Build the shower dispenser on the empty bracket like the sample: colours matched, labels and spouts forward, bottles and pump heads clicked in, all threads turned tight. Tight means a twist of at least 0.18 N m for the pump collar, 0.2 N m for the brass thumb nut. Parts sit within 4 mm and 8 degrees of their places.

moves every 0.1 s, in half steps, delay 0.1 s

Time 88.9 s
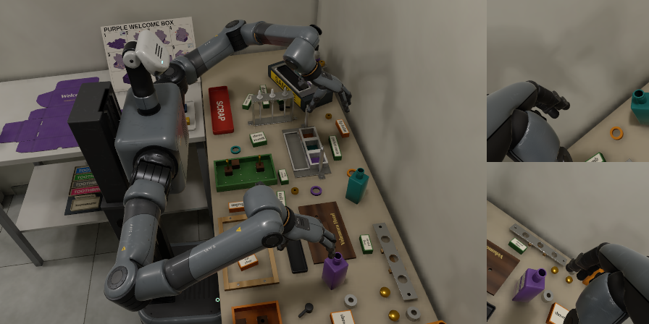C546 R527724387500600499600500506096t517487622i529606624m506607625r482607621e427707354 L558713510501600500400501494096t517513622i529394623m506393625r482393621e484685581

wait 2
L496502496496500502500
L491504487488498503500
L485504479480498505500e495506508
L478504470473498506500e491502511
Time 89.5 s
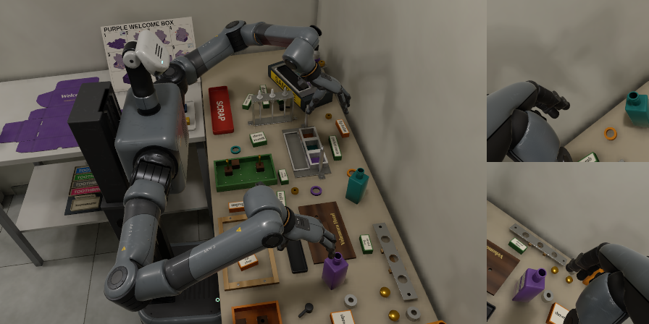C546 R527724387500600500600500506096t517487622i529606624m506607625r482607621e427707354 L557714508499600494400499493096t517513622i529394623m506393625r482393621e484685581

L471504462465496510500e491508513
L465502453457492513500e489514517
L458496449449490518500e487516519
L452488446442488524500e482516523
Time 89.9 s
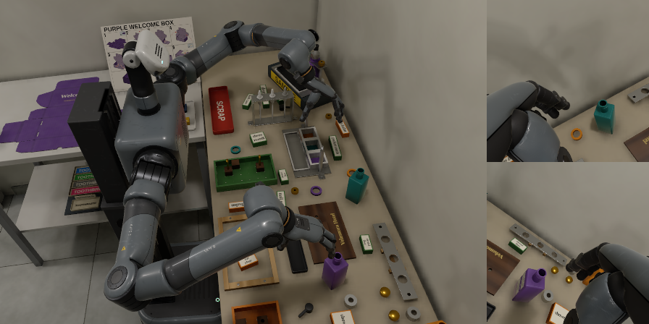C546 R527724387500600500600500506096t517487622i529606624m506607625r482607621e427707354 L550714498492594467401489491096t517513622i529394623m506393625r482393621e482687584

L448478444438484530500e480516525
L444468446431480537500e478516524
L443456450426474547500e474518528
L447442456422472557500e472520528
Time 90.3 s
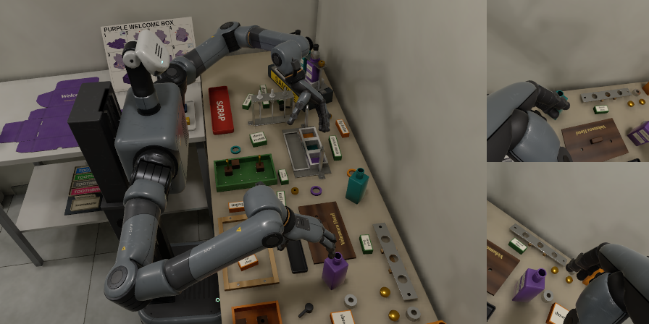C546 R527724387500600500600500506096t517487622i529606624m506607625r482607621e427707354 L538707484480563425409460490096t517513622i529394623m506393625r482393621e478690589

L454432467421468564500e470518528
L463424479419464572500e464516531
L476420494418462582500e462516531
L493424512417460592500e462518527
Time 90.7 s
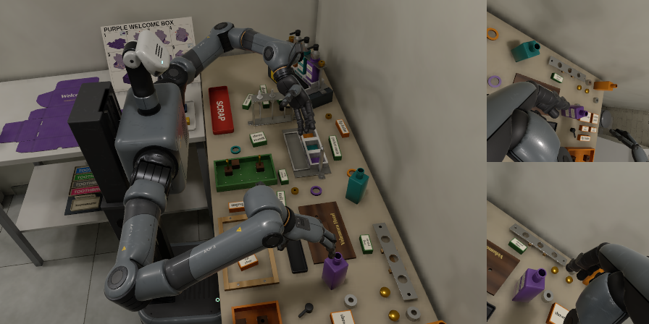C546 R527724387500600500600500506096t517487622i529606624m506607625r482607621e427707354 L529690477488500401440420507096t517513622i529394623m506393625r482393621e471694595

L512432527419460600500e462518527
L527448542418458606500e458514527
L540470555420456612500e456508525
L549496566419456616500e456506521
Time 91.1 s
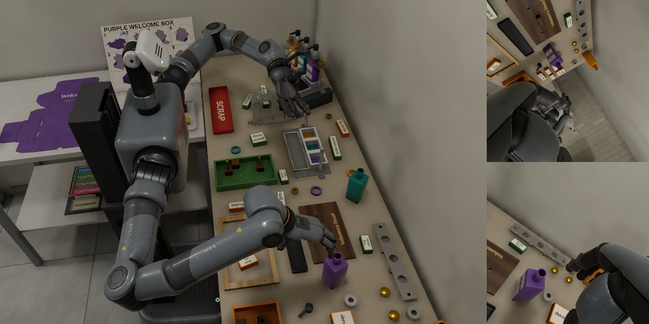C546 R527724387500600500600500506096t517487622i529606624m506607625r482607621e427707354 L534675484539452421499414552096t517513622i529394623m506393625r482393621e463696601

L557510572419454616500
L569502575418450608500
L575482572417448592500
L573474567420448580500
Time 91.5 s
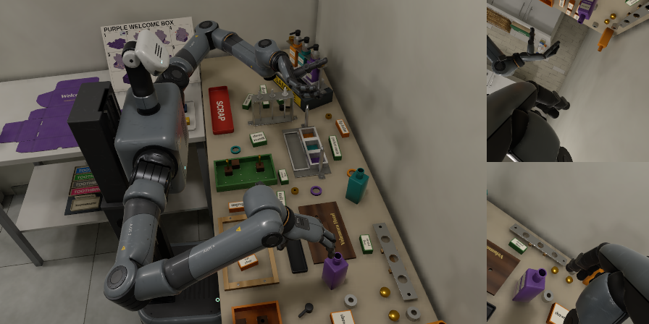C546 R527724388500600499600500506096t517487622i529606624m506607625r482607621e427707354 L549675502593476472522475594096t517513622i529394623m506393625r482393621e455696604

L560484562424450575500e523508492
L542500557429452573500e523508492
L526520550433456573500e521504491
L511528541439458570500e521500489
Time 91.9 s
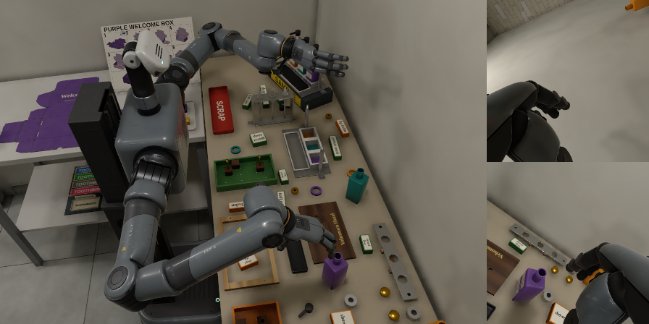C546 R527724387500600500600500506096t517487622i529606624m506607625r482607621e427707354 L561676516596527508483533593096t517513622i529394623m506393625r482393621e459697603

L496538530445458568500e523500488
L484542521451460567500e521500489
L473542512457464563500e521498487
L465542508464466558500e517496489
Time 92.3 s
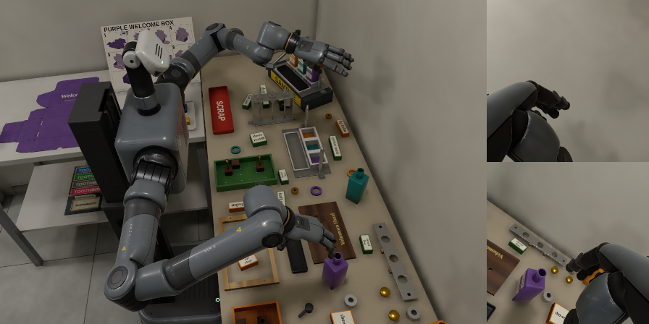C546 R527724387500600499600500506096t517487622i529606624m506607625r482607621e427707354 L558686523566574512438545564096t517513622i529394623m506393625r482393621e463697600

L460538505472468552500e515496491
L456532505478472549500e513498493
L456528503483474545500e513498493
L456524501487478539500e511496493
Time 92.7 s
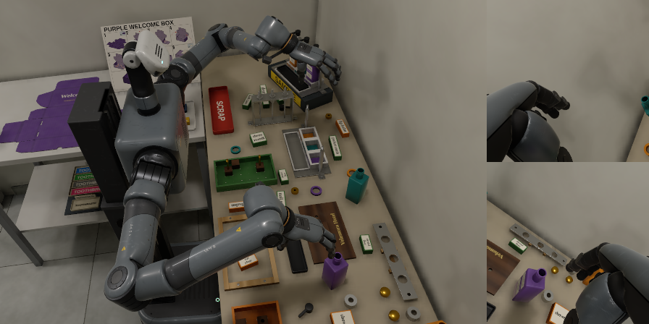C546 R527724387500600499600500506096t517487622i529606624m506607625r482607621e427707354 L548695524530595504412527538096t517513622i529394623m506393625r482393621e466697599

L460518501492482533500e511498493
L464512499494484528500e511498493
L472510500496488522500e506498496
L478508500499492516500e506496494
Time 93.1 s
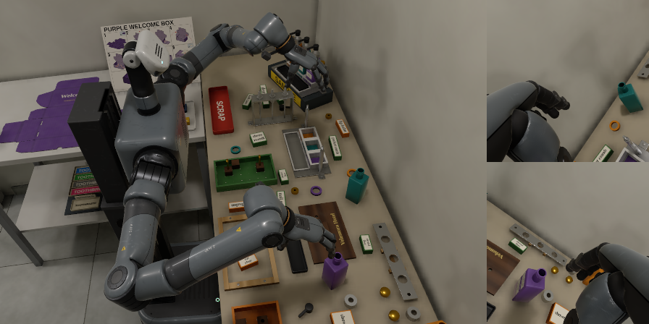C546 R527724387500600499600500506096t517487622i529606624m506607625r482607621e427707354 L539699523507600500403507524096t517513622i529394623m506393625r482393621e468696597

L486504501499494512500e506502496
L492502501500496506500e502498498
Le498498502
hold
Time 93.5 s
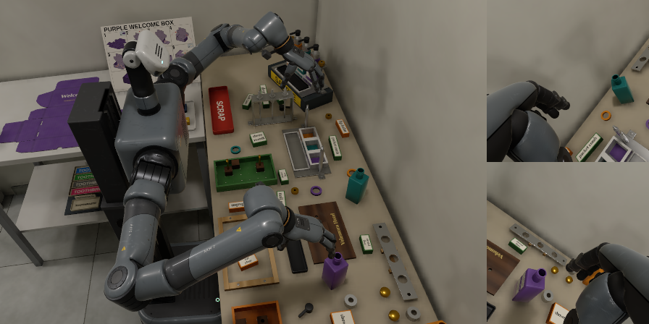C546 R527724387500600499600500506096t517487622i529606624m506607625r482607621e427707354 L536700524500600500402500520096t517513622i529394623m506393625r482393621e469696597

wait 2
R500500502
R502498506504502498500
R501496510508504499500
R503494516512506499500
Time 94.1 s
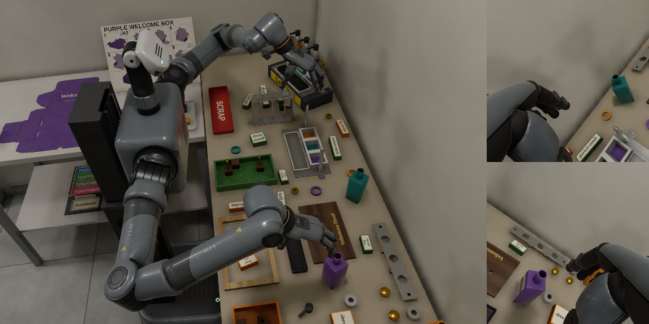C546 R527724388500600502600500505096t517487622i529606624m506607625r482607621e427707354 L536700524500600500402500520096t517513622i529394623m506393625r482393621e469696597

R506490523516508497500e502492500
R508488529520510495500e498490500
R508486535526514496500e498494500
R507482541532516496500e498494500
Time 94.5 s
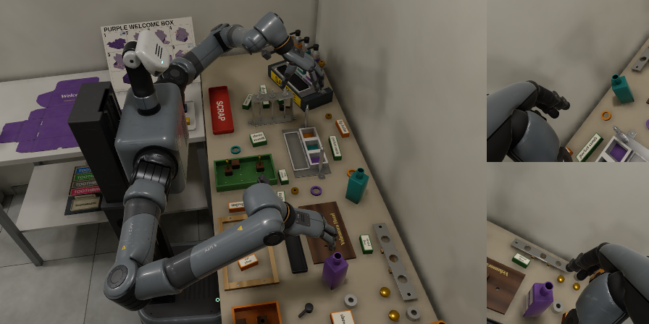C546 R528722394503599515600497498096t517487622i529606623m506607625r482607621e427706354 L536700524500600500402500520096t517513622i529394623m506393625r482393621e469696597

R509478545536518497500e500496500
R510474551542520499500e500494498
R510470553548520499500e500494500
R510466555552522502500e496494500
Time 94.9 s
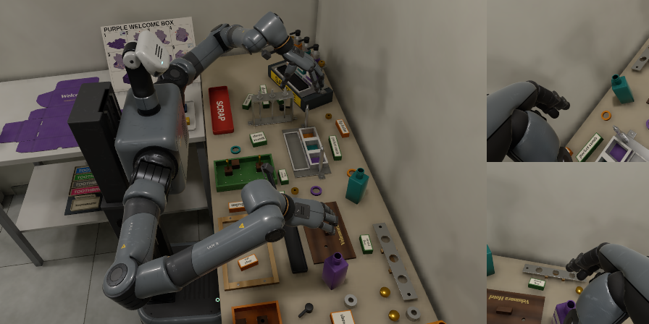C546 R531716405508590542599499483096t517487622i529606623m506607625r482607621e427705354 L536700524500600500402500520096t517513622i529394623m506393625r482393621e469696597

R508460555556524504500e500494502
R508456555562526508500e498492500
R510450555567526511500e498490500
R510446551571528515500e502494500
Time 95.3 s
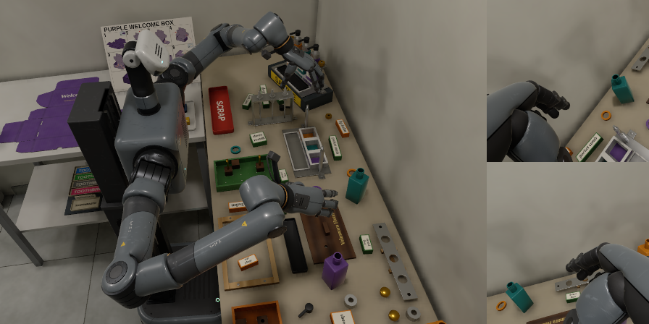C546 R533706419516565574593514467096t517487622i529606623m506607625r482607621e427703354 L536700524500600500402500520096t517513622i529394623m506393625r482393621e469696597

R511442547575528519500e500490500
R511440541580528524500e498488500
R512442533584528530500e498488500
R514442525586528534500
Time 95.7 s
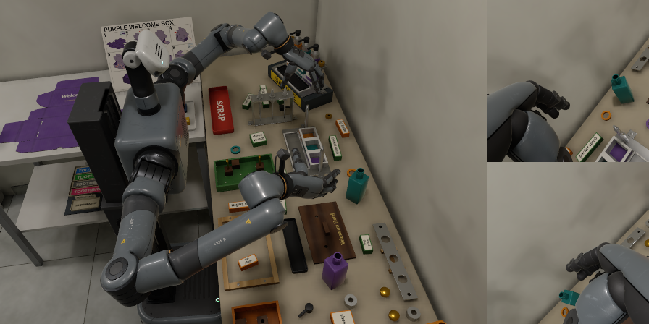C546 R536692429528518594581549467096t517487622i529606623m506607625r482607621e427700354 L536700524500600500402500520096t517513622i529394623m506393625r482393621e469696597

R517444515589528539500
R520448507593526541500
R520454499595526545500
R523460494597524549500
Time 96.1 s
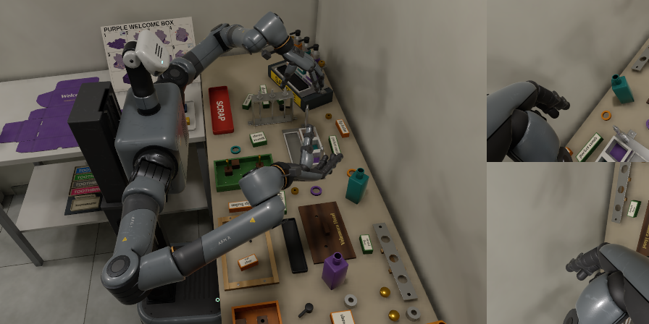C546 R541678432549468581556583499096t517487622i529606623m506607625r482607621e428699354 L536700524500600500402500520096t517513622i529394623m506393625r482393621e469696597

R523468490599522551500
R525474486602520554500
R525478486608518558500
R523484490614518560500
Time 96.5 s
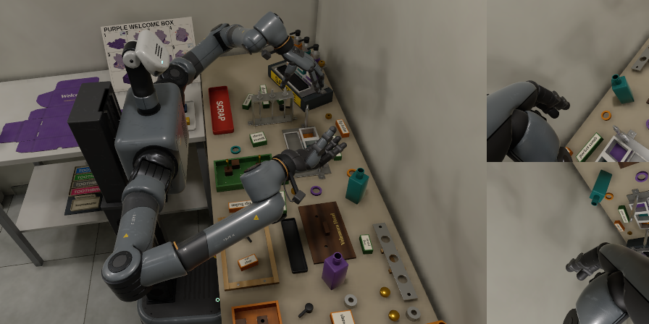C546 R547671427578448535527578557096t517487622i529606623m506607625r482607621e429695355 L536700524500600500402500520096t517513622i529394623m506393625r482393621e469696597

R522492496616516563500
R520502501610516562500
R518512499600518559500e514472507
R517518489594522555500e514480507
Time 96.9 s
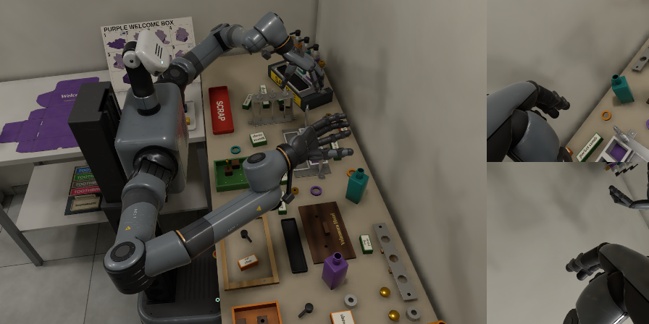C546 R553671425597480490514518597096t517487622i529606623m506607625r482607621e432689356 L536700524500600500402500520096t517513622i529394623m506393625r482393621e469696597

R516510467587532546500e510492503
R512498439577542540500e508504501
R504488414566548533500e502514496
R491490403554548528500e498520496
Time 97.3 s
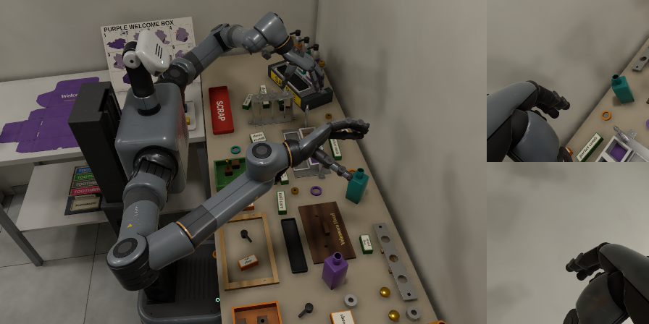C546 R556674415590527466542467585096t517487622i529606623m506607625r482607621e434687357 L536700524500600500402500520096t517513622i529394623m506393625r482393621e469696597

R481500406548546528500e496526494
R472512420542542531500e502528494
R467524431540536535500e506530494
R464536445537528539500e510534495
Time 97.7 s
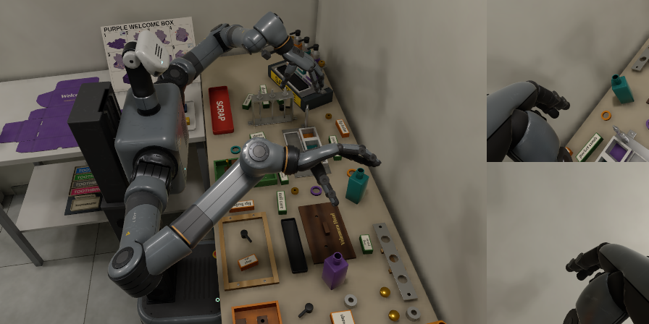C546 R550677395567559455574456552096t517487622i529606623m506607625r482607621e434692355 L536700524500600500402500520096t517513622i529394623m506393625r482393621e469696597

R463544455537522541500e514534497
R466548467537516541500e518530499
R469548480535510539500e516530499
R473546492533504537500e524530504
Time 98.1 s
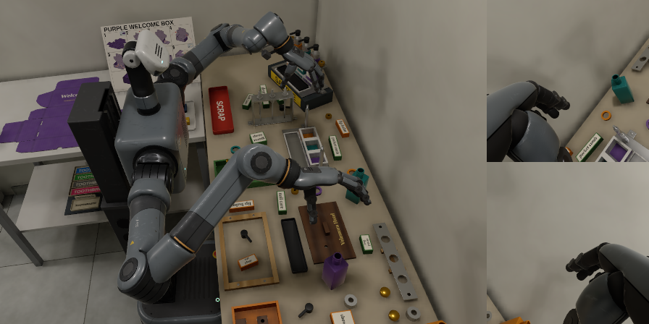C546 R542688387538587468591470528096t517487622i529606623m506607625r482607621e436700355 L536700524500600500402500520096t517513622i529394623m506393625r482393621e469696597

R476542502530498534500e524528502
R479534511526494530500e524522504
R479526513520494528500e522518504
R481520515516492523500e520518503
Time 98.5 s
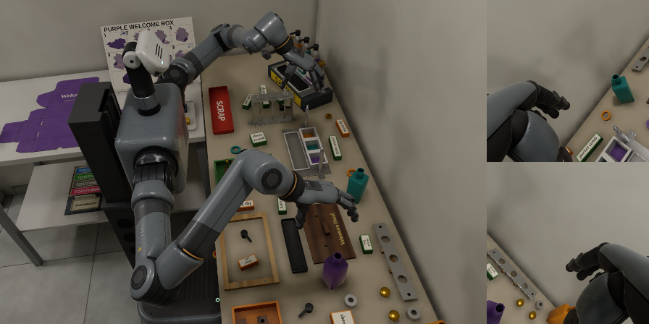C546 R536697389516598488596487525096t517487622i529606623m506607625r482607621e441706355 L536700524500600500402500520096t517513622i529394623m506393625r482393621e469696597

R483516515515492519500e522514506
R485512513511492517500e514512503
R489508511509494513500e512506503
R493504508506496506500e510504503
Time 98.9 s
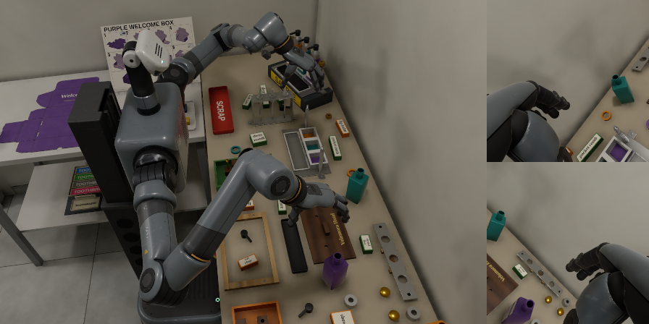C546 R532700392502600498595498530096t517487622i529606623m506607625r482607621e445709356 L536701524500600500402500520096t517513622i529394623m506393625r482393621e469695597

hold
R498500502500500502500
hold
R500500500
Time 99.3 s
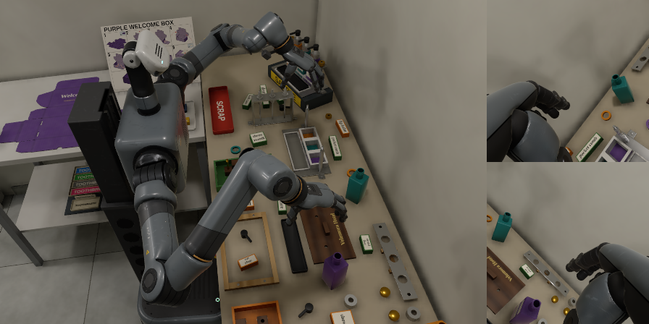C546 R531700393500600500595500531096t517487622i529606623m506607625r482607621e446710356 L536700524500600500402500520096t517513622i529394623m506393625r482393621e469696597

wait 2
Rr500495501
Rr502473499
Rr505441478
Rr504440453
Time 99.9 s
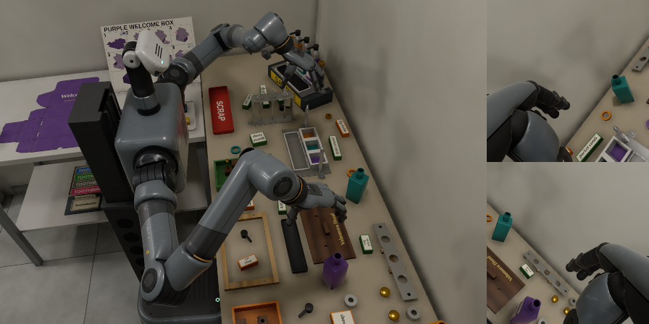C546 R531700393500600500595500531096t517487622i529606623m506607625r483599622e446710356 L536700524500600500402500520096t517513622i529394623m506393625r482393621e469696597

Rr502463448
hold
Rr500499490
Rr500500496
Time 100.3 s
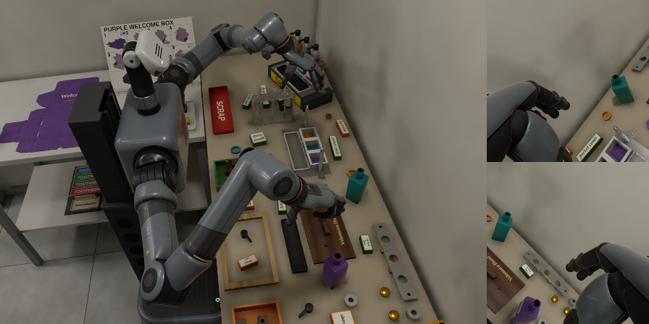C546 R531700393500600500595500531096t517487622i529606623m506607625r487540570e446710356 L536700524500600500402500520096t517513622i529394623m506393625r482393621e469696597

R504508500t500504501i500496501m500496500r500500498 L506504506
R516532503500498500500t500510502i499491501m500490500 L520512524500502500500
R530556506500496500500t500511502i499489501m500488500 L537522541
R544578507500496500500t500511501i499488500m500488500 L554532558500504500500
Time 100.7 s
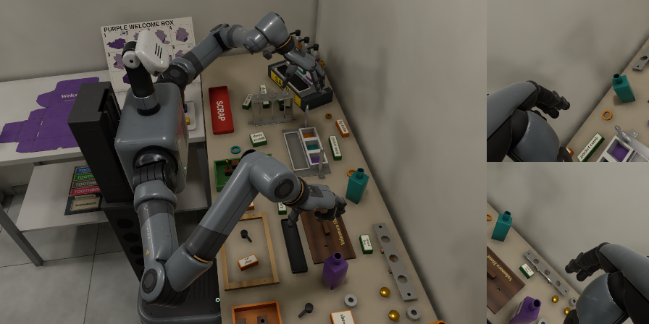C546 R532703393500600500595500532095t517491623i529601625m506603625r487540567e446711356 L538701526500600500402500521096t517513622i529394623m506393625r482393621e468696597

R549590510500496498500t500511500i499488500m500488500 L561540569500506500500
R549594510500496498500t500510500i499490500m500489500 L563542571
R550594508498496498500t500504500i500495500m500495500 L563540571500504498500
R550592508498496498500t500504500i500497500m500496500 L561538569500504498500
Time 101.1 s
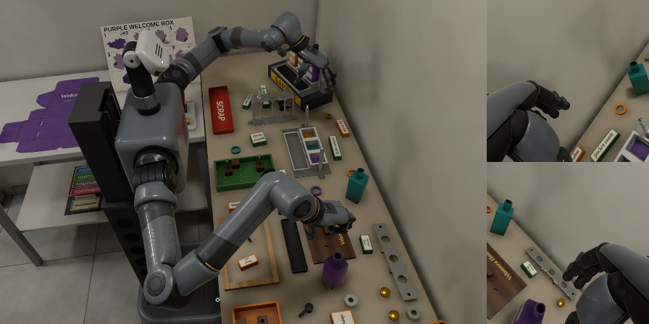C546 R542722395500600500594500535066t517505624i527587625m506588625r487540567e447717357 L550709540500600500403500524096t517513622i529394623m506393625r482393621e465700599

R546584507500496498500t500501500i500499500m500499500 L563538571500504498500
R534568506500496500500t500513499i500493500m500493499r500500498 L563538569500504498500
R522548506t500501500i500499500m500499500r500500501 L558538564502504500500
R510524503t499500500i500501500r500500501 L544528551502504498500
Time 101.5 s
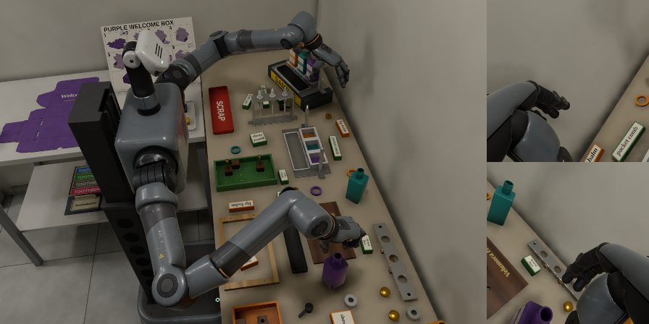C546 R551740397500600499592500538058t517509624i527583625m506584624r487540566e450722359 L564718555500600500404500527096t517513622i529394623m506393625r482393621e466704599

Rt500496500r500500501 L530518534
L511508515
L502500502500500500500
L500498500
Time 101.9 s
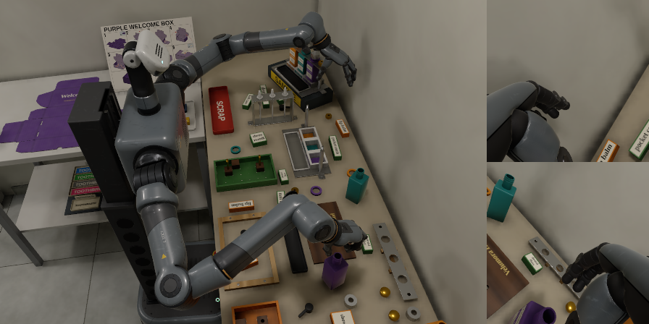C546 R552743397500600499592500538057t517510624i527584625m506584625r487540567e450723360 L571723563501600501404500529096t517513622i529394623m506393625r482393621e468706597

hold
R500508500t500505500i500496500m500496500
R498528500i500495500m500495500
R496546500t500505500m500495500 L498500500
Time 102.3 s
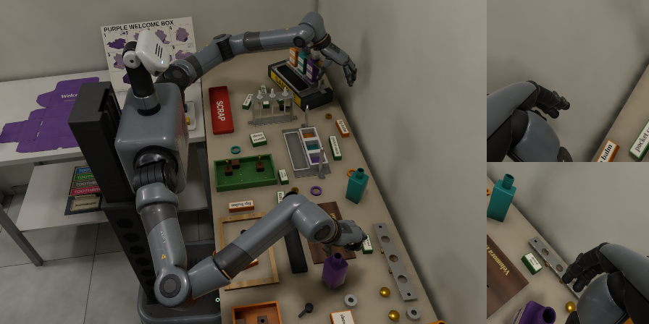C546 R552743397500600499592500538056t517510624i527583625m506583625r487540567e450723360 L571722563500600501404500529096t517513622i529394623m506393625r482393621e469706597

R496552500t500504500i500495500m500495500
R498548502500500502500t500504500i500495500m500495500
R500536502i500495500m500495500
R500524500t500504500i499495500m500495500
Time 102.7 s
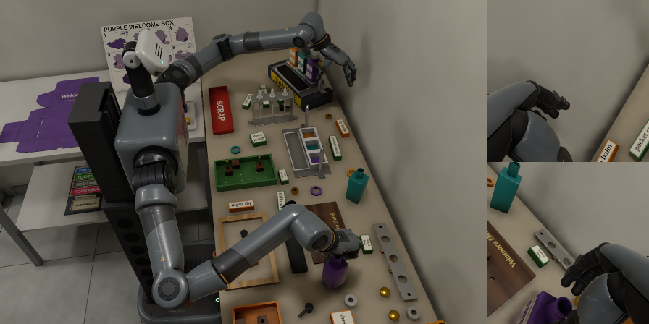C546 R552753397499600499592501538044t517516624i526577625m506576625r487540567e448727360 L571722563501600501404500529096t517513622i529394623m506393625r482393621e469706597

R500512500t500504500i499495500m500495500
Rt500504500i499495500m500495500
Rt500504500i499494500m500495500
Rt500504500i499494500m500495500
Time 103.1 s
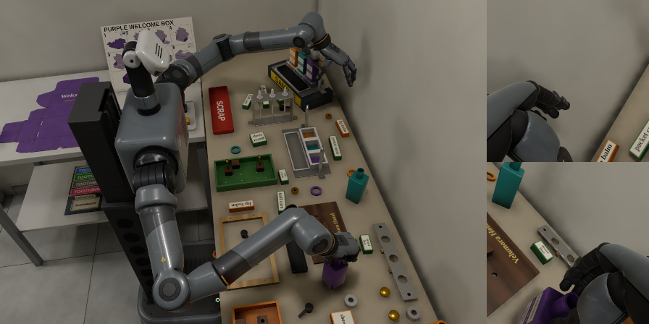C546 R552757397499600499592501538034t517521624i526571625m506570625r487540567e447728360 L571722563501600501404500529096t517513622i529394623m506393625r482393621e469706597

Rt500505500i499494500m500495500
Rt500505500i499494500m500495500
Rt500505500i499494500m500495500
Rt500505500i499494500m500495500
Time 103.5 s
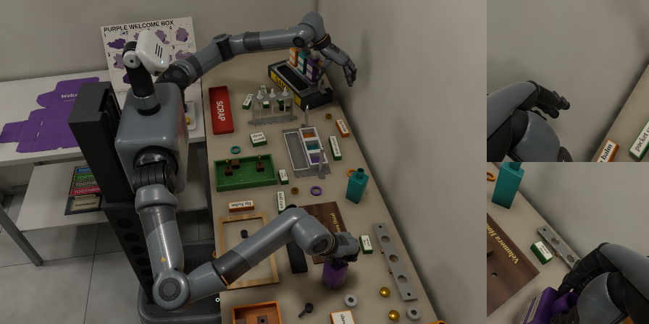C546 R552757397499600499592501538022t517525624i525564625m506564625r487540567e447728360 L571722563500600501404500529096t517513622i529394623m506393625r482393621e469706597

Rt499500500i500499500m500495500
Rt500505499i500496499m500498499
Rt502518495i499491497m500493497r500500498
Rt503527491i499487495m500491495r500500497
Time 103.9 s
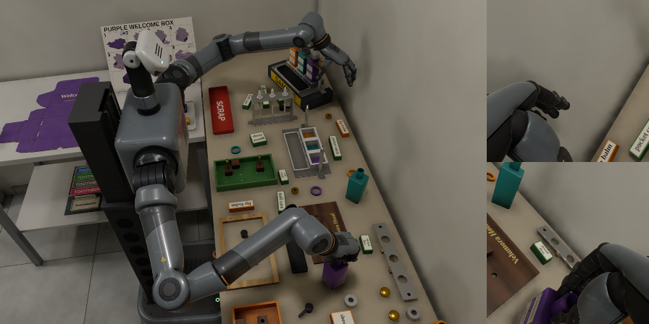C546 R552757397499600499592501538019t517525624i525561625m506561625r487540567e447728360 L571722563501600501404500529096t517513622i529394623m506393625r482393621e469706597

Rm500490495
Ri499486495m500489495r500500497
R498490500t503524492r500500497
R498468500
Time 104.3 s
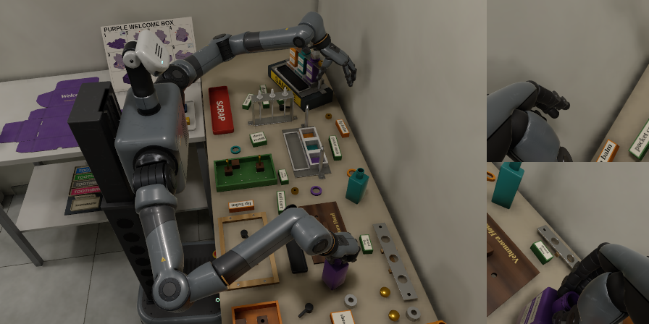C546 R552757397499600499592501538016t517529623i525560625m506561624r487540564e447728360 L571722563500600501404500529096t517513622i529394623m506393625r482393621e469706597

R500446500r500500497
R500434502
R500428504
R500426506500498500500t504527490i499485494m500488494r500501497
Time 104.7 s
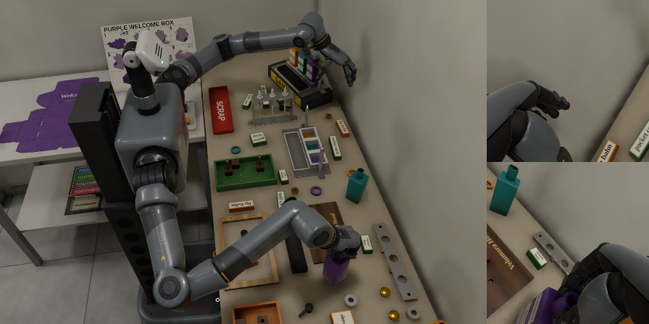C546 R552747397499600499592501538016t517528624i525560625m506561624r487540560e449724360 L571722563500600501404500529096t517513622i529394623m506393625r482393621e469706597

R499424508t504530489i499483494m500486494
R499420512500496500500t504533487i498482493m500485493
R501416516500494500500r500501499
R501416520500494500500t505533487
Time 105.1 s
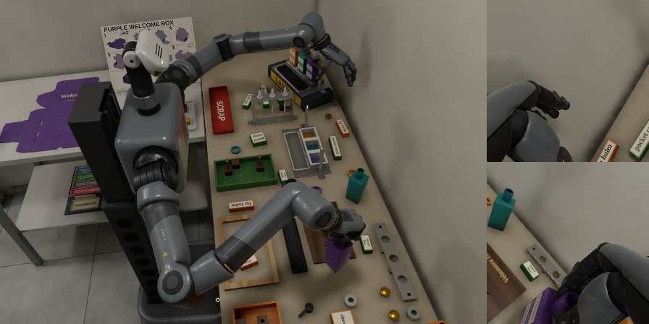C546 R552730399499600499592501540015t516529624i525560625m506560625r487541557e454718360 L571722563500600501404500529096t517513622i529394623m506393625r482393621e469706597

R500416526500494500500r500501499
R500412530500492500500
R501410536500490500500
R501408544500488500500
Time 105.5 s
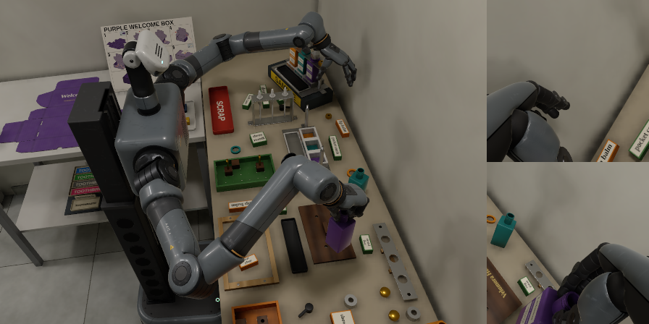C546 R552712404499600499590501544015t516529624i525560625m506560625r486542556e462710362 L571722563501600501404500529096t517513622i529394623m506393625r482393621e469706597

R500408550500486500500
R500408554500486498500
R500408558502484498500
R501410564502482500500
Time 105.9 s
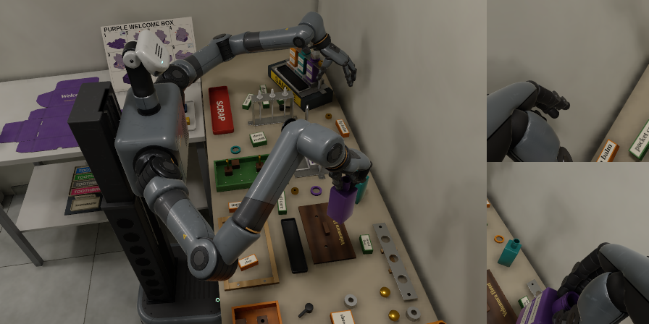C546 R553692415500600498585501553015t516529624i525560625m506560625r486542556e474702368 L571722563501600501404500529096t517513622i529394623m506393625r482393621e469706597

R501418572500480500500
R500432584500478500500
R501450594500474498500e540452551
R503470602500472498500e531458546
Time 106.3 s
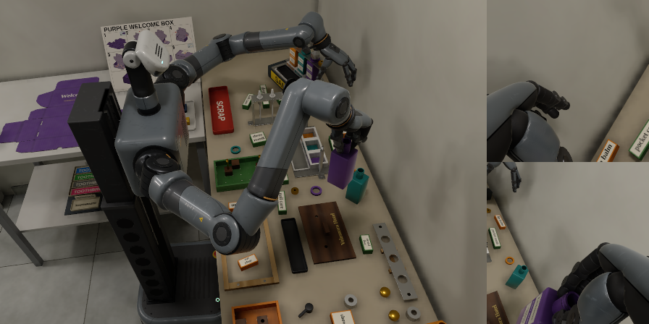C546 R553675430499600499576501565015t516529624i525560625m506560625r486542556e487692380 L571722563501600501404500529096t517513622i529394623m506393625r482393621e469706597

R500484606502470500500
R500494608502470500500
R504498609500470498500
R504500609500470498500
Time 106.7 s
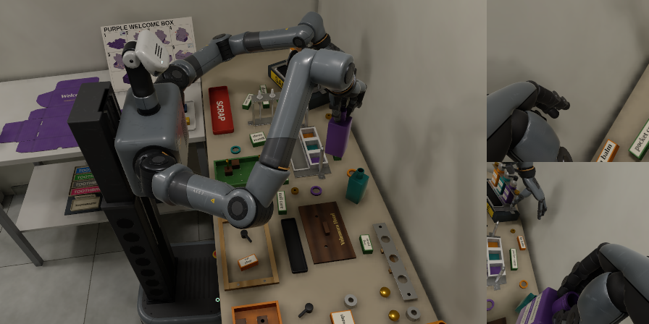C546 R553670453500600499560501580015t516529624i525560625m506560625r486542556e495686392 L571722563501600501404500529096t517513622i529394623m506393625r482393621e469706597

R500502608502470500500
R500504608502470500500
R500512606500472500500
R501530602500472498500
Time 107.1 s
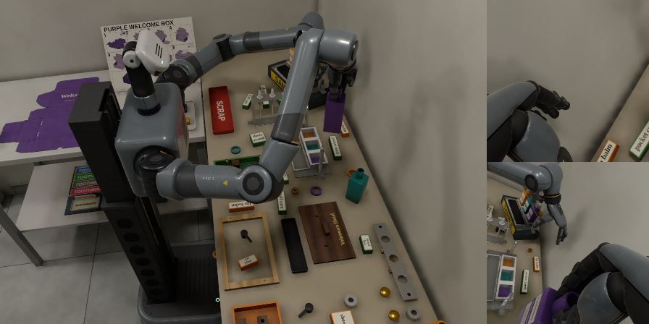C546 R554671477500600499540501592015t516529624i525560625m506560625r486542556e501683408 L571722563500600501404500529096t517513622i529394623m506393625r482393621e469706597

R501548594502474498500
R502566582502478500500
R501578570500480500500e510532533
R502586562500482500500e506536523
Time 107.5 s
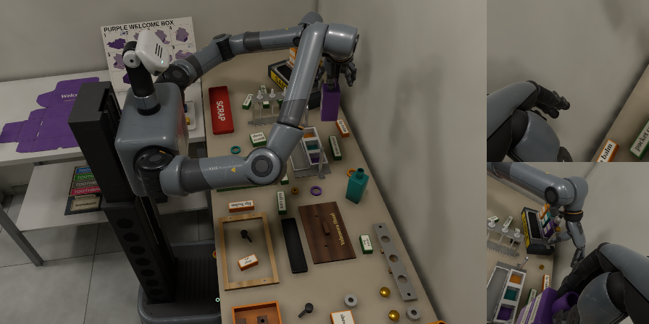C546 R554681498500600499522501598015t516529624i525560625m506560625r486542556e505686421 L571723563500600501404500529096t517513622i529394623m506393625r482393621e469706597

R502590554502486500500t506533486e508548523
R500592550502486500500e506558525
R501590544500488500500
R501588538500490498500
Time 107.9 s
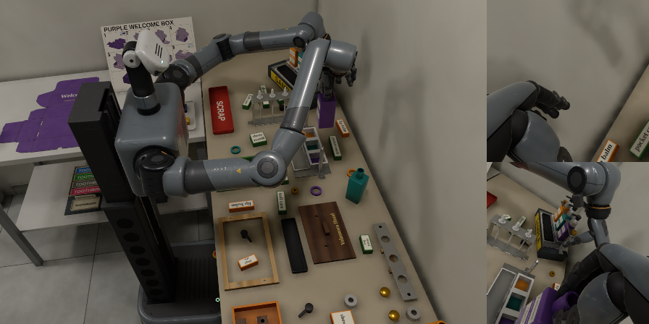C546 R555700510500600499509501600015t517529624i525560625m506560625r486542556e506696427 L571722563501600501404500529096t517513622i529394623m506393625r482393621e469706597

R500584532500492498500
R498584524500492500500
R499582518502494500500
R501580514500496500500
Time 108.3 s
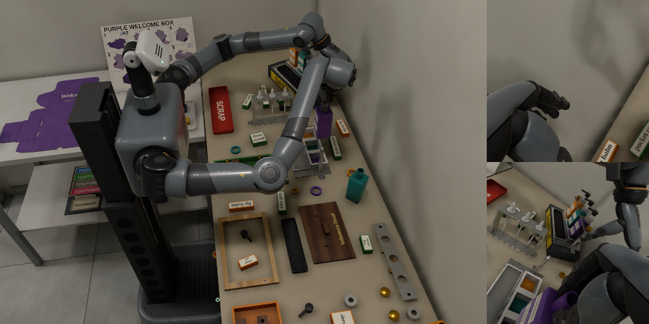C546 R554719517500600499502501600015t517529624i525561625m506560625r486542556e506706430 L571722563500600501404500529096t517513622i529394623m506393625r482393621e469706597

R499576512
R500572506500498500500
R500568504
R500560502
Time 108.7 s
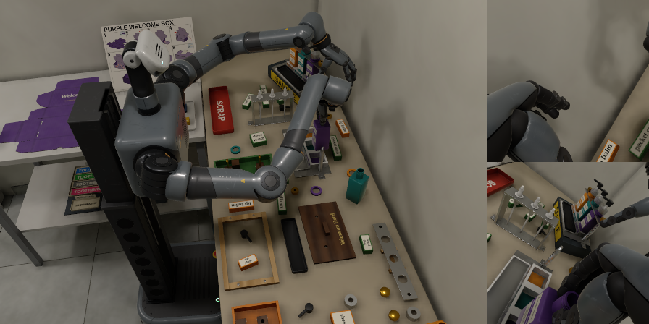C546 R554736520500600499500501600015t517529624i525561625m506560625r486542556e505714430 L571723563500600501404500529096t517513622i529394623m506393625r482393621e469706597

R500546500e495518492
R500522500
hold
R498498500
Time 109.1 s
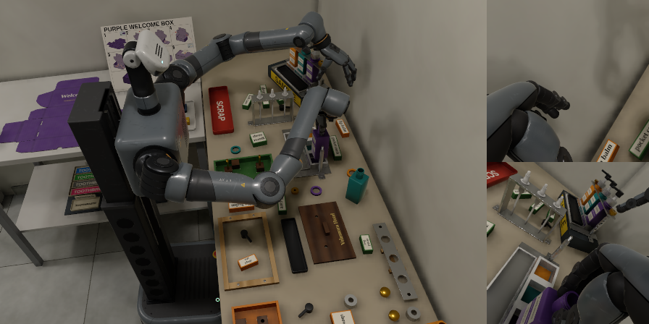C546 R555746520500600499499501600015t517529624i525561625m506560625r486542556e504719429 L571722563500600501404500529096t517513622i529394623m506393625r482393621e469706597

Rt505532487i498481492
R498500498502502500500
R496502494504504502500
R494508494504506502500
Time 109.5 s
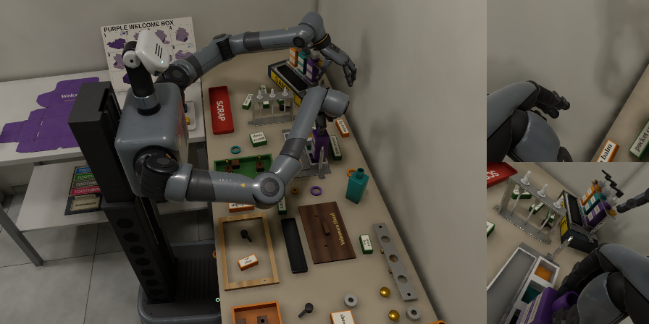C546 R554746520500600500500500600015t517529624i525561625m506560625r486542556e504719428 L571723563500600501404500529096t517513622i529394623m506393625r482393621e468706597

R496520496
R500532498
R500536500
R500532500
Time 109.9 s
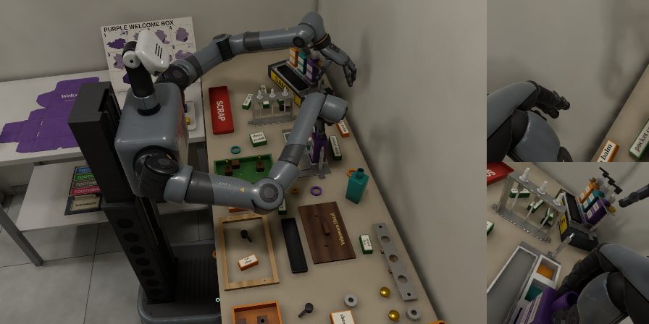C546 R554750519499600501502499600015t517529624i525561625m506560625r486542556e503722426 L571722563501600501404500529096t517513622i529394623m506393625r482393621e469706597

R500516500
hold
hold
hold
R498508500
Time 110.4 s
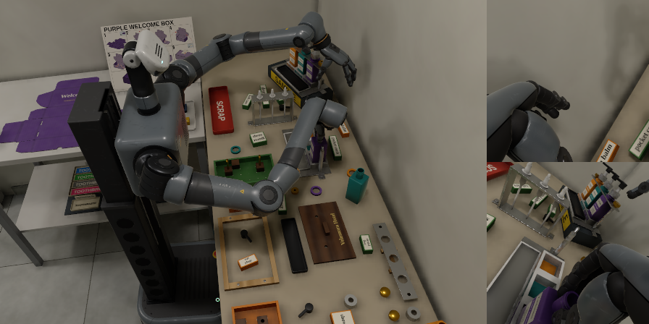C546 R554754519499600501502499600015t517529624i525561625m506560625r486542556e502724426 L571722563500600501404500529096t517513622i529394623m506393625r482393621e469706597

R500516500
R500520500
R500526498
R500534498
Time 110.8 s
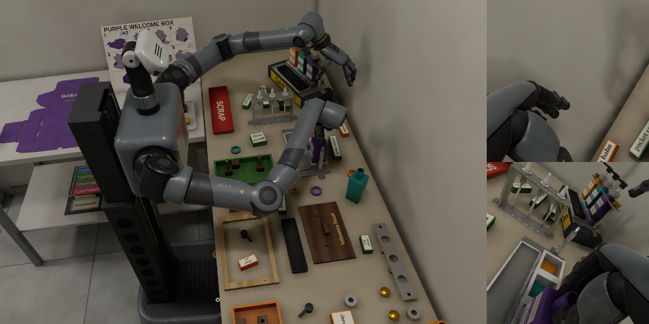C546 R553755520500600502502498600015t518529624i525560625m506560624r486542556e502725426 L571722563501600501404500529096t517513622i529394623m506393625r482393621e469706597

R502538498t503532487
R502538498
hold
hold
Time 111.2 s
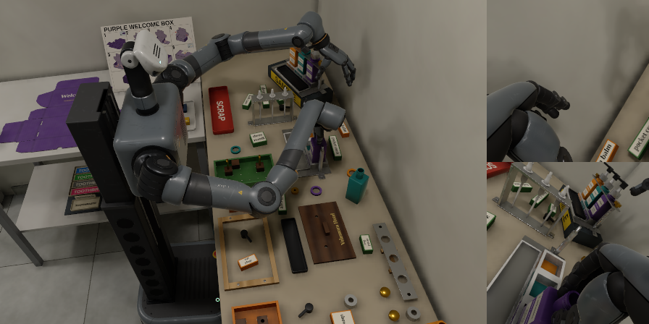C546 R553756520500600502503498600015t518529624i525560625m506560624r486542556e502725426 L570722563501600501404501529096t517513622i529394623m506393625r482393621e468706597

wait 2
R502524498
R502512498
R502502500
R502492498
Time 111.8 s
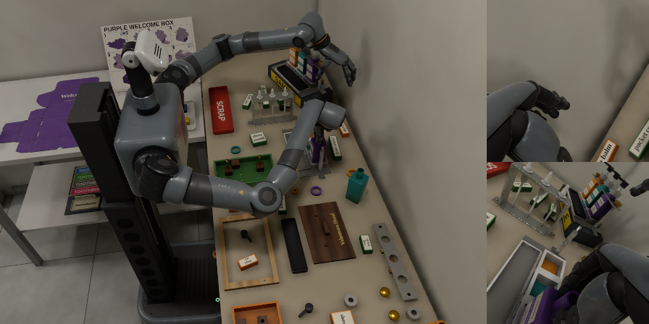C546 R553756520499600502502498600015t517528624i525560625m506560624r486542556e502725426 L571722563501600501404500529096t517513622i529394623m506393625r482393621e468706597

R502492498
R502492500
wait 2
Rt502526491i499486495m500489495
Rt501509498i500495499m500496499
Rt500499500i500501500m500501500
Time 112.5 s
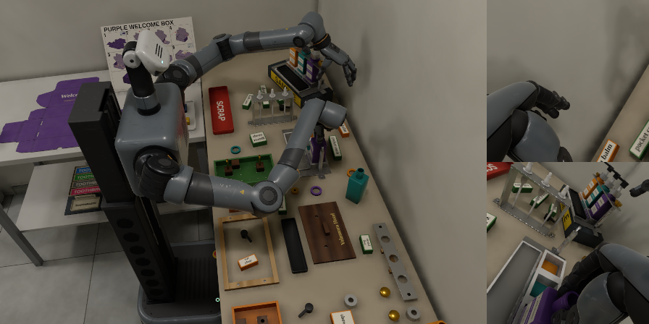C546 R553756520499600501502499600015t518528624i525560625m506560624r486542556e502725426 L571722563500600501404500529096t517513622i529394623m506393625r482393621e468706597

Rt500499500i500501500m500501500
Rt500499499i500502499m500502499
Rt500499500i500502500m500502500
Rt500496500i501507500m500506500r500499502
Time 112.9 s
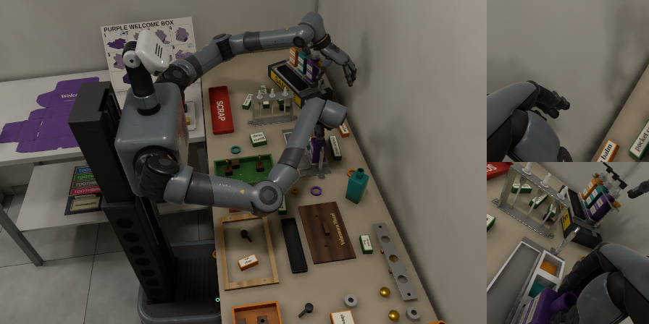C546 R554755520499600501502499600020t518525624i525563625m506562624r486542556e502725426 L571722563501600501404500529096t517513622i529394623m506393625r482393621e469706597

Rt499491499i501511499m500511500r500499505
Rt499494499i501509499r500499505
Rt499498500m500506500r500499505
Rr500499505
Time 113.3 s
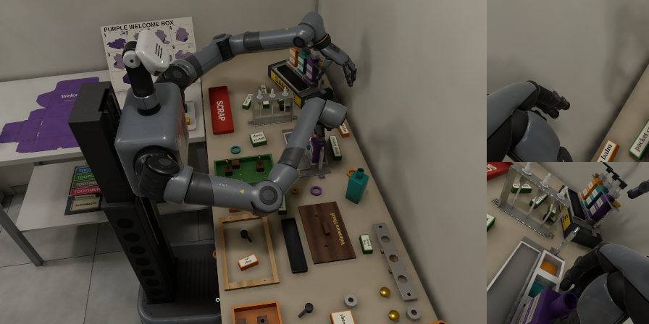C546 R554755520499600501502499600037t517519623i526573624m506572624r487541561e502724426 L571722563500600501404500529096t517513622i529394623m506393625r482393621e469706597

Rr500499505
hold
hold
hold
Lr501508501
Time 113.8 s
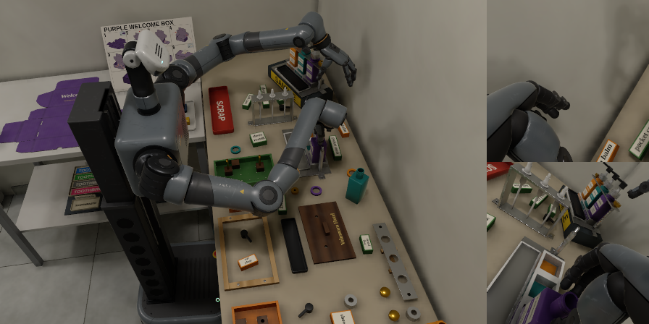C546 R554755520499600501502499600037t517520624i526574624m506573624r487540566e502725426 L571722563500600501404500529096t517513622i529394623m506393625r482393621e469706597

Lr503537497
Lr505563472
Lr504555452
Lr502530453
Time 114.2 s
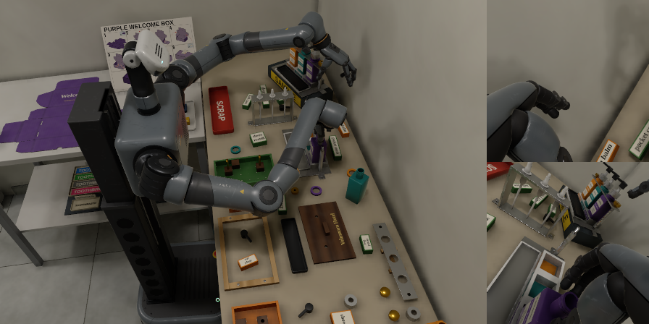C546 R554755520499600501502499600037t517520624i526574624m506573624r487540566e502725426 L571722563500600501404500529096t517513622i529394623m506393625r486444608e469706597

Lr500507473
hold
Lr500500495
R500488500 L495504488t500495501i499505501m500506500
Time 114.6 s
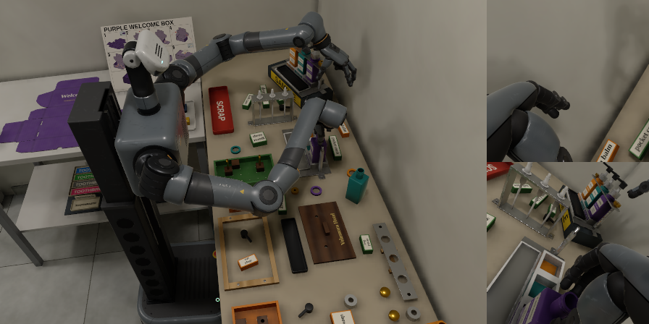C546 R554755520499600501502499600037t517520624i526574624m506573624r487540566e502725426 L571722563500600501404500529096t517513622i529394623m506393625r487460570e468706597

R500466500 L487512463500496500500t500489502i499511501m500511500
R497444488 L477520436500494500500t500487502i499511501m500512500r500500499
R492430467500502500500 L468528415500492500500t500488501i499512500m500512500r500500499
R488438441500506500500 L463530407500492500500i499512500m500512500
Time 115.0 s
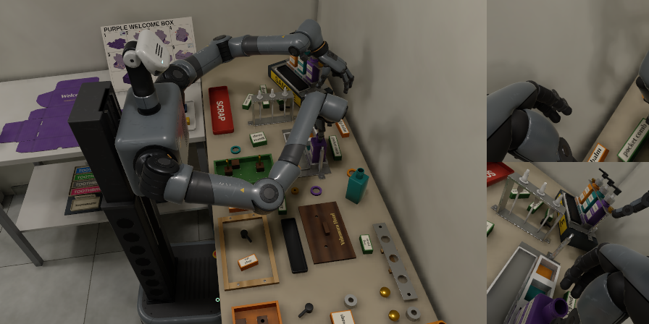C546 R553746518499600501503499600037t517520624i526574624m506573624r487540566e503722426 L568726554501600501404500526082t517503624i528405625m506404625r487460567e468707597

R486458417500508500500e492498423 L463532403500492500500i499511500m500512500e509512491
R483478401500508500500e482506410 L463532401500492500500t500497498i499511500m500512500
R479488396500508502500 L465532401500492500500t500492499i499512500m500512500
R480492394500508502500 L465534405500492500500t500489500i499511500m500511500
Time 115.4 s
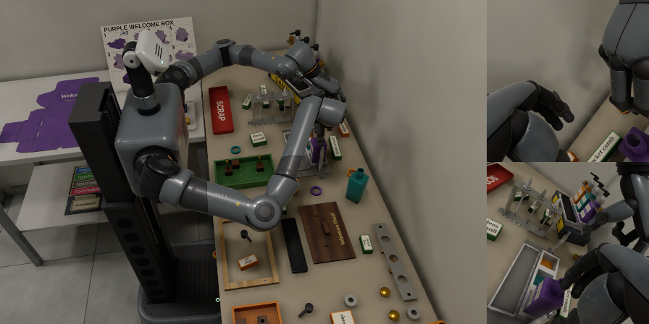C546 R550738500500600502508498600037t517520624i526574624m506573624r487540566e501721411 L560733532501600501402501520060t517496624i527419625m506419625r487460567e470711596

R479492396498508502500 L463534405500492500500t500488500i500505500m500505500
R479492396498508500500 L463532405500492500500t500489500i500503500m500504500
R480492394498508500500 L463532405502492500500t500495499i500504499m500503499
R482490394498508502500 L463532405502492500500t501479495i499513497m500513496r500500498
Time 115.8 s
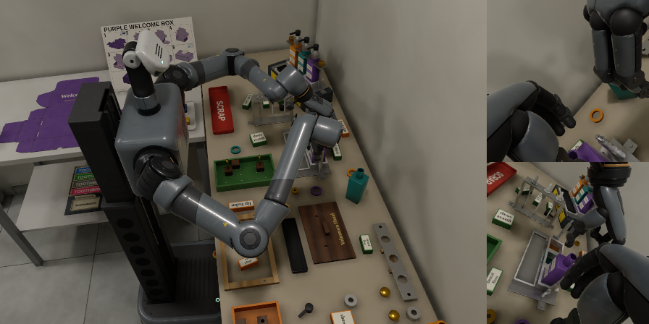C546 R545736477500600501515499599037t517520624i526574624m506573624r487540566e493724393 L552740512501600501401501514039t517482624i526427625m506427625r487460567e477716589

R482490394498508502500 L463534403500492500500t500498500i500499500m500501500r500499500
R480492394500508502500 L465534405500490500500t500491499i500502500m500503500r500500499
R479492396500508502500 L465534407500490500500t499507502i501493501m500493502r500500501e539516431
R480492394498508500500 L463532405500492500500m500496501e535514428
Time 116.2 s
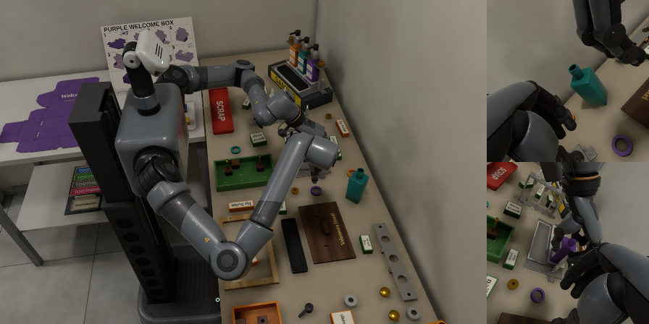C546 R541734454500600501521499598037t517520624i526574624m506573624r487540566e481723377 L544748491501600502400501506025t517473622i525432624m506432624r487459566e486722576

R482492394498508500500 L463532405500492500500e532516424
R481490396498508502500 L463532405500492500500e528516418
R481490396498508502500 L463532405500492500500e522516415
R481490396498508502500 L465532407500492500500e516514413
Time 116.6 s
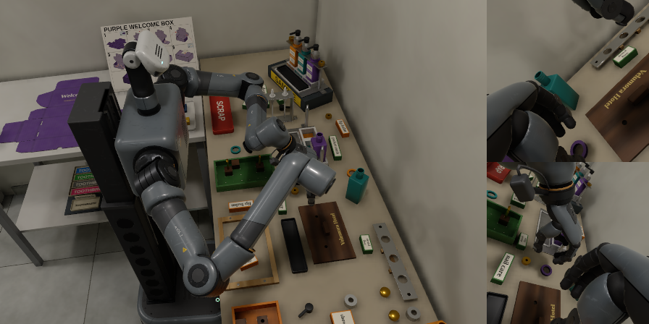C546 R537732432500600500527500596037t517520624i526574624m506573624r487540566e467721366 L536754470501600502400501500033t517478623i526428624m506428625r487460566e493725559

R479492396498508502500 L463534405500492500500e510512411
R479492396500508500500 L463532405500492500500e507506408
R481490396500508500500 L463532405500492500500e508482412
R483490409498508502500 L463532407500492500500e510456413
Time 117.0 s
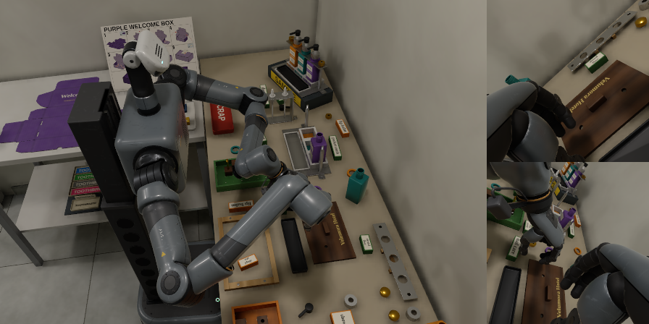C546 R533730409500600500533500594037t517520624i526574624m506573624r487540566e453718359 L528762449500600502400501494034t516478623i526428624m506428625r487460566e495727539

R487494429498506502500 L464532409498492500500e506444410
R491496453 L470532422498492500500e494468417
L478528440e487490435
R500498498 L486520465498498500500e491494461
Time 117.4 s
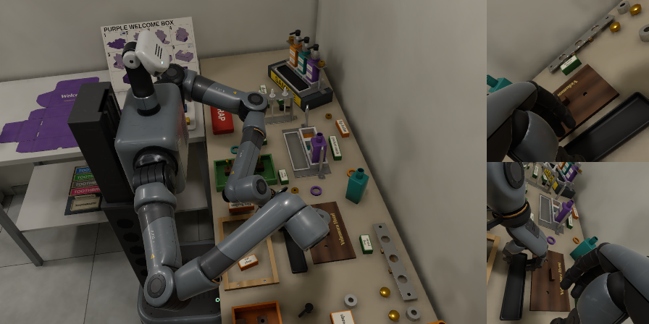C546 R530729395499600499536501593037t517520624i526574624m506573624r487540566e446718357 L521769430501600502401501488034t517478623i526428624m506428625r487460566e496719520

L495508488
hold
R500500502 L500498502500500500500
hold
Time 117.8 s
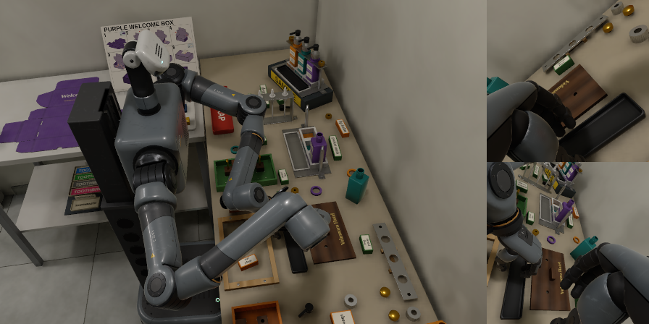C546 R530729395499600499536502593037t517520624i526574624m506573624r487540566e446717357 L520771427501600501401501487034t517478623i526428624m506428625r487460566e495718515

hold
L500520498t500495500i500504500m500505500
L502542500498500500500e498504494
L502550500m500505500e500492494
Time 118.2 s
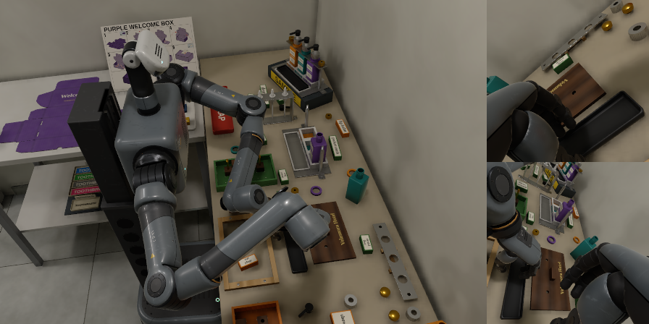C546 R530729395499600499536502593037t517520624i526574624m506573624r487540566e446717357 L520774427501600501401501487030t517476623i526430624m506430625r487460566e494719514

L502548500t500496500i500503500m500505500e502482494
L500538500t500497500i500503500m500505500e501488492
L500526502t500497500i500503500m500505500e500492496
L500514502t500497500i500503500m500505500
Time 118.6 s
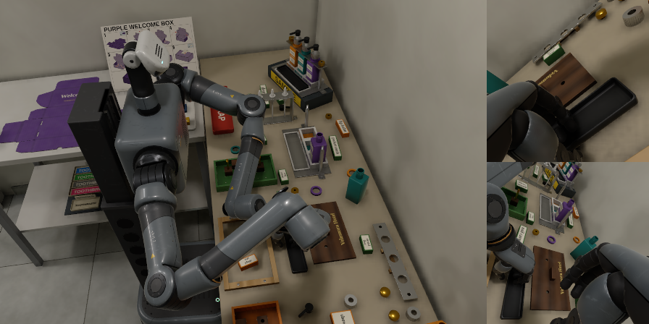C546 R530729395499600499536502593037t517520624i526574624m506573624r487540566e446717357 L520783427501600501401501487020t517472623i525434624m506437625r487460566e494716513

Lt500496500i500503500m500505500
Lt500496500m500505500
Lt500496500i500503500m500505500
Lt500496500m500505500
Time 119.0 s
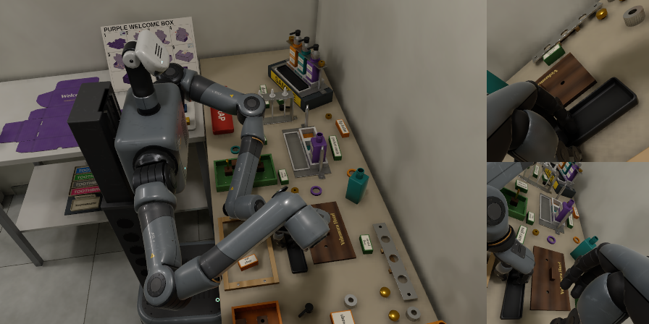C546 R530729396499600499536502593037t517520624i526574624m506573624r487540566e446717357 L521783427502600500401502487012t517468623i525436624m506443624r487460566e495715513

Lt500496500i500503500m500505500
Lt500496500i500504500m500504500
Lt500501500
Li500505500m500499500
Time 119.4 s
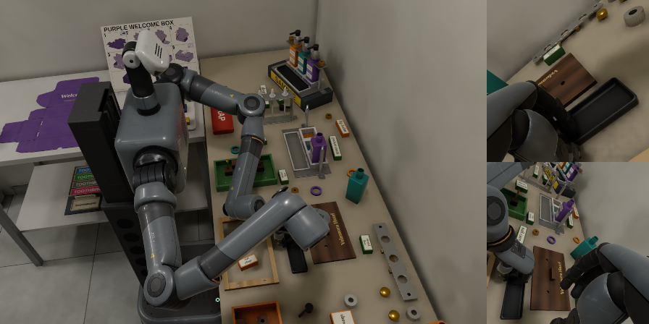C546 R530729396499600499536502593037t517520624i526574624m506573624r487540566e446717357 L521783427502600500401502487006t517465624i525437625m506447625r487460566e495715513

Li500505500m500499500
Li500505500m500499500
Li499506500
Li499507500
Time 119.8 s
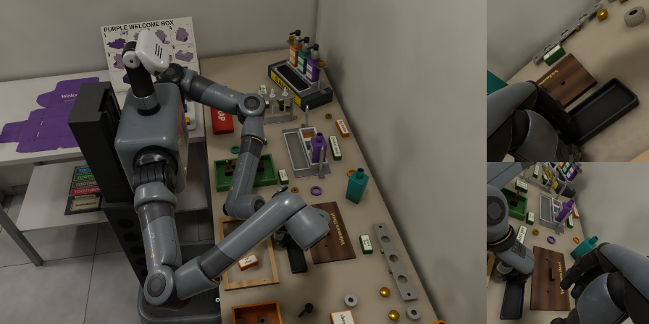C546 R530729396499600499536502593037t517520624i526574624m506573624r487540566e446717357 L521783427502600500401502487006t517467624i525441625m506447625r487460566e495715513

Li499507499
Lt500498500i500504499
L496510502502500502500t500502500i500498499m500496500e498500494
Lt500507500i501489500m500487501e500490494
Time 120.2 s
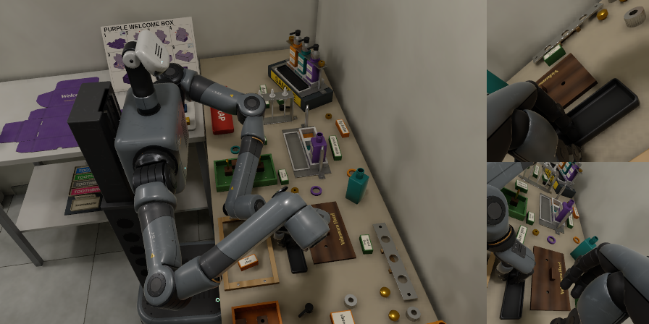C546 R530729396499600499536502593037t517520624i526574624m506573624r487540566e446717357 L521783427502600500401502487004t517466624i524445625m506447625r487460566e495715513

L496510502t500511500i502484500m500482500e501488492
L498506502t500510500i502484500m500485500e502484498
L500490502i502484500m500487500e502484496
L502472500i501487500m500492500e504482504
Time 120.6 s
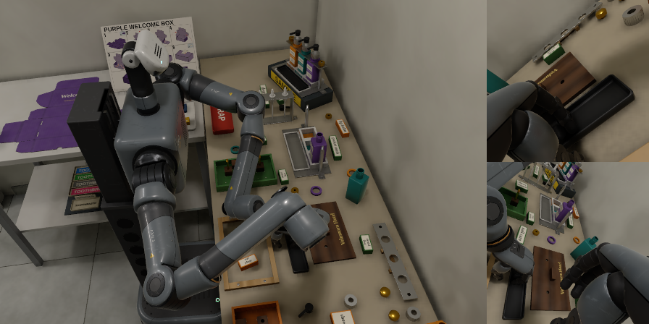C546 R530729395499600499536502593037t517520624i526574624m506573624r487540566e446717357 L520783427502600500401502487029t516477624i525432624m506430624r487460566e495712512

L502458500i500496500m500498500
L500454502i500502501m500502500
L498454500
L498462500
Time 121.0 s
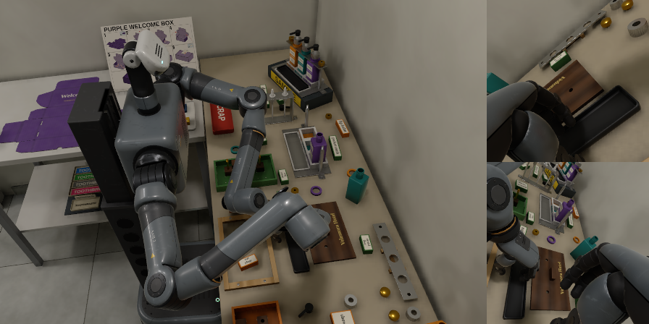C546 R530729395499600499536502593037t517520624i526574624m506573624r487540566e446717357 L520774427501600501401501487036t516478624i526426625m506427624r487460566e496709513

L500478500
hold
hold
hold
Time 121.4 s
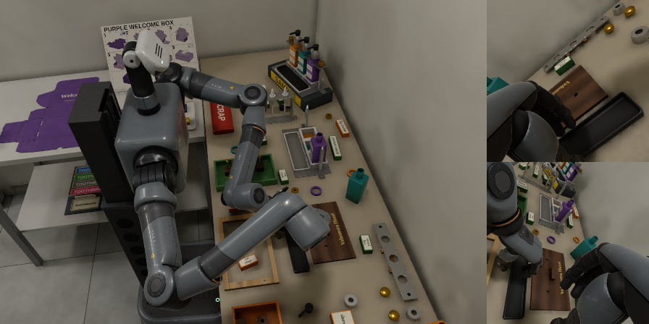C546 R530729395499600499536502593037t517520624i526574624m506573624r487540566e446717357 L520770427501600501401501487034t516478624i526427625m506428624r487460566e496707514

L504520498500498500500t500497500i500504500m500502500
L508542497t500495500i499506500m500504501
L506552498t500495500i499506500e495518490
L504548500498498500500t500495500i499506500m500505500
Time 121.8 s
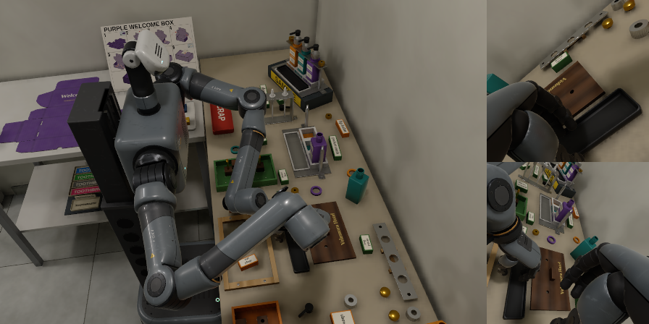C546 R530729395499600499536502593037t517520624i526574624m506573624r487540566e446717357 L521776427501600501401501486028t516475624i525432625m506430625r487460566e496709512

L502538500t500496500i499506500m500506500
L500526500500500500500t500496500i499507500m500506500
L500514500t500495500i499507500m500506500
Lt500495500i499507500m500506500
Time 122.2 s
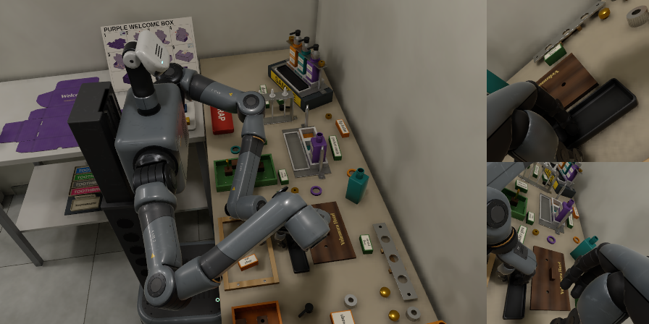C546 R530729396499600499536502593037t517520624i526574624m506573624r487540566e446717357 L522783427501600500401501485016t517470624i525439625m506437625r487460567e495712511

Lt500495500i499508499m500506499
Lt500495500i499509499m500506500
Lt501500500m500506500
Lm500505500
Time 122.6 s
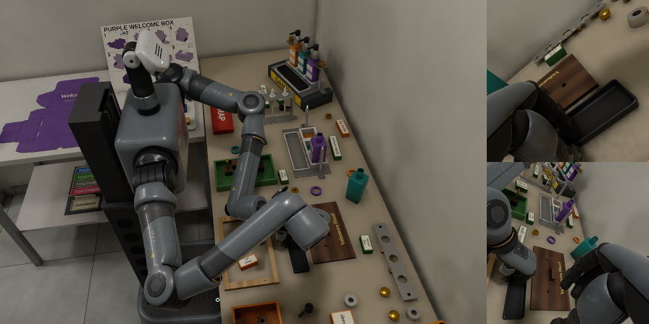C546 R530729396499600499536502593037t517520624i526574624m506573624r487540566e446717357 L522783426502600500401502486005t516466624i524445626m506444625r487460566e495712511

Lt501494499m500501499
Lt501486496i499507497m500503497r500500498
Lt502480493i499510496m500505496r500500497
Lt502480492i499510495m500506496
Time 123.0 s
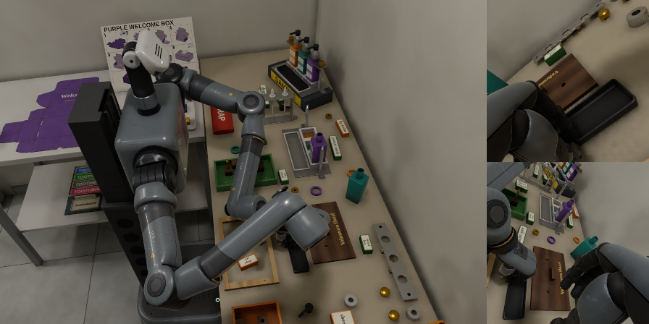C546 R530729396499600499536502593037t517520624i526574624m506573624r487540566e446717357 L522783426502600500401502486000t517464624i524449625m506448623r487460566e495712511

Lt502480492i499511495m500506497r500500497
Lt502481493i499510496r500500497
hold
Lr500500497
L500502502
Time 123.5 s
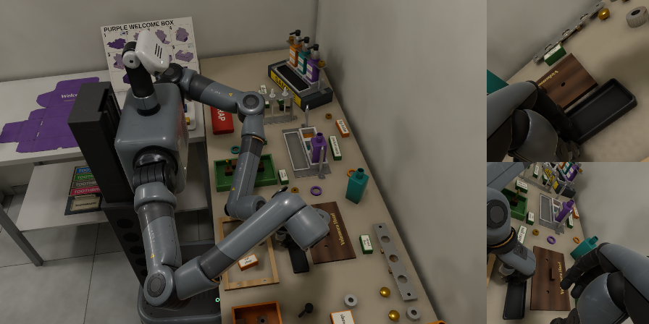C546 R530729395499600499536502593037t517520624i526574624m506573624r487540566e446717357 L522783426502600500401502486000t517463623i524449625m506448623r487460561e495712511

L500482502
L502458506r500499498
L502436522
L501428542e519462543
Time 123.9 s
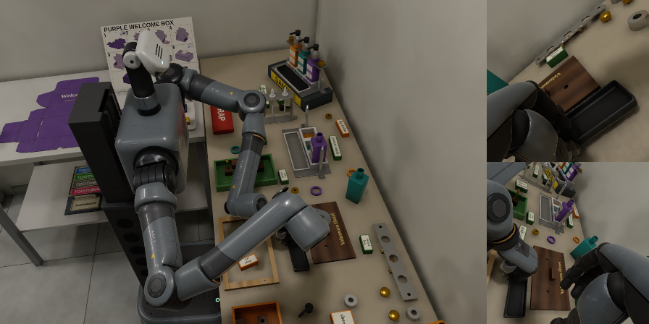C546 R530729395499600499536502593037t517520624i526574624m506573624r487540566e446717357 L522779427501600500401501486000t516462623i524448625m506448623r487459559e495710512

L505440567t503482493i499511495r500499498e521462568
L508460587500500502500e520472586
Re498498500 L509480599e515484599
L510492605e504490605
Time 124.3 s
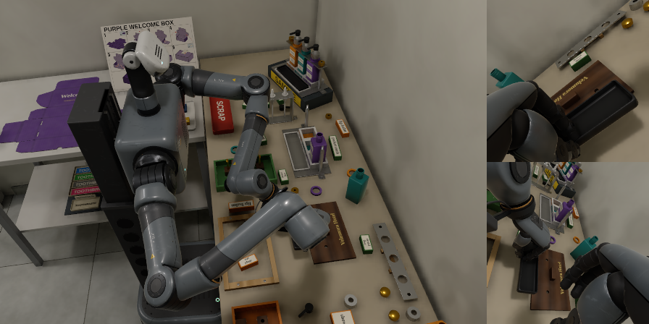C546 R530729395499600499536502593037t517520624i526574624m506573624r487540566e446718357 L523767440501600500401501486000t517462623i524448625m506448623r487458557e500703527

L508500607e499490600
L506502607e489492603
L508500605e483490601
L511500603e475484598
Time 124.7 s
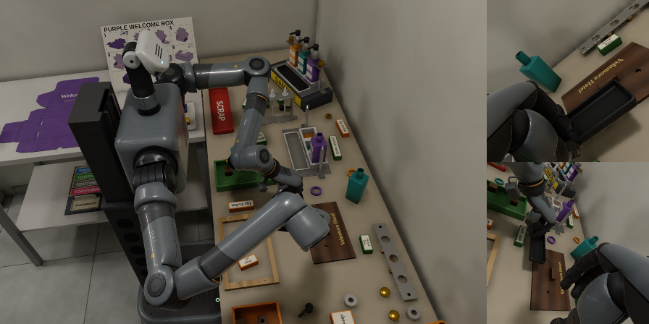C546 R530729396499600499536502593037t517520624i526574624m506573624r487540566e446717357 L525766463501600500401501486000t517462623i524448625m506448623r487458556e499701550

L508502605e467486600
L508500605500500502500e457484599
L508500605
L508500605
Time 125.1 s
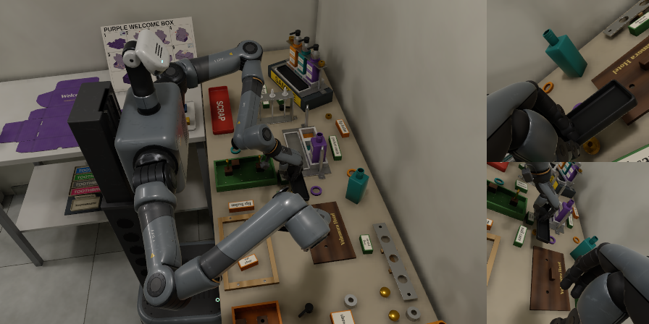C546 R530729395499600499536502593037t517520624i526574624m506573624r487540566e446717357 L527766486500600500401500486000t517462623i524448625m506448623r487458556e492698571

L509500603
L509500603e428480575
L509500603e423474571
L509500603
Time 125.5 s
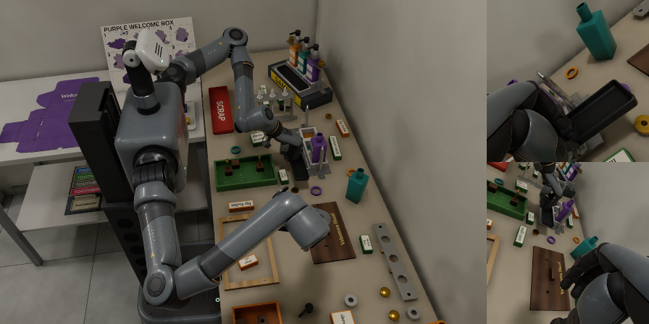C546 R530729396499600499536502593037t517520624i526574624m506573624r487540566e446717357 L529766509500600500401500486000t517462623i524448625m506448623r487458556e478695590

L509508601
L507522593500502502500
L505534563
L502542530
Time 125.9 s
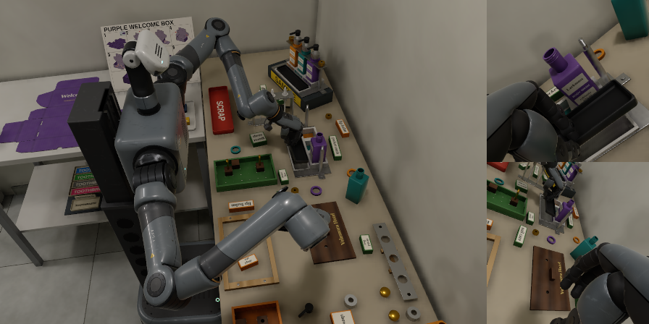C546 R530729396499600499536502593037t517520624i526574624m506573624r487540566e446717357 L531768530499600500401499487000t517462623i524448625m506448623r487458556e461692601

L501528510
hold
L500500500
hold
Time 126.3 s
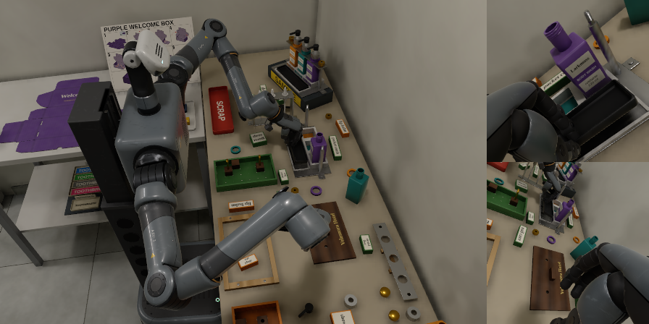C546 R530729395499600499536502593037t517520624i526574624m506573624r487540566e446717357 L531774534499600500401499487000t517462623i524448625m506448623r487458556e459694603

L500500500500500498500
L500504498503498492500
L500508494505498488500
L500518494505500490500
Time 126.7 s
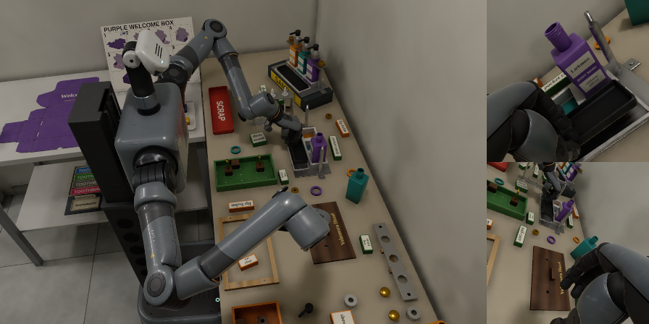C546 R530729396499600499536502593037t517520624i526574624m506573624r487540566e446717357 L531774534501600501401502487000t517462623i524448625m506448623r487458556e459695602

L500526498e510510497
L500528500
L500522500
hold
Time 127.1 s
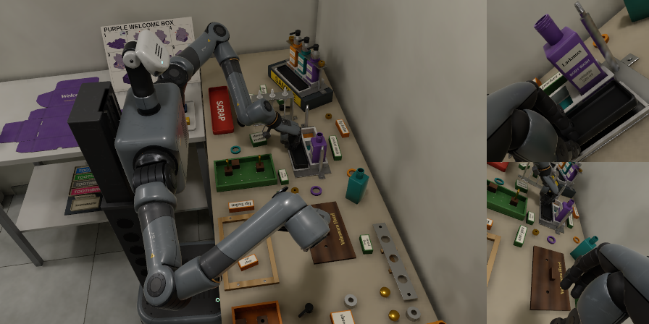C546 R530729395499600499536502593037t517520624i526574624m506573624r487540566e446717357 L531779534506600503401506487000t517462623i524448625m506448623r487458556e461698602

L500502500
hold
hold
Lt503487495i499509496m500505497r500499500
Lt501495499i500503499m500502499r500499500
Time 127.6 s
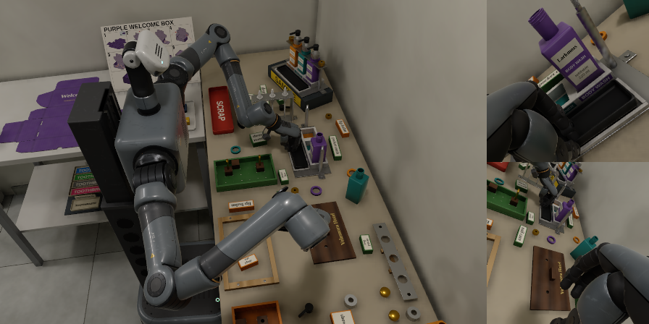C546 R530729395499600499536502593037t517520624i526574624m506573624r487540566e446717357 L531781534506600503401506487000t517462623i524448625m506448623r487458556e462699601

Lt500501500i500499500m500499500r500501500
Lt500501500i500499500r500501500
Lt500501500i500498500m500498500
Lt500502500i500498500m500498500
Lt500505500i501493500m500494500r500500502
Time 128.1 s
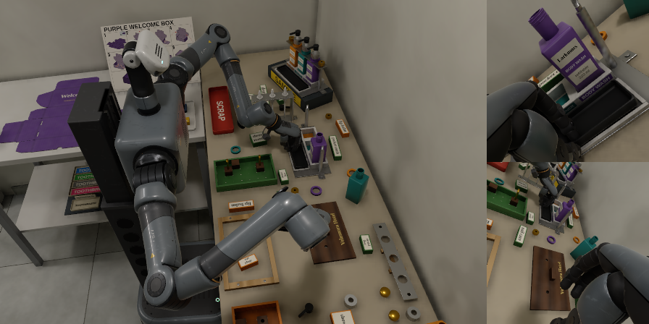C546 R530729395499600499536502593037t517520624i526574624m506573624r487540566e446717357 L531781534506600503401506487002t517465623i524446625m506446623r487458556e462699601

Lt500506500i501492500m500494501r500501505
Lt500503500m500495501r500501507
Lm500497501r500502506
Lt500499500r500501505
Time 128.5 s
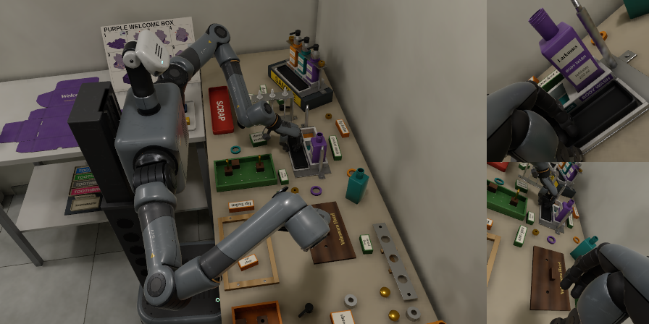C546 R530729395499600499536502593037t517520624i526574624m506573624r487540566e446717357 L531781534506600503401506487014t517470624i525439625m506440624r487459561e462699601

hold
Lm500499500r500500502
hold
Lr500500501
R502500502500502500500t500497500i500503500m500503500
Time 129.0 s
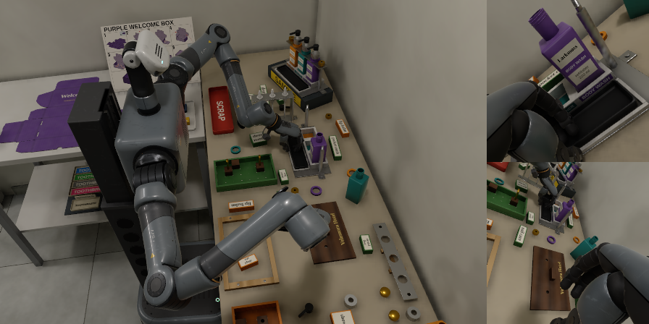C546 R530729395499600499536502593037t517520624i526574624m506573624r487540566e446717357 L531781534506600503401506487014t517469624i525438625m506438624r487460566e462699601

R509502513500510500500t500492500i501508501m500509501
R516504525500520500500t500490500i501510500m500511500
R523506538500528500500
R529506546500534498500
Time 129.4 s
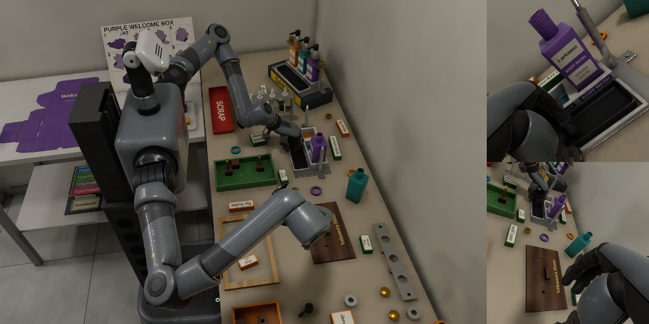C546 R532730399498600499546502589053t517512624i527582625m506582625r487540566e446717357 L531781534506600503401506487014t517469624i525438625m506438624r487460566e462699601

R530506550500536498500i500501500
R530508550500536500500
R533508548500538498500
R533508548500538498500
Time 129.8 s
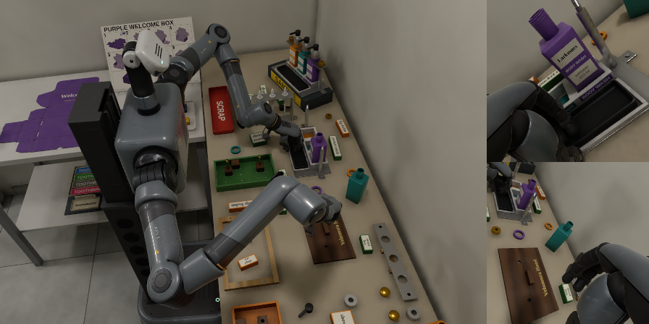C546 R539731410498600498568502573058t516510624i527584624m506584624r487540566e449714357 L531781534506600503401506487014t517469624i525438625m506438624r487460566e462699601

R530508550500538498500
R532506550502536498500
R532506550502536498500
R533508548500538500500
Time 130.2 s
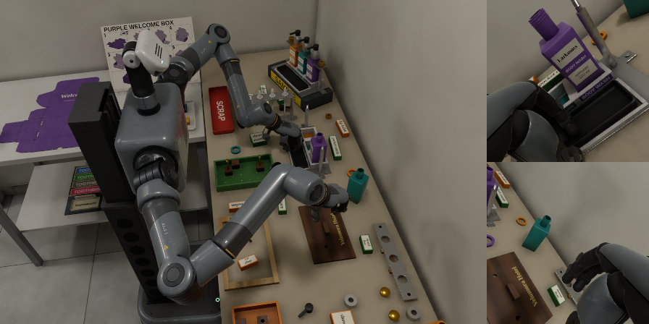C546 R546733421499600499586501552058t516510624i527584624m506584624r487540566e455712359 L531781534506600503401506487014t517469624i525438625m506438624r487460566e462699601

R531508548500538500500
R530508550500536498500
R530508550500536498500
R533508548500538498500
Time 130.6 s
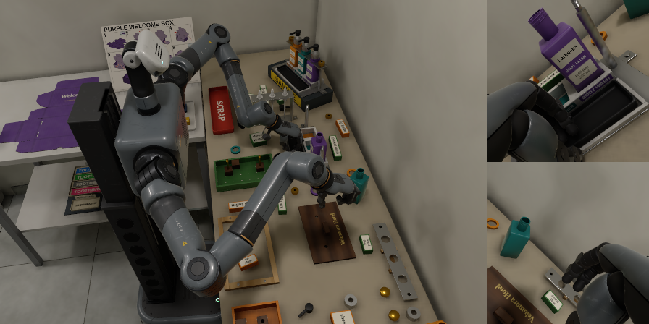C546 R553735431499600499597501526058t516510624i527584624m506584624r487540566e466714364 L531781534506600503401506487014t517469624i525438625m506438624r487460566e462699601

R533508548500538500500
R531508548500536500500
R530506550500536498500
R530506550500536498500
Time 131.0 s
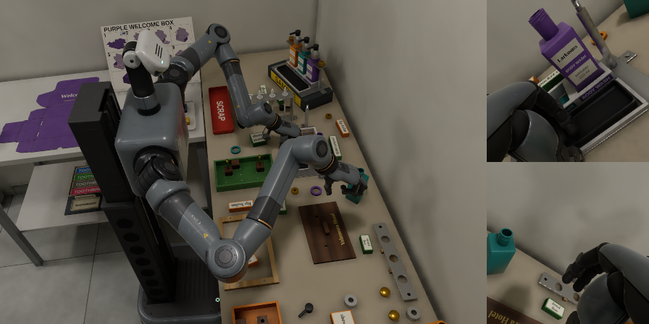C546 R560736442499600499600501498058t516510624i527584624m506584624r487540566e480718374 L531781534506600503401506487014t517469624i525438625m506438624r487460566e462699601

R531508548500536500500
R533508548500538500500
R533508548500538500500
R531508548500536500500
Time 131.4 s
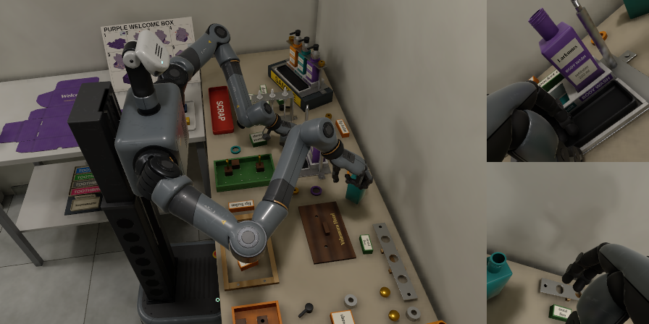C546 R567738452499600499595500470058t516510624i527584624m506584624r487540566e492719388 L531781534506600503401506487014t517469624i525438625m506438624r487460566e462699601

R531508548500536498500
R530508550500536498500
R531508548500536500500
R531508548500536500500
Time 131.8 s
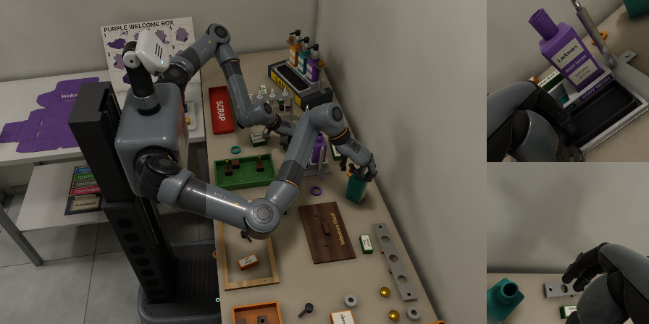C546 R574739463500600499584500445058t516510624i527584624m506584624r487540566e500719405 L531781534506600503401506487014t517469624i525438625m506438624r487460566e462699601

R531508548500536500500
R531508548500536498500
R525510538500528498500
R516512525500518500500
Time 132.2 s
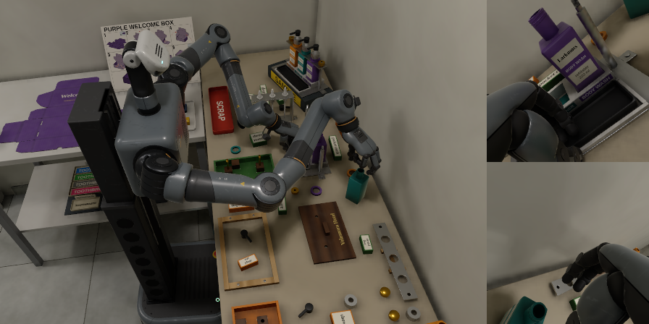C546 R581741473500600499566500425058t516510624i527584624m506584624r487540566e505715424 L531781534506600503401506487014t517469624i525438625m506438624r487460566e462699601

R507508511500510500500
R502504502
hold
hold
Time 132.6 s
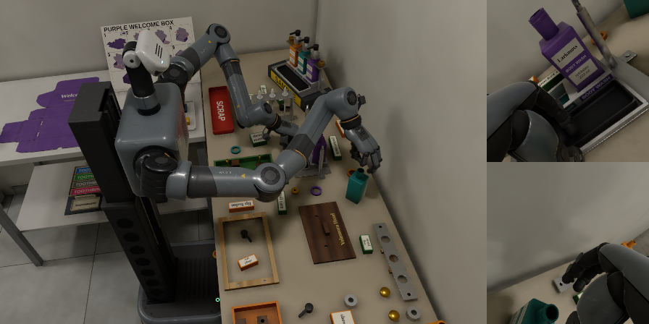C546 R583743476500600499561499421058t516510624i527584624m506584624r487540566e505714432 L531781534506600503401506487014t517469624i525438625m506438624r487460566e462699601

R500520500t500503500i500497500m500497500
R500542500t500505500i499495500m500495500
R500552500i499495500e496518494
R500548498t500504500i500495500m500495500 L500500500
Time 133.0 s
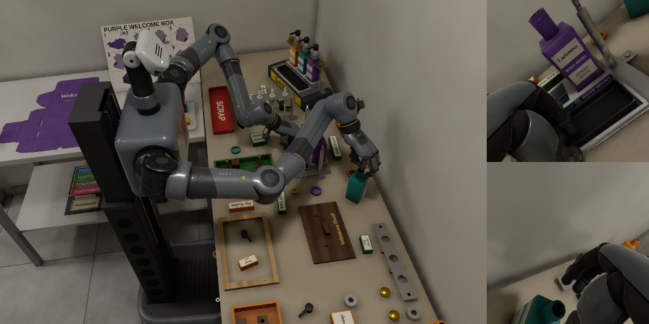C546 R582749476500600499561499421052t517513624i527580624m506581624r487540566e505716432 L531781534506600503401506487014t517469624i525438625m506438624r487460566e462699601

R500538498t500504500i500495500m500495500
R498528500t500504500i500495500m500495500
R500514500t500504500i500495500m500495500
R500504500t500504500i500496500m500495500
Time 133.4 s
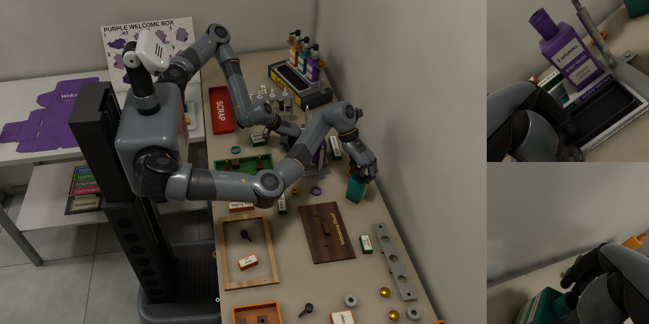C546 R582756476500600499561499421041t517517624i526575624m506575624r487540566e504719431 L531781534506600503401506487014t517469624i525438625m506438624r487460566e462699601

Rt500504500i500496500m500495500
Rt500504500i500496500m500495500
Rt500505500i500496500m500495500
Rt500505500i500496500m500495500
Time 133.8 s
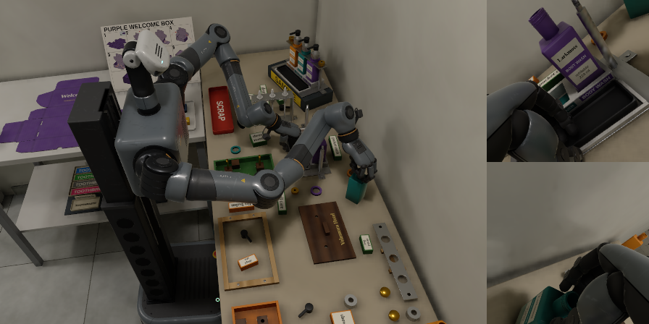C546 R582756476500600499561499421032t517521624i526570624m506569624r487540566e504720431 L531781534506600503401506487014t517469624i525438625m506438624r487460566e462699601

Rt500505500i500496500m500495500
Rt500505500i500496500m500495500
Rt500505500i500496500m500495500
Rt500505500i500496500m500495500
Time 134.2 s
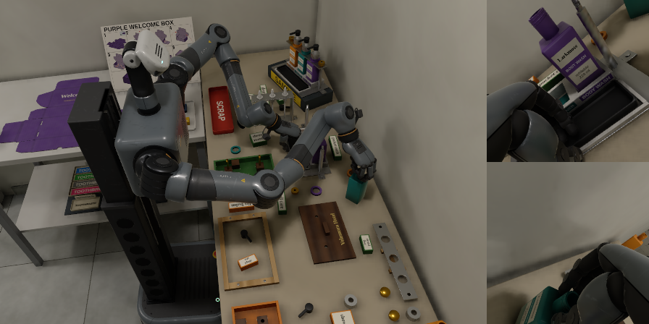C546 R582756476500600499561499421021t517527624i525565624m506563625r487540566e504720431 L531781534506600503401506487014t517469624i525438625m506438624r487460566e462699601

Rt500500499i500496500m500500499
Rt500503499i500499500m500499499
Rt501515496i500495498m500494497r500500499
Rt503526492i499490497m500488496r500500497
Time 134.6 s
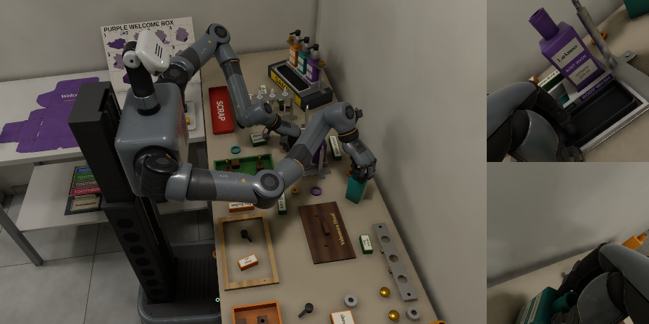C546 R582756476500600499561499421019t517527624i525563625m506563624r487540566e504720431 L531781534506600503401506487014t517469624i525438625m506438624r487460566e462699601

R500496500
R500476500i499489496m500488495r500500497
R500452500r500500497
R498434500
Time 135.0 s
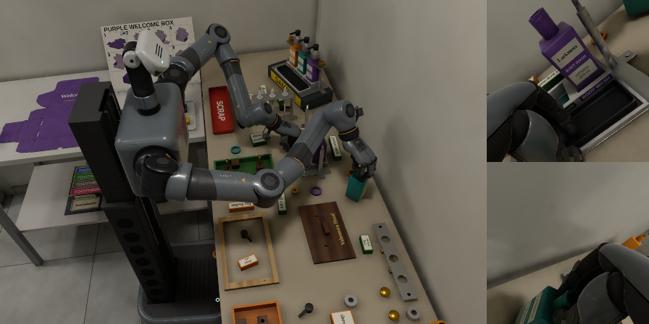C546 R583753476500600499561499421016t517530623i525563625m506562625r487540563e504719431 L531781534506600503401506487014t517469624i525438625m506438624r487460566e462699601

R498428502500498500500r500500497
R498426504500496500500t503526491i499488496m500487494r500500497
R496424506500492500500t503529489i499487495m500485493
R495418508500490500500t504531487i499485495m500484493r500501498e506456500
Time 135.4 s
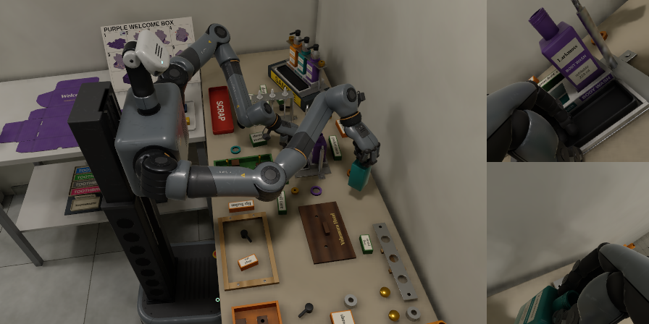C546 R582737476500600499563499422016t517530624i525562624m506562625r487540559e505713432 L531781534506600503401506487014t517469624i525438625m506438624r487460566e462699602

R493416512500488500500r500501498e504452500
R491412515500482500500m500484492
R489410519500478500500i499484494r500501499
R486406523500472500500
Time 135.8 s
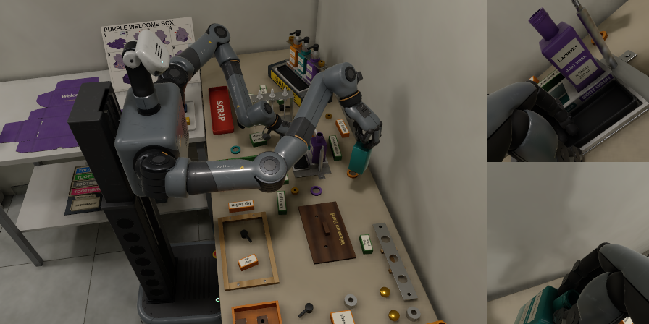C546 R581719479500600499571499430015t517531623i525563625m506562625r487541557e506703432 L531781534506600503401506487014t517469624i525438625m506438624r487460566e462699601

R486406527500468500500
R484406531500464500500
R482410533500464500500
R482418533500462500500
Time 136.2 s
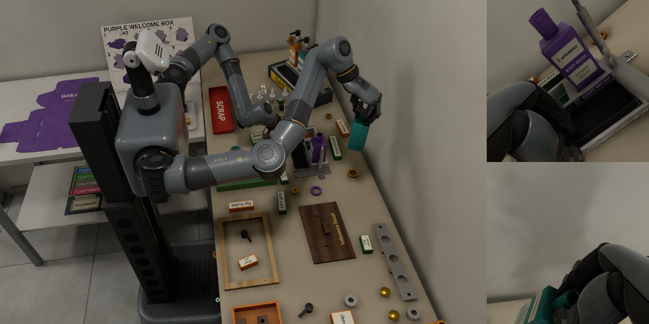C546 R578699485500600499586499449015t517531623i525563624m506562625r487542557e506693434 L531781534506600503401506487014t517469624i525438625m506438624r487460566e462699601

R484430533500462500500e492460503
R484446533500462500500e492468497
R484460533500462500500
R482476533500462500500
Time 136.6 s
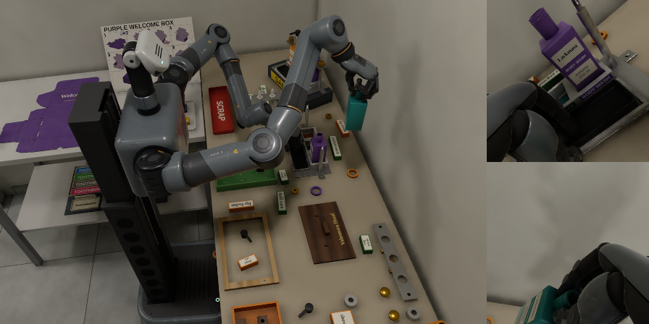C546 R574685492500600498597500476015t517531623i525563624m506562625r487542557e505685435 L531781534506600503401506487014t517469624i525438625m506438624r487460566e462699601

R482488533500462500500
R484496533502462498500t503524492i499487496m500486494r500501499
R484498533502462500500t503521493i499489496m500488495
R484500531500462500500
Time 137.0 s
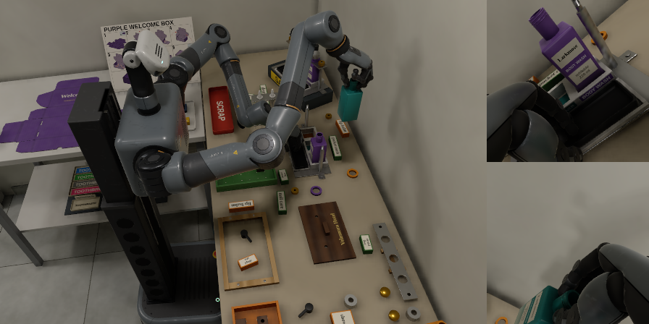C546 R570683500501600499600499505015t517531624i525563625m506562625r486542557e505684435 L531781534506600503401506487014t517469624i525438625m506438624r487460566e462699601

R482500533500462500500
R481500535500462500500
R481498535500462500500
R484500533502464500500
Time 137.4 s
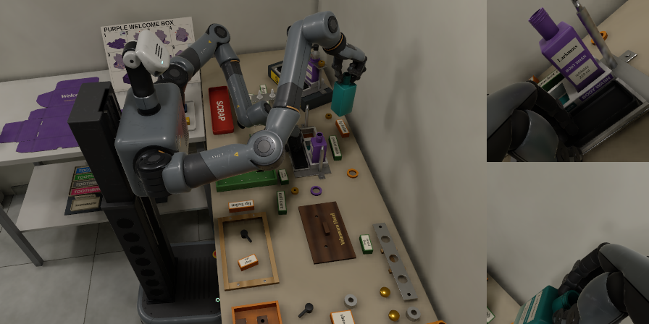C546 R567683507501600498594500533016t517530624i525563624m506562625r486543556e505686435 L531781534506600503401506487014t517469624i525438625m506438624r487460566e462699601

R484500531502462500500
R482500531500462500500
R482500533500462500500
R481500535500462500500
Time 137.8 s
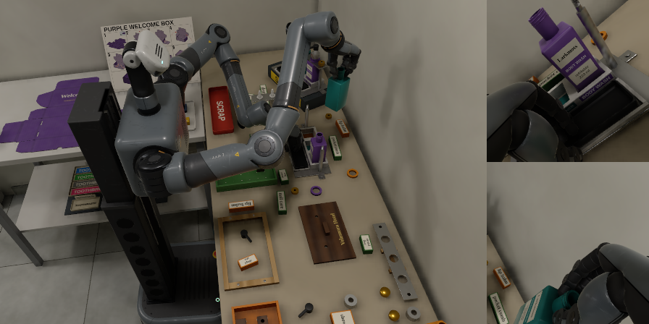C546 R563683514501600499581500559016t517530624i525563624m506562625r486543556e505686436 L531781534506600503401506487014t517469624i525438625m506438624r487460566e462699601

R484504533500462500500
R484516533500462500500
R484528533500462500500
R482544533500462500500
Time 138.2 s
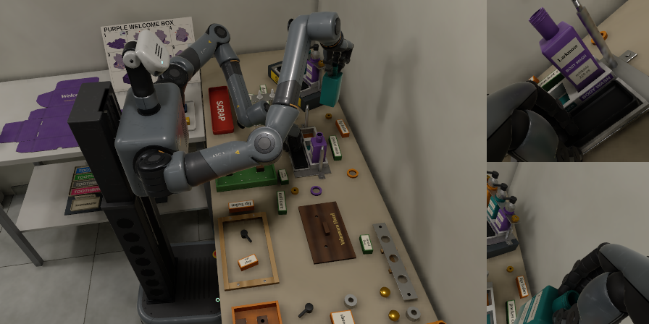C546 R559685522501600498561501579016t517530624i525563624m506562625r486543556e504687440 L531781534506600503401506487014t517469624i525438625m506438624r487460566e462699601

R482558533500462500500
R484572533500462502500e502536504
R484584533500464502500
R484590529502466500500t502523492i499488496m500487494
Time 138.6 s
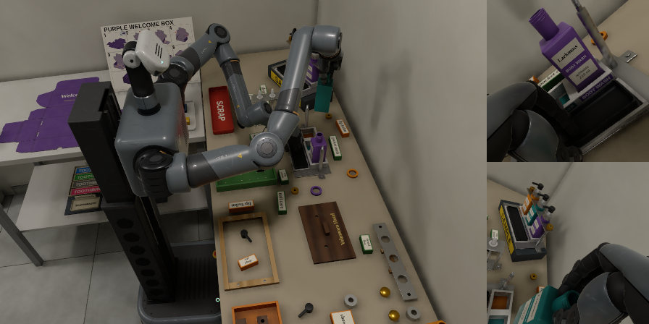C546 R555699529500600498535501594016t517530624i525563624m506562625r486543556e505693442 L531781534506600503401506487014t517469624i525438625m506438624r487460566e462699602

R484594527502468500500t502522492i499489496m500488494
R488592523500474500500
R491588519500480500500m500488495
R493584514500484500500
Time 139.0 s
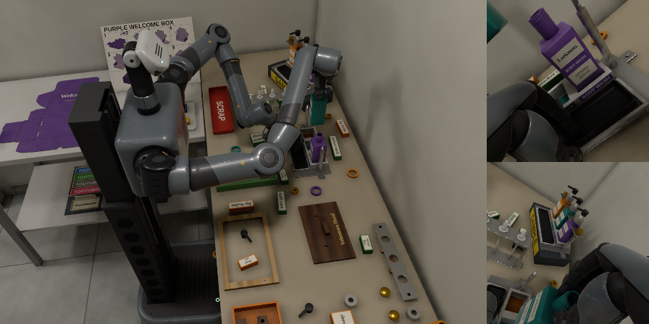C546 R552719535501600499514501599016t517530624i525562624m506562624r486543556e505704444 L531781534506600503401506487014t517469624i525438625m506438624r487460566e462699601

R495580510500488500500
R498576506500492500500
R498572502
R498564502
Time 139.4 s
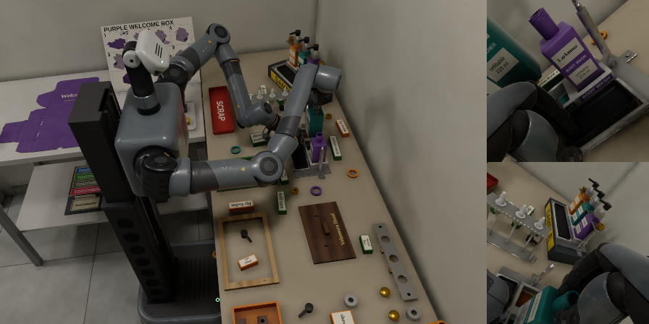C546 R551737537500600499506501600016t517530623i525562624m506562625r486543556e503714444 L531781534506600503401506487014t517469624i525438625m506438624r487460566e462699601

R498552500
R498530500
hold
hold
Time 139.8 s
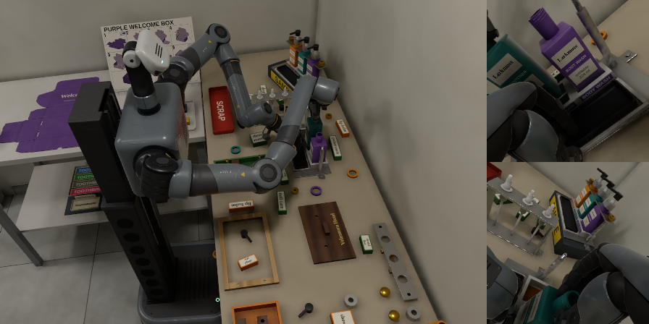C546 R551746537500600499506501600016t517530623i525562624m506562625r486543556e502720443 L531781534506600503401506487014t517469624i525438625m506438624r487460566e462699601

hold
hold
R500502498502500496500e505498488
R500506496502500494500e503504484
R500512496
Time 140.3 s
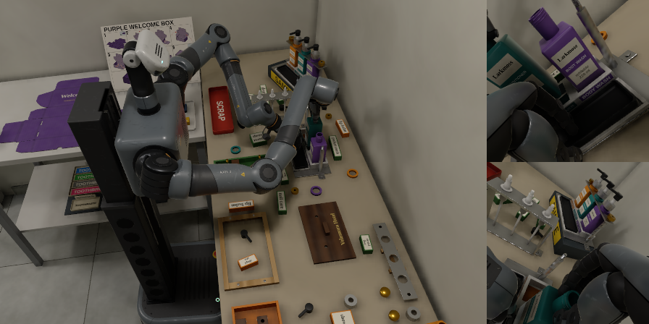C546 R551746537502600500506500600016t517530623i525562624m506562625r486543556e503719442 L531781534506600503401506487014t517469624i525438625m506438624r487460566e462699601

R500518498
R500522500
R500526500
R500526500
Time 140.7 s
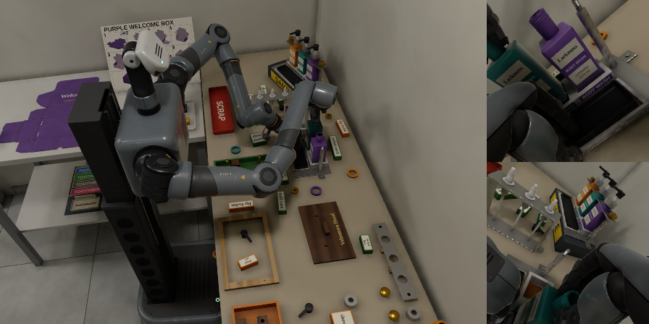C546 R551750536503600500506500600016t517530623i525562624m506562625r486543556e502722441 L531781534506600503401506487014t517469624i525438625m506438624r487460566e462699601

R500524500
R500514500
hold
hold
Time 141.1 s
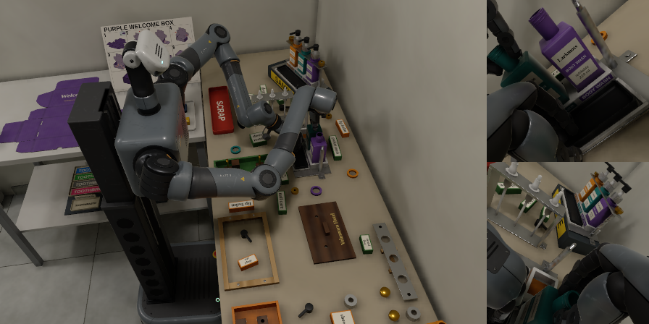C546 R551755536503600500505500600016t517530623i525562624m506562625r486543556e501724441 L531781534506600503401506487014t517469624i525438625m506438624r487460566e462699601

R498506500
R500516500
R500520500
R500526498t503525491i499488496m500487494
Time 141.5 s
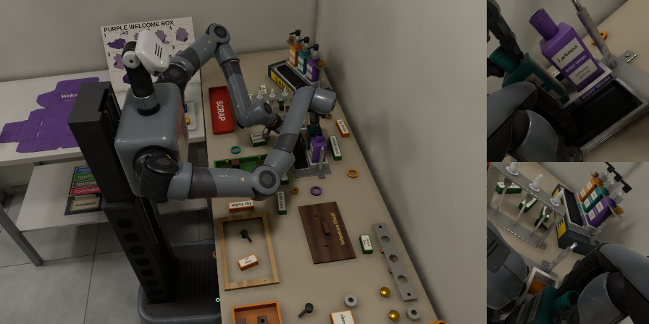C546 R551755537503600501505499600015t516530623i525562624m506562624r486543556e501724441 L531781534506600503401506487014t517469624i525438625m506438624r487460566e462699601

R502534498t504528489i499487495m500485493
R502538498t504532487i499486495
R502538498
hold
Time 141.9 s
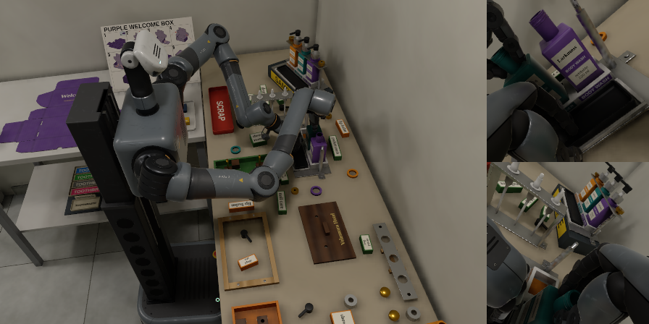C546 R551756537504600501505498600015t516530623i525561624m506561624r486543556e501725441 L531780533506600503401506487014t517469624i525438625m506438624r487460566e462699601

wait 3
R502526498
R502514498
R502502500
R502494498
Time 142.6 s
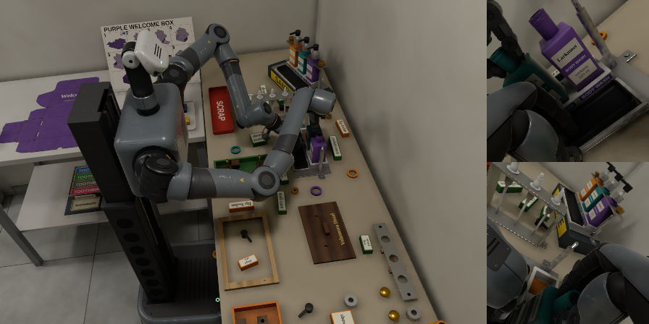C546 R551756536503600501506499600015t516530623i525562624m506561624r486543556e501725440 L531781534506600503401506487014t517469624i525438625m506438624r487460566e462699601

R502494500
R502494500t504529489i499487496m500486494
Rt504530488
Rt504532487i499485495m500485493
Rt503524491i499489496m500488495
Rt501509498i500496499m500496499
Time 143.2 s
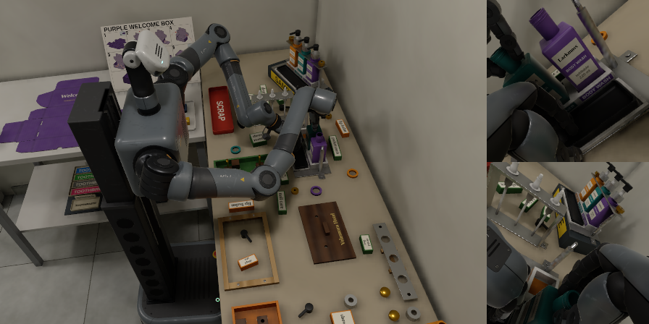C546 R551756536503600500505500600016t517530623i525562624m506562624r486543556e501725441 L531781534506600503401506487014t517469624i525438625m506438624r487460566e462699602

Rt500499500i500501500m500501500
R500496500t500499500i500501500m500501500
Rt500499500i500502500m500502500
Rt500499500i500502500m500502500
Rt500495500i501506500m500506500r500499502
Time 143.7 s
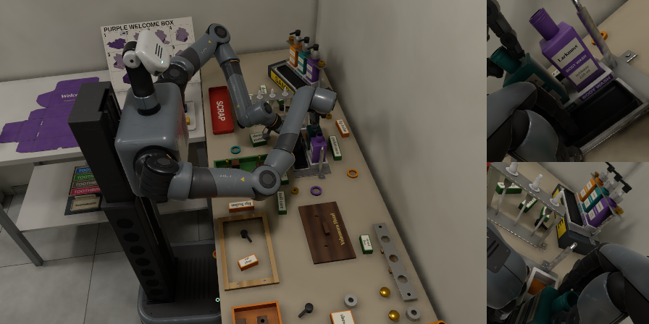C546 R551755536503600500505500600021t517527624i525565625m506564625r486543556e501724441 L531781534506600503401506487014t517469624i525438625m506438624r487460566e462699602

Rt500491499i501509500m500509500r500499505
Rt500493500i501507500r500500506
Rt500497500r500499505
Rr500499505
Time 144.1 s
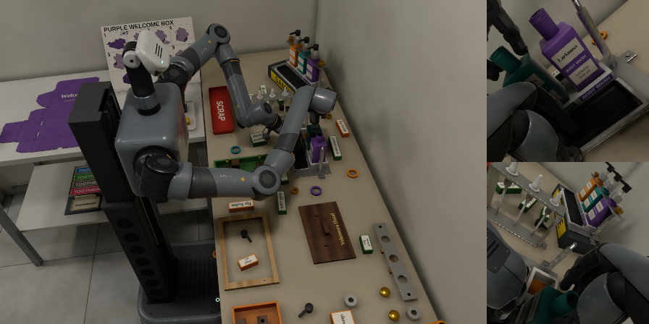C546 R551755536503600500506500600036t517520624i526573625m506572625r487542561e501724441 L531781534506600503401506487014t517469624i525438625m506438624r487460566e462699602

Rr500499504
Rr500499503
Rr500499502
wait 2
R500476500t500495500i500505500m500505500
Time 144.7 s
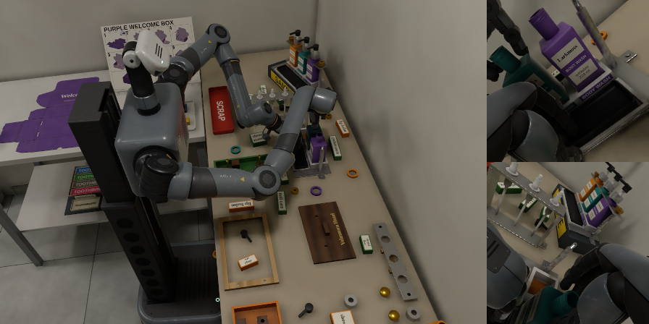C546 R551755536503600500505500600036t517520624i526573625m506573625r487540566e501724441 L531781534506600503401506487014t517469624i525438625m506438624r487460566e462699602

R500450496t500489500i501511500m500511500 L500496500
R498432476500506500500 L500476500
R495430454500516500500 L500452500
R494452423500524500500 L498436498
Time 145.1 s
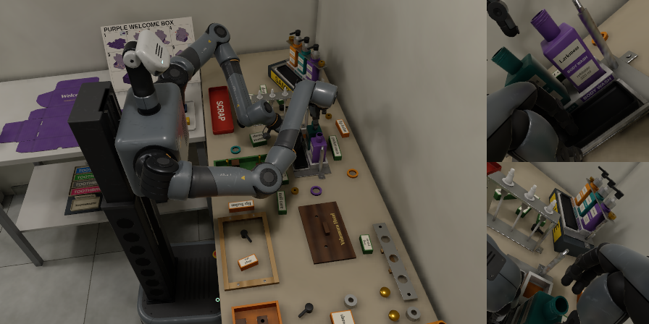C546 R551746535503600500507500600053t517512624i527582625m506582625r487540566e503721439 L531779534506600503401506487014t517469624i525438625m506438624r487460566e461698602

R491478401500530502500 L500430500500502500500
R492492391500534502500 L502424502500504500500
R492496389500536502500 L502420506500506502500
R490498391500536502500e473524406 L501418510500508502500
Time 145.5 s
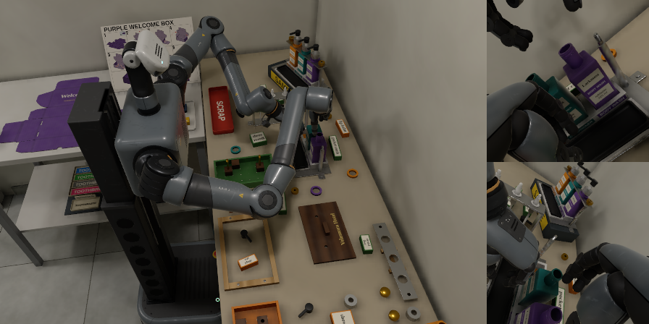C546 R550739515503600500529499596058t517510624i527584625m506584625r487540566e502726421 L532764534506600503401506488014t517469624i525438625m506438624r487460566e456691603

R490500391498536502500e468516409 L503414514500512500500
R492500391498534502500 L505408518500516500500
R492498391500534502500 L504404522500518502500
R492498391500536502500 L504402526500520504500
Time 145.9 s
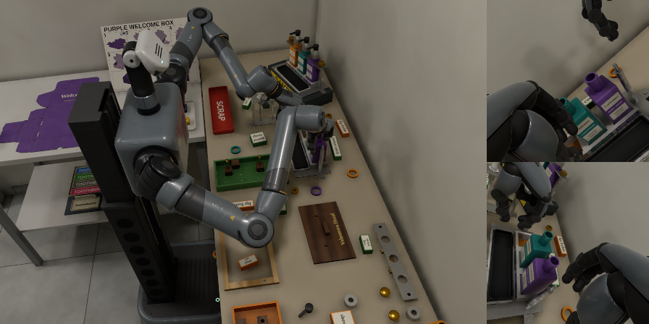C546 R548739492503600499553499585058t517510624i527584625m506584625r487540566e495730401 L532745537506600502400506497014t517469624i525438625m506438624r487460566e447682605

R492500391498534502500 L502404530500524502500
R492500391498534502500 L499408536500530502500
R490498391500536502500 L497414540500536504500
R492498391500536502500 L493428542500538506500
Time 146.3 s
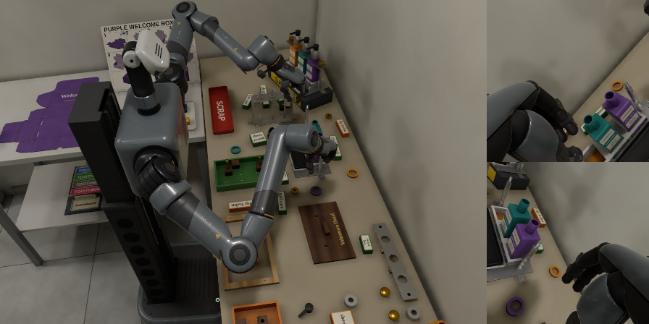C546 R546738468502600499573499568058t517510624i527584625m506584625r487540566e484733385 L533724544504600501401504515014t517469624i525438625m506438624r487460566e436677605

R494498391498534502500 L489444541500536504500
R494498391498534502500 L490460533500530502500
R492498391500536500500 L490474525500524502500
R492498391500536500500 L493486514500514502500
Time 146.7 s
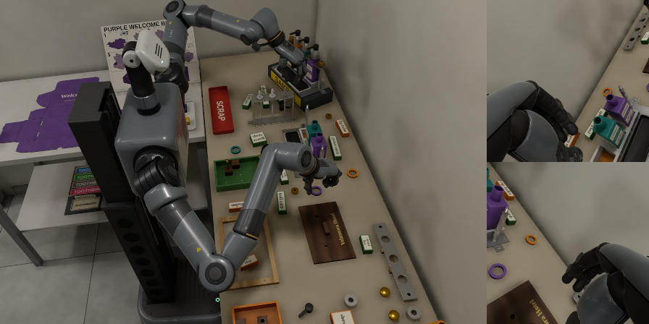C546 R544737445501600499589500546058t517510624i527584625m506584625r487540566e470732373 L531711553502600500408502540014t517469624i525438625m506438624r487460566e429675605

R492498389500534502500
R492498391500534502500
R492498391498536502500
R492498391498536502500
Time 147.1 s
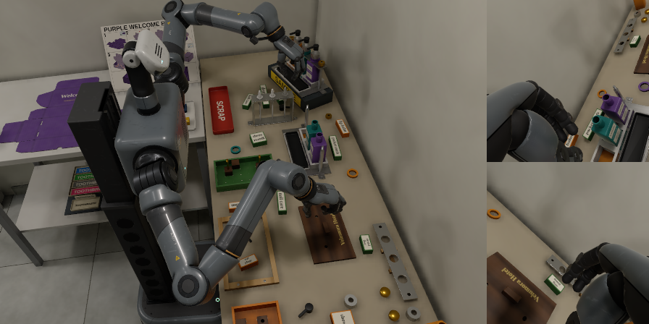C546 R542737421500600499598500522058t517510624i527584625m506584625r487540567e456732365 L530709554501600500411501545014t517469624i525438625m506438624r487460566e429675605

R492498393498534500500
R492498391500534500500
R492498391500536502500
R492498391500536502500
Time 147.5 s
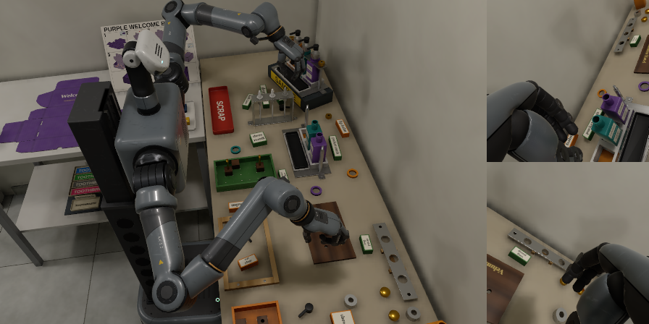C546 R540736398500600499600500496058t517510624i527584625m506584625r487540566e445732362 L530710554501600500411501545014t517469624i525438625m506438624r487460566e429675605

R492498391498536500500
R492498391498536500500
R492498391498534500500
R492498391500534500500
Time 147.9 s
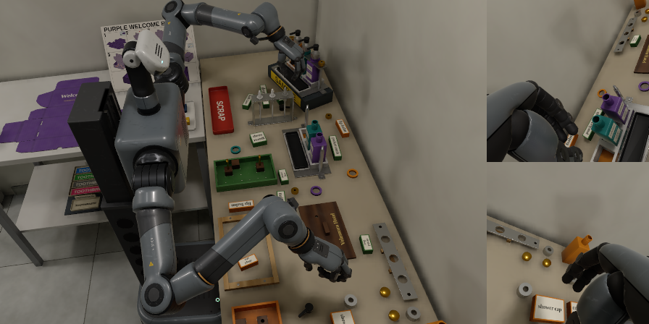C546 R538736374499600499595500469058t517510624i527584625m506584625r487540567e439733361 L530710554501600500411501545014t517469624i525438625m506438624r487460566e429675605

R492498391500536500500
R492498393500536500500
R491498397498532502500
R494498413498528502500
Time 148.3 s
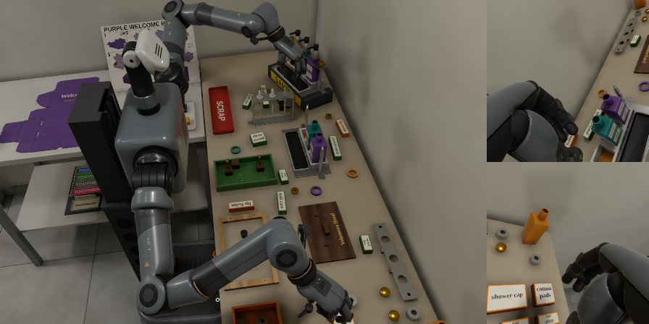C546 R536735350499600500583501445058t517510624i527584625m506584625r487540566e437732360 L530710554501600500411501545014t517469624i525438625m506438624r487460566e429675605

R496498438498522500500
R496498468
R499498490
hold
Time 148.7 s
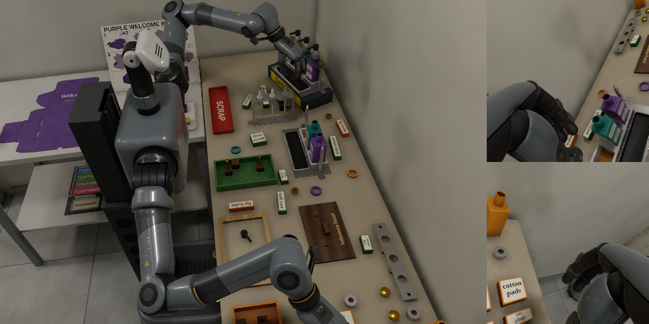C546 R535735336499600500574501433058t517510624i527584625m506584625r487540567e438730359 L530710554501600500411501545014t517469624i525438625m506438624r487460566e429675605

R500500502500500500500
B501500501
B505500510
B512500527
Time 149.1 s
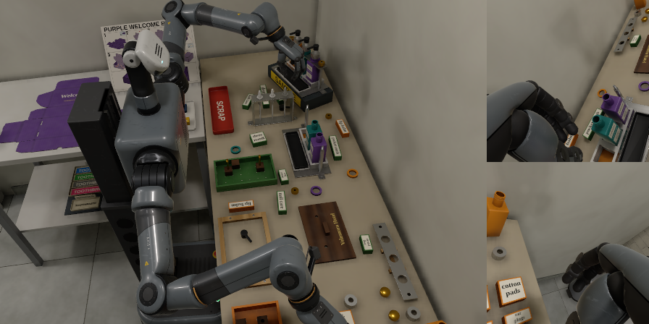C546 R535735336499600500574501433058t517510624i527584625m506584625r487540566e438730359 L530710554501600500411501545014t517469624i525438625m506438624r487460566e429675605

R506502502 L502502502 B520501546
R509502507 L505504507 B526501559
R509500507 B528502562
B526502557
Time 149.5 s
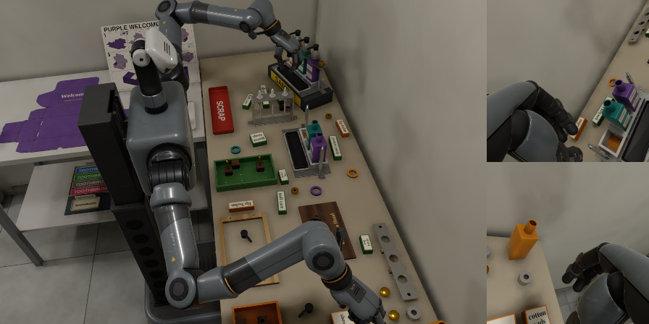C546 R559735352499600500581501442058t517510624i527584625m506584625r487540567e460730365 L528709569501600501406501534014t517469624i525438625m506438624r487460566e422675608

B521501546
B514501528
R494498494
R494500492 L498496493
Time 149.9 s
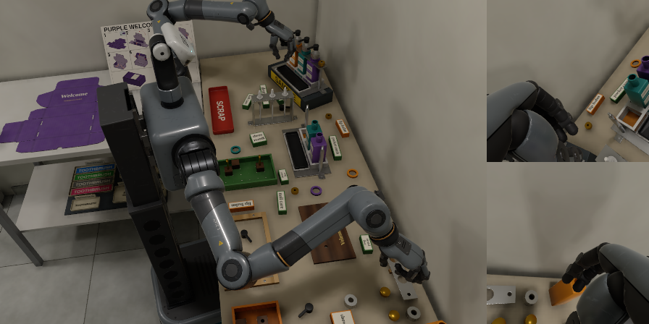C546 R586735377499600499589501454058t517510624i527584625m506584625r487540567e486730374 L524710587501600500402501520014t517469624i525438625m506438624r487460566e413675610

hold
hold
L501502503
hold
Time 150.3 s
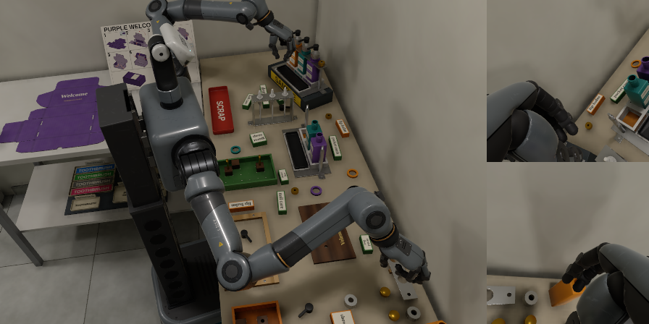C546 R585735376499600499589501454058t517510624i527584625m506584625r487540567e485730374 L524709586501600501402501521014t517469624i525438625m506438624r487460566e413675610

hold
hold
hold
hold
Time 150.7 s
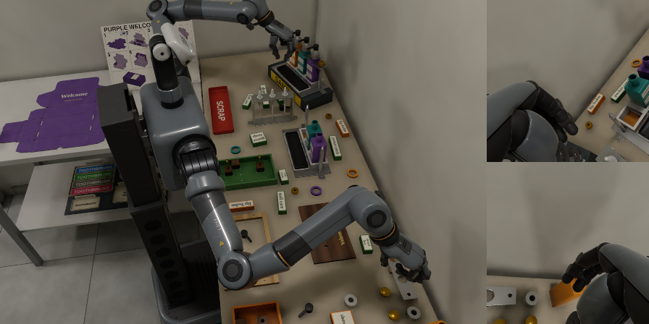C546 R585735376499600499589501454058t517510624i527584625m506584625r487540567e485730374 L524710586501600501402501521014t517469624i525438625m506438624r487460566e413675610

R518504479500504500500
R537510454500508500500
R553516432500512500500
R562518420500514500500
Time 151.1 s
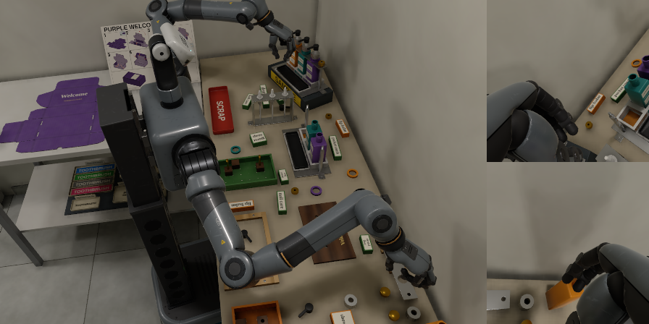C546 R589736372499600499587501451058t517510624i527584625m506584625r487540567e488728375 L524710586501600501402501521014t517469624i525438625m506438624r487460566e413675610

R565520415498516499500
R562518418499516497500
R550518435499512497500
R535516453499508497500
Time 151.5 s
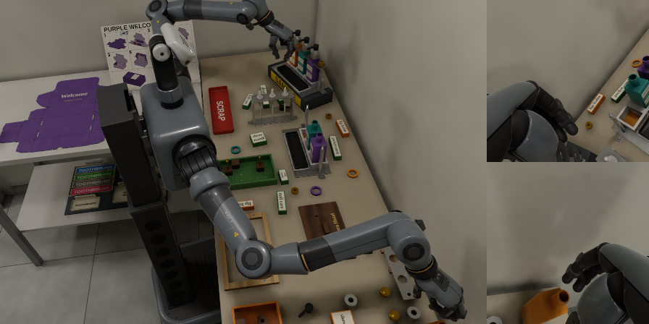C546 R602740354498600500582502442058t517510624i527584625m506584625r487540567e499722378 L524710586501600501402501521014t517469624i525438625m506438624r487460566e413675610

R519512475
hold
hold
hold
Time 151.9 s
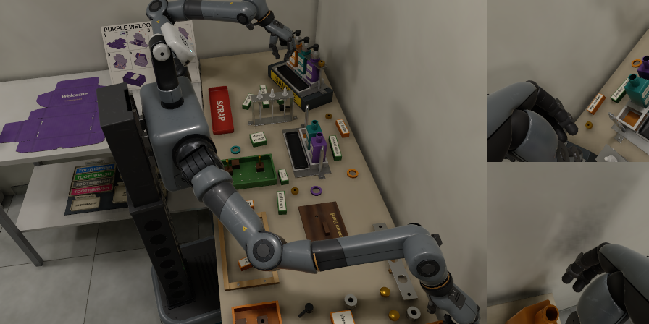C546 R607743347498600499580501439058t517510624i527584625m506584625r487540567e504720381 L524710586501600501402501521014t517469624i525438625m506438624r487460566e413675610

hold
R500520500t500505500i500497500m500497500
R500542500t500507500i499495500m500495500
R500552500m500495500
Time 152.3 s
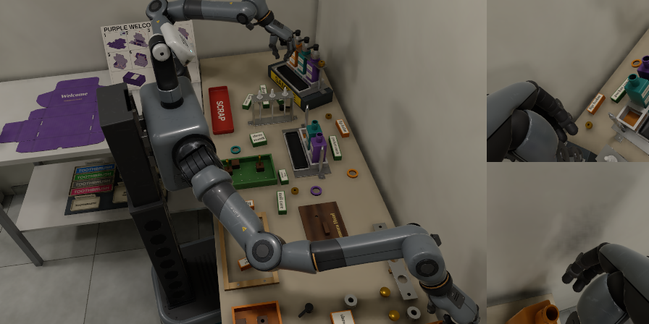C546 R607744348499600499580500439057t517510624i527584625m506584625r487540567e503721381 L524710586501600501402501521014t517469624i525438625m506438624r487460566e413675610

R500548500t500504500i500495500m500495500
R500538500t500504500i500495500m500494500
R498528499i500495500m500494500
R499514502t500504500i500495500m500494500
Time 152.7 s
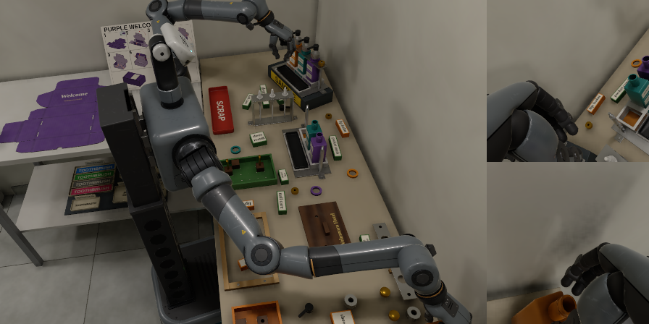C546 R607754348499600499580500439044t517517624i526577625m506577625r487540567e502725382 L524710586501600501402501521014t517469624i525438625m506438624r487460566e413675610

R500504500t500504500i500495500m500494500
Rt500504500i500495500m500494500
Rt500504500i500495500m500494500
Rt500505500i500495500m500494500
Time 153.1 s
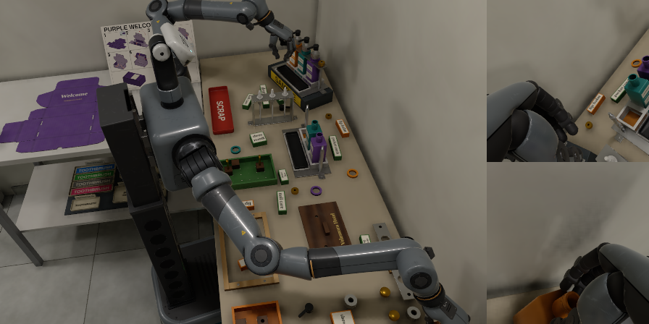C546 R607756348499600499580500439033t517521624i526571625m506569625r487540567e502726382 L524710586501600501402501521014t517469624i525438625m506438624r487460566e413675610

Rt500505500i500495500m500494500
Rt500505500i500495500m500494500
Rt500505500i500495500m500494500
Rt500500499i500495500m500499499
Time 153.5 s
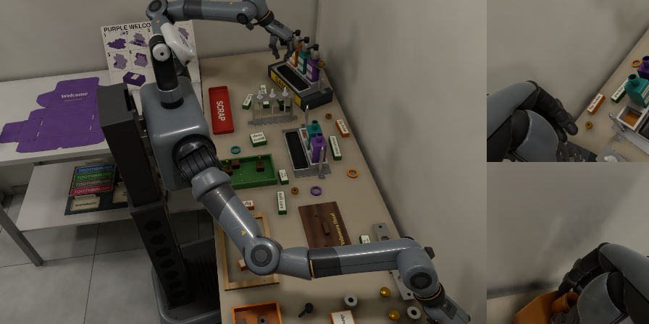C546 R607756348499600499580500439021t517526624i525565625m506563625r487540567e502726382 L524710586501600501402501521014t517469624i525438625m506438624r487460566e413675610

Ri500495500
Rt500500499i500495500
Rt501509498i500498499m500495498
Rt502522494i500494497m500490496r500500498
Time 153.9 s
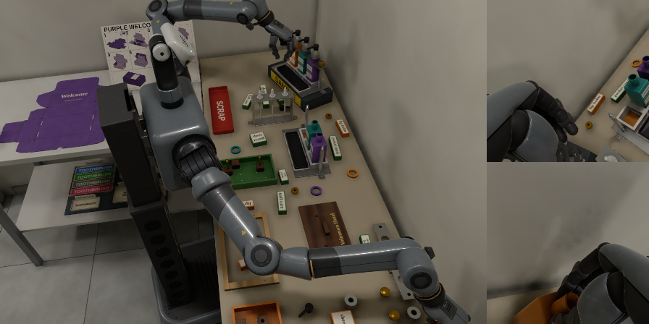C546 R607756348499600499580500439020t517525623i525560625m506562624r487540567e502726382 L524710586501600501402501521014t517469624i525438625m506438624r487460566e413675610

Rt502523494i500493497m500490496r500500497
R499496502t502524493i499490497m500488496
R499474504i499489496m500488495r500500497
R497448508500498500500i499488496m500487495r500500497
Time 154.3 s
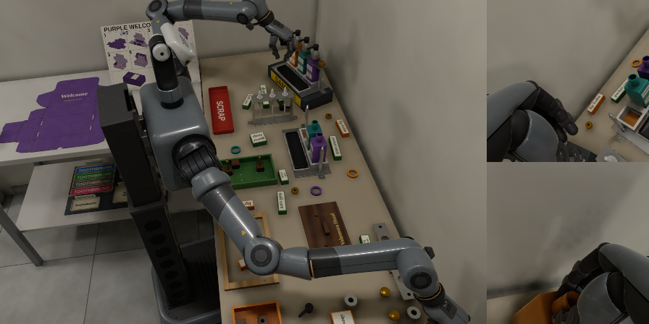C546 R607756348499600499580500439016t517529623i525561625m506561624r487540564e502726382 L524710586501600501402501521014t517469624i525438625m506438624r487460566e413675610

R493430527500486500500t502523492m500486493e492476487
R489428551500476500500t502524492r500500497e483478481
R483446568500468500500t502526491i499487495m500486493
R480468578500464500500t503529489i499486495m500484493r500501497
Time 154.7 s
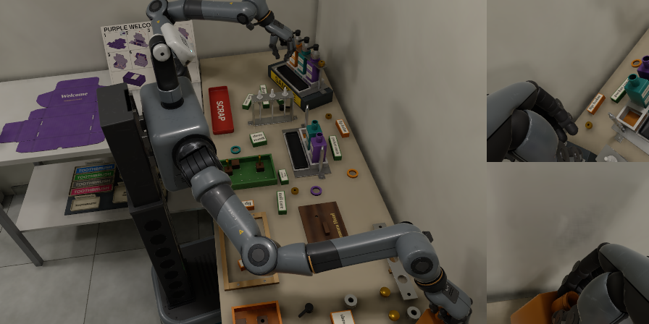C546 R606743353499600499585500447016t517529623i525561624m506560625r487540561e500722379 L524710586501600501402501521014t517469624i525438625m506438624r487460566e413675610

R480484582500462500500t503531488i499485494m500484492
R480492582501460503500r500501498
R480494582501460503500r500501499
R480492582502460501500r500501499
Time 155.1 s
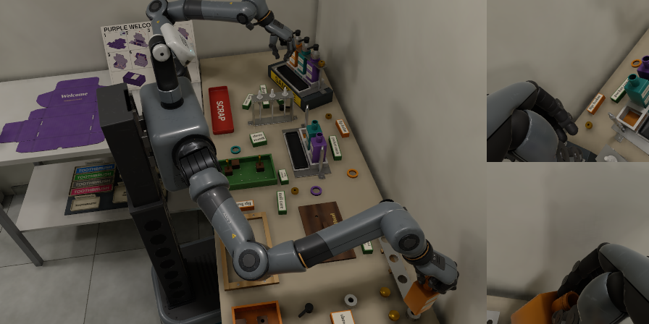C546 R602738371499600498596500473015t517529623i525561624m506560625r487541558e495724377 L524710586501600501402501521014t517469624i525438625m506438624r487460566e413675610

R480492582502462501500
R481494580502462501500
R483492581502462501500
R483492581500462500500
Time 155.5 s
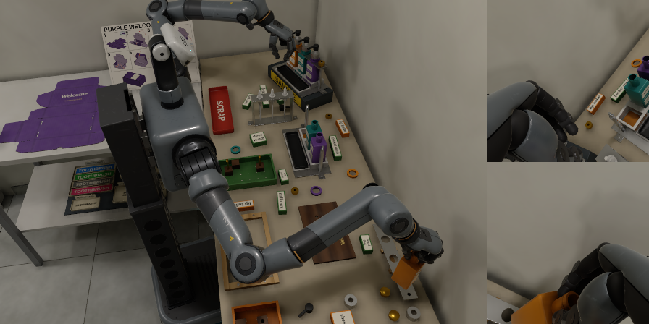C546 R597737388499600498600501502015t517529623i525561624m506560625r487542557e493727377 L524710586501600501402501521014t517469624i525438625m506438624r487460566e413675610

R480492582500460500500
R480492582502460501500
R480492582502462501500
R481492580501462503500
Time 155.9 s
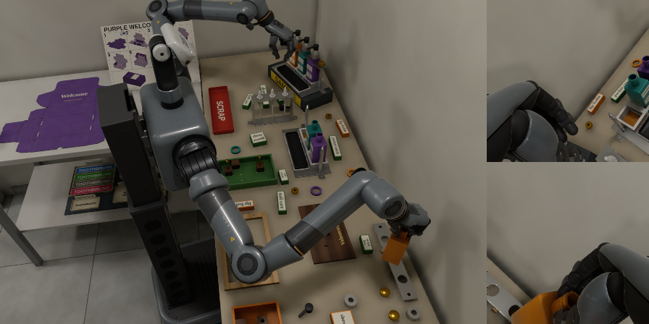C546 R593735406500600498595501531015t517529623i525561624m506560625r487542557e494728378 L524710586501600501402501521014t517469624i525438625m506438624r487460566e413675610

R481490580499462502500
R481490580500462500500
R481492580502462501500
R481492580502462501500
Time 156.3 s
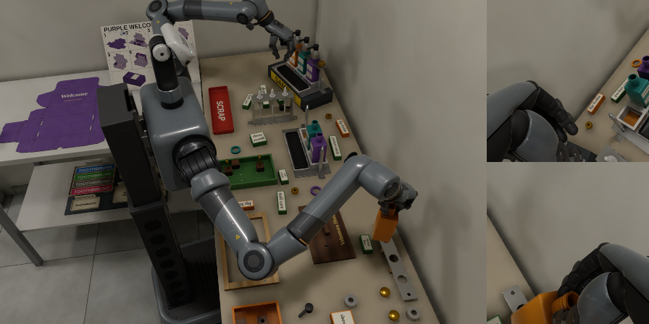C546 R589734424499600498582502557015t517529623i525561624m506560625r487542557e499728380 L524710586501600501402501521014t517469624i525438625m506438624r487460566e413675610

R481492580502462501500
R481492580500462500500
R481490580500462500500m500483491r500501499
R481490580502460501500
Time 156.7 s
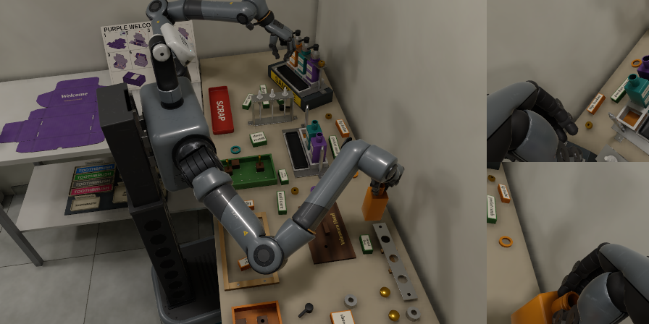C546 R585732441499600498563502578015t517529623i525561624m506560625r487542557e505728385 L524710586501600501402501521014t517469624i525438625m506438624r487460566e413675610

R481492580502460501500
R481492580500462500500
R481492580500462500500
R481492578502464501500
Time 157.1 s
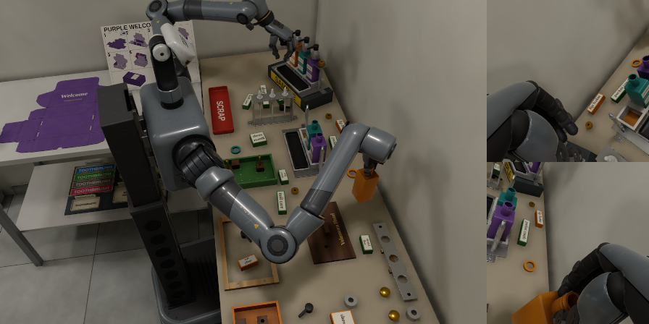C546 R581730459500600498537502593015t517529623i525560624m506560624r486543556e513727392 L524710586501600501402501521014t517469624i525438625m506438624r487460566e413675610

R484492564502470501500
R490494547500478500500
R493496525500488500500
hold
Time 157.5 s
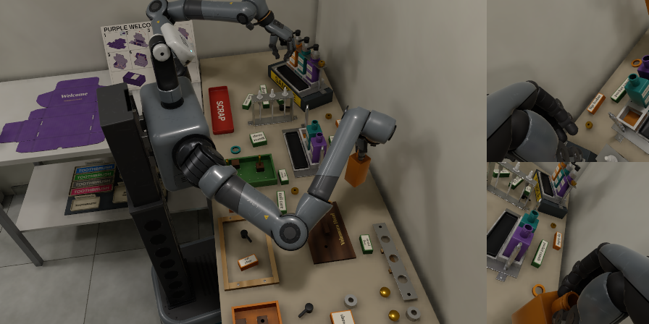C546 R578729473500600498515502599015t517529623i525560624m506560624r486543556e520726401 L524710586501600501402501521014t517469624i525438625m506438624r487460566e413675610

hold
hold
R500500500
hold
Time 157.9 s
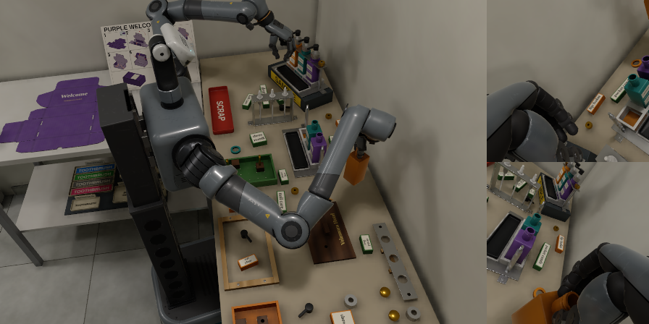C546 R577729474500600498513502599015t517529623i525560624m506560624r486543556e520726401 L524710586501600501402501521014t517469624i525438625m506438624r487460566e413675610

R499510502501494498500
R499530502501484498500
R501550503503474499500
R501566504503468499500
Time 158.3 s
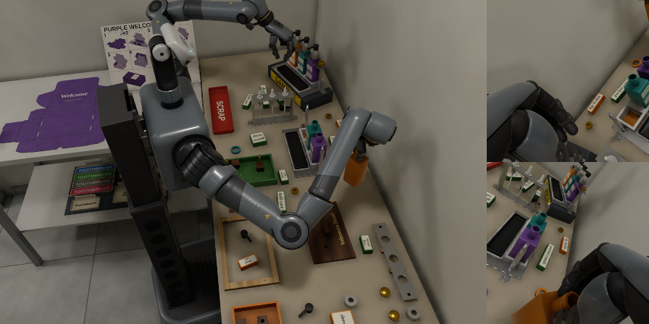C546 R577733474501600499505501600015t517529623i525560624m506560624r486543556e520727401 L524710586501600501402501521014t517469624i525438625m506438624r487460566e413675610

R500574506501464498500
R500572506501464498500
R499562504501472498500
R499552502501484498500
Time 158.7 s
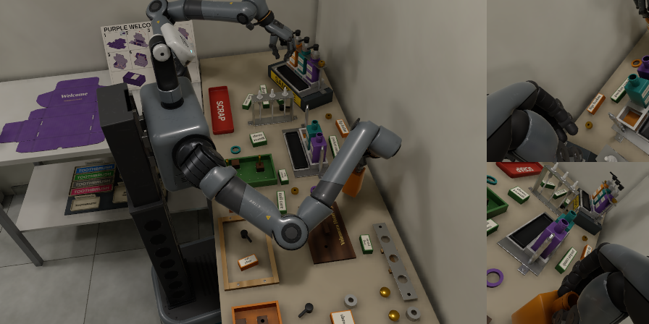C546 R577748476502600500479500598015t517529623i525560624m506560624r486543556e519733404 L524710586501600501402501521014t517469624i525438625m506438624r487460566e413675610

R500540500
R500528500
R498516499
Rt502530488
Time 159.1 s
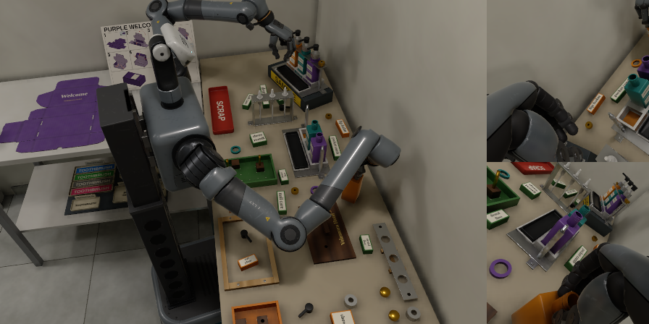C546 R577756476502600501475500597015t517529623i525560624m506560624r486543556e518736405 L524710586501600501402501521014t517469624i525438625m506438624r487460566e413675610

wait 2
Rt501516496i499493498m500491496
Rt501500500i500500501m500499500
Rt500499500i500501500m500501500
R500502500t500499500i500501500m500501500
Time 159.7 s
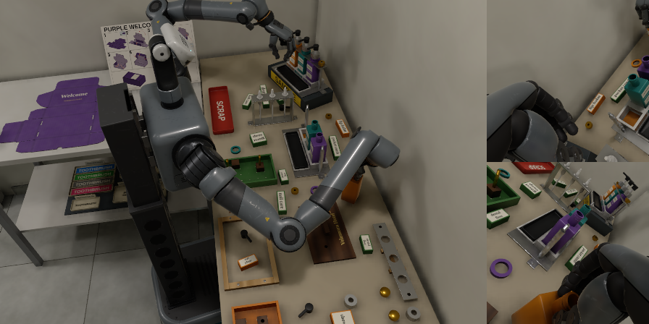C546 R577757476502600501475500597017t517528624i525561625m506561625r486543556e517736405 L524710586501600501402501521014t517469624i525438625m506438624r487460566e413675610

Rt500499499i500502499m500502499
Rt500498500i500503500m500503500
Rt500493500i501510500m500511500r500499504
Rt500488500i501514500m500516500r500497506
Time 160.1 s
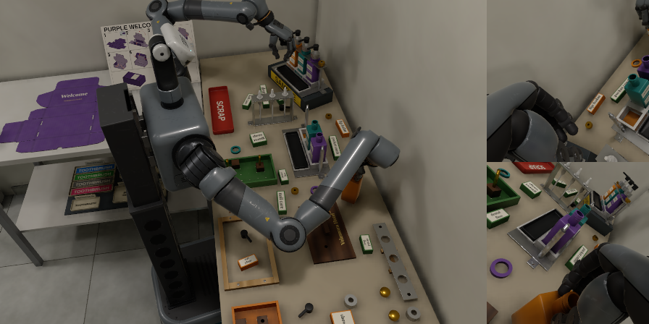C546 R577757476502600501475500597021t517525623i525563624m506563624r486543556e517736405 L524710586501600501402501521014t517469624i525438625m506438624r487460566e413675610

Rt500485500i502517500m500518500r500498507
Ri501513500m500513500r500499506
Rr500500505
hold
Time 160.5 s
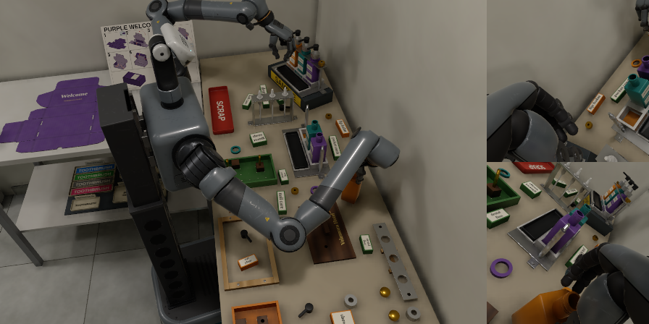C546 R577757476502600501475500597053t517512624i527581625m506582625r487540563e517736405 L524710586501600501402501521014t517469624i525438625m506438624r487460566e413675610

hold
hold
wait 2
R500478500500502500500
R500458500500506500500
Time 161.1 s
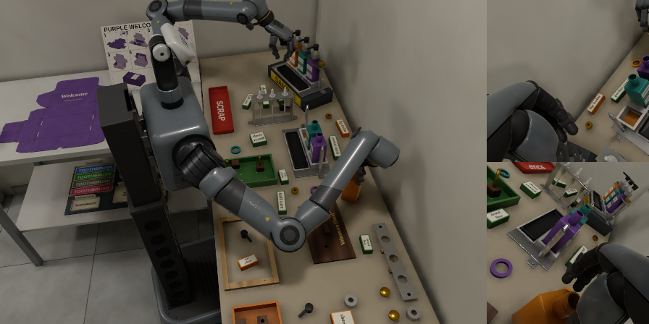C546 R577757476502600501475500597058t517509624i527584625m506584625r487540566e517736405 L524710586501600501402501521014t517469624i525438625m506438624r487460566e413675610

R500464500500518500500
R499482502500530500500
R500492500500534500500
R501492498502536501500
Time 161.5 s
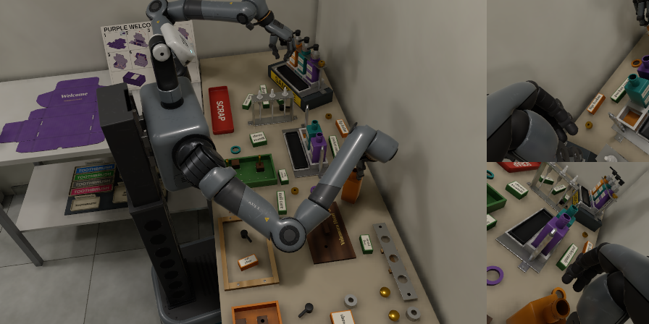C546 R577750476502600500488500599058t517509624i527584625m506584625r487540566e517735403 L524710586501600501402501521014t517469624i525438625m506438624r487460566e413675610

R500490500501536503500
R499492502499534502500
R499492502500534500500
R500492500500536500500
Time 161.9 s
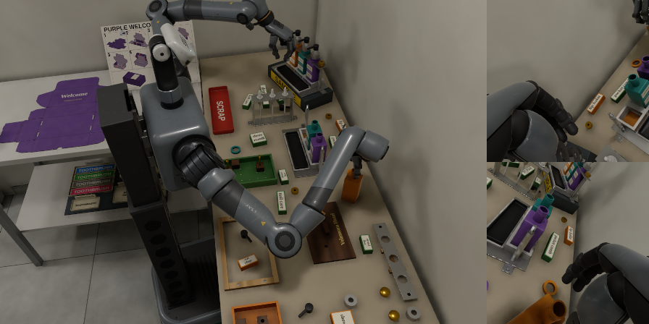C546 R577748476502600500515500599058t517509624i527584625m506584625r487540566e514736399 L524710586501600501402501521014t517469624i525438625m506438624r487460566e413675610

R500490500500536500500
R500492500500534500500
R500492500499534502500
R500492500499536502500
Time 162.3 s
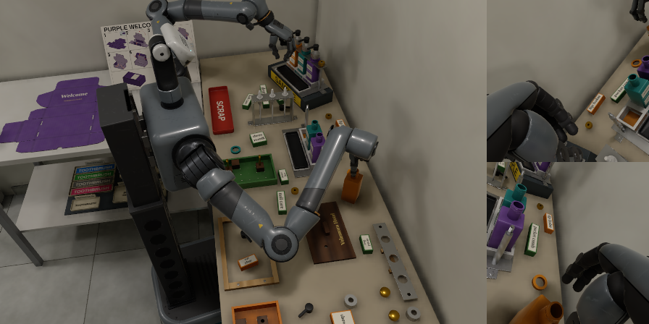C546 R577747476502600499540500591058t517509624i527584625m506584625r487540566e512736397 L524710586501600501402501521014t517469624i525438625m506438624r487460566e413675610

R500492500500536500500
R500492500500536500500
R500492500500534500500
R500492500500534500500
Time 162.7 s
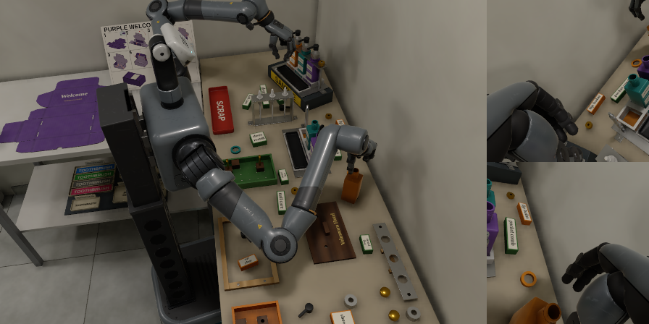C546 R578745476501600499564500577058t517509624i527584625m506584625r487540566e511737396 L524710586501600501402501521014t517469624i525438625m506438624r487460566e413675610

R500492500502536501500
R500490500502536501500
R500492500499534502500
R500492500499532502500
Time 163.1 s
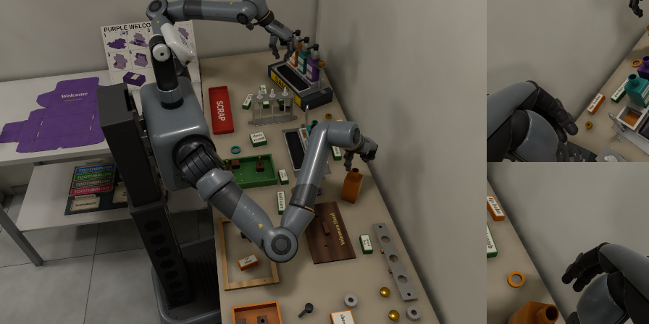C546 R578743476500600500582500557058t517509624i527584625m506584625r487540566e511737397 L524710586501600501402501521014t517469624i525438625m506438624r487460566e413675610

R500498500500526500500
R499504502500518500500
R500504500500510500500
hold
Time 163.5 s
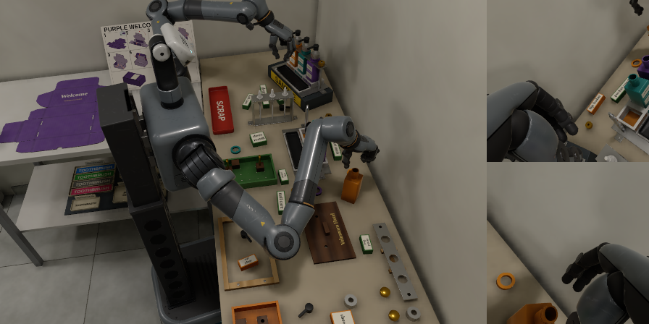C546 R578742476500600500592500540058t517509624i527584625m506584625r487540566e513737398 L524710586501600501402501521014t517469624i525438625m506438624r487460566e413675610

hold
hold
R498522499t500506500i500495500m500495500
R500544500
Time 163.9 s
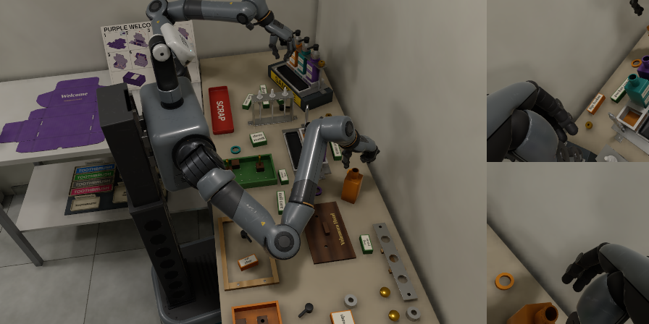C546 R578743476500600500592500538058t517509624i527584625m506584625r487540566e513737399 L524710586501600501402501521014t517469624i525438625m506438624r487460566e413675610

R499552502i500495500m500495500
R500548500t500504500i500495500m500495500
R500540500t500504500i500495500m500495500
R500528500i500495500m500495500
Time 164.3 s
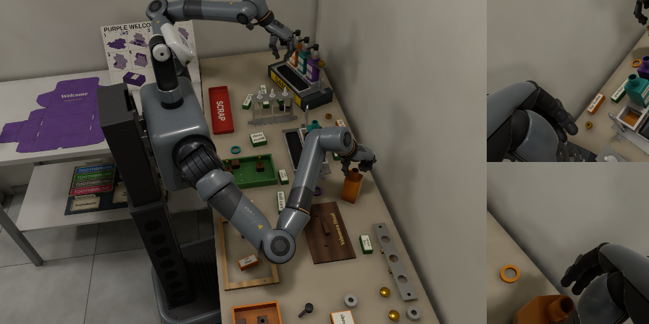C546 R577754476500600500592500539046t517515624i526577625m506578625r487540566e509741397 L524710586501600501402501521014t517469624i525438625m506438624r487460566e413675610

R500514500t500504500i500495500m500495500
Rt500504500i500495500m500495500
R498500499t500504500i500495500m500495500
Rt500504500i500495500m500495500
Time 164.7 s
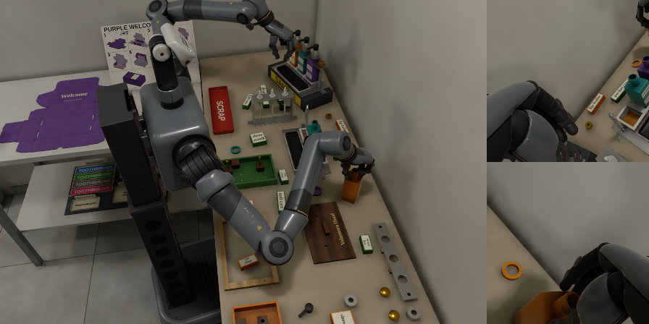C546 R577756476500600500592500539035t517520624i526571625m506571625r487540566e508742397 L524710586501600501402501521014t517469624i525438625m506438624r487460566e413675610

Rt500504500i500495500m500495500
Rt500504500i500495500m500495500
Rt500504500i500495500m500495500
Rt500505500i500495500m500495500
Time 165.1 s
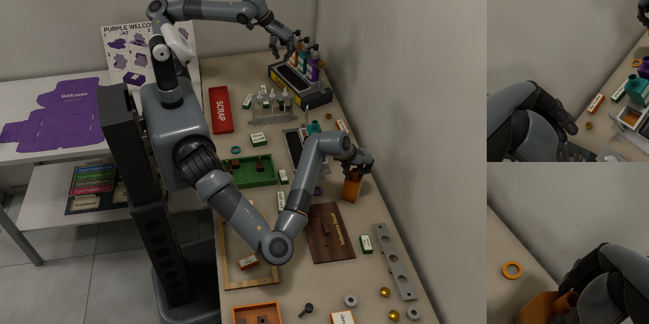C546 R577756476500600500592500539025t517524624i525565625m506565625r487540566e508742397 L524710586501600501402501521014t517469624i525438625m506438624r487460566e413675610

Rt500505500i500495500m500495500
R500500500t500502500i499495500m500495500
Rt500506499i500497499m500497499
Rt502519494i499492497m500492496r500500498
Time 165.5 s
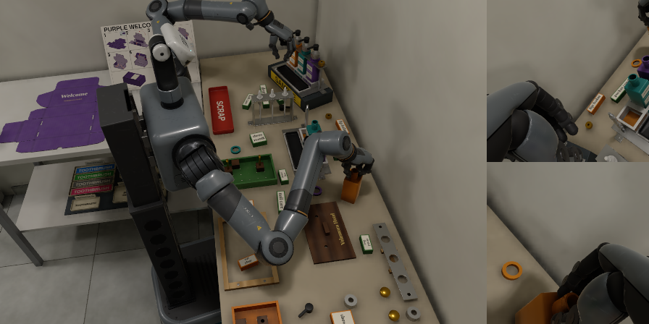C546 R577756476500600500592500539019t517526624i525561625m506561625r487540566e508742397 L524710586501600501402501521014t517469624i525438625m506438624r487460566e413675610

Rt503531488i499487494m500488493r500500497
Rt504532487i499485494m500486493
R500496500t504532488i499483494m500484493r500500497
R500474500t504530488r500500497
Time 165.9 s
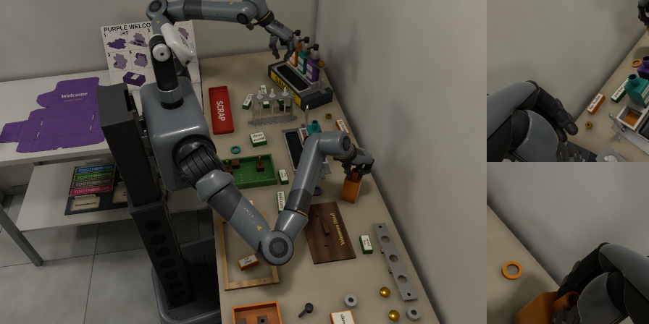C546 R577756476500600500592500539015t517530623i525561624m506562624r487540564e508742397 L524710586501600501402501521014t517469624i525438625m506438624r487460566e413675610

R500452500m500484492
R499436502m500484492r500500497
R499428502e529466508
R499424504497496501500
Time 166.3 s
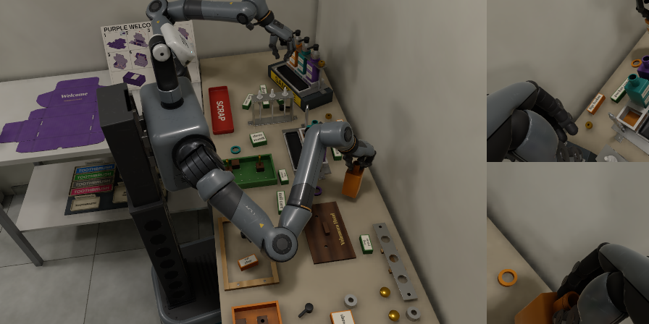C546 R577746476500600500592500539015t517529623i525560625m506561625r487540560e511739398 L524710586501600501402501521014t517469624i525438625m506438624r487460566e413675610

R498422506497494501500r500501498
R496420511500492500500
R495416515500488500500
R493414519500484500500r500501498
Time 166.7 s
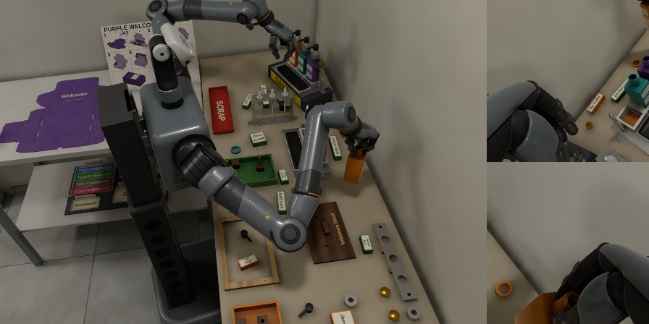C546 R577729478500600499590501543015t517529623i525560625m506561625r487541558e518731401 L524710586501600501402501521014t517469624i525438625m506438624r487460566e413675610

R490412524500480500500
R487408531502474501500
R487404538502470501500e532430524
R486404542500466500500e530418523
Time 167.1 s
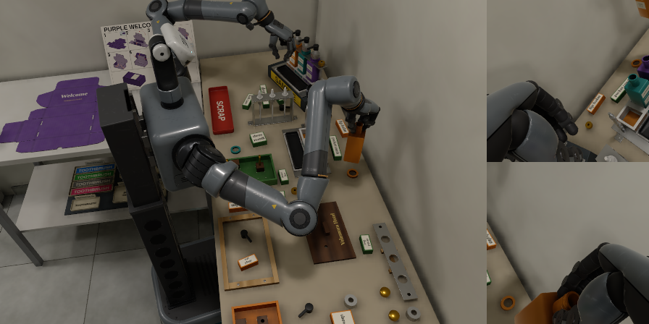C546 R575709484500600499581501558015t517529623i525560625m506561625r486542556e525722408 L524710586501600501402501521014t517469624i525438625m506438624r487460566e413675610

R483404543500464500500e525416526
R482414545500462500500e522430535
R482428545503462499500
R482448545502462501500
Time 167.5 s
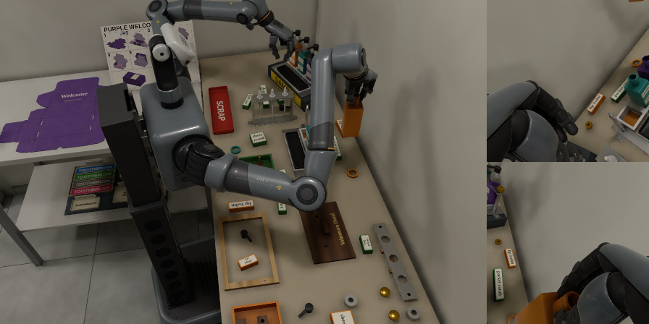C546 R572690494500600498563502578015t517529623i525560625m506561625r486542556e531705414 L524710586501600501402501521014t517469624i525438625m506438624r487460566e413675610

R484462545502462501500
R484478547500462500500
R482490547500462500500
R482498545500462500500
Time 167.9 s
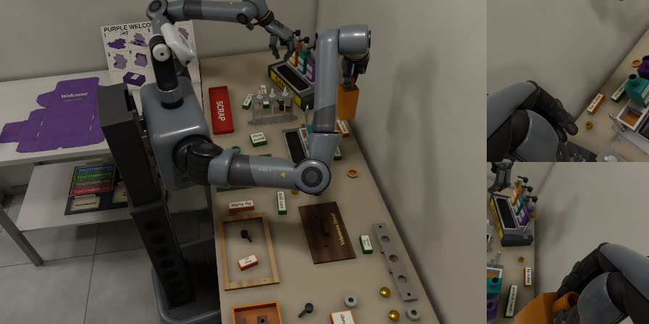C546 R568683504500600498538502593015t517529623i525560625m506561625r486542556e534699424 L524710586501600501402501521014t517469624i525438625m506438624r487460566e413675610

R482500545503462499500
R484500545503462499500
R484500545500462500500
R482498547500462500500
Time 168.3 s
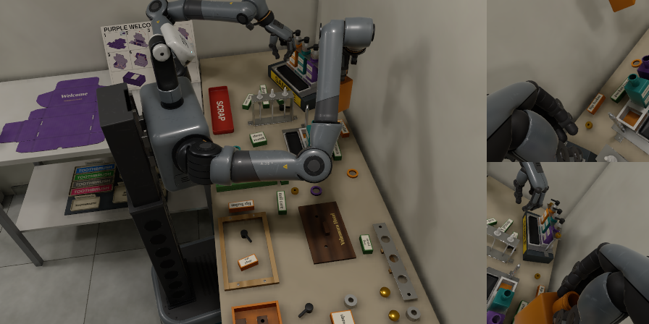C546 R565683514500600499510501600015t517529623i525560625m506561625r486542556e536698433 L524710586501600501402501521014t517469624i525438625m506438624r487460566e413675610

R482500547500462500500
R482500547500462500500e498470535
R482498547502462501500e496468535
R482498545502462501500e494474542
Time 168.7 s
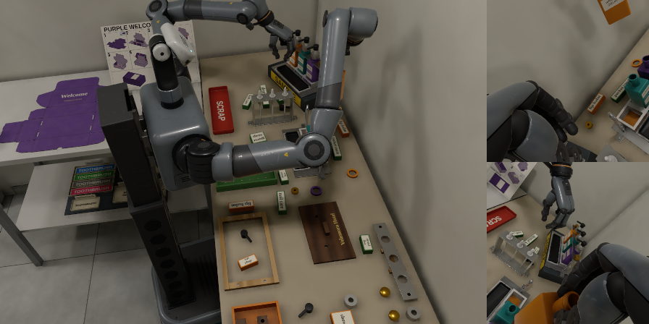C546 R561683524500600498481502598015t517529623i525560625m506561625r486542556e536694443 L524710586501600501402501521014t517469624i525438625m506438624r487460566e413675610

R482504545500462500500
R482514545500462500500
R482528547500462500500
R482544547500462500500
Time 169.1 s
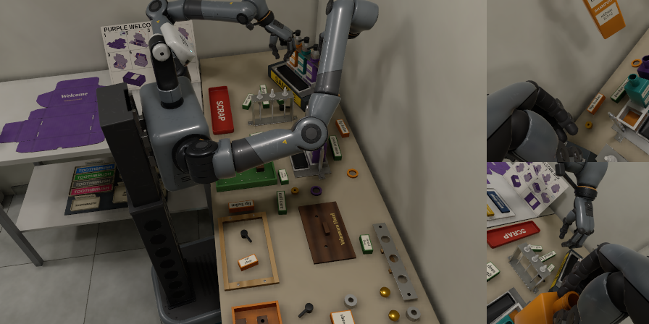C546 R557685534500600499453501588015t517529623i525560625m506561625r486542556e534689453 L524710586501600501402501521014t517469624i525438625m506438624r487460566e413675610

R482560545500462500500
R482576545500462500500
R484586545500464500500
R486592542501466498500
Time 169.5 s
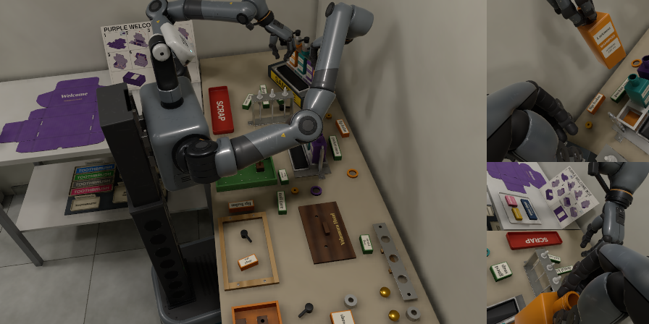C546 R553699544500600498429501571015t517529623i525560625m506561625r486542556e532692464 L524710586501600501402501521014t517469624i525438625m506438624r487460566e413675610

R486594535501470498500
R488590528500476500500
R490586522502482501500e495524513
R494582517502486501500e499518502 Le500500500
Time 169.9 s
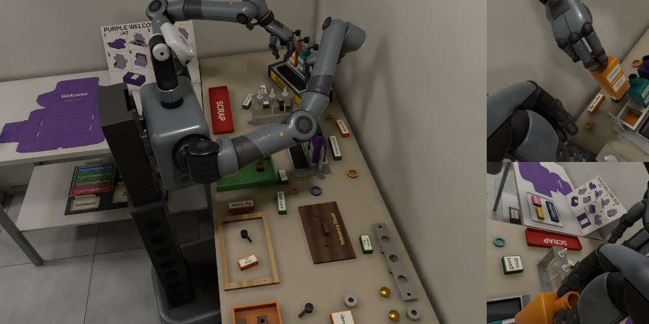C546 R550719551500600498416501554015t517529623i525560625m506561625r486542556e529700471 L524710586501600501402501521014t517469624i525438625m506438624r487460566e413675610

R494580511500490500500e501514496
R498576506500494500500e503520499
R499568504e502524494
R497564501
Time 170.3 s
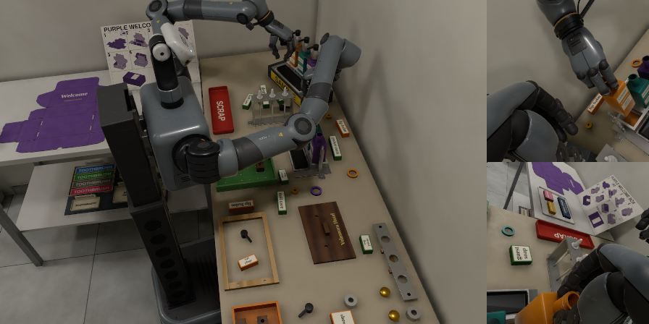C546 R549737553500600499412500548015t517529623i525560625m506561625r486542556e529704471 L524710586501600501402501521014t517469624i525438625m506438624r487460566e413675610

R498552499t505531488i499483493r500501500
R500530500
hold
R500498500
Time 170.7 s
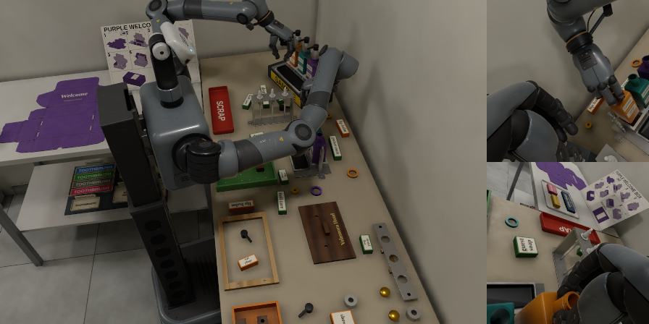C546 R549746554500600499412500548015t517529623i525560625m506561625r486543556e529709470 L524710586501600501402501521014t517469624i525438625m506438624r487460566e413674610

R498498499500498500500
hold
R500498500
hold
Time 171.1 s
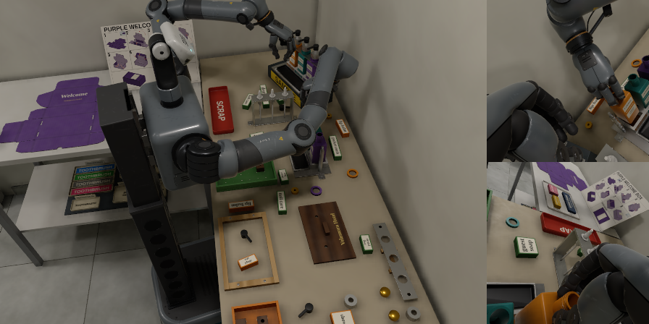C546 R549746554500600499412500548015t517529623i525560625m506561625r486543556e529709471 L524710586501600501402501521014t517469624i525438625m506438624r487460566e413674610

hold
R501502498499504502500
R501506496501506503500
R501518496
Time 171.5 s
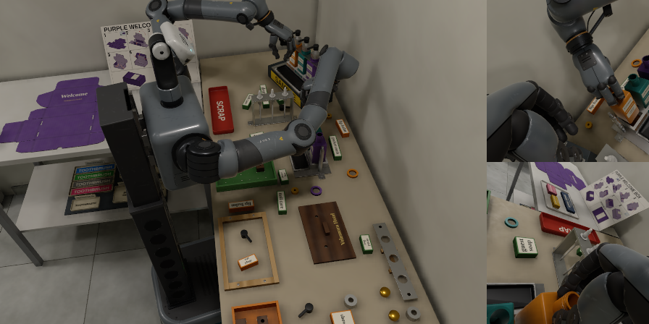C546 R549746553499600499413500549015t517529623i525560625m506561625r486543556e529709471 L524710586501600501402501521014t517469624i525438625m506438624r487460566e413674610

R501530498
R498536499
R500534500
R500520500
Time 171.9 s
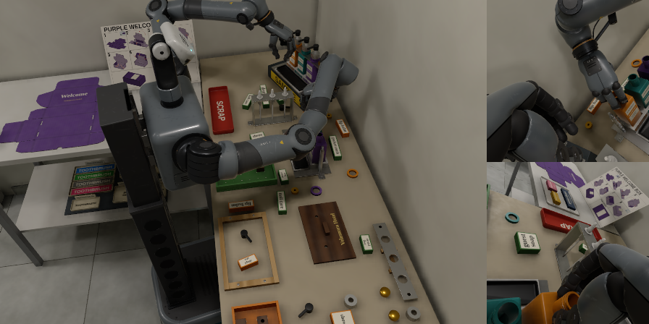C546 R549753553498600500413499550015t517529623i525560625m506561625r486543556e529712469 L524710586501600501402501521014t517469624i525438625m506438624r487460566e413674610

hold
hold
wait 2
R500508500
R500516500
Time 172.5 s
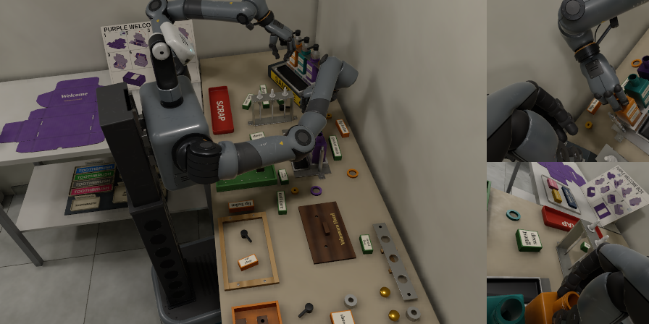C546 R549754553498600500413499550015t517529623i525560625m506561625r486543556e528714469 L524710586501600501402501521014t517469624i525438625m506438624r487460566e413674610

R500520500
R501526498
R503532499
R504538499497500501500
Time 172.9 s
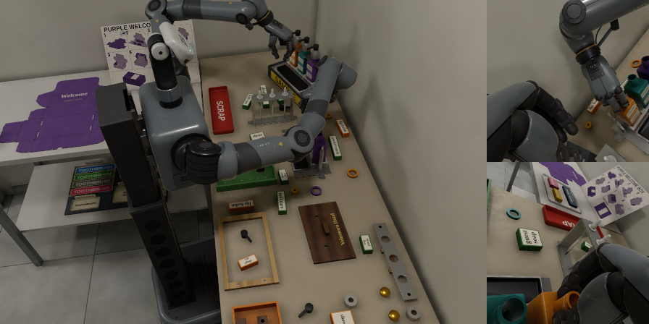C546 R549756553499600500413499550015t517529623i525560624m506560624r486543556e528715469 L523709586501600501402501521014t517469624i525438625m506438624r487460566e413674610

hold
hold
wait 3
R504524499
R504512499
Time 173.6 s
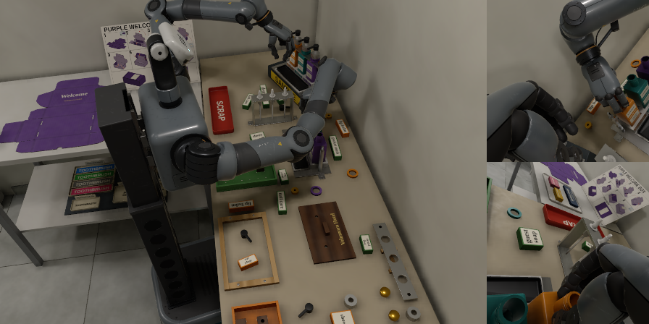C546 R549756553499600500413499549015t517528623i525559624m506560623r486543556e528715470 L523709586501600501402501521014t517469624i525438625m506438624r487460566e413674610

R504502499
R503494499
R503492499
hold
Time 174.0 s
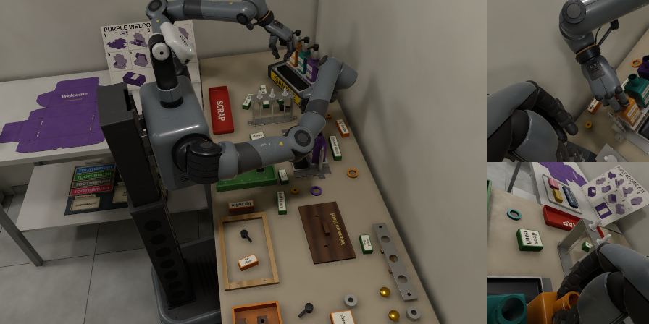C546 R549756553498600499413499550015t518528624i525559624m506560624r486543556e528715470 L524710586501600501402501521014t517469624i525438625m506438624r487460566e413675610

hold
Rt501517495i499492497m500492497
Rt500499500i500499500m500499500 L501500498
Ri500501500m500501500
R503496499t500499500i500501500m500501500
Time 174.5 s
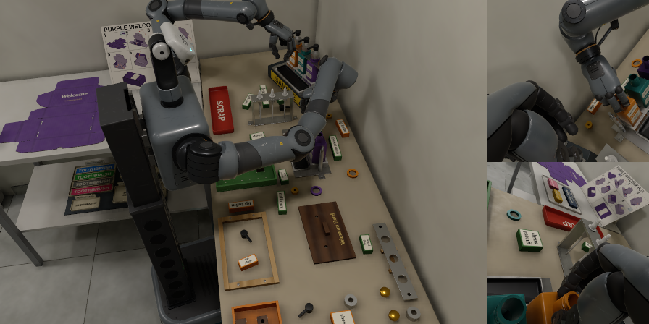C546 R549755553498600499413499550017t518528624i525561625m506561625r486543556e528714470 L524710586501600501402501521014t517469624i525438625m506438624r487460566e413674610

Rt500499499i500502499m500502499
Rt500498499i500502499m500502499
Rt500493499i501509499m500508499r500498504
Rt500494501i501512500m500511500r500497506
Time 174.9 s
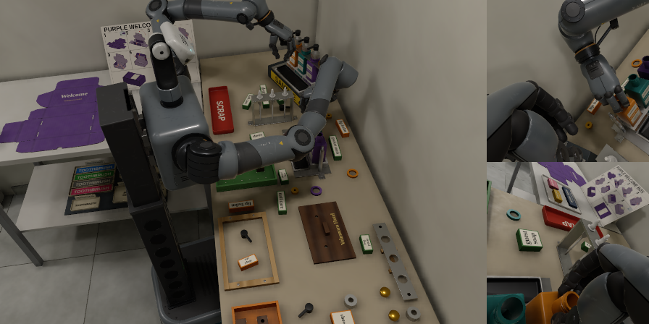C546 R549755553498600499413499550022t518526623i525564624m506564624r486543556e528714470 L524710586501600501402501521014t517469624i525438625m506438624r487460566e413674610

R498500499i501509500m500509500r500498507 L498500499
Rt499499501i500503501m500503501r500499506
Rr500500504
Rm500499500r500500503 L500500500
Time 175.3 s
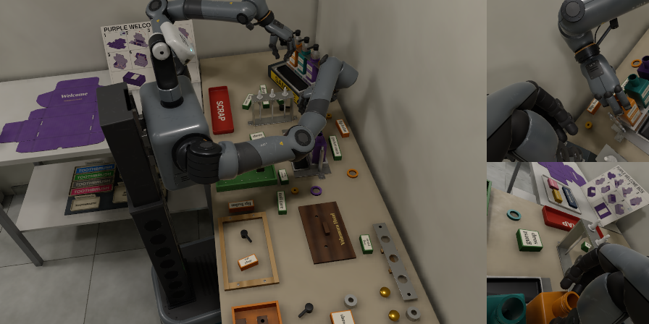C546 R549755553498600499413499550038t517520624i526574624m506574624r487540563e528714470 L524710586501600501402501521014t517469624i525438625m506438624r487460566e413674610

Ri500499500
hold
hold
R500476500t500495500i500505500m500505501
R502452494500502500500t500490500i501510500m500510501
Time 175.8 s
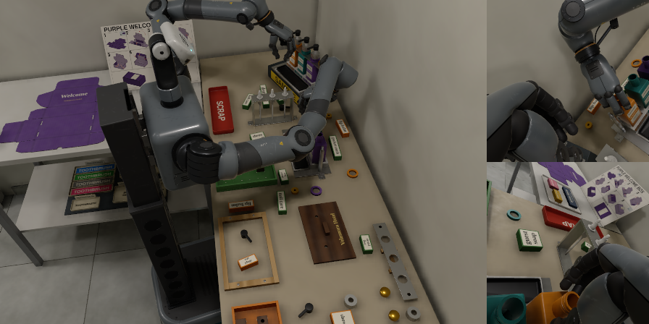C546 R549755553498600499413499550036t517520624i526573625m506573624r487540566e528714470 L524710586501600501402501521014t517469624i525438625m506438624r487460566e413674610

R509448474500514500500t500485500i501515500m500515500e520488454
R518458447500526500500t500483500i502516500m500516500
R525476428500534500500
R527492423502538501500t500493499
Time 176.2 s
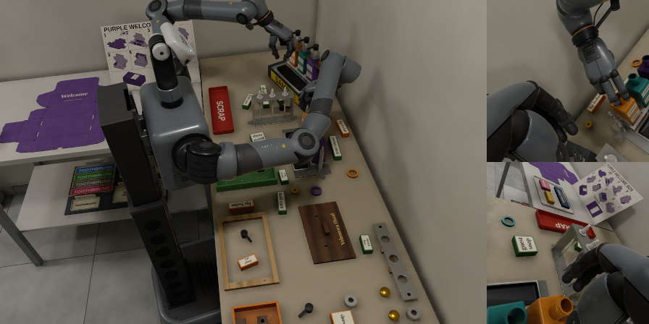C546 R551745548499600499419499558064t517507624i527588625m506587625r487540566e532712461 L524710587501600500402501521014t517469624i525438625m506438624r487460566e413675610

R527502423499538502500 L501500498
R526502424499538502500
R525500426500538500500
R525500426500536500500e491506410
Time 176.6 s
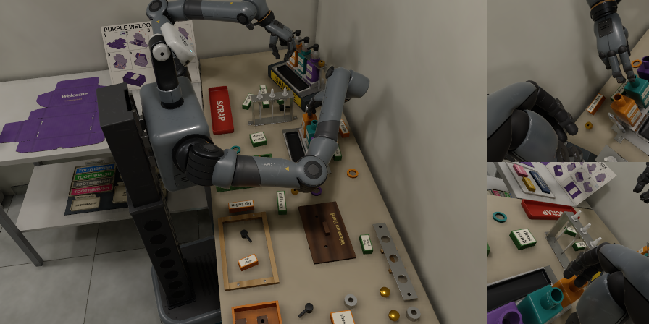C546 R557744531499600500439499579077t516500623i528593625m506593625r487540566e534718439 L524710586501600500402501521014t517469624i525438625m506438624r487460566e413675610

R528500425500536500500
R529500423500538500500
R526500424499538502500
R525500426499538502500
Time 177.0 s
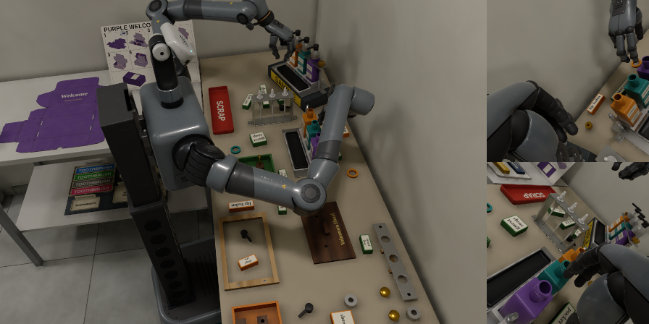C546 R563745515499600501463499593077t516500623i528593625m506593625r487540566e531720420 L524710586501600500402501521014t517469624i525438625m506438624r487460566e413675610

R527500427500538500500
R528500425500538500500
R526500424500536500500
R526500424498536499500
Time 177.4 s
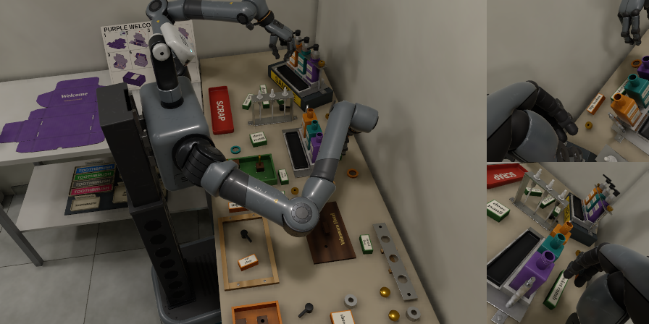C546 R568745499499600501492499600077t516500623i528593625m506593625r487540566e524719404 L524710586501600500402501521014t517469624i525438625m506438624r487460566e413675610

R526500424498538499500
R525500426500538500500e462476445
R528500425500538500500
R528500425500538500500
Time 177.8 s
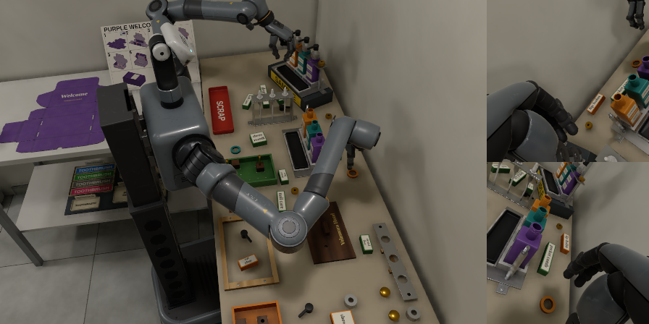C546 R574745482500600501520499598077t516500623i528593625m506593625r487540566e516716391 L524710586501600500402501521014t517469624i525438625m506438624r487460566e413675610

R526500424500538500500
R526500424498536499500
R528500425498538499500
R527500427500538500500 L499500502
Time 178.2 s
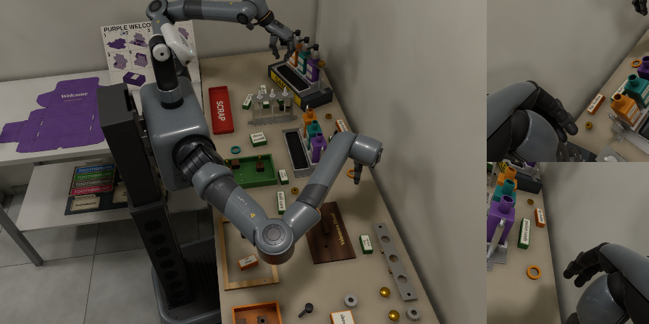C546 R580745466500600501547499588077t516500623i528593625m506593625r487540566e507710382 L524710586501600500402501521014t517469624i525438625m506438624r487460566e413675610

R525500426500538500500
R526500424500538500500
R528500425500538500500
R528500425498538499500e475462487
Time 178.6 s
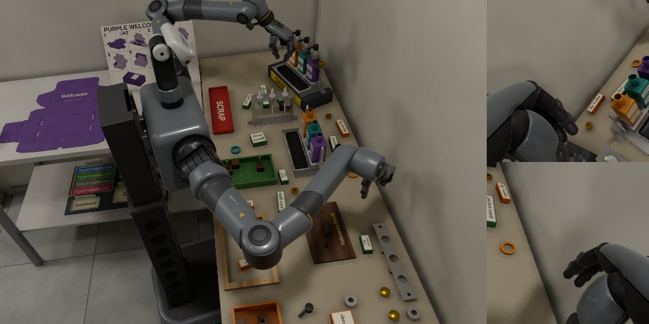C546 R586745450500600501570499571077t516500623i528593625m506593625r487540566e499704376 L524710586501600500402501521014t517469624i525438625m506438624r487460566e413675610

R528500425498536499500
R525504426500536500500
R525514426500538500500
R526530424498538499500
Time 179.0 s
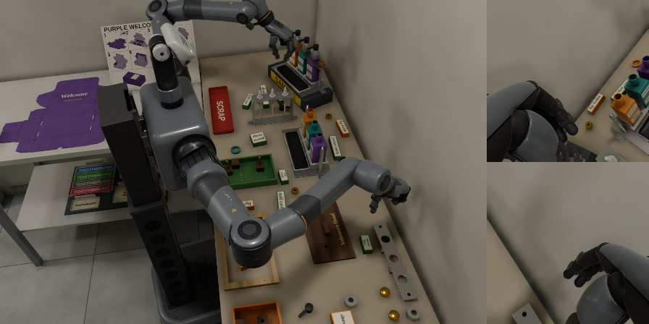C546 R592745433501600500587499548077t516500623i528593625m506593625r487540566e494697374 L524710586501600500402501521014t517469624i525438625m506438624r487460566e413675610

R527550427498536499500
R525566434500534500500
R520576448500528500500
R512578464498518499500
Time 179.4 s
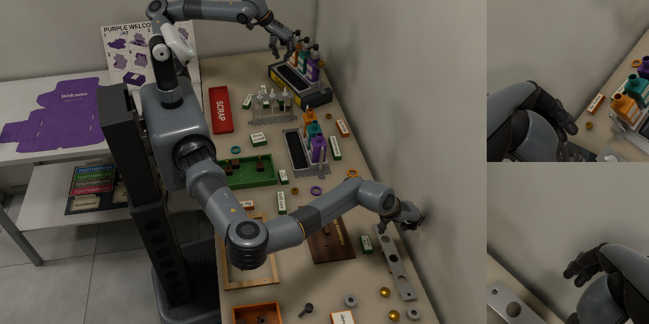C546 R597755418500600500597500523077t516500623i528593625m506593625r487540566e492698373 L524710586501600501402501521014t517469624i525438625m506438624r487460566e413675610

R507570481498510499500
R501556492
R501530498
R500510500
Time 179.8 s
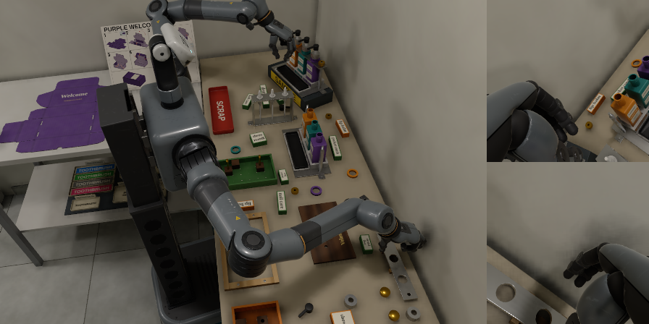C546 R599770412500600499599500514077t516500623i528593625m506593625r487540566e493707373 L524710586501600501402501521014t517469624i525438625m506438624r487460566e413675610

hold
hold
R500520500500502500500t500506500i500496499m500496499
R500542500
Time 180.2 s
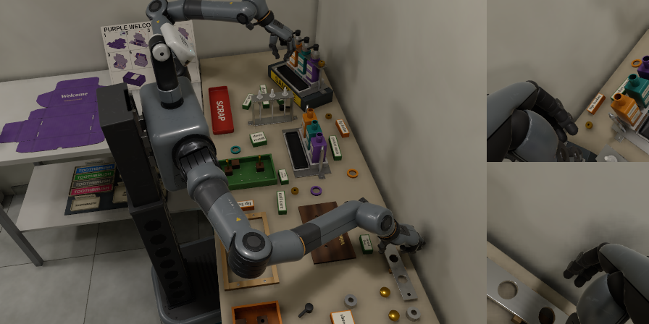C546 R599771412501600499599499514077t516500623i528593625m506593625r487540566e493708373 L524710586501600501402501521014t517469624i525438625m506438624r487460566e413675610

R500554500t500506501i500496500m500495500
R501550498t500506500i499494500m500495500
R500540500t500505500i499493500m500495500
R497528501m500495500
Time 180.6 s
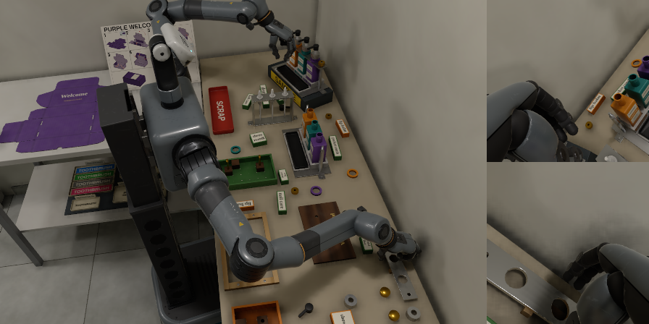C546 R599782412501600499599500513063t517508624i527586625m506587625r487540566e494714374 L524710586501600501402501521014t517469624i525438625m506438624r487460566e413675610

R498514499t500504500i499494500m500495500
Rt500504500i499495500m500495500
Rt500504500i499495500m500495500
Rt500504500i500495500m500495500
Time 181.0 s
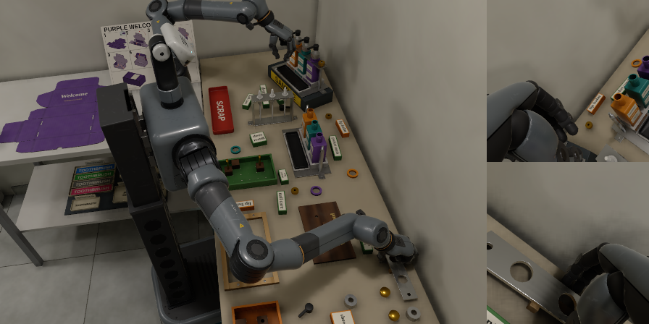C546 R599785412501600499599499513051t517512624i526579624m506581625r487540566e494716374 L524710586501600501402501521014t517469624i525438625m506438624r487460566e413675610

Rt500504500i500496500m500495500
Rt500504500i500496500m500495500
Rt500504500i500496500m500495500
Rt500504500i500501500m500495500
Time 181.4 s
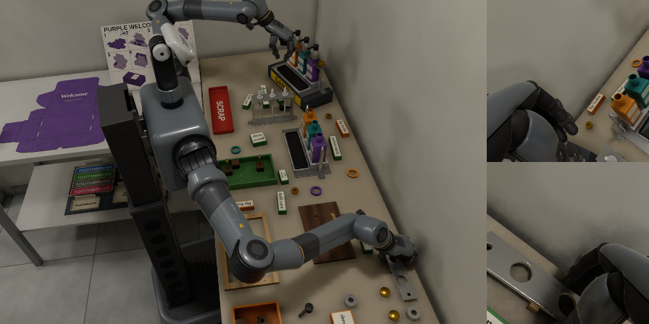C546 R599785412501600499599499513042t517517624i526575624m506575625r487540566e494716374 L524710586501600501402501521014t517469624i525438625m506438624r487460566e413675610

Rt500504500m500501500
Rt500502500i500499500m500499500
Rt501507499i500495500m500496499r500500498
Rt501512498i499492499m500492498r500500497
Rt501513498m500491498
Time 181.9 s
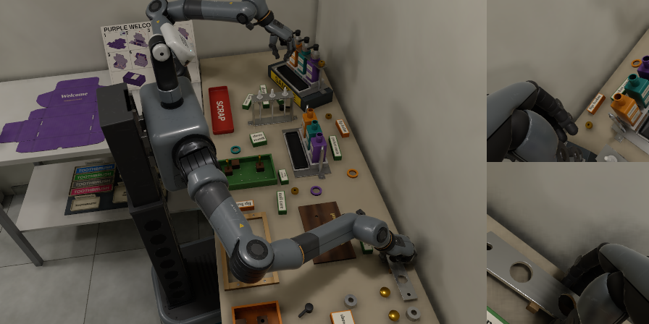C546 R599785412501600499599499513039t517519624i526574625m506574625r487540565e494716374 L524710586501600501402501521014t517469624i525438625m506438624r487460566e413675610

Rt501514497i499492498m500491497r500500497
R500496500i499492499r500500497
R499474502
R499448502m500492498r500500497
R497428508
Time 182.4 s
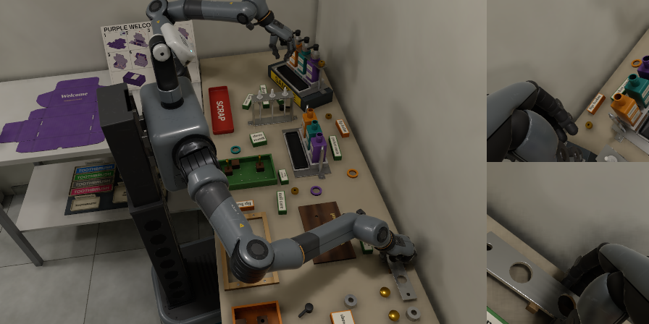C546 R599783412500600499599500513037t517519623i526573625m506573624r487540561e494715374 L524710586501600501402501521014t517469624i525438625m506438624r487460566e413675610

R492418516e500446494
R489412526r500501498 Le500500500
R486416535
R481414549
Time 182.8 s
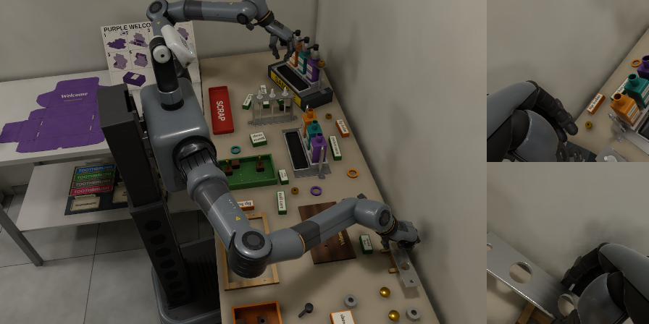C546 R598767415501600499599499513037t517519623i526573625m506573625r487541559e493705373 L524710586501600501402501521014t517469624i525438625m506438624r487460566e413676610

R475422561r500501498
R472426575
R467436584
R464452591
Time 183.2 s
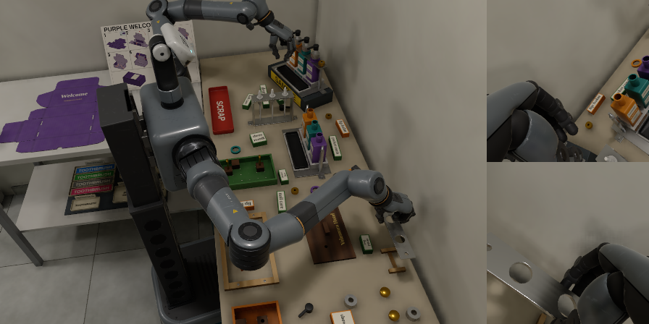C546 R593750428501600499599499513037t517519623i526573625m506573625r487542557e494698373 L524710586501600501402501521014t517469624i525438625m506438624r487460566e413675610

R462466597
R461482601
R460492603
R460496603
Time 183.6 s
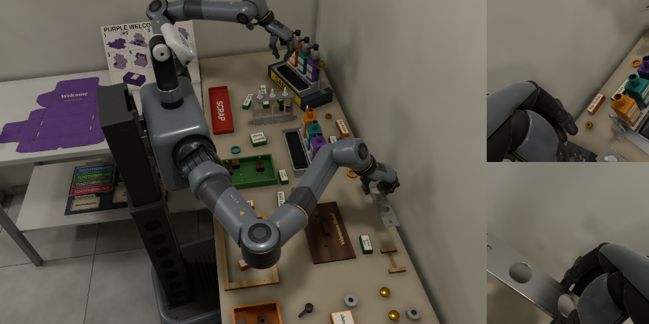C546 R585743449501600499599499513037t517519623i526573625m506573625r486542556e501704377 L524710586501600501402501521014t517469624i525438625m506438624r487460566e413675610

R460496603
R458498602503500499500
R458498602
R460498603
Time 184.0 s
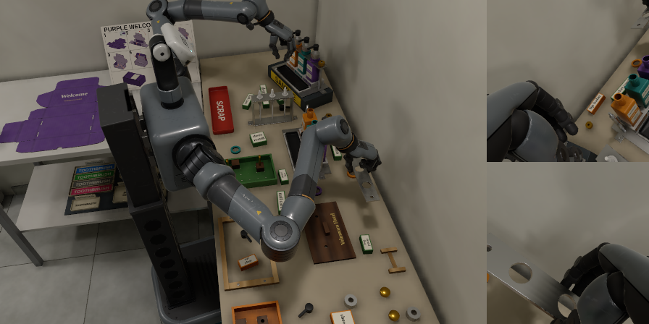C546 R577742471502600499599498512037t517519623i526573625m506573625r486542556e513714387 L524710586501600501402501521014t517469624i525438625m506438624r487460566e413675610

R460496603
R460498603e550516583
R458498602e545510590
R458496602e540508592 L498500499
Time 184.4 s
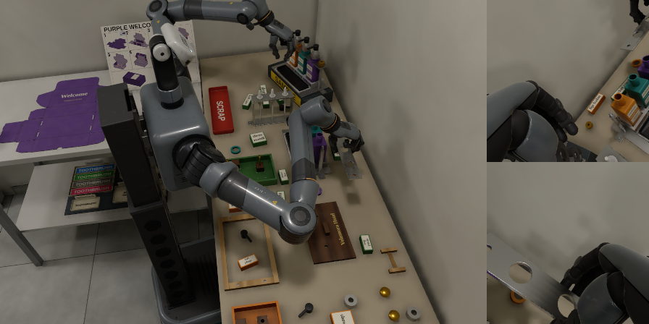C546 R569742493502600500599498512037t517519623i526573625m506573625r486542556e524720404 L524710586501600501402501521014t517469624i525438625m506438624r487460566e413675610

R459496600
R461498601
R460498603
R458498602
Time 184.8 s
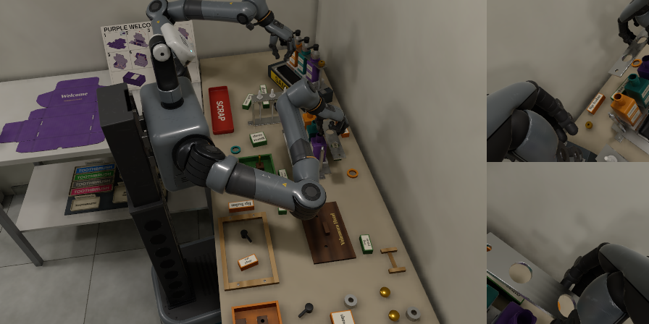C546 R560742515503600500599497512037t517519623i526573625m506573625r486542556e532722425 L524710586501600501402501521014t517469624i525438625m506438624r487460566e413675610

R460502596
R473520567e500496561
R485534537
R496526511
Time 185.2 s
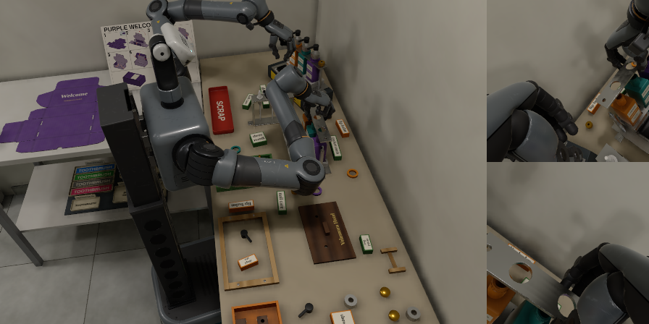C546 R552744535503600499599497512037t517519623i526573625m506573625r486542556e533721444 L524710587501600501402501520014t517469624i525438625m506438624r487460566e413675610

R498508499
hold
hold
hold
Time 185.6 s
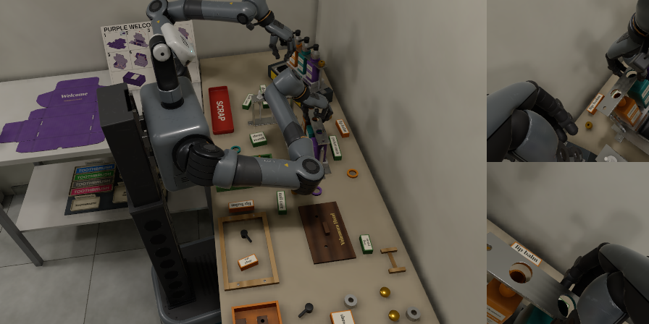C546 R552748537503600500599497512037t517519623i526573625m506573625r486542556e533722445 L524710586501600501402501521014t517469624i525438625m506438624r487460566e413675610

hold
hold
R501496498
hold
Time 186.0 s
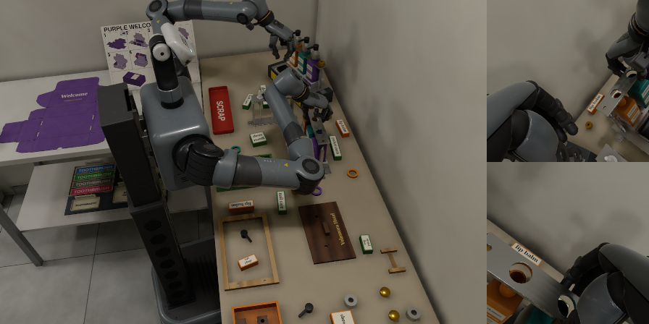C546 R552748537503600500599497513037t517519623i526573625m506573625r486542556e533722445 L524710586501600501402501521014t517469624i525438625m506438624r487460566e413675610

hold
hold
R499508497
R499520497501498498500
R500526500
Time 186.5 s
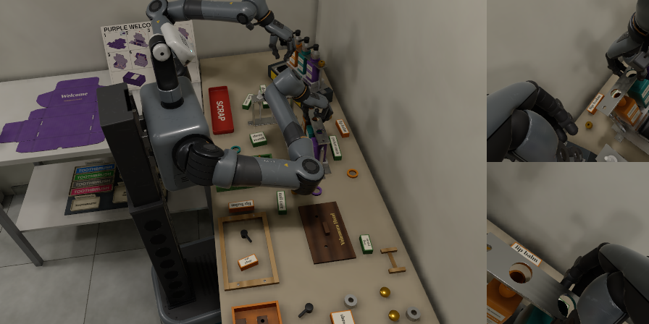C546 R552748537503600500599497513037t517519623i526573625m506573625r486542556e533723445 L524710586501600501402501521014t517469624i525438625m506438624r487460566e413675610

R500526500
R498526499
R498524499
R498514499
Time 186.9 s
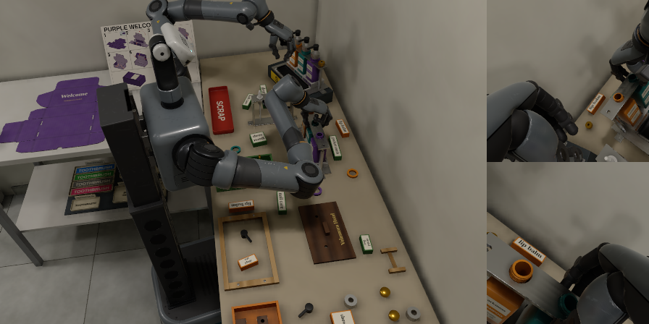C546 R552754537503600500599497514037t517519623i526573625m506573625r486542556e532726443 L524710586501600501402501521014t517469624i525438625m506438624r487460566e413675610

hold
R500498500
hold
hold
hold
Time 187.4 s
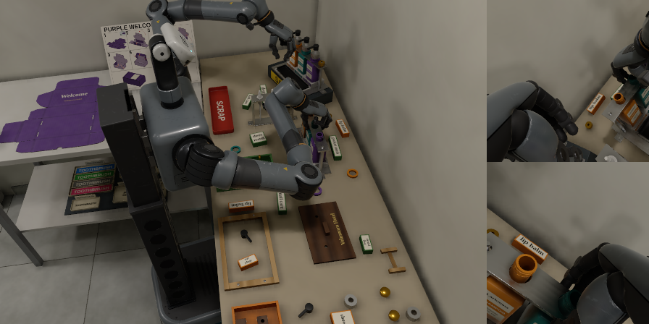C546 R552757537503600500599497514037t517519623i526573625m506573625r486542556e531726443 L524710586501600501402501521014t517469624i525438625m506438624r487460566e413675610

R500500500t500507499i500496499m500496499
Rt500499500i500499500m500499500
Ri500501500m500501500
Rt500499500i500502500m500502500
Rt500499500i500503500m500503500
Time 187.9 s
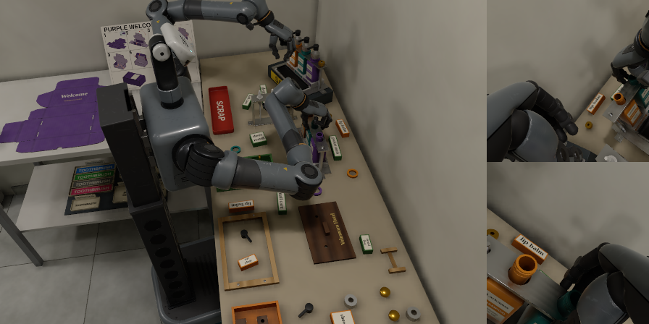C546 R552757537503600500599497513040t516517623i526573625m506573625r486542556e531726443 L524710586501600501402501521014t517469624i525438625m506438624r487460566e413675610

Rt500498500i500503500m500503500
Rt500494500i501506500m500506500r500499504
Rt501494500r500499505
Rt500497500r500499505
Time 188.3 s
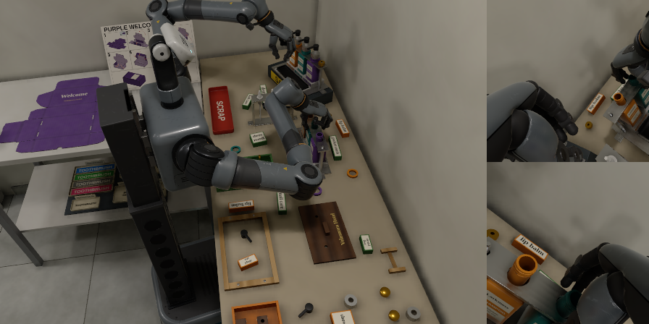C546 R552757537503600500599497513048t516514623i526578625m506579625r487542558e531726443 L524710586501600501402501521014t517469624i525438625m506438624r487460566e413675610

Rr500499506
Rt500501500r500499505
Rr500499504
Rr500500502
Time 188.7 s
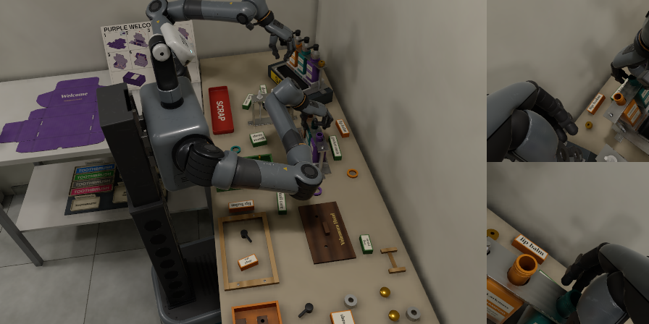C546 R552757537503600500599497513052t517512623i527581625m506581625r487540565e531726443 L524710586501600501402501521014t517469624i525438625m506438624r487460566e413675610

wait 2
Rt500505500i500495500m500494500
hold
Rt500505500i500495500
Rt500504500i500495500m500494500
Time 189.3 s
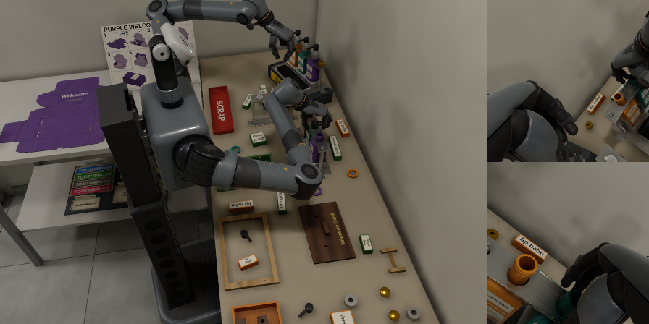C546 R552757537503600500599497513044t517516623i526577625m506576625r487540566e531726443 L524710586501600501402501521014t517469624i525438625m506438624r487460566e413675610

Rt500499500i500495500m500494500
Ri499495500m500494500
Ri499494500m500500499
Ri499494500
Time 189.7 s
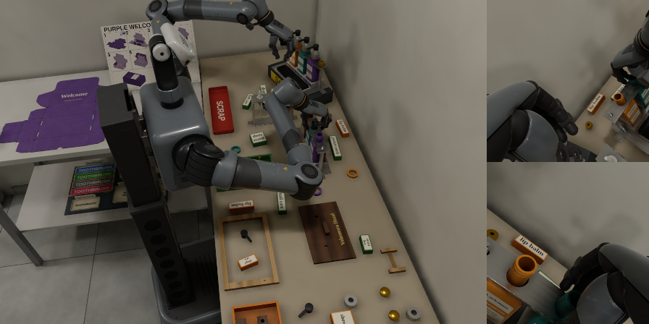C546 R552756537504600500599496513040t517515623i526572625m506572625r487540566e531726443 L524710586501600501402501521014t517469624i525438625m506438624r487460566e413675610

Rt500505500i500499500m500497499
Rt501509499i500497499m500494499r500500498
Rt501512499i500495499m500493499r500500497
Ri500494498m500493498
Rr500500497
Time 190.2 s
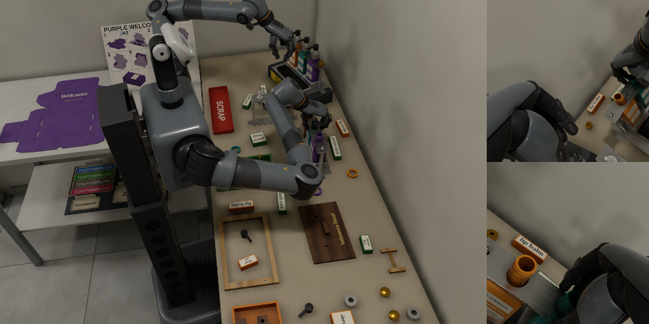C546 R552756537504600500599496513037t517518623i526571625m506572625r487540564e531726443 L524710586501600501402501521014t517469624i525438625m506438624r487460566e413675610

R498504499t501509499r500500497
hold
Rm500493498r500500497
R498506499
hold
Rr500501498
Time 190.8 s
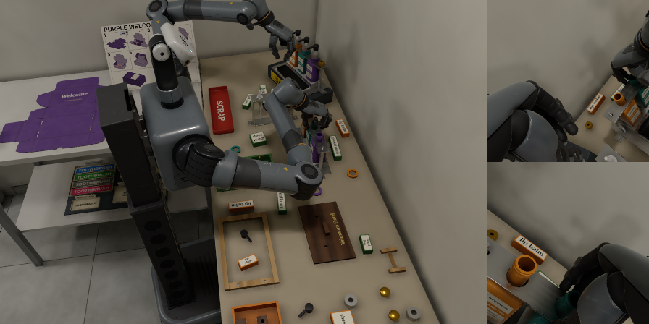C546 R552756537504600501599496514037t517518624i526570624m506572625r487540559e531726443 L524710586501600501402501521014t517469624i525438625m506438624r487460566e413675610

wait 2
Rt500504500i500497500m500496499
Rt500499500i500499500m500499500r500499501
Ri500501500m500501500
Rt500498500i500502500m500502500
Rt500498500i500502500m500503500
Rt500497500i500502500m500503500
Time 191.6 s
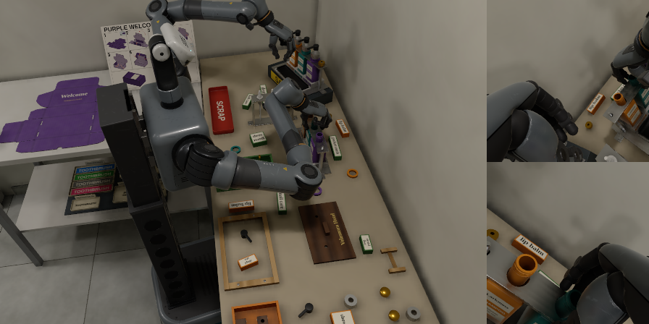C546 R552757537504600501599496514040t516516624i526573625m506573625r487540559e531727443 L524710586501600501402501521014t517469624i525438625m506438624r487460566e413675610

Rt500493500i501509500m500510500r500500503
Rt500495500i501510500m500510500r500500505
Rt500498500i501510500r500500506
Rt500501500i500502500m500501500r500500505
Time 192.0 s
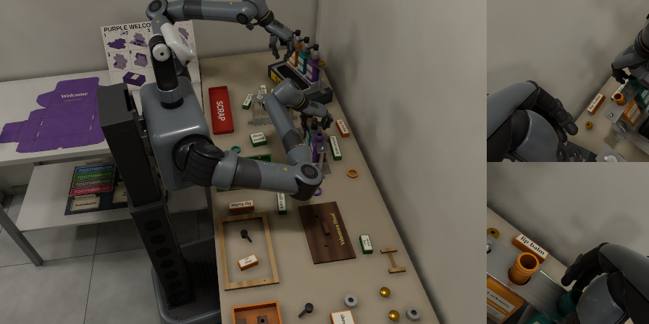C546 R552757537503600500599497514055t516510624i527581625m506582625r487540562e531727443 L524710586501600501402501521014t517469624i525438625m506438624r487460566e413675610

R500498500m500498500
Ri500497500r500500502
Rt500501500
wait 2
R500478500 L504514476500502500500t500505500i501495500m500494500
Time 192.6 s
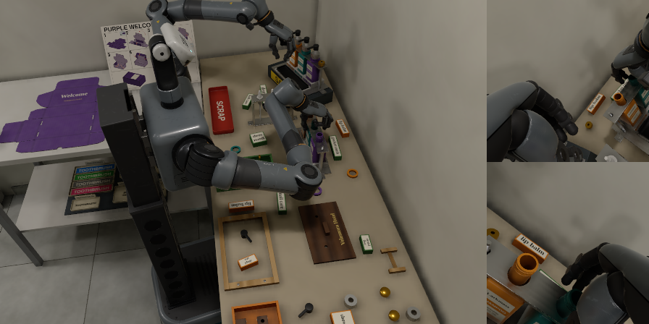C546 R552757537503600500599497513053t517512624i527581625m506581625r487540567e531727443 L524710586501600501402501521014t517469624i525438625m506438624r487460566e413675610

R502456494 L508530448t500511500i501489500m500489500
R505446474500496500500 L511542425500504500500t500516500i502484500m500484500
R511446449499492502500e508480448 L514548412500504500500t500516500i501485500m500485500
R517454426499488502500e503480423 L512554403500506500500i501490500
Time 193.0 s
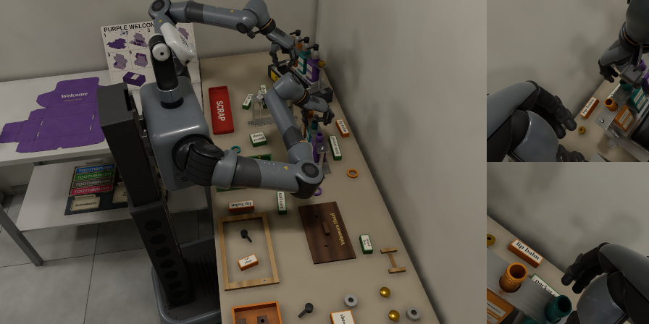C546 R552750535504600500599496515053t517512624i527581625m506581625r487540567e532724442 L525715577501600500402501522033t517478624i526428625m506428625r487460566e416675610

R522464412499484502500e495486403 L512552405
R521468408499482502500e487488402 L512554405500504500500
R520470412499484502500e480486404 L510552408500506500500
R517474427499486502500 L507544424e564522505
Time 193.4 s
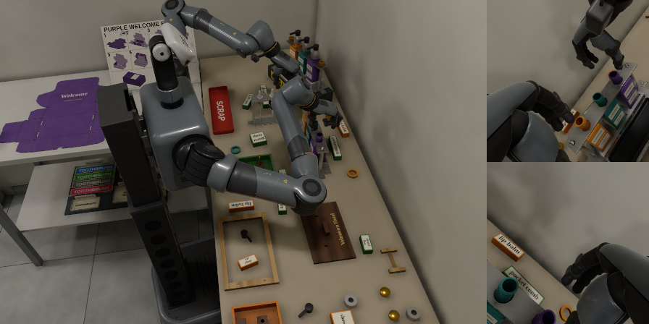C546 R556741517502600501597498525053t517512624i527581625m506581625r487540567e531721423 L528727556501600501403500526053t517488624i527418625m506418624r487460566e429676612

R514480441500490500500 L504536440500504500500e556552511
R511482449498492499500 L503530448e556572511
R513480445497490501500 L504534444498502499500e561568502
R518474428499486502500 L506544426499504497500
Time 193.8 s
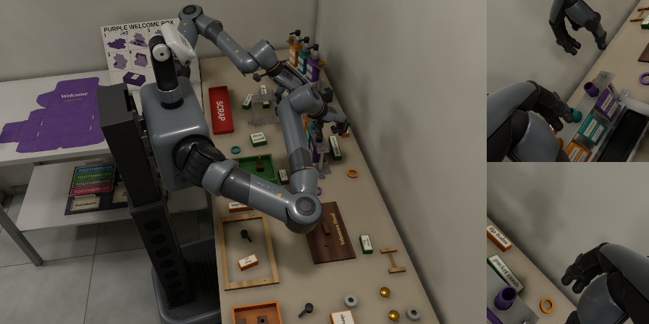C546 R559736503502600501594498534053t517512624i527581625m506581625r487540567e527718408 L530735541500600501404500529054t517488624i527418625m506418624r487460566e442686614

R522472412499484502500 L506552409501506498500
R522470406499484502500 L504552402
R522468406499484502500 L504552404500504500500
R521468410497484501500 L503554406500506500500
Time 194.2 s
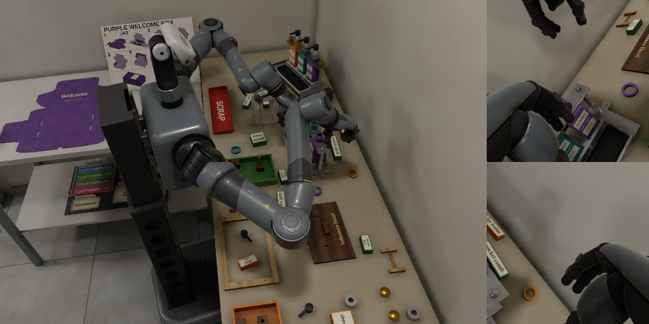C546 R564730486500600500590500544053t517512624i527581625m506581625r487540567e517713392 L531746523501600500405501531054t517488624i527418625m506418624r487460567e460698609

R519470422498486499500 L502554408500506500500e581542443
R515478439500488500500 L500554407500506500500
R511486457499492502500 L500554407
R505494480 L500552409501504498500
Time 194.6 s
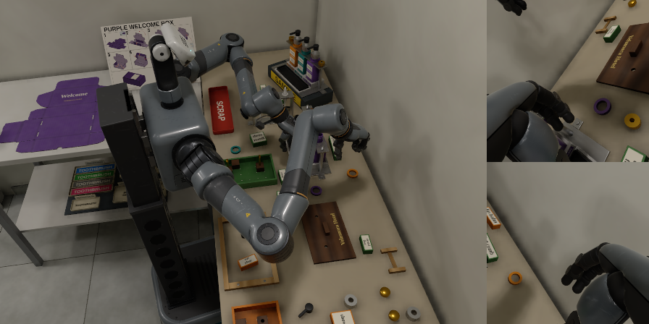C546 R568725469500600499584500554053t517512624i527581625m506581625r487540567e506707380 L531757503500600501406500535054t517488624i527418625m506418624r487460567e478708597

L499550417501506498500
L500542439
L499530461498502499500
hold
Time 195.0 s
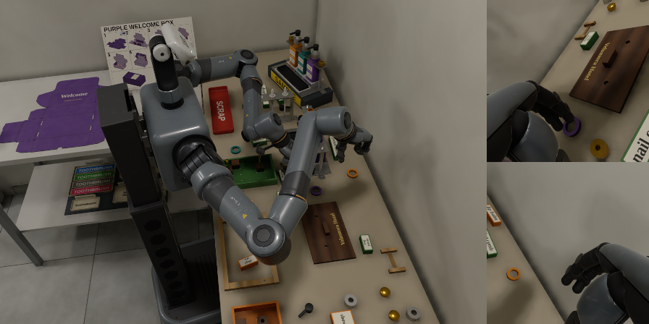C546 R568724466499600499584501555053t517512624i527581625m506581625r487540567e504706379 L532768485501600501407500538054t517488624i527418625m506418624r487460567e488717583

L499502497
hold
hold
L500522500t500493500i500505500m500505500e498506499
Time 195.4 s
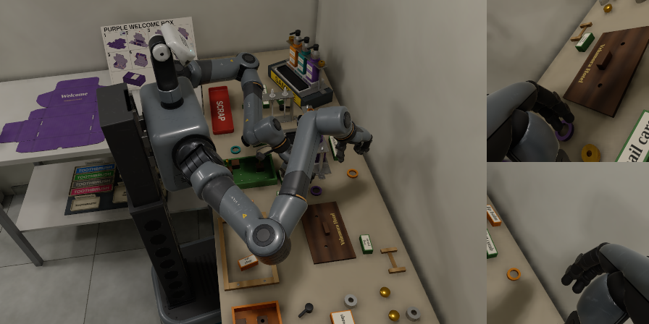C546 R568724466499600499584501555053t517512624i527581625m506581625r487540567e504706379 L531770483501600501408501538054t517488624i527418625m506418624r487460567e489719582

L500542500e496514499
L500550500m500505500
L500548500t500496500i499505500m500505500
L499540502t500496500i499506500m500505500
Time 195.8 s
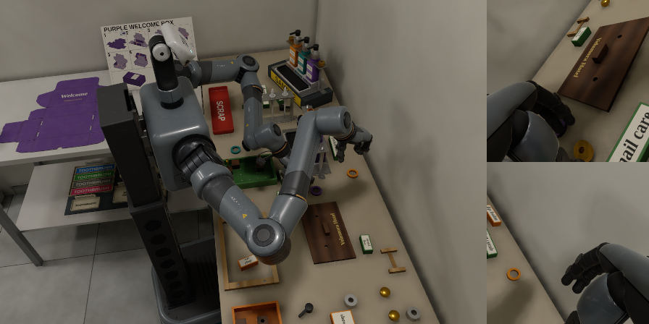C546 R568724466499600499584501555053t517512624i527581625m506581625r487540567e504706379 L532777483501600501408501538043t517483624i526423625m506423625r487460567e488721581

L500528500m500505500
L498514499t500496500i499506500m500505500
Lt500496500i499506500m500505500
Lt500496500i499506500m500505500
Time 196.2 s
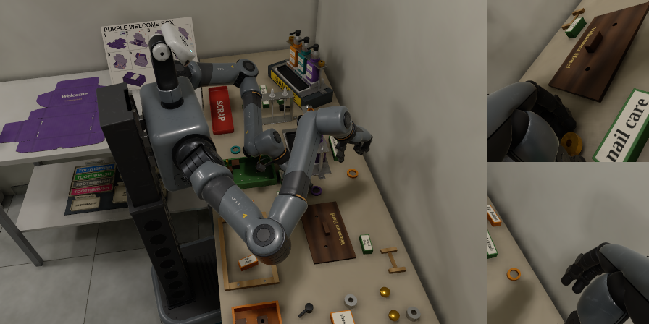C546 R568724466499600499584501555053t517512624i527581625m506581625r487540567e504706379 L531784483501600501408501538033t517479624i526429625m506429625r487460567e487725580

Lt500496500i499506500m500505500
Lt500495500i499506500m500505500
Lt500495500i499506500m500505500
Lt500500499i500502499m500505500
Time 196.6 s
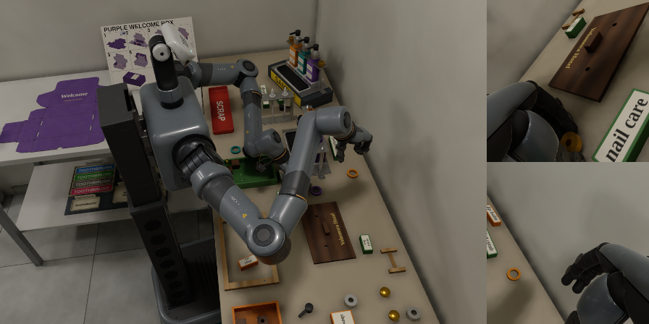C546 R568724466499600499584501555053t517512624i527581625m506581625r487540567e504706379 L531783483501600501408501538023t517475624i525436625m506435625r487460567e487725580

Li500501499m500505500
Lt501491498i499506498m500502499
Lt502478495i499512497m500506497r500499498
L500500500t503473492i499514496m500508495r500500497
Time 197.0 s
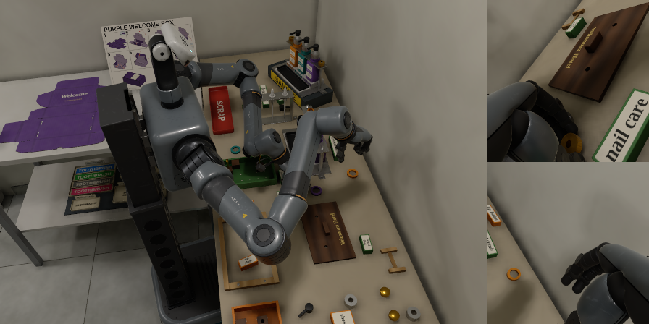C546 R568724466499600499584501555053t517512624i527581625m506581625r487540567e504706379 L531783483501600501408501538021t517475623i525438625m506439625r487460567e487725580

Lm500509495
L500496500m500510495r500500497
L500476500t503477493i499515495m500510496r500500497
L502454501
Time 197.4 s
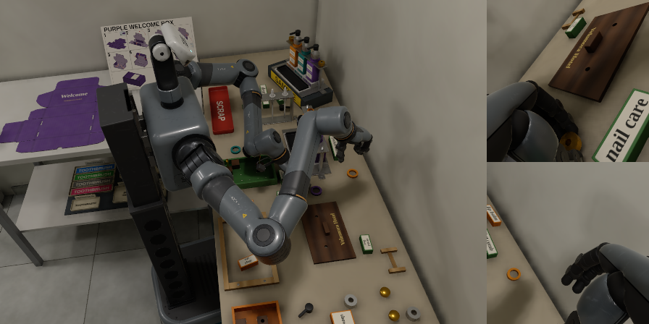C546 R568724466499600499584501555053t517512624i527581625m506581625r487540567e504706379 L531783483501600500408501538018t516472623i525438625m506438624r487460563e487725580

L501438503500498500500r500500497e511460506
L504428506500496500500e511456506
L511422510500492500500
L516418514499486502500i499514495r500499498
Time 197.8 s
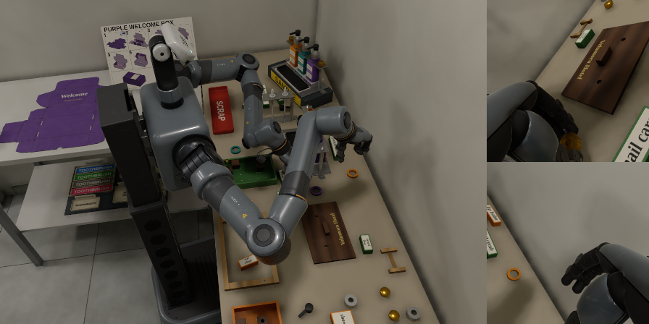C546 R568724466499600499584501555053t517512624i527581625m506581625r487540567e504706379 L532771484501600500407501537018t516472623i525438625m506438624r487460560e489718582

L524414523499478502500t504473491i499516494m500511495r500499498
L529414531500472500500t504470489i499517493m500512494
L538420536503468499500t505467487i498519492m500514493r500499499e506456502
L541434540502464501500i498519493r500499499e508458494
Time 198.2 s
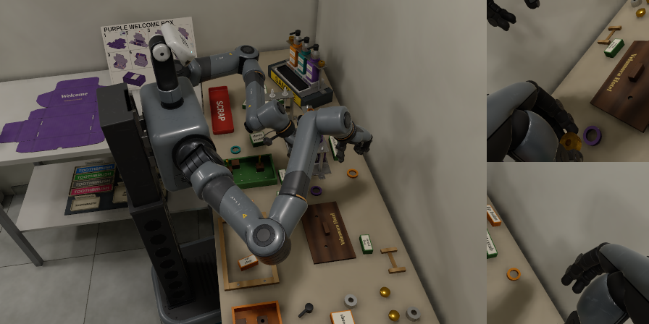C546 R568724466499600499584501555053t517512624i527581625m506581625r487540567e504706379 L537752488501600500402501522017t516472623i525439625m506438624r487459558e490710583

L541452540500462500500i499518493m500514494
L543468542500462500500r500499499
L543484542500464500500
L541496542500464500500
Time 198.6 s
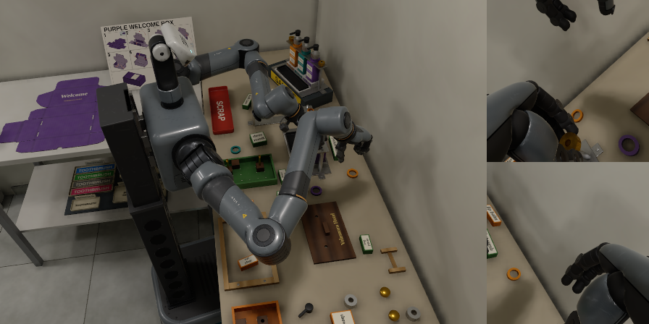C546 R568724466499600499584501555053t517512624i527581625m506581625r487540567e504706379 L546741497500600500400500495017t515472623i525439625m506438624r486458557e491704582

L541506540503462499500
L538514536503464499500
L527530526500476500500
L514542515500488500500
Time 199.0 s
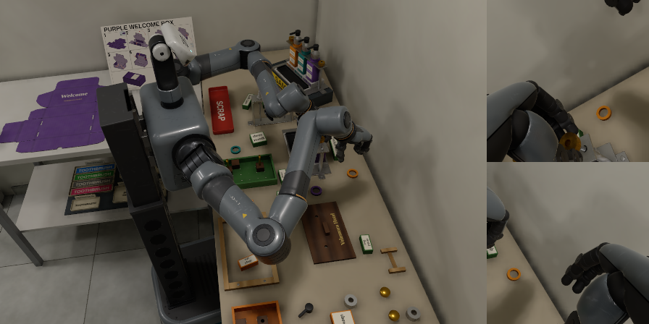C546 R568724466499600499584501555053t517512624i527581625m506581625r487540567e504706379 L555742506500600500405501467017t515472623i525439625m506438624r486457556e492704580

L504530506
L501510503501498498500
L500500500
hold
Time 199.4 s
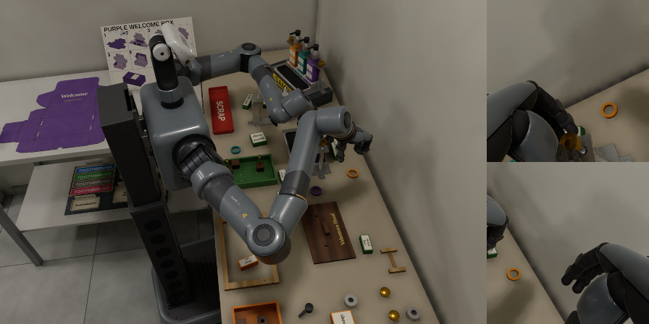C546 R568724466499600499584501555053t517512624i527581625m506581625r487540567e504706379 L557748508501600500408501462017t515472623i525439625m506438624r486457556e492707580

hold
hold
L498502499499500497500
L497506497498500495500t507468487m500515493
L497512497499500496500
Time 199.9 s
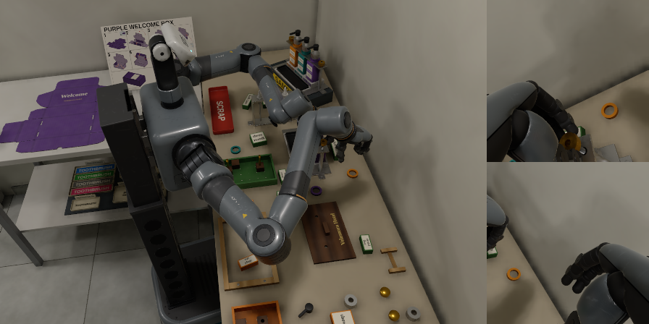C546 R568724466499600499584501555053t517512624i527581625m506581625r487540567e504706379 L557748508502600500408502462017t515472623i525439625m506438624r486457556e492707580

L498514499e500500500
L500516500e500500500
L500516500
L500510500t502472490i499515495m500513494
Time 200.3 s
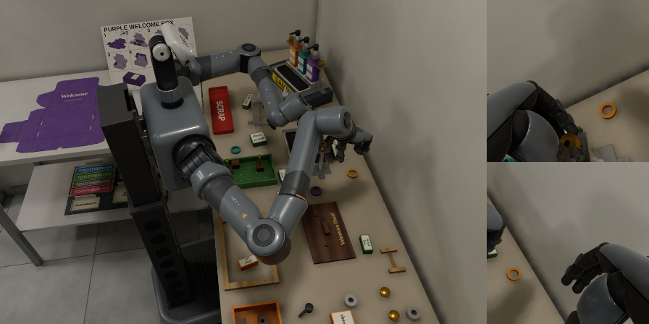C546 R568724466499600499584501555053t517512624i527581625m506581625r487540567e504706379 L557751507504600500408503462015t519471623i525440625m506438624r486457556e492708580

L497502501500506500500t501479493i499512496m500511495
L497502501500534500500t501476491i499514495m500512494
L497502501500564500500t501473490i499516494m500514494
L497502501500580500500t501470488i499517493m500515493e459490558
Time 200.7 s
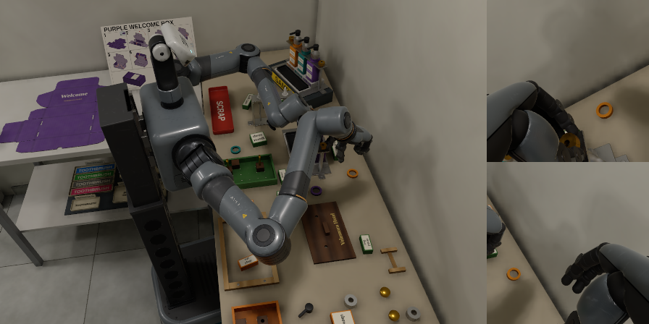C546 R568724466499600499584501555053t517512624i527581625m506581625r487540567e504706379 L557752507504600500404504472015t519471623i525440625m506438624r486457556e490709582

L499502502499582502500
L499502502499584502500
L499500502498578499500
L501500503498548499500e483484519
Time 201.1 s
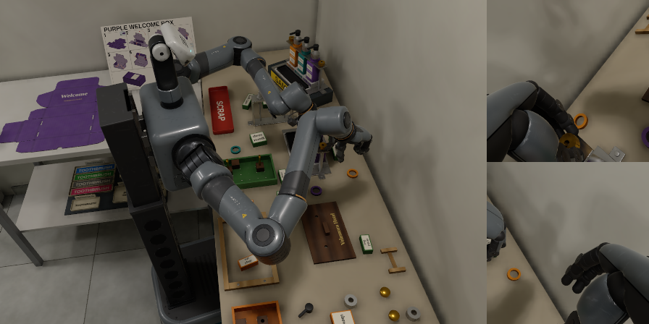C546 R568724466499600499584501555053t517512624i527581625m506581625r487540567e504706379 L556752507502600499405503531015t518471623i525440625m506438624r486457556e483706592

L501500503498516499500
hold
hold
Lt501477492i499512496m500512495
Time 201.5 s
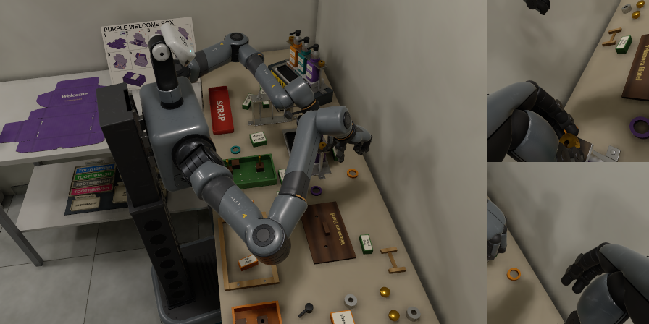C546 R568724466499600499584501555053t517512624i527581625m506581625r487540567e504706379 L556752507503600498413503550015t518471623i525440625m506438624r486457556e481704595

Lt500492498i500504499m500504499
Lt500501500i500499500m500499500
Lt500501500i500499500m500499500
L501502503t500501500i500498500m500498500
Lt500501500i500498500m500498500
L504500501504502501500t500505500i501493500m500494500r500501502
L507500498505502504500t499510500i501486499m500490500r500501505
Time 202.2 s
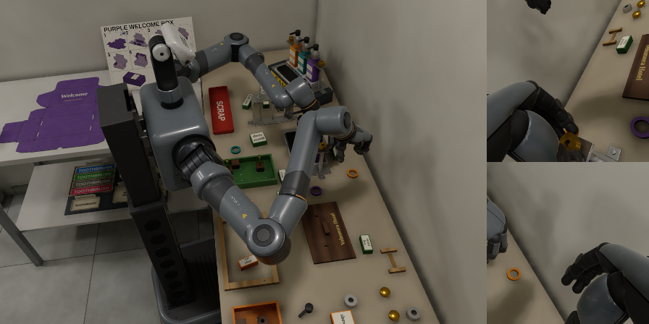C546 R568724466499600499584501555053t517512624i527581625m506581625r487540567e504706379 L556753508503600497413503550021t518474624i525437625m506435625r486457556e481704595

L510500495503500503500t498510500i501489500m500492500r500503507
L513500494t499505500i501494500r500502507
L518500502t499499500r500501505
L523500508t500497500r500500503
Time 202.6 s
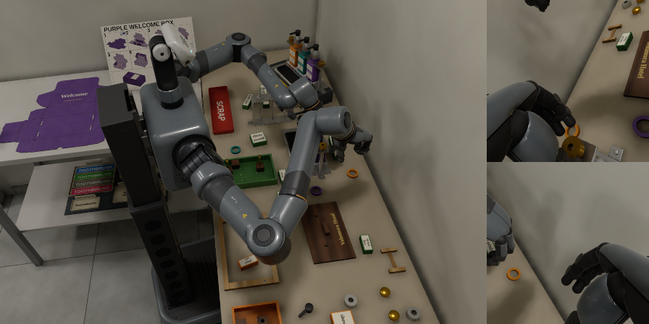C546 R568724466499600499584501555053t517512624i527581625m506581625r487540567e504706379 L559753507501600500413501550041t517484624i526425625m506426625r487460563e483704592

L528498505t500495500r500500502
L528498497t500493500
L526500486t501491499
R501500496 L519500475t502490499
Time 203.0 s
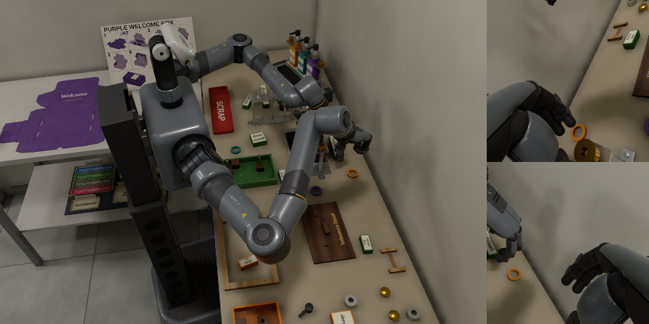C546 R568724467499600499584501555053t517512624i527581625m506581625r487540567e504706379 L564753509500600500413500550044t515486624i526426625m506426625r487460566e485704590

L509498469t504490499
L495498466
L483500469t506496500
L476502477t505501501
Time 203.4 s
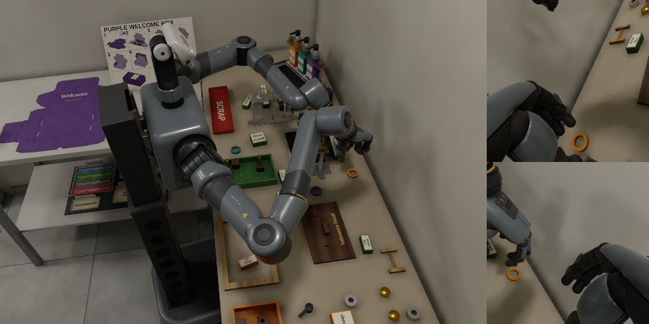C546 R569724466499600499584501555053t517512624i527581625m506581625r487540567e504706379 L567752504501600500414501550032t514475622i526426625m506426625r487460567e488704587

R497498501 L473502493t504504501
L473500505t501505501
L476502513t498506501
L482502521t497509501
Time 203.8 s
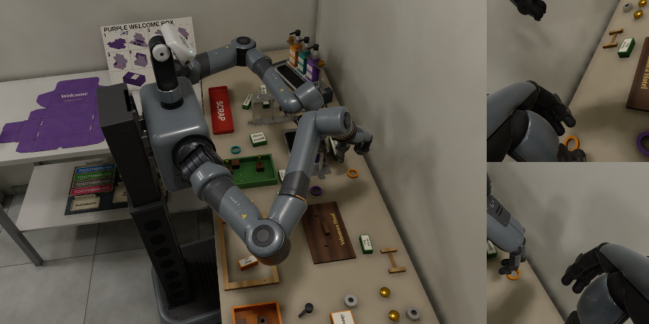C546 R568724466499600499584501555053t517512624i527581625m506581625r487540567e504706379 L562752501501600500414501550031t520473623i526426625m506426625r487460567e487704587

L490502528t496510501
L500502530t495509500
L515500530t493507500
L523500525e499490502
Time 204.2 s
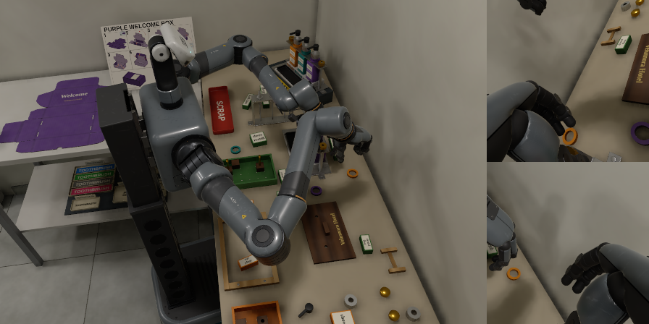C546 R568724466499600499584501555053t517512624i527581625m506581625r487540567e504706379 L559753505501600500414501550040t521483624i526426625m506426625r487460567e484705591

L528502512t494498500
L528500499t497496500
R499500496 L522500484t501495500
L517498476t503494500
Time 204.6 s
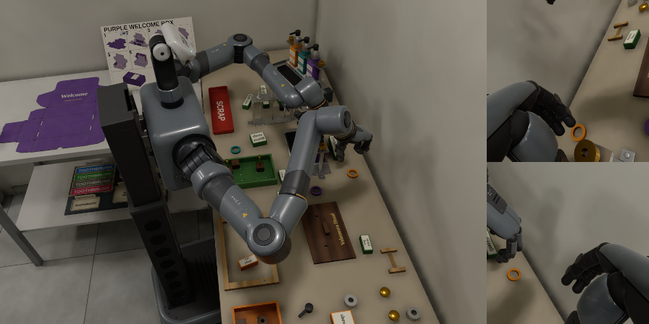C546 R568724466499600499584501555053t517512624i527581625m506581625r487540567e505706380 L564753508500600500413500550044t513486624i526426625m506426625r487460567e485704590

L507500475t505493500
L496500469t507492499
L485500469500500500500t509494500
L476500473t509498500
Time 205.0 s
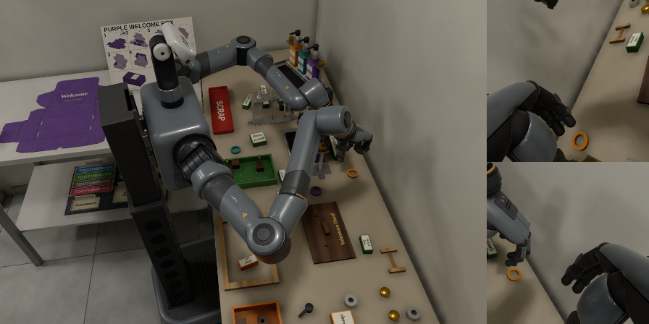C546 R568724466499600499584502555053t517512624i527581625m506581625r487540567e504706379 L567753504501600500414501550037t511479623i526426625m506426625r487460567e488704587

L469502487t507503501
L470502502t504505501
R500500506 L477502517t499504501
L483502524t497505501
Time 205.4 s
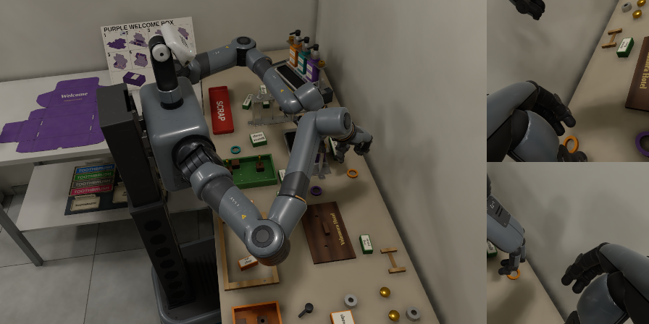C546 R568724465499600499584501555053t517512624i527581625m506581625r487540567e504706379 L561753500501600500414501551034t521476623i526426625m506426625r487460567e488704587

L493500525t495504500
L501500528t494505500
L514500528t493504500
L523500525t493500500
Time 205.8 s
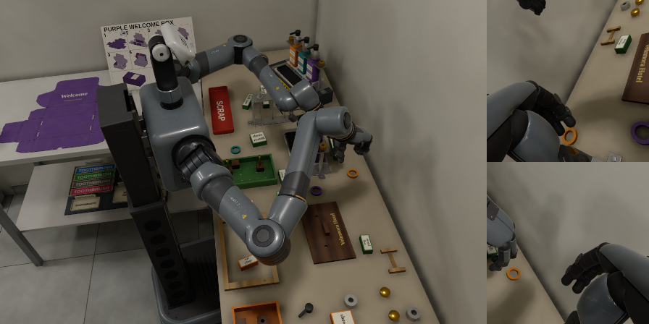C546 R568724466499600499584501555053t517512624i527581625m506581625r487540567e504706379 L559753505501600500414501550040t521482624i526426625m506426625r487460567e484705591

L529500514t494497499e506490494
L530500500t496494499
R499500496 L525500483t499495499
L517500476t501495500
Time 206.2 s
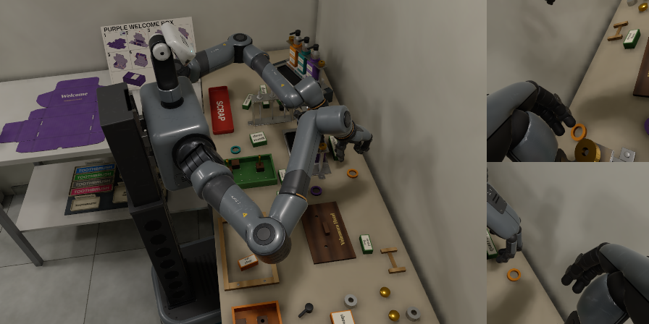C546 R568724467499600499584501555053t517512624i527581625m506581625r487540567e505706380 L564753508501600500413500550042t513484623i526426625m506426625r487460567e485703590

L507498475t503496500
L497498472t505496500
L486500472t507497500
L477502475t508500501
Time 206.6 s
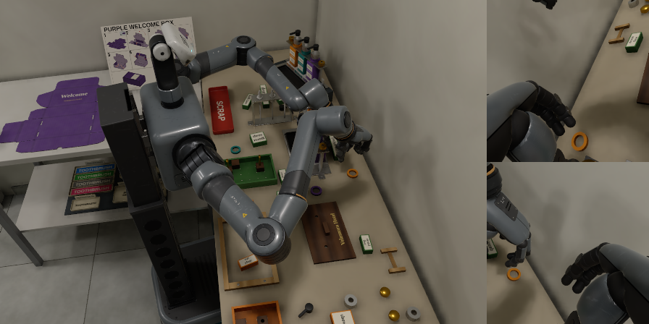C546 R568724466499600499584501555053t517512624i527581625m506581625r487540567e504706379 L567753504501600500414500551036t511478623i526426625m506426625r487460567e488704586

L469502487t508504501
R497498501 L467502503t506506502
L473502516t503507501
L481502523t500508501
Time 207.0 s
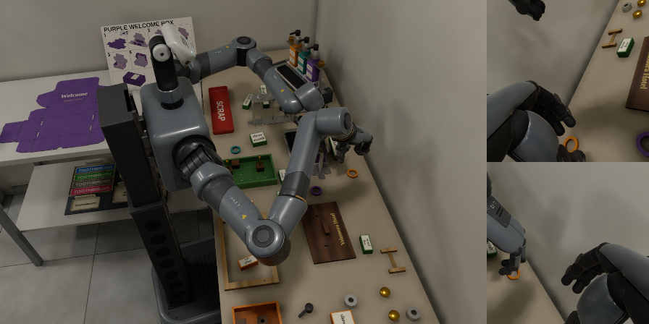C546 R568724465499600499584501555053t517512624i527581625m506581625r487540567e504706379 L562753500501600500414501551032t520475623i526426625m506426625r487460567e488704587

L493502525t498506500
L499502527t496506500
L500500525t495504500
L497500520t494501500
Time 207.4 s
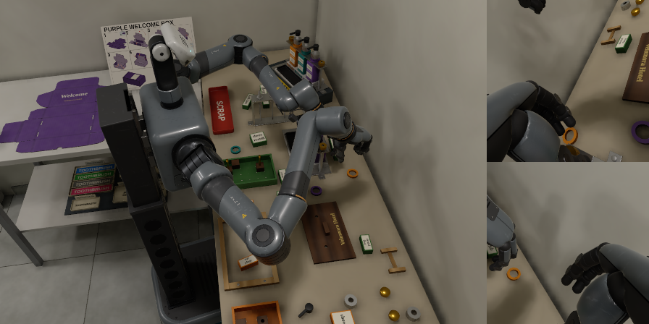C546 R568724466499600499584501555053t517512624i527581625m506581625r487540567e504706379 L559753505501600500414501550040t522483624i526426625m506426625r487460567e484704591

L496500511t495499500
Lt498497500
Lt500497500
R499500497 L501498498t501497500
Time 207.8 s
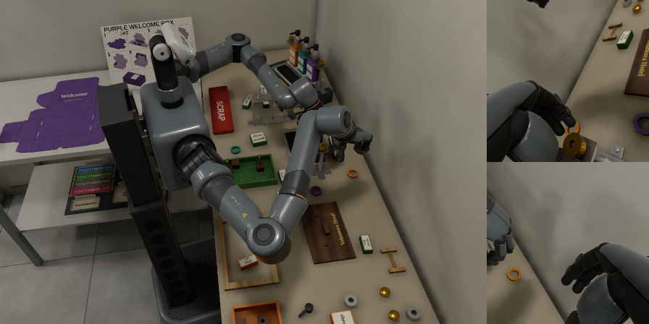C546 R568724466499600499584501555053t517512624i527581625m506581625r487540567e504706379 L558753508501600500414501550041t516484624i526426625m506426625r487460567e483704593

hold
L500500500
hold
L504500506
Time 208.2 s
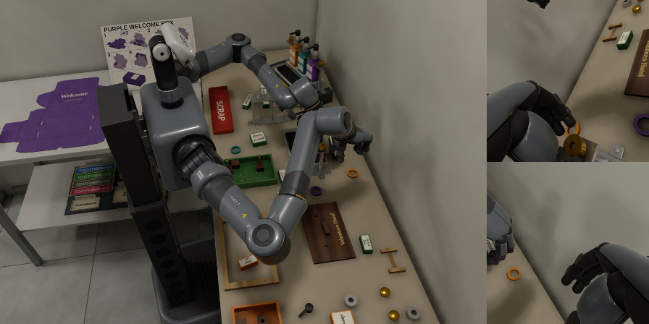C546 R568724466499600499584501555053t517512624i527581625m506581625r487540567e504706379 L559753508501600500414501550039t516481624i526426625m506426625r487460567e483704593

R500500500 L516498516
L528498518
L538498507
L530500493e514492484
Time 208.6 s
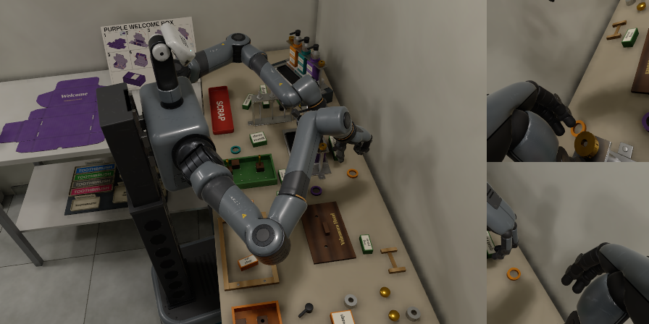C546 R568724466499600499584501555053t517512624i527581625m506581625r487540567e504706379 L563753511501600500414500550038t517481624i526426625m506426625r487460567e483704593

R500500500 L511500487
L501498484
L503500480
L505500474
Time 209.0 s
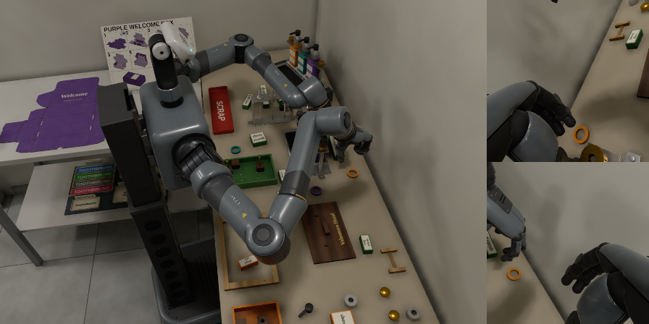C546 R568724466499600499584501555053t517512624i527581625m506581625r487540567e504705379 L566753508501600500414500550040t515482624i526426625m506426625r487460567e486703590

L500500468t503497500
L492500468t505497500
R498498495 L480500467t507498500
L470502477t508501501
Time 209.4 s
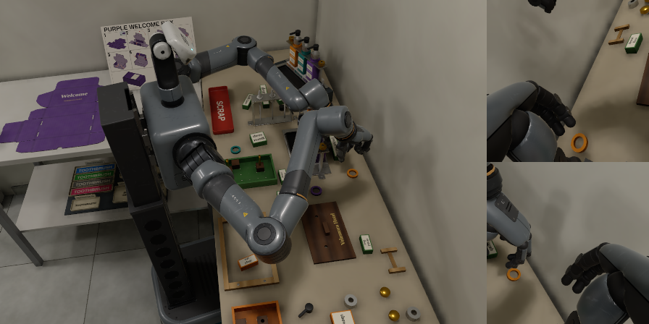C546 R569724466499600499584502555053t517512624i527581625m506581625r487540567e504705379 L567753503501600500414501551034t513476623i526426625m506426625r487460567e488703586

R496498499 L467502493t507506501
R499498504 L471504511t504507501
L478502522t501506500
L487502525t498504500
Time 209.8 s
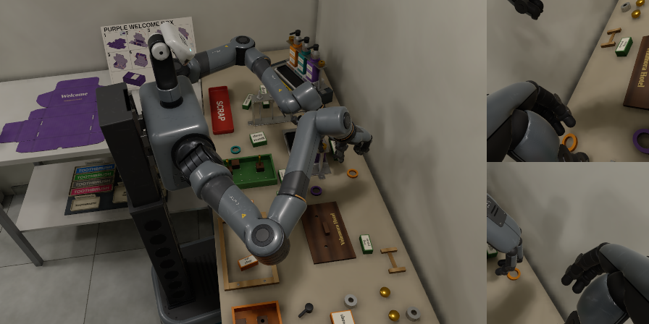C546 R568724466499600499584501555053t517512624i527581625m506581625r487540567e504705379 L560753501501600500414501551036t522478623i526426625m506426625r487460567e487704588

L497500527t495503500
L508500526t494501500
R500500500 L517500523t493500500
L526500517t494497500
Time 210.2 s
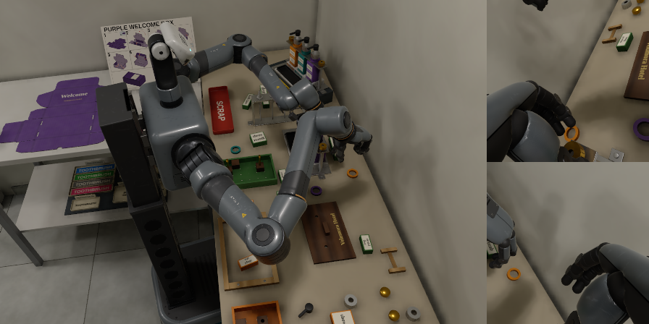C546 R568724466499600499584501555053t517512624i527581625m506581625r487540567e504705379 L560753507501600500414500550043t520485624i526426625m506426625r487460567e484704591

L530500506t495494500
L528498493t497493500
L522498480t500493500
R499500496 L513498475t502494499
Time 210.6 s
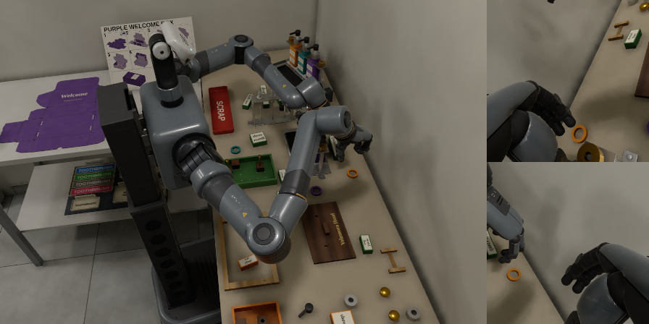C546 R568724466499600499584501555053t517512624i527581625m506581625r487540567e504705379 L565753508500600500414500550041t512484624i526426625m506426625r487460567e485704590

L502498469t504493499
L492498470t506495499e511494487
L482500473t507498500
R496498499 L474502483t507502501
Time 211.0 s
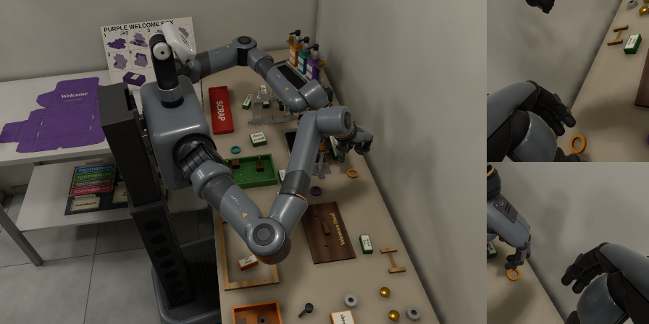C546 R569724466499600499584502555053t517512624i527581625m506581625r487540567e504705379 L566753502501600500414501551031t513474622i526426625m506426625r487460567e488704586

L470502496t506505502
R499498504 L471502509t504507502
L478502520t501508501
L487500525t498508501
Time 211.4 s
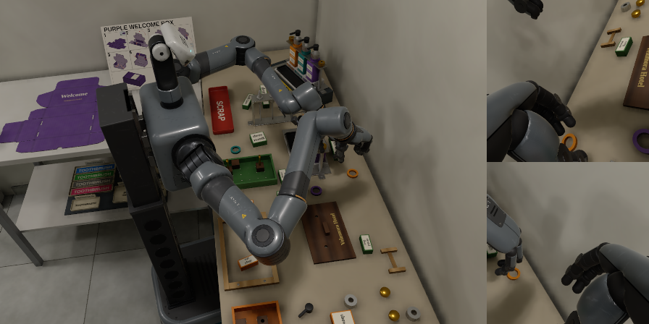C546 R568724466499600499584501555053t517512624i527581625m506581625r487540567e504706379 L560753501501600500414501551033t522476623i526426625m506426625r487460567e487704588

R499500502 L497500528t496508500
L507500528t495506500
L519500525t494503500
L526500517t494499500
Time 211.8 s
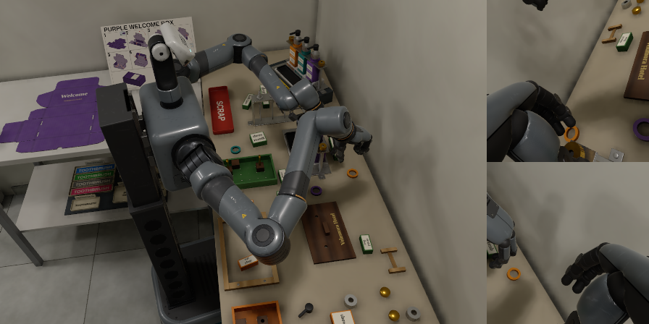C546 R568724466499600499584501555053t517512624i527581625m506581625r487540567e504706379 L560753506501600500414501550044t521486624i526426625m506426625r487460567e484704591

L530500506t495496500
L528500493t497493499
R499500496 L521500482t499493499
L511498474t502492499
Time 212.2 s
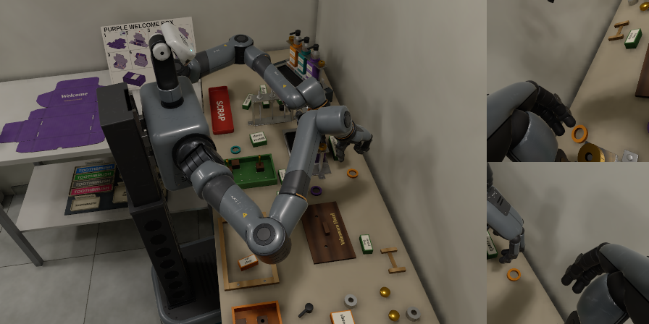C546 R568724466499600499584501555053t517512624i527581625m506581625r487540567e504706380 L565754508500600500414500550043t513485624i526426625m506426625r487460567e485704590

L502498469t503494500
L492498470t506495500
L479500474t507497501
L472502482t507501501
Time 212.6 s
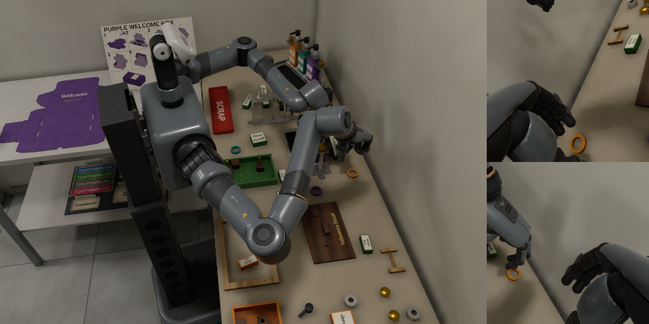C546 R568724466499600499584501555053t517512624i527581625m506581625r487540567e504705379 L566753502501600500414501551032t513475622i526426625m506426625r487460567e488704586

R497498501 L470502496t506505501e492494512
Re500496500 L471502509t504507501
L478502520t501508501
L487502525t498508501
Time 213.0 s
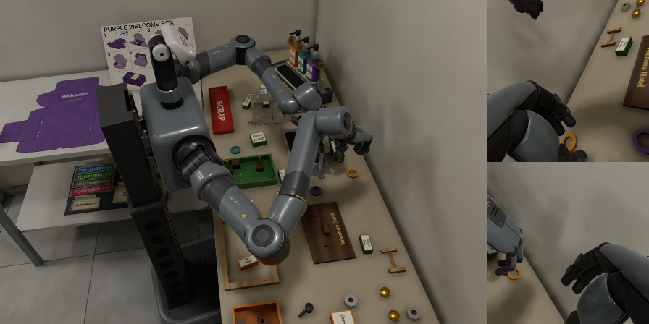C546 R568724466499600499584501555053t517512624i527581625m506581625r487540567e504705379 L560753501501600500414501551033t522475623i526426625m506426625r487460567e487703588

R499502502 L497502528t496508501
L499502527t495506500
L498500525t494503500
L499500516t494500500
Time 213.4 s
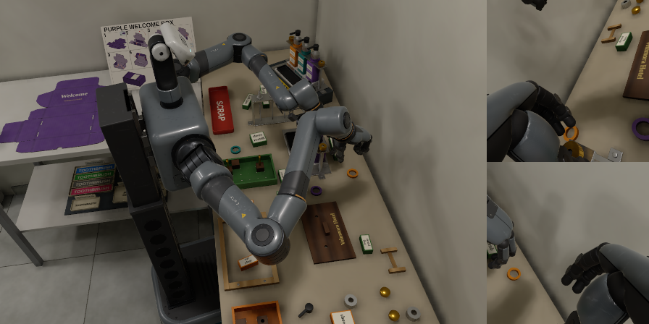C546 R568724466499600499584501555053t517512624i527581625m506581625r487540567e504705379 L559754507501600500414500550042t519485624i526426625m506426625r487460567e484703592

L498500506t498497500
hold
R499500497 L499498497t501497500
hold
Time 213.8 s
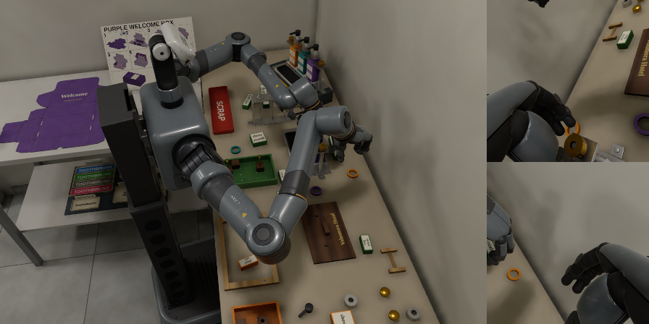C546 R568724466499600499584501555053t517512624i527581625m506581625r487540567e504705379 L559754508501600500414501550040t516482624i526426625m506426625r487460567e483703593

L500500500
L500498500
L500480500
L500456500
R500498500 L499432502
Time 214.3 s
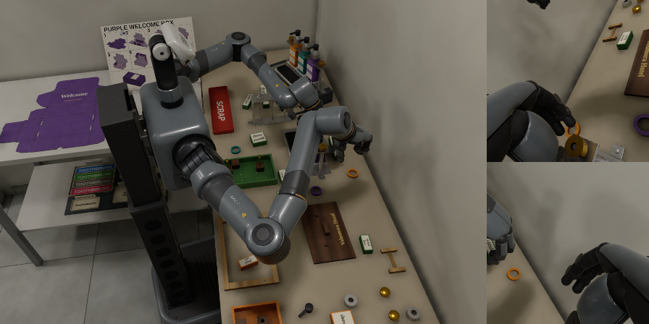C546 R568724466499600499584501555053t517512624i527581625m506581625r487540567e504705379 L559752508501600500414501550039t517481624i526426625m506426625r487460567e483702593

L499422502
L498430499
L500448500
L500472500
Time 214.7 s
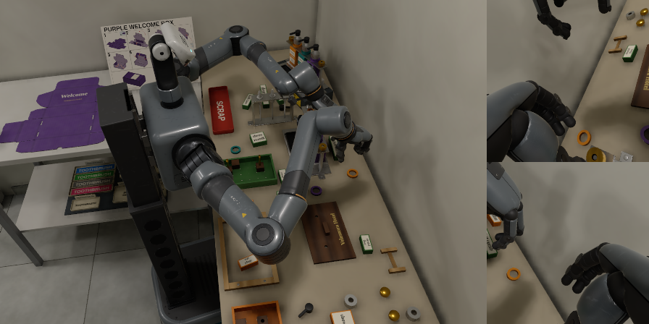C546 R568724466499600499584501555053t517512624i527581625m506581625r487540567e504705379 L558737508501600500414501550039t517481624i526426625m506426625r487460567e483696593

hold
hold
hold
R500498500 L499498502
R500492500e498492499 L500492500e497486501
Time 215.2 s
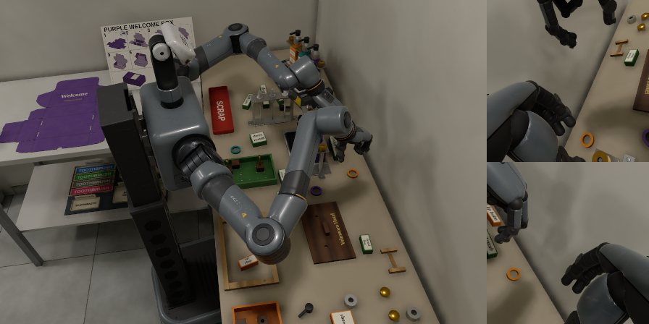C546 R568724466499600499584501555053t517512624i527581625m506581625r487540567e504705379 L558733508501600500414501550039t517481624i526426625m506426625r487460567e483694593

R500482500e498480499 L500480500e500476500
R498470499e498470499 L500470500e500470500
R497462501e498462499 L500462500e500462500
R497454501e500458500 L497456501e500458500
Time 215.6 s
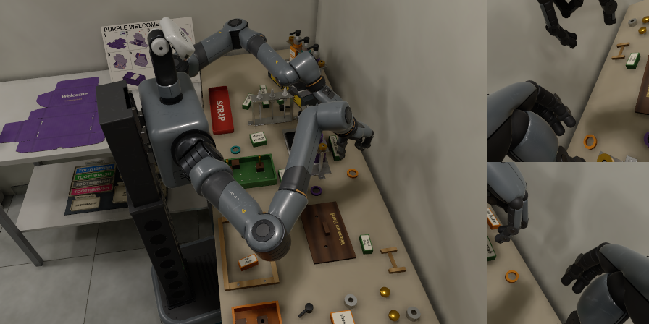C546 R568719466499600499584501555053t517512624i527581625m506581625r487540567e504701379 L559728508501600500414501550039t517481624i526426625m506426625r487460567e483689593

R500446500e502452501 L500446500e500452500
R500446500e502454501 L500448500e500452500
R500450500e502454501 L500450500e500452500
R500456500e500456500 L500454500e500454500
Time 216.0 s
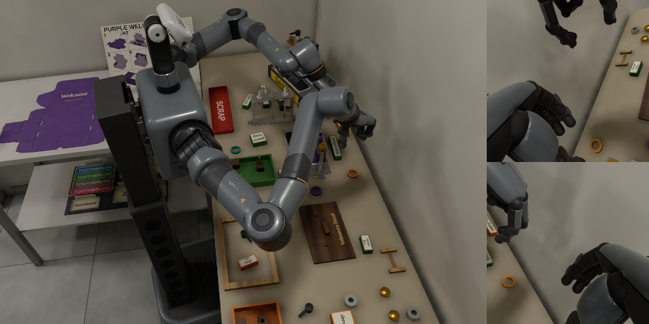C546 R568707466499600499584501555053t517512624i527581625m506581625r487540567e504691379 L559717508501600500414501550039t517481624i526426625m506426625r487460567e483680593

R500454500e498454499 L500454500e500454500
R500454500e498454499 L500454500e500456500
R500454500e500456500 L500454500e500456500
R500460500e498458499 L498460499e500458500
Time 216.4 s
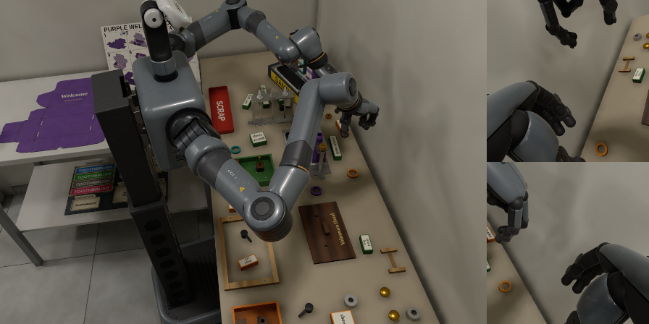C546 R568697466499600499584501555053t517512624i527581625m506581625r487540567e505681379 L559707508501600500414501550039t517481624i526426625m506426625r487460567e483669593

R500460500e498458499 L498460499e500458500
R500454500e500456500 L500454500e500454500
R499454502e500454500 L500454500e500454500
R499456502e498454499 L499456502e500456500
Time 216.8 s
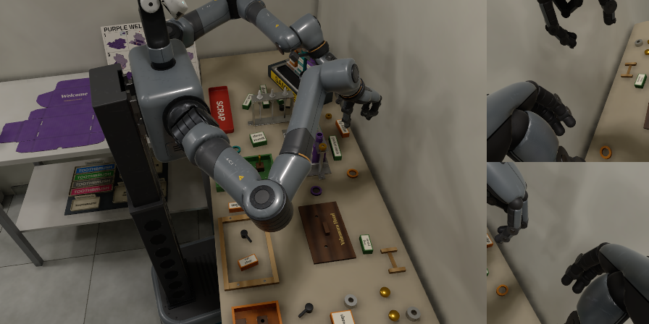C546 R568688466499600499584501555053t517512624i527581625m506581625r487540567e505672379 L559697508501600500414501550039t517481624i526426625m506426625r487460567e483660593

R498456499e498456499 L499456502e500456500
R498454499e498456499 L500454500e500454500
R500454500e500454500 L500454500e500454500
R500454500e500454500 L500454500e500454500
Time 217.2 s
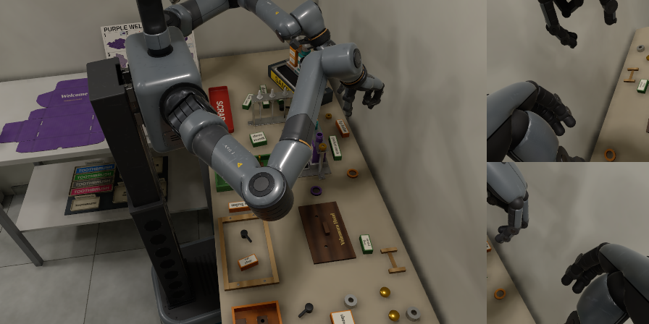C546 R568678466499600499584501555053t517512624i527581625m506581625r487540567e504662379 L559688508501600500414501550039t517481624i526426625m506426625r487460567e483650593

R500454500e500454500 L500454500e500454500
R500456500e498456499 L500458500e500456500
R500464500e497458497 L498464499e500458500
R500474500e497466497 L498474499e499466502
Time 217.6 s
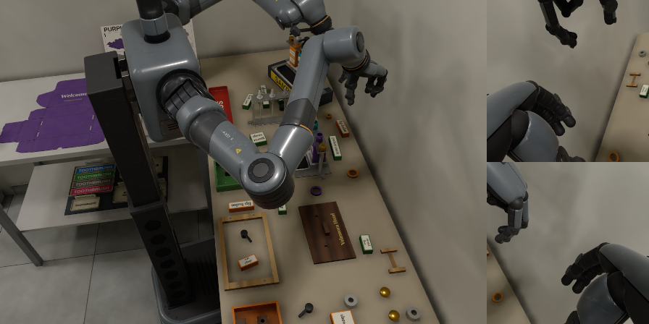C546 R568668466499600499584501555053t517512624i527581625m506581625r487540567e504652379 L559678508501600500414501550039t517481624i526426625m506426625r487460567e483640593

R500484500e498478499 L500482500e500480500
R500492500 L500492500
hold
hold
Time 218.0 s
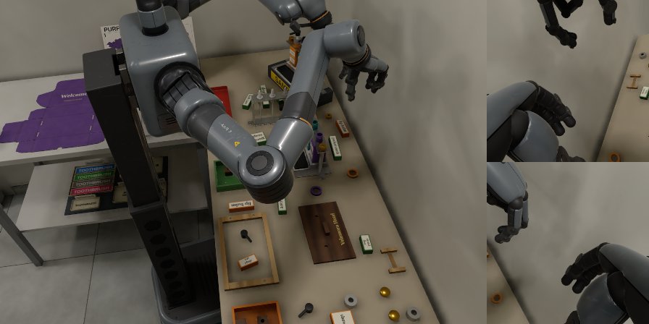C546 R568666466499600499584501555053t517512624i527581625m506581625r487540567e504647379 L558675508501600500414501550039t517481624i526426625m506426625r487460567e483635593

hold
hold
B501500498
B505500489
B512500472
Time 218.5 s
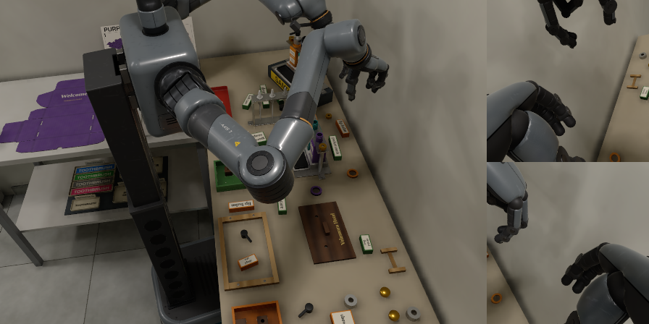C546 R568665466499600499584501555053t517512624i527581625m506581625r487540567e504647379 L558675508501600500414501550039t517481624i526426625m506426625r487460567e483635593

L504502499 B520499452
R508504496 L509504497 B526498435
L510504493 B529498428
B527498431
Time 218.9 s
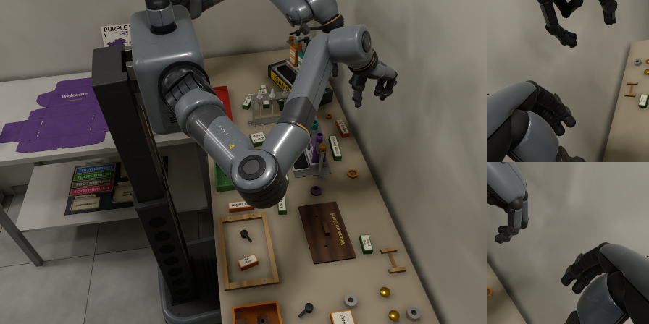C546 R572665454499600499589501546053t517512624i527581625m506581625r487540567e500646374 L567675497501600500419501559039t517481624i526426625m506426625r487460567e501635588

B522498443
B514498460
B506499482
R489492509 L489494509
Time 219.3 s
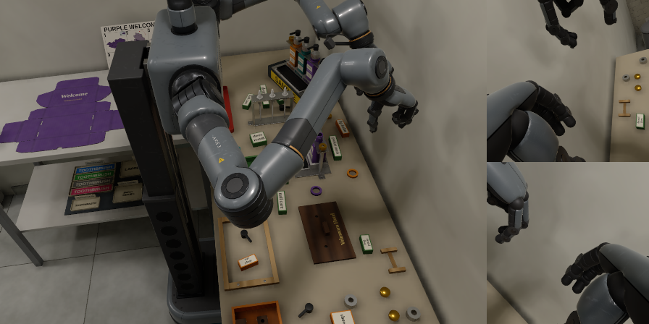C546 R577666432498600499595502532053t517512624i527581625m506581625r487540567e491646366 L578676475500600500429500571039t517481624i526426625m506426625r487460567e526635577

hold
hold
hold
hold
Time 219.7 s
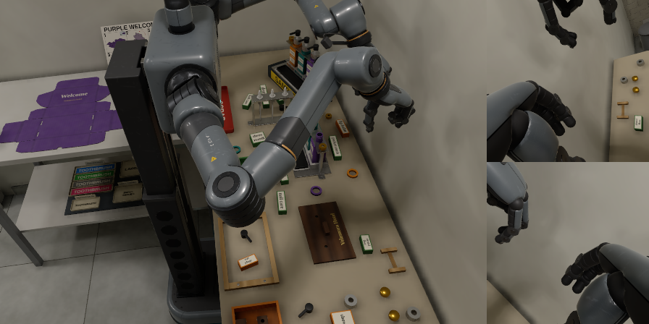C546 R574665433499600499595501531053t517512624i527581625m506581625r487540567e490646366 L576675476501600500430501571039t517481624i526426625m506426625r487460567e526635577

hold
L496498500
hold
hold
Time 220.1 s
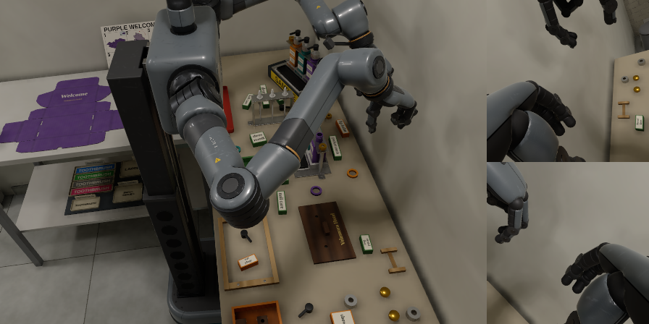C546 R576666433499600499595501531053t517512624i527581625m506581625r487540567e491646366 L577675476501600500430500571039t517481624i526426625m506426625r487460567e526635577

L500518524500492500500t500503500i500497500m500497500 B500500500
L501540544500482500500t500507500i501492500m500492500
L500558564500476500500
L499566578500472500500
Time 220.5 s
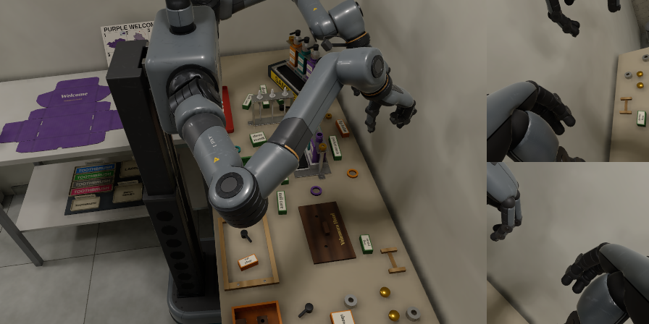C546 R575665433499600499595501531053t517512624i527581625m506581625r487540567e491646366 L577679480501600500425501566044t517483624i526423625m506423625r487460567e524637581

L498570586500468500500
L496572586500468500500
L498570582500468500500
L498570582502468500500e459524539
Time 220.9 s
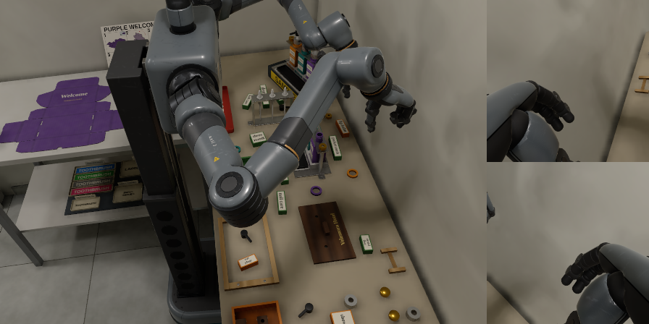C546 R575665433499600499595501531053t517512624i527581625m506581625r487540567e491646366 L577694498501600500412501548053t517488624i527418625m506418625r487460567e516644593

L498570582502468500500e459522535
L498572582500470500500e460522531
L498572584500470500500e460520529
L498570584500468500500
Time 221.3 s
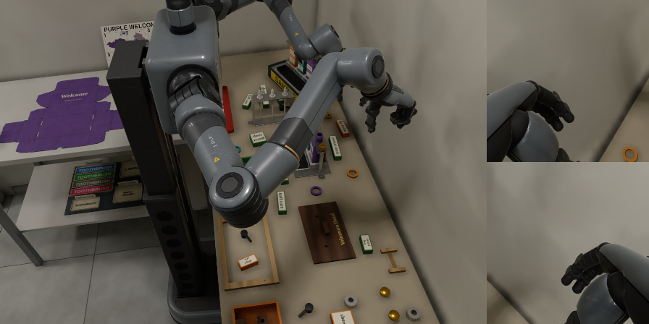C546 R575665433499600499595501531053t517512624i527581625m506581625r487540567e491646366 L576709516501600500403501526053t517488624i527418625m506418625r487460567e506649601

L498570582500468500500
L498572582500468500500
L500572582502468500500
L500570582502468500500
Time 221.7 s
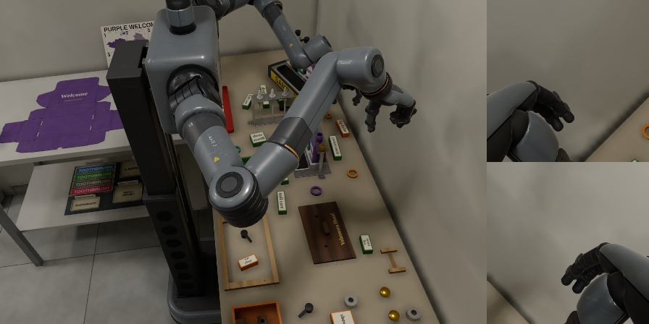C546 R575665433499600499595501531053t517512624i527581625m506581625r487540567e491647366 L576725534501600500400501502053t517488624i527418625m506418625r487460567e498655606

L498570584500468500500
L498570584500468500500e477516508
L498570582500470500500
L498570582500470500500
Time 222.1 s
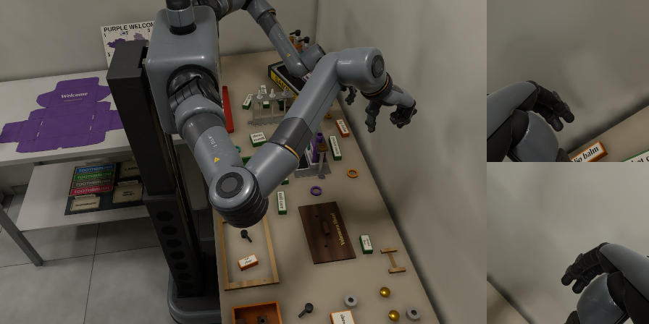C546 R575665433499600499595501531053t517512624i527581625m506581625r487540567e491647366 L575741553500600500402500478053t517488624i527418625m506418625r487460567e492659608

L498572580500468500500
L498570580502468498500
L498568582502468498500
L498566580500470500500e497526492
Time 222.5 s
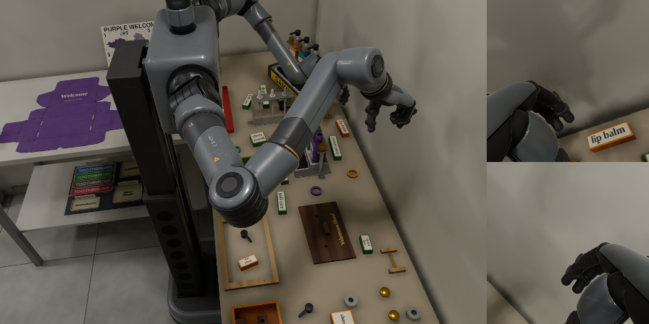C546 R575665433499600499595501531053t517512624i527581625m506581625r487540567e491647366 L575756570501600501410501456053t517488624i527418625m506418625r487460567e489666608

L500558564500476500500e503522490
L499546542500484500500
L498524522502492500500
L500506506
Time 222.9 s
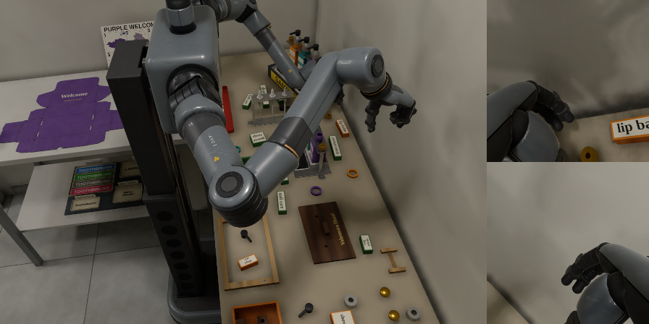C546 R575665433499600499595501531053t517512624i527581625m506581625r487540567e491646366 L575769584500600500419500441053t517488624i527418625m506418625r487460567e489671606

hold
hold
L498520498t500495500i500503500m500503500
L500542498t500492500i500505500m500505500
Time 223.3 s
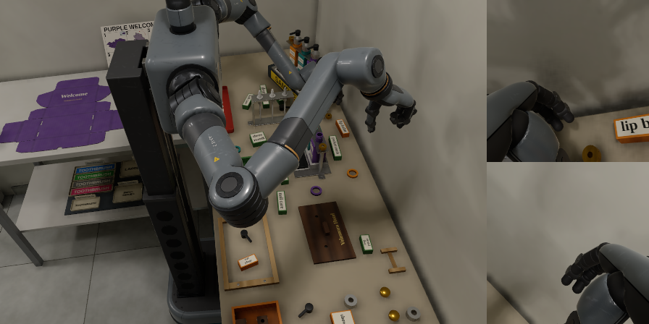C546 R575665433499600499595501531053t517512624i527581625m506581625r487540567e491646366 L575769585500600501420501440053t517488624i527418625m506418625r487460567e489671606

L500552498m500505500
L500548500t500495500i500505500m500505500
L498540500t500496500i500505500m500505500
L498528500t500496500i499505500m500505500
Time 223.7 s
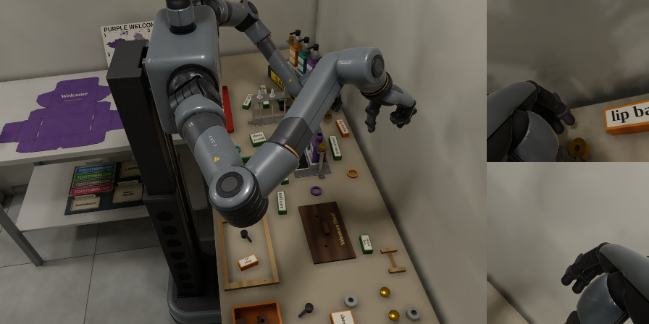C546 R575665433499600499595501531053t517512624i527581625m506581625r487540567e491646366 L575780585500600501420501440041t517480624i526423625m506423625r487460567e490678602

L498514500t500495500i499505500m500505500
Lt500495500i499505500m500505500
Lt500495500i499506500m500505500
Lt500495500i499506500m500505500
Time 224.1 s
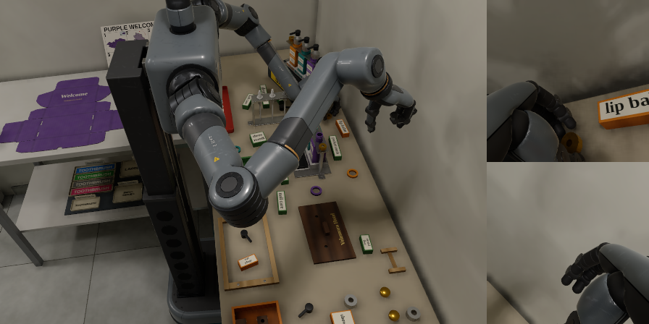C546 R575665433499600499595501531053t517512624i527581625m506581625r487540567e491646366 L575783585500600501420501440030t517476624i526429625m506430625r487460567e490681601

Lt500495500i499506500m500505500
Lt500494500i499506500m500505500
L500500500t500498500i500501500m500501500
Lt501486496i500506498m500505498r500500499
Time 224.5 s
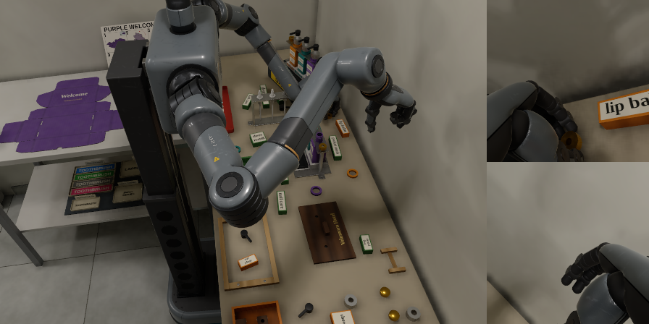C546 R575665433499600499595501531053t517512624i527581625m506581625r487540567e491646366 L575783585500600501420501440020t517472625i525435625m506435625r487460567e490681601

Lt503474490i499511496m500510495r500500497
Lt504467485i499516494m500515493
Lt504469486i499516494m500516493r500500497
Lt504469487i499518494m500517493r500500497
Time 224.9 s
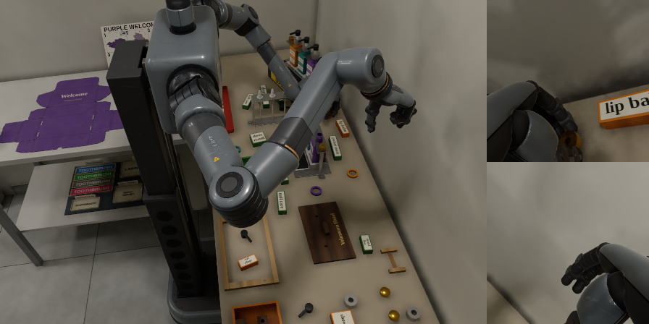C546 R575665433499600499595501531053t517512624i527581625m506581625r487540567e491646366 L575783585500600501420501440017t517468623i525436625m506434625r487460564e490681600

L500496500r500500497
L500478500r500500497e501482510
L500456500e499468520
L498442500r500499497e494462524
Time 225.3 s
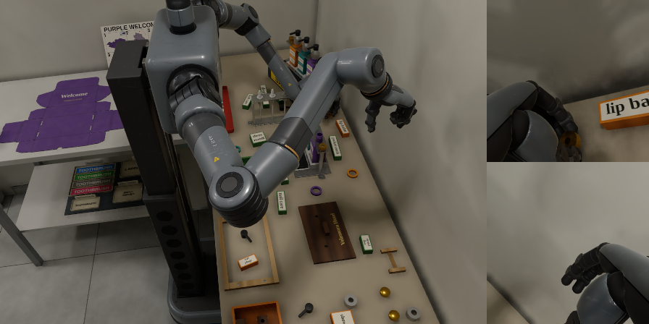C546 R575665433499600499595501531053t517512624i527581625m506581625r487540567e491646366 L575782585500600501420501440016t516468623i525437625m506435625r487460561e490679601

L496436498498498500500e492460524
L492430493498496500500
L487426491500496500500t505469487r500499499
L481422487500494500500
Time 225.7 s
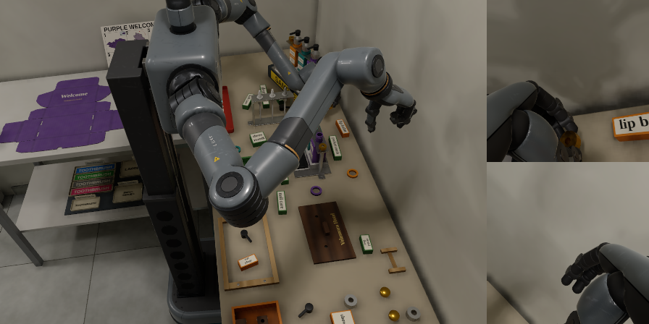C546 R575665433499600499595501531053t517512624i527581625m506581625r487540567e491646366 L574768584501600501421501439016t516468623i525437625m506435625r487459558e488671607

L475418482500492500500
L466418476500490502500r500499499
L458422471500488502500e487454515
L446438462500486500500
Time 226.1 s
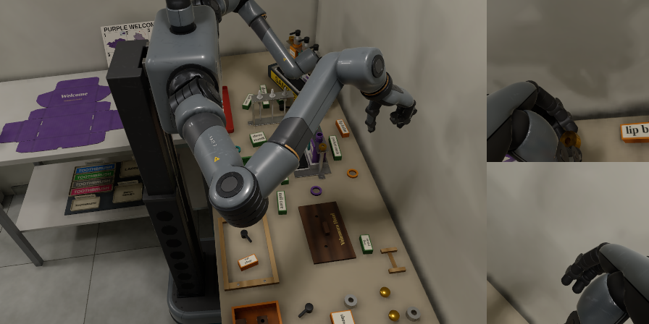C546 R575665433499600499595501531053t517512624i527581625m506581625r487540567e491646366 L568750581501600501425501434016t516469623i525437625m506435625r487458557e483661611

L433460453500482500500
L429488449500478502500
L433512453500480502500
L454534467500486502500
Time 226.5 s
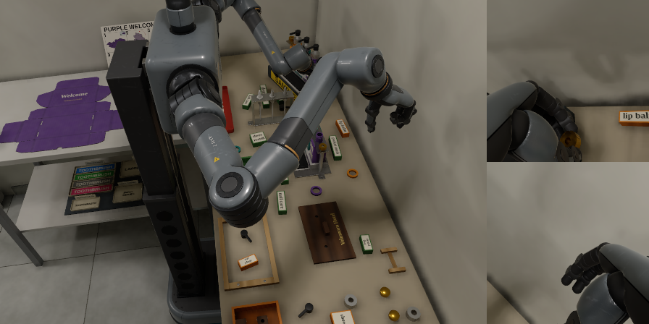C546 R575665433499600499595501531053t517512624i527581625m506581625r487540567e491646366 L555741571501600501434501425016t516468623i525437625m506435625r486457557e481658613

L479542487
L496528496
hold
L500500500
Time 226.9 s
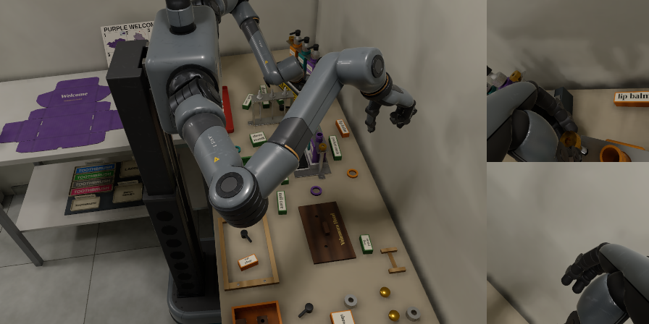C546 R575665433499600499595501531053t517512624i527581625m506581625r487540567e491646366 L549748567501600501439501421016t516469623i525437625m506435625r486457557e481664611

hold
L498500500
L498502498504500496500
L496506494508500495500
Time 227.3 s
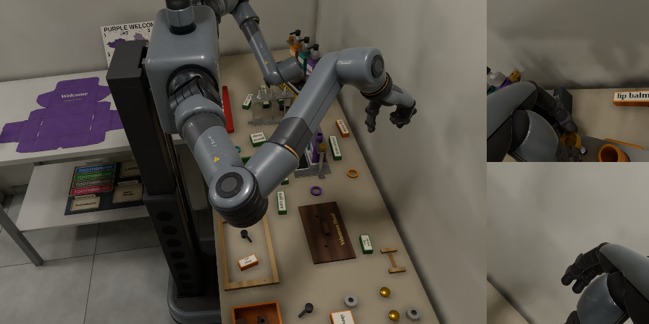C546 R575665433499600499595501531053t517512624i527581625m506581625r487540567e491646366 L549748567501600501439501421016t516469623i525437625m506435625r486457557e481664611

L498512494e508510495
L500516498
L500516500
L498516500
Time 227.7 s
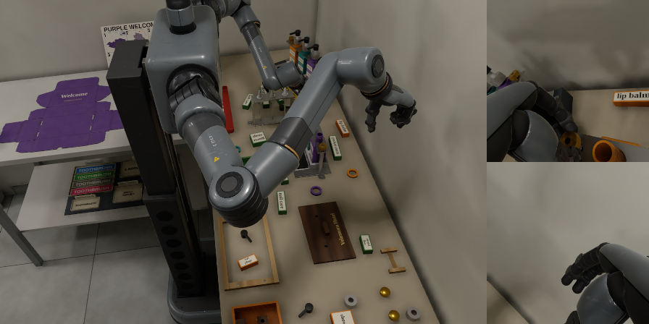C546 R575665433499600499595501531053t517512624i527581625m506581625r487540567e491646366 L549751566503600504439505421016t516469623i525437625m506435625r486457557e483666610

hold
L500502500500506498500
L500502502500538500500
L500502500500574500500
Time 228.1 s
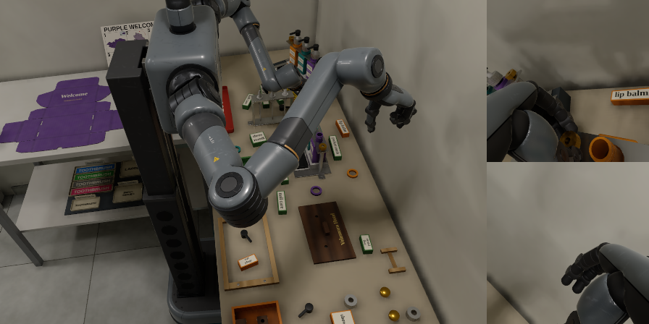C546 R575665433499600499595501531053t517512624i527581625m506581625r487540567e491646366 L549752566504600504435506424016t516469623i525437625m506435625r486457557e482667610

L500502500500590500500
L500502500500594500500e464432522
L500502500498596500500t506469487m500517492
L502502500498590500500
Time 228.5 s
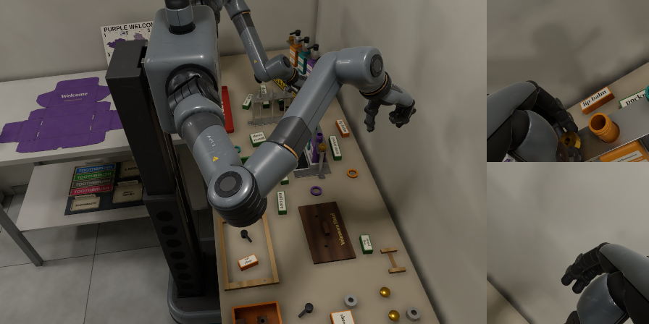C546 R575665433499600499595501531053t517512624i527581625m506581625r487540567e491646366 L548752566505600502402505480016t516469623i525437625m506435625r486457557e475655615

L502502500500556500500
L502502498500520500500
hold
hold
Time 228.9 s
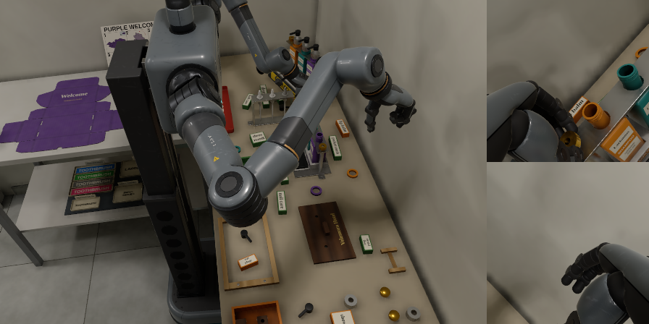C546 R575665433499600499595501531053t517512624i527581625m506581625r487540567e491646366 L548752566505600501401505514016t518469624i525437625m506436624r486457557e471649616

Lt502483495i499508497m500508497
Lt499500500i500501500m500501500
Lt500501500i500499500m500499500
Lt500501500i500498500m500498500
Lt500501500i500498500m500498500
Lt500501500i500497500m500497500
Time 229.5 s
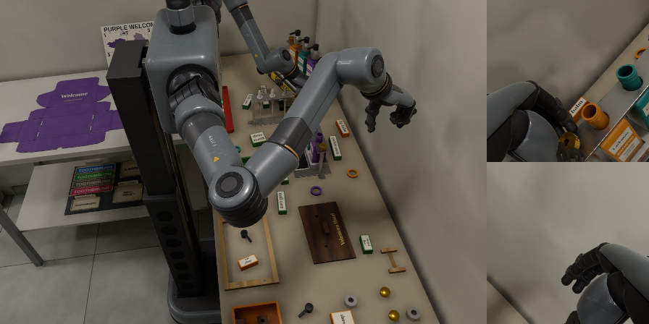C546 R575665433499600499595501531053t517512624i527581625m506581625r487540567e491646366 L548753566505600501401505514021t518472624i525436625m506434624r486457557e472649616

L504498502500500504500t500508499i501492500m500492500r500501504
L510500505501500508500t500511499i501491500m500492500r500502506
L514500503502500506500t499508499i501493500m500495500r500503507
L516500503t499503500r500501505
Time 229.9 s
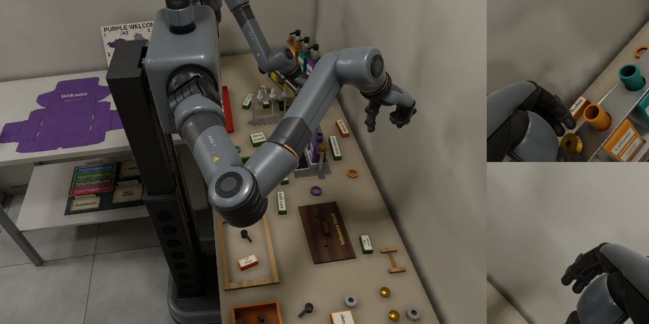C546 R575665433499600499595501531053t517512624i527581625m506581625r487540567e491646366 L550753566501600501401501514037t517480623i526427625m506426624r487459561e473649616

L517498509r500500504
L519498517t500498500
L525500518t499495500r500500502
L529500510
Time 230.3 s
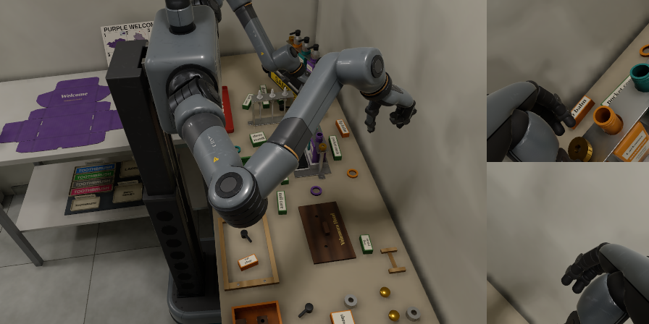C546 R575665433499600499595501531053t517512624i527581625m506581625r487540567e491646366 L553753569501600501401500514043t517485624i526426625m506426624r487460566e474649616

L530500498t500492500
L527500488t502491500
L520498475t503491499
L510498469t504493499
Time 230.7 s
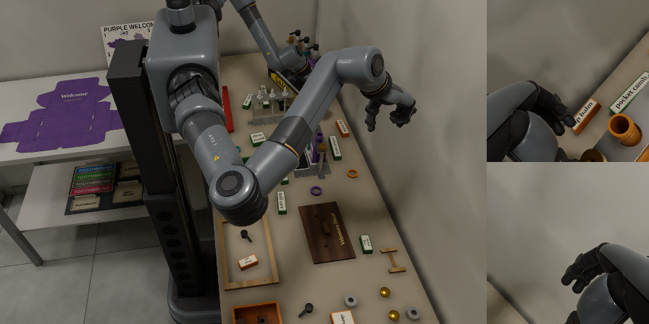C546 R576665433499600499595501531053t517512624i527581625m506581625r487540567e491646366 L558753569501600502401501514039t514481624i526426625m506426624r487460566e477650615

L496500468t505496499
L484500469t505500500
L476500476t504504501
L471502490t503506502
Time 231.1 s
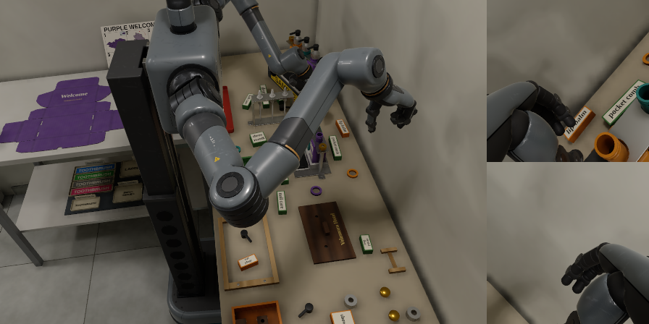C546 R576665433499600499595501531053t517512624i527581625m506581625r487540567e491646366 L558752563501600501401501514030t518472622i526426625m506426624r487460566e479652614

L470504502t501508502
L475502512t499509501
R500500504 L480504523t497510501
L488502531t495509501e490484503
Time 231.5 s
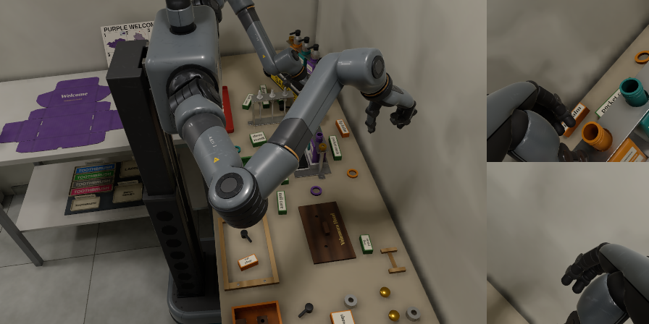C546 R575665432499600499595501531053t517512624i527581625m506581625r487540567e491646366 L553753563501600501401501514034t522477623i526426625m506426624r487460566e477651615

L500502534t493507500
L512500531t493502500
R502500500 L523500520t494498499
L526500508t497497499
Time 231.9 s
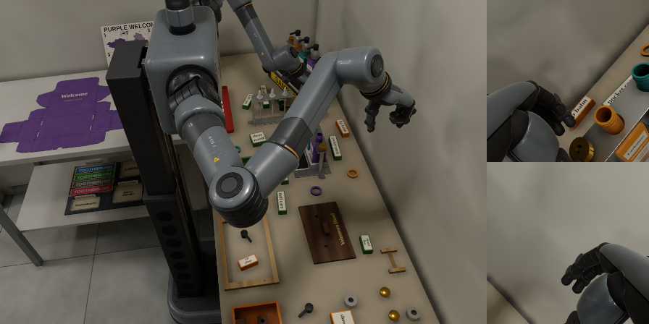C546 R575665433499600499595501531053t517512624i527581625m506581625r487540567e491647366 L553753569501600501401501514044t516486624i526426625m506426624r487460566e475649616

L524500496t499495499
L523498488t501495500
L516498479t503495500
R498500498 L510500471t505494500
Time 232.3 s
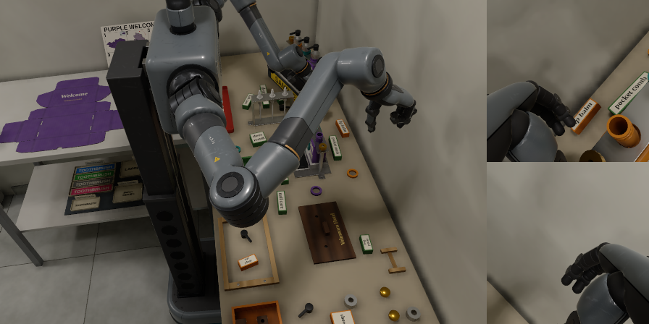C546 R576665433499600499595501531053t517512624i527581625m506581625r487540567e491647366 L558753569501600502401501514042t511485623i526426625m506426624r487460566e478650615

L498500466t507494500
L486500465t508496501
L476502472t508501501
R498498498 L467502486t506506501
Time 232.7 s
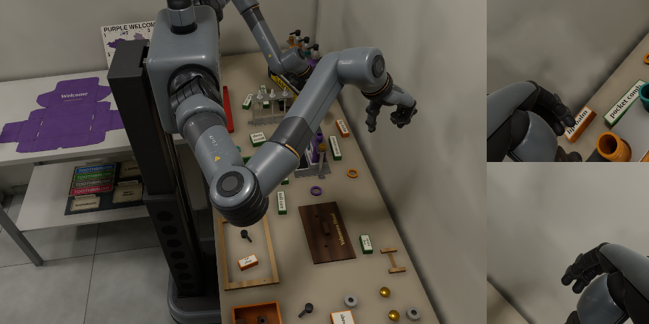C546 R576666433499600499595502531053t517512624i527581625m506581625r487540567e491647366 L559753563501600501401501514031t516473623i526426625m506426624r487460566e480651614

L466502502t504508501
L471504514t501509501
L478504525t499508501
R500500504 L490502529t497506501
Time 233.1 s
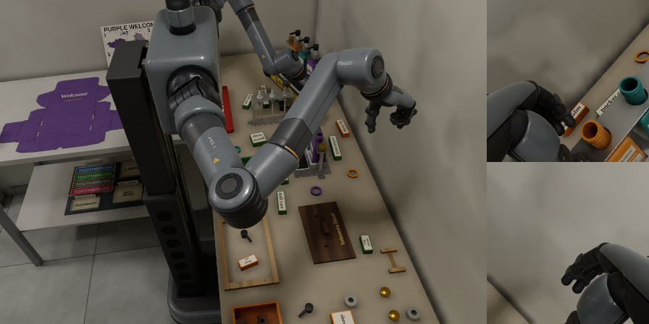C546 R575665433499600499595501531053t517512624i527581625m506581625r487540567e491647366 L553753563501600501401501514037t523479623i526426625m506426624r487460566e477651615

L500502530t495505501
L512500529t494501500
R502500500 L521500519t494498499
R502500500 L527500510t495495499
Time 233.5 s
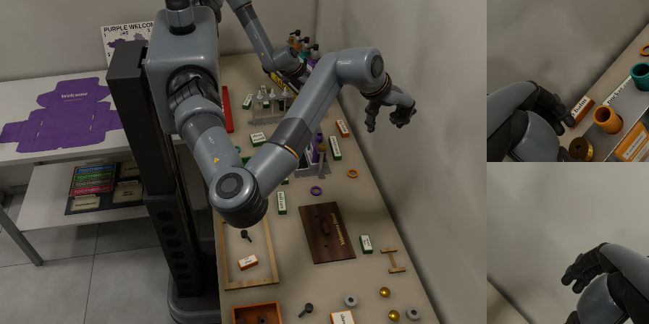C546 R575665433499600499595501531053t517512624i527581625m506581625r487540567e491647366 L553753569501600501401501514045t518487624i526426625m506426624r487460566e474649616

L528500498t497494499
L525498488t499491499
L518498477t502492500
L508500472t504493500e518502495
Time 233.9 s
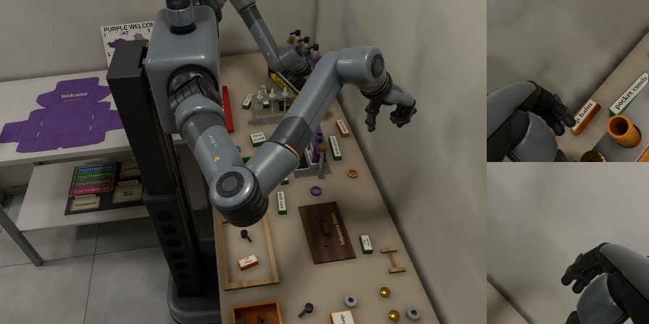C546 R576665433499600499595501531053t517512624i527581625m506581625r487540567e491647366 L558753569501600501401501514041t512483623i526426625m506426624r487460566e477650615

L496500468t506495500e516502495
L486502469t507498500e504508498
L476502476t507502501
L469502486t505506501
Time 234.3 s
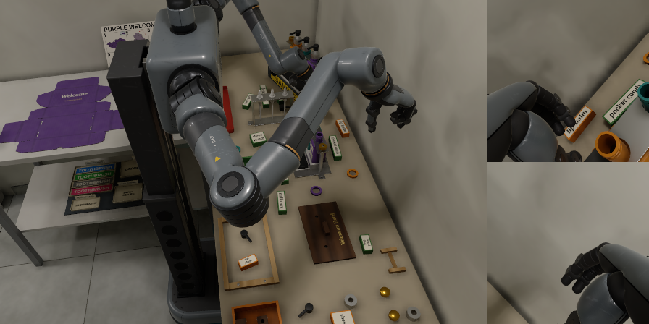C546 R576666433499600499595502531053t517512624i527581625m506581625r487540567e491647366 L559753563501600501401501514030t516472622i526426625m506426624r487460566e480651614

L468502500t503509502
L471504512t500510502
L476504524t498511501
R500500504 L486504531t496510501
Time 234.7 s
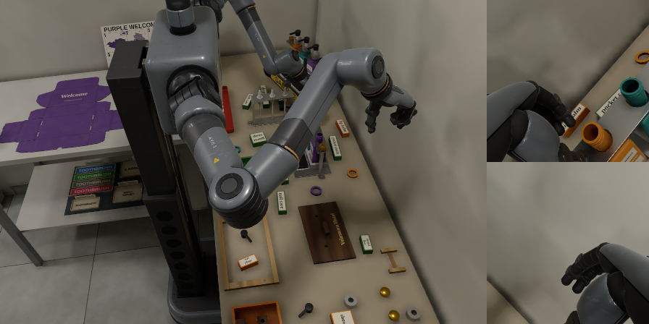C546 R575665432499600499595501531053t517512624i527581625m506581625r487540567e491647366 L553753563501600501401501514034t522477624i526426625m506426624r487460566e478651615

L500502534t494507500
L510502531t493503500
L521500519t494498499
L526500508t497497499
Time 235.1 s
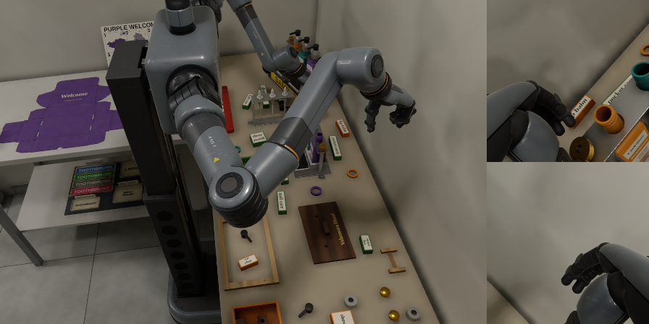C546 R575665433499600499595501531053t517512624i527581625m506581625r487540567e491647366 L553753569501600501401501514044t517487624i526426625m506426624r487460566e475649616

R500500496 L526500496t499495499
L523500488t501495500
L516498479t502493500
L508498470t504492500
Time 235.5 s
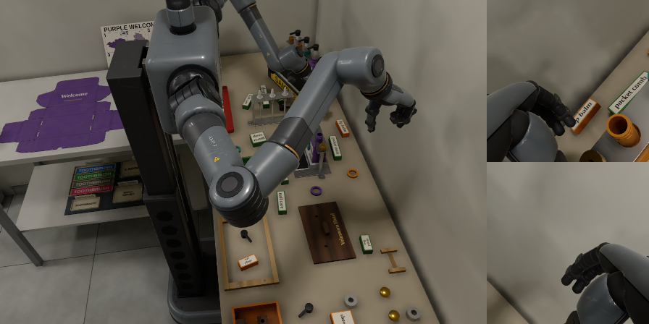C546 R575665433499600499595501531053t517512624i527581625m506581625r487540567e491647366 L558753569501600502401501514043t511486623i526426625m506426624r487460566e478650615

L500500466t506493500
L489500463t509495501
L476502470t509500501
L467502486t507505501
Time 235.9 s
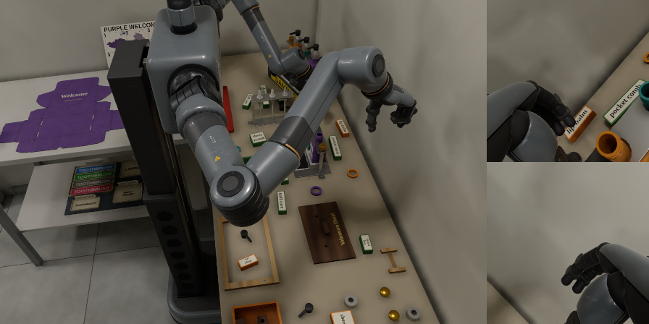C546 R576665433499600499595502531053t517512624i527581625m506581625r487540567e491647366 L559753563501600501401501515031t516473623i526426625m506426624r487460566e480652614

L466502502t504507501
L471502514t501508501
R500498506 L480502523t499507501
R502500504 L486504529t496507501
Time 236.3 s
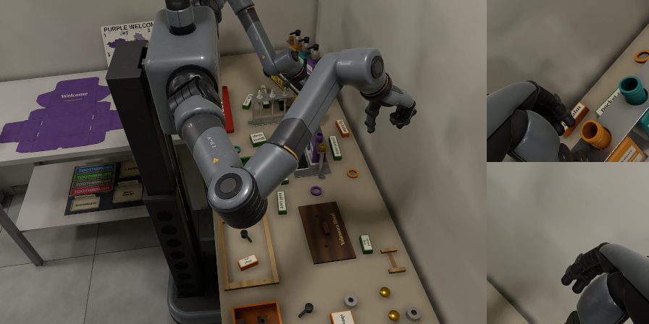C546 R575665432499600499595501531053t517512624i527581625m506581625r487540567e491647366 L553753563501600501401501514035t523477623i526426625m506426624r487460566e477651615

L488502525t494506500
L489500517t493502500
L493500508t495500499
L498500502t498497500
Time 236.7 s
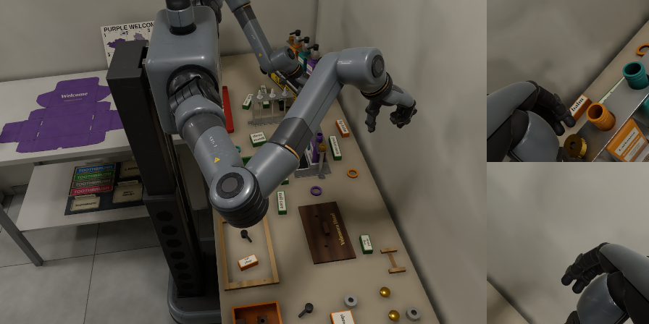C546 R575665433499600499595501531053t517512624i527581625m506581625r487540567e491647366 L550753567501600501401501514042t517484624i526426625m506426624r487460566e473649616

Lt500497500
hold
L500500496
L501500480e514502497
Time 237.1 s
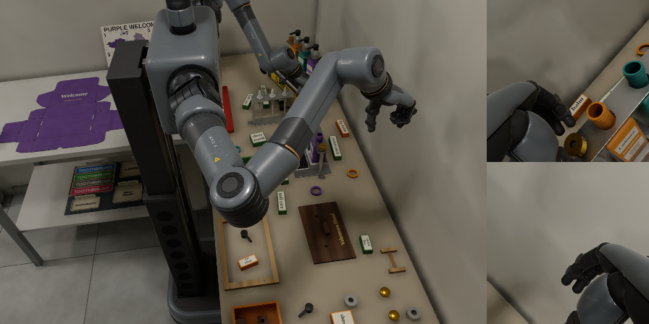C546 R576665433499600499595501531053t517512624i527581625m506581625r487540567e491647366 L550753567501600501401501514039t517481624i526426625m506426624r487460566e473649616

L503500464
L508500474
L510500499
L507500517
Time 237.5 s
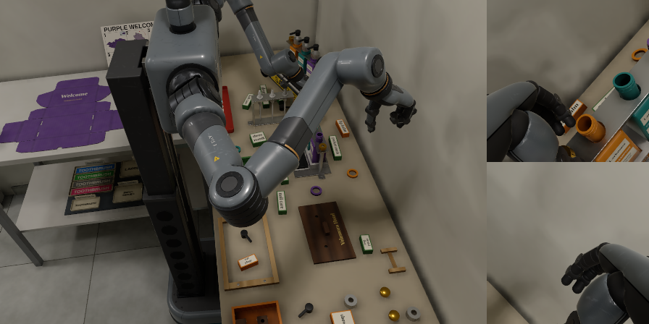C546 R575665433499600499595501531053t517512624i527581625m506581625r487540567e491646366 L551754563501600501401501514039t517481624i526426625m506426624r487460566e476651615

L502500526
L506500532t499498499
L514500531t497496499
L522500524
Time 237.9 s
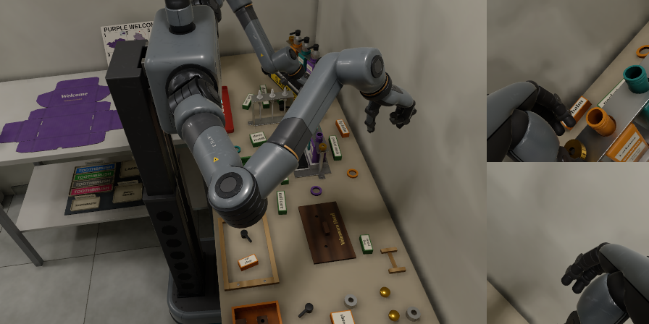C546 R575665433499600499595501531053t517512624i527581625m506581625r487540567e491646366 L552754567501600501401501514043t519485624i526426625m506426624r487460566e475649615

L529498512t497493499
L530498498t499492499
L527500486t501491499
L520498477t503492499
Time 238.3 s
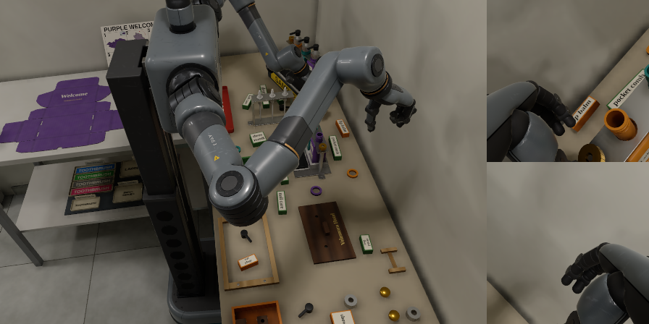C546 R575665433499600499595501531053t517512624i527581625m506581625r487540567e491646366 L557754570501600501401501514041t513483623i526426625m506426624r487460566e477650615

L510498471t505493500
L496500468
L486500469t506500501
L477502478t505504501
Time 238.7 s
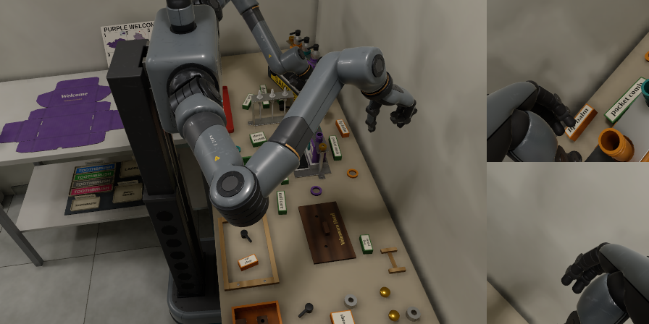C546 R576665433499600499595501531053t517512624i527581625m506581625r487540567e491646366 L559753564501600501401501514030t515472622i526426625m506426624r487460566e480652614

L473502488t504507501
L470502502t502509501
L471502512t500510501
L478504525t497511501
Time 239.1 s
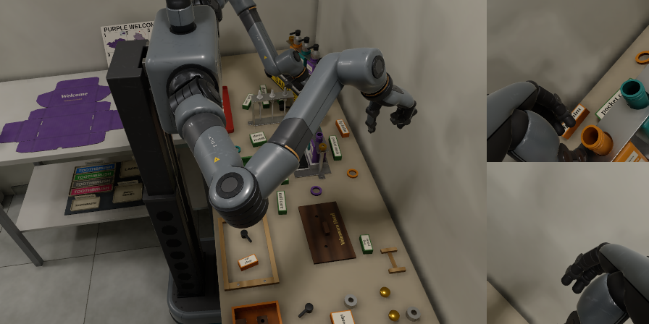C546 R576665433499600499595501531053t517512624i527581625m506581625r487540567e491646366 L554753562501600501401501514032t522474623i526426625m506426624r487460566e478652615

L484504529t495510501
L488502527t494507501
L489500519t494502500
L493500508t497498500
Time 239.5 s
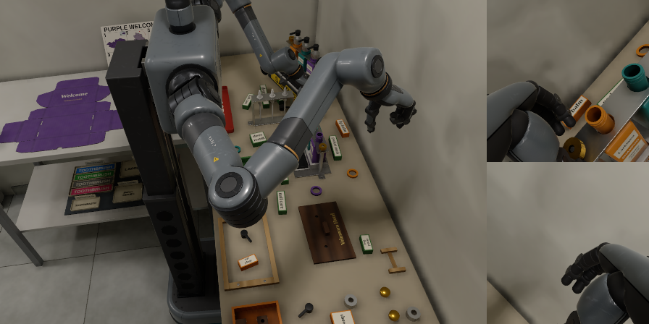C546 R575665433499600499595501531053t517512624i527581625m506581625r487540567e491646366 L551754567501600501401501514043t518485624i526426625m506426624r487460566e474650616

Lt499496500
Lt501496500
Lt501497500
hold
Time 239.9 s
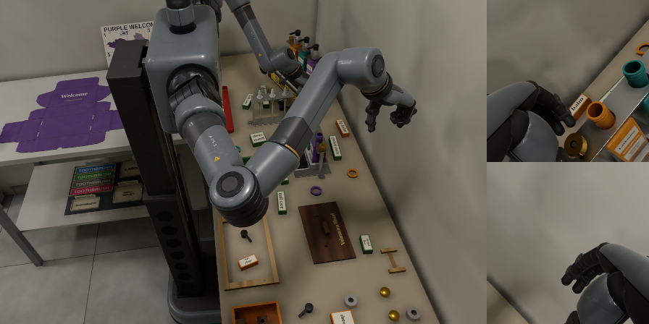C546 R576665433499600499595501531053t517512624i527581625m506581625r487540567e491646366 L550754567501600501401501514040t516482624i526426625m506426624r487460566e473649616

hold
L494500498t500497500i500502500m500501500
L490498495500494500500t501488498i500506499m500505499r500500498
L492498495500466500500t500496499i500502500m500502500r500499500e508504499
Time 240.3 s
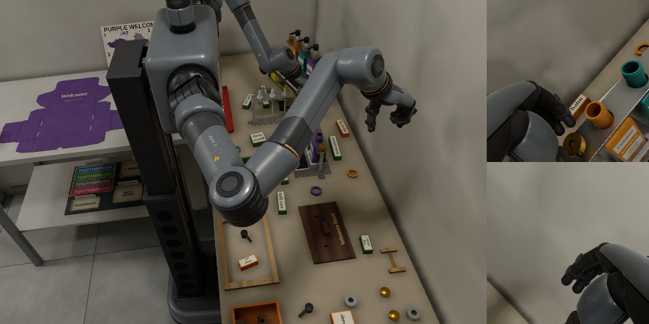C546 R576665433499600499595501531053t517512624i527581625m506581625r487540567e491646366 L549754567501600501401501513037t517480624i526427625m506426624r487460566e473649616

L496500498500438500500t500501500r500500501
R500500498 L500500498500424500500
L500500500500424500500
L500500502500452500500t500501500
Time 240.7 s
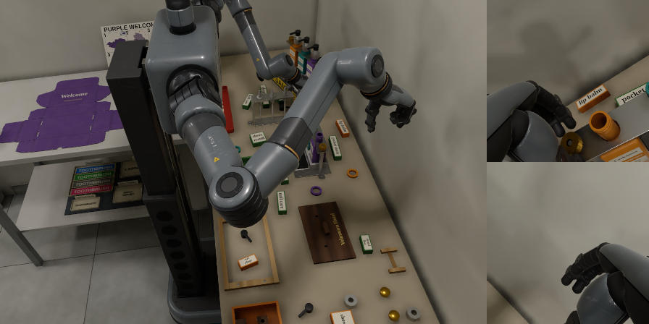C546 R575665433499600499595501531053t517512624i527581625m506581625r487540567e491647366 L549753567501600501405501469033t517478624i526428625m506428624r487460567e476653615

hold
hold
hold
hold
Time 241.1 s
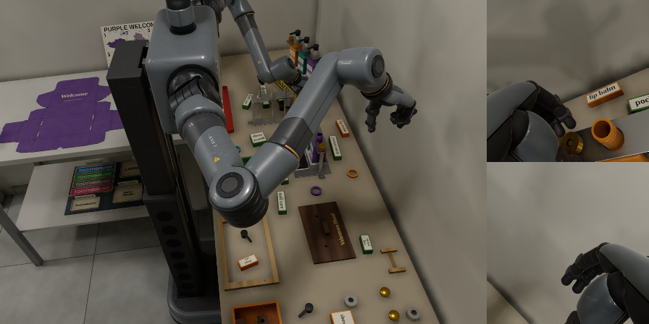C546 R575665433499600499595501531053t517512624i527581625m506581625r487540567e491647366 L549753567501600501410501456034t517479623i526428625m506428624r487460567e478657614

Lt500497500i500503500m500502500
Lt500495500i500505500m500505500
Li500505500
Lt500496500i499505500m500505500
Lt500501500i499505500m500505500
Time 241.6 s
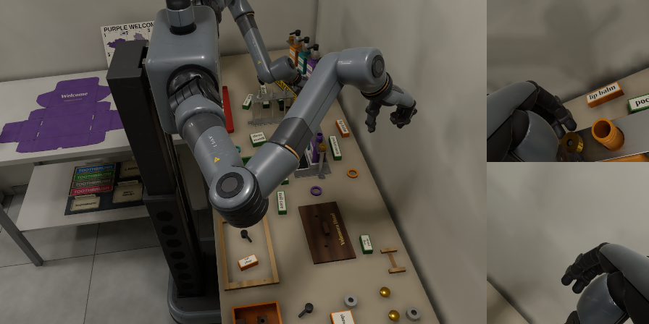C546 R576665433499600499595501531053t517512624i527581625m506581625r487540567e491647366 L549753567501600501410501456026t517475624i525432625m506432624r487460567e478657614

Li499505500m500505500
Li499506500m500505500
Li500501500m500505500
Lt500498500i500502499m500501500
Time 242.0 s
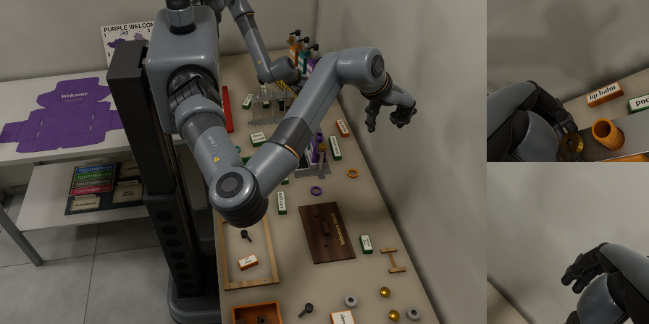C546 R575665433499600499595501531053t517512624i527581625m506581625r487540567e491647366 L549753567501600501410501456022t517476624i525437625m506437625r487460567e478657614

Lt501491498i500505498m500503498r500500498
Lt501485497i499508498m500505497r500500497
Lm500506497
Lt501487497i499509498m500507498r500500497
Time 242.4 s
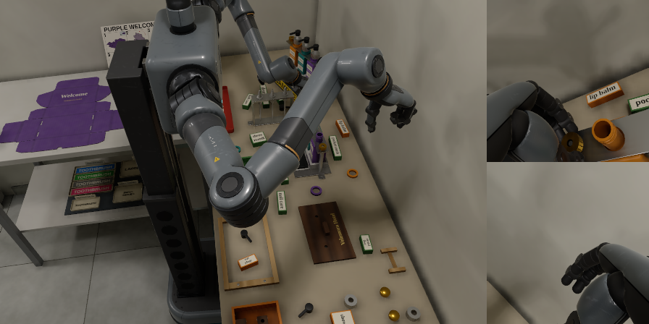C546 R575665433499600499595501531053t517512624i527581625m506581625r487540567e491647366 L549753567501600501410501456019t517474623i525438625m506439624r487460566e478657614

Lr500500497
L500500500500506500500r500500497
L500500498500538500500m500506497r500500497
L498500498500572500500
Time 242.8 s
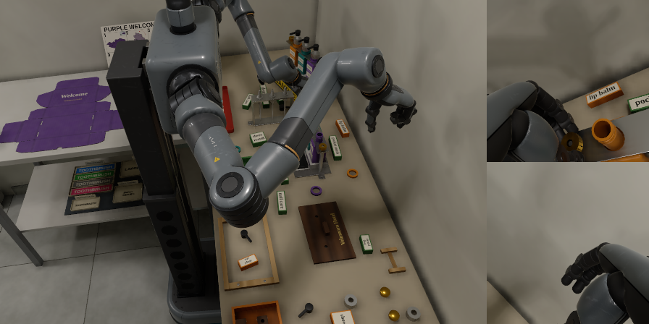C546 R576665433499600499595501531053t517512624i527581625m506581625r487540567e491647366 L549753567501600501410501457018t517473623i525438625m506439625r487460562e478656614

L498500498500588500500r500500497
L498500500500590500500t501485496i499509497m500507497
L498500500500590500500t501483495i499510496r500499498
L498500500500584500500t501481495i499511496m500509497
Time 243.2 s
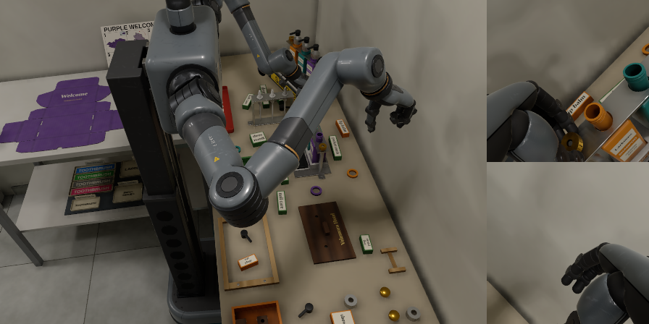C546 R575665433499600499595501531053t517512624i527581625m506581625r487540567e491647366 L549754567501600501401501515018t517473623i525438625m506439624r487460559e473649616

L498498500500554500500m500509496r500499499
Lr500499499
Lt501485496i499510497m500507497r500499499
Lt501487496i499509497m500506497r500499499
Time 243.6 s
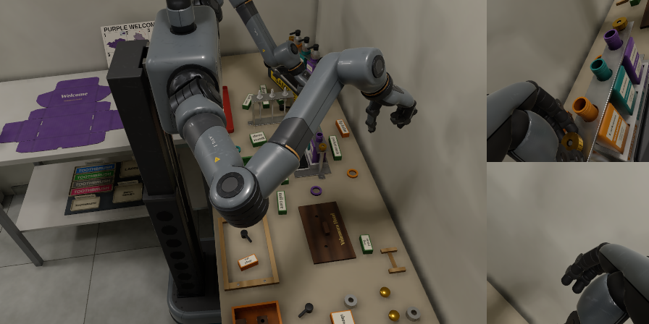C546 R576665433499600499595501531053t517512624i527581625m506581625r487540567e491647366 L549754566501600501415500553017t517473623i525438625m506439624r487459557e474646616

Lt501489497i499507498m500505498
Lt500496499i500503499m500502499
Lt500501500i500499500m500499500r500501501
Lt500501500i500499500
Lt500502500i500498500m500498500
Lt500502500i500498500m500498500
Lt500505500i501493500m500493500r500500501
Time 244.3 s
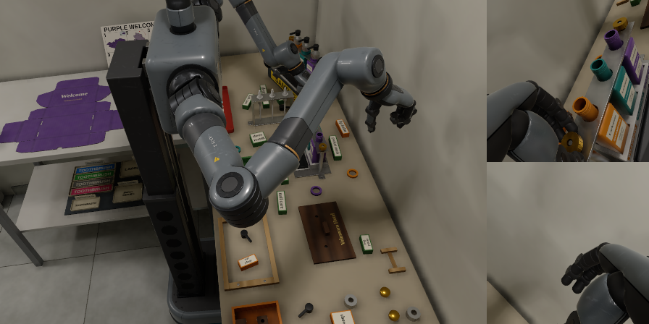C546 R575665433499600499595501531053t517512624i527581625m506581625r487540567e491647366 L549754567501600501415500553023t517475623i525436625m506436625r487459557e474646616

L500500500t500505500i501491499m500490499r500501505
Lt500502500i501494499m500493499r500501505
Lm500497500r500501506
L500500500500496500500r500500505
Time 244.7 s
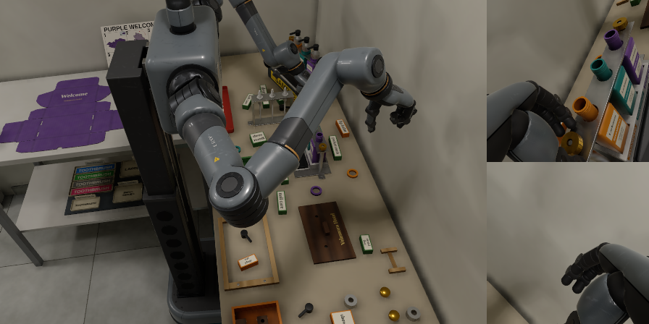C546 R575665433499600499595501531053t517512624i527581625m506581625r487540567e491647366 L549754567501600501415500553035t517479623i526428624m506428624r487460562e474646616

L500500500500464500500e494502502
L500500500500430500500
L500500500500416500500r500500501
L500498500500412500500
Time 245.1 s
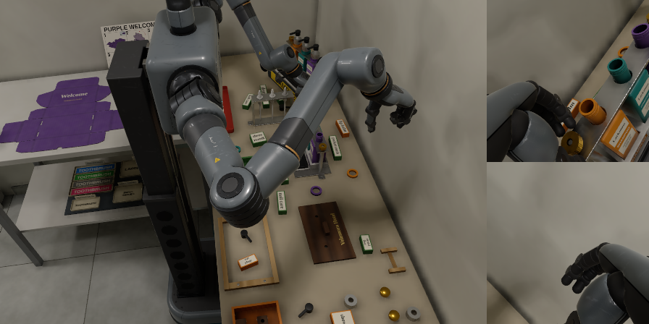C546 R575665433499600499595501531053t517512624i527581625m506581625r487540567e491647366 L549754567501600501402501521034t517479623i526428624m506428625r487460566e473647616

L500500500500412500500
L500500500500412500500
L500500500502412500500
L500502500502412500500e542556477
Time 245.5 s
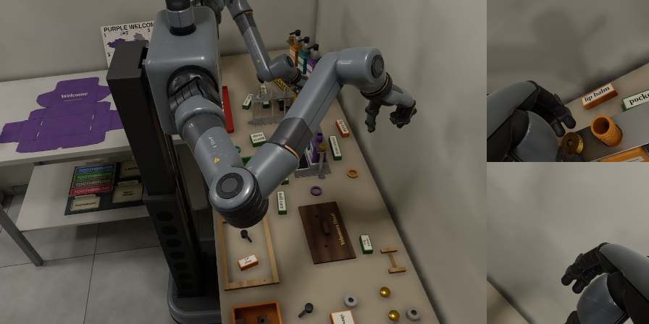C546 R575665433499600499595501531053t517512624i527581625m506581625r487540567e491647366 L549753567501600500410501456034t517479623i526428624m506428625r487460567e476655615

L500502500502414500500
L500500500502420500500
L498500500500448502500
hold
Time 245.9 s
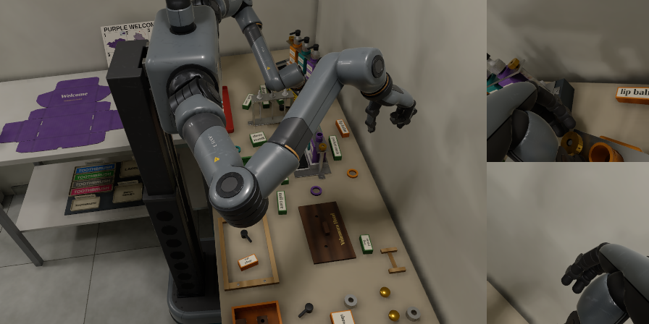C546 R575665433499600499595501531053t517512624i527581625m506581625r487540567e491646366 L549753567501600501450501413034t517479623i526428624m506428625r487460567e484667609

hold
hold
Lt500498500i500501500m500503500
Lt500496500i500504500m500505500
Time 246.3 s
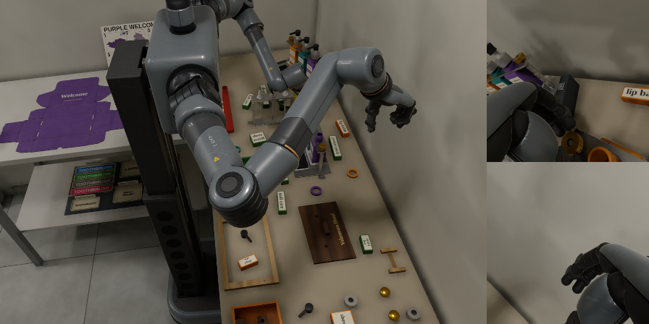C546 R575665433499600499595501531053t517512624i527581625m506581625r487540567e491647366 L549753567500600501454501411034t517479623i526428624m506428625r487460567e485669609

Lt500496500m500505500
Lt500496500m500505500
Lt500496500i500503500m500505500
Li500503500m500505500
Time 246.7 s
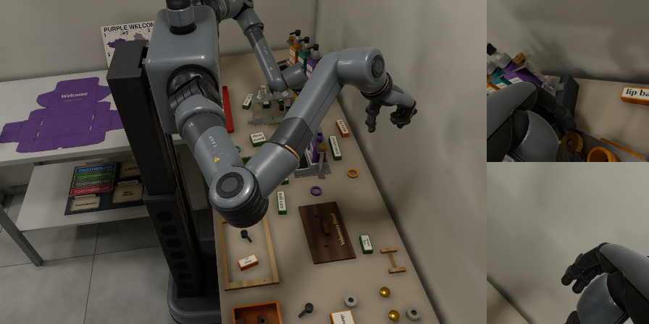C546 R576665433499600499595501531053t517512624i527581625m506581625r487540567e491647366 L549753567500600501454501411025t517474623i525432624m506434625r487460567e485669608

Lt500501500i500503500m500505500
Li500503500m500501500
Li500503501
Li500503500
Li500505500
Lt500496499i500502499m500502499
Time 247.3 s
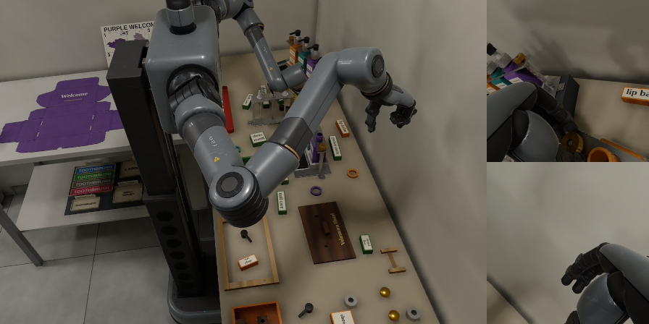C546 R575665433499600499595501531053t517512624i527581625m506581625r487540567e491647366 L549753567500600501454501411022t517475623i525437625m506437625r487460567e485669609

Lt501489498i500505499m500505498r500500498
Lt501483496i499508497m500508497r500500497
Lt501486497i499507498m500507498
Li499508498r500500497
L500500500500506500500r500500497e502492502
L500500500500538500500e489472513
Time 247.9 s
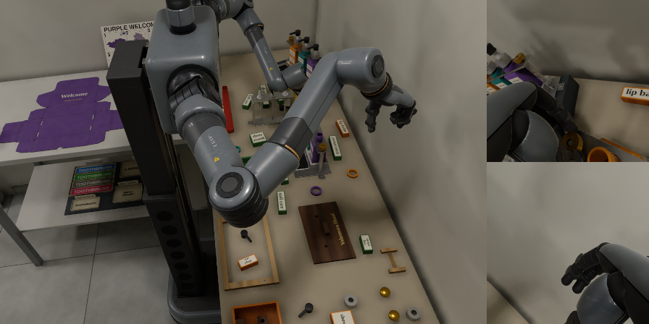C546 R575665433499600499595501531053t517512624i527581625m506581625r487540567e491647366 L549753567500600501454501411018t517473623i525437625m506439625r487460563e485669608

L500500498500572500500r500500497
L500500498500588498500
L500500500500590498500t500486496m500507497r500499497
L500500500500590500500e467442518
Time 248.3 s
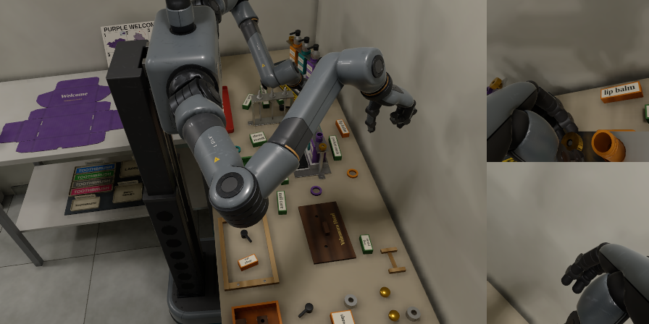C546 R575665433499600499595501531053t517512624i527581625m506581625r487540567e491647366 L549753567501600501420501440018t518473623i525438625m506439625r487460560e480661613

L500500498500584502500t499484496i499509497r500499498
L498500500500554500500t498482495m500508497r500499498
L498500502498518500500i499510496m500509496
Lr500499499
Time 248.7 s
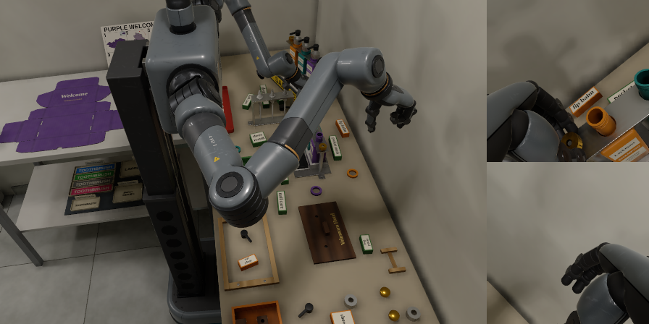C546 R576665433499600499595501531053t517512624i527581625m506581625r487540567e491646366 L549753566501600502400501492017t520472623i525438625m506439625r487458557e474651615

Lt496483495
Lt497478493i499512496m500511495
L500500502t499467486i499518493m500516492
L500500502500504500500t499465484i498519492m500517491
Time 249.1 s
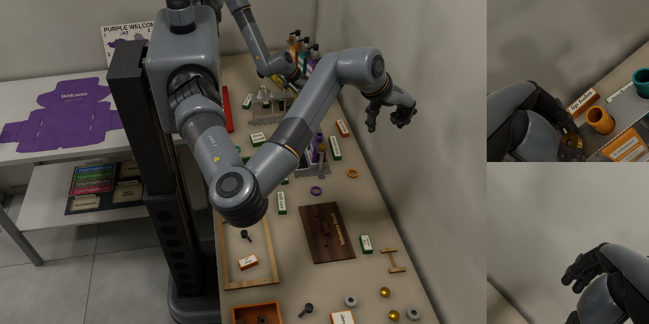C546 R575665433499600499595501531053t517512624i527581625m506581625r487540567e491646366 L549754566501600501400501493017t520472623i525438624m506439624r486457556e474651616

L498500502500518500500t499464484i498520492m500518491
L498500502500532500500t498465484
L498500502500538500500
L498500500500540500500
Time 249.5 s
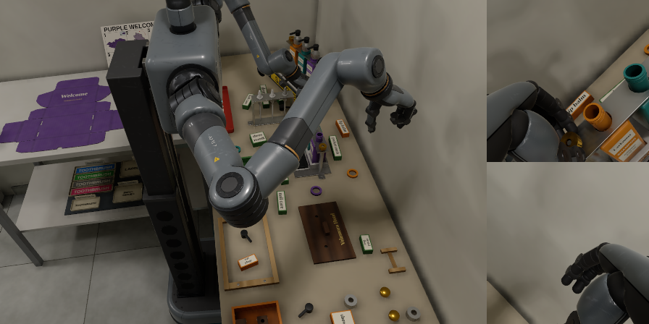C546 R576665433499600499595501531053t517512624i527581625m506581625r487540567e491646366 L549754566501600501400501508016t520471623i525438624m506439624r486457556e473650616

L498500500500540500500
L498500500500540500500
L498500500500540500500
L498500500500538500500t496465484m500519491
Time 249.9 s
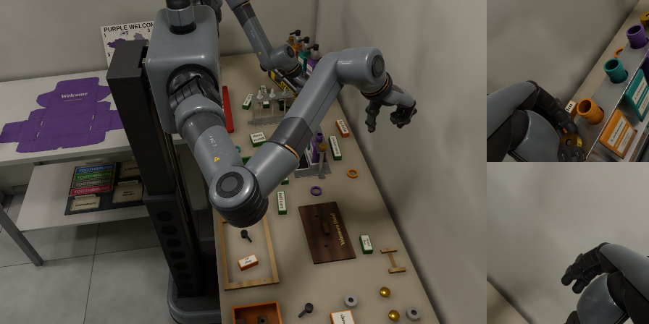C546 R576665433499600499595501531053t517512624i527581625m506581625r487540567e491646366 L548754566501600502406500535016t521470623i525438625m506439624r486457556e473648616

L498500502500524500500
hold
Li499518493m500521489
hold
Lt496474490i499513495m500516492
Lt498491498i500505499m500506498
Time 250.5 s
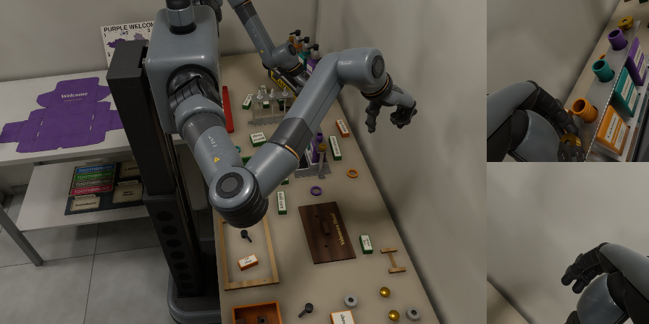C546 R576665433499600499595501531053t517512624i527581625m506581625r487540567e491646366 L548754566501600501412501548015t521470623i525440624m506438625r486457556e473647616

Lt500501500i500499500m500499500
Lt500501500i500499500m500499500
Lt500501500i500499500m500498500
Lt499502500i500499500m500498500
L500500502t499505499i500495499m500494499r500501502
Lt497508500i501491500m500491499r500501505
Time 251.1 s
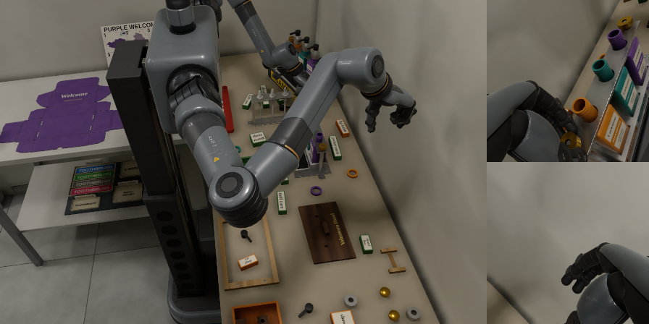C546 R575665433499600499595501531053t517512624i527581625m506581625r487540567e491646366 L548754566501600501412500548021t521473623i525436625m506434626r486457556e473647616

Lt497505500i501490499m500493499r500503506
Lt497502501i501494500m500497500r500502506
Li500499500r500501505
Lm500501500r500500504
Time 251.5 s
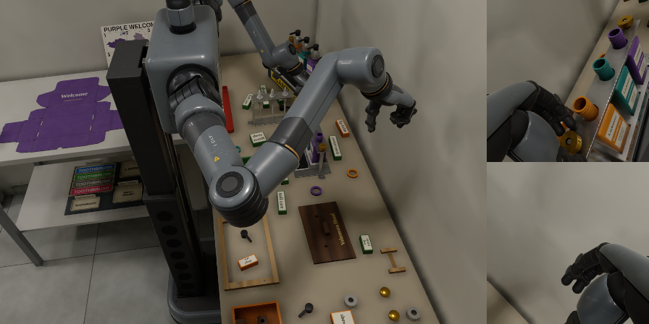C546 R575665433499600499595501531053t517512624i527581625m506581625r487540567e491646366 L548754567501600501412500548036t518479623i526427624m506427625r487460562e473646616

Lt499500500
hold
L500500498
hold
hold
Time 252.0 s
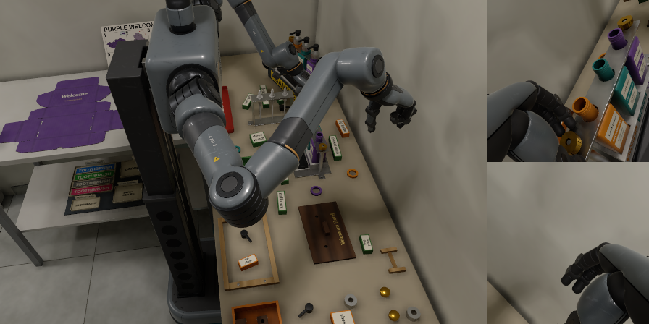C546 R575665433499600499595501531053t517512624i527581625m506581625r487540567e491646366 L548754566501600501412500548035t517479624i526428624m506427625r487460566e473646616

hold
L502500500
L504500502500496500500
L502500502500468500500
L500500502500438500500e498512500
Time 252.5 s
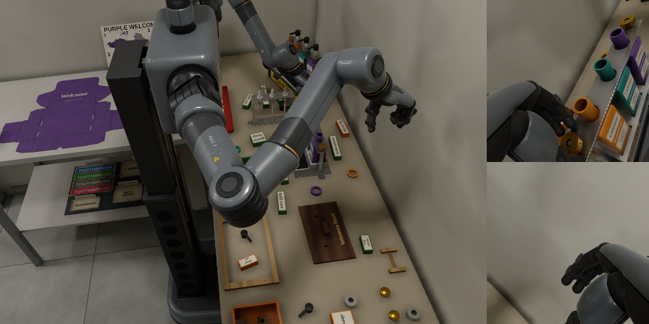C546 R575665433499600499595501531053t517512624i527581625m506581625r487540567e491646366 L549754567501600502410500544035t517479624i526428624m506427625r487460566e474647616

L500498500500426500500
L500498498500424500500
L498500500500422500500
L500500500500428500500
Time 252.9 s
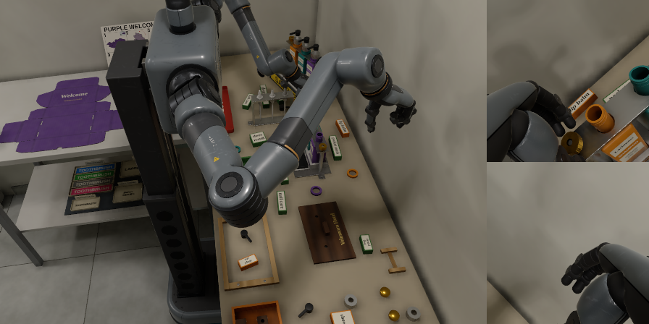C546 R575665433499600499595501531053t517512624i527581625m506581625r487540567e491646366 L549753566500600501400501491035t517479624i526428624m506427625r487460566e474650616

L500500500500456500500
L500500500502484500500
hold
hold
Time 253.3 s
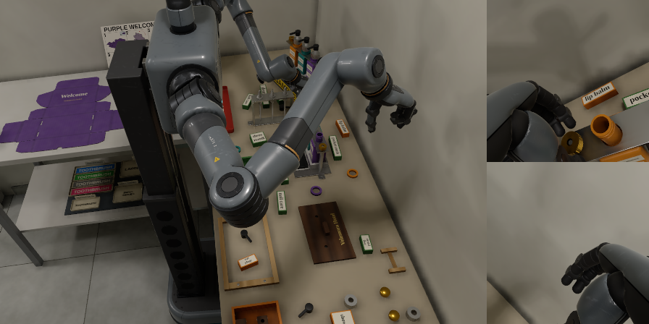C546 R576665433499600499595501531053t517512624i527581625m506581625r487540567e491646366 L549753567501600501407501464035t517479624i526428624m506427625r487460566e476656615

Lt500497500i500502500m500503500
Lt500495500i500504500m500505500
Lt500495500i500504500m500505500
Lt500495500i500504500m500505500
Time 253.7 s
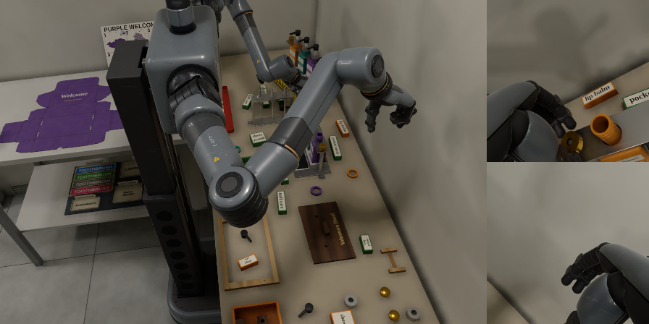C546 R575665433499600499595501531053t517512624i527581625m506581625r487540567e491646366 L549753567501600501407501464029t517476624i526430624m506431625r487460566e476656615

Lt500495500i500504500m500505500
Lt500501500i500504500m500505500
Lt500501500i500504500m500505500
L500500500i500504500m500505500
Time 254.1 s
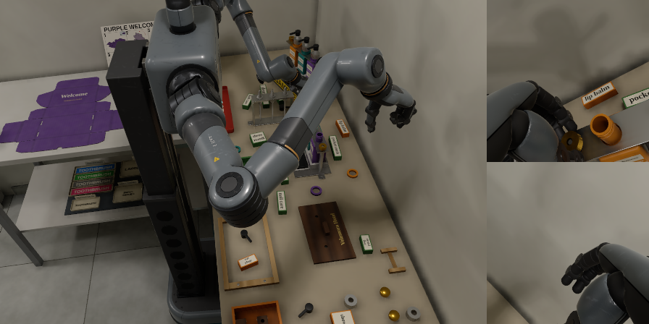C546 R575665433499600499595501531053t517512624i527581625m506581625r487540567e491646366 L549753567501600501407501464022t517474624i525434625m506437625r487460566e476656615

Li500499500m500503500
Lt501485496i500505498m500505497r500500499
Lt503473491i499511496m500510494r500500497
Lm500511494
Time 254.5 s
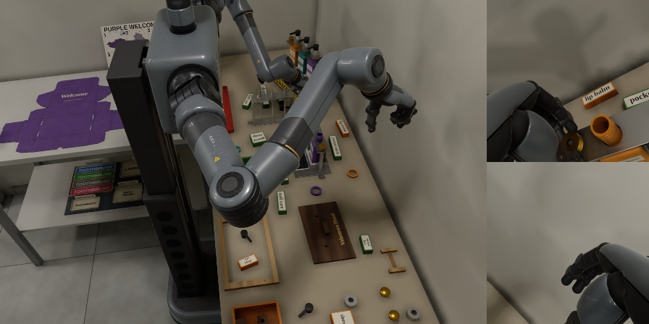C546 R576665433499600499595501531053t517512624i527581625m506581625r487540567e491646366 L549753567500600501407501464018t517472623i525436624m506439624r487460566e476656615

L500498500500504500500t503476492i499512497r500500497
L500498498500516500500t503475491i499513496m500512495r500500497
L498498496500530500500t503474490
L498498496498538500500t503473490i499514495m500512494r500500497
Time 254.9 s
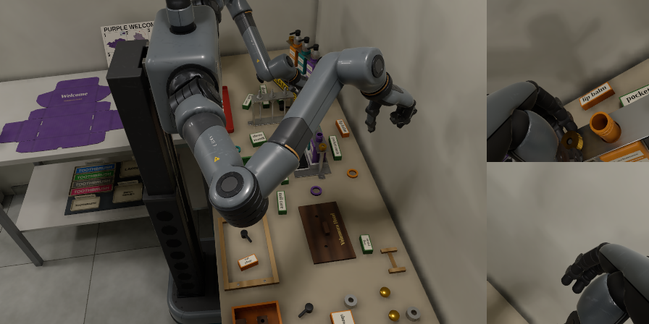C546 R576665433499600499595501531053t517512624i527581625m506581625r487540567e491646366 L549754567501600502404501472017t517471623i525436624m506439624r487460562e476655615

L498498496498538500500t503470488i499516494m500514493r500500497e494476504
L498498496500538500500t503467486i498519493m500515492
L498498494500540500500t502466485i498520492m500516492r500499498
L498498494500540500500t500467485
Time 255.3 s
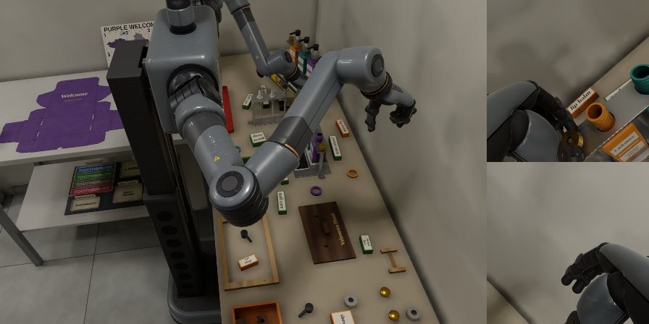C546 R575665433499600499595501531053t517512624i527581625m506581625r487540567e491647366 L548754567501600502400501500015t521469623i525435624m506440624r487460559e474651616

L499498492500538500500r500499499
L499498492498524500500
L499498490498510500500t496467485i498521492m500513493r500499499
hold
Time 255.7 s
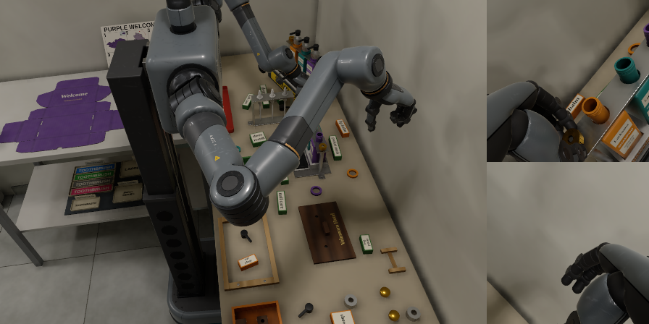C546 R576665434499600499595501531053t517512624i527581625m506581625r487540567e491647366 L548754567501600501402501520014t523469623i525435624m506442623r487459558e473648616

hold
Lt496483494i499511497m500507497
Lt501500500i500500501m500501500
Lt500501500i500499500m500499500
Lt500501500i500499500m500498500
Lt499501499i500498499m500497499
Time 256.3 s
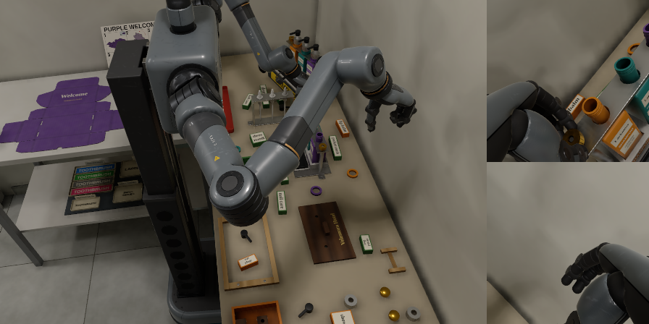C546 R576665433499600499595501531053t517512624i527581625m506581625r487540567e491647366 L548754568501600502402501520017t525471623i525433625m506441624r487458557e473648616

Lt499502500i500498500m500497500
Lt496508500i501492499m500488500r500501504
Lt494508501i501494500m500487501r500501505
Lt495505500i500497500m500488500r500500506
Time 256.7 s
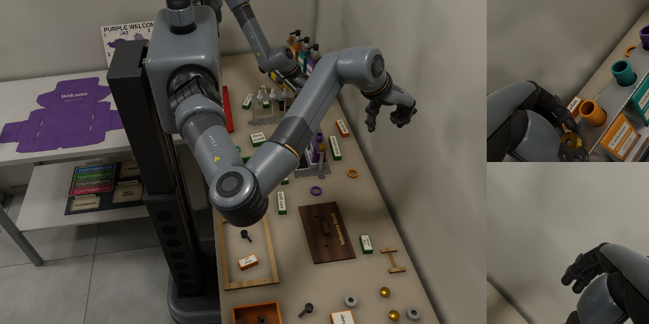C546 R575665433499600499595501531053t517512624i527581625m506581625r487540567e491647366 L548754566501600501402501521028t522475623i526428624m506433624r487459559e473648616

Lt496502500i500501500m500496501r500501506
L500500504t498500500i500502500m500501500
R500500504 Lr500501503
L500500504m500502500
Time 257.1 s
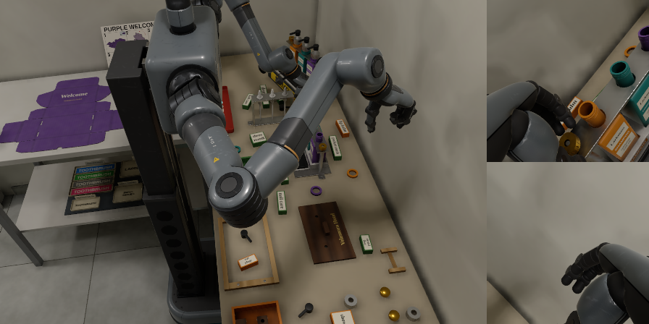C546 R575665433499600499595501531053t517512624i527581625m506581625r487540567e491647366 L548754566501600501402501521035t517479623i526428624m506427624r487460565e473648616

L500500504r500500501
hold
R500500498
hold
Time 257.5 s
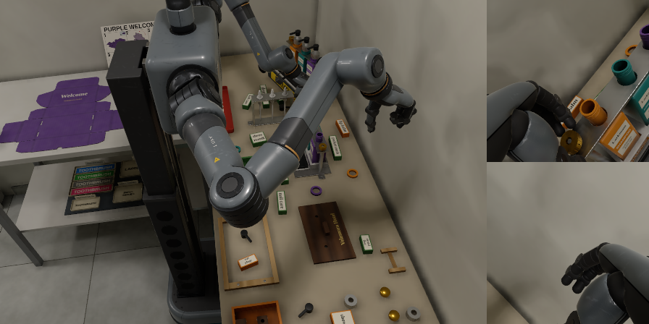C546 R575665433499600499595501531053t517512624i527581625m506581625r487540567e491647366 L548754567501600501402501521034t517479623i526428624m506428624r487460567e472648616

hold
L500482500t500501500i500499500m500499500
L502462498
L503446492500496500500
L505442480500492500500i500499500m500499500
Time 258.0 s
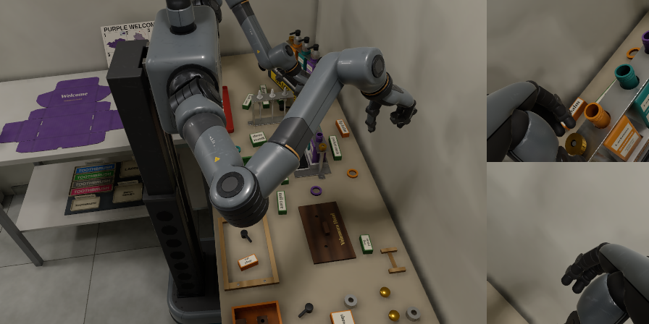C546 R576665433499600499595501531053t517512624i527581625m506581625r487540567e491647366 L548750567501600501402501521036t517479623i526427625m506427624r487460567e472645616

L513450455500482500500
L521462431500470500500
L522478417500466500500e563542486
L520492415502464500500
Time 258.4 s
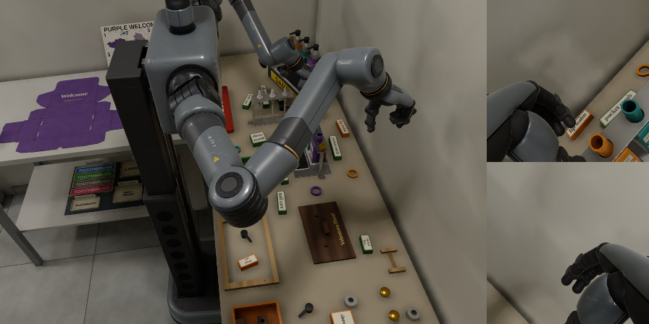C546 R575665433499600499595501531053t517512624i527581625m506581625r487540567e491647366 L551739558501600501400501507037t517480623i526426625m506426624r487460567e474644616

L518500415502464500500
L516500413500464500500
R498498500 L512500413500464500500e582572446
L510500414500464500500e581566433
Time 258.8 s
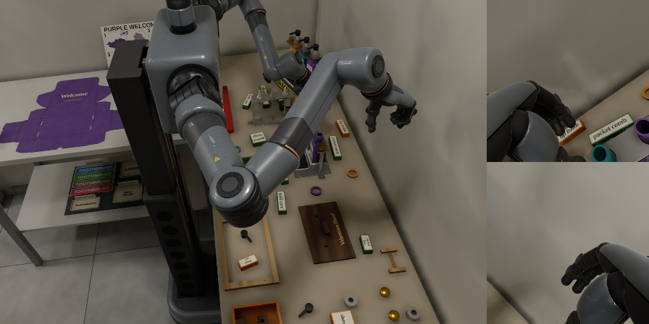C546 R576666433499600499595501531053t517512624i527581625m506581625r487540567e491646366 L555738539501600501402501480037t517480623i526426625m506426624r487460567e491658609

L506500414502464500500e575564425
L504502414502464500500e568566414
L502516414500464498500e557566408
L501530424500468498500
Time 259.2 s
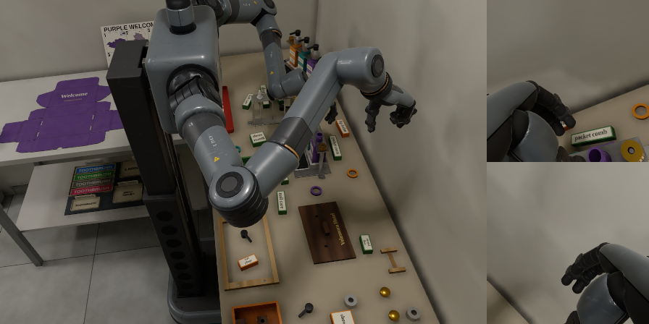C546 R575665433499600499595501531053t517512624i527581625m506581625r487540567e491647366 L557738520501600501411501454037t517480623i526426625m506426624r487460567e507672593

L497544450500480500500
L498552476500490500500
L498550494
L500542500
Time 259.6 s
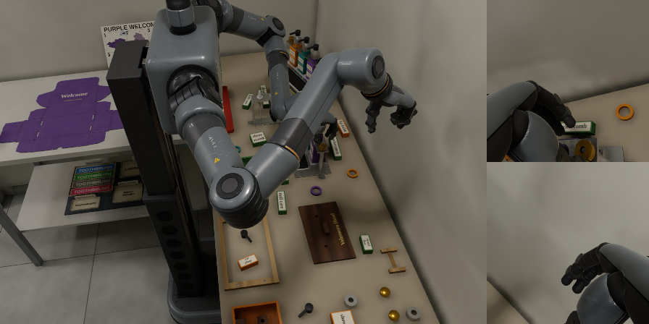C546 R575665432499600499595501531053t517512624i527581625m506581625r487540567e491646366 L557747508501600501420501439037t517480623i526426625m506426624r487460567e512683579

L500524502
hold
L500500500
hold
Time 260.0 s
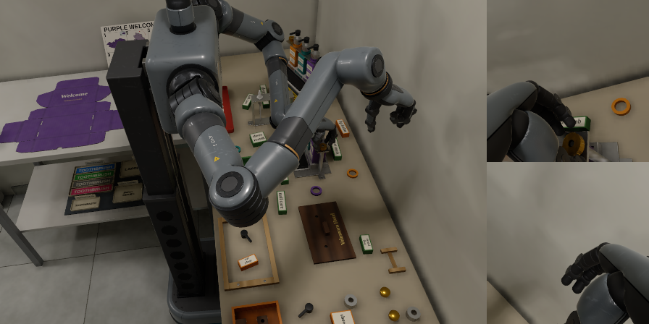C546 R575665433499600499595501531053t517512624i527581625m506581625r487540567e491646366 L557753508501600501420501439037t517480623i526426625m506426624r487460567e511685577

hold
hold
L500500498e506494498
hold
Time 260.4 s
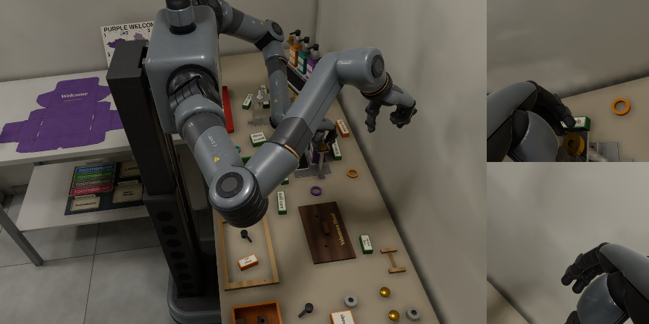C546 R575665433499600499595501531053t517512624i527581625m506581625r487540567e491646366 L557753508501600501420501439037t517480623i526426625m506426624r487460567e511685577

L500498498
hold
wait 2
L500502500t500495500i500505500m500505500
L500504500
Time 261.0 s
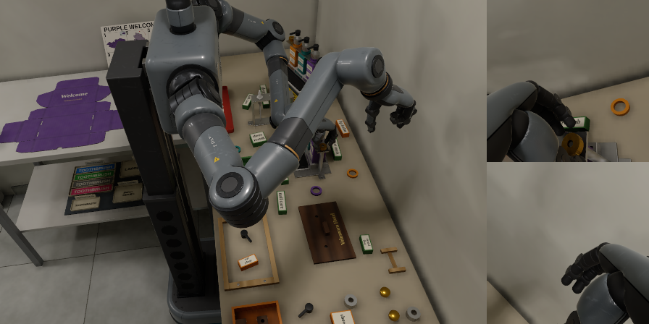C546 R575665433499600499595501531053t517512624i527581625m506581625r487540567e491647366 L557753508501600501420501440037t517480623i526426625m506426624r487460567e512684577

L498504500500500502500
L498502500500506502500t500496500i500505500m500505500
L500500500500542500500t500496500i500505500m500505500
L502500500500580500500e498446558
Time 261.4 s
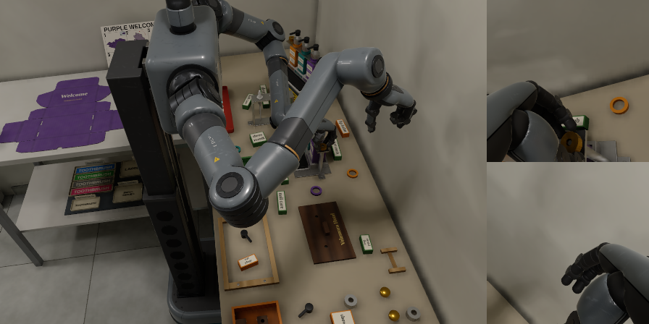C546 R575665433499600499595501531053t517512624i527581625m506581625r487540567e491647366 L557754508500600501419500441027t517475624i525432625m506432624r487460567e512684577

L500500502500598500500t499501500i500505500m500505500
L500500504498602500500i500505500m500505500e490426563
L500498502498604500500i500505500m500499500
L498498500498604500500t500494499i500501499m500500499
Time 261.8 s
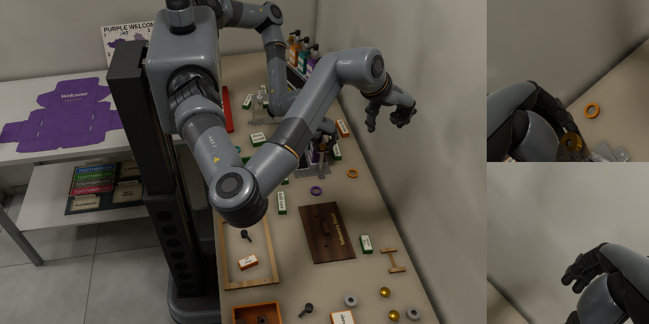C546 R575665433499600499595501531053t517512624i527581625m506581625r487540567e491647366 L557754508501600501400501503021t517475624i525437625m506437625r487460567e511672590

L496500498500602502500t501485497i500504498m500504498r500500498e504432522
L496500500500596502500t502480495i499509497m500508497r500500497
L500496502498560500500t502482495i499511497m500509497
L502496500498522500500t501482494i499512496m500509496r500500497
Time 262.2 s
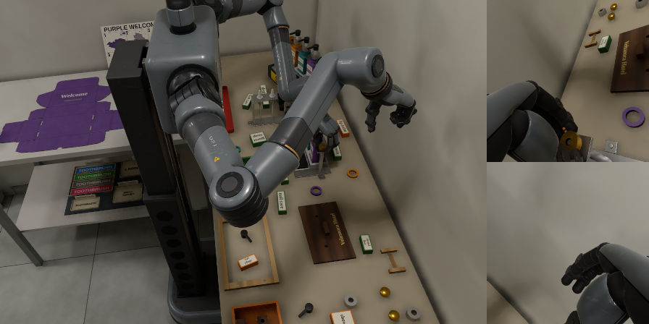C546 R575665433499600499595501531053t517512624i527581625m506581625r487540567e491646366 L556754508501600502429500570018t517471623i525436625m506438624r487460565e512657595

Lr500500497
Lt500482494
Lm500508497r500500497
hold
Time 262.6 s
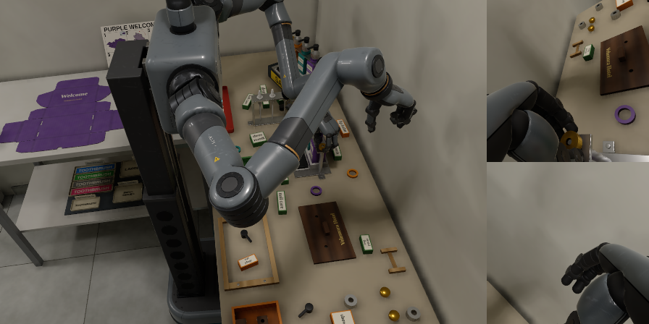C546 R575665433499600499595501531053t517512624i527581625m506581625r487540567e491646366 L556754508501600501436500577017t518471623i525437625m506439624r487460561e512655594

L500496498
Lt499482495i499511497r500499498
hold
hold
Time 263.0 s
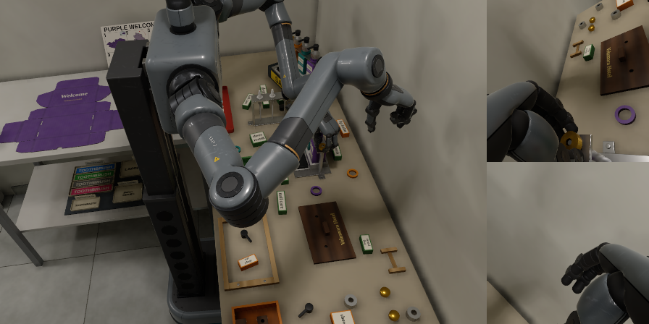C546 R575665433499600499595501531053t517512624i527581625m506581625r487540567e491646366 L556754508501600501436500577017t517472623i525437625m506439624r487459559e512655594

Lt500490497i500505498m500504498
Lt501500500i500500499m500501500r500501501
Lt501501500i500499500m500499500
Lt501501500i500498500m500498500
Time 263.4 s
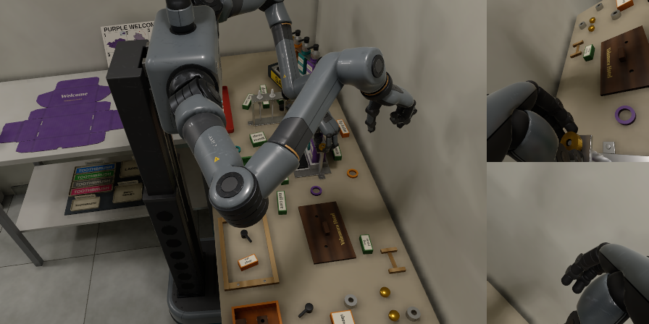C546 R575665433499600499595501531053t517512624i527581625m506581625r487540567e491646366 L557754508501600501436500577020t517474624i525437624m506438624r487459558e513655594

Lt500501499i500497500m500497499
Lt500501500i500497500m500497500
Lt500506500i501493500m500492500r500500503
Lt499505500r500500505
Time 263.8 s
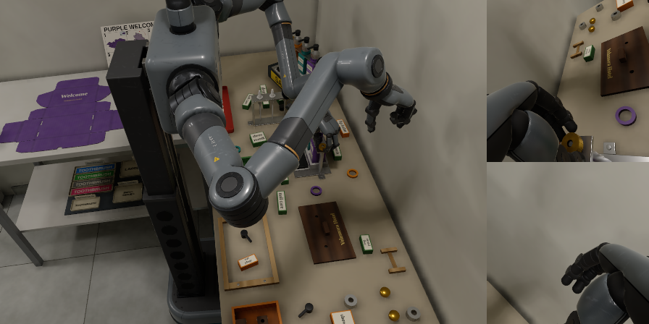C546 R575665433499600499595501531053t517512624i527581625m506581625r487540567e491646366 L557753507501600501436500577025t518476623i525434625m506435624r487460559e513655594

Lt499503500r500500505
Lt499500500r500500505
L500500500500480500500t500499500e494512504
L500500500500442500500
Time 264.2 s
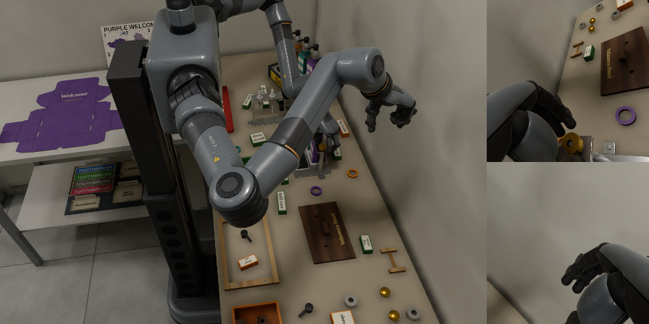C546 R575665433499600499595501531053t517512624i527581625m506581625r487540567e491646366 L557753508501600501435500576034t517479624i526428625m506429624r487460565e513655594

L498500500500414500500e482562499
L498500500500404500500
L502498500500404498500e502564468
L500500500500406498500
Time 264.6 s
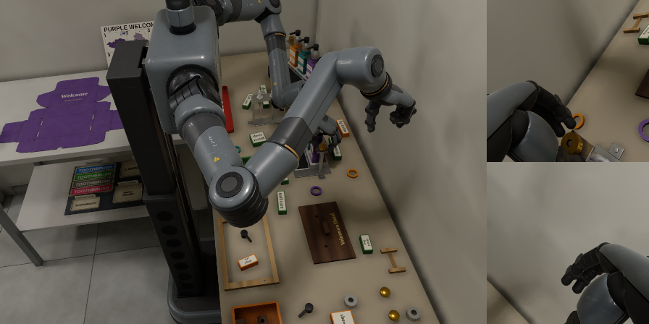C546 R575665433499600499595501531053t517512624i527581625m506581625r487540567e491647366 L557753508500600500403500523034t517479624i526428625m506429624r487460566e510666594

L500502500502406500500e512564445
L500502500502404500500
L500500500502404498500e507564430
L498500500502404500500
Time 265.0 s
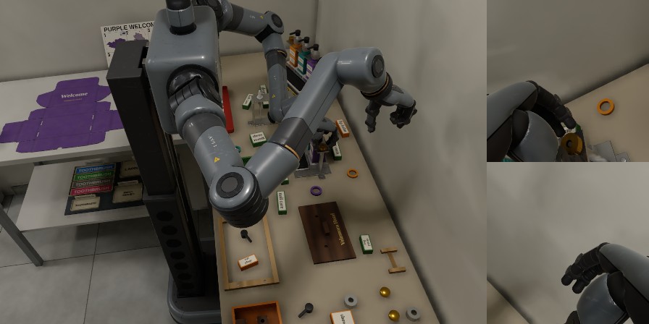C546 R575665433499600499595501531053t517512624i527581625m506581625r487540567e491647366 L557753508500600500411500454034t517479624i526428625m506428624r487460566e511680583

L498498500502426500500
L498500500502464500500
hold
hold
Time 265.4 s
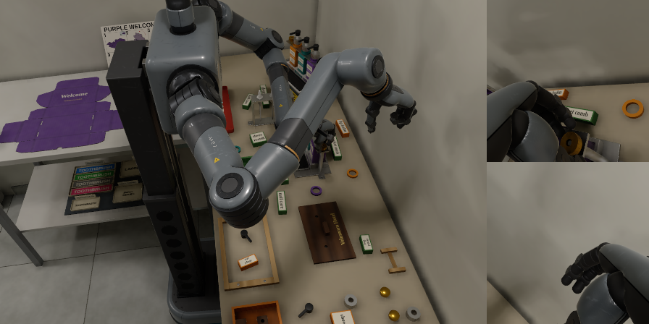C546 R575665433499600499595501531053t517512624i527581625m506581625r487540567e491647366 L557753508501600501438501421034t517479624i526428625m506428624r487460566e511690572

L500500500500500500500
Lt500495500i500505500m500504500
hold
Lt500495500m500504500
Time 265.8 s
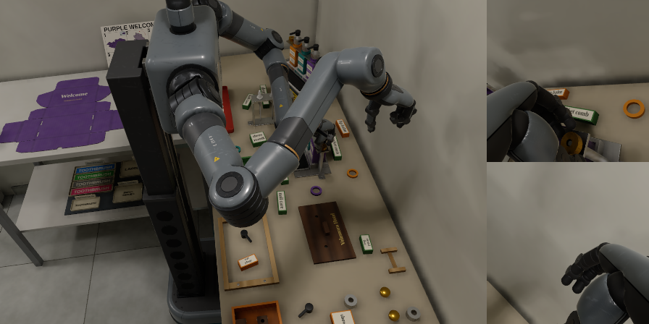C546 R575665433499600499595501531053t517512624i527581625m506581625r487540567e491647366 L557753508501600501438501421030t517477624i526430625m506430624r487460566e511690571

Lt500496500i500505500m500504500
Lt500496500i500505500m500504500
Lt500499500i500505500m500504500
Lt500501500i500500499m500504501
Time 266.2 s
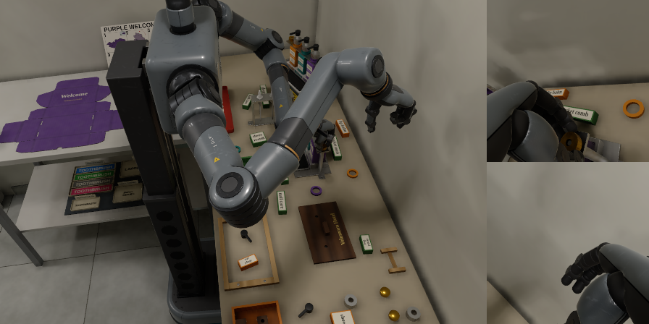C546 R575665433499600499595501531053t517512624i527581625m506581625r487540567e491647366 L557753508501600501438501421021t517473624i525435625m506435624r487460566e511690571

Lm500502501
Lt501491498i500505499m500502499
Lt501484496i499508499m500504497r500500497
Lt501487497i499507499
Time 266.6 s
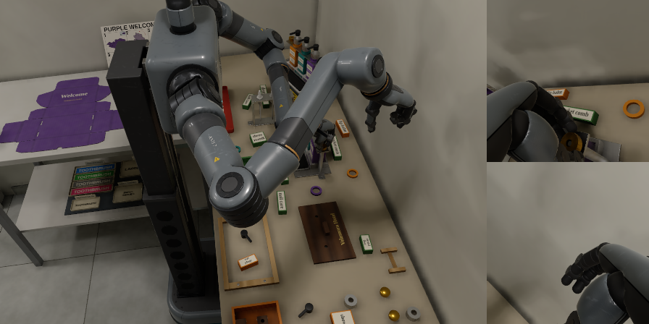C546 R575665433499600499595501531053t517512624i527581625m506581625r487540567e491647366 L557753508501600501438501421020t517473624i525436624m506437625r487460566e511690571

Lt501487497i499507498r500500497
Lt502487497i499508498m500505498r500500497
Lr500500497
L500500500500522500500e507480519
L500500500500564500500r500500497
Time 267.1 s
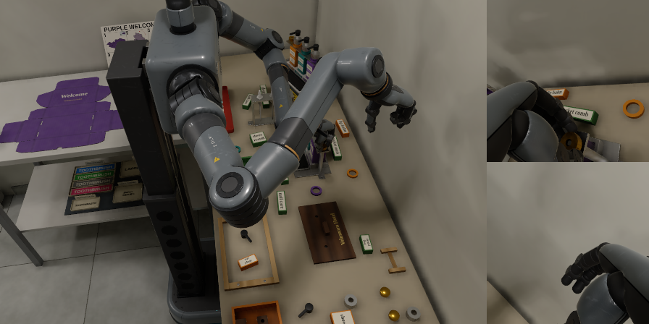C546 R575665433499600499595501531053t517512624i527581625m506581625r487540567e491647366 L557753508501600501438501421018t517472623i525437625m506437624r487460562e511690571

L500500502500592500500
L500500500500600500500t500486496r500499497e497432574
L502500500500602500500t500484495i499509497m500506498
L502500500500604502500t499482494i499510496m500507497e490426563
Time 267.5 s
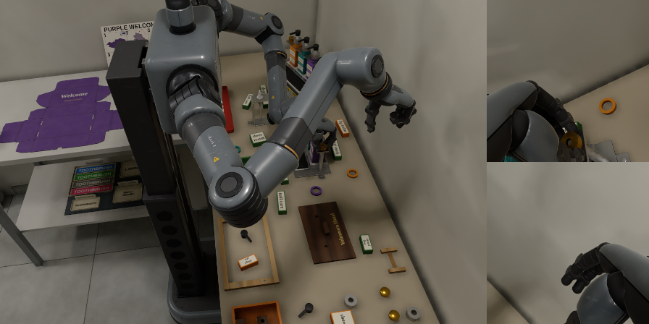C546 R575665433499600499595501531053t517512624i527581625m506581625r487540567e491646366 L556753508501600501405501469017t519471624i525437625m506437624r487460559e511679583

L502500500498602502500i499511496r500499499
L502500498498602500500t499482494e495430538
L502498500498580500500i499510497r500499499
L502498500498540500500
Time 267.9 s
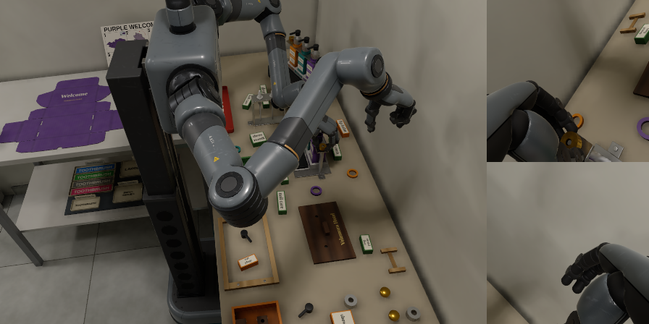C546 R575665433499600499595501531053t517512624i527581625m506581625r487540567e491646366 L556754508501600501410500543017t518471623i525437624m506438624r487458557e510664594

hold
L502498498
hold
Lt499491498i500505499m500503499
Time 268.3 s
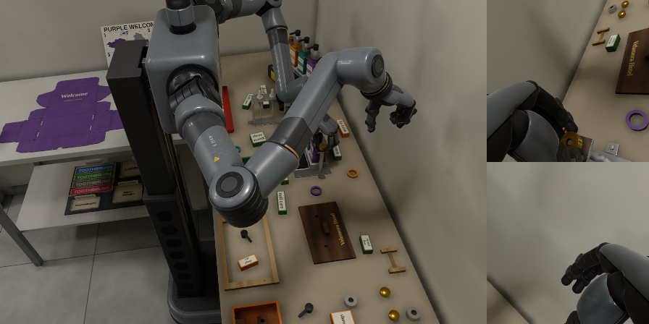C546 R575665433499600499595501531053t517512624i527581625m506581625r487540567e491646366 L556753508501600500419501558017t519471623i525437625m506438624r487458556e510661595

Lt501500500i500500501m500501500
Lt500501500i500499500m500499500
Lt500501500i500498500m500498500
Lt499501499i500498499m500497499
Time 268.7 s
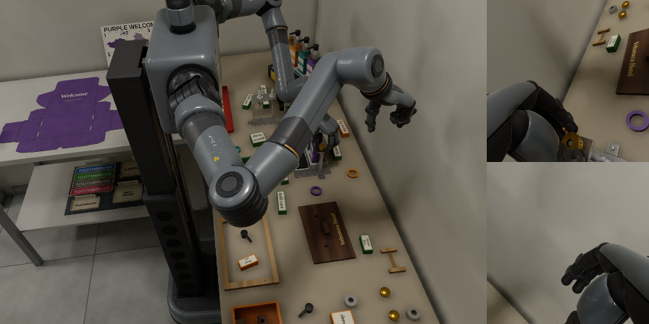C546 R575665433499600499595501531053t517512624i527581625m506581625r487540567e491646366 L556753508501600500419501558020t519473624i525436625m506437624r487458556e510661595

Lt499501500i500497500m500497500
Lt499505500i501493500m500493501r500501504
Lt498506500m500494501r500501505
Lt498504500r500500506
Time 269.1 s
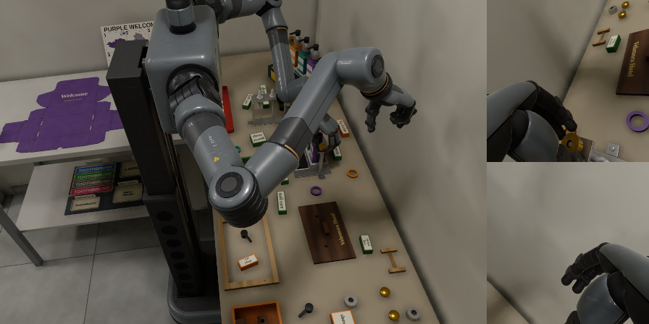C546 R575665433499600499595501531053t517512624i527581625m506581625r487540567e491646366 L557753507501600500419501558029t518477624i526431625m506432624r487459558e510661595

Lt499501500m500498500r500501506
Lr500501505
hold
L500500500500478500500r500500502
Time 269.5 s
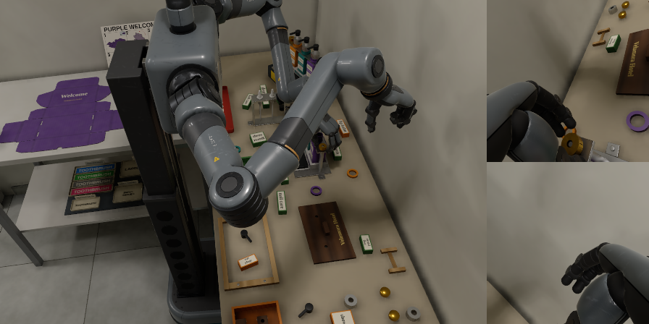C546 R575665433499600499595501531053t517512624i527581625m506581625r487540567e491646366 L557753507501600500419501558034t517479624i526428625m506428624r487460565e510661595

L500500502500436500500e497542488
L500500502500406500500
L500500500502394500500e509572453
L498498500502418500500
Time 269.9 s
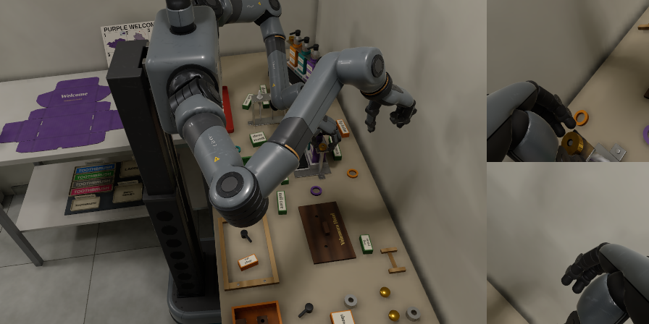C546 R575665433499600499595501531053t517512624i527581625m506581625r487540567e491647366 L557753508500600500401500512034t517479624i526428625m506428624r487460567e510668593

L498498500502460498500
L500500500
hold
L500500502500500500500
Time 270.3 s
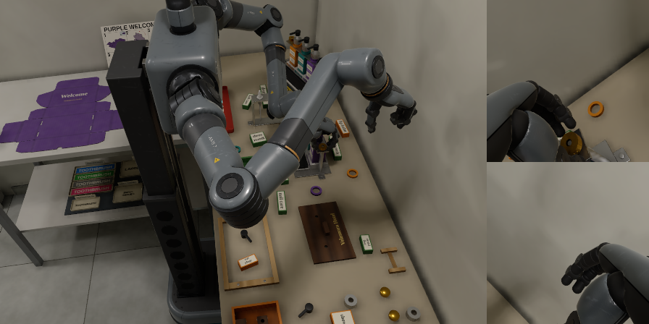C546 R575665433499600499595501531053t517512624i527581625m506581625r487540567e491646366 L557753508501600501401501484034t517479624i526428625m506428624r487460567e511676587

L500500502
L500502502
L500502502
hold
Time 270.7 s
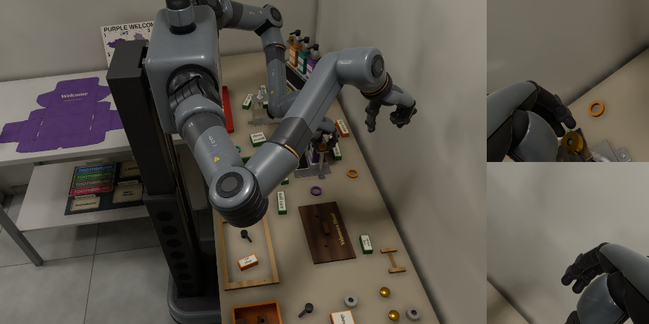C546 R575665433499600499595501531053t517512624i527581625m506581625r487540567e491646366 L557754508501600501401501484034t517479624i526428625m506428624r487460567e511676587

hold
hold
hold
L500500500
L500502500
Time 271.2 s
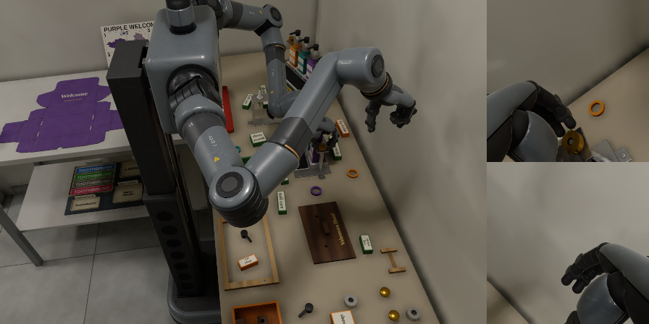C546 R575665433499600499595501531053t517512624i527581625m506581625r487540567e491646366 L557754508501600501401501484034t517479624i526428625m506428624r487460567e510676587

hold
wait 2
Lt500495500i499506500m500505500
hold
Lt500495500m500505500
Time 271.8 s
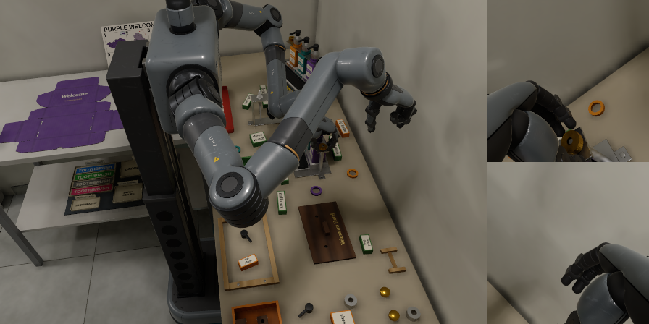C546 R575665433499600499595501531053t517512624i527581625m506581625r487540567e491646366 L557754508501600501401501484033t517478624i526429625m506429624r487460567e510676587

Lt500495500i499506500m500505500
Li499506500m500505500
Lt500501500i500501500m500505500
Lm500505500
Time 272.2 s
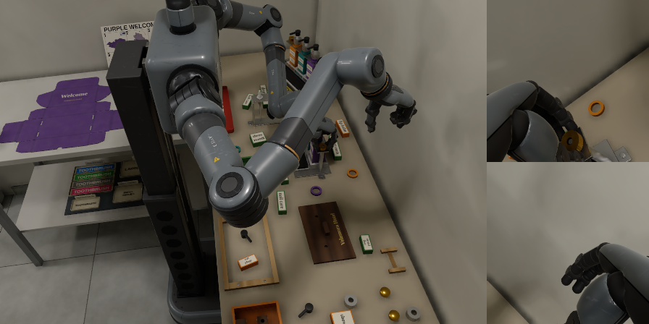C546 R575665433499600499595501531053t517512624i527581625m506581625r487540567e491646366 L557754508501600501401501484022t517474624i525435625m506436625r487460567e510676587

Lm500505500
Lt500498500i500503500m500501500
Lt501485496i499509497m500505497r500500499
Lt502473491i499515495m500510494r500500497
Lt503472490i499516494m500512494
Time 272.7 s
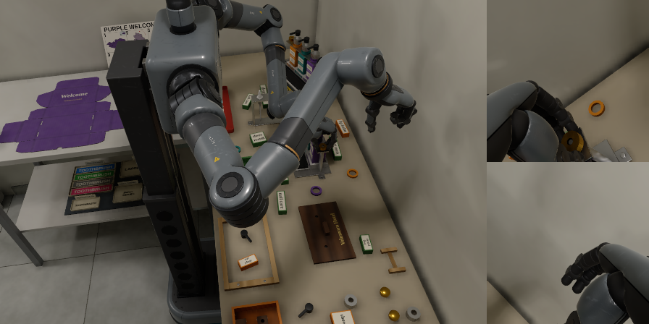C546 R576665433499600499595501531053t517512624i527581625m506581625r487540567e491646366 L557754508501600501401501484019t517474624i525435625m506440625r487460567e510676587

L498498500500508500500r500500497
L498498500500524500500t503472490i499516495r500500497
L498498500500536500500t503474491i499515495r500500497e499472520
L498498498500538500500t502471489i499517494m500512494r500500497
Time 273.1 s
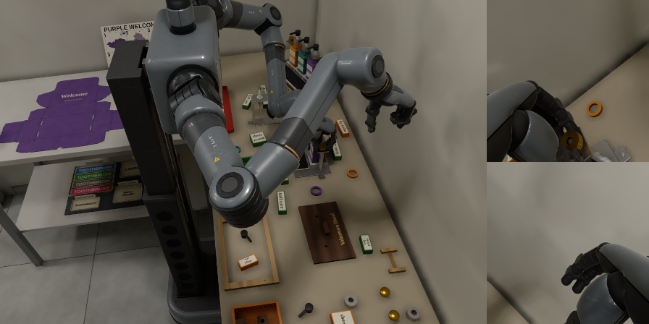C546 R576665433499600499595501531053t517512624i527581625m506581625r487540567e491647366 L556754508501600501400501492016t518471623i525436625m506441624r487460563e510675589

L498500496500538500500t502468486i498520492m500513493r500500497
L498500496500540500500t501465484i498522491m500515492
L496498496500540502500r500499497
L496498496500540502500e501470512
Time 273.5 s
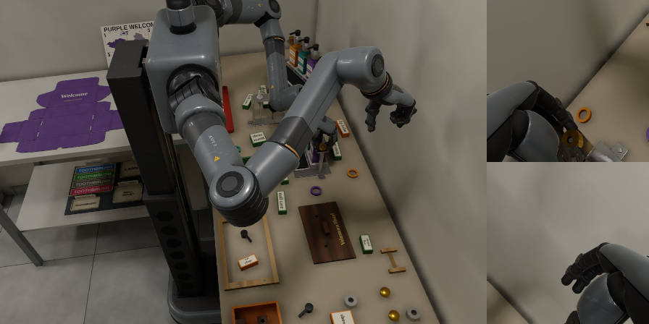C546 R575665433499600499595501531053t517512624i527581625m506581625r487540567e491647366 L556754509502600501402501520015t520470623i525436625m506442623r487460559e509669593

L496498496500532500500t500466485
hold
Lr500499499
hold
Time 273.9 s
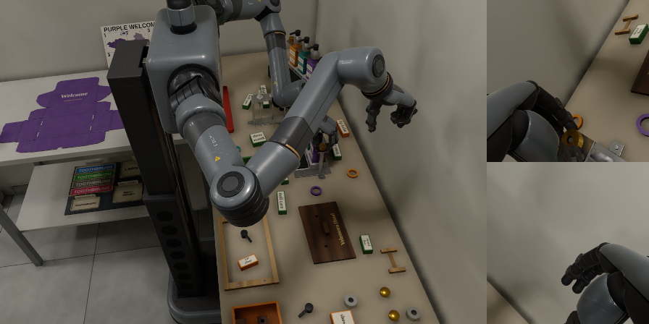C546 R576665433499600499595501531053t517512624i527581625m506581625r487540567e491646366 L556754509502600501408501540015t520470623i525436625m506442624r487459557e509665595

hold
L496498496498512502500t499466485m500514493r500499500
L496498496500524502500
L496498496500528500500
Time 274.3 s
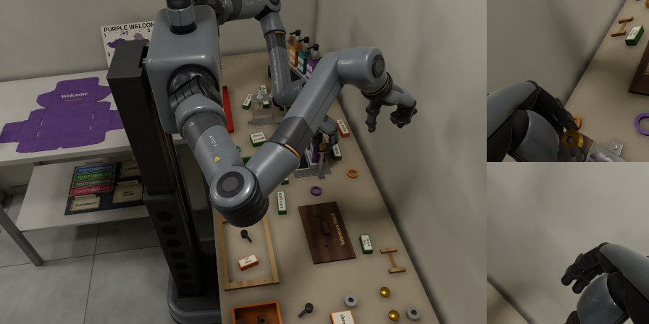C546 R576665433499600499595501531053t517512624i527581625m506581625r487540567e491646366 L556754509501600501410501545015t520470623i525436625m506441624r486457556e509664595

L496498496500526500500
L496498496500518500500
hold
Lt499466485
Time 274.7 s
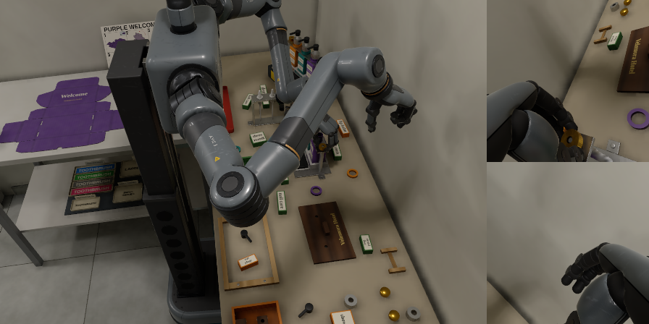C546 R576665433499600499595501531053t517512624i527581625m506581625r487540567e491646366 L557754508501600501418501557015t519470623i525436625m506441624r486457556e509662596

hold
L496498498500502502500
L496498498500516502500
L496498498500530500500e512474497
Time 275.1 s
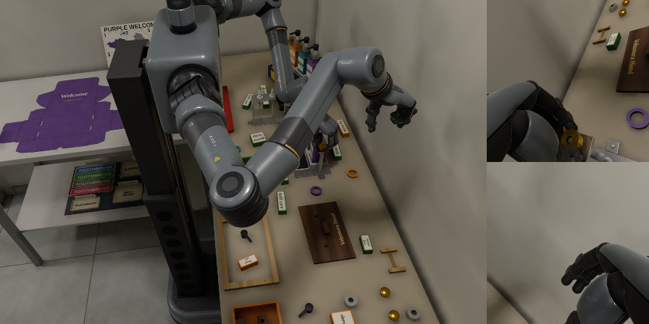C546 R576665433499600499595501531053t517512624i527581625m506581625r487540567e491646366 L556754508501600501419500559015t518470623i525436625m506441624r486457556e509661596

L494498498500536500500
L494498498500534500500
L494498498500522502500
L494498500500510502500
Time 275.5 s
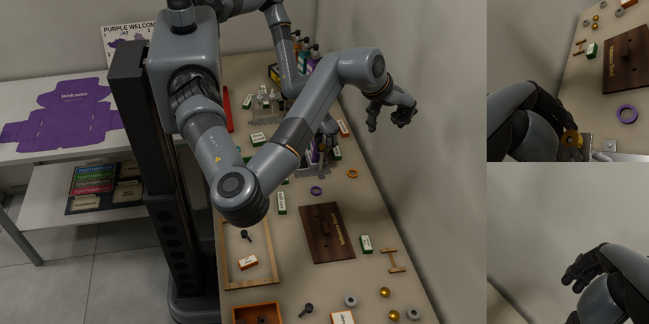C546 R576665433499600499595501531053t517512624i527581625m506581625r487540567e491647366 L557754508502600501435501576015t518470623i525436625m506441624r486457556e512656595

hold
hold
L494498498500510500500t499466485
L494498498500518500500
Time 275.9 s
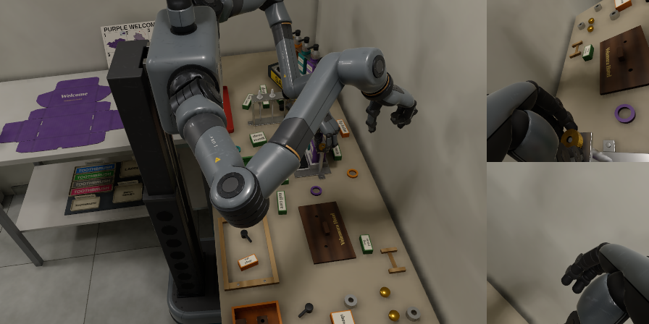C546 R576665433499600499595501531053t517512624i527581625m506581625r487540567e491647366 L557754508501600500438500578015t518470623i525436625m506441624r486457556e512655595

L494498498500520502500
L494498500500520502500
hold
L494498500500506500500
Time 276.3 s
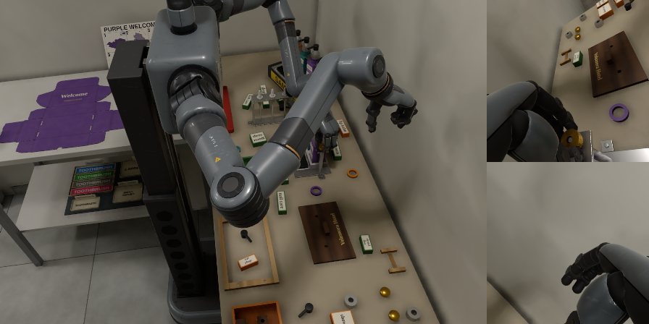C546 R576666433499600499595501531053t517512624i527581625m506581625r487540567e491647366 L557754508501600500448501586015t518470623i525436625m506441624r486457556e514652593

hold
hold
Lt498482494i499512496m500508496
L494498498502500500500t500501500i500501500m500501500
Li500499500m500499500
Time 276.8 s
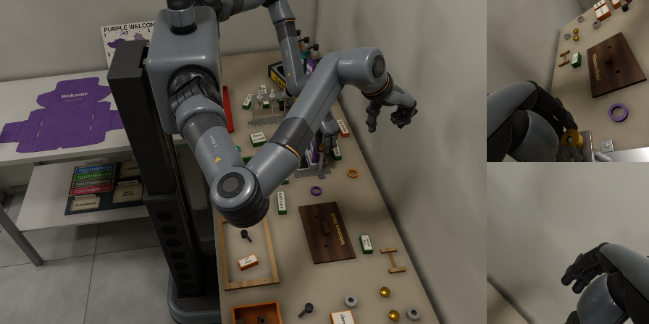C546 R576665433499600499595501531053t517512624i527581625m506581625r487540567e491647366 L557754508501600500449501586016t518470623i525435625m506441624r486457556e515651593

Lt500501500i500499500m500499500
L492500497500502502500t500501500i500499500m500498500
Lt500502500i500498500m500498500
Lt499508500i501493500m500489500r500502504
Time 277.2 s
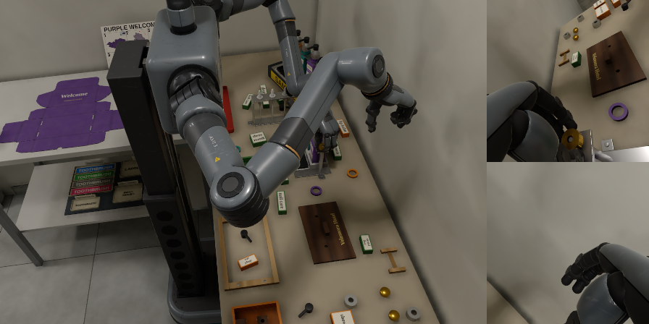C546 R576665433499600499595501531053t517512624i527581625m506581625r487540567e491647366 L557754508502600501450500586021t518472623i525432625m506438625r486457556e515651593

L494500498t499506500i501493499m500488499r500503506
Li500496499m500489499r500503507
Li500501499m500497500r500501506
Li500502500m500501501r500500504
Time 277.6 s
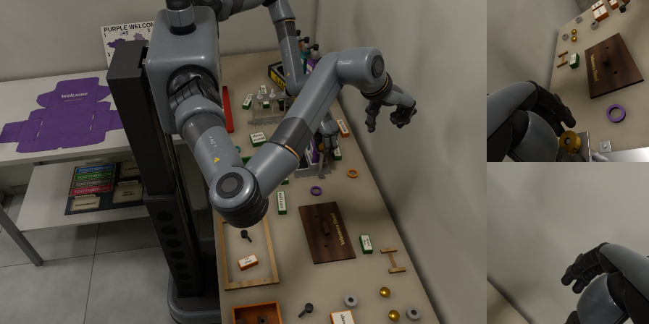C546 R575665433499600499595501531053t517512624i527581625m506581625r487540567e491647366 L556754508501600500450500587036t517478623i526426625m506427624r487460562e515651593

hold
Lr500500502
L502502500r500500501
hold
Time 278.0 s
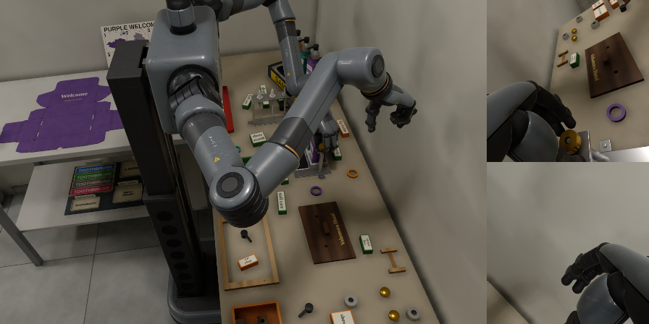C546 R576665433499600499595501531053t517512624i527581625m506581625r487540567e491647366 L556754508501600501450500587035t517479623i526428625m506427625r487460566e515651593

Lt499499500
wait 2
L504500502
L506500500500494500500
L504500500500464500500
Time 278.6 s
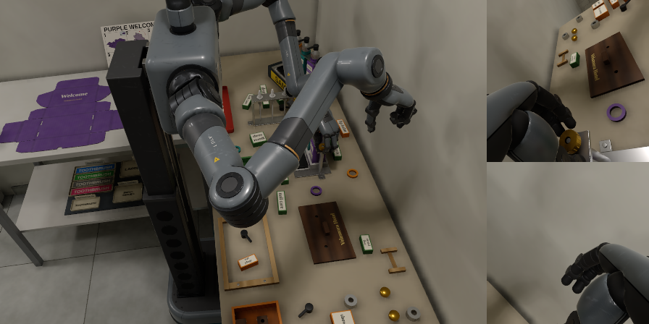C546 R575665433499600499595501531053t517512624i527581625m506581625r487540567e491647366 L556754508501600501450500586034t518478623i526428625m506428625r487460567e515651592

L502500502500430500500e464562522
L500500502498414500500
L498500500498412498500t500501500e480566497
L498500500500410498500
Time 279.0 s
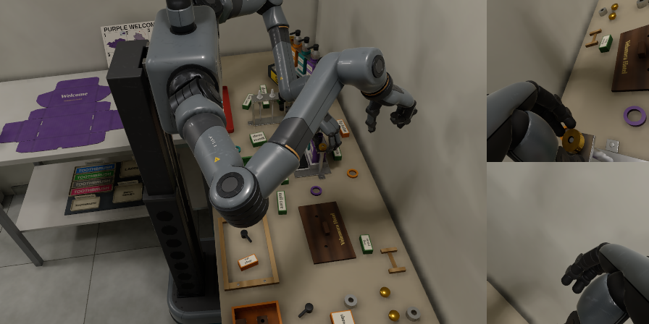C546 R576665433499600499595501531053t517512624i527581625m506581625r487540567e491646366 L557754509500600501418500558034t516478623i526428625m506428625r487460567e510661596

L500500498500416498500
L498500496500448500500
hold
hold
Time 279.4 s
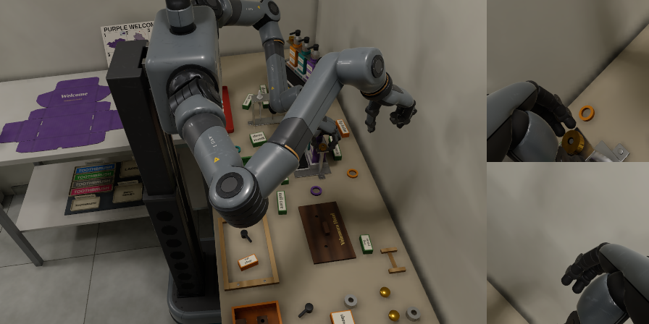C546 R575665433499600499595501531053t517512624i527581625m506581625r487540567e491647366 L557754509501600500400501506035t516479623i526428625m506428625r487460567e509673591

hold
L500498502
L500498500
L500498496
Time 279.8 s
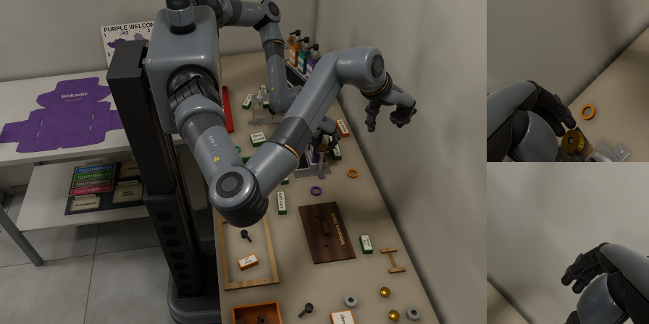C546 R575665433499600499595501531053t517512624i527581625m506581625r487540567e491647366 L557754509501600500400501505035t516479623i526428625m506428625r487460567e509673591

L498498494502498500500
L498496496
hold
hold
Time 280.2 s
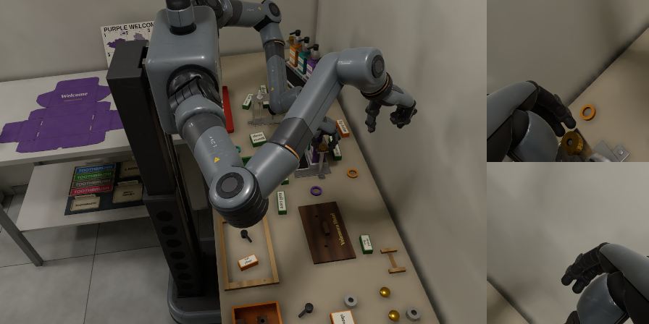C546 R575665433499600499595501531053t517512624i527581625m506581625r487540567e491647366 L557754508500600501400500504035t516479623i526428625m506428625r487460567e509673590

hold
hold
hold
L498500500
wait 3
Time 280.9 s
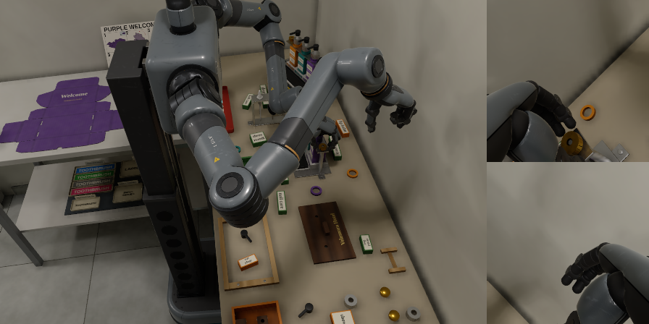C546 R575665433499600499595501531053t517512624i527581625m506581625r487540567e491647366 L556753508501600501400501504035t516479623i526428625m506428625r487460567e509673590

Lt500496500i500505500m500506500
hold
Lt500496500i500505500m500506500
Lt500496500i500505500m500506500
Li500505500m500506500
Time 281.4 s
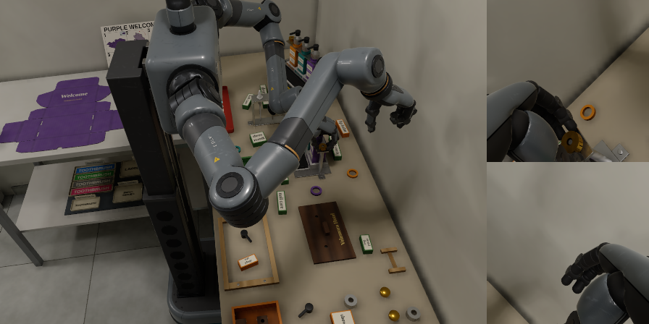C546 R575665433499600499595501531053t517512624i527581625m506581625r487540567e491647366 L556753508501600501400500504025t516475623i525433625m506434625r487460567e509673590

Lt500496500i500505500m500506500
Lt500499500i500500499m500501499
Lt501487497i499507498m500507497r500500499
Lt503473490i499514495m500513493r500500497
Lt505464484i498520493m500518491
L498498498500510498500r500500497e502488506
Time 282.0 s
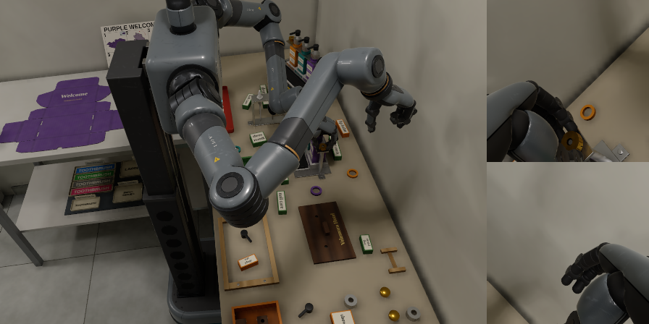C546 R575665433499600499595501531053t517512624i527581625m506581625r487540567e491647366 L556754508500600501400500504017t516471623i525436624m506439624r487460566e509673590

L498498498500524498500t505466485i498520493m500518492r500500497
L498498498500534500500r500500497
L498498496498538502500t503466485r500500497
L496498494498540502500
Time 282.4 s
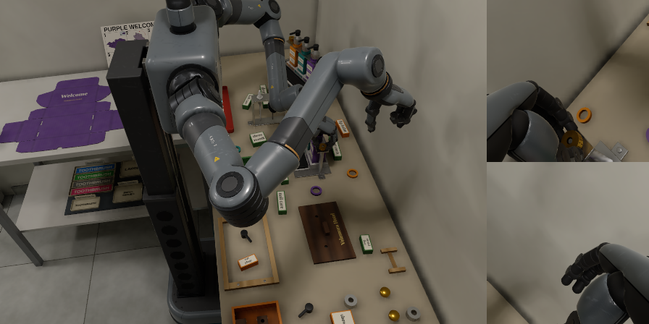C546 R576665433499600499595501531053t517512624i527581625m506581625r487540567e491646366 L556754508501600501402501519016t519470623i525436625m506440624r487460562e509670592

L496498494500540500500i498521492r500499497e503470510
L495498492500540500500
L495498492500540502500
L494498494500532502500t497466485m500515492r500499498
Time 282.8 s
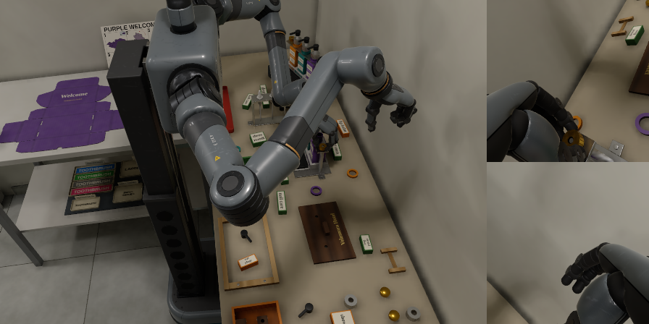C546 R576665433499600499595501531053t517512624i527581625m506581625r487540567e491646366 L556754508502600501411501545015t522470623i525436625m506441624r487459558e509664595

L494498494498518500500
hold
hold
Lt495466484r500499500
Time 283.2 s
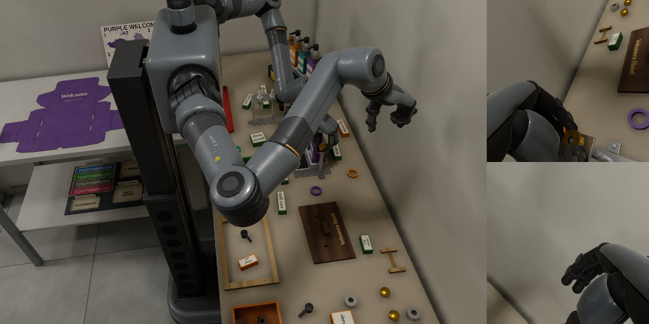C546 R576665433499600499595501531053t517512624i527581625m506581625r487540567e491646366 L557754509502600501418501557015t522470623i525436625m506441624r487458557e509662596

Lt497482494i499511497m500508497
Lt501500500i500501500m500501500r500501500
Lt500501500i500499500m500499500r500501500
L493500491t500501500i500498500m500499500
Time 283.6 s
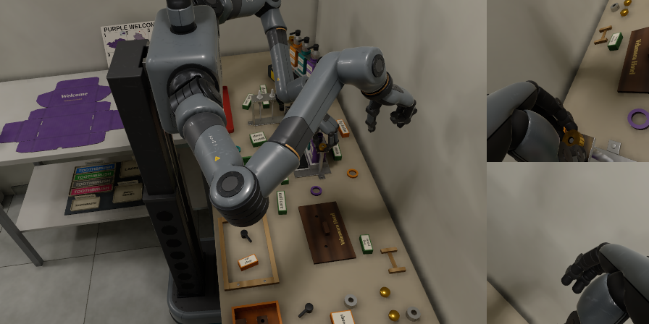C546 R576665433499600499595501531053t517512624i527581625m506581625r487540567e491646366 L557753509502600501418501557016t522471623i525435625m506441625r486458557e509662596

L493500491t499501499m500498499
Lt500502500i500497500m500499499
Lt498508500i501493500m500490499r500501504
Lt496506501i501495500m500489499r500501505
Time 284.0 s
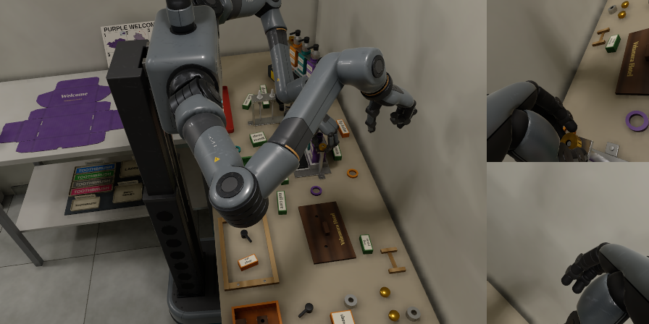C546 R575665433499600499595501531053t517512624i527581625m506581625r487540567e491646366 L556753507502600500419501558022t522473623i525433625m506436625r487458556e509662596

Lm500490499r500502506
Lt497501500m500497500r500501506
Lt498500500m500501501r500500505
L500494500
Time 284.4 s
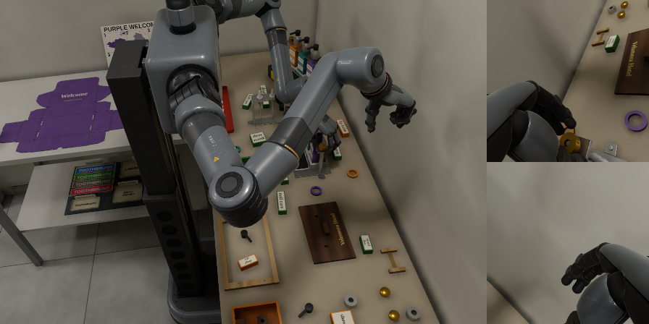C546 R575665433499600499595501531053t517512624i527581625m506581625r487540567e491646366 L556753507501600500419501558036t518479624i526428625m506425624r487460563e509662596

L500480500m500502500
L500472500r500500501
L500472500
L500480500
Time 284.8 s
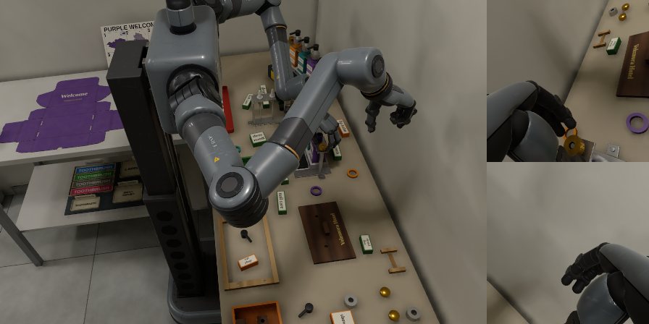C546 R575665433499600499595501531053t517512624i527581625m506581625r487540567e491646366 L556750507501600500419501558035t517479624i526428625m506428625r487460566e509659596

hold
L500498500
hold
hold
Lt500501500i500498500m500501500
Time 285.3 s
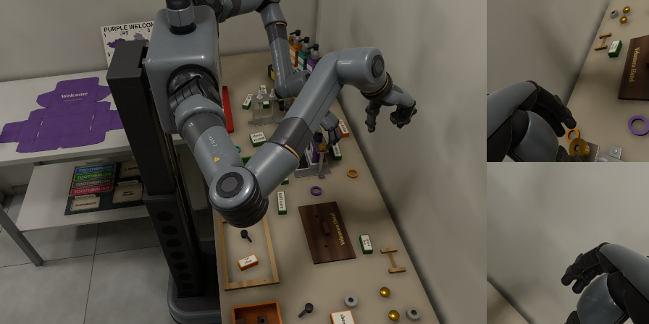C546 R575665433499600499595501531053t517512624i527581625m506581625r487540567e491646366 L556747507501600500419501558034t517479624i526428625m506428624r487460567e509658597

Lt500508501i501490501m500508496
Lt499520501i502478501m500524478
Lt500529499i503472499m500525463
Lt500527497i502477497m500517461
Lm500506475
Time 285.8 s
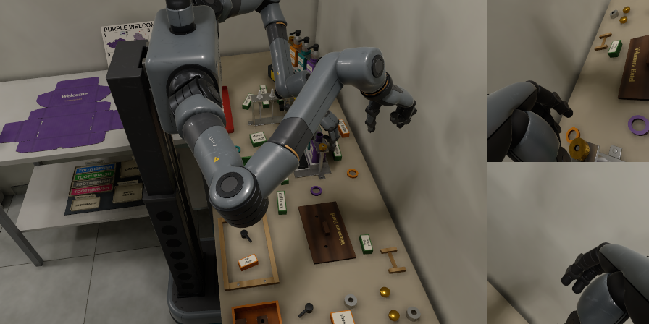C546 R575665433499600499595501531053t517512624i527581625m506581625r487540567e491646366 L556747507501600500419501558057t517501625i528403626m506453596r487460567e509658597

Lm500502486
hold
Li500499500m500501496
L499504492500494500500t500495502i499510502m500500498
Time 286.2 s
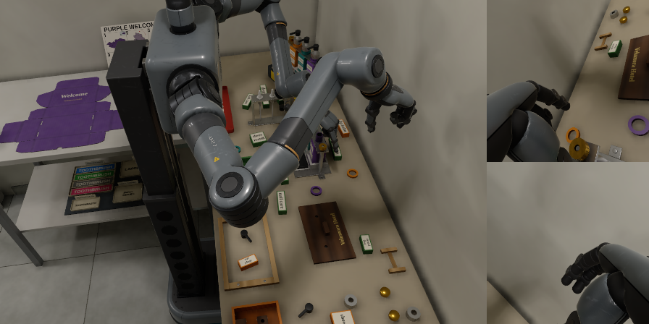C546 R575665433499600499595501531053t517512624i527581625m506581625r487540567e491646366 L556747507501600500419501558071t517513622i529395623m506456576r487460567e509658597

L496512476500486500500t500489502i498516500e513522481
L491520459500476500500t500489502i499515499e520540465
L486530447500468500500t500490500i499511493
L484540439500464500500t500491497i499511487
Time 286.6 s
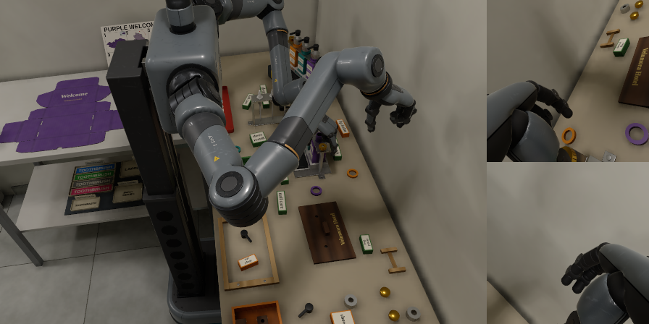C546 R575665433499600499595501531053t517512624i527581625m506581625r487540567e491646366 L554751501501600500411501546053t517503624i527411624m506456575r487460567e512662593

L486550439502462500500t500490491i500504493
L486560443500464500500t500488486i500503493e509576426
L487572451500470498500t500490494i500502500e499572428
L490574465500478498500t500488501i499513495m500500498r500500498e492560441
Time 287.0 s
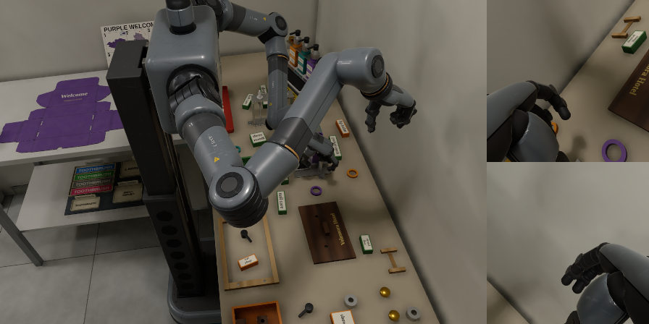C546 R575665433499600499595501531053t517512624i527581625m506581625r487540567e491646366 L551763488500600500402500521035t517489614i527419613m506456575r487460567e515679579

L495564482t500500498i500501497m500500501r500499500
L498542496500496500500t501497498i500503499m500500499
L498518500t500504495i501494500m500500501r500500501
Lt500502496
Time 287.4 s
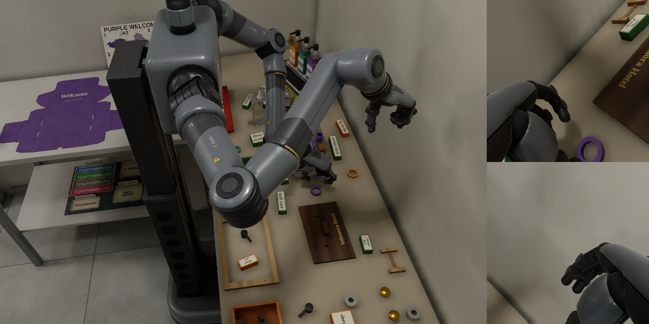C546 R575665433499600499595501531053t517512624i527581625m506581625r487540567e491647366 L550774485501600501401500513027t517484612i527424611m506456574r487459566e513689569

L500500500
hold
L500512500
L500532500
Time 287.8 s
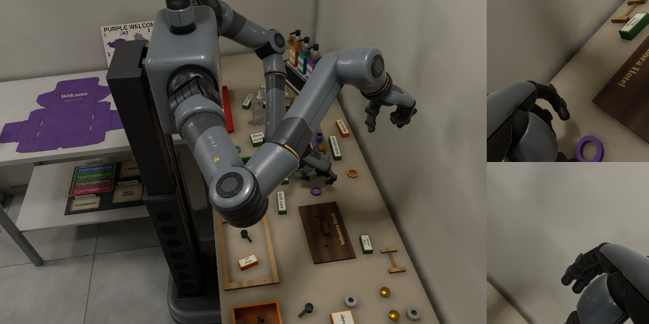C546 R575665433499600499595501531053t517512624i527581625m506581625r487540567e491647366 L551775485501600501401501513031t517486609i527421611m506456575r487460567e512689569

L500546502500502500500
L502550502e491518483
L500544500e493514483
L500530500
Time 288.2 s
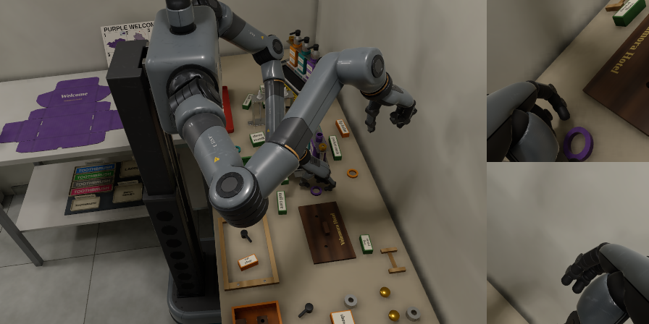C546 R575665433499600499595501531053t517512624i527581625m506581625r487540567e491647366 L551785485501600501401500514031t517486609i527421611m506456575r487460567e510693566

L500518500
L500510500
hold
L500504502
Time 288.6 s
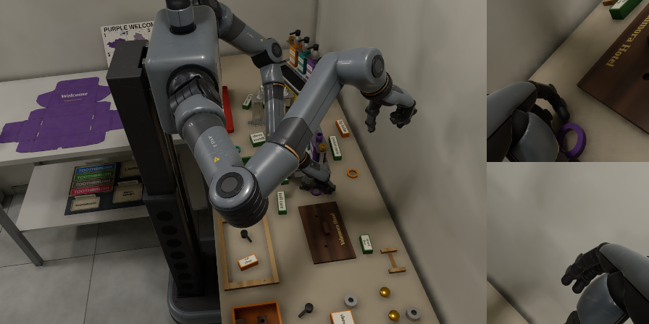C546 R575665433499600499595501531053t517512624i527581625m506581625r487540567e491646366 L551788485501600501401501514031t517486609i527421610m506456575r487460567e509695564

hold
L500504502500500500500
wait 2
Lt500495499i500505499
L500502502500498500500
hold
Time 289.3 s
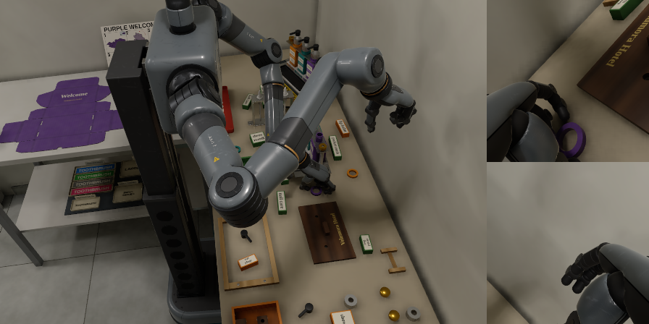C546 R575665433499600499595501531053t517512624i527581625m506581625r487540567e491647366 L551788485501600500401501514028t517484608i527423609m506456575r487460567e509695565

L500502500t500496500i500505500
L500500500502502500500i500505500
Lt500497500i500502500
Lt500500499i500501499
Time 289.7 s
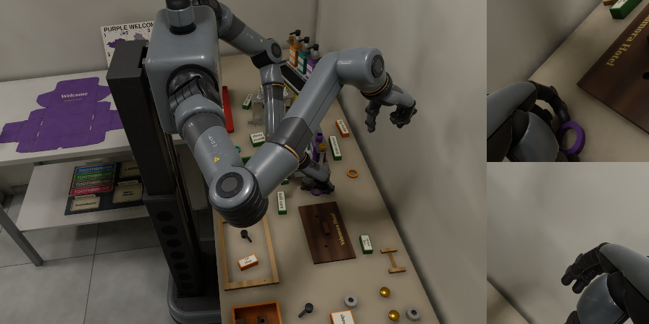C546 R575665433499600499595501531053t517512624i527581625m506581625r487540567e491647366 L551788485501600501401501514022t517481608i526428609m506456575r487460567e509695564

Lt500498499i500503499m500500497r500500497
Lt500499499i500502499
Lt501498500i500503500m500500497r500500497
L500496500m500500497r500500497
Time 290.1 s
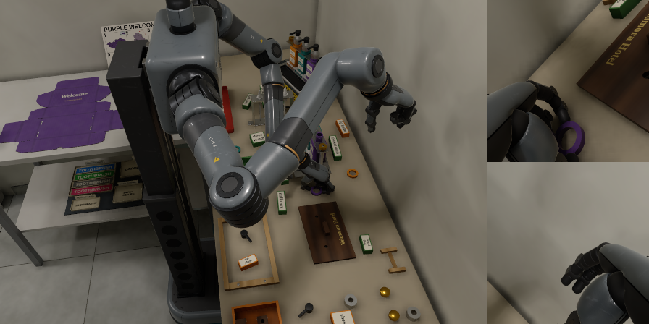C546 R575665433499600499595501531053t517512624i527581625m506581625r487540567e491647366 L551788485501600501401501514022t517481607i526428609m506456572r487460564e509695564

L500478500m500500497
L500456500t500498499r500499498
L500440502e516472523
L500432504500498500500e518468525
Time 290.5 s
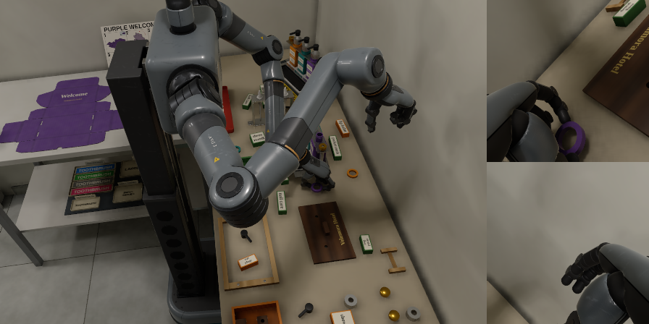C546 R575665433499600499595501531053t517512624i527581625m506581625r487540567e491647366 L551782485501600501401501514022t517481608i526428609m506456569r487459561e510693566

L499426508500496500500i500503499m500500499e514468527
L501424512500494500500t500498500r500500499e510468531
L503420520500492500500t500497499i499504498m500500498e508466533
L502416526500488500500i500505498m500500497r500499498e505464536
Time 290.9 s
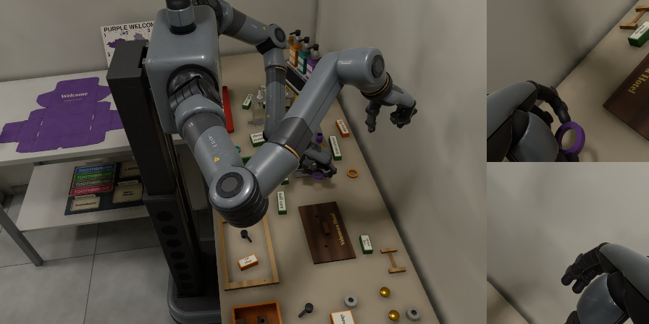C546 R575665433499600499595501531053t517512624i527581625m506581625r487540567e491646366 L551766487502600500401502510022t517480608i526428609m506456568r487459561e513686573

L503414536500484502500t501496499r500499498e503462538
L505412544500482502500t501495499i500504499m500500497r500499497e499462542
L506420557502476500500i500503500m500499498e491464545
L507432571502470500500t500498501i500503501m500500510r500502508e483468545
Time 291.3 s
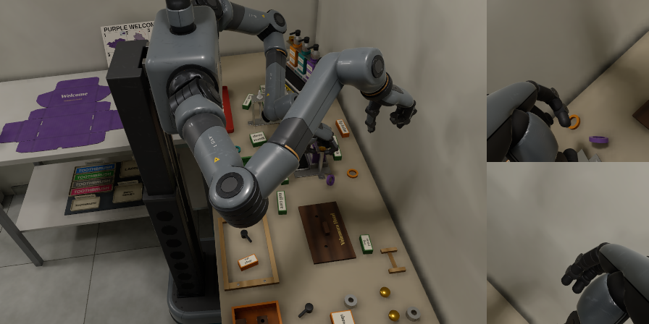C546 R575665433499600499595501531053t517512624i527581625m506581625r487540567e491647366 L552747496501600500400501498014t518475606i526434607m506456565r487458558e514678581

L509458579500466500500t499498502i499503502e477474547
L509482577500468500500t499498501i500503501
L505498546502482500500t500497500i500504500r500500503
L503500514502494500500t500496500i500505500
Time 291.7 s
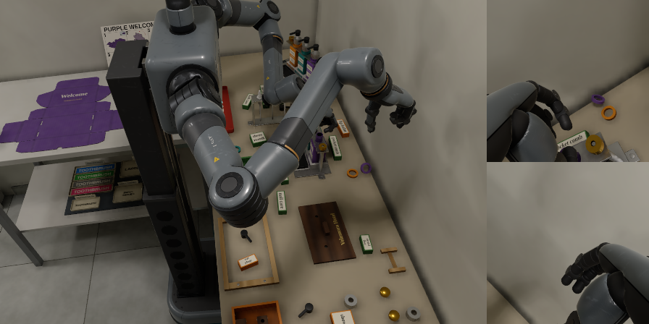C546 R575665433499600499595501531053t517512624i527581625m506581625r487540567e491647366 L554739512501600500403501475009t517473608i525437609m506456575r487460566e509673591

Li500505500
Lt500497500i500504500
L500500500t500497500i500505500
Lt500497500i500505500
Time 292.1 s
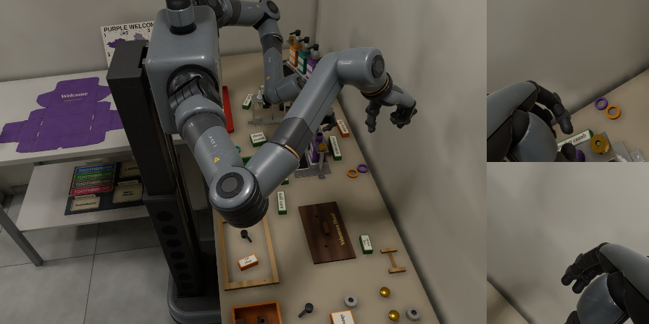C546 R576665433499600499595501531053t517512624i527581625m506581625r487540567e491647366 L554739512501600501403501475003t517469608i525443609m506456575r487460567e508672592

Lt500496500i500505500
Lt500496500i500505500
Lt500496500
Lt500496500
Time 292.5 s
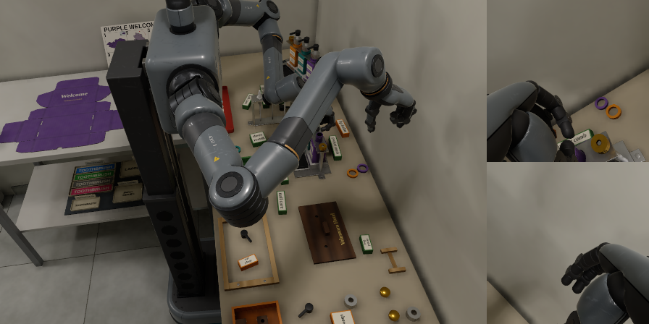C546 R575665433499600499595501531053t517512624i527581625m506581625r487540567e491647366 L554739512501600501403501475000t517465608i524449609m506456575r487460567e508672592

Rt500498501i500504501m500495498 Lt500495500
Rt500490501i501512502m500482489 Lt500495500
Rt500481500i502519500m500469472 Lt500500499
Rt501479498i502519498m500469459 Lt501498498i500503498m500500499r500500499
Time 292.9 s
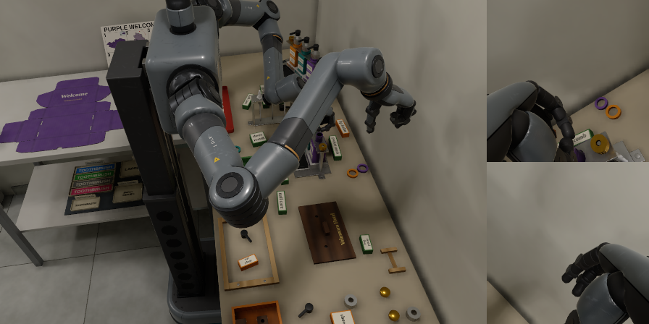C546 R575665433499600499595501531056t516507625i527589626m506569618r487540567e491647366 L554739512501600501403501475000t517461608i524449609m506456575r487460567e508672592

Rt500484497m500482465 Lt501495497i500505497m500500497r500500497
Rm500493478 Lt501494497i500505497
Rt500497499 Lm500500497r500500497
Rm500499496 Lm500500497r500500497
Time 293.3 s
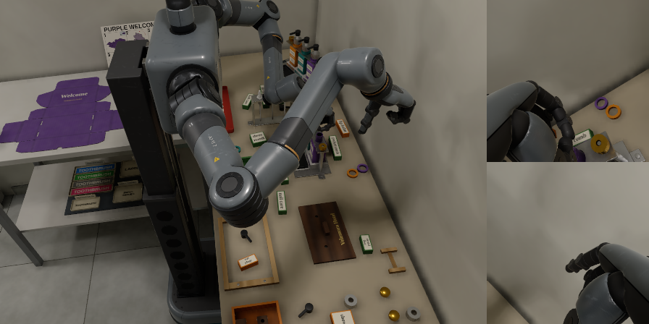C546 R575665433499600499595501531070t517488622i529605624m506544578r487540567e491647366 L554739512501600501403501475000t517460607i524450608m506456573r487460564e508672592

R500504504t501502501i500498501 L500498504t501498499i500502499m500500497r500500497
R501522516500494500500t500507501i499492501 L502492526500496500500t500499499i500501499m500500497r500500497
R504546530500488500500t500511501i499489501 L506484555500492500500t500500499m500500497r500499498
R507570547500484500500t500513501i499488500 L510478581500490500500i500501499
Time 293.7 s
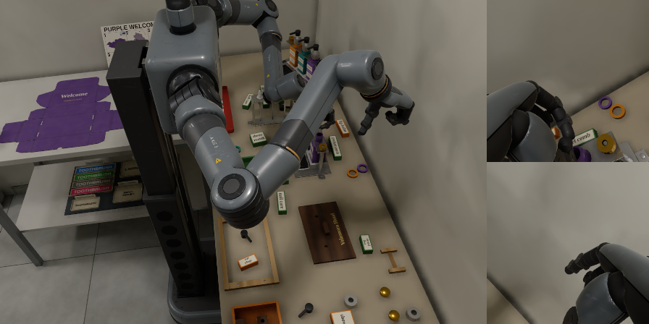C546 R576669435499600499594501534065t517490623i528599625m506544575r487540567e492648366 L554738516501600501404502473000t517461607i524450608m506456569r487460560e507671593

R508584559500482500500t500510501i499489495 L513474599500486500500m500500499r500499500e452448557
R508590561500480500500i499488489 L513472605500486500500m500500501r500500501e448438555
R508590559500480498500i499489486 L513470603500486500500e444436550
R508590557500480498500t500501496i500497493 L511470601500486500500e441440542
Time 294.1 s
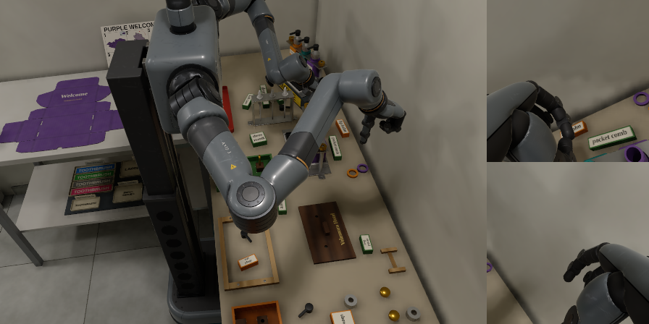C546 R577687447499600499588502547043t517503625i527583618m506544575r487540567e497657369 L557732537501600501407502464000t517462607i524450608m506456568r487459560e497661605

R508590557500480500500t500505492i500498495 L509470601500486500500t501498500e439436536
R508588559500478500500t500510485 L507470603500486502500
R508588559502478498500t500509495i500497498m500500499 L509470603500486500500
R508590559502480498500t500498501i500500499 L509472605500486500500
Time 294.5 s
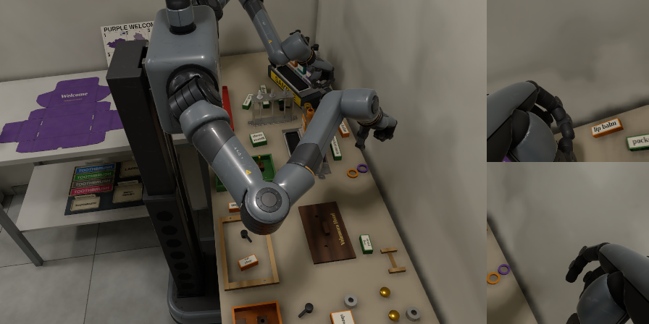C546 R579706460499600499579502561034t517511614i527579611m506544575r487540567e503669376 L559725559501600501411501454000t517461607i524450608m506456569r487459561e484647613

R506590559500480500500t500500498 L507470603500484500500
R508590557500480500500t500500498i500499500 L505470603500484500500
R508592557500480498500t500505496i500496499m500500498r500500498 L505470603500486500500
R508590557500480498500t500502495i500500501m500500501r500500501 L505470603502486500500
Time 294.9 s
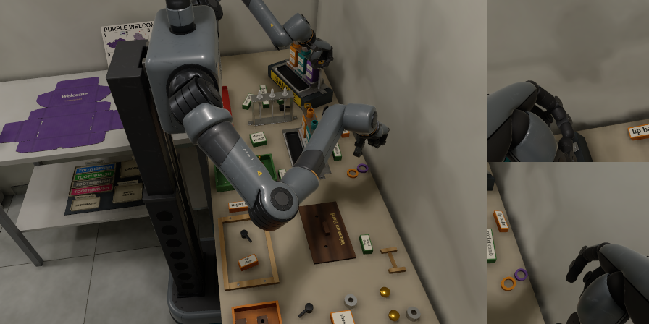C546 R581726473499600499569502572033t517512613i527578610m506544574r487540567e507679385 L560719582501600501417501444000t517461607i524450608m506456569r487459561e472635616

R508588557500480498500t500501500i500499500m500500501r500501500 L503472602502486500500
R510590559502480500500t500499497i500503501r500500501 L503472604500486500500
R510590559502480500500 L503472600500486500500
R508590557500480498500 L502476582500488500500
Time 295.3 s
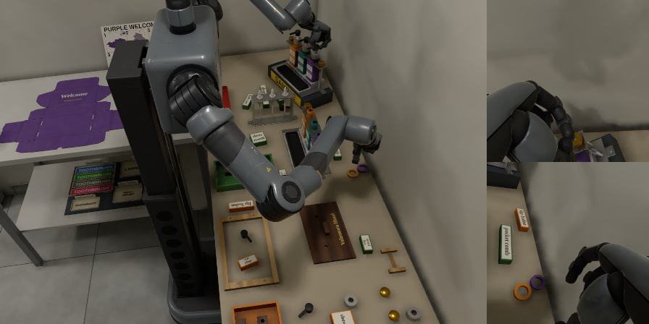C546 R582746486499600499557501582031t517514611i527578610m506544575r487541567e512687396 L561713604500600501423501436000t517461607i524450608m506456569r487459561e464627615

R508590557500480498500t500500499 L500482560500492500500
R508590557500480500500 L500490532
R510586555502482500500 L499496510
R507572543502486498500
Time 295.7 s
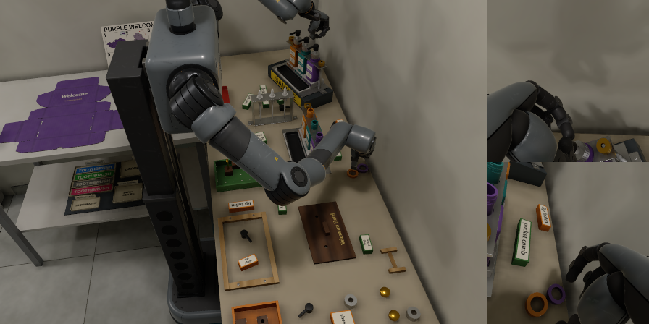C546 R584766498499600499543502590032t517513609i527579611m506544575r487540567e517692411 L561709615500600501426501433000t517461607i524450608m506456569r487459561e461624614

R506554528500490498500
R503528512
R500508502
hold
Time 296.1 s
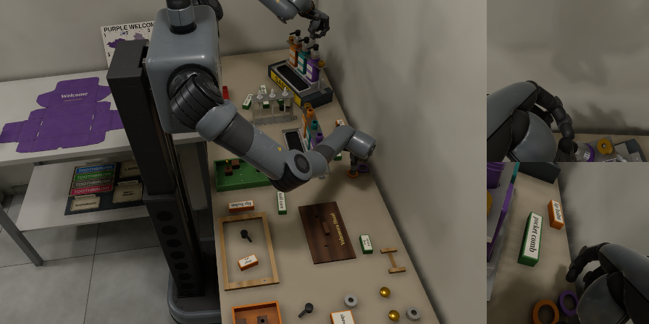C546 R585775504500600499537501593032t517514609i527579611m506544575r487540567e519693423 L561709616500600501426501433000t517461607i524450608m506456569r487459561e461624614

hold
R500520498
R500542500
R500552500
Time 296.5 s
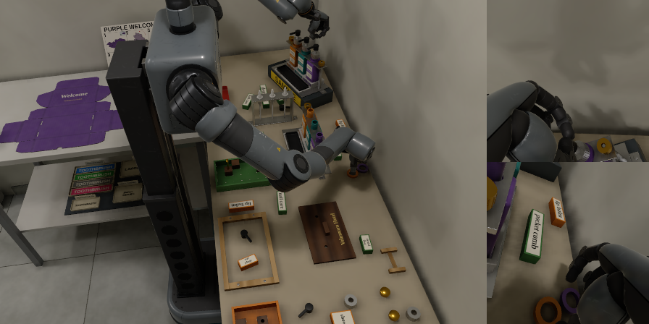C546 R585778503500600499538501593032t517514609i527579611m506544575r487540567e519694424 L561709615500600501426501433000t517461607i524450608m506456569r487459561e461624614

R500548500
R500536500
R500522500
R500512498
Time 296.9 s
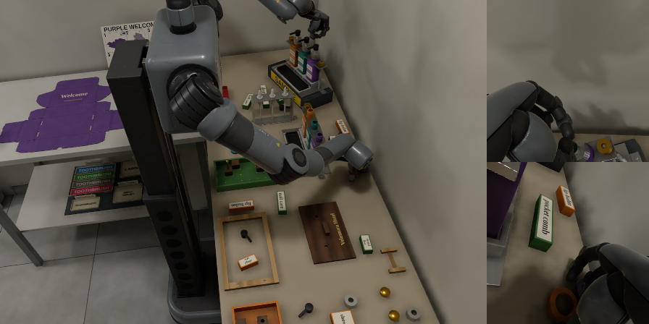C546 R585787504500600499537501593032t517514609i527579611m506544575r487540567e518696431 L561709615500600501426501433000t517461607i524450608m506456569r487459561e461624614

R500508500
hold
R500504498
hold
hold
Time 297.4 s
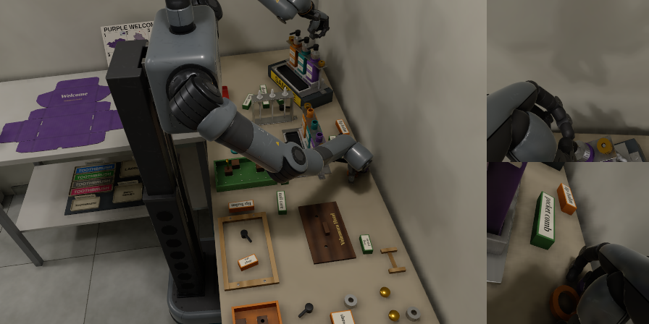C546 R585788504500600500537500593031t517513609i527579610m506544575r487540567e518696433 L561709615500600501426501433000t517461607i524450608m506456569r487459561e461624614

Rt500505499i500495499
R500504498500498500500
hold
Rt500504499i500495499
R500500500500502500500t500504500i500495500
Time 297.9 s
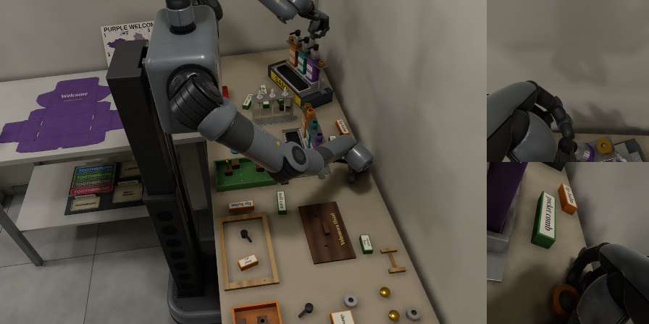C546 R585789504500600500537500593025t517518608i526574609m506544575r487540567e518696434 L561709615500600501426501433000t517461607i524450608m506456569r487459561e461624614

Ri500495500
Rt500500499i500500501
Rt500500499i500498499m500500499r500500499
Rt501503499i500496498m500500497r500500497
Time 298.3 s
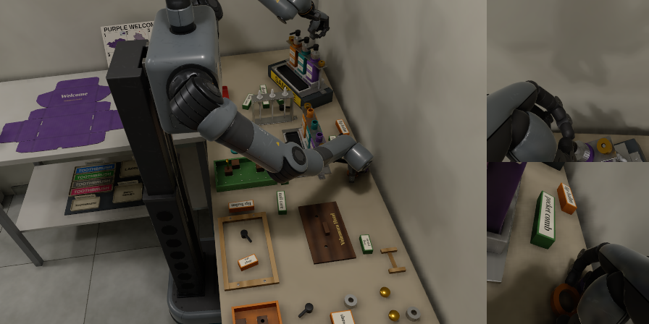C546 R585789504500600500537500593021t517520608i526571609m506544575r487540567e518696433 L561709615500600501426501433000t517461607i524450608m506456569r487459561e461624614

Rt501504499i500495498
Rt501506499i500495498m500500497r500500497
Ri499494499m500500497r500500497
R498500500t500505499m500500497r500500497
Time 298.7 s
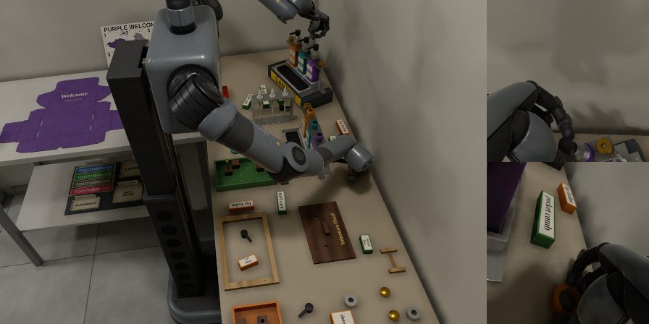C546 R585789504500600500537500593020t518521607i526570608m506544572r487540563e518696433 L561709615500600501426501433000t517461607i524450608m506456569r487459561e461624614

Rm500500497r500500497
R500500500m500500497r500500497
hold
Rm500500497r500501497
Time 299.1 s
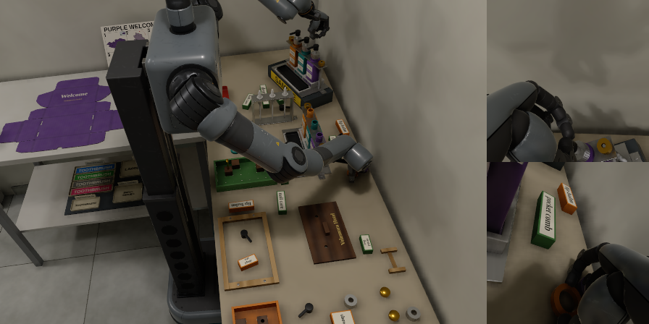C546 R585789504500600500537500593019t517521608i526570609m506544568r487540560e518696433 L561709615500600501426501433000t517461607i524450608m506456569r487459561e461624614

hold
R500488500i500494498m500500497
R498464502m500501498r500501499
R496442504e509488453
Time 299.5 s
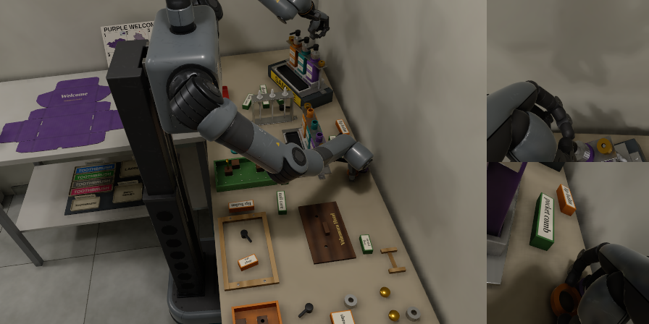C546 R585787504500600500537500593019t517521608i526570609m506544565r487541557e518696433 L561709615500600501426501433000t517461607i524450608m506456569r487459561e461624614

R493428508
R489422515500502502500
R482418525500504502500
R475418536500506500500
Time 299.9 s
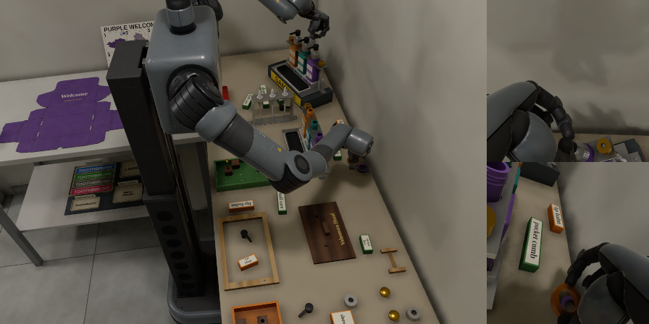C546 R583771506500600499539501592020t517521608i526570609m506545564r487542557e519693423 L561709615500600501426501433000t517461607i524450608m506456569r487459561e461624614

R467420546500508500500
R458426557500508500500
R453432567500510500500
R449444575500510500500
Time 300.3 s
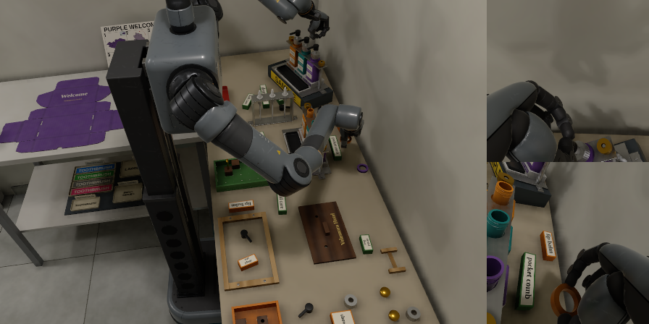C546 R576754517500600499544500590020t517521608i526570609m506545564r487542557e519693420 L561709615500600501426501433000t517461607i524450608m506456569r487459561e461624614

R442456582500512500500
R440472586500512500500
R438486590500512500500
R438496590500512500500
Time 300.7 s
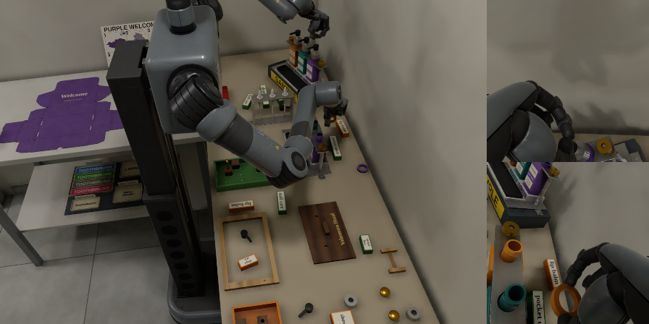C546 R563746535500600499552500585020t517521608i526570609m506545564r487542557e517696429 L561709615500600501426501433000t517461607i524450608m506456569r487459561e461624614

R436498590500514500500
R447508574500512500500
R464524550500506500500
R482528525502504500500e490502521
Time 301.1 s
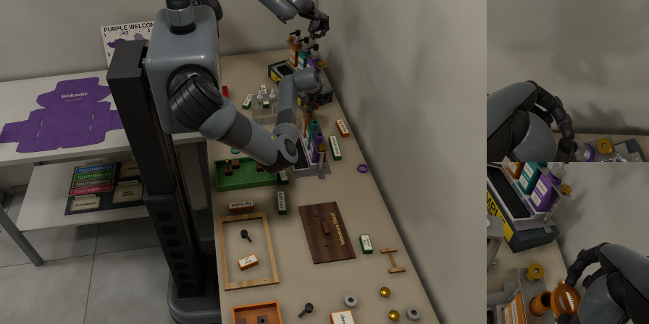C546 R551747552500600499560501580020t517521608i526570609m506545564r487542557e513700445 L561709616500600501426501433000t517461607i524450608m506456569r487459561e461624614

R493514508502502500500e498500506
R500502498
R500500498
hold
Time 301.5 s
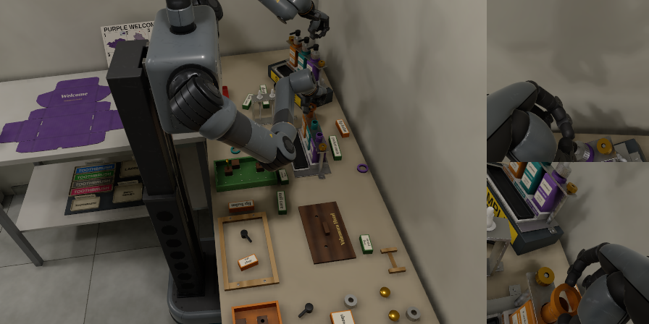C546 R550749554500600500561500579020t517521608i526570609m506545564r487542557e511700448 L561709615500600501426501433000t517461607i524450608m506456569r487459561e461624614

R498502500
R498504498
R498510496
R498518496
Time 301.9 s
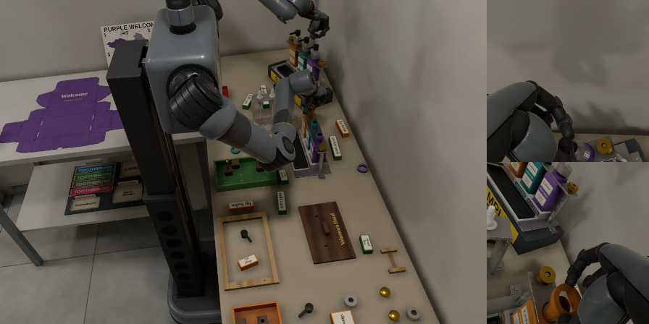C546 R550750554500600500561500579020t517521608i526570609m506545564r487542557e511700448 L561709616500600501426501433000t517461607i524450608m506456569r487459561e461624614

R500524498
R500524500
R500522500
R500522500
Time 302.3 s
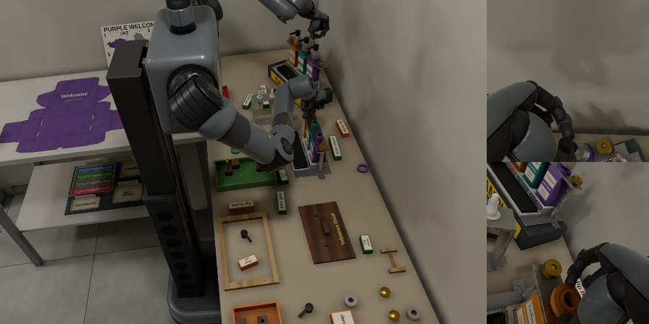C546 R550755554500600500561500579020t517521608i526570609m506545564r487542557e510701448 L561709615500600501426501433000t517461607i524450608m506456569r487459561e461624614

R500518500
hold
hold
R498500500
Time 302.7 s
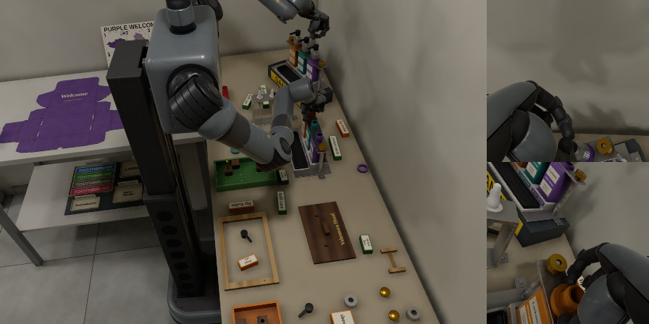C546 R550758554500600500561500580020t517521608i526570609m506545564r487542557e509702448 L561709615500600501426501433000t517461607i524450608m506456569r487459561e461624614

hold
Rt501502500i500497499
Rt499500500i500499500
Rt500499500i500501500
Rt500498500i500502500
Rt500497500i500502500
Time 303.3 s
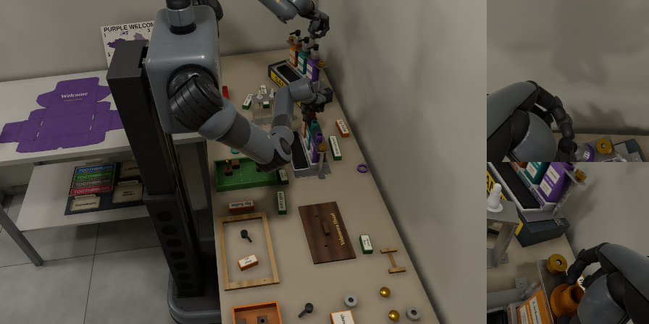C546 R550758554500600500561500579021t516521608i526571610m506545564r487542557e509702448 L561709615500600501426501433000t517461607i524450608m506456569r487459561e461624614

Rt500497500i500503500
Rt500493502i500507501m500498503r500499504
Rt501495501m500499505r500498506
Rm500499510r500499508
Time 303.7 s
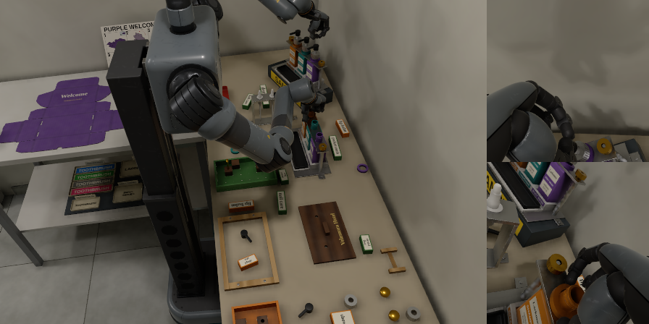C546 R550758554500600500561500579027t516517608i527575610m506545564r487542557e509702448 L561709615500600501426501433000t517461607i524450608m506456569r487459561e461624614

Rm500500511
Rr500500504
Rm500501508
Rm500502509
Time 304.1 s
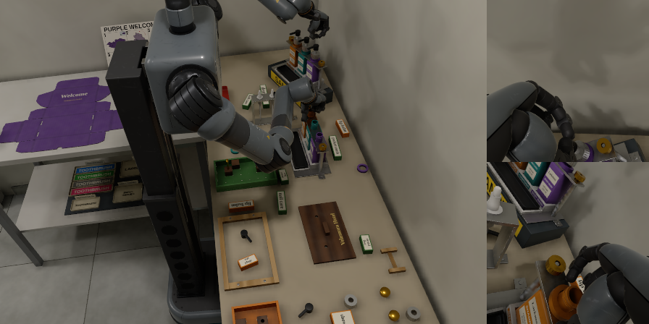C546 R550757554501600500561499579031t517513609i527579611m506542571r487541565e509702448 L561709615500600501426501433000t517461607i524450608m506456569r487459561e461624614

Rm500502509r500500501
Rm500503509
R500498502m500504509
R502476502m500505508
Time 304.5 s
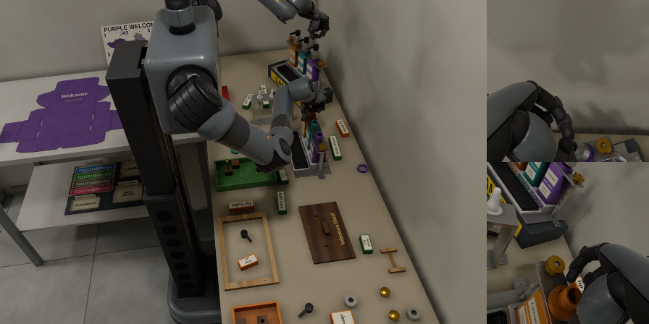C546 R549756554501600501561499579031t517513609i527579611m506542575r487540567e509702448 L561709615500600501426501433000t517461607i524450608m506456569r487459561e461624614

R513458491498498498500m500504506
R530448468494496494500m500500498
R546460443493494491500m500498494
R557480426493494489500
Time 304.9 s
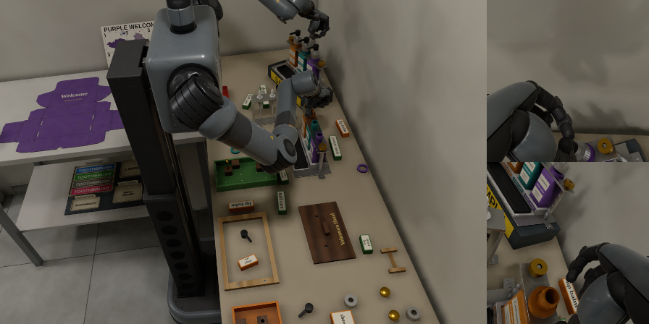C546 R554748550504600498559500581033t517513609i527579611m506546581r487540567e512700445 L561710616500600501426501432000t517461607i524450608m506456569r487459561e461624614

R564494418491492489500m500499496e526482442
R566500418491492489500e526478442
R568502423491492487500
R566504422491492487500
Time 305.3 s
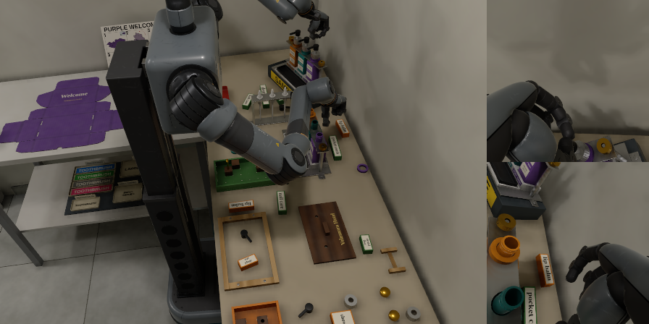C546 R568747532512599492554500584032t517513609i527579611m506544575r487540567e517697433 L561709615500600501426501433000t517461607i524450608m506456569r487459561e461624614

R564514420491494487500
R562526422491494487500
R557544428493492487500
R553560435495494490500
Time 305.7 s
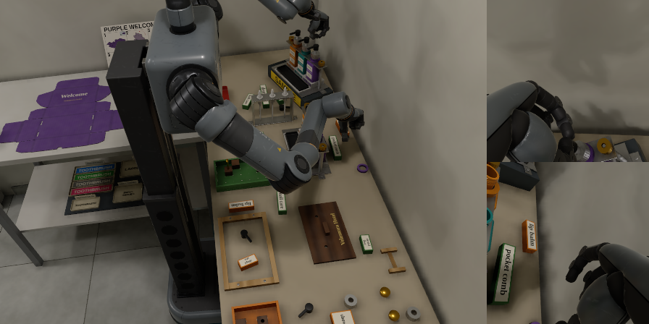C546 R582751515522597486550501587032t517513609i527579611m506544575r487540567e519693422 L561709615500600501426501433000t517461607i524450608m506456569r487459561e461624614

R544572445495496492500
R535576454495496492500
R526576468496496494500
R518576477498498496500
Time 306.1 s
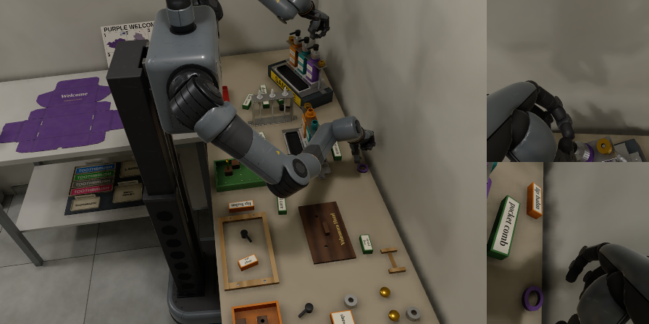C546 R591767504528594484546501589032t517513609i527579611m506544575r487540567e517695420 L561709615500600501426501433000t517461607i524450608m506456569r487459561e461624614

R509570487
R502562494
R500540498
R500518500
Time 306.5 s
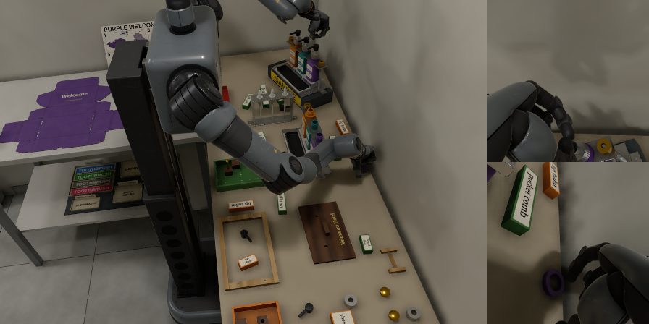C546 R593781501529594483546501589032t517513609i527579611m506544575r487540567e515698426 L561709615500600501426501433000t517461607i524450608m506456569r487459561e461624614

hold
hold
hold
R498512496500498498500
R498522496
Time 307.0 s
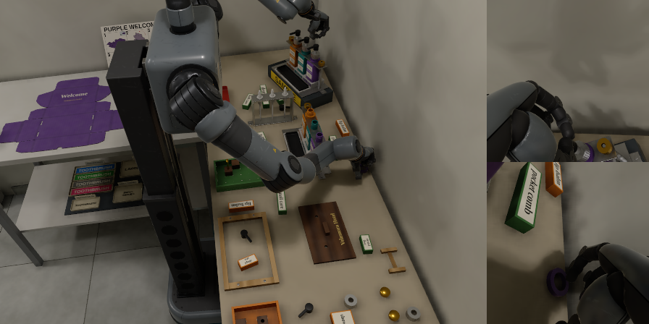C546 R593782501530594483546501589032t517513609i527579611m506544575r487540567e514699428 L561709615500600501426501433000t517461607i524450608m506456569r487459561e461624614

R498522498
R500516500
R500514500
R498510498
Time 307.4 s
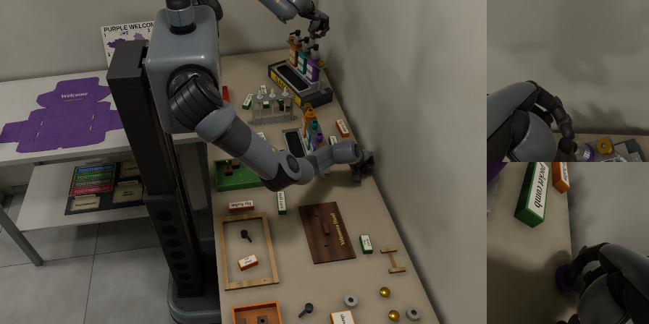C546 R593786501531594484545501589032t517513609i527579611m506544575r487540567e513700430 L561709615500600501426501433000t517461607i524450608m506456569r487459561e461624614

R491506489
R483504479
R478504472i500499500
R476504470
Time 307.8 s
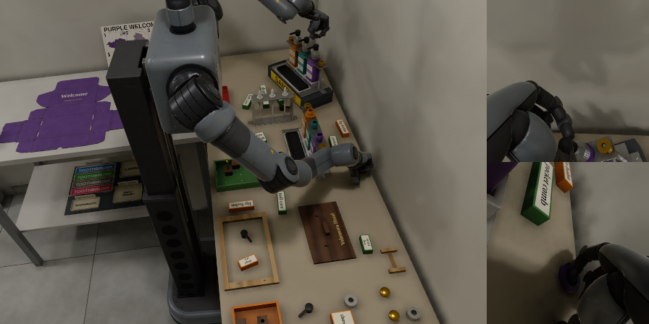C546 R591787499531594484545500589032t517513609i527580610m506544575r487540567e512701428 L561709616500600501426501433000t517461607i524450608m506456569r487459561e461624614

R476504470e487504461
R476504470e487502461
R474504470i500498500e485502463
R474504470
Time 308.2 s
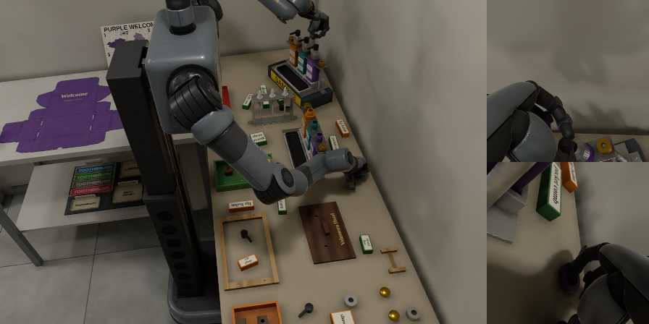C546 R586787494531594485545500589032t517513609i527580610m506544575r487540567e509702420 L561709615500600501426501433000t517461607i524450608m506456569r487459561e461624614

R476504470
R480500475
R487486483500500502500
R496472496502500506500
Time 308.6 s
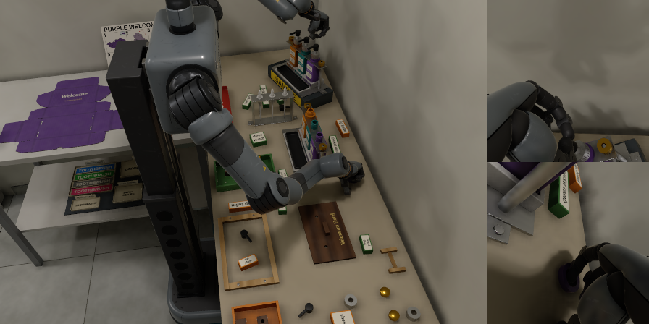C546 R581787488531594485545500589032t517513609i527579610m506544575r487540567e505703413 L561709615500600501426501433000t517461607i524450608m506456569r487459561e461624614

R507466515507496515500
R512468527510492525500i500501500
R516468529514492531500
R516470529514492533500
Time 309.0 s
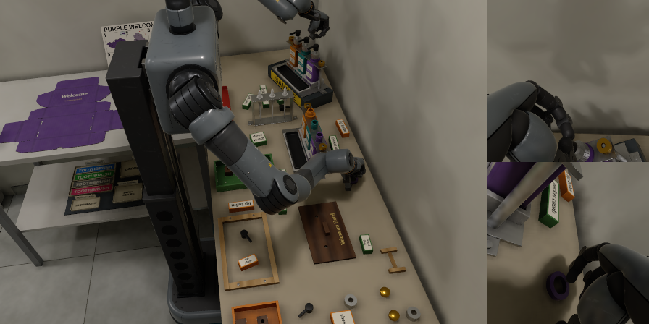C546 R581781490521597489542500591031t517513609i527578610m506544575r487540567e512696410 L561709615500600501426501433000t517461607i524450608m506456569r487459561e461624614

R512474523512494529500
R509478519509494521500
R503488510505496512500
hold
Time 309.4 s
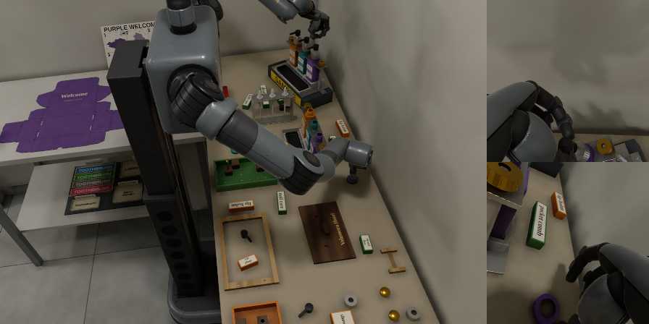C546 R584776495502600498537501593032t517513609i527579610m506544575r487540567e525683414 L561709615500600501426501433000t517461607i524450608m506456569r487459561e461624614

hold
hold
R498522500
R498542500500502500500
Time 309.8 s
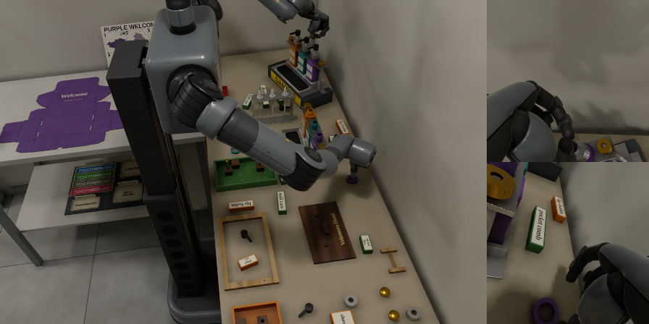C546 R584776496500600499537501593032t517513609i527579610m506544575r487540567e526682415 L561709615500600501426501433000t517461607i524450608m506456569r487459561e461624614

R498552500
R500548500
R500538500
R500524500
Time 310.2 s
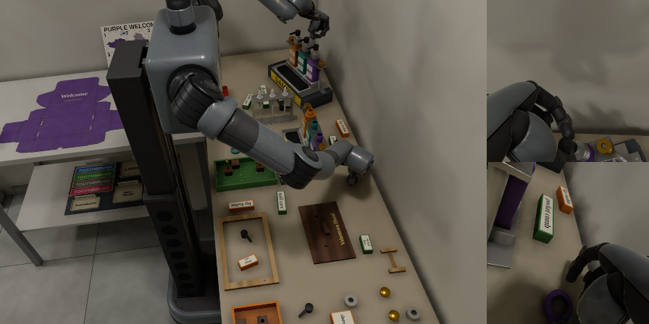C546 R583785496499600499537501593032t517513609i527579610m506544575r487540567e524687421 L561709615500600501426501433000t517461607i524450608m506456569r487459561e461624614

R500514498
R500508500
Lt500499499
hold
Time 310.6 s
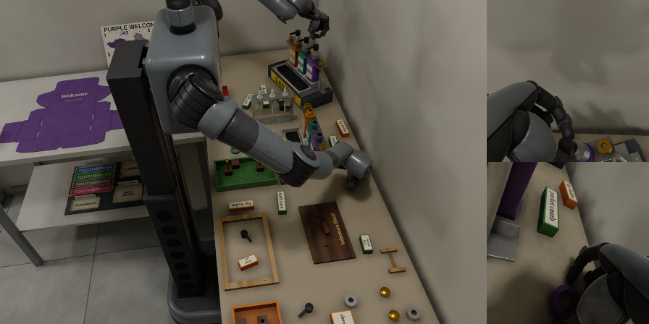C546 R583789496500600500537501593032t517513609i527579610m506544575r487540567e524688424 L561709615500600501426501433000t517461607i524450608m506456569r487459561e461624614

hold
Rt500503499i500498499
R500504498500498500500t500505499i500495499
Rt500505499
Rt500505500i500495500
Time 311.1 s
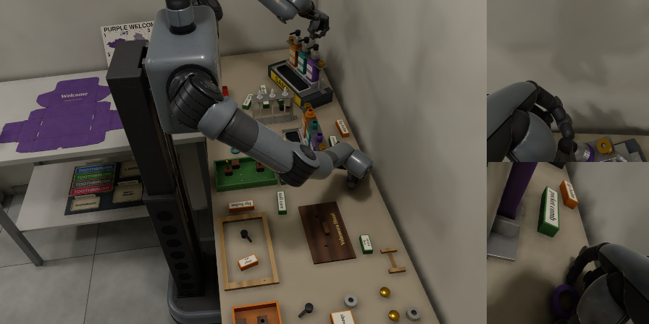C546 R583789496500600500537501593029t518515608i527577609m506544575r487540567e524689425 L561709615500600501426501433000t517461607i524450608m506456569r487459561e461624614

R500500500500502500500t500504500i500495500
Ri500495500
Rt500499500i500499500
Rt500500499i500498499m500500499r500500499
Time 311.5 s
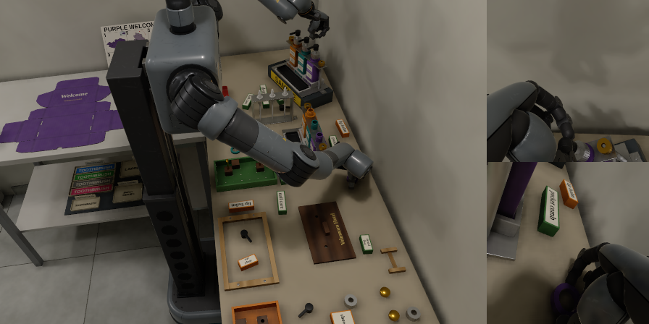C546 R583789496500600500537501593022t517520608i526572609m506544575r487540567e524689424 L561709615500600501426501433000t517461607i524450608m506456569r487459561e461624614

Rt500503499i500496499m500500497r500500497
Rt501505499
R500496500t500506499i499495499m500500497r500500497 Lt501498499i500502499
R500476500t500506499m500500497r500500497e509482483
R498454500i499494498m500500497r500500497 Lt501498500
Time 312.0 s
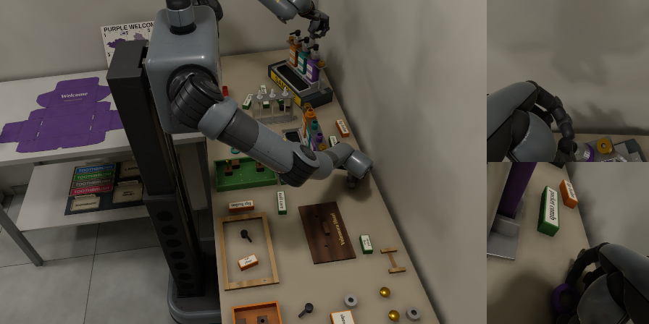C546 R583789496499600500537501593021t517520607i526571609m506544572r487540564e524689424 L561709615500600501426501433000t517461607i524450608m506456569r487459561e461624614

R496438502500502500500m500500497r500500497
R492430503500504500500t501505499m500500497r500500497
R487424509500508500500
R481422515500514502500m500500497r500501497 Lt501498499
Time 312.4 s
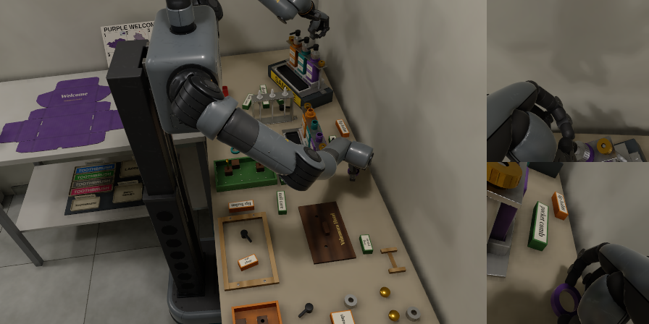C546 R583777496500600499539501592020t517521608i526571609m506544569r487540560e525683415 L561709615500600501426501433000t517461607i524450608m506456569r487459561e461624614

R470418522500522502500
R462418527500528500500m500500497
R458422531500532500500 Li500501499
R453432535500534500500m500501498r500501499
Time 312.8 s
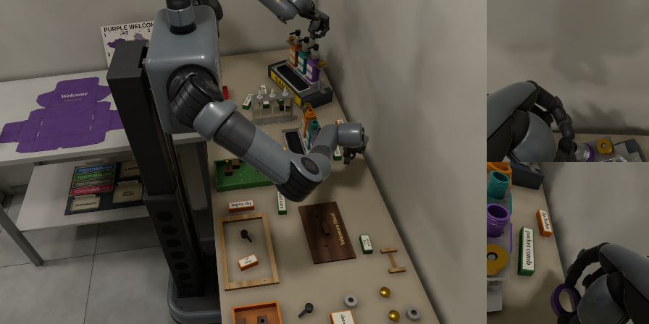C546 R577759501500600499553501585020t517521608i526571609m506544566r487541557e522683407 L561709615500600501426501433000t517461607i524450608m506456569r487459561e461624614

R451448537500536500500
R449464539500538500500 Lt500499499
R451480539500538500500
R451490537500536500500e483536537
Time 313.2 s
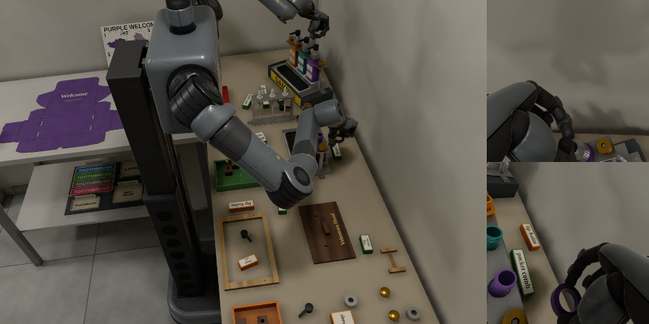C546 R567747508500600499574500568021t517521608i526571609m506545564r486542556e517689408 L561709615500600501426501433000t517461607i524450608m506456569r487459561e461624614

R451498537500536500500e485534541
R453504535500534500500
R464518526500526500500
R479530517500516500500
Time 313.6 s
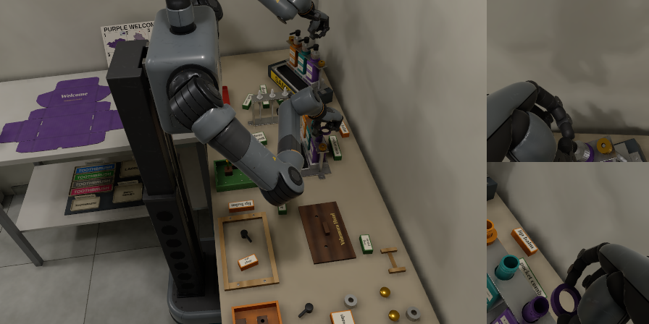C546 R557746516500600500589500545021t517521608i526571609m506545564r486542556e513697416 L561709615500600501426501433000t517461607i524450608m506456569r487459561e461624614

R489524507
Lt501498500
R500502498500500500500 Li500502500
R500500498
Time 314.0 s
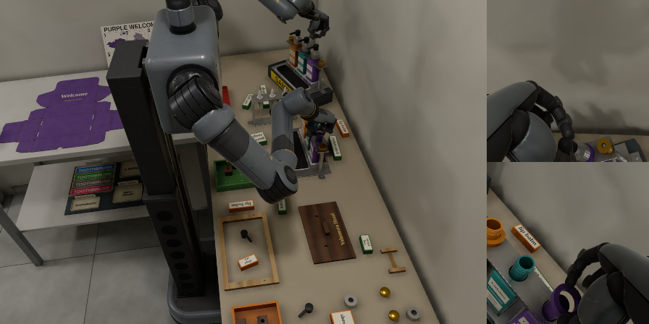C546 R554750519500600500592500539021t517521608i526571609m506545564r486542556e511701420 L561709615500600501426501433000t517461607i524450608m506456569r487459561e461624614

Li500502499
R500502500502500502500
R500508500504500502500
R500514500504500500500
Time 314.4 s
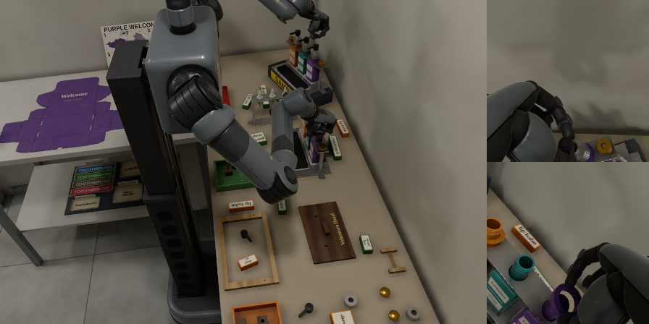C546 R554750519500600500592500539021t517521608i526571609m506545564r486542556e511701420 L561709615500600501426501433000t517461607i524450608m506456569r487459561e461624614

R500520500
R500524498
R500524500 Li500501499
R498522500
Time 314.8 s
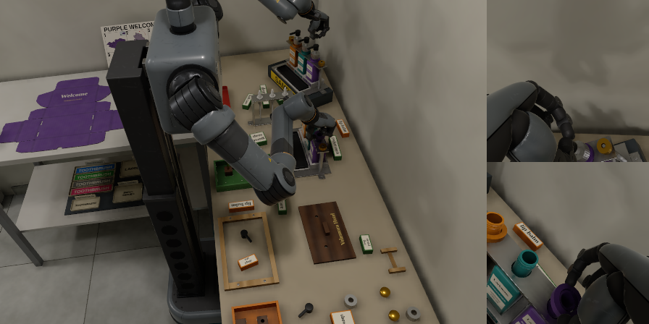C546 R554754519500600502592500539021t517521608i526571609m506545564r486542556e509702420 L561709615500600501426501433000t517461607i524450608m506456569r487459561e461624614

R500522500
R500514500
hold
hold
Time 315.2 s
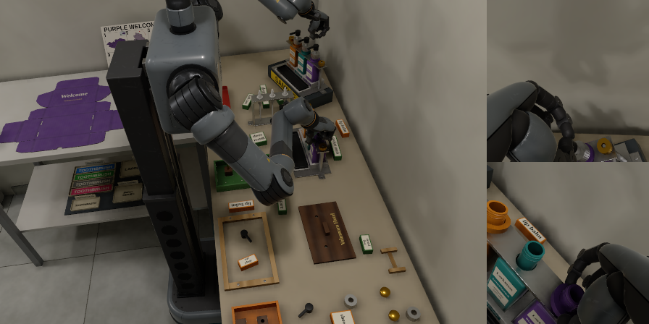C546 R554758519500600502592500539021t517521608i526571609m506545564r486542556e508703420 L561709615500600501426501433000t517461607i524450608m506456569r487459561e461624614

Rt501503500i500497499
Rt501500500i500499500
Rt500499500i500501500
Rt500498500i500502500
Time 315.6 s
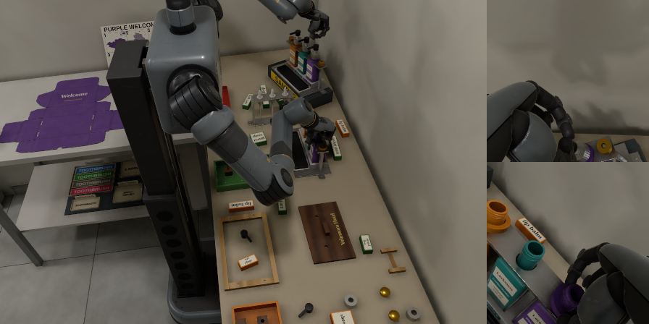C546 R554758519500600502592500539022t517520608i526571609m506545564r486542556e508703420 L561709615500600501426501433000t517461607i524450608m506456569r487459561e461624614

Rt499497500i500502500
Rt499497500i500503500
Rt500494501i501506501m500498504r500499504
Rt500496501m500499505r500498506
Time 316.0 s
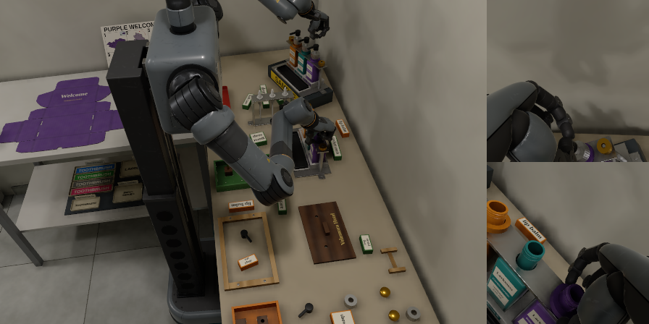C546 R554758519500600502592500539026t517517608i526574609m506545564r486542556e508703420 L561709615500600501426501433000t517461607i524450608m506456569r487459561e461624614

Rm500499510r500498507
Rm500500508r500499506
Rm500498510r500500504
Rm500500510r500500503
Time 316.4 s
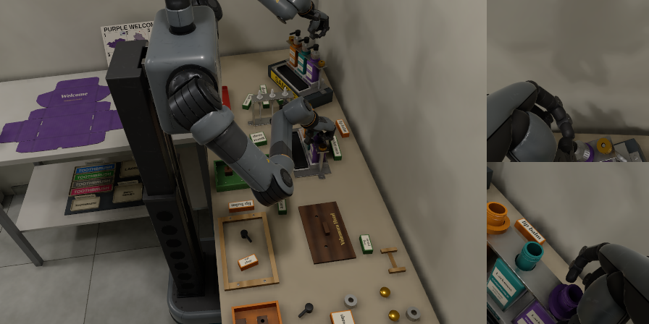C546 R554757518500600502592499539031t517514609i527579610m506543570r487540564e508703420 L561709615500600501426501433000t517461607i524450608m506456569r487459561e461624614

Rm500501509
Rm500503509
Rm500504508
R500498504m500505508 Lt500499499
R500476504m500505508e512490499
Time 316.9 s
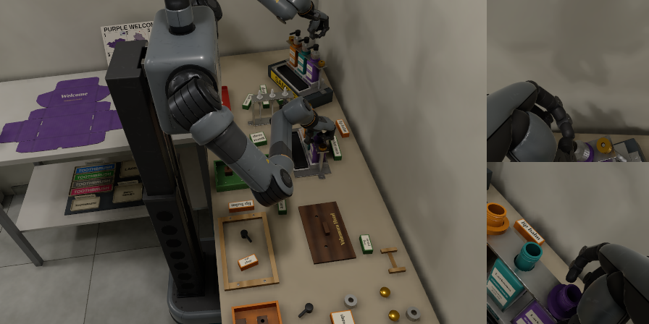C546 R554757518500600503592499538030t517514609i527579610m506541575r487540566e508703420 L561709615500600501426501433000t517461607i524450608m506456569r487459561e461624614

R481462511500496502500
R447466518498490502500m500500498
R414480522498484500500m500498494
R398490525500480500500m500498494e486512503
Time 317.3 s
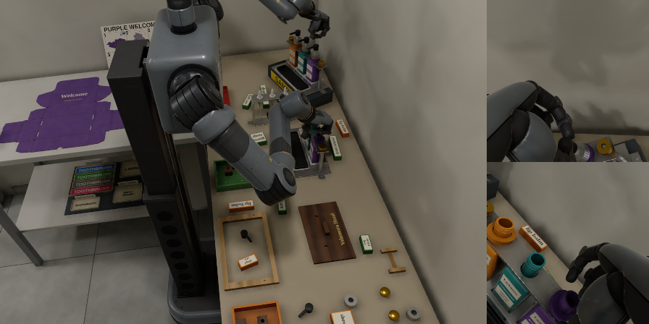C546 R548751520499600502591500542032t517514609i527579610m506546582r487540567e509702419 L561710616500600501426501433000t517461607i524450608m506456569r487459561e461624614

R394496527500480500500m500499496e487512507
R396498529498480500500e485512513
R398500531498480502500e483514519
R396500531500480502500e483514521
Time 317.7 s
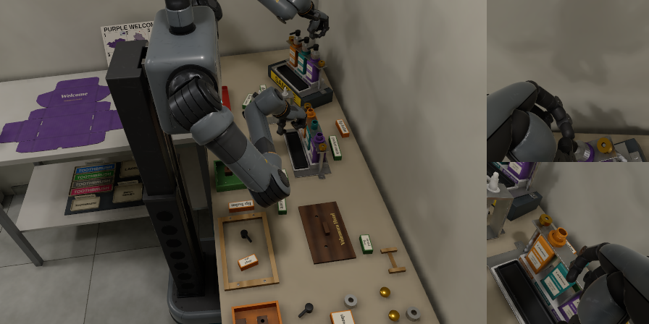C546 R526749526500600501584500555031t517514609i527579610m506544575r487540567e506705421 L561709615500600501426501433000t517461607i524450608m506456569r487459561e460624614

R396500529500480500500e484516523
R396498527500480500500e484514527
R396506527498480500500e482514531
R398520527498480502500e478516533 Lt501498499i500502499
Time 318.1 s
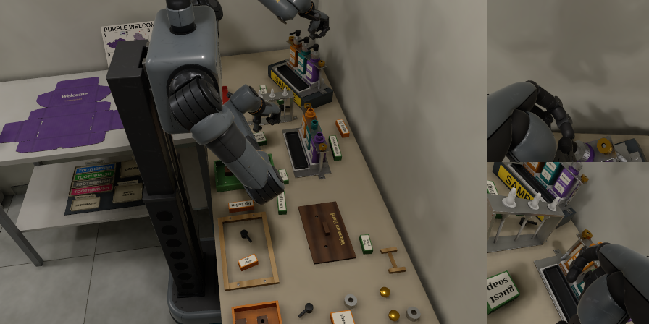C546 R503749532499600501575500566031t517514609i527579610m506544575r487540567e502708426 L561709615500600501426501433000t517461607i524450608m506456569r487459561e461624614

R408540526500482502500e474516528
R418558522500484500500e474514524
R433570517500486500500e475512520
R453576511500490500500e477510514
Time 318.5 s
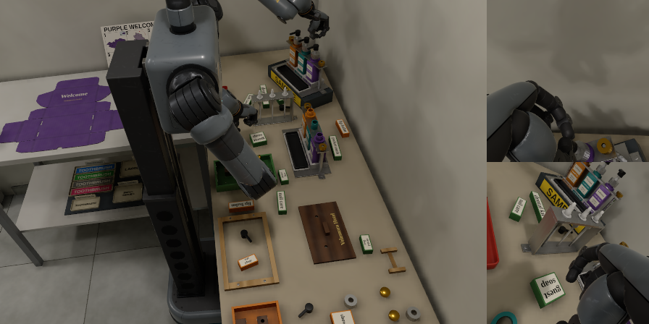C546 R483757538499600500565500576031t517514609i527579610m506544575r487540567e497711433 L561709615500600501426501433000t517461607i524450608m506456569r487459561e461624614

R472574506500494502500e481508511
R486564503e485506507
R496544502e492504503
hold
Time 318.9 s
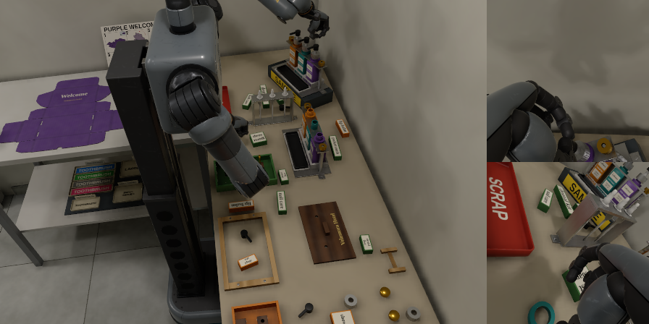C546 R476772540499600499561501579031t517514609i527579610m506544575r487540567e492713436 L561709615500600501426501433000t517461607i524450608m506456569r487459561e461624614

R500504498
R500500498
hold
R500510498
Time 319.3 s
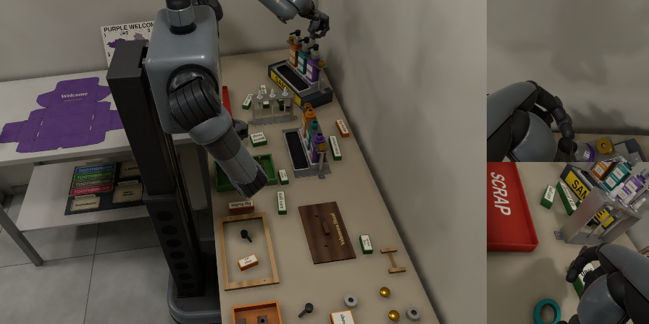C546 R475775540499600500561501579031t517514609i527579610m506544575r487540567e492713436 L561709615500600501426501433000t517461607i524450608m506456569r487459561e461624614

R500530498502500498500
R500544498 Lt501499500
R500548498
R500540498
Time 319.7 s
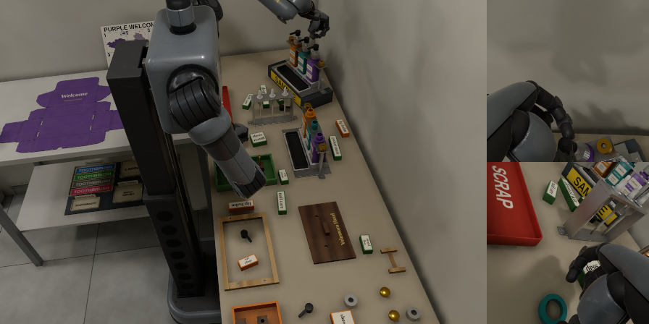C546 R475780540500600501561500579031t517514609i527579610m506544575r487540567e491714436 L561709615500600501426501433000t517461607i524450608m506456569r487459561e461624614

R498528498
R498516500
R500510500e504498504
R500506500
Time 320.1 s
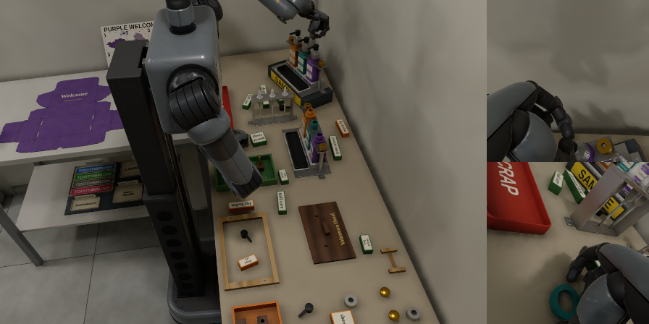C546 R475787539500600501561500579031t517514609i527579610m506544575r487540567e488714437 L561709615500600501426501433000t517461607i524450608m506456569r487459561e461624614

hold
Rt501500500
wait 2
R502504498500498498500t500505499i499495499
Li500501499
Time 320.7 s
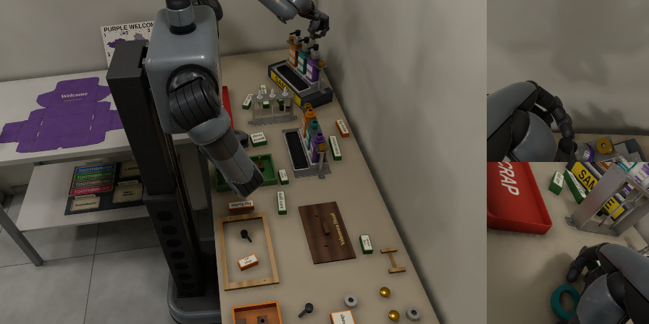C546 R475787540500600501561499579031t517514609i527578610m506544575r487540567e489714437 L561709615500600501426501433000t517461607i524450608m506456569r487459561e461624614

hold
Rt500504500i500495500
R500500500500502500500t500504500i499495500
Ri499495500
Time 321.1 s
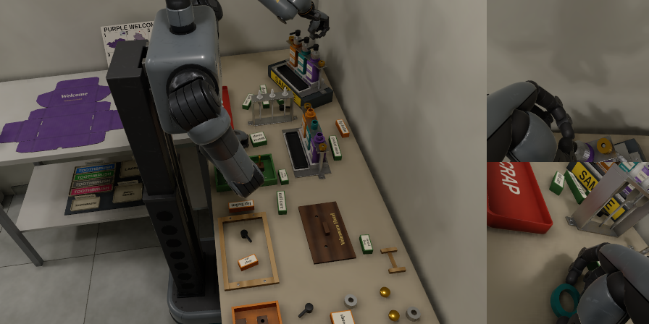C546 R475788540500600501560499580024t517518608i526573609m506544575r487540567e489714437 L561709615500600501426501433000t517461607i524450608m506456569r487459561e461624614

Rt500499500i500499500
Rt501501499i500498499m500499499r500500499
Rt501503499i500496498m500500497r500500497
Rt501505499
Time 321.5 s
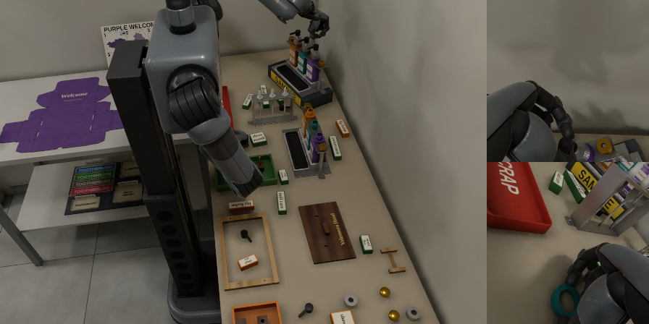C546 R475788540500600501561499579022t517519608i526571609m506544575r487540566e489714437 L561709615500600501426501433000t517461607i524450608m506456569r487459561e461624614

R500496500t500505499i499494498m500500497r500500497
R500476500t500505499m500500497r500500497
R502456498m500500497r500500497
R508440501m500500497r500500497
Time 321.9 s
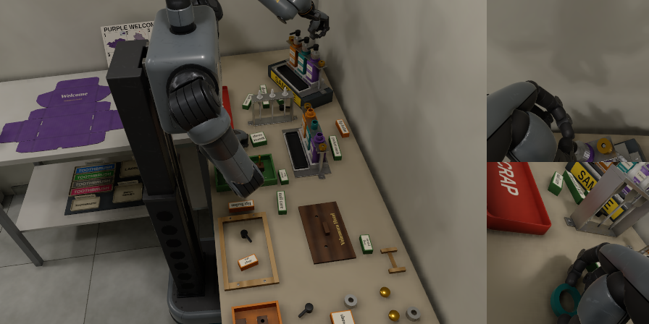C546 R475786540500600501561499579020t517521608i526570609m506544571r487540563e489714437 L561709615500600501426501433000t517461607i524450608m506456569r487459561e461624614

R514432501500498500500m500500497r500500497e527490492
R524426504e534486494
R534424504498496500500m500500497r500501498
R546424505498496500500
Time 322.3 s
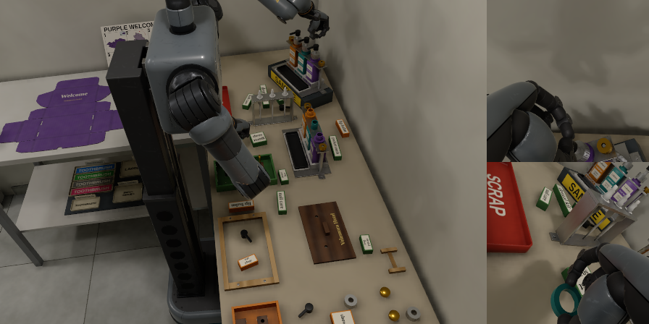C546 R479771540500600502560499580019t517521608i526570609m506544568r487540559e495712434 L561709615500600501426501433000t517461607i524450608m506456569r487459561e461624614

R558426506500494500500m500500497r500501498
R568430507500494500500e548472495
R578436507500494500500e552468496
R590446506500492500500m500501499r500502499e551466491
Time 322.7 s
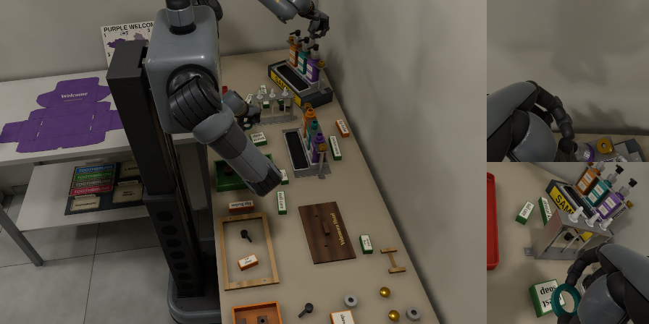C546 R491756541500600501557499582019t517521608i526570609m506544565r487541557e503707433 L561709615500600501426501433000t517461607i524450608m506456569r487459561e461624614

R594456504500490500500e549464489
R598470501500490500500e545462487
R600482499500492500500e541462487
R601490495500492500500e537462487 Lt501498499i500502499
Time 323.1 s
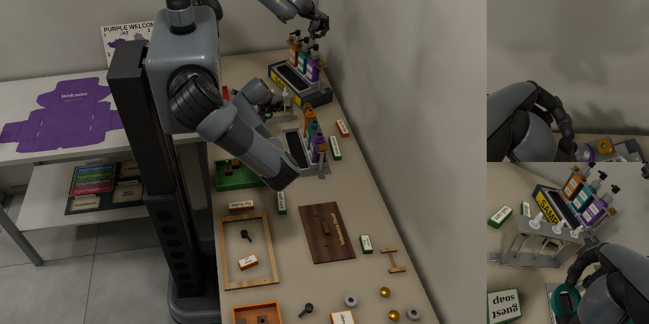C546 R511746542500600500551500586020t517521608i526570609m506545564r486543556e514700431 L561709615500600501426501433000t517461607i524450608m506456569r487459561e461624614

R599496493500490500500e535462486
R597500491500490498500e533462486
R597500487500490498500
R593500482500490500500
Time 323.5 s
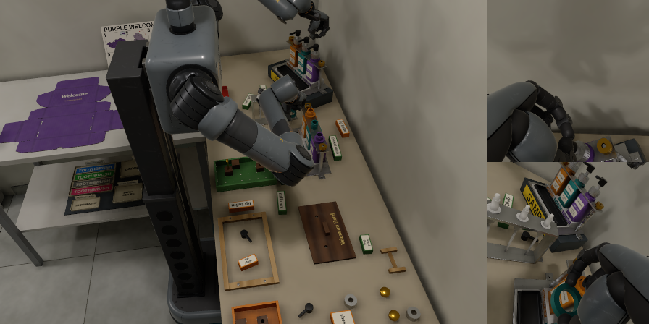C546 R532745540500600500544500590020t517521608i526570609m506545564r486543556e522691428 L561709615500600501426501433000t517461607i524450608m506456569r487459561e461624614

R585502482502490500500
R563516486502494500500
R535530490500496500500 Lt500499499
R512522495
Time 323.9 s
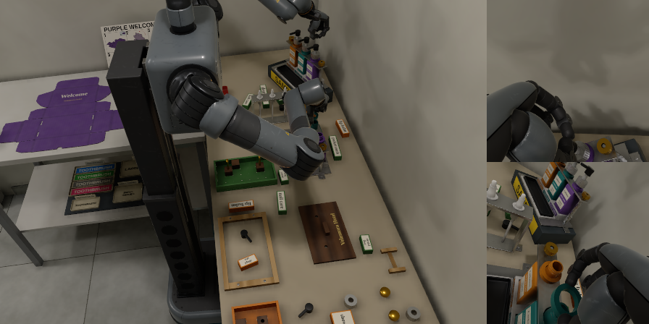C546 R550747537500600500538500592020t517521608i526570609m506545564r486543556e527685426 L561709615500600501426501433000t517461607i524450608m506456569r487459561e461624614

Li500501500
R498500502
hold
hold
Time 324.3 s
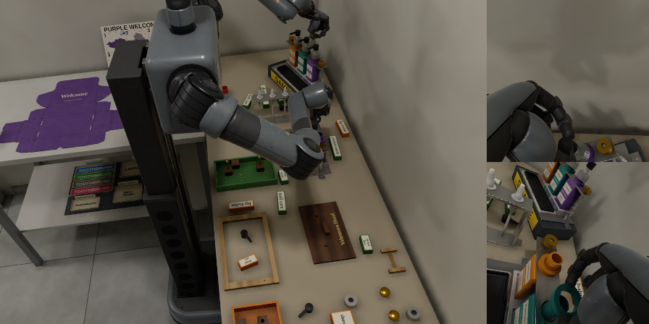C546 R552750537500600500537500593020t517521608i526570609m506545564r486543556e526685427 L561709615500600501426501433000t517461607i524450608m506456569r487459561e461624614

R498504498498502500500 Lt501498500
R498508498496502502500 Li500502499
R498514500496500502500
R500520500
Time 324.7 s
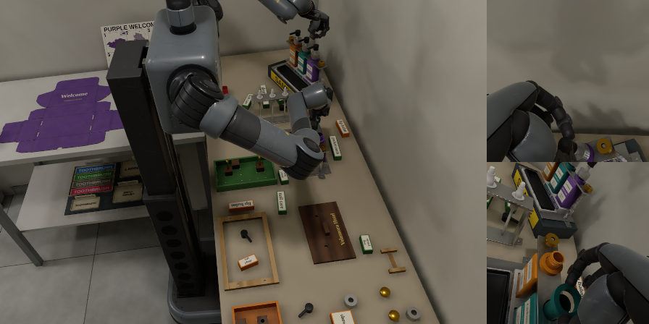C546 R551751536499600499538502592020t517521608i526570609m506545564r486543556e526685428 L561709615500600501426501433000t517461607i524450609m506456569r487459561e461624614

R500524500 Lt501498499
R500524500
R500524500
R500522498
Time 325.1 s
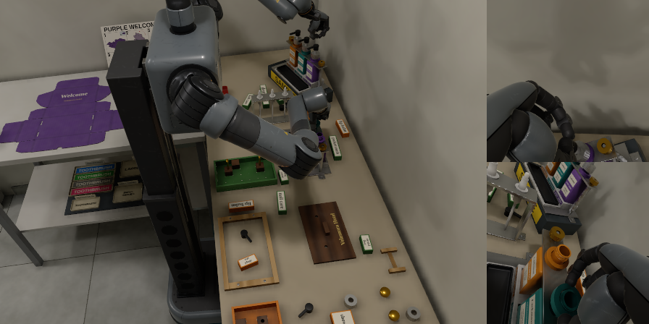C546 R552756537499600498538503593020t517521608i526570609m506545564r486543556e525687429 L561709615500600501426501433000t517461607i524450608m506456569r487459561e461624614

R500512498
R498504500 Li500501499
hold
Lt500499499
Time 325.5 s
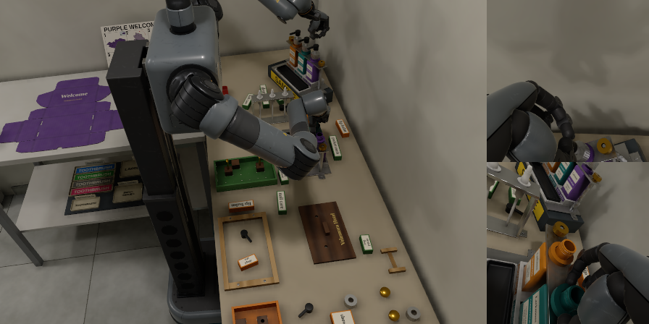C546 R552758537499600498538502593020t517521608i526570609m506545563r486543556e524688430 L561709615500600501426501433000t517461607i524450608m506456569r487459561e461624614

Ri499496499
Rt501501500i500498500
Rt500499500i500501500
Rt500498500
Rt500498500i500502500
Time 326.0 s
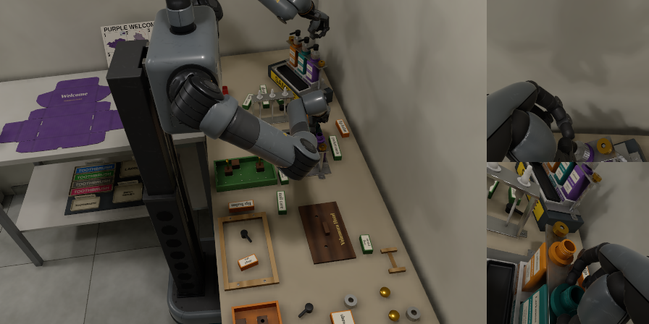C546 R552758537499600498538502593021t517521608i526571609m506545563r486543556e524688430 L561709615500600501426501433000t517461607i524450608m506456569r487459561e461624614

Rt500497500i500502500
Rt500494500i501506500m500500502r500499502
Rt500494501i500507501m500497505r500498506
Rt500496501m500499506r500497506 Lt501498500i500502500
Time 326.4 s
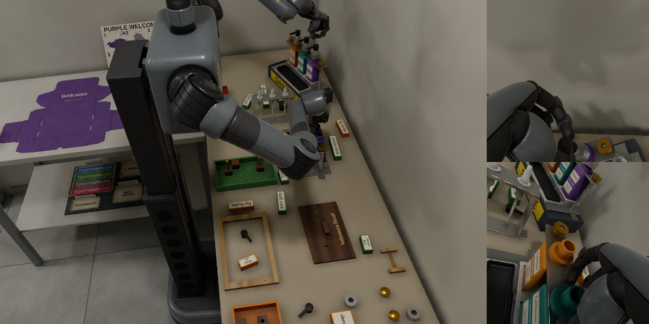C546 R552758537499600498538502593028t517516608i527575609m506545563r486543557e524688430 L561709615500600501426501433000t517461607i524450608m506456569r487459561e461624614

Rm500499511r500498507
Rr500499505 Li500502499
Rm500501509r500500504 Lt501498499
Rm500501509
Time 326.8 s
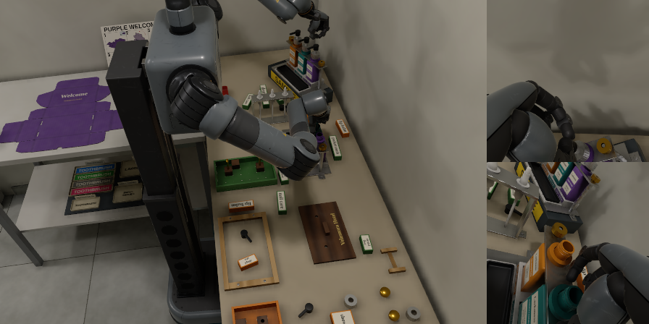C546 R552758536500600498538502593031t517513609i527579610m506542570r487540565e524688429 L561709615500600501426501433000t517461607i524450609m506456569r487459561e461624614

Rm500502510
Rm500502511
Rm500503510 Lt501499499i500501499
Rm500504510 Lt500502502i500495506m500501504
Rm500505509 Lt499514512i502477516m500500521r500500501
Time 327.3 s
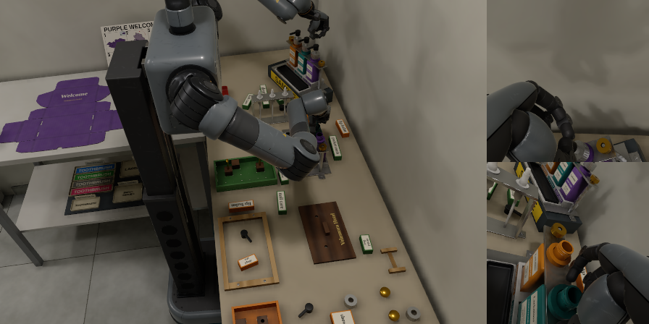C546 R552757536500600498538501592031t517513609i527579610m506541574r487540566e525688429 L561709615500600501426501433000t517461607i524450608m506456569r487459561e461624614

Rm500506509 Lt498534517i504456517m500474548r500500503
Lt500545513i504456510m500449551r500501505
Lt502536504i503469500m500440533r500501505
Lt502522498m500458510
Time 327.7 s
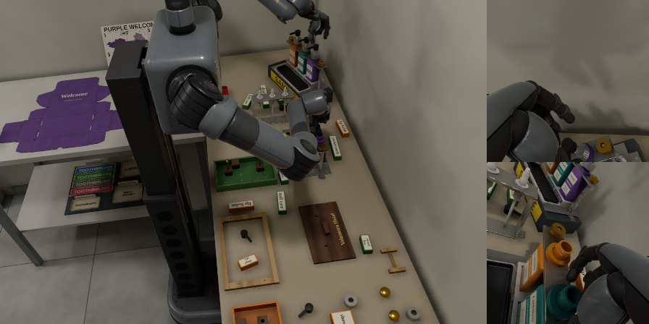C546 R552757536500600498538501592032t517513609i527579610m506544576r487540566e525688429 L561709615500600501426501433050t515490624i527410627m506437615r487459563e461624614

Rm500503506 Lt501509498i501492498m500479500
Rm500500502
Rm500499501
R494498502m500498500 Lt500499501i499506501m500503500
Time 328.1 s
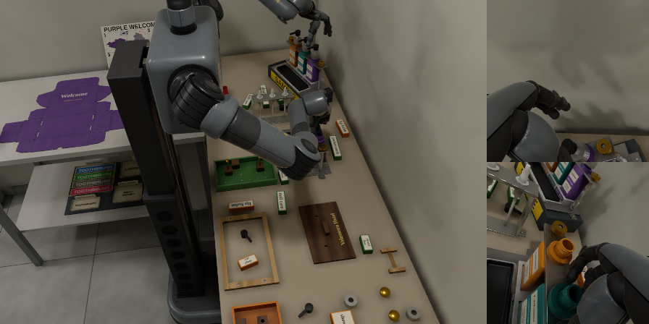C546 R552759536499600498538502592033t517513609i527579610m506547582r487540566e525688429 L561710615500600501426501433096t517512622i529395624m506394625r487460567e461624614

R494480502m500498499 L494500496500508500500t500493502i499512501m500509500
R498460500m500499496 L489502491500518500500t500487502i499515501m500512500
R513448485500504500500m500499495e515472479 L483502489500528500500i499512500m500512500
R537448464500510498500m500499495e516468467 L481502485500534500500t500490500i499511500m500512500
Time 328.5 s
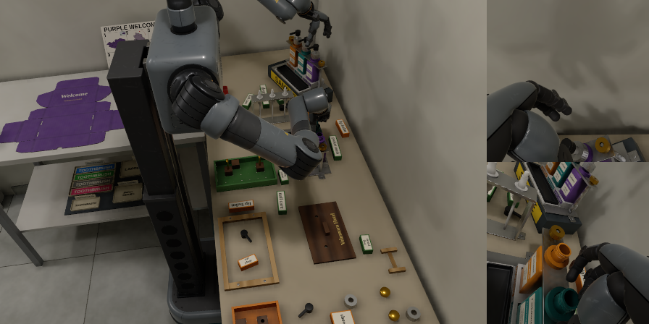C546 R552755536499600498538503593033t517513609i527579610m506545581r487540566e526687428 L560710615500600501422501437087t517507623i528406625m506401625r487460567e459623614

R558458448500516498500m500498496 L481502483500538500500i499511500m500512500
R568472439500518500500 L483502481500538500500i499511500m500512500
R573478437502518500500 L485502485500536500500t500497498i500505500m500512500
R568480441502518500500 L483504487500536500500t500492500i500504500m500505500
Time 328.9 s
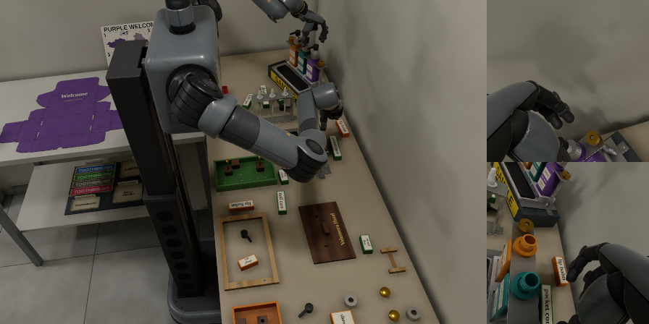C546 R563746526500600498547502588032t517513609i527579610m506544576r487540566e528681420 L556710611500600502408501461062t517496624i527420625m506416625r487460567e455619612

R555484452500514500500 L481504485498536500500t500489500m500504500
R539488465500510500500 L481502485498536500500t500489500m500502500
R519494479500506500500 L481504485500538500500t500499500i500503500m500504500e488494495
R506498494 L481504485500536500500t499500500i500501500m500501500
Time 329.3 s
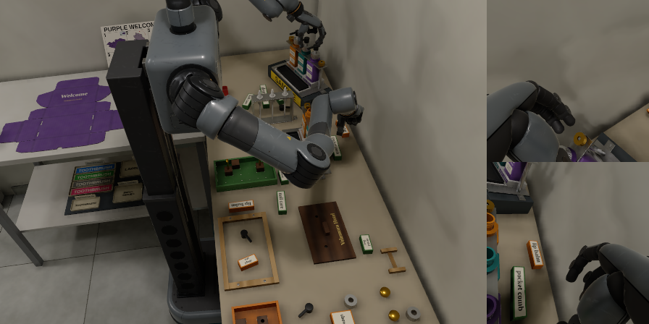C546 R575742516499600499557501582032t517513609i527579610m506543575r487540566e528678414 L552711608500600501401500488047t517487624i526423625m506423625r487460567e452616611

L483502485500536500500t499500500
L483504487500536502500t500494499i500502499m500501499r500500499
L483504485500538502500t500498500i500499500m500499500r500499500
L483502483500538500500t500497500i500499500r500500501
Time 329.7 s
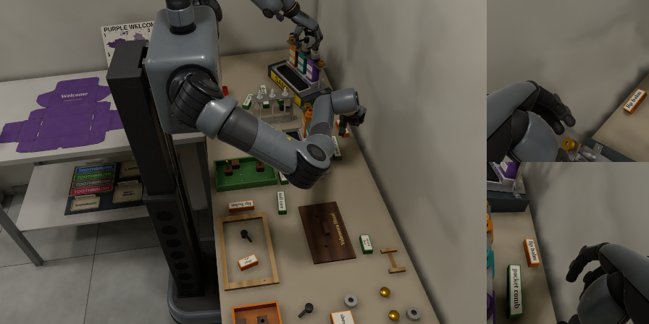C546 R576742515499600499557501582032t517513609i527579610m506543575r487540566e528678414 L549712605500600501401500515044t516485624i526425625m506424625r487460566e450614609

L483502483500538500500m500499500r500500501
L481504483500538500500t500499500
L481504483500538500500
L481502485500538502500
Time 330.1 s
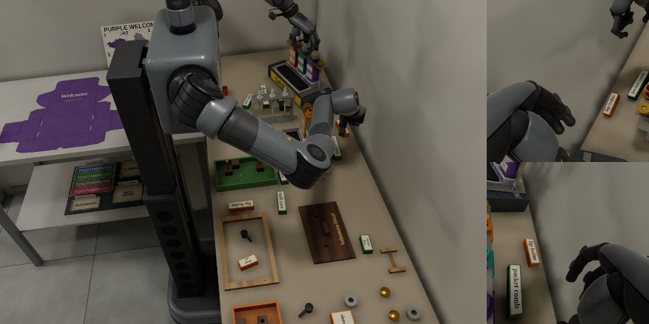C546 R576742515499600499557501582032t517513609i527579610m506543575r487540566e528678414 L545712601501600501409500542042t517483624i526424625m506424624r487460567e450615610

L481502483500538502500
L483504483500538500500
L483504483500538500500
L483504485500536500500
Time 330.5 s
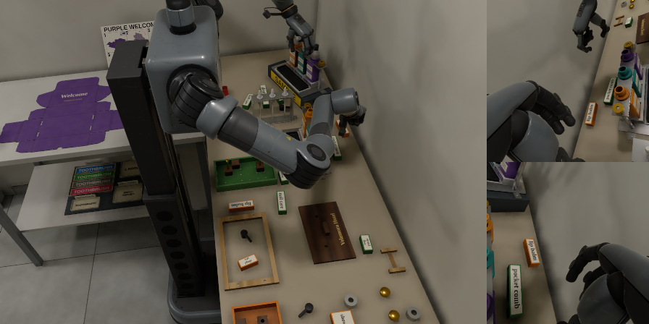C546 R576742515499600499557501582032t517513609i527579610m506543575r487540566e528678414 L541713598501600501424500565042t517483624i526424625m506424624r487460567e451617611

L483504485500536500500
L483508485500536500500
L481512485500538502500
L481514485500538502500
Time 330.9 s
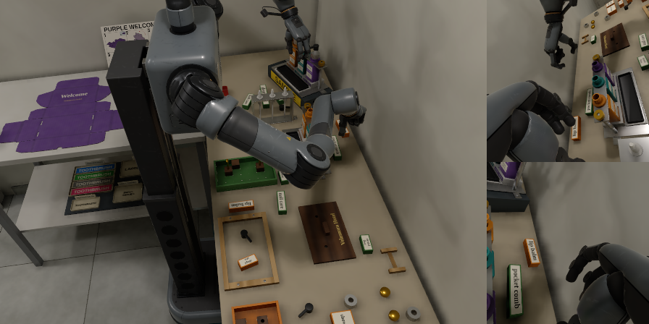C546 R576742515499600499557501582032t517513609i527579610m506543575r487540566e528678414 L537714594501600501445500583042t517483624i526424625m506424624r487460567e453618612

L483516485500536500500
L483520485500536500500
L483522485500536500500
L483524485500536500500
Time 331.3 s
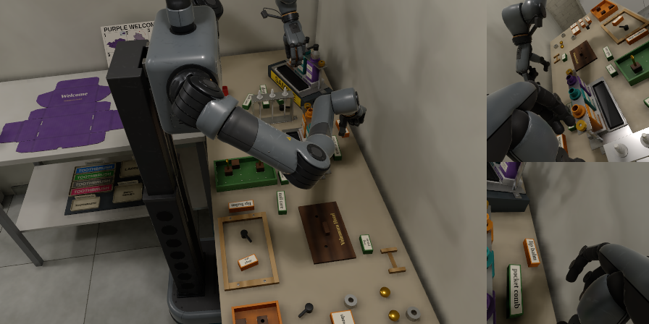C546 R576742515499600499557501582032t517513609i527579610m506543575r487540566e528678414 L533718591501600501470499596042t517483624i526424625m506424624r487460567e457621613

L481524483500538500500
L483526483500538500500
L485536485502534502500
L485548487502530502500
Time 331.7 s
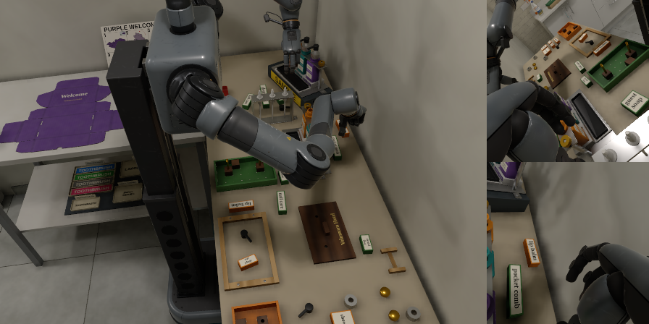C546 R576742515499600499557501582032t517513609i527579610m506543575r487540566e528678414 L530723588501600501498499600042t517483624i526424625m506424624r487460567e462624614

L491552491500520500500
L496550496
L498530500
hold
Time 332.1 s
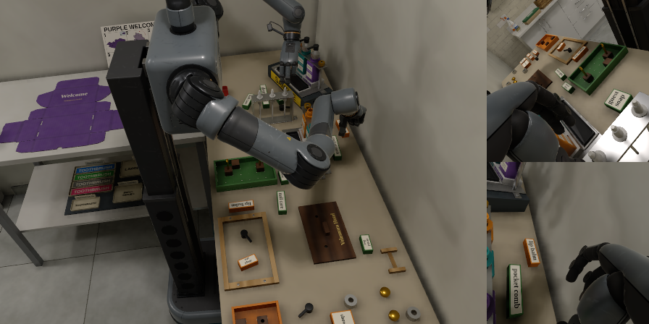C546 R576742515499600499557501582032t517513609i527579610m506543575r487540566e528678414 L528734586501600501514499599042t517483624i526424625m506424624r487460567e468630615

hold
L498498498
L500502498t500497500i500503500m500502500
L500522500t500495500i500505500m500504500
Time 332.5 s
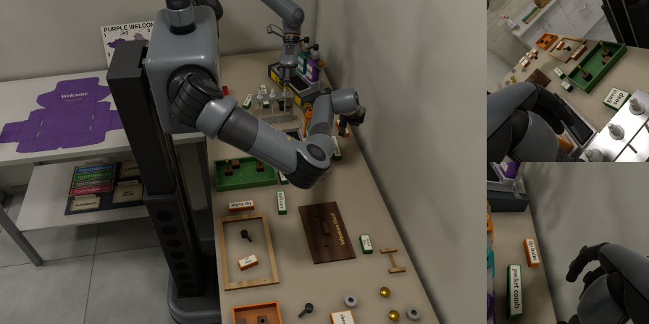C546 R576742515499600499557501582032t517513609i527579610m506543575r487540566e528678414 L527735586501600501513499599042t517483624i526424625m506424624r487460567e468630615

L500542500500502500500t500495500m500504500
L500550500t500495500i500505500m500504500
L500548500t500495500i500505500m500504500e522520500
L498540500i500505500m500504500e518516499
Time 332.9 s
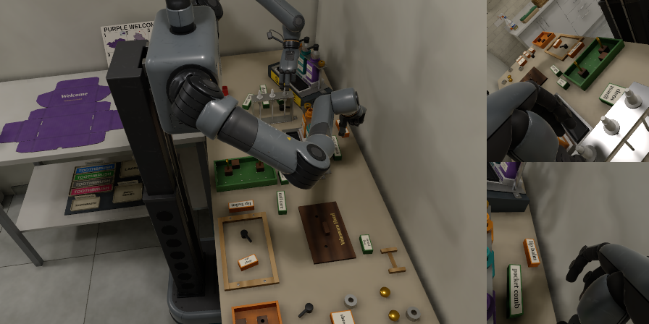C546 R576742515499600499557501582032t517513609i527579610m506543575r487540566e528678414 L527743586500600501514499599033t517478624i526429625m506428624r487460567e472634615

L500526500t500495500i499505500m500504500e514512499
L500514500t500496500i499505500m500504500
Lt500496500i499505500m500504500
Lt500495500i499506500m500504500
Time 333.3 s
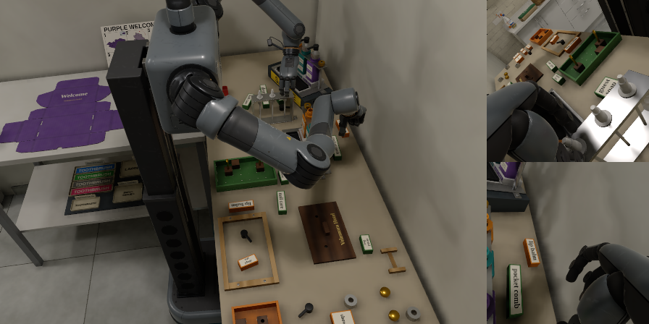C546 R576742515499600499557501582032t517513609i527579610m506543575r487540566e528678414 L527749586501600501514499599022t517473624i525435625m506433624r487460567e475637615

Lt500495500i499506500m500504500
Lt500495500i499506500m500504500
Lt500495500i499506500m500504501
Lt500500499i499506500m500504501
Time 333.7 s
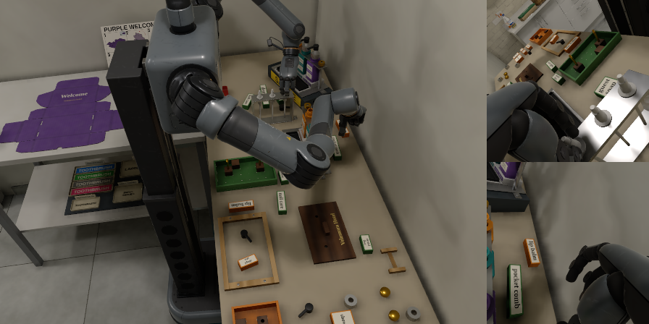C546 R576742515499600499557501582032t517513609i527579610m506543575r487540566e528678414 L527749586501600501514499599011t517468624i524442625m506438624r487460567e475637615

Lt500500499i500501499m500505500
Lm500506499
Lm500506499
Lm500505500
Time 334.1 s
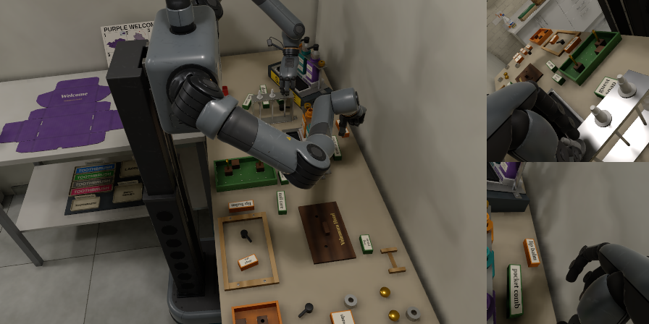C546 R576742515499600499557501582032t517513609i527579610m506543575r487540566e528678414 L527749586501600501514499599008t516468623i524445625m506443625r487460567e475637615

Lt501495499i500503499m500501499r500500499
L500496500t501489497i500505499m500503498r500500497
L500476500t501484495i499507497m500505496
L500454500t501489496i500505498m500505497r500500497
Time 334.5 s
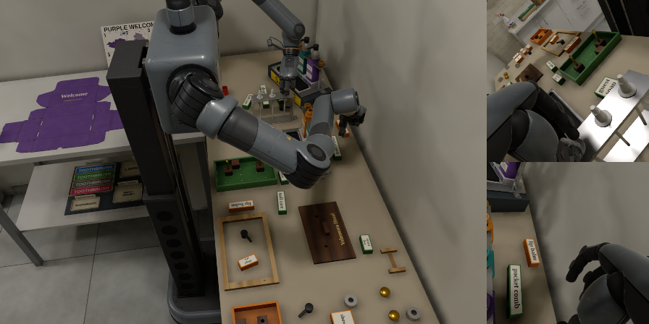C546 R576742515499600499557501582032t517513609i527579610m506543575r487540566e528678414 L527749586501600501514499599005t517467623i524445624m506445625r487460566e475637615

L498440498t500492498i500505499r500500497
L498434498r500500497
L500432500r500500497
L500434500t501491497r500500497
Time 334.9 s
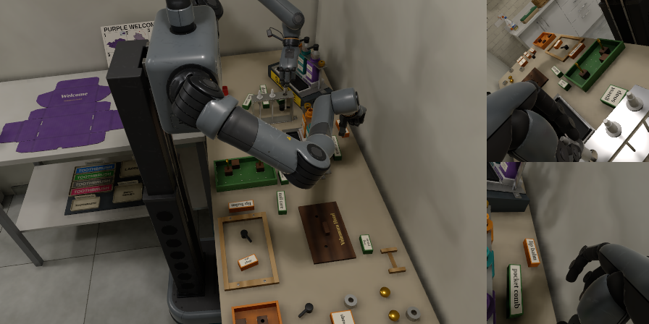C546 R576742515499600499557501582032t517513609i527579610m506543575r487540566e528678414 L527737586501600501514499599004t517466623i524446625m506445624r487460562e469631615

L500434500t501490497
L500434500i500504498r500499497
L500434498t501489497i500505498
L505434492t501491497
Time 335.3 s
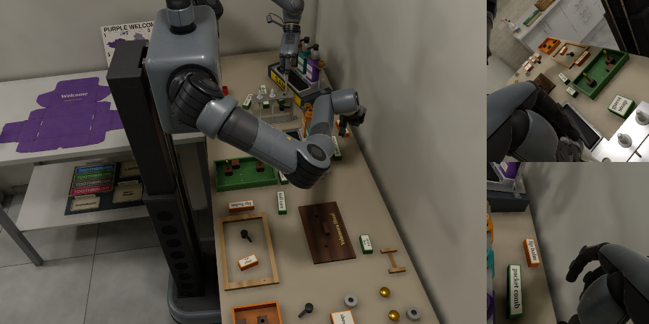C546 R576742515499600499557501582032t517513609i527579610m506543575r487540566e528678414 L527723586501600501514499599004t516466623i524446625m506445624r487460559e463624614

L522448467500508500500i500504498m500504498r500499499
L542464441500514500500t501492498
L557482424500518502500r500499499
L564494414500520502500r500499499
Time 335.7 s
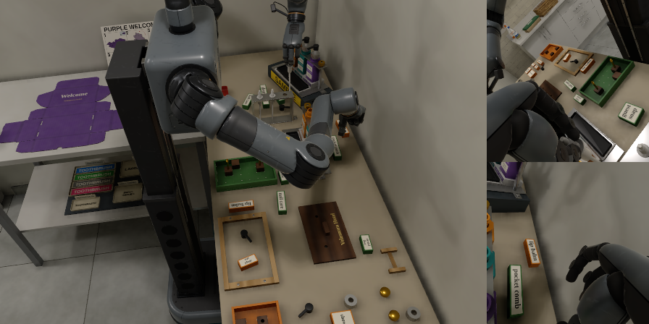C546 R575742515499600499557501582032t517513609i527579610m506543575r487540566e528678414 L532711579501600501519499598004t517466623i524446624m506445624r487458557e463623614

L564502412500520500500t501491497e587532494
L558502418500520498500t501489497i500505498m500505498e587528486
L545502433500516498500t501488496i499506498m500506497e569522485
L531506452498512500500t501487496i499507498
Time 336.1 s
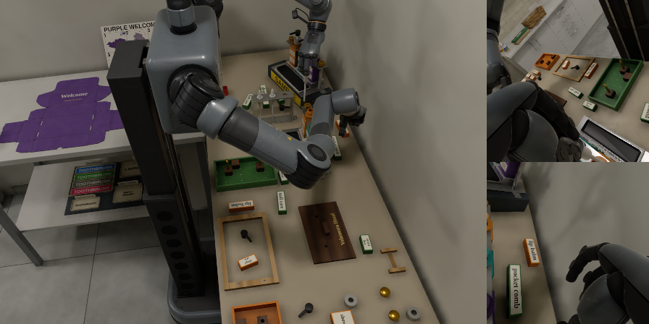C546 R576742515499600499557502582032t517513609i527579610m506543575r487540566e528678414 L546711561501600501534499594004t517466623i524446624m506445624r486457556e482630613

L516506477
L504502494t501492498i500505498m500504498
L498500500500500498500
hold
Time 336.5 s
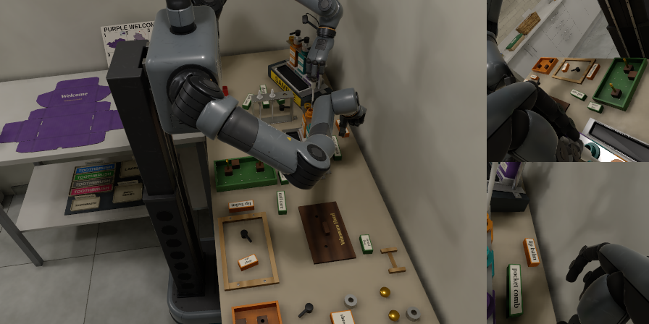C546 R576742515499600499557501582032t517513609i527579610m506543575r487540566e528678414 L550712554500600500539499592003t516466623i524447624m506445624r486457556e489633611

hold
L500502502498500502500
L500508504496500504500
L500522504
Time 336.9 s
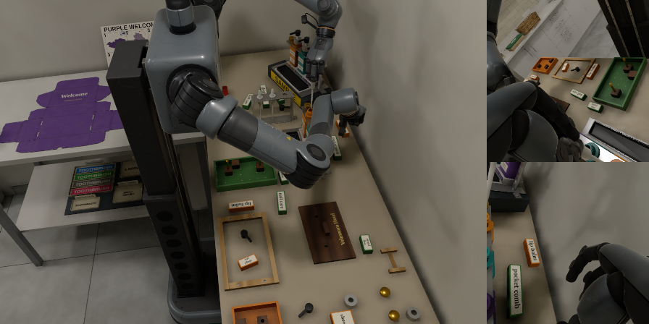C546 R576742515499600499557501582032t517513609i527579610m506543575r487540566e528678414 L550712554501600500539500592004t516466623i524447624m506445624r486457556e489633611

R500500500 L500538504
L500552502
L500562500
L500568498
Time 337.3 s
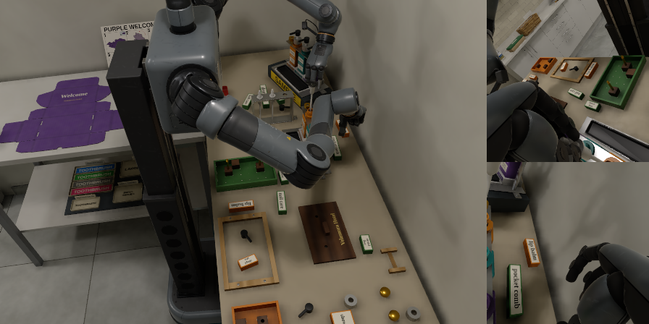C546 R576742515499600499557501582032t517513609i527579610m506543575r487540566e528678414 L550720555499600499539501592004t516466623i524447624m506445624r486457556e491637610

L498568500
L498562500t501491497e517524493
L500556500t502489497i500505498m500505498e517518493
L500546500t501491497m500504498
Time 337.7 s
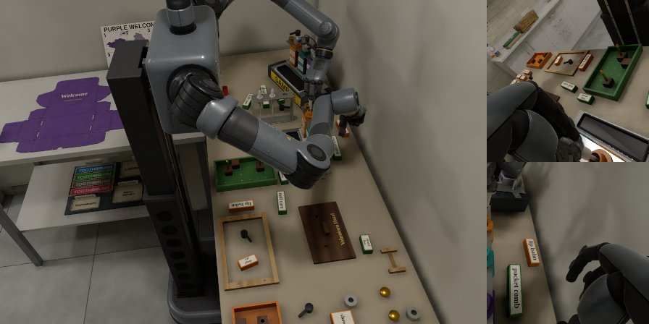C546 R576742515499600499557501582032t517513609i527579610m506543575r487540566e528678414 L550734555499600499539502592004t516466623i524447624m506445624r486457556e494643609

L500538500
L500534500
L500530500
L498518500
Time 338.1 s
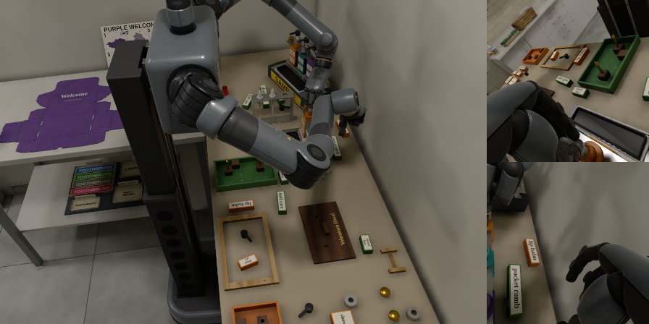C546 R576742515499600499557501582032t517513609i527579610m506543575r487540566e528678414 L550743555499600499539501592004t516466623i524447624m506445624r486457556e497648607

L500506500
hold
hold
Lt501496499i500502499m500502499
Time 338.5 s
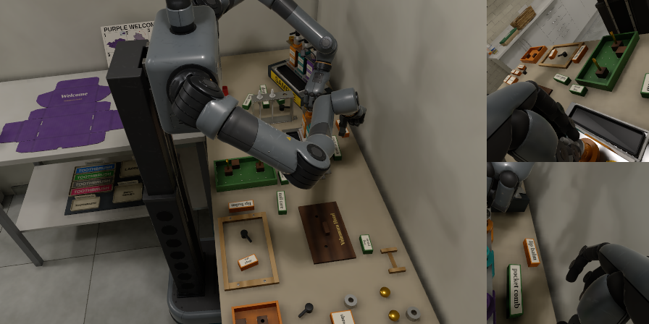C546 R576742515499600499557501582032t517513609i527579610m506543575r487540566e528678414 L550746555499600499539501592004t516466623i524447624m506445624r486457556e497649607

Lt500499500i500500501m500501500
Lt500501500i500499500m500499500
Lt500502500i500498500m500498500
Lt500502500m500497500
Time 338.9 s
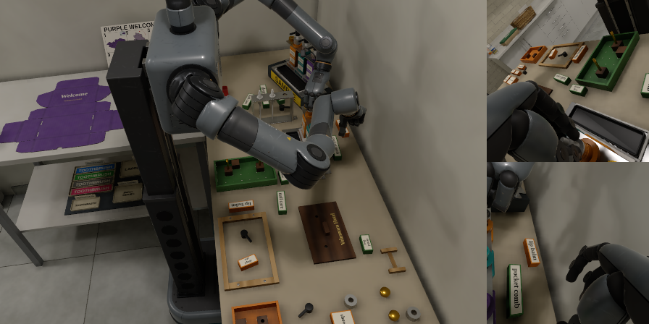C546 R576742515499600499557501582032t517513609i527579610m506543575r487540566e528678414 L550746555499600499539501592006t516467623i524446625m506444625r486457556e497649607

Lt500503500i500497500m500497500
Lt500507500i501489500m500490500r500501504
Lt500505500r500501505
Lt500503500r500501505
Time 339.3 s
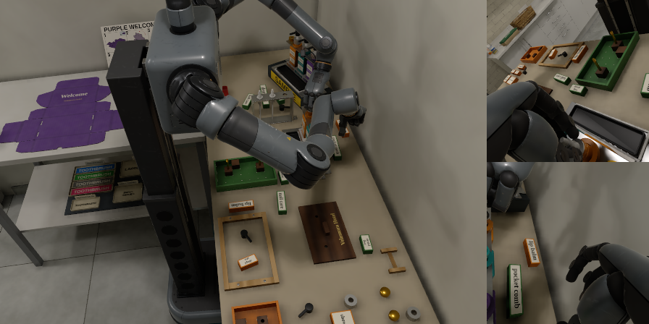C546 R576742515499600499557501582032t517513609i527579610m506543575r487540566e528678414 L550746555499600499539501592013t516471623i525442624m506440624r486457557e497649607

Lr500501505
Lr500501505
Lr500501505
hold
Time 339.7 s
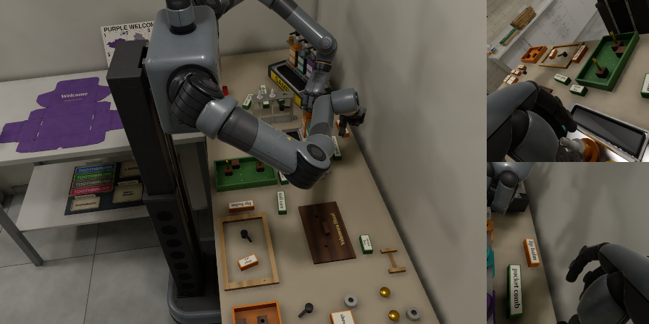C546 R576742515499600499557501582032t517513609i527579610m506543575r487540566e528678414 L550746555499600499539501592024t516474623i525434624m506433624r487459564e497649607

Li500499500
hold
L500488500t501506500i501493500m500494500
L500466500t501509500i501491500m500491500
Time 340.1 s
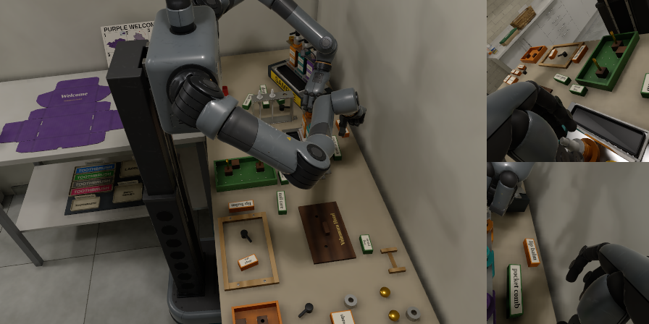C546 R576742515499600499557501582032t517513609i527579610m506543575r487540566e528678414 L550746555499600499539501592025t516474623i525433624m506433624r487460567e497649607

L487452511500502500500
L464450528500506500500
L443464546500512500500
L428482559500516500500
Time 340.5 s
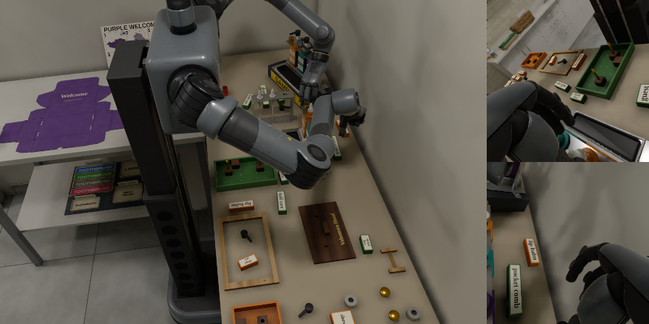C546 R576742515499600499557501582032t517513609i527579610m506543575r487540566e528678413 L545736559500600499542501591042t517482623i526424624m506424624r487460567e492644610

L423496563500516500500
L421498565502516500500
L421498565502516500500
L423498563502516500500
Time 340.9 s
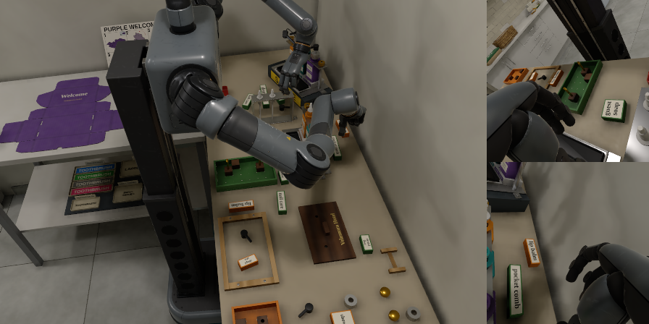C546 R576742515499600499557501582032t517513609i527579610m506543575r487540566e528678414 L528735573500600500553500585042t517483623i526424624m506424624r487460567e479637614

L432502553502514500500
L449506541500512500500
L470508526500508500500
L489504511
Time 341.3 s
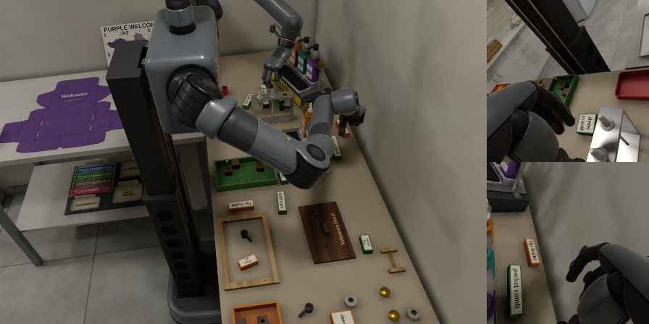C546 R576742515499600499557501582032t517513609i527579610m506543575r487540566e528678414 L515735584501600500561499579042t517483623i526424624m506424624r487460567e468631615

hold
hold
hold
hold
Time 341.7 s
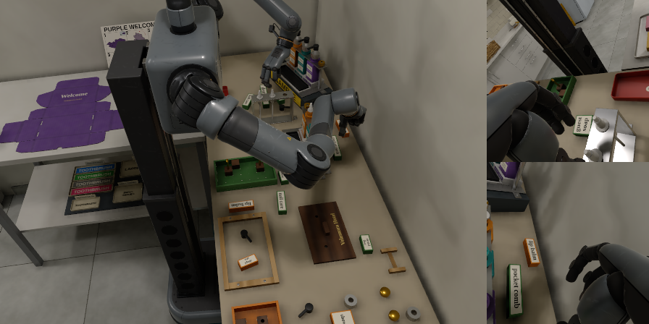C546 R576742515499600499557501582032t517513609i527579610m506543575r487540566e528678414 L515736584501600501561499579042t517483623i526424624m506424624r487460567e468630615

L500520500t500497500i500502500m500503500
L500542500t500495500i500504500m500505500
L500552500e528522500
L502550500t500496500i500504500m500505500e526522500
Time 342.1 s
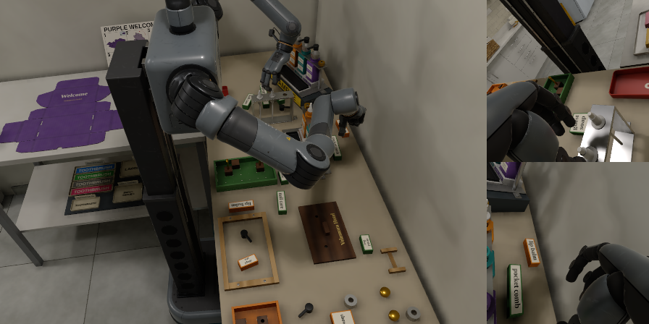C546 R576742515499600499557501582032t517513609i527579610m506543575r487540566e528678414 L514741584501600500561499579036t517480623i526426624m506427624r487460567e470633616

L502538500t500497500i500504500m500505500
L498526498t500497500i500504500m500505500
L498514498t500497500i500504500m500505500
Lt500497500i500503500m500505500
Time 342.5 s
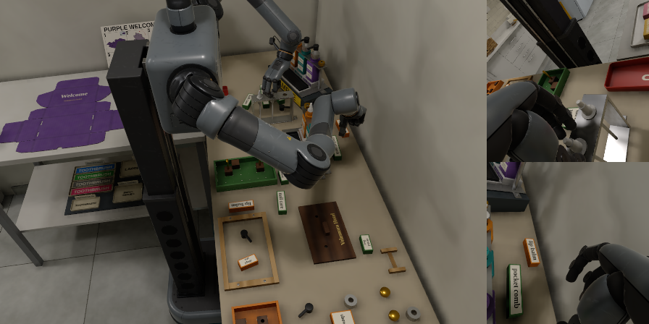C546 R576742515499600499557501582032t517513609i527579610m506543575r487540566e528678414 L514749584500600500561499579027t517476623i526431624m506433624r487460567e474637615

Lt500497500i500504500m500505500
Lt499496500m500505500
Li500504500m500505500
Lt500496500i500504500m500505500
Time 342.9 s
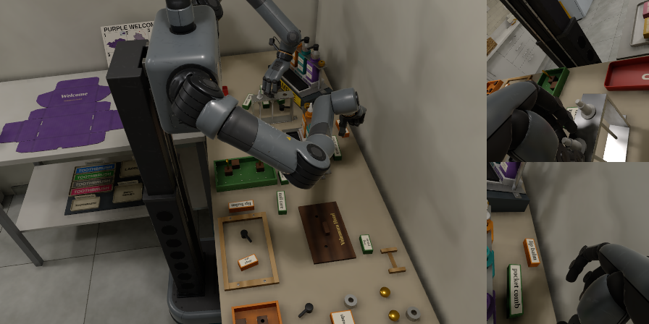C546 R576742515499600499557501582032t517513609i527579610m506543575r487540566e528678414 L514749584501600500561499579019t517472623i525435624m506439625r487460567e474638615

Lt500496500m500505500
Lt500496500i500504500m500505500
Lt500496500i500504500m500505500
Lt500496500i500504500m500505500
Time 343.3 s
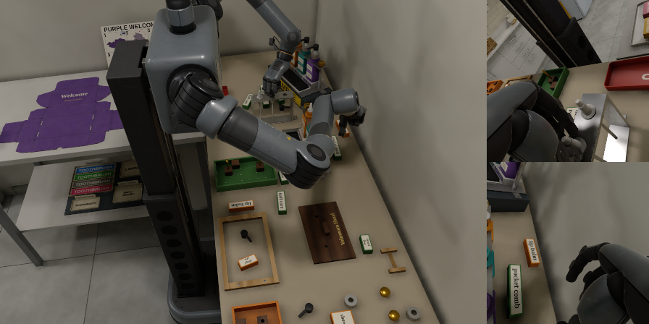C546 R576742515499600499557501582032t517513609i527579610m506543575r487540566e528678414 L514749584501600500561499579009t517468623i525440624m506445625r487460567e474637615

Lt500501500i500504500
Li500504500
L498496500i500504500
L500476500i500505500
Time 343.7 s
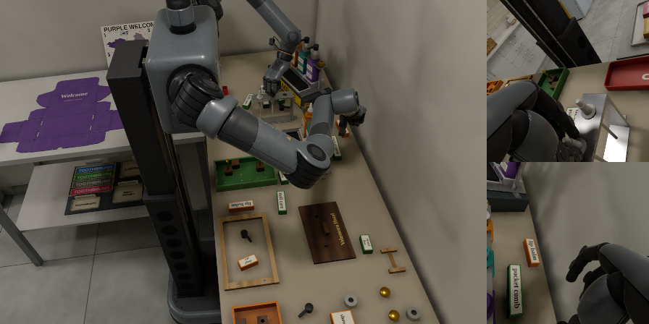C546 R576742515499600499557501582032t517513609i527579610m506543575r487540566e528678414 L514749584501600500561499579006t517469624i524444625m506448625r487460567e474637615

L500454500t501494499i500501500m500502499
L500440500t501488497i500502498m500505497r500500498
L498436500t501487496i500502498r500500497
L500434500i500505498
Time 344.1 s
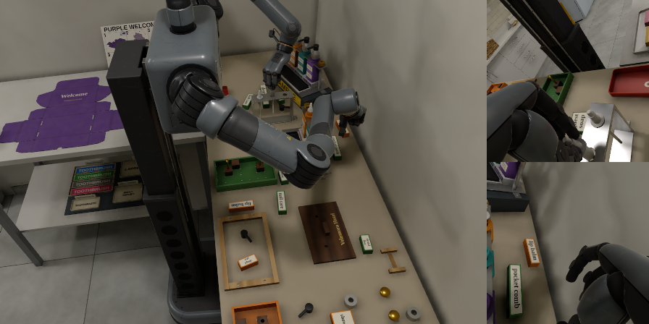C546 R576742515499600499557501582032t517513609i527579610m506543575r487540566e528678414 L515739584501600501561499579003t517467623i524444625m506450624r487460566e470633615

L500434500t501489497i499507498m500505498r500500497
L500436500t501489497i499509497r500500497
L500436500t501489497i499510496
L500434500t501488496i499510496m500504498r500500497
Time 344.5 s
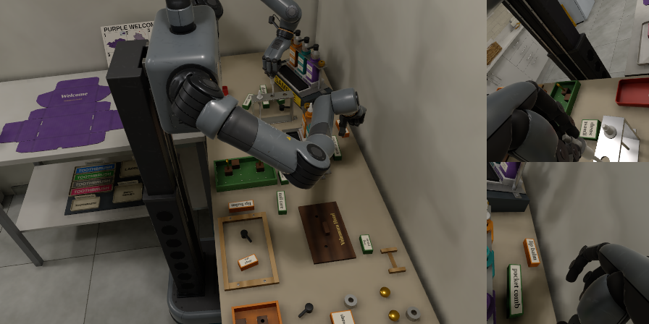C546 R576742515499600499557501582032t517513609i527579610m506543575r487540566e528678414 L514725584501600501561499579001t517465623i524443625m506452624r487459562e464626615

L505436492
L522446471500496500500
L544462447500490500500r500499497
L559480428500488502500
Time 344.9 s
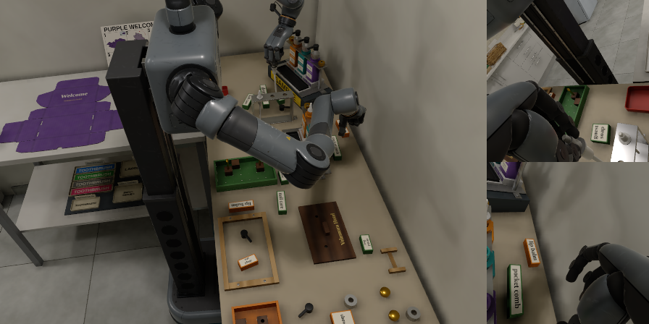C546 R576742515499600499557501582032t517513609i527579610m506543575r487540566e528678414 L518712580502600501559498580000t517465623i524444625m506452623r487459560e460622613

L566494420500488502500
L568500419500486500500
L566500418500486498500i499510496m500502499r500499499e569526495
L564500418498486498500e573526489
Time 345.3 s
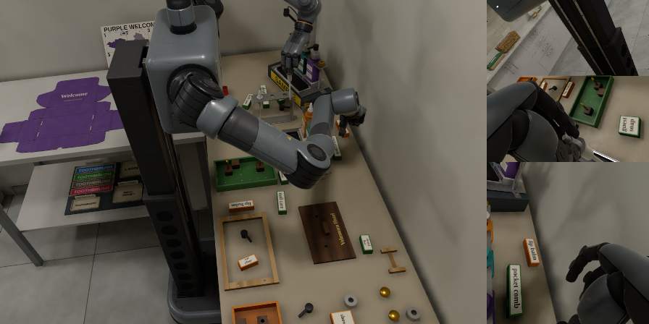C546 R576742515499600499557502582032t517513609i527579610m506543575r487540566e528678414 L532710563500600501551499586000t517465623i524443625m506452623r487458557e472628614

L564500418498488498500e573528485
L566500418500486498500e574524479
L564502420500486500500
L552504437498490500500
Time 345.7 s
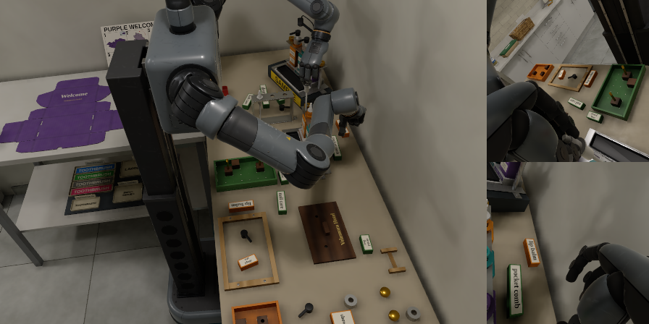C546 R576742515499600499557501582032t517513609i527579610m506543575r487540566e528678414 L546711545501600501542499591000t517465623i524443625m506452623r486458556e488633611

L535508456498494498500
L517506479500496498500
L502502494500498498500
hold
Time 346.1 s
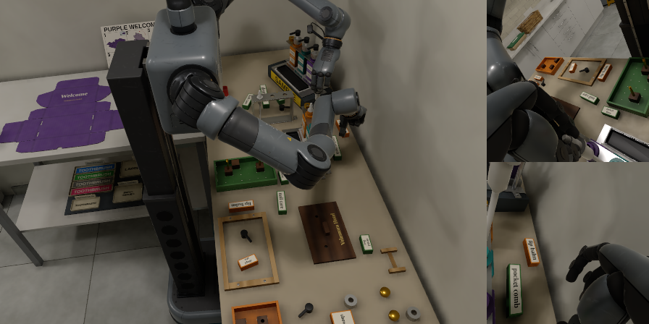C546 R576742515499600499557501582032t517513609i527579610m506543575r487540566e528678413 L553712537500600501539499592000t517465623i524443625m506452623r486458556e498637607

hold
L504502504492500503500
L506508506487500507500
L504524504490500505500i499511496m500501500
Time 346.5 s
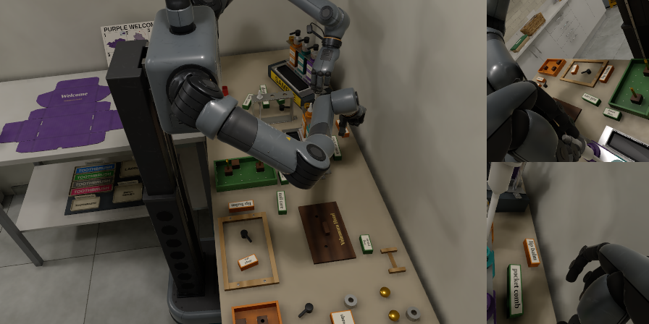C546 R576742515499600499557501582032t517513609i527579610m506543575r487540566e528678414 L553712537499600497538503592000t517465623i524443625m506452623r486458556e497637607

L500540502496500504500
L498552500
L500562500
L500568498e515526491
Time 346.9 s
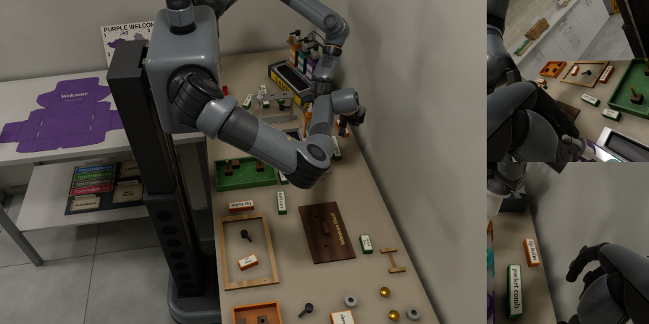C546 R576742515499600499557501582032t517513609i527579610m506543575r487540566e528678414 L553721538497600494538507592001t517465623i524443625m506452624r486458556e499642606

L500568500e515526489
L500562500e513526491
L498556500
L500546500
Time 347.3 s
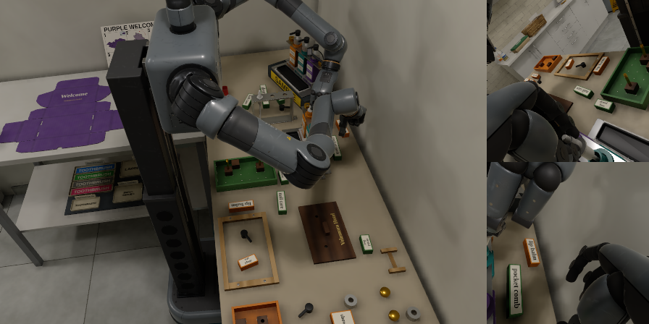C546 R576742515499600499557501582032t517513609i527579610m506543575r487540566e528678414 L553736538496600494538507592001t517465623i524443625m506452624r486458556e502648604

L500536500
L500534500
L500530498
L500518500
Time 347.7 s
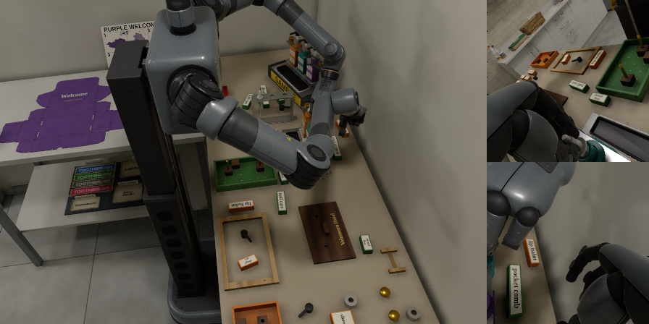C546 R576742515499600499557501582032t517513609i527579610m506543575r487540566e528678413 L553744538497600494538507592001t517465623i524443625m506452624r486458556e504653602

hold
Li499512495
hold
Lt501491498i499509497m500501500
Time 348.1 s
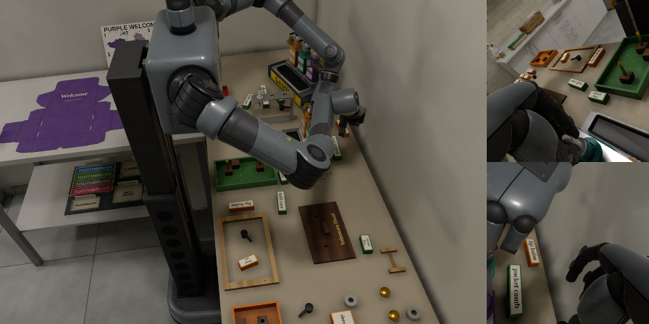C546 R576742515499600499557501582032t517513609i527579610m506543575r487540566e528678413 L553746538497600494538507592000t517465623i524444625m506452624r486458556e504655602

Lt500497499i500503499
Lt500501500i500499500m500499500
Li500499500m500498500
Lt500502500i500498500m500497500
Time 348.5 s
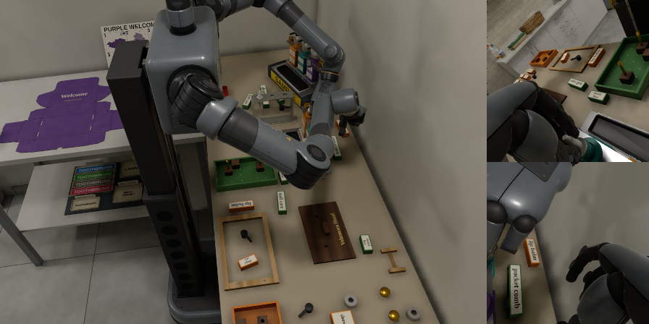C546 R576742515499600499557501582032t517513609i527579610m506543575r487540566e528678413 L553746538497600494538507592003t517466623i524442625m506452624r486458556e504654602

Lt500502500i500498500m500496500
Lt500506500i501494500m500491501r500501502
Lt500508500i501490499m500481500r500501505
Lt500506500i501493499m500485500r500501505
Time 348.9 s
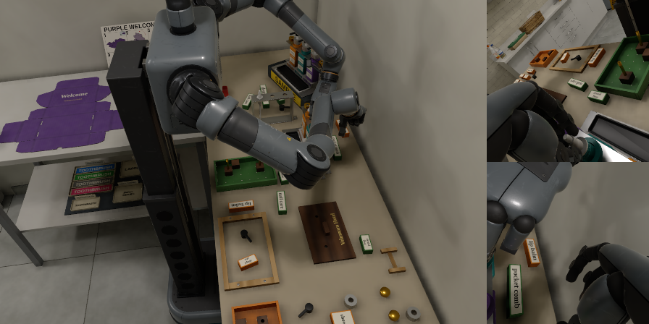C546 R576742515499600499557501582032t517513609i527579610m506543575r487540566e528678413 L553746538497600494538507592012t517470623i525438625m506445624r487458557e504655602

Lt500502500m500491500r500501506
Lr500501505
Lr500501505
hold
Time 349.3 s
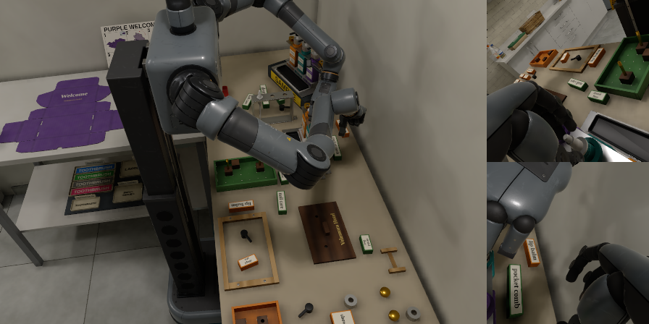C546 R576742515499600499557501582032t517513609i527579610m506543575r487540566e528678413 L553746538497600494538507592024t517474623i525432624m506433624r487460564e504655602

hold
R500500476500504500500 L498476500t500504500i500496500m500496500
R497500450500508500500e487490459 L496450504500502500500t500509500i501491500m500491500
R495498423500510500500e478488438 L483432515502506498500
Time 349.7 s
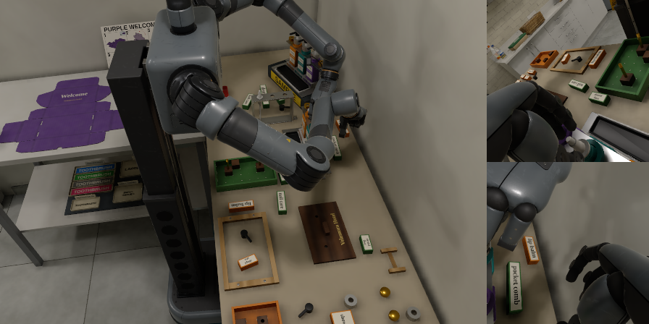C546 R576742512499600499559502581032t517513609i527579610m506543575r487540566e527678412 L553742538497600494538507592028t517475623i526431624m506431624r487460567e503654603

R494498407500510500500e469488428 L464432528502510498500
R495500401500512500500e463488425 L441452548502516500500
R496498408500512500500 L425478565502522500500
R497500428498510500500 L417496572502524498500
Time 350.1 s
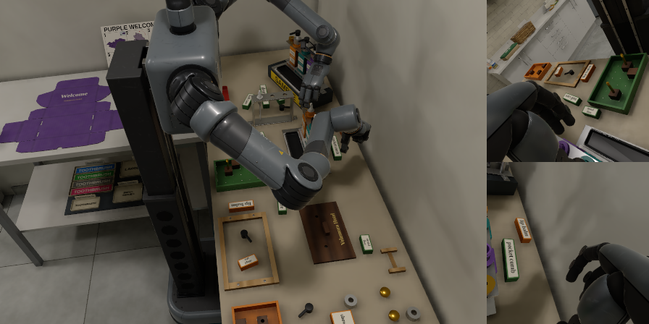C546 R575742492499600499566501575032t517513609i527579610m506543575r487540566e521675397 L544730546498600496547505588042t516482623i526424624m506424624r487460567e496644608

R499500450498508500500 L417500574502524498500
R500500474 L417502574502524500500
R501500490 L417502574502526500500
R500500498 L417502572504526498500
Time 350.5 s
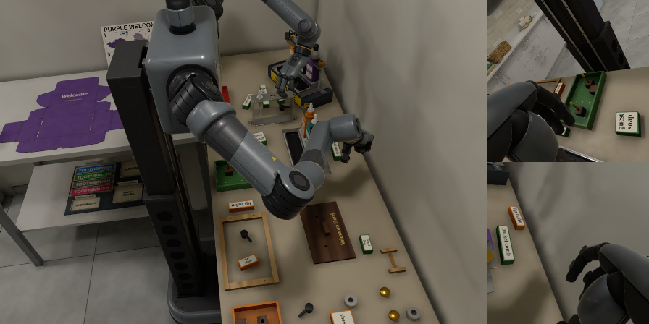C546 R575742483499600499569501572032t517513609i527579610m506543575r487540566e515673389 L526730562499600498562503578042t516482623i526424624m506424624r487460567e481637614

L417502572504524498500
L417502572502524498500
L423504567502524498500
L445522548502518498500
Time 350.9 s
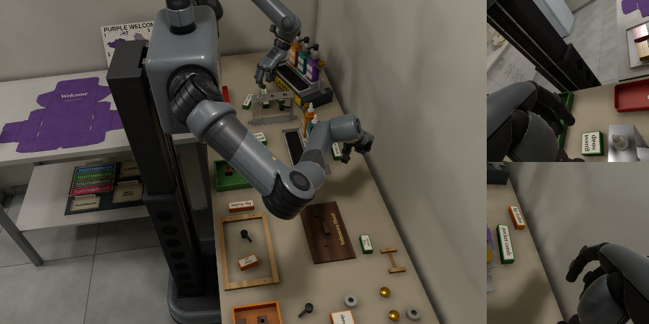C546 R575742482499600498569502572032t517513609i527579610m506543575r487540566e516673389 L508730578501600500576500565042t516482623i526424624m506424624r487460567e467629615

L468536526502508500500
L489528511
hold
L502502500500502500500
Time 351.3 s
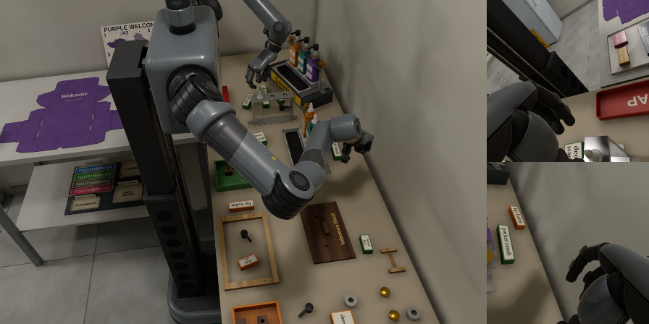C546 R575742483499600498569502572032t517513609i527579610m506543575r487540566e516673389 L502736583501600501580499561042t517482623i526424624m506424624r487460567e463627615

hold
L498498500
L498502500t500497500i500502500m500502500
L500522500t500495500i500504500m500504500
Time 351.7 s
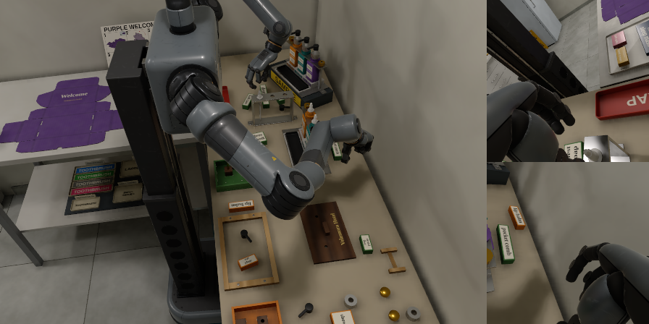C546 R575742482499600498569502572032t517513609i527579610m506543575r487540566e516673389 L502736583501600501580499560042t517482623i526424624m506424624r487460567e463628615

L500542500m500504500
L500550498t500496500i500503500m500504500
L500548500500498500500t500497500i500503500m500504500
L498538500i500503500m500504500e520518501
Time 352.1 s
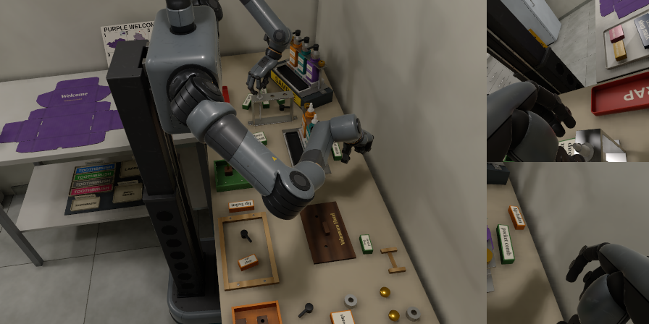C546 R575742483499600498569502572032t517513609i527579610m506543575r487540566e515673389 L502744583501600500580499560032t517477623i526428624m506429624r487460567e467632616

L500526500t500497500i500503500m500504500
L502512498i500503500m500504500
L500504498t500497500i500503500m500504500
Lt500497500i500503500m500504500
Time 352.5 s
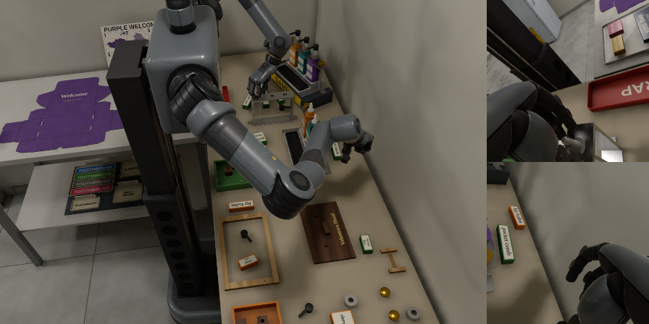C546 R575742482499600498569502572032t517513609i527579610m506543575r487540566e515673389 L502749583501600500580499560025t517474623i526431624m506434624r487460567e470635616

Lt500497500i500503500m500504500
Lt500497500i500503500m500504500
Lt500497500i500503500m500504500
Lt500497500i500503500m500504500
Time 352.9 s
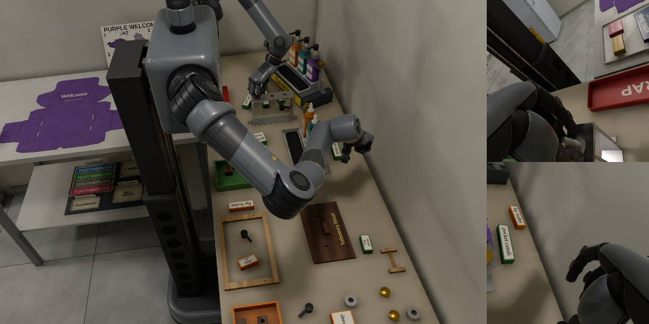C546 R575742483499600498569502572032t517513609i527579610m506543575r487540566e515673389 L502749583501600500580499560018t517471623i525435624m506438624r487460567e470635616

Lt500497500i500503500m500504500
Lt500497500i500503500m500505500
Lt500497500i500503500m500505500
Lt500496500i500503500m500505500
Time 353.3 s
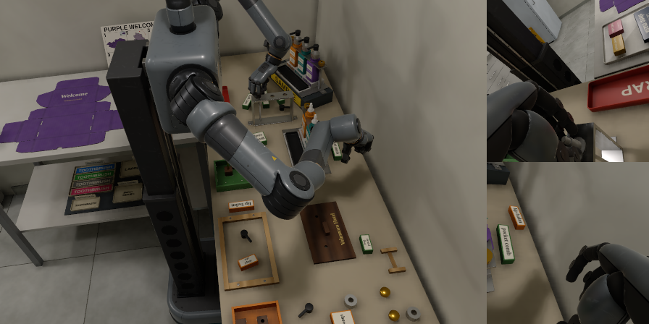C546 R575742483499600498569502572032t517513609i527579610m506543575r487540566e515673389 L502749583501600500580499560010t517468623i525438624m506444624r487460567e470635616

Li500503500m500505500
L500496500t500501500i500503500m500499500
L498478500i500503501m500499500
L500456500i500504500
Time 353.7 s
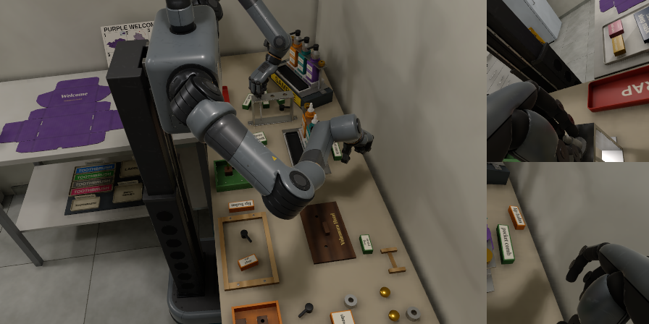C546 R575742483499600498569502572032t517513609i527579610m506543575r487540566e515673389 L502748583501600500580499560007t517467624i525442624m506446625r487460567e470635616

L500442500i500505500
L498436500t500499500i500504500m500501500
L500434500t501494498i500502499m500503498r500500499
L500436500t500497500i500502500m500503500r500499500
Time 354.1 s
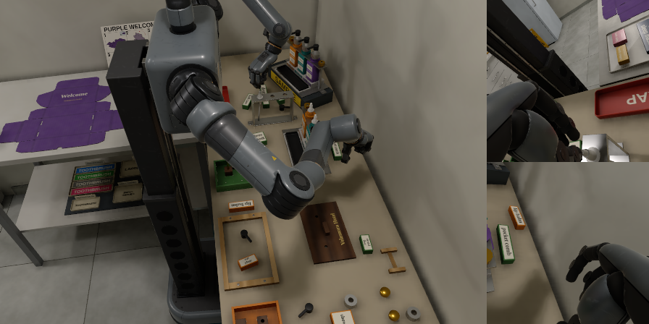C546 R575742482499600498569502572032t517513609i527579610m506543575r487540566e516673389 L502736583501600501580499561005t517468623i524446625m506446625r487460567e464628615

L500436500t500496500i500502500m500503500r500500501
L500436500r500500501
L500434500t500497501
L504436496t500496501
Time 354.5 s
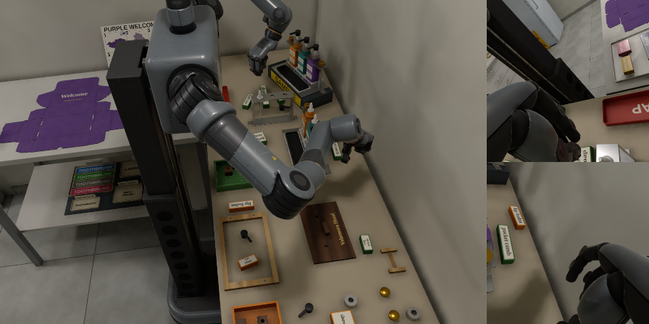C546 R575742483499600498569502572032t517513609i527579610m506543575r487540566e516673389 L502721583501600501580499561000t517463623i524448625m506449625r487460567e457621613

L522446473500494502500t500496500
L542460451500488502500t500497499i500502499m500501499r500500499
L559478434500484500500t501492497i500504498m500503498r500500498
L567494424500482500500t501487495i499507497m500506497r500500497
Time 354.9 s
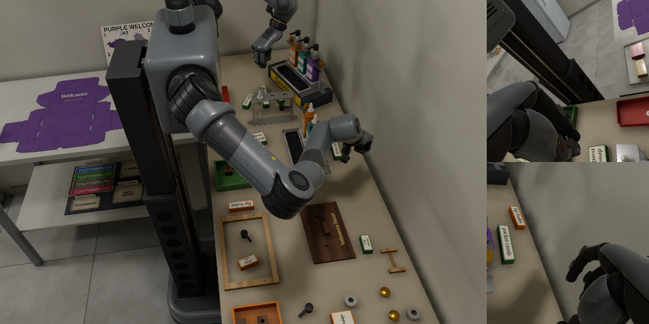C546 R575742483499600498569502572032t517513609i527579610m506543575r487540566e516673389 L508711575501600501576499565000t517461624i524448625m506449624r487460567e456619612

L570502421500480500500t501494498i500503499m500502499r500500497
L568502420500480500500t500498499m500501500r500500497
L566500418498480498500i500502499m500500501r500500497e572530497
L566500418498480498500m500501500r500500497
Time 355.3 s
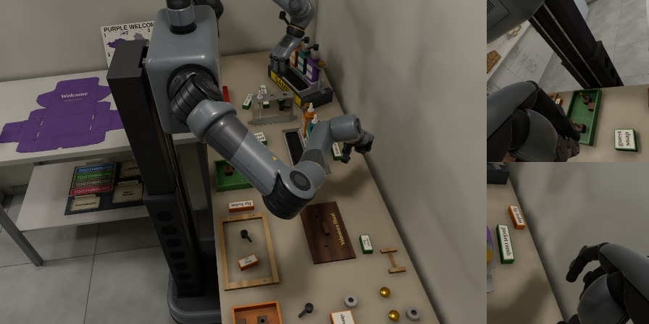C546 R575742483499600498569502572032t517513609i527579610m506543575r487540566e515673389 L523711558500600501566499575000t517460623i524448624m506451624r487460563e470627614

L568500420500480498500m500500499r500499498
L570502419500480500500m500500499
L570502421498480500500i500502500
L568502420498482498500e568522473
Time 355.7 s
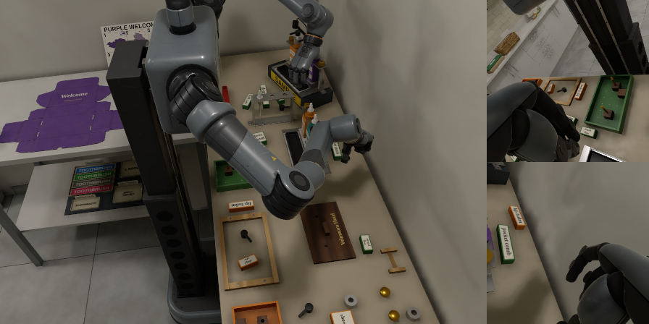C546 R575742482499600498569502572032t517513609i527579610m506543575r487540566e515673389 L537710540500600501554499584000t517460623i524448624m506450624r487459561e487634611

L568502420500482498500e568520467
L565502424500480498500e563520464
L552504439498484498500e550514467
L537508456500490498500e536512474
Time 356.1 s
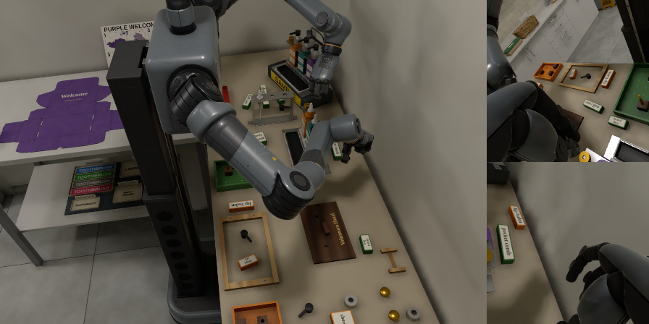C546 R575742482499600498569502572032t517513609i527579610m506543575r487540566e516673389 L551711524500600501542499591000t516460623i524448625m506450624r487459561e502639604

L520506477500494498500
R498500502
hold
hold
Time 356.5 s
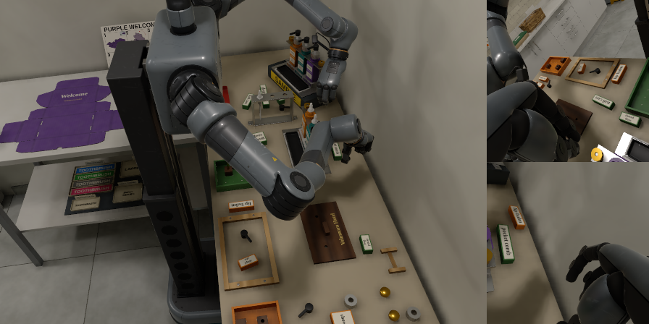C546 R575742482499600498569502572032t517513609i527579610m506543575r487540566e516673389 L555712520501600501538499592000t516460623i524448625m506450624r487459561e507640600

hold
hold
L483508521500502500500t501499500i500500499m500498501r500500501
L461516545500506500500t500508501i501490501m500488502r500501503
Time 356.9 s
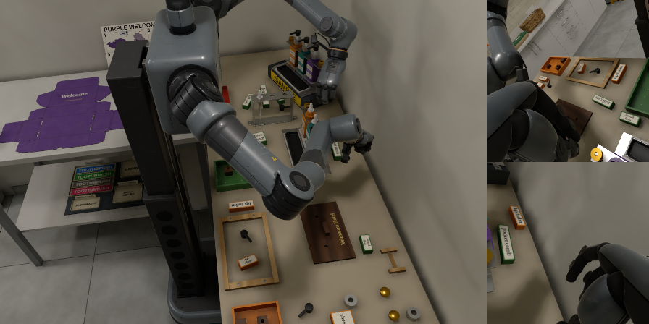C546 R575742482499600498569502572032t517513609i527579610m506543575r487540566e516673389 L555712520501600501539499592000t516460623i524448625m506450624r487459561e507640600

L443524566500508500500t500519501i502483501m500478502r500501505
L434526578500510500500t500521500i502477500m500477500r500501505
L430528581500510500500
L430530581500510500500
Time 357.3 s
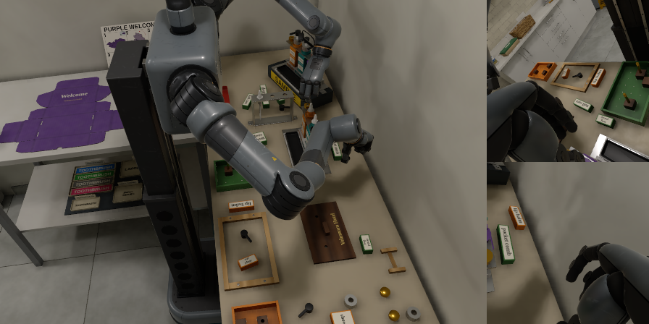C546 R575742483499600498569502572032t517513609i527579610m506543575r487540566e516673389 L542717535502600501544499590032t517477624i526430625m506428625r487460566e496639608

L432530580500510500500t500503500e434474522
L432530579500510502500m500499500
L432528579500510502500
L430530581502510502500
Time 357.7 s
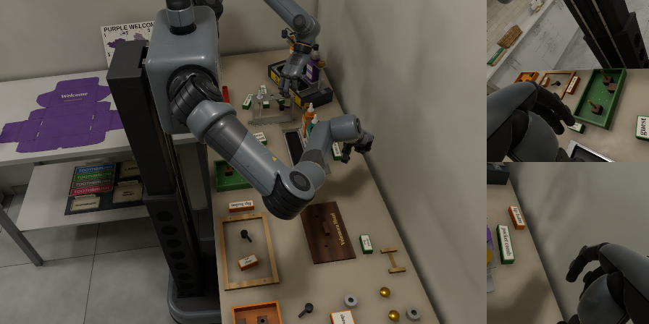C546 R575742482499600498569502572032t517513609i527579610m506543575r487540566e516673389 L527724553501600500551499586042t517482624i526424625m506424624r487460567e480634614

L430530581502510500500
L432528582500510500500
L432528580500510500500
L434528578502510500500
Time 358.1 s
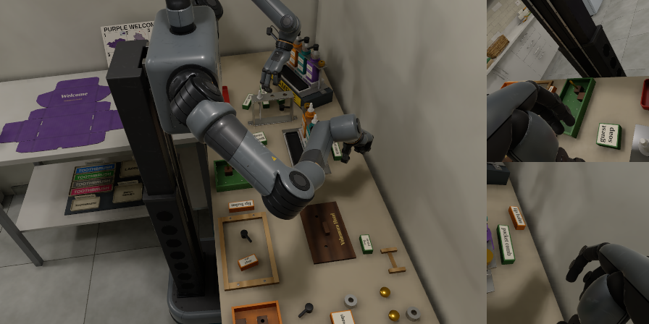C546 R575742483499600498569502572032t517513609i527579610m506543575r487540566e516673389 L512730571502600500557499582042t517482624i526424625m506424624r487460567e467628615

L448528563502508502500
L463524544
L483514521502502500500
L496504506
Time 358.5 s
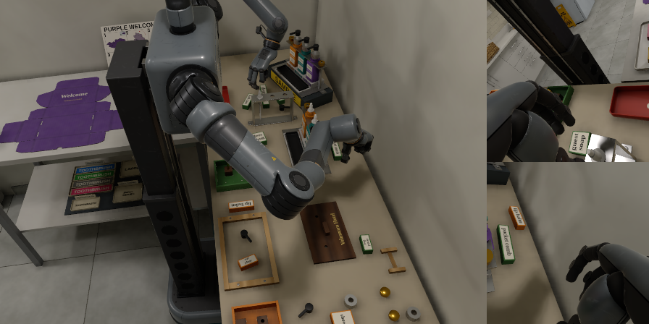C546 R575742483499600498569502572032t517513609i527579610m506543575r487540566e516673389 L501736583501600501561499579042t517482624i526424625m506424624r487460567e460625614

hold
hold
hold
L500522500t500497500i500502500m500503500
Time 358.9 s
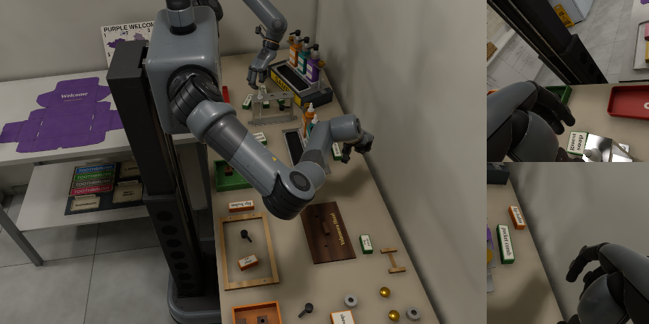C546 R575742482499600498569502572032t517513609i527579610m506543575r487540566e516673389 L502736583501600501561498579042t517482624i526424625m506424624r487460567e460625614

L500544500498500500500t500494500i500505500m500505500
L500552500
L502548500t500495500i500505500m500505500
L500538498t500496500i500504500m500505500
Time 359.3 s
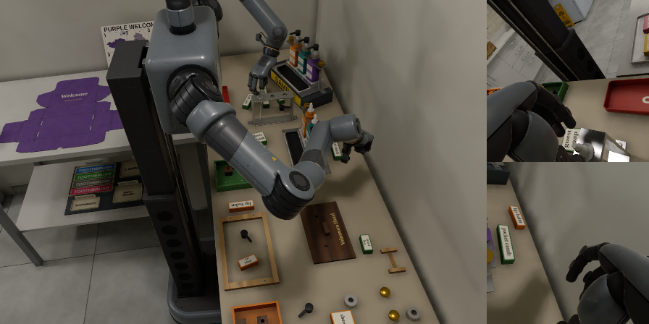C546 R575742483499600498569502572032t517513609i527579610m506543575r487540566e516673389 L502744583501600500562499579032t517477624i526428625m506429624r487460567e464629615

L500528498t500496500i500504500m500505500
L498514500t500496500i500504500m500505500
Lt500496500i500505500m500505500
Lt500496500i500505500m500505500
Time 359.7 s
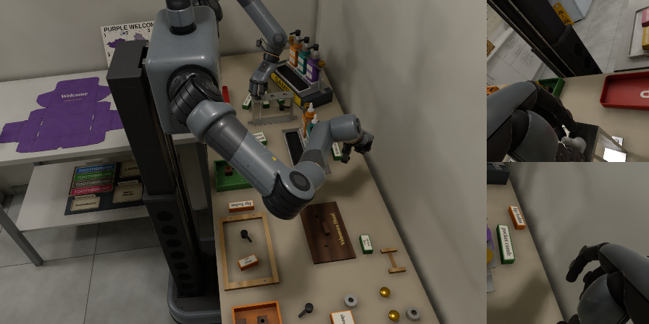C546 R575742483499600498569502572032t517513609i527579610m506543575r487540566e516673389 L502750583501600500562499579022t517473624i525433625m506435625r487460567e467633616

Lt500496500i500505500m500505500
Lt500495500i500505500m500505500
Lt500495500i500505500m500505500
Lt500495500i500505500m500505500
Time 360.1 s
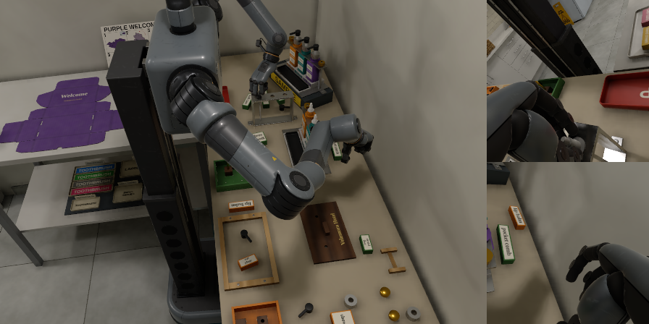C546 R575742483499600498569502572032t517513609i527579610m506543575r487540566e516673389 L502749583501600500562499579012t517468624i525439625m506441625r487460567e467633616

Lt500495500i500505500m500505500
Lt500501500i500505500m500505500
Lt500496499i500502499m500501499
Lt501490497i500503498m500503498r500500499
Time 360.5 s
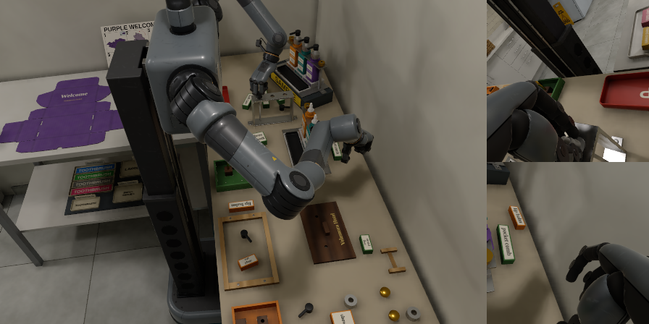C546 R575742483499600498569502572032t517513609i527579610m506543575r487540566e516673389 L502749583501600500562499579006t517467624i524443625m506445625r487460567e466633616

Lt502483495i500504498m500504497r500500497
L500496500t502483495i500506498m500506497
L500478500i499507498m500507497r500500497
L500456498t501486495i499509497r500500497
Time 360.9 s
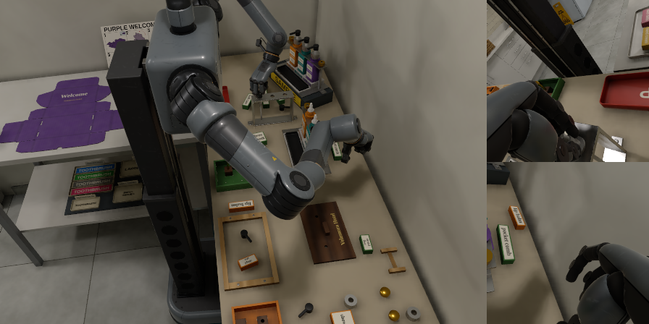C546 R575742483499600498569502572032t517513609i527579610m506543575r487540566e516673389 L502749583501600500561499579003t517463624i524442625m506445624r487460564e466633616

L500440498r500500497
L500436500r500500497
L500434500500500502500
L500436500r500499497
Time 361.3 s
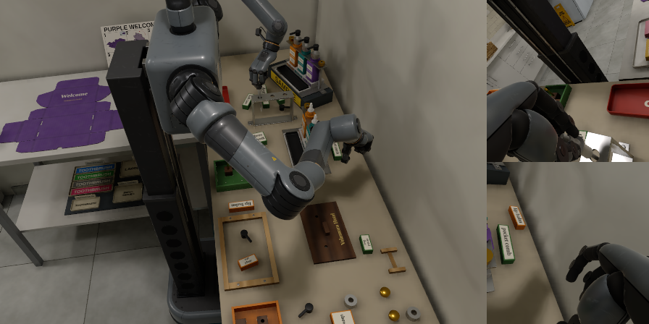C546 R575742482499600498569502572032t517513609i527579610m506543575r487540566e516673389 L502736583501600501561499579003t517463623i524442625m506445624r487460560e461626615

L500436500
L500436500
L500434500r500499498
L502436496
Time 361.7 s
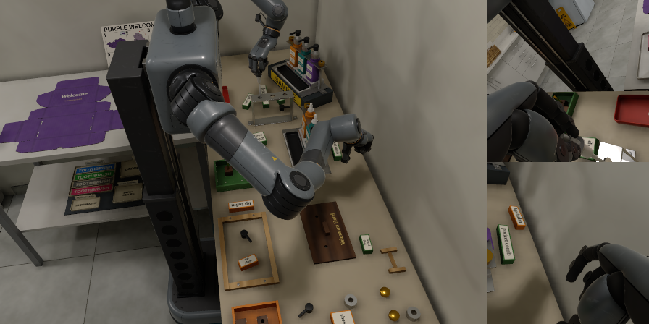C546 R575742483499600498569502572032t517513609i527579610m506543575r487540566e516673389 L502722583501600501561499579003t517463623i524442625m506445624r487459558e454619612

L522446475500498500500
L543460451500494500500
L559478434500492502500t501489496i499508497m500505497r500499500
L567492424500490500500t501491497i499507498m500504498
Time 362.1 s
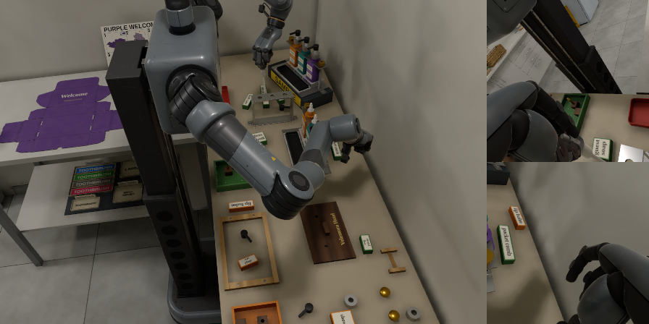C546 R574742483499600498569502572032t517513609i527579610m506543575r487540566e516673389 L508711575501600501559499581003t517463623i524442625m506445624r487458556e452617611

L568500420498490500500t501490497
L568502418498490500500t501488496i499507497
L566500418500490500500t501487496i499508497m500505498e580536504
L566500420500490498500t502486495m500506497
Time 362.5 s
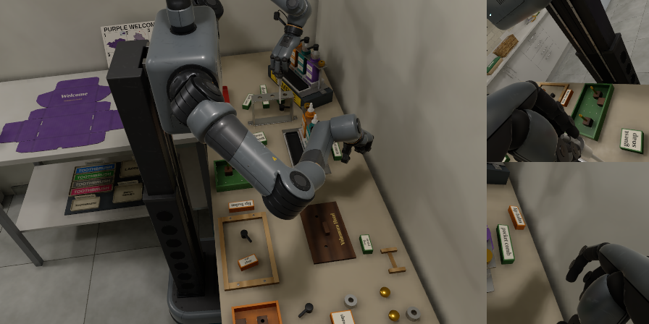C546 R575742483499600498569502572032t517513609i527579610m506543575r487540566e516673389 L523711558500600501553499585003t517464623i524443625m506445624r486457556e467625614

L568500420500490498500
L568502418498490498500
L568500420498490498500
L568500420500490498500
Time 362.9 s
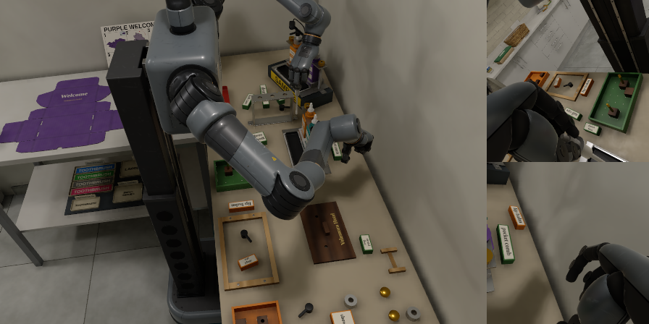C546 R575742483499600498569502572032t517513609i527579610m506543575r487540566e516673389 L537711540501600500547499588003t517463623i524443625m506445624r486457556e485633612

L568500422500490498500e577526465
L565502424498490498500e571520461
L552504437498492498500
L535508458500494500500
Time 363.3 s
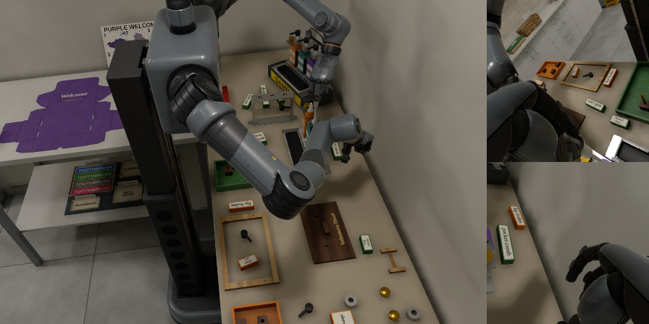C546 R575742483499600498569502572032t517513609i527579610m506543575r487540566e516673389 L551711524501600500540500592003t517463623i524443625m506445624r486457556e502639604

L517506479
hold
hold
hold
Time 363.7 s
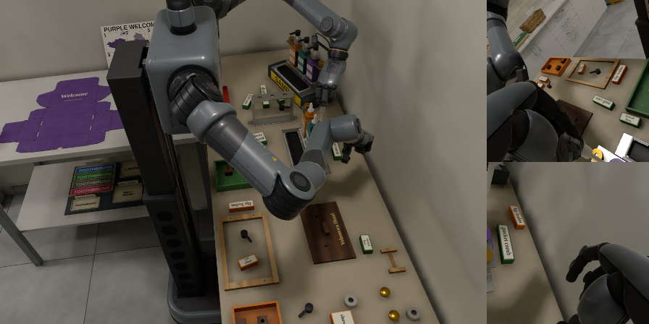C546 R575742482499600498569502572032t517513609i527579610m506543575r487540566e516673389 L555712519500600500538500592003t517463623i524443625m506445624r486457556e507642601

hold
L502500500
L502502502496500500500
L504504506488500503500
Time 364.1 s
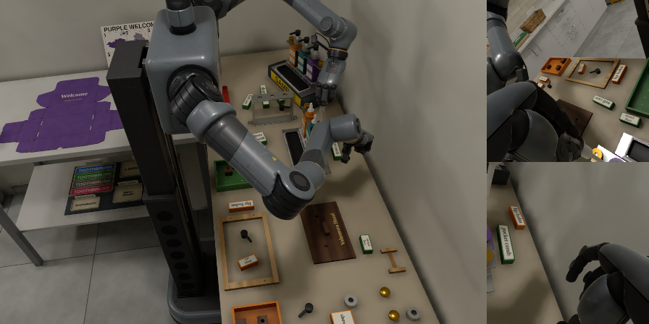C546 R575742482499600498569502572032t517513609i527579610m506543575r487540566e516673389 L555712520501600500538500592003t517463623i524443625m506445624r486457556e507641601

L503514508488500505500
L502528506
L500544502
L500558498
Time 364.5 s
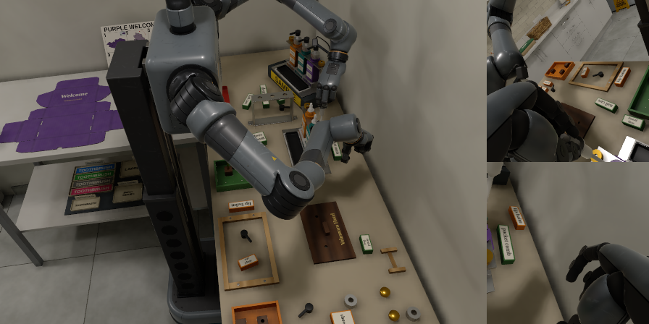C546 R575742483499600498569502572032t517513609i527579610m506543575r487540566e516673389 L555716521498600494538507592003t517463623i524443625m506445624r486457556e506645601

L500568498e509528491
L500570498e511524489
L498566500
L498560500
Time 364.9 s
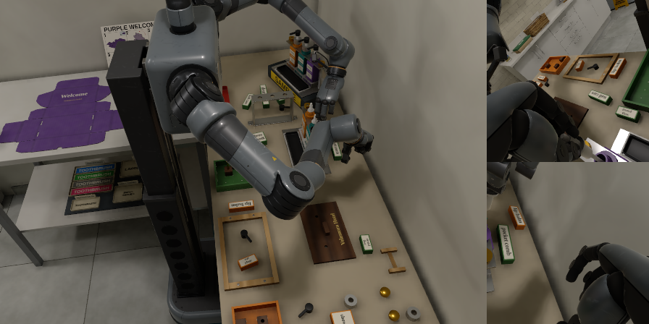C546 R575742482499600498569502572032t517513609i527579610m506543575r487540566e516673389 L555731520498600494539506592003t517463623i524443625m506445624r486457556e508650599

L500552500
L500544500
L500536500t501487496i499509497
L500532500
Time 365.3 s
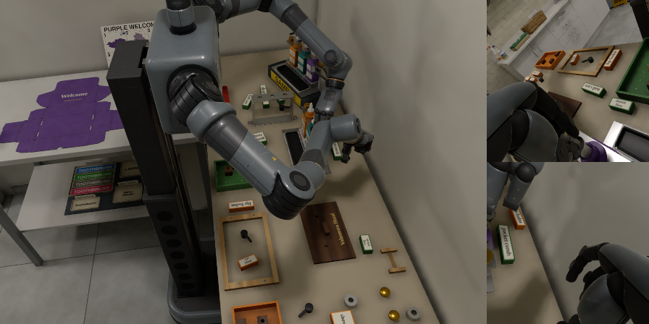C546 R575742483499600498569502572032t517513609i527579610m506543575r487540566e516673389 L555742521498600494539506592003t517463623i524443625m506445624r486457556e510657597

L500524500
L500512500
hold
hold
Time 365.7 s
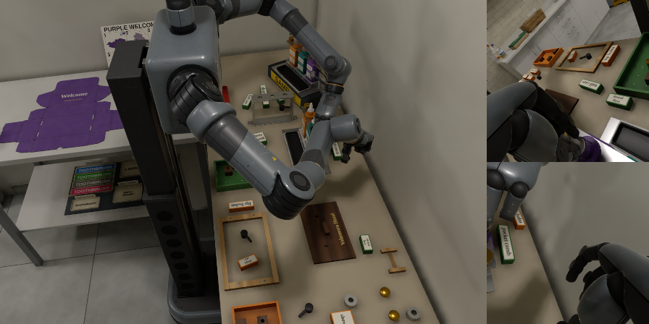C546 R575742483499600498569502572032t517513609i527579610m506543575r487540566e516673389 L555746521498600494539506592003t517464623i524443625m506446624r486457556e510660596

Lt501490497i500506498m500504498
Lt500497499i500502499m500501499
Lt500501500i500499500m500499500
Lt500501500i500499500m500499500
Lt500502500i500498500m500498500
Lt500502500i500498500m500497500
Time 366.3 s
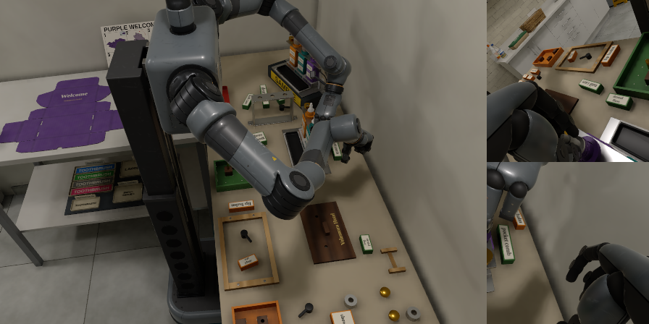C546 R575742483499600498569502572032t517513609i527579610m506543575r487540566e516673389 L555746521498600494539506592006t517466624i525441625m506444624r486457556e510660596

Lt500506500i501494500m500492500r500501502
Lt500508500i501492500m500489500r500501505
Lt500506500m500492500r500503506
Li500497500r500502506
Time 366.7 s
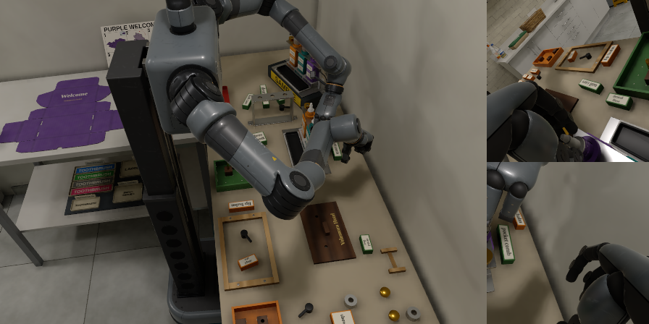C546 R575742483499600498569502572032t517513609i527579610m506543575r487540566e516673389 L555746521498600494538506592020t517472624i525435625m506435624r487458560e510660596

Lr500501505
Lr500500504
hold
hold
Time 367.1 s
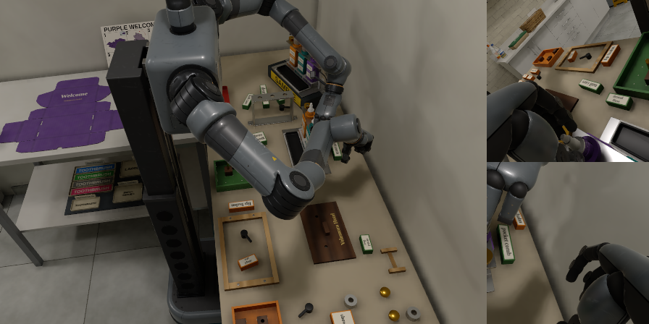C546 R575742483499600498569502572032t517513609i527579610m506543575r487540566e516673389 L555746521498600494538506592024t516474624i525433625m506433624r487460566e510660596

Rt501500501i500501502
Rt500496507i500507509m500501511
Rt500487513i501517514m500512532
Rt500478512i502522511m500540546
Rt500480506i502517504m500560537
Ri501507500m500548518
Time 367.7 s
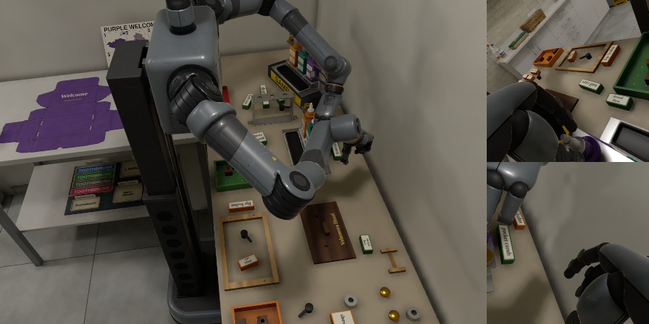C546 R575742483499600498569502572058t517501621i528597624m506554606r487540566e516673389 L555746521498600494539506592024t516474624i525433625m506433624r487460566e510660596

Rt500494499i500504499m500529503
Rm500511499
Rm500506500
hold
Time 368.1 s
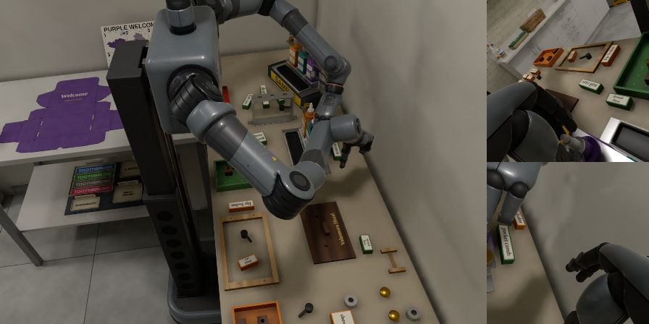C546 R575742483499600498569502572096t517488622i529606623m506604625r487540566e516673389 L555746521498600494539506592024t516474624i525433625m506433624r487460566e510660596

R498502496500502500500t500509502i500497501m500496500 L500496500
R496508472500510500500t500514502i499492502m500490500 L500476500
R494514445500518500500t500517501i499489501m500488500 L500452504e495470512
R490520419500526500500t500512500i499488500m500488500 L505436520500492500500e484456523
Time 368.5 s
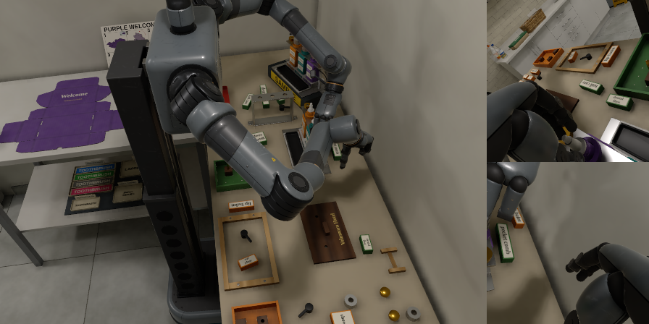C546 R574743480499600498571502570092t517495624i529603624m506602624r487540566e514674387 L555744521498600494538506592024t516474624i525433625m506433624r487460566e510659596

R485524401500532500500t500508500i499489500m500488500 L509432539500480500500
R483528395500534500500i500495500m500495500 L516452559502470498500
R485528397500534500500t500502500i499495500m500495500 L519478571502466500500
R487528397500536500500t500502500i500500499m500499500e442488462 L523494580502464500500
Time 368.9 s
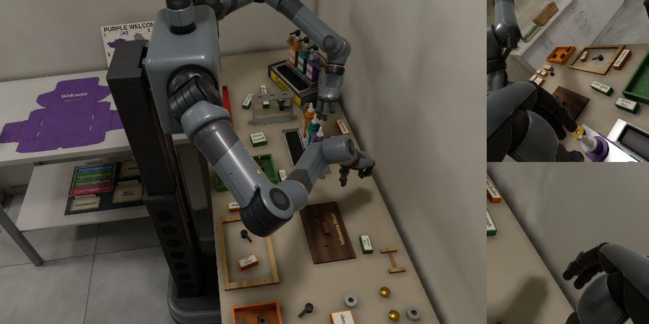C546 R572747460499600499585502553065t517507624i527590625m506589625r487540566e502673377 L558731528500600494526505596024t516474624i525433625m506433624r487460566e504650603

R487528397500536500500t500506500i500498500m500498500r500500499 L526500582504462500500
R487528397498534500500t500499500r500500501 L527502580504462500500
R485528395498534500500t500503500i500496501m500497500r500500499 L525500578504462500500e471476516
R485528395500534500500t500497500i500498500m500499500r500500501 L523498578504464500500
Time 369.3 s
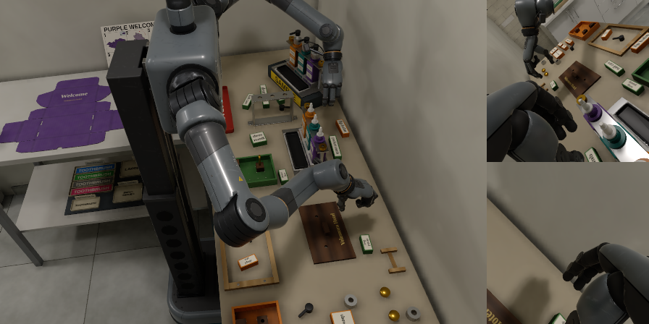C546 R569753438498600499596502528060t517511624i527588625m506587625r487540566e489671370 L563731546501600497498503600024t516474624i525433625m506433624r487460566e495646609

R485528395500534500500m500499500 L523502580504464500500
R487528397498534500500 L523516578502464500500
R487528397498534500500e469490490 L525530574502464500500
R487528399500534500500e471488490 L517544551502474502500
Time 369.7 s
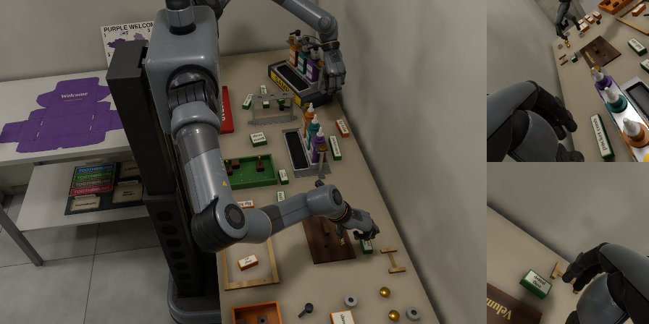C546 R566759415498600499600502503061t517508624i527586625m506586625r487540567e479668366 L568732563502600499471501596024t516474624i525433625m506433624r487460566e489643611

R487528395500536498500e472490492 L508548527502486500500
R487528395498536500500e476498496 L503530508
R487526397498534500500e478504498
R488526419500526500500e484510501 L498500500
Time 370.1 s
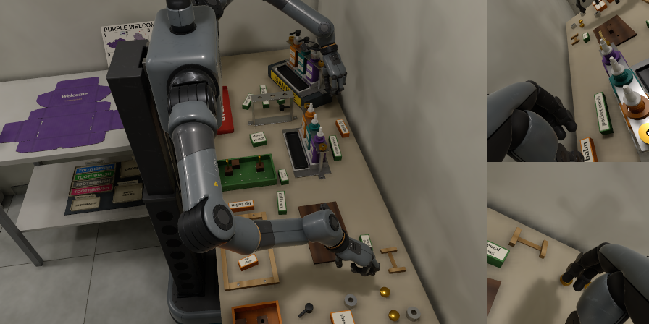C546 R563765393498600499597501476061t517508624i527586625m506586625r487540567e473666364 L571740571501600500458500591024t516474624i525433625m506433624r487460566e490646611

R490524445500518500500e492510501
R496514474498510500500
hold
hold
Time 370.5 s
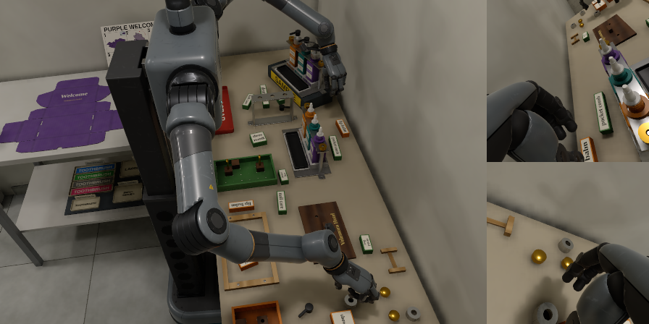C546 R561770380498600499593501462061t517508624i527586625m506586625r487540567e471668364 L570740571501600501459500591024t516474624i525433625m506433624r487460566e489646611

hold
hold
hold
R500520500t500504500i500495500m500495500
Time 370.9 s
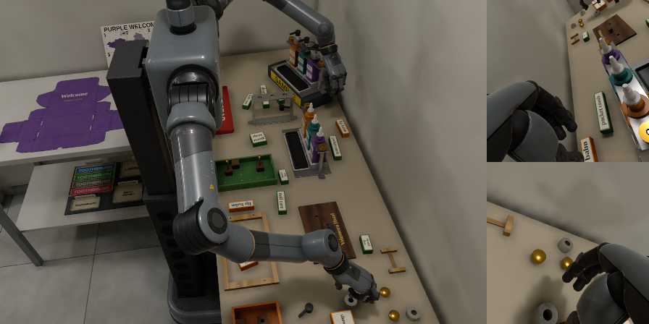C546 R561770380498600499593501462061t517508624i527586625m506586625r487540567e471668365 L570740571501600501459500591024t516474624i525433625m506433624r487460566e489646611

R500542500
R500550500502500498500i500495500m500495500
R500548498t500504500i500495500m500495500
R498540498i500495500m500495500
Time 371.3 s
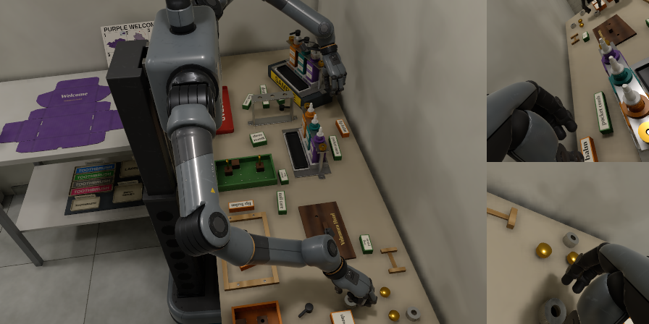C546 R561777380499600500593501462053t517511624i527581625m506581625r487540567e471675367 L570740571501600501459500591024t516474624i525433625m506433624r487460566e489646611

R498528500t500504500i500495500m500495500
R500512500t500504500i500495500m500495500
Rt500504500i500495500m500495500
Rt500504500i500495500m500495500
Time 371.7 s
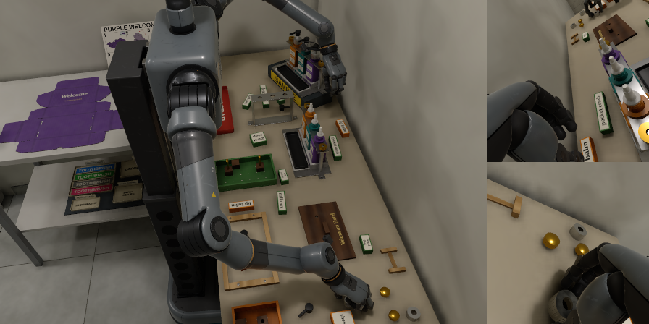C546 R561784380499600500593501462043t517515624i526575625m506575625r487540567e471680369 L570740571501600501459500591024t516474624i525433625m506433624r487460566e489646611

R500500500t500504500i500495500m500495500
Rt500505500i500495500m500495500
Rt500505500i500495500m500495500
Rt500506500i500495500m500495500
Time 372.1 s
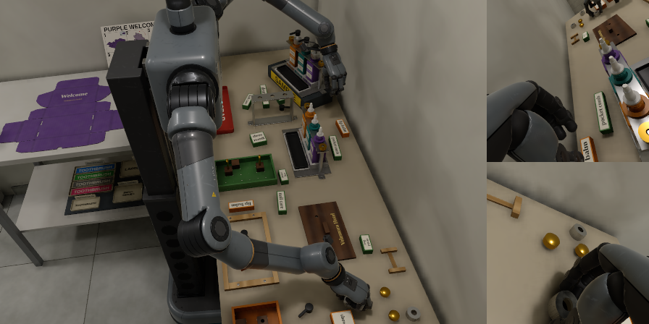C546 R561784380499600500593501462033t517520624i526569625m506569625r487540567e471680369 L570740571501600501459500591024t516474624i525433625m506433624r487460566e489646611

Rt500502500i500499500m500499500
Rt501513497i500495499m500495498r500500498
Rt502525492i499489496m500489495r500500497
Rt503533488i499484495m500485493
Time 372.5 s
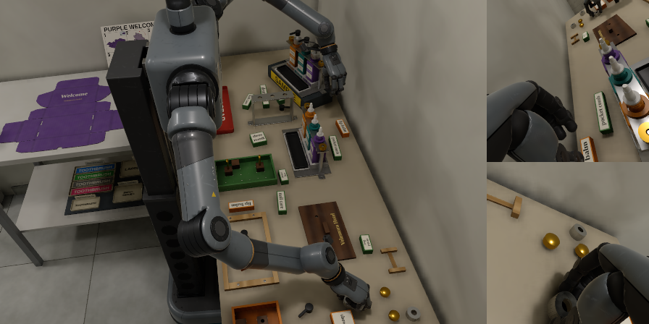C546 R561784380499600500593501462029t517522624i525567625m506567625r487540567e471680369 L570740571501600501459500591024t516474624i525433625m506433624r487460566e489646611

Rr500500497
R500496500t503532489i499483495m500484494r500500497
R500476502t503531489m500483493 L500500500
R500452502r500500497
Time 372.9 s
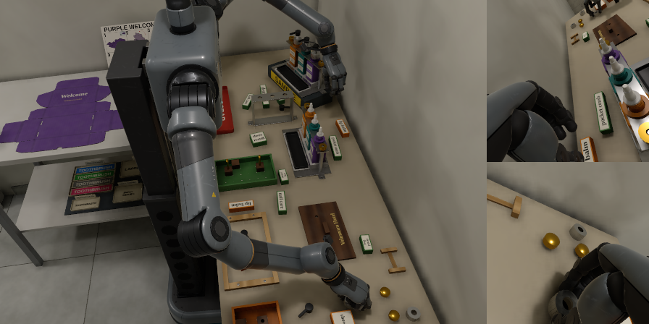C546 R561784380499600500593501462026t517525623i525567625m506566624r487540563e471680369 L570740571501600501459500591024t516474624i525433625m506433624r487460566e489646611

R500436504500498500500e504442476
R499430510500496500500
R501424518500494500500r500501497
R500422524500492502500
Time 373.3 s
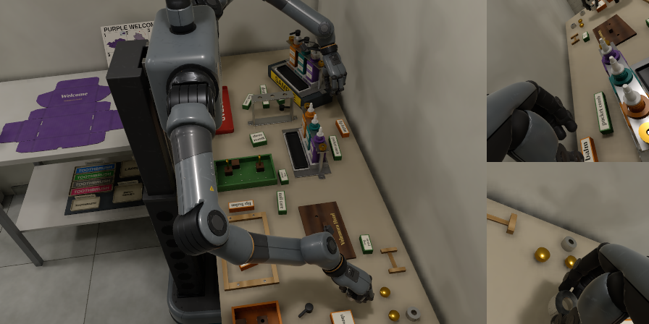C546 R561771381500600500593500463026t517524623i525567625m506566624r487540560e470669365 L570740571501600501459500591024t516474624i525433625m506433624r487460566e490646611

R502420532500490502500
R503418542500486500500
R502420552500482500500r500501499
R500422562500480500500
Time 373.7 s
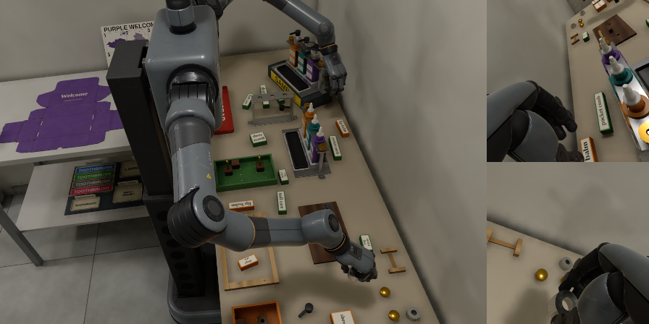C546 R561754388499600499596501471026t517524623i525567625m506566624r487541557e471655362 L570740571501600501459500591024t516474624i525433625m506433624r487460566e490646611

R501424570500478500500
R501428576500476502500
R500438584500472502500
R500448592502470500500
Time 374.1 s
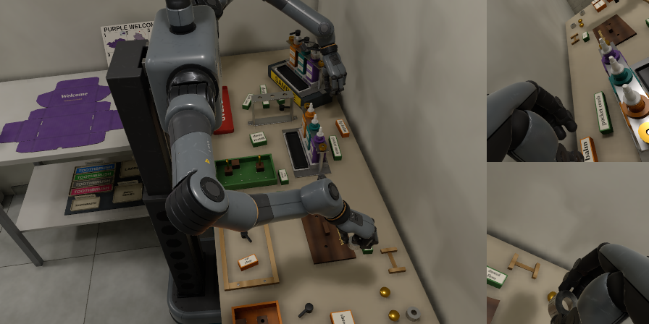C546 R561737402499600499599501486026t517524623i525567625m506566624r486542557e473644361 L570740571501600501459500591024t516474624i525433625m506433624r487460566e490646611

R499462596502468500500
R499474602500468500500e528534504
R499486604500466500500
R497494606502466500500
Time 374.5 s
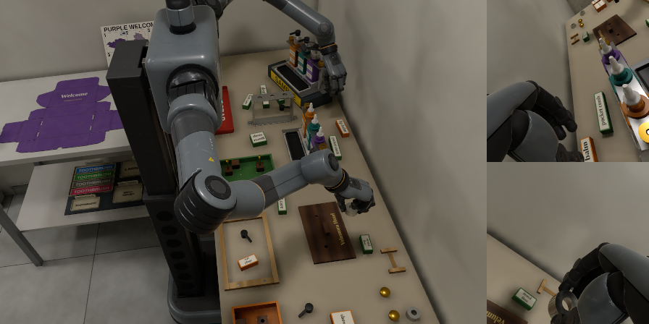C546 R561728423499600499599501510026t517524623i525567625m506566624r486542557e477646362 L570740571501600501459500591024t516474624i525433625m506433624r487460566e490646611

R495500608502466500500
R495500608500466500500
R495500606500466500500
R493500608500466500500
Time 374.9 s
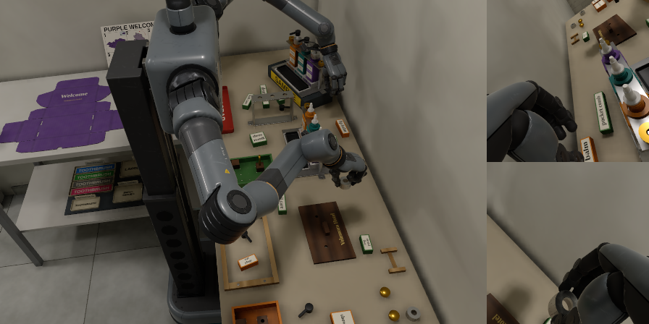C546 R561728446499600499593501535026t517524623i525567625m506566624r486542557e486660366 L570740571501600501459500591024t516474624i525433625m506433624r487460566e490646611

R493500608502466500500e561544540
R491500608502466500500
R491500606500466500500
R489498607500466500500
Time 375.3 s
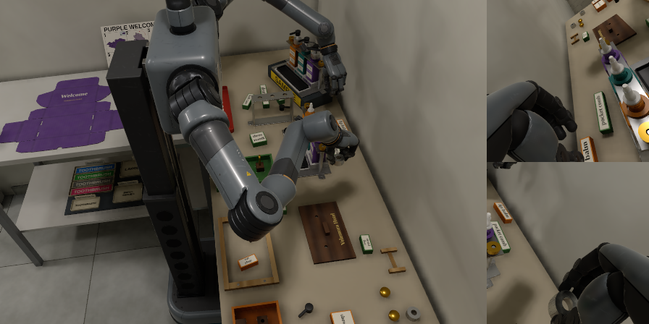C546 R559728470499600499581501558026t517524623i525567625m506566624r486542557e499671375 L570740571501600501459500591024t516474624i525433625m506433624r487460566e489646611

R489498607502466500500
R487500607502466500500
R487500607500466500500
R485500607500466500500
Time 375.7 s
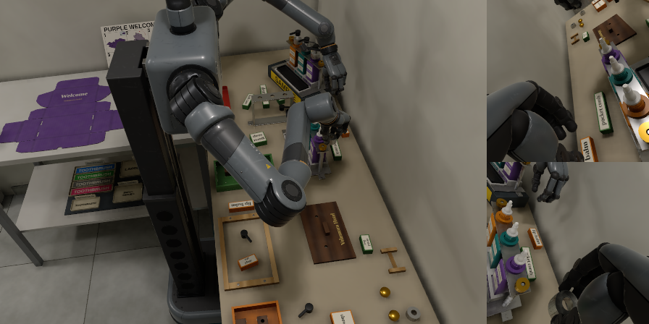C546 R556728493499600499563501577026t517524623i525567625m506566624r486542557e513678389 L570740571501600501459500591024t516474624i525433625m506433624r487460566e489646611

R485508605502466500500e549504578
R485518595502470500500
R490534563502480500500
R494544532502490500500
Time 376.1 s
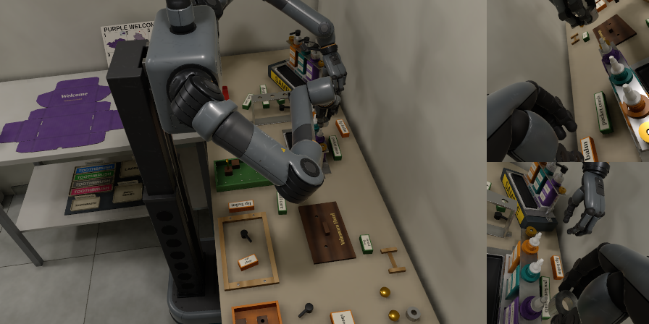C546 R553730516500600499542502591026t517524623i525567625m506566624r486542557e524679406 L570740571501600501459500591024t516474624i525433625m506433624r487460566e490646611

R497530508
hold
R500500496
hold
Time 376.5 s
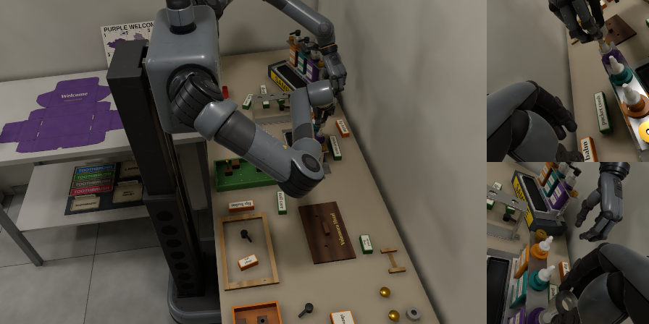C546 R552736520499600499538501593026t517524623i525567625m506566624r486542557e524682410 L570740571501600501459500591024t516474624i525433625m506433624r487460566e490646611

hold
hold
R502502498502498504500
R502506496505498508500
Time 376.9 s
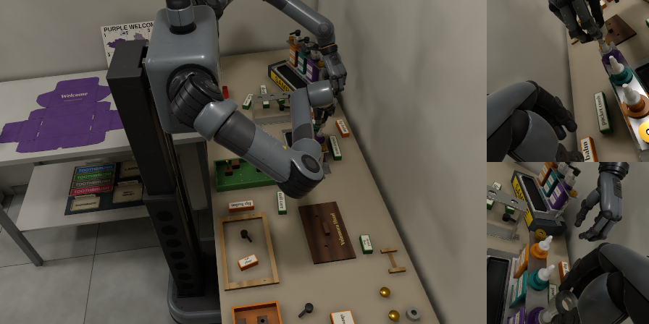C546 R553736520499600499538501592026t517524623i525567625m506566624r486542557e524682410 L570740571501600501459500591024t516474624i525433625m506433624r487460566e490646611

R502516496
R500526498
R500532500
R500532500
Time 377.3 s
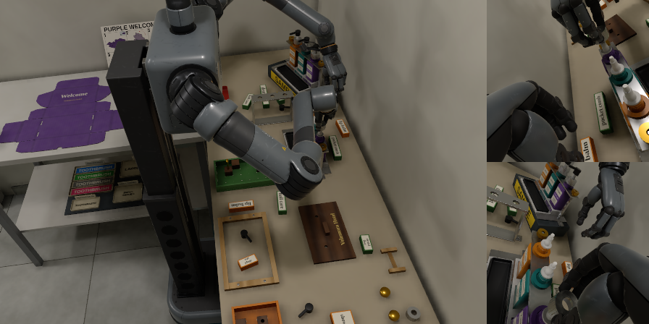C546 R553739519496600502537500593026t517524623i525567625m506566624r486542557e523683409 L570740571501600501459500591024t516474624i525433625m506433624r487460566e490646611

R498532500
R498528502
R500522500
R500516500
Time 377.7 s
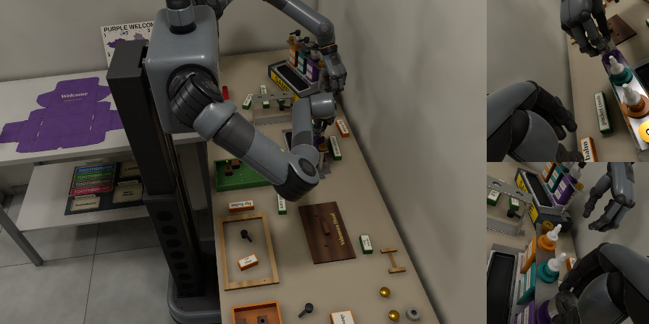C546 R553746520496600502537500593026t517524623i525567625m506566624r486542557e521686411 L570740571501600501459500591024t516474624i525433625m506433624r487460566e490646611

R500510500
R500502500500508500500
R500504500500540500500
R500504500500572500500
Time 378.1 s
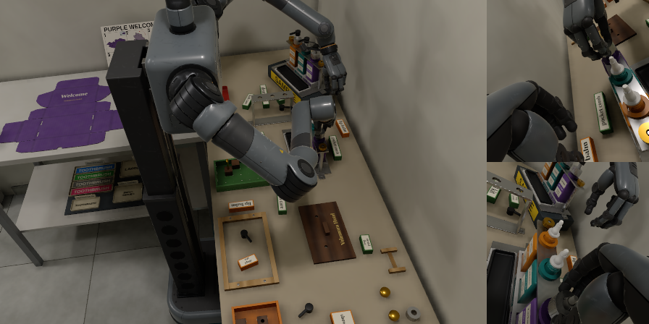C546 R553748519496600502539500592026t517524623i525566625m506566624r486542557e520687411 L570740571501600501459500591024t516474624i525433625m506433624r487460566e490646611

R500502500500590500500e440572532
R500502500500594500500
R500502500500596500500
R500502498500590498500e459544569
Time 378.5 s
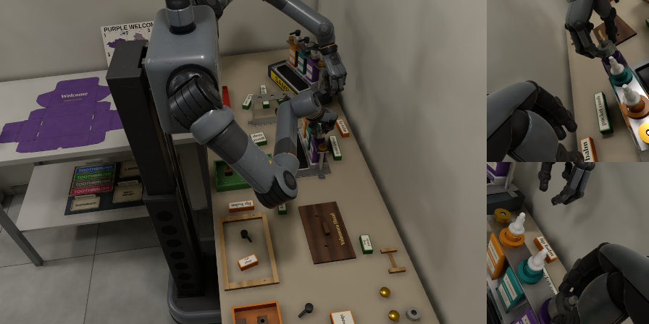C546 R553748520497600504584500554026t516524623i525566625m506566624r486542557e509701417 L570740571501600501459500591024t516474624i525433625m506433624r487460566e490646611

R500502498500556498500
hold
R500502498500504500500
hold
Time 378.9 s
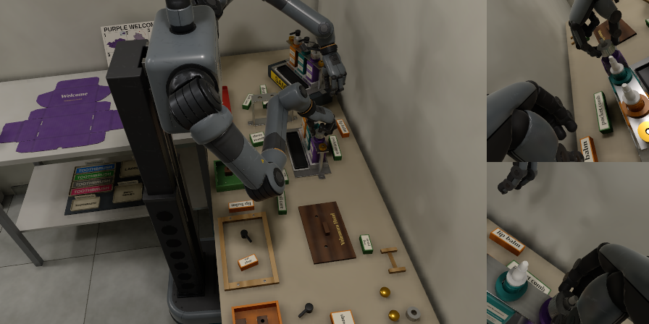C546 R553748520500600505599499514026t516524623i525566625m506566624r486542557e503707426 L570740571501600501459500591024t516474624i525433625m506433624r487460566e490646611

Rt503524493i499487496m500488496
R500502500498500500500t501508499i500496499m500496499
Rt500499500i500501500m500501500
Rt500499500i500501500
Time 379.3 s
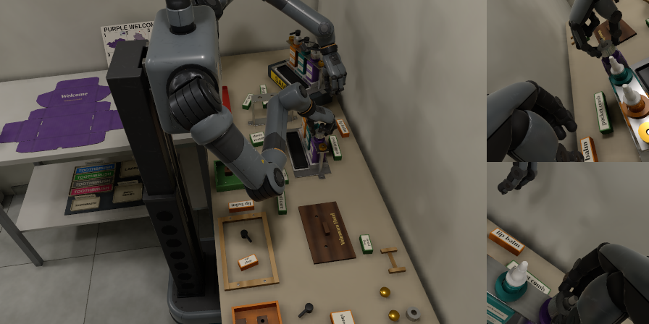C546 R553747520500600505599499514026t516524624i525567625m506566625r486542557e503707427 L570740571501600501459500591024t516474624i525433625m506433624r487460566e490646611

Rt500499500i500502500m500502500
Rt500498500i500502500m500502500
Rt500495500i501506500m500506500r500499502
R506498502494502500500t500490500i501511500m500511500r500499505
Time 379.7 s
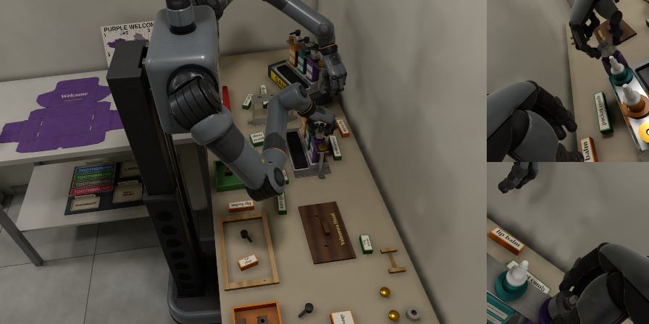C546 R553748520500600505599499514031t516521624i526569625m506569625r486542557e503707427 L570740571501600501459500591024t516474624i525433625m506433624r487460566e490646611

R514498505490502499500t501487500i501515500m500515500r500498506
R526498506t501485500i502516500m500517500r500498506
R534498504t500487500i501514500m500514500r500499505
R524498502r500500504
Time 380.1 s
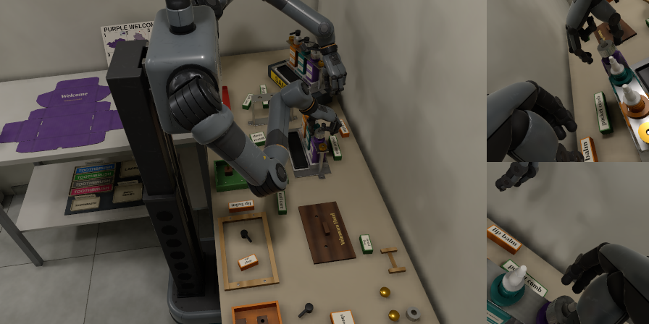C546 R556748520500600500599500513059t517509624i527584625m506584625r487540562e505706430 L570740571501600501459500591024t516474624i525433625m506433624r487460566e490646611

Rt500497500
hold
hold
R507500513t500503500
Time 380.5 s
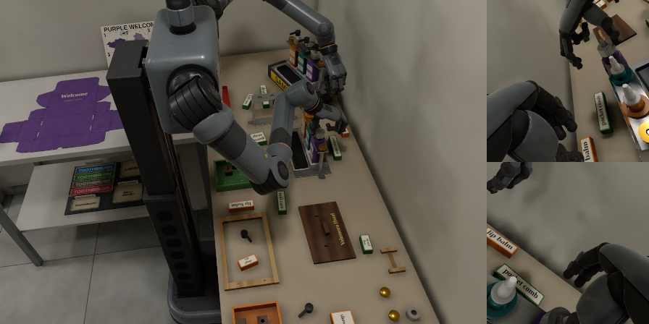C546 R559748521500600500599500513078t517498623i528593625m506592625r487540566e506705431 L570740571501600501459500591024t516474624i525433625m506433624r487460566e490646611

R514500527
R522500528t501505501
R531500520t502507501
R536500506t501508501
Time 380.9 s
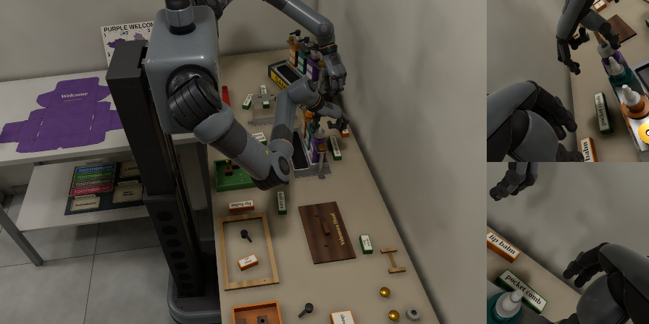C546 R561748525500600500599500513081t517495623i528593625m506592625r487540566e508704435 L570740571501600501459500591024t516474624i525433625m506433624r487460566e490646611

R535500492t499509501
R530502478t498508501
R520502467498498500500t496505500
R509502463t494502500e504498468
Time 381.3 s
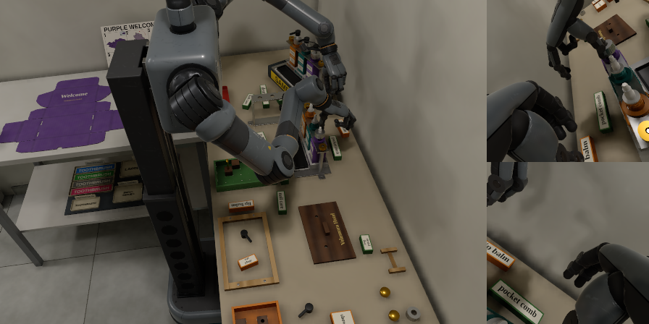C546 R568748525500600500599500513073t522503624i528593625m506592625r487540566e510703437 L570740572501600500459500591024t516474624i525433625m506433624r487460566e489646611

R495502464t494498499
R480502471t494495499
R469502478t496492499
R464502494t498489499
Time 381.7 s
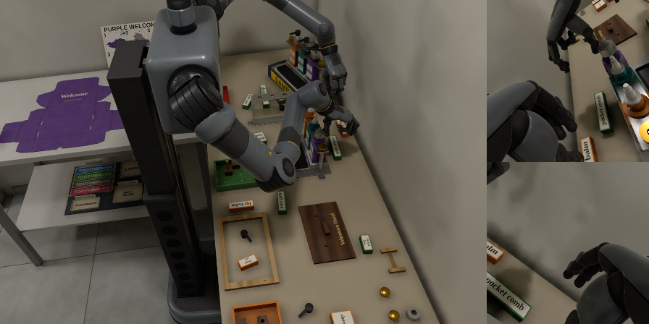C546 R568748518500600499599500513065t516511624i528593625m506592625r487540566e509703430 L571740571501600501459500591024t516474624i525433625m506433624r487460566e490646611

R464502506t500487499
R469500520t503488499
R478500533t505491500 L498500504
R489500537t507496500
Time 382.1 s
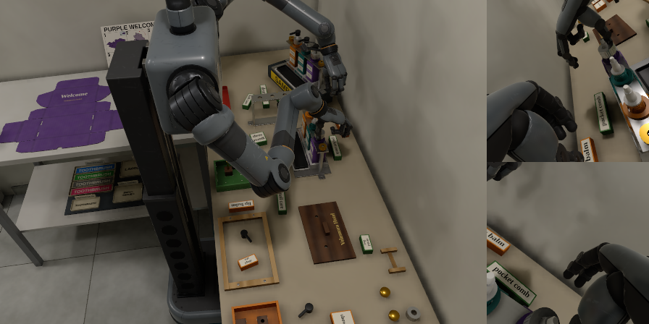C546 R562748518500600499599500514077t510499623i528593625m506592625r487540566e507705429 L570740571501600501459500591024t516474624i525433625m506433624r487460566e490646611

R504500534t506500501
R518500525t504504501
R527500516t503505501 L502500496
R530500502t501506501
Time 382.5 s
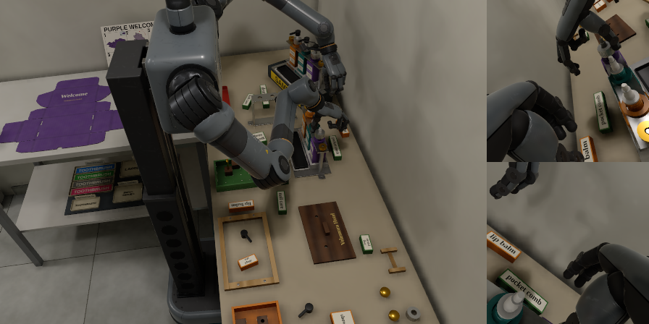C546 R562748525500600499599500514082t518494623i528593625m506592625r487540566e508705436 L570740572501600501459500591024t516474624i525433625m506433624r487460566e489646611

R531500492t499507501e514488499
R527502480t497506501e511492487
R520502469500500500500t495506500e506498476
R509504461t492504500e498502468
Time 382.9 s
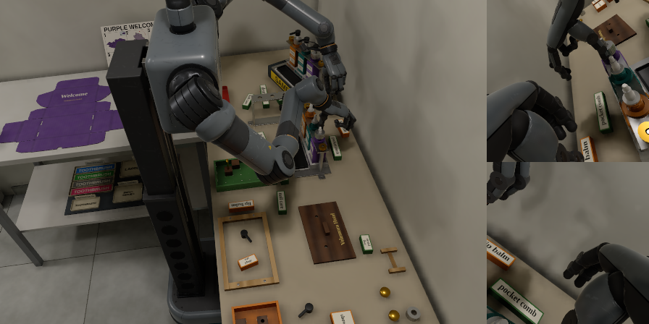C546 R568748525500600500599500514077t524499624i528593625m506592625r487540566e510703437 L570740571501600501459500591024t516474624i525433625m506433624r487460566e489646611

R495506458t490500499
R480504465t491495499
R468504476t493491499
R462502493t496489499
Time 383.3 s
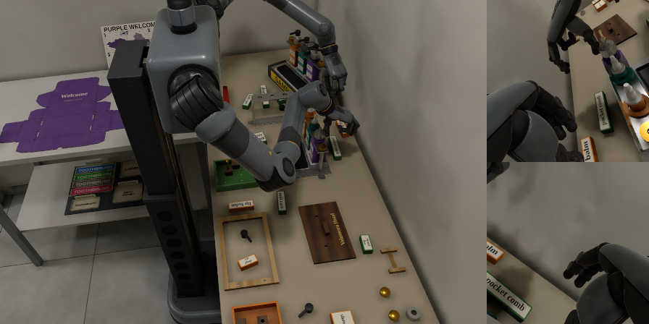C546 R569749518500600500599500513066t516510624i528593625m506592625r487540566e509703431 L571740571501600501459500591024t516474624i525433625m506433624r487460566e490646611

R461502507t499489499
R468500522t502491499 L498500504
R476500528t505494499
R480500523t507497500
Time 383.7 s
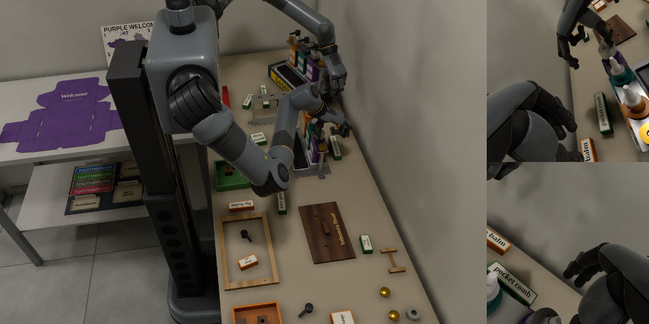C546 R562749518500600499599500514078t510498623i528593625m506592625r487540566e506705429 L570740571501600501459500591024t516474624i525433625m506433624r487460566e490646611

R483500515t507500501 L500500502
Rt504503501
R494500498t501505501 L500500498
hold
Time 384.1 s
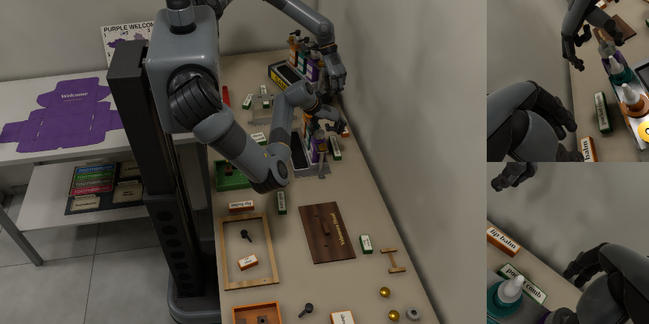C546 R559749522500600499599500514080t517496623i528593625m506592625r487540566e506706432 L570740571501600501459500591024t516474624i525433625m506433624r487460566e489646611

hold
hold
hold
R508500478
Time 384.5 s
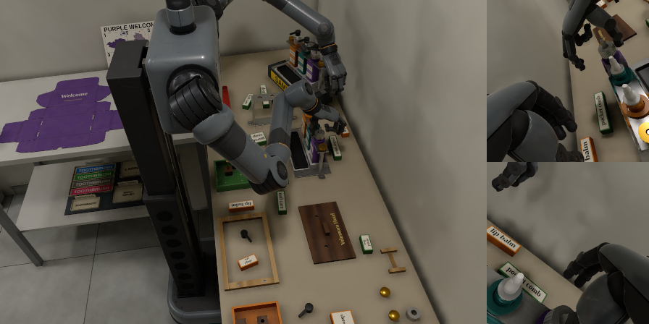C546 R558749521500600500599500514076t517500623i528593625m506592625r487540566e506706432 L570740571501600501459500591024t516474624i525433625m506433624r487460566e489646611

R519498457e503496462
R533498460e510490471
R542498479t500501500e515488489
R528500500
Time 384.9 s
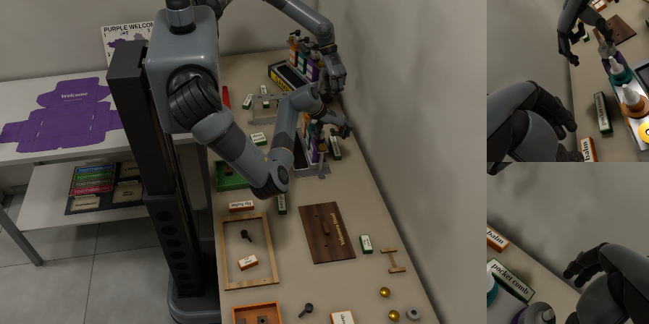C546 R563749515500600500599500514076t517500623i528593625m506592625r487540566e506705426 L570740571501600501459500591024t516474624i525433625m506433624r487460566e489646611

R505502514
R485500519
R473500518
R470500524
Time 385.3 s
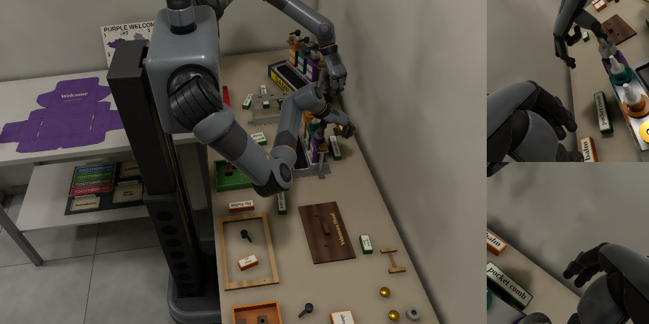C546 R564749516500600499599500514075t513502623i528593625m506592625r487540566e508704428 L571740571501600501459500591024t516474624i525433625m506433624r487460566e490646611

R478500533t506499501
R491500540t507501501
R505498540t508503501 L500502506
R518500531t507507502
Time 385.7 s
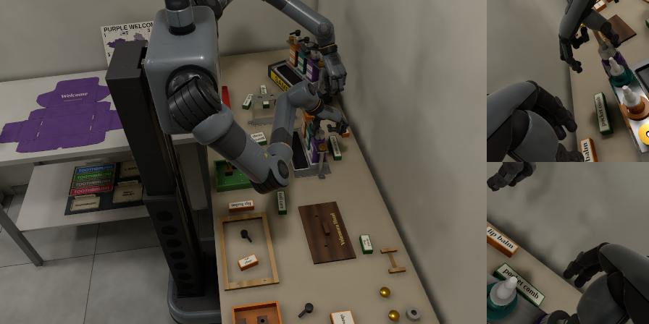C546 R560749522500600499599500514081t516495623i528593625m506592625r487540566e507705432 L570740571501600501459500591024t516474624i525433625m506433624r487460566e490646611

R529500518t504508501 L502502500
R532500502t501506501 L502500496
R531498490t499504500
R523500480t497502500
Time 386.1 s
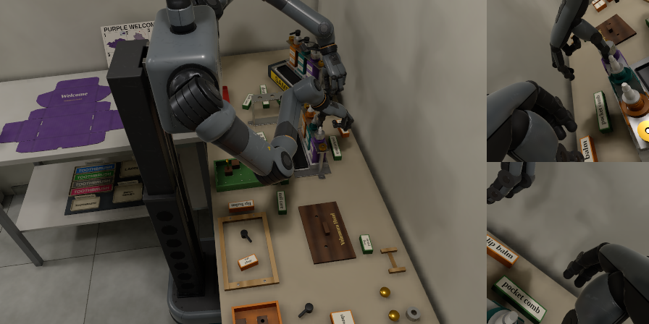C546 R566749526500600499599500514074t522502624i528593625m506592625r487540566e509703437 L570740571501600501459500591024t516474624i525433625m506433624r487460566e489646611

R516502473t495501500
R506502466t493499500e502500468
R495502464t493496499
R480502469t493493499
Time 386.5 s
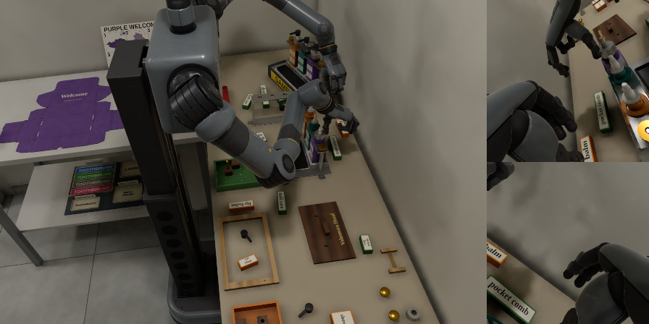C546 R570749521500600499599500513068t520508625i528593625m506592625r487540566e510703434 L570740572501600500459500591024t516474624i525433625m506433624r487460566e489646611

R469502478t494490498
R462502493t496488498
R459502507t499487498
R466500522t502490499
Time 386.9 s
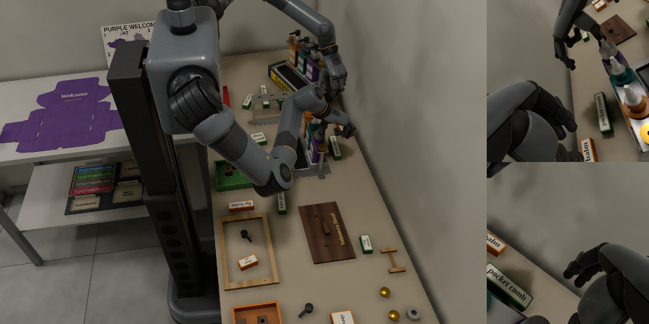C546 R565749516500600499599500513073t512503623i528593625m506592625r487540566e508705429 L571740571501600501459500591024t516474624i525433625m506433624r487460566e490646611

R474500530t505493500
R480500523t506498501
R485500513t505501501
R490500503t502505501
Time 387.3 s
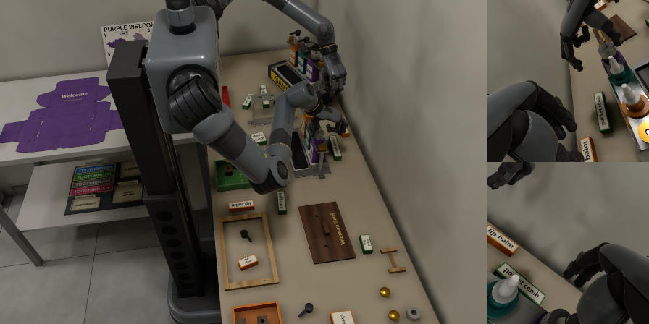C546 R559749521500600499599500514082t516494623i528593625m506592625r487540566e506706431 L570740571501600501459500591024t516474624i525433625m506433624r487460566e489646611

R494500498t501506501
hold
Rt500503500
R502500504
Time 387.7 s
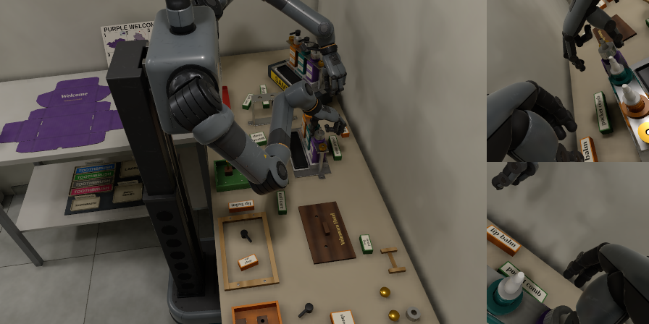C546 R558749521500600500599500514077t517500624i528593625m506592625r487540566e506706432 L570740571501600501459500591024t516474624i525433625m506433624r487460566e489646611

R503500516
R508500531
R522500534
R536498527e522482530
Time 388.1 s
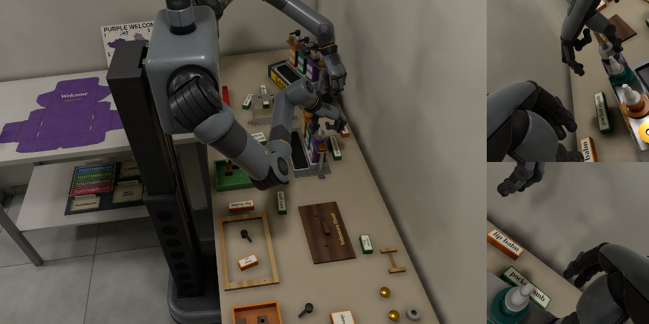C546 R560750526500600499599500514076t517501623i528593625m506592625r487540566e506706435 L570740571501600501459500591024t516474624i525433625m506433624r487460566e489646611

R545498509
R549500491
R540500473
R527500462
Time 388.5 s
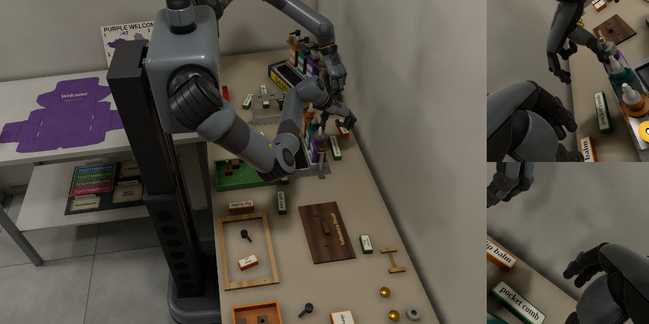C546 R570750527500600499599500514075t517501623i528593625m506592625r487540566e510702439 L570740571501600501459500591024t516474624i525433625m506433624r487460566e489646611

R506498472
R491498485
R483500485
R482502477t499497500
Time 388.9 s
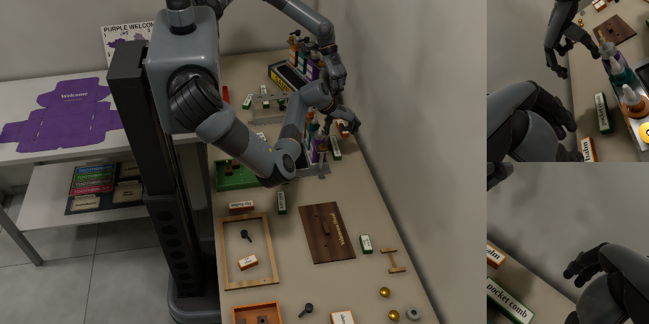C546 R571749521500600500599500514072t518504624i528593625m506592625r487540566e510703435 L570740571501600501459500591024t516474624i525433625m506433624r487460566e489646611

R474504474t498494500
R467504478t498491499
R461504491t499487499e489506483
R459502507t501486498
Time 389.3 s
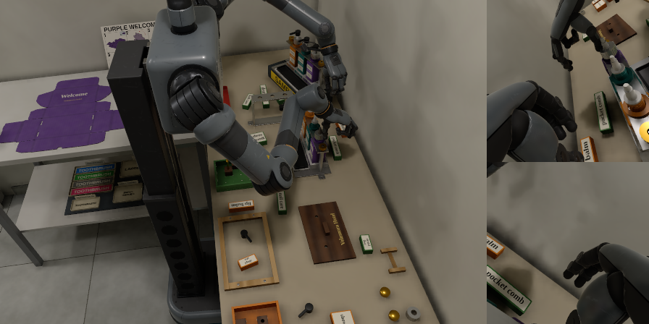C546 R566749516500600499599500513069t515507624i528593625m506592625r487540566e508705429 L571740571501600501459500591024t516474624i525433625m506433624r487460566e490646611

R468500524t503488499
R476500532t504493499
R482500525t504498500
R485500511t502503500 L502500500
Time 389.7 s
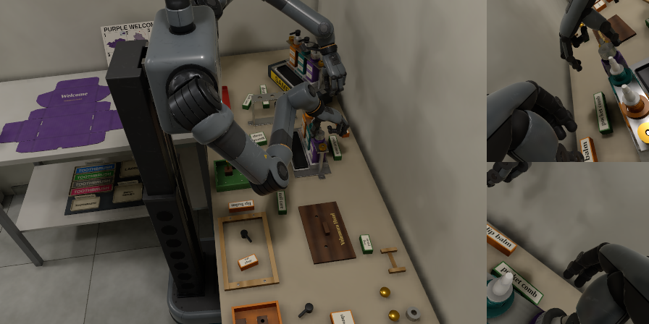C546 R560750520500600499599500514083t516493623i528593625m506592625r487540566e506705430 L570740571501600501459500591024t516474624i525433625m506433624r487460566e489646611

R490500501t500506501
Rt500506501
Rt499505501
hold
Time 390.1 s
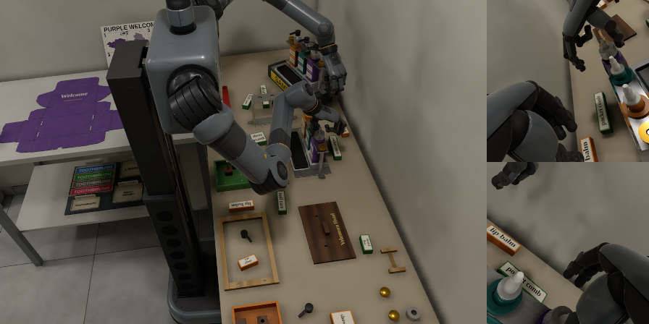C546 R558749521500600500599500514078t517498623i528593625m506592625r487540566e506706432 L570740571501600501459500591024t516474624i525433625m506433624r487460566e489646611

R500500502500498500500t500503500i500498500m500497500
R498500500500484500500t500508500i499493500m500492500
R496500498500470500500t500511500i499489500m500488500
R496500496500464500500t500499500i499489500m500488500
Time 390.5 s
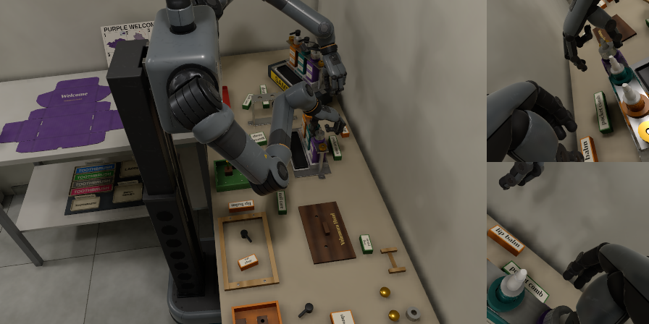C546 R558750522500600499598500522069t517503624i527589625m506588625r487540566e506706430 L570740571501600501459500591024t516474624i525433625m506433624r487460566e489646611

R496500496500462500500i499490500m500495500
R498500498500462500500i500496500m500495500e518482465
R498500500500462500500t499500500i500500499m500499500
R496500500502464500500t500510500i500498499m500495499r500500499
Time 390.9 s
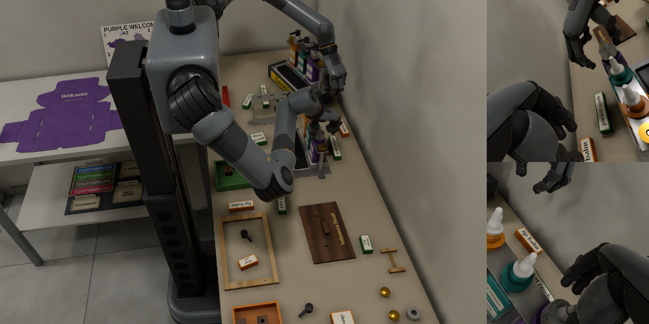C546 R557750521500600499588500548060t517501624i526578625m506579625r487540566e509703423 L570740571501600501459500591024t516474624i525433625m506433624r487460566e489646611

R494500500502464502500t500502500i500497500m500498500r500500501
R494498498500462502500t500505500
R494498498500462500500t500507499r500500501
R496500498500464500500t500503500i500499500m500498500
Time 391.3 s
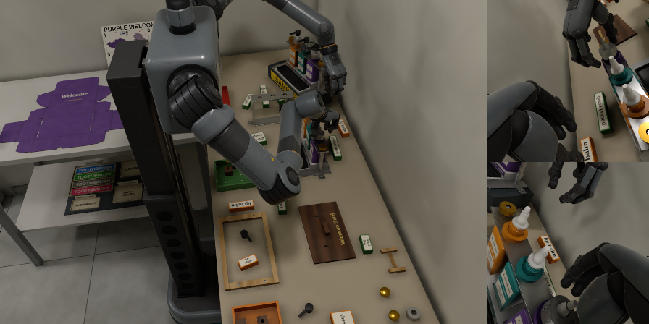C546 R556750521500600499571501571053t517507624i526576625m506576625r487540567e512699418 L570740571501600501459500591024t516474624i525433625m506433624r487460566e489646611

R496500500500464500500t501516499i499493499m500493498r500500498
R496500500500462500500t500503500i500501500m500501500r500500499e527464484
R494500498500462502500t500505500i500502500m500502500
R496500498502464502500r500500501
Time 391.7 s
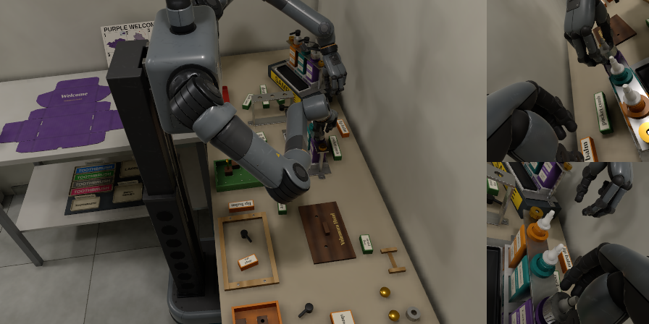C546 R555750520500600499548501588041t517516624i526573624m506573624r487540566e517693414 L570740571501600501459500591024t516474624i525433625m506433624r487460566e490646611

R496500498500464500500
R496500500500464500500
R494500498500462500500
R494500498500462500500
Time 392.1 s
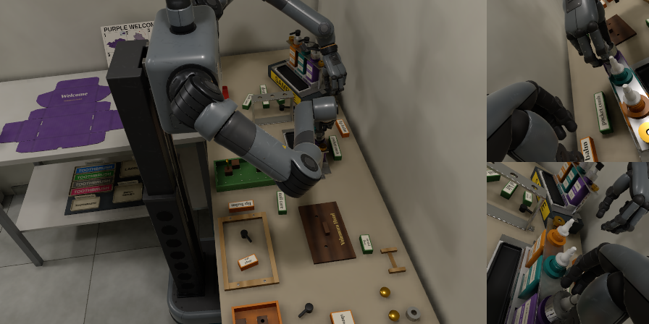C546 R554751520500600499522501597042t517517624i526576625m506576625r487540567e523685413 L570740571501600501459500591024t516474624i525433625m506433624r487460566e490646611

R494500500500464502500
R496500500500464502500
R496500500500464500500
R496498500500478500500
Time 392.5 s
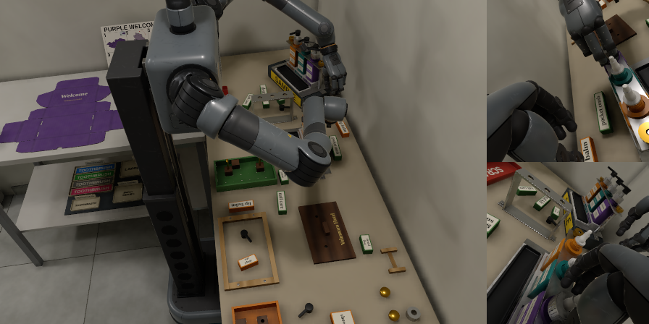C546 R553751520500600499494501600042t517517624i526576625m506576625r487540567e528677415 L570740571501600501459500591024t516474624i525433625m506433624r487460566e490646611

R498498500
hold
hold
Rt500503500i500498500m500497500
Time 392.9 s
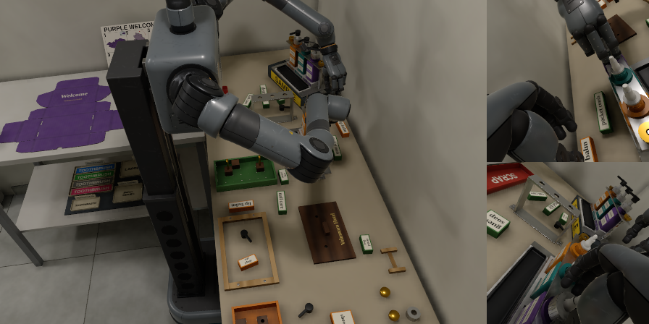C546 R552751520500600499488501599042t517517624i526576625m506576625r487540567e530675416 L570740571501600501459500591024t516474624i525433625m506433624r487460566e490646611

Rt500506500i500495500m500495500
Rm500495500
Rt500505500i500495500m500495500
Rt500499500i500495500m500495500
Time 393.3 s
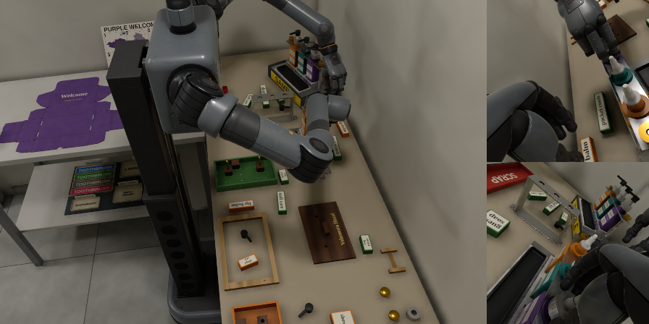C546 R552751519500600499488501599034t517521624i526572625m506571625r487540567e530676416 L570740571501600501459500591024t516474624i525433625m506433624r487460566e490646611

Ri500495500m500495500
Ri500495500m500495500
Ri500495500m500500499
Ri500495500m500501500
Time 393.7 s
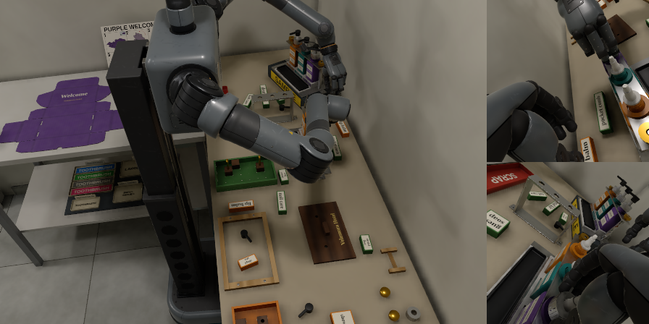C546 R552751520500600499488501599031t517519624i525566625m506566625r487540567e530676416 L570740571501600501459500591024t516474624i525433625m506433624r487460566e490646611

Rt500504500i500499500m500498500
Rt500511498i500498499m500495499r500500498
Rt501515497i500495498m500492498r500500497
Rt501512498m500494498
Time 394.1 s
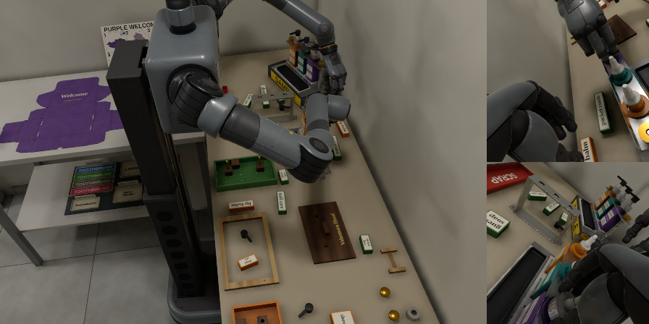C546 R552751520500600499488501599028t517521624i525566625m506566625r487540566e530676416 L570740571501600501459500591024t516474624i525433625m506433624r487460566e489646611

Rt501512498i499493499m500493498r500500497
R500500500500506500500r500500497
R500500500500534500500
R500500500500564500500i500494498r500500497
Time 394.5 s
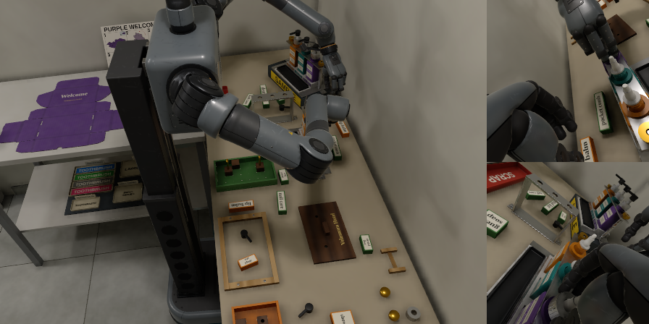C546 R552751520500600499493501600027t517521624i525565625m506565625r487540562e530676416 L570740571501600501459500591024t516474624i525433625m506433624r487460566e490646611

R500502500500584500500t501513498
R500502500500596500500t502515497i499493498m500492497r500500497
R500500500500602498500t502516497i499492498r500501497
R500500500500604498500t502517497m500491497
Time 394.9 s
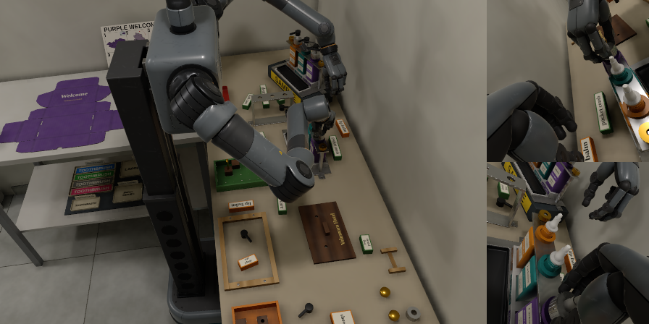C546 R553750520499600499554501584027t516522624i525565625m506566625r487540559e519689413 L570740571501600501459500591024t516474624i525433625m506433624r487460566e489646611

R500500500500604498500t502516496
R500500500500604500500r500501499e450554579
R500500500500582500500
R498500500498542498500
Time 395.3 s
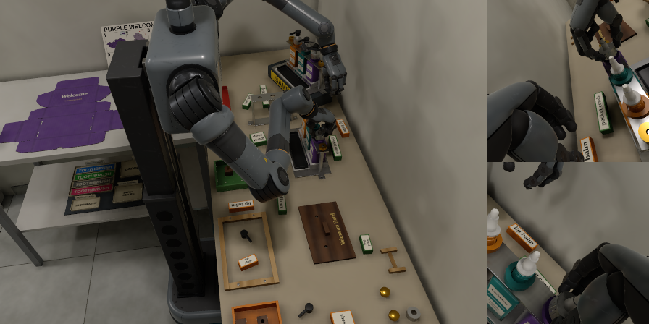C546 R553750520499600501597500524027t515522623i525565625m506566625r487542557e506705425 L570740571501600501459500591024t516474624i525433625m506433624r487460566e490646611

hold
Rt504516497m500489496r500501500
hold
R498500496t502508499i500497499m500494498
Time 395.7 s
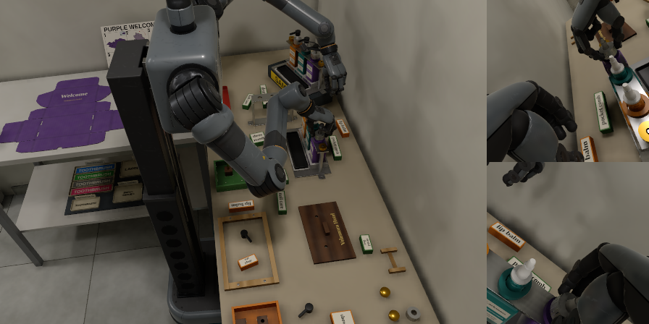C546 R554750521501600500599499514026t516523623i525564625m506567625r486542557e504707430 L570740571501600501459500591024t516474624i525433625m506433624r487460566e489646611

Rt499500500i500499500m500499500r500499500
Rt499499500i500501500m500501500r500499500
Rt500498500i500502500m500502500
Rt500498500i500502500m500502500
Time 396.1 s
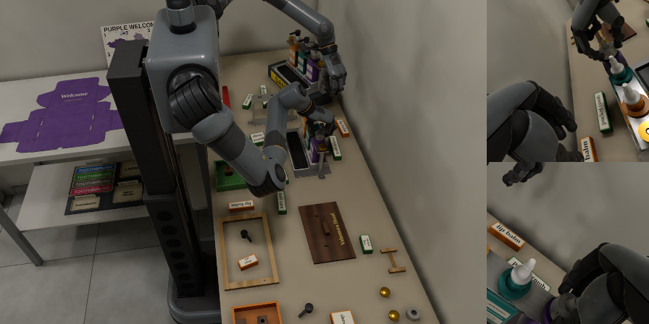C546 R554750521501600500599499514029t515521624i525565625m506568626r487542557e504707430 L570740571501600501459500591024t516474624i525433625m506433624r487460566e489646611

Rt500497500i500502500m500502500
Rt500493499i501511499m500508499r500499504
Rt501496500i501512499m500507499r500499505
Rt501499500i501508499m500505499r500499505
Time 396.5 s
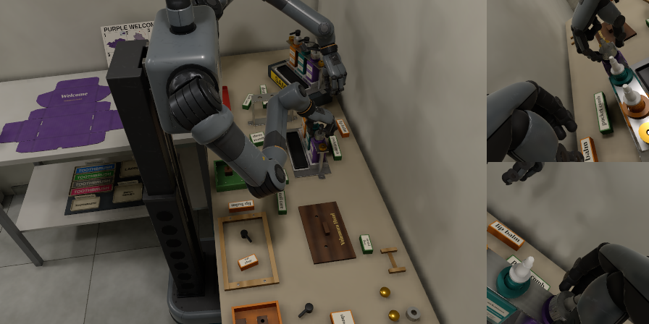C546 R553750520501600499599500513040t515517623i526572625m506573625r487541558e504707430 L570740571501600501459500591024t516474624i525433625m506433624r487460566e490646611

Ri500502500r500499506
R500500500500484500500i500498500
R500500500500456502500r500500504
R498500500500438502500e530474446
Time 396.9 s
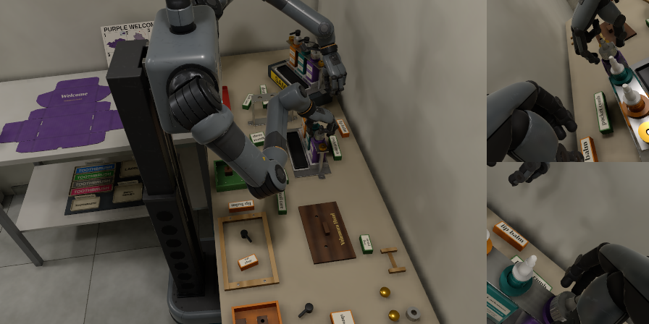C546 R553750520500600499597500522043t516517623i526577624m506576625r487540565e504707428 L570740571501600501459500591024t516474624i525433625m506433624r487460566e490646611

R498498500502432500500
R500498498502446500500
R500498500500474500500
R500500502500492500500
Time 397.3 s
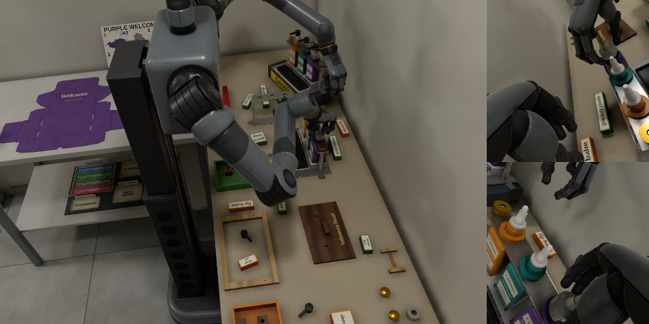C546 R553750520500600499580500560043t516517623i526576624m506576625r487540566e510701418 L570740571501600501459500591024t516474624i525433625m506433624r487460566e489646611

R498500502
hold
hold
R500500496500502500500
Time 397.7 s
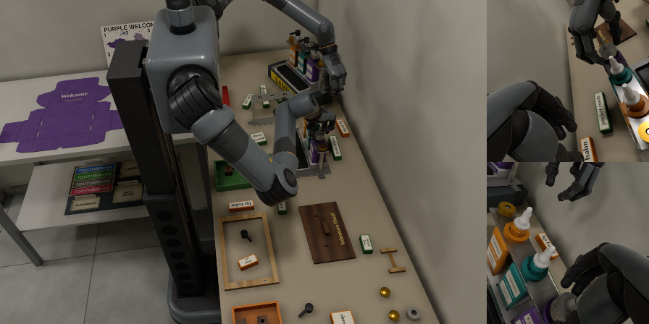C546 R553750521500600499579500562043t516517623i526576624m506576625r487540566e511700418 L570740571501600501459500591024t516474624i525433625m506433624r487460566e489646611

R500500496
R500498498
hold
hold
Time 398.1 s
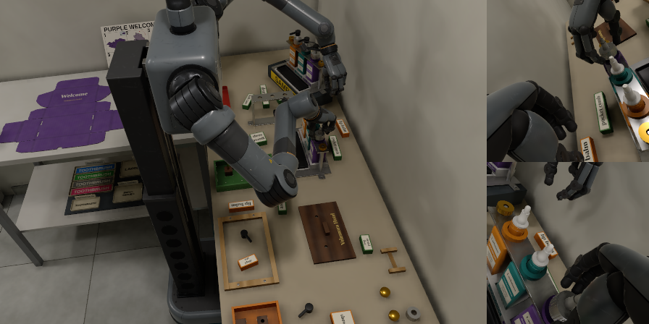C546 R553750520500600499579500561043t516517623i526576624m506576625r487540566e510700417 L570740571501600501459500591024t516474624i525433625m506433624r487460566e489646611

hold
Rt501505500i500496500m500495500
hold
Ri500496500m500495500
Rt500504500i500496500m500495500
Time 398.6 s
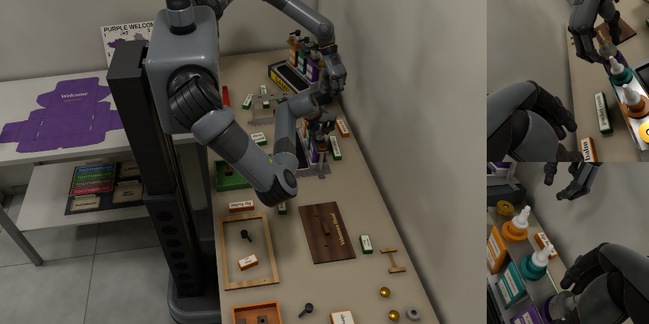C546 R553750520500600499579500561037t517520623i526573624m506573625r487540566e510700417 L570740571501600501459500591024t516474624i525433625m506433624r487460566e489646611

Ri500496500m500495500
Rt500504500m500495500
Rt500499500i500496501m500499500
hold
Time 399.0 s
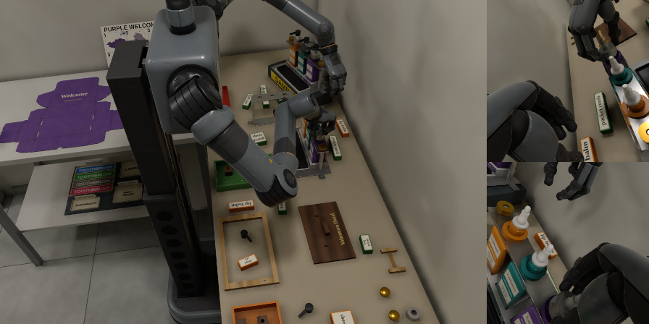C546 R553750520500600499579500561030t517522624i526569624m506569625r487540566e510700417 L570740571501600501459500591024t516474624i525433625m506433624r487460566e489646611

Ri500496500m500500499
Rt500508499i500497499m500495499
Rt502520495i499492497m500490496r500500498
Rt502525493i499489496m500488495r500500497
R498500498502508500500m500488496
R498498498502522500500i499489497m500488496r500500497
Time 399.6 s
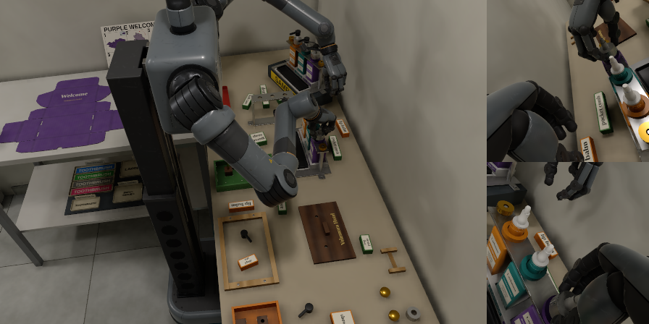C546 R553750520500600500580500561026t517524623i525566624m506567624r487541564e510700417 L570740571501600501459500591024t516474624i525433625m506433624r487460566e489646611

R498498496500532500500t503525493i499488497m500487496r500500497
R500498496498536500500t504528491i499486496m500484494
R500498496498536502500t506530490i499485495m500482493r500500497e488512525
R500498494500536502500t507531489
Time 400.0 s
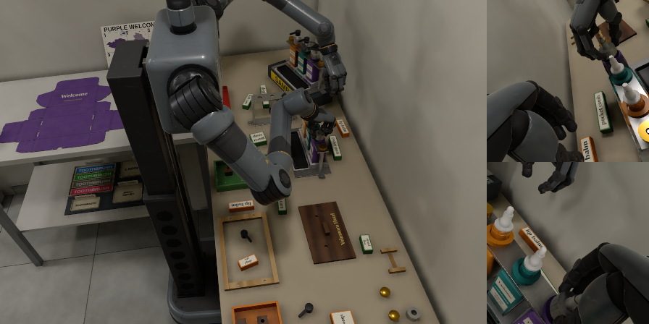C546 R553750520500600500591500541026t514525623i525565624m506568625r487541561e507704421 L570740571501600501459500591024t516474624i525433625m506433624r487460566e489646611

R500498494500536500500r500501497
R501498492498538500500t509531489
R501498492498530500500
Rm500482492r500501498
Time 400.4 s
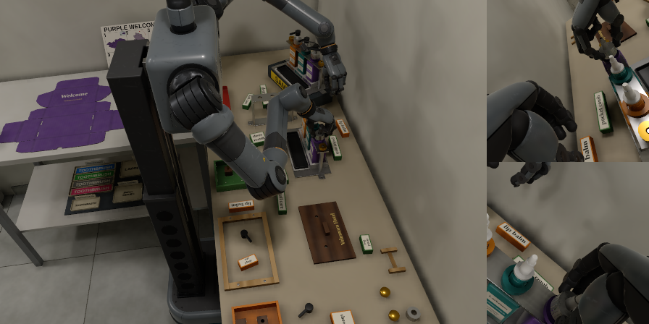C546 R553750520500600500599500517025t512525623i525565624m506568625r487541558e504707427 L570740572501600500459500591024t516474624i525433625m506433624r487460566e489646611

hold
Rt512531489r500501499
hold
Rt506516496i499493498m500490497
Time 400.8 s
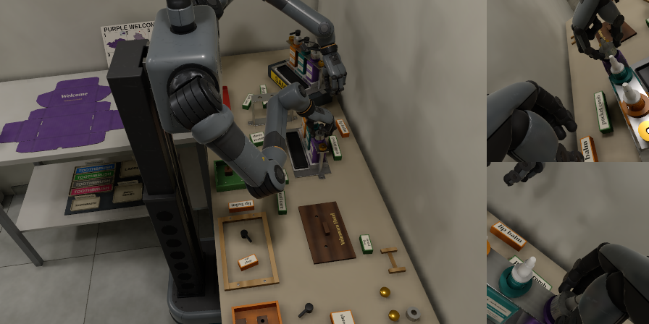C546 R553750520500600500599500515025t512525623i525565624m506568625r486542556e503707429 L570740571501600500459500591024t516474624i525433625m506433624r487460566e489646611

Rt499500500i500499500m500500501
Rt499499500i500501500m500501500
Rt499499500i500501500m500502500
Rt500499499i500501499m500502499
Rt500498500i500501500m500503500
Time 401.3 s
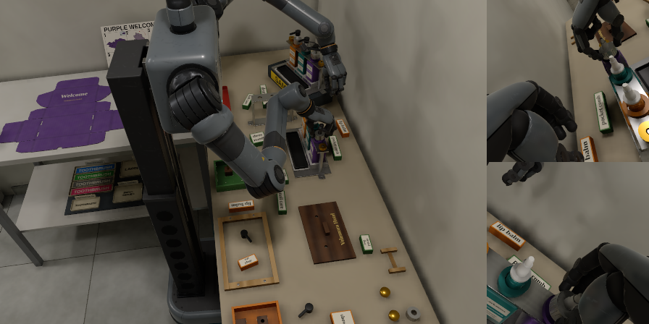C546 R553750520500600500599500514030t512523623i525569625m506570625r486543557e503707429 L570740571501600501459500591024t516474624i525433625m506433624r487460566e490646611

Rt502492500i501506500m500506500r500498504
Rt503494501i501507500m500505500r500499505
Rt504496501i501507500r500499505
R500500502t503500500i500502500r500499506
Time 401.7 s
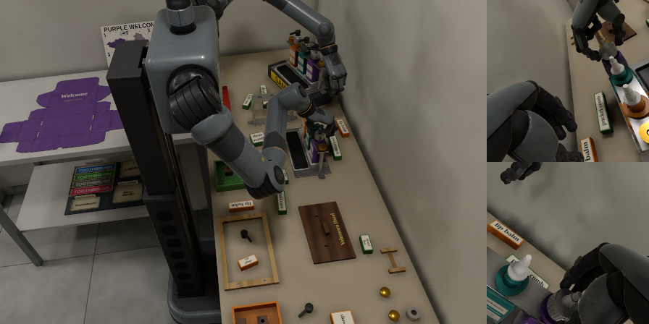C546 R553750519500600500599500513041t514517623i526574625m506575625r487541560e503707429 L570740571501600501459500591024t516474624i525433625m506433624r487460566e490646611

Rr500499505
R500488500t501496500i500504500m500504500 L496490506500504500500
R500466498t501491500i501509500m500509499r500500502 L487474515500514500500
R504460476500502500500 L478456523500522500500
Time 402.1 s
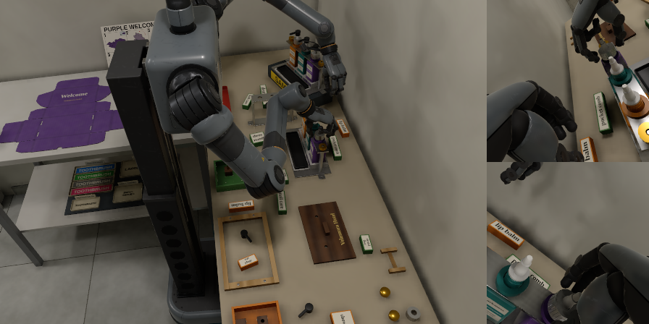C546 R553749520500600500599500513044t516517623i526577625m506577625r487540566e503707429 L570739571501600501460500592024t516474624i525433625m506433624r487460566e489645611

R510474441500506500500t500494500e499496452 L470442530500530500500
R514490411500508500500m500502500e489494429 L466434534500536500500
R517496399500508500500e479494420 L468432534500536500500
R517500395500508500500e473490420 L468432534500536502500
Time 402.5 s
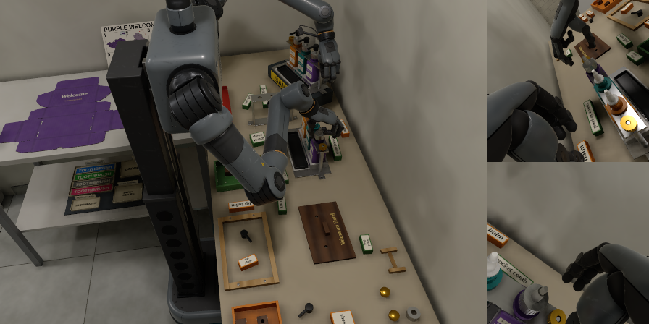C546 R555743509500600500600500510061t517508624i527585625m506585624r487540567e503706420 L564728578502600501480500598024t516474624i525433625m506433624r487460566e484641613

R519500395500510500500e471486422 L467432536500536502500
R519500397500510500500e471482424 L472440534500532502500
R517500399500508500500e469478428 L476454528500524502500
R517500399500508500500e467474432 L485470517500516502500
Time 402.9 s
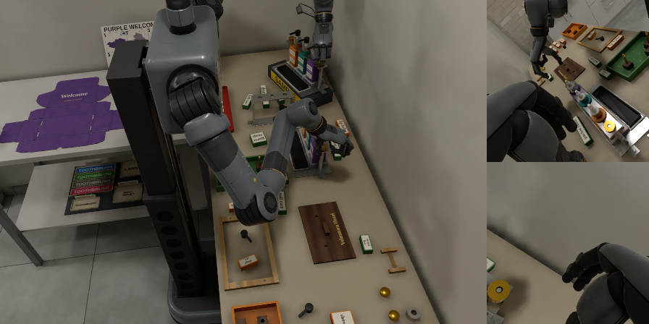C546 R559743486500600500600500503061t517508624i527585625m506586624r487540567e497703403 L557714585501600500506499600024t516474624i525433625m506433624r487460566e480635614

R517500397498510502500e466470436
R519502395498510500500e466468440 L500498500
R519502397500508500500e464464441
R519500397500508500500e466460444
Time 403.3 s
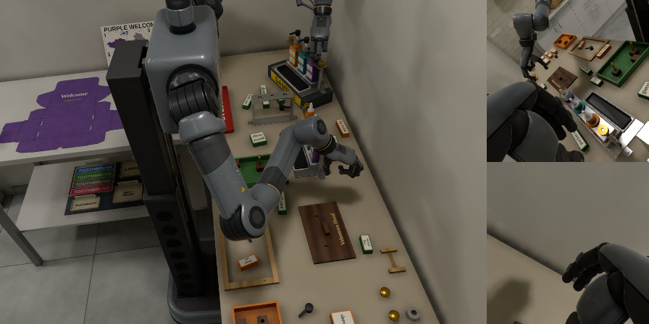C546 R563743464500600500600500496061t517508624i527585625m506586624r487540567e489697388 L555710587501600500513500599024t516474624i525433625m506433624r487460566e479634614

R517498399500508500500e467458450
R517500399500510500500e467456454
R517500397498510500500
R519500395498510500500
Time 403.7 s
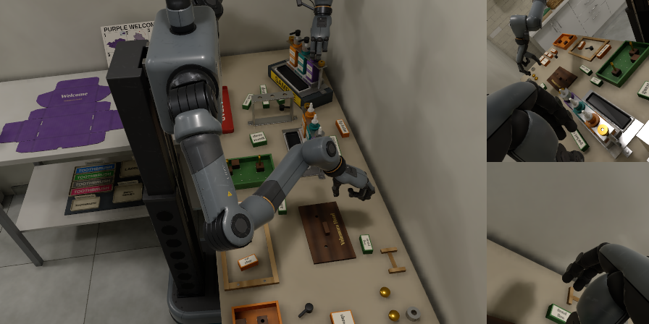C546 R567743441499600500600501490061t517508624i527585625m506586624r487540567e481688377 L555710588501600500513500599024t516474624i525433625m506433624r487460566e479634614

R519500397500508500500
R517502397500508500500
R517502397500510500500e482452473
R517500397500510500500
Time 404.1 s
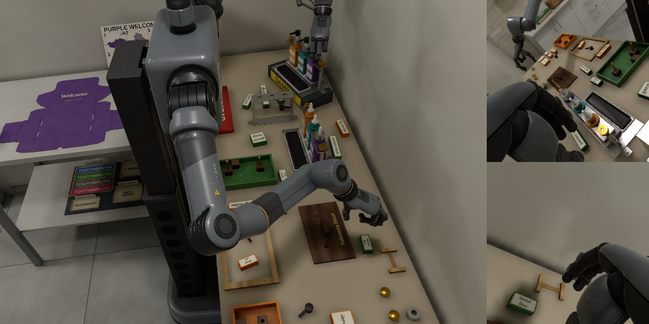C546 R571744419499600500599501484061t517508624i527585625m506586624r487540567e475678369 L555710588501600500513500599024t516474624i525433625m506433624r487460566e479634614

R519498397498508500500
R519500397498508500500
R519500397500508500500
R517500397500510500500
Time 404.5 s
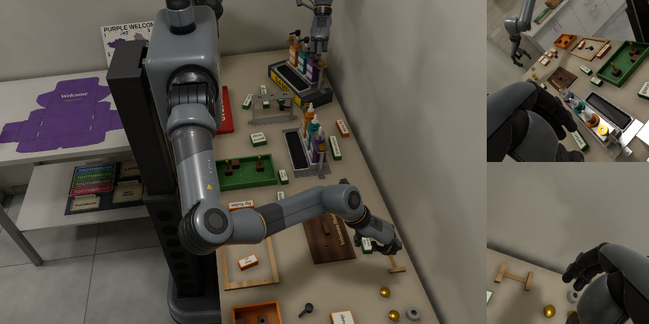C546 R575744396499600500597501477061t517508624i527585625m506586624r487540567e473669365 L555710588501600500513500599024t516474624i525433625m506433624r487460566e479634614

R517500397500510500500
R517500397498508498500e506478494
R519502399498508498500
R519510399500510500500
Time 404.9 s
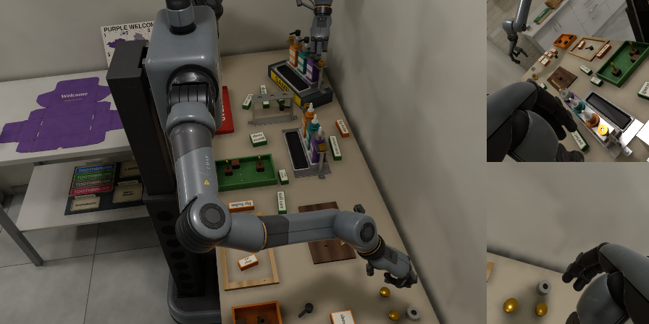C546 R579744374499600500596501471061t517508624i527585625m506586624r487540567e473664364 L555710588501600500513500599024t516474624i525433625m506433624r487460566e479634614

R517524403500510500500
R514542411498508500500
R514560421498506500500
R512570439500504500500
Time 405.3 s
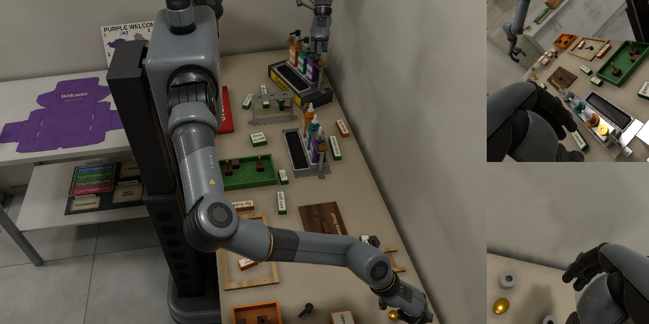C546 R582750353498600500594502465061t517508624i527585625m506586624r487540567e477666365 L555710588501600500513500599024t516474624i525433625m506433624r487460566e479634614

R507576458500504500500
R504572474
R501564488
R500542498
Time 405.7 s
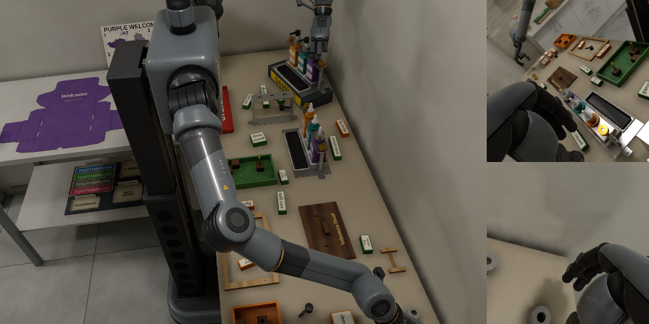C546 R584765342498600501593502462061t517508624i527585625m506586624r487540567e484677371 L555710587501600500513500599024t516474624i525433625m506433624r487460566e479634614

R500518502
R500504500
hold
hold
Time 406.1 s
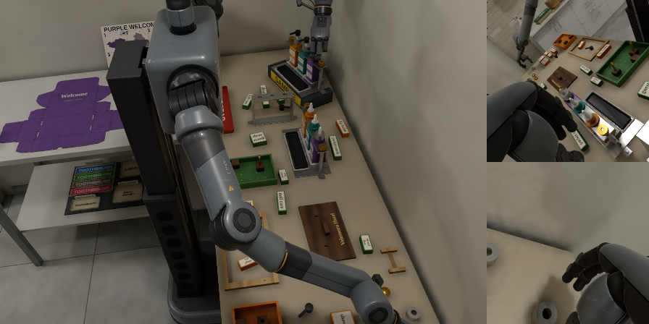C546 R584771342498600500593502462061t517508624i527585625m506586624r487540567e486680373 L555710588501600500513500599024t516474624i525433625m506433624r487460566e479634614

R502520502498500500500t500505500i500495500m500495500
R502542502
R502550502t500505500i500495500m500495500
R502546500500500498500t500504500i500495500m500495500
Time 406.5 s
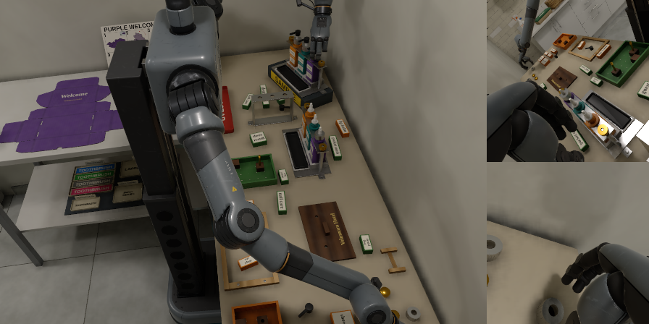C546 R585776342498600500593502462053t517511624i527581625m506581624r487540567e488683376 L555710588501600500513500599024t516474624i525433625m506433624r487460566e479634614

R500538500t500504500i500495500m500495500
R500526500t500504500i500495500m500495500
R500512500t500504500i500495500m500495500
Rt500504500i500495500m500495500
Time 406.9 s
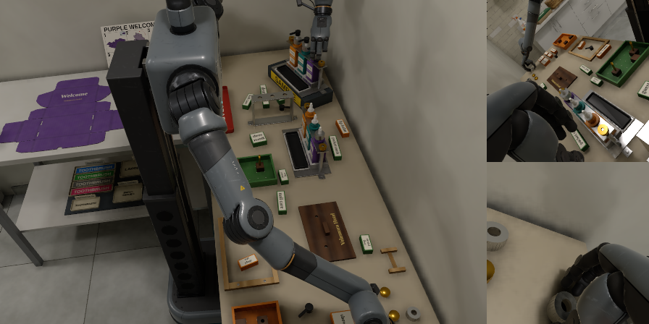C546 R585784342499600500593501463044t517516624i526576625m506576624r487540567e493688381 L555710588501600500513500599024t516474624i525433625m506433624r487460566e479634614

R500502500t500504500i500495500m500495500
Rt500504500i500495500m500495500
Rt500504500i500495500m500495500
R500498498t500505500i500495500m500495500
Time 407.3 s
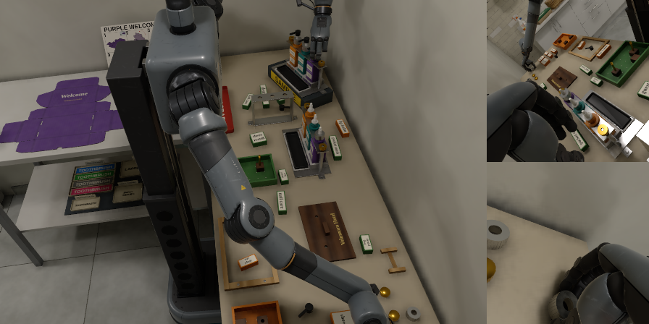C546 R585784342499600500593501463033t517520624i526570625m506570624r487540567e494688382 L555710588501600500513500599024t516474624i525433625m506433624r487460566e479634614

Rt500505500i500495500m500495500
Rt500500499i500495500m500501500
Rt500507498i500497499m500497498
Rt502520495i499492497m500491496r500500498
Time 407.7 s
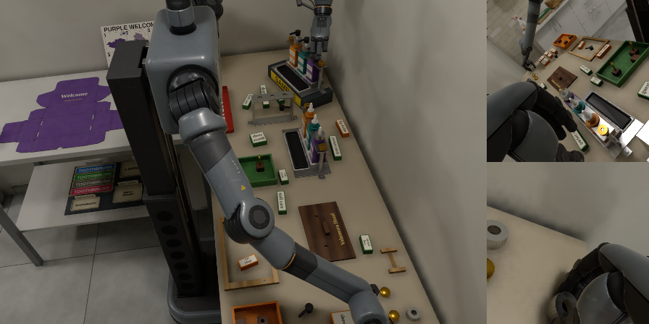C546 R585784342499600500593501462030t517521624i525566625m506568625r487540567e494688382 L555710588501600500513500599024t516474624i525433625m506433624r487460566e479634614

Rt503530491i499488496m500487495r500500497
Rt502524494i499490497m500490497
R500496500i499489497m500489497r500500497
R500476500t503523494m500488496r500500497
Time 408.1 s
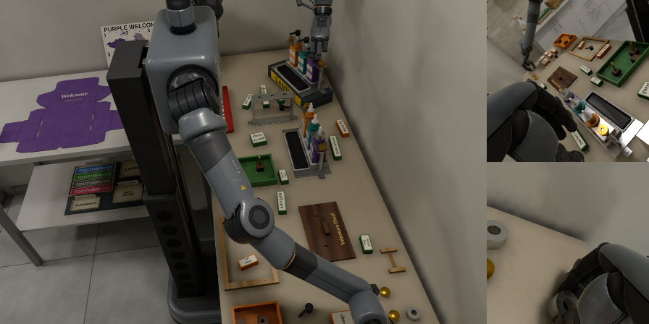C546 R585784342499600500593501462026t516524623i525566624m506567624r487540564e494688382 L555710587501600500513500599024t516474624i525433625m506433624r487460566e479634614

R498454502t503524493i499488496
R498436506500498500500t503525493r500500497e463462457
R495428512500496500500t504527492i499487496m500487495e463454457
R495424518500494500500t504530490i499485495m500485494r500501497e465450459
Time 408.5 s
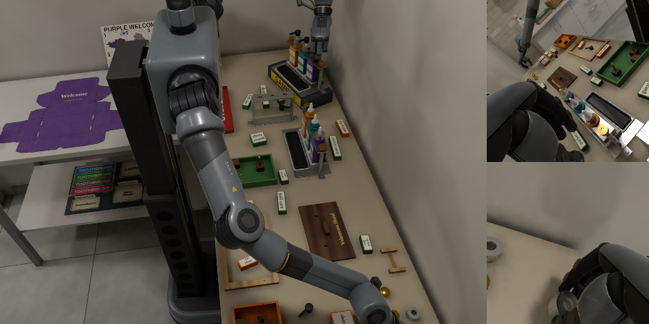C546 R585773343499600499593501463026t516524623i525566624m506567625r487540560e488683376 L555710587501600500513500599024t516474624i525433625m506433624r487460566e479634614

R496422524500492500500t504531489i499484495m500484493
R496420534500490500500r500501498
R493420542502486500500r500501498
R490420551502482500500
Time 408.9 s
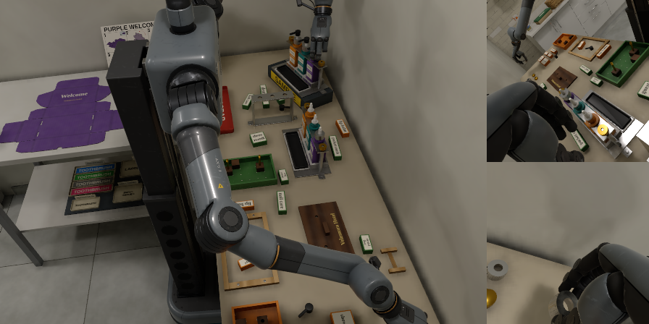C546 R584756349499600499595500469026t516524623i525566624m506567624r487541558e480672368 L555710587500600500513500599024t516474624i525433625m506433624r487460566e480634614

R488422561502478500500
R487424571500476502500
R487430575500474502500
R486438583502470502500
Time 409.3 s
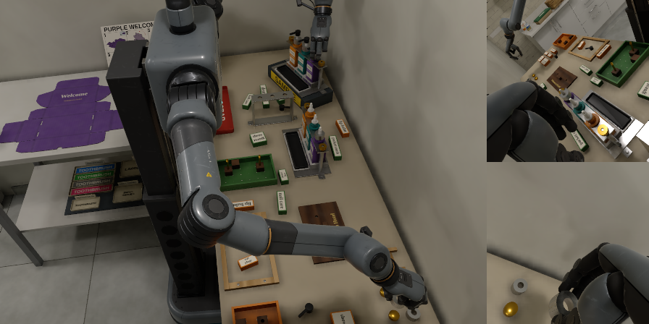C546 R581740363499600498599501485025t516524623i525566624m506567624r487542556e475658363 L555710587501600500513500599024t516474624i525433625m506433624r487460566e480634614

R486446591502468500500
R483460597502466500500
R481472601502464500500
R483486603500464500500
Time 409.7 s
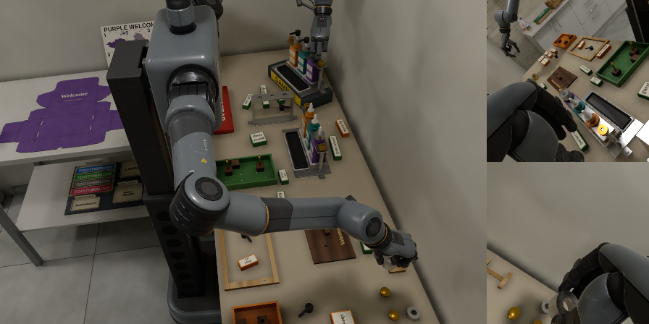C546 R577729382499600499600501509025t516524623i525566624m506567624r487542556e473646361 L555710588501600500513500599024t516474624i525433625m506433624r487460566e480634614

R483496605500464502500
R483500605502464502500
R483500605502462500500e520516501
R483500605500462500500
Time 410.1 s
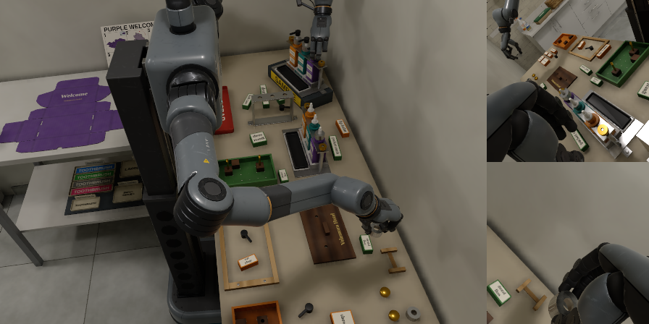C546 R573728405499600499593501536025t516524623i525566624m506567624r487542556e475646362 L555710588501600500513500599024t516474624i525433625m506433624r487460566e479634614

R481500607500464500500
R481500607502464500500
R481500605502464500500
R483500603500464500500
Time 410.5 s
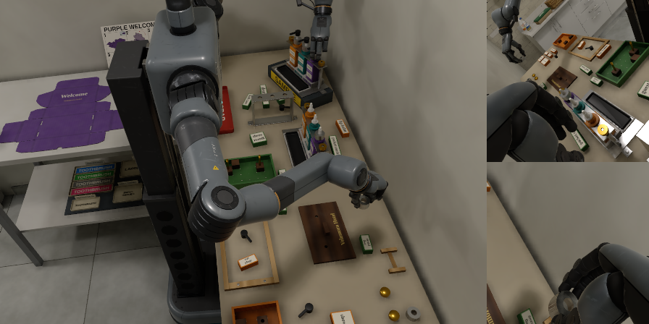C546 R570728428500600499580501560025t516524623i525566624m506567624r487542556e480653363 L555710588501600500513500599024t516474624i525433625m506433624r487460566e479634614

R483500605500464502500
R483500605500464502500
R481500605502464500500t505531489r500501500
R481500605502464500500
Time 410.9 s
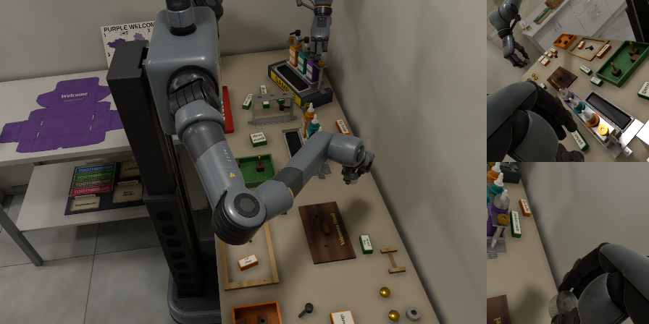C546 R566728451499600498560502580025t516524623i525566624m506567624r487542556e490664368 L555710587501600500513500599024t516474624i525433625m506433624r487460566e479634614

R481500605500462500500
R481500605500464500500
R483500605500464500500
R483500605500464500500
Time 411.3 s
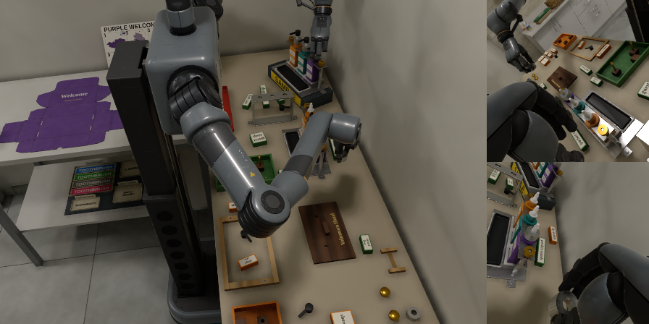C546 R561728474500600498536502593025t517524623i525566624m506567624r486543556e502673377 L555710587501600500513499599024t516474624i525433625m506433624r487460566e479634614

R481500605502464500500e561516568
R481500603502464500500
R481500603500464500500
R481500605500464500500
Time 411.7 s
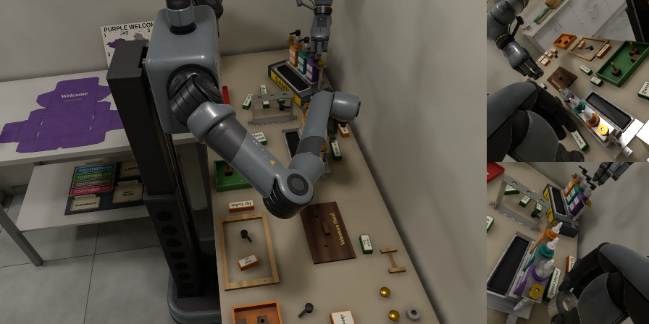C546 R558728497500600498509502600025t517524623i525566624m506567624r486543556e516677392 L555710588501600500513500599024t516474624i525433625m506433624r487460566e479634614

R481498605502464500500
R483498605502464500500
R483500603500464500500
R481510601500466500500
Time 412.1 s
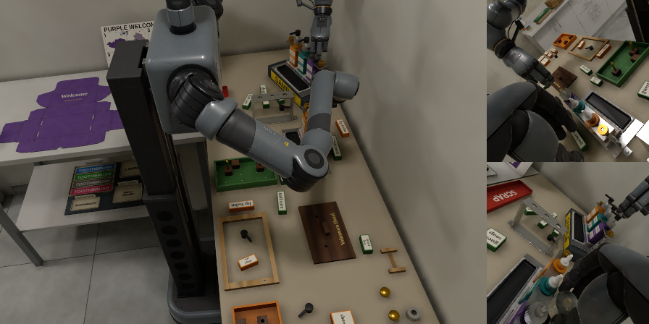C546 R554728520500600499481501598025t517524623i525566624m506567624r486543556e527679412 L555710588501600500513500599024t516474624i525433625m506433624r487460566e479634614

R484520593500470500500
R488534563502478500500
R494542530502488498500
R500528506
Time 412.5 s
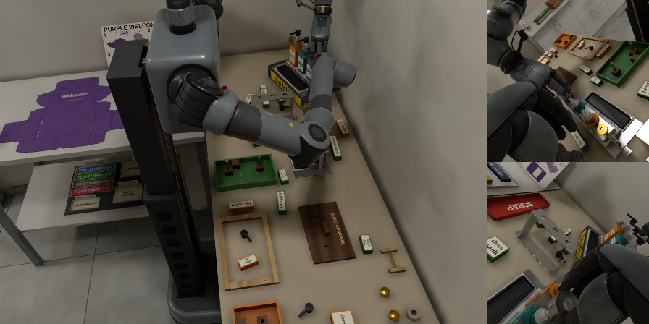C546 R551734537500600498462502592025t517524623i525566624m506567624r486543556e531679433 L555710588501600500513500599024t516474624i525433625m506433624r487460566e479634614

R500510498
hold
hold
R498502498502500502500
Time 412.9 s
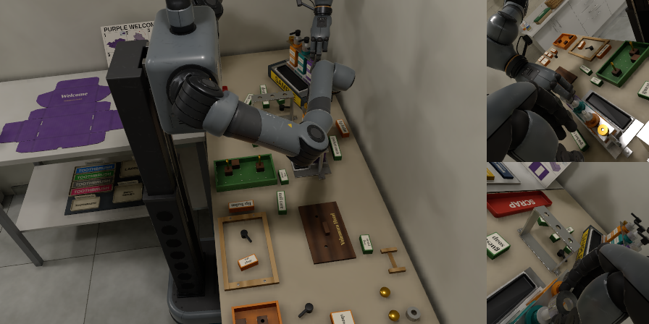C546 R551737537501600499461501592025t517524623i525566624m506567624r486543556e530680435 L555710587501600500513500599024t516474624i525433625m506433624r487460566e479634614

R496508496504500504500
R496520496
R500532496
R500538498
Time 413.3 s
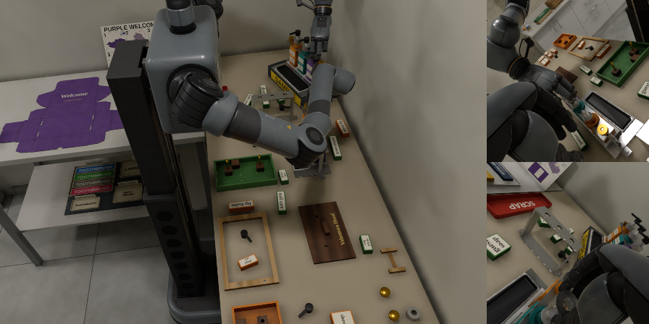C546 R550740536499600500461499592025t517524623i525566624m506567624r486543556e529682434 L555710588501600500513500599024t516474624i525433625m506433624r487460566e479634614

R500538500
R500530502
R500522500
hold
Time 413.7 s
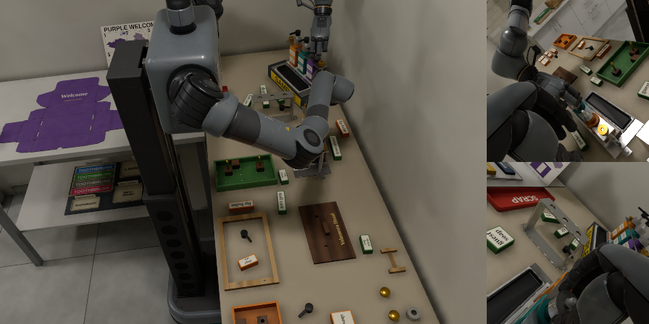C546 R550747537499600500461499592025t517524623i525566624m506567624r486543556e527685435 L555710588501600500513500599024t516474624i525433625m506433624r487460566e479634614

R500502500502506500500
R500502500500540500500
R500502500500574498500
R500502500500590498500
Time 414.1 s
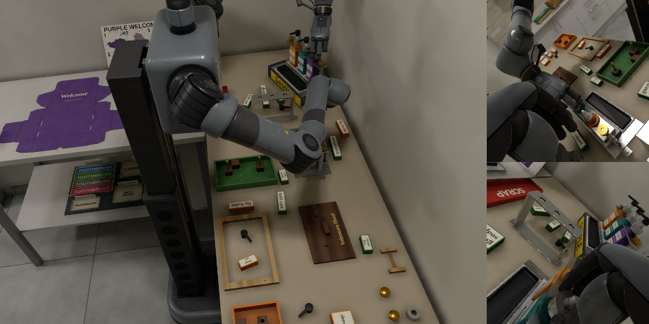C546 R551748537499600500480499598025t517524623i525566625m506566624r486543556e526686433 L555710588501600500513500599024t516474624i525433625m506433624r487460566e479634614

R500502500500594500500
R500500500500594500500
R500500500500588500500
R500500500502556498500
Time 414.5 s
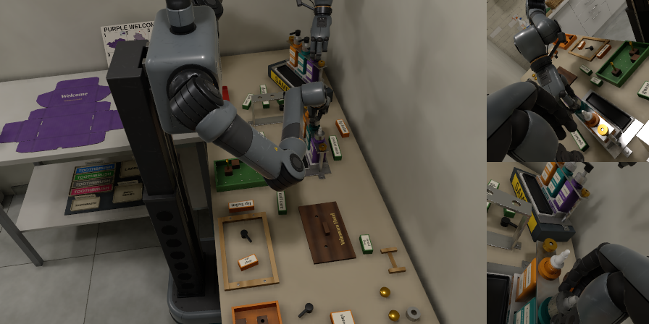C546 R551748537500600501546499589025t517524623i525566625m506567624r486543556e516698428 L555710588500600500512500599024t516474624i525433625m506433624r487460566e479634614

R500500500500522498500
hold
hold
Rt502523493i499488496m500489496
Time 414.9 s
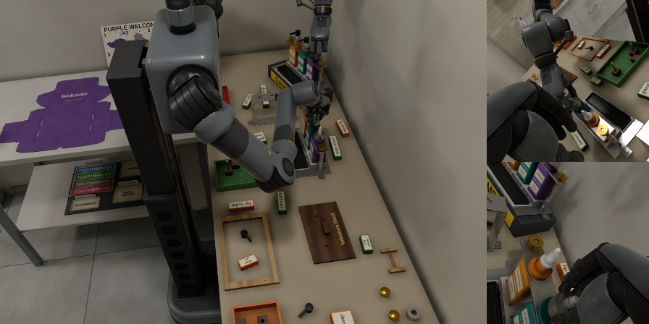C546 R551748537501600501561499579025t517524623i525566625m506566624r486543556e510703431 L555710587501600500513500599024t516474624i525433625m506433624r487460566e479634614

Rt501508499i500496499m500496499
Rt500499500i500501500m500501500
Rt500499500i500501500m500501500
Rt500499500i500502500m500502500
Rt500498500i500502500m500502500
R504500506498500502500t500495500i501506500m500506500r500499502
R507498513t500490500i501511500m500511500r500499505
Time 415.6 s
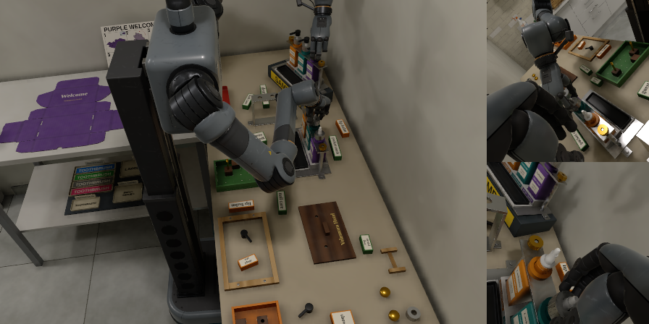C546 R551748537501600501561499579031t517521624i525569625m506569625r486543556e510703431 L555710588501600500513500599024t516474624i525433625m506433624r487460566e479634614

R516496523t500486500i501515500m500515500r500499505
R522498528t500482499i502517500m500517500r500499505
R517500519t500483499i501514500m500514500r500499505
R508500507500500500500t500489499i501509500r500499504
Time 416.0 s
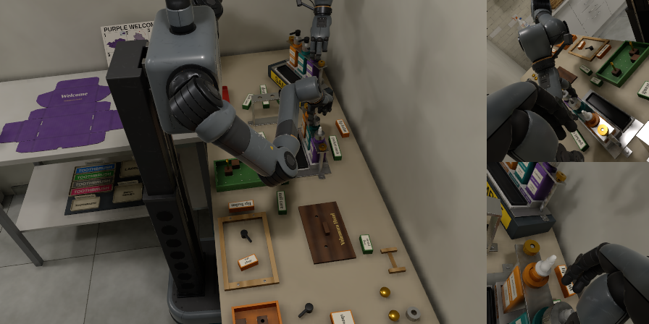C546 R554748541500600500561500580064t517503623i527584625m506584625r487542562e512701436 L555710587501600500513500599024t516474624i525433625m506433624r487460566e479634614

Rr500499503
Rt500502500
Rt500507501r500500501
Rr500500501
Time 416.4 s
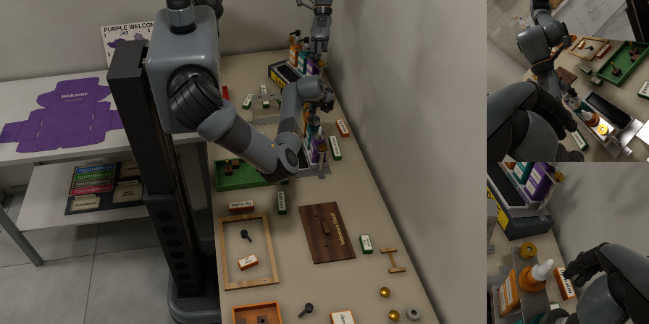C546 R555748542500600500561500580083t517493623i528593625m506593625r487540566e513701437 L555710588501600500513500599024t516474624i525433625m506433624r487460566e479634614

R495500508
R492500522t500503501
R494500534t500504501
R502500536t501506501
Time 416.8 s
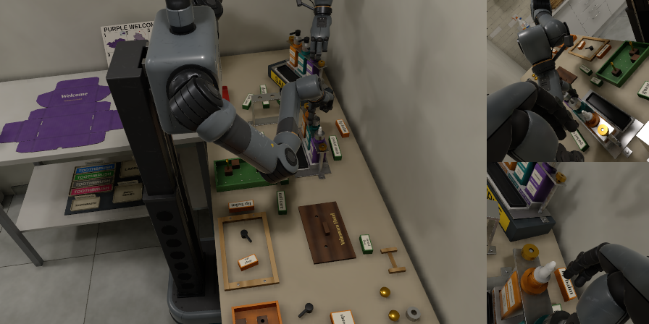C546 R554748544500600500561500580080t516496623i528593625m506593625r487540567e512701438 L555710587501600500513500599024t516474624i525433625m506433624r487460566e479634614

R512500533t501509501
R524500526t500511501
R533500512t498510501
R536500497t497507500
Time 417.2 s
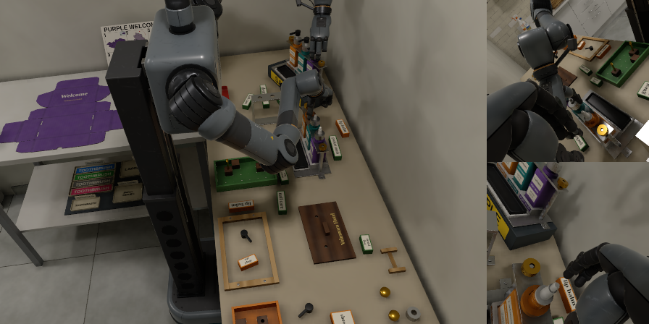C546 R555748551500600500561500579077t520499624i528593625m506593625r487540567e513699445 L555710588501600500513500599024t516474624i525433625m506433624r487460566e479634614

R535500482
R526502474t495500500
R512502467t496496500
R501502464t496493500
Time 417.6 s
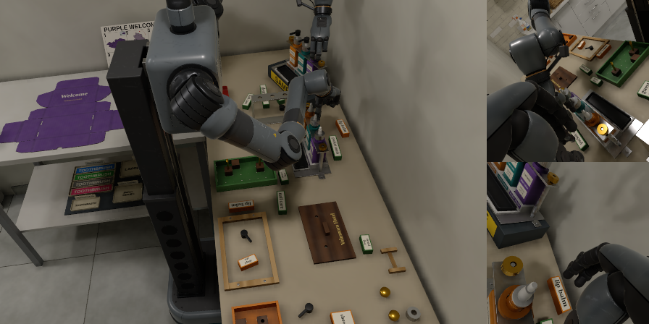C546 R562748549500600500561500579067t518509624i528593625m506593625r487540567e515697445 L555710588501600500512500599024t516474624i525433625m506433624r487460566e479634614

R488504467t497489499
R476502474t500486499
R467502484t502486499
R460500499t505487499
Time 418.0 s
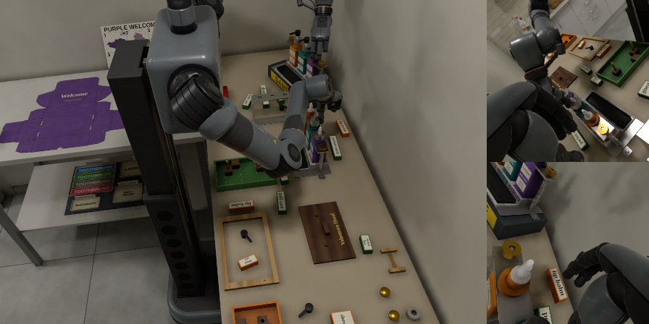C546 R561748543500600500561500580069t511507624i528593625m506593625r487540567e514699439 L556710588500600500513500599024t516474624i525433625m506433624r487460566e480634614

R463498514t507493499
R472500526t507498500 L496500504
R486502533t504501500
R500502532t502503501
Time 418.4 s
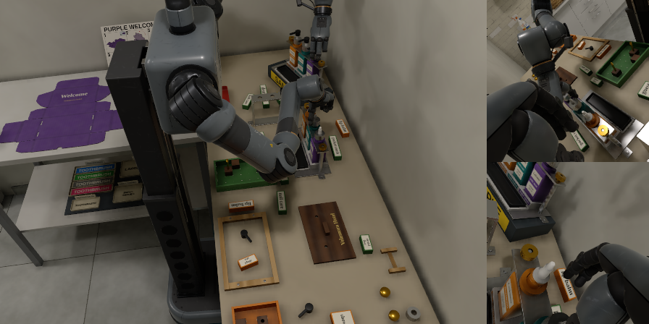C546 R554748544500600500561500580083t517493622i528593625m506593625r487540567e512701439 L555710587501600500513500599024t516474624i525433625m506433624r487460566e479634614

R512500527t501504501 L504500498
R523500520t499506501
R530500508t498507501
R534500498t496506500
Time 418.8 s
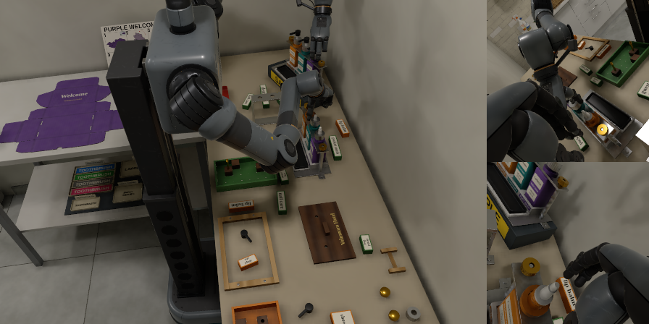C546 R556748551500600500561500580081t521496623i528593625m506593625r487540567e513700446 L555710588501600500512500599024t516474624i525433625m506433624r487460566e479634614

R533502484t494506500
R530502472t491503500 L502500498
R519504463t492499500
R505504458t493495499 L500498494
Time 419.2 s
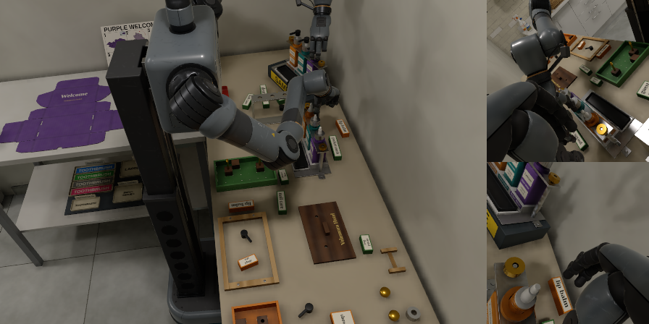C546 R561748550500600500561500579069t520507624i528593625m506593625r487540567e514698446 L555710588501600500512500599024t516474624i525433625m506433624r487460566e479634614

R487502463t495491499
R474502472t498488499 L496498498
R465502486t501489499
R462500499t504491499
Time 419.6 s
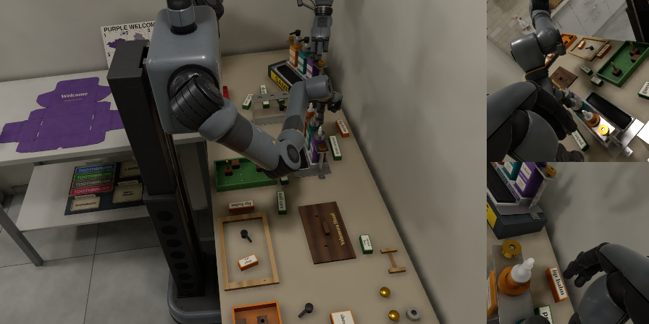C546 R561748542500600500561500579072t511505623i528593625m506593625r487540567e513700439 L556710587500600500513500599024t516474624i525433625m506433624r487460566e480634614

R466500506t506495500e494506496 L498500504
R472500502t507499500
R484500497
Rt502504501
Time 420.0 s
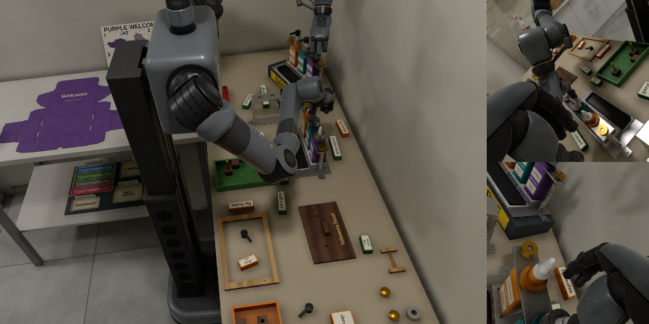C546 R554748542500600500561500580081t515495623i528593625m506593625r487540567e512702437 L555710588501600500513500599024t516474624i525433625m506433624r487460566e479634614

R498500496t500504501 L500498496
hold
hold
R489500515 L500500500
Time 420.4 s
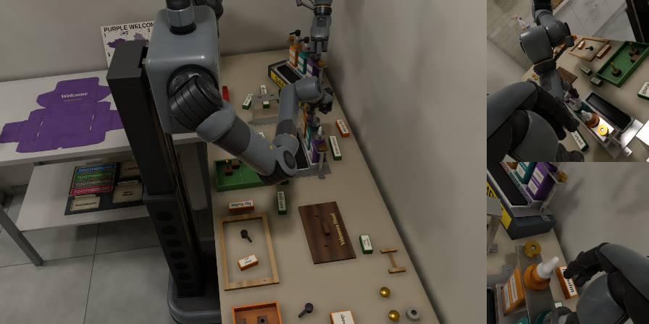C546 R553748542500600500561500580077t517499623i528593625m506593625r487540567e511702437 L555710587501600500513500599024t516474624i525433625m506433624r487460566e479634614

R482500531t500501500
R491500541
R507500545
R525500538
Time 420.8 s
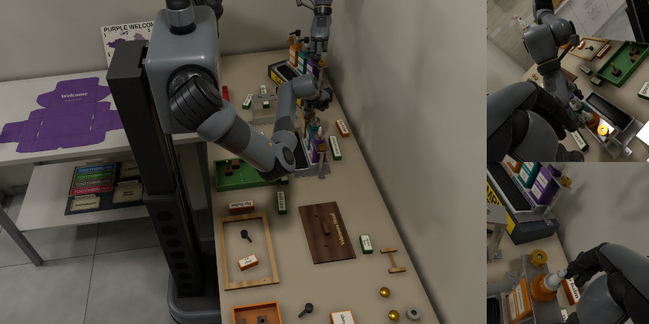C546 R551749547500600500561500580076t517500623i528593625m506593625r487540567e511702441 L555710587501600500513500599024t516474624i525433625m506433624r487460566e479634614

R540500527
R548500507
R545498493
R523498486
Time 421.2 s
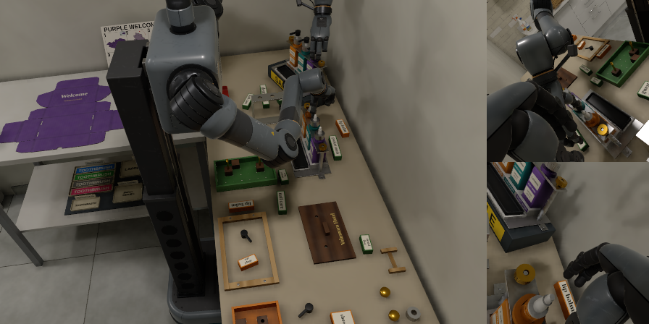C546 R559749553500600499560501580076t517501624i528593625m506593625r487540567e514698449 L555710588501600500513500599024t516474624i525433625m506433624r487460566e479634614

R503498484
R500500476
R504500468
R503502462t498495500
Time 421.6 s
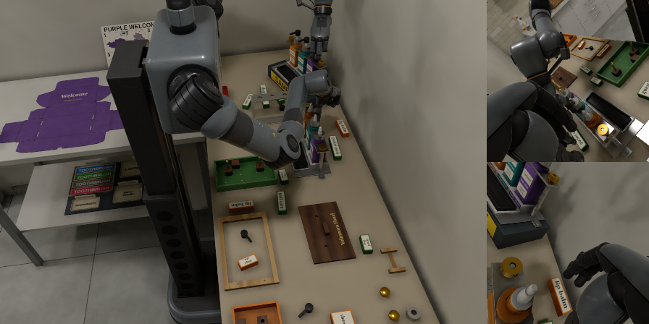C546 R562748550500600500561500580071t518505624i528593625m506593625r487540567e514698447 L555710588501600500513500599024t516474624i525433625m506433624r487460566e479634614

R495504462t497490499
R480504467t497486499
R468504476t500484498
R461502491t503485498e491508483
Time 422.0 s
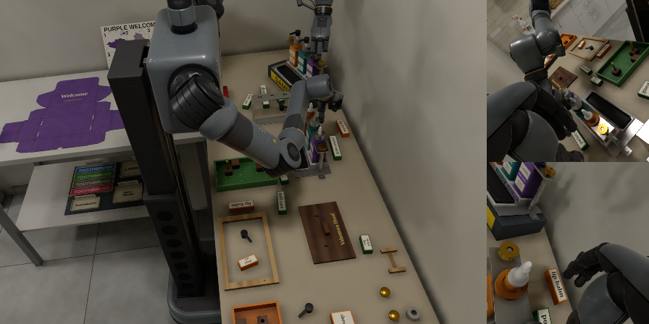C546 R562749543500600500561500580068t513508624i528593625m506593625r487540567e514700440 L556710588500600500512500599024t516474624i525433625m506433624r487460566e479634614

R459500507t505490499
R468500522t505496500
R480502529t503502501 L500502504
R496500530t500507501 L502502502
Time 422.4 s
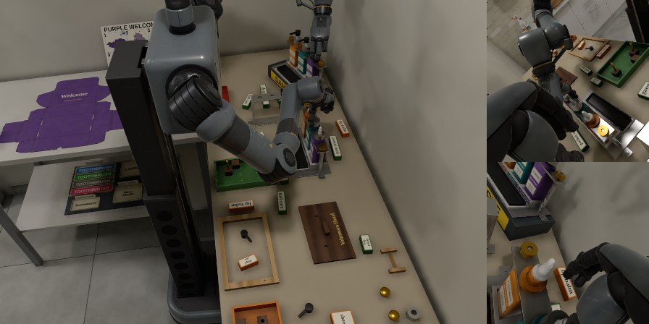C546 R554749544500600500561500580084t517492622i528593625m506593625r487540567e511701439 L555710587501600500513500599024t516474624i525433625m506433624r487460566e479634614

R506500528t499508501 L502500498
R518500523t499509501
R527500516t498509501
R534500504t497509501
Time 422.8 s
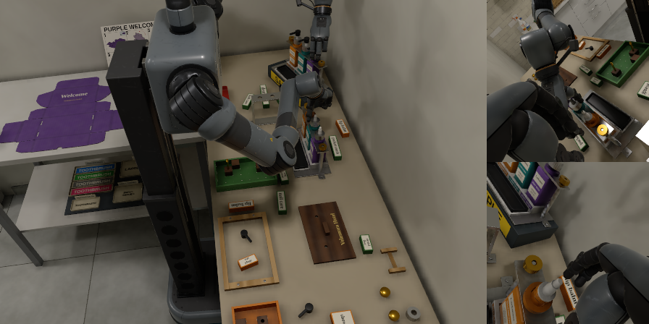C546 R555749550500600500561500579081t519495623i528593625m506593625r487540567e512700445 L555710587501600500512500599024t516474624i525433625m506433624r487460566e479634614

R539502493t495506500
R534502478t493504500
R524502468t493500500
R509502463t495496500
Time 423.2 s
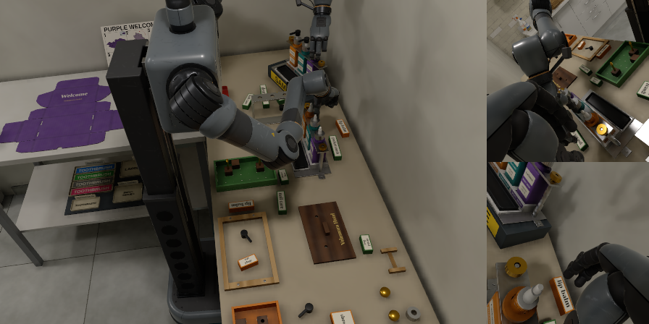C546 R561749550500600499561501579069t518507624i528593625m506593625r487540567e514698446 L555710588501600500512500599024t516474624i525433625m506433624r487460566e479634614

R495502464t497493499
R480502471t499491499
R469502480t501490499
R464500492t504490499
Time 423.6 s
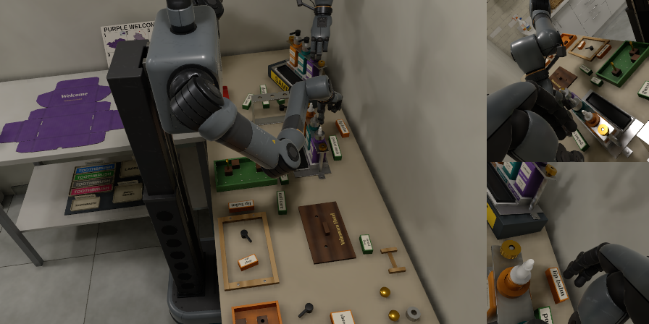C546 R561749543500600500561500579069t511507624i528593625m506593625r487540567e513700440 L556710587500600500513500599024t516474624i525433625m506433624r487460566e480634614

R464500504t506492499
R468500506t508496500
R476498502t507500501 L498500504
R488500497t504502501
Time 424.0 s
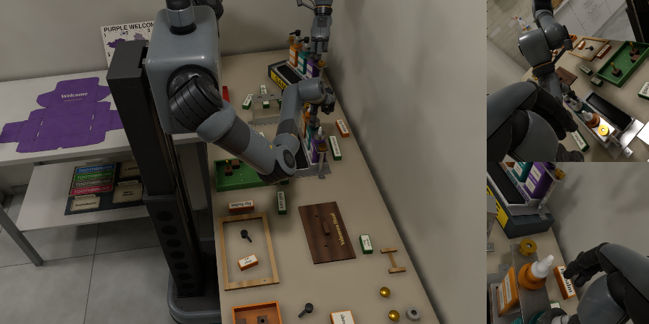C546 R555749542500600500560500580081t515496622i528593625m506593625r487540567e511702438 L555710587501600500513500599024t516474624i525433625m506433624r487460566e480634614

Rt500504501
L502500496
Rt498503500
hold
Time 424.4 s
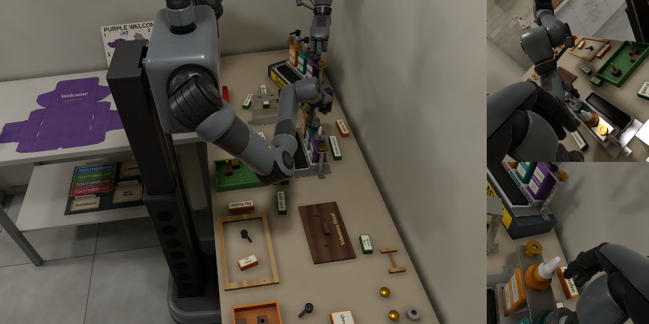C546 R553749542500600500561500580078t518499624i528593625m506593625r487540567e510703437 L555710588501600500512500599024t516474624i525433625m506433624r487460566e479634614

hold
R496500496500484500500t500505500i500495500m500495500e515488487
R495500492500470500500t500510500i499490500m500489500
R497500490500464500500t500513500i499489500m500488500
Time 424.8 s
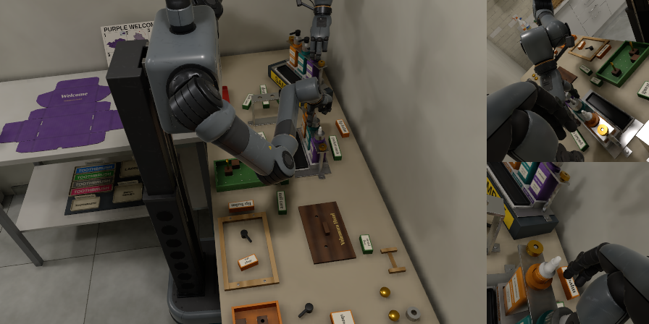C546 R553749542500600500557500582075t517501623i528592625m506592625r487540567e511702436 L555710588501600500513500599024t516474624i525433625m506433624r487460566e479634614

R497500492500462500500t499500500i499489500m500488500
R495500492500462500500t500502500i500501500m500500499
R495500492500462502500t500511500i500499500m500498499r500500498
R495500492500464502500t502529496i499490498m500490497r500500497
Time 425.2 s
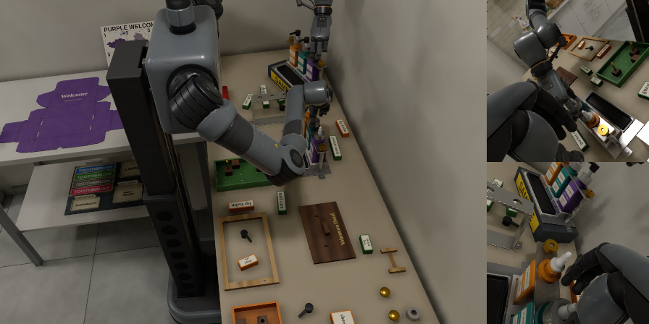C546 R552750540500600499532500595056t517507624i527580625m506579625r487540567e517697432 L555710587501600500513500599024t516474624i525433625m506433624r487460566e479634614

R495500492500464500500t500501500i500498500m500498501r500500501
R495498492502464500500t500501500i500499500m500501501r500500501
R496498496502466500500t499498501i500501501m500502502r500500502
R498500498500478502500t500501500m500499500
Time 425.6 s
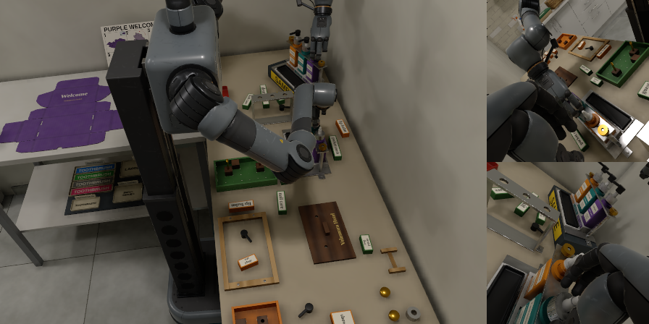C546 R550750537500600500505500600045t517516623i526578625m506577624r487540566e522691430 L555710587501600500513500599024t516474624i525433625m506433624r487460566e480634614

R498500500i500498500
hold
hold
hold
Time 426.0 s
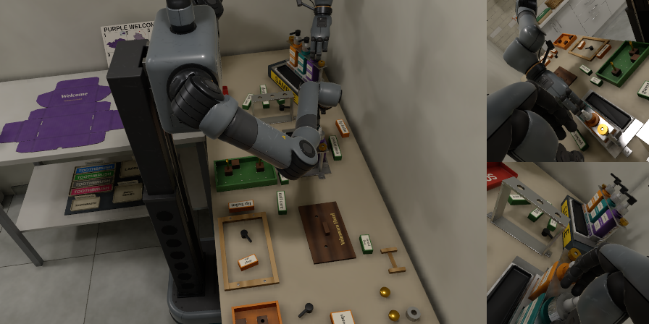C546 R550750537499600500495500600042t517517624i526576625m506576625r487540567e523689431 L555710588501600500513500599024t516474624i525433625m506433624r487460566e479634614

hold
Rt500504500i500495500m500495500
hold
Rt500504500i499495500m500495500
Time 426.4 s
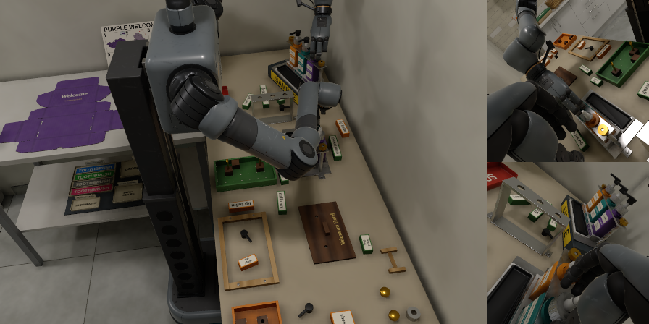C546 R550750537499600500495500600041t517518624i526575625m506575624r487540567e523689431 L555710588501600500513500599024t516474624i525433625m506433624r487460566e479634614

Rt500504500i499494500m500495500
Rt500499500i499495500m500495500
Ri499494500m500495500
R500500500i499494500m500499500
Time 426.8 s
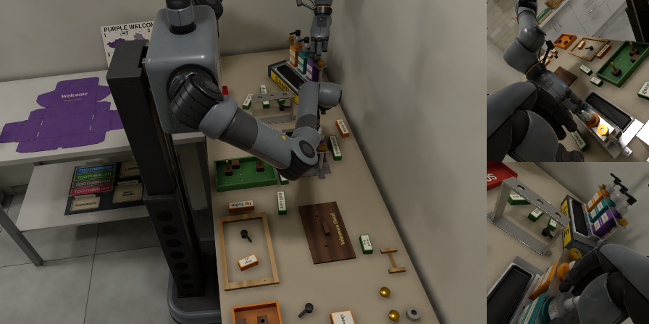C546 R550750537499600500495500600031t517521624i525568625m506569625r487540567e523689430 L555710587501600500513500599024t516474624i525433625m506433624r487460566e479634614

Ri499494500
Rt500504499i500498499m500498499
Rt501510498i500496498m500495498r500500498
Rt501515498i500494498m500493498r500500497
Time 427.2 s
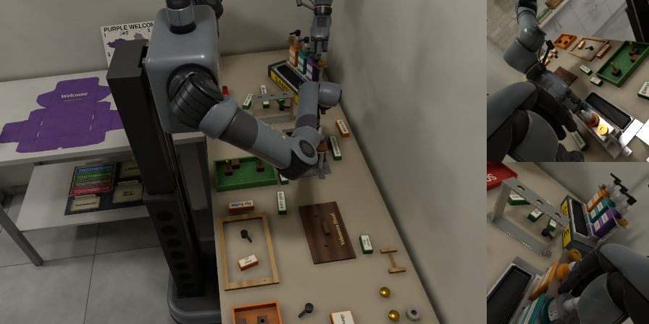C546 R550750537499600500495500600030t517519624i525564625m506567625r487540567e523689431 L555710588501600500513500599024t516474624i525433625m506433624r487460566e479634614

Rt501511498m500494498
Rr500500497
Rr500500497
R500500500500522498500
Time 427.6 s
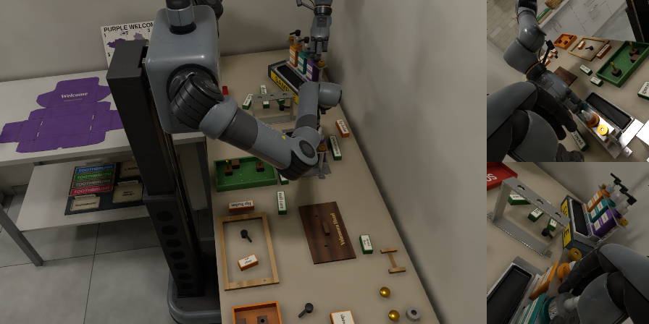C546 R550750537499600500495500600027t517522623i525564625m506567624r487540563e523690430 L555710588501600500513500599024t516474624i525433625m506433624r487460566e479634614

R500500500498564500500r500500497
R500500500498592500500
R500500500500602498500r500500497
R500500498500604498500t501512498i499493498m500494498r500501497
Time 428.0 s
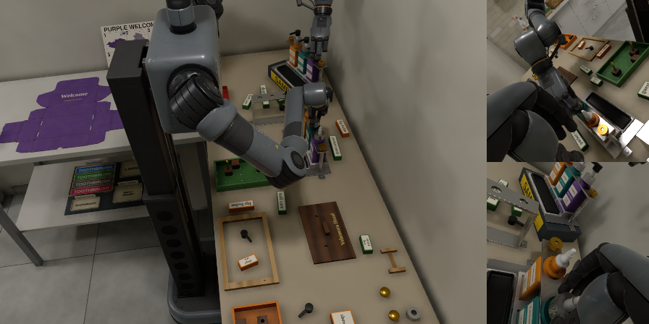C546 R550750538499600499543501590027t517522623i525564625m506567624r487540560e517697430 L555710588500600500512500599024t516474624i525433625m506433624r487460566e479634614

R500500498500604500500t501514497i499492497m500493497
R500500498500604500500i499491497m500492497
R500500498498604500500r500501499e460514579
R498498498498580498500e492496562
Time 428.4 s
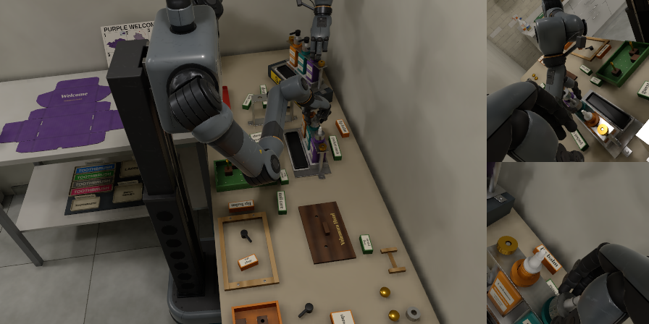C546 R551749538499600501594501534027t516523623i525564625m506567624r487541557e501708441 L555710588500600500513500599024t516474624i525433625m506433624r487460566e479634614

R498498498498538498500
hold
R496498498500502500500t502511498i499493498m500493498r500501500
Rt502509498m500494498
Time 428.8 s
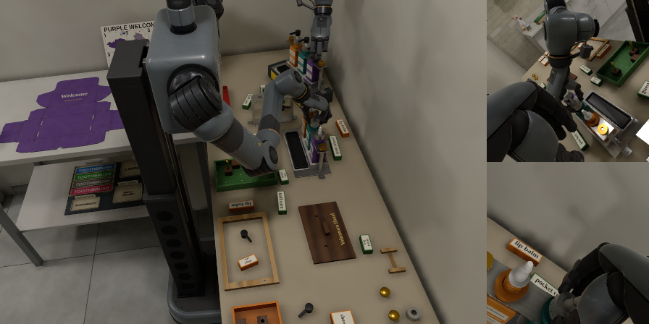C546 R552749538500600500600500508027t516522623i525564625m506567624r487542557e500708449 L555710588500600500513500599024t516474624i525433625m506433624r487460566e479634614

Rt502511498m500493498
Rt501506499i500496499m500496499
Rt499500500i500499500m500499500r500499500
Rt500499500i500501500m500501500
Rt500498500i500501500m500502500
Rt500498500i500502500
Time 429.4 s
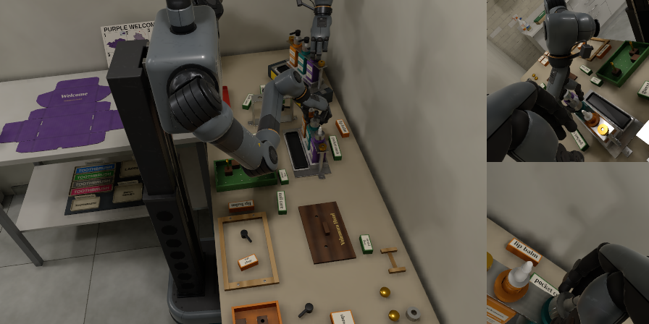C546 R551749538500600500600500507030t517521623i525566625m506569625r487542557e500708449 L555710588501600500513500599024t516474624i525433625m506433624r487460566e479634614

Rt500497500i500502500m500502500
Rt500495500i501510499m500507499r500499504
Rt500497500i501511499m500508499r500499505
Rt500499501i501507500m500505500r500499505
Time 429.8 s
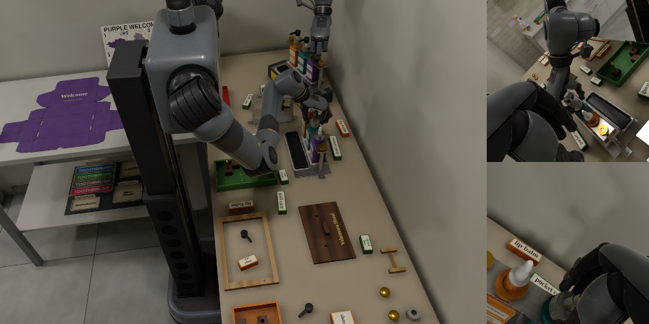C546 R551749538500600500600500508039t517517623i526572625m506573624r487541558e500708449 L555710588501600500513500599024t516474624i525433625m506433624r487460566e479634614

Rt500501500r500499506
R500500500500480500500i500499500r500499505
R500500500500442500500m500499500
R500500498500418500500i500499500r500500502e541486429
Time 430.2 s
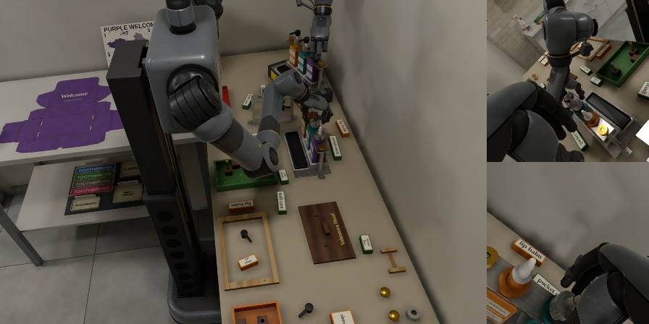C546 R551749538500600500598500519042t517518623i526577625m506577625r487540565e500708447 L555710588501600500513500599024t516474624i525433625m506433624r487460566e479634614

R498500496500410500500
R498498498500408500500
R498498500502406502500
R500498502502406502500
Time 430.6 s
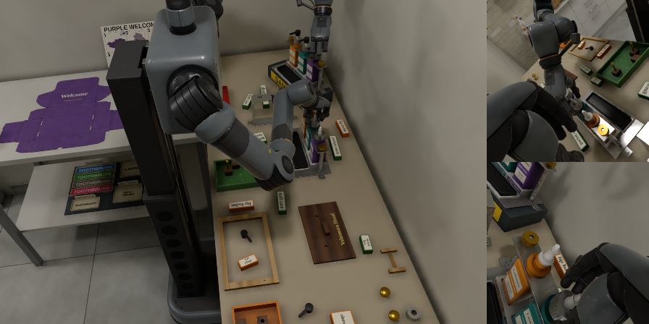C546 R550750537500600499565501576042t517518623i526576625m506576624r487540567e510703433 L555710587501600500513500599024t516474624i525433625m506433624r487460566e479634614

R500500500502408502500
R500500498500408502500
R500500496500408502500
R502498498500408500500
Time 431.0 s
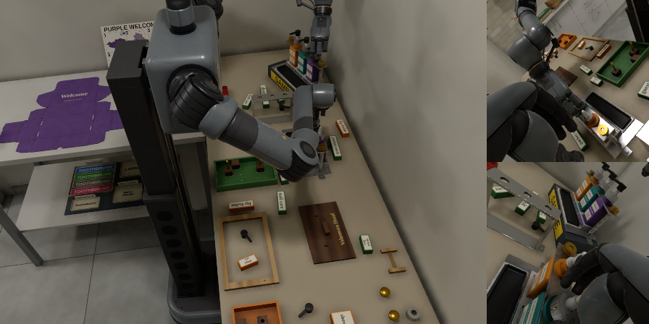C546 R550751537500600498501502600042t517518623i526576625m506576624r487540567e524689429 L555710587501600500513500599024t516474624i525433625m506433624r487460566e479634614

R500498500502408502500
R498496502502428502500
R496496502502464502500
R498498500
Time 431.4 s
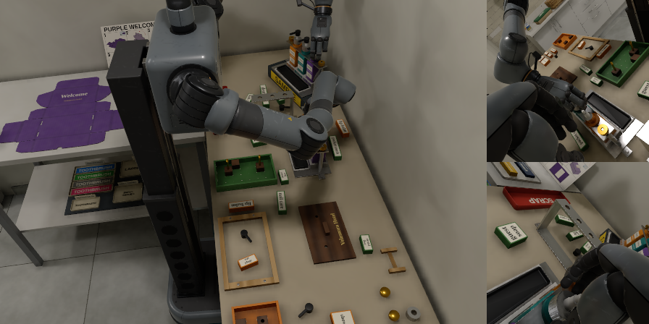C546 R550751536500600499446501584042t517518623i526576625m506576624r487540567e530680439 L555710588501600500513500599024t516474624i525433625m506433624r487460566e479634614

hold
hold
hold
Rt500502500i500497500m500497500
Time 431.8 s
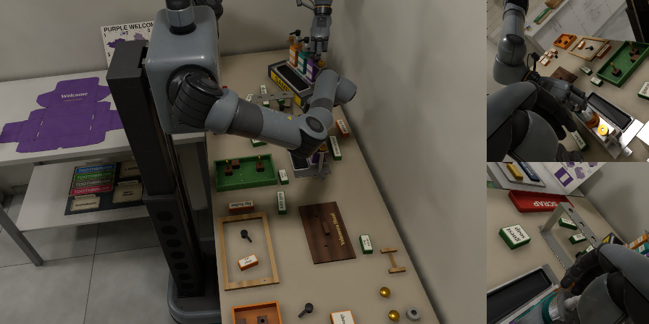C546 R550750536500600499445500584042t517518623i526576625m506576624r487540567e530680441 L555710587501600500513500599024t516474624i525433625m506433624r487460566e479634614

Rt500504500i499494500m500495500
hold
Rt500504500i499494500m500495500
Rt500499500i499494500m500495500
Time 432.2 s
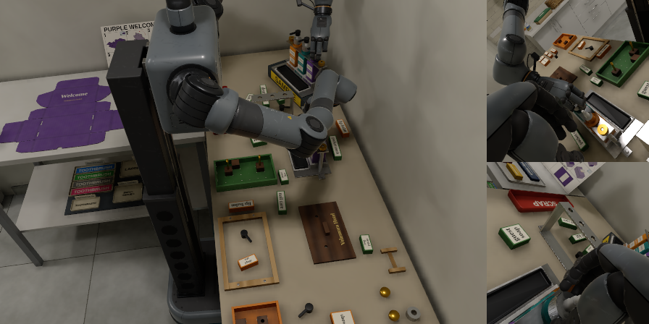C546 R550750536500600499445501584034t517520623i526571625m506572624r487540567e530680441 L555710588501600500513500599024t516474624i525433625m506433624r487460566e479634614

R500498500t500498500i499494500m500495500
Ri499494500m500495500
Rt500502500i500498499m500499500
Rt501509499i500496499m500498499r500500498
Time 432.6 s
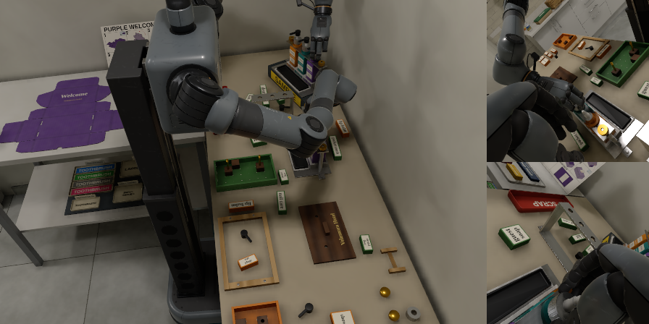C546 R550750537500600499445500584031t516519623i525565625m506567625r487540567e530680441 L555710588501600500513500599024t516474624i525433625m506433624r487460566e479634614

Rt501513498i500495498m500497498r500500497
Rm500496498
Rt501512498i499492498m500494498r500500497
R500500500500506500500r500500497
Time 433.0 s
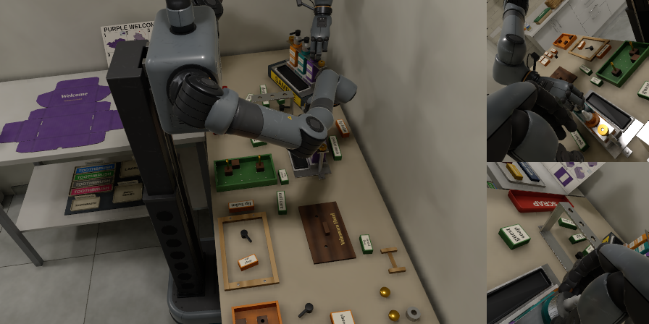C546 R550750536500600499445500584028t517522623i525565625m506567624r487540564e530680441 L555710587501600500513500599024t516474624i525433625m506433624r487460566e479634614

R500500500498538500500
R500500500498570498500r500500497
R500500498500586498500t501512498
R500500500502588500500t501514497i499492498m500494498r500500497
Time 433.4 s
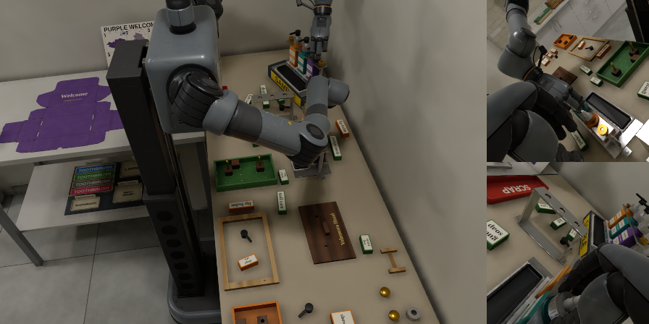C546 R550750537500600498478502597027t516522623i525565625m506566624r487540560e530681434 L555710588501600500512500599024t516474624i525433625m506433624r487460566e479634614

R500500500502592500500t502515497i499490497m500492497r500501498e452566471
R500500500500598500500r500501498
R500500500500602500500
R500500500500604498500r500501499
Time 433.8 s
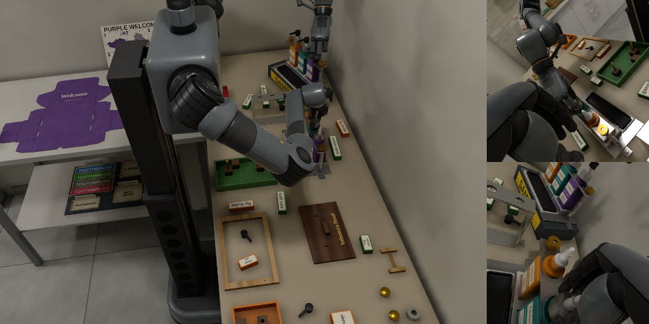C546 R550750537499600499546501589027t516523623i525565625m506567624r487541558e521693428 L555710588500600500513500599024t516474624i525433625m506433624r487460566e479634614

R500498500500586498500
R500498498500546498500
hold
Rt504514497i500494498m500489496r500501499
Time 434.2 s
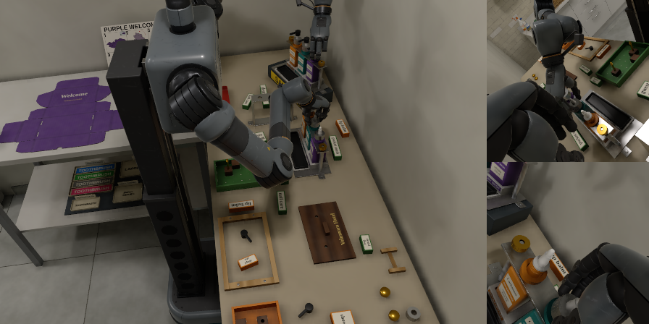C546 R550750538500600501582500557025t515523623i525562624m506568625r487542557e509704435 L555710588501600500512500599024t516474624i525433625m506433624r487460566e479634614

hold
Rt502508499i500497499m500494498
Rt500501500i500499500m500499500r500499501
Rt500499500i500501500m500501500r500499501
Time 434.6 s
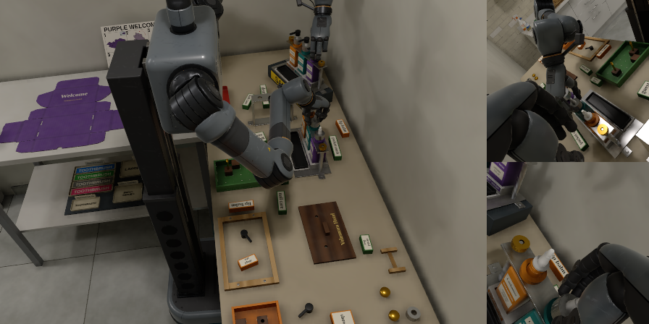C546 R550749538500600501582499557026t515523623i525563624m506568625r486543556e509704435 L555710588501600500512500599024t516474624i525433625m506433624r487460566e479634614

Rt500498500i500501500m500502500
Rt500498500i500502500
Rt500498500i500502500m500502500
Rt500494500i501510500m500506500r500499503
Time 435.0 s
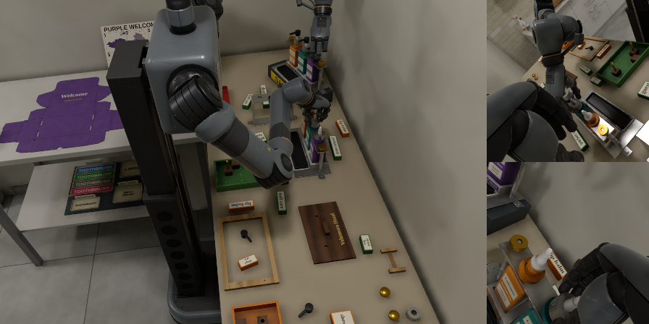C546 R551749538500600501582499557031t515521624i525566625m506570625r487542557e509704435 L555710588501600500513500599024t516474624i525433625m506433624r487460566e479634614

Rt501496500i501512499r500499505
Rt501498500r500499505
Rt501500500i500503500r500499506
R500502500498486500500r500500505
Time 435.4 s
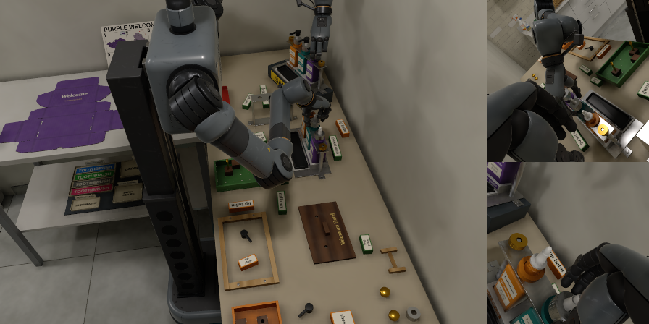C546 R551749537500600500582500557043t516517624i526578624m506576625r487541562e509704435 L555710587501600500513500599024t516474624i525433625m506433624r487460566e480634614

R498502500498460500500
R498500500500440502500i500499500r500500502e540464467
R498498500502432502500
R500496498502444500500
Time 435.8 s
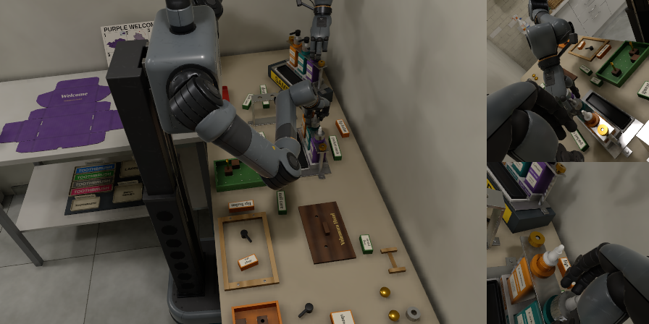C546 R550750537500600499560501580043t516517624i526577625m506576625r487540566e514700431 L555710588501600500513500599024t516474624i525433625m506433624r487460566e479634614

R500498500502470500500
hold
hold
hold
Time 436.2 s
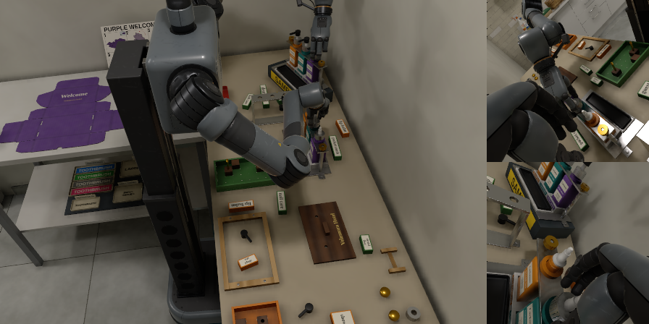C546 R550750538500600500543500590043t516517624i526576625m506576625r487540567e519695428 L555710588501600500513500599024t516474624i525433625m506433624r487460566e479634614

R500500498
R502500496498500500500
hold
hold
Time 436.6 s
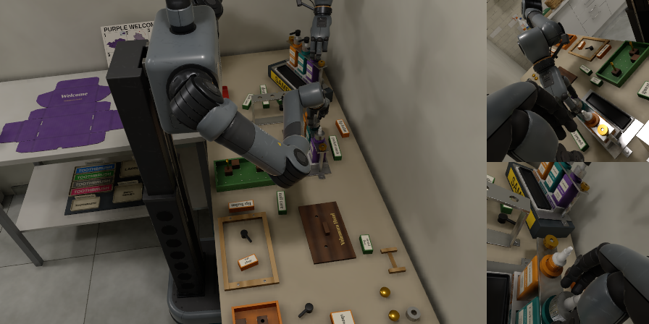C546 R550750537500600499543501590043t516517624i526576625m506576625r487540567e519694428 L555710587501600500513500599024t516474624i525433625m506433624r487460566e479634614

hold
Rt501505500i500495500m500494499
hold
Rt500505500i500495500m500494500
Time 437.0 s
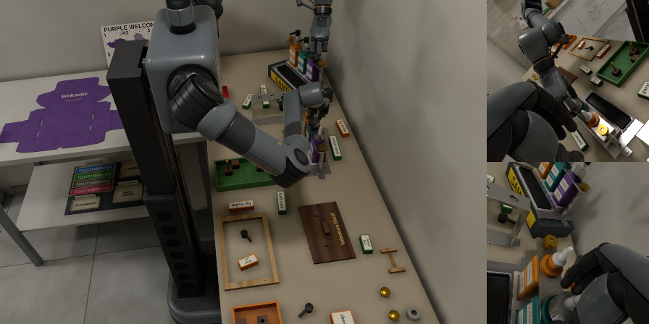C546 R550750537500600499543501590038t517519624i526574625m506573625r487540567e519694428 L555710588501600500513500599024t516474624i525433625m506433624r487460566e479634614

Rt500504500i500495500m500495500
Rt500504500i500495500m500495500
Rt500499500i500495500m500499500
Ri500495500
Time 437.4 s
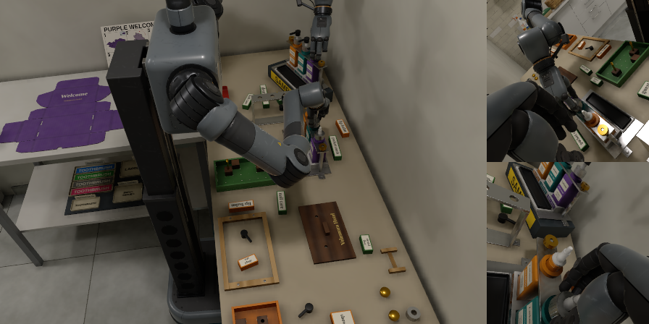C546 R550750537500600499543501590030t517522624i525568625m506569625r487540567e519694428 L555710588501600500513500599024t516474624i525433625m506433624r487460566e479634614

Rt500501500i500499500m500499500
Rt501514498i500495499m500493498r500500499
Rt502524494i499490497m500489496r500500497
R500500498500508500500t502521494
R500500498500522500500t502523493i499489496m500488495r500500497
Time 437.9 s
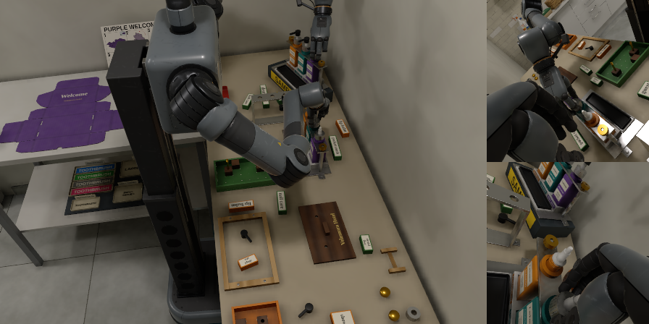C546 R550750537500600499543501590027t517524624i525566625m506568625r487540565e519694428 L555710588501600500513500599024t516474624i525433625m506433624r487460566e479634614

R500498496500532500500t501522494r500500497
R502498496500534500500t502523493m500487495r500500497
R502498496500534498500t504526492i499487496m500485494r500500497
R504498494500536498500t507529490i499486496m500484494r500500497
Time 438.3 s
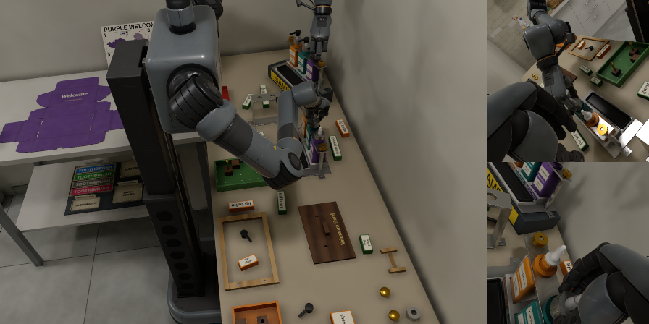C546 R550750537500600500562501578026t513525623i525565624m506569625r487540561e515699430 L555710588501600500512500599024t516474624i525433625m506433624r487460566e479634614

R504498494500536500500t508530489m500483493
R504498494500536500500t509530489r500501497
R504498494498530500500t510530490i499486495m500482493
hold
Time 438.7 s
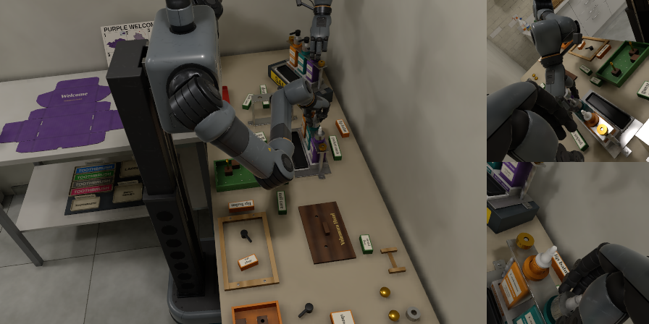C546 R550750538500600500579500561025t511525623i525565624m506569625r487541558e510703434 L555710588501600500512500599024t516474624i525433625m506433624r487460566e479634614

Rt513530489r500501499
hold
hold
Rt502515496i499494498m500490497
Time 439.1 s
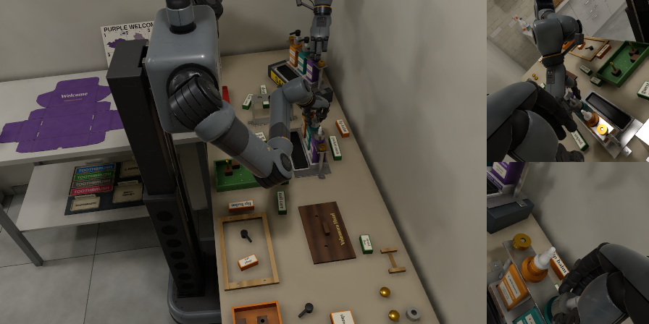C546 R550750538500600500581500558024t518527623i525564624m506569625r487542557e509704435 L555710588501600500512500599024t516474624i525433625m506433624r487460566e479634614

Rt492498500i500501500m500499500
Rt492497500m500501500r500499500
R507500490t493497500i500502500m500501500
Rt497498500i500501500m500502500
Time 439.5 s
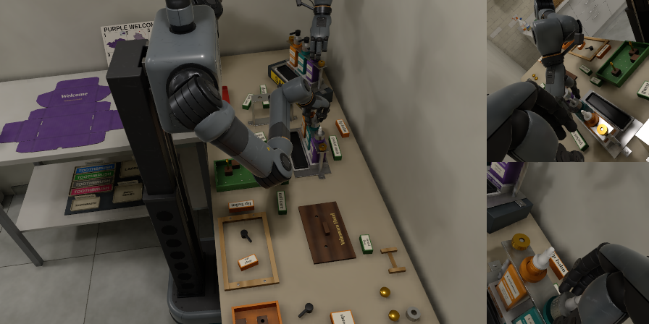C546 R550749538500600500582500558029t512523623i525567624m506571625r487541557e509704435 L555710588501600500513500599024t516474624i525433625m506433624r487460566e479634614

Rt499498500i500501500
Rt502493500i501507500m500507499r500500504
Rt504494500i501508500m500505499r500499505
R498500502t505496500i501508500m500503499r500499506 L498498502
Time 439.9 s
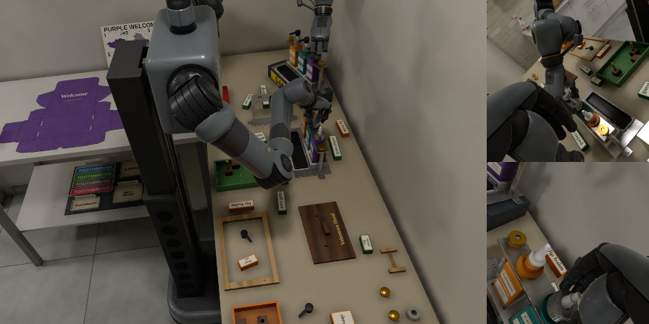C546 R551750537500600499582501557038t512519623i526572625m506575625r487541559e509704435 L556710587501600500513500599024t516474624i525433625m506433624r487460566e480634614

Rt504500500i500503500r500500506
R498496500r500500505
R498478500i500499500e510494497
R500456500e514490497
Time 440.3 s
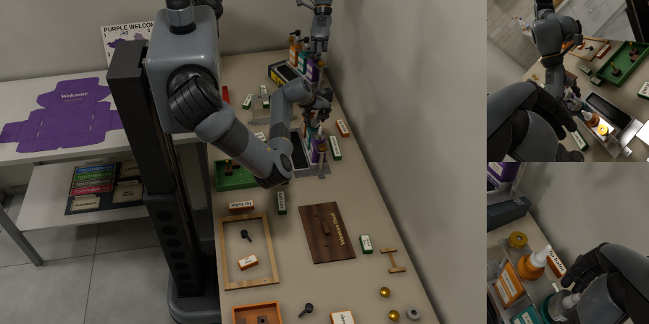C546 R551749537500600499582501557043t516517623i526577625m506576624r487540566e509704435 L555710588501600500513500599024t516474624i525433625m506433624r487460566e479634614

R500434500e516486499 L500500498
R500422498e518486501
R500430500e516486505
R500448500e512490505
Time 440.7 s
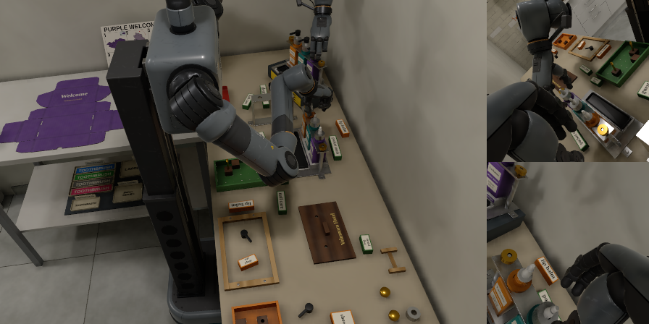C546 R551735537500600500582500557043t516517623i526576625m506576624r487540566e512701435 L555710588501600500513500599024t516474624i525433625m506433624r487460566e479634614

R500472500
R500492500
hold
hold
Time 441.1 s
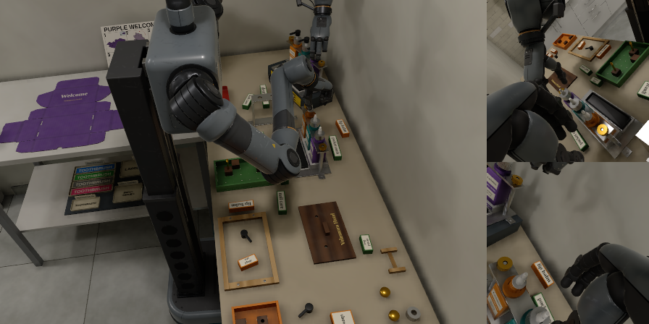C546 R551730537500600499582501557043t516517623i526576625m506576624r487540566e514700435 L555710588501600500513500599024t516474624i525433625m506433624r487460566e479634614

B500500501
B500500510
B500500527
L498500502 B500500547
R495500506 L495500506 B500500559
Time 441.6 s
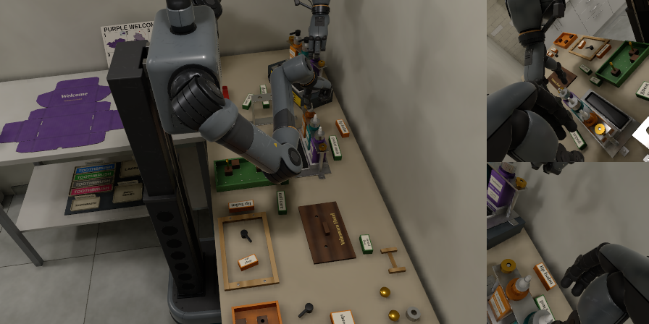C546 R550730540500600499580501560043t516517623i526576625m506576624r487540566e515700438 L552710590500600501510499600024t516474624i525433625m506433624r487460566e476634615

B500500562
L495500503 B500500557
B500500546
R504498495 B500500528
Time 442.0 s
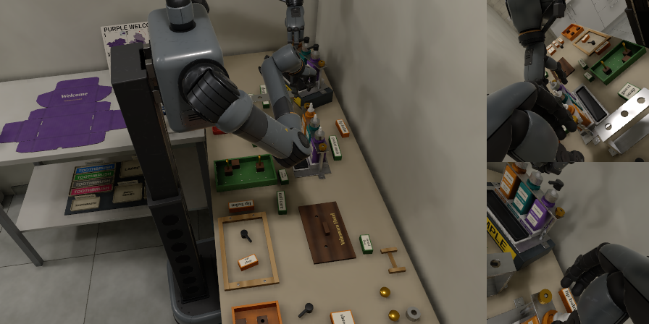C546 R538730559500600499568501573043t516517623i526576625m506576624r487540566e523700452 L532710610501600500492500600024t516474624i525433625m506433624r487460566e452634619

L507498492
R506500494
hold
hold
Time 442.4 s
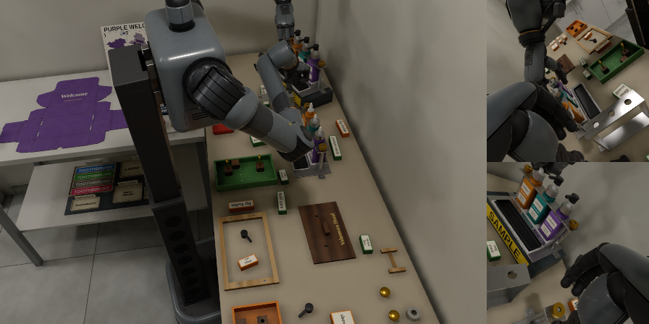C546 R535730563500600499565501576043t516517623i526576625m506576624r487540566e525700456 L526710613501600500487500599024t516474624i525433625m506433624r487460566e446634619

hold
hold
hold
hold
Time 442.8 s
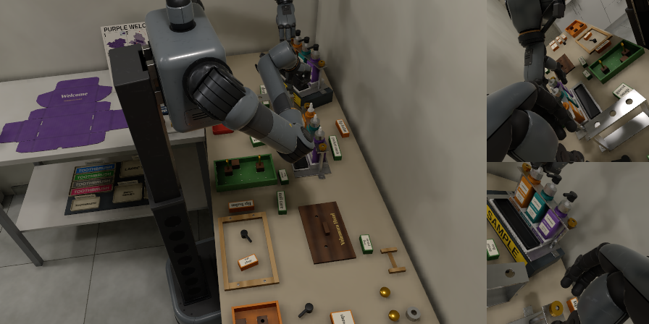C546 R535730563500600499565501576043t516517623i526576625m506576624r487540566e525700455 L526710613500600500487500599024t516474624i525433625m506433624r487460566e446634619

hold
R509502473500506500500t501495500i500504500m500504500
R519506445500514500500t501491500i501509500m500509500
R527508420500520500500
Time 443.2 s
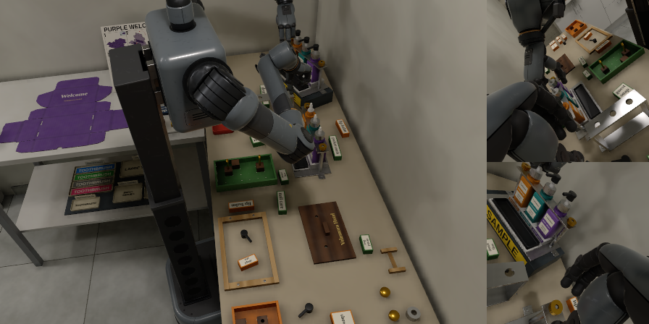C546 R536730561500600499566501575044t516517623i526577625m506577624r487540566e525700454 L526710613500600500487500599024t516474624i525433625m506433624r487460566e446634619

R534508406500524500500
R536510400500526500500e487510420
R534512400500526500500e485504419
R536510400498528499500e481502420
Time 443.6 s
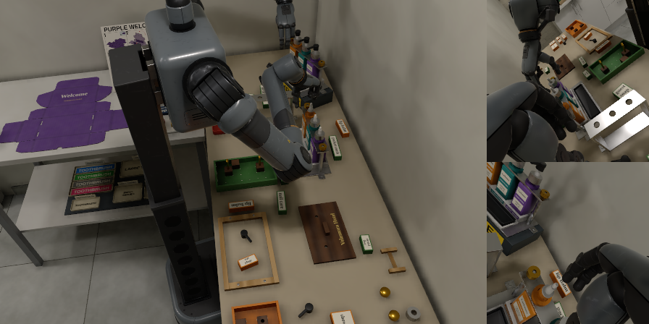C546 R542732542500600500578500563060t517509623i527585625m506585624r487540566e522703438 L526710613500600500487500599024t516474624i525433625m506433624r487460566e446634619

R536510400497528501500e478500423
R536510400500526500500e475496424
R533510401500526500500e472492425
R534510400498526499500
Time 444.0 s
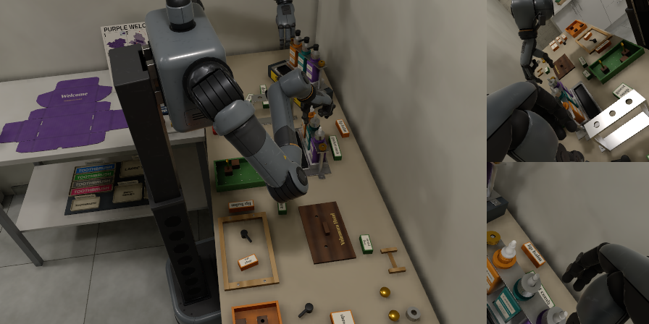C546 R550734520500600500589500546060t517508623i527585625m506585624r487540566e517703420 L526710613500600500487500599024t516474624i525433625m506433624r487460566e446634619

R536510400498526499500
R535512402498526499500
R535510402500526500500
R535510402500526500500e470472439
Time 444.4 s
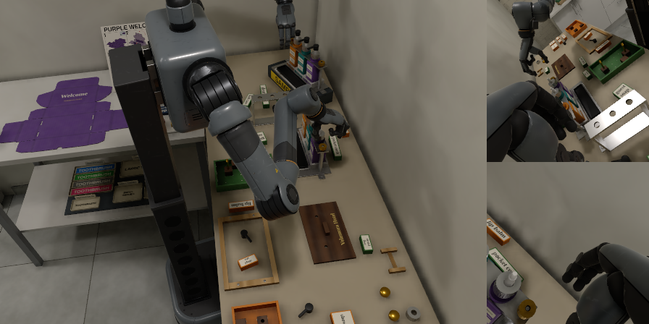C546 R558736498500600500596500527060t517508623i527585625m506585624r487540566e510700405 L526710613500600500487500599024t516474624i525433625m506433624r487460566e446634619

R534510400498526499500e471468444
R534510400498526499500e469470449
R536510400500526500500e469470454
R536510400500526500500e470470458
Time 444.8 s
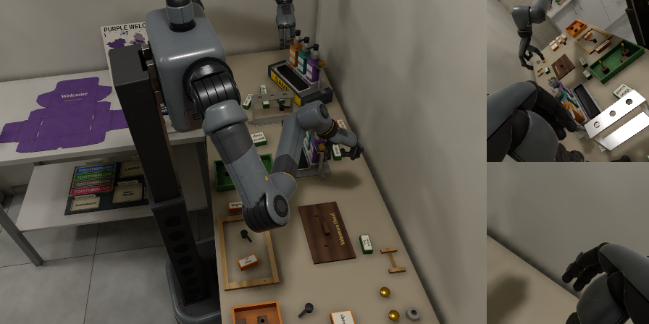C546 R565738477500600500600501508060t517508623i527585625m506585624r487540566e502694392 L526710613500600500487500599024t516474624i525433625m506433624r487460566e446634619

R536510400498528499500e472472465
R535510402498528499500e474474470
R533512401500526500500e475474473
R534510400500526500500e477476475
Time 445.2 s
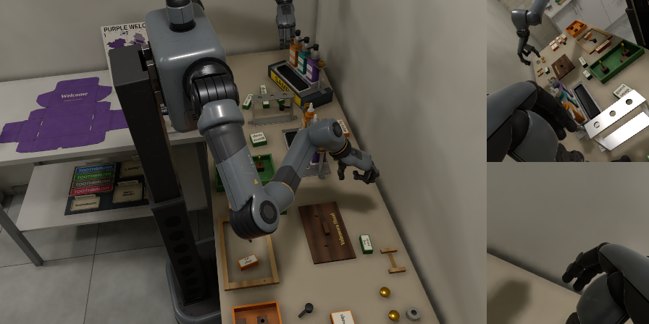C546 R573741455499600500599501487060t517508623i527585625m506585624r487540566e496688384 L526710613500600500487500599024t516474624i525433625m506433624r487460566e446634619

R536510400498526499500e481480481
R536510400498526499500e484480484
R535510402500526500500e487484487
R536510400500526500500e491486489
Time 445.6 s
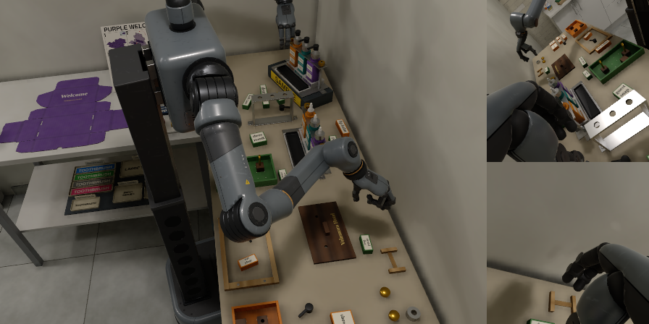C546 R580743434499600500595501469060t517508623i527585625m506585624r487540566e492683380 L526710613501600500487500599024t516474624i525433625m506433624r487460566e446634619

R534510400498526499500e494490492
R534508400498526499500e499492496
R536510400498526499500e503496499
R535510402498526499500e508500503
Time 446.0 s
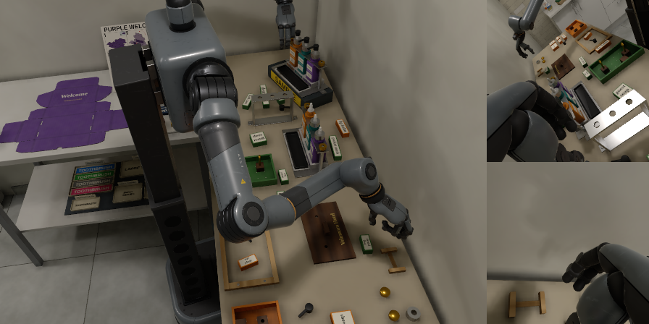C546 R588745412499600500587501451060t517508623i527585625m506585624r487540566e490680378 L526710613500600500487500599024t516474624i525433625m506433624r487460566e446634619

R535510402500526500500e511502504
R535512402500526500500e517502506
R535516402498526499500e522506510
R531534409498524499500e526516517
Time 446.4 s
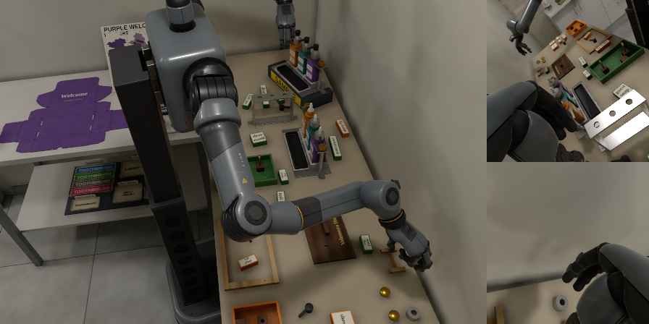C546 R596748390498600500576501435060t517508623i527585625m506585624r487540566e493680378 L526710613500600500487500599024t516474624i525433625m506433624r487460566e446634619

R528552419499522497500e530524525
R521566437499518497500
R517574457498512499500
R510570478498506499500
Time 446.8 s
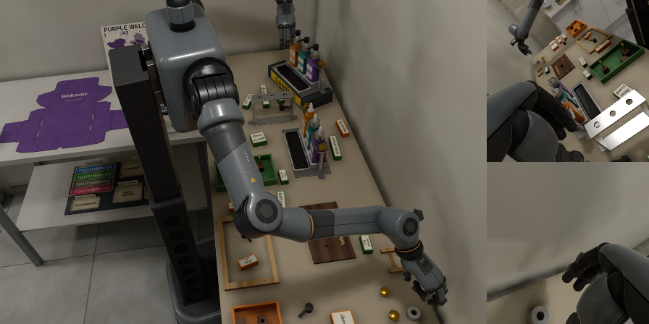C546 R602758372499600500564501423060t517508623i527585625m506585624r487540566e499685383 L526710613501600501487500599024t516474624i525433625m506433624r487460566e446634619

R503556492498502499500
R500532500
hold
hold
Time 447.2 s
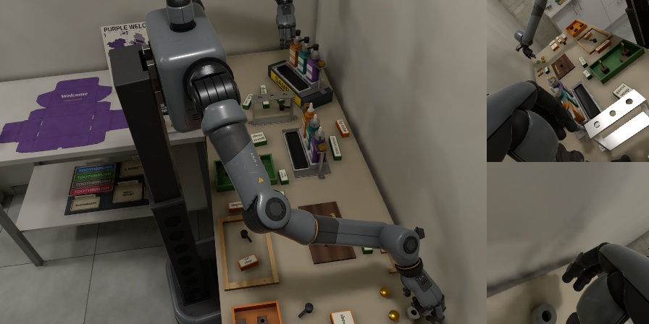C546 R604770369499600499561500421060t517508623i527585625m506585624r487540566e503690389 L526710613500600500487500599024t516474624i525433625m506433624r487460566e446634619

hold
hold
hold
R500522500t500507500i499495500m500495500
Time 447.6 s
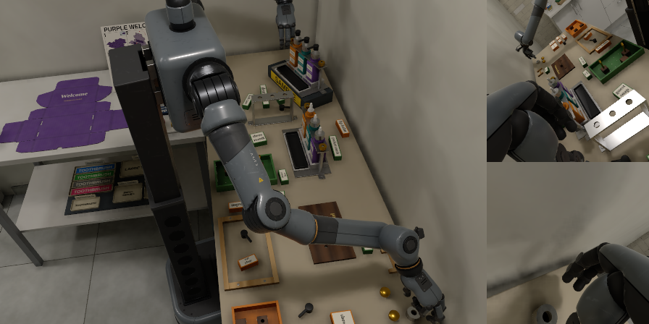C546 R604770369499600499562500421060t517508623i527585625m506585624r487540566e503690389 L526710613500600500487500599024t516474624i525433625m506433624r487460566e446634619

R498542499
R497552501i499495500
R500548500t500505500i500495500m500495500
R499540502i500495500m500495500
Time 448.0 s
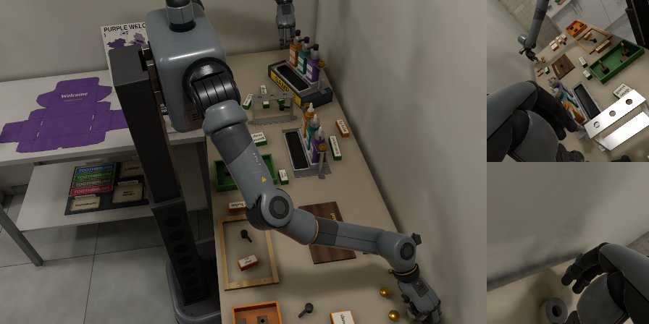C546 R603779369499600499562500421049t517515623i527580625m506580624r487540566e505693393 L526710613500600500487500599024t516474624i525433625m506433624r487460566e446634619

R500526500t500503500i500495500
R498514499t500503500i500495500m500495500
Rt500503500i500495500m500496500
Rt500503500i500495500m500496500
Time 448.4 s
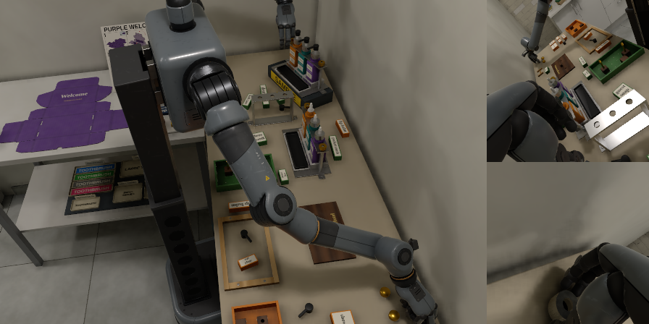C546 R603784369499600499562500421039t517518623i526574625m506575624r487540566e508695397 L526710613500600500487500599024t516474624i525433625m506433624r487460566e446634619

Rt500503500i500495500m500496500
Rt499503500i500495500m500496500
Rt499503500i500495500m500496500
Rt500504500i500495500m500496500
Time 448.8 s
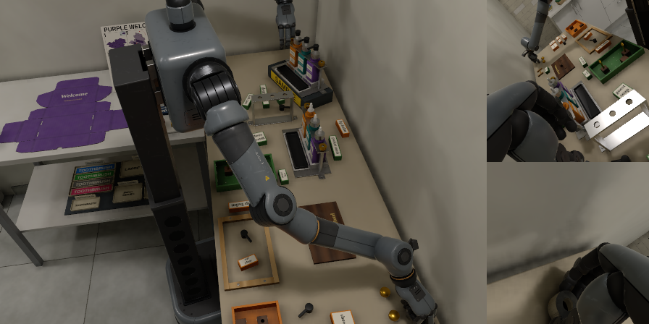C546 R603784369499600499562500421031t517521623i525569625m506570624r487540566e507695397 L526710613500600500487500599024t516474624i525433625m506433624r487460566e446634619

Rt500499500i500501500m500496500
Rt501505499i500497499m500498499
Rt502518496i499491497m500493497r500500498
Rt503529492i499486496m500489496r500500497
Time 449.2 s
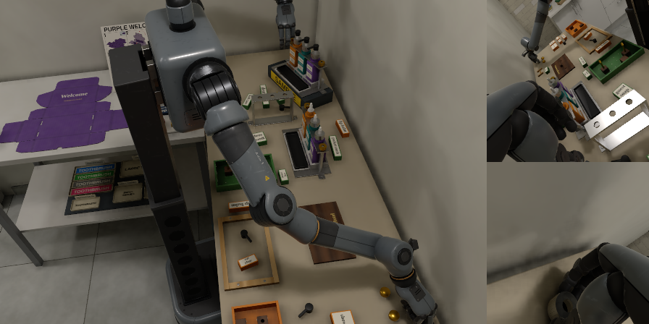C546 R603784369499600499562500421030t517521623i525567625m506567624r487540566e507695397 L526710613500600500487500599024t516474624i525433625m506433624r487460566e446634619

Rt502523494i499489497m500491497
R500496500t502523494i499488497m500490497r500500497
R499476502i499487497m500489496r500500497
R499452502t502524493e484480467
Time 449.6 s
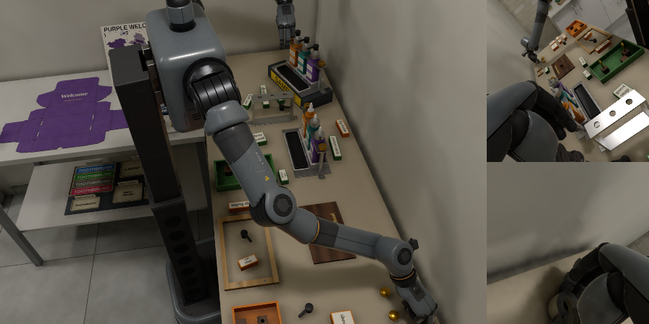C546 R603783369499600499562500421027t516524623i525566624m506568624r487540563e507695397 L526710613500600500487500599024t516474624i525433625m506433624r487460566e446634619

R499436504i499487496m500488495r500500497e478472459
R497430509500496500500t503526492i499486496m500487495e476470460
R494426517502492501500t504528491i499485495m500486495r500501497e476468460
R495422521502490501500t505531489i499484494m500485494e475466462
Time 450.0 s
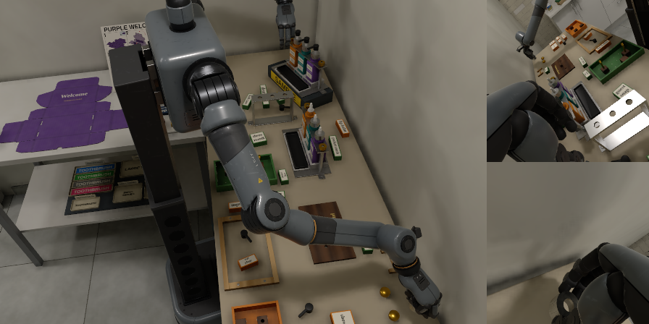C546 R603769371499600499563500422026t516524623i525566625m506567624r487540559e503690389 L526710613500600500487500599024t516474624i525433625m506433624r487460566e446634619

R492420531500488500500i499484495r500501498e474464464
R488420540500484500500r500501499e474460464
R485420550500480500500r500501499
R483422557502476501500
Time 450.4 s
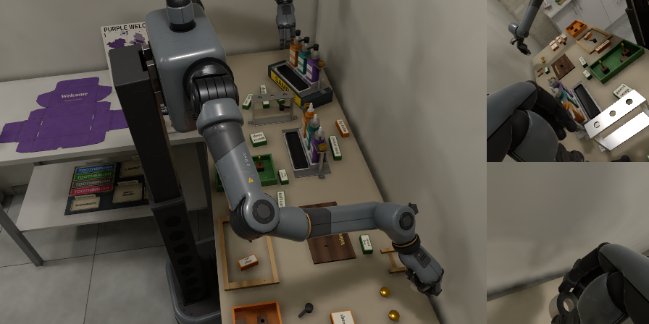C546 R601752378500600499571499429026t516524623i525566625m506567624r487542557e497682381 L526710613500600500487500599024t516474624i525433625m506433624r487460566e446634619

R479424567501474503500
R477428575499470502500
R477436581500466500500e486460480
R475446587502464501500e489462484
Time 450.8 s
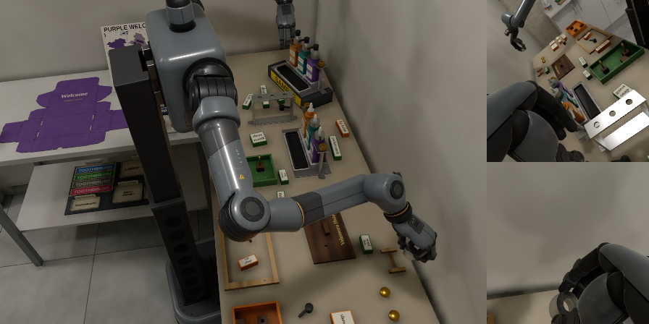C546 R596736393500600499584500446026t516524623i525566625m506567624r487542557e492674375 L526710613500600500487500599024t516474624i525433625m506433624r487460566e446634619

R474460590502464501500e493472489
R474474590500464500500e498482493
R474486590500462500500
R473496592502462501500
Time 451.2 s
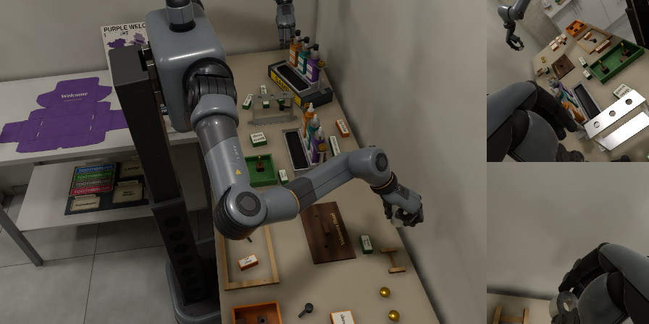C546 R590728413500600499595500470026t516524623i525566625m506567624r487542557e490667372 L526710613500600500487500599024t516474624i525433625m506433624r487460566e446634619

R475500593502462501500
R475500593502462501500
R473500592502462501500
R471500592500464500500e525502508
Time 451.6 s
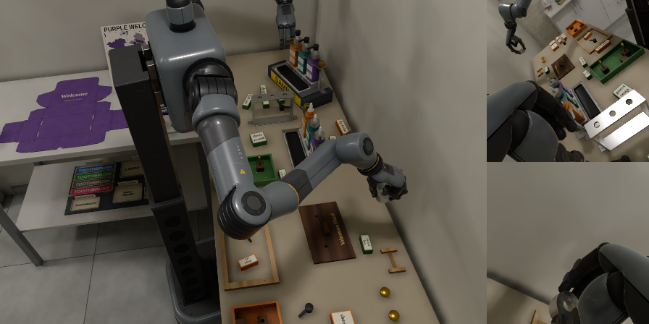C546 R584728433500600499600500499026t516524623i525566625m506567624r487542557e492668373 L526710613500600501487500599024t516474624i525433625m506433624r487460566e446634619

R473498592500464500500
R473498592502462501500
R472500594502462501500
R473500592502462501500
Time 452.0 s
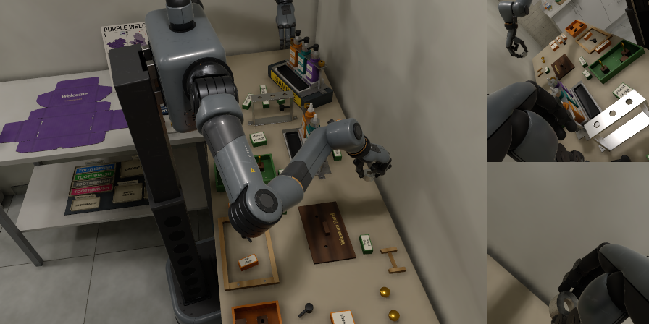C546 R578727453500600499596500527026t516524623i525566625m506567624r487542557e498670375 L526710613500600501487500599024t516474624i525433625m506433624r487460566e446634619

R473500592500462500500
R473500592500462500500
R473498592502462501500
R473498592502464501500
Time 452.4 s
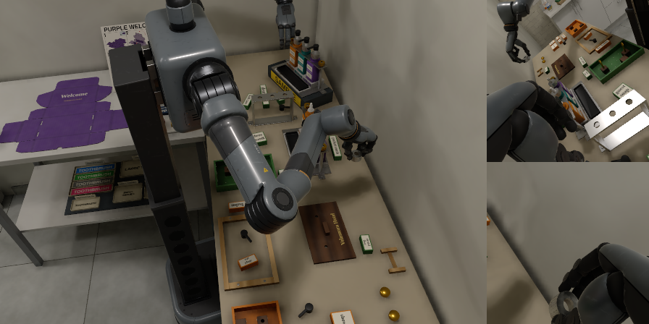C546 R572727473500600499585500553026t516524623i525566625m506567624r487542557e506675381 L526710613500600501487500599024t516474624i525433625m506433624r487460566e446634619

R473500592500464500500
R474500590500462500500
R471500592502462501500
R471498592502462501500
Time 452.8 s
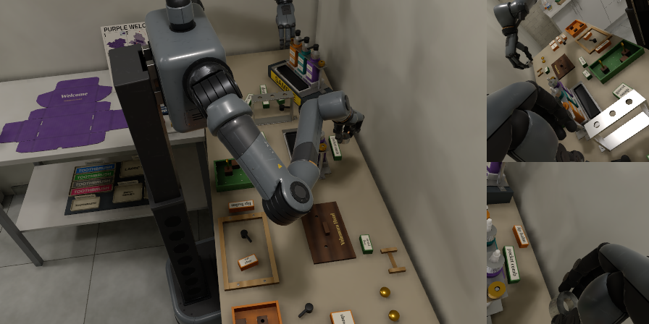C546 R567727493500600499567501575026t516524623i525566625m506567624r487542557e516681390 L526710613500600501487500599024t516474624i525433625m506433624r487460566e446634619

R473498592500462500500
R473498592500462500500
R473500592502464501500
R474500590502464501500
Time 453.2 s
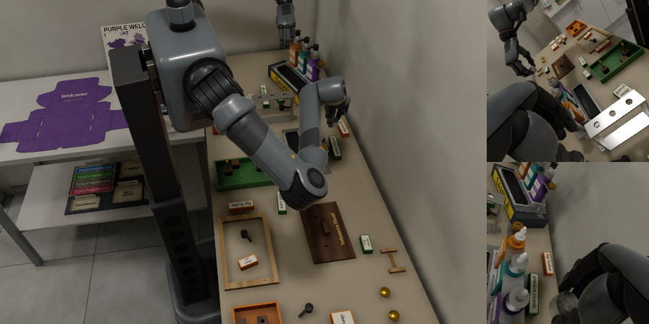C546 R561727513500600499543501590026t516524623i525566625m506567624r487542557e526685403 L526710613500600501487499599024t516474624i525433625m506433624r487460566e446634619

R473498592502462501500
R471498592500462500500
R471498592500464500500
R473500592502464501500
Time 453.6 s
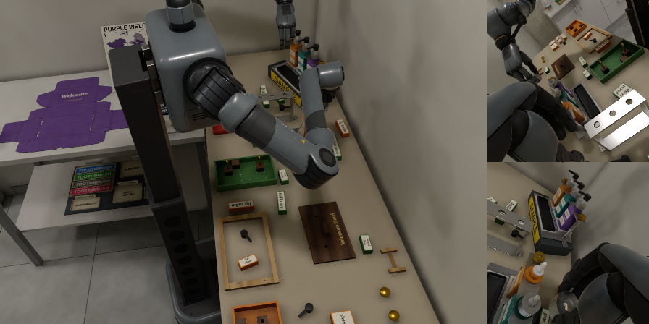C546 R555727533500600499515501599026t516524623i525566625m506567624r487542557e535686420 L526710613500600501487499599024t516474624i525433625m506433624r487460566e446634619

R474508590502464501500
R474520584500466500500
R483534557501476498500
R490542528503488499500
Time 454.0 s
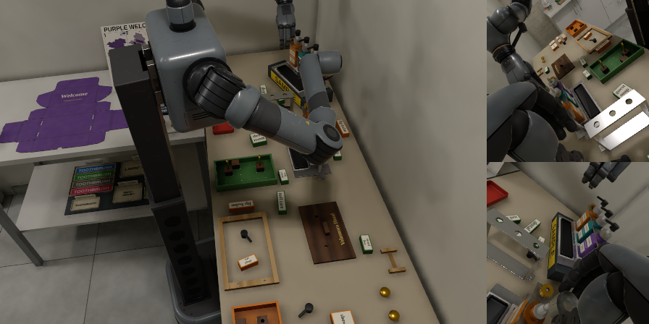C546 R549731552500600499489501599026t516525623i525566625m506567624r487542557e540685439 L526710613500600501487500599024t516474624i525433625m506433624r487460566e446634619

R498530506
L501498496
hold
hold
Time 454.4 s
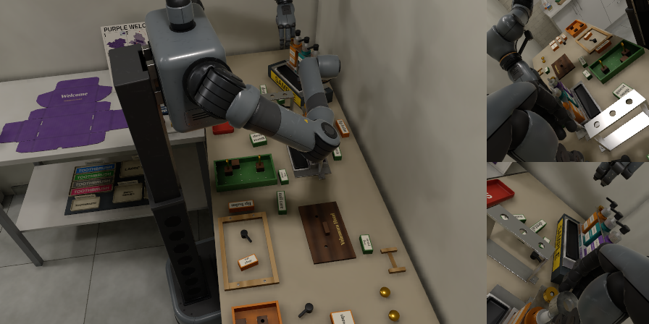C546 R548736554501600500486501599026t516524623i525566625m506567624r487542557e539686443 L526710613500600500487500599024t516474624i525433625m506433624r487460566e446634619

R501502498503500505500
R501506498504500508500 L497500501
R499516497
R499526497501500503500
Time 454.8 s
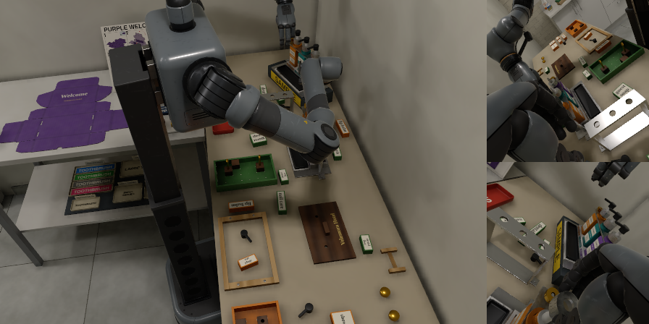C546 R549737554497600501486498599026t516524623i525566625m506567624r487542557e539687442 L526710613500600500487500599024t516474624i525433625m506433624r487460566e446634619

R499532497
R500532500
R499532502
R499528502
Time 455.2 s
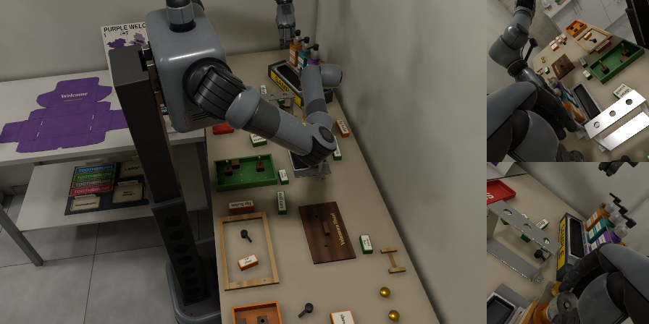C546 R548744554496600502486498599026t516524623i525566625m506567624r487542557e537689442 L526710613500600500487500599024t516474624i525433625m506433624r487460566e446634619

R498522499501500498500 L500500500
R498516499
R498514499
R500514500499506502500
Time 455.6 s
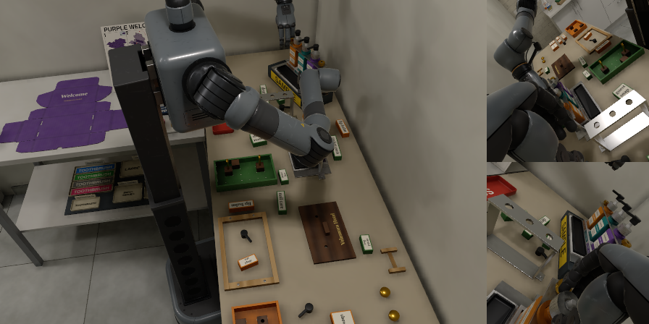C546 R548747554497600502486497599026t516525623i525566625m506567624r487542557e536690443 L526710613501600501487500599024t516474624i525433625m506433624r487460566e446634619

R501514498499538502500
R502508501500574500500
R500500500500590500500
R500500500500594500500
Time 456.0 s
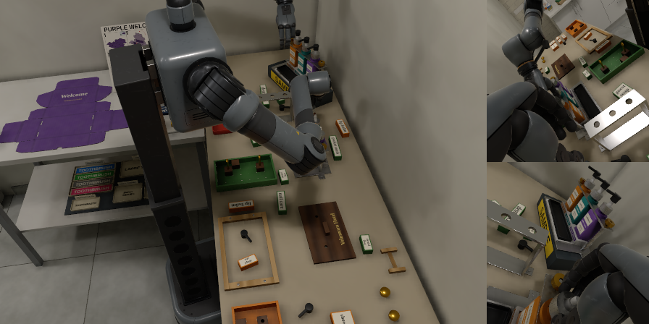C546 R548748554498600503522498597026t517524623i525566625m506567624r487542557e531696441 L526710613500600500487500599024t516474624i525433625m506433624r487460566e446634619

R502500501500594500500
R503500499501590498500e442536540
R501500496499558497500 L501500498
hold
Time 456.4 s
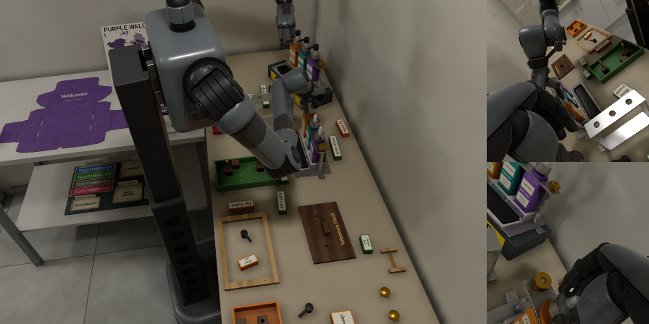C546 R548748555500600504577497564026t516524623i525566625m506567624r487542557e516708447 L526710613500600500487500599024t516474624i525433625m506433624r487460566e446634619

R501498496500504500500
hold
hold
Rt503523493i499488496m500489496r500501500
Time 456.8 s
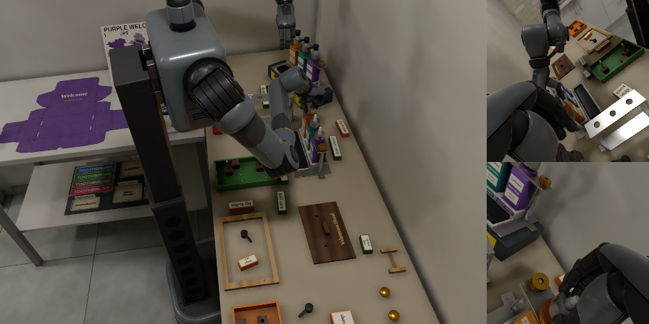C546 R549748555501600504579497561026t517524623i525566625m506567624r487542557e514708448 L526710613500600500487500599024t516474624i525433625m506433624r487460566e446634619

R501500496500498500500t501508499i500496499m500496499r500501500
Rt500499500i500501500m500501500r500499500
Rt500499500i500501500m500501500r500499500
R501500498497502501500t500498500i500501500m500502500
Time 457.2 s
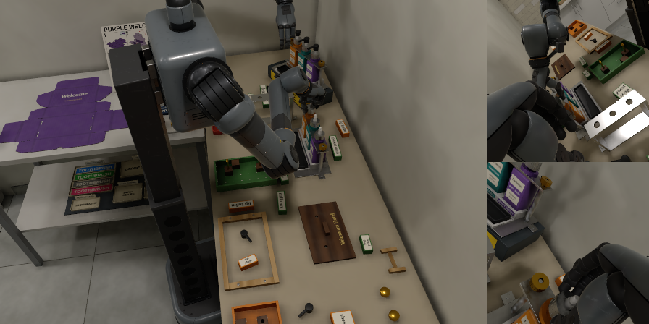C546 R549747554501600505579497561029t517523623i525568625m506569624r487542557e515708448 L526710613500600500487500599024t516474624i525433625m506433624r487460566e446634619

R503500499t500498500i500502500m500502500 L500500500
R506498506496500501500t500495500i501506500m500505500r500500502
R513496513494500500500t500490500i501513500m500511500r500499505
R521496518496500501500t500484499i501516499m500515500r500499505
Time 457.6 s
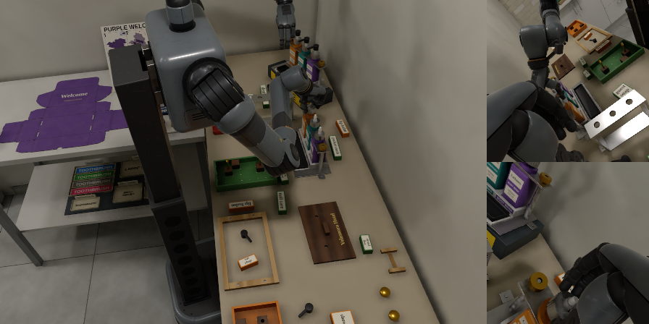C546 R550747555500600502579499561038t517518624i526572625m506573625r487542558e515708449 L526710613500600500487500599024t516474624i525433625m506433624r487460566e446634619

R529498520t500479499i502517500m500517500r500499506
R521500513t500481498i501513500m500513500r500499505
Rt500488499
Rt500496500r500500502
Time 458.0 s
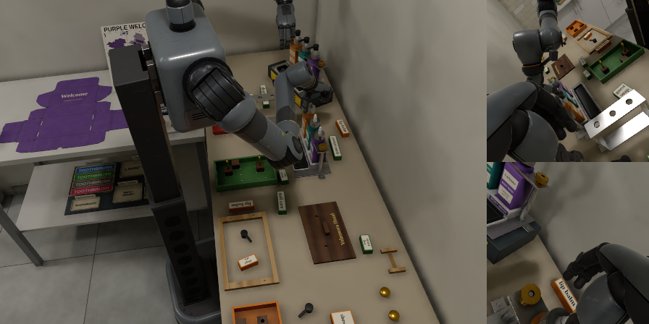C546 R554747558500600500579500561081t517494622i528591625m506591625r487540565e517706454 L526710613500600500487500599024t516474624i525433625m506433624r487460566e446634619

Rt500506501r500500501
Rt500509502r500500501
Rt500508501
R499500508
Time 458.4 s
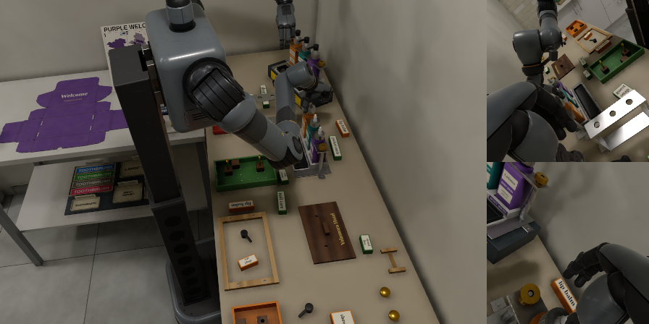C546 R554747558500600500579500561079t517497623i528593625m506593625r487540566e517706454 L526710613500600500487500599024t516474624i525433625m506433624r487460566e446634619

R499500523t500504500
R504500533
R511500535t500507501
R522500529t499508501
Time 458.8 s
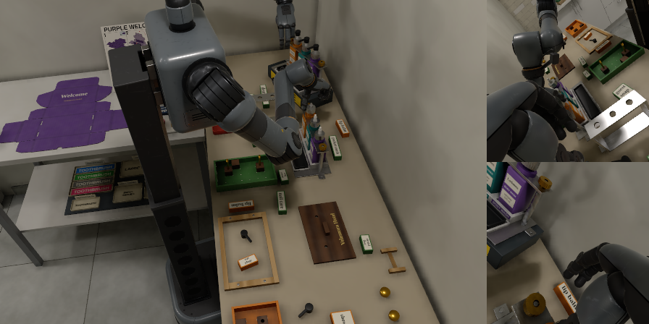C546 R554747563500600500579500561081t518496623i528593625m506593625r487540567e517705458 L526710613501600501487500599024t516474624i525433625m506433624r487460566e446634619

R532500517t498509501
R537500502t497509501e517486506
R536500487
R531502472t495503500
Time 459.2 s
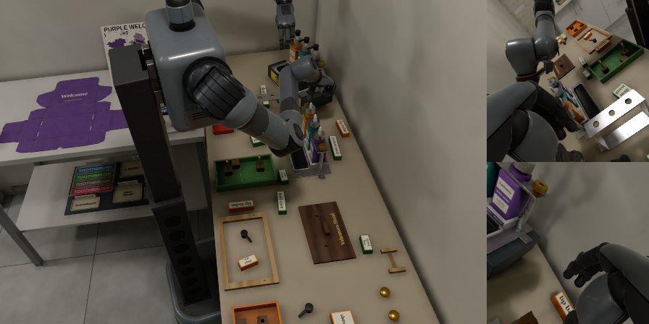C546 R559747566500600500580500561072t520505624i528593625m506593625r487540567e519702462 L526710614501600500487500599024t516474624i525433625m506433624r487460566e446634619

R518502466t495499500 L501498496
R505502466t496496500
R492502468t497493499
R479500474t498491499
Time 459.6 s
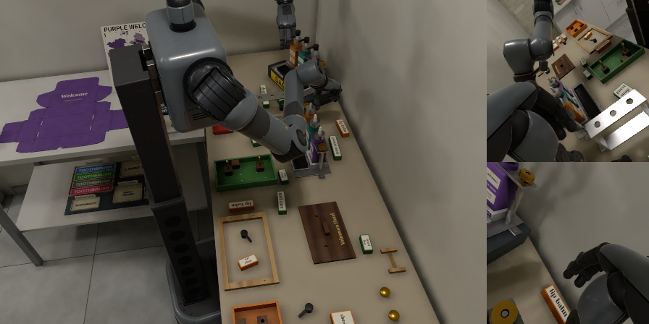C546 R563748560500600500580500561067t515509625i528593625m506593625r487540567e521702458 L527710613500600500487500599024t516474624i525433625m506433624r487460566e446634619

R468500483t500490499 L496498499
R463500496t502490499
R463500511t504491499
R467500523t506494499
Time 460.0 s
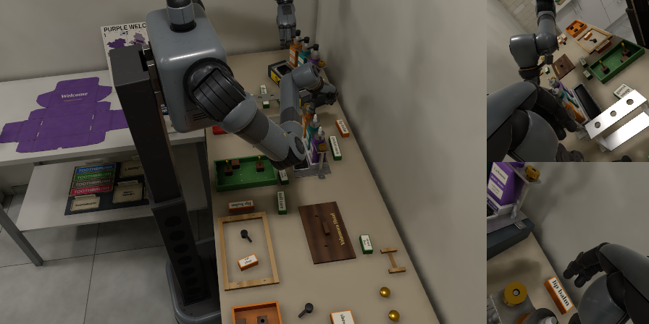C546 R558748556500600500579500561077t511499623i528593625m506593625r487540567e519705453 L527710612500600501487499599024t516474624i525433625m506433624r487460566e446634619

R479500531t507498500 L499502504
R494500536t506502501
R507498534t505504501
R521500526t503506501
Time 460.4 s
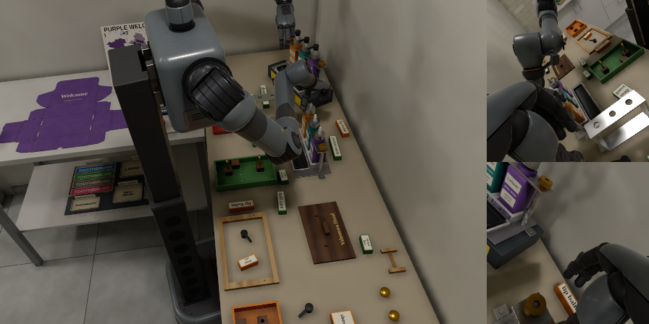C546 R554748563500600500579500561083t518493623i528593625m506593625r487540567e517705458 L526710613501600500487500599024t516474624i525433625m506433624r487460566e446634619

R528500516t501507501
R533500503t498507501
R534500488t496507501 L503498497
R529502476t494505500e517496482
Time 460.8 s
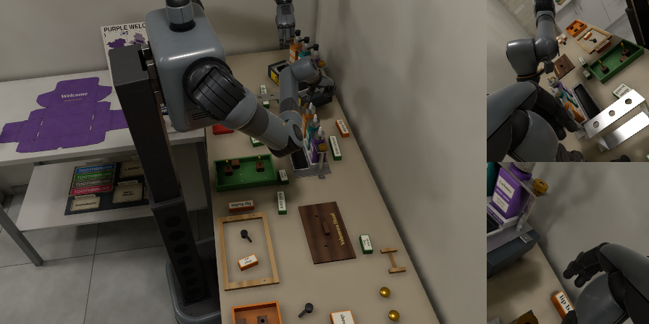C546 R559748566500600500579500561076t524500624i528593625m506593625r487540567e519702463 L526710613501600500487500599024t516474624i525433625m506433624r487460566e446634619

R522502465t492502500
R507504460t492498499
R491502463t493494499
R478502471t495491499
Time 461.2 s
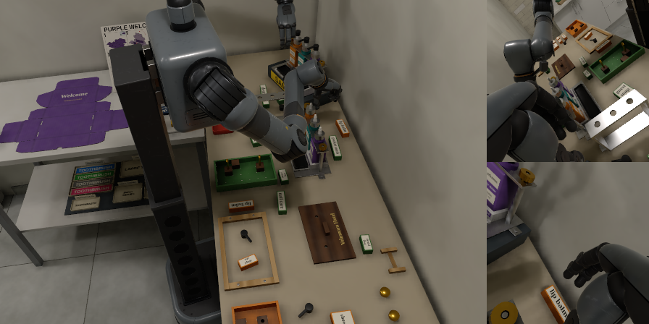C546 R563748560500600500580500560067t517510624i528593625m506593625r487540567e521702458 L527710613500600500487500599024t516474624i525433625m506433624r487460566e446634619

R468500483t498490499
R463502496t501490499 L495500503
R463502511t503491499
R466500514t505494500
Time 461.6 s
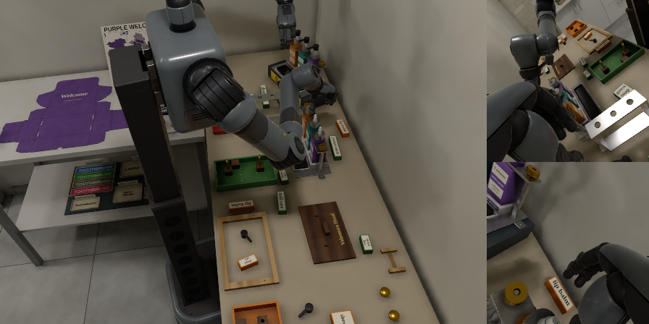C546 R558748557500600500579500561077t511499623i528593625m506593625r487540567e519705453 L526710613500600501487500599024t516474624i525433625m506433624r487460566e446634619

R472498508t506498501
R482500502t506501501
Rt502504501
Rt501505501
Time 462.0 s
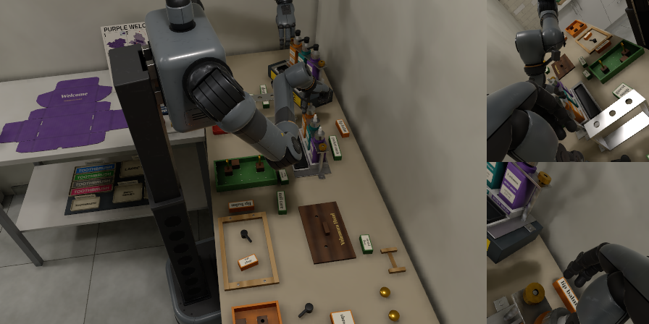C546 R553748558500600500579500561081t517496623i528593625m506593625r487540567e517706454 L526710613500600500487500599024t516474624i525433625m506433624r487460566e446634619

hold
L501500498
R496500507
R490500522
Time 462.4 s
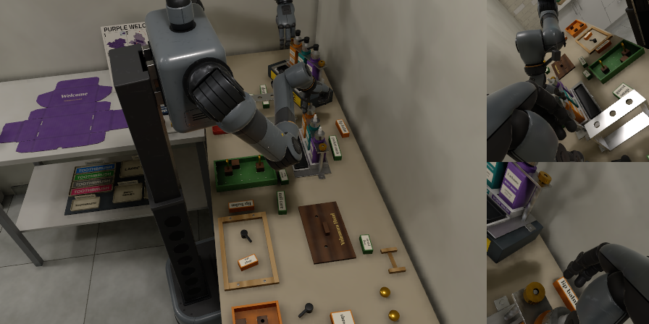C546 R553748558500600500579500561077t517500624i528593625m506593625r487540567e517706454 L526710613500600500487500599024t516474624i525433625m506433624r487460566e446634619

R494502525
R506500515
R516500508
R522500516500500500500
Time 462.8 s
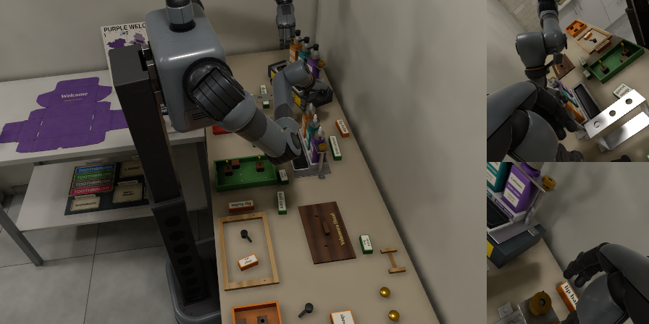C546 R553749562500600500579500561077t517499624i528593625m506593625r487540567e517705458 L526710613501600500487500599024t516474624i525433625m506433624r487460566e446634619

R527500520t499503500
R533500515
R535500503t496507500
R536502487t495506500
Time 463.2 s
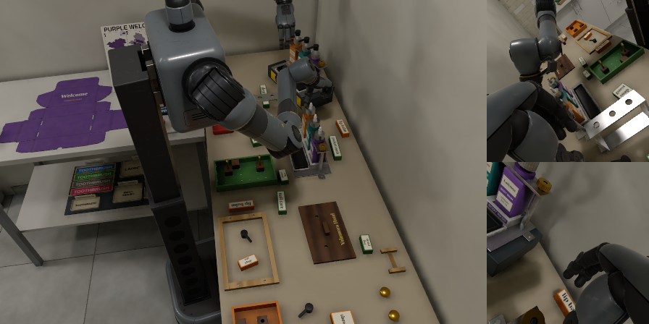C546 R557749566500600500579500561078t521498624i528593625m506593625r487540567e518703462 L526710613501600500487500599024t516474624i525433625m506433624r487460566e446634619

R534502474t493505500e515494480
R526504462t492501500
R507504460t493497499 L503498492
R491502463t495494499
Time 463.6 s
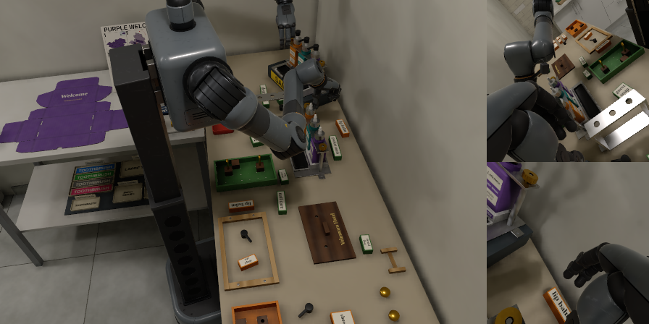C546 R563749562500600500580500560068t517508624i528593625m506593625r487540567e521702460 L526710613500600500487500599024t516474624i525433625m506433624r487460566e446634619

R478500471t497492499
R467502485t499491499 L495498503
R465502497t502491499
R465500509t504492500 L497500501
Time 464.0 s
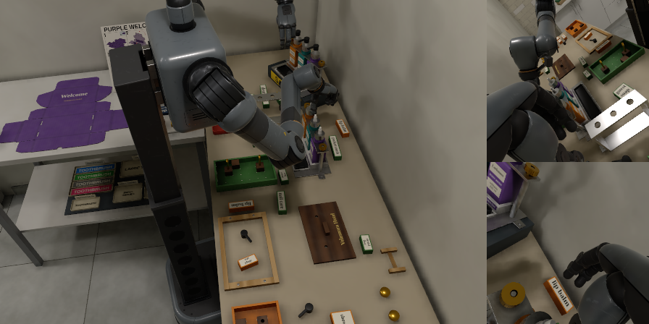C546 R559749556500600500579500561074t510502623i528593625m506593625r487540567e519705454 L527710613500600500487500599024t516474624i525433625m506433624r487460566e446634619

R470498513t506496500
R476498509t506500501
R485500501t505502501
Rt502504501
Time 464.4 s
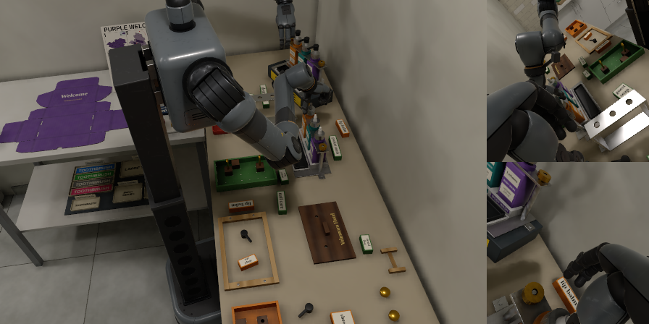C546 R553749558500600500579500561080t516496623i528593625m506593625r487540567e517706454 L526710613500600500487500599024t516474624i525433625m506433624r487460566e446634619

hold
Rt499503500
R501500498
L500500500
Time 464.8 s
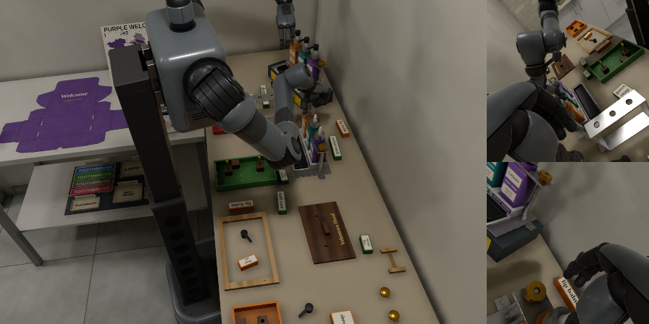C546 R553749558500600500579500561076t517500624i528593625m506593625r487540567e516706454 L526710613500600500487500599024t516474624i525433625m506433624r487460566e446634619

R500500500500498500500t500503500i500499500m500497500
R499500497500484500500t500508500i499493500m500492500
R499500497500468500500t500513500i499489500m500488500
R499500496500462500500t500499500i499490500m500488500
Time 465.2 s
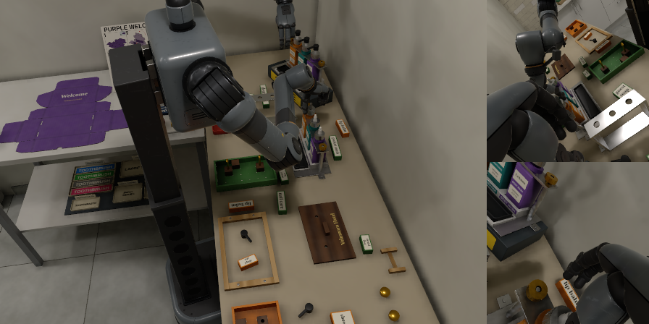C546 R552749558500600500574500567069t517503623i527589625m506588625r487540567e517706453 L526710613501600500487500599024t516474624i525433625m506433624r487460566e446634619

R501498496500462500500t499498500i499490500m500495500e531482477
R501498498500462500500i500496500m500495500
R499500497500460500500i500495500
R497502497500460500500t500506500i500499499
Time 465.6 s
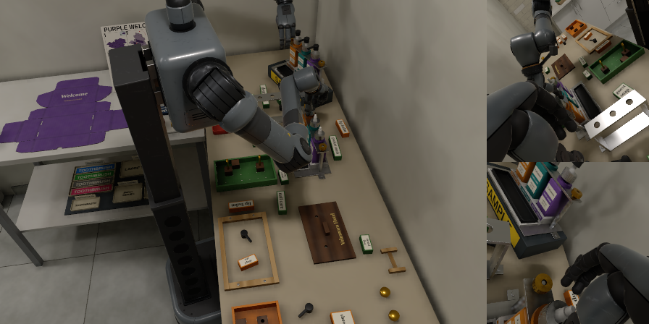C546 R552749557500600499552500586060t517502624i526579625m506579625r487540567e523703448 L526710613500600500487500599024t516474624i525433625m506433624r487460566e446634619

R496500499502462501500t501517500i500494499m500494498r500500498
R496498499501462503500t500505500i500499500m500499500r500500501
R497498497499462502500t500501500r500500501
R499498497500462500500t500512499i500496499m500496499r500500499
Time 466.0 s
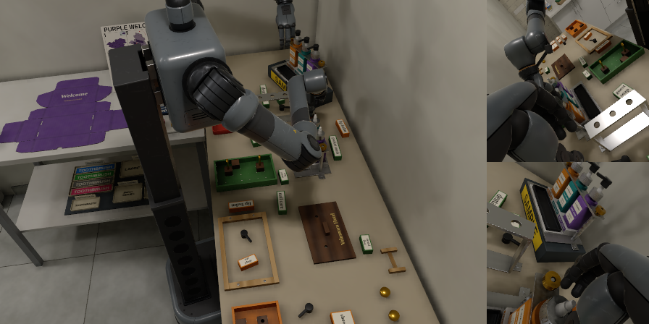C546 R551750557500600500524500597049t517510624i526575625m506574624r487540566e529698445 L526710613501600500487500599024t516474624i525433625m506433624r487460566e446634619

R499500497500462500500t501526496i499488498m500489497r500500497
R499500497500462500500t502534493i499484497m500485496
R498498499502462501500t500502500i500505501m500505501r500500502
R494498504501462503500i501511502m500511503
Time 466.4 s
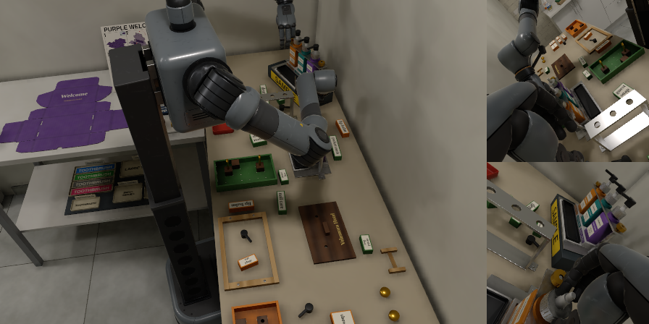C546 R551750555501600499496501600026t516523623i525566623m506564621r487540564e534692445 L526710613500600501487499599024t516474624i525433625m506433624r487460566e446634619

R494498504499462502500t501494501i501512501m500512503r500500502
R495500503498460499500t501495501i500505500
R496500499500460500500t500498501i500501500
R497498495500462500500t500500501i500499500
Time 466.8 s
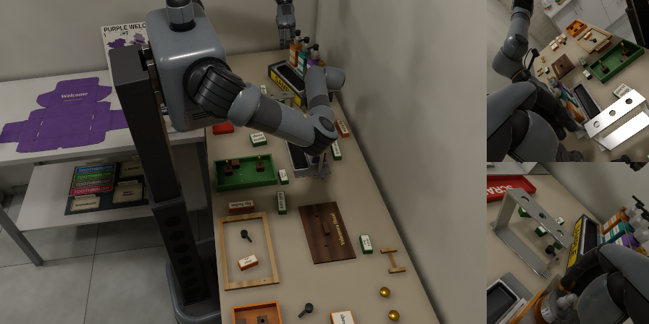C546 R550750556500600499467501594044t517516624i526578625m506576625r487540567e538687448 L526710613500600500487500599024t516474624i525433625m506433624r487460566e446634619

R500498494500462500500t500502500
R500500494500462500500i500499500
R497500497500462500500t500501499
R496500499500462500500
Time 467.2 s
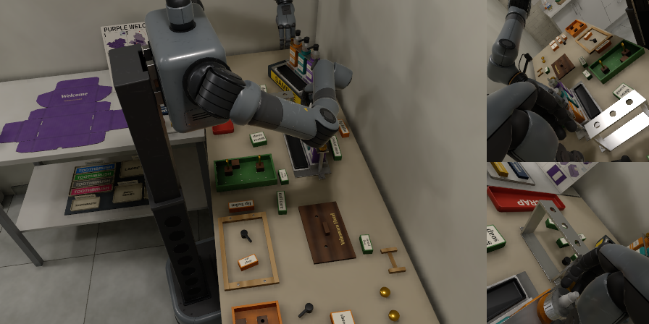C546 R550750554500600500441500581042t517518624i526576625m506576625r487540567e540684454 L526710613500600501487499599024t516474624i525433625m506433624r487460566e446634619

R498500499500462500500 L500500500
R499500497500462500500
R497500495500462500500
R497500495498462499500
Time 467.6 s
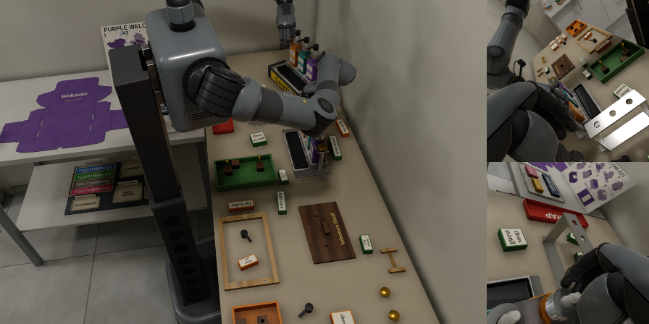C546 R549750554500600500421500561042t517518623i526576625m506576625r487540567e539681461 L526710613500600500487500599024t516474624i525433625m506433624r487460566e446634619

R497500497498462499500
R496500499500460500500 L497500501
R498500499500464500500
R498500499500478500500
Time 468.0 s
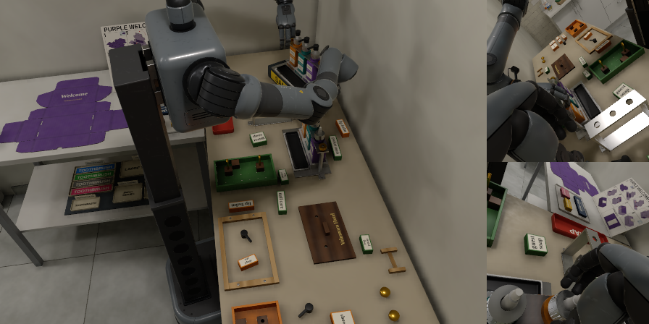C546 R549750553500600500406500535042t517518623i526576625m506576625r487540567e537678471 L526710613500600501487500599024t516474624i525433625m506433624r487460566e446634619

hold
hold
hold
hold
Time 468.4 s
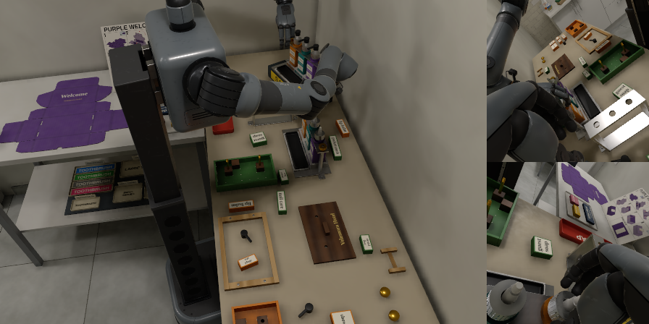C546 R549750553500600500404500529042t517518623i526576625m506576625r487540567e536677475 L526710613500600500487500599024t516474624i525433625m506433624r487460566e446634619

hold
R500500500
R501500498
hold
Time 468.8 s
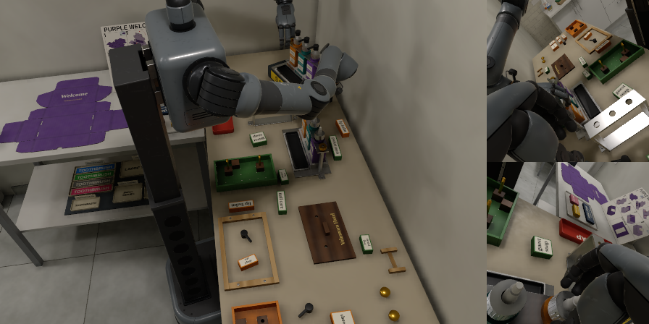C546 R549750553500600500404500529042t517518623i526576625m506576625r487540567e536677475 L526710613500600500487500599024t516474624i525433625m506433624r487460566e446634619

hold
hold
Rt500502500i500497500m500497500
Rt500505500i500495500m500495500
Rm500495500
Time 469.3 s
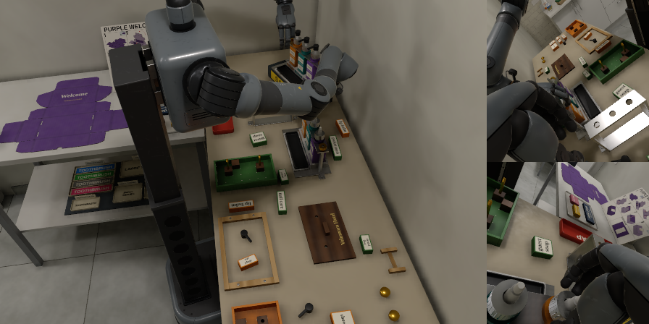C546 R549750553500600500404500529041t517518623i526576625m506576625r487540567e536677474 L526710613500600500487500599024t516474624i525433625m506433624r487460566e446634619

Rt500504500i500495500m500495500
Rt500504500i500495500m500495500
R500500500t500499500i500495500m500495500
Ri500495500m500499500
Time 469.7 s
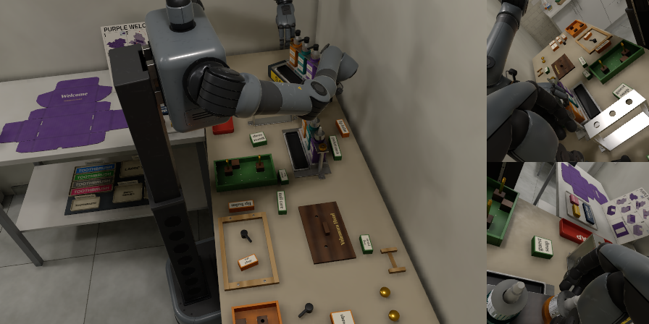C546 R549750553500600500404500529031t517522624i526569625m506569625r487540567e536677474 L526710613500600500487500599024t516474624i525433625m506433624r487460566e446634619

Rt500503499i500499499m500499499
Rt500511498i500497499m500497498r500500498
Rt501515497i500494498m500493498r500500497
Rt501511498i500495499m500495498
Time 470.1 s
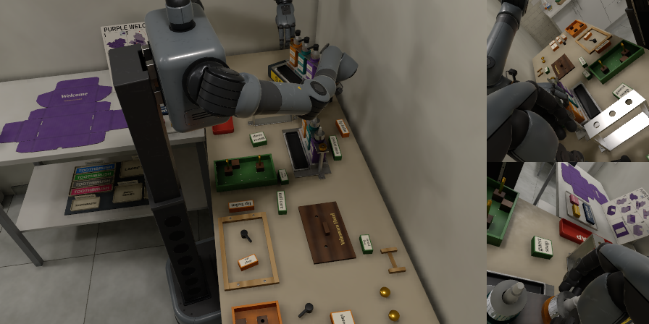C546 R549750553500600500404500529029t517522623i525567624m506568624r487540566e536677475 L526710613501600500487500599024t516474624i525433625m506433624r487460566e446634619

Ri500494499m500494499r500500497
R500498500500506500500r500500497
R499498502498540499500e519512449
R499500502498576499500r500500497
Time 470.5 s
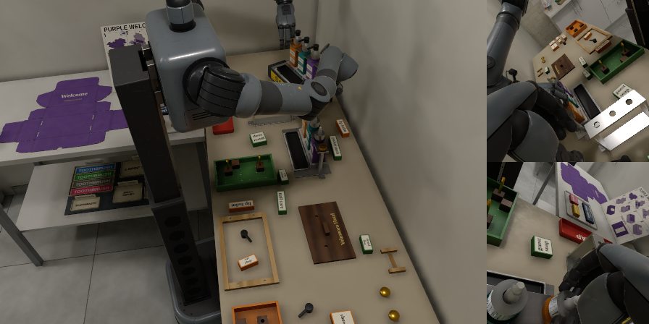C546 R549750553500600500405500531028t517523623i525567624m506568625r487540562e536677474 L526710613500600500487500599024t516474624i525433625m506433624r487460566e446634619

R500500500500594500500t500511498m500495498
R500500500502598501500r500500497
R502500501500598500500t500512498m500494498r500501498
R501500503500598500500t501514497i499493498m500492497r500501498
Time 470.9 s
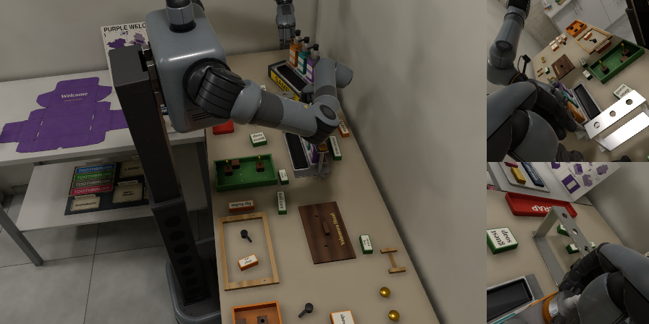C546 R548750553500600499442501581028t517524623i525567625m506568625r487540559e540683453 L526710613500600500487500599024t516474624i525433625m506433624r487460566e446634619

R501500503501596498500r500501499
R502500501503596499500r500501499e445566469 L503500499
R502500501503598499500r500501499
R502498501500600500500
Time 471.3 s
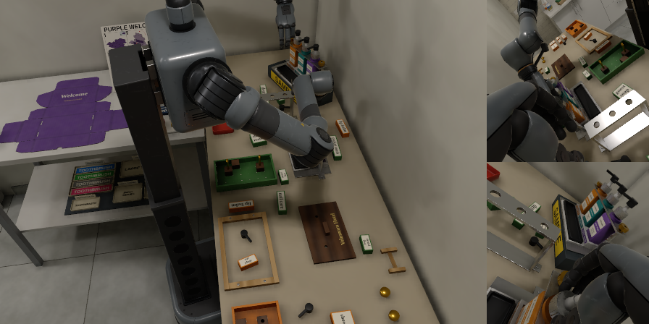C546 R548750554500600499510501599027t516524623i525567624m506568624r487541557e534693442 L526710613500600500487500599024t516474624i525433625m506433624r487460566e446634619

R502498501498598499500
R504498501499592497500
R503498499499560497500
hold
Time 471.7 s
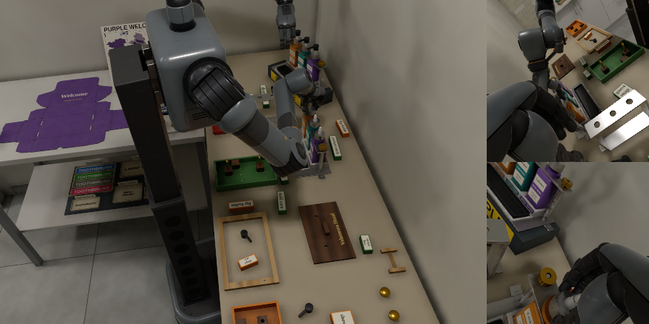C546 R549750555499600500573500568027t516524623i525567624m506568624r487542557e518706448 L526710613500600500487500599024t516474624i525433625m506433624r487460566e446634619

hold
L501498498
R500498500t503518496i499491498m500491497r500501500 L498498499
Rt504528491i499486496m500486495
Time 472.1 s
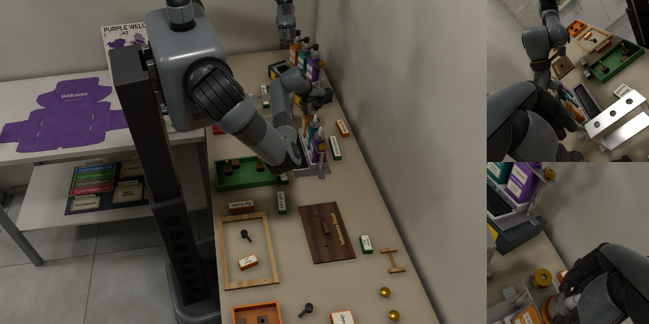C546 R549750555500600500579500561027t517524623i525567624m506568624r487542557e516707450 L526710613500600500487500599024t516474624i525433625m506433624r487460566e446634619

R500498500500502500500t504531489i499485495m500485494
R500498500500514500500t504532489i499483495m500483494
R499498497500528500500
R499498497500534500500
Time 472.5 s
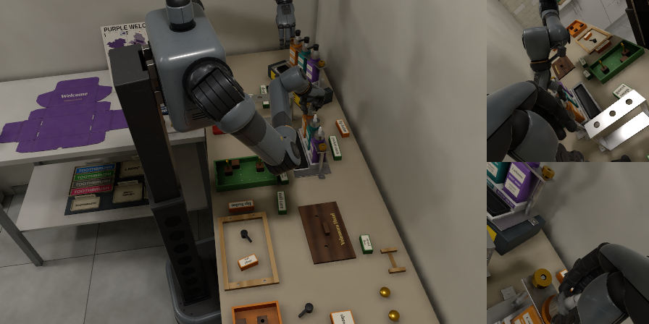C546 R549750555500600500582500558026t517524623i525566624m506567624r486543557e515707451 L526710613500600500487500599024t516474624i525433625m506433624r487460566e446634619

R499498497500536500500m500483493e487504525
R499498496500536500500
R499498496500534500500
R499498496497534501500
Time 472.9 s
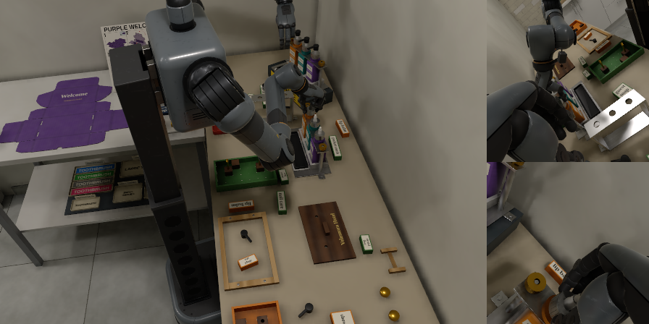C546 R549750555500600501594500534026t516524623i525566625m506567625r486543557e512709456 L526710613500600500487500599024t516474624i525433625m506433624r487460566e446634619

R499498496497534501500
R499498496500522500500 L501500498
Rt507533489
L499498496
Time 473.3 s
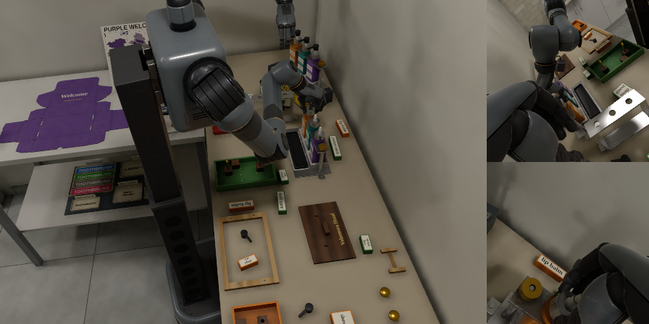C546 R549750555500600500599500514026t514524623i525565625m506567625r486543557e508709462 L526710614500600500487500599024t516474624i525433625m506433624r487460566e446634619

hold
Rt506525492i499488496m500487495
Rt502509499i500496499m500495499
Rt500499500i500501500m500501500
Rt500499500i500501500m500501500
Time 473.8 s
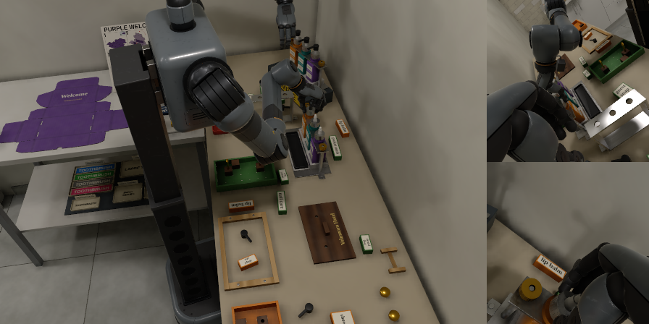C546 R549750555501600501599499513027t514523624i525566625m506568625r486543557e508709462 L526710613500600500487500599024t516474624i525433625m506433624r487460566e446634619

Rt500499500i500501500m500502500
Rt500498500i500501500m500502500
Rt500495500i501505500m500505500r500499502 L498500499
Rt502494499i501509499m500507499r500499505
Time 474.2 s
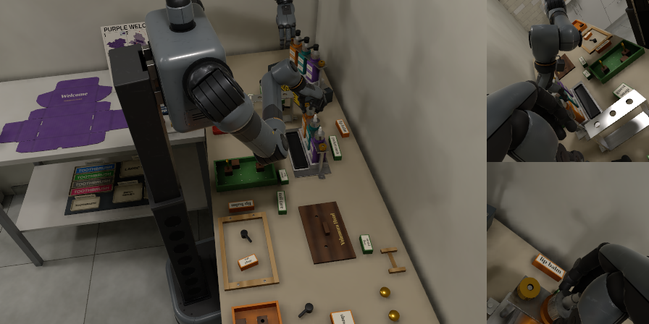C546 R549749554500600500599500513032t514521624i526569625m506570625r486543557e508709462 L526710613500600500487500599024t516474624i525433625m506433624r487460566e446634619

Rt502496499i501509499m500505499r500497507
R500500500t502499500i500504500r500498506
Rr500499505
Rr500500503
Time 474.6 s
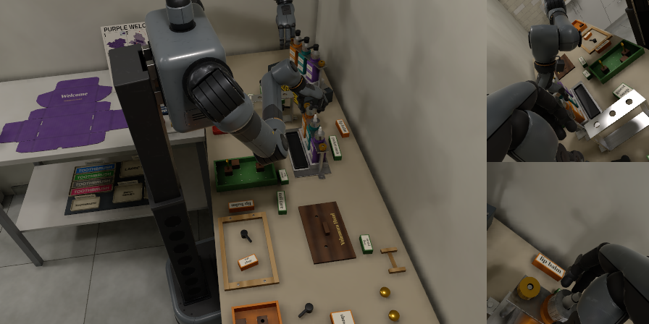C546 R549749554500600500599500513043t516517623i526577625m506576624r487540564e508709462 L526710613500600500487500599024t516474624i525433625m506433624r487460566e446634619

R501500503i500499500
R501500504500494500500r500500501
R501500503500470500500t501500500
R500500500500442500500
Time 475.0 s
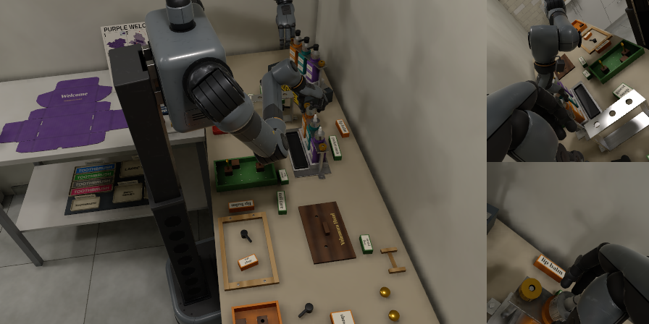C546 R549750555500600500598500518043t516517624i526576625m506576624r487540566e508709462 L526710613500600500487500599024t516474624i525433625m506433624r487460566e446634619

R499498497500430500500e539492441
R499498497500428500500
R498500499500426500500
R498500499502432501500
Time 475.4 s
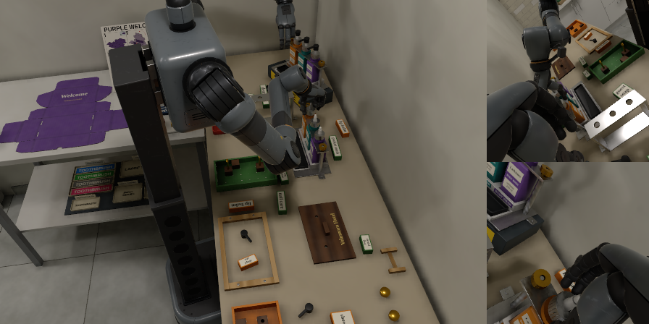C546 R549750555500600499577500564043t517517624i526576625m506576624r487540566e516707451 L526710613500600500487500599024t516474624i525433625m506433624r487460566e446634619

R498498499502458501500
R498498499502484501500
hold
hold
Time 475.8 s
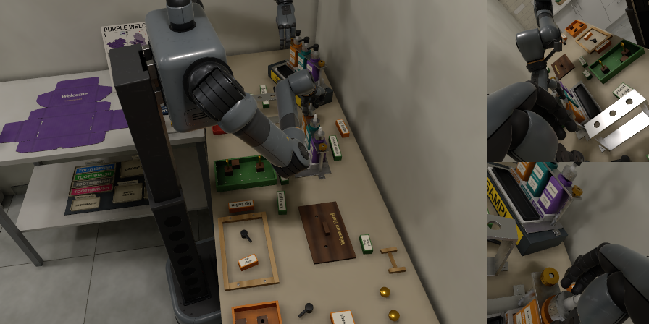C546 R548750554500600500558500582043t517517624i526576625m506576624r487540566e521704445 L526710613500600500487500599024t516474624i525433625m506433624r487460566e446634619

Rt500503500i500497500m500498500
Rt500505500i500495500m500495500
hold
Rt500505500i500495500m500495500
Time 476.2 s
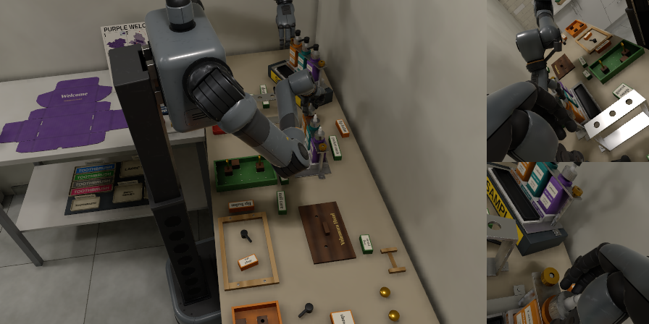C546 R548750554500600500558500582036t517520624i526573625m506573624r487540566e521704445 L526710613500600500487500599024t516474624i525433625m506433624r487460566e446634619

Rt500504500i500495500m500495500
Rt500499500i500495500m500495500
Ri500495500m500495500
Rt500506499i500497499m500498499
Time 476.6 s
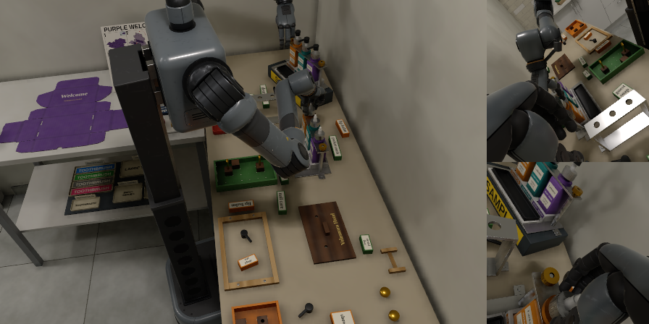C546 R548750554500600500558500582031t517521624i525568625m506569625r487540566e521704445 L526710613500600500487500599024t516474624i525433625m506433624r487460566e446634619

R500500500t501519496i499492498m500493497r500500498
Rt503531491i499487496m500488495r500500497
R500500500500502500500t503533488i499485495m500486494
R501498498500514500500t503530490r500500497
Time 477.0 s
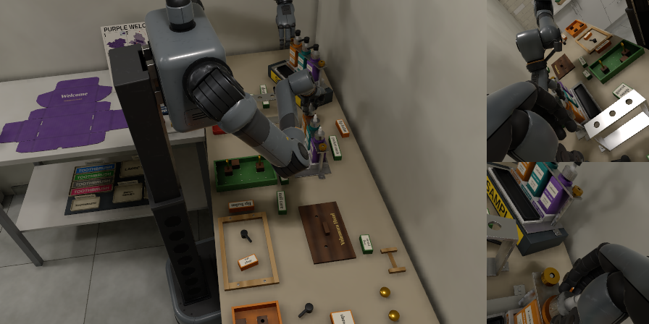C546 R548750555500600500558500581026t517524623i525566624m506567624r487540564e521704445 L526710613500600500487500599024t516474624i525433625m506433624r487460566e446634619

R501498498500528500500t502523494i499489497m500489496r500500497e488508511
R503498497500534500500t503525492i499487496m500486495
R504498495498536499500t505528491i499486496m500485495r500500497 L501498498
R504500493498536499500t506532489i499485495m500483493
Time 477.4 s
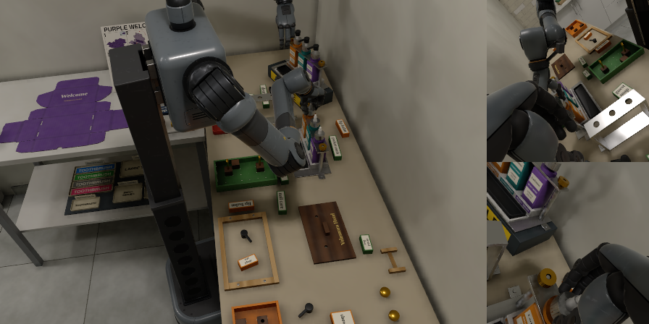C546 R548750555500600500573500569026t514525623i525565624m506568624r487540561e519706447 L526710613500600500487500599024t516474624i525433625m506433624r487460566e446634619

R504500493500536500500t507531489r500501497
R505500491500538500500
R506500489498536499500t509531489r500501498
R506500489498524499500
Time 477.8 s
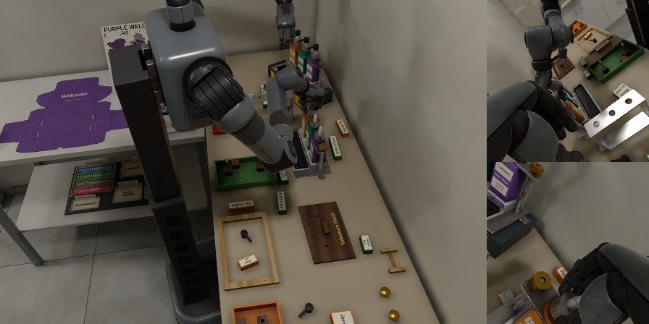C546 R548750555500600500588500548025t513525623i525564624m506569625r487541558e514708452 L526710614500600500487500599024t516474624i525433625m506433624r487460566e446634619

hold
Rt510531489r500501499
R503500492
hold
R503500492500510500500
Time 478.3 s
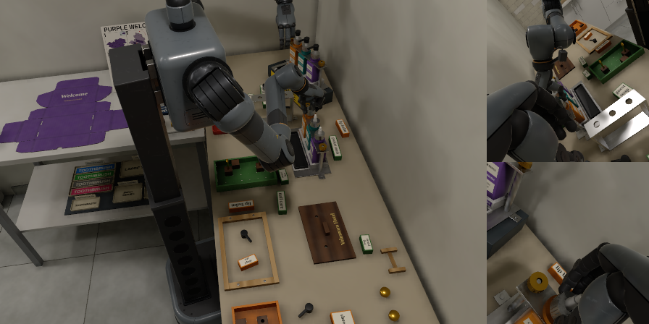C546 R548750555500600500591500542025t513525623i525565624m506568624r486542557e512709454 L526710613500600500487500599024t516474624i525433625m506433624r487460566e446634619

R503500492500520500500t511532489r500501500
R503500492498524499500
R502500494498524499500
L499498497
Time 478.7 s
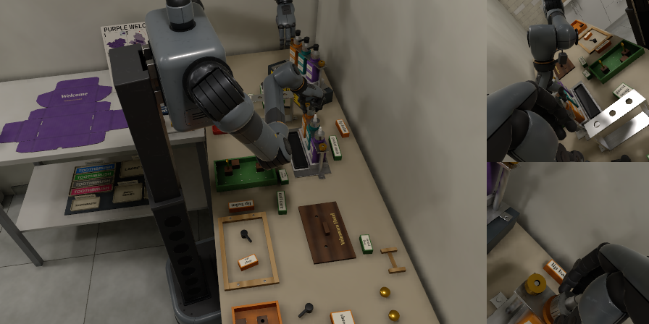C546 R549750555500600500595500531025t513525623i525565624m506568625r486543556e510709457 L526710613500600500487500599024t516474624i525433625m506433624r487460566e446634619

R503500492499508502500
Rt513532488
hold
Rt510525493i499489497m500487495
Rt503509499i500496499m500495499
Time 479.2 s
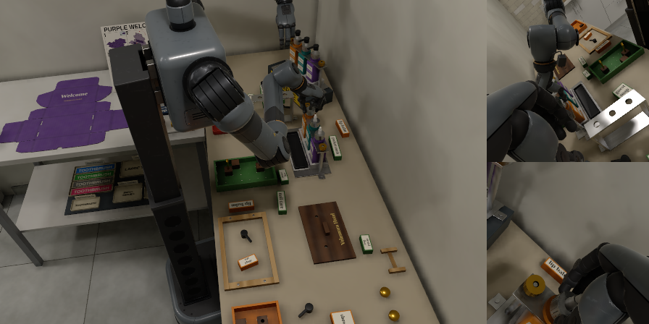C546 R549750555500600500596500528026t514525623i525565624m506568625r486543556e509709458 L526710613500600500487500599024t516474624i525433625m506433624r487460566e446634619

Rt499500500i500501500m500501500
Rt500499500i500501500m500501500
Rt500499500i500501500m500502500
Rt500498500i500501500m500502500 L501500498
Rt500495500i500504500m500505500r500499502
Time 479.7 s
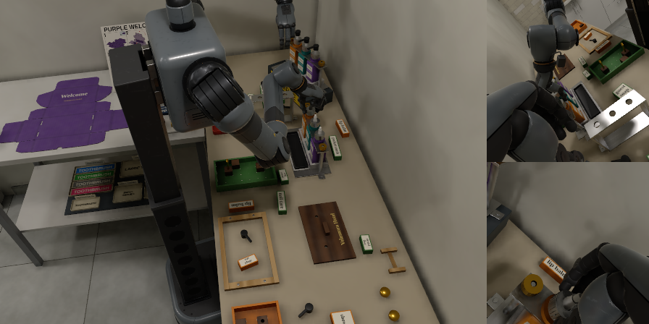C546 R549749554500600500597500526031t513522624i525569625m506570625r486543556e509709458 L526710613500600500487500599024t516474624i525433625m506433624r487460566e446634619

Rt502493500i501508500m500506500r500499505
Rt503496500i501508500r500499505
Ri500504500r500499505
Rt502501500r500499505
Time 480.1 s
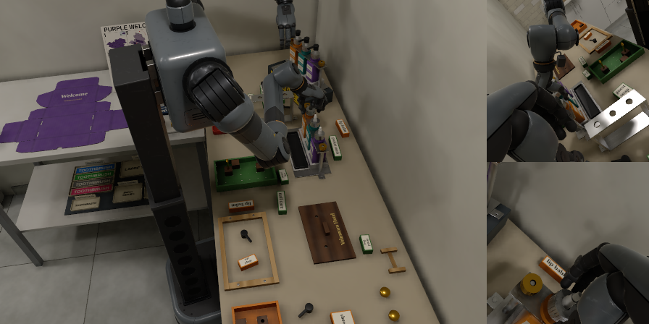C546 R549750554500600500597500526043t515517624i526576625m506576625r487542561e509709458 L526710613500600500487500599024t516474624i525433625m506433624r487460566e446634619

Rr500499504
Rr500499503
Rr500499502 Lt500501500i500498500
Lt500509501i501489502m500507496
Lt500523502i502475502m500518479
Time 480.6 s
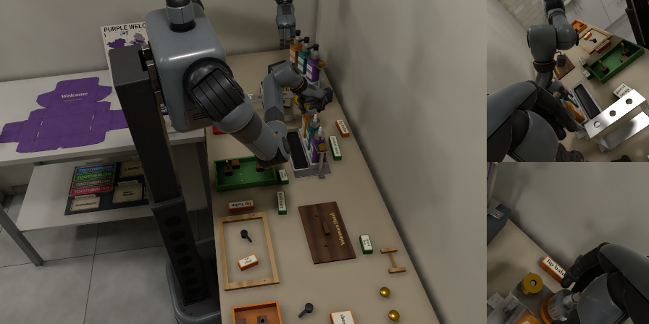C546 R549750554500600500597500526042t516518624i526576625m506576625r487540566e509709458 L526710613500600500487500599024t516474624i525433625m506433624r487460566e446634619

Lt500533499i503467499m500521463
Lt501531497i503473497m500513460
Lm500506472
Lm500502489
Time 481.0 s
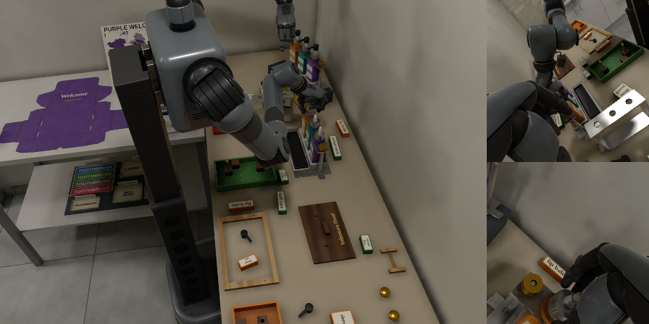C546 R549750554500600500597500526042t516518624i526576625m506576625r487540567e509709458 L526710613500600500487500599060t517504624i528400625m506455589r487460566e446634619

Lt500503499m500501494
L501500498
R501486496 L501502498500496500500t500495501i500505501
R501462490500498500500 L499508496500486500500t500490502i499511501
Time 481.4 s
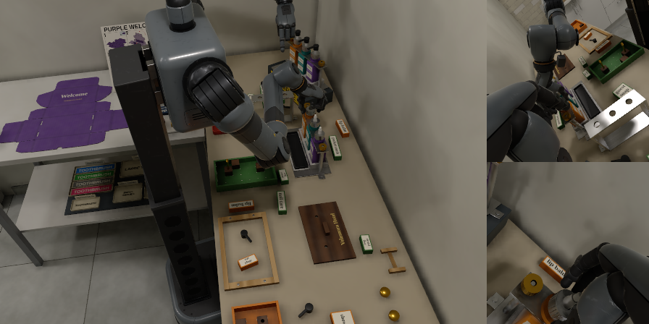C546 R549750554500600500597500526042t516518624i526576625m506576625r487540567e509709458 L526710613500600500487500599071t517513622i529395624m506456575r487460566e446634619

R503442473500490500500e523496470 L499514496502474501500t500485502i499511501
R505434447501480498500e547488436 L497518495502468501500t500486501i499512500
R509444423500472500500e534494412 L498520493502464501500t500489500i499511500
R511466406499468502500 L501520490502462501500t500491500i499511500
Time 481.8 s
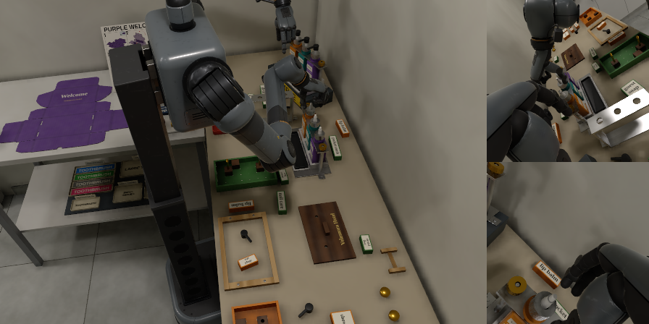C546 R550739548500600500594499533042t517518624i526576625m506576625r487540567e514708451 L526713613500600501471499596051t517499624i528408625m506456575r487460566e443633619

R511482398500464500500 L501520492502462501500t500489500i499511500
R511492398498462499500 L498522493502462501500t500489500i499511500
R511496400498464499500 L497522495503462499500t499491500i499510500
R511496400499464502500 L497522495503462499500t499493500i499505500
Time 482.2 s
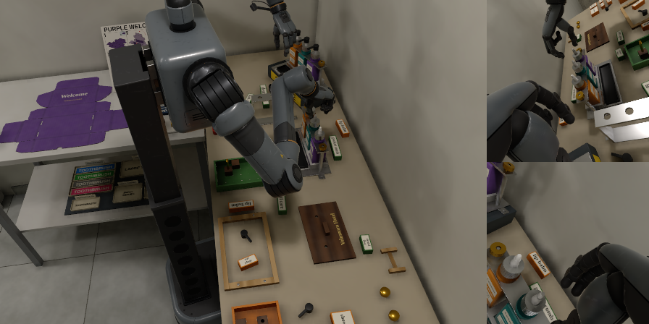C546 R552734527500600500582500557042t517518624i526576625m506576625r487540567e515707427 L526718611499600503445497583031t517486624i526422625m506456575r487460566e439631618

R511494400499462502500 L497522495502462501500t500502499i500503499
R512494401500462500500e490432387 L497520495502464501500t500496499i499508498m500501498r500500499
R513496399500464500500 L500522494502464501500t500498500i500501500m500501500r500500501
R511496398499464502500 L500522494501462503500t500495500i500503500r500499500
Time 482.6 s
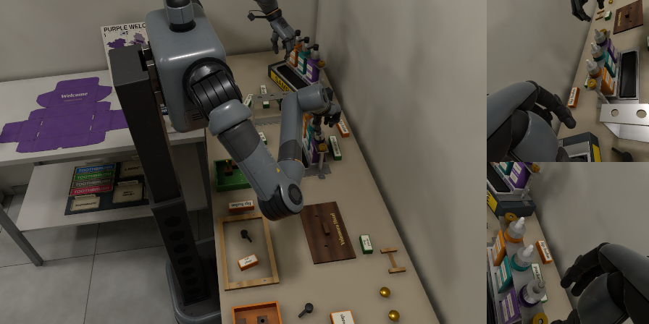C546 R554733506500600500563500578042t517518624i526576625m506576625r487540567e512696401 L526722610498600503424496564023t517482623i526429624m506456574r487460566e435629617

R511496398499464502500 L499522496501462503500t500499500i500496501m500500501r500500501
R512494401500462500500 L497522497502462501500
R512494401500462500500 L497522495500462500500
R511496398499464502500 L500522494500462500500
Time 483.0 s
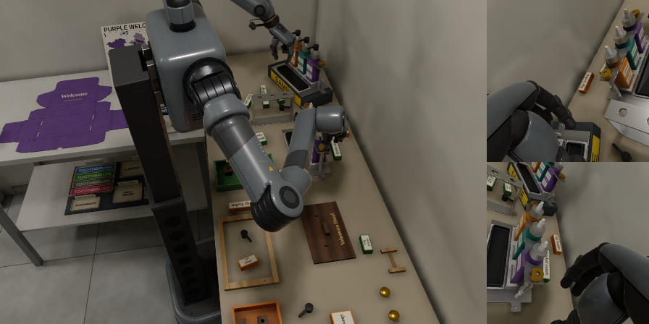C546 R556732484500600500539500592042t517518624i526576625m506576625r487540567e509674381 L526727609495600504409494541020t517479623i526429625m506457575r487460567e433629617

R512496396497464501500 L500522494501462503500
R514496397497464501500 L500522494500462500500
R513496399499464502500 L500522494500462500500
R511496398499462502500 L501522496500462500500
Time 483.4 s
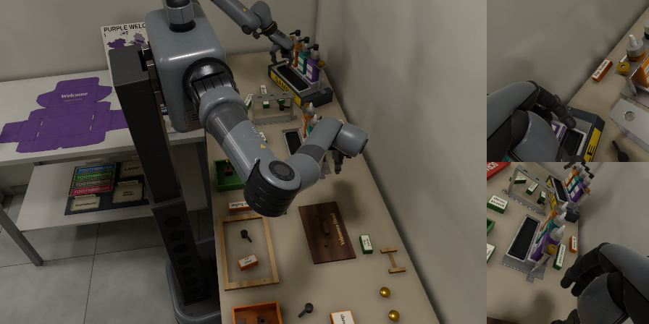C546 R559731461500600499512501599042t517518624i526576625m506576625r487540567e506648374 L525732607494600502401494514020t517479623i526428625m506457575r487460567e432631617

R511496398499462502500 L501520496500462500500
R512496396499462502500 L499522496499460502500
R511496398499462502500 L499520496499462502500
R510496396499462504500 L502520494500462500500
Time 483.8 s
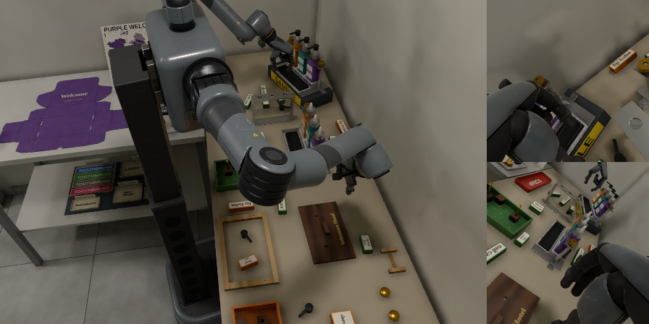C546 R561730440500600500485500599042t517518624i526576625m506576625r487540567e504641373 L525737606492600500401492485021t517479623i526428625m506457575r487460567e432636618

R510496396499462504500 L502522494499462502500
R509496398497462501500 L499522496499462502500e513526504
R508498408497466503500 L499522496499462502500e518524504
R506500426499474504500 L499522496499462502500
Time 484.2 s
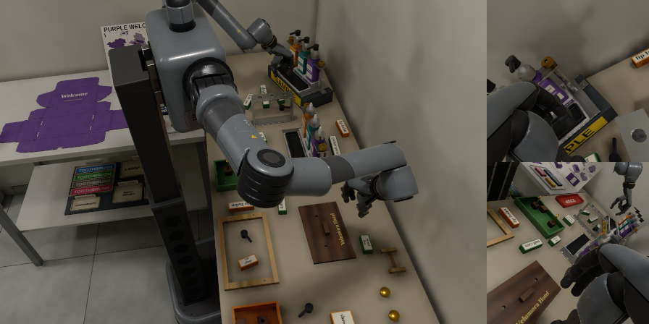C546 R564728418500600500458500591042t517518624i526576625m506576625r487540567e503642373 L525742605492600497410491458021t517479623i526428625m506457575r487460567e434642619

R501502452499484504500 L499532496499466502500
R499502478497492501500 L499550496499472502500
L499564497499480502500
L498568499
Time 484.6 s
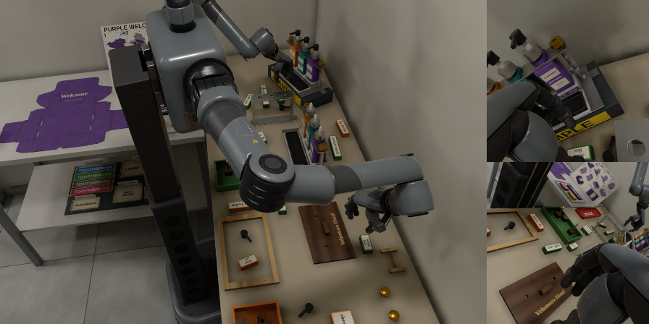C546 R565728407499600500446499584042t517518624i526576625m506576625r487540567e504645373 L525749604492600494424490436021t517479623i526428625m506457575r487460567e438651619

L499564502
L498558499
L499540497
L498518499
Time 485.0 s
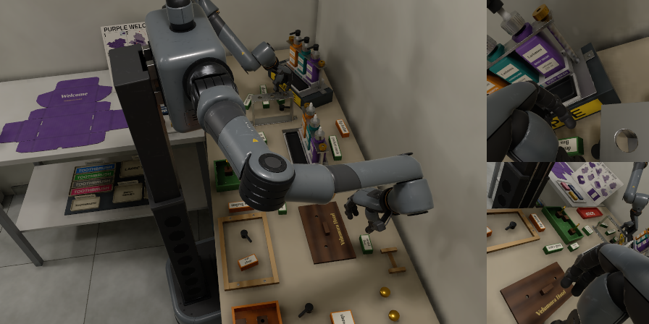C546 R565728407499600499446500584042t517518624i526576625m506576625r487540567e504645373 L525763604492599493426490433021t517479623i526428625m506457575r487460567e441661618

L500504500
hold
hold
hold
L499518502503500499500
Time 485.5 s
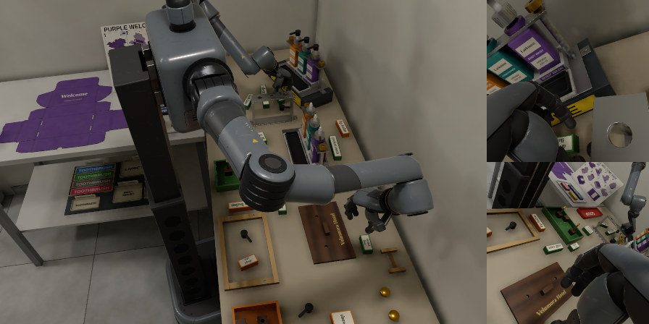C546 R565728407499600499446500584042t517518624i526576625m506576625r487540567e504645373 L525766604492599494426490433021t517479623i526428625m506457575r487460567e441663618

L499536502
L500546500
L501548503
L500546500e512528489
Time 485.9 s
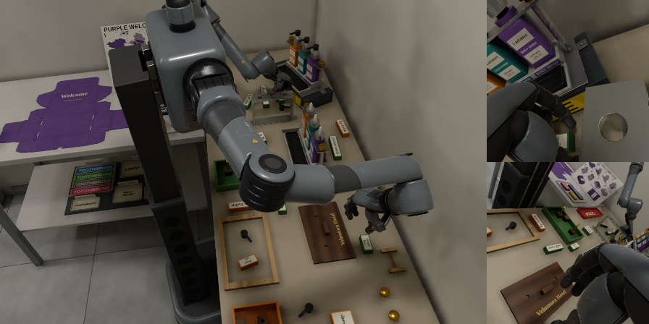C546 R565728407499600499446500584042t517518624i526576625m506576625r487540567e504645373 L525772604492600495426491433021t517479623i526428625m506457575r487460567e442668616

L500540500
L500532500
L501526498
L500512500
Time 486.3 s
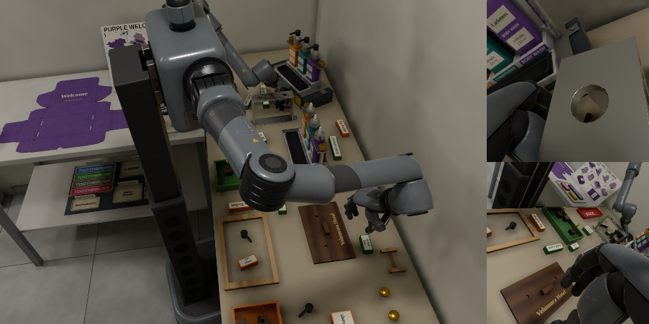C546 R565728407499600499446500584042t517518624i526576625m506576625r487540567e504645373 L525781604492600495426491433021t517479623i526428625m506457575r487460567e444674614

hold
hold
L500500500500498500500t500495500i499505500
hold
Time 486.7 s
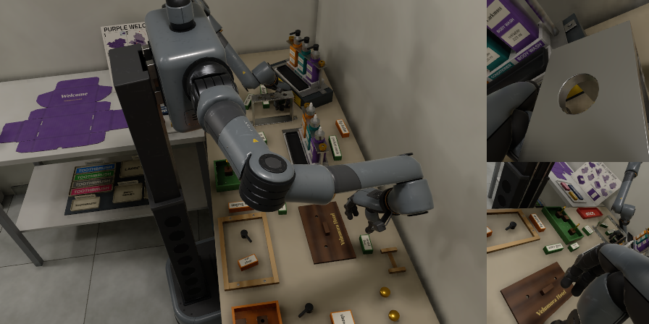C546 R565728407499600499446500584042t517518624i526576625m506576625r487540567e504645373 L525783604493600495426491433021t517479623i526428625m506457575r487460567e444675613

Li499505500
Lt500496500i499505500
Lt500497500i500505500
Lt500497500i499505500
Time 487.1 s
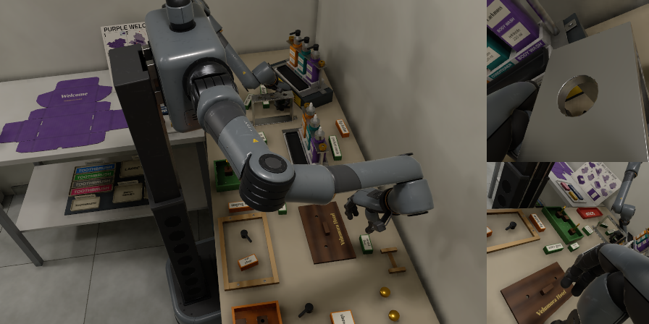C546 R565728407499600499446500584042t517518624i526576625m506576625r487540567e504645373 L525783604493600495427491433013t517474623i525434625m506457575r487460567e444675613

Lt500496500i499506500
Lt501497500i500504499r500500499
Lt501493498i499508497m500500497r500500497
Lt501488497i499511496
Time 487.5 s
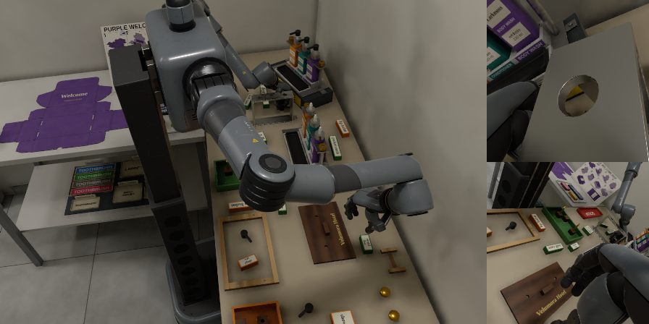C546 R565728407499600499446500584042t517518624i526576625m506576625r487540567e504645373 L525783604493600495427491433010t516473624i525437626m506457575r487460567e444675613

Li499510496m500500497r500500497
Lt502487497i499511496m500500497r500500497
L500496500m500500497r500500497
L500476500m500500497r500500497
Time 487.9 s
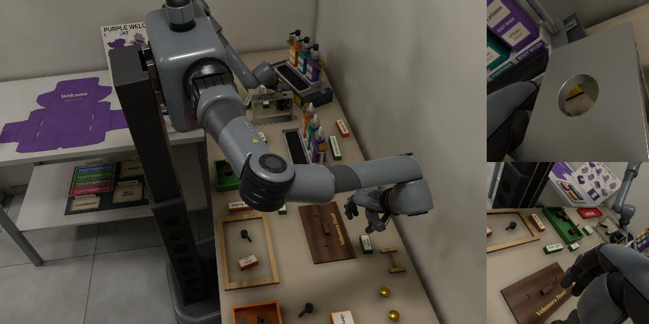C546 R565728407499600499446500584042t517518624i526576625m506576625r487540567e504645373 L525783604493600495427491433008t515472623i525438625m506456571r487460563e444675613

L500454500
L498440499t504488497m500500497r500500497
L498434499
L500434500e493452515
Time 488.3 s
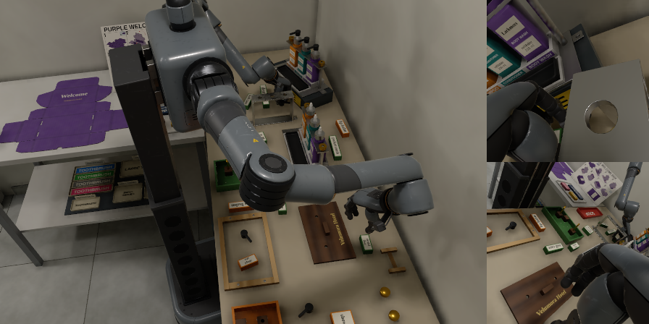C546 R565728407499600499446500584042t517518624i526576625m506576625r487540567e504645373 L525774604493600495427491433008t515472623i525438625m506456568r487460560e443670616

L501434498500502500500m500500497r500499498e491448514
L501432498e490448511
L501428496500506500500
L498426489500514500500m500499499r500498499
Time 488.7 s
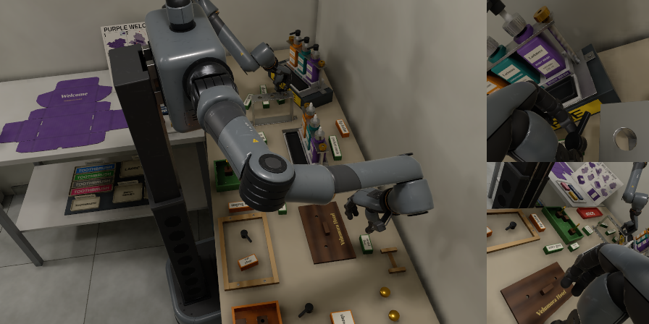C546 R565728407499600499446500584042t517518624i526576625m506576625r487540567e504645373 L525759604493600495426492433008t516472623i525438625m506456564r487459557e440659618

L496426480500522500500
L497442472499530502500
L498460468499536502500
L498474468500536500500
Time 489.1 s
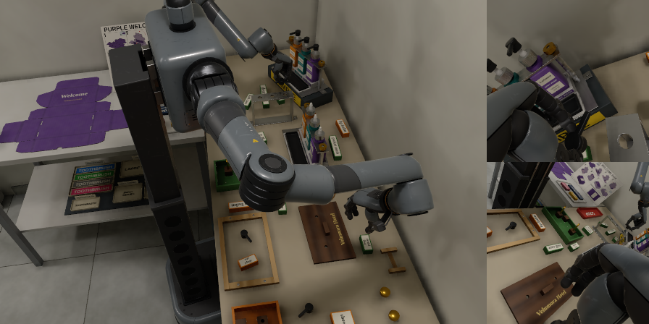C546 R565728407499600499446500584042t517518624i526576625m506576625r487540567e504645373 L524745600492600496416491446008t516472623i525438625m506455563r486457556e437648619

L498482468500536500500
L496490467499538502500
L496494467499538502500
L496498467498538499500
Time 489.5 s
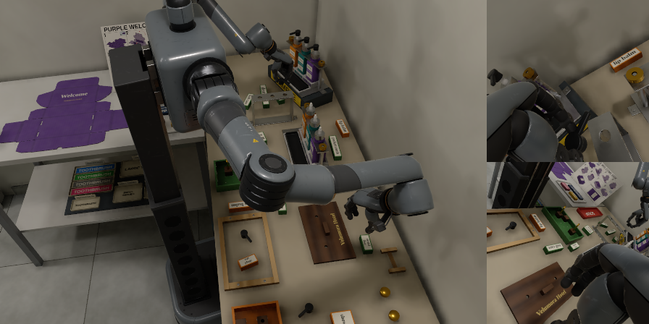C546 R565728407499600499446500584042t517518624i526576625m506576625r487540567e504645373 L524740593490600499405491471008t516472623i525438625m506455563r486457556e435643619

L496500467498536499500
L496500467500536500500
L499500466500538500500
L497500465500538500500
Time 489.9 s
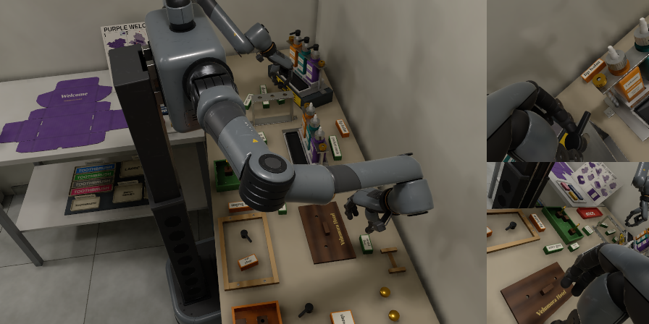C546 R565728407499600499446500584042t517518624i526576625m506576625r487540567e504645373 L523740585490600502400490499008t516472623i525438625m506455563r486457556e435642619

L496500467500536500500
L496500467500536500500
L498498468500538500500
L496500467500538500500
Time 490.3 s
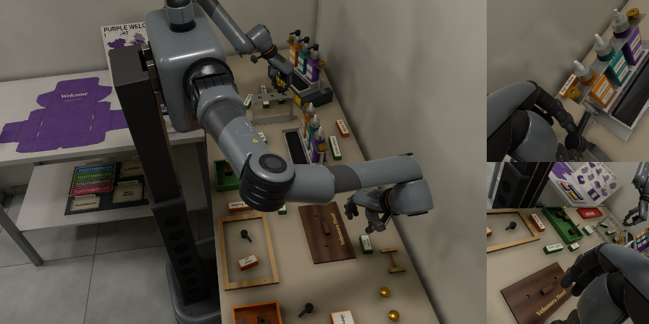C546 R565728407499600499446500584042t517518624i526576625m506576625r487540567e504645373 L523740578491600505404490526008t516472623i525438625m506455563r486457556e437642619

L496500467500538500500
L497500465499536502500e525494502
L497500465499536502500e529494501
L496502467500538500500e527496501
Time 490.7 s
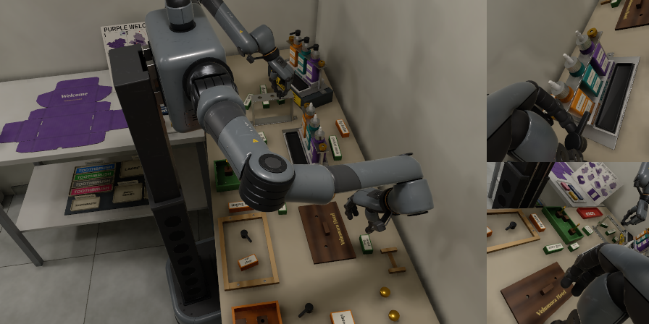C546 R565728407499600499446500584042t517518624i526576625m506576625r487540567e504645373 L522740571492599507415490552008t516472623i525438625m506455563r486457556e441642620

L496504467500538500500
L496508467500538500500
L496512467500538500500
L496520467502536501500
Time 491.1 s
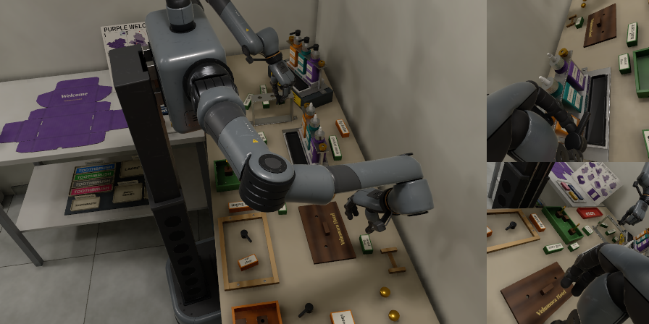C546 R565728407499600499446500584042t517518624i526576625m506576625r487540567e504645373 L522741564495599509433490574008t516472623i525438625m506455563r486457556e448642620

L496526467502536501500
L496528467500538500500
L496530467500538500500
L496532467500538500500
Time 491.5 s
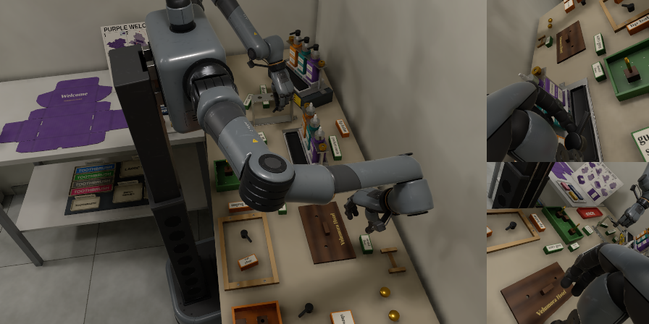C546 R565728407499600499446500584042t517518624i526576625m506576625r487540567e504645373 L521746557497599511456489589008t516472623i525438625m506455563r486457556e456646619

L496534467500538500500
L496536469500536500500
L496540467500536500500
L497554472500532500500e552532477
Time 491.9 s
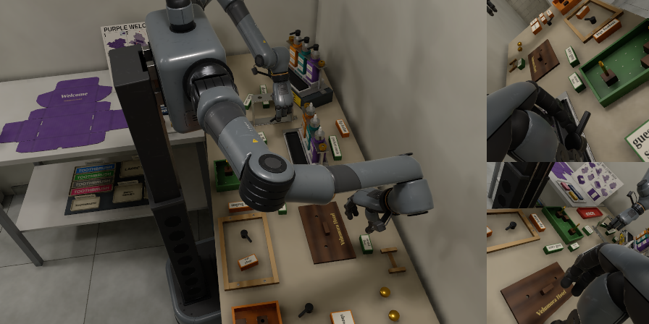C546 R565728407499600499446500584042t517518624i526576625m506576625r487540567e504645373 L520754549500599511483489598008t516472623i525438625m506455563r486457556e466651617

L498572476500526500500
L501576485500518500500
L498574493500510500500
L498562499
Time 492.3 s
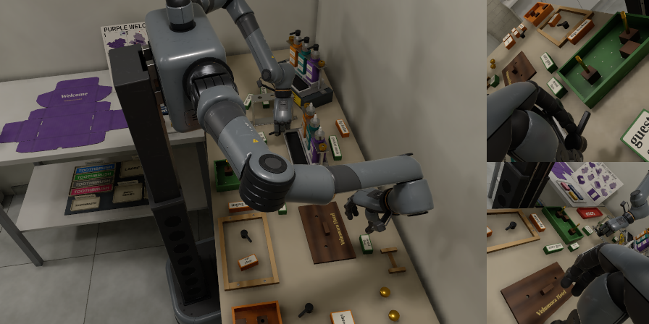C546 R565729407499600499446500584042t517518624i526576625m506576625r487540567e504645373 L520768544502599511503489599008t516472623i525438625m506455563r486457556e476660611

L498550499
L500528500
hold
hold
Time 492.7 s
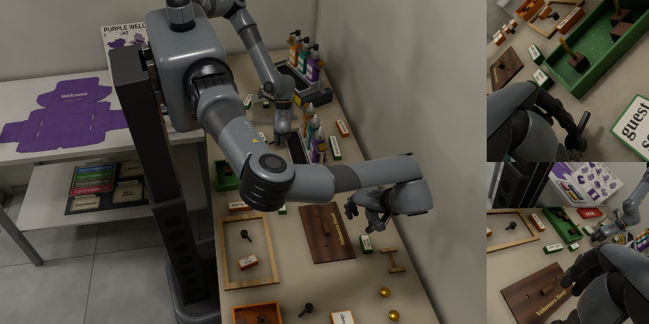C546 R565728407499600499446500584042t517518624i526576625m506576625r487540567e504645373 L520779544502599511505489599008t516472623i525438625m506455563r486457556e478667608

L500500500
L500502500
L500508500
L499516502
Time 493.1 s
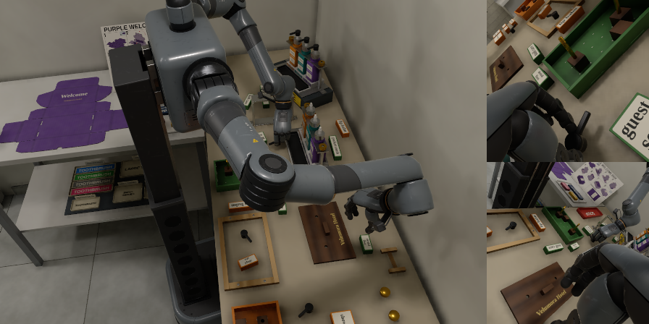C546 R565728407499600499446500584042t517518624i526576625m506576625r487540567e504645373 L520780544502599511504489599008t516472623i525438625m506455563r486457556e478668608

L500516500
L500512500
L500508500
hold
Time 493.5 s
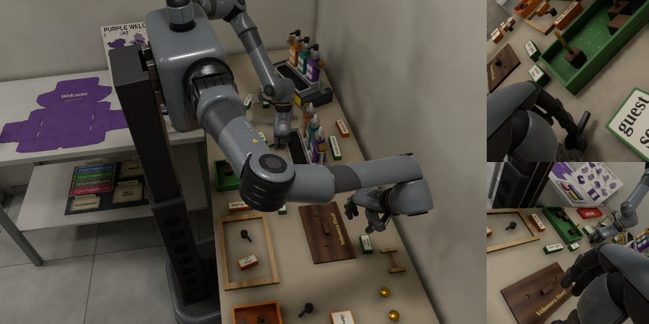C546 R565728407499600499446500584042t517518624i526576625m506576625r487540567e504645373 L520783544502599511504489599008t516472623i525438625m506455563r486457556e479670607

hold
hold
Lt502494499i499505499
Lt500501500i500501500
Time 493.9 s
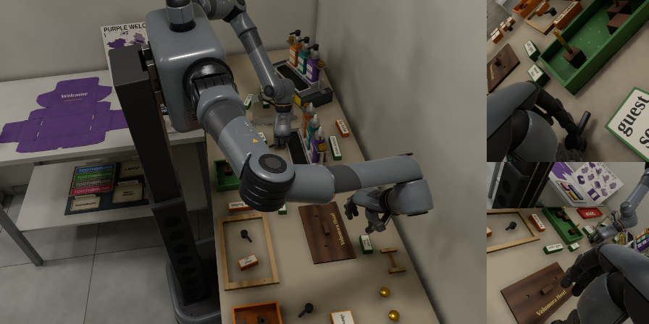C546 R565728407499600499446500584042t517518624i526576625m506576625r487540567e504645373 L520783544502599511504489599008t516472623i525438625m506455563r486457556e479670607

Li500499500
Lt500502500i500499500
Lt500502500i500498500
L500498500t500503500i500497500
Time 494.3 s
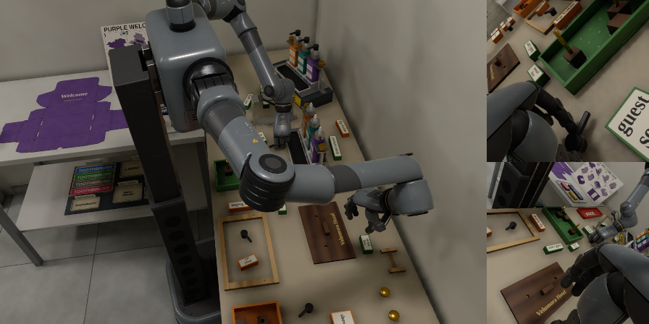C546 R565728407499600499446500584042t517518624i526576625m506576625r487540567e504645373 L520783544502599511504489599012t516474624i525436625m506455563r486457556e479670607

L500484500t501506500i501492500m500501504r500501504
L500468500t501505500m500501507r500501505
L500464500497492501500m500502508r500501505
L497468501496482501500t500501500m500500506r500501505
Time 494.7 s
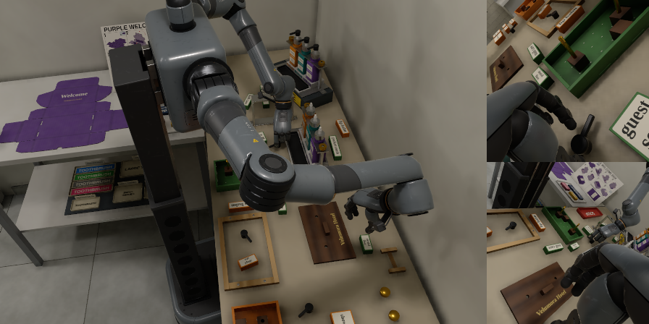C546 R565728407499600499446500584042t517518624i526576625m506576625r487540567e504645373 L520779544502599511504489599020t517479624i526429625m506457568r487458560e478668608

L495472503494474500500m500499505r500501505
L495474503492470499500m500499503r500501504e471484518
L497476503490470499500r500501503
L497476501490470499500m500500501
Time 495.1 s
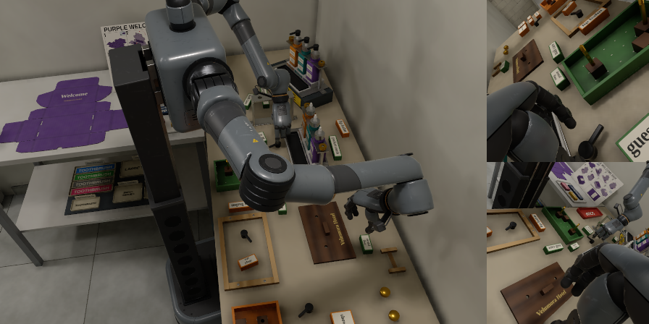C546 R565728407499600499446500584042t517518624i526576625m506576625r487540567e504645373 L519772544501600506484494599021t517480624i526428625m506456574r487459566e472664612

L497480501492476499500
L497486501494484498500
L497494501498492499500
hold
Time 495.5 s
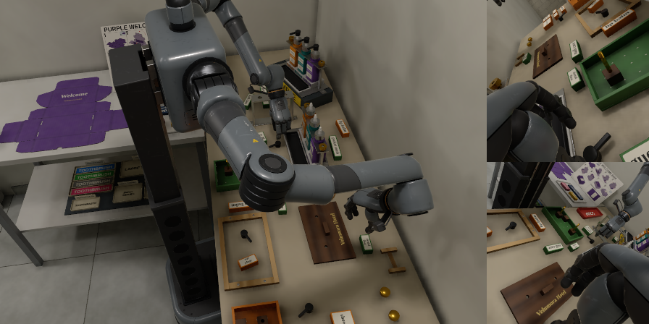C546 R565728407499600499446500584042t517518624i526576625m506576625r487540567e504645373 L519769545501600501469499595021t517480624i526428625m506456575r487460567e465663615

hold
hold
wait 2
Lt500503501i500495501m500500504
Lt500513502i501484502m500495523
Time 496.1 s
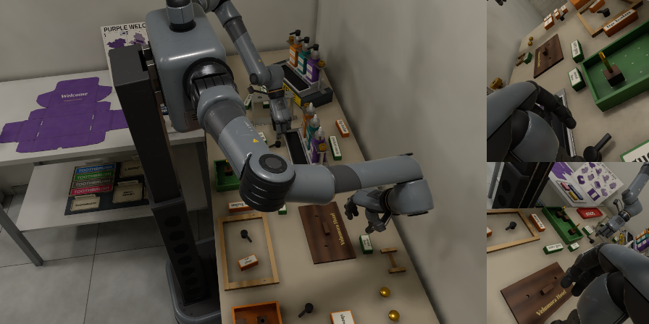C546 R565728407499600499446500584042t517518624i526576625m506576625r487540567e504645373 L519769544501600501469499595021t517480624i526428625m506456575r487460567e465663615

Lt500525500i502474500m500476541
Lt500528498i502475498m500445544
Lt500521496i502481496m500446527
Lm500459508
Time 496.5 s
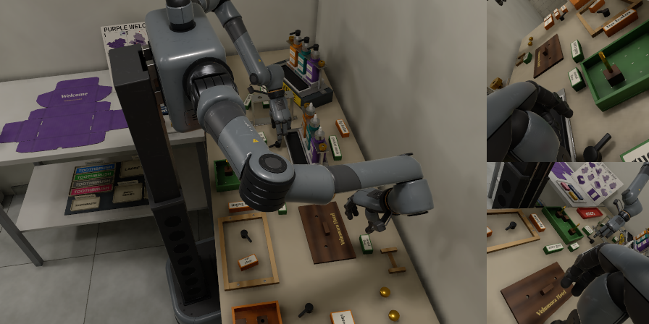C546 R565728407499600499446500584042t517518624i526576625m506576625r487540567e504645373 L519769544501600501469499595065t517501625i528404626m506435616r487460567e465663615

Lm500481500
Li500498500
Lt500498501i500501501m500501500
L500500500500496500500t500489502i499512502m500509500
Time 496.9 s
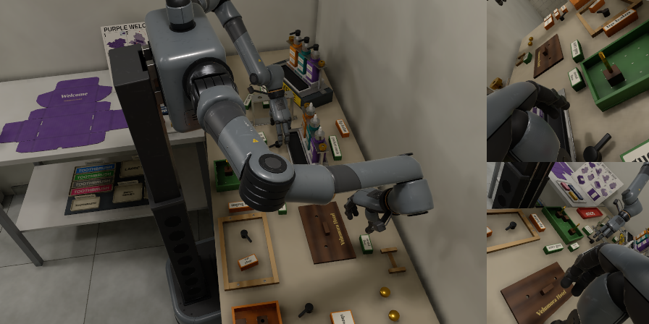C546 R565728407499600499446500584042t517518624i526576625m506576625r487540567e504645373 L519769544501600501469499595096t516512622i529394623m506394625r487460567e465663615

L500500500500492500500t500483502i498516502m500512500
Li499513500m500512500
Lt500490500i499509499m500512500
Lt500490500i499510500m500512500
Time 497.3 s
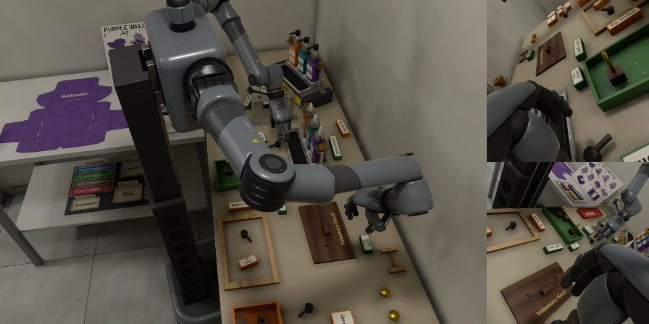C546 R565728407499600499446500584042t517518624i526576625m506576625r487540567e504645373 L519769544501600501465499594074t517497624i528409625m506405625r487460567e463664615

Lt500493500i500505500m500511500
Lt500495500i500505500m500505500
Lt500501500i500501500m500501500
Lm500501500
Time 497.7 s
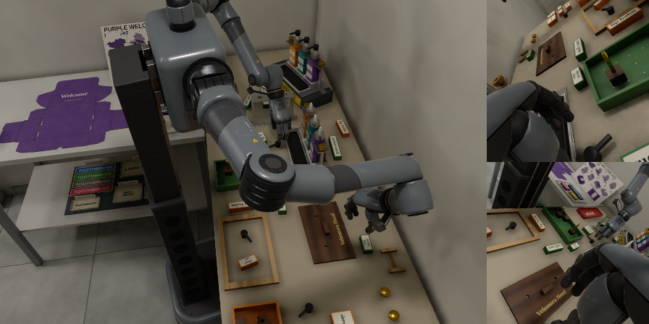C546 R565728407499600499446500584042t517518624i526576625m506576625r487540567e504645373 L519769544501600501465499594055t517489624i527417625m506418625r487460567e463664615

Lt500501500i500501500m500501500
L500500500499498497500t500495500i500503500m500503500r500500499
Lt501490499i500505499m500505499r500500497
L498500499500500500500t500498500i500501500m500501500r500499500
Lr500500501
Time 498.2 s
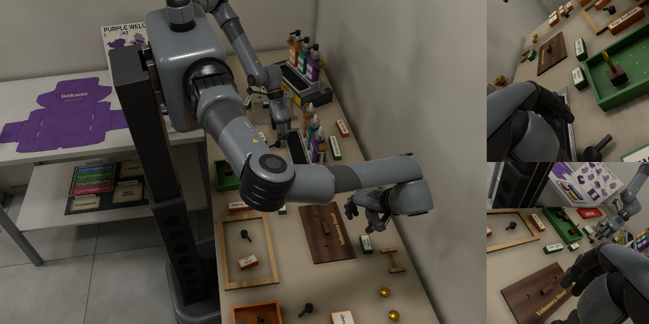C546 R565728407499600499446500584042t517518624i526576625m506576625r487540567e504645373 L519769544502600501465500593049t517486624i527420625m506420624r487460566e462664615

L500500500
L500506500t500496500i500504500m500504500
L500526500m500505500
L499544502i500505500m500505500
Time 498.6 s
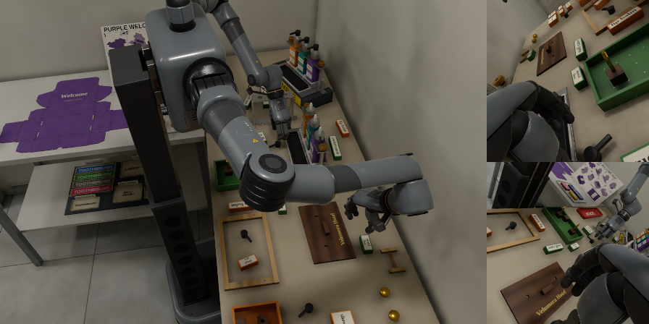C546 R565728407499600499446500584042t517518624i526576625m506576625r487540567e504645373 L519769544502600501465500594049t517486624i527420625m506421625r487460567e463664615

L500550500t500496500i500505500m500505500
L500548500t500496500i500505500m500505500
L500538500t500496500i500505500m500505500
L500524500t500495500i500505500m500505500
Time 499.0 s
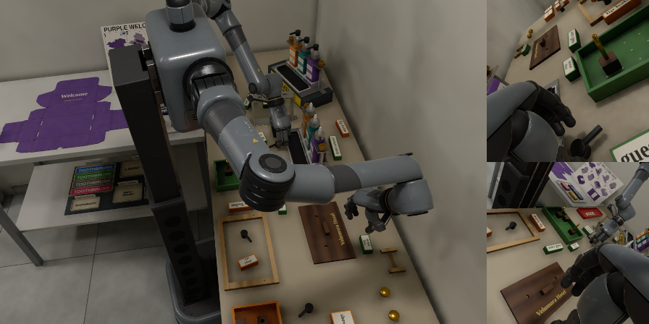C546 R565728407499600499446500584042t517518624i526576625m506576625r487540567e504645373 L519779545501600501465500594037t517480624i526427625m506427624r487460567e465670612

L500510500t500495500i500505500m500505500
Lt500495500i500505500m500505500
Lt500495500i500505500m500505500
Lt500495500i500505500m500505500
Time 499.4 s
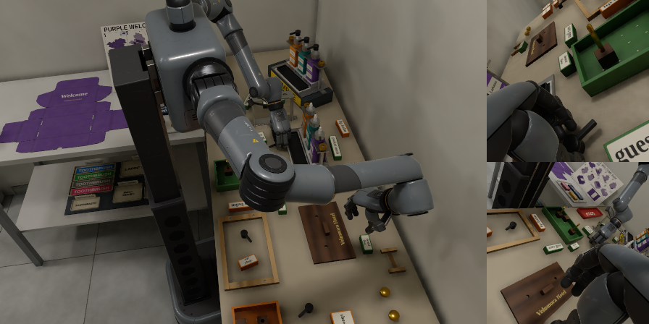C546 R565728407499600499446500584042t517518624i526576625m506576625r487540567e504645373 L519782544501600501465500594025t517475624i525433625m506433625r487460567e466672611

Lt500495500i500505500m500505500
Lt500494500i500505500m500505500
Lt500496498i500502499m500501499
Lt502481494i499508497m500507496r500500498
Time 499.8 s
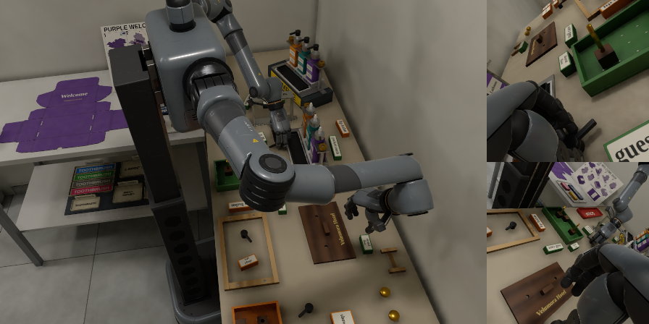C546 R565728407499600499446500584042t517518624i526576625m506576625r487540567e504645373 L519782545501600501465500594017t517471625i525437625m506438625r487460567e466672611

Lt504468486i499515494m500513493r500500497
Lt505463482i498519492m500517491
Lt505465483r500500497
Li498520492m500518491r500500497
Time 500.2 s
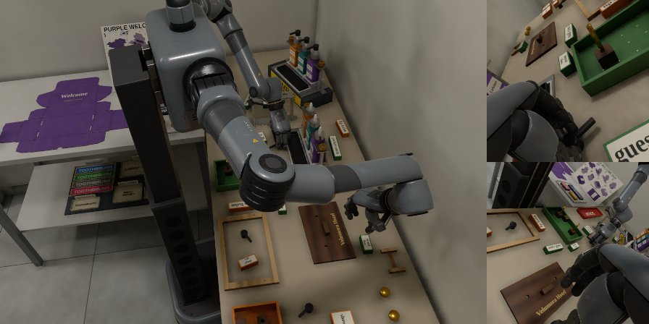C546 R565728407499600499446500584042t517518624i526576625m506576625r487540567e504645373 L519782545501600501465500594013t517467623i525437624m506438624r487460564e466672611

L498494499
L500474500r500500497
L500454500
L502440501
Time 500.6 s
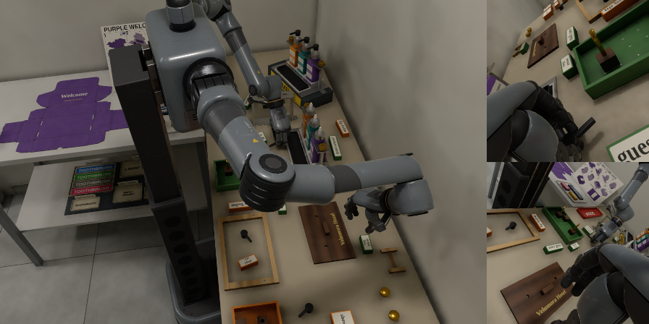C546 R565728407499600499446500584042t517518624i526576625m506576625r487540567e504645373 L519779545502600501465500594013t517467623i525437624m506438624r487460560e465671612

L504434501500502500500r500499498
L509428503500504500500
L513426504499506502500
L521422505499508502500r500499498
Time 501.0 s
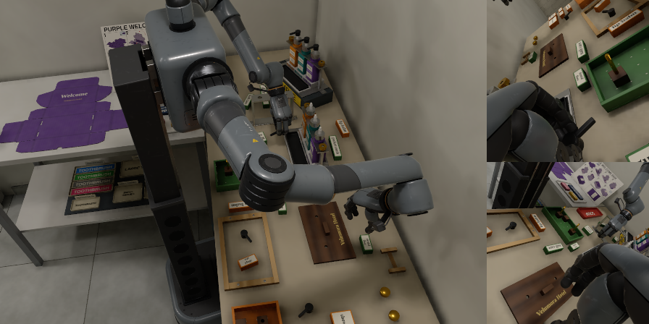C546 R565728407499600499446500584042t517518624i526576625m506576625r487540567e504645373 L520764545502600501467500594013t517467623i525437624m506438624r487459558e463662616

L530420510500510500500
L538418513500514500500
L544416515500516500500e520450498
L554420516500520500500
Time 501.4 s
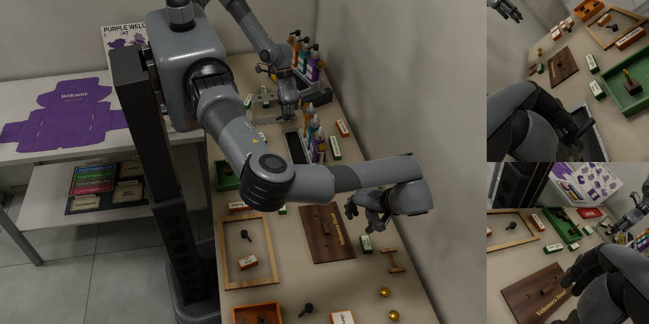C546 R565728407499600499446500584042t517518624i526576625m506576625r487540567e504645373 L527746547502600501475500597013t517467623i525437624m506438624r487458557e465650617

L564432522501524503500
L578456524501528503500
L582480526500530500500
L567496521498524499500
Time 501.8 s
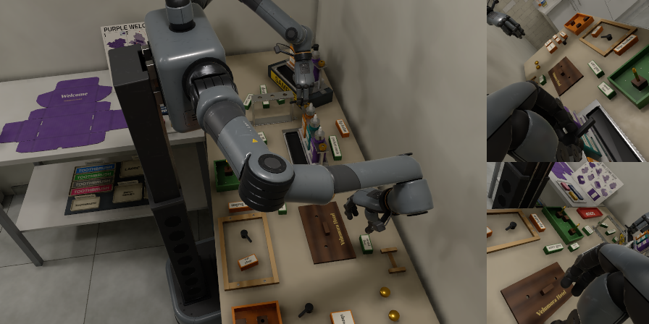C546 R565728407499600499446500584042t517518624i526576625m506576625r487540567e504645373 L542734552502600501494499600013t517467623i525437624m506438624r487458556e472646615

L544504513500516500500
L519504506500508500500
hold
hold
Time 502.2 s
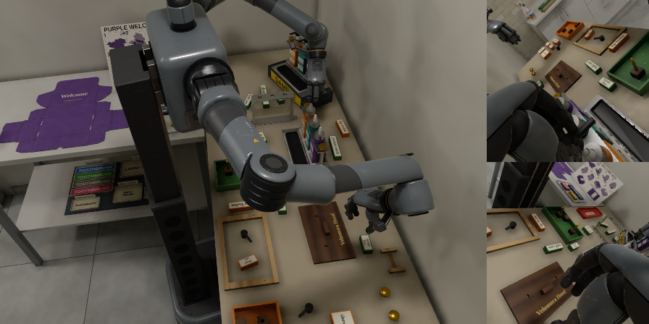C546 R565729407498600499446500584042t517518624i526576625m506576625r487540567e504645373 L550734555502600500504500600013t517467623i525437624m506438624r487458556e480650611

hold
L503504505499502504500
L506506508497504508500e513506492
L504512506e513506492
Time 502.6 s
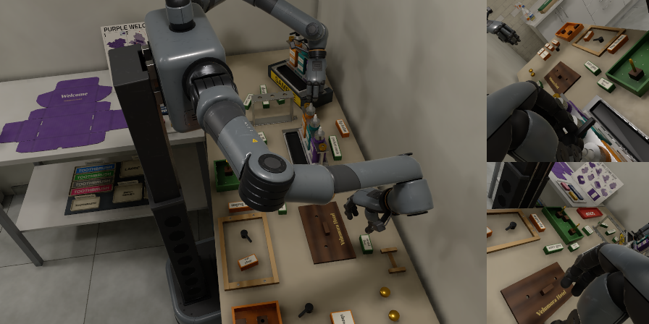C546 R565728407499600499446500584042t517518624i526576625m506576625r487540567e504645373 L550735555500600499505501600013t517467623i525437624m506438624r487458556e481651611

L499516502e506508496
L498516499e503510497
L500512500e505502497
Le503502499
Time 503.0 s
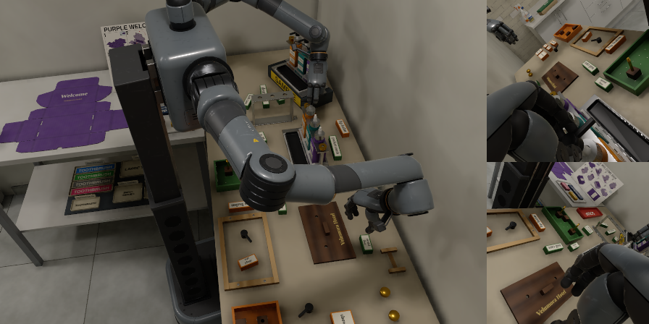C546 R565728407499600499446500584042t517518624i526576625m506576625r487540567e504645373 L550738556499600499506501600013t517467623i525437624m506438624r487458556e482652610

L499504502t504467484r500499500
hold
hold
L499512502
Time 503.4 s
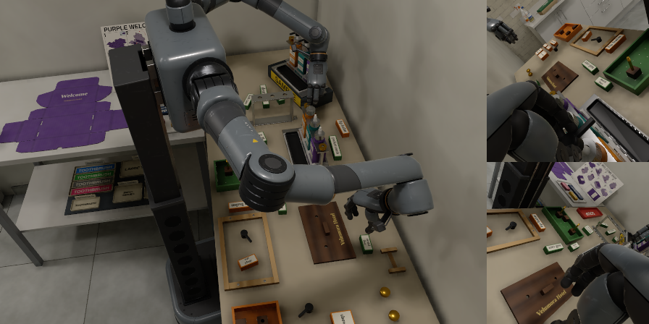C546 R565728407499600499446500584042t517518624i526576625m506576625r487540567e504645373 L550738556499600499506501600013t517467623i525437624m506438624r486457556e483652610

L499520502
L499526502
L499532502
L499536502t505465484i498519493m500517492
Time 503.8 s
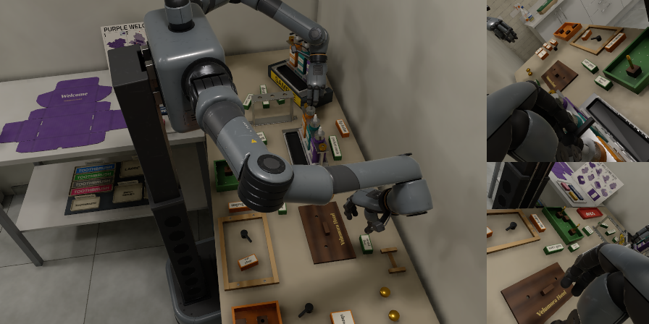C546 R564728407499600499446500584042t517518624i526576625m506576625r487540567e504645373 L550740556499600499506501600013t517468623i525438624m506439624r486457556e483653609

L499536502
L499536502
R506502500
hold
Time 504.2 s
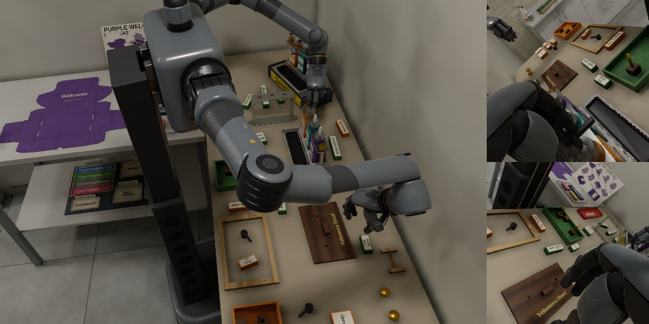C546 R564728407499600499446500584042t517518624i526576625m506576625r487540567e504645373 L550741556500600499506501600013t516468623i525438624m506439623r486457556e483654609

hold
hold
L499524502
L499512502
L501504503
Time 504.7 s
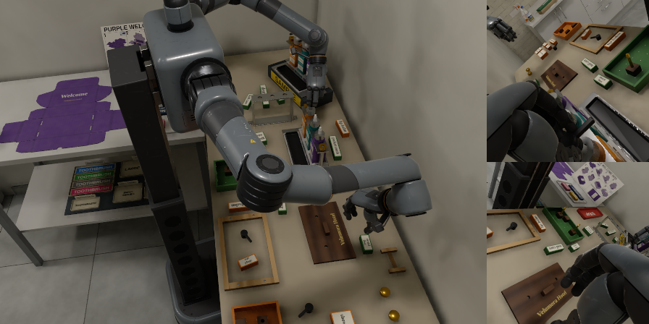C546 R564728407499600499446500584042t517518624i526576625m506576625r487540567e504645373 L550741555500600499506501600013t516469623i525438624m506439623r486457556e483654609

L499496502e502490501
R501500503 L499494502
hold
hold
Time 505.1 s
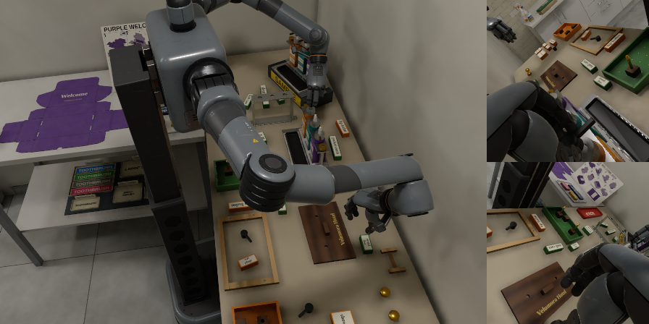C546 R565728407499600499446500584042t517518624i526576625m506576625r487540567e504645373 L550740556498600499506501600013t516468623i525437625m506439624r486457556e483653609

hold
Lt502481494i499510497m500509496
Lt500501500i500501500m500501500
Li500499500m500499500
Lt500501500i500498500m500498500
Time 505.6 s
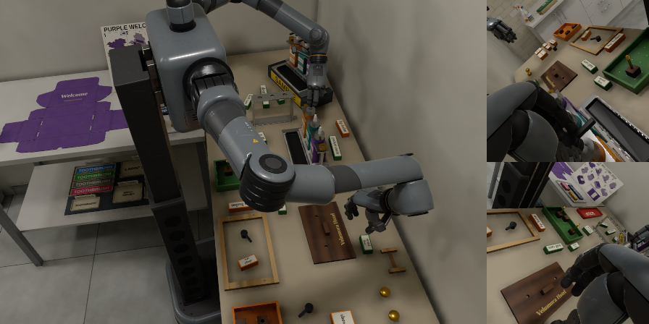C546 R565728407499600499446500584042t517518624i526576625m506576625r487540567e504645373 L550740556499600499506501600016t516470623i525436625m506437624r486457556e483653609

Lt500501499i500498499m500498499
Lt500502500i500498500m500498500
Lt500508500i501492500m500492500r500501504
Li501493500m500491500r500501505
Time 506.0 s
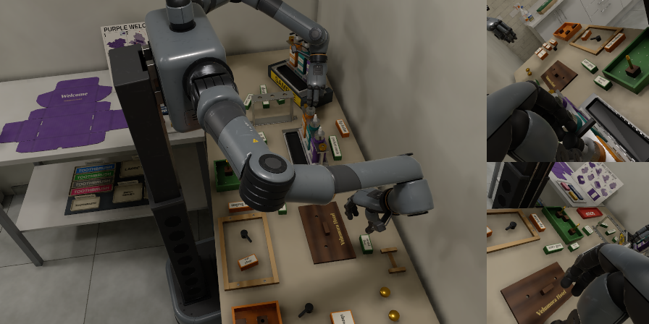C546 R565728407499600499446500584042t517518624i526576625m506576625r487540567e504645373 L550739556499600499506501600021t516471623i525433625m506435624r486457557e483653609

Li500496500m500494500r500501505
R498500499 Lm500499500r500501505
Lr500501505
Lr500501504
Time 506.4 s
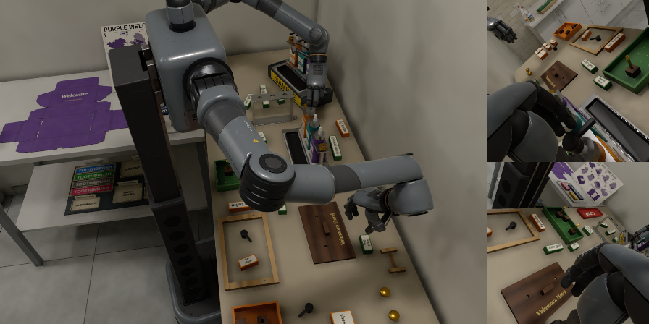C546 R565729407499600499446500584042t517518624i526576625m506576625r487540567e504645373 L550739556499600499506501600033t516478623i526428625m506428624r487459563e483653609

hold
Lr500500501
Lr500500501
L501488498
L500470500
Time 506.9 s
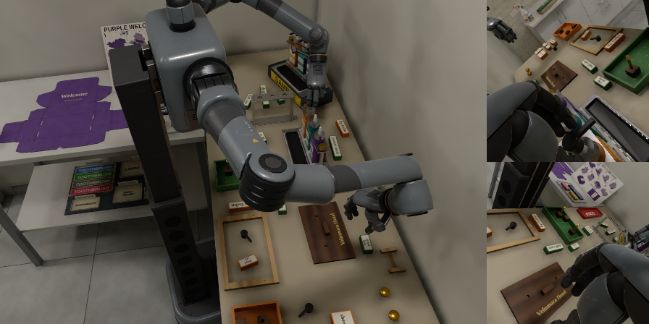C546 R565728407499600499446500584042t517518624i526576625m506576625r487540567e504645373 L550739556499600499506501600033t516478623i526428625m506428624r487460566e483653609

L500456500
R499498502 L499454502
L500466500
R500500500 L499484502
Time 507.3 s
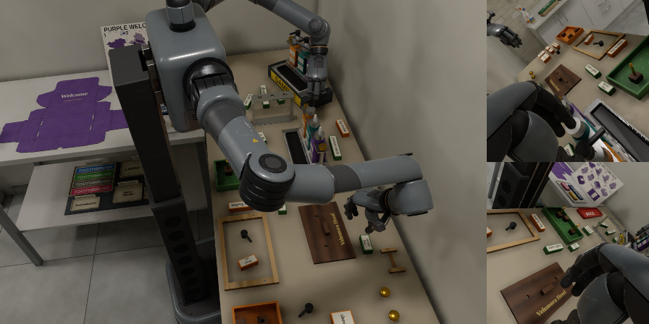C546 R565728407499600499446500584042t517518624i526576625m506576625r487540567e504645373 L550730556499600499506501600033t516478623i526428625m506428624r487460567e481649611

hold
L500500500
hold
hold
B499500500
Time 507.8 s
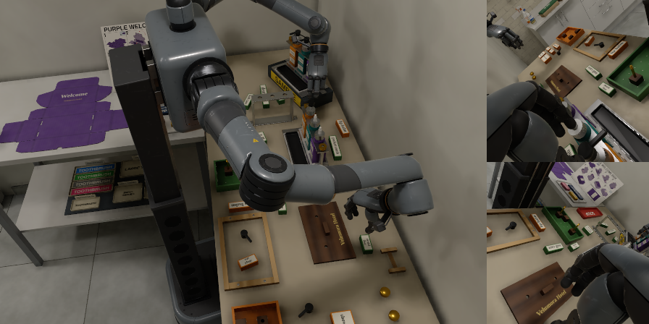C546 R565728407499600499446500584042t517518624i526576625m506576625r487540567e504645373 L550729556499600499506501600033t516478623i526428625m506428624r487460567e481648611

B491500500
B477500500
B462500500
B451500499
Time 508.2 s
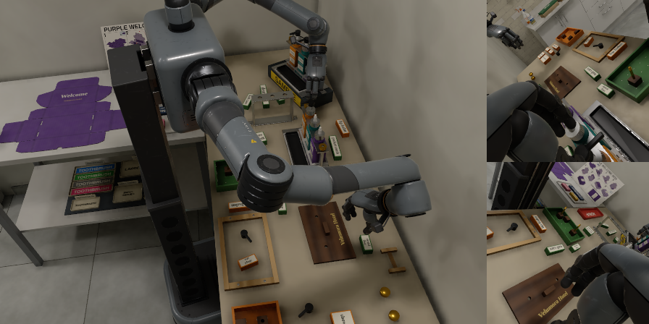C546 R562729406498600499446500584042t517518624i526576625m506576625r487540567e500645372 L548730555498600499506501600033t516478623i526428625m506428624r487460567e476648610

B447500499
B450500500
B460500500
B474500500
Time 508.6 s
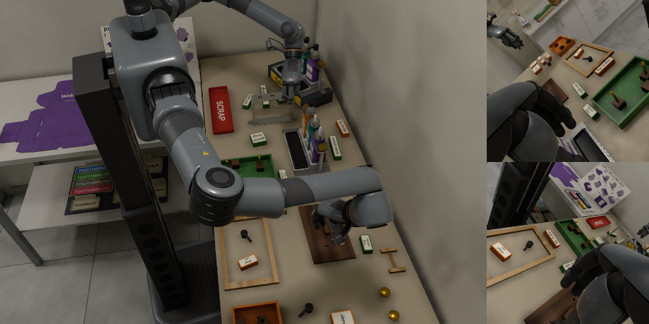C546 R538728399499600499446500584042t517518624i526576625m506576625r487540567e479645365 L524729547499600499506501600033t516478623i526428625m506428624r487460567e456648603

B490500500
hold
hold
hold
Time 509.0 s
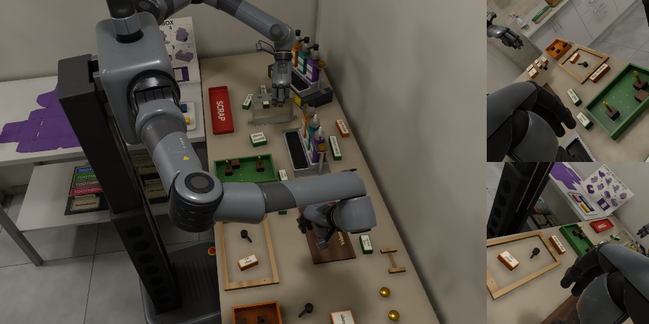C546 R533728397499600499446500584042t517518624i526576625m506576625r487540567e473645363 L519729546499600499506501600033t516478623i526428625m506428624r487460567e450648601

hold
hold
hold
hold
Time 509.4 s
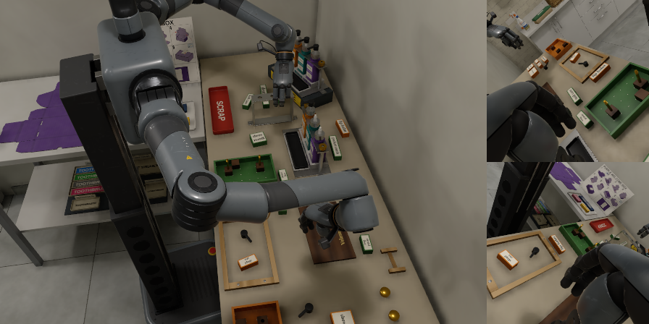C546 R533728397499600499446500584042t517518624i526576625m506576625r487540567e473645363 L519729546499600499506501600033t516478623i526428625m506428624r487460567e450648601

hold
hold
R496522486500494500500t500497500i500503500m500503500
R493548470500488500500t500495500i500504500m500504500
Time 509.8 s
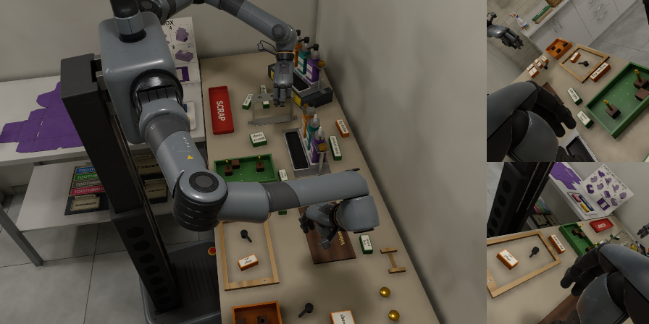C546 R534729397498600499446500584042t517518624i526576625m506576625r487540567e473645363 L520730546498600499506501600033t516478623i526428625m506428624r487460567e450648601

R491572457500484500500t500496500
R493584451500480500500
R495592447500478500500
R495590447498478499500
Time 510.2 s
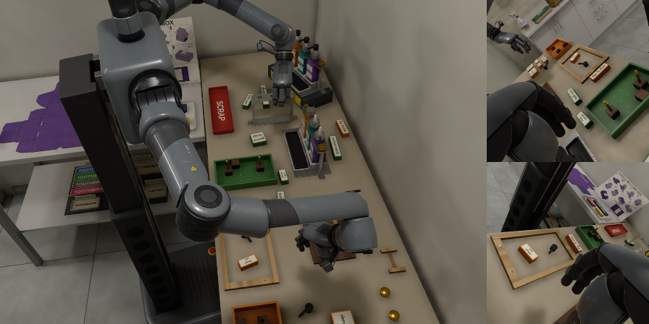C546 R532742389498600500436499577050t516514624i527580625m506580625r487540567e474656365 L519729546499600499506501600033t516478623i526428625m506428624r487460567e450648601

R490590448498478499500
R489586450498480499500
R492572461499484497500
R496552473499488497500
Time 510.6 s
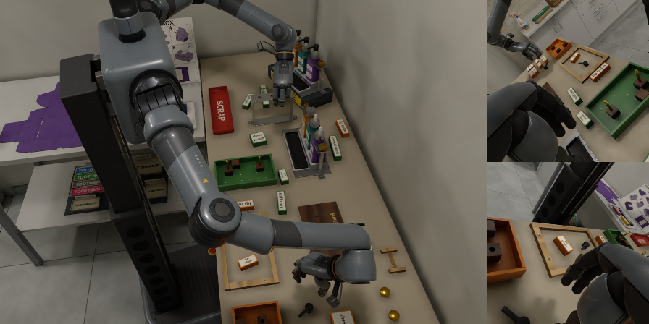C546 R531762378498600500425499566050t516514624i527580625m506580625r487540567e478670370 L519729546499600499506501600033t516478623i526428625m506428624r487460567e450648601

R499528485
hold
R500500500
R499498502500500500500
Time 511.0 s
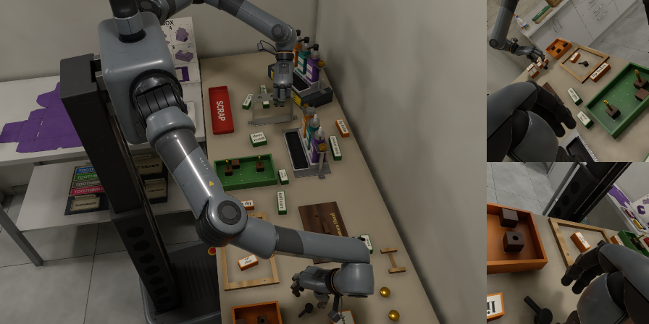C546 R530769374499600500421499562050t516514624i527580625m506580625r487540567e479675373 L519730546499600499506501600033t516478623i526428625m506428624r487460567e450648601

hold
R500504500t500504500i500497500m500497500
R501522498t500506500i500495500m500494500
R500540500
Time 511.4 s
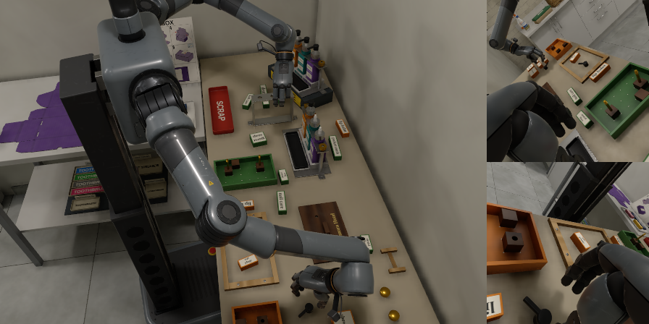C546 R530769374499600500421499562049t516514624i527580625m506580625r487540567e480675373 L519729546499600499506501600033t516478623i526428625m506428624r487460567e450648601

R500550500t500505500i500495500m500494500
R500548500t500504500i499495500m500494500
R500540500t500504500i499494500m500494500
R500528500t500504500i499494500m500494500
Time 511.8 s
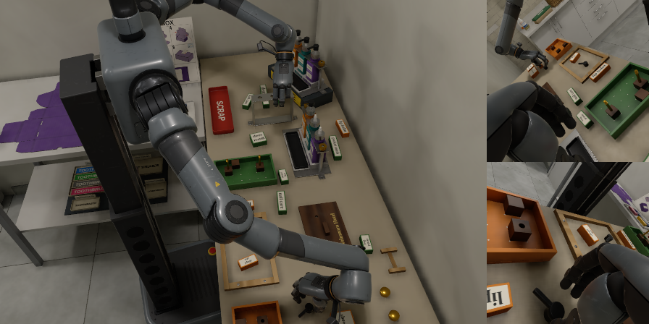C546 R530779374499600500421499562036t517520624i526573625m506572625r487540567e483682379 L519729546499600499506501600033t516478623i526428625m506428624r487460567e450648601

R500514500t500504500i499494500m500494500
Rt500504500i499494500m500494500
Rt500505500i499494500m500494500
Rt500505500i499494500m500494500
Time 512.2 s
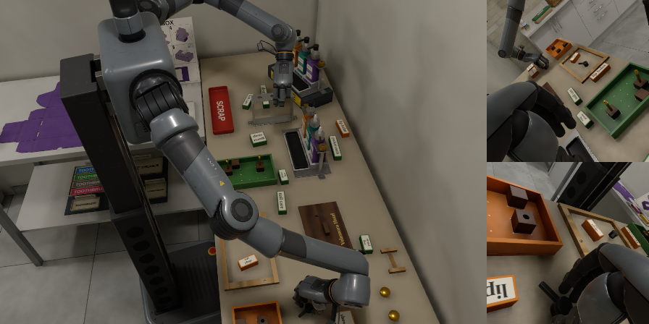C546 R530783374499600500421499562024t517525624i525566625m506565625r487540567e485684383 L519729546499600499506501600033t516478623i526428625m506428624r487460567e450648601

Rt500505500i499494500m500494500
Rt500500499i500498500
Rt502515495i499493497m500493496r500500499
Rt503529489i499487494m500488493r500500497
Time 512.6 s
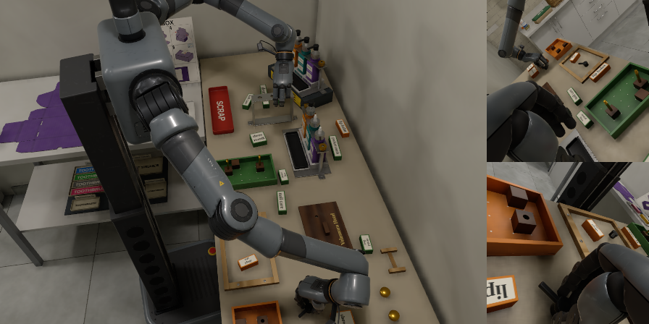C546 R530783374499600500421499562017t516527624i525561625m506560626r487540567e485684382 L519729546499600499506501600033t516478623i526428625m506428624r487460567e450648601

Rt505539483i499481492m500483490
Rr500500497
R500500500r500500497
Rr500500497
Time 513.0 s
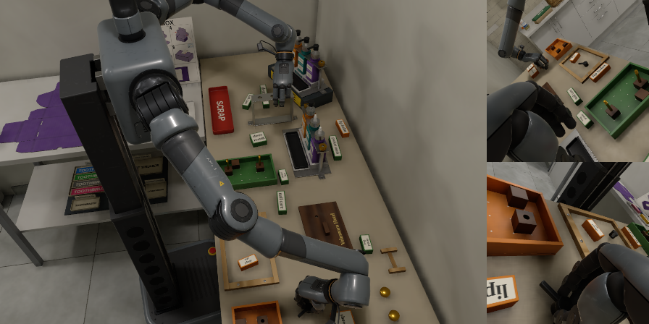C546 R530783374499600500421499562013t516530623i525561624m506559624r487540564e485684382 L519729546499600499506501600033t516478623i526428625m506428624r487460567e450648601

R500496500r500500497
R500476500
R500454500t505535484r500500497e483466463
R501438504e481454458
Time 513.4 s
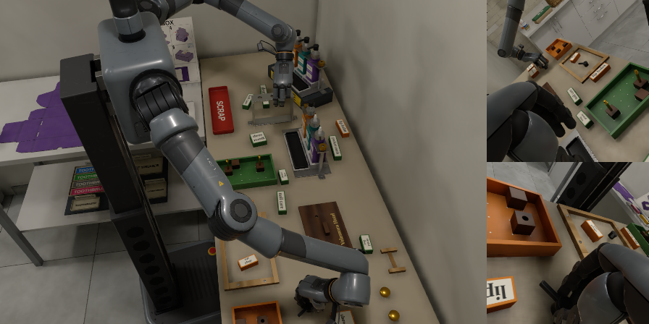C546 R530781374499600500421499562013t517530623i525561625m506559624r487540560e484683381 L519730546499600499506501600033t516478623i526428625m506428624r487460567e450648601

R499430510
R501422517500502500500r500501499
R502420524500504500500
R504420533501504503500
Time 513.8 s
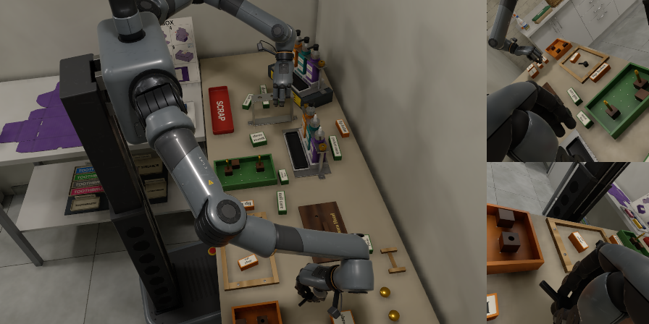C546 R530766376499600499422500562013t517530623i525561625m506559624r487540558e479672372 L519729546499600499506501600033t516478623i526428625m506428624r487460567e450648601

R505420542501504503500i498480492r500501499
R508420551502506501500
R507422561502506501500e498448487
R508424570500508500500e501456492
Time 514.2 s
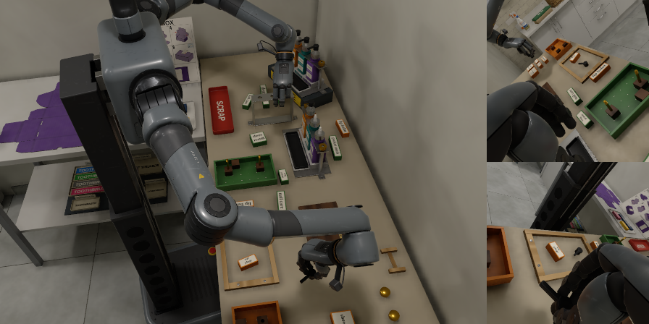C546 R532749385499600499424500565013t517530623i525561625m506559624r487542557e476662366 L519730546499600499506501600033t516478623i526428625m506428624r487460567e450648601

R510428577500508500500e503468497
R510436584502508501500e508478501
R512446590502510501500
R512460595502512501500
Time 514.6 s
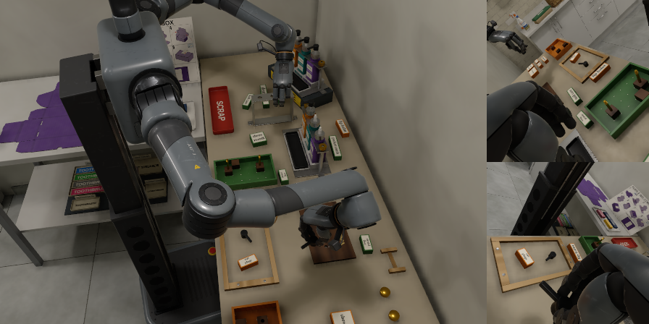C546 R534733402499600499428500569013t516530623i525560625m506559624r487542557e477654365 L519730546499600499506501600033t516478623i526428625m506428624r487460567e450648601

R514474602502510501500
R513488604502510501500
R513496606500512500500
R512498608500512500500
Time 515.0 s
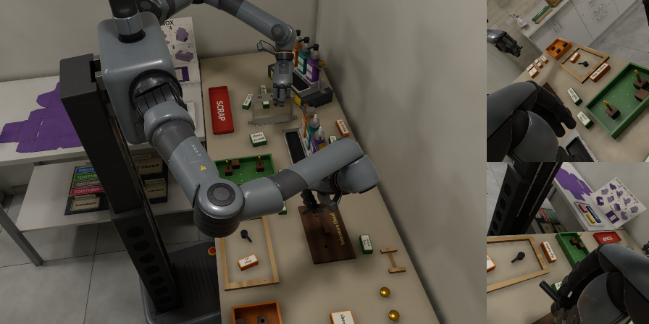C546 R537727423499600499433500575013t516530623i525560625m506559624r487542557e481658368 L519729546499600499506501600033t516478623i526428625m506428624r487460567e450648601

R513498606501510498500
R513500606503510499500e538532538
R513500606503512499500
R513500606501512498500
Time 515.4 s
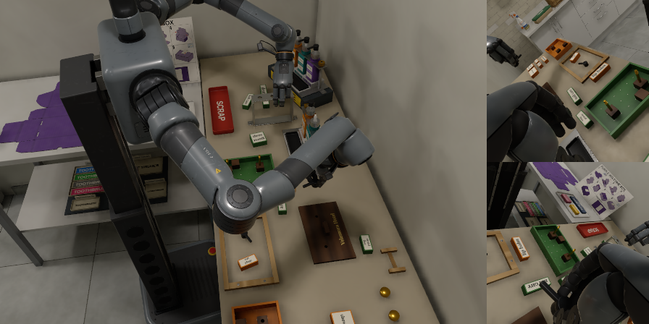C546 R539727446499600499440501580013t516530623i525560625m506559624r487542557e490666376 L519729546499600499506501600033t516478623i526428625m506428624r487460567e450648601

R511500605500512500500
R513500606500512500500
R513500606503510499500
R513500606503510499500
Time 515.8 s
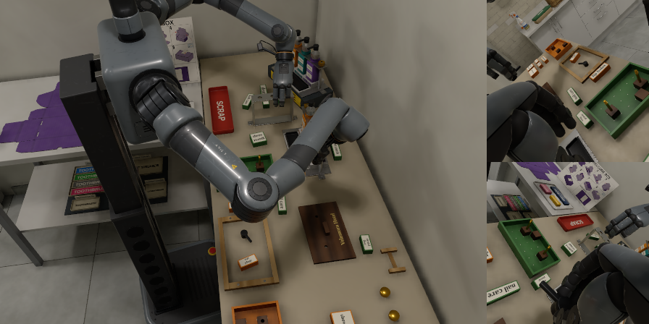C546 R542727470499600498447501585013t516530623i525560625m506559624r487542557e498673388 L519729546499600499506501600033t516478623i526428625m506428624r487460567e450648601

R511500605501512498500
R511498605501512498500
R513498606501512498500
R513500606501512498500
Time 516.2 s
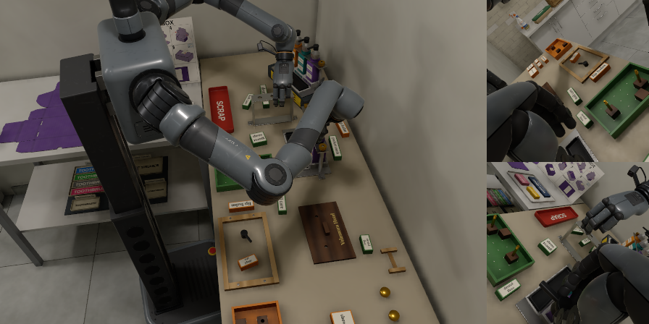C546 R545727493499600498454501589013t516530623i525560625m506559624r487542557e506678403 L519729546499600499506501600033t516478623i526428625m506428624r487460567e450648601

R513500606501510498500
R513500606503510499500
R513502606503512499500
R513510604501512498500e512490589
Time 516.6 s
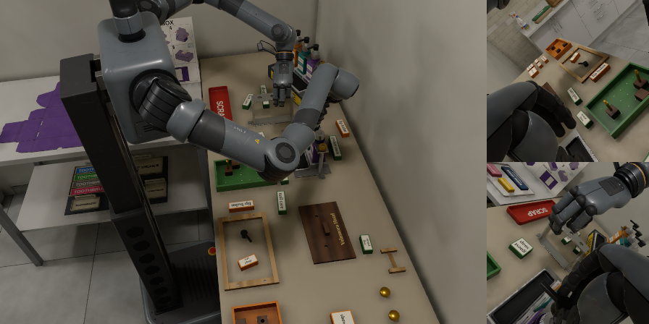C546 R548727516500600499462501592013t516530623i525560625m506559624r487542557e511679422 L519729546499600499506501600033t516478623i526428625m506428624r487460567e450648601

R511518592500510500500e507488587
R509532562
R505544529501504498500
R504532508
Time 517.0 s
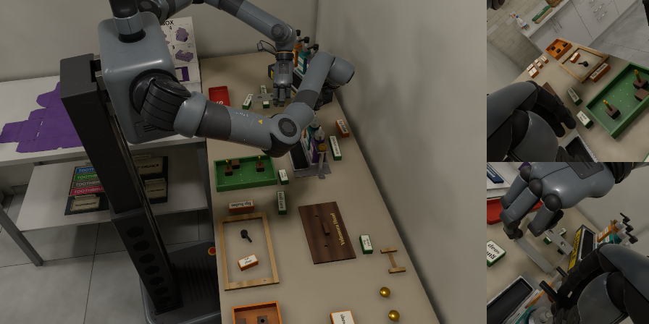C546 R550731536499600498468502595013t516530623i525560625m506559624r487542557e513677440 L519729546499600499506501600033t516478623i526428625m506428624r487460567e450648601

hold
R501500496
hold
hold
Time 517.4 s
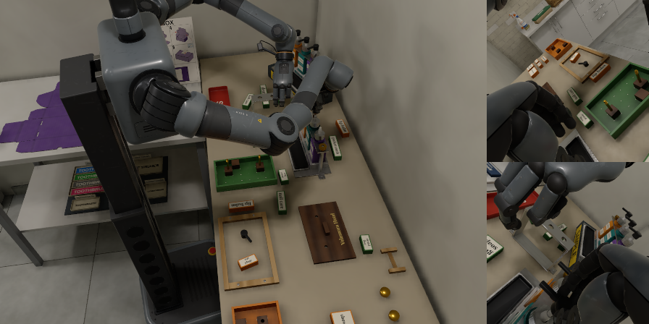C546 R551735536500600499469501595013t516530623i525560625m506559624r487542557e512678442 L519729546499600499506501600033t516478623i526428625m506428624r487460567e450648601

R502504501503496503500
R503508499504494508500
R503510499
R501514498501498503500
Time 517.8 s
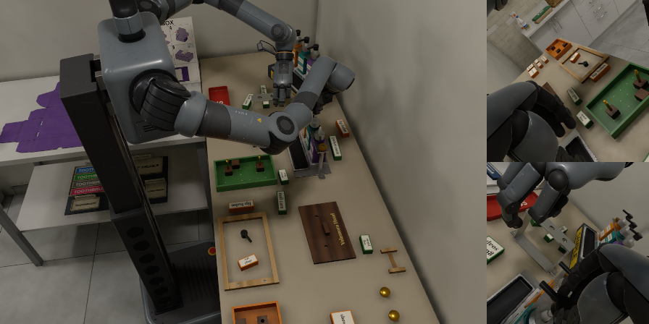C546 R551736537498600500467499594013t516530623i525560625m506559624r487542557e512678443 L519730546499600499506501600033t516478623i526428625m506428624r487460567e450648601

R498516499
R498512499
R500506500
hold
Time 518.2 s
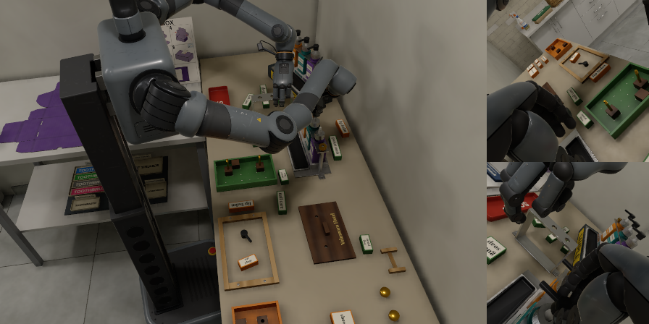C546 R551738537496600501466498594013t516530623i525560625m506559624r487542557e511679445 L519729546499600499506501600033t516478623i526428625m506428624r487460567e450648601

hold
R501510498
R501520498
R500526500
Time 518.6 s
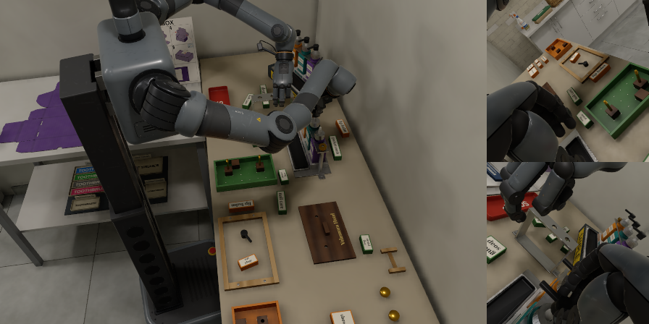C546 R551739537496600501466498594013t517530623i525561625m506559624r487542557e511679445 L519729546499600499506501600033t516478623i526428625m506428624r487460567e450648601

R500532500
R501536498
R503536499
R501536498
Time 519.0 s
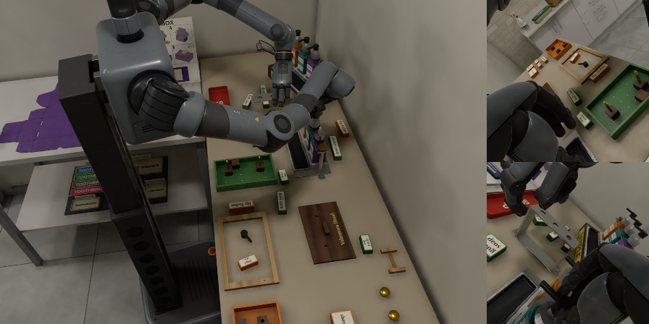C546 R551741537497600501466498594013t516530623i525560625m506559624r487542557e510680446 L519729546499600499506501600033t516478623i526428625m506428624r487460567e450648601

R501536498
hold
hold
hold
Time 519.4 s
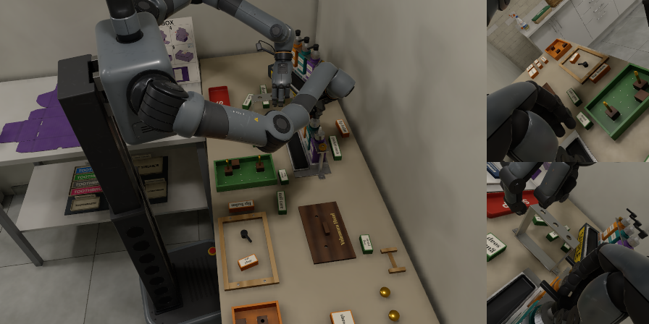C546 R551741537497600502466498594013t516529623i525560624m506558624r487542557e510680447 L518729545499600499506501600033t516478623i526428625m506428624r487460567e450648601

R503524499
R503514499
R503504499
R501496498
R501496498
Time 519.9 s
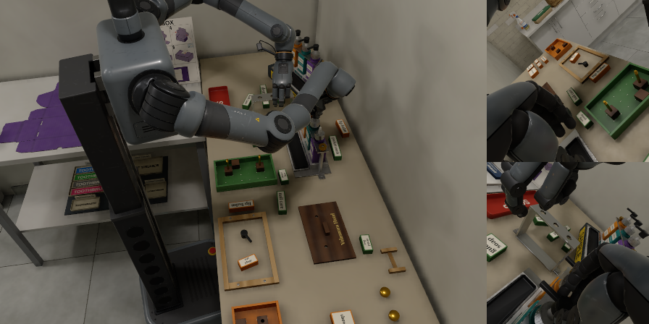C546 R551741537497600501466498594013t516530623i525560625m506559624r487542557e511680446 L519729546499600499506501600033t516478623i526428625m506428624r487460567e450648601

R501496498
hold
hold
Rt503528489i499485494m500487493r500501500
R501496498t501510497i500495498m500495498 L501500498
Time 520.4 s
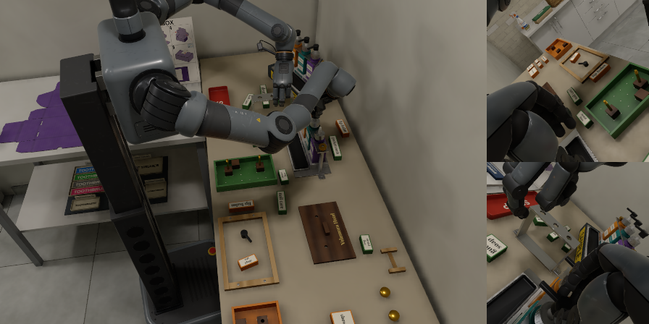C546 R551740537496600501466498594014t516530623i525561625m506559624r486542557e511680445 L519729546499600499506501600033t516478623i526428625m506428624r487460567e450648601

R500496500t500499500i500501500m500501500r500499500
Rt500499500i500501500m500501500r500499500
Rt500498500i500501500m500501500 L498500499
Rt500498500i500502500m500502500
Rt500495500i501506500m500507500r500500502
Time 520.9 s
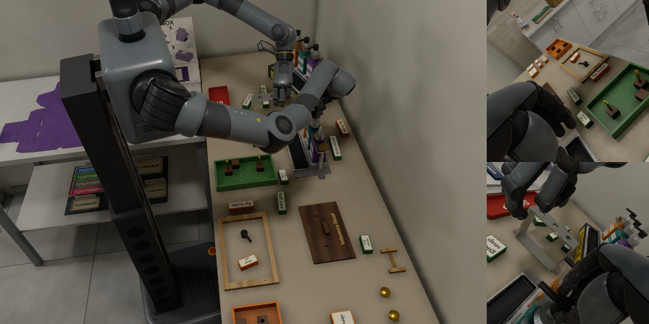C546 R551740537496600501466498594019t516527623i525563625m506562625r487541557e511680445 L519729546499600499506501600033t516478623i526428625m506428624r487460567e450648601

Rt500493500i501510499m500512499r500499505
Rt500495500i501507499m500509499r500499505
Rt500498500i500504500m500504500r500499506
Rr500500505
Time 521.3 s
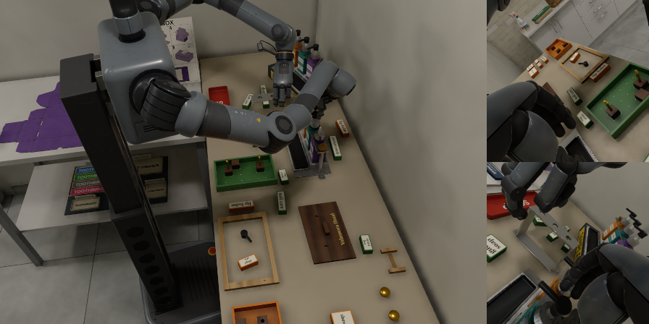C546 R551740537496600501466498594034t516522623i526572624m506572624r487540561e511680445 L519729546499600499506501600033t516478623i526428625m506428624r487460567e450648601

Rr500500504
Ri500499500
hold
Rr500500501
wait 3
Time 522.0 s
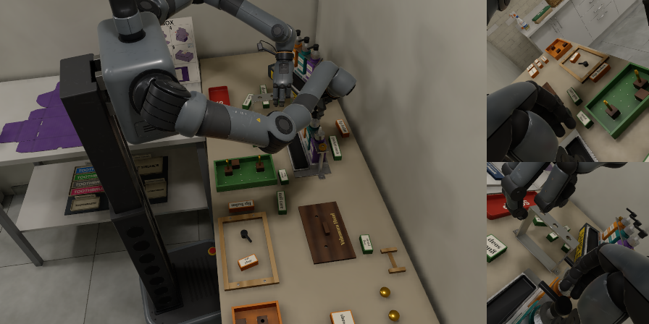C546 R551740537496600501466498594033t516522623i526571625m506571625r487540567e511680445 L519729546499600499506501600033t516478623i526428625m506428624r487460567e450648601

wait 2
Rt500494500i501506500m500506500 L510494520
Rt500491500i501509500m500509500 L523488544501500498500
R499500502 L535484567
L540482581503500499500
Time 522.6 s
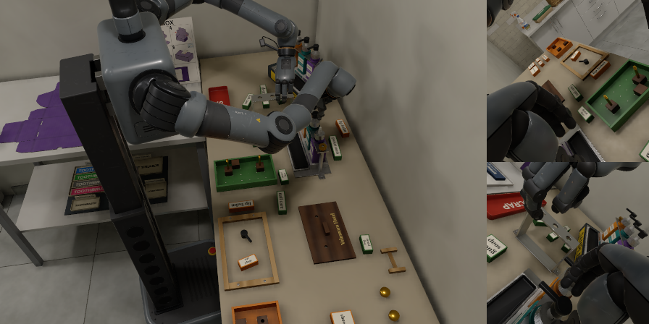C546 R551740537496600501466498594046t516516623i526578625m506578625r487540567e511680445 L522728552499600499506501600033t516478623i526428625m506428624r487460567e450648601

L543480586
R500496500 L542480582503500499500e521496488
R499474497 L535484567e523496487
R496454492500498500500 L524488546501500498500
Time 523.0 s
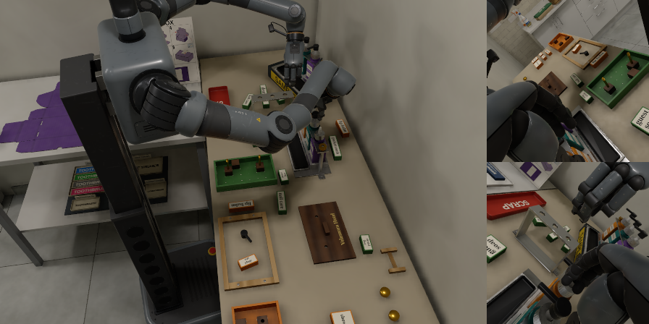C546 R551739537496600501466498594051t516513623i527580625m506580625r487540567e511680445 L531724570500600500506500600033t516478623i526428625m506428624r487460567e453649599

R478456465500488500500e512490453 L513492523
R458468437500474500500
R444484416500466500500
R440496410500462500500
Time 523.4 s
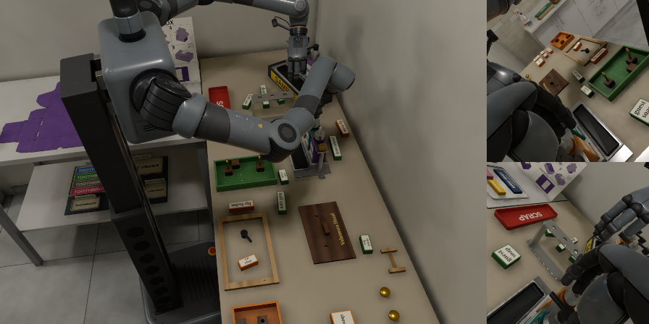C546 R545731528497600500454499589051t516513623i527580625m506580625r487540567e513679436 L534723575501600500506500600033t516478623i526428625m506428624r487460567e455648598

R438500409500460500500
R438502409498460499500
R438502409498460499500
R438502409499460502500
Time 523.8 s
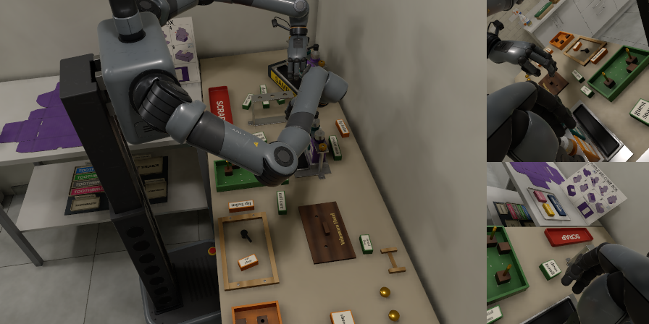C546 R532731508498600500431499572051t516513623i527580625m506580625r487540567e510681418 L534722575501600500506500600033t516478623i526428625m506428624r487460567e455648598

R438500409499460502500
R438502409498460499500
R438502407498460499500e476482433
R438502409499460502500e476478435
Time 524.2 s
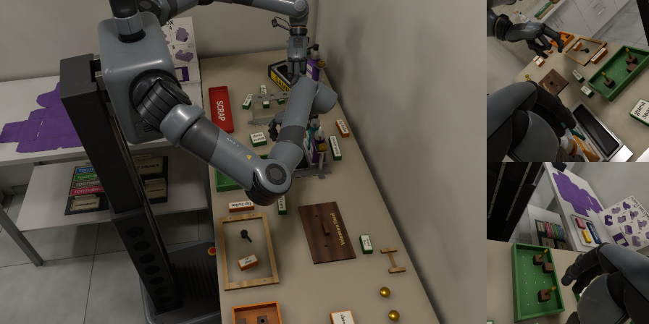C546 R518731489499600499413500549051t516513623i527580625m506580625r487540567e505680403 L534722575501600500506500600033t516478623i526428625m506428624r487460567e455648598

R438500409499462502500
R438502409500462500500
R438508409500460500500
R438516409497460501500
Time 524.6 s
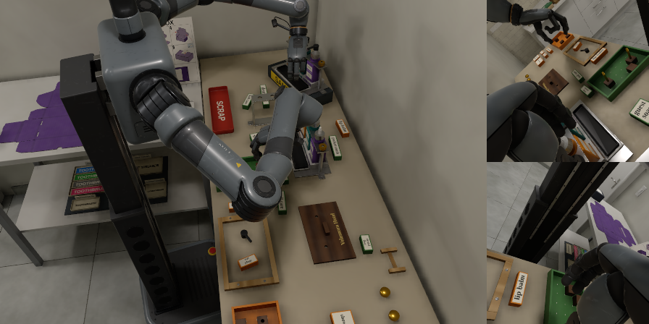C546 R505731469500600500403500522051t516513623i527580625m506580625r487540567e498675389 L534723575501600500506500600033t516478623i526428625m506428624r487460567e455649598

R441530412497462501500
R443546418500464500500
R449560426500468500500
R455570434500472500500
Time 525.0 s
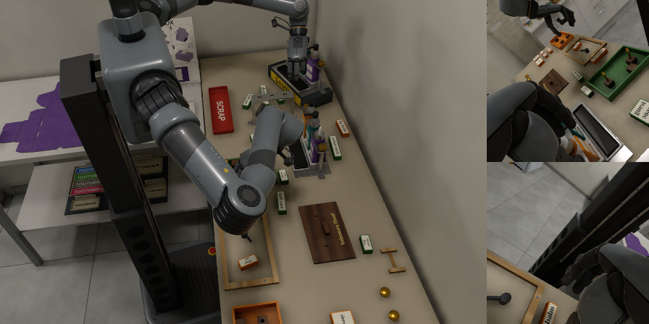C546 R492738451500600500400500495051t516513623i527580625m506580625r487540567e490670378 L534722575501600500506500600033t516478623i526428625m506428624r487460567e455649598

R464576445500476500500
R470580456500480500500
R479582470500486500500
R487578481500492500500
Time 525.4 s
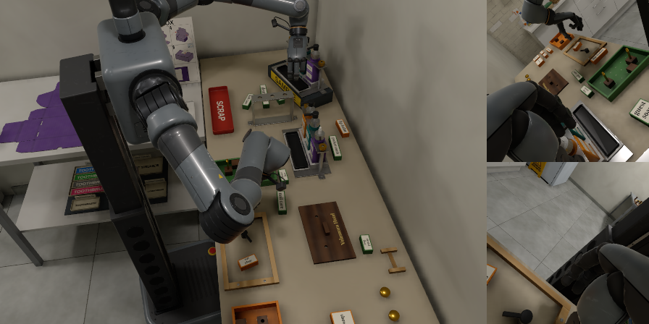C546 R485755440499600500402499478051t516513623i527580625m506580625r487540567e483671373 L534722575501600500506500600033t516478623i526428625m506428624r487460567e455648598

R493568489498496499500
R497554497
R498530499
R498510499
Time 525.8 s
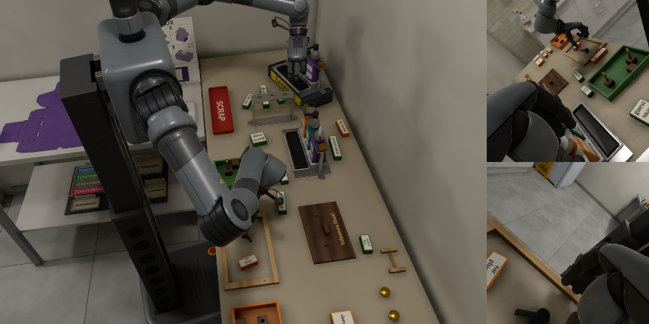C546 R483768438499600499403499475051t516513623i527580625m506580625r487540567e481678376 L534722575501600500506500600033t516478623i526428625m506428624r487460567e455648598

hold
hold
R500520500t500504500i500497500m500497500
R503542499t500506500i500495500m500495500
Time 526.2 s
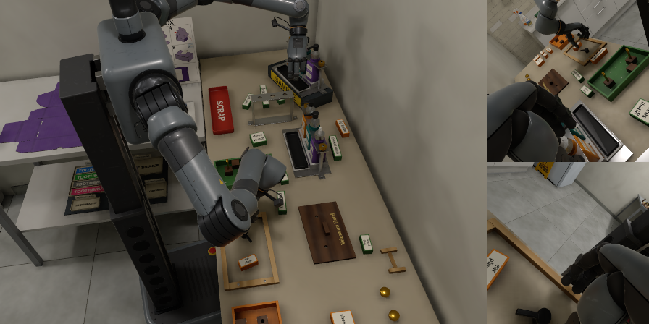C546 R483769438500600500403500475051t516513623i527580625m506580625r487540567e481679376 L534722575501600500506500600033t516478623i526428625m506428624r487460567e455648598

R503550499502498501500m500495500
R500546500t500504500i500495500m500495500
R500538500t500504500i500495500m500495500
R498528499i500495500m500495500
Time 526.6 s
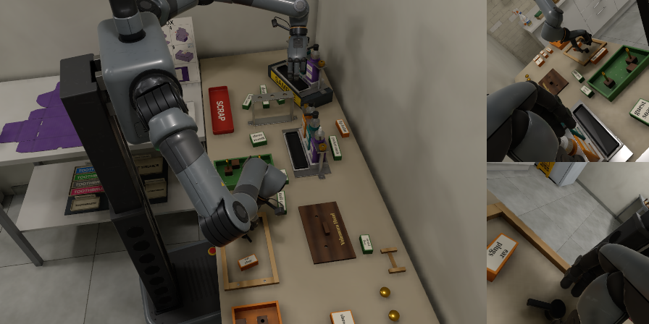C546 R483780438499600500403499475039t516519623i526575625m506574625r487540567e480684379 L534723575501600500506500600033t516478623i526428625m506428624r487460567e455648598

R498514499t500503500i500495500m500495500
Rt500503500i500495500m500495500
Rt500503500i500495500m500495500
Rt500504500i500495500m500495500
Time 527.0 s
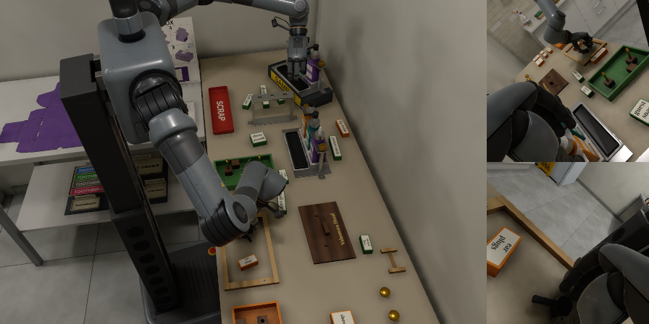C546 R483782438499600500403499475030t516522623i525568625m506568625r487540567e480686380 L534722575501600500506500600033t516478623i526428625m506428624r487460567e455648598

Rt500504500i500495500m500495500
Rt500504500i500495500m500495500
Rt500504500i499495500m500495500
Rt500504500i499495500m500495500
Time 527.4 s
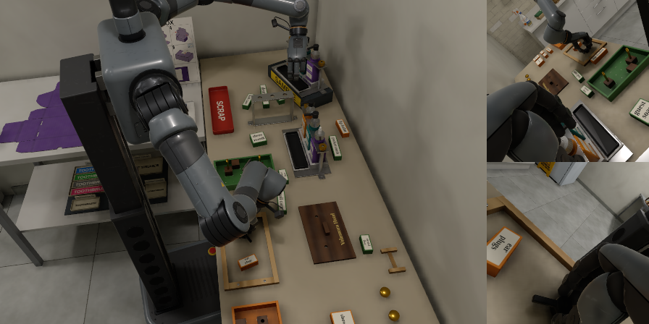C546 R483782438499600500403499475020t516526623i525563625m506562625r487540567e480686380 L534722575501600500506500600033t516478623i526428625m506428624r487460567e455648598

Rt500499500i500499500m500495500
Rt501506499i500496499m500497499
Rt503521493i499489496m500491495r500500498
Rt503530490i499486495m500489494r500500497
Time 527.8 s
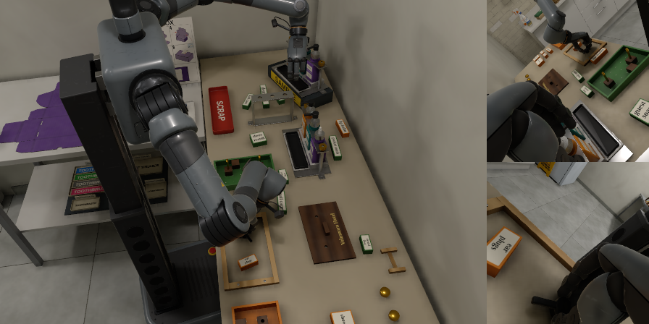C546 R483782438499600500403499475017t516526624i525561625m506559625r487540567e480686380 L534722575501600500506500600033t516478623i526428625m506428624r487460567e455648598

R499496502t503528490m500489494
R499476502i499485494m500488494r500500497
R502452501500502500500r500500497
R505436504500504500500
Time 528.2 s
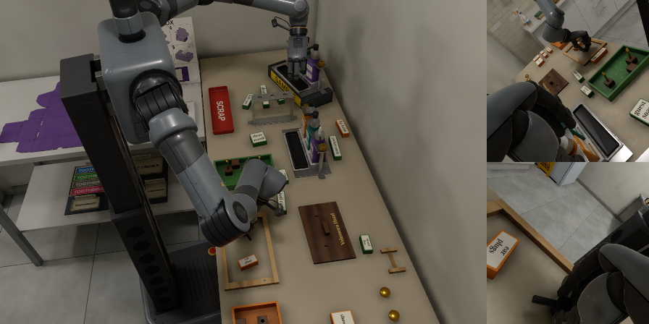C546 R483779438499600500403500475014t516529623i525560625m506558624r487540563e480685380 L534722575501600500506500600033t516478623i526428625m506428624r487460567e455648598

R508426509500506500500t504528490i499484494m500487494r500500497
R512420515500512500500t504532487i499482493m500486493
R518420521500516500500t505535485i498480492m500484492r500500497
R527420532499522502500t505536484m500483491r500501497
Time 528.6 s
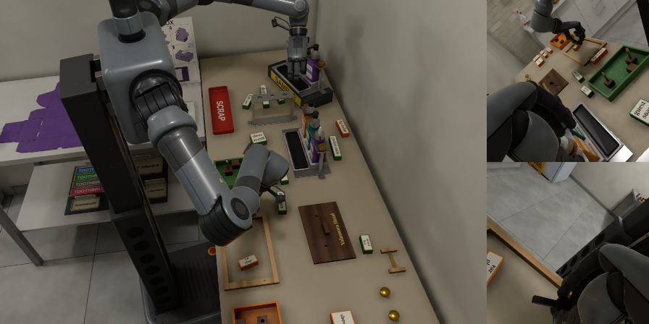C546 R486762441500600501402500482014t516529623i525560625m506558624r487540560e482677375 L534722575501600500506500600033t516478623i526428625m506428624r487460567e455648598

R535420541499530502500i498479491
R543424548499536502500
R545430553500538500500r500501499
R545438555500538500500
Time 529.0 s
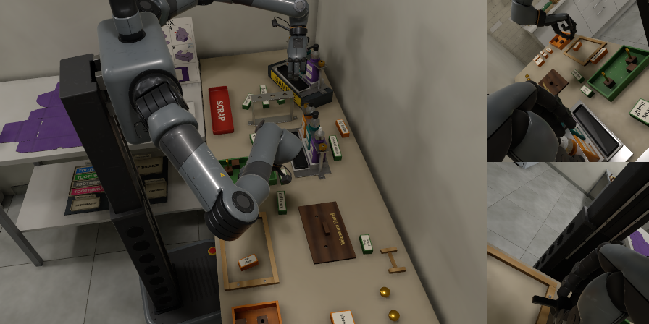C546 R494746450500600500400500505013t516530623i525560625m506558624r487541557e485672375 L534722575501600500506500600033t516478623i526428625m506428624r487460567e455648598

R545448553502538501500
R545460553502538501500
R545472553500538500500t505532486i498481492m500485492r500501500
R545484553500538500500t504526490i499484494m500488494
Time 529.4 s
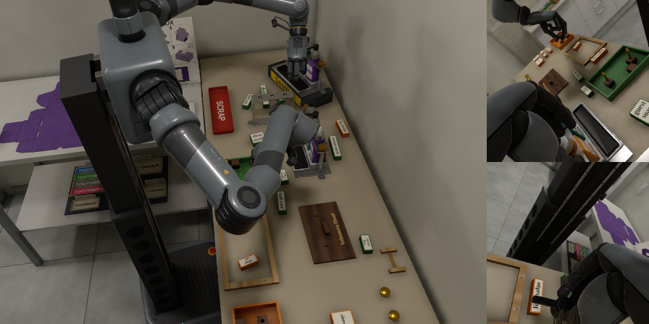C546 R503735461500600500405500533013t516530623i525560625m506558624r487542557e490672379 L534722575501600500506500600033t516478623i526428625m506428624r487460567e455648598

R547492556502538501500t504525491
R545498553502538501500t505527490m500487494
R545498553501540498500t505531488i499482493m500485493
R545498553501540498500t505534485i498480491m500484491
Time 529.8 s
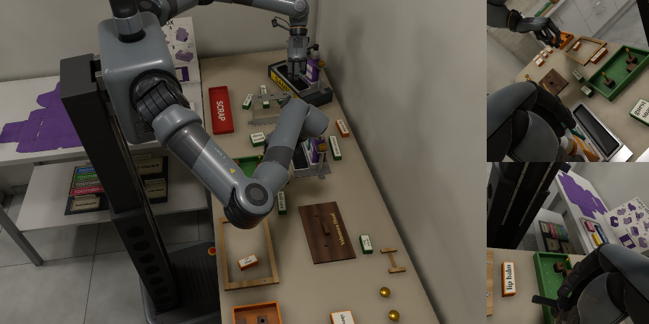C546 R514734473499600500419500558014t517529623i525560625m506558624r486543557e494676385 L534722575501600500506500600033t516478623i526428625m506428624r487460567e455648598

R543498553501538498500t505536484i498479491m500483491
R543500553500538500500
R545500553500538500500
R545500553501538498500
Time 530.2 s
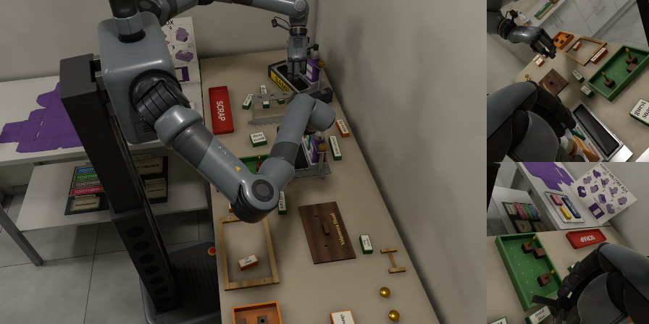C546 R523734485499600499439500580013t516529623i525560625m506558624r486543557e497680391 L534722575501600500506500600033t516478623i526428625m506428624r487460567e455648598

R545500553501538498500
R543498553501538498500
R543498553501538498500
R545500553501538498500
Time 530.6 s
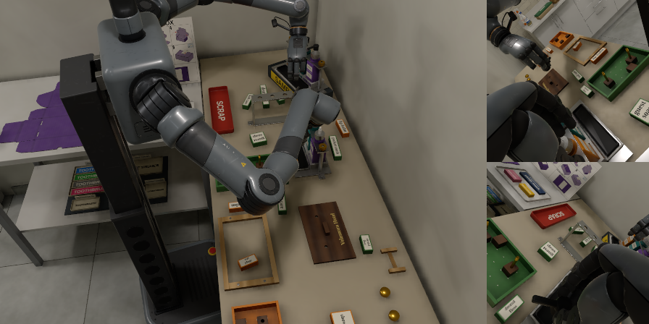C546 R533734497499600499465501594013t516529623i525560625m506558624r486543557e500683398 L534722575501600500506500600033t516478623i526428625m506428624r487460567e455648598

R545500553501538498500
R545500553501538498500
R545500553501538498500
R543498553501538498500
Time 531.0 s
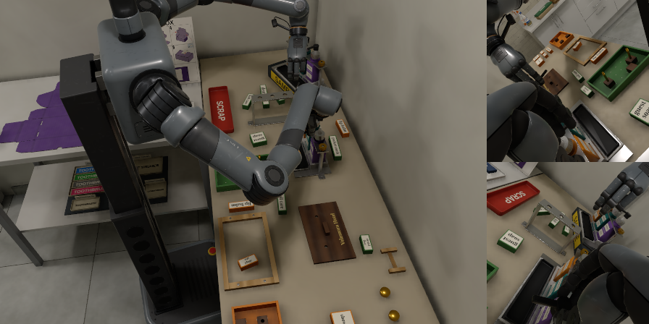C546 R543734509499600499493501600013t516529623i525560625m506558624r486543557e503685407 L534722575501600500506500600033t516478623i526428625m506428624r487460567e455648598

R542500550501538498500
R535504541501530498500
R526506530501522496500
R514504515501512498500
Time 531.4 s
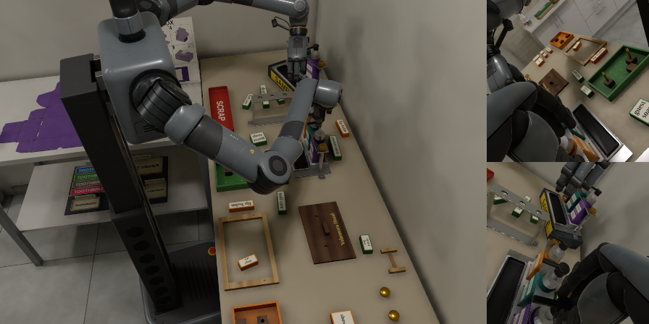C546 R552734519500600499517501598013t516529623i525560625m506558624r486543557e505687417 L534723575501600500506500600033t516478623i526428625m506428624r487460567e455648598

R503502503t505533486i498480492m500485492
R499500497501500498500t504526490i499484494m500488494r500500499
Rt504526491
hold
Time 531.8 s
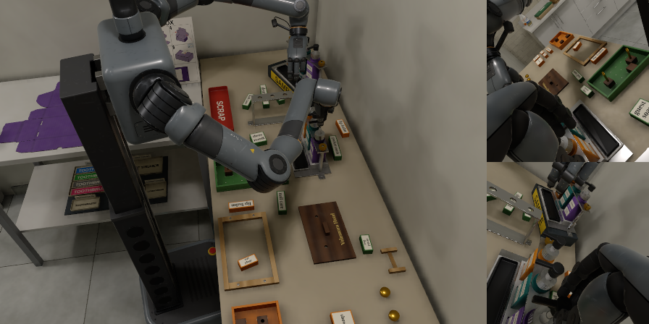C546 R553734520501600500521500598014t516529623i525560625m506558624r486543556e505688419 L534722575501600500506500600033t516478623i526428625m506428624r487460567e455648598

hold
R502504501501500503500
R503508499503500505500
R503512499503500505500
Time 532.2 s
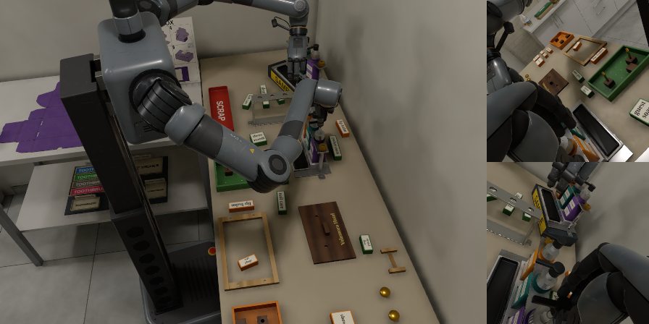C546 R553735520499600500521500598014t516529623i525560625m506558624r486543556e505688419 L534722575501600500506500600033t516478623i526428625m506428624r487460567e455648598

R501514498
R500514500
R500512500
R498508499
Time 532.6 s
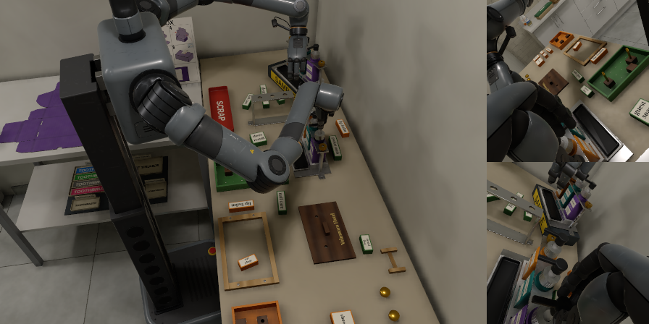C546 R553738520498600501521499598014t516529623i525560625m506558624r486543556e505689419 L534722575501600500506500600033t516478623i526428625m506428624r487460567e455648598

hold
Rt504528489r500500501
R500502500t505532487i499482492m500486493
Rt506536484i498479491m500484492
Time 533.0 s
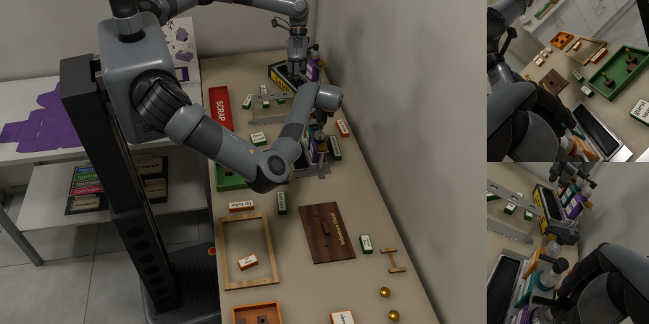C546 R553738520498600501521499598014t516529623i525560625m506558624r486543556e505689419 L534722575501600500506500600033t516478623i526428625m506428624r487460567e455648598

R500510500
R500518500
R498526499
R498532499
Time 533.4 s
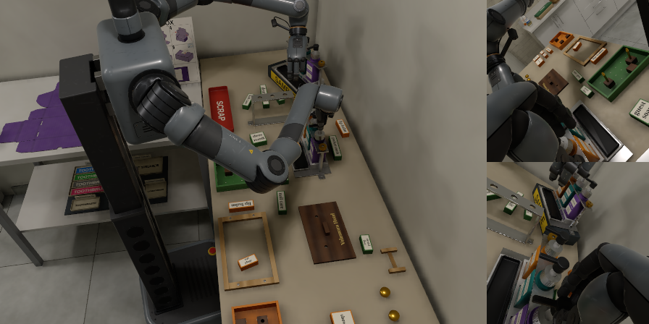C546 R553739520498600502521499598013t516529623i525560625m506558624r486543557e504689420 L533722575501600500506500600033t516478623i526428625m506428624r487460567e455648598

R500538500
R500544500t505536484i498480492m500483491
hold
hold
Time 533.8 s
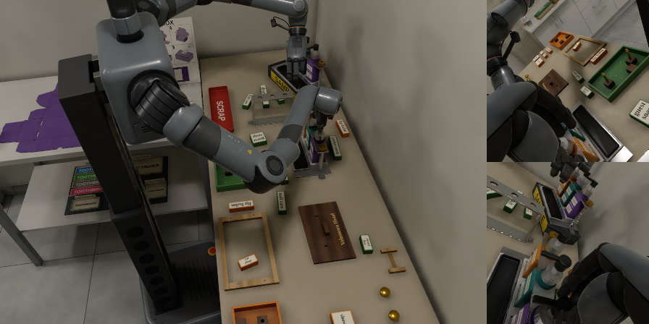C546 R553741520499600502521498598013t516528623i525559625m506557624r486543557e504690420 L533722574501600501506499600033t516478623i526428625m506428624r487460567e455648598

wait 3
R501524498
R501512498
R500504500
R498496499
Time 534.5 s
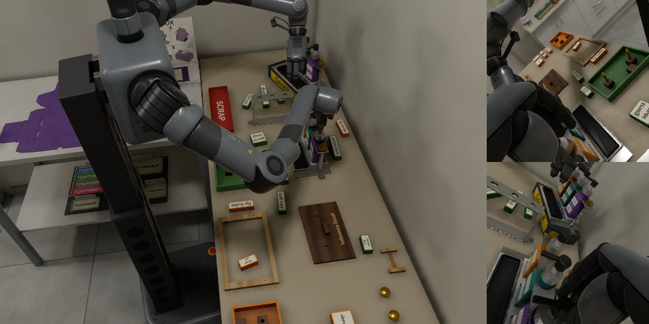C546 R553741520498600502521499598013t516529623i525559625m506557624r486543557e504690420 L533722575501600500506500600033t516478623i526428625m506428624r487460567e455649598

R498494499
Rt505534485i499482492m500485492
Rt505531488i499484493m500487493
Rt505532487i499483493m500486492
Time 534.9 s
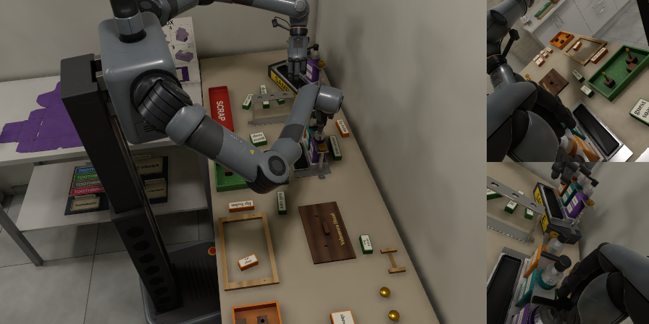C546 R553740520497600501521499598013t516529623i525560625m506557624r486543557e504690420 L534723575500600500506500600033t516478623i526428625m506428624r487460567e455649598

Rt504526491i499486495m500488494
Rt501509498i500495499m500496498
Rt500499500i500501500m500501500
Rt500499500i500501500m500501500
Rt500499500i500502500m500502500
Rt500499500i500502500m500502500
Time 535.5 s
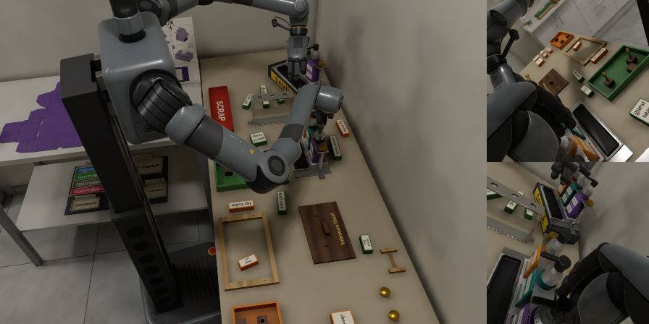C546 R553740520498600501521499598018t516526624i525561625m506559625r486543557e504689420 L534722575501600500506500600033t516478623i526428625m506428624r487460567e455648598

Rt500496499i501506499m500507499r500499502
Rt501492499i501510499m500513499r500499505
Rt501495500i501508500m500510500r500499505
Rt501499501r500499505
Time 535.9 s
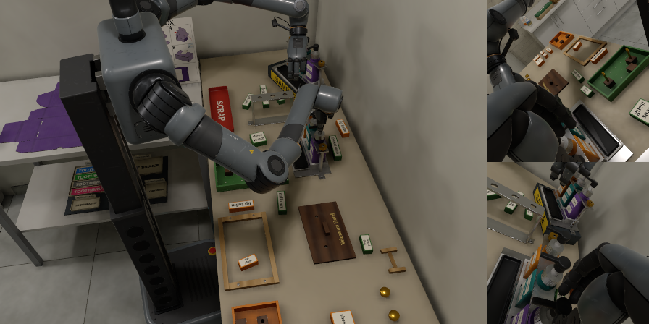C546 R553740520498600501521499598027t516523623i525567624m506566624r487542558e504689420 L534722575501600500506500600033t516478623i526428625m506428624r487460567e455648598

Rr500499505
Rr500499504
Rr500499503
hold
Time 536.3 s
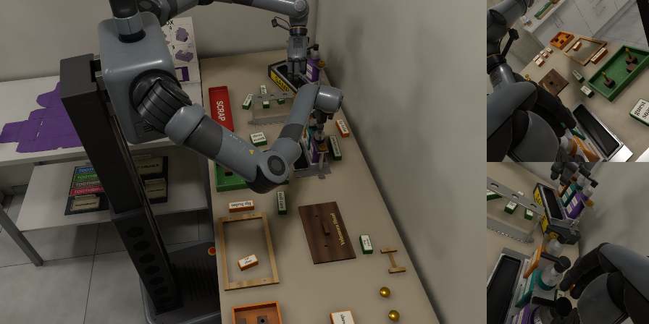C546 R553740520498600501521499598034t517522624i526572625m506572624r487541565e504689420 L534722575501600500506500600033t516478623i526428625m506428624r487460567e455648598

hold
L480486510t501506500i501494499m500494500
L458474524t501511500i501489499m500489500
L432468538t500516500i502484500m500484500
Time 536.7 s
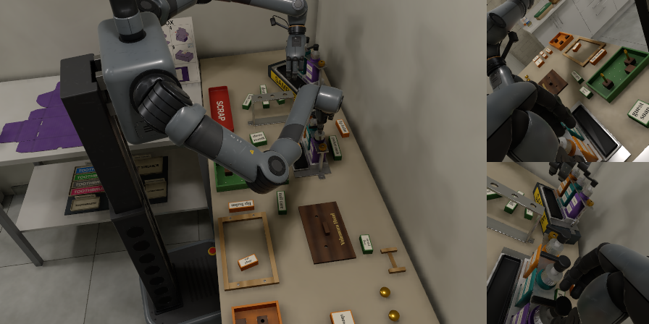C546 R553740520498600501521499598034t517522624i526572625m506572624r487540566e504689420 L531720576501600501506499600038t517480623i526426624m506426624r487460567e454648599

L413470546500500500500t500514500i501487500m500487500
L405470550
L407470551e412460523
Re505494497 L407470551i500499500e416458516
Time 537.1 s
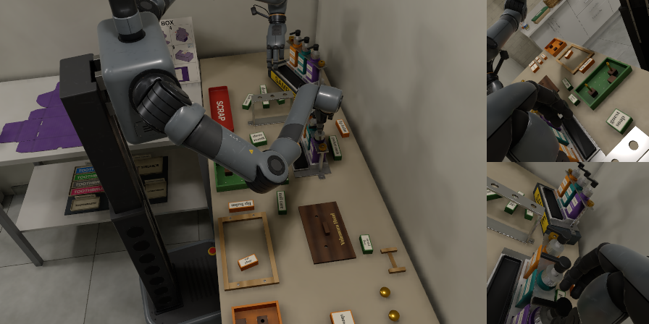C546 R553740520498600501521499598034t517522624i526572625m506572624r487540566e504689420 L513714586501600501506499600068t517496623i527411624m506411624r487460567e437641607

L410472548m500499500e419460508
L425476540
L443482531
L471490518
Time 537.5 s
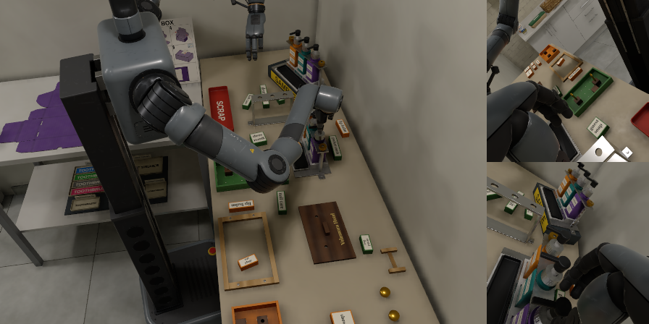C546 R553740520498600501521499598034t517522624i526572625m506572624r487540566e505688419 L495708596501600501506499600070t517497623i527410624m506410624r487460567e419633609

L492498506
hold
hold
hold
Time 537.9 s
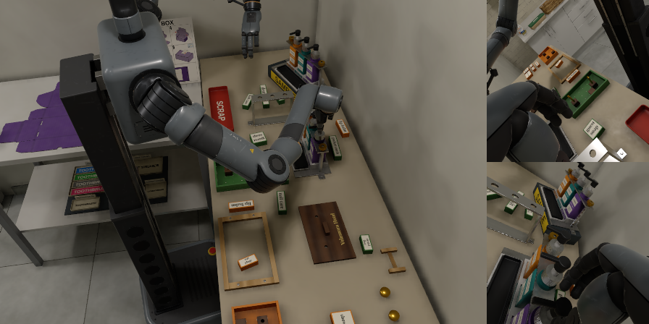C546 R553740520498600501521499598034t517522624i526572625m506572624r487540566e505689419 L493708597501600501506499600070t517497623i527410624m506410624r487460567e416631609

hold
hold
L498500499
hold
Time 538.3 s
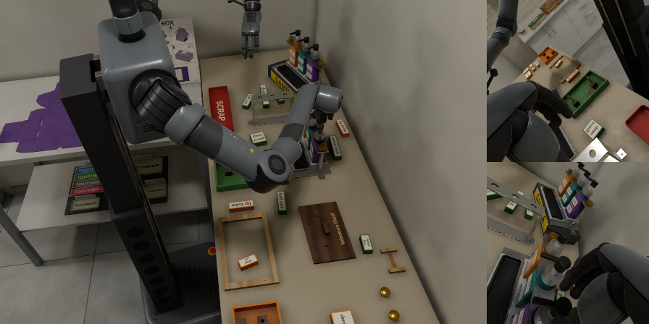C546 R553740520498600501521499598034t517522624i526572625m506572624r487540566e505689419 L493707597501600501506499600070t517497623i527410624m506410624r487460567e416631609

hold
R501478498t500498500i500502500m500502500
R496456494t500492500i501508500m500507500
R474454476t500487500i501513500m500513500
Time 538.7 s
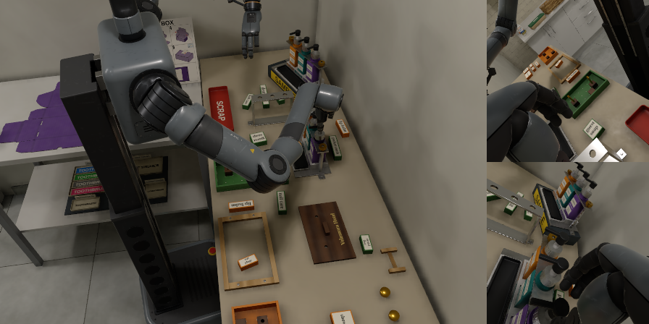C546 R553737519498600501521499598035t517521624i526573625m506573624r487540566e505688419 L493708597501600501506499600070t517497623i527410624m506410624r487460567e416631609

R450466454t500484500i502516500m500516500
R434476438
R429482429
R429484429
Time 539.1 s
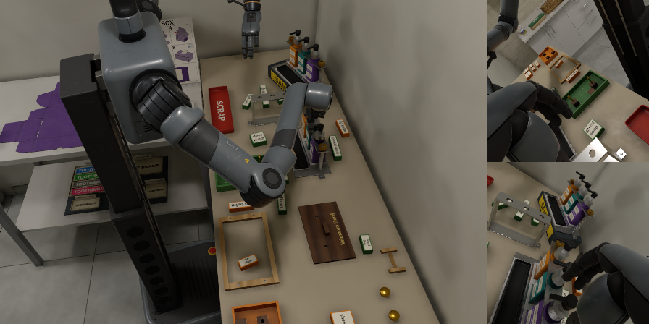C546 R542730509498600501521499598067t516505624i527589625m506589624r487540566e501687407 L493708597501600501506499600070t517497623i527410624m506410624r487460567e416631609

R428484431
R429486434 L499500502
R431486436
R444488447
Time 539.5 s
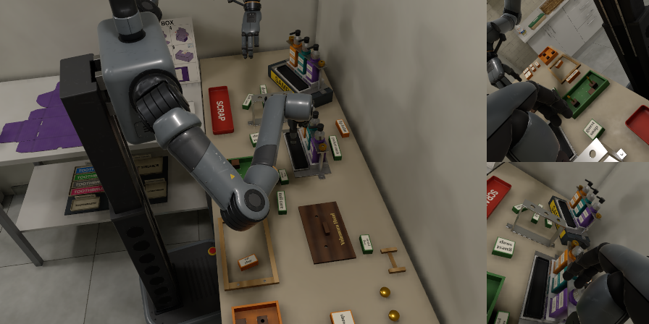C546 R527726495498600502521499598070t516504624i527590625m506590624r487540566e491685390 L493708597501600501506499600070t517497623i527410624m506410624r487460567e416631609

R458492461
R477496480
hold
hold
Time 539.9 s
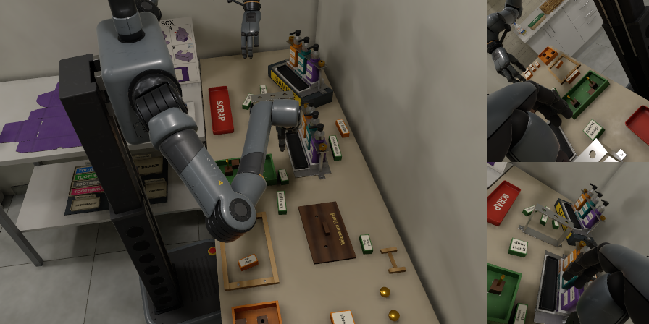C546 R519724487498600502521499598070t516504624i527590625m506590624r487540566e484681380 L492707597501600501506499600070t517497623i527410624m506410624r487460567e416631609

hold
hold
hold
R499500497
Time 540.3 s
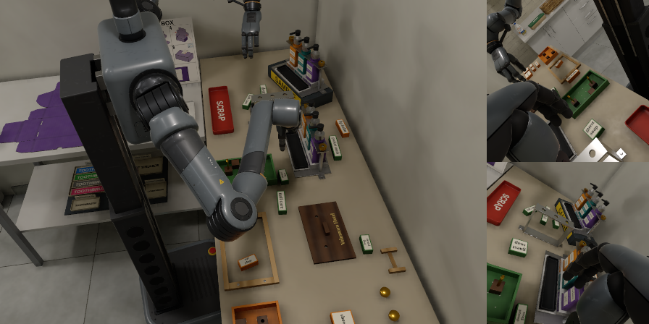C546 R519724488497600501521499598070t516504624i527590625m506590624r487540566e484681380 L493708597501600501506499600070t517497623i527410624m506410624r487460567e416631609

R501500496
hold
hold
hold
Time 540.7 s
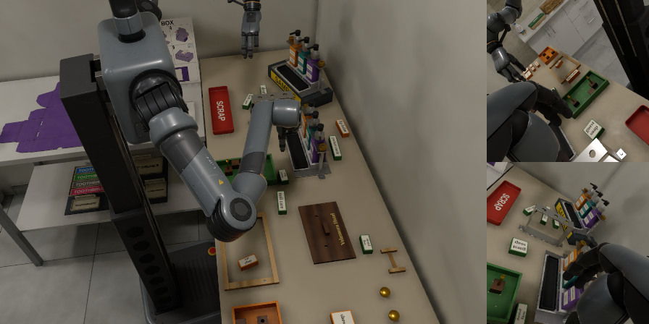C546 R520724487497600501521499598070t516504624i527590625m506590624r487540566e484681380 L493707597501600501506499600070t517497623i527410624m506410624r487460567e416631609

hold
hold
hold
hold
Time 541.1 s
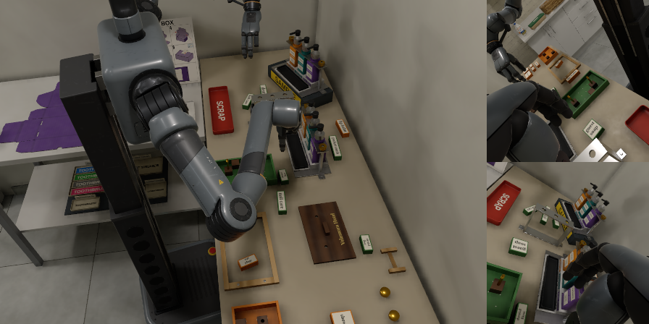C546 R520724487497600501521499598070t516504624i527590625m506590624r487540566e484681380 L493707597501600501506499600070t517497623i527410624m506410624r487460567e416631609

hold
hold
hold
hold
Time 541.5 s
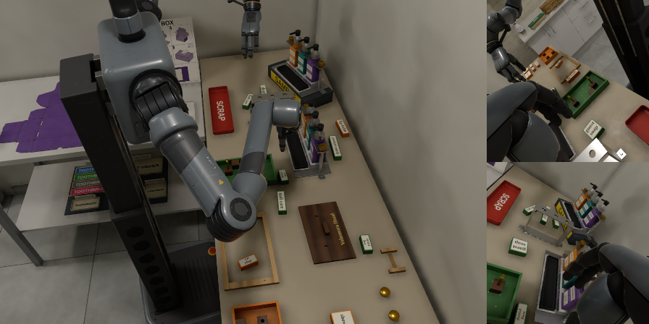C546 R520724487497600501521499598070t516504624i527590625m506590624r487540566e484681380 L493707597501600501506499600070t517497623i527410624m506410624r487460567e416631609

done
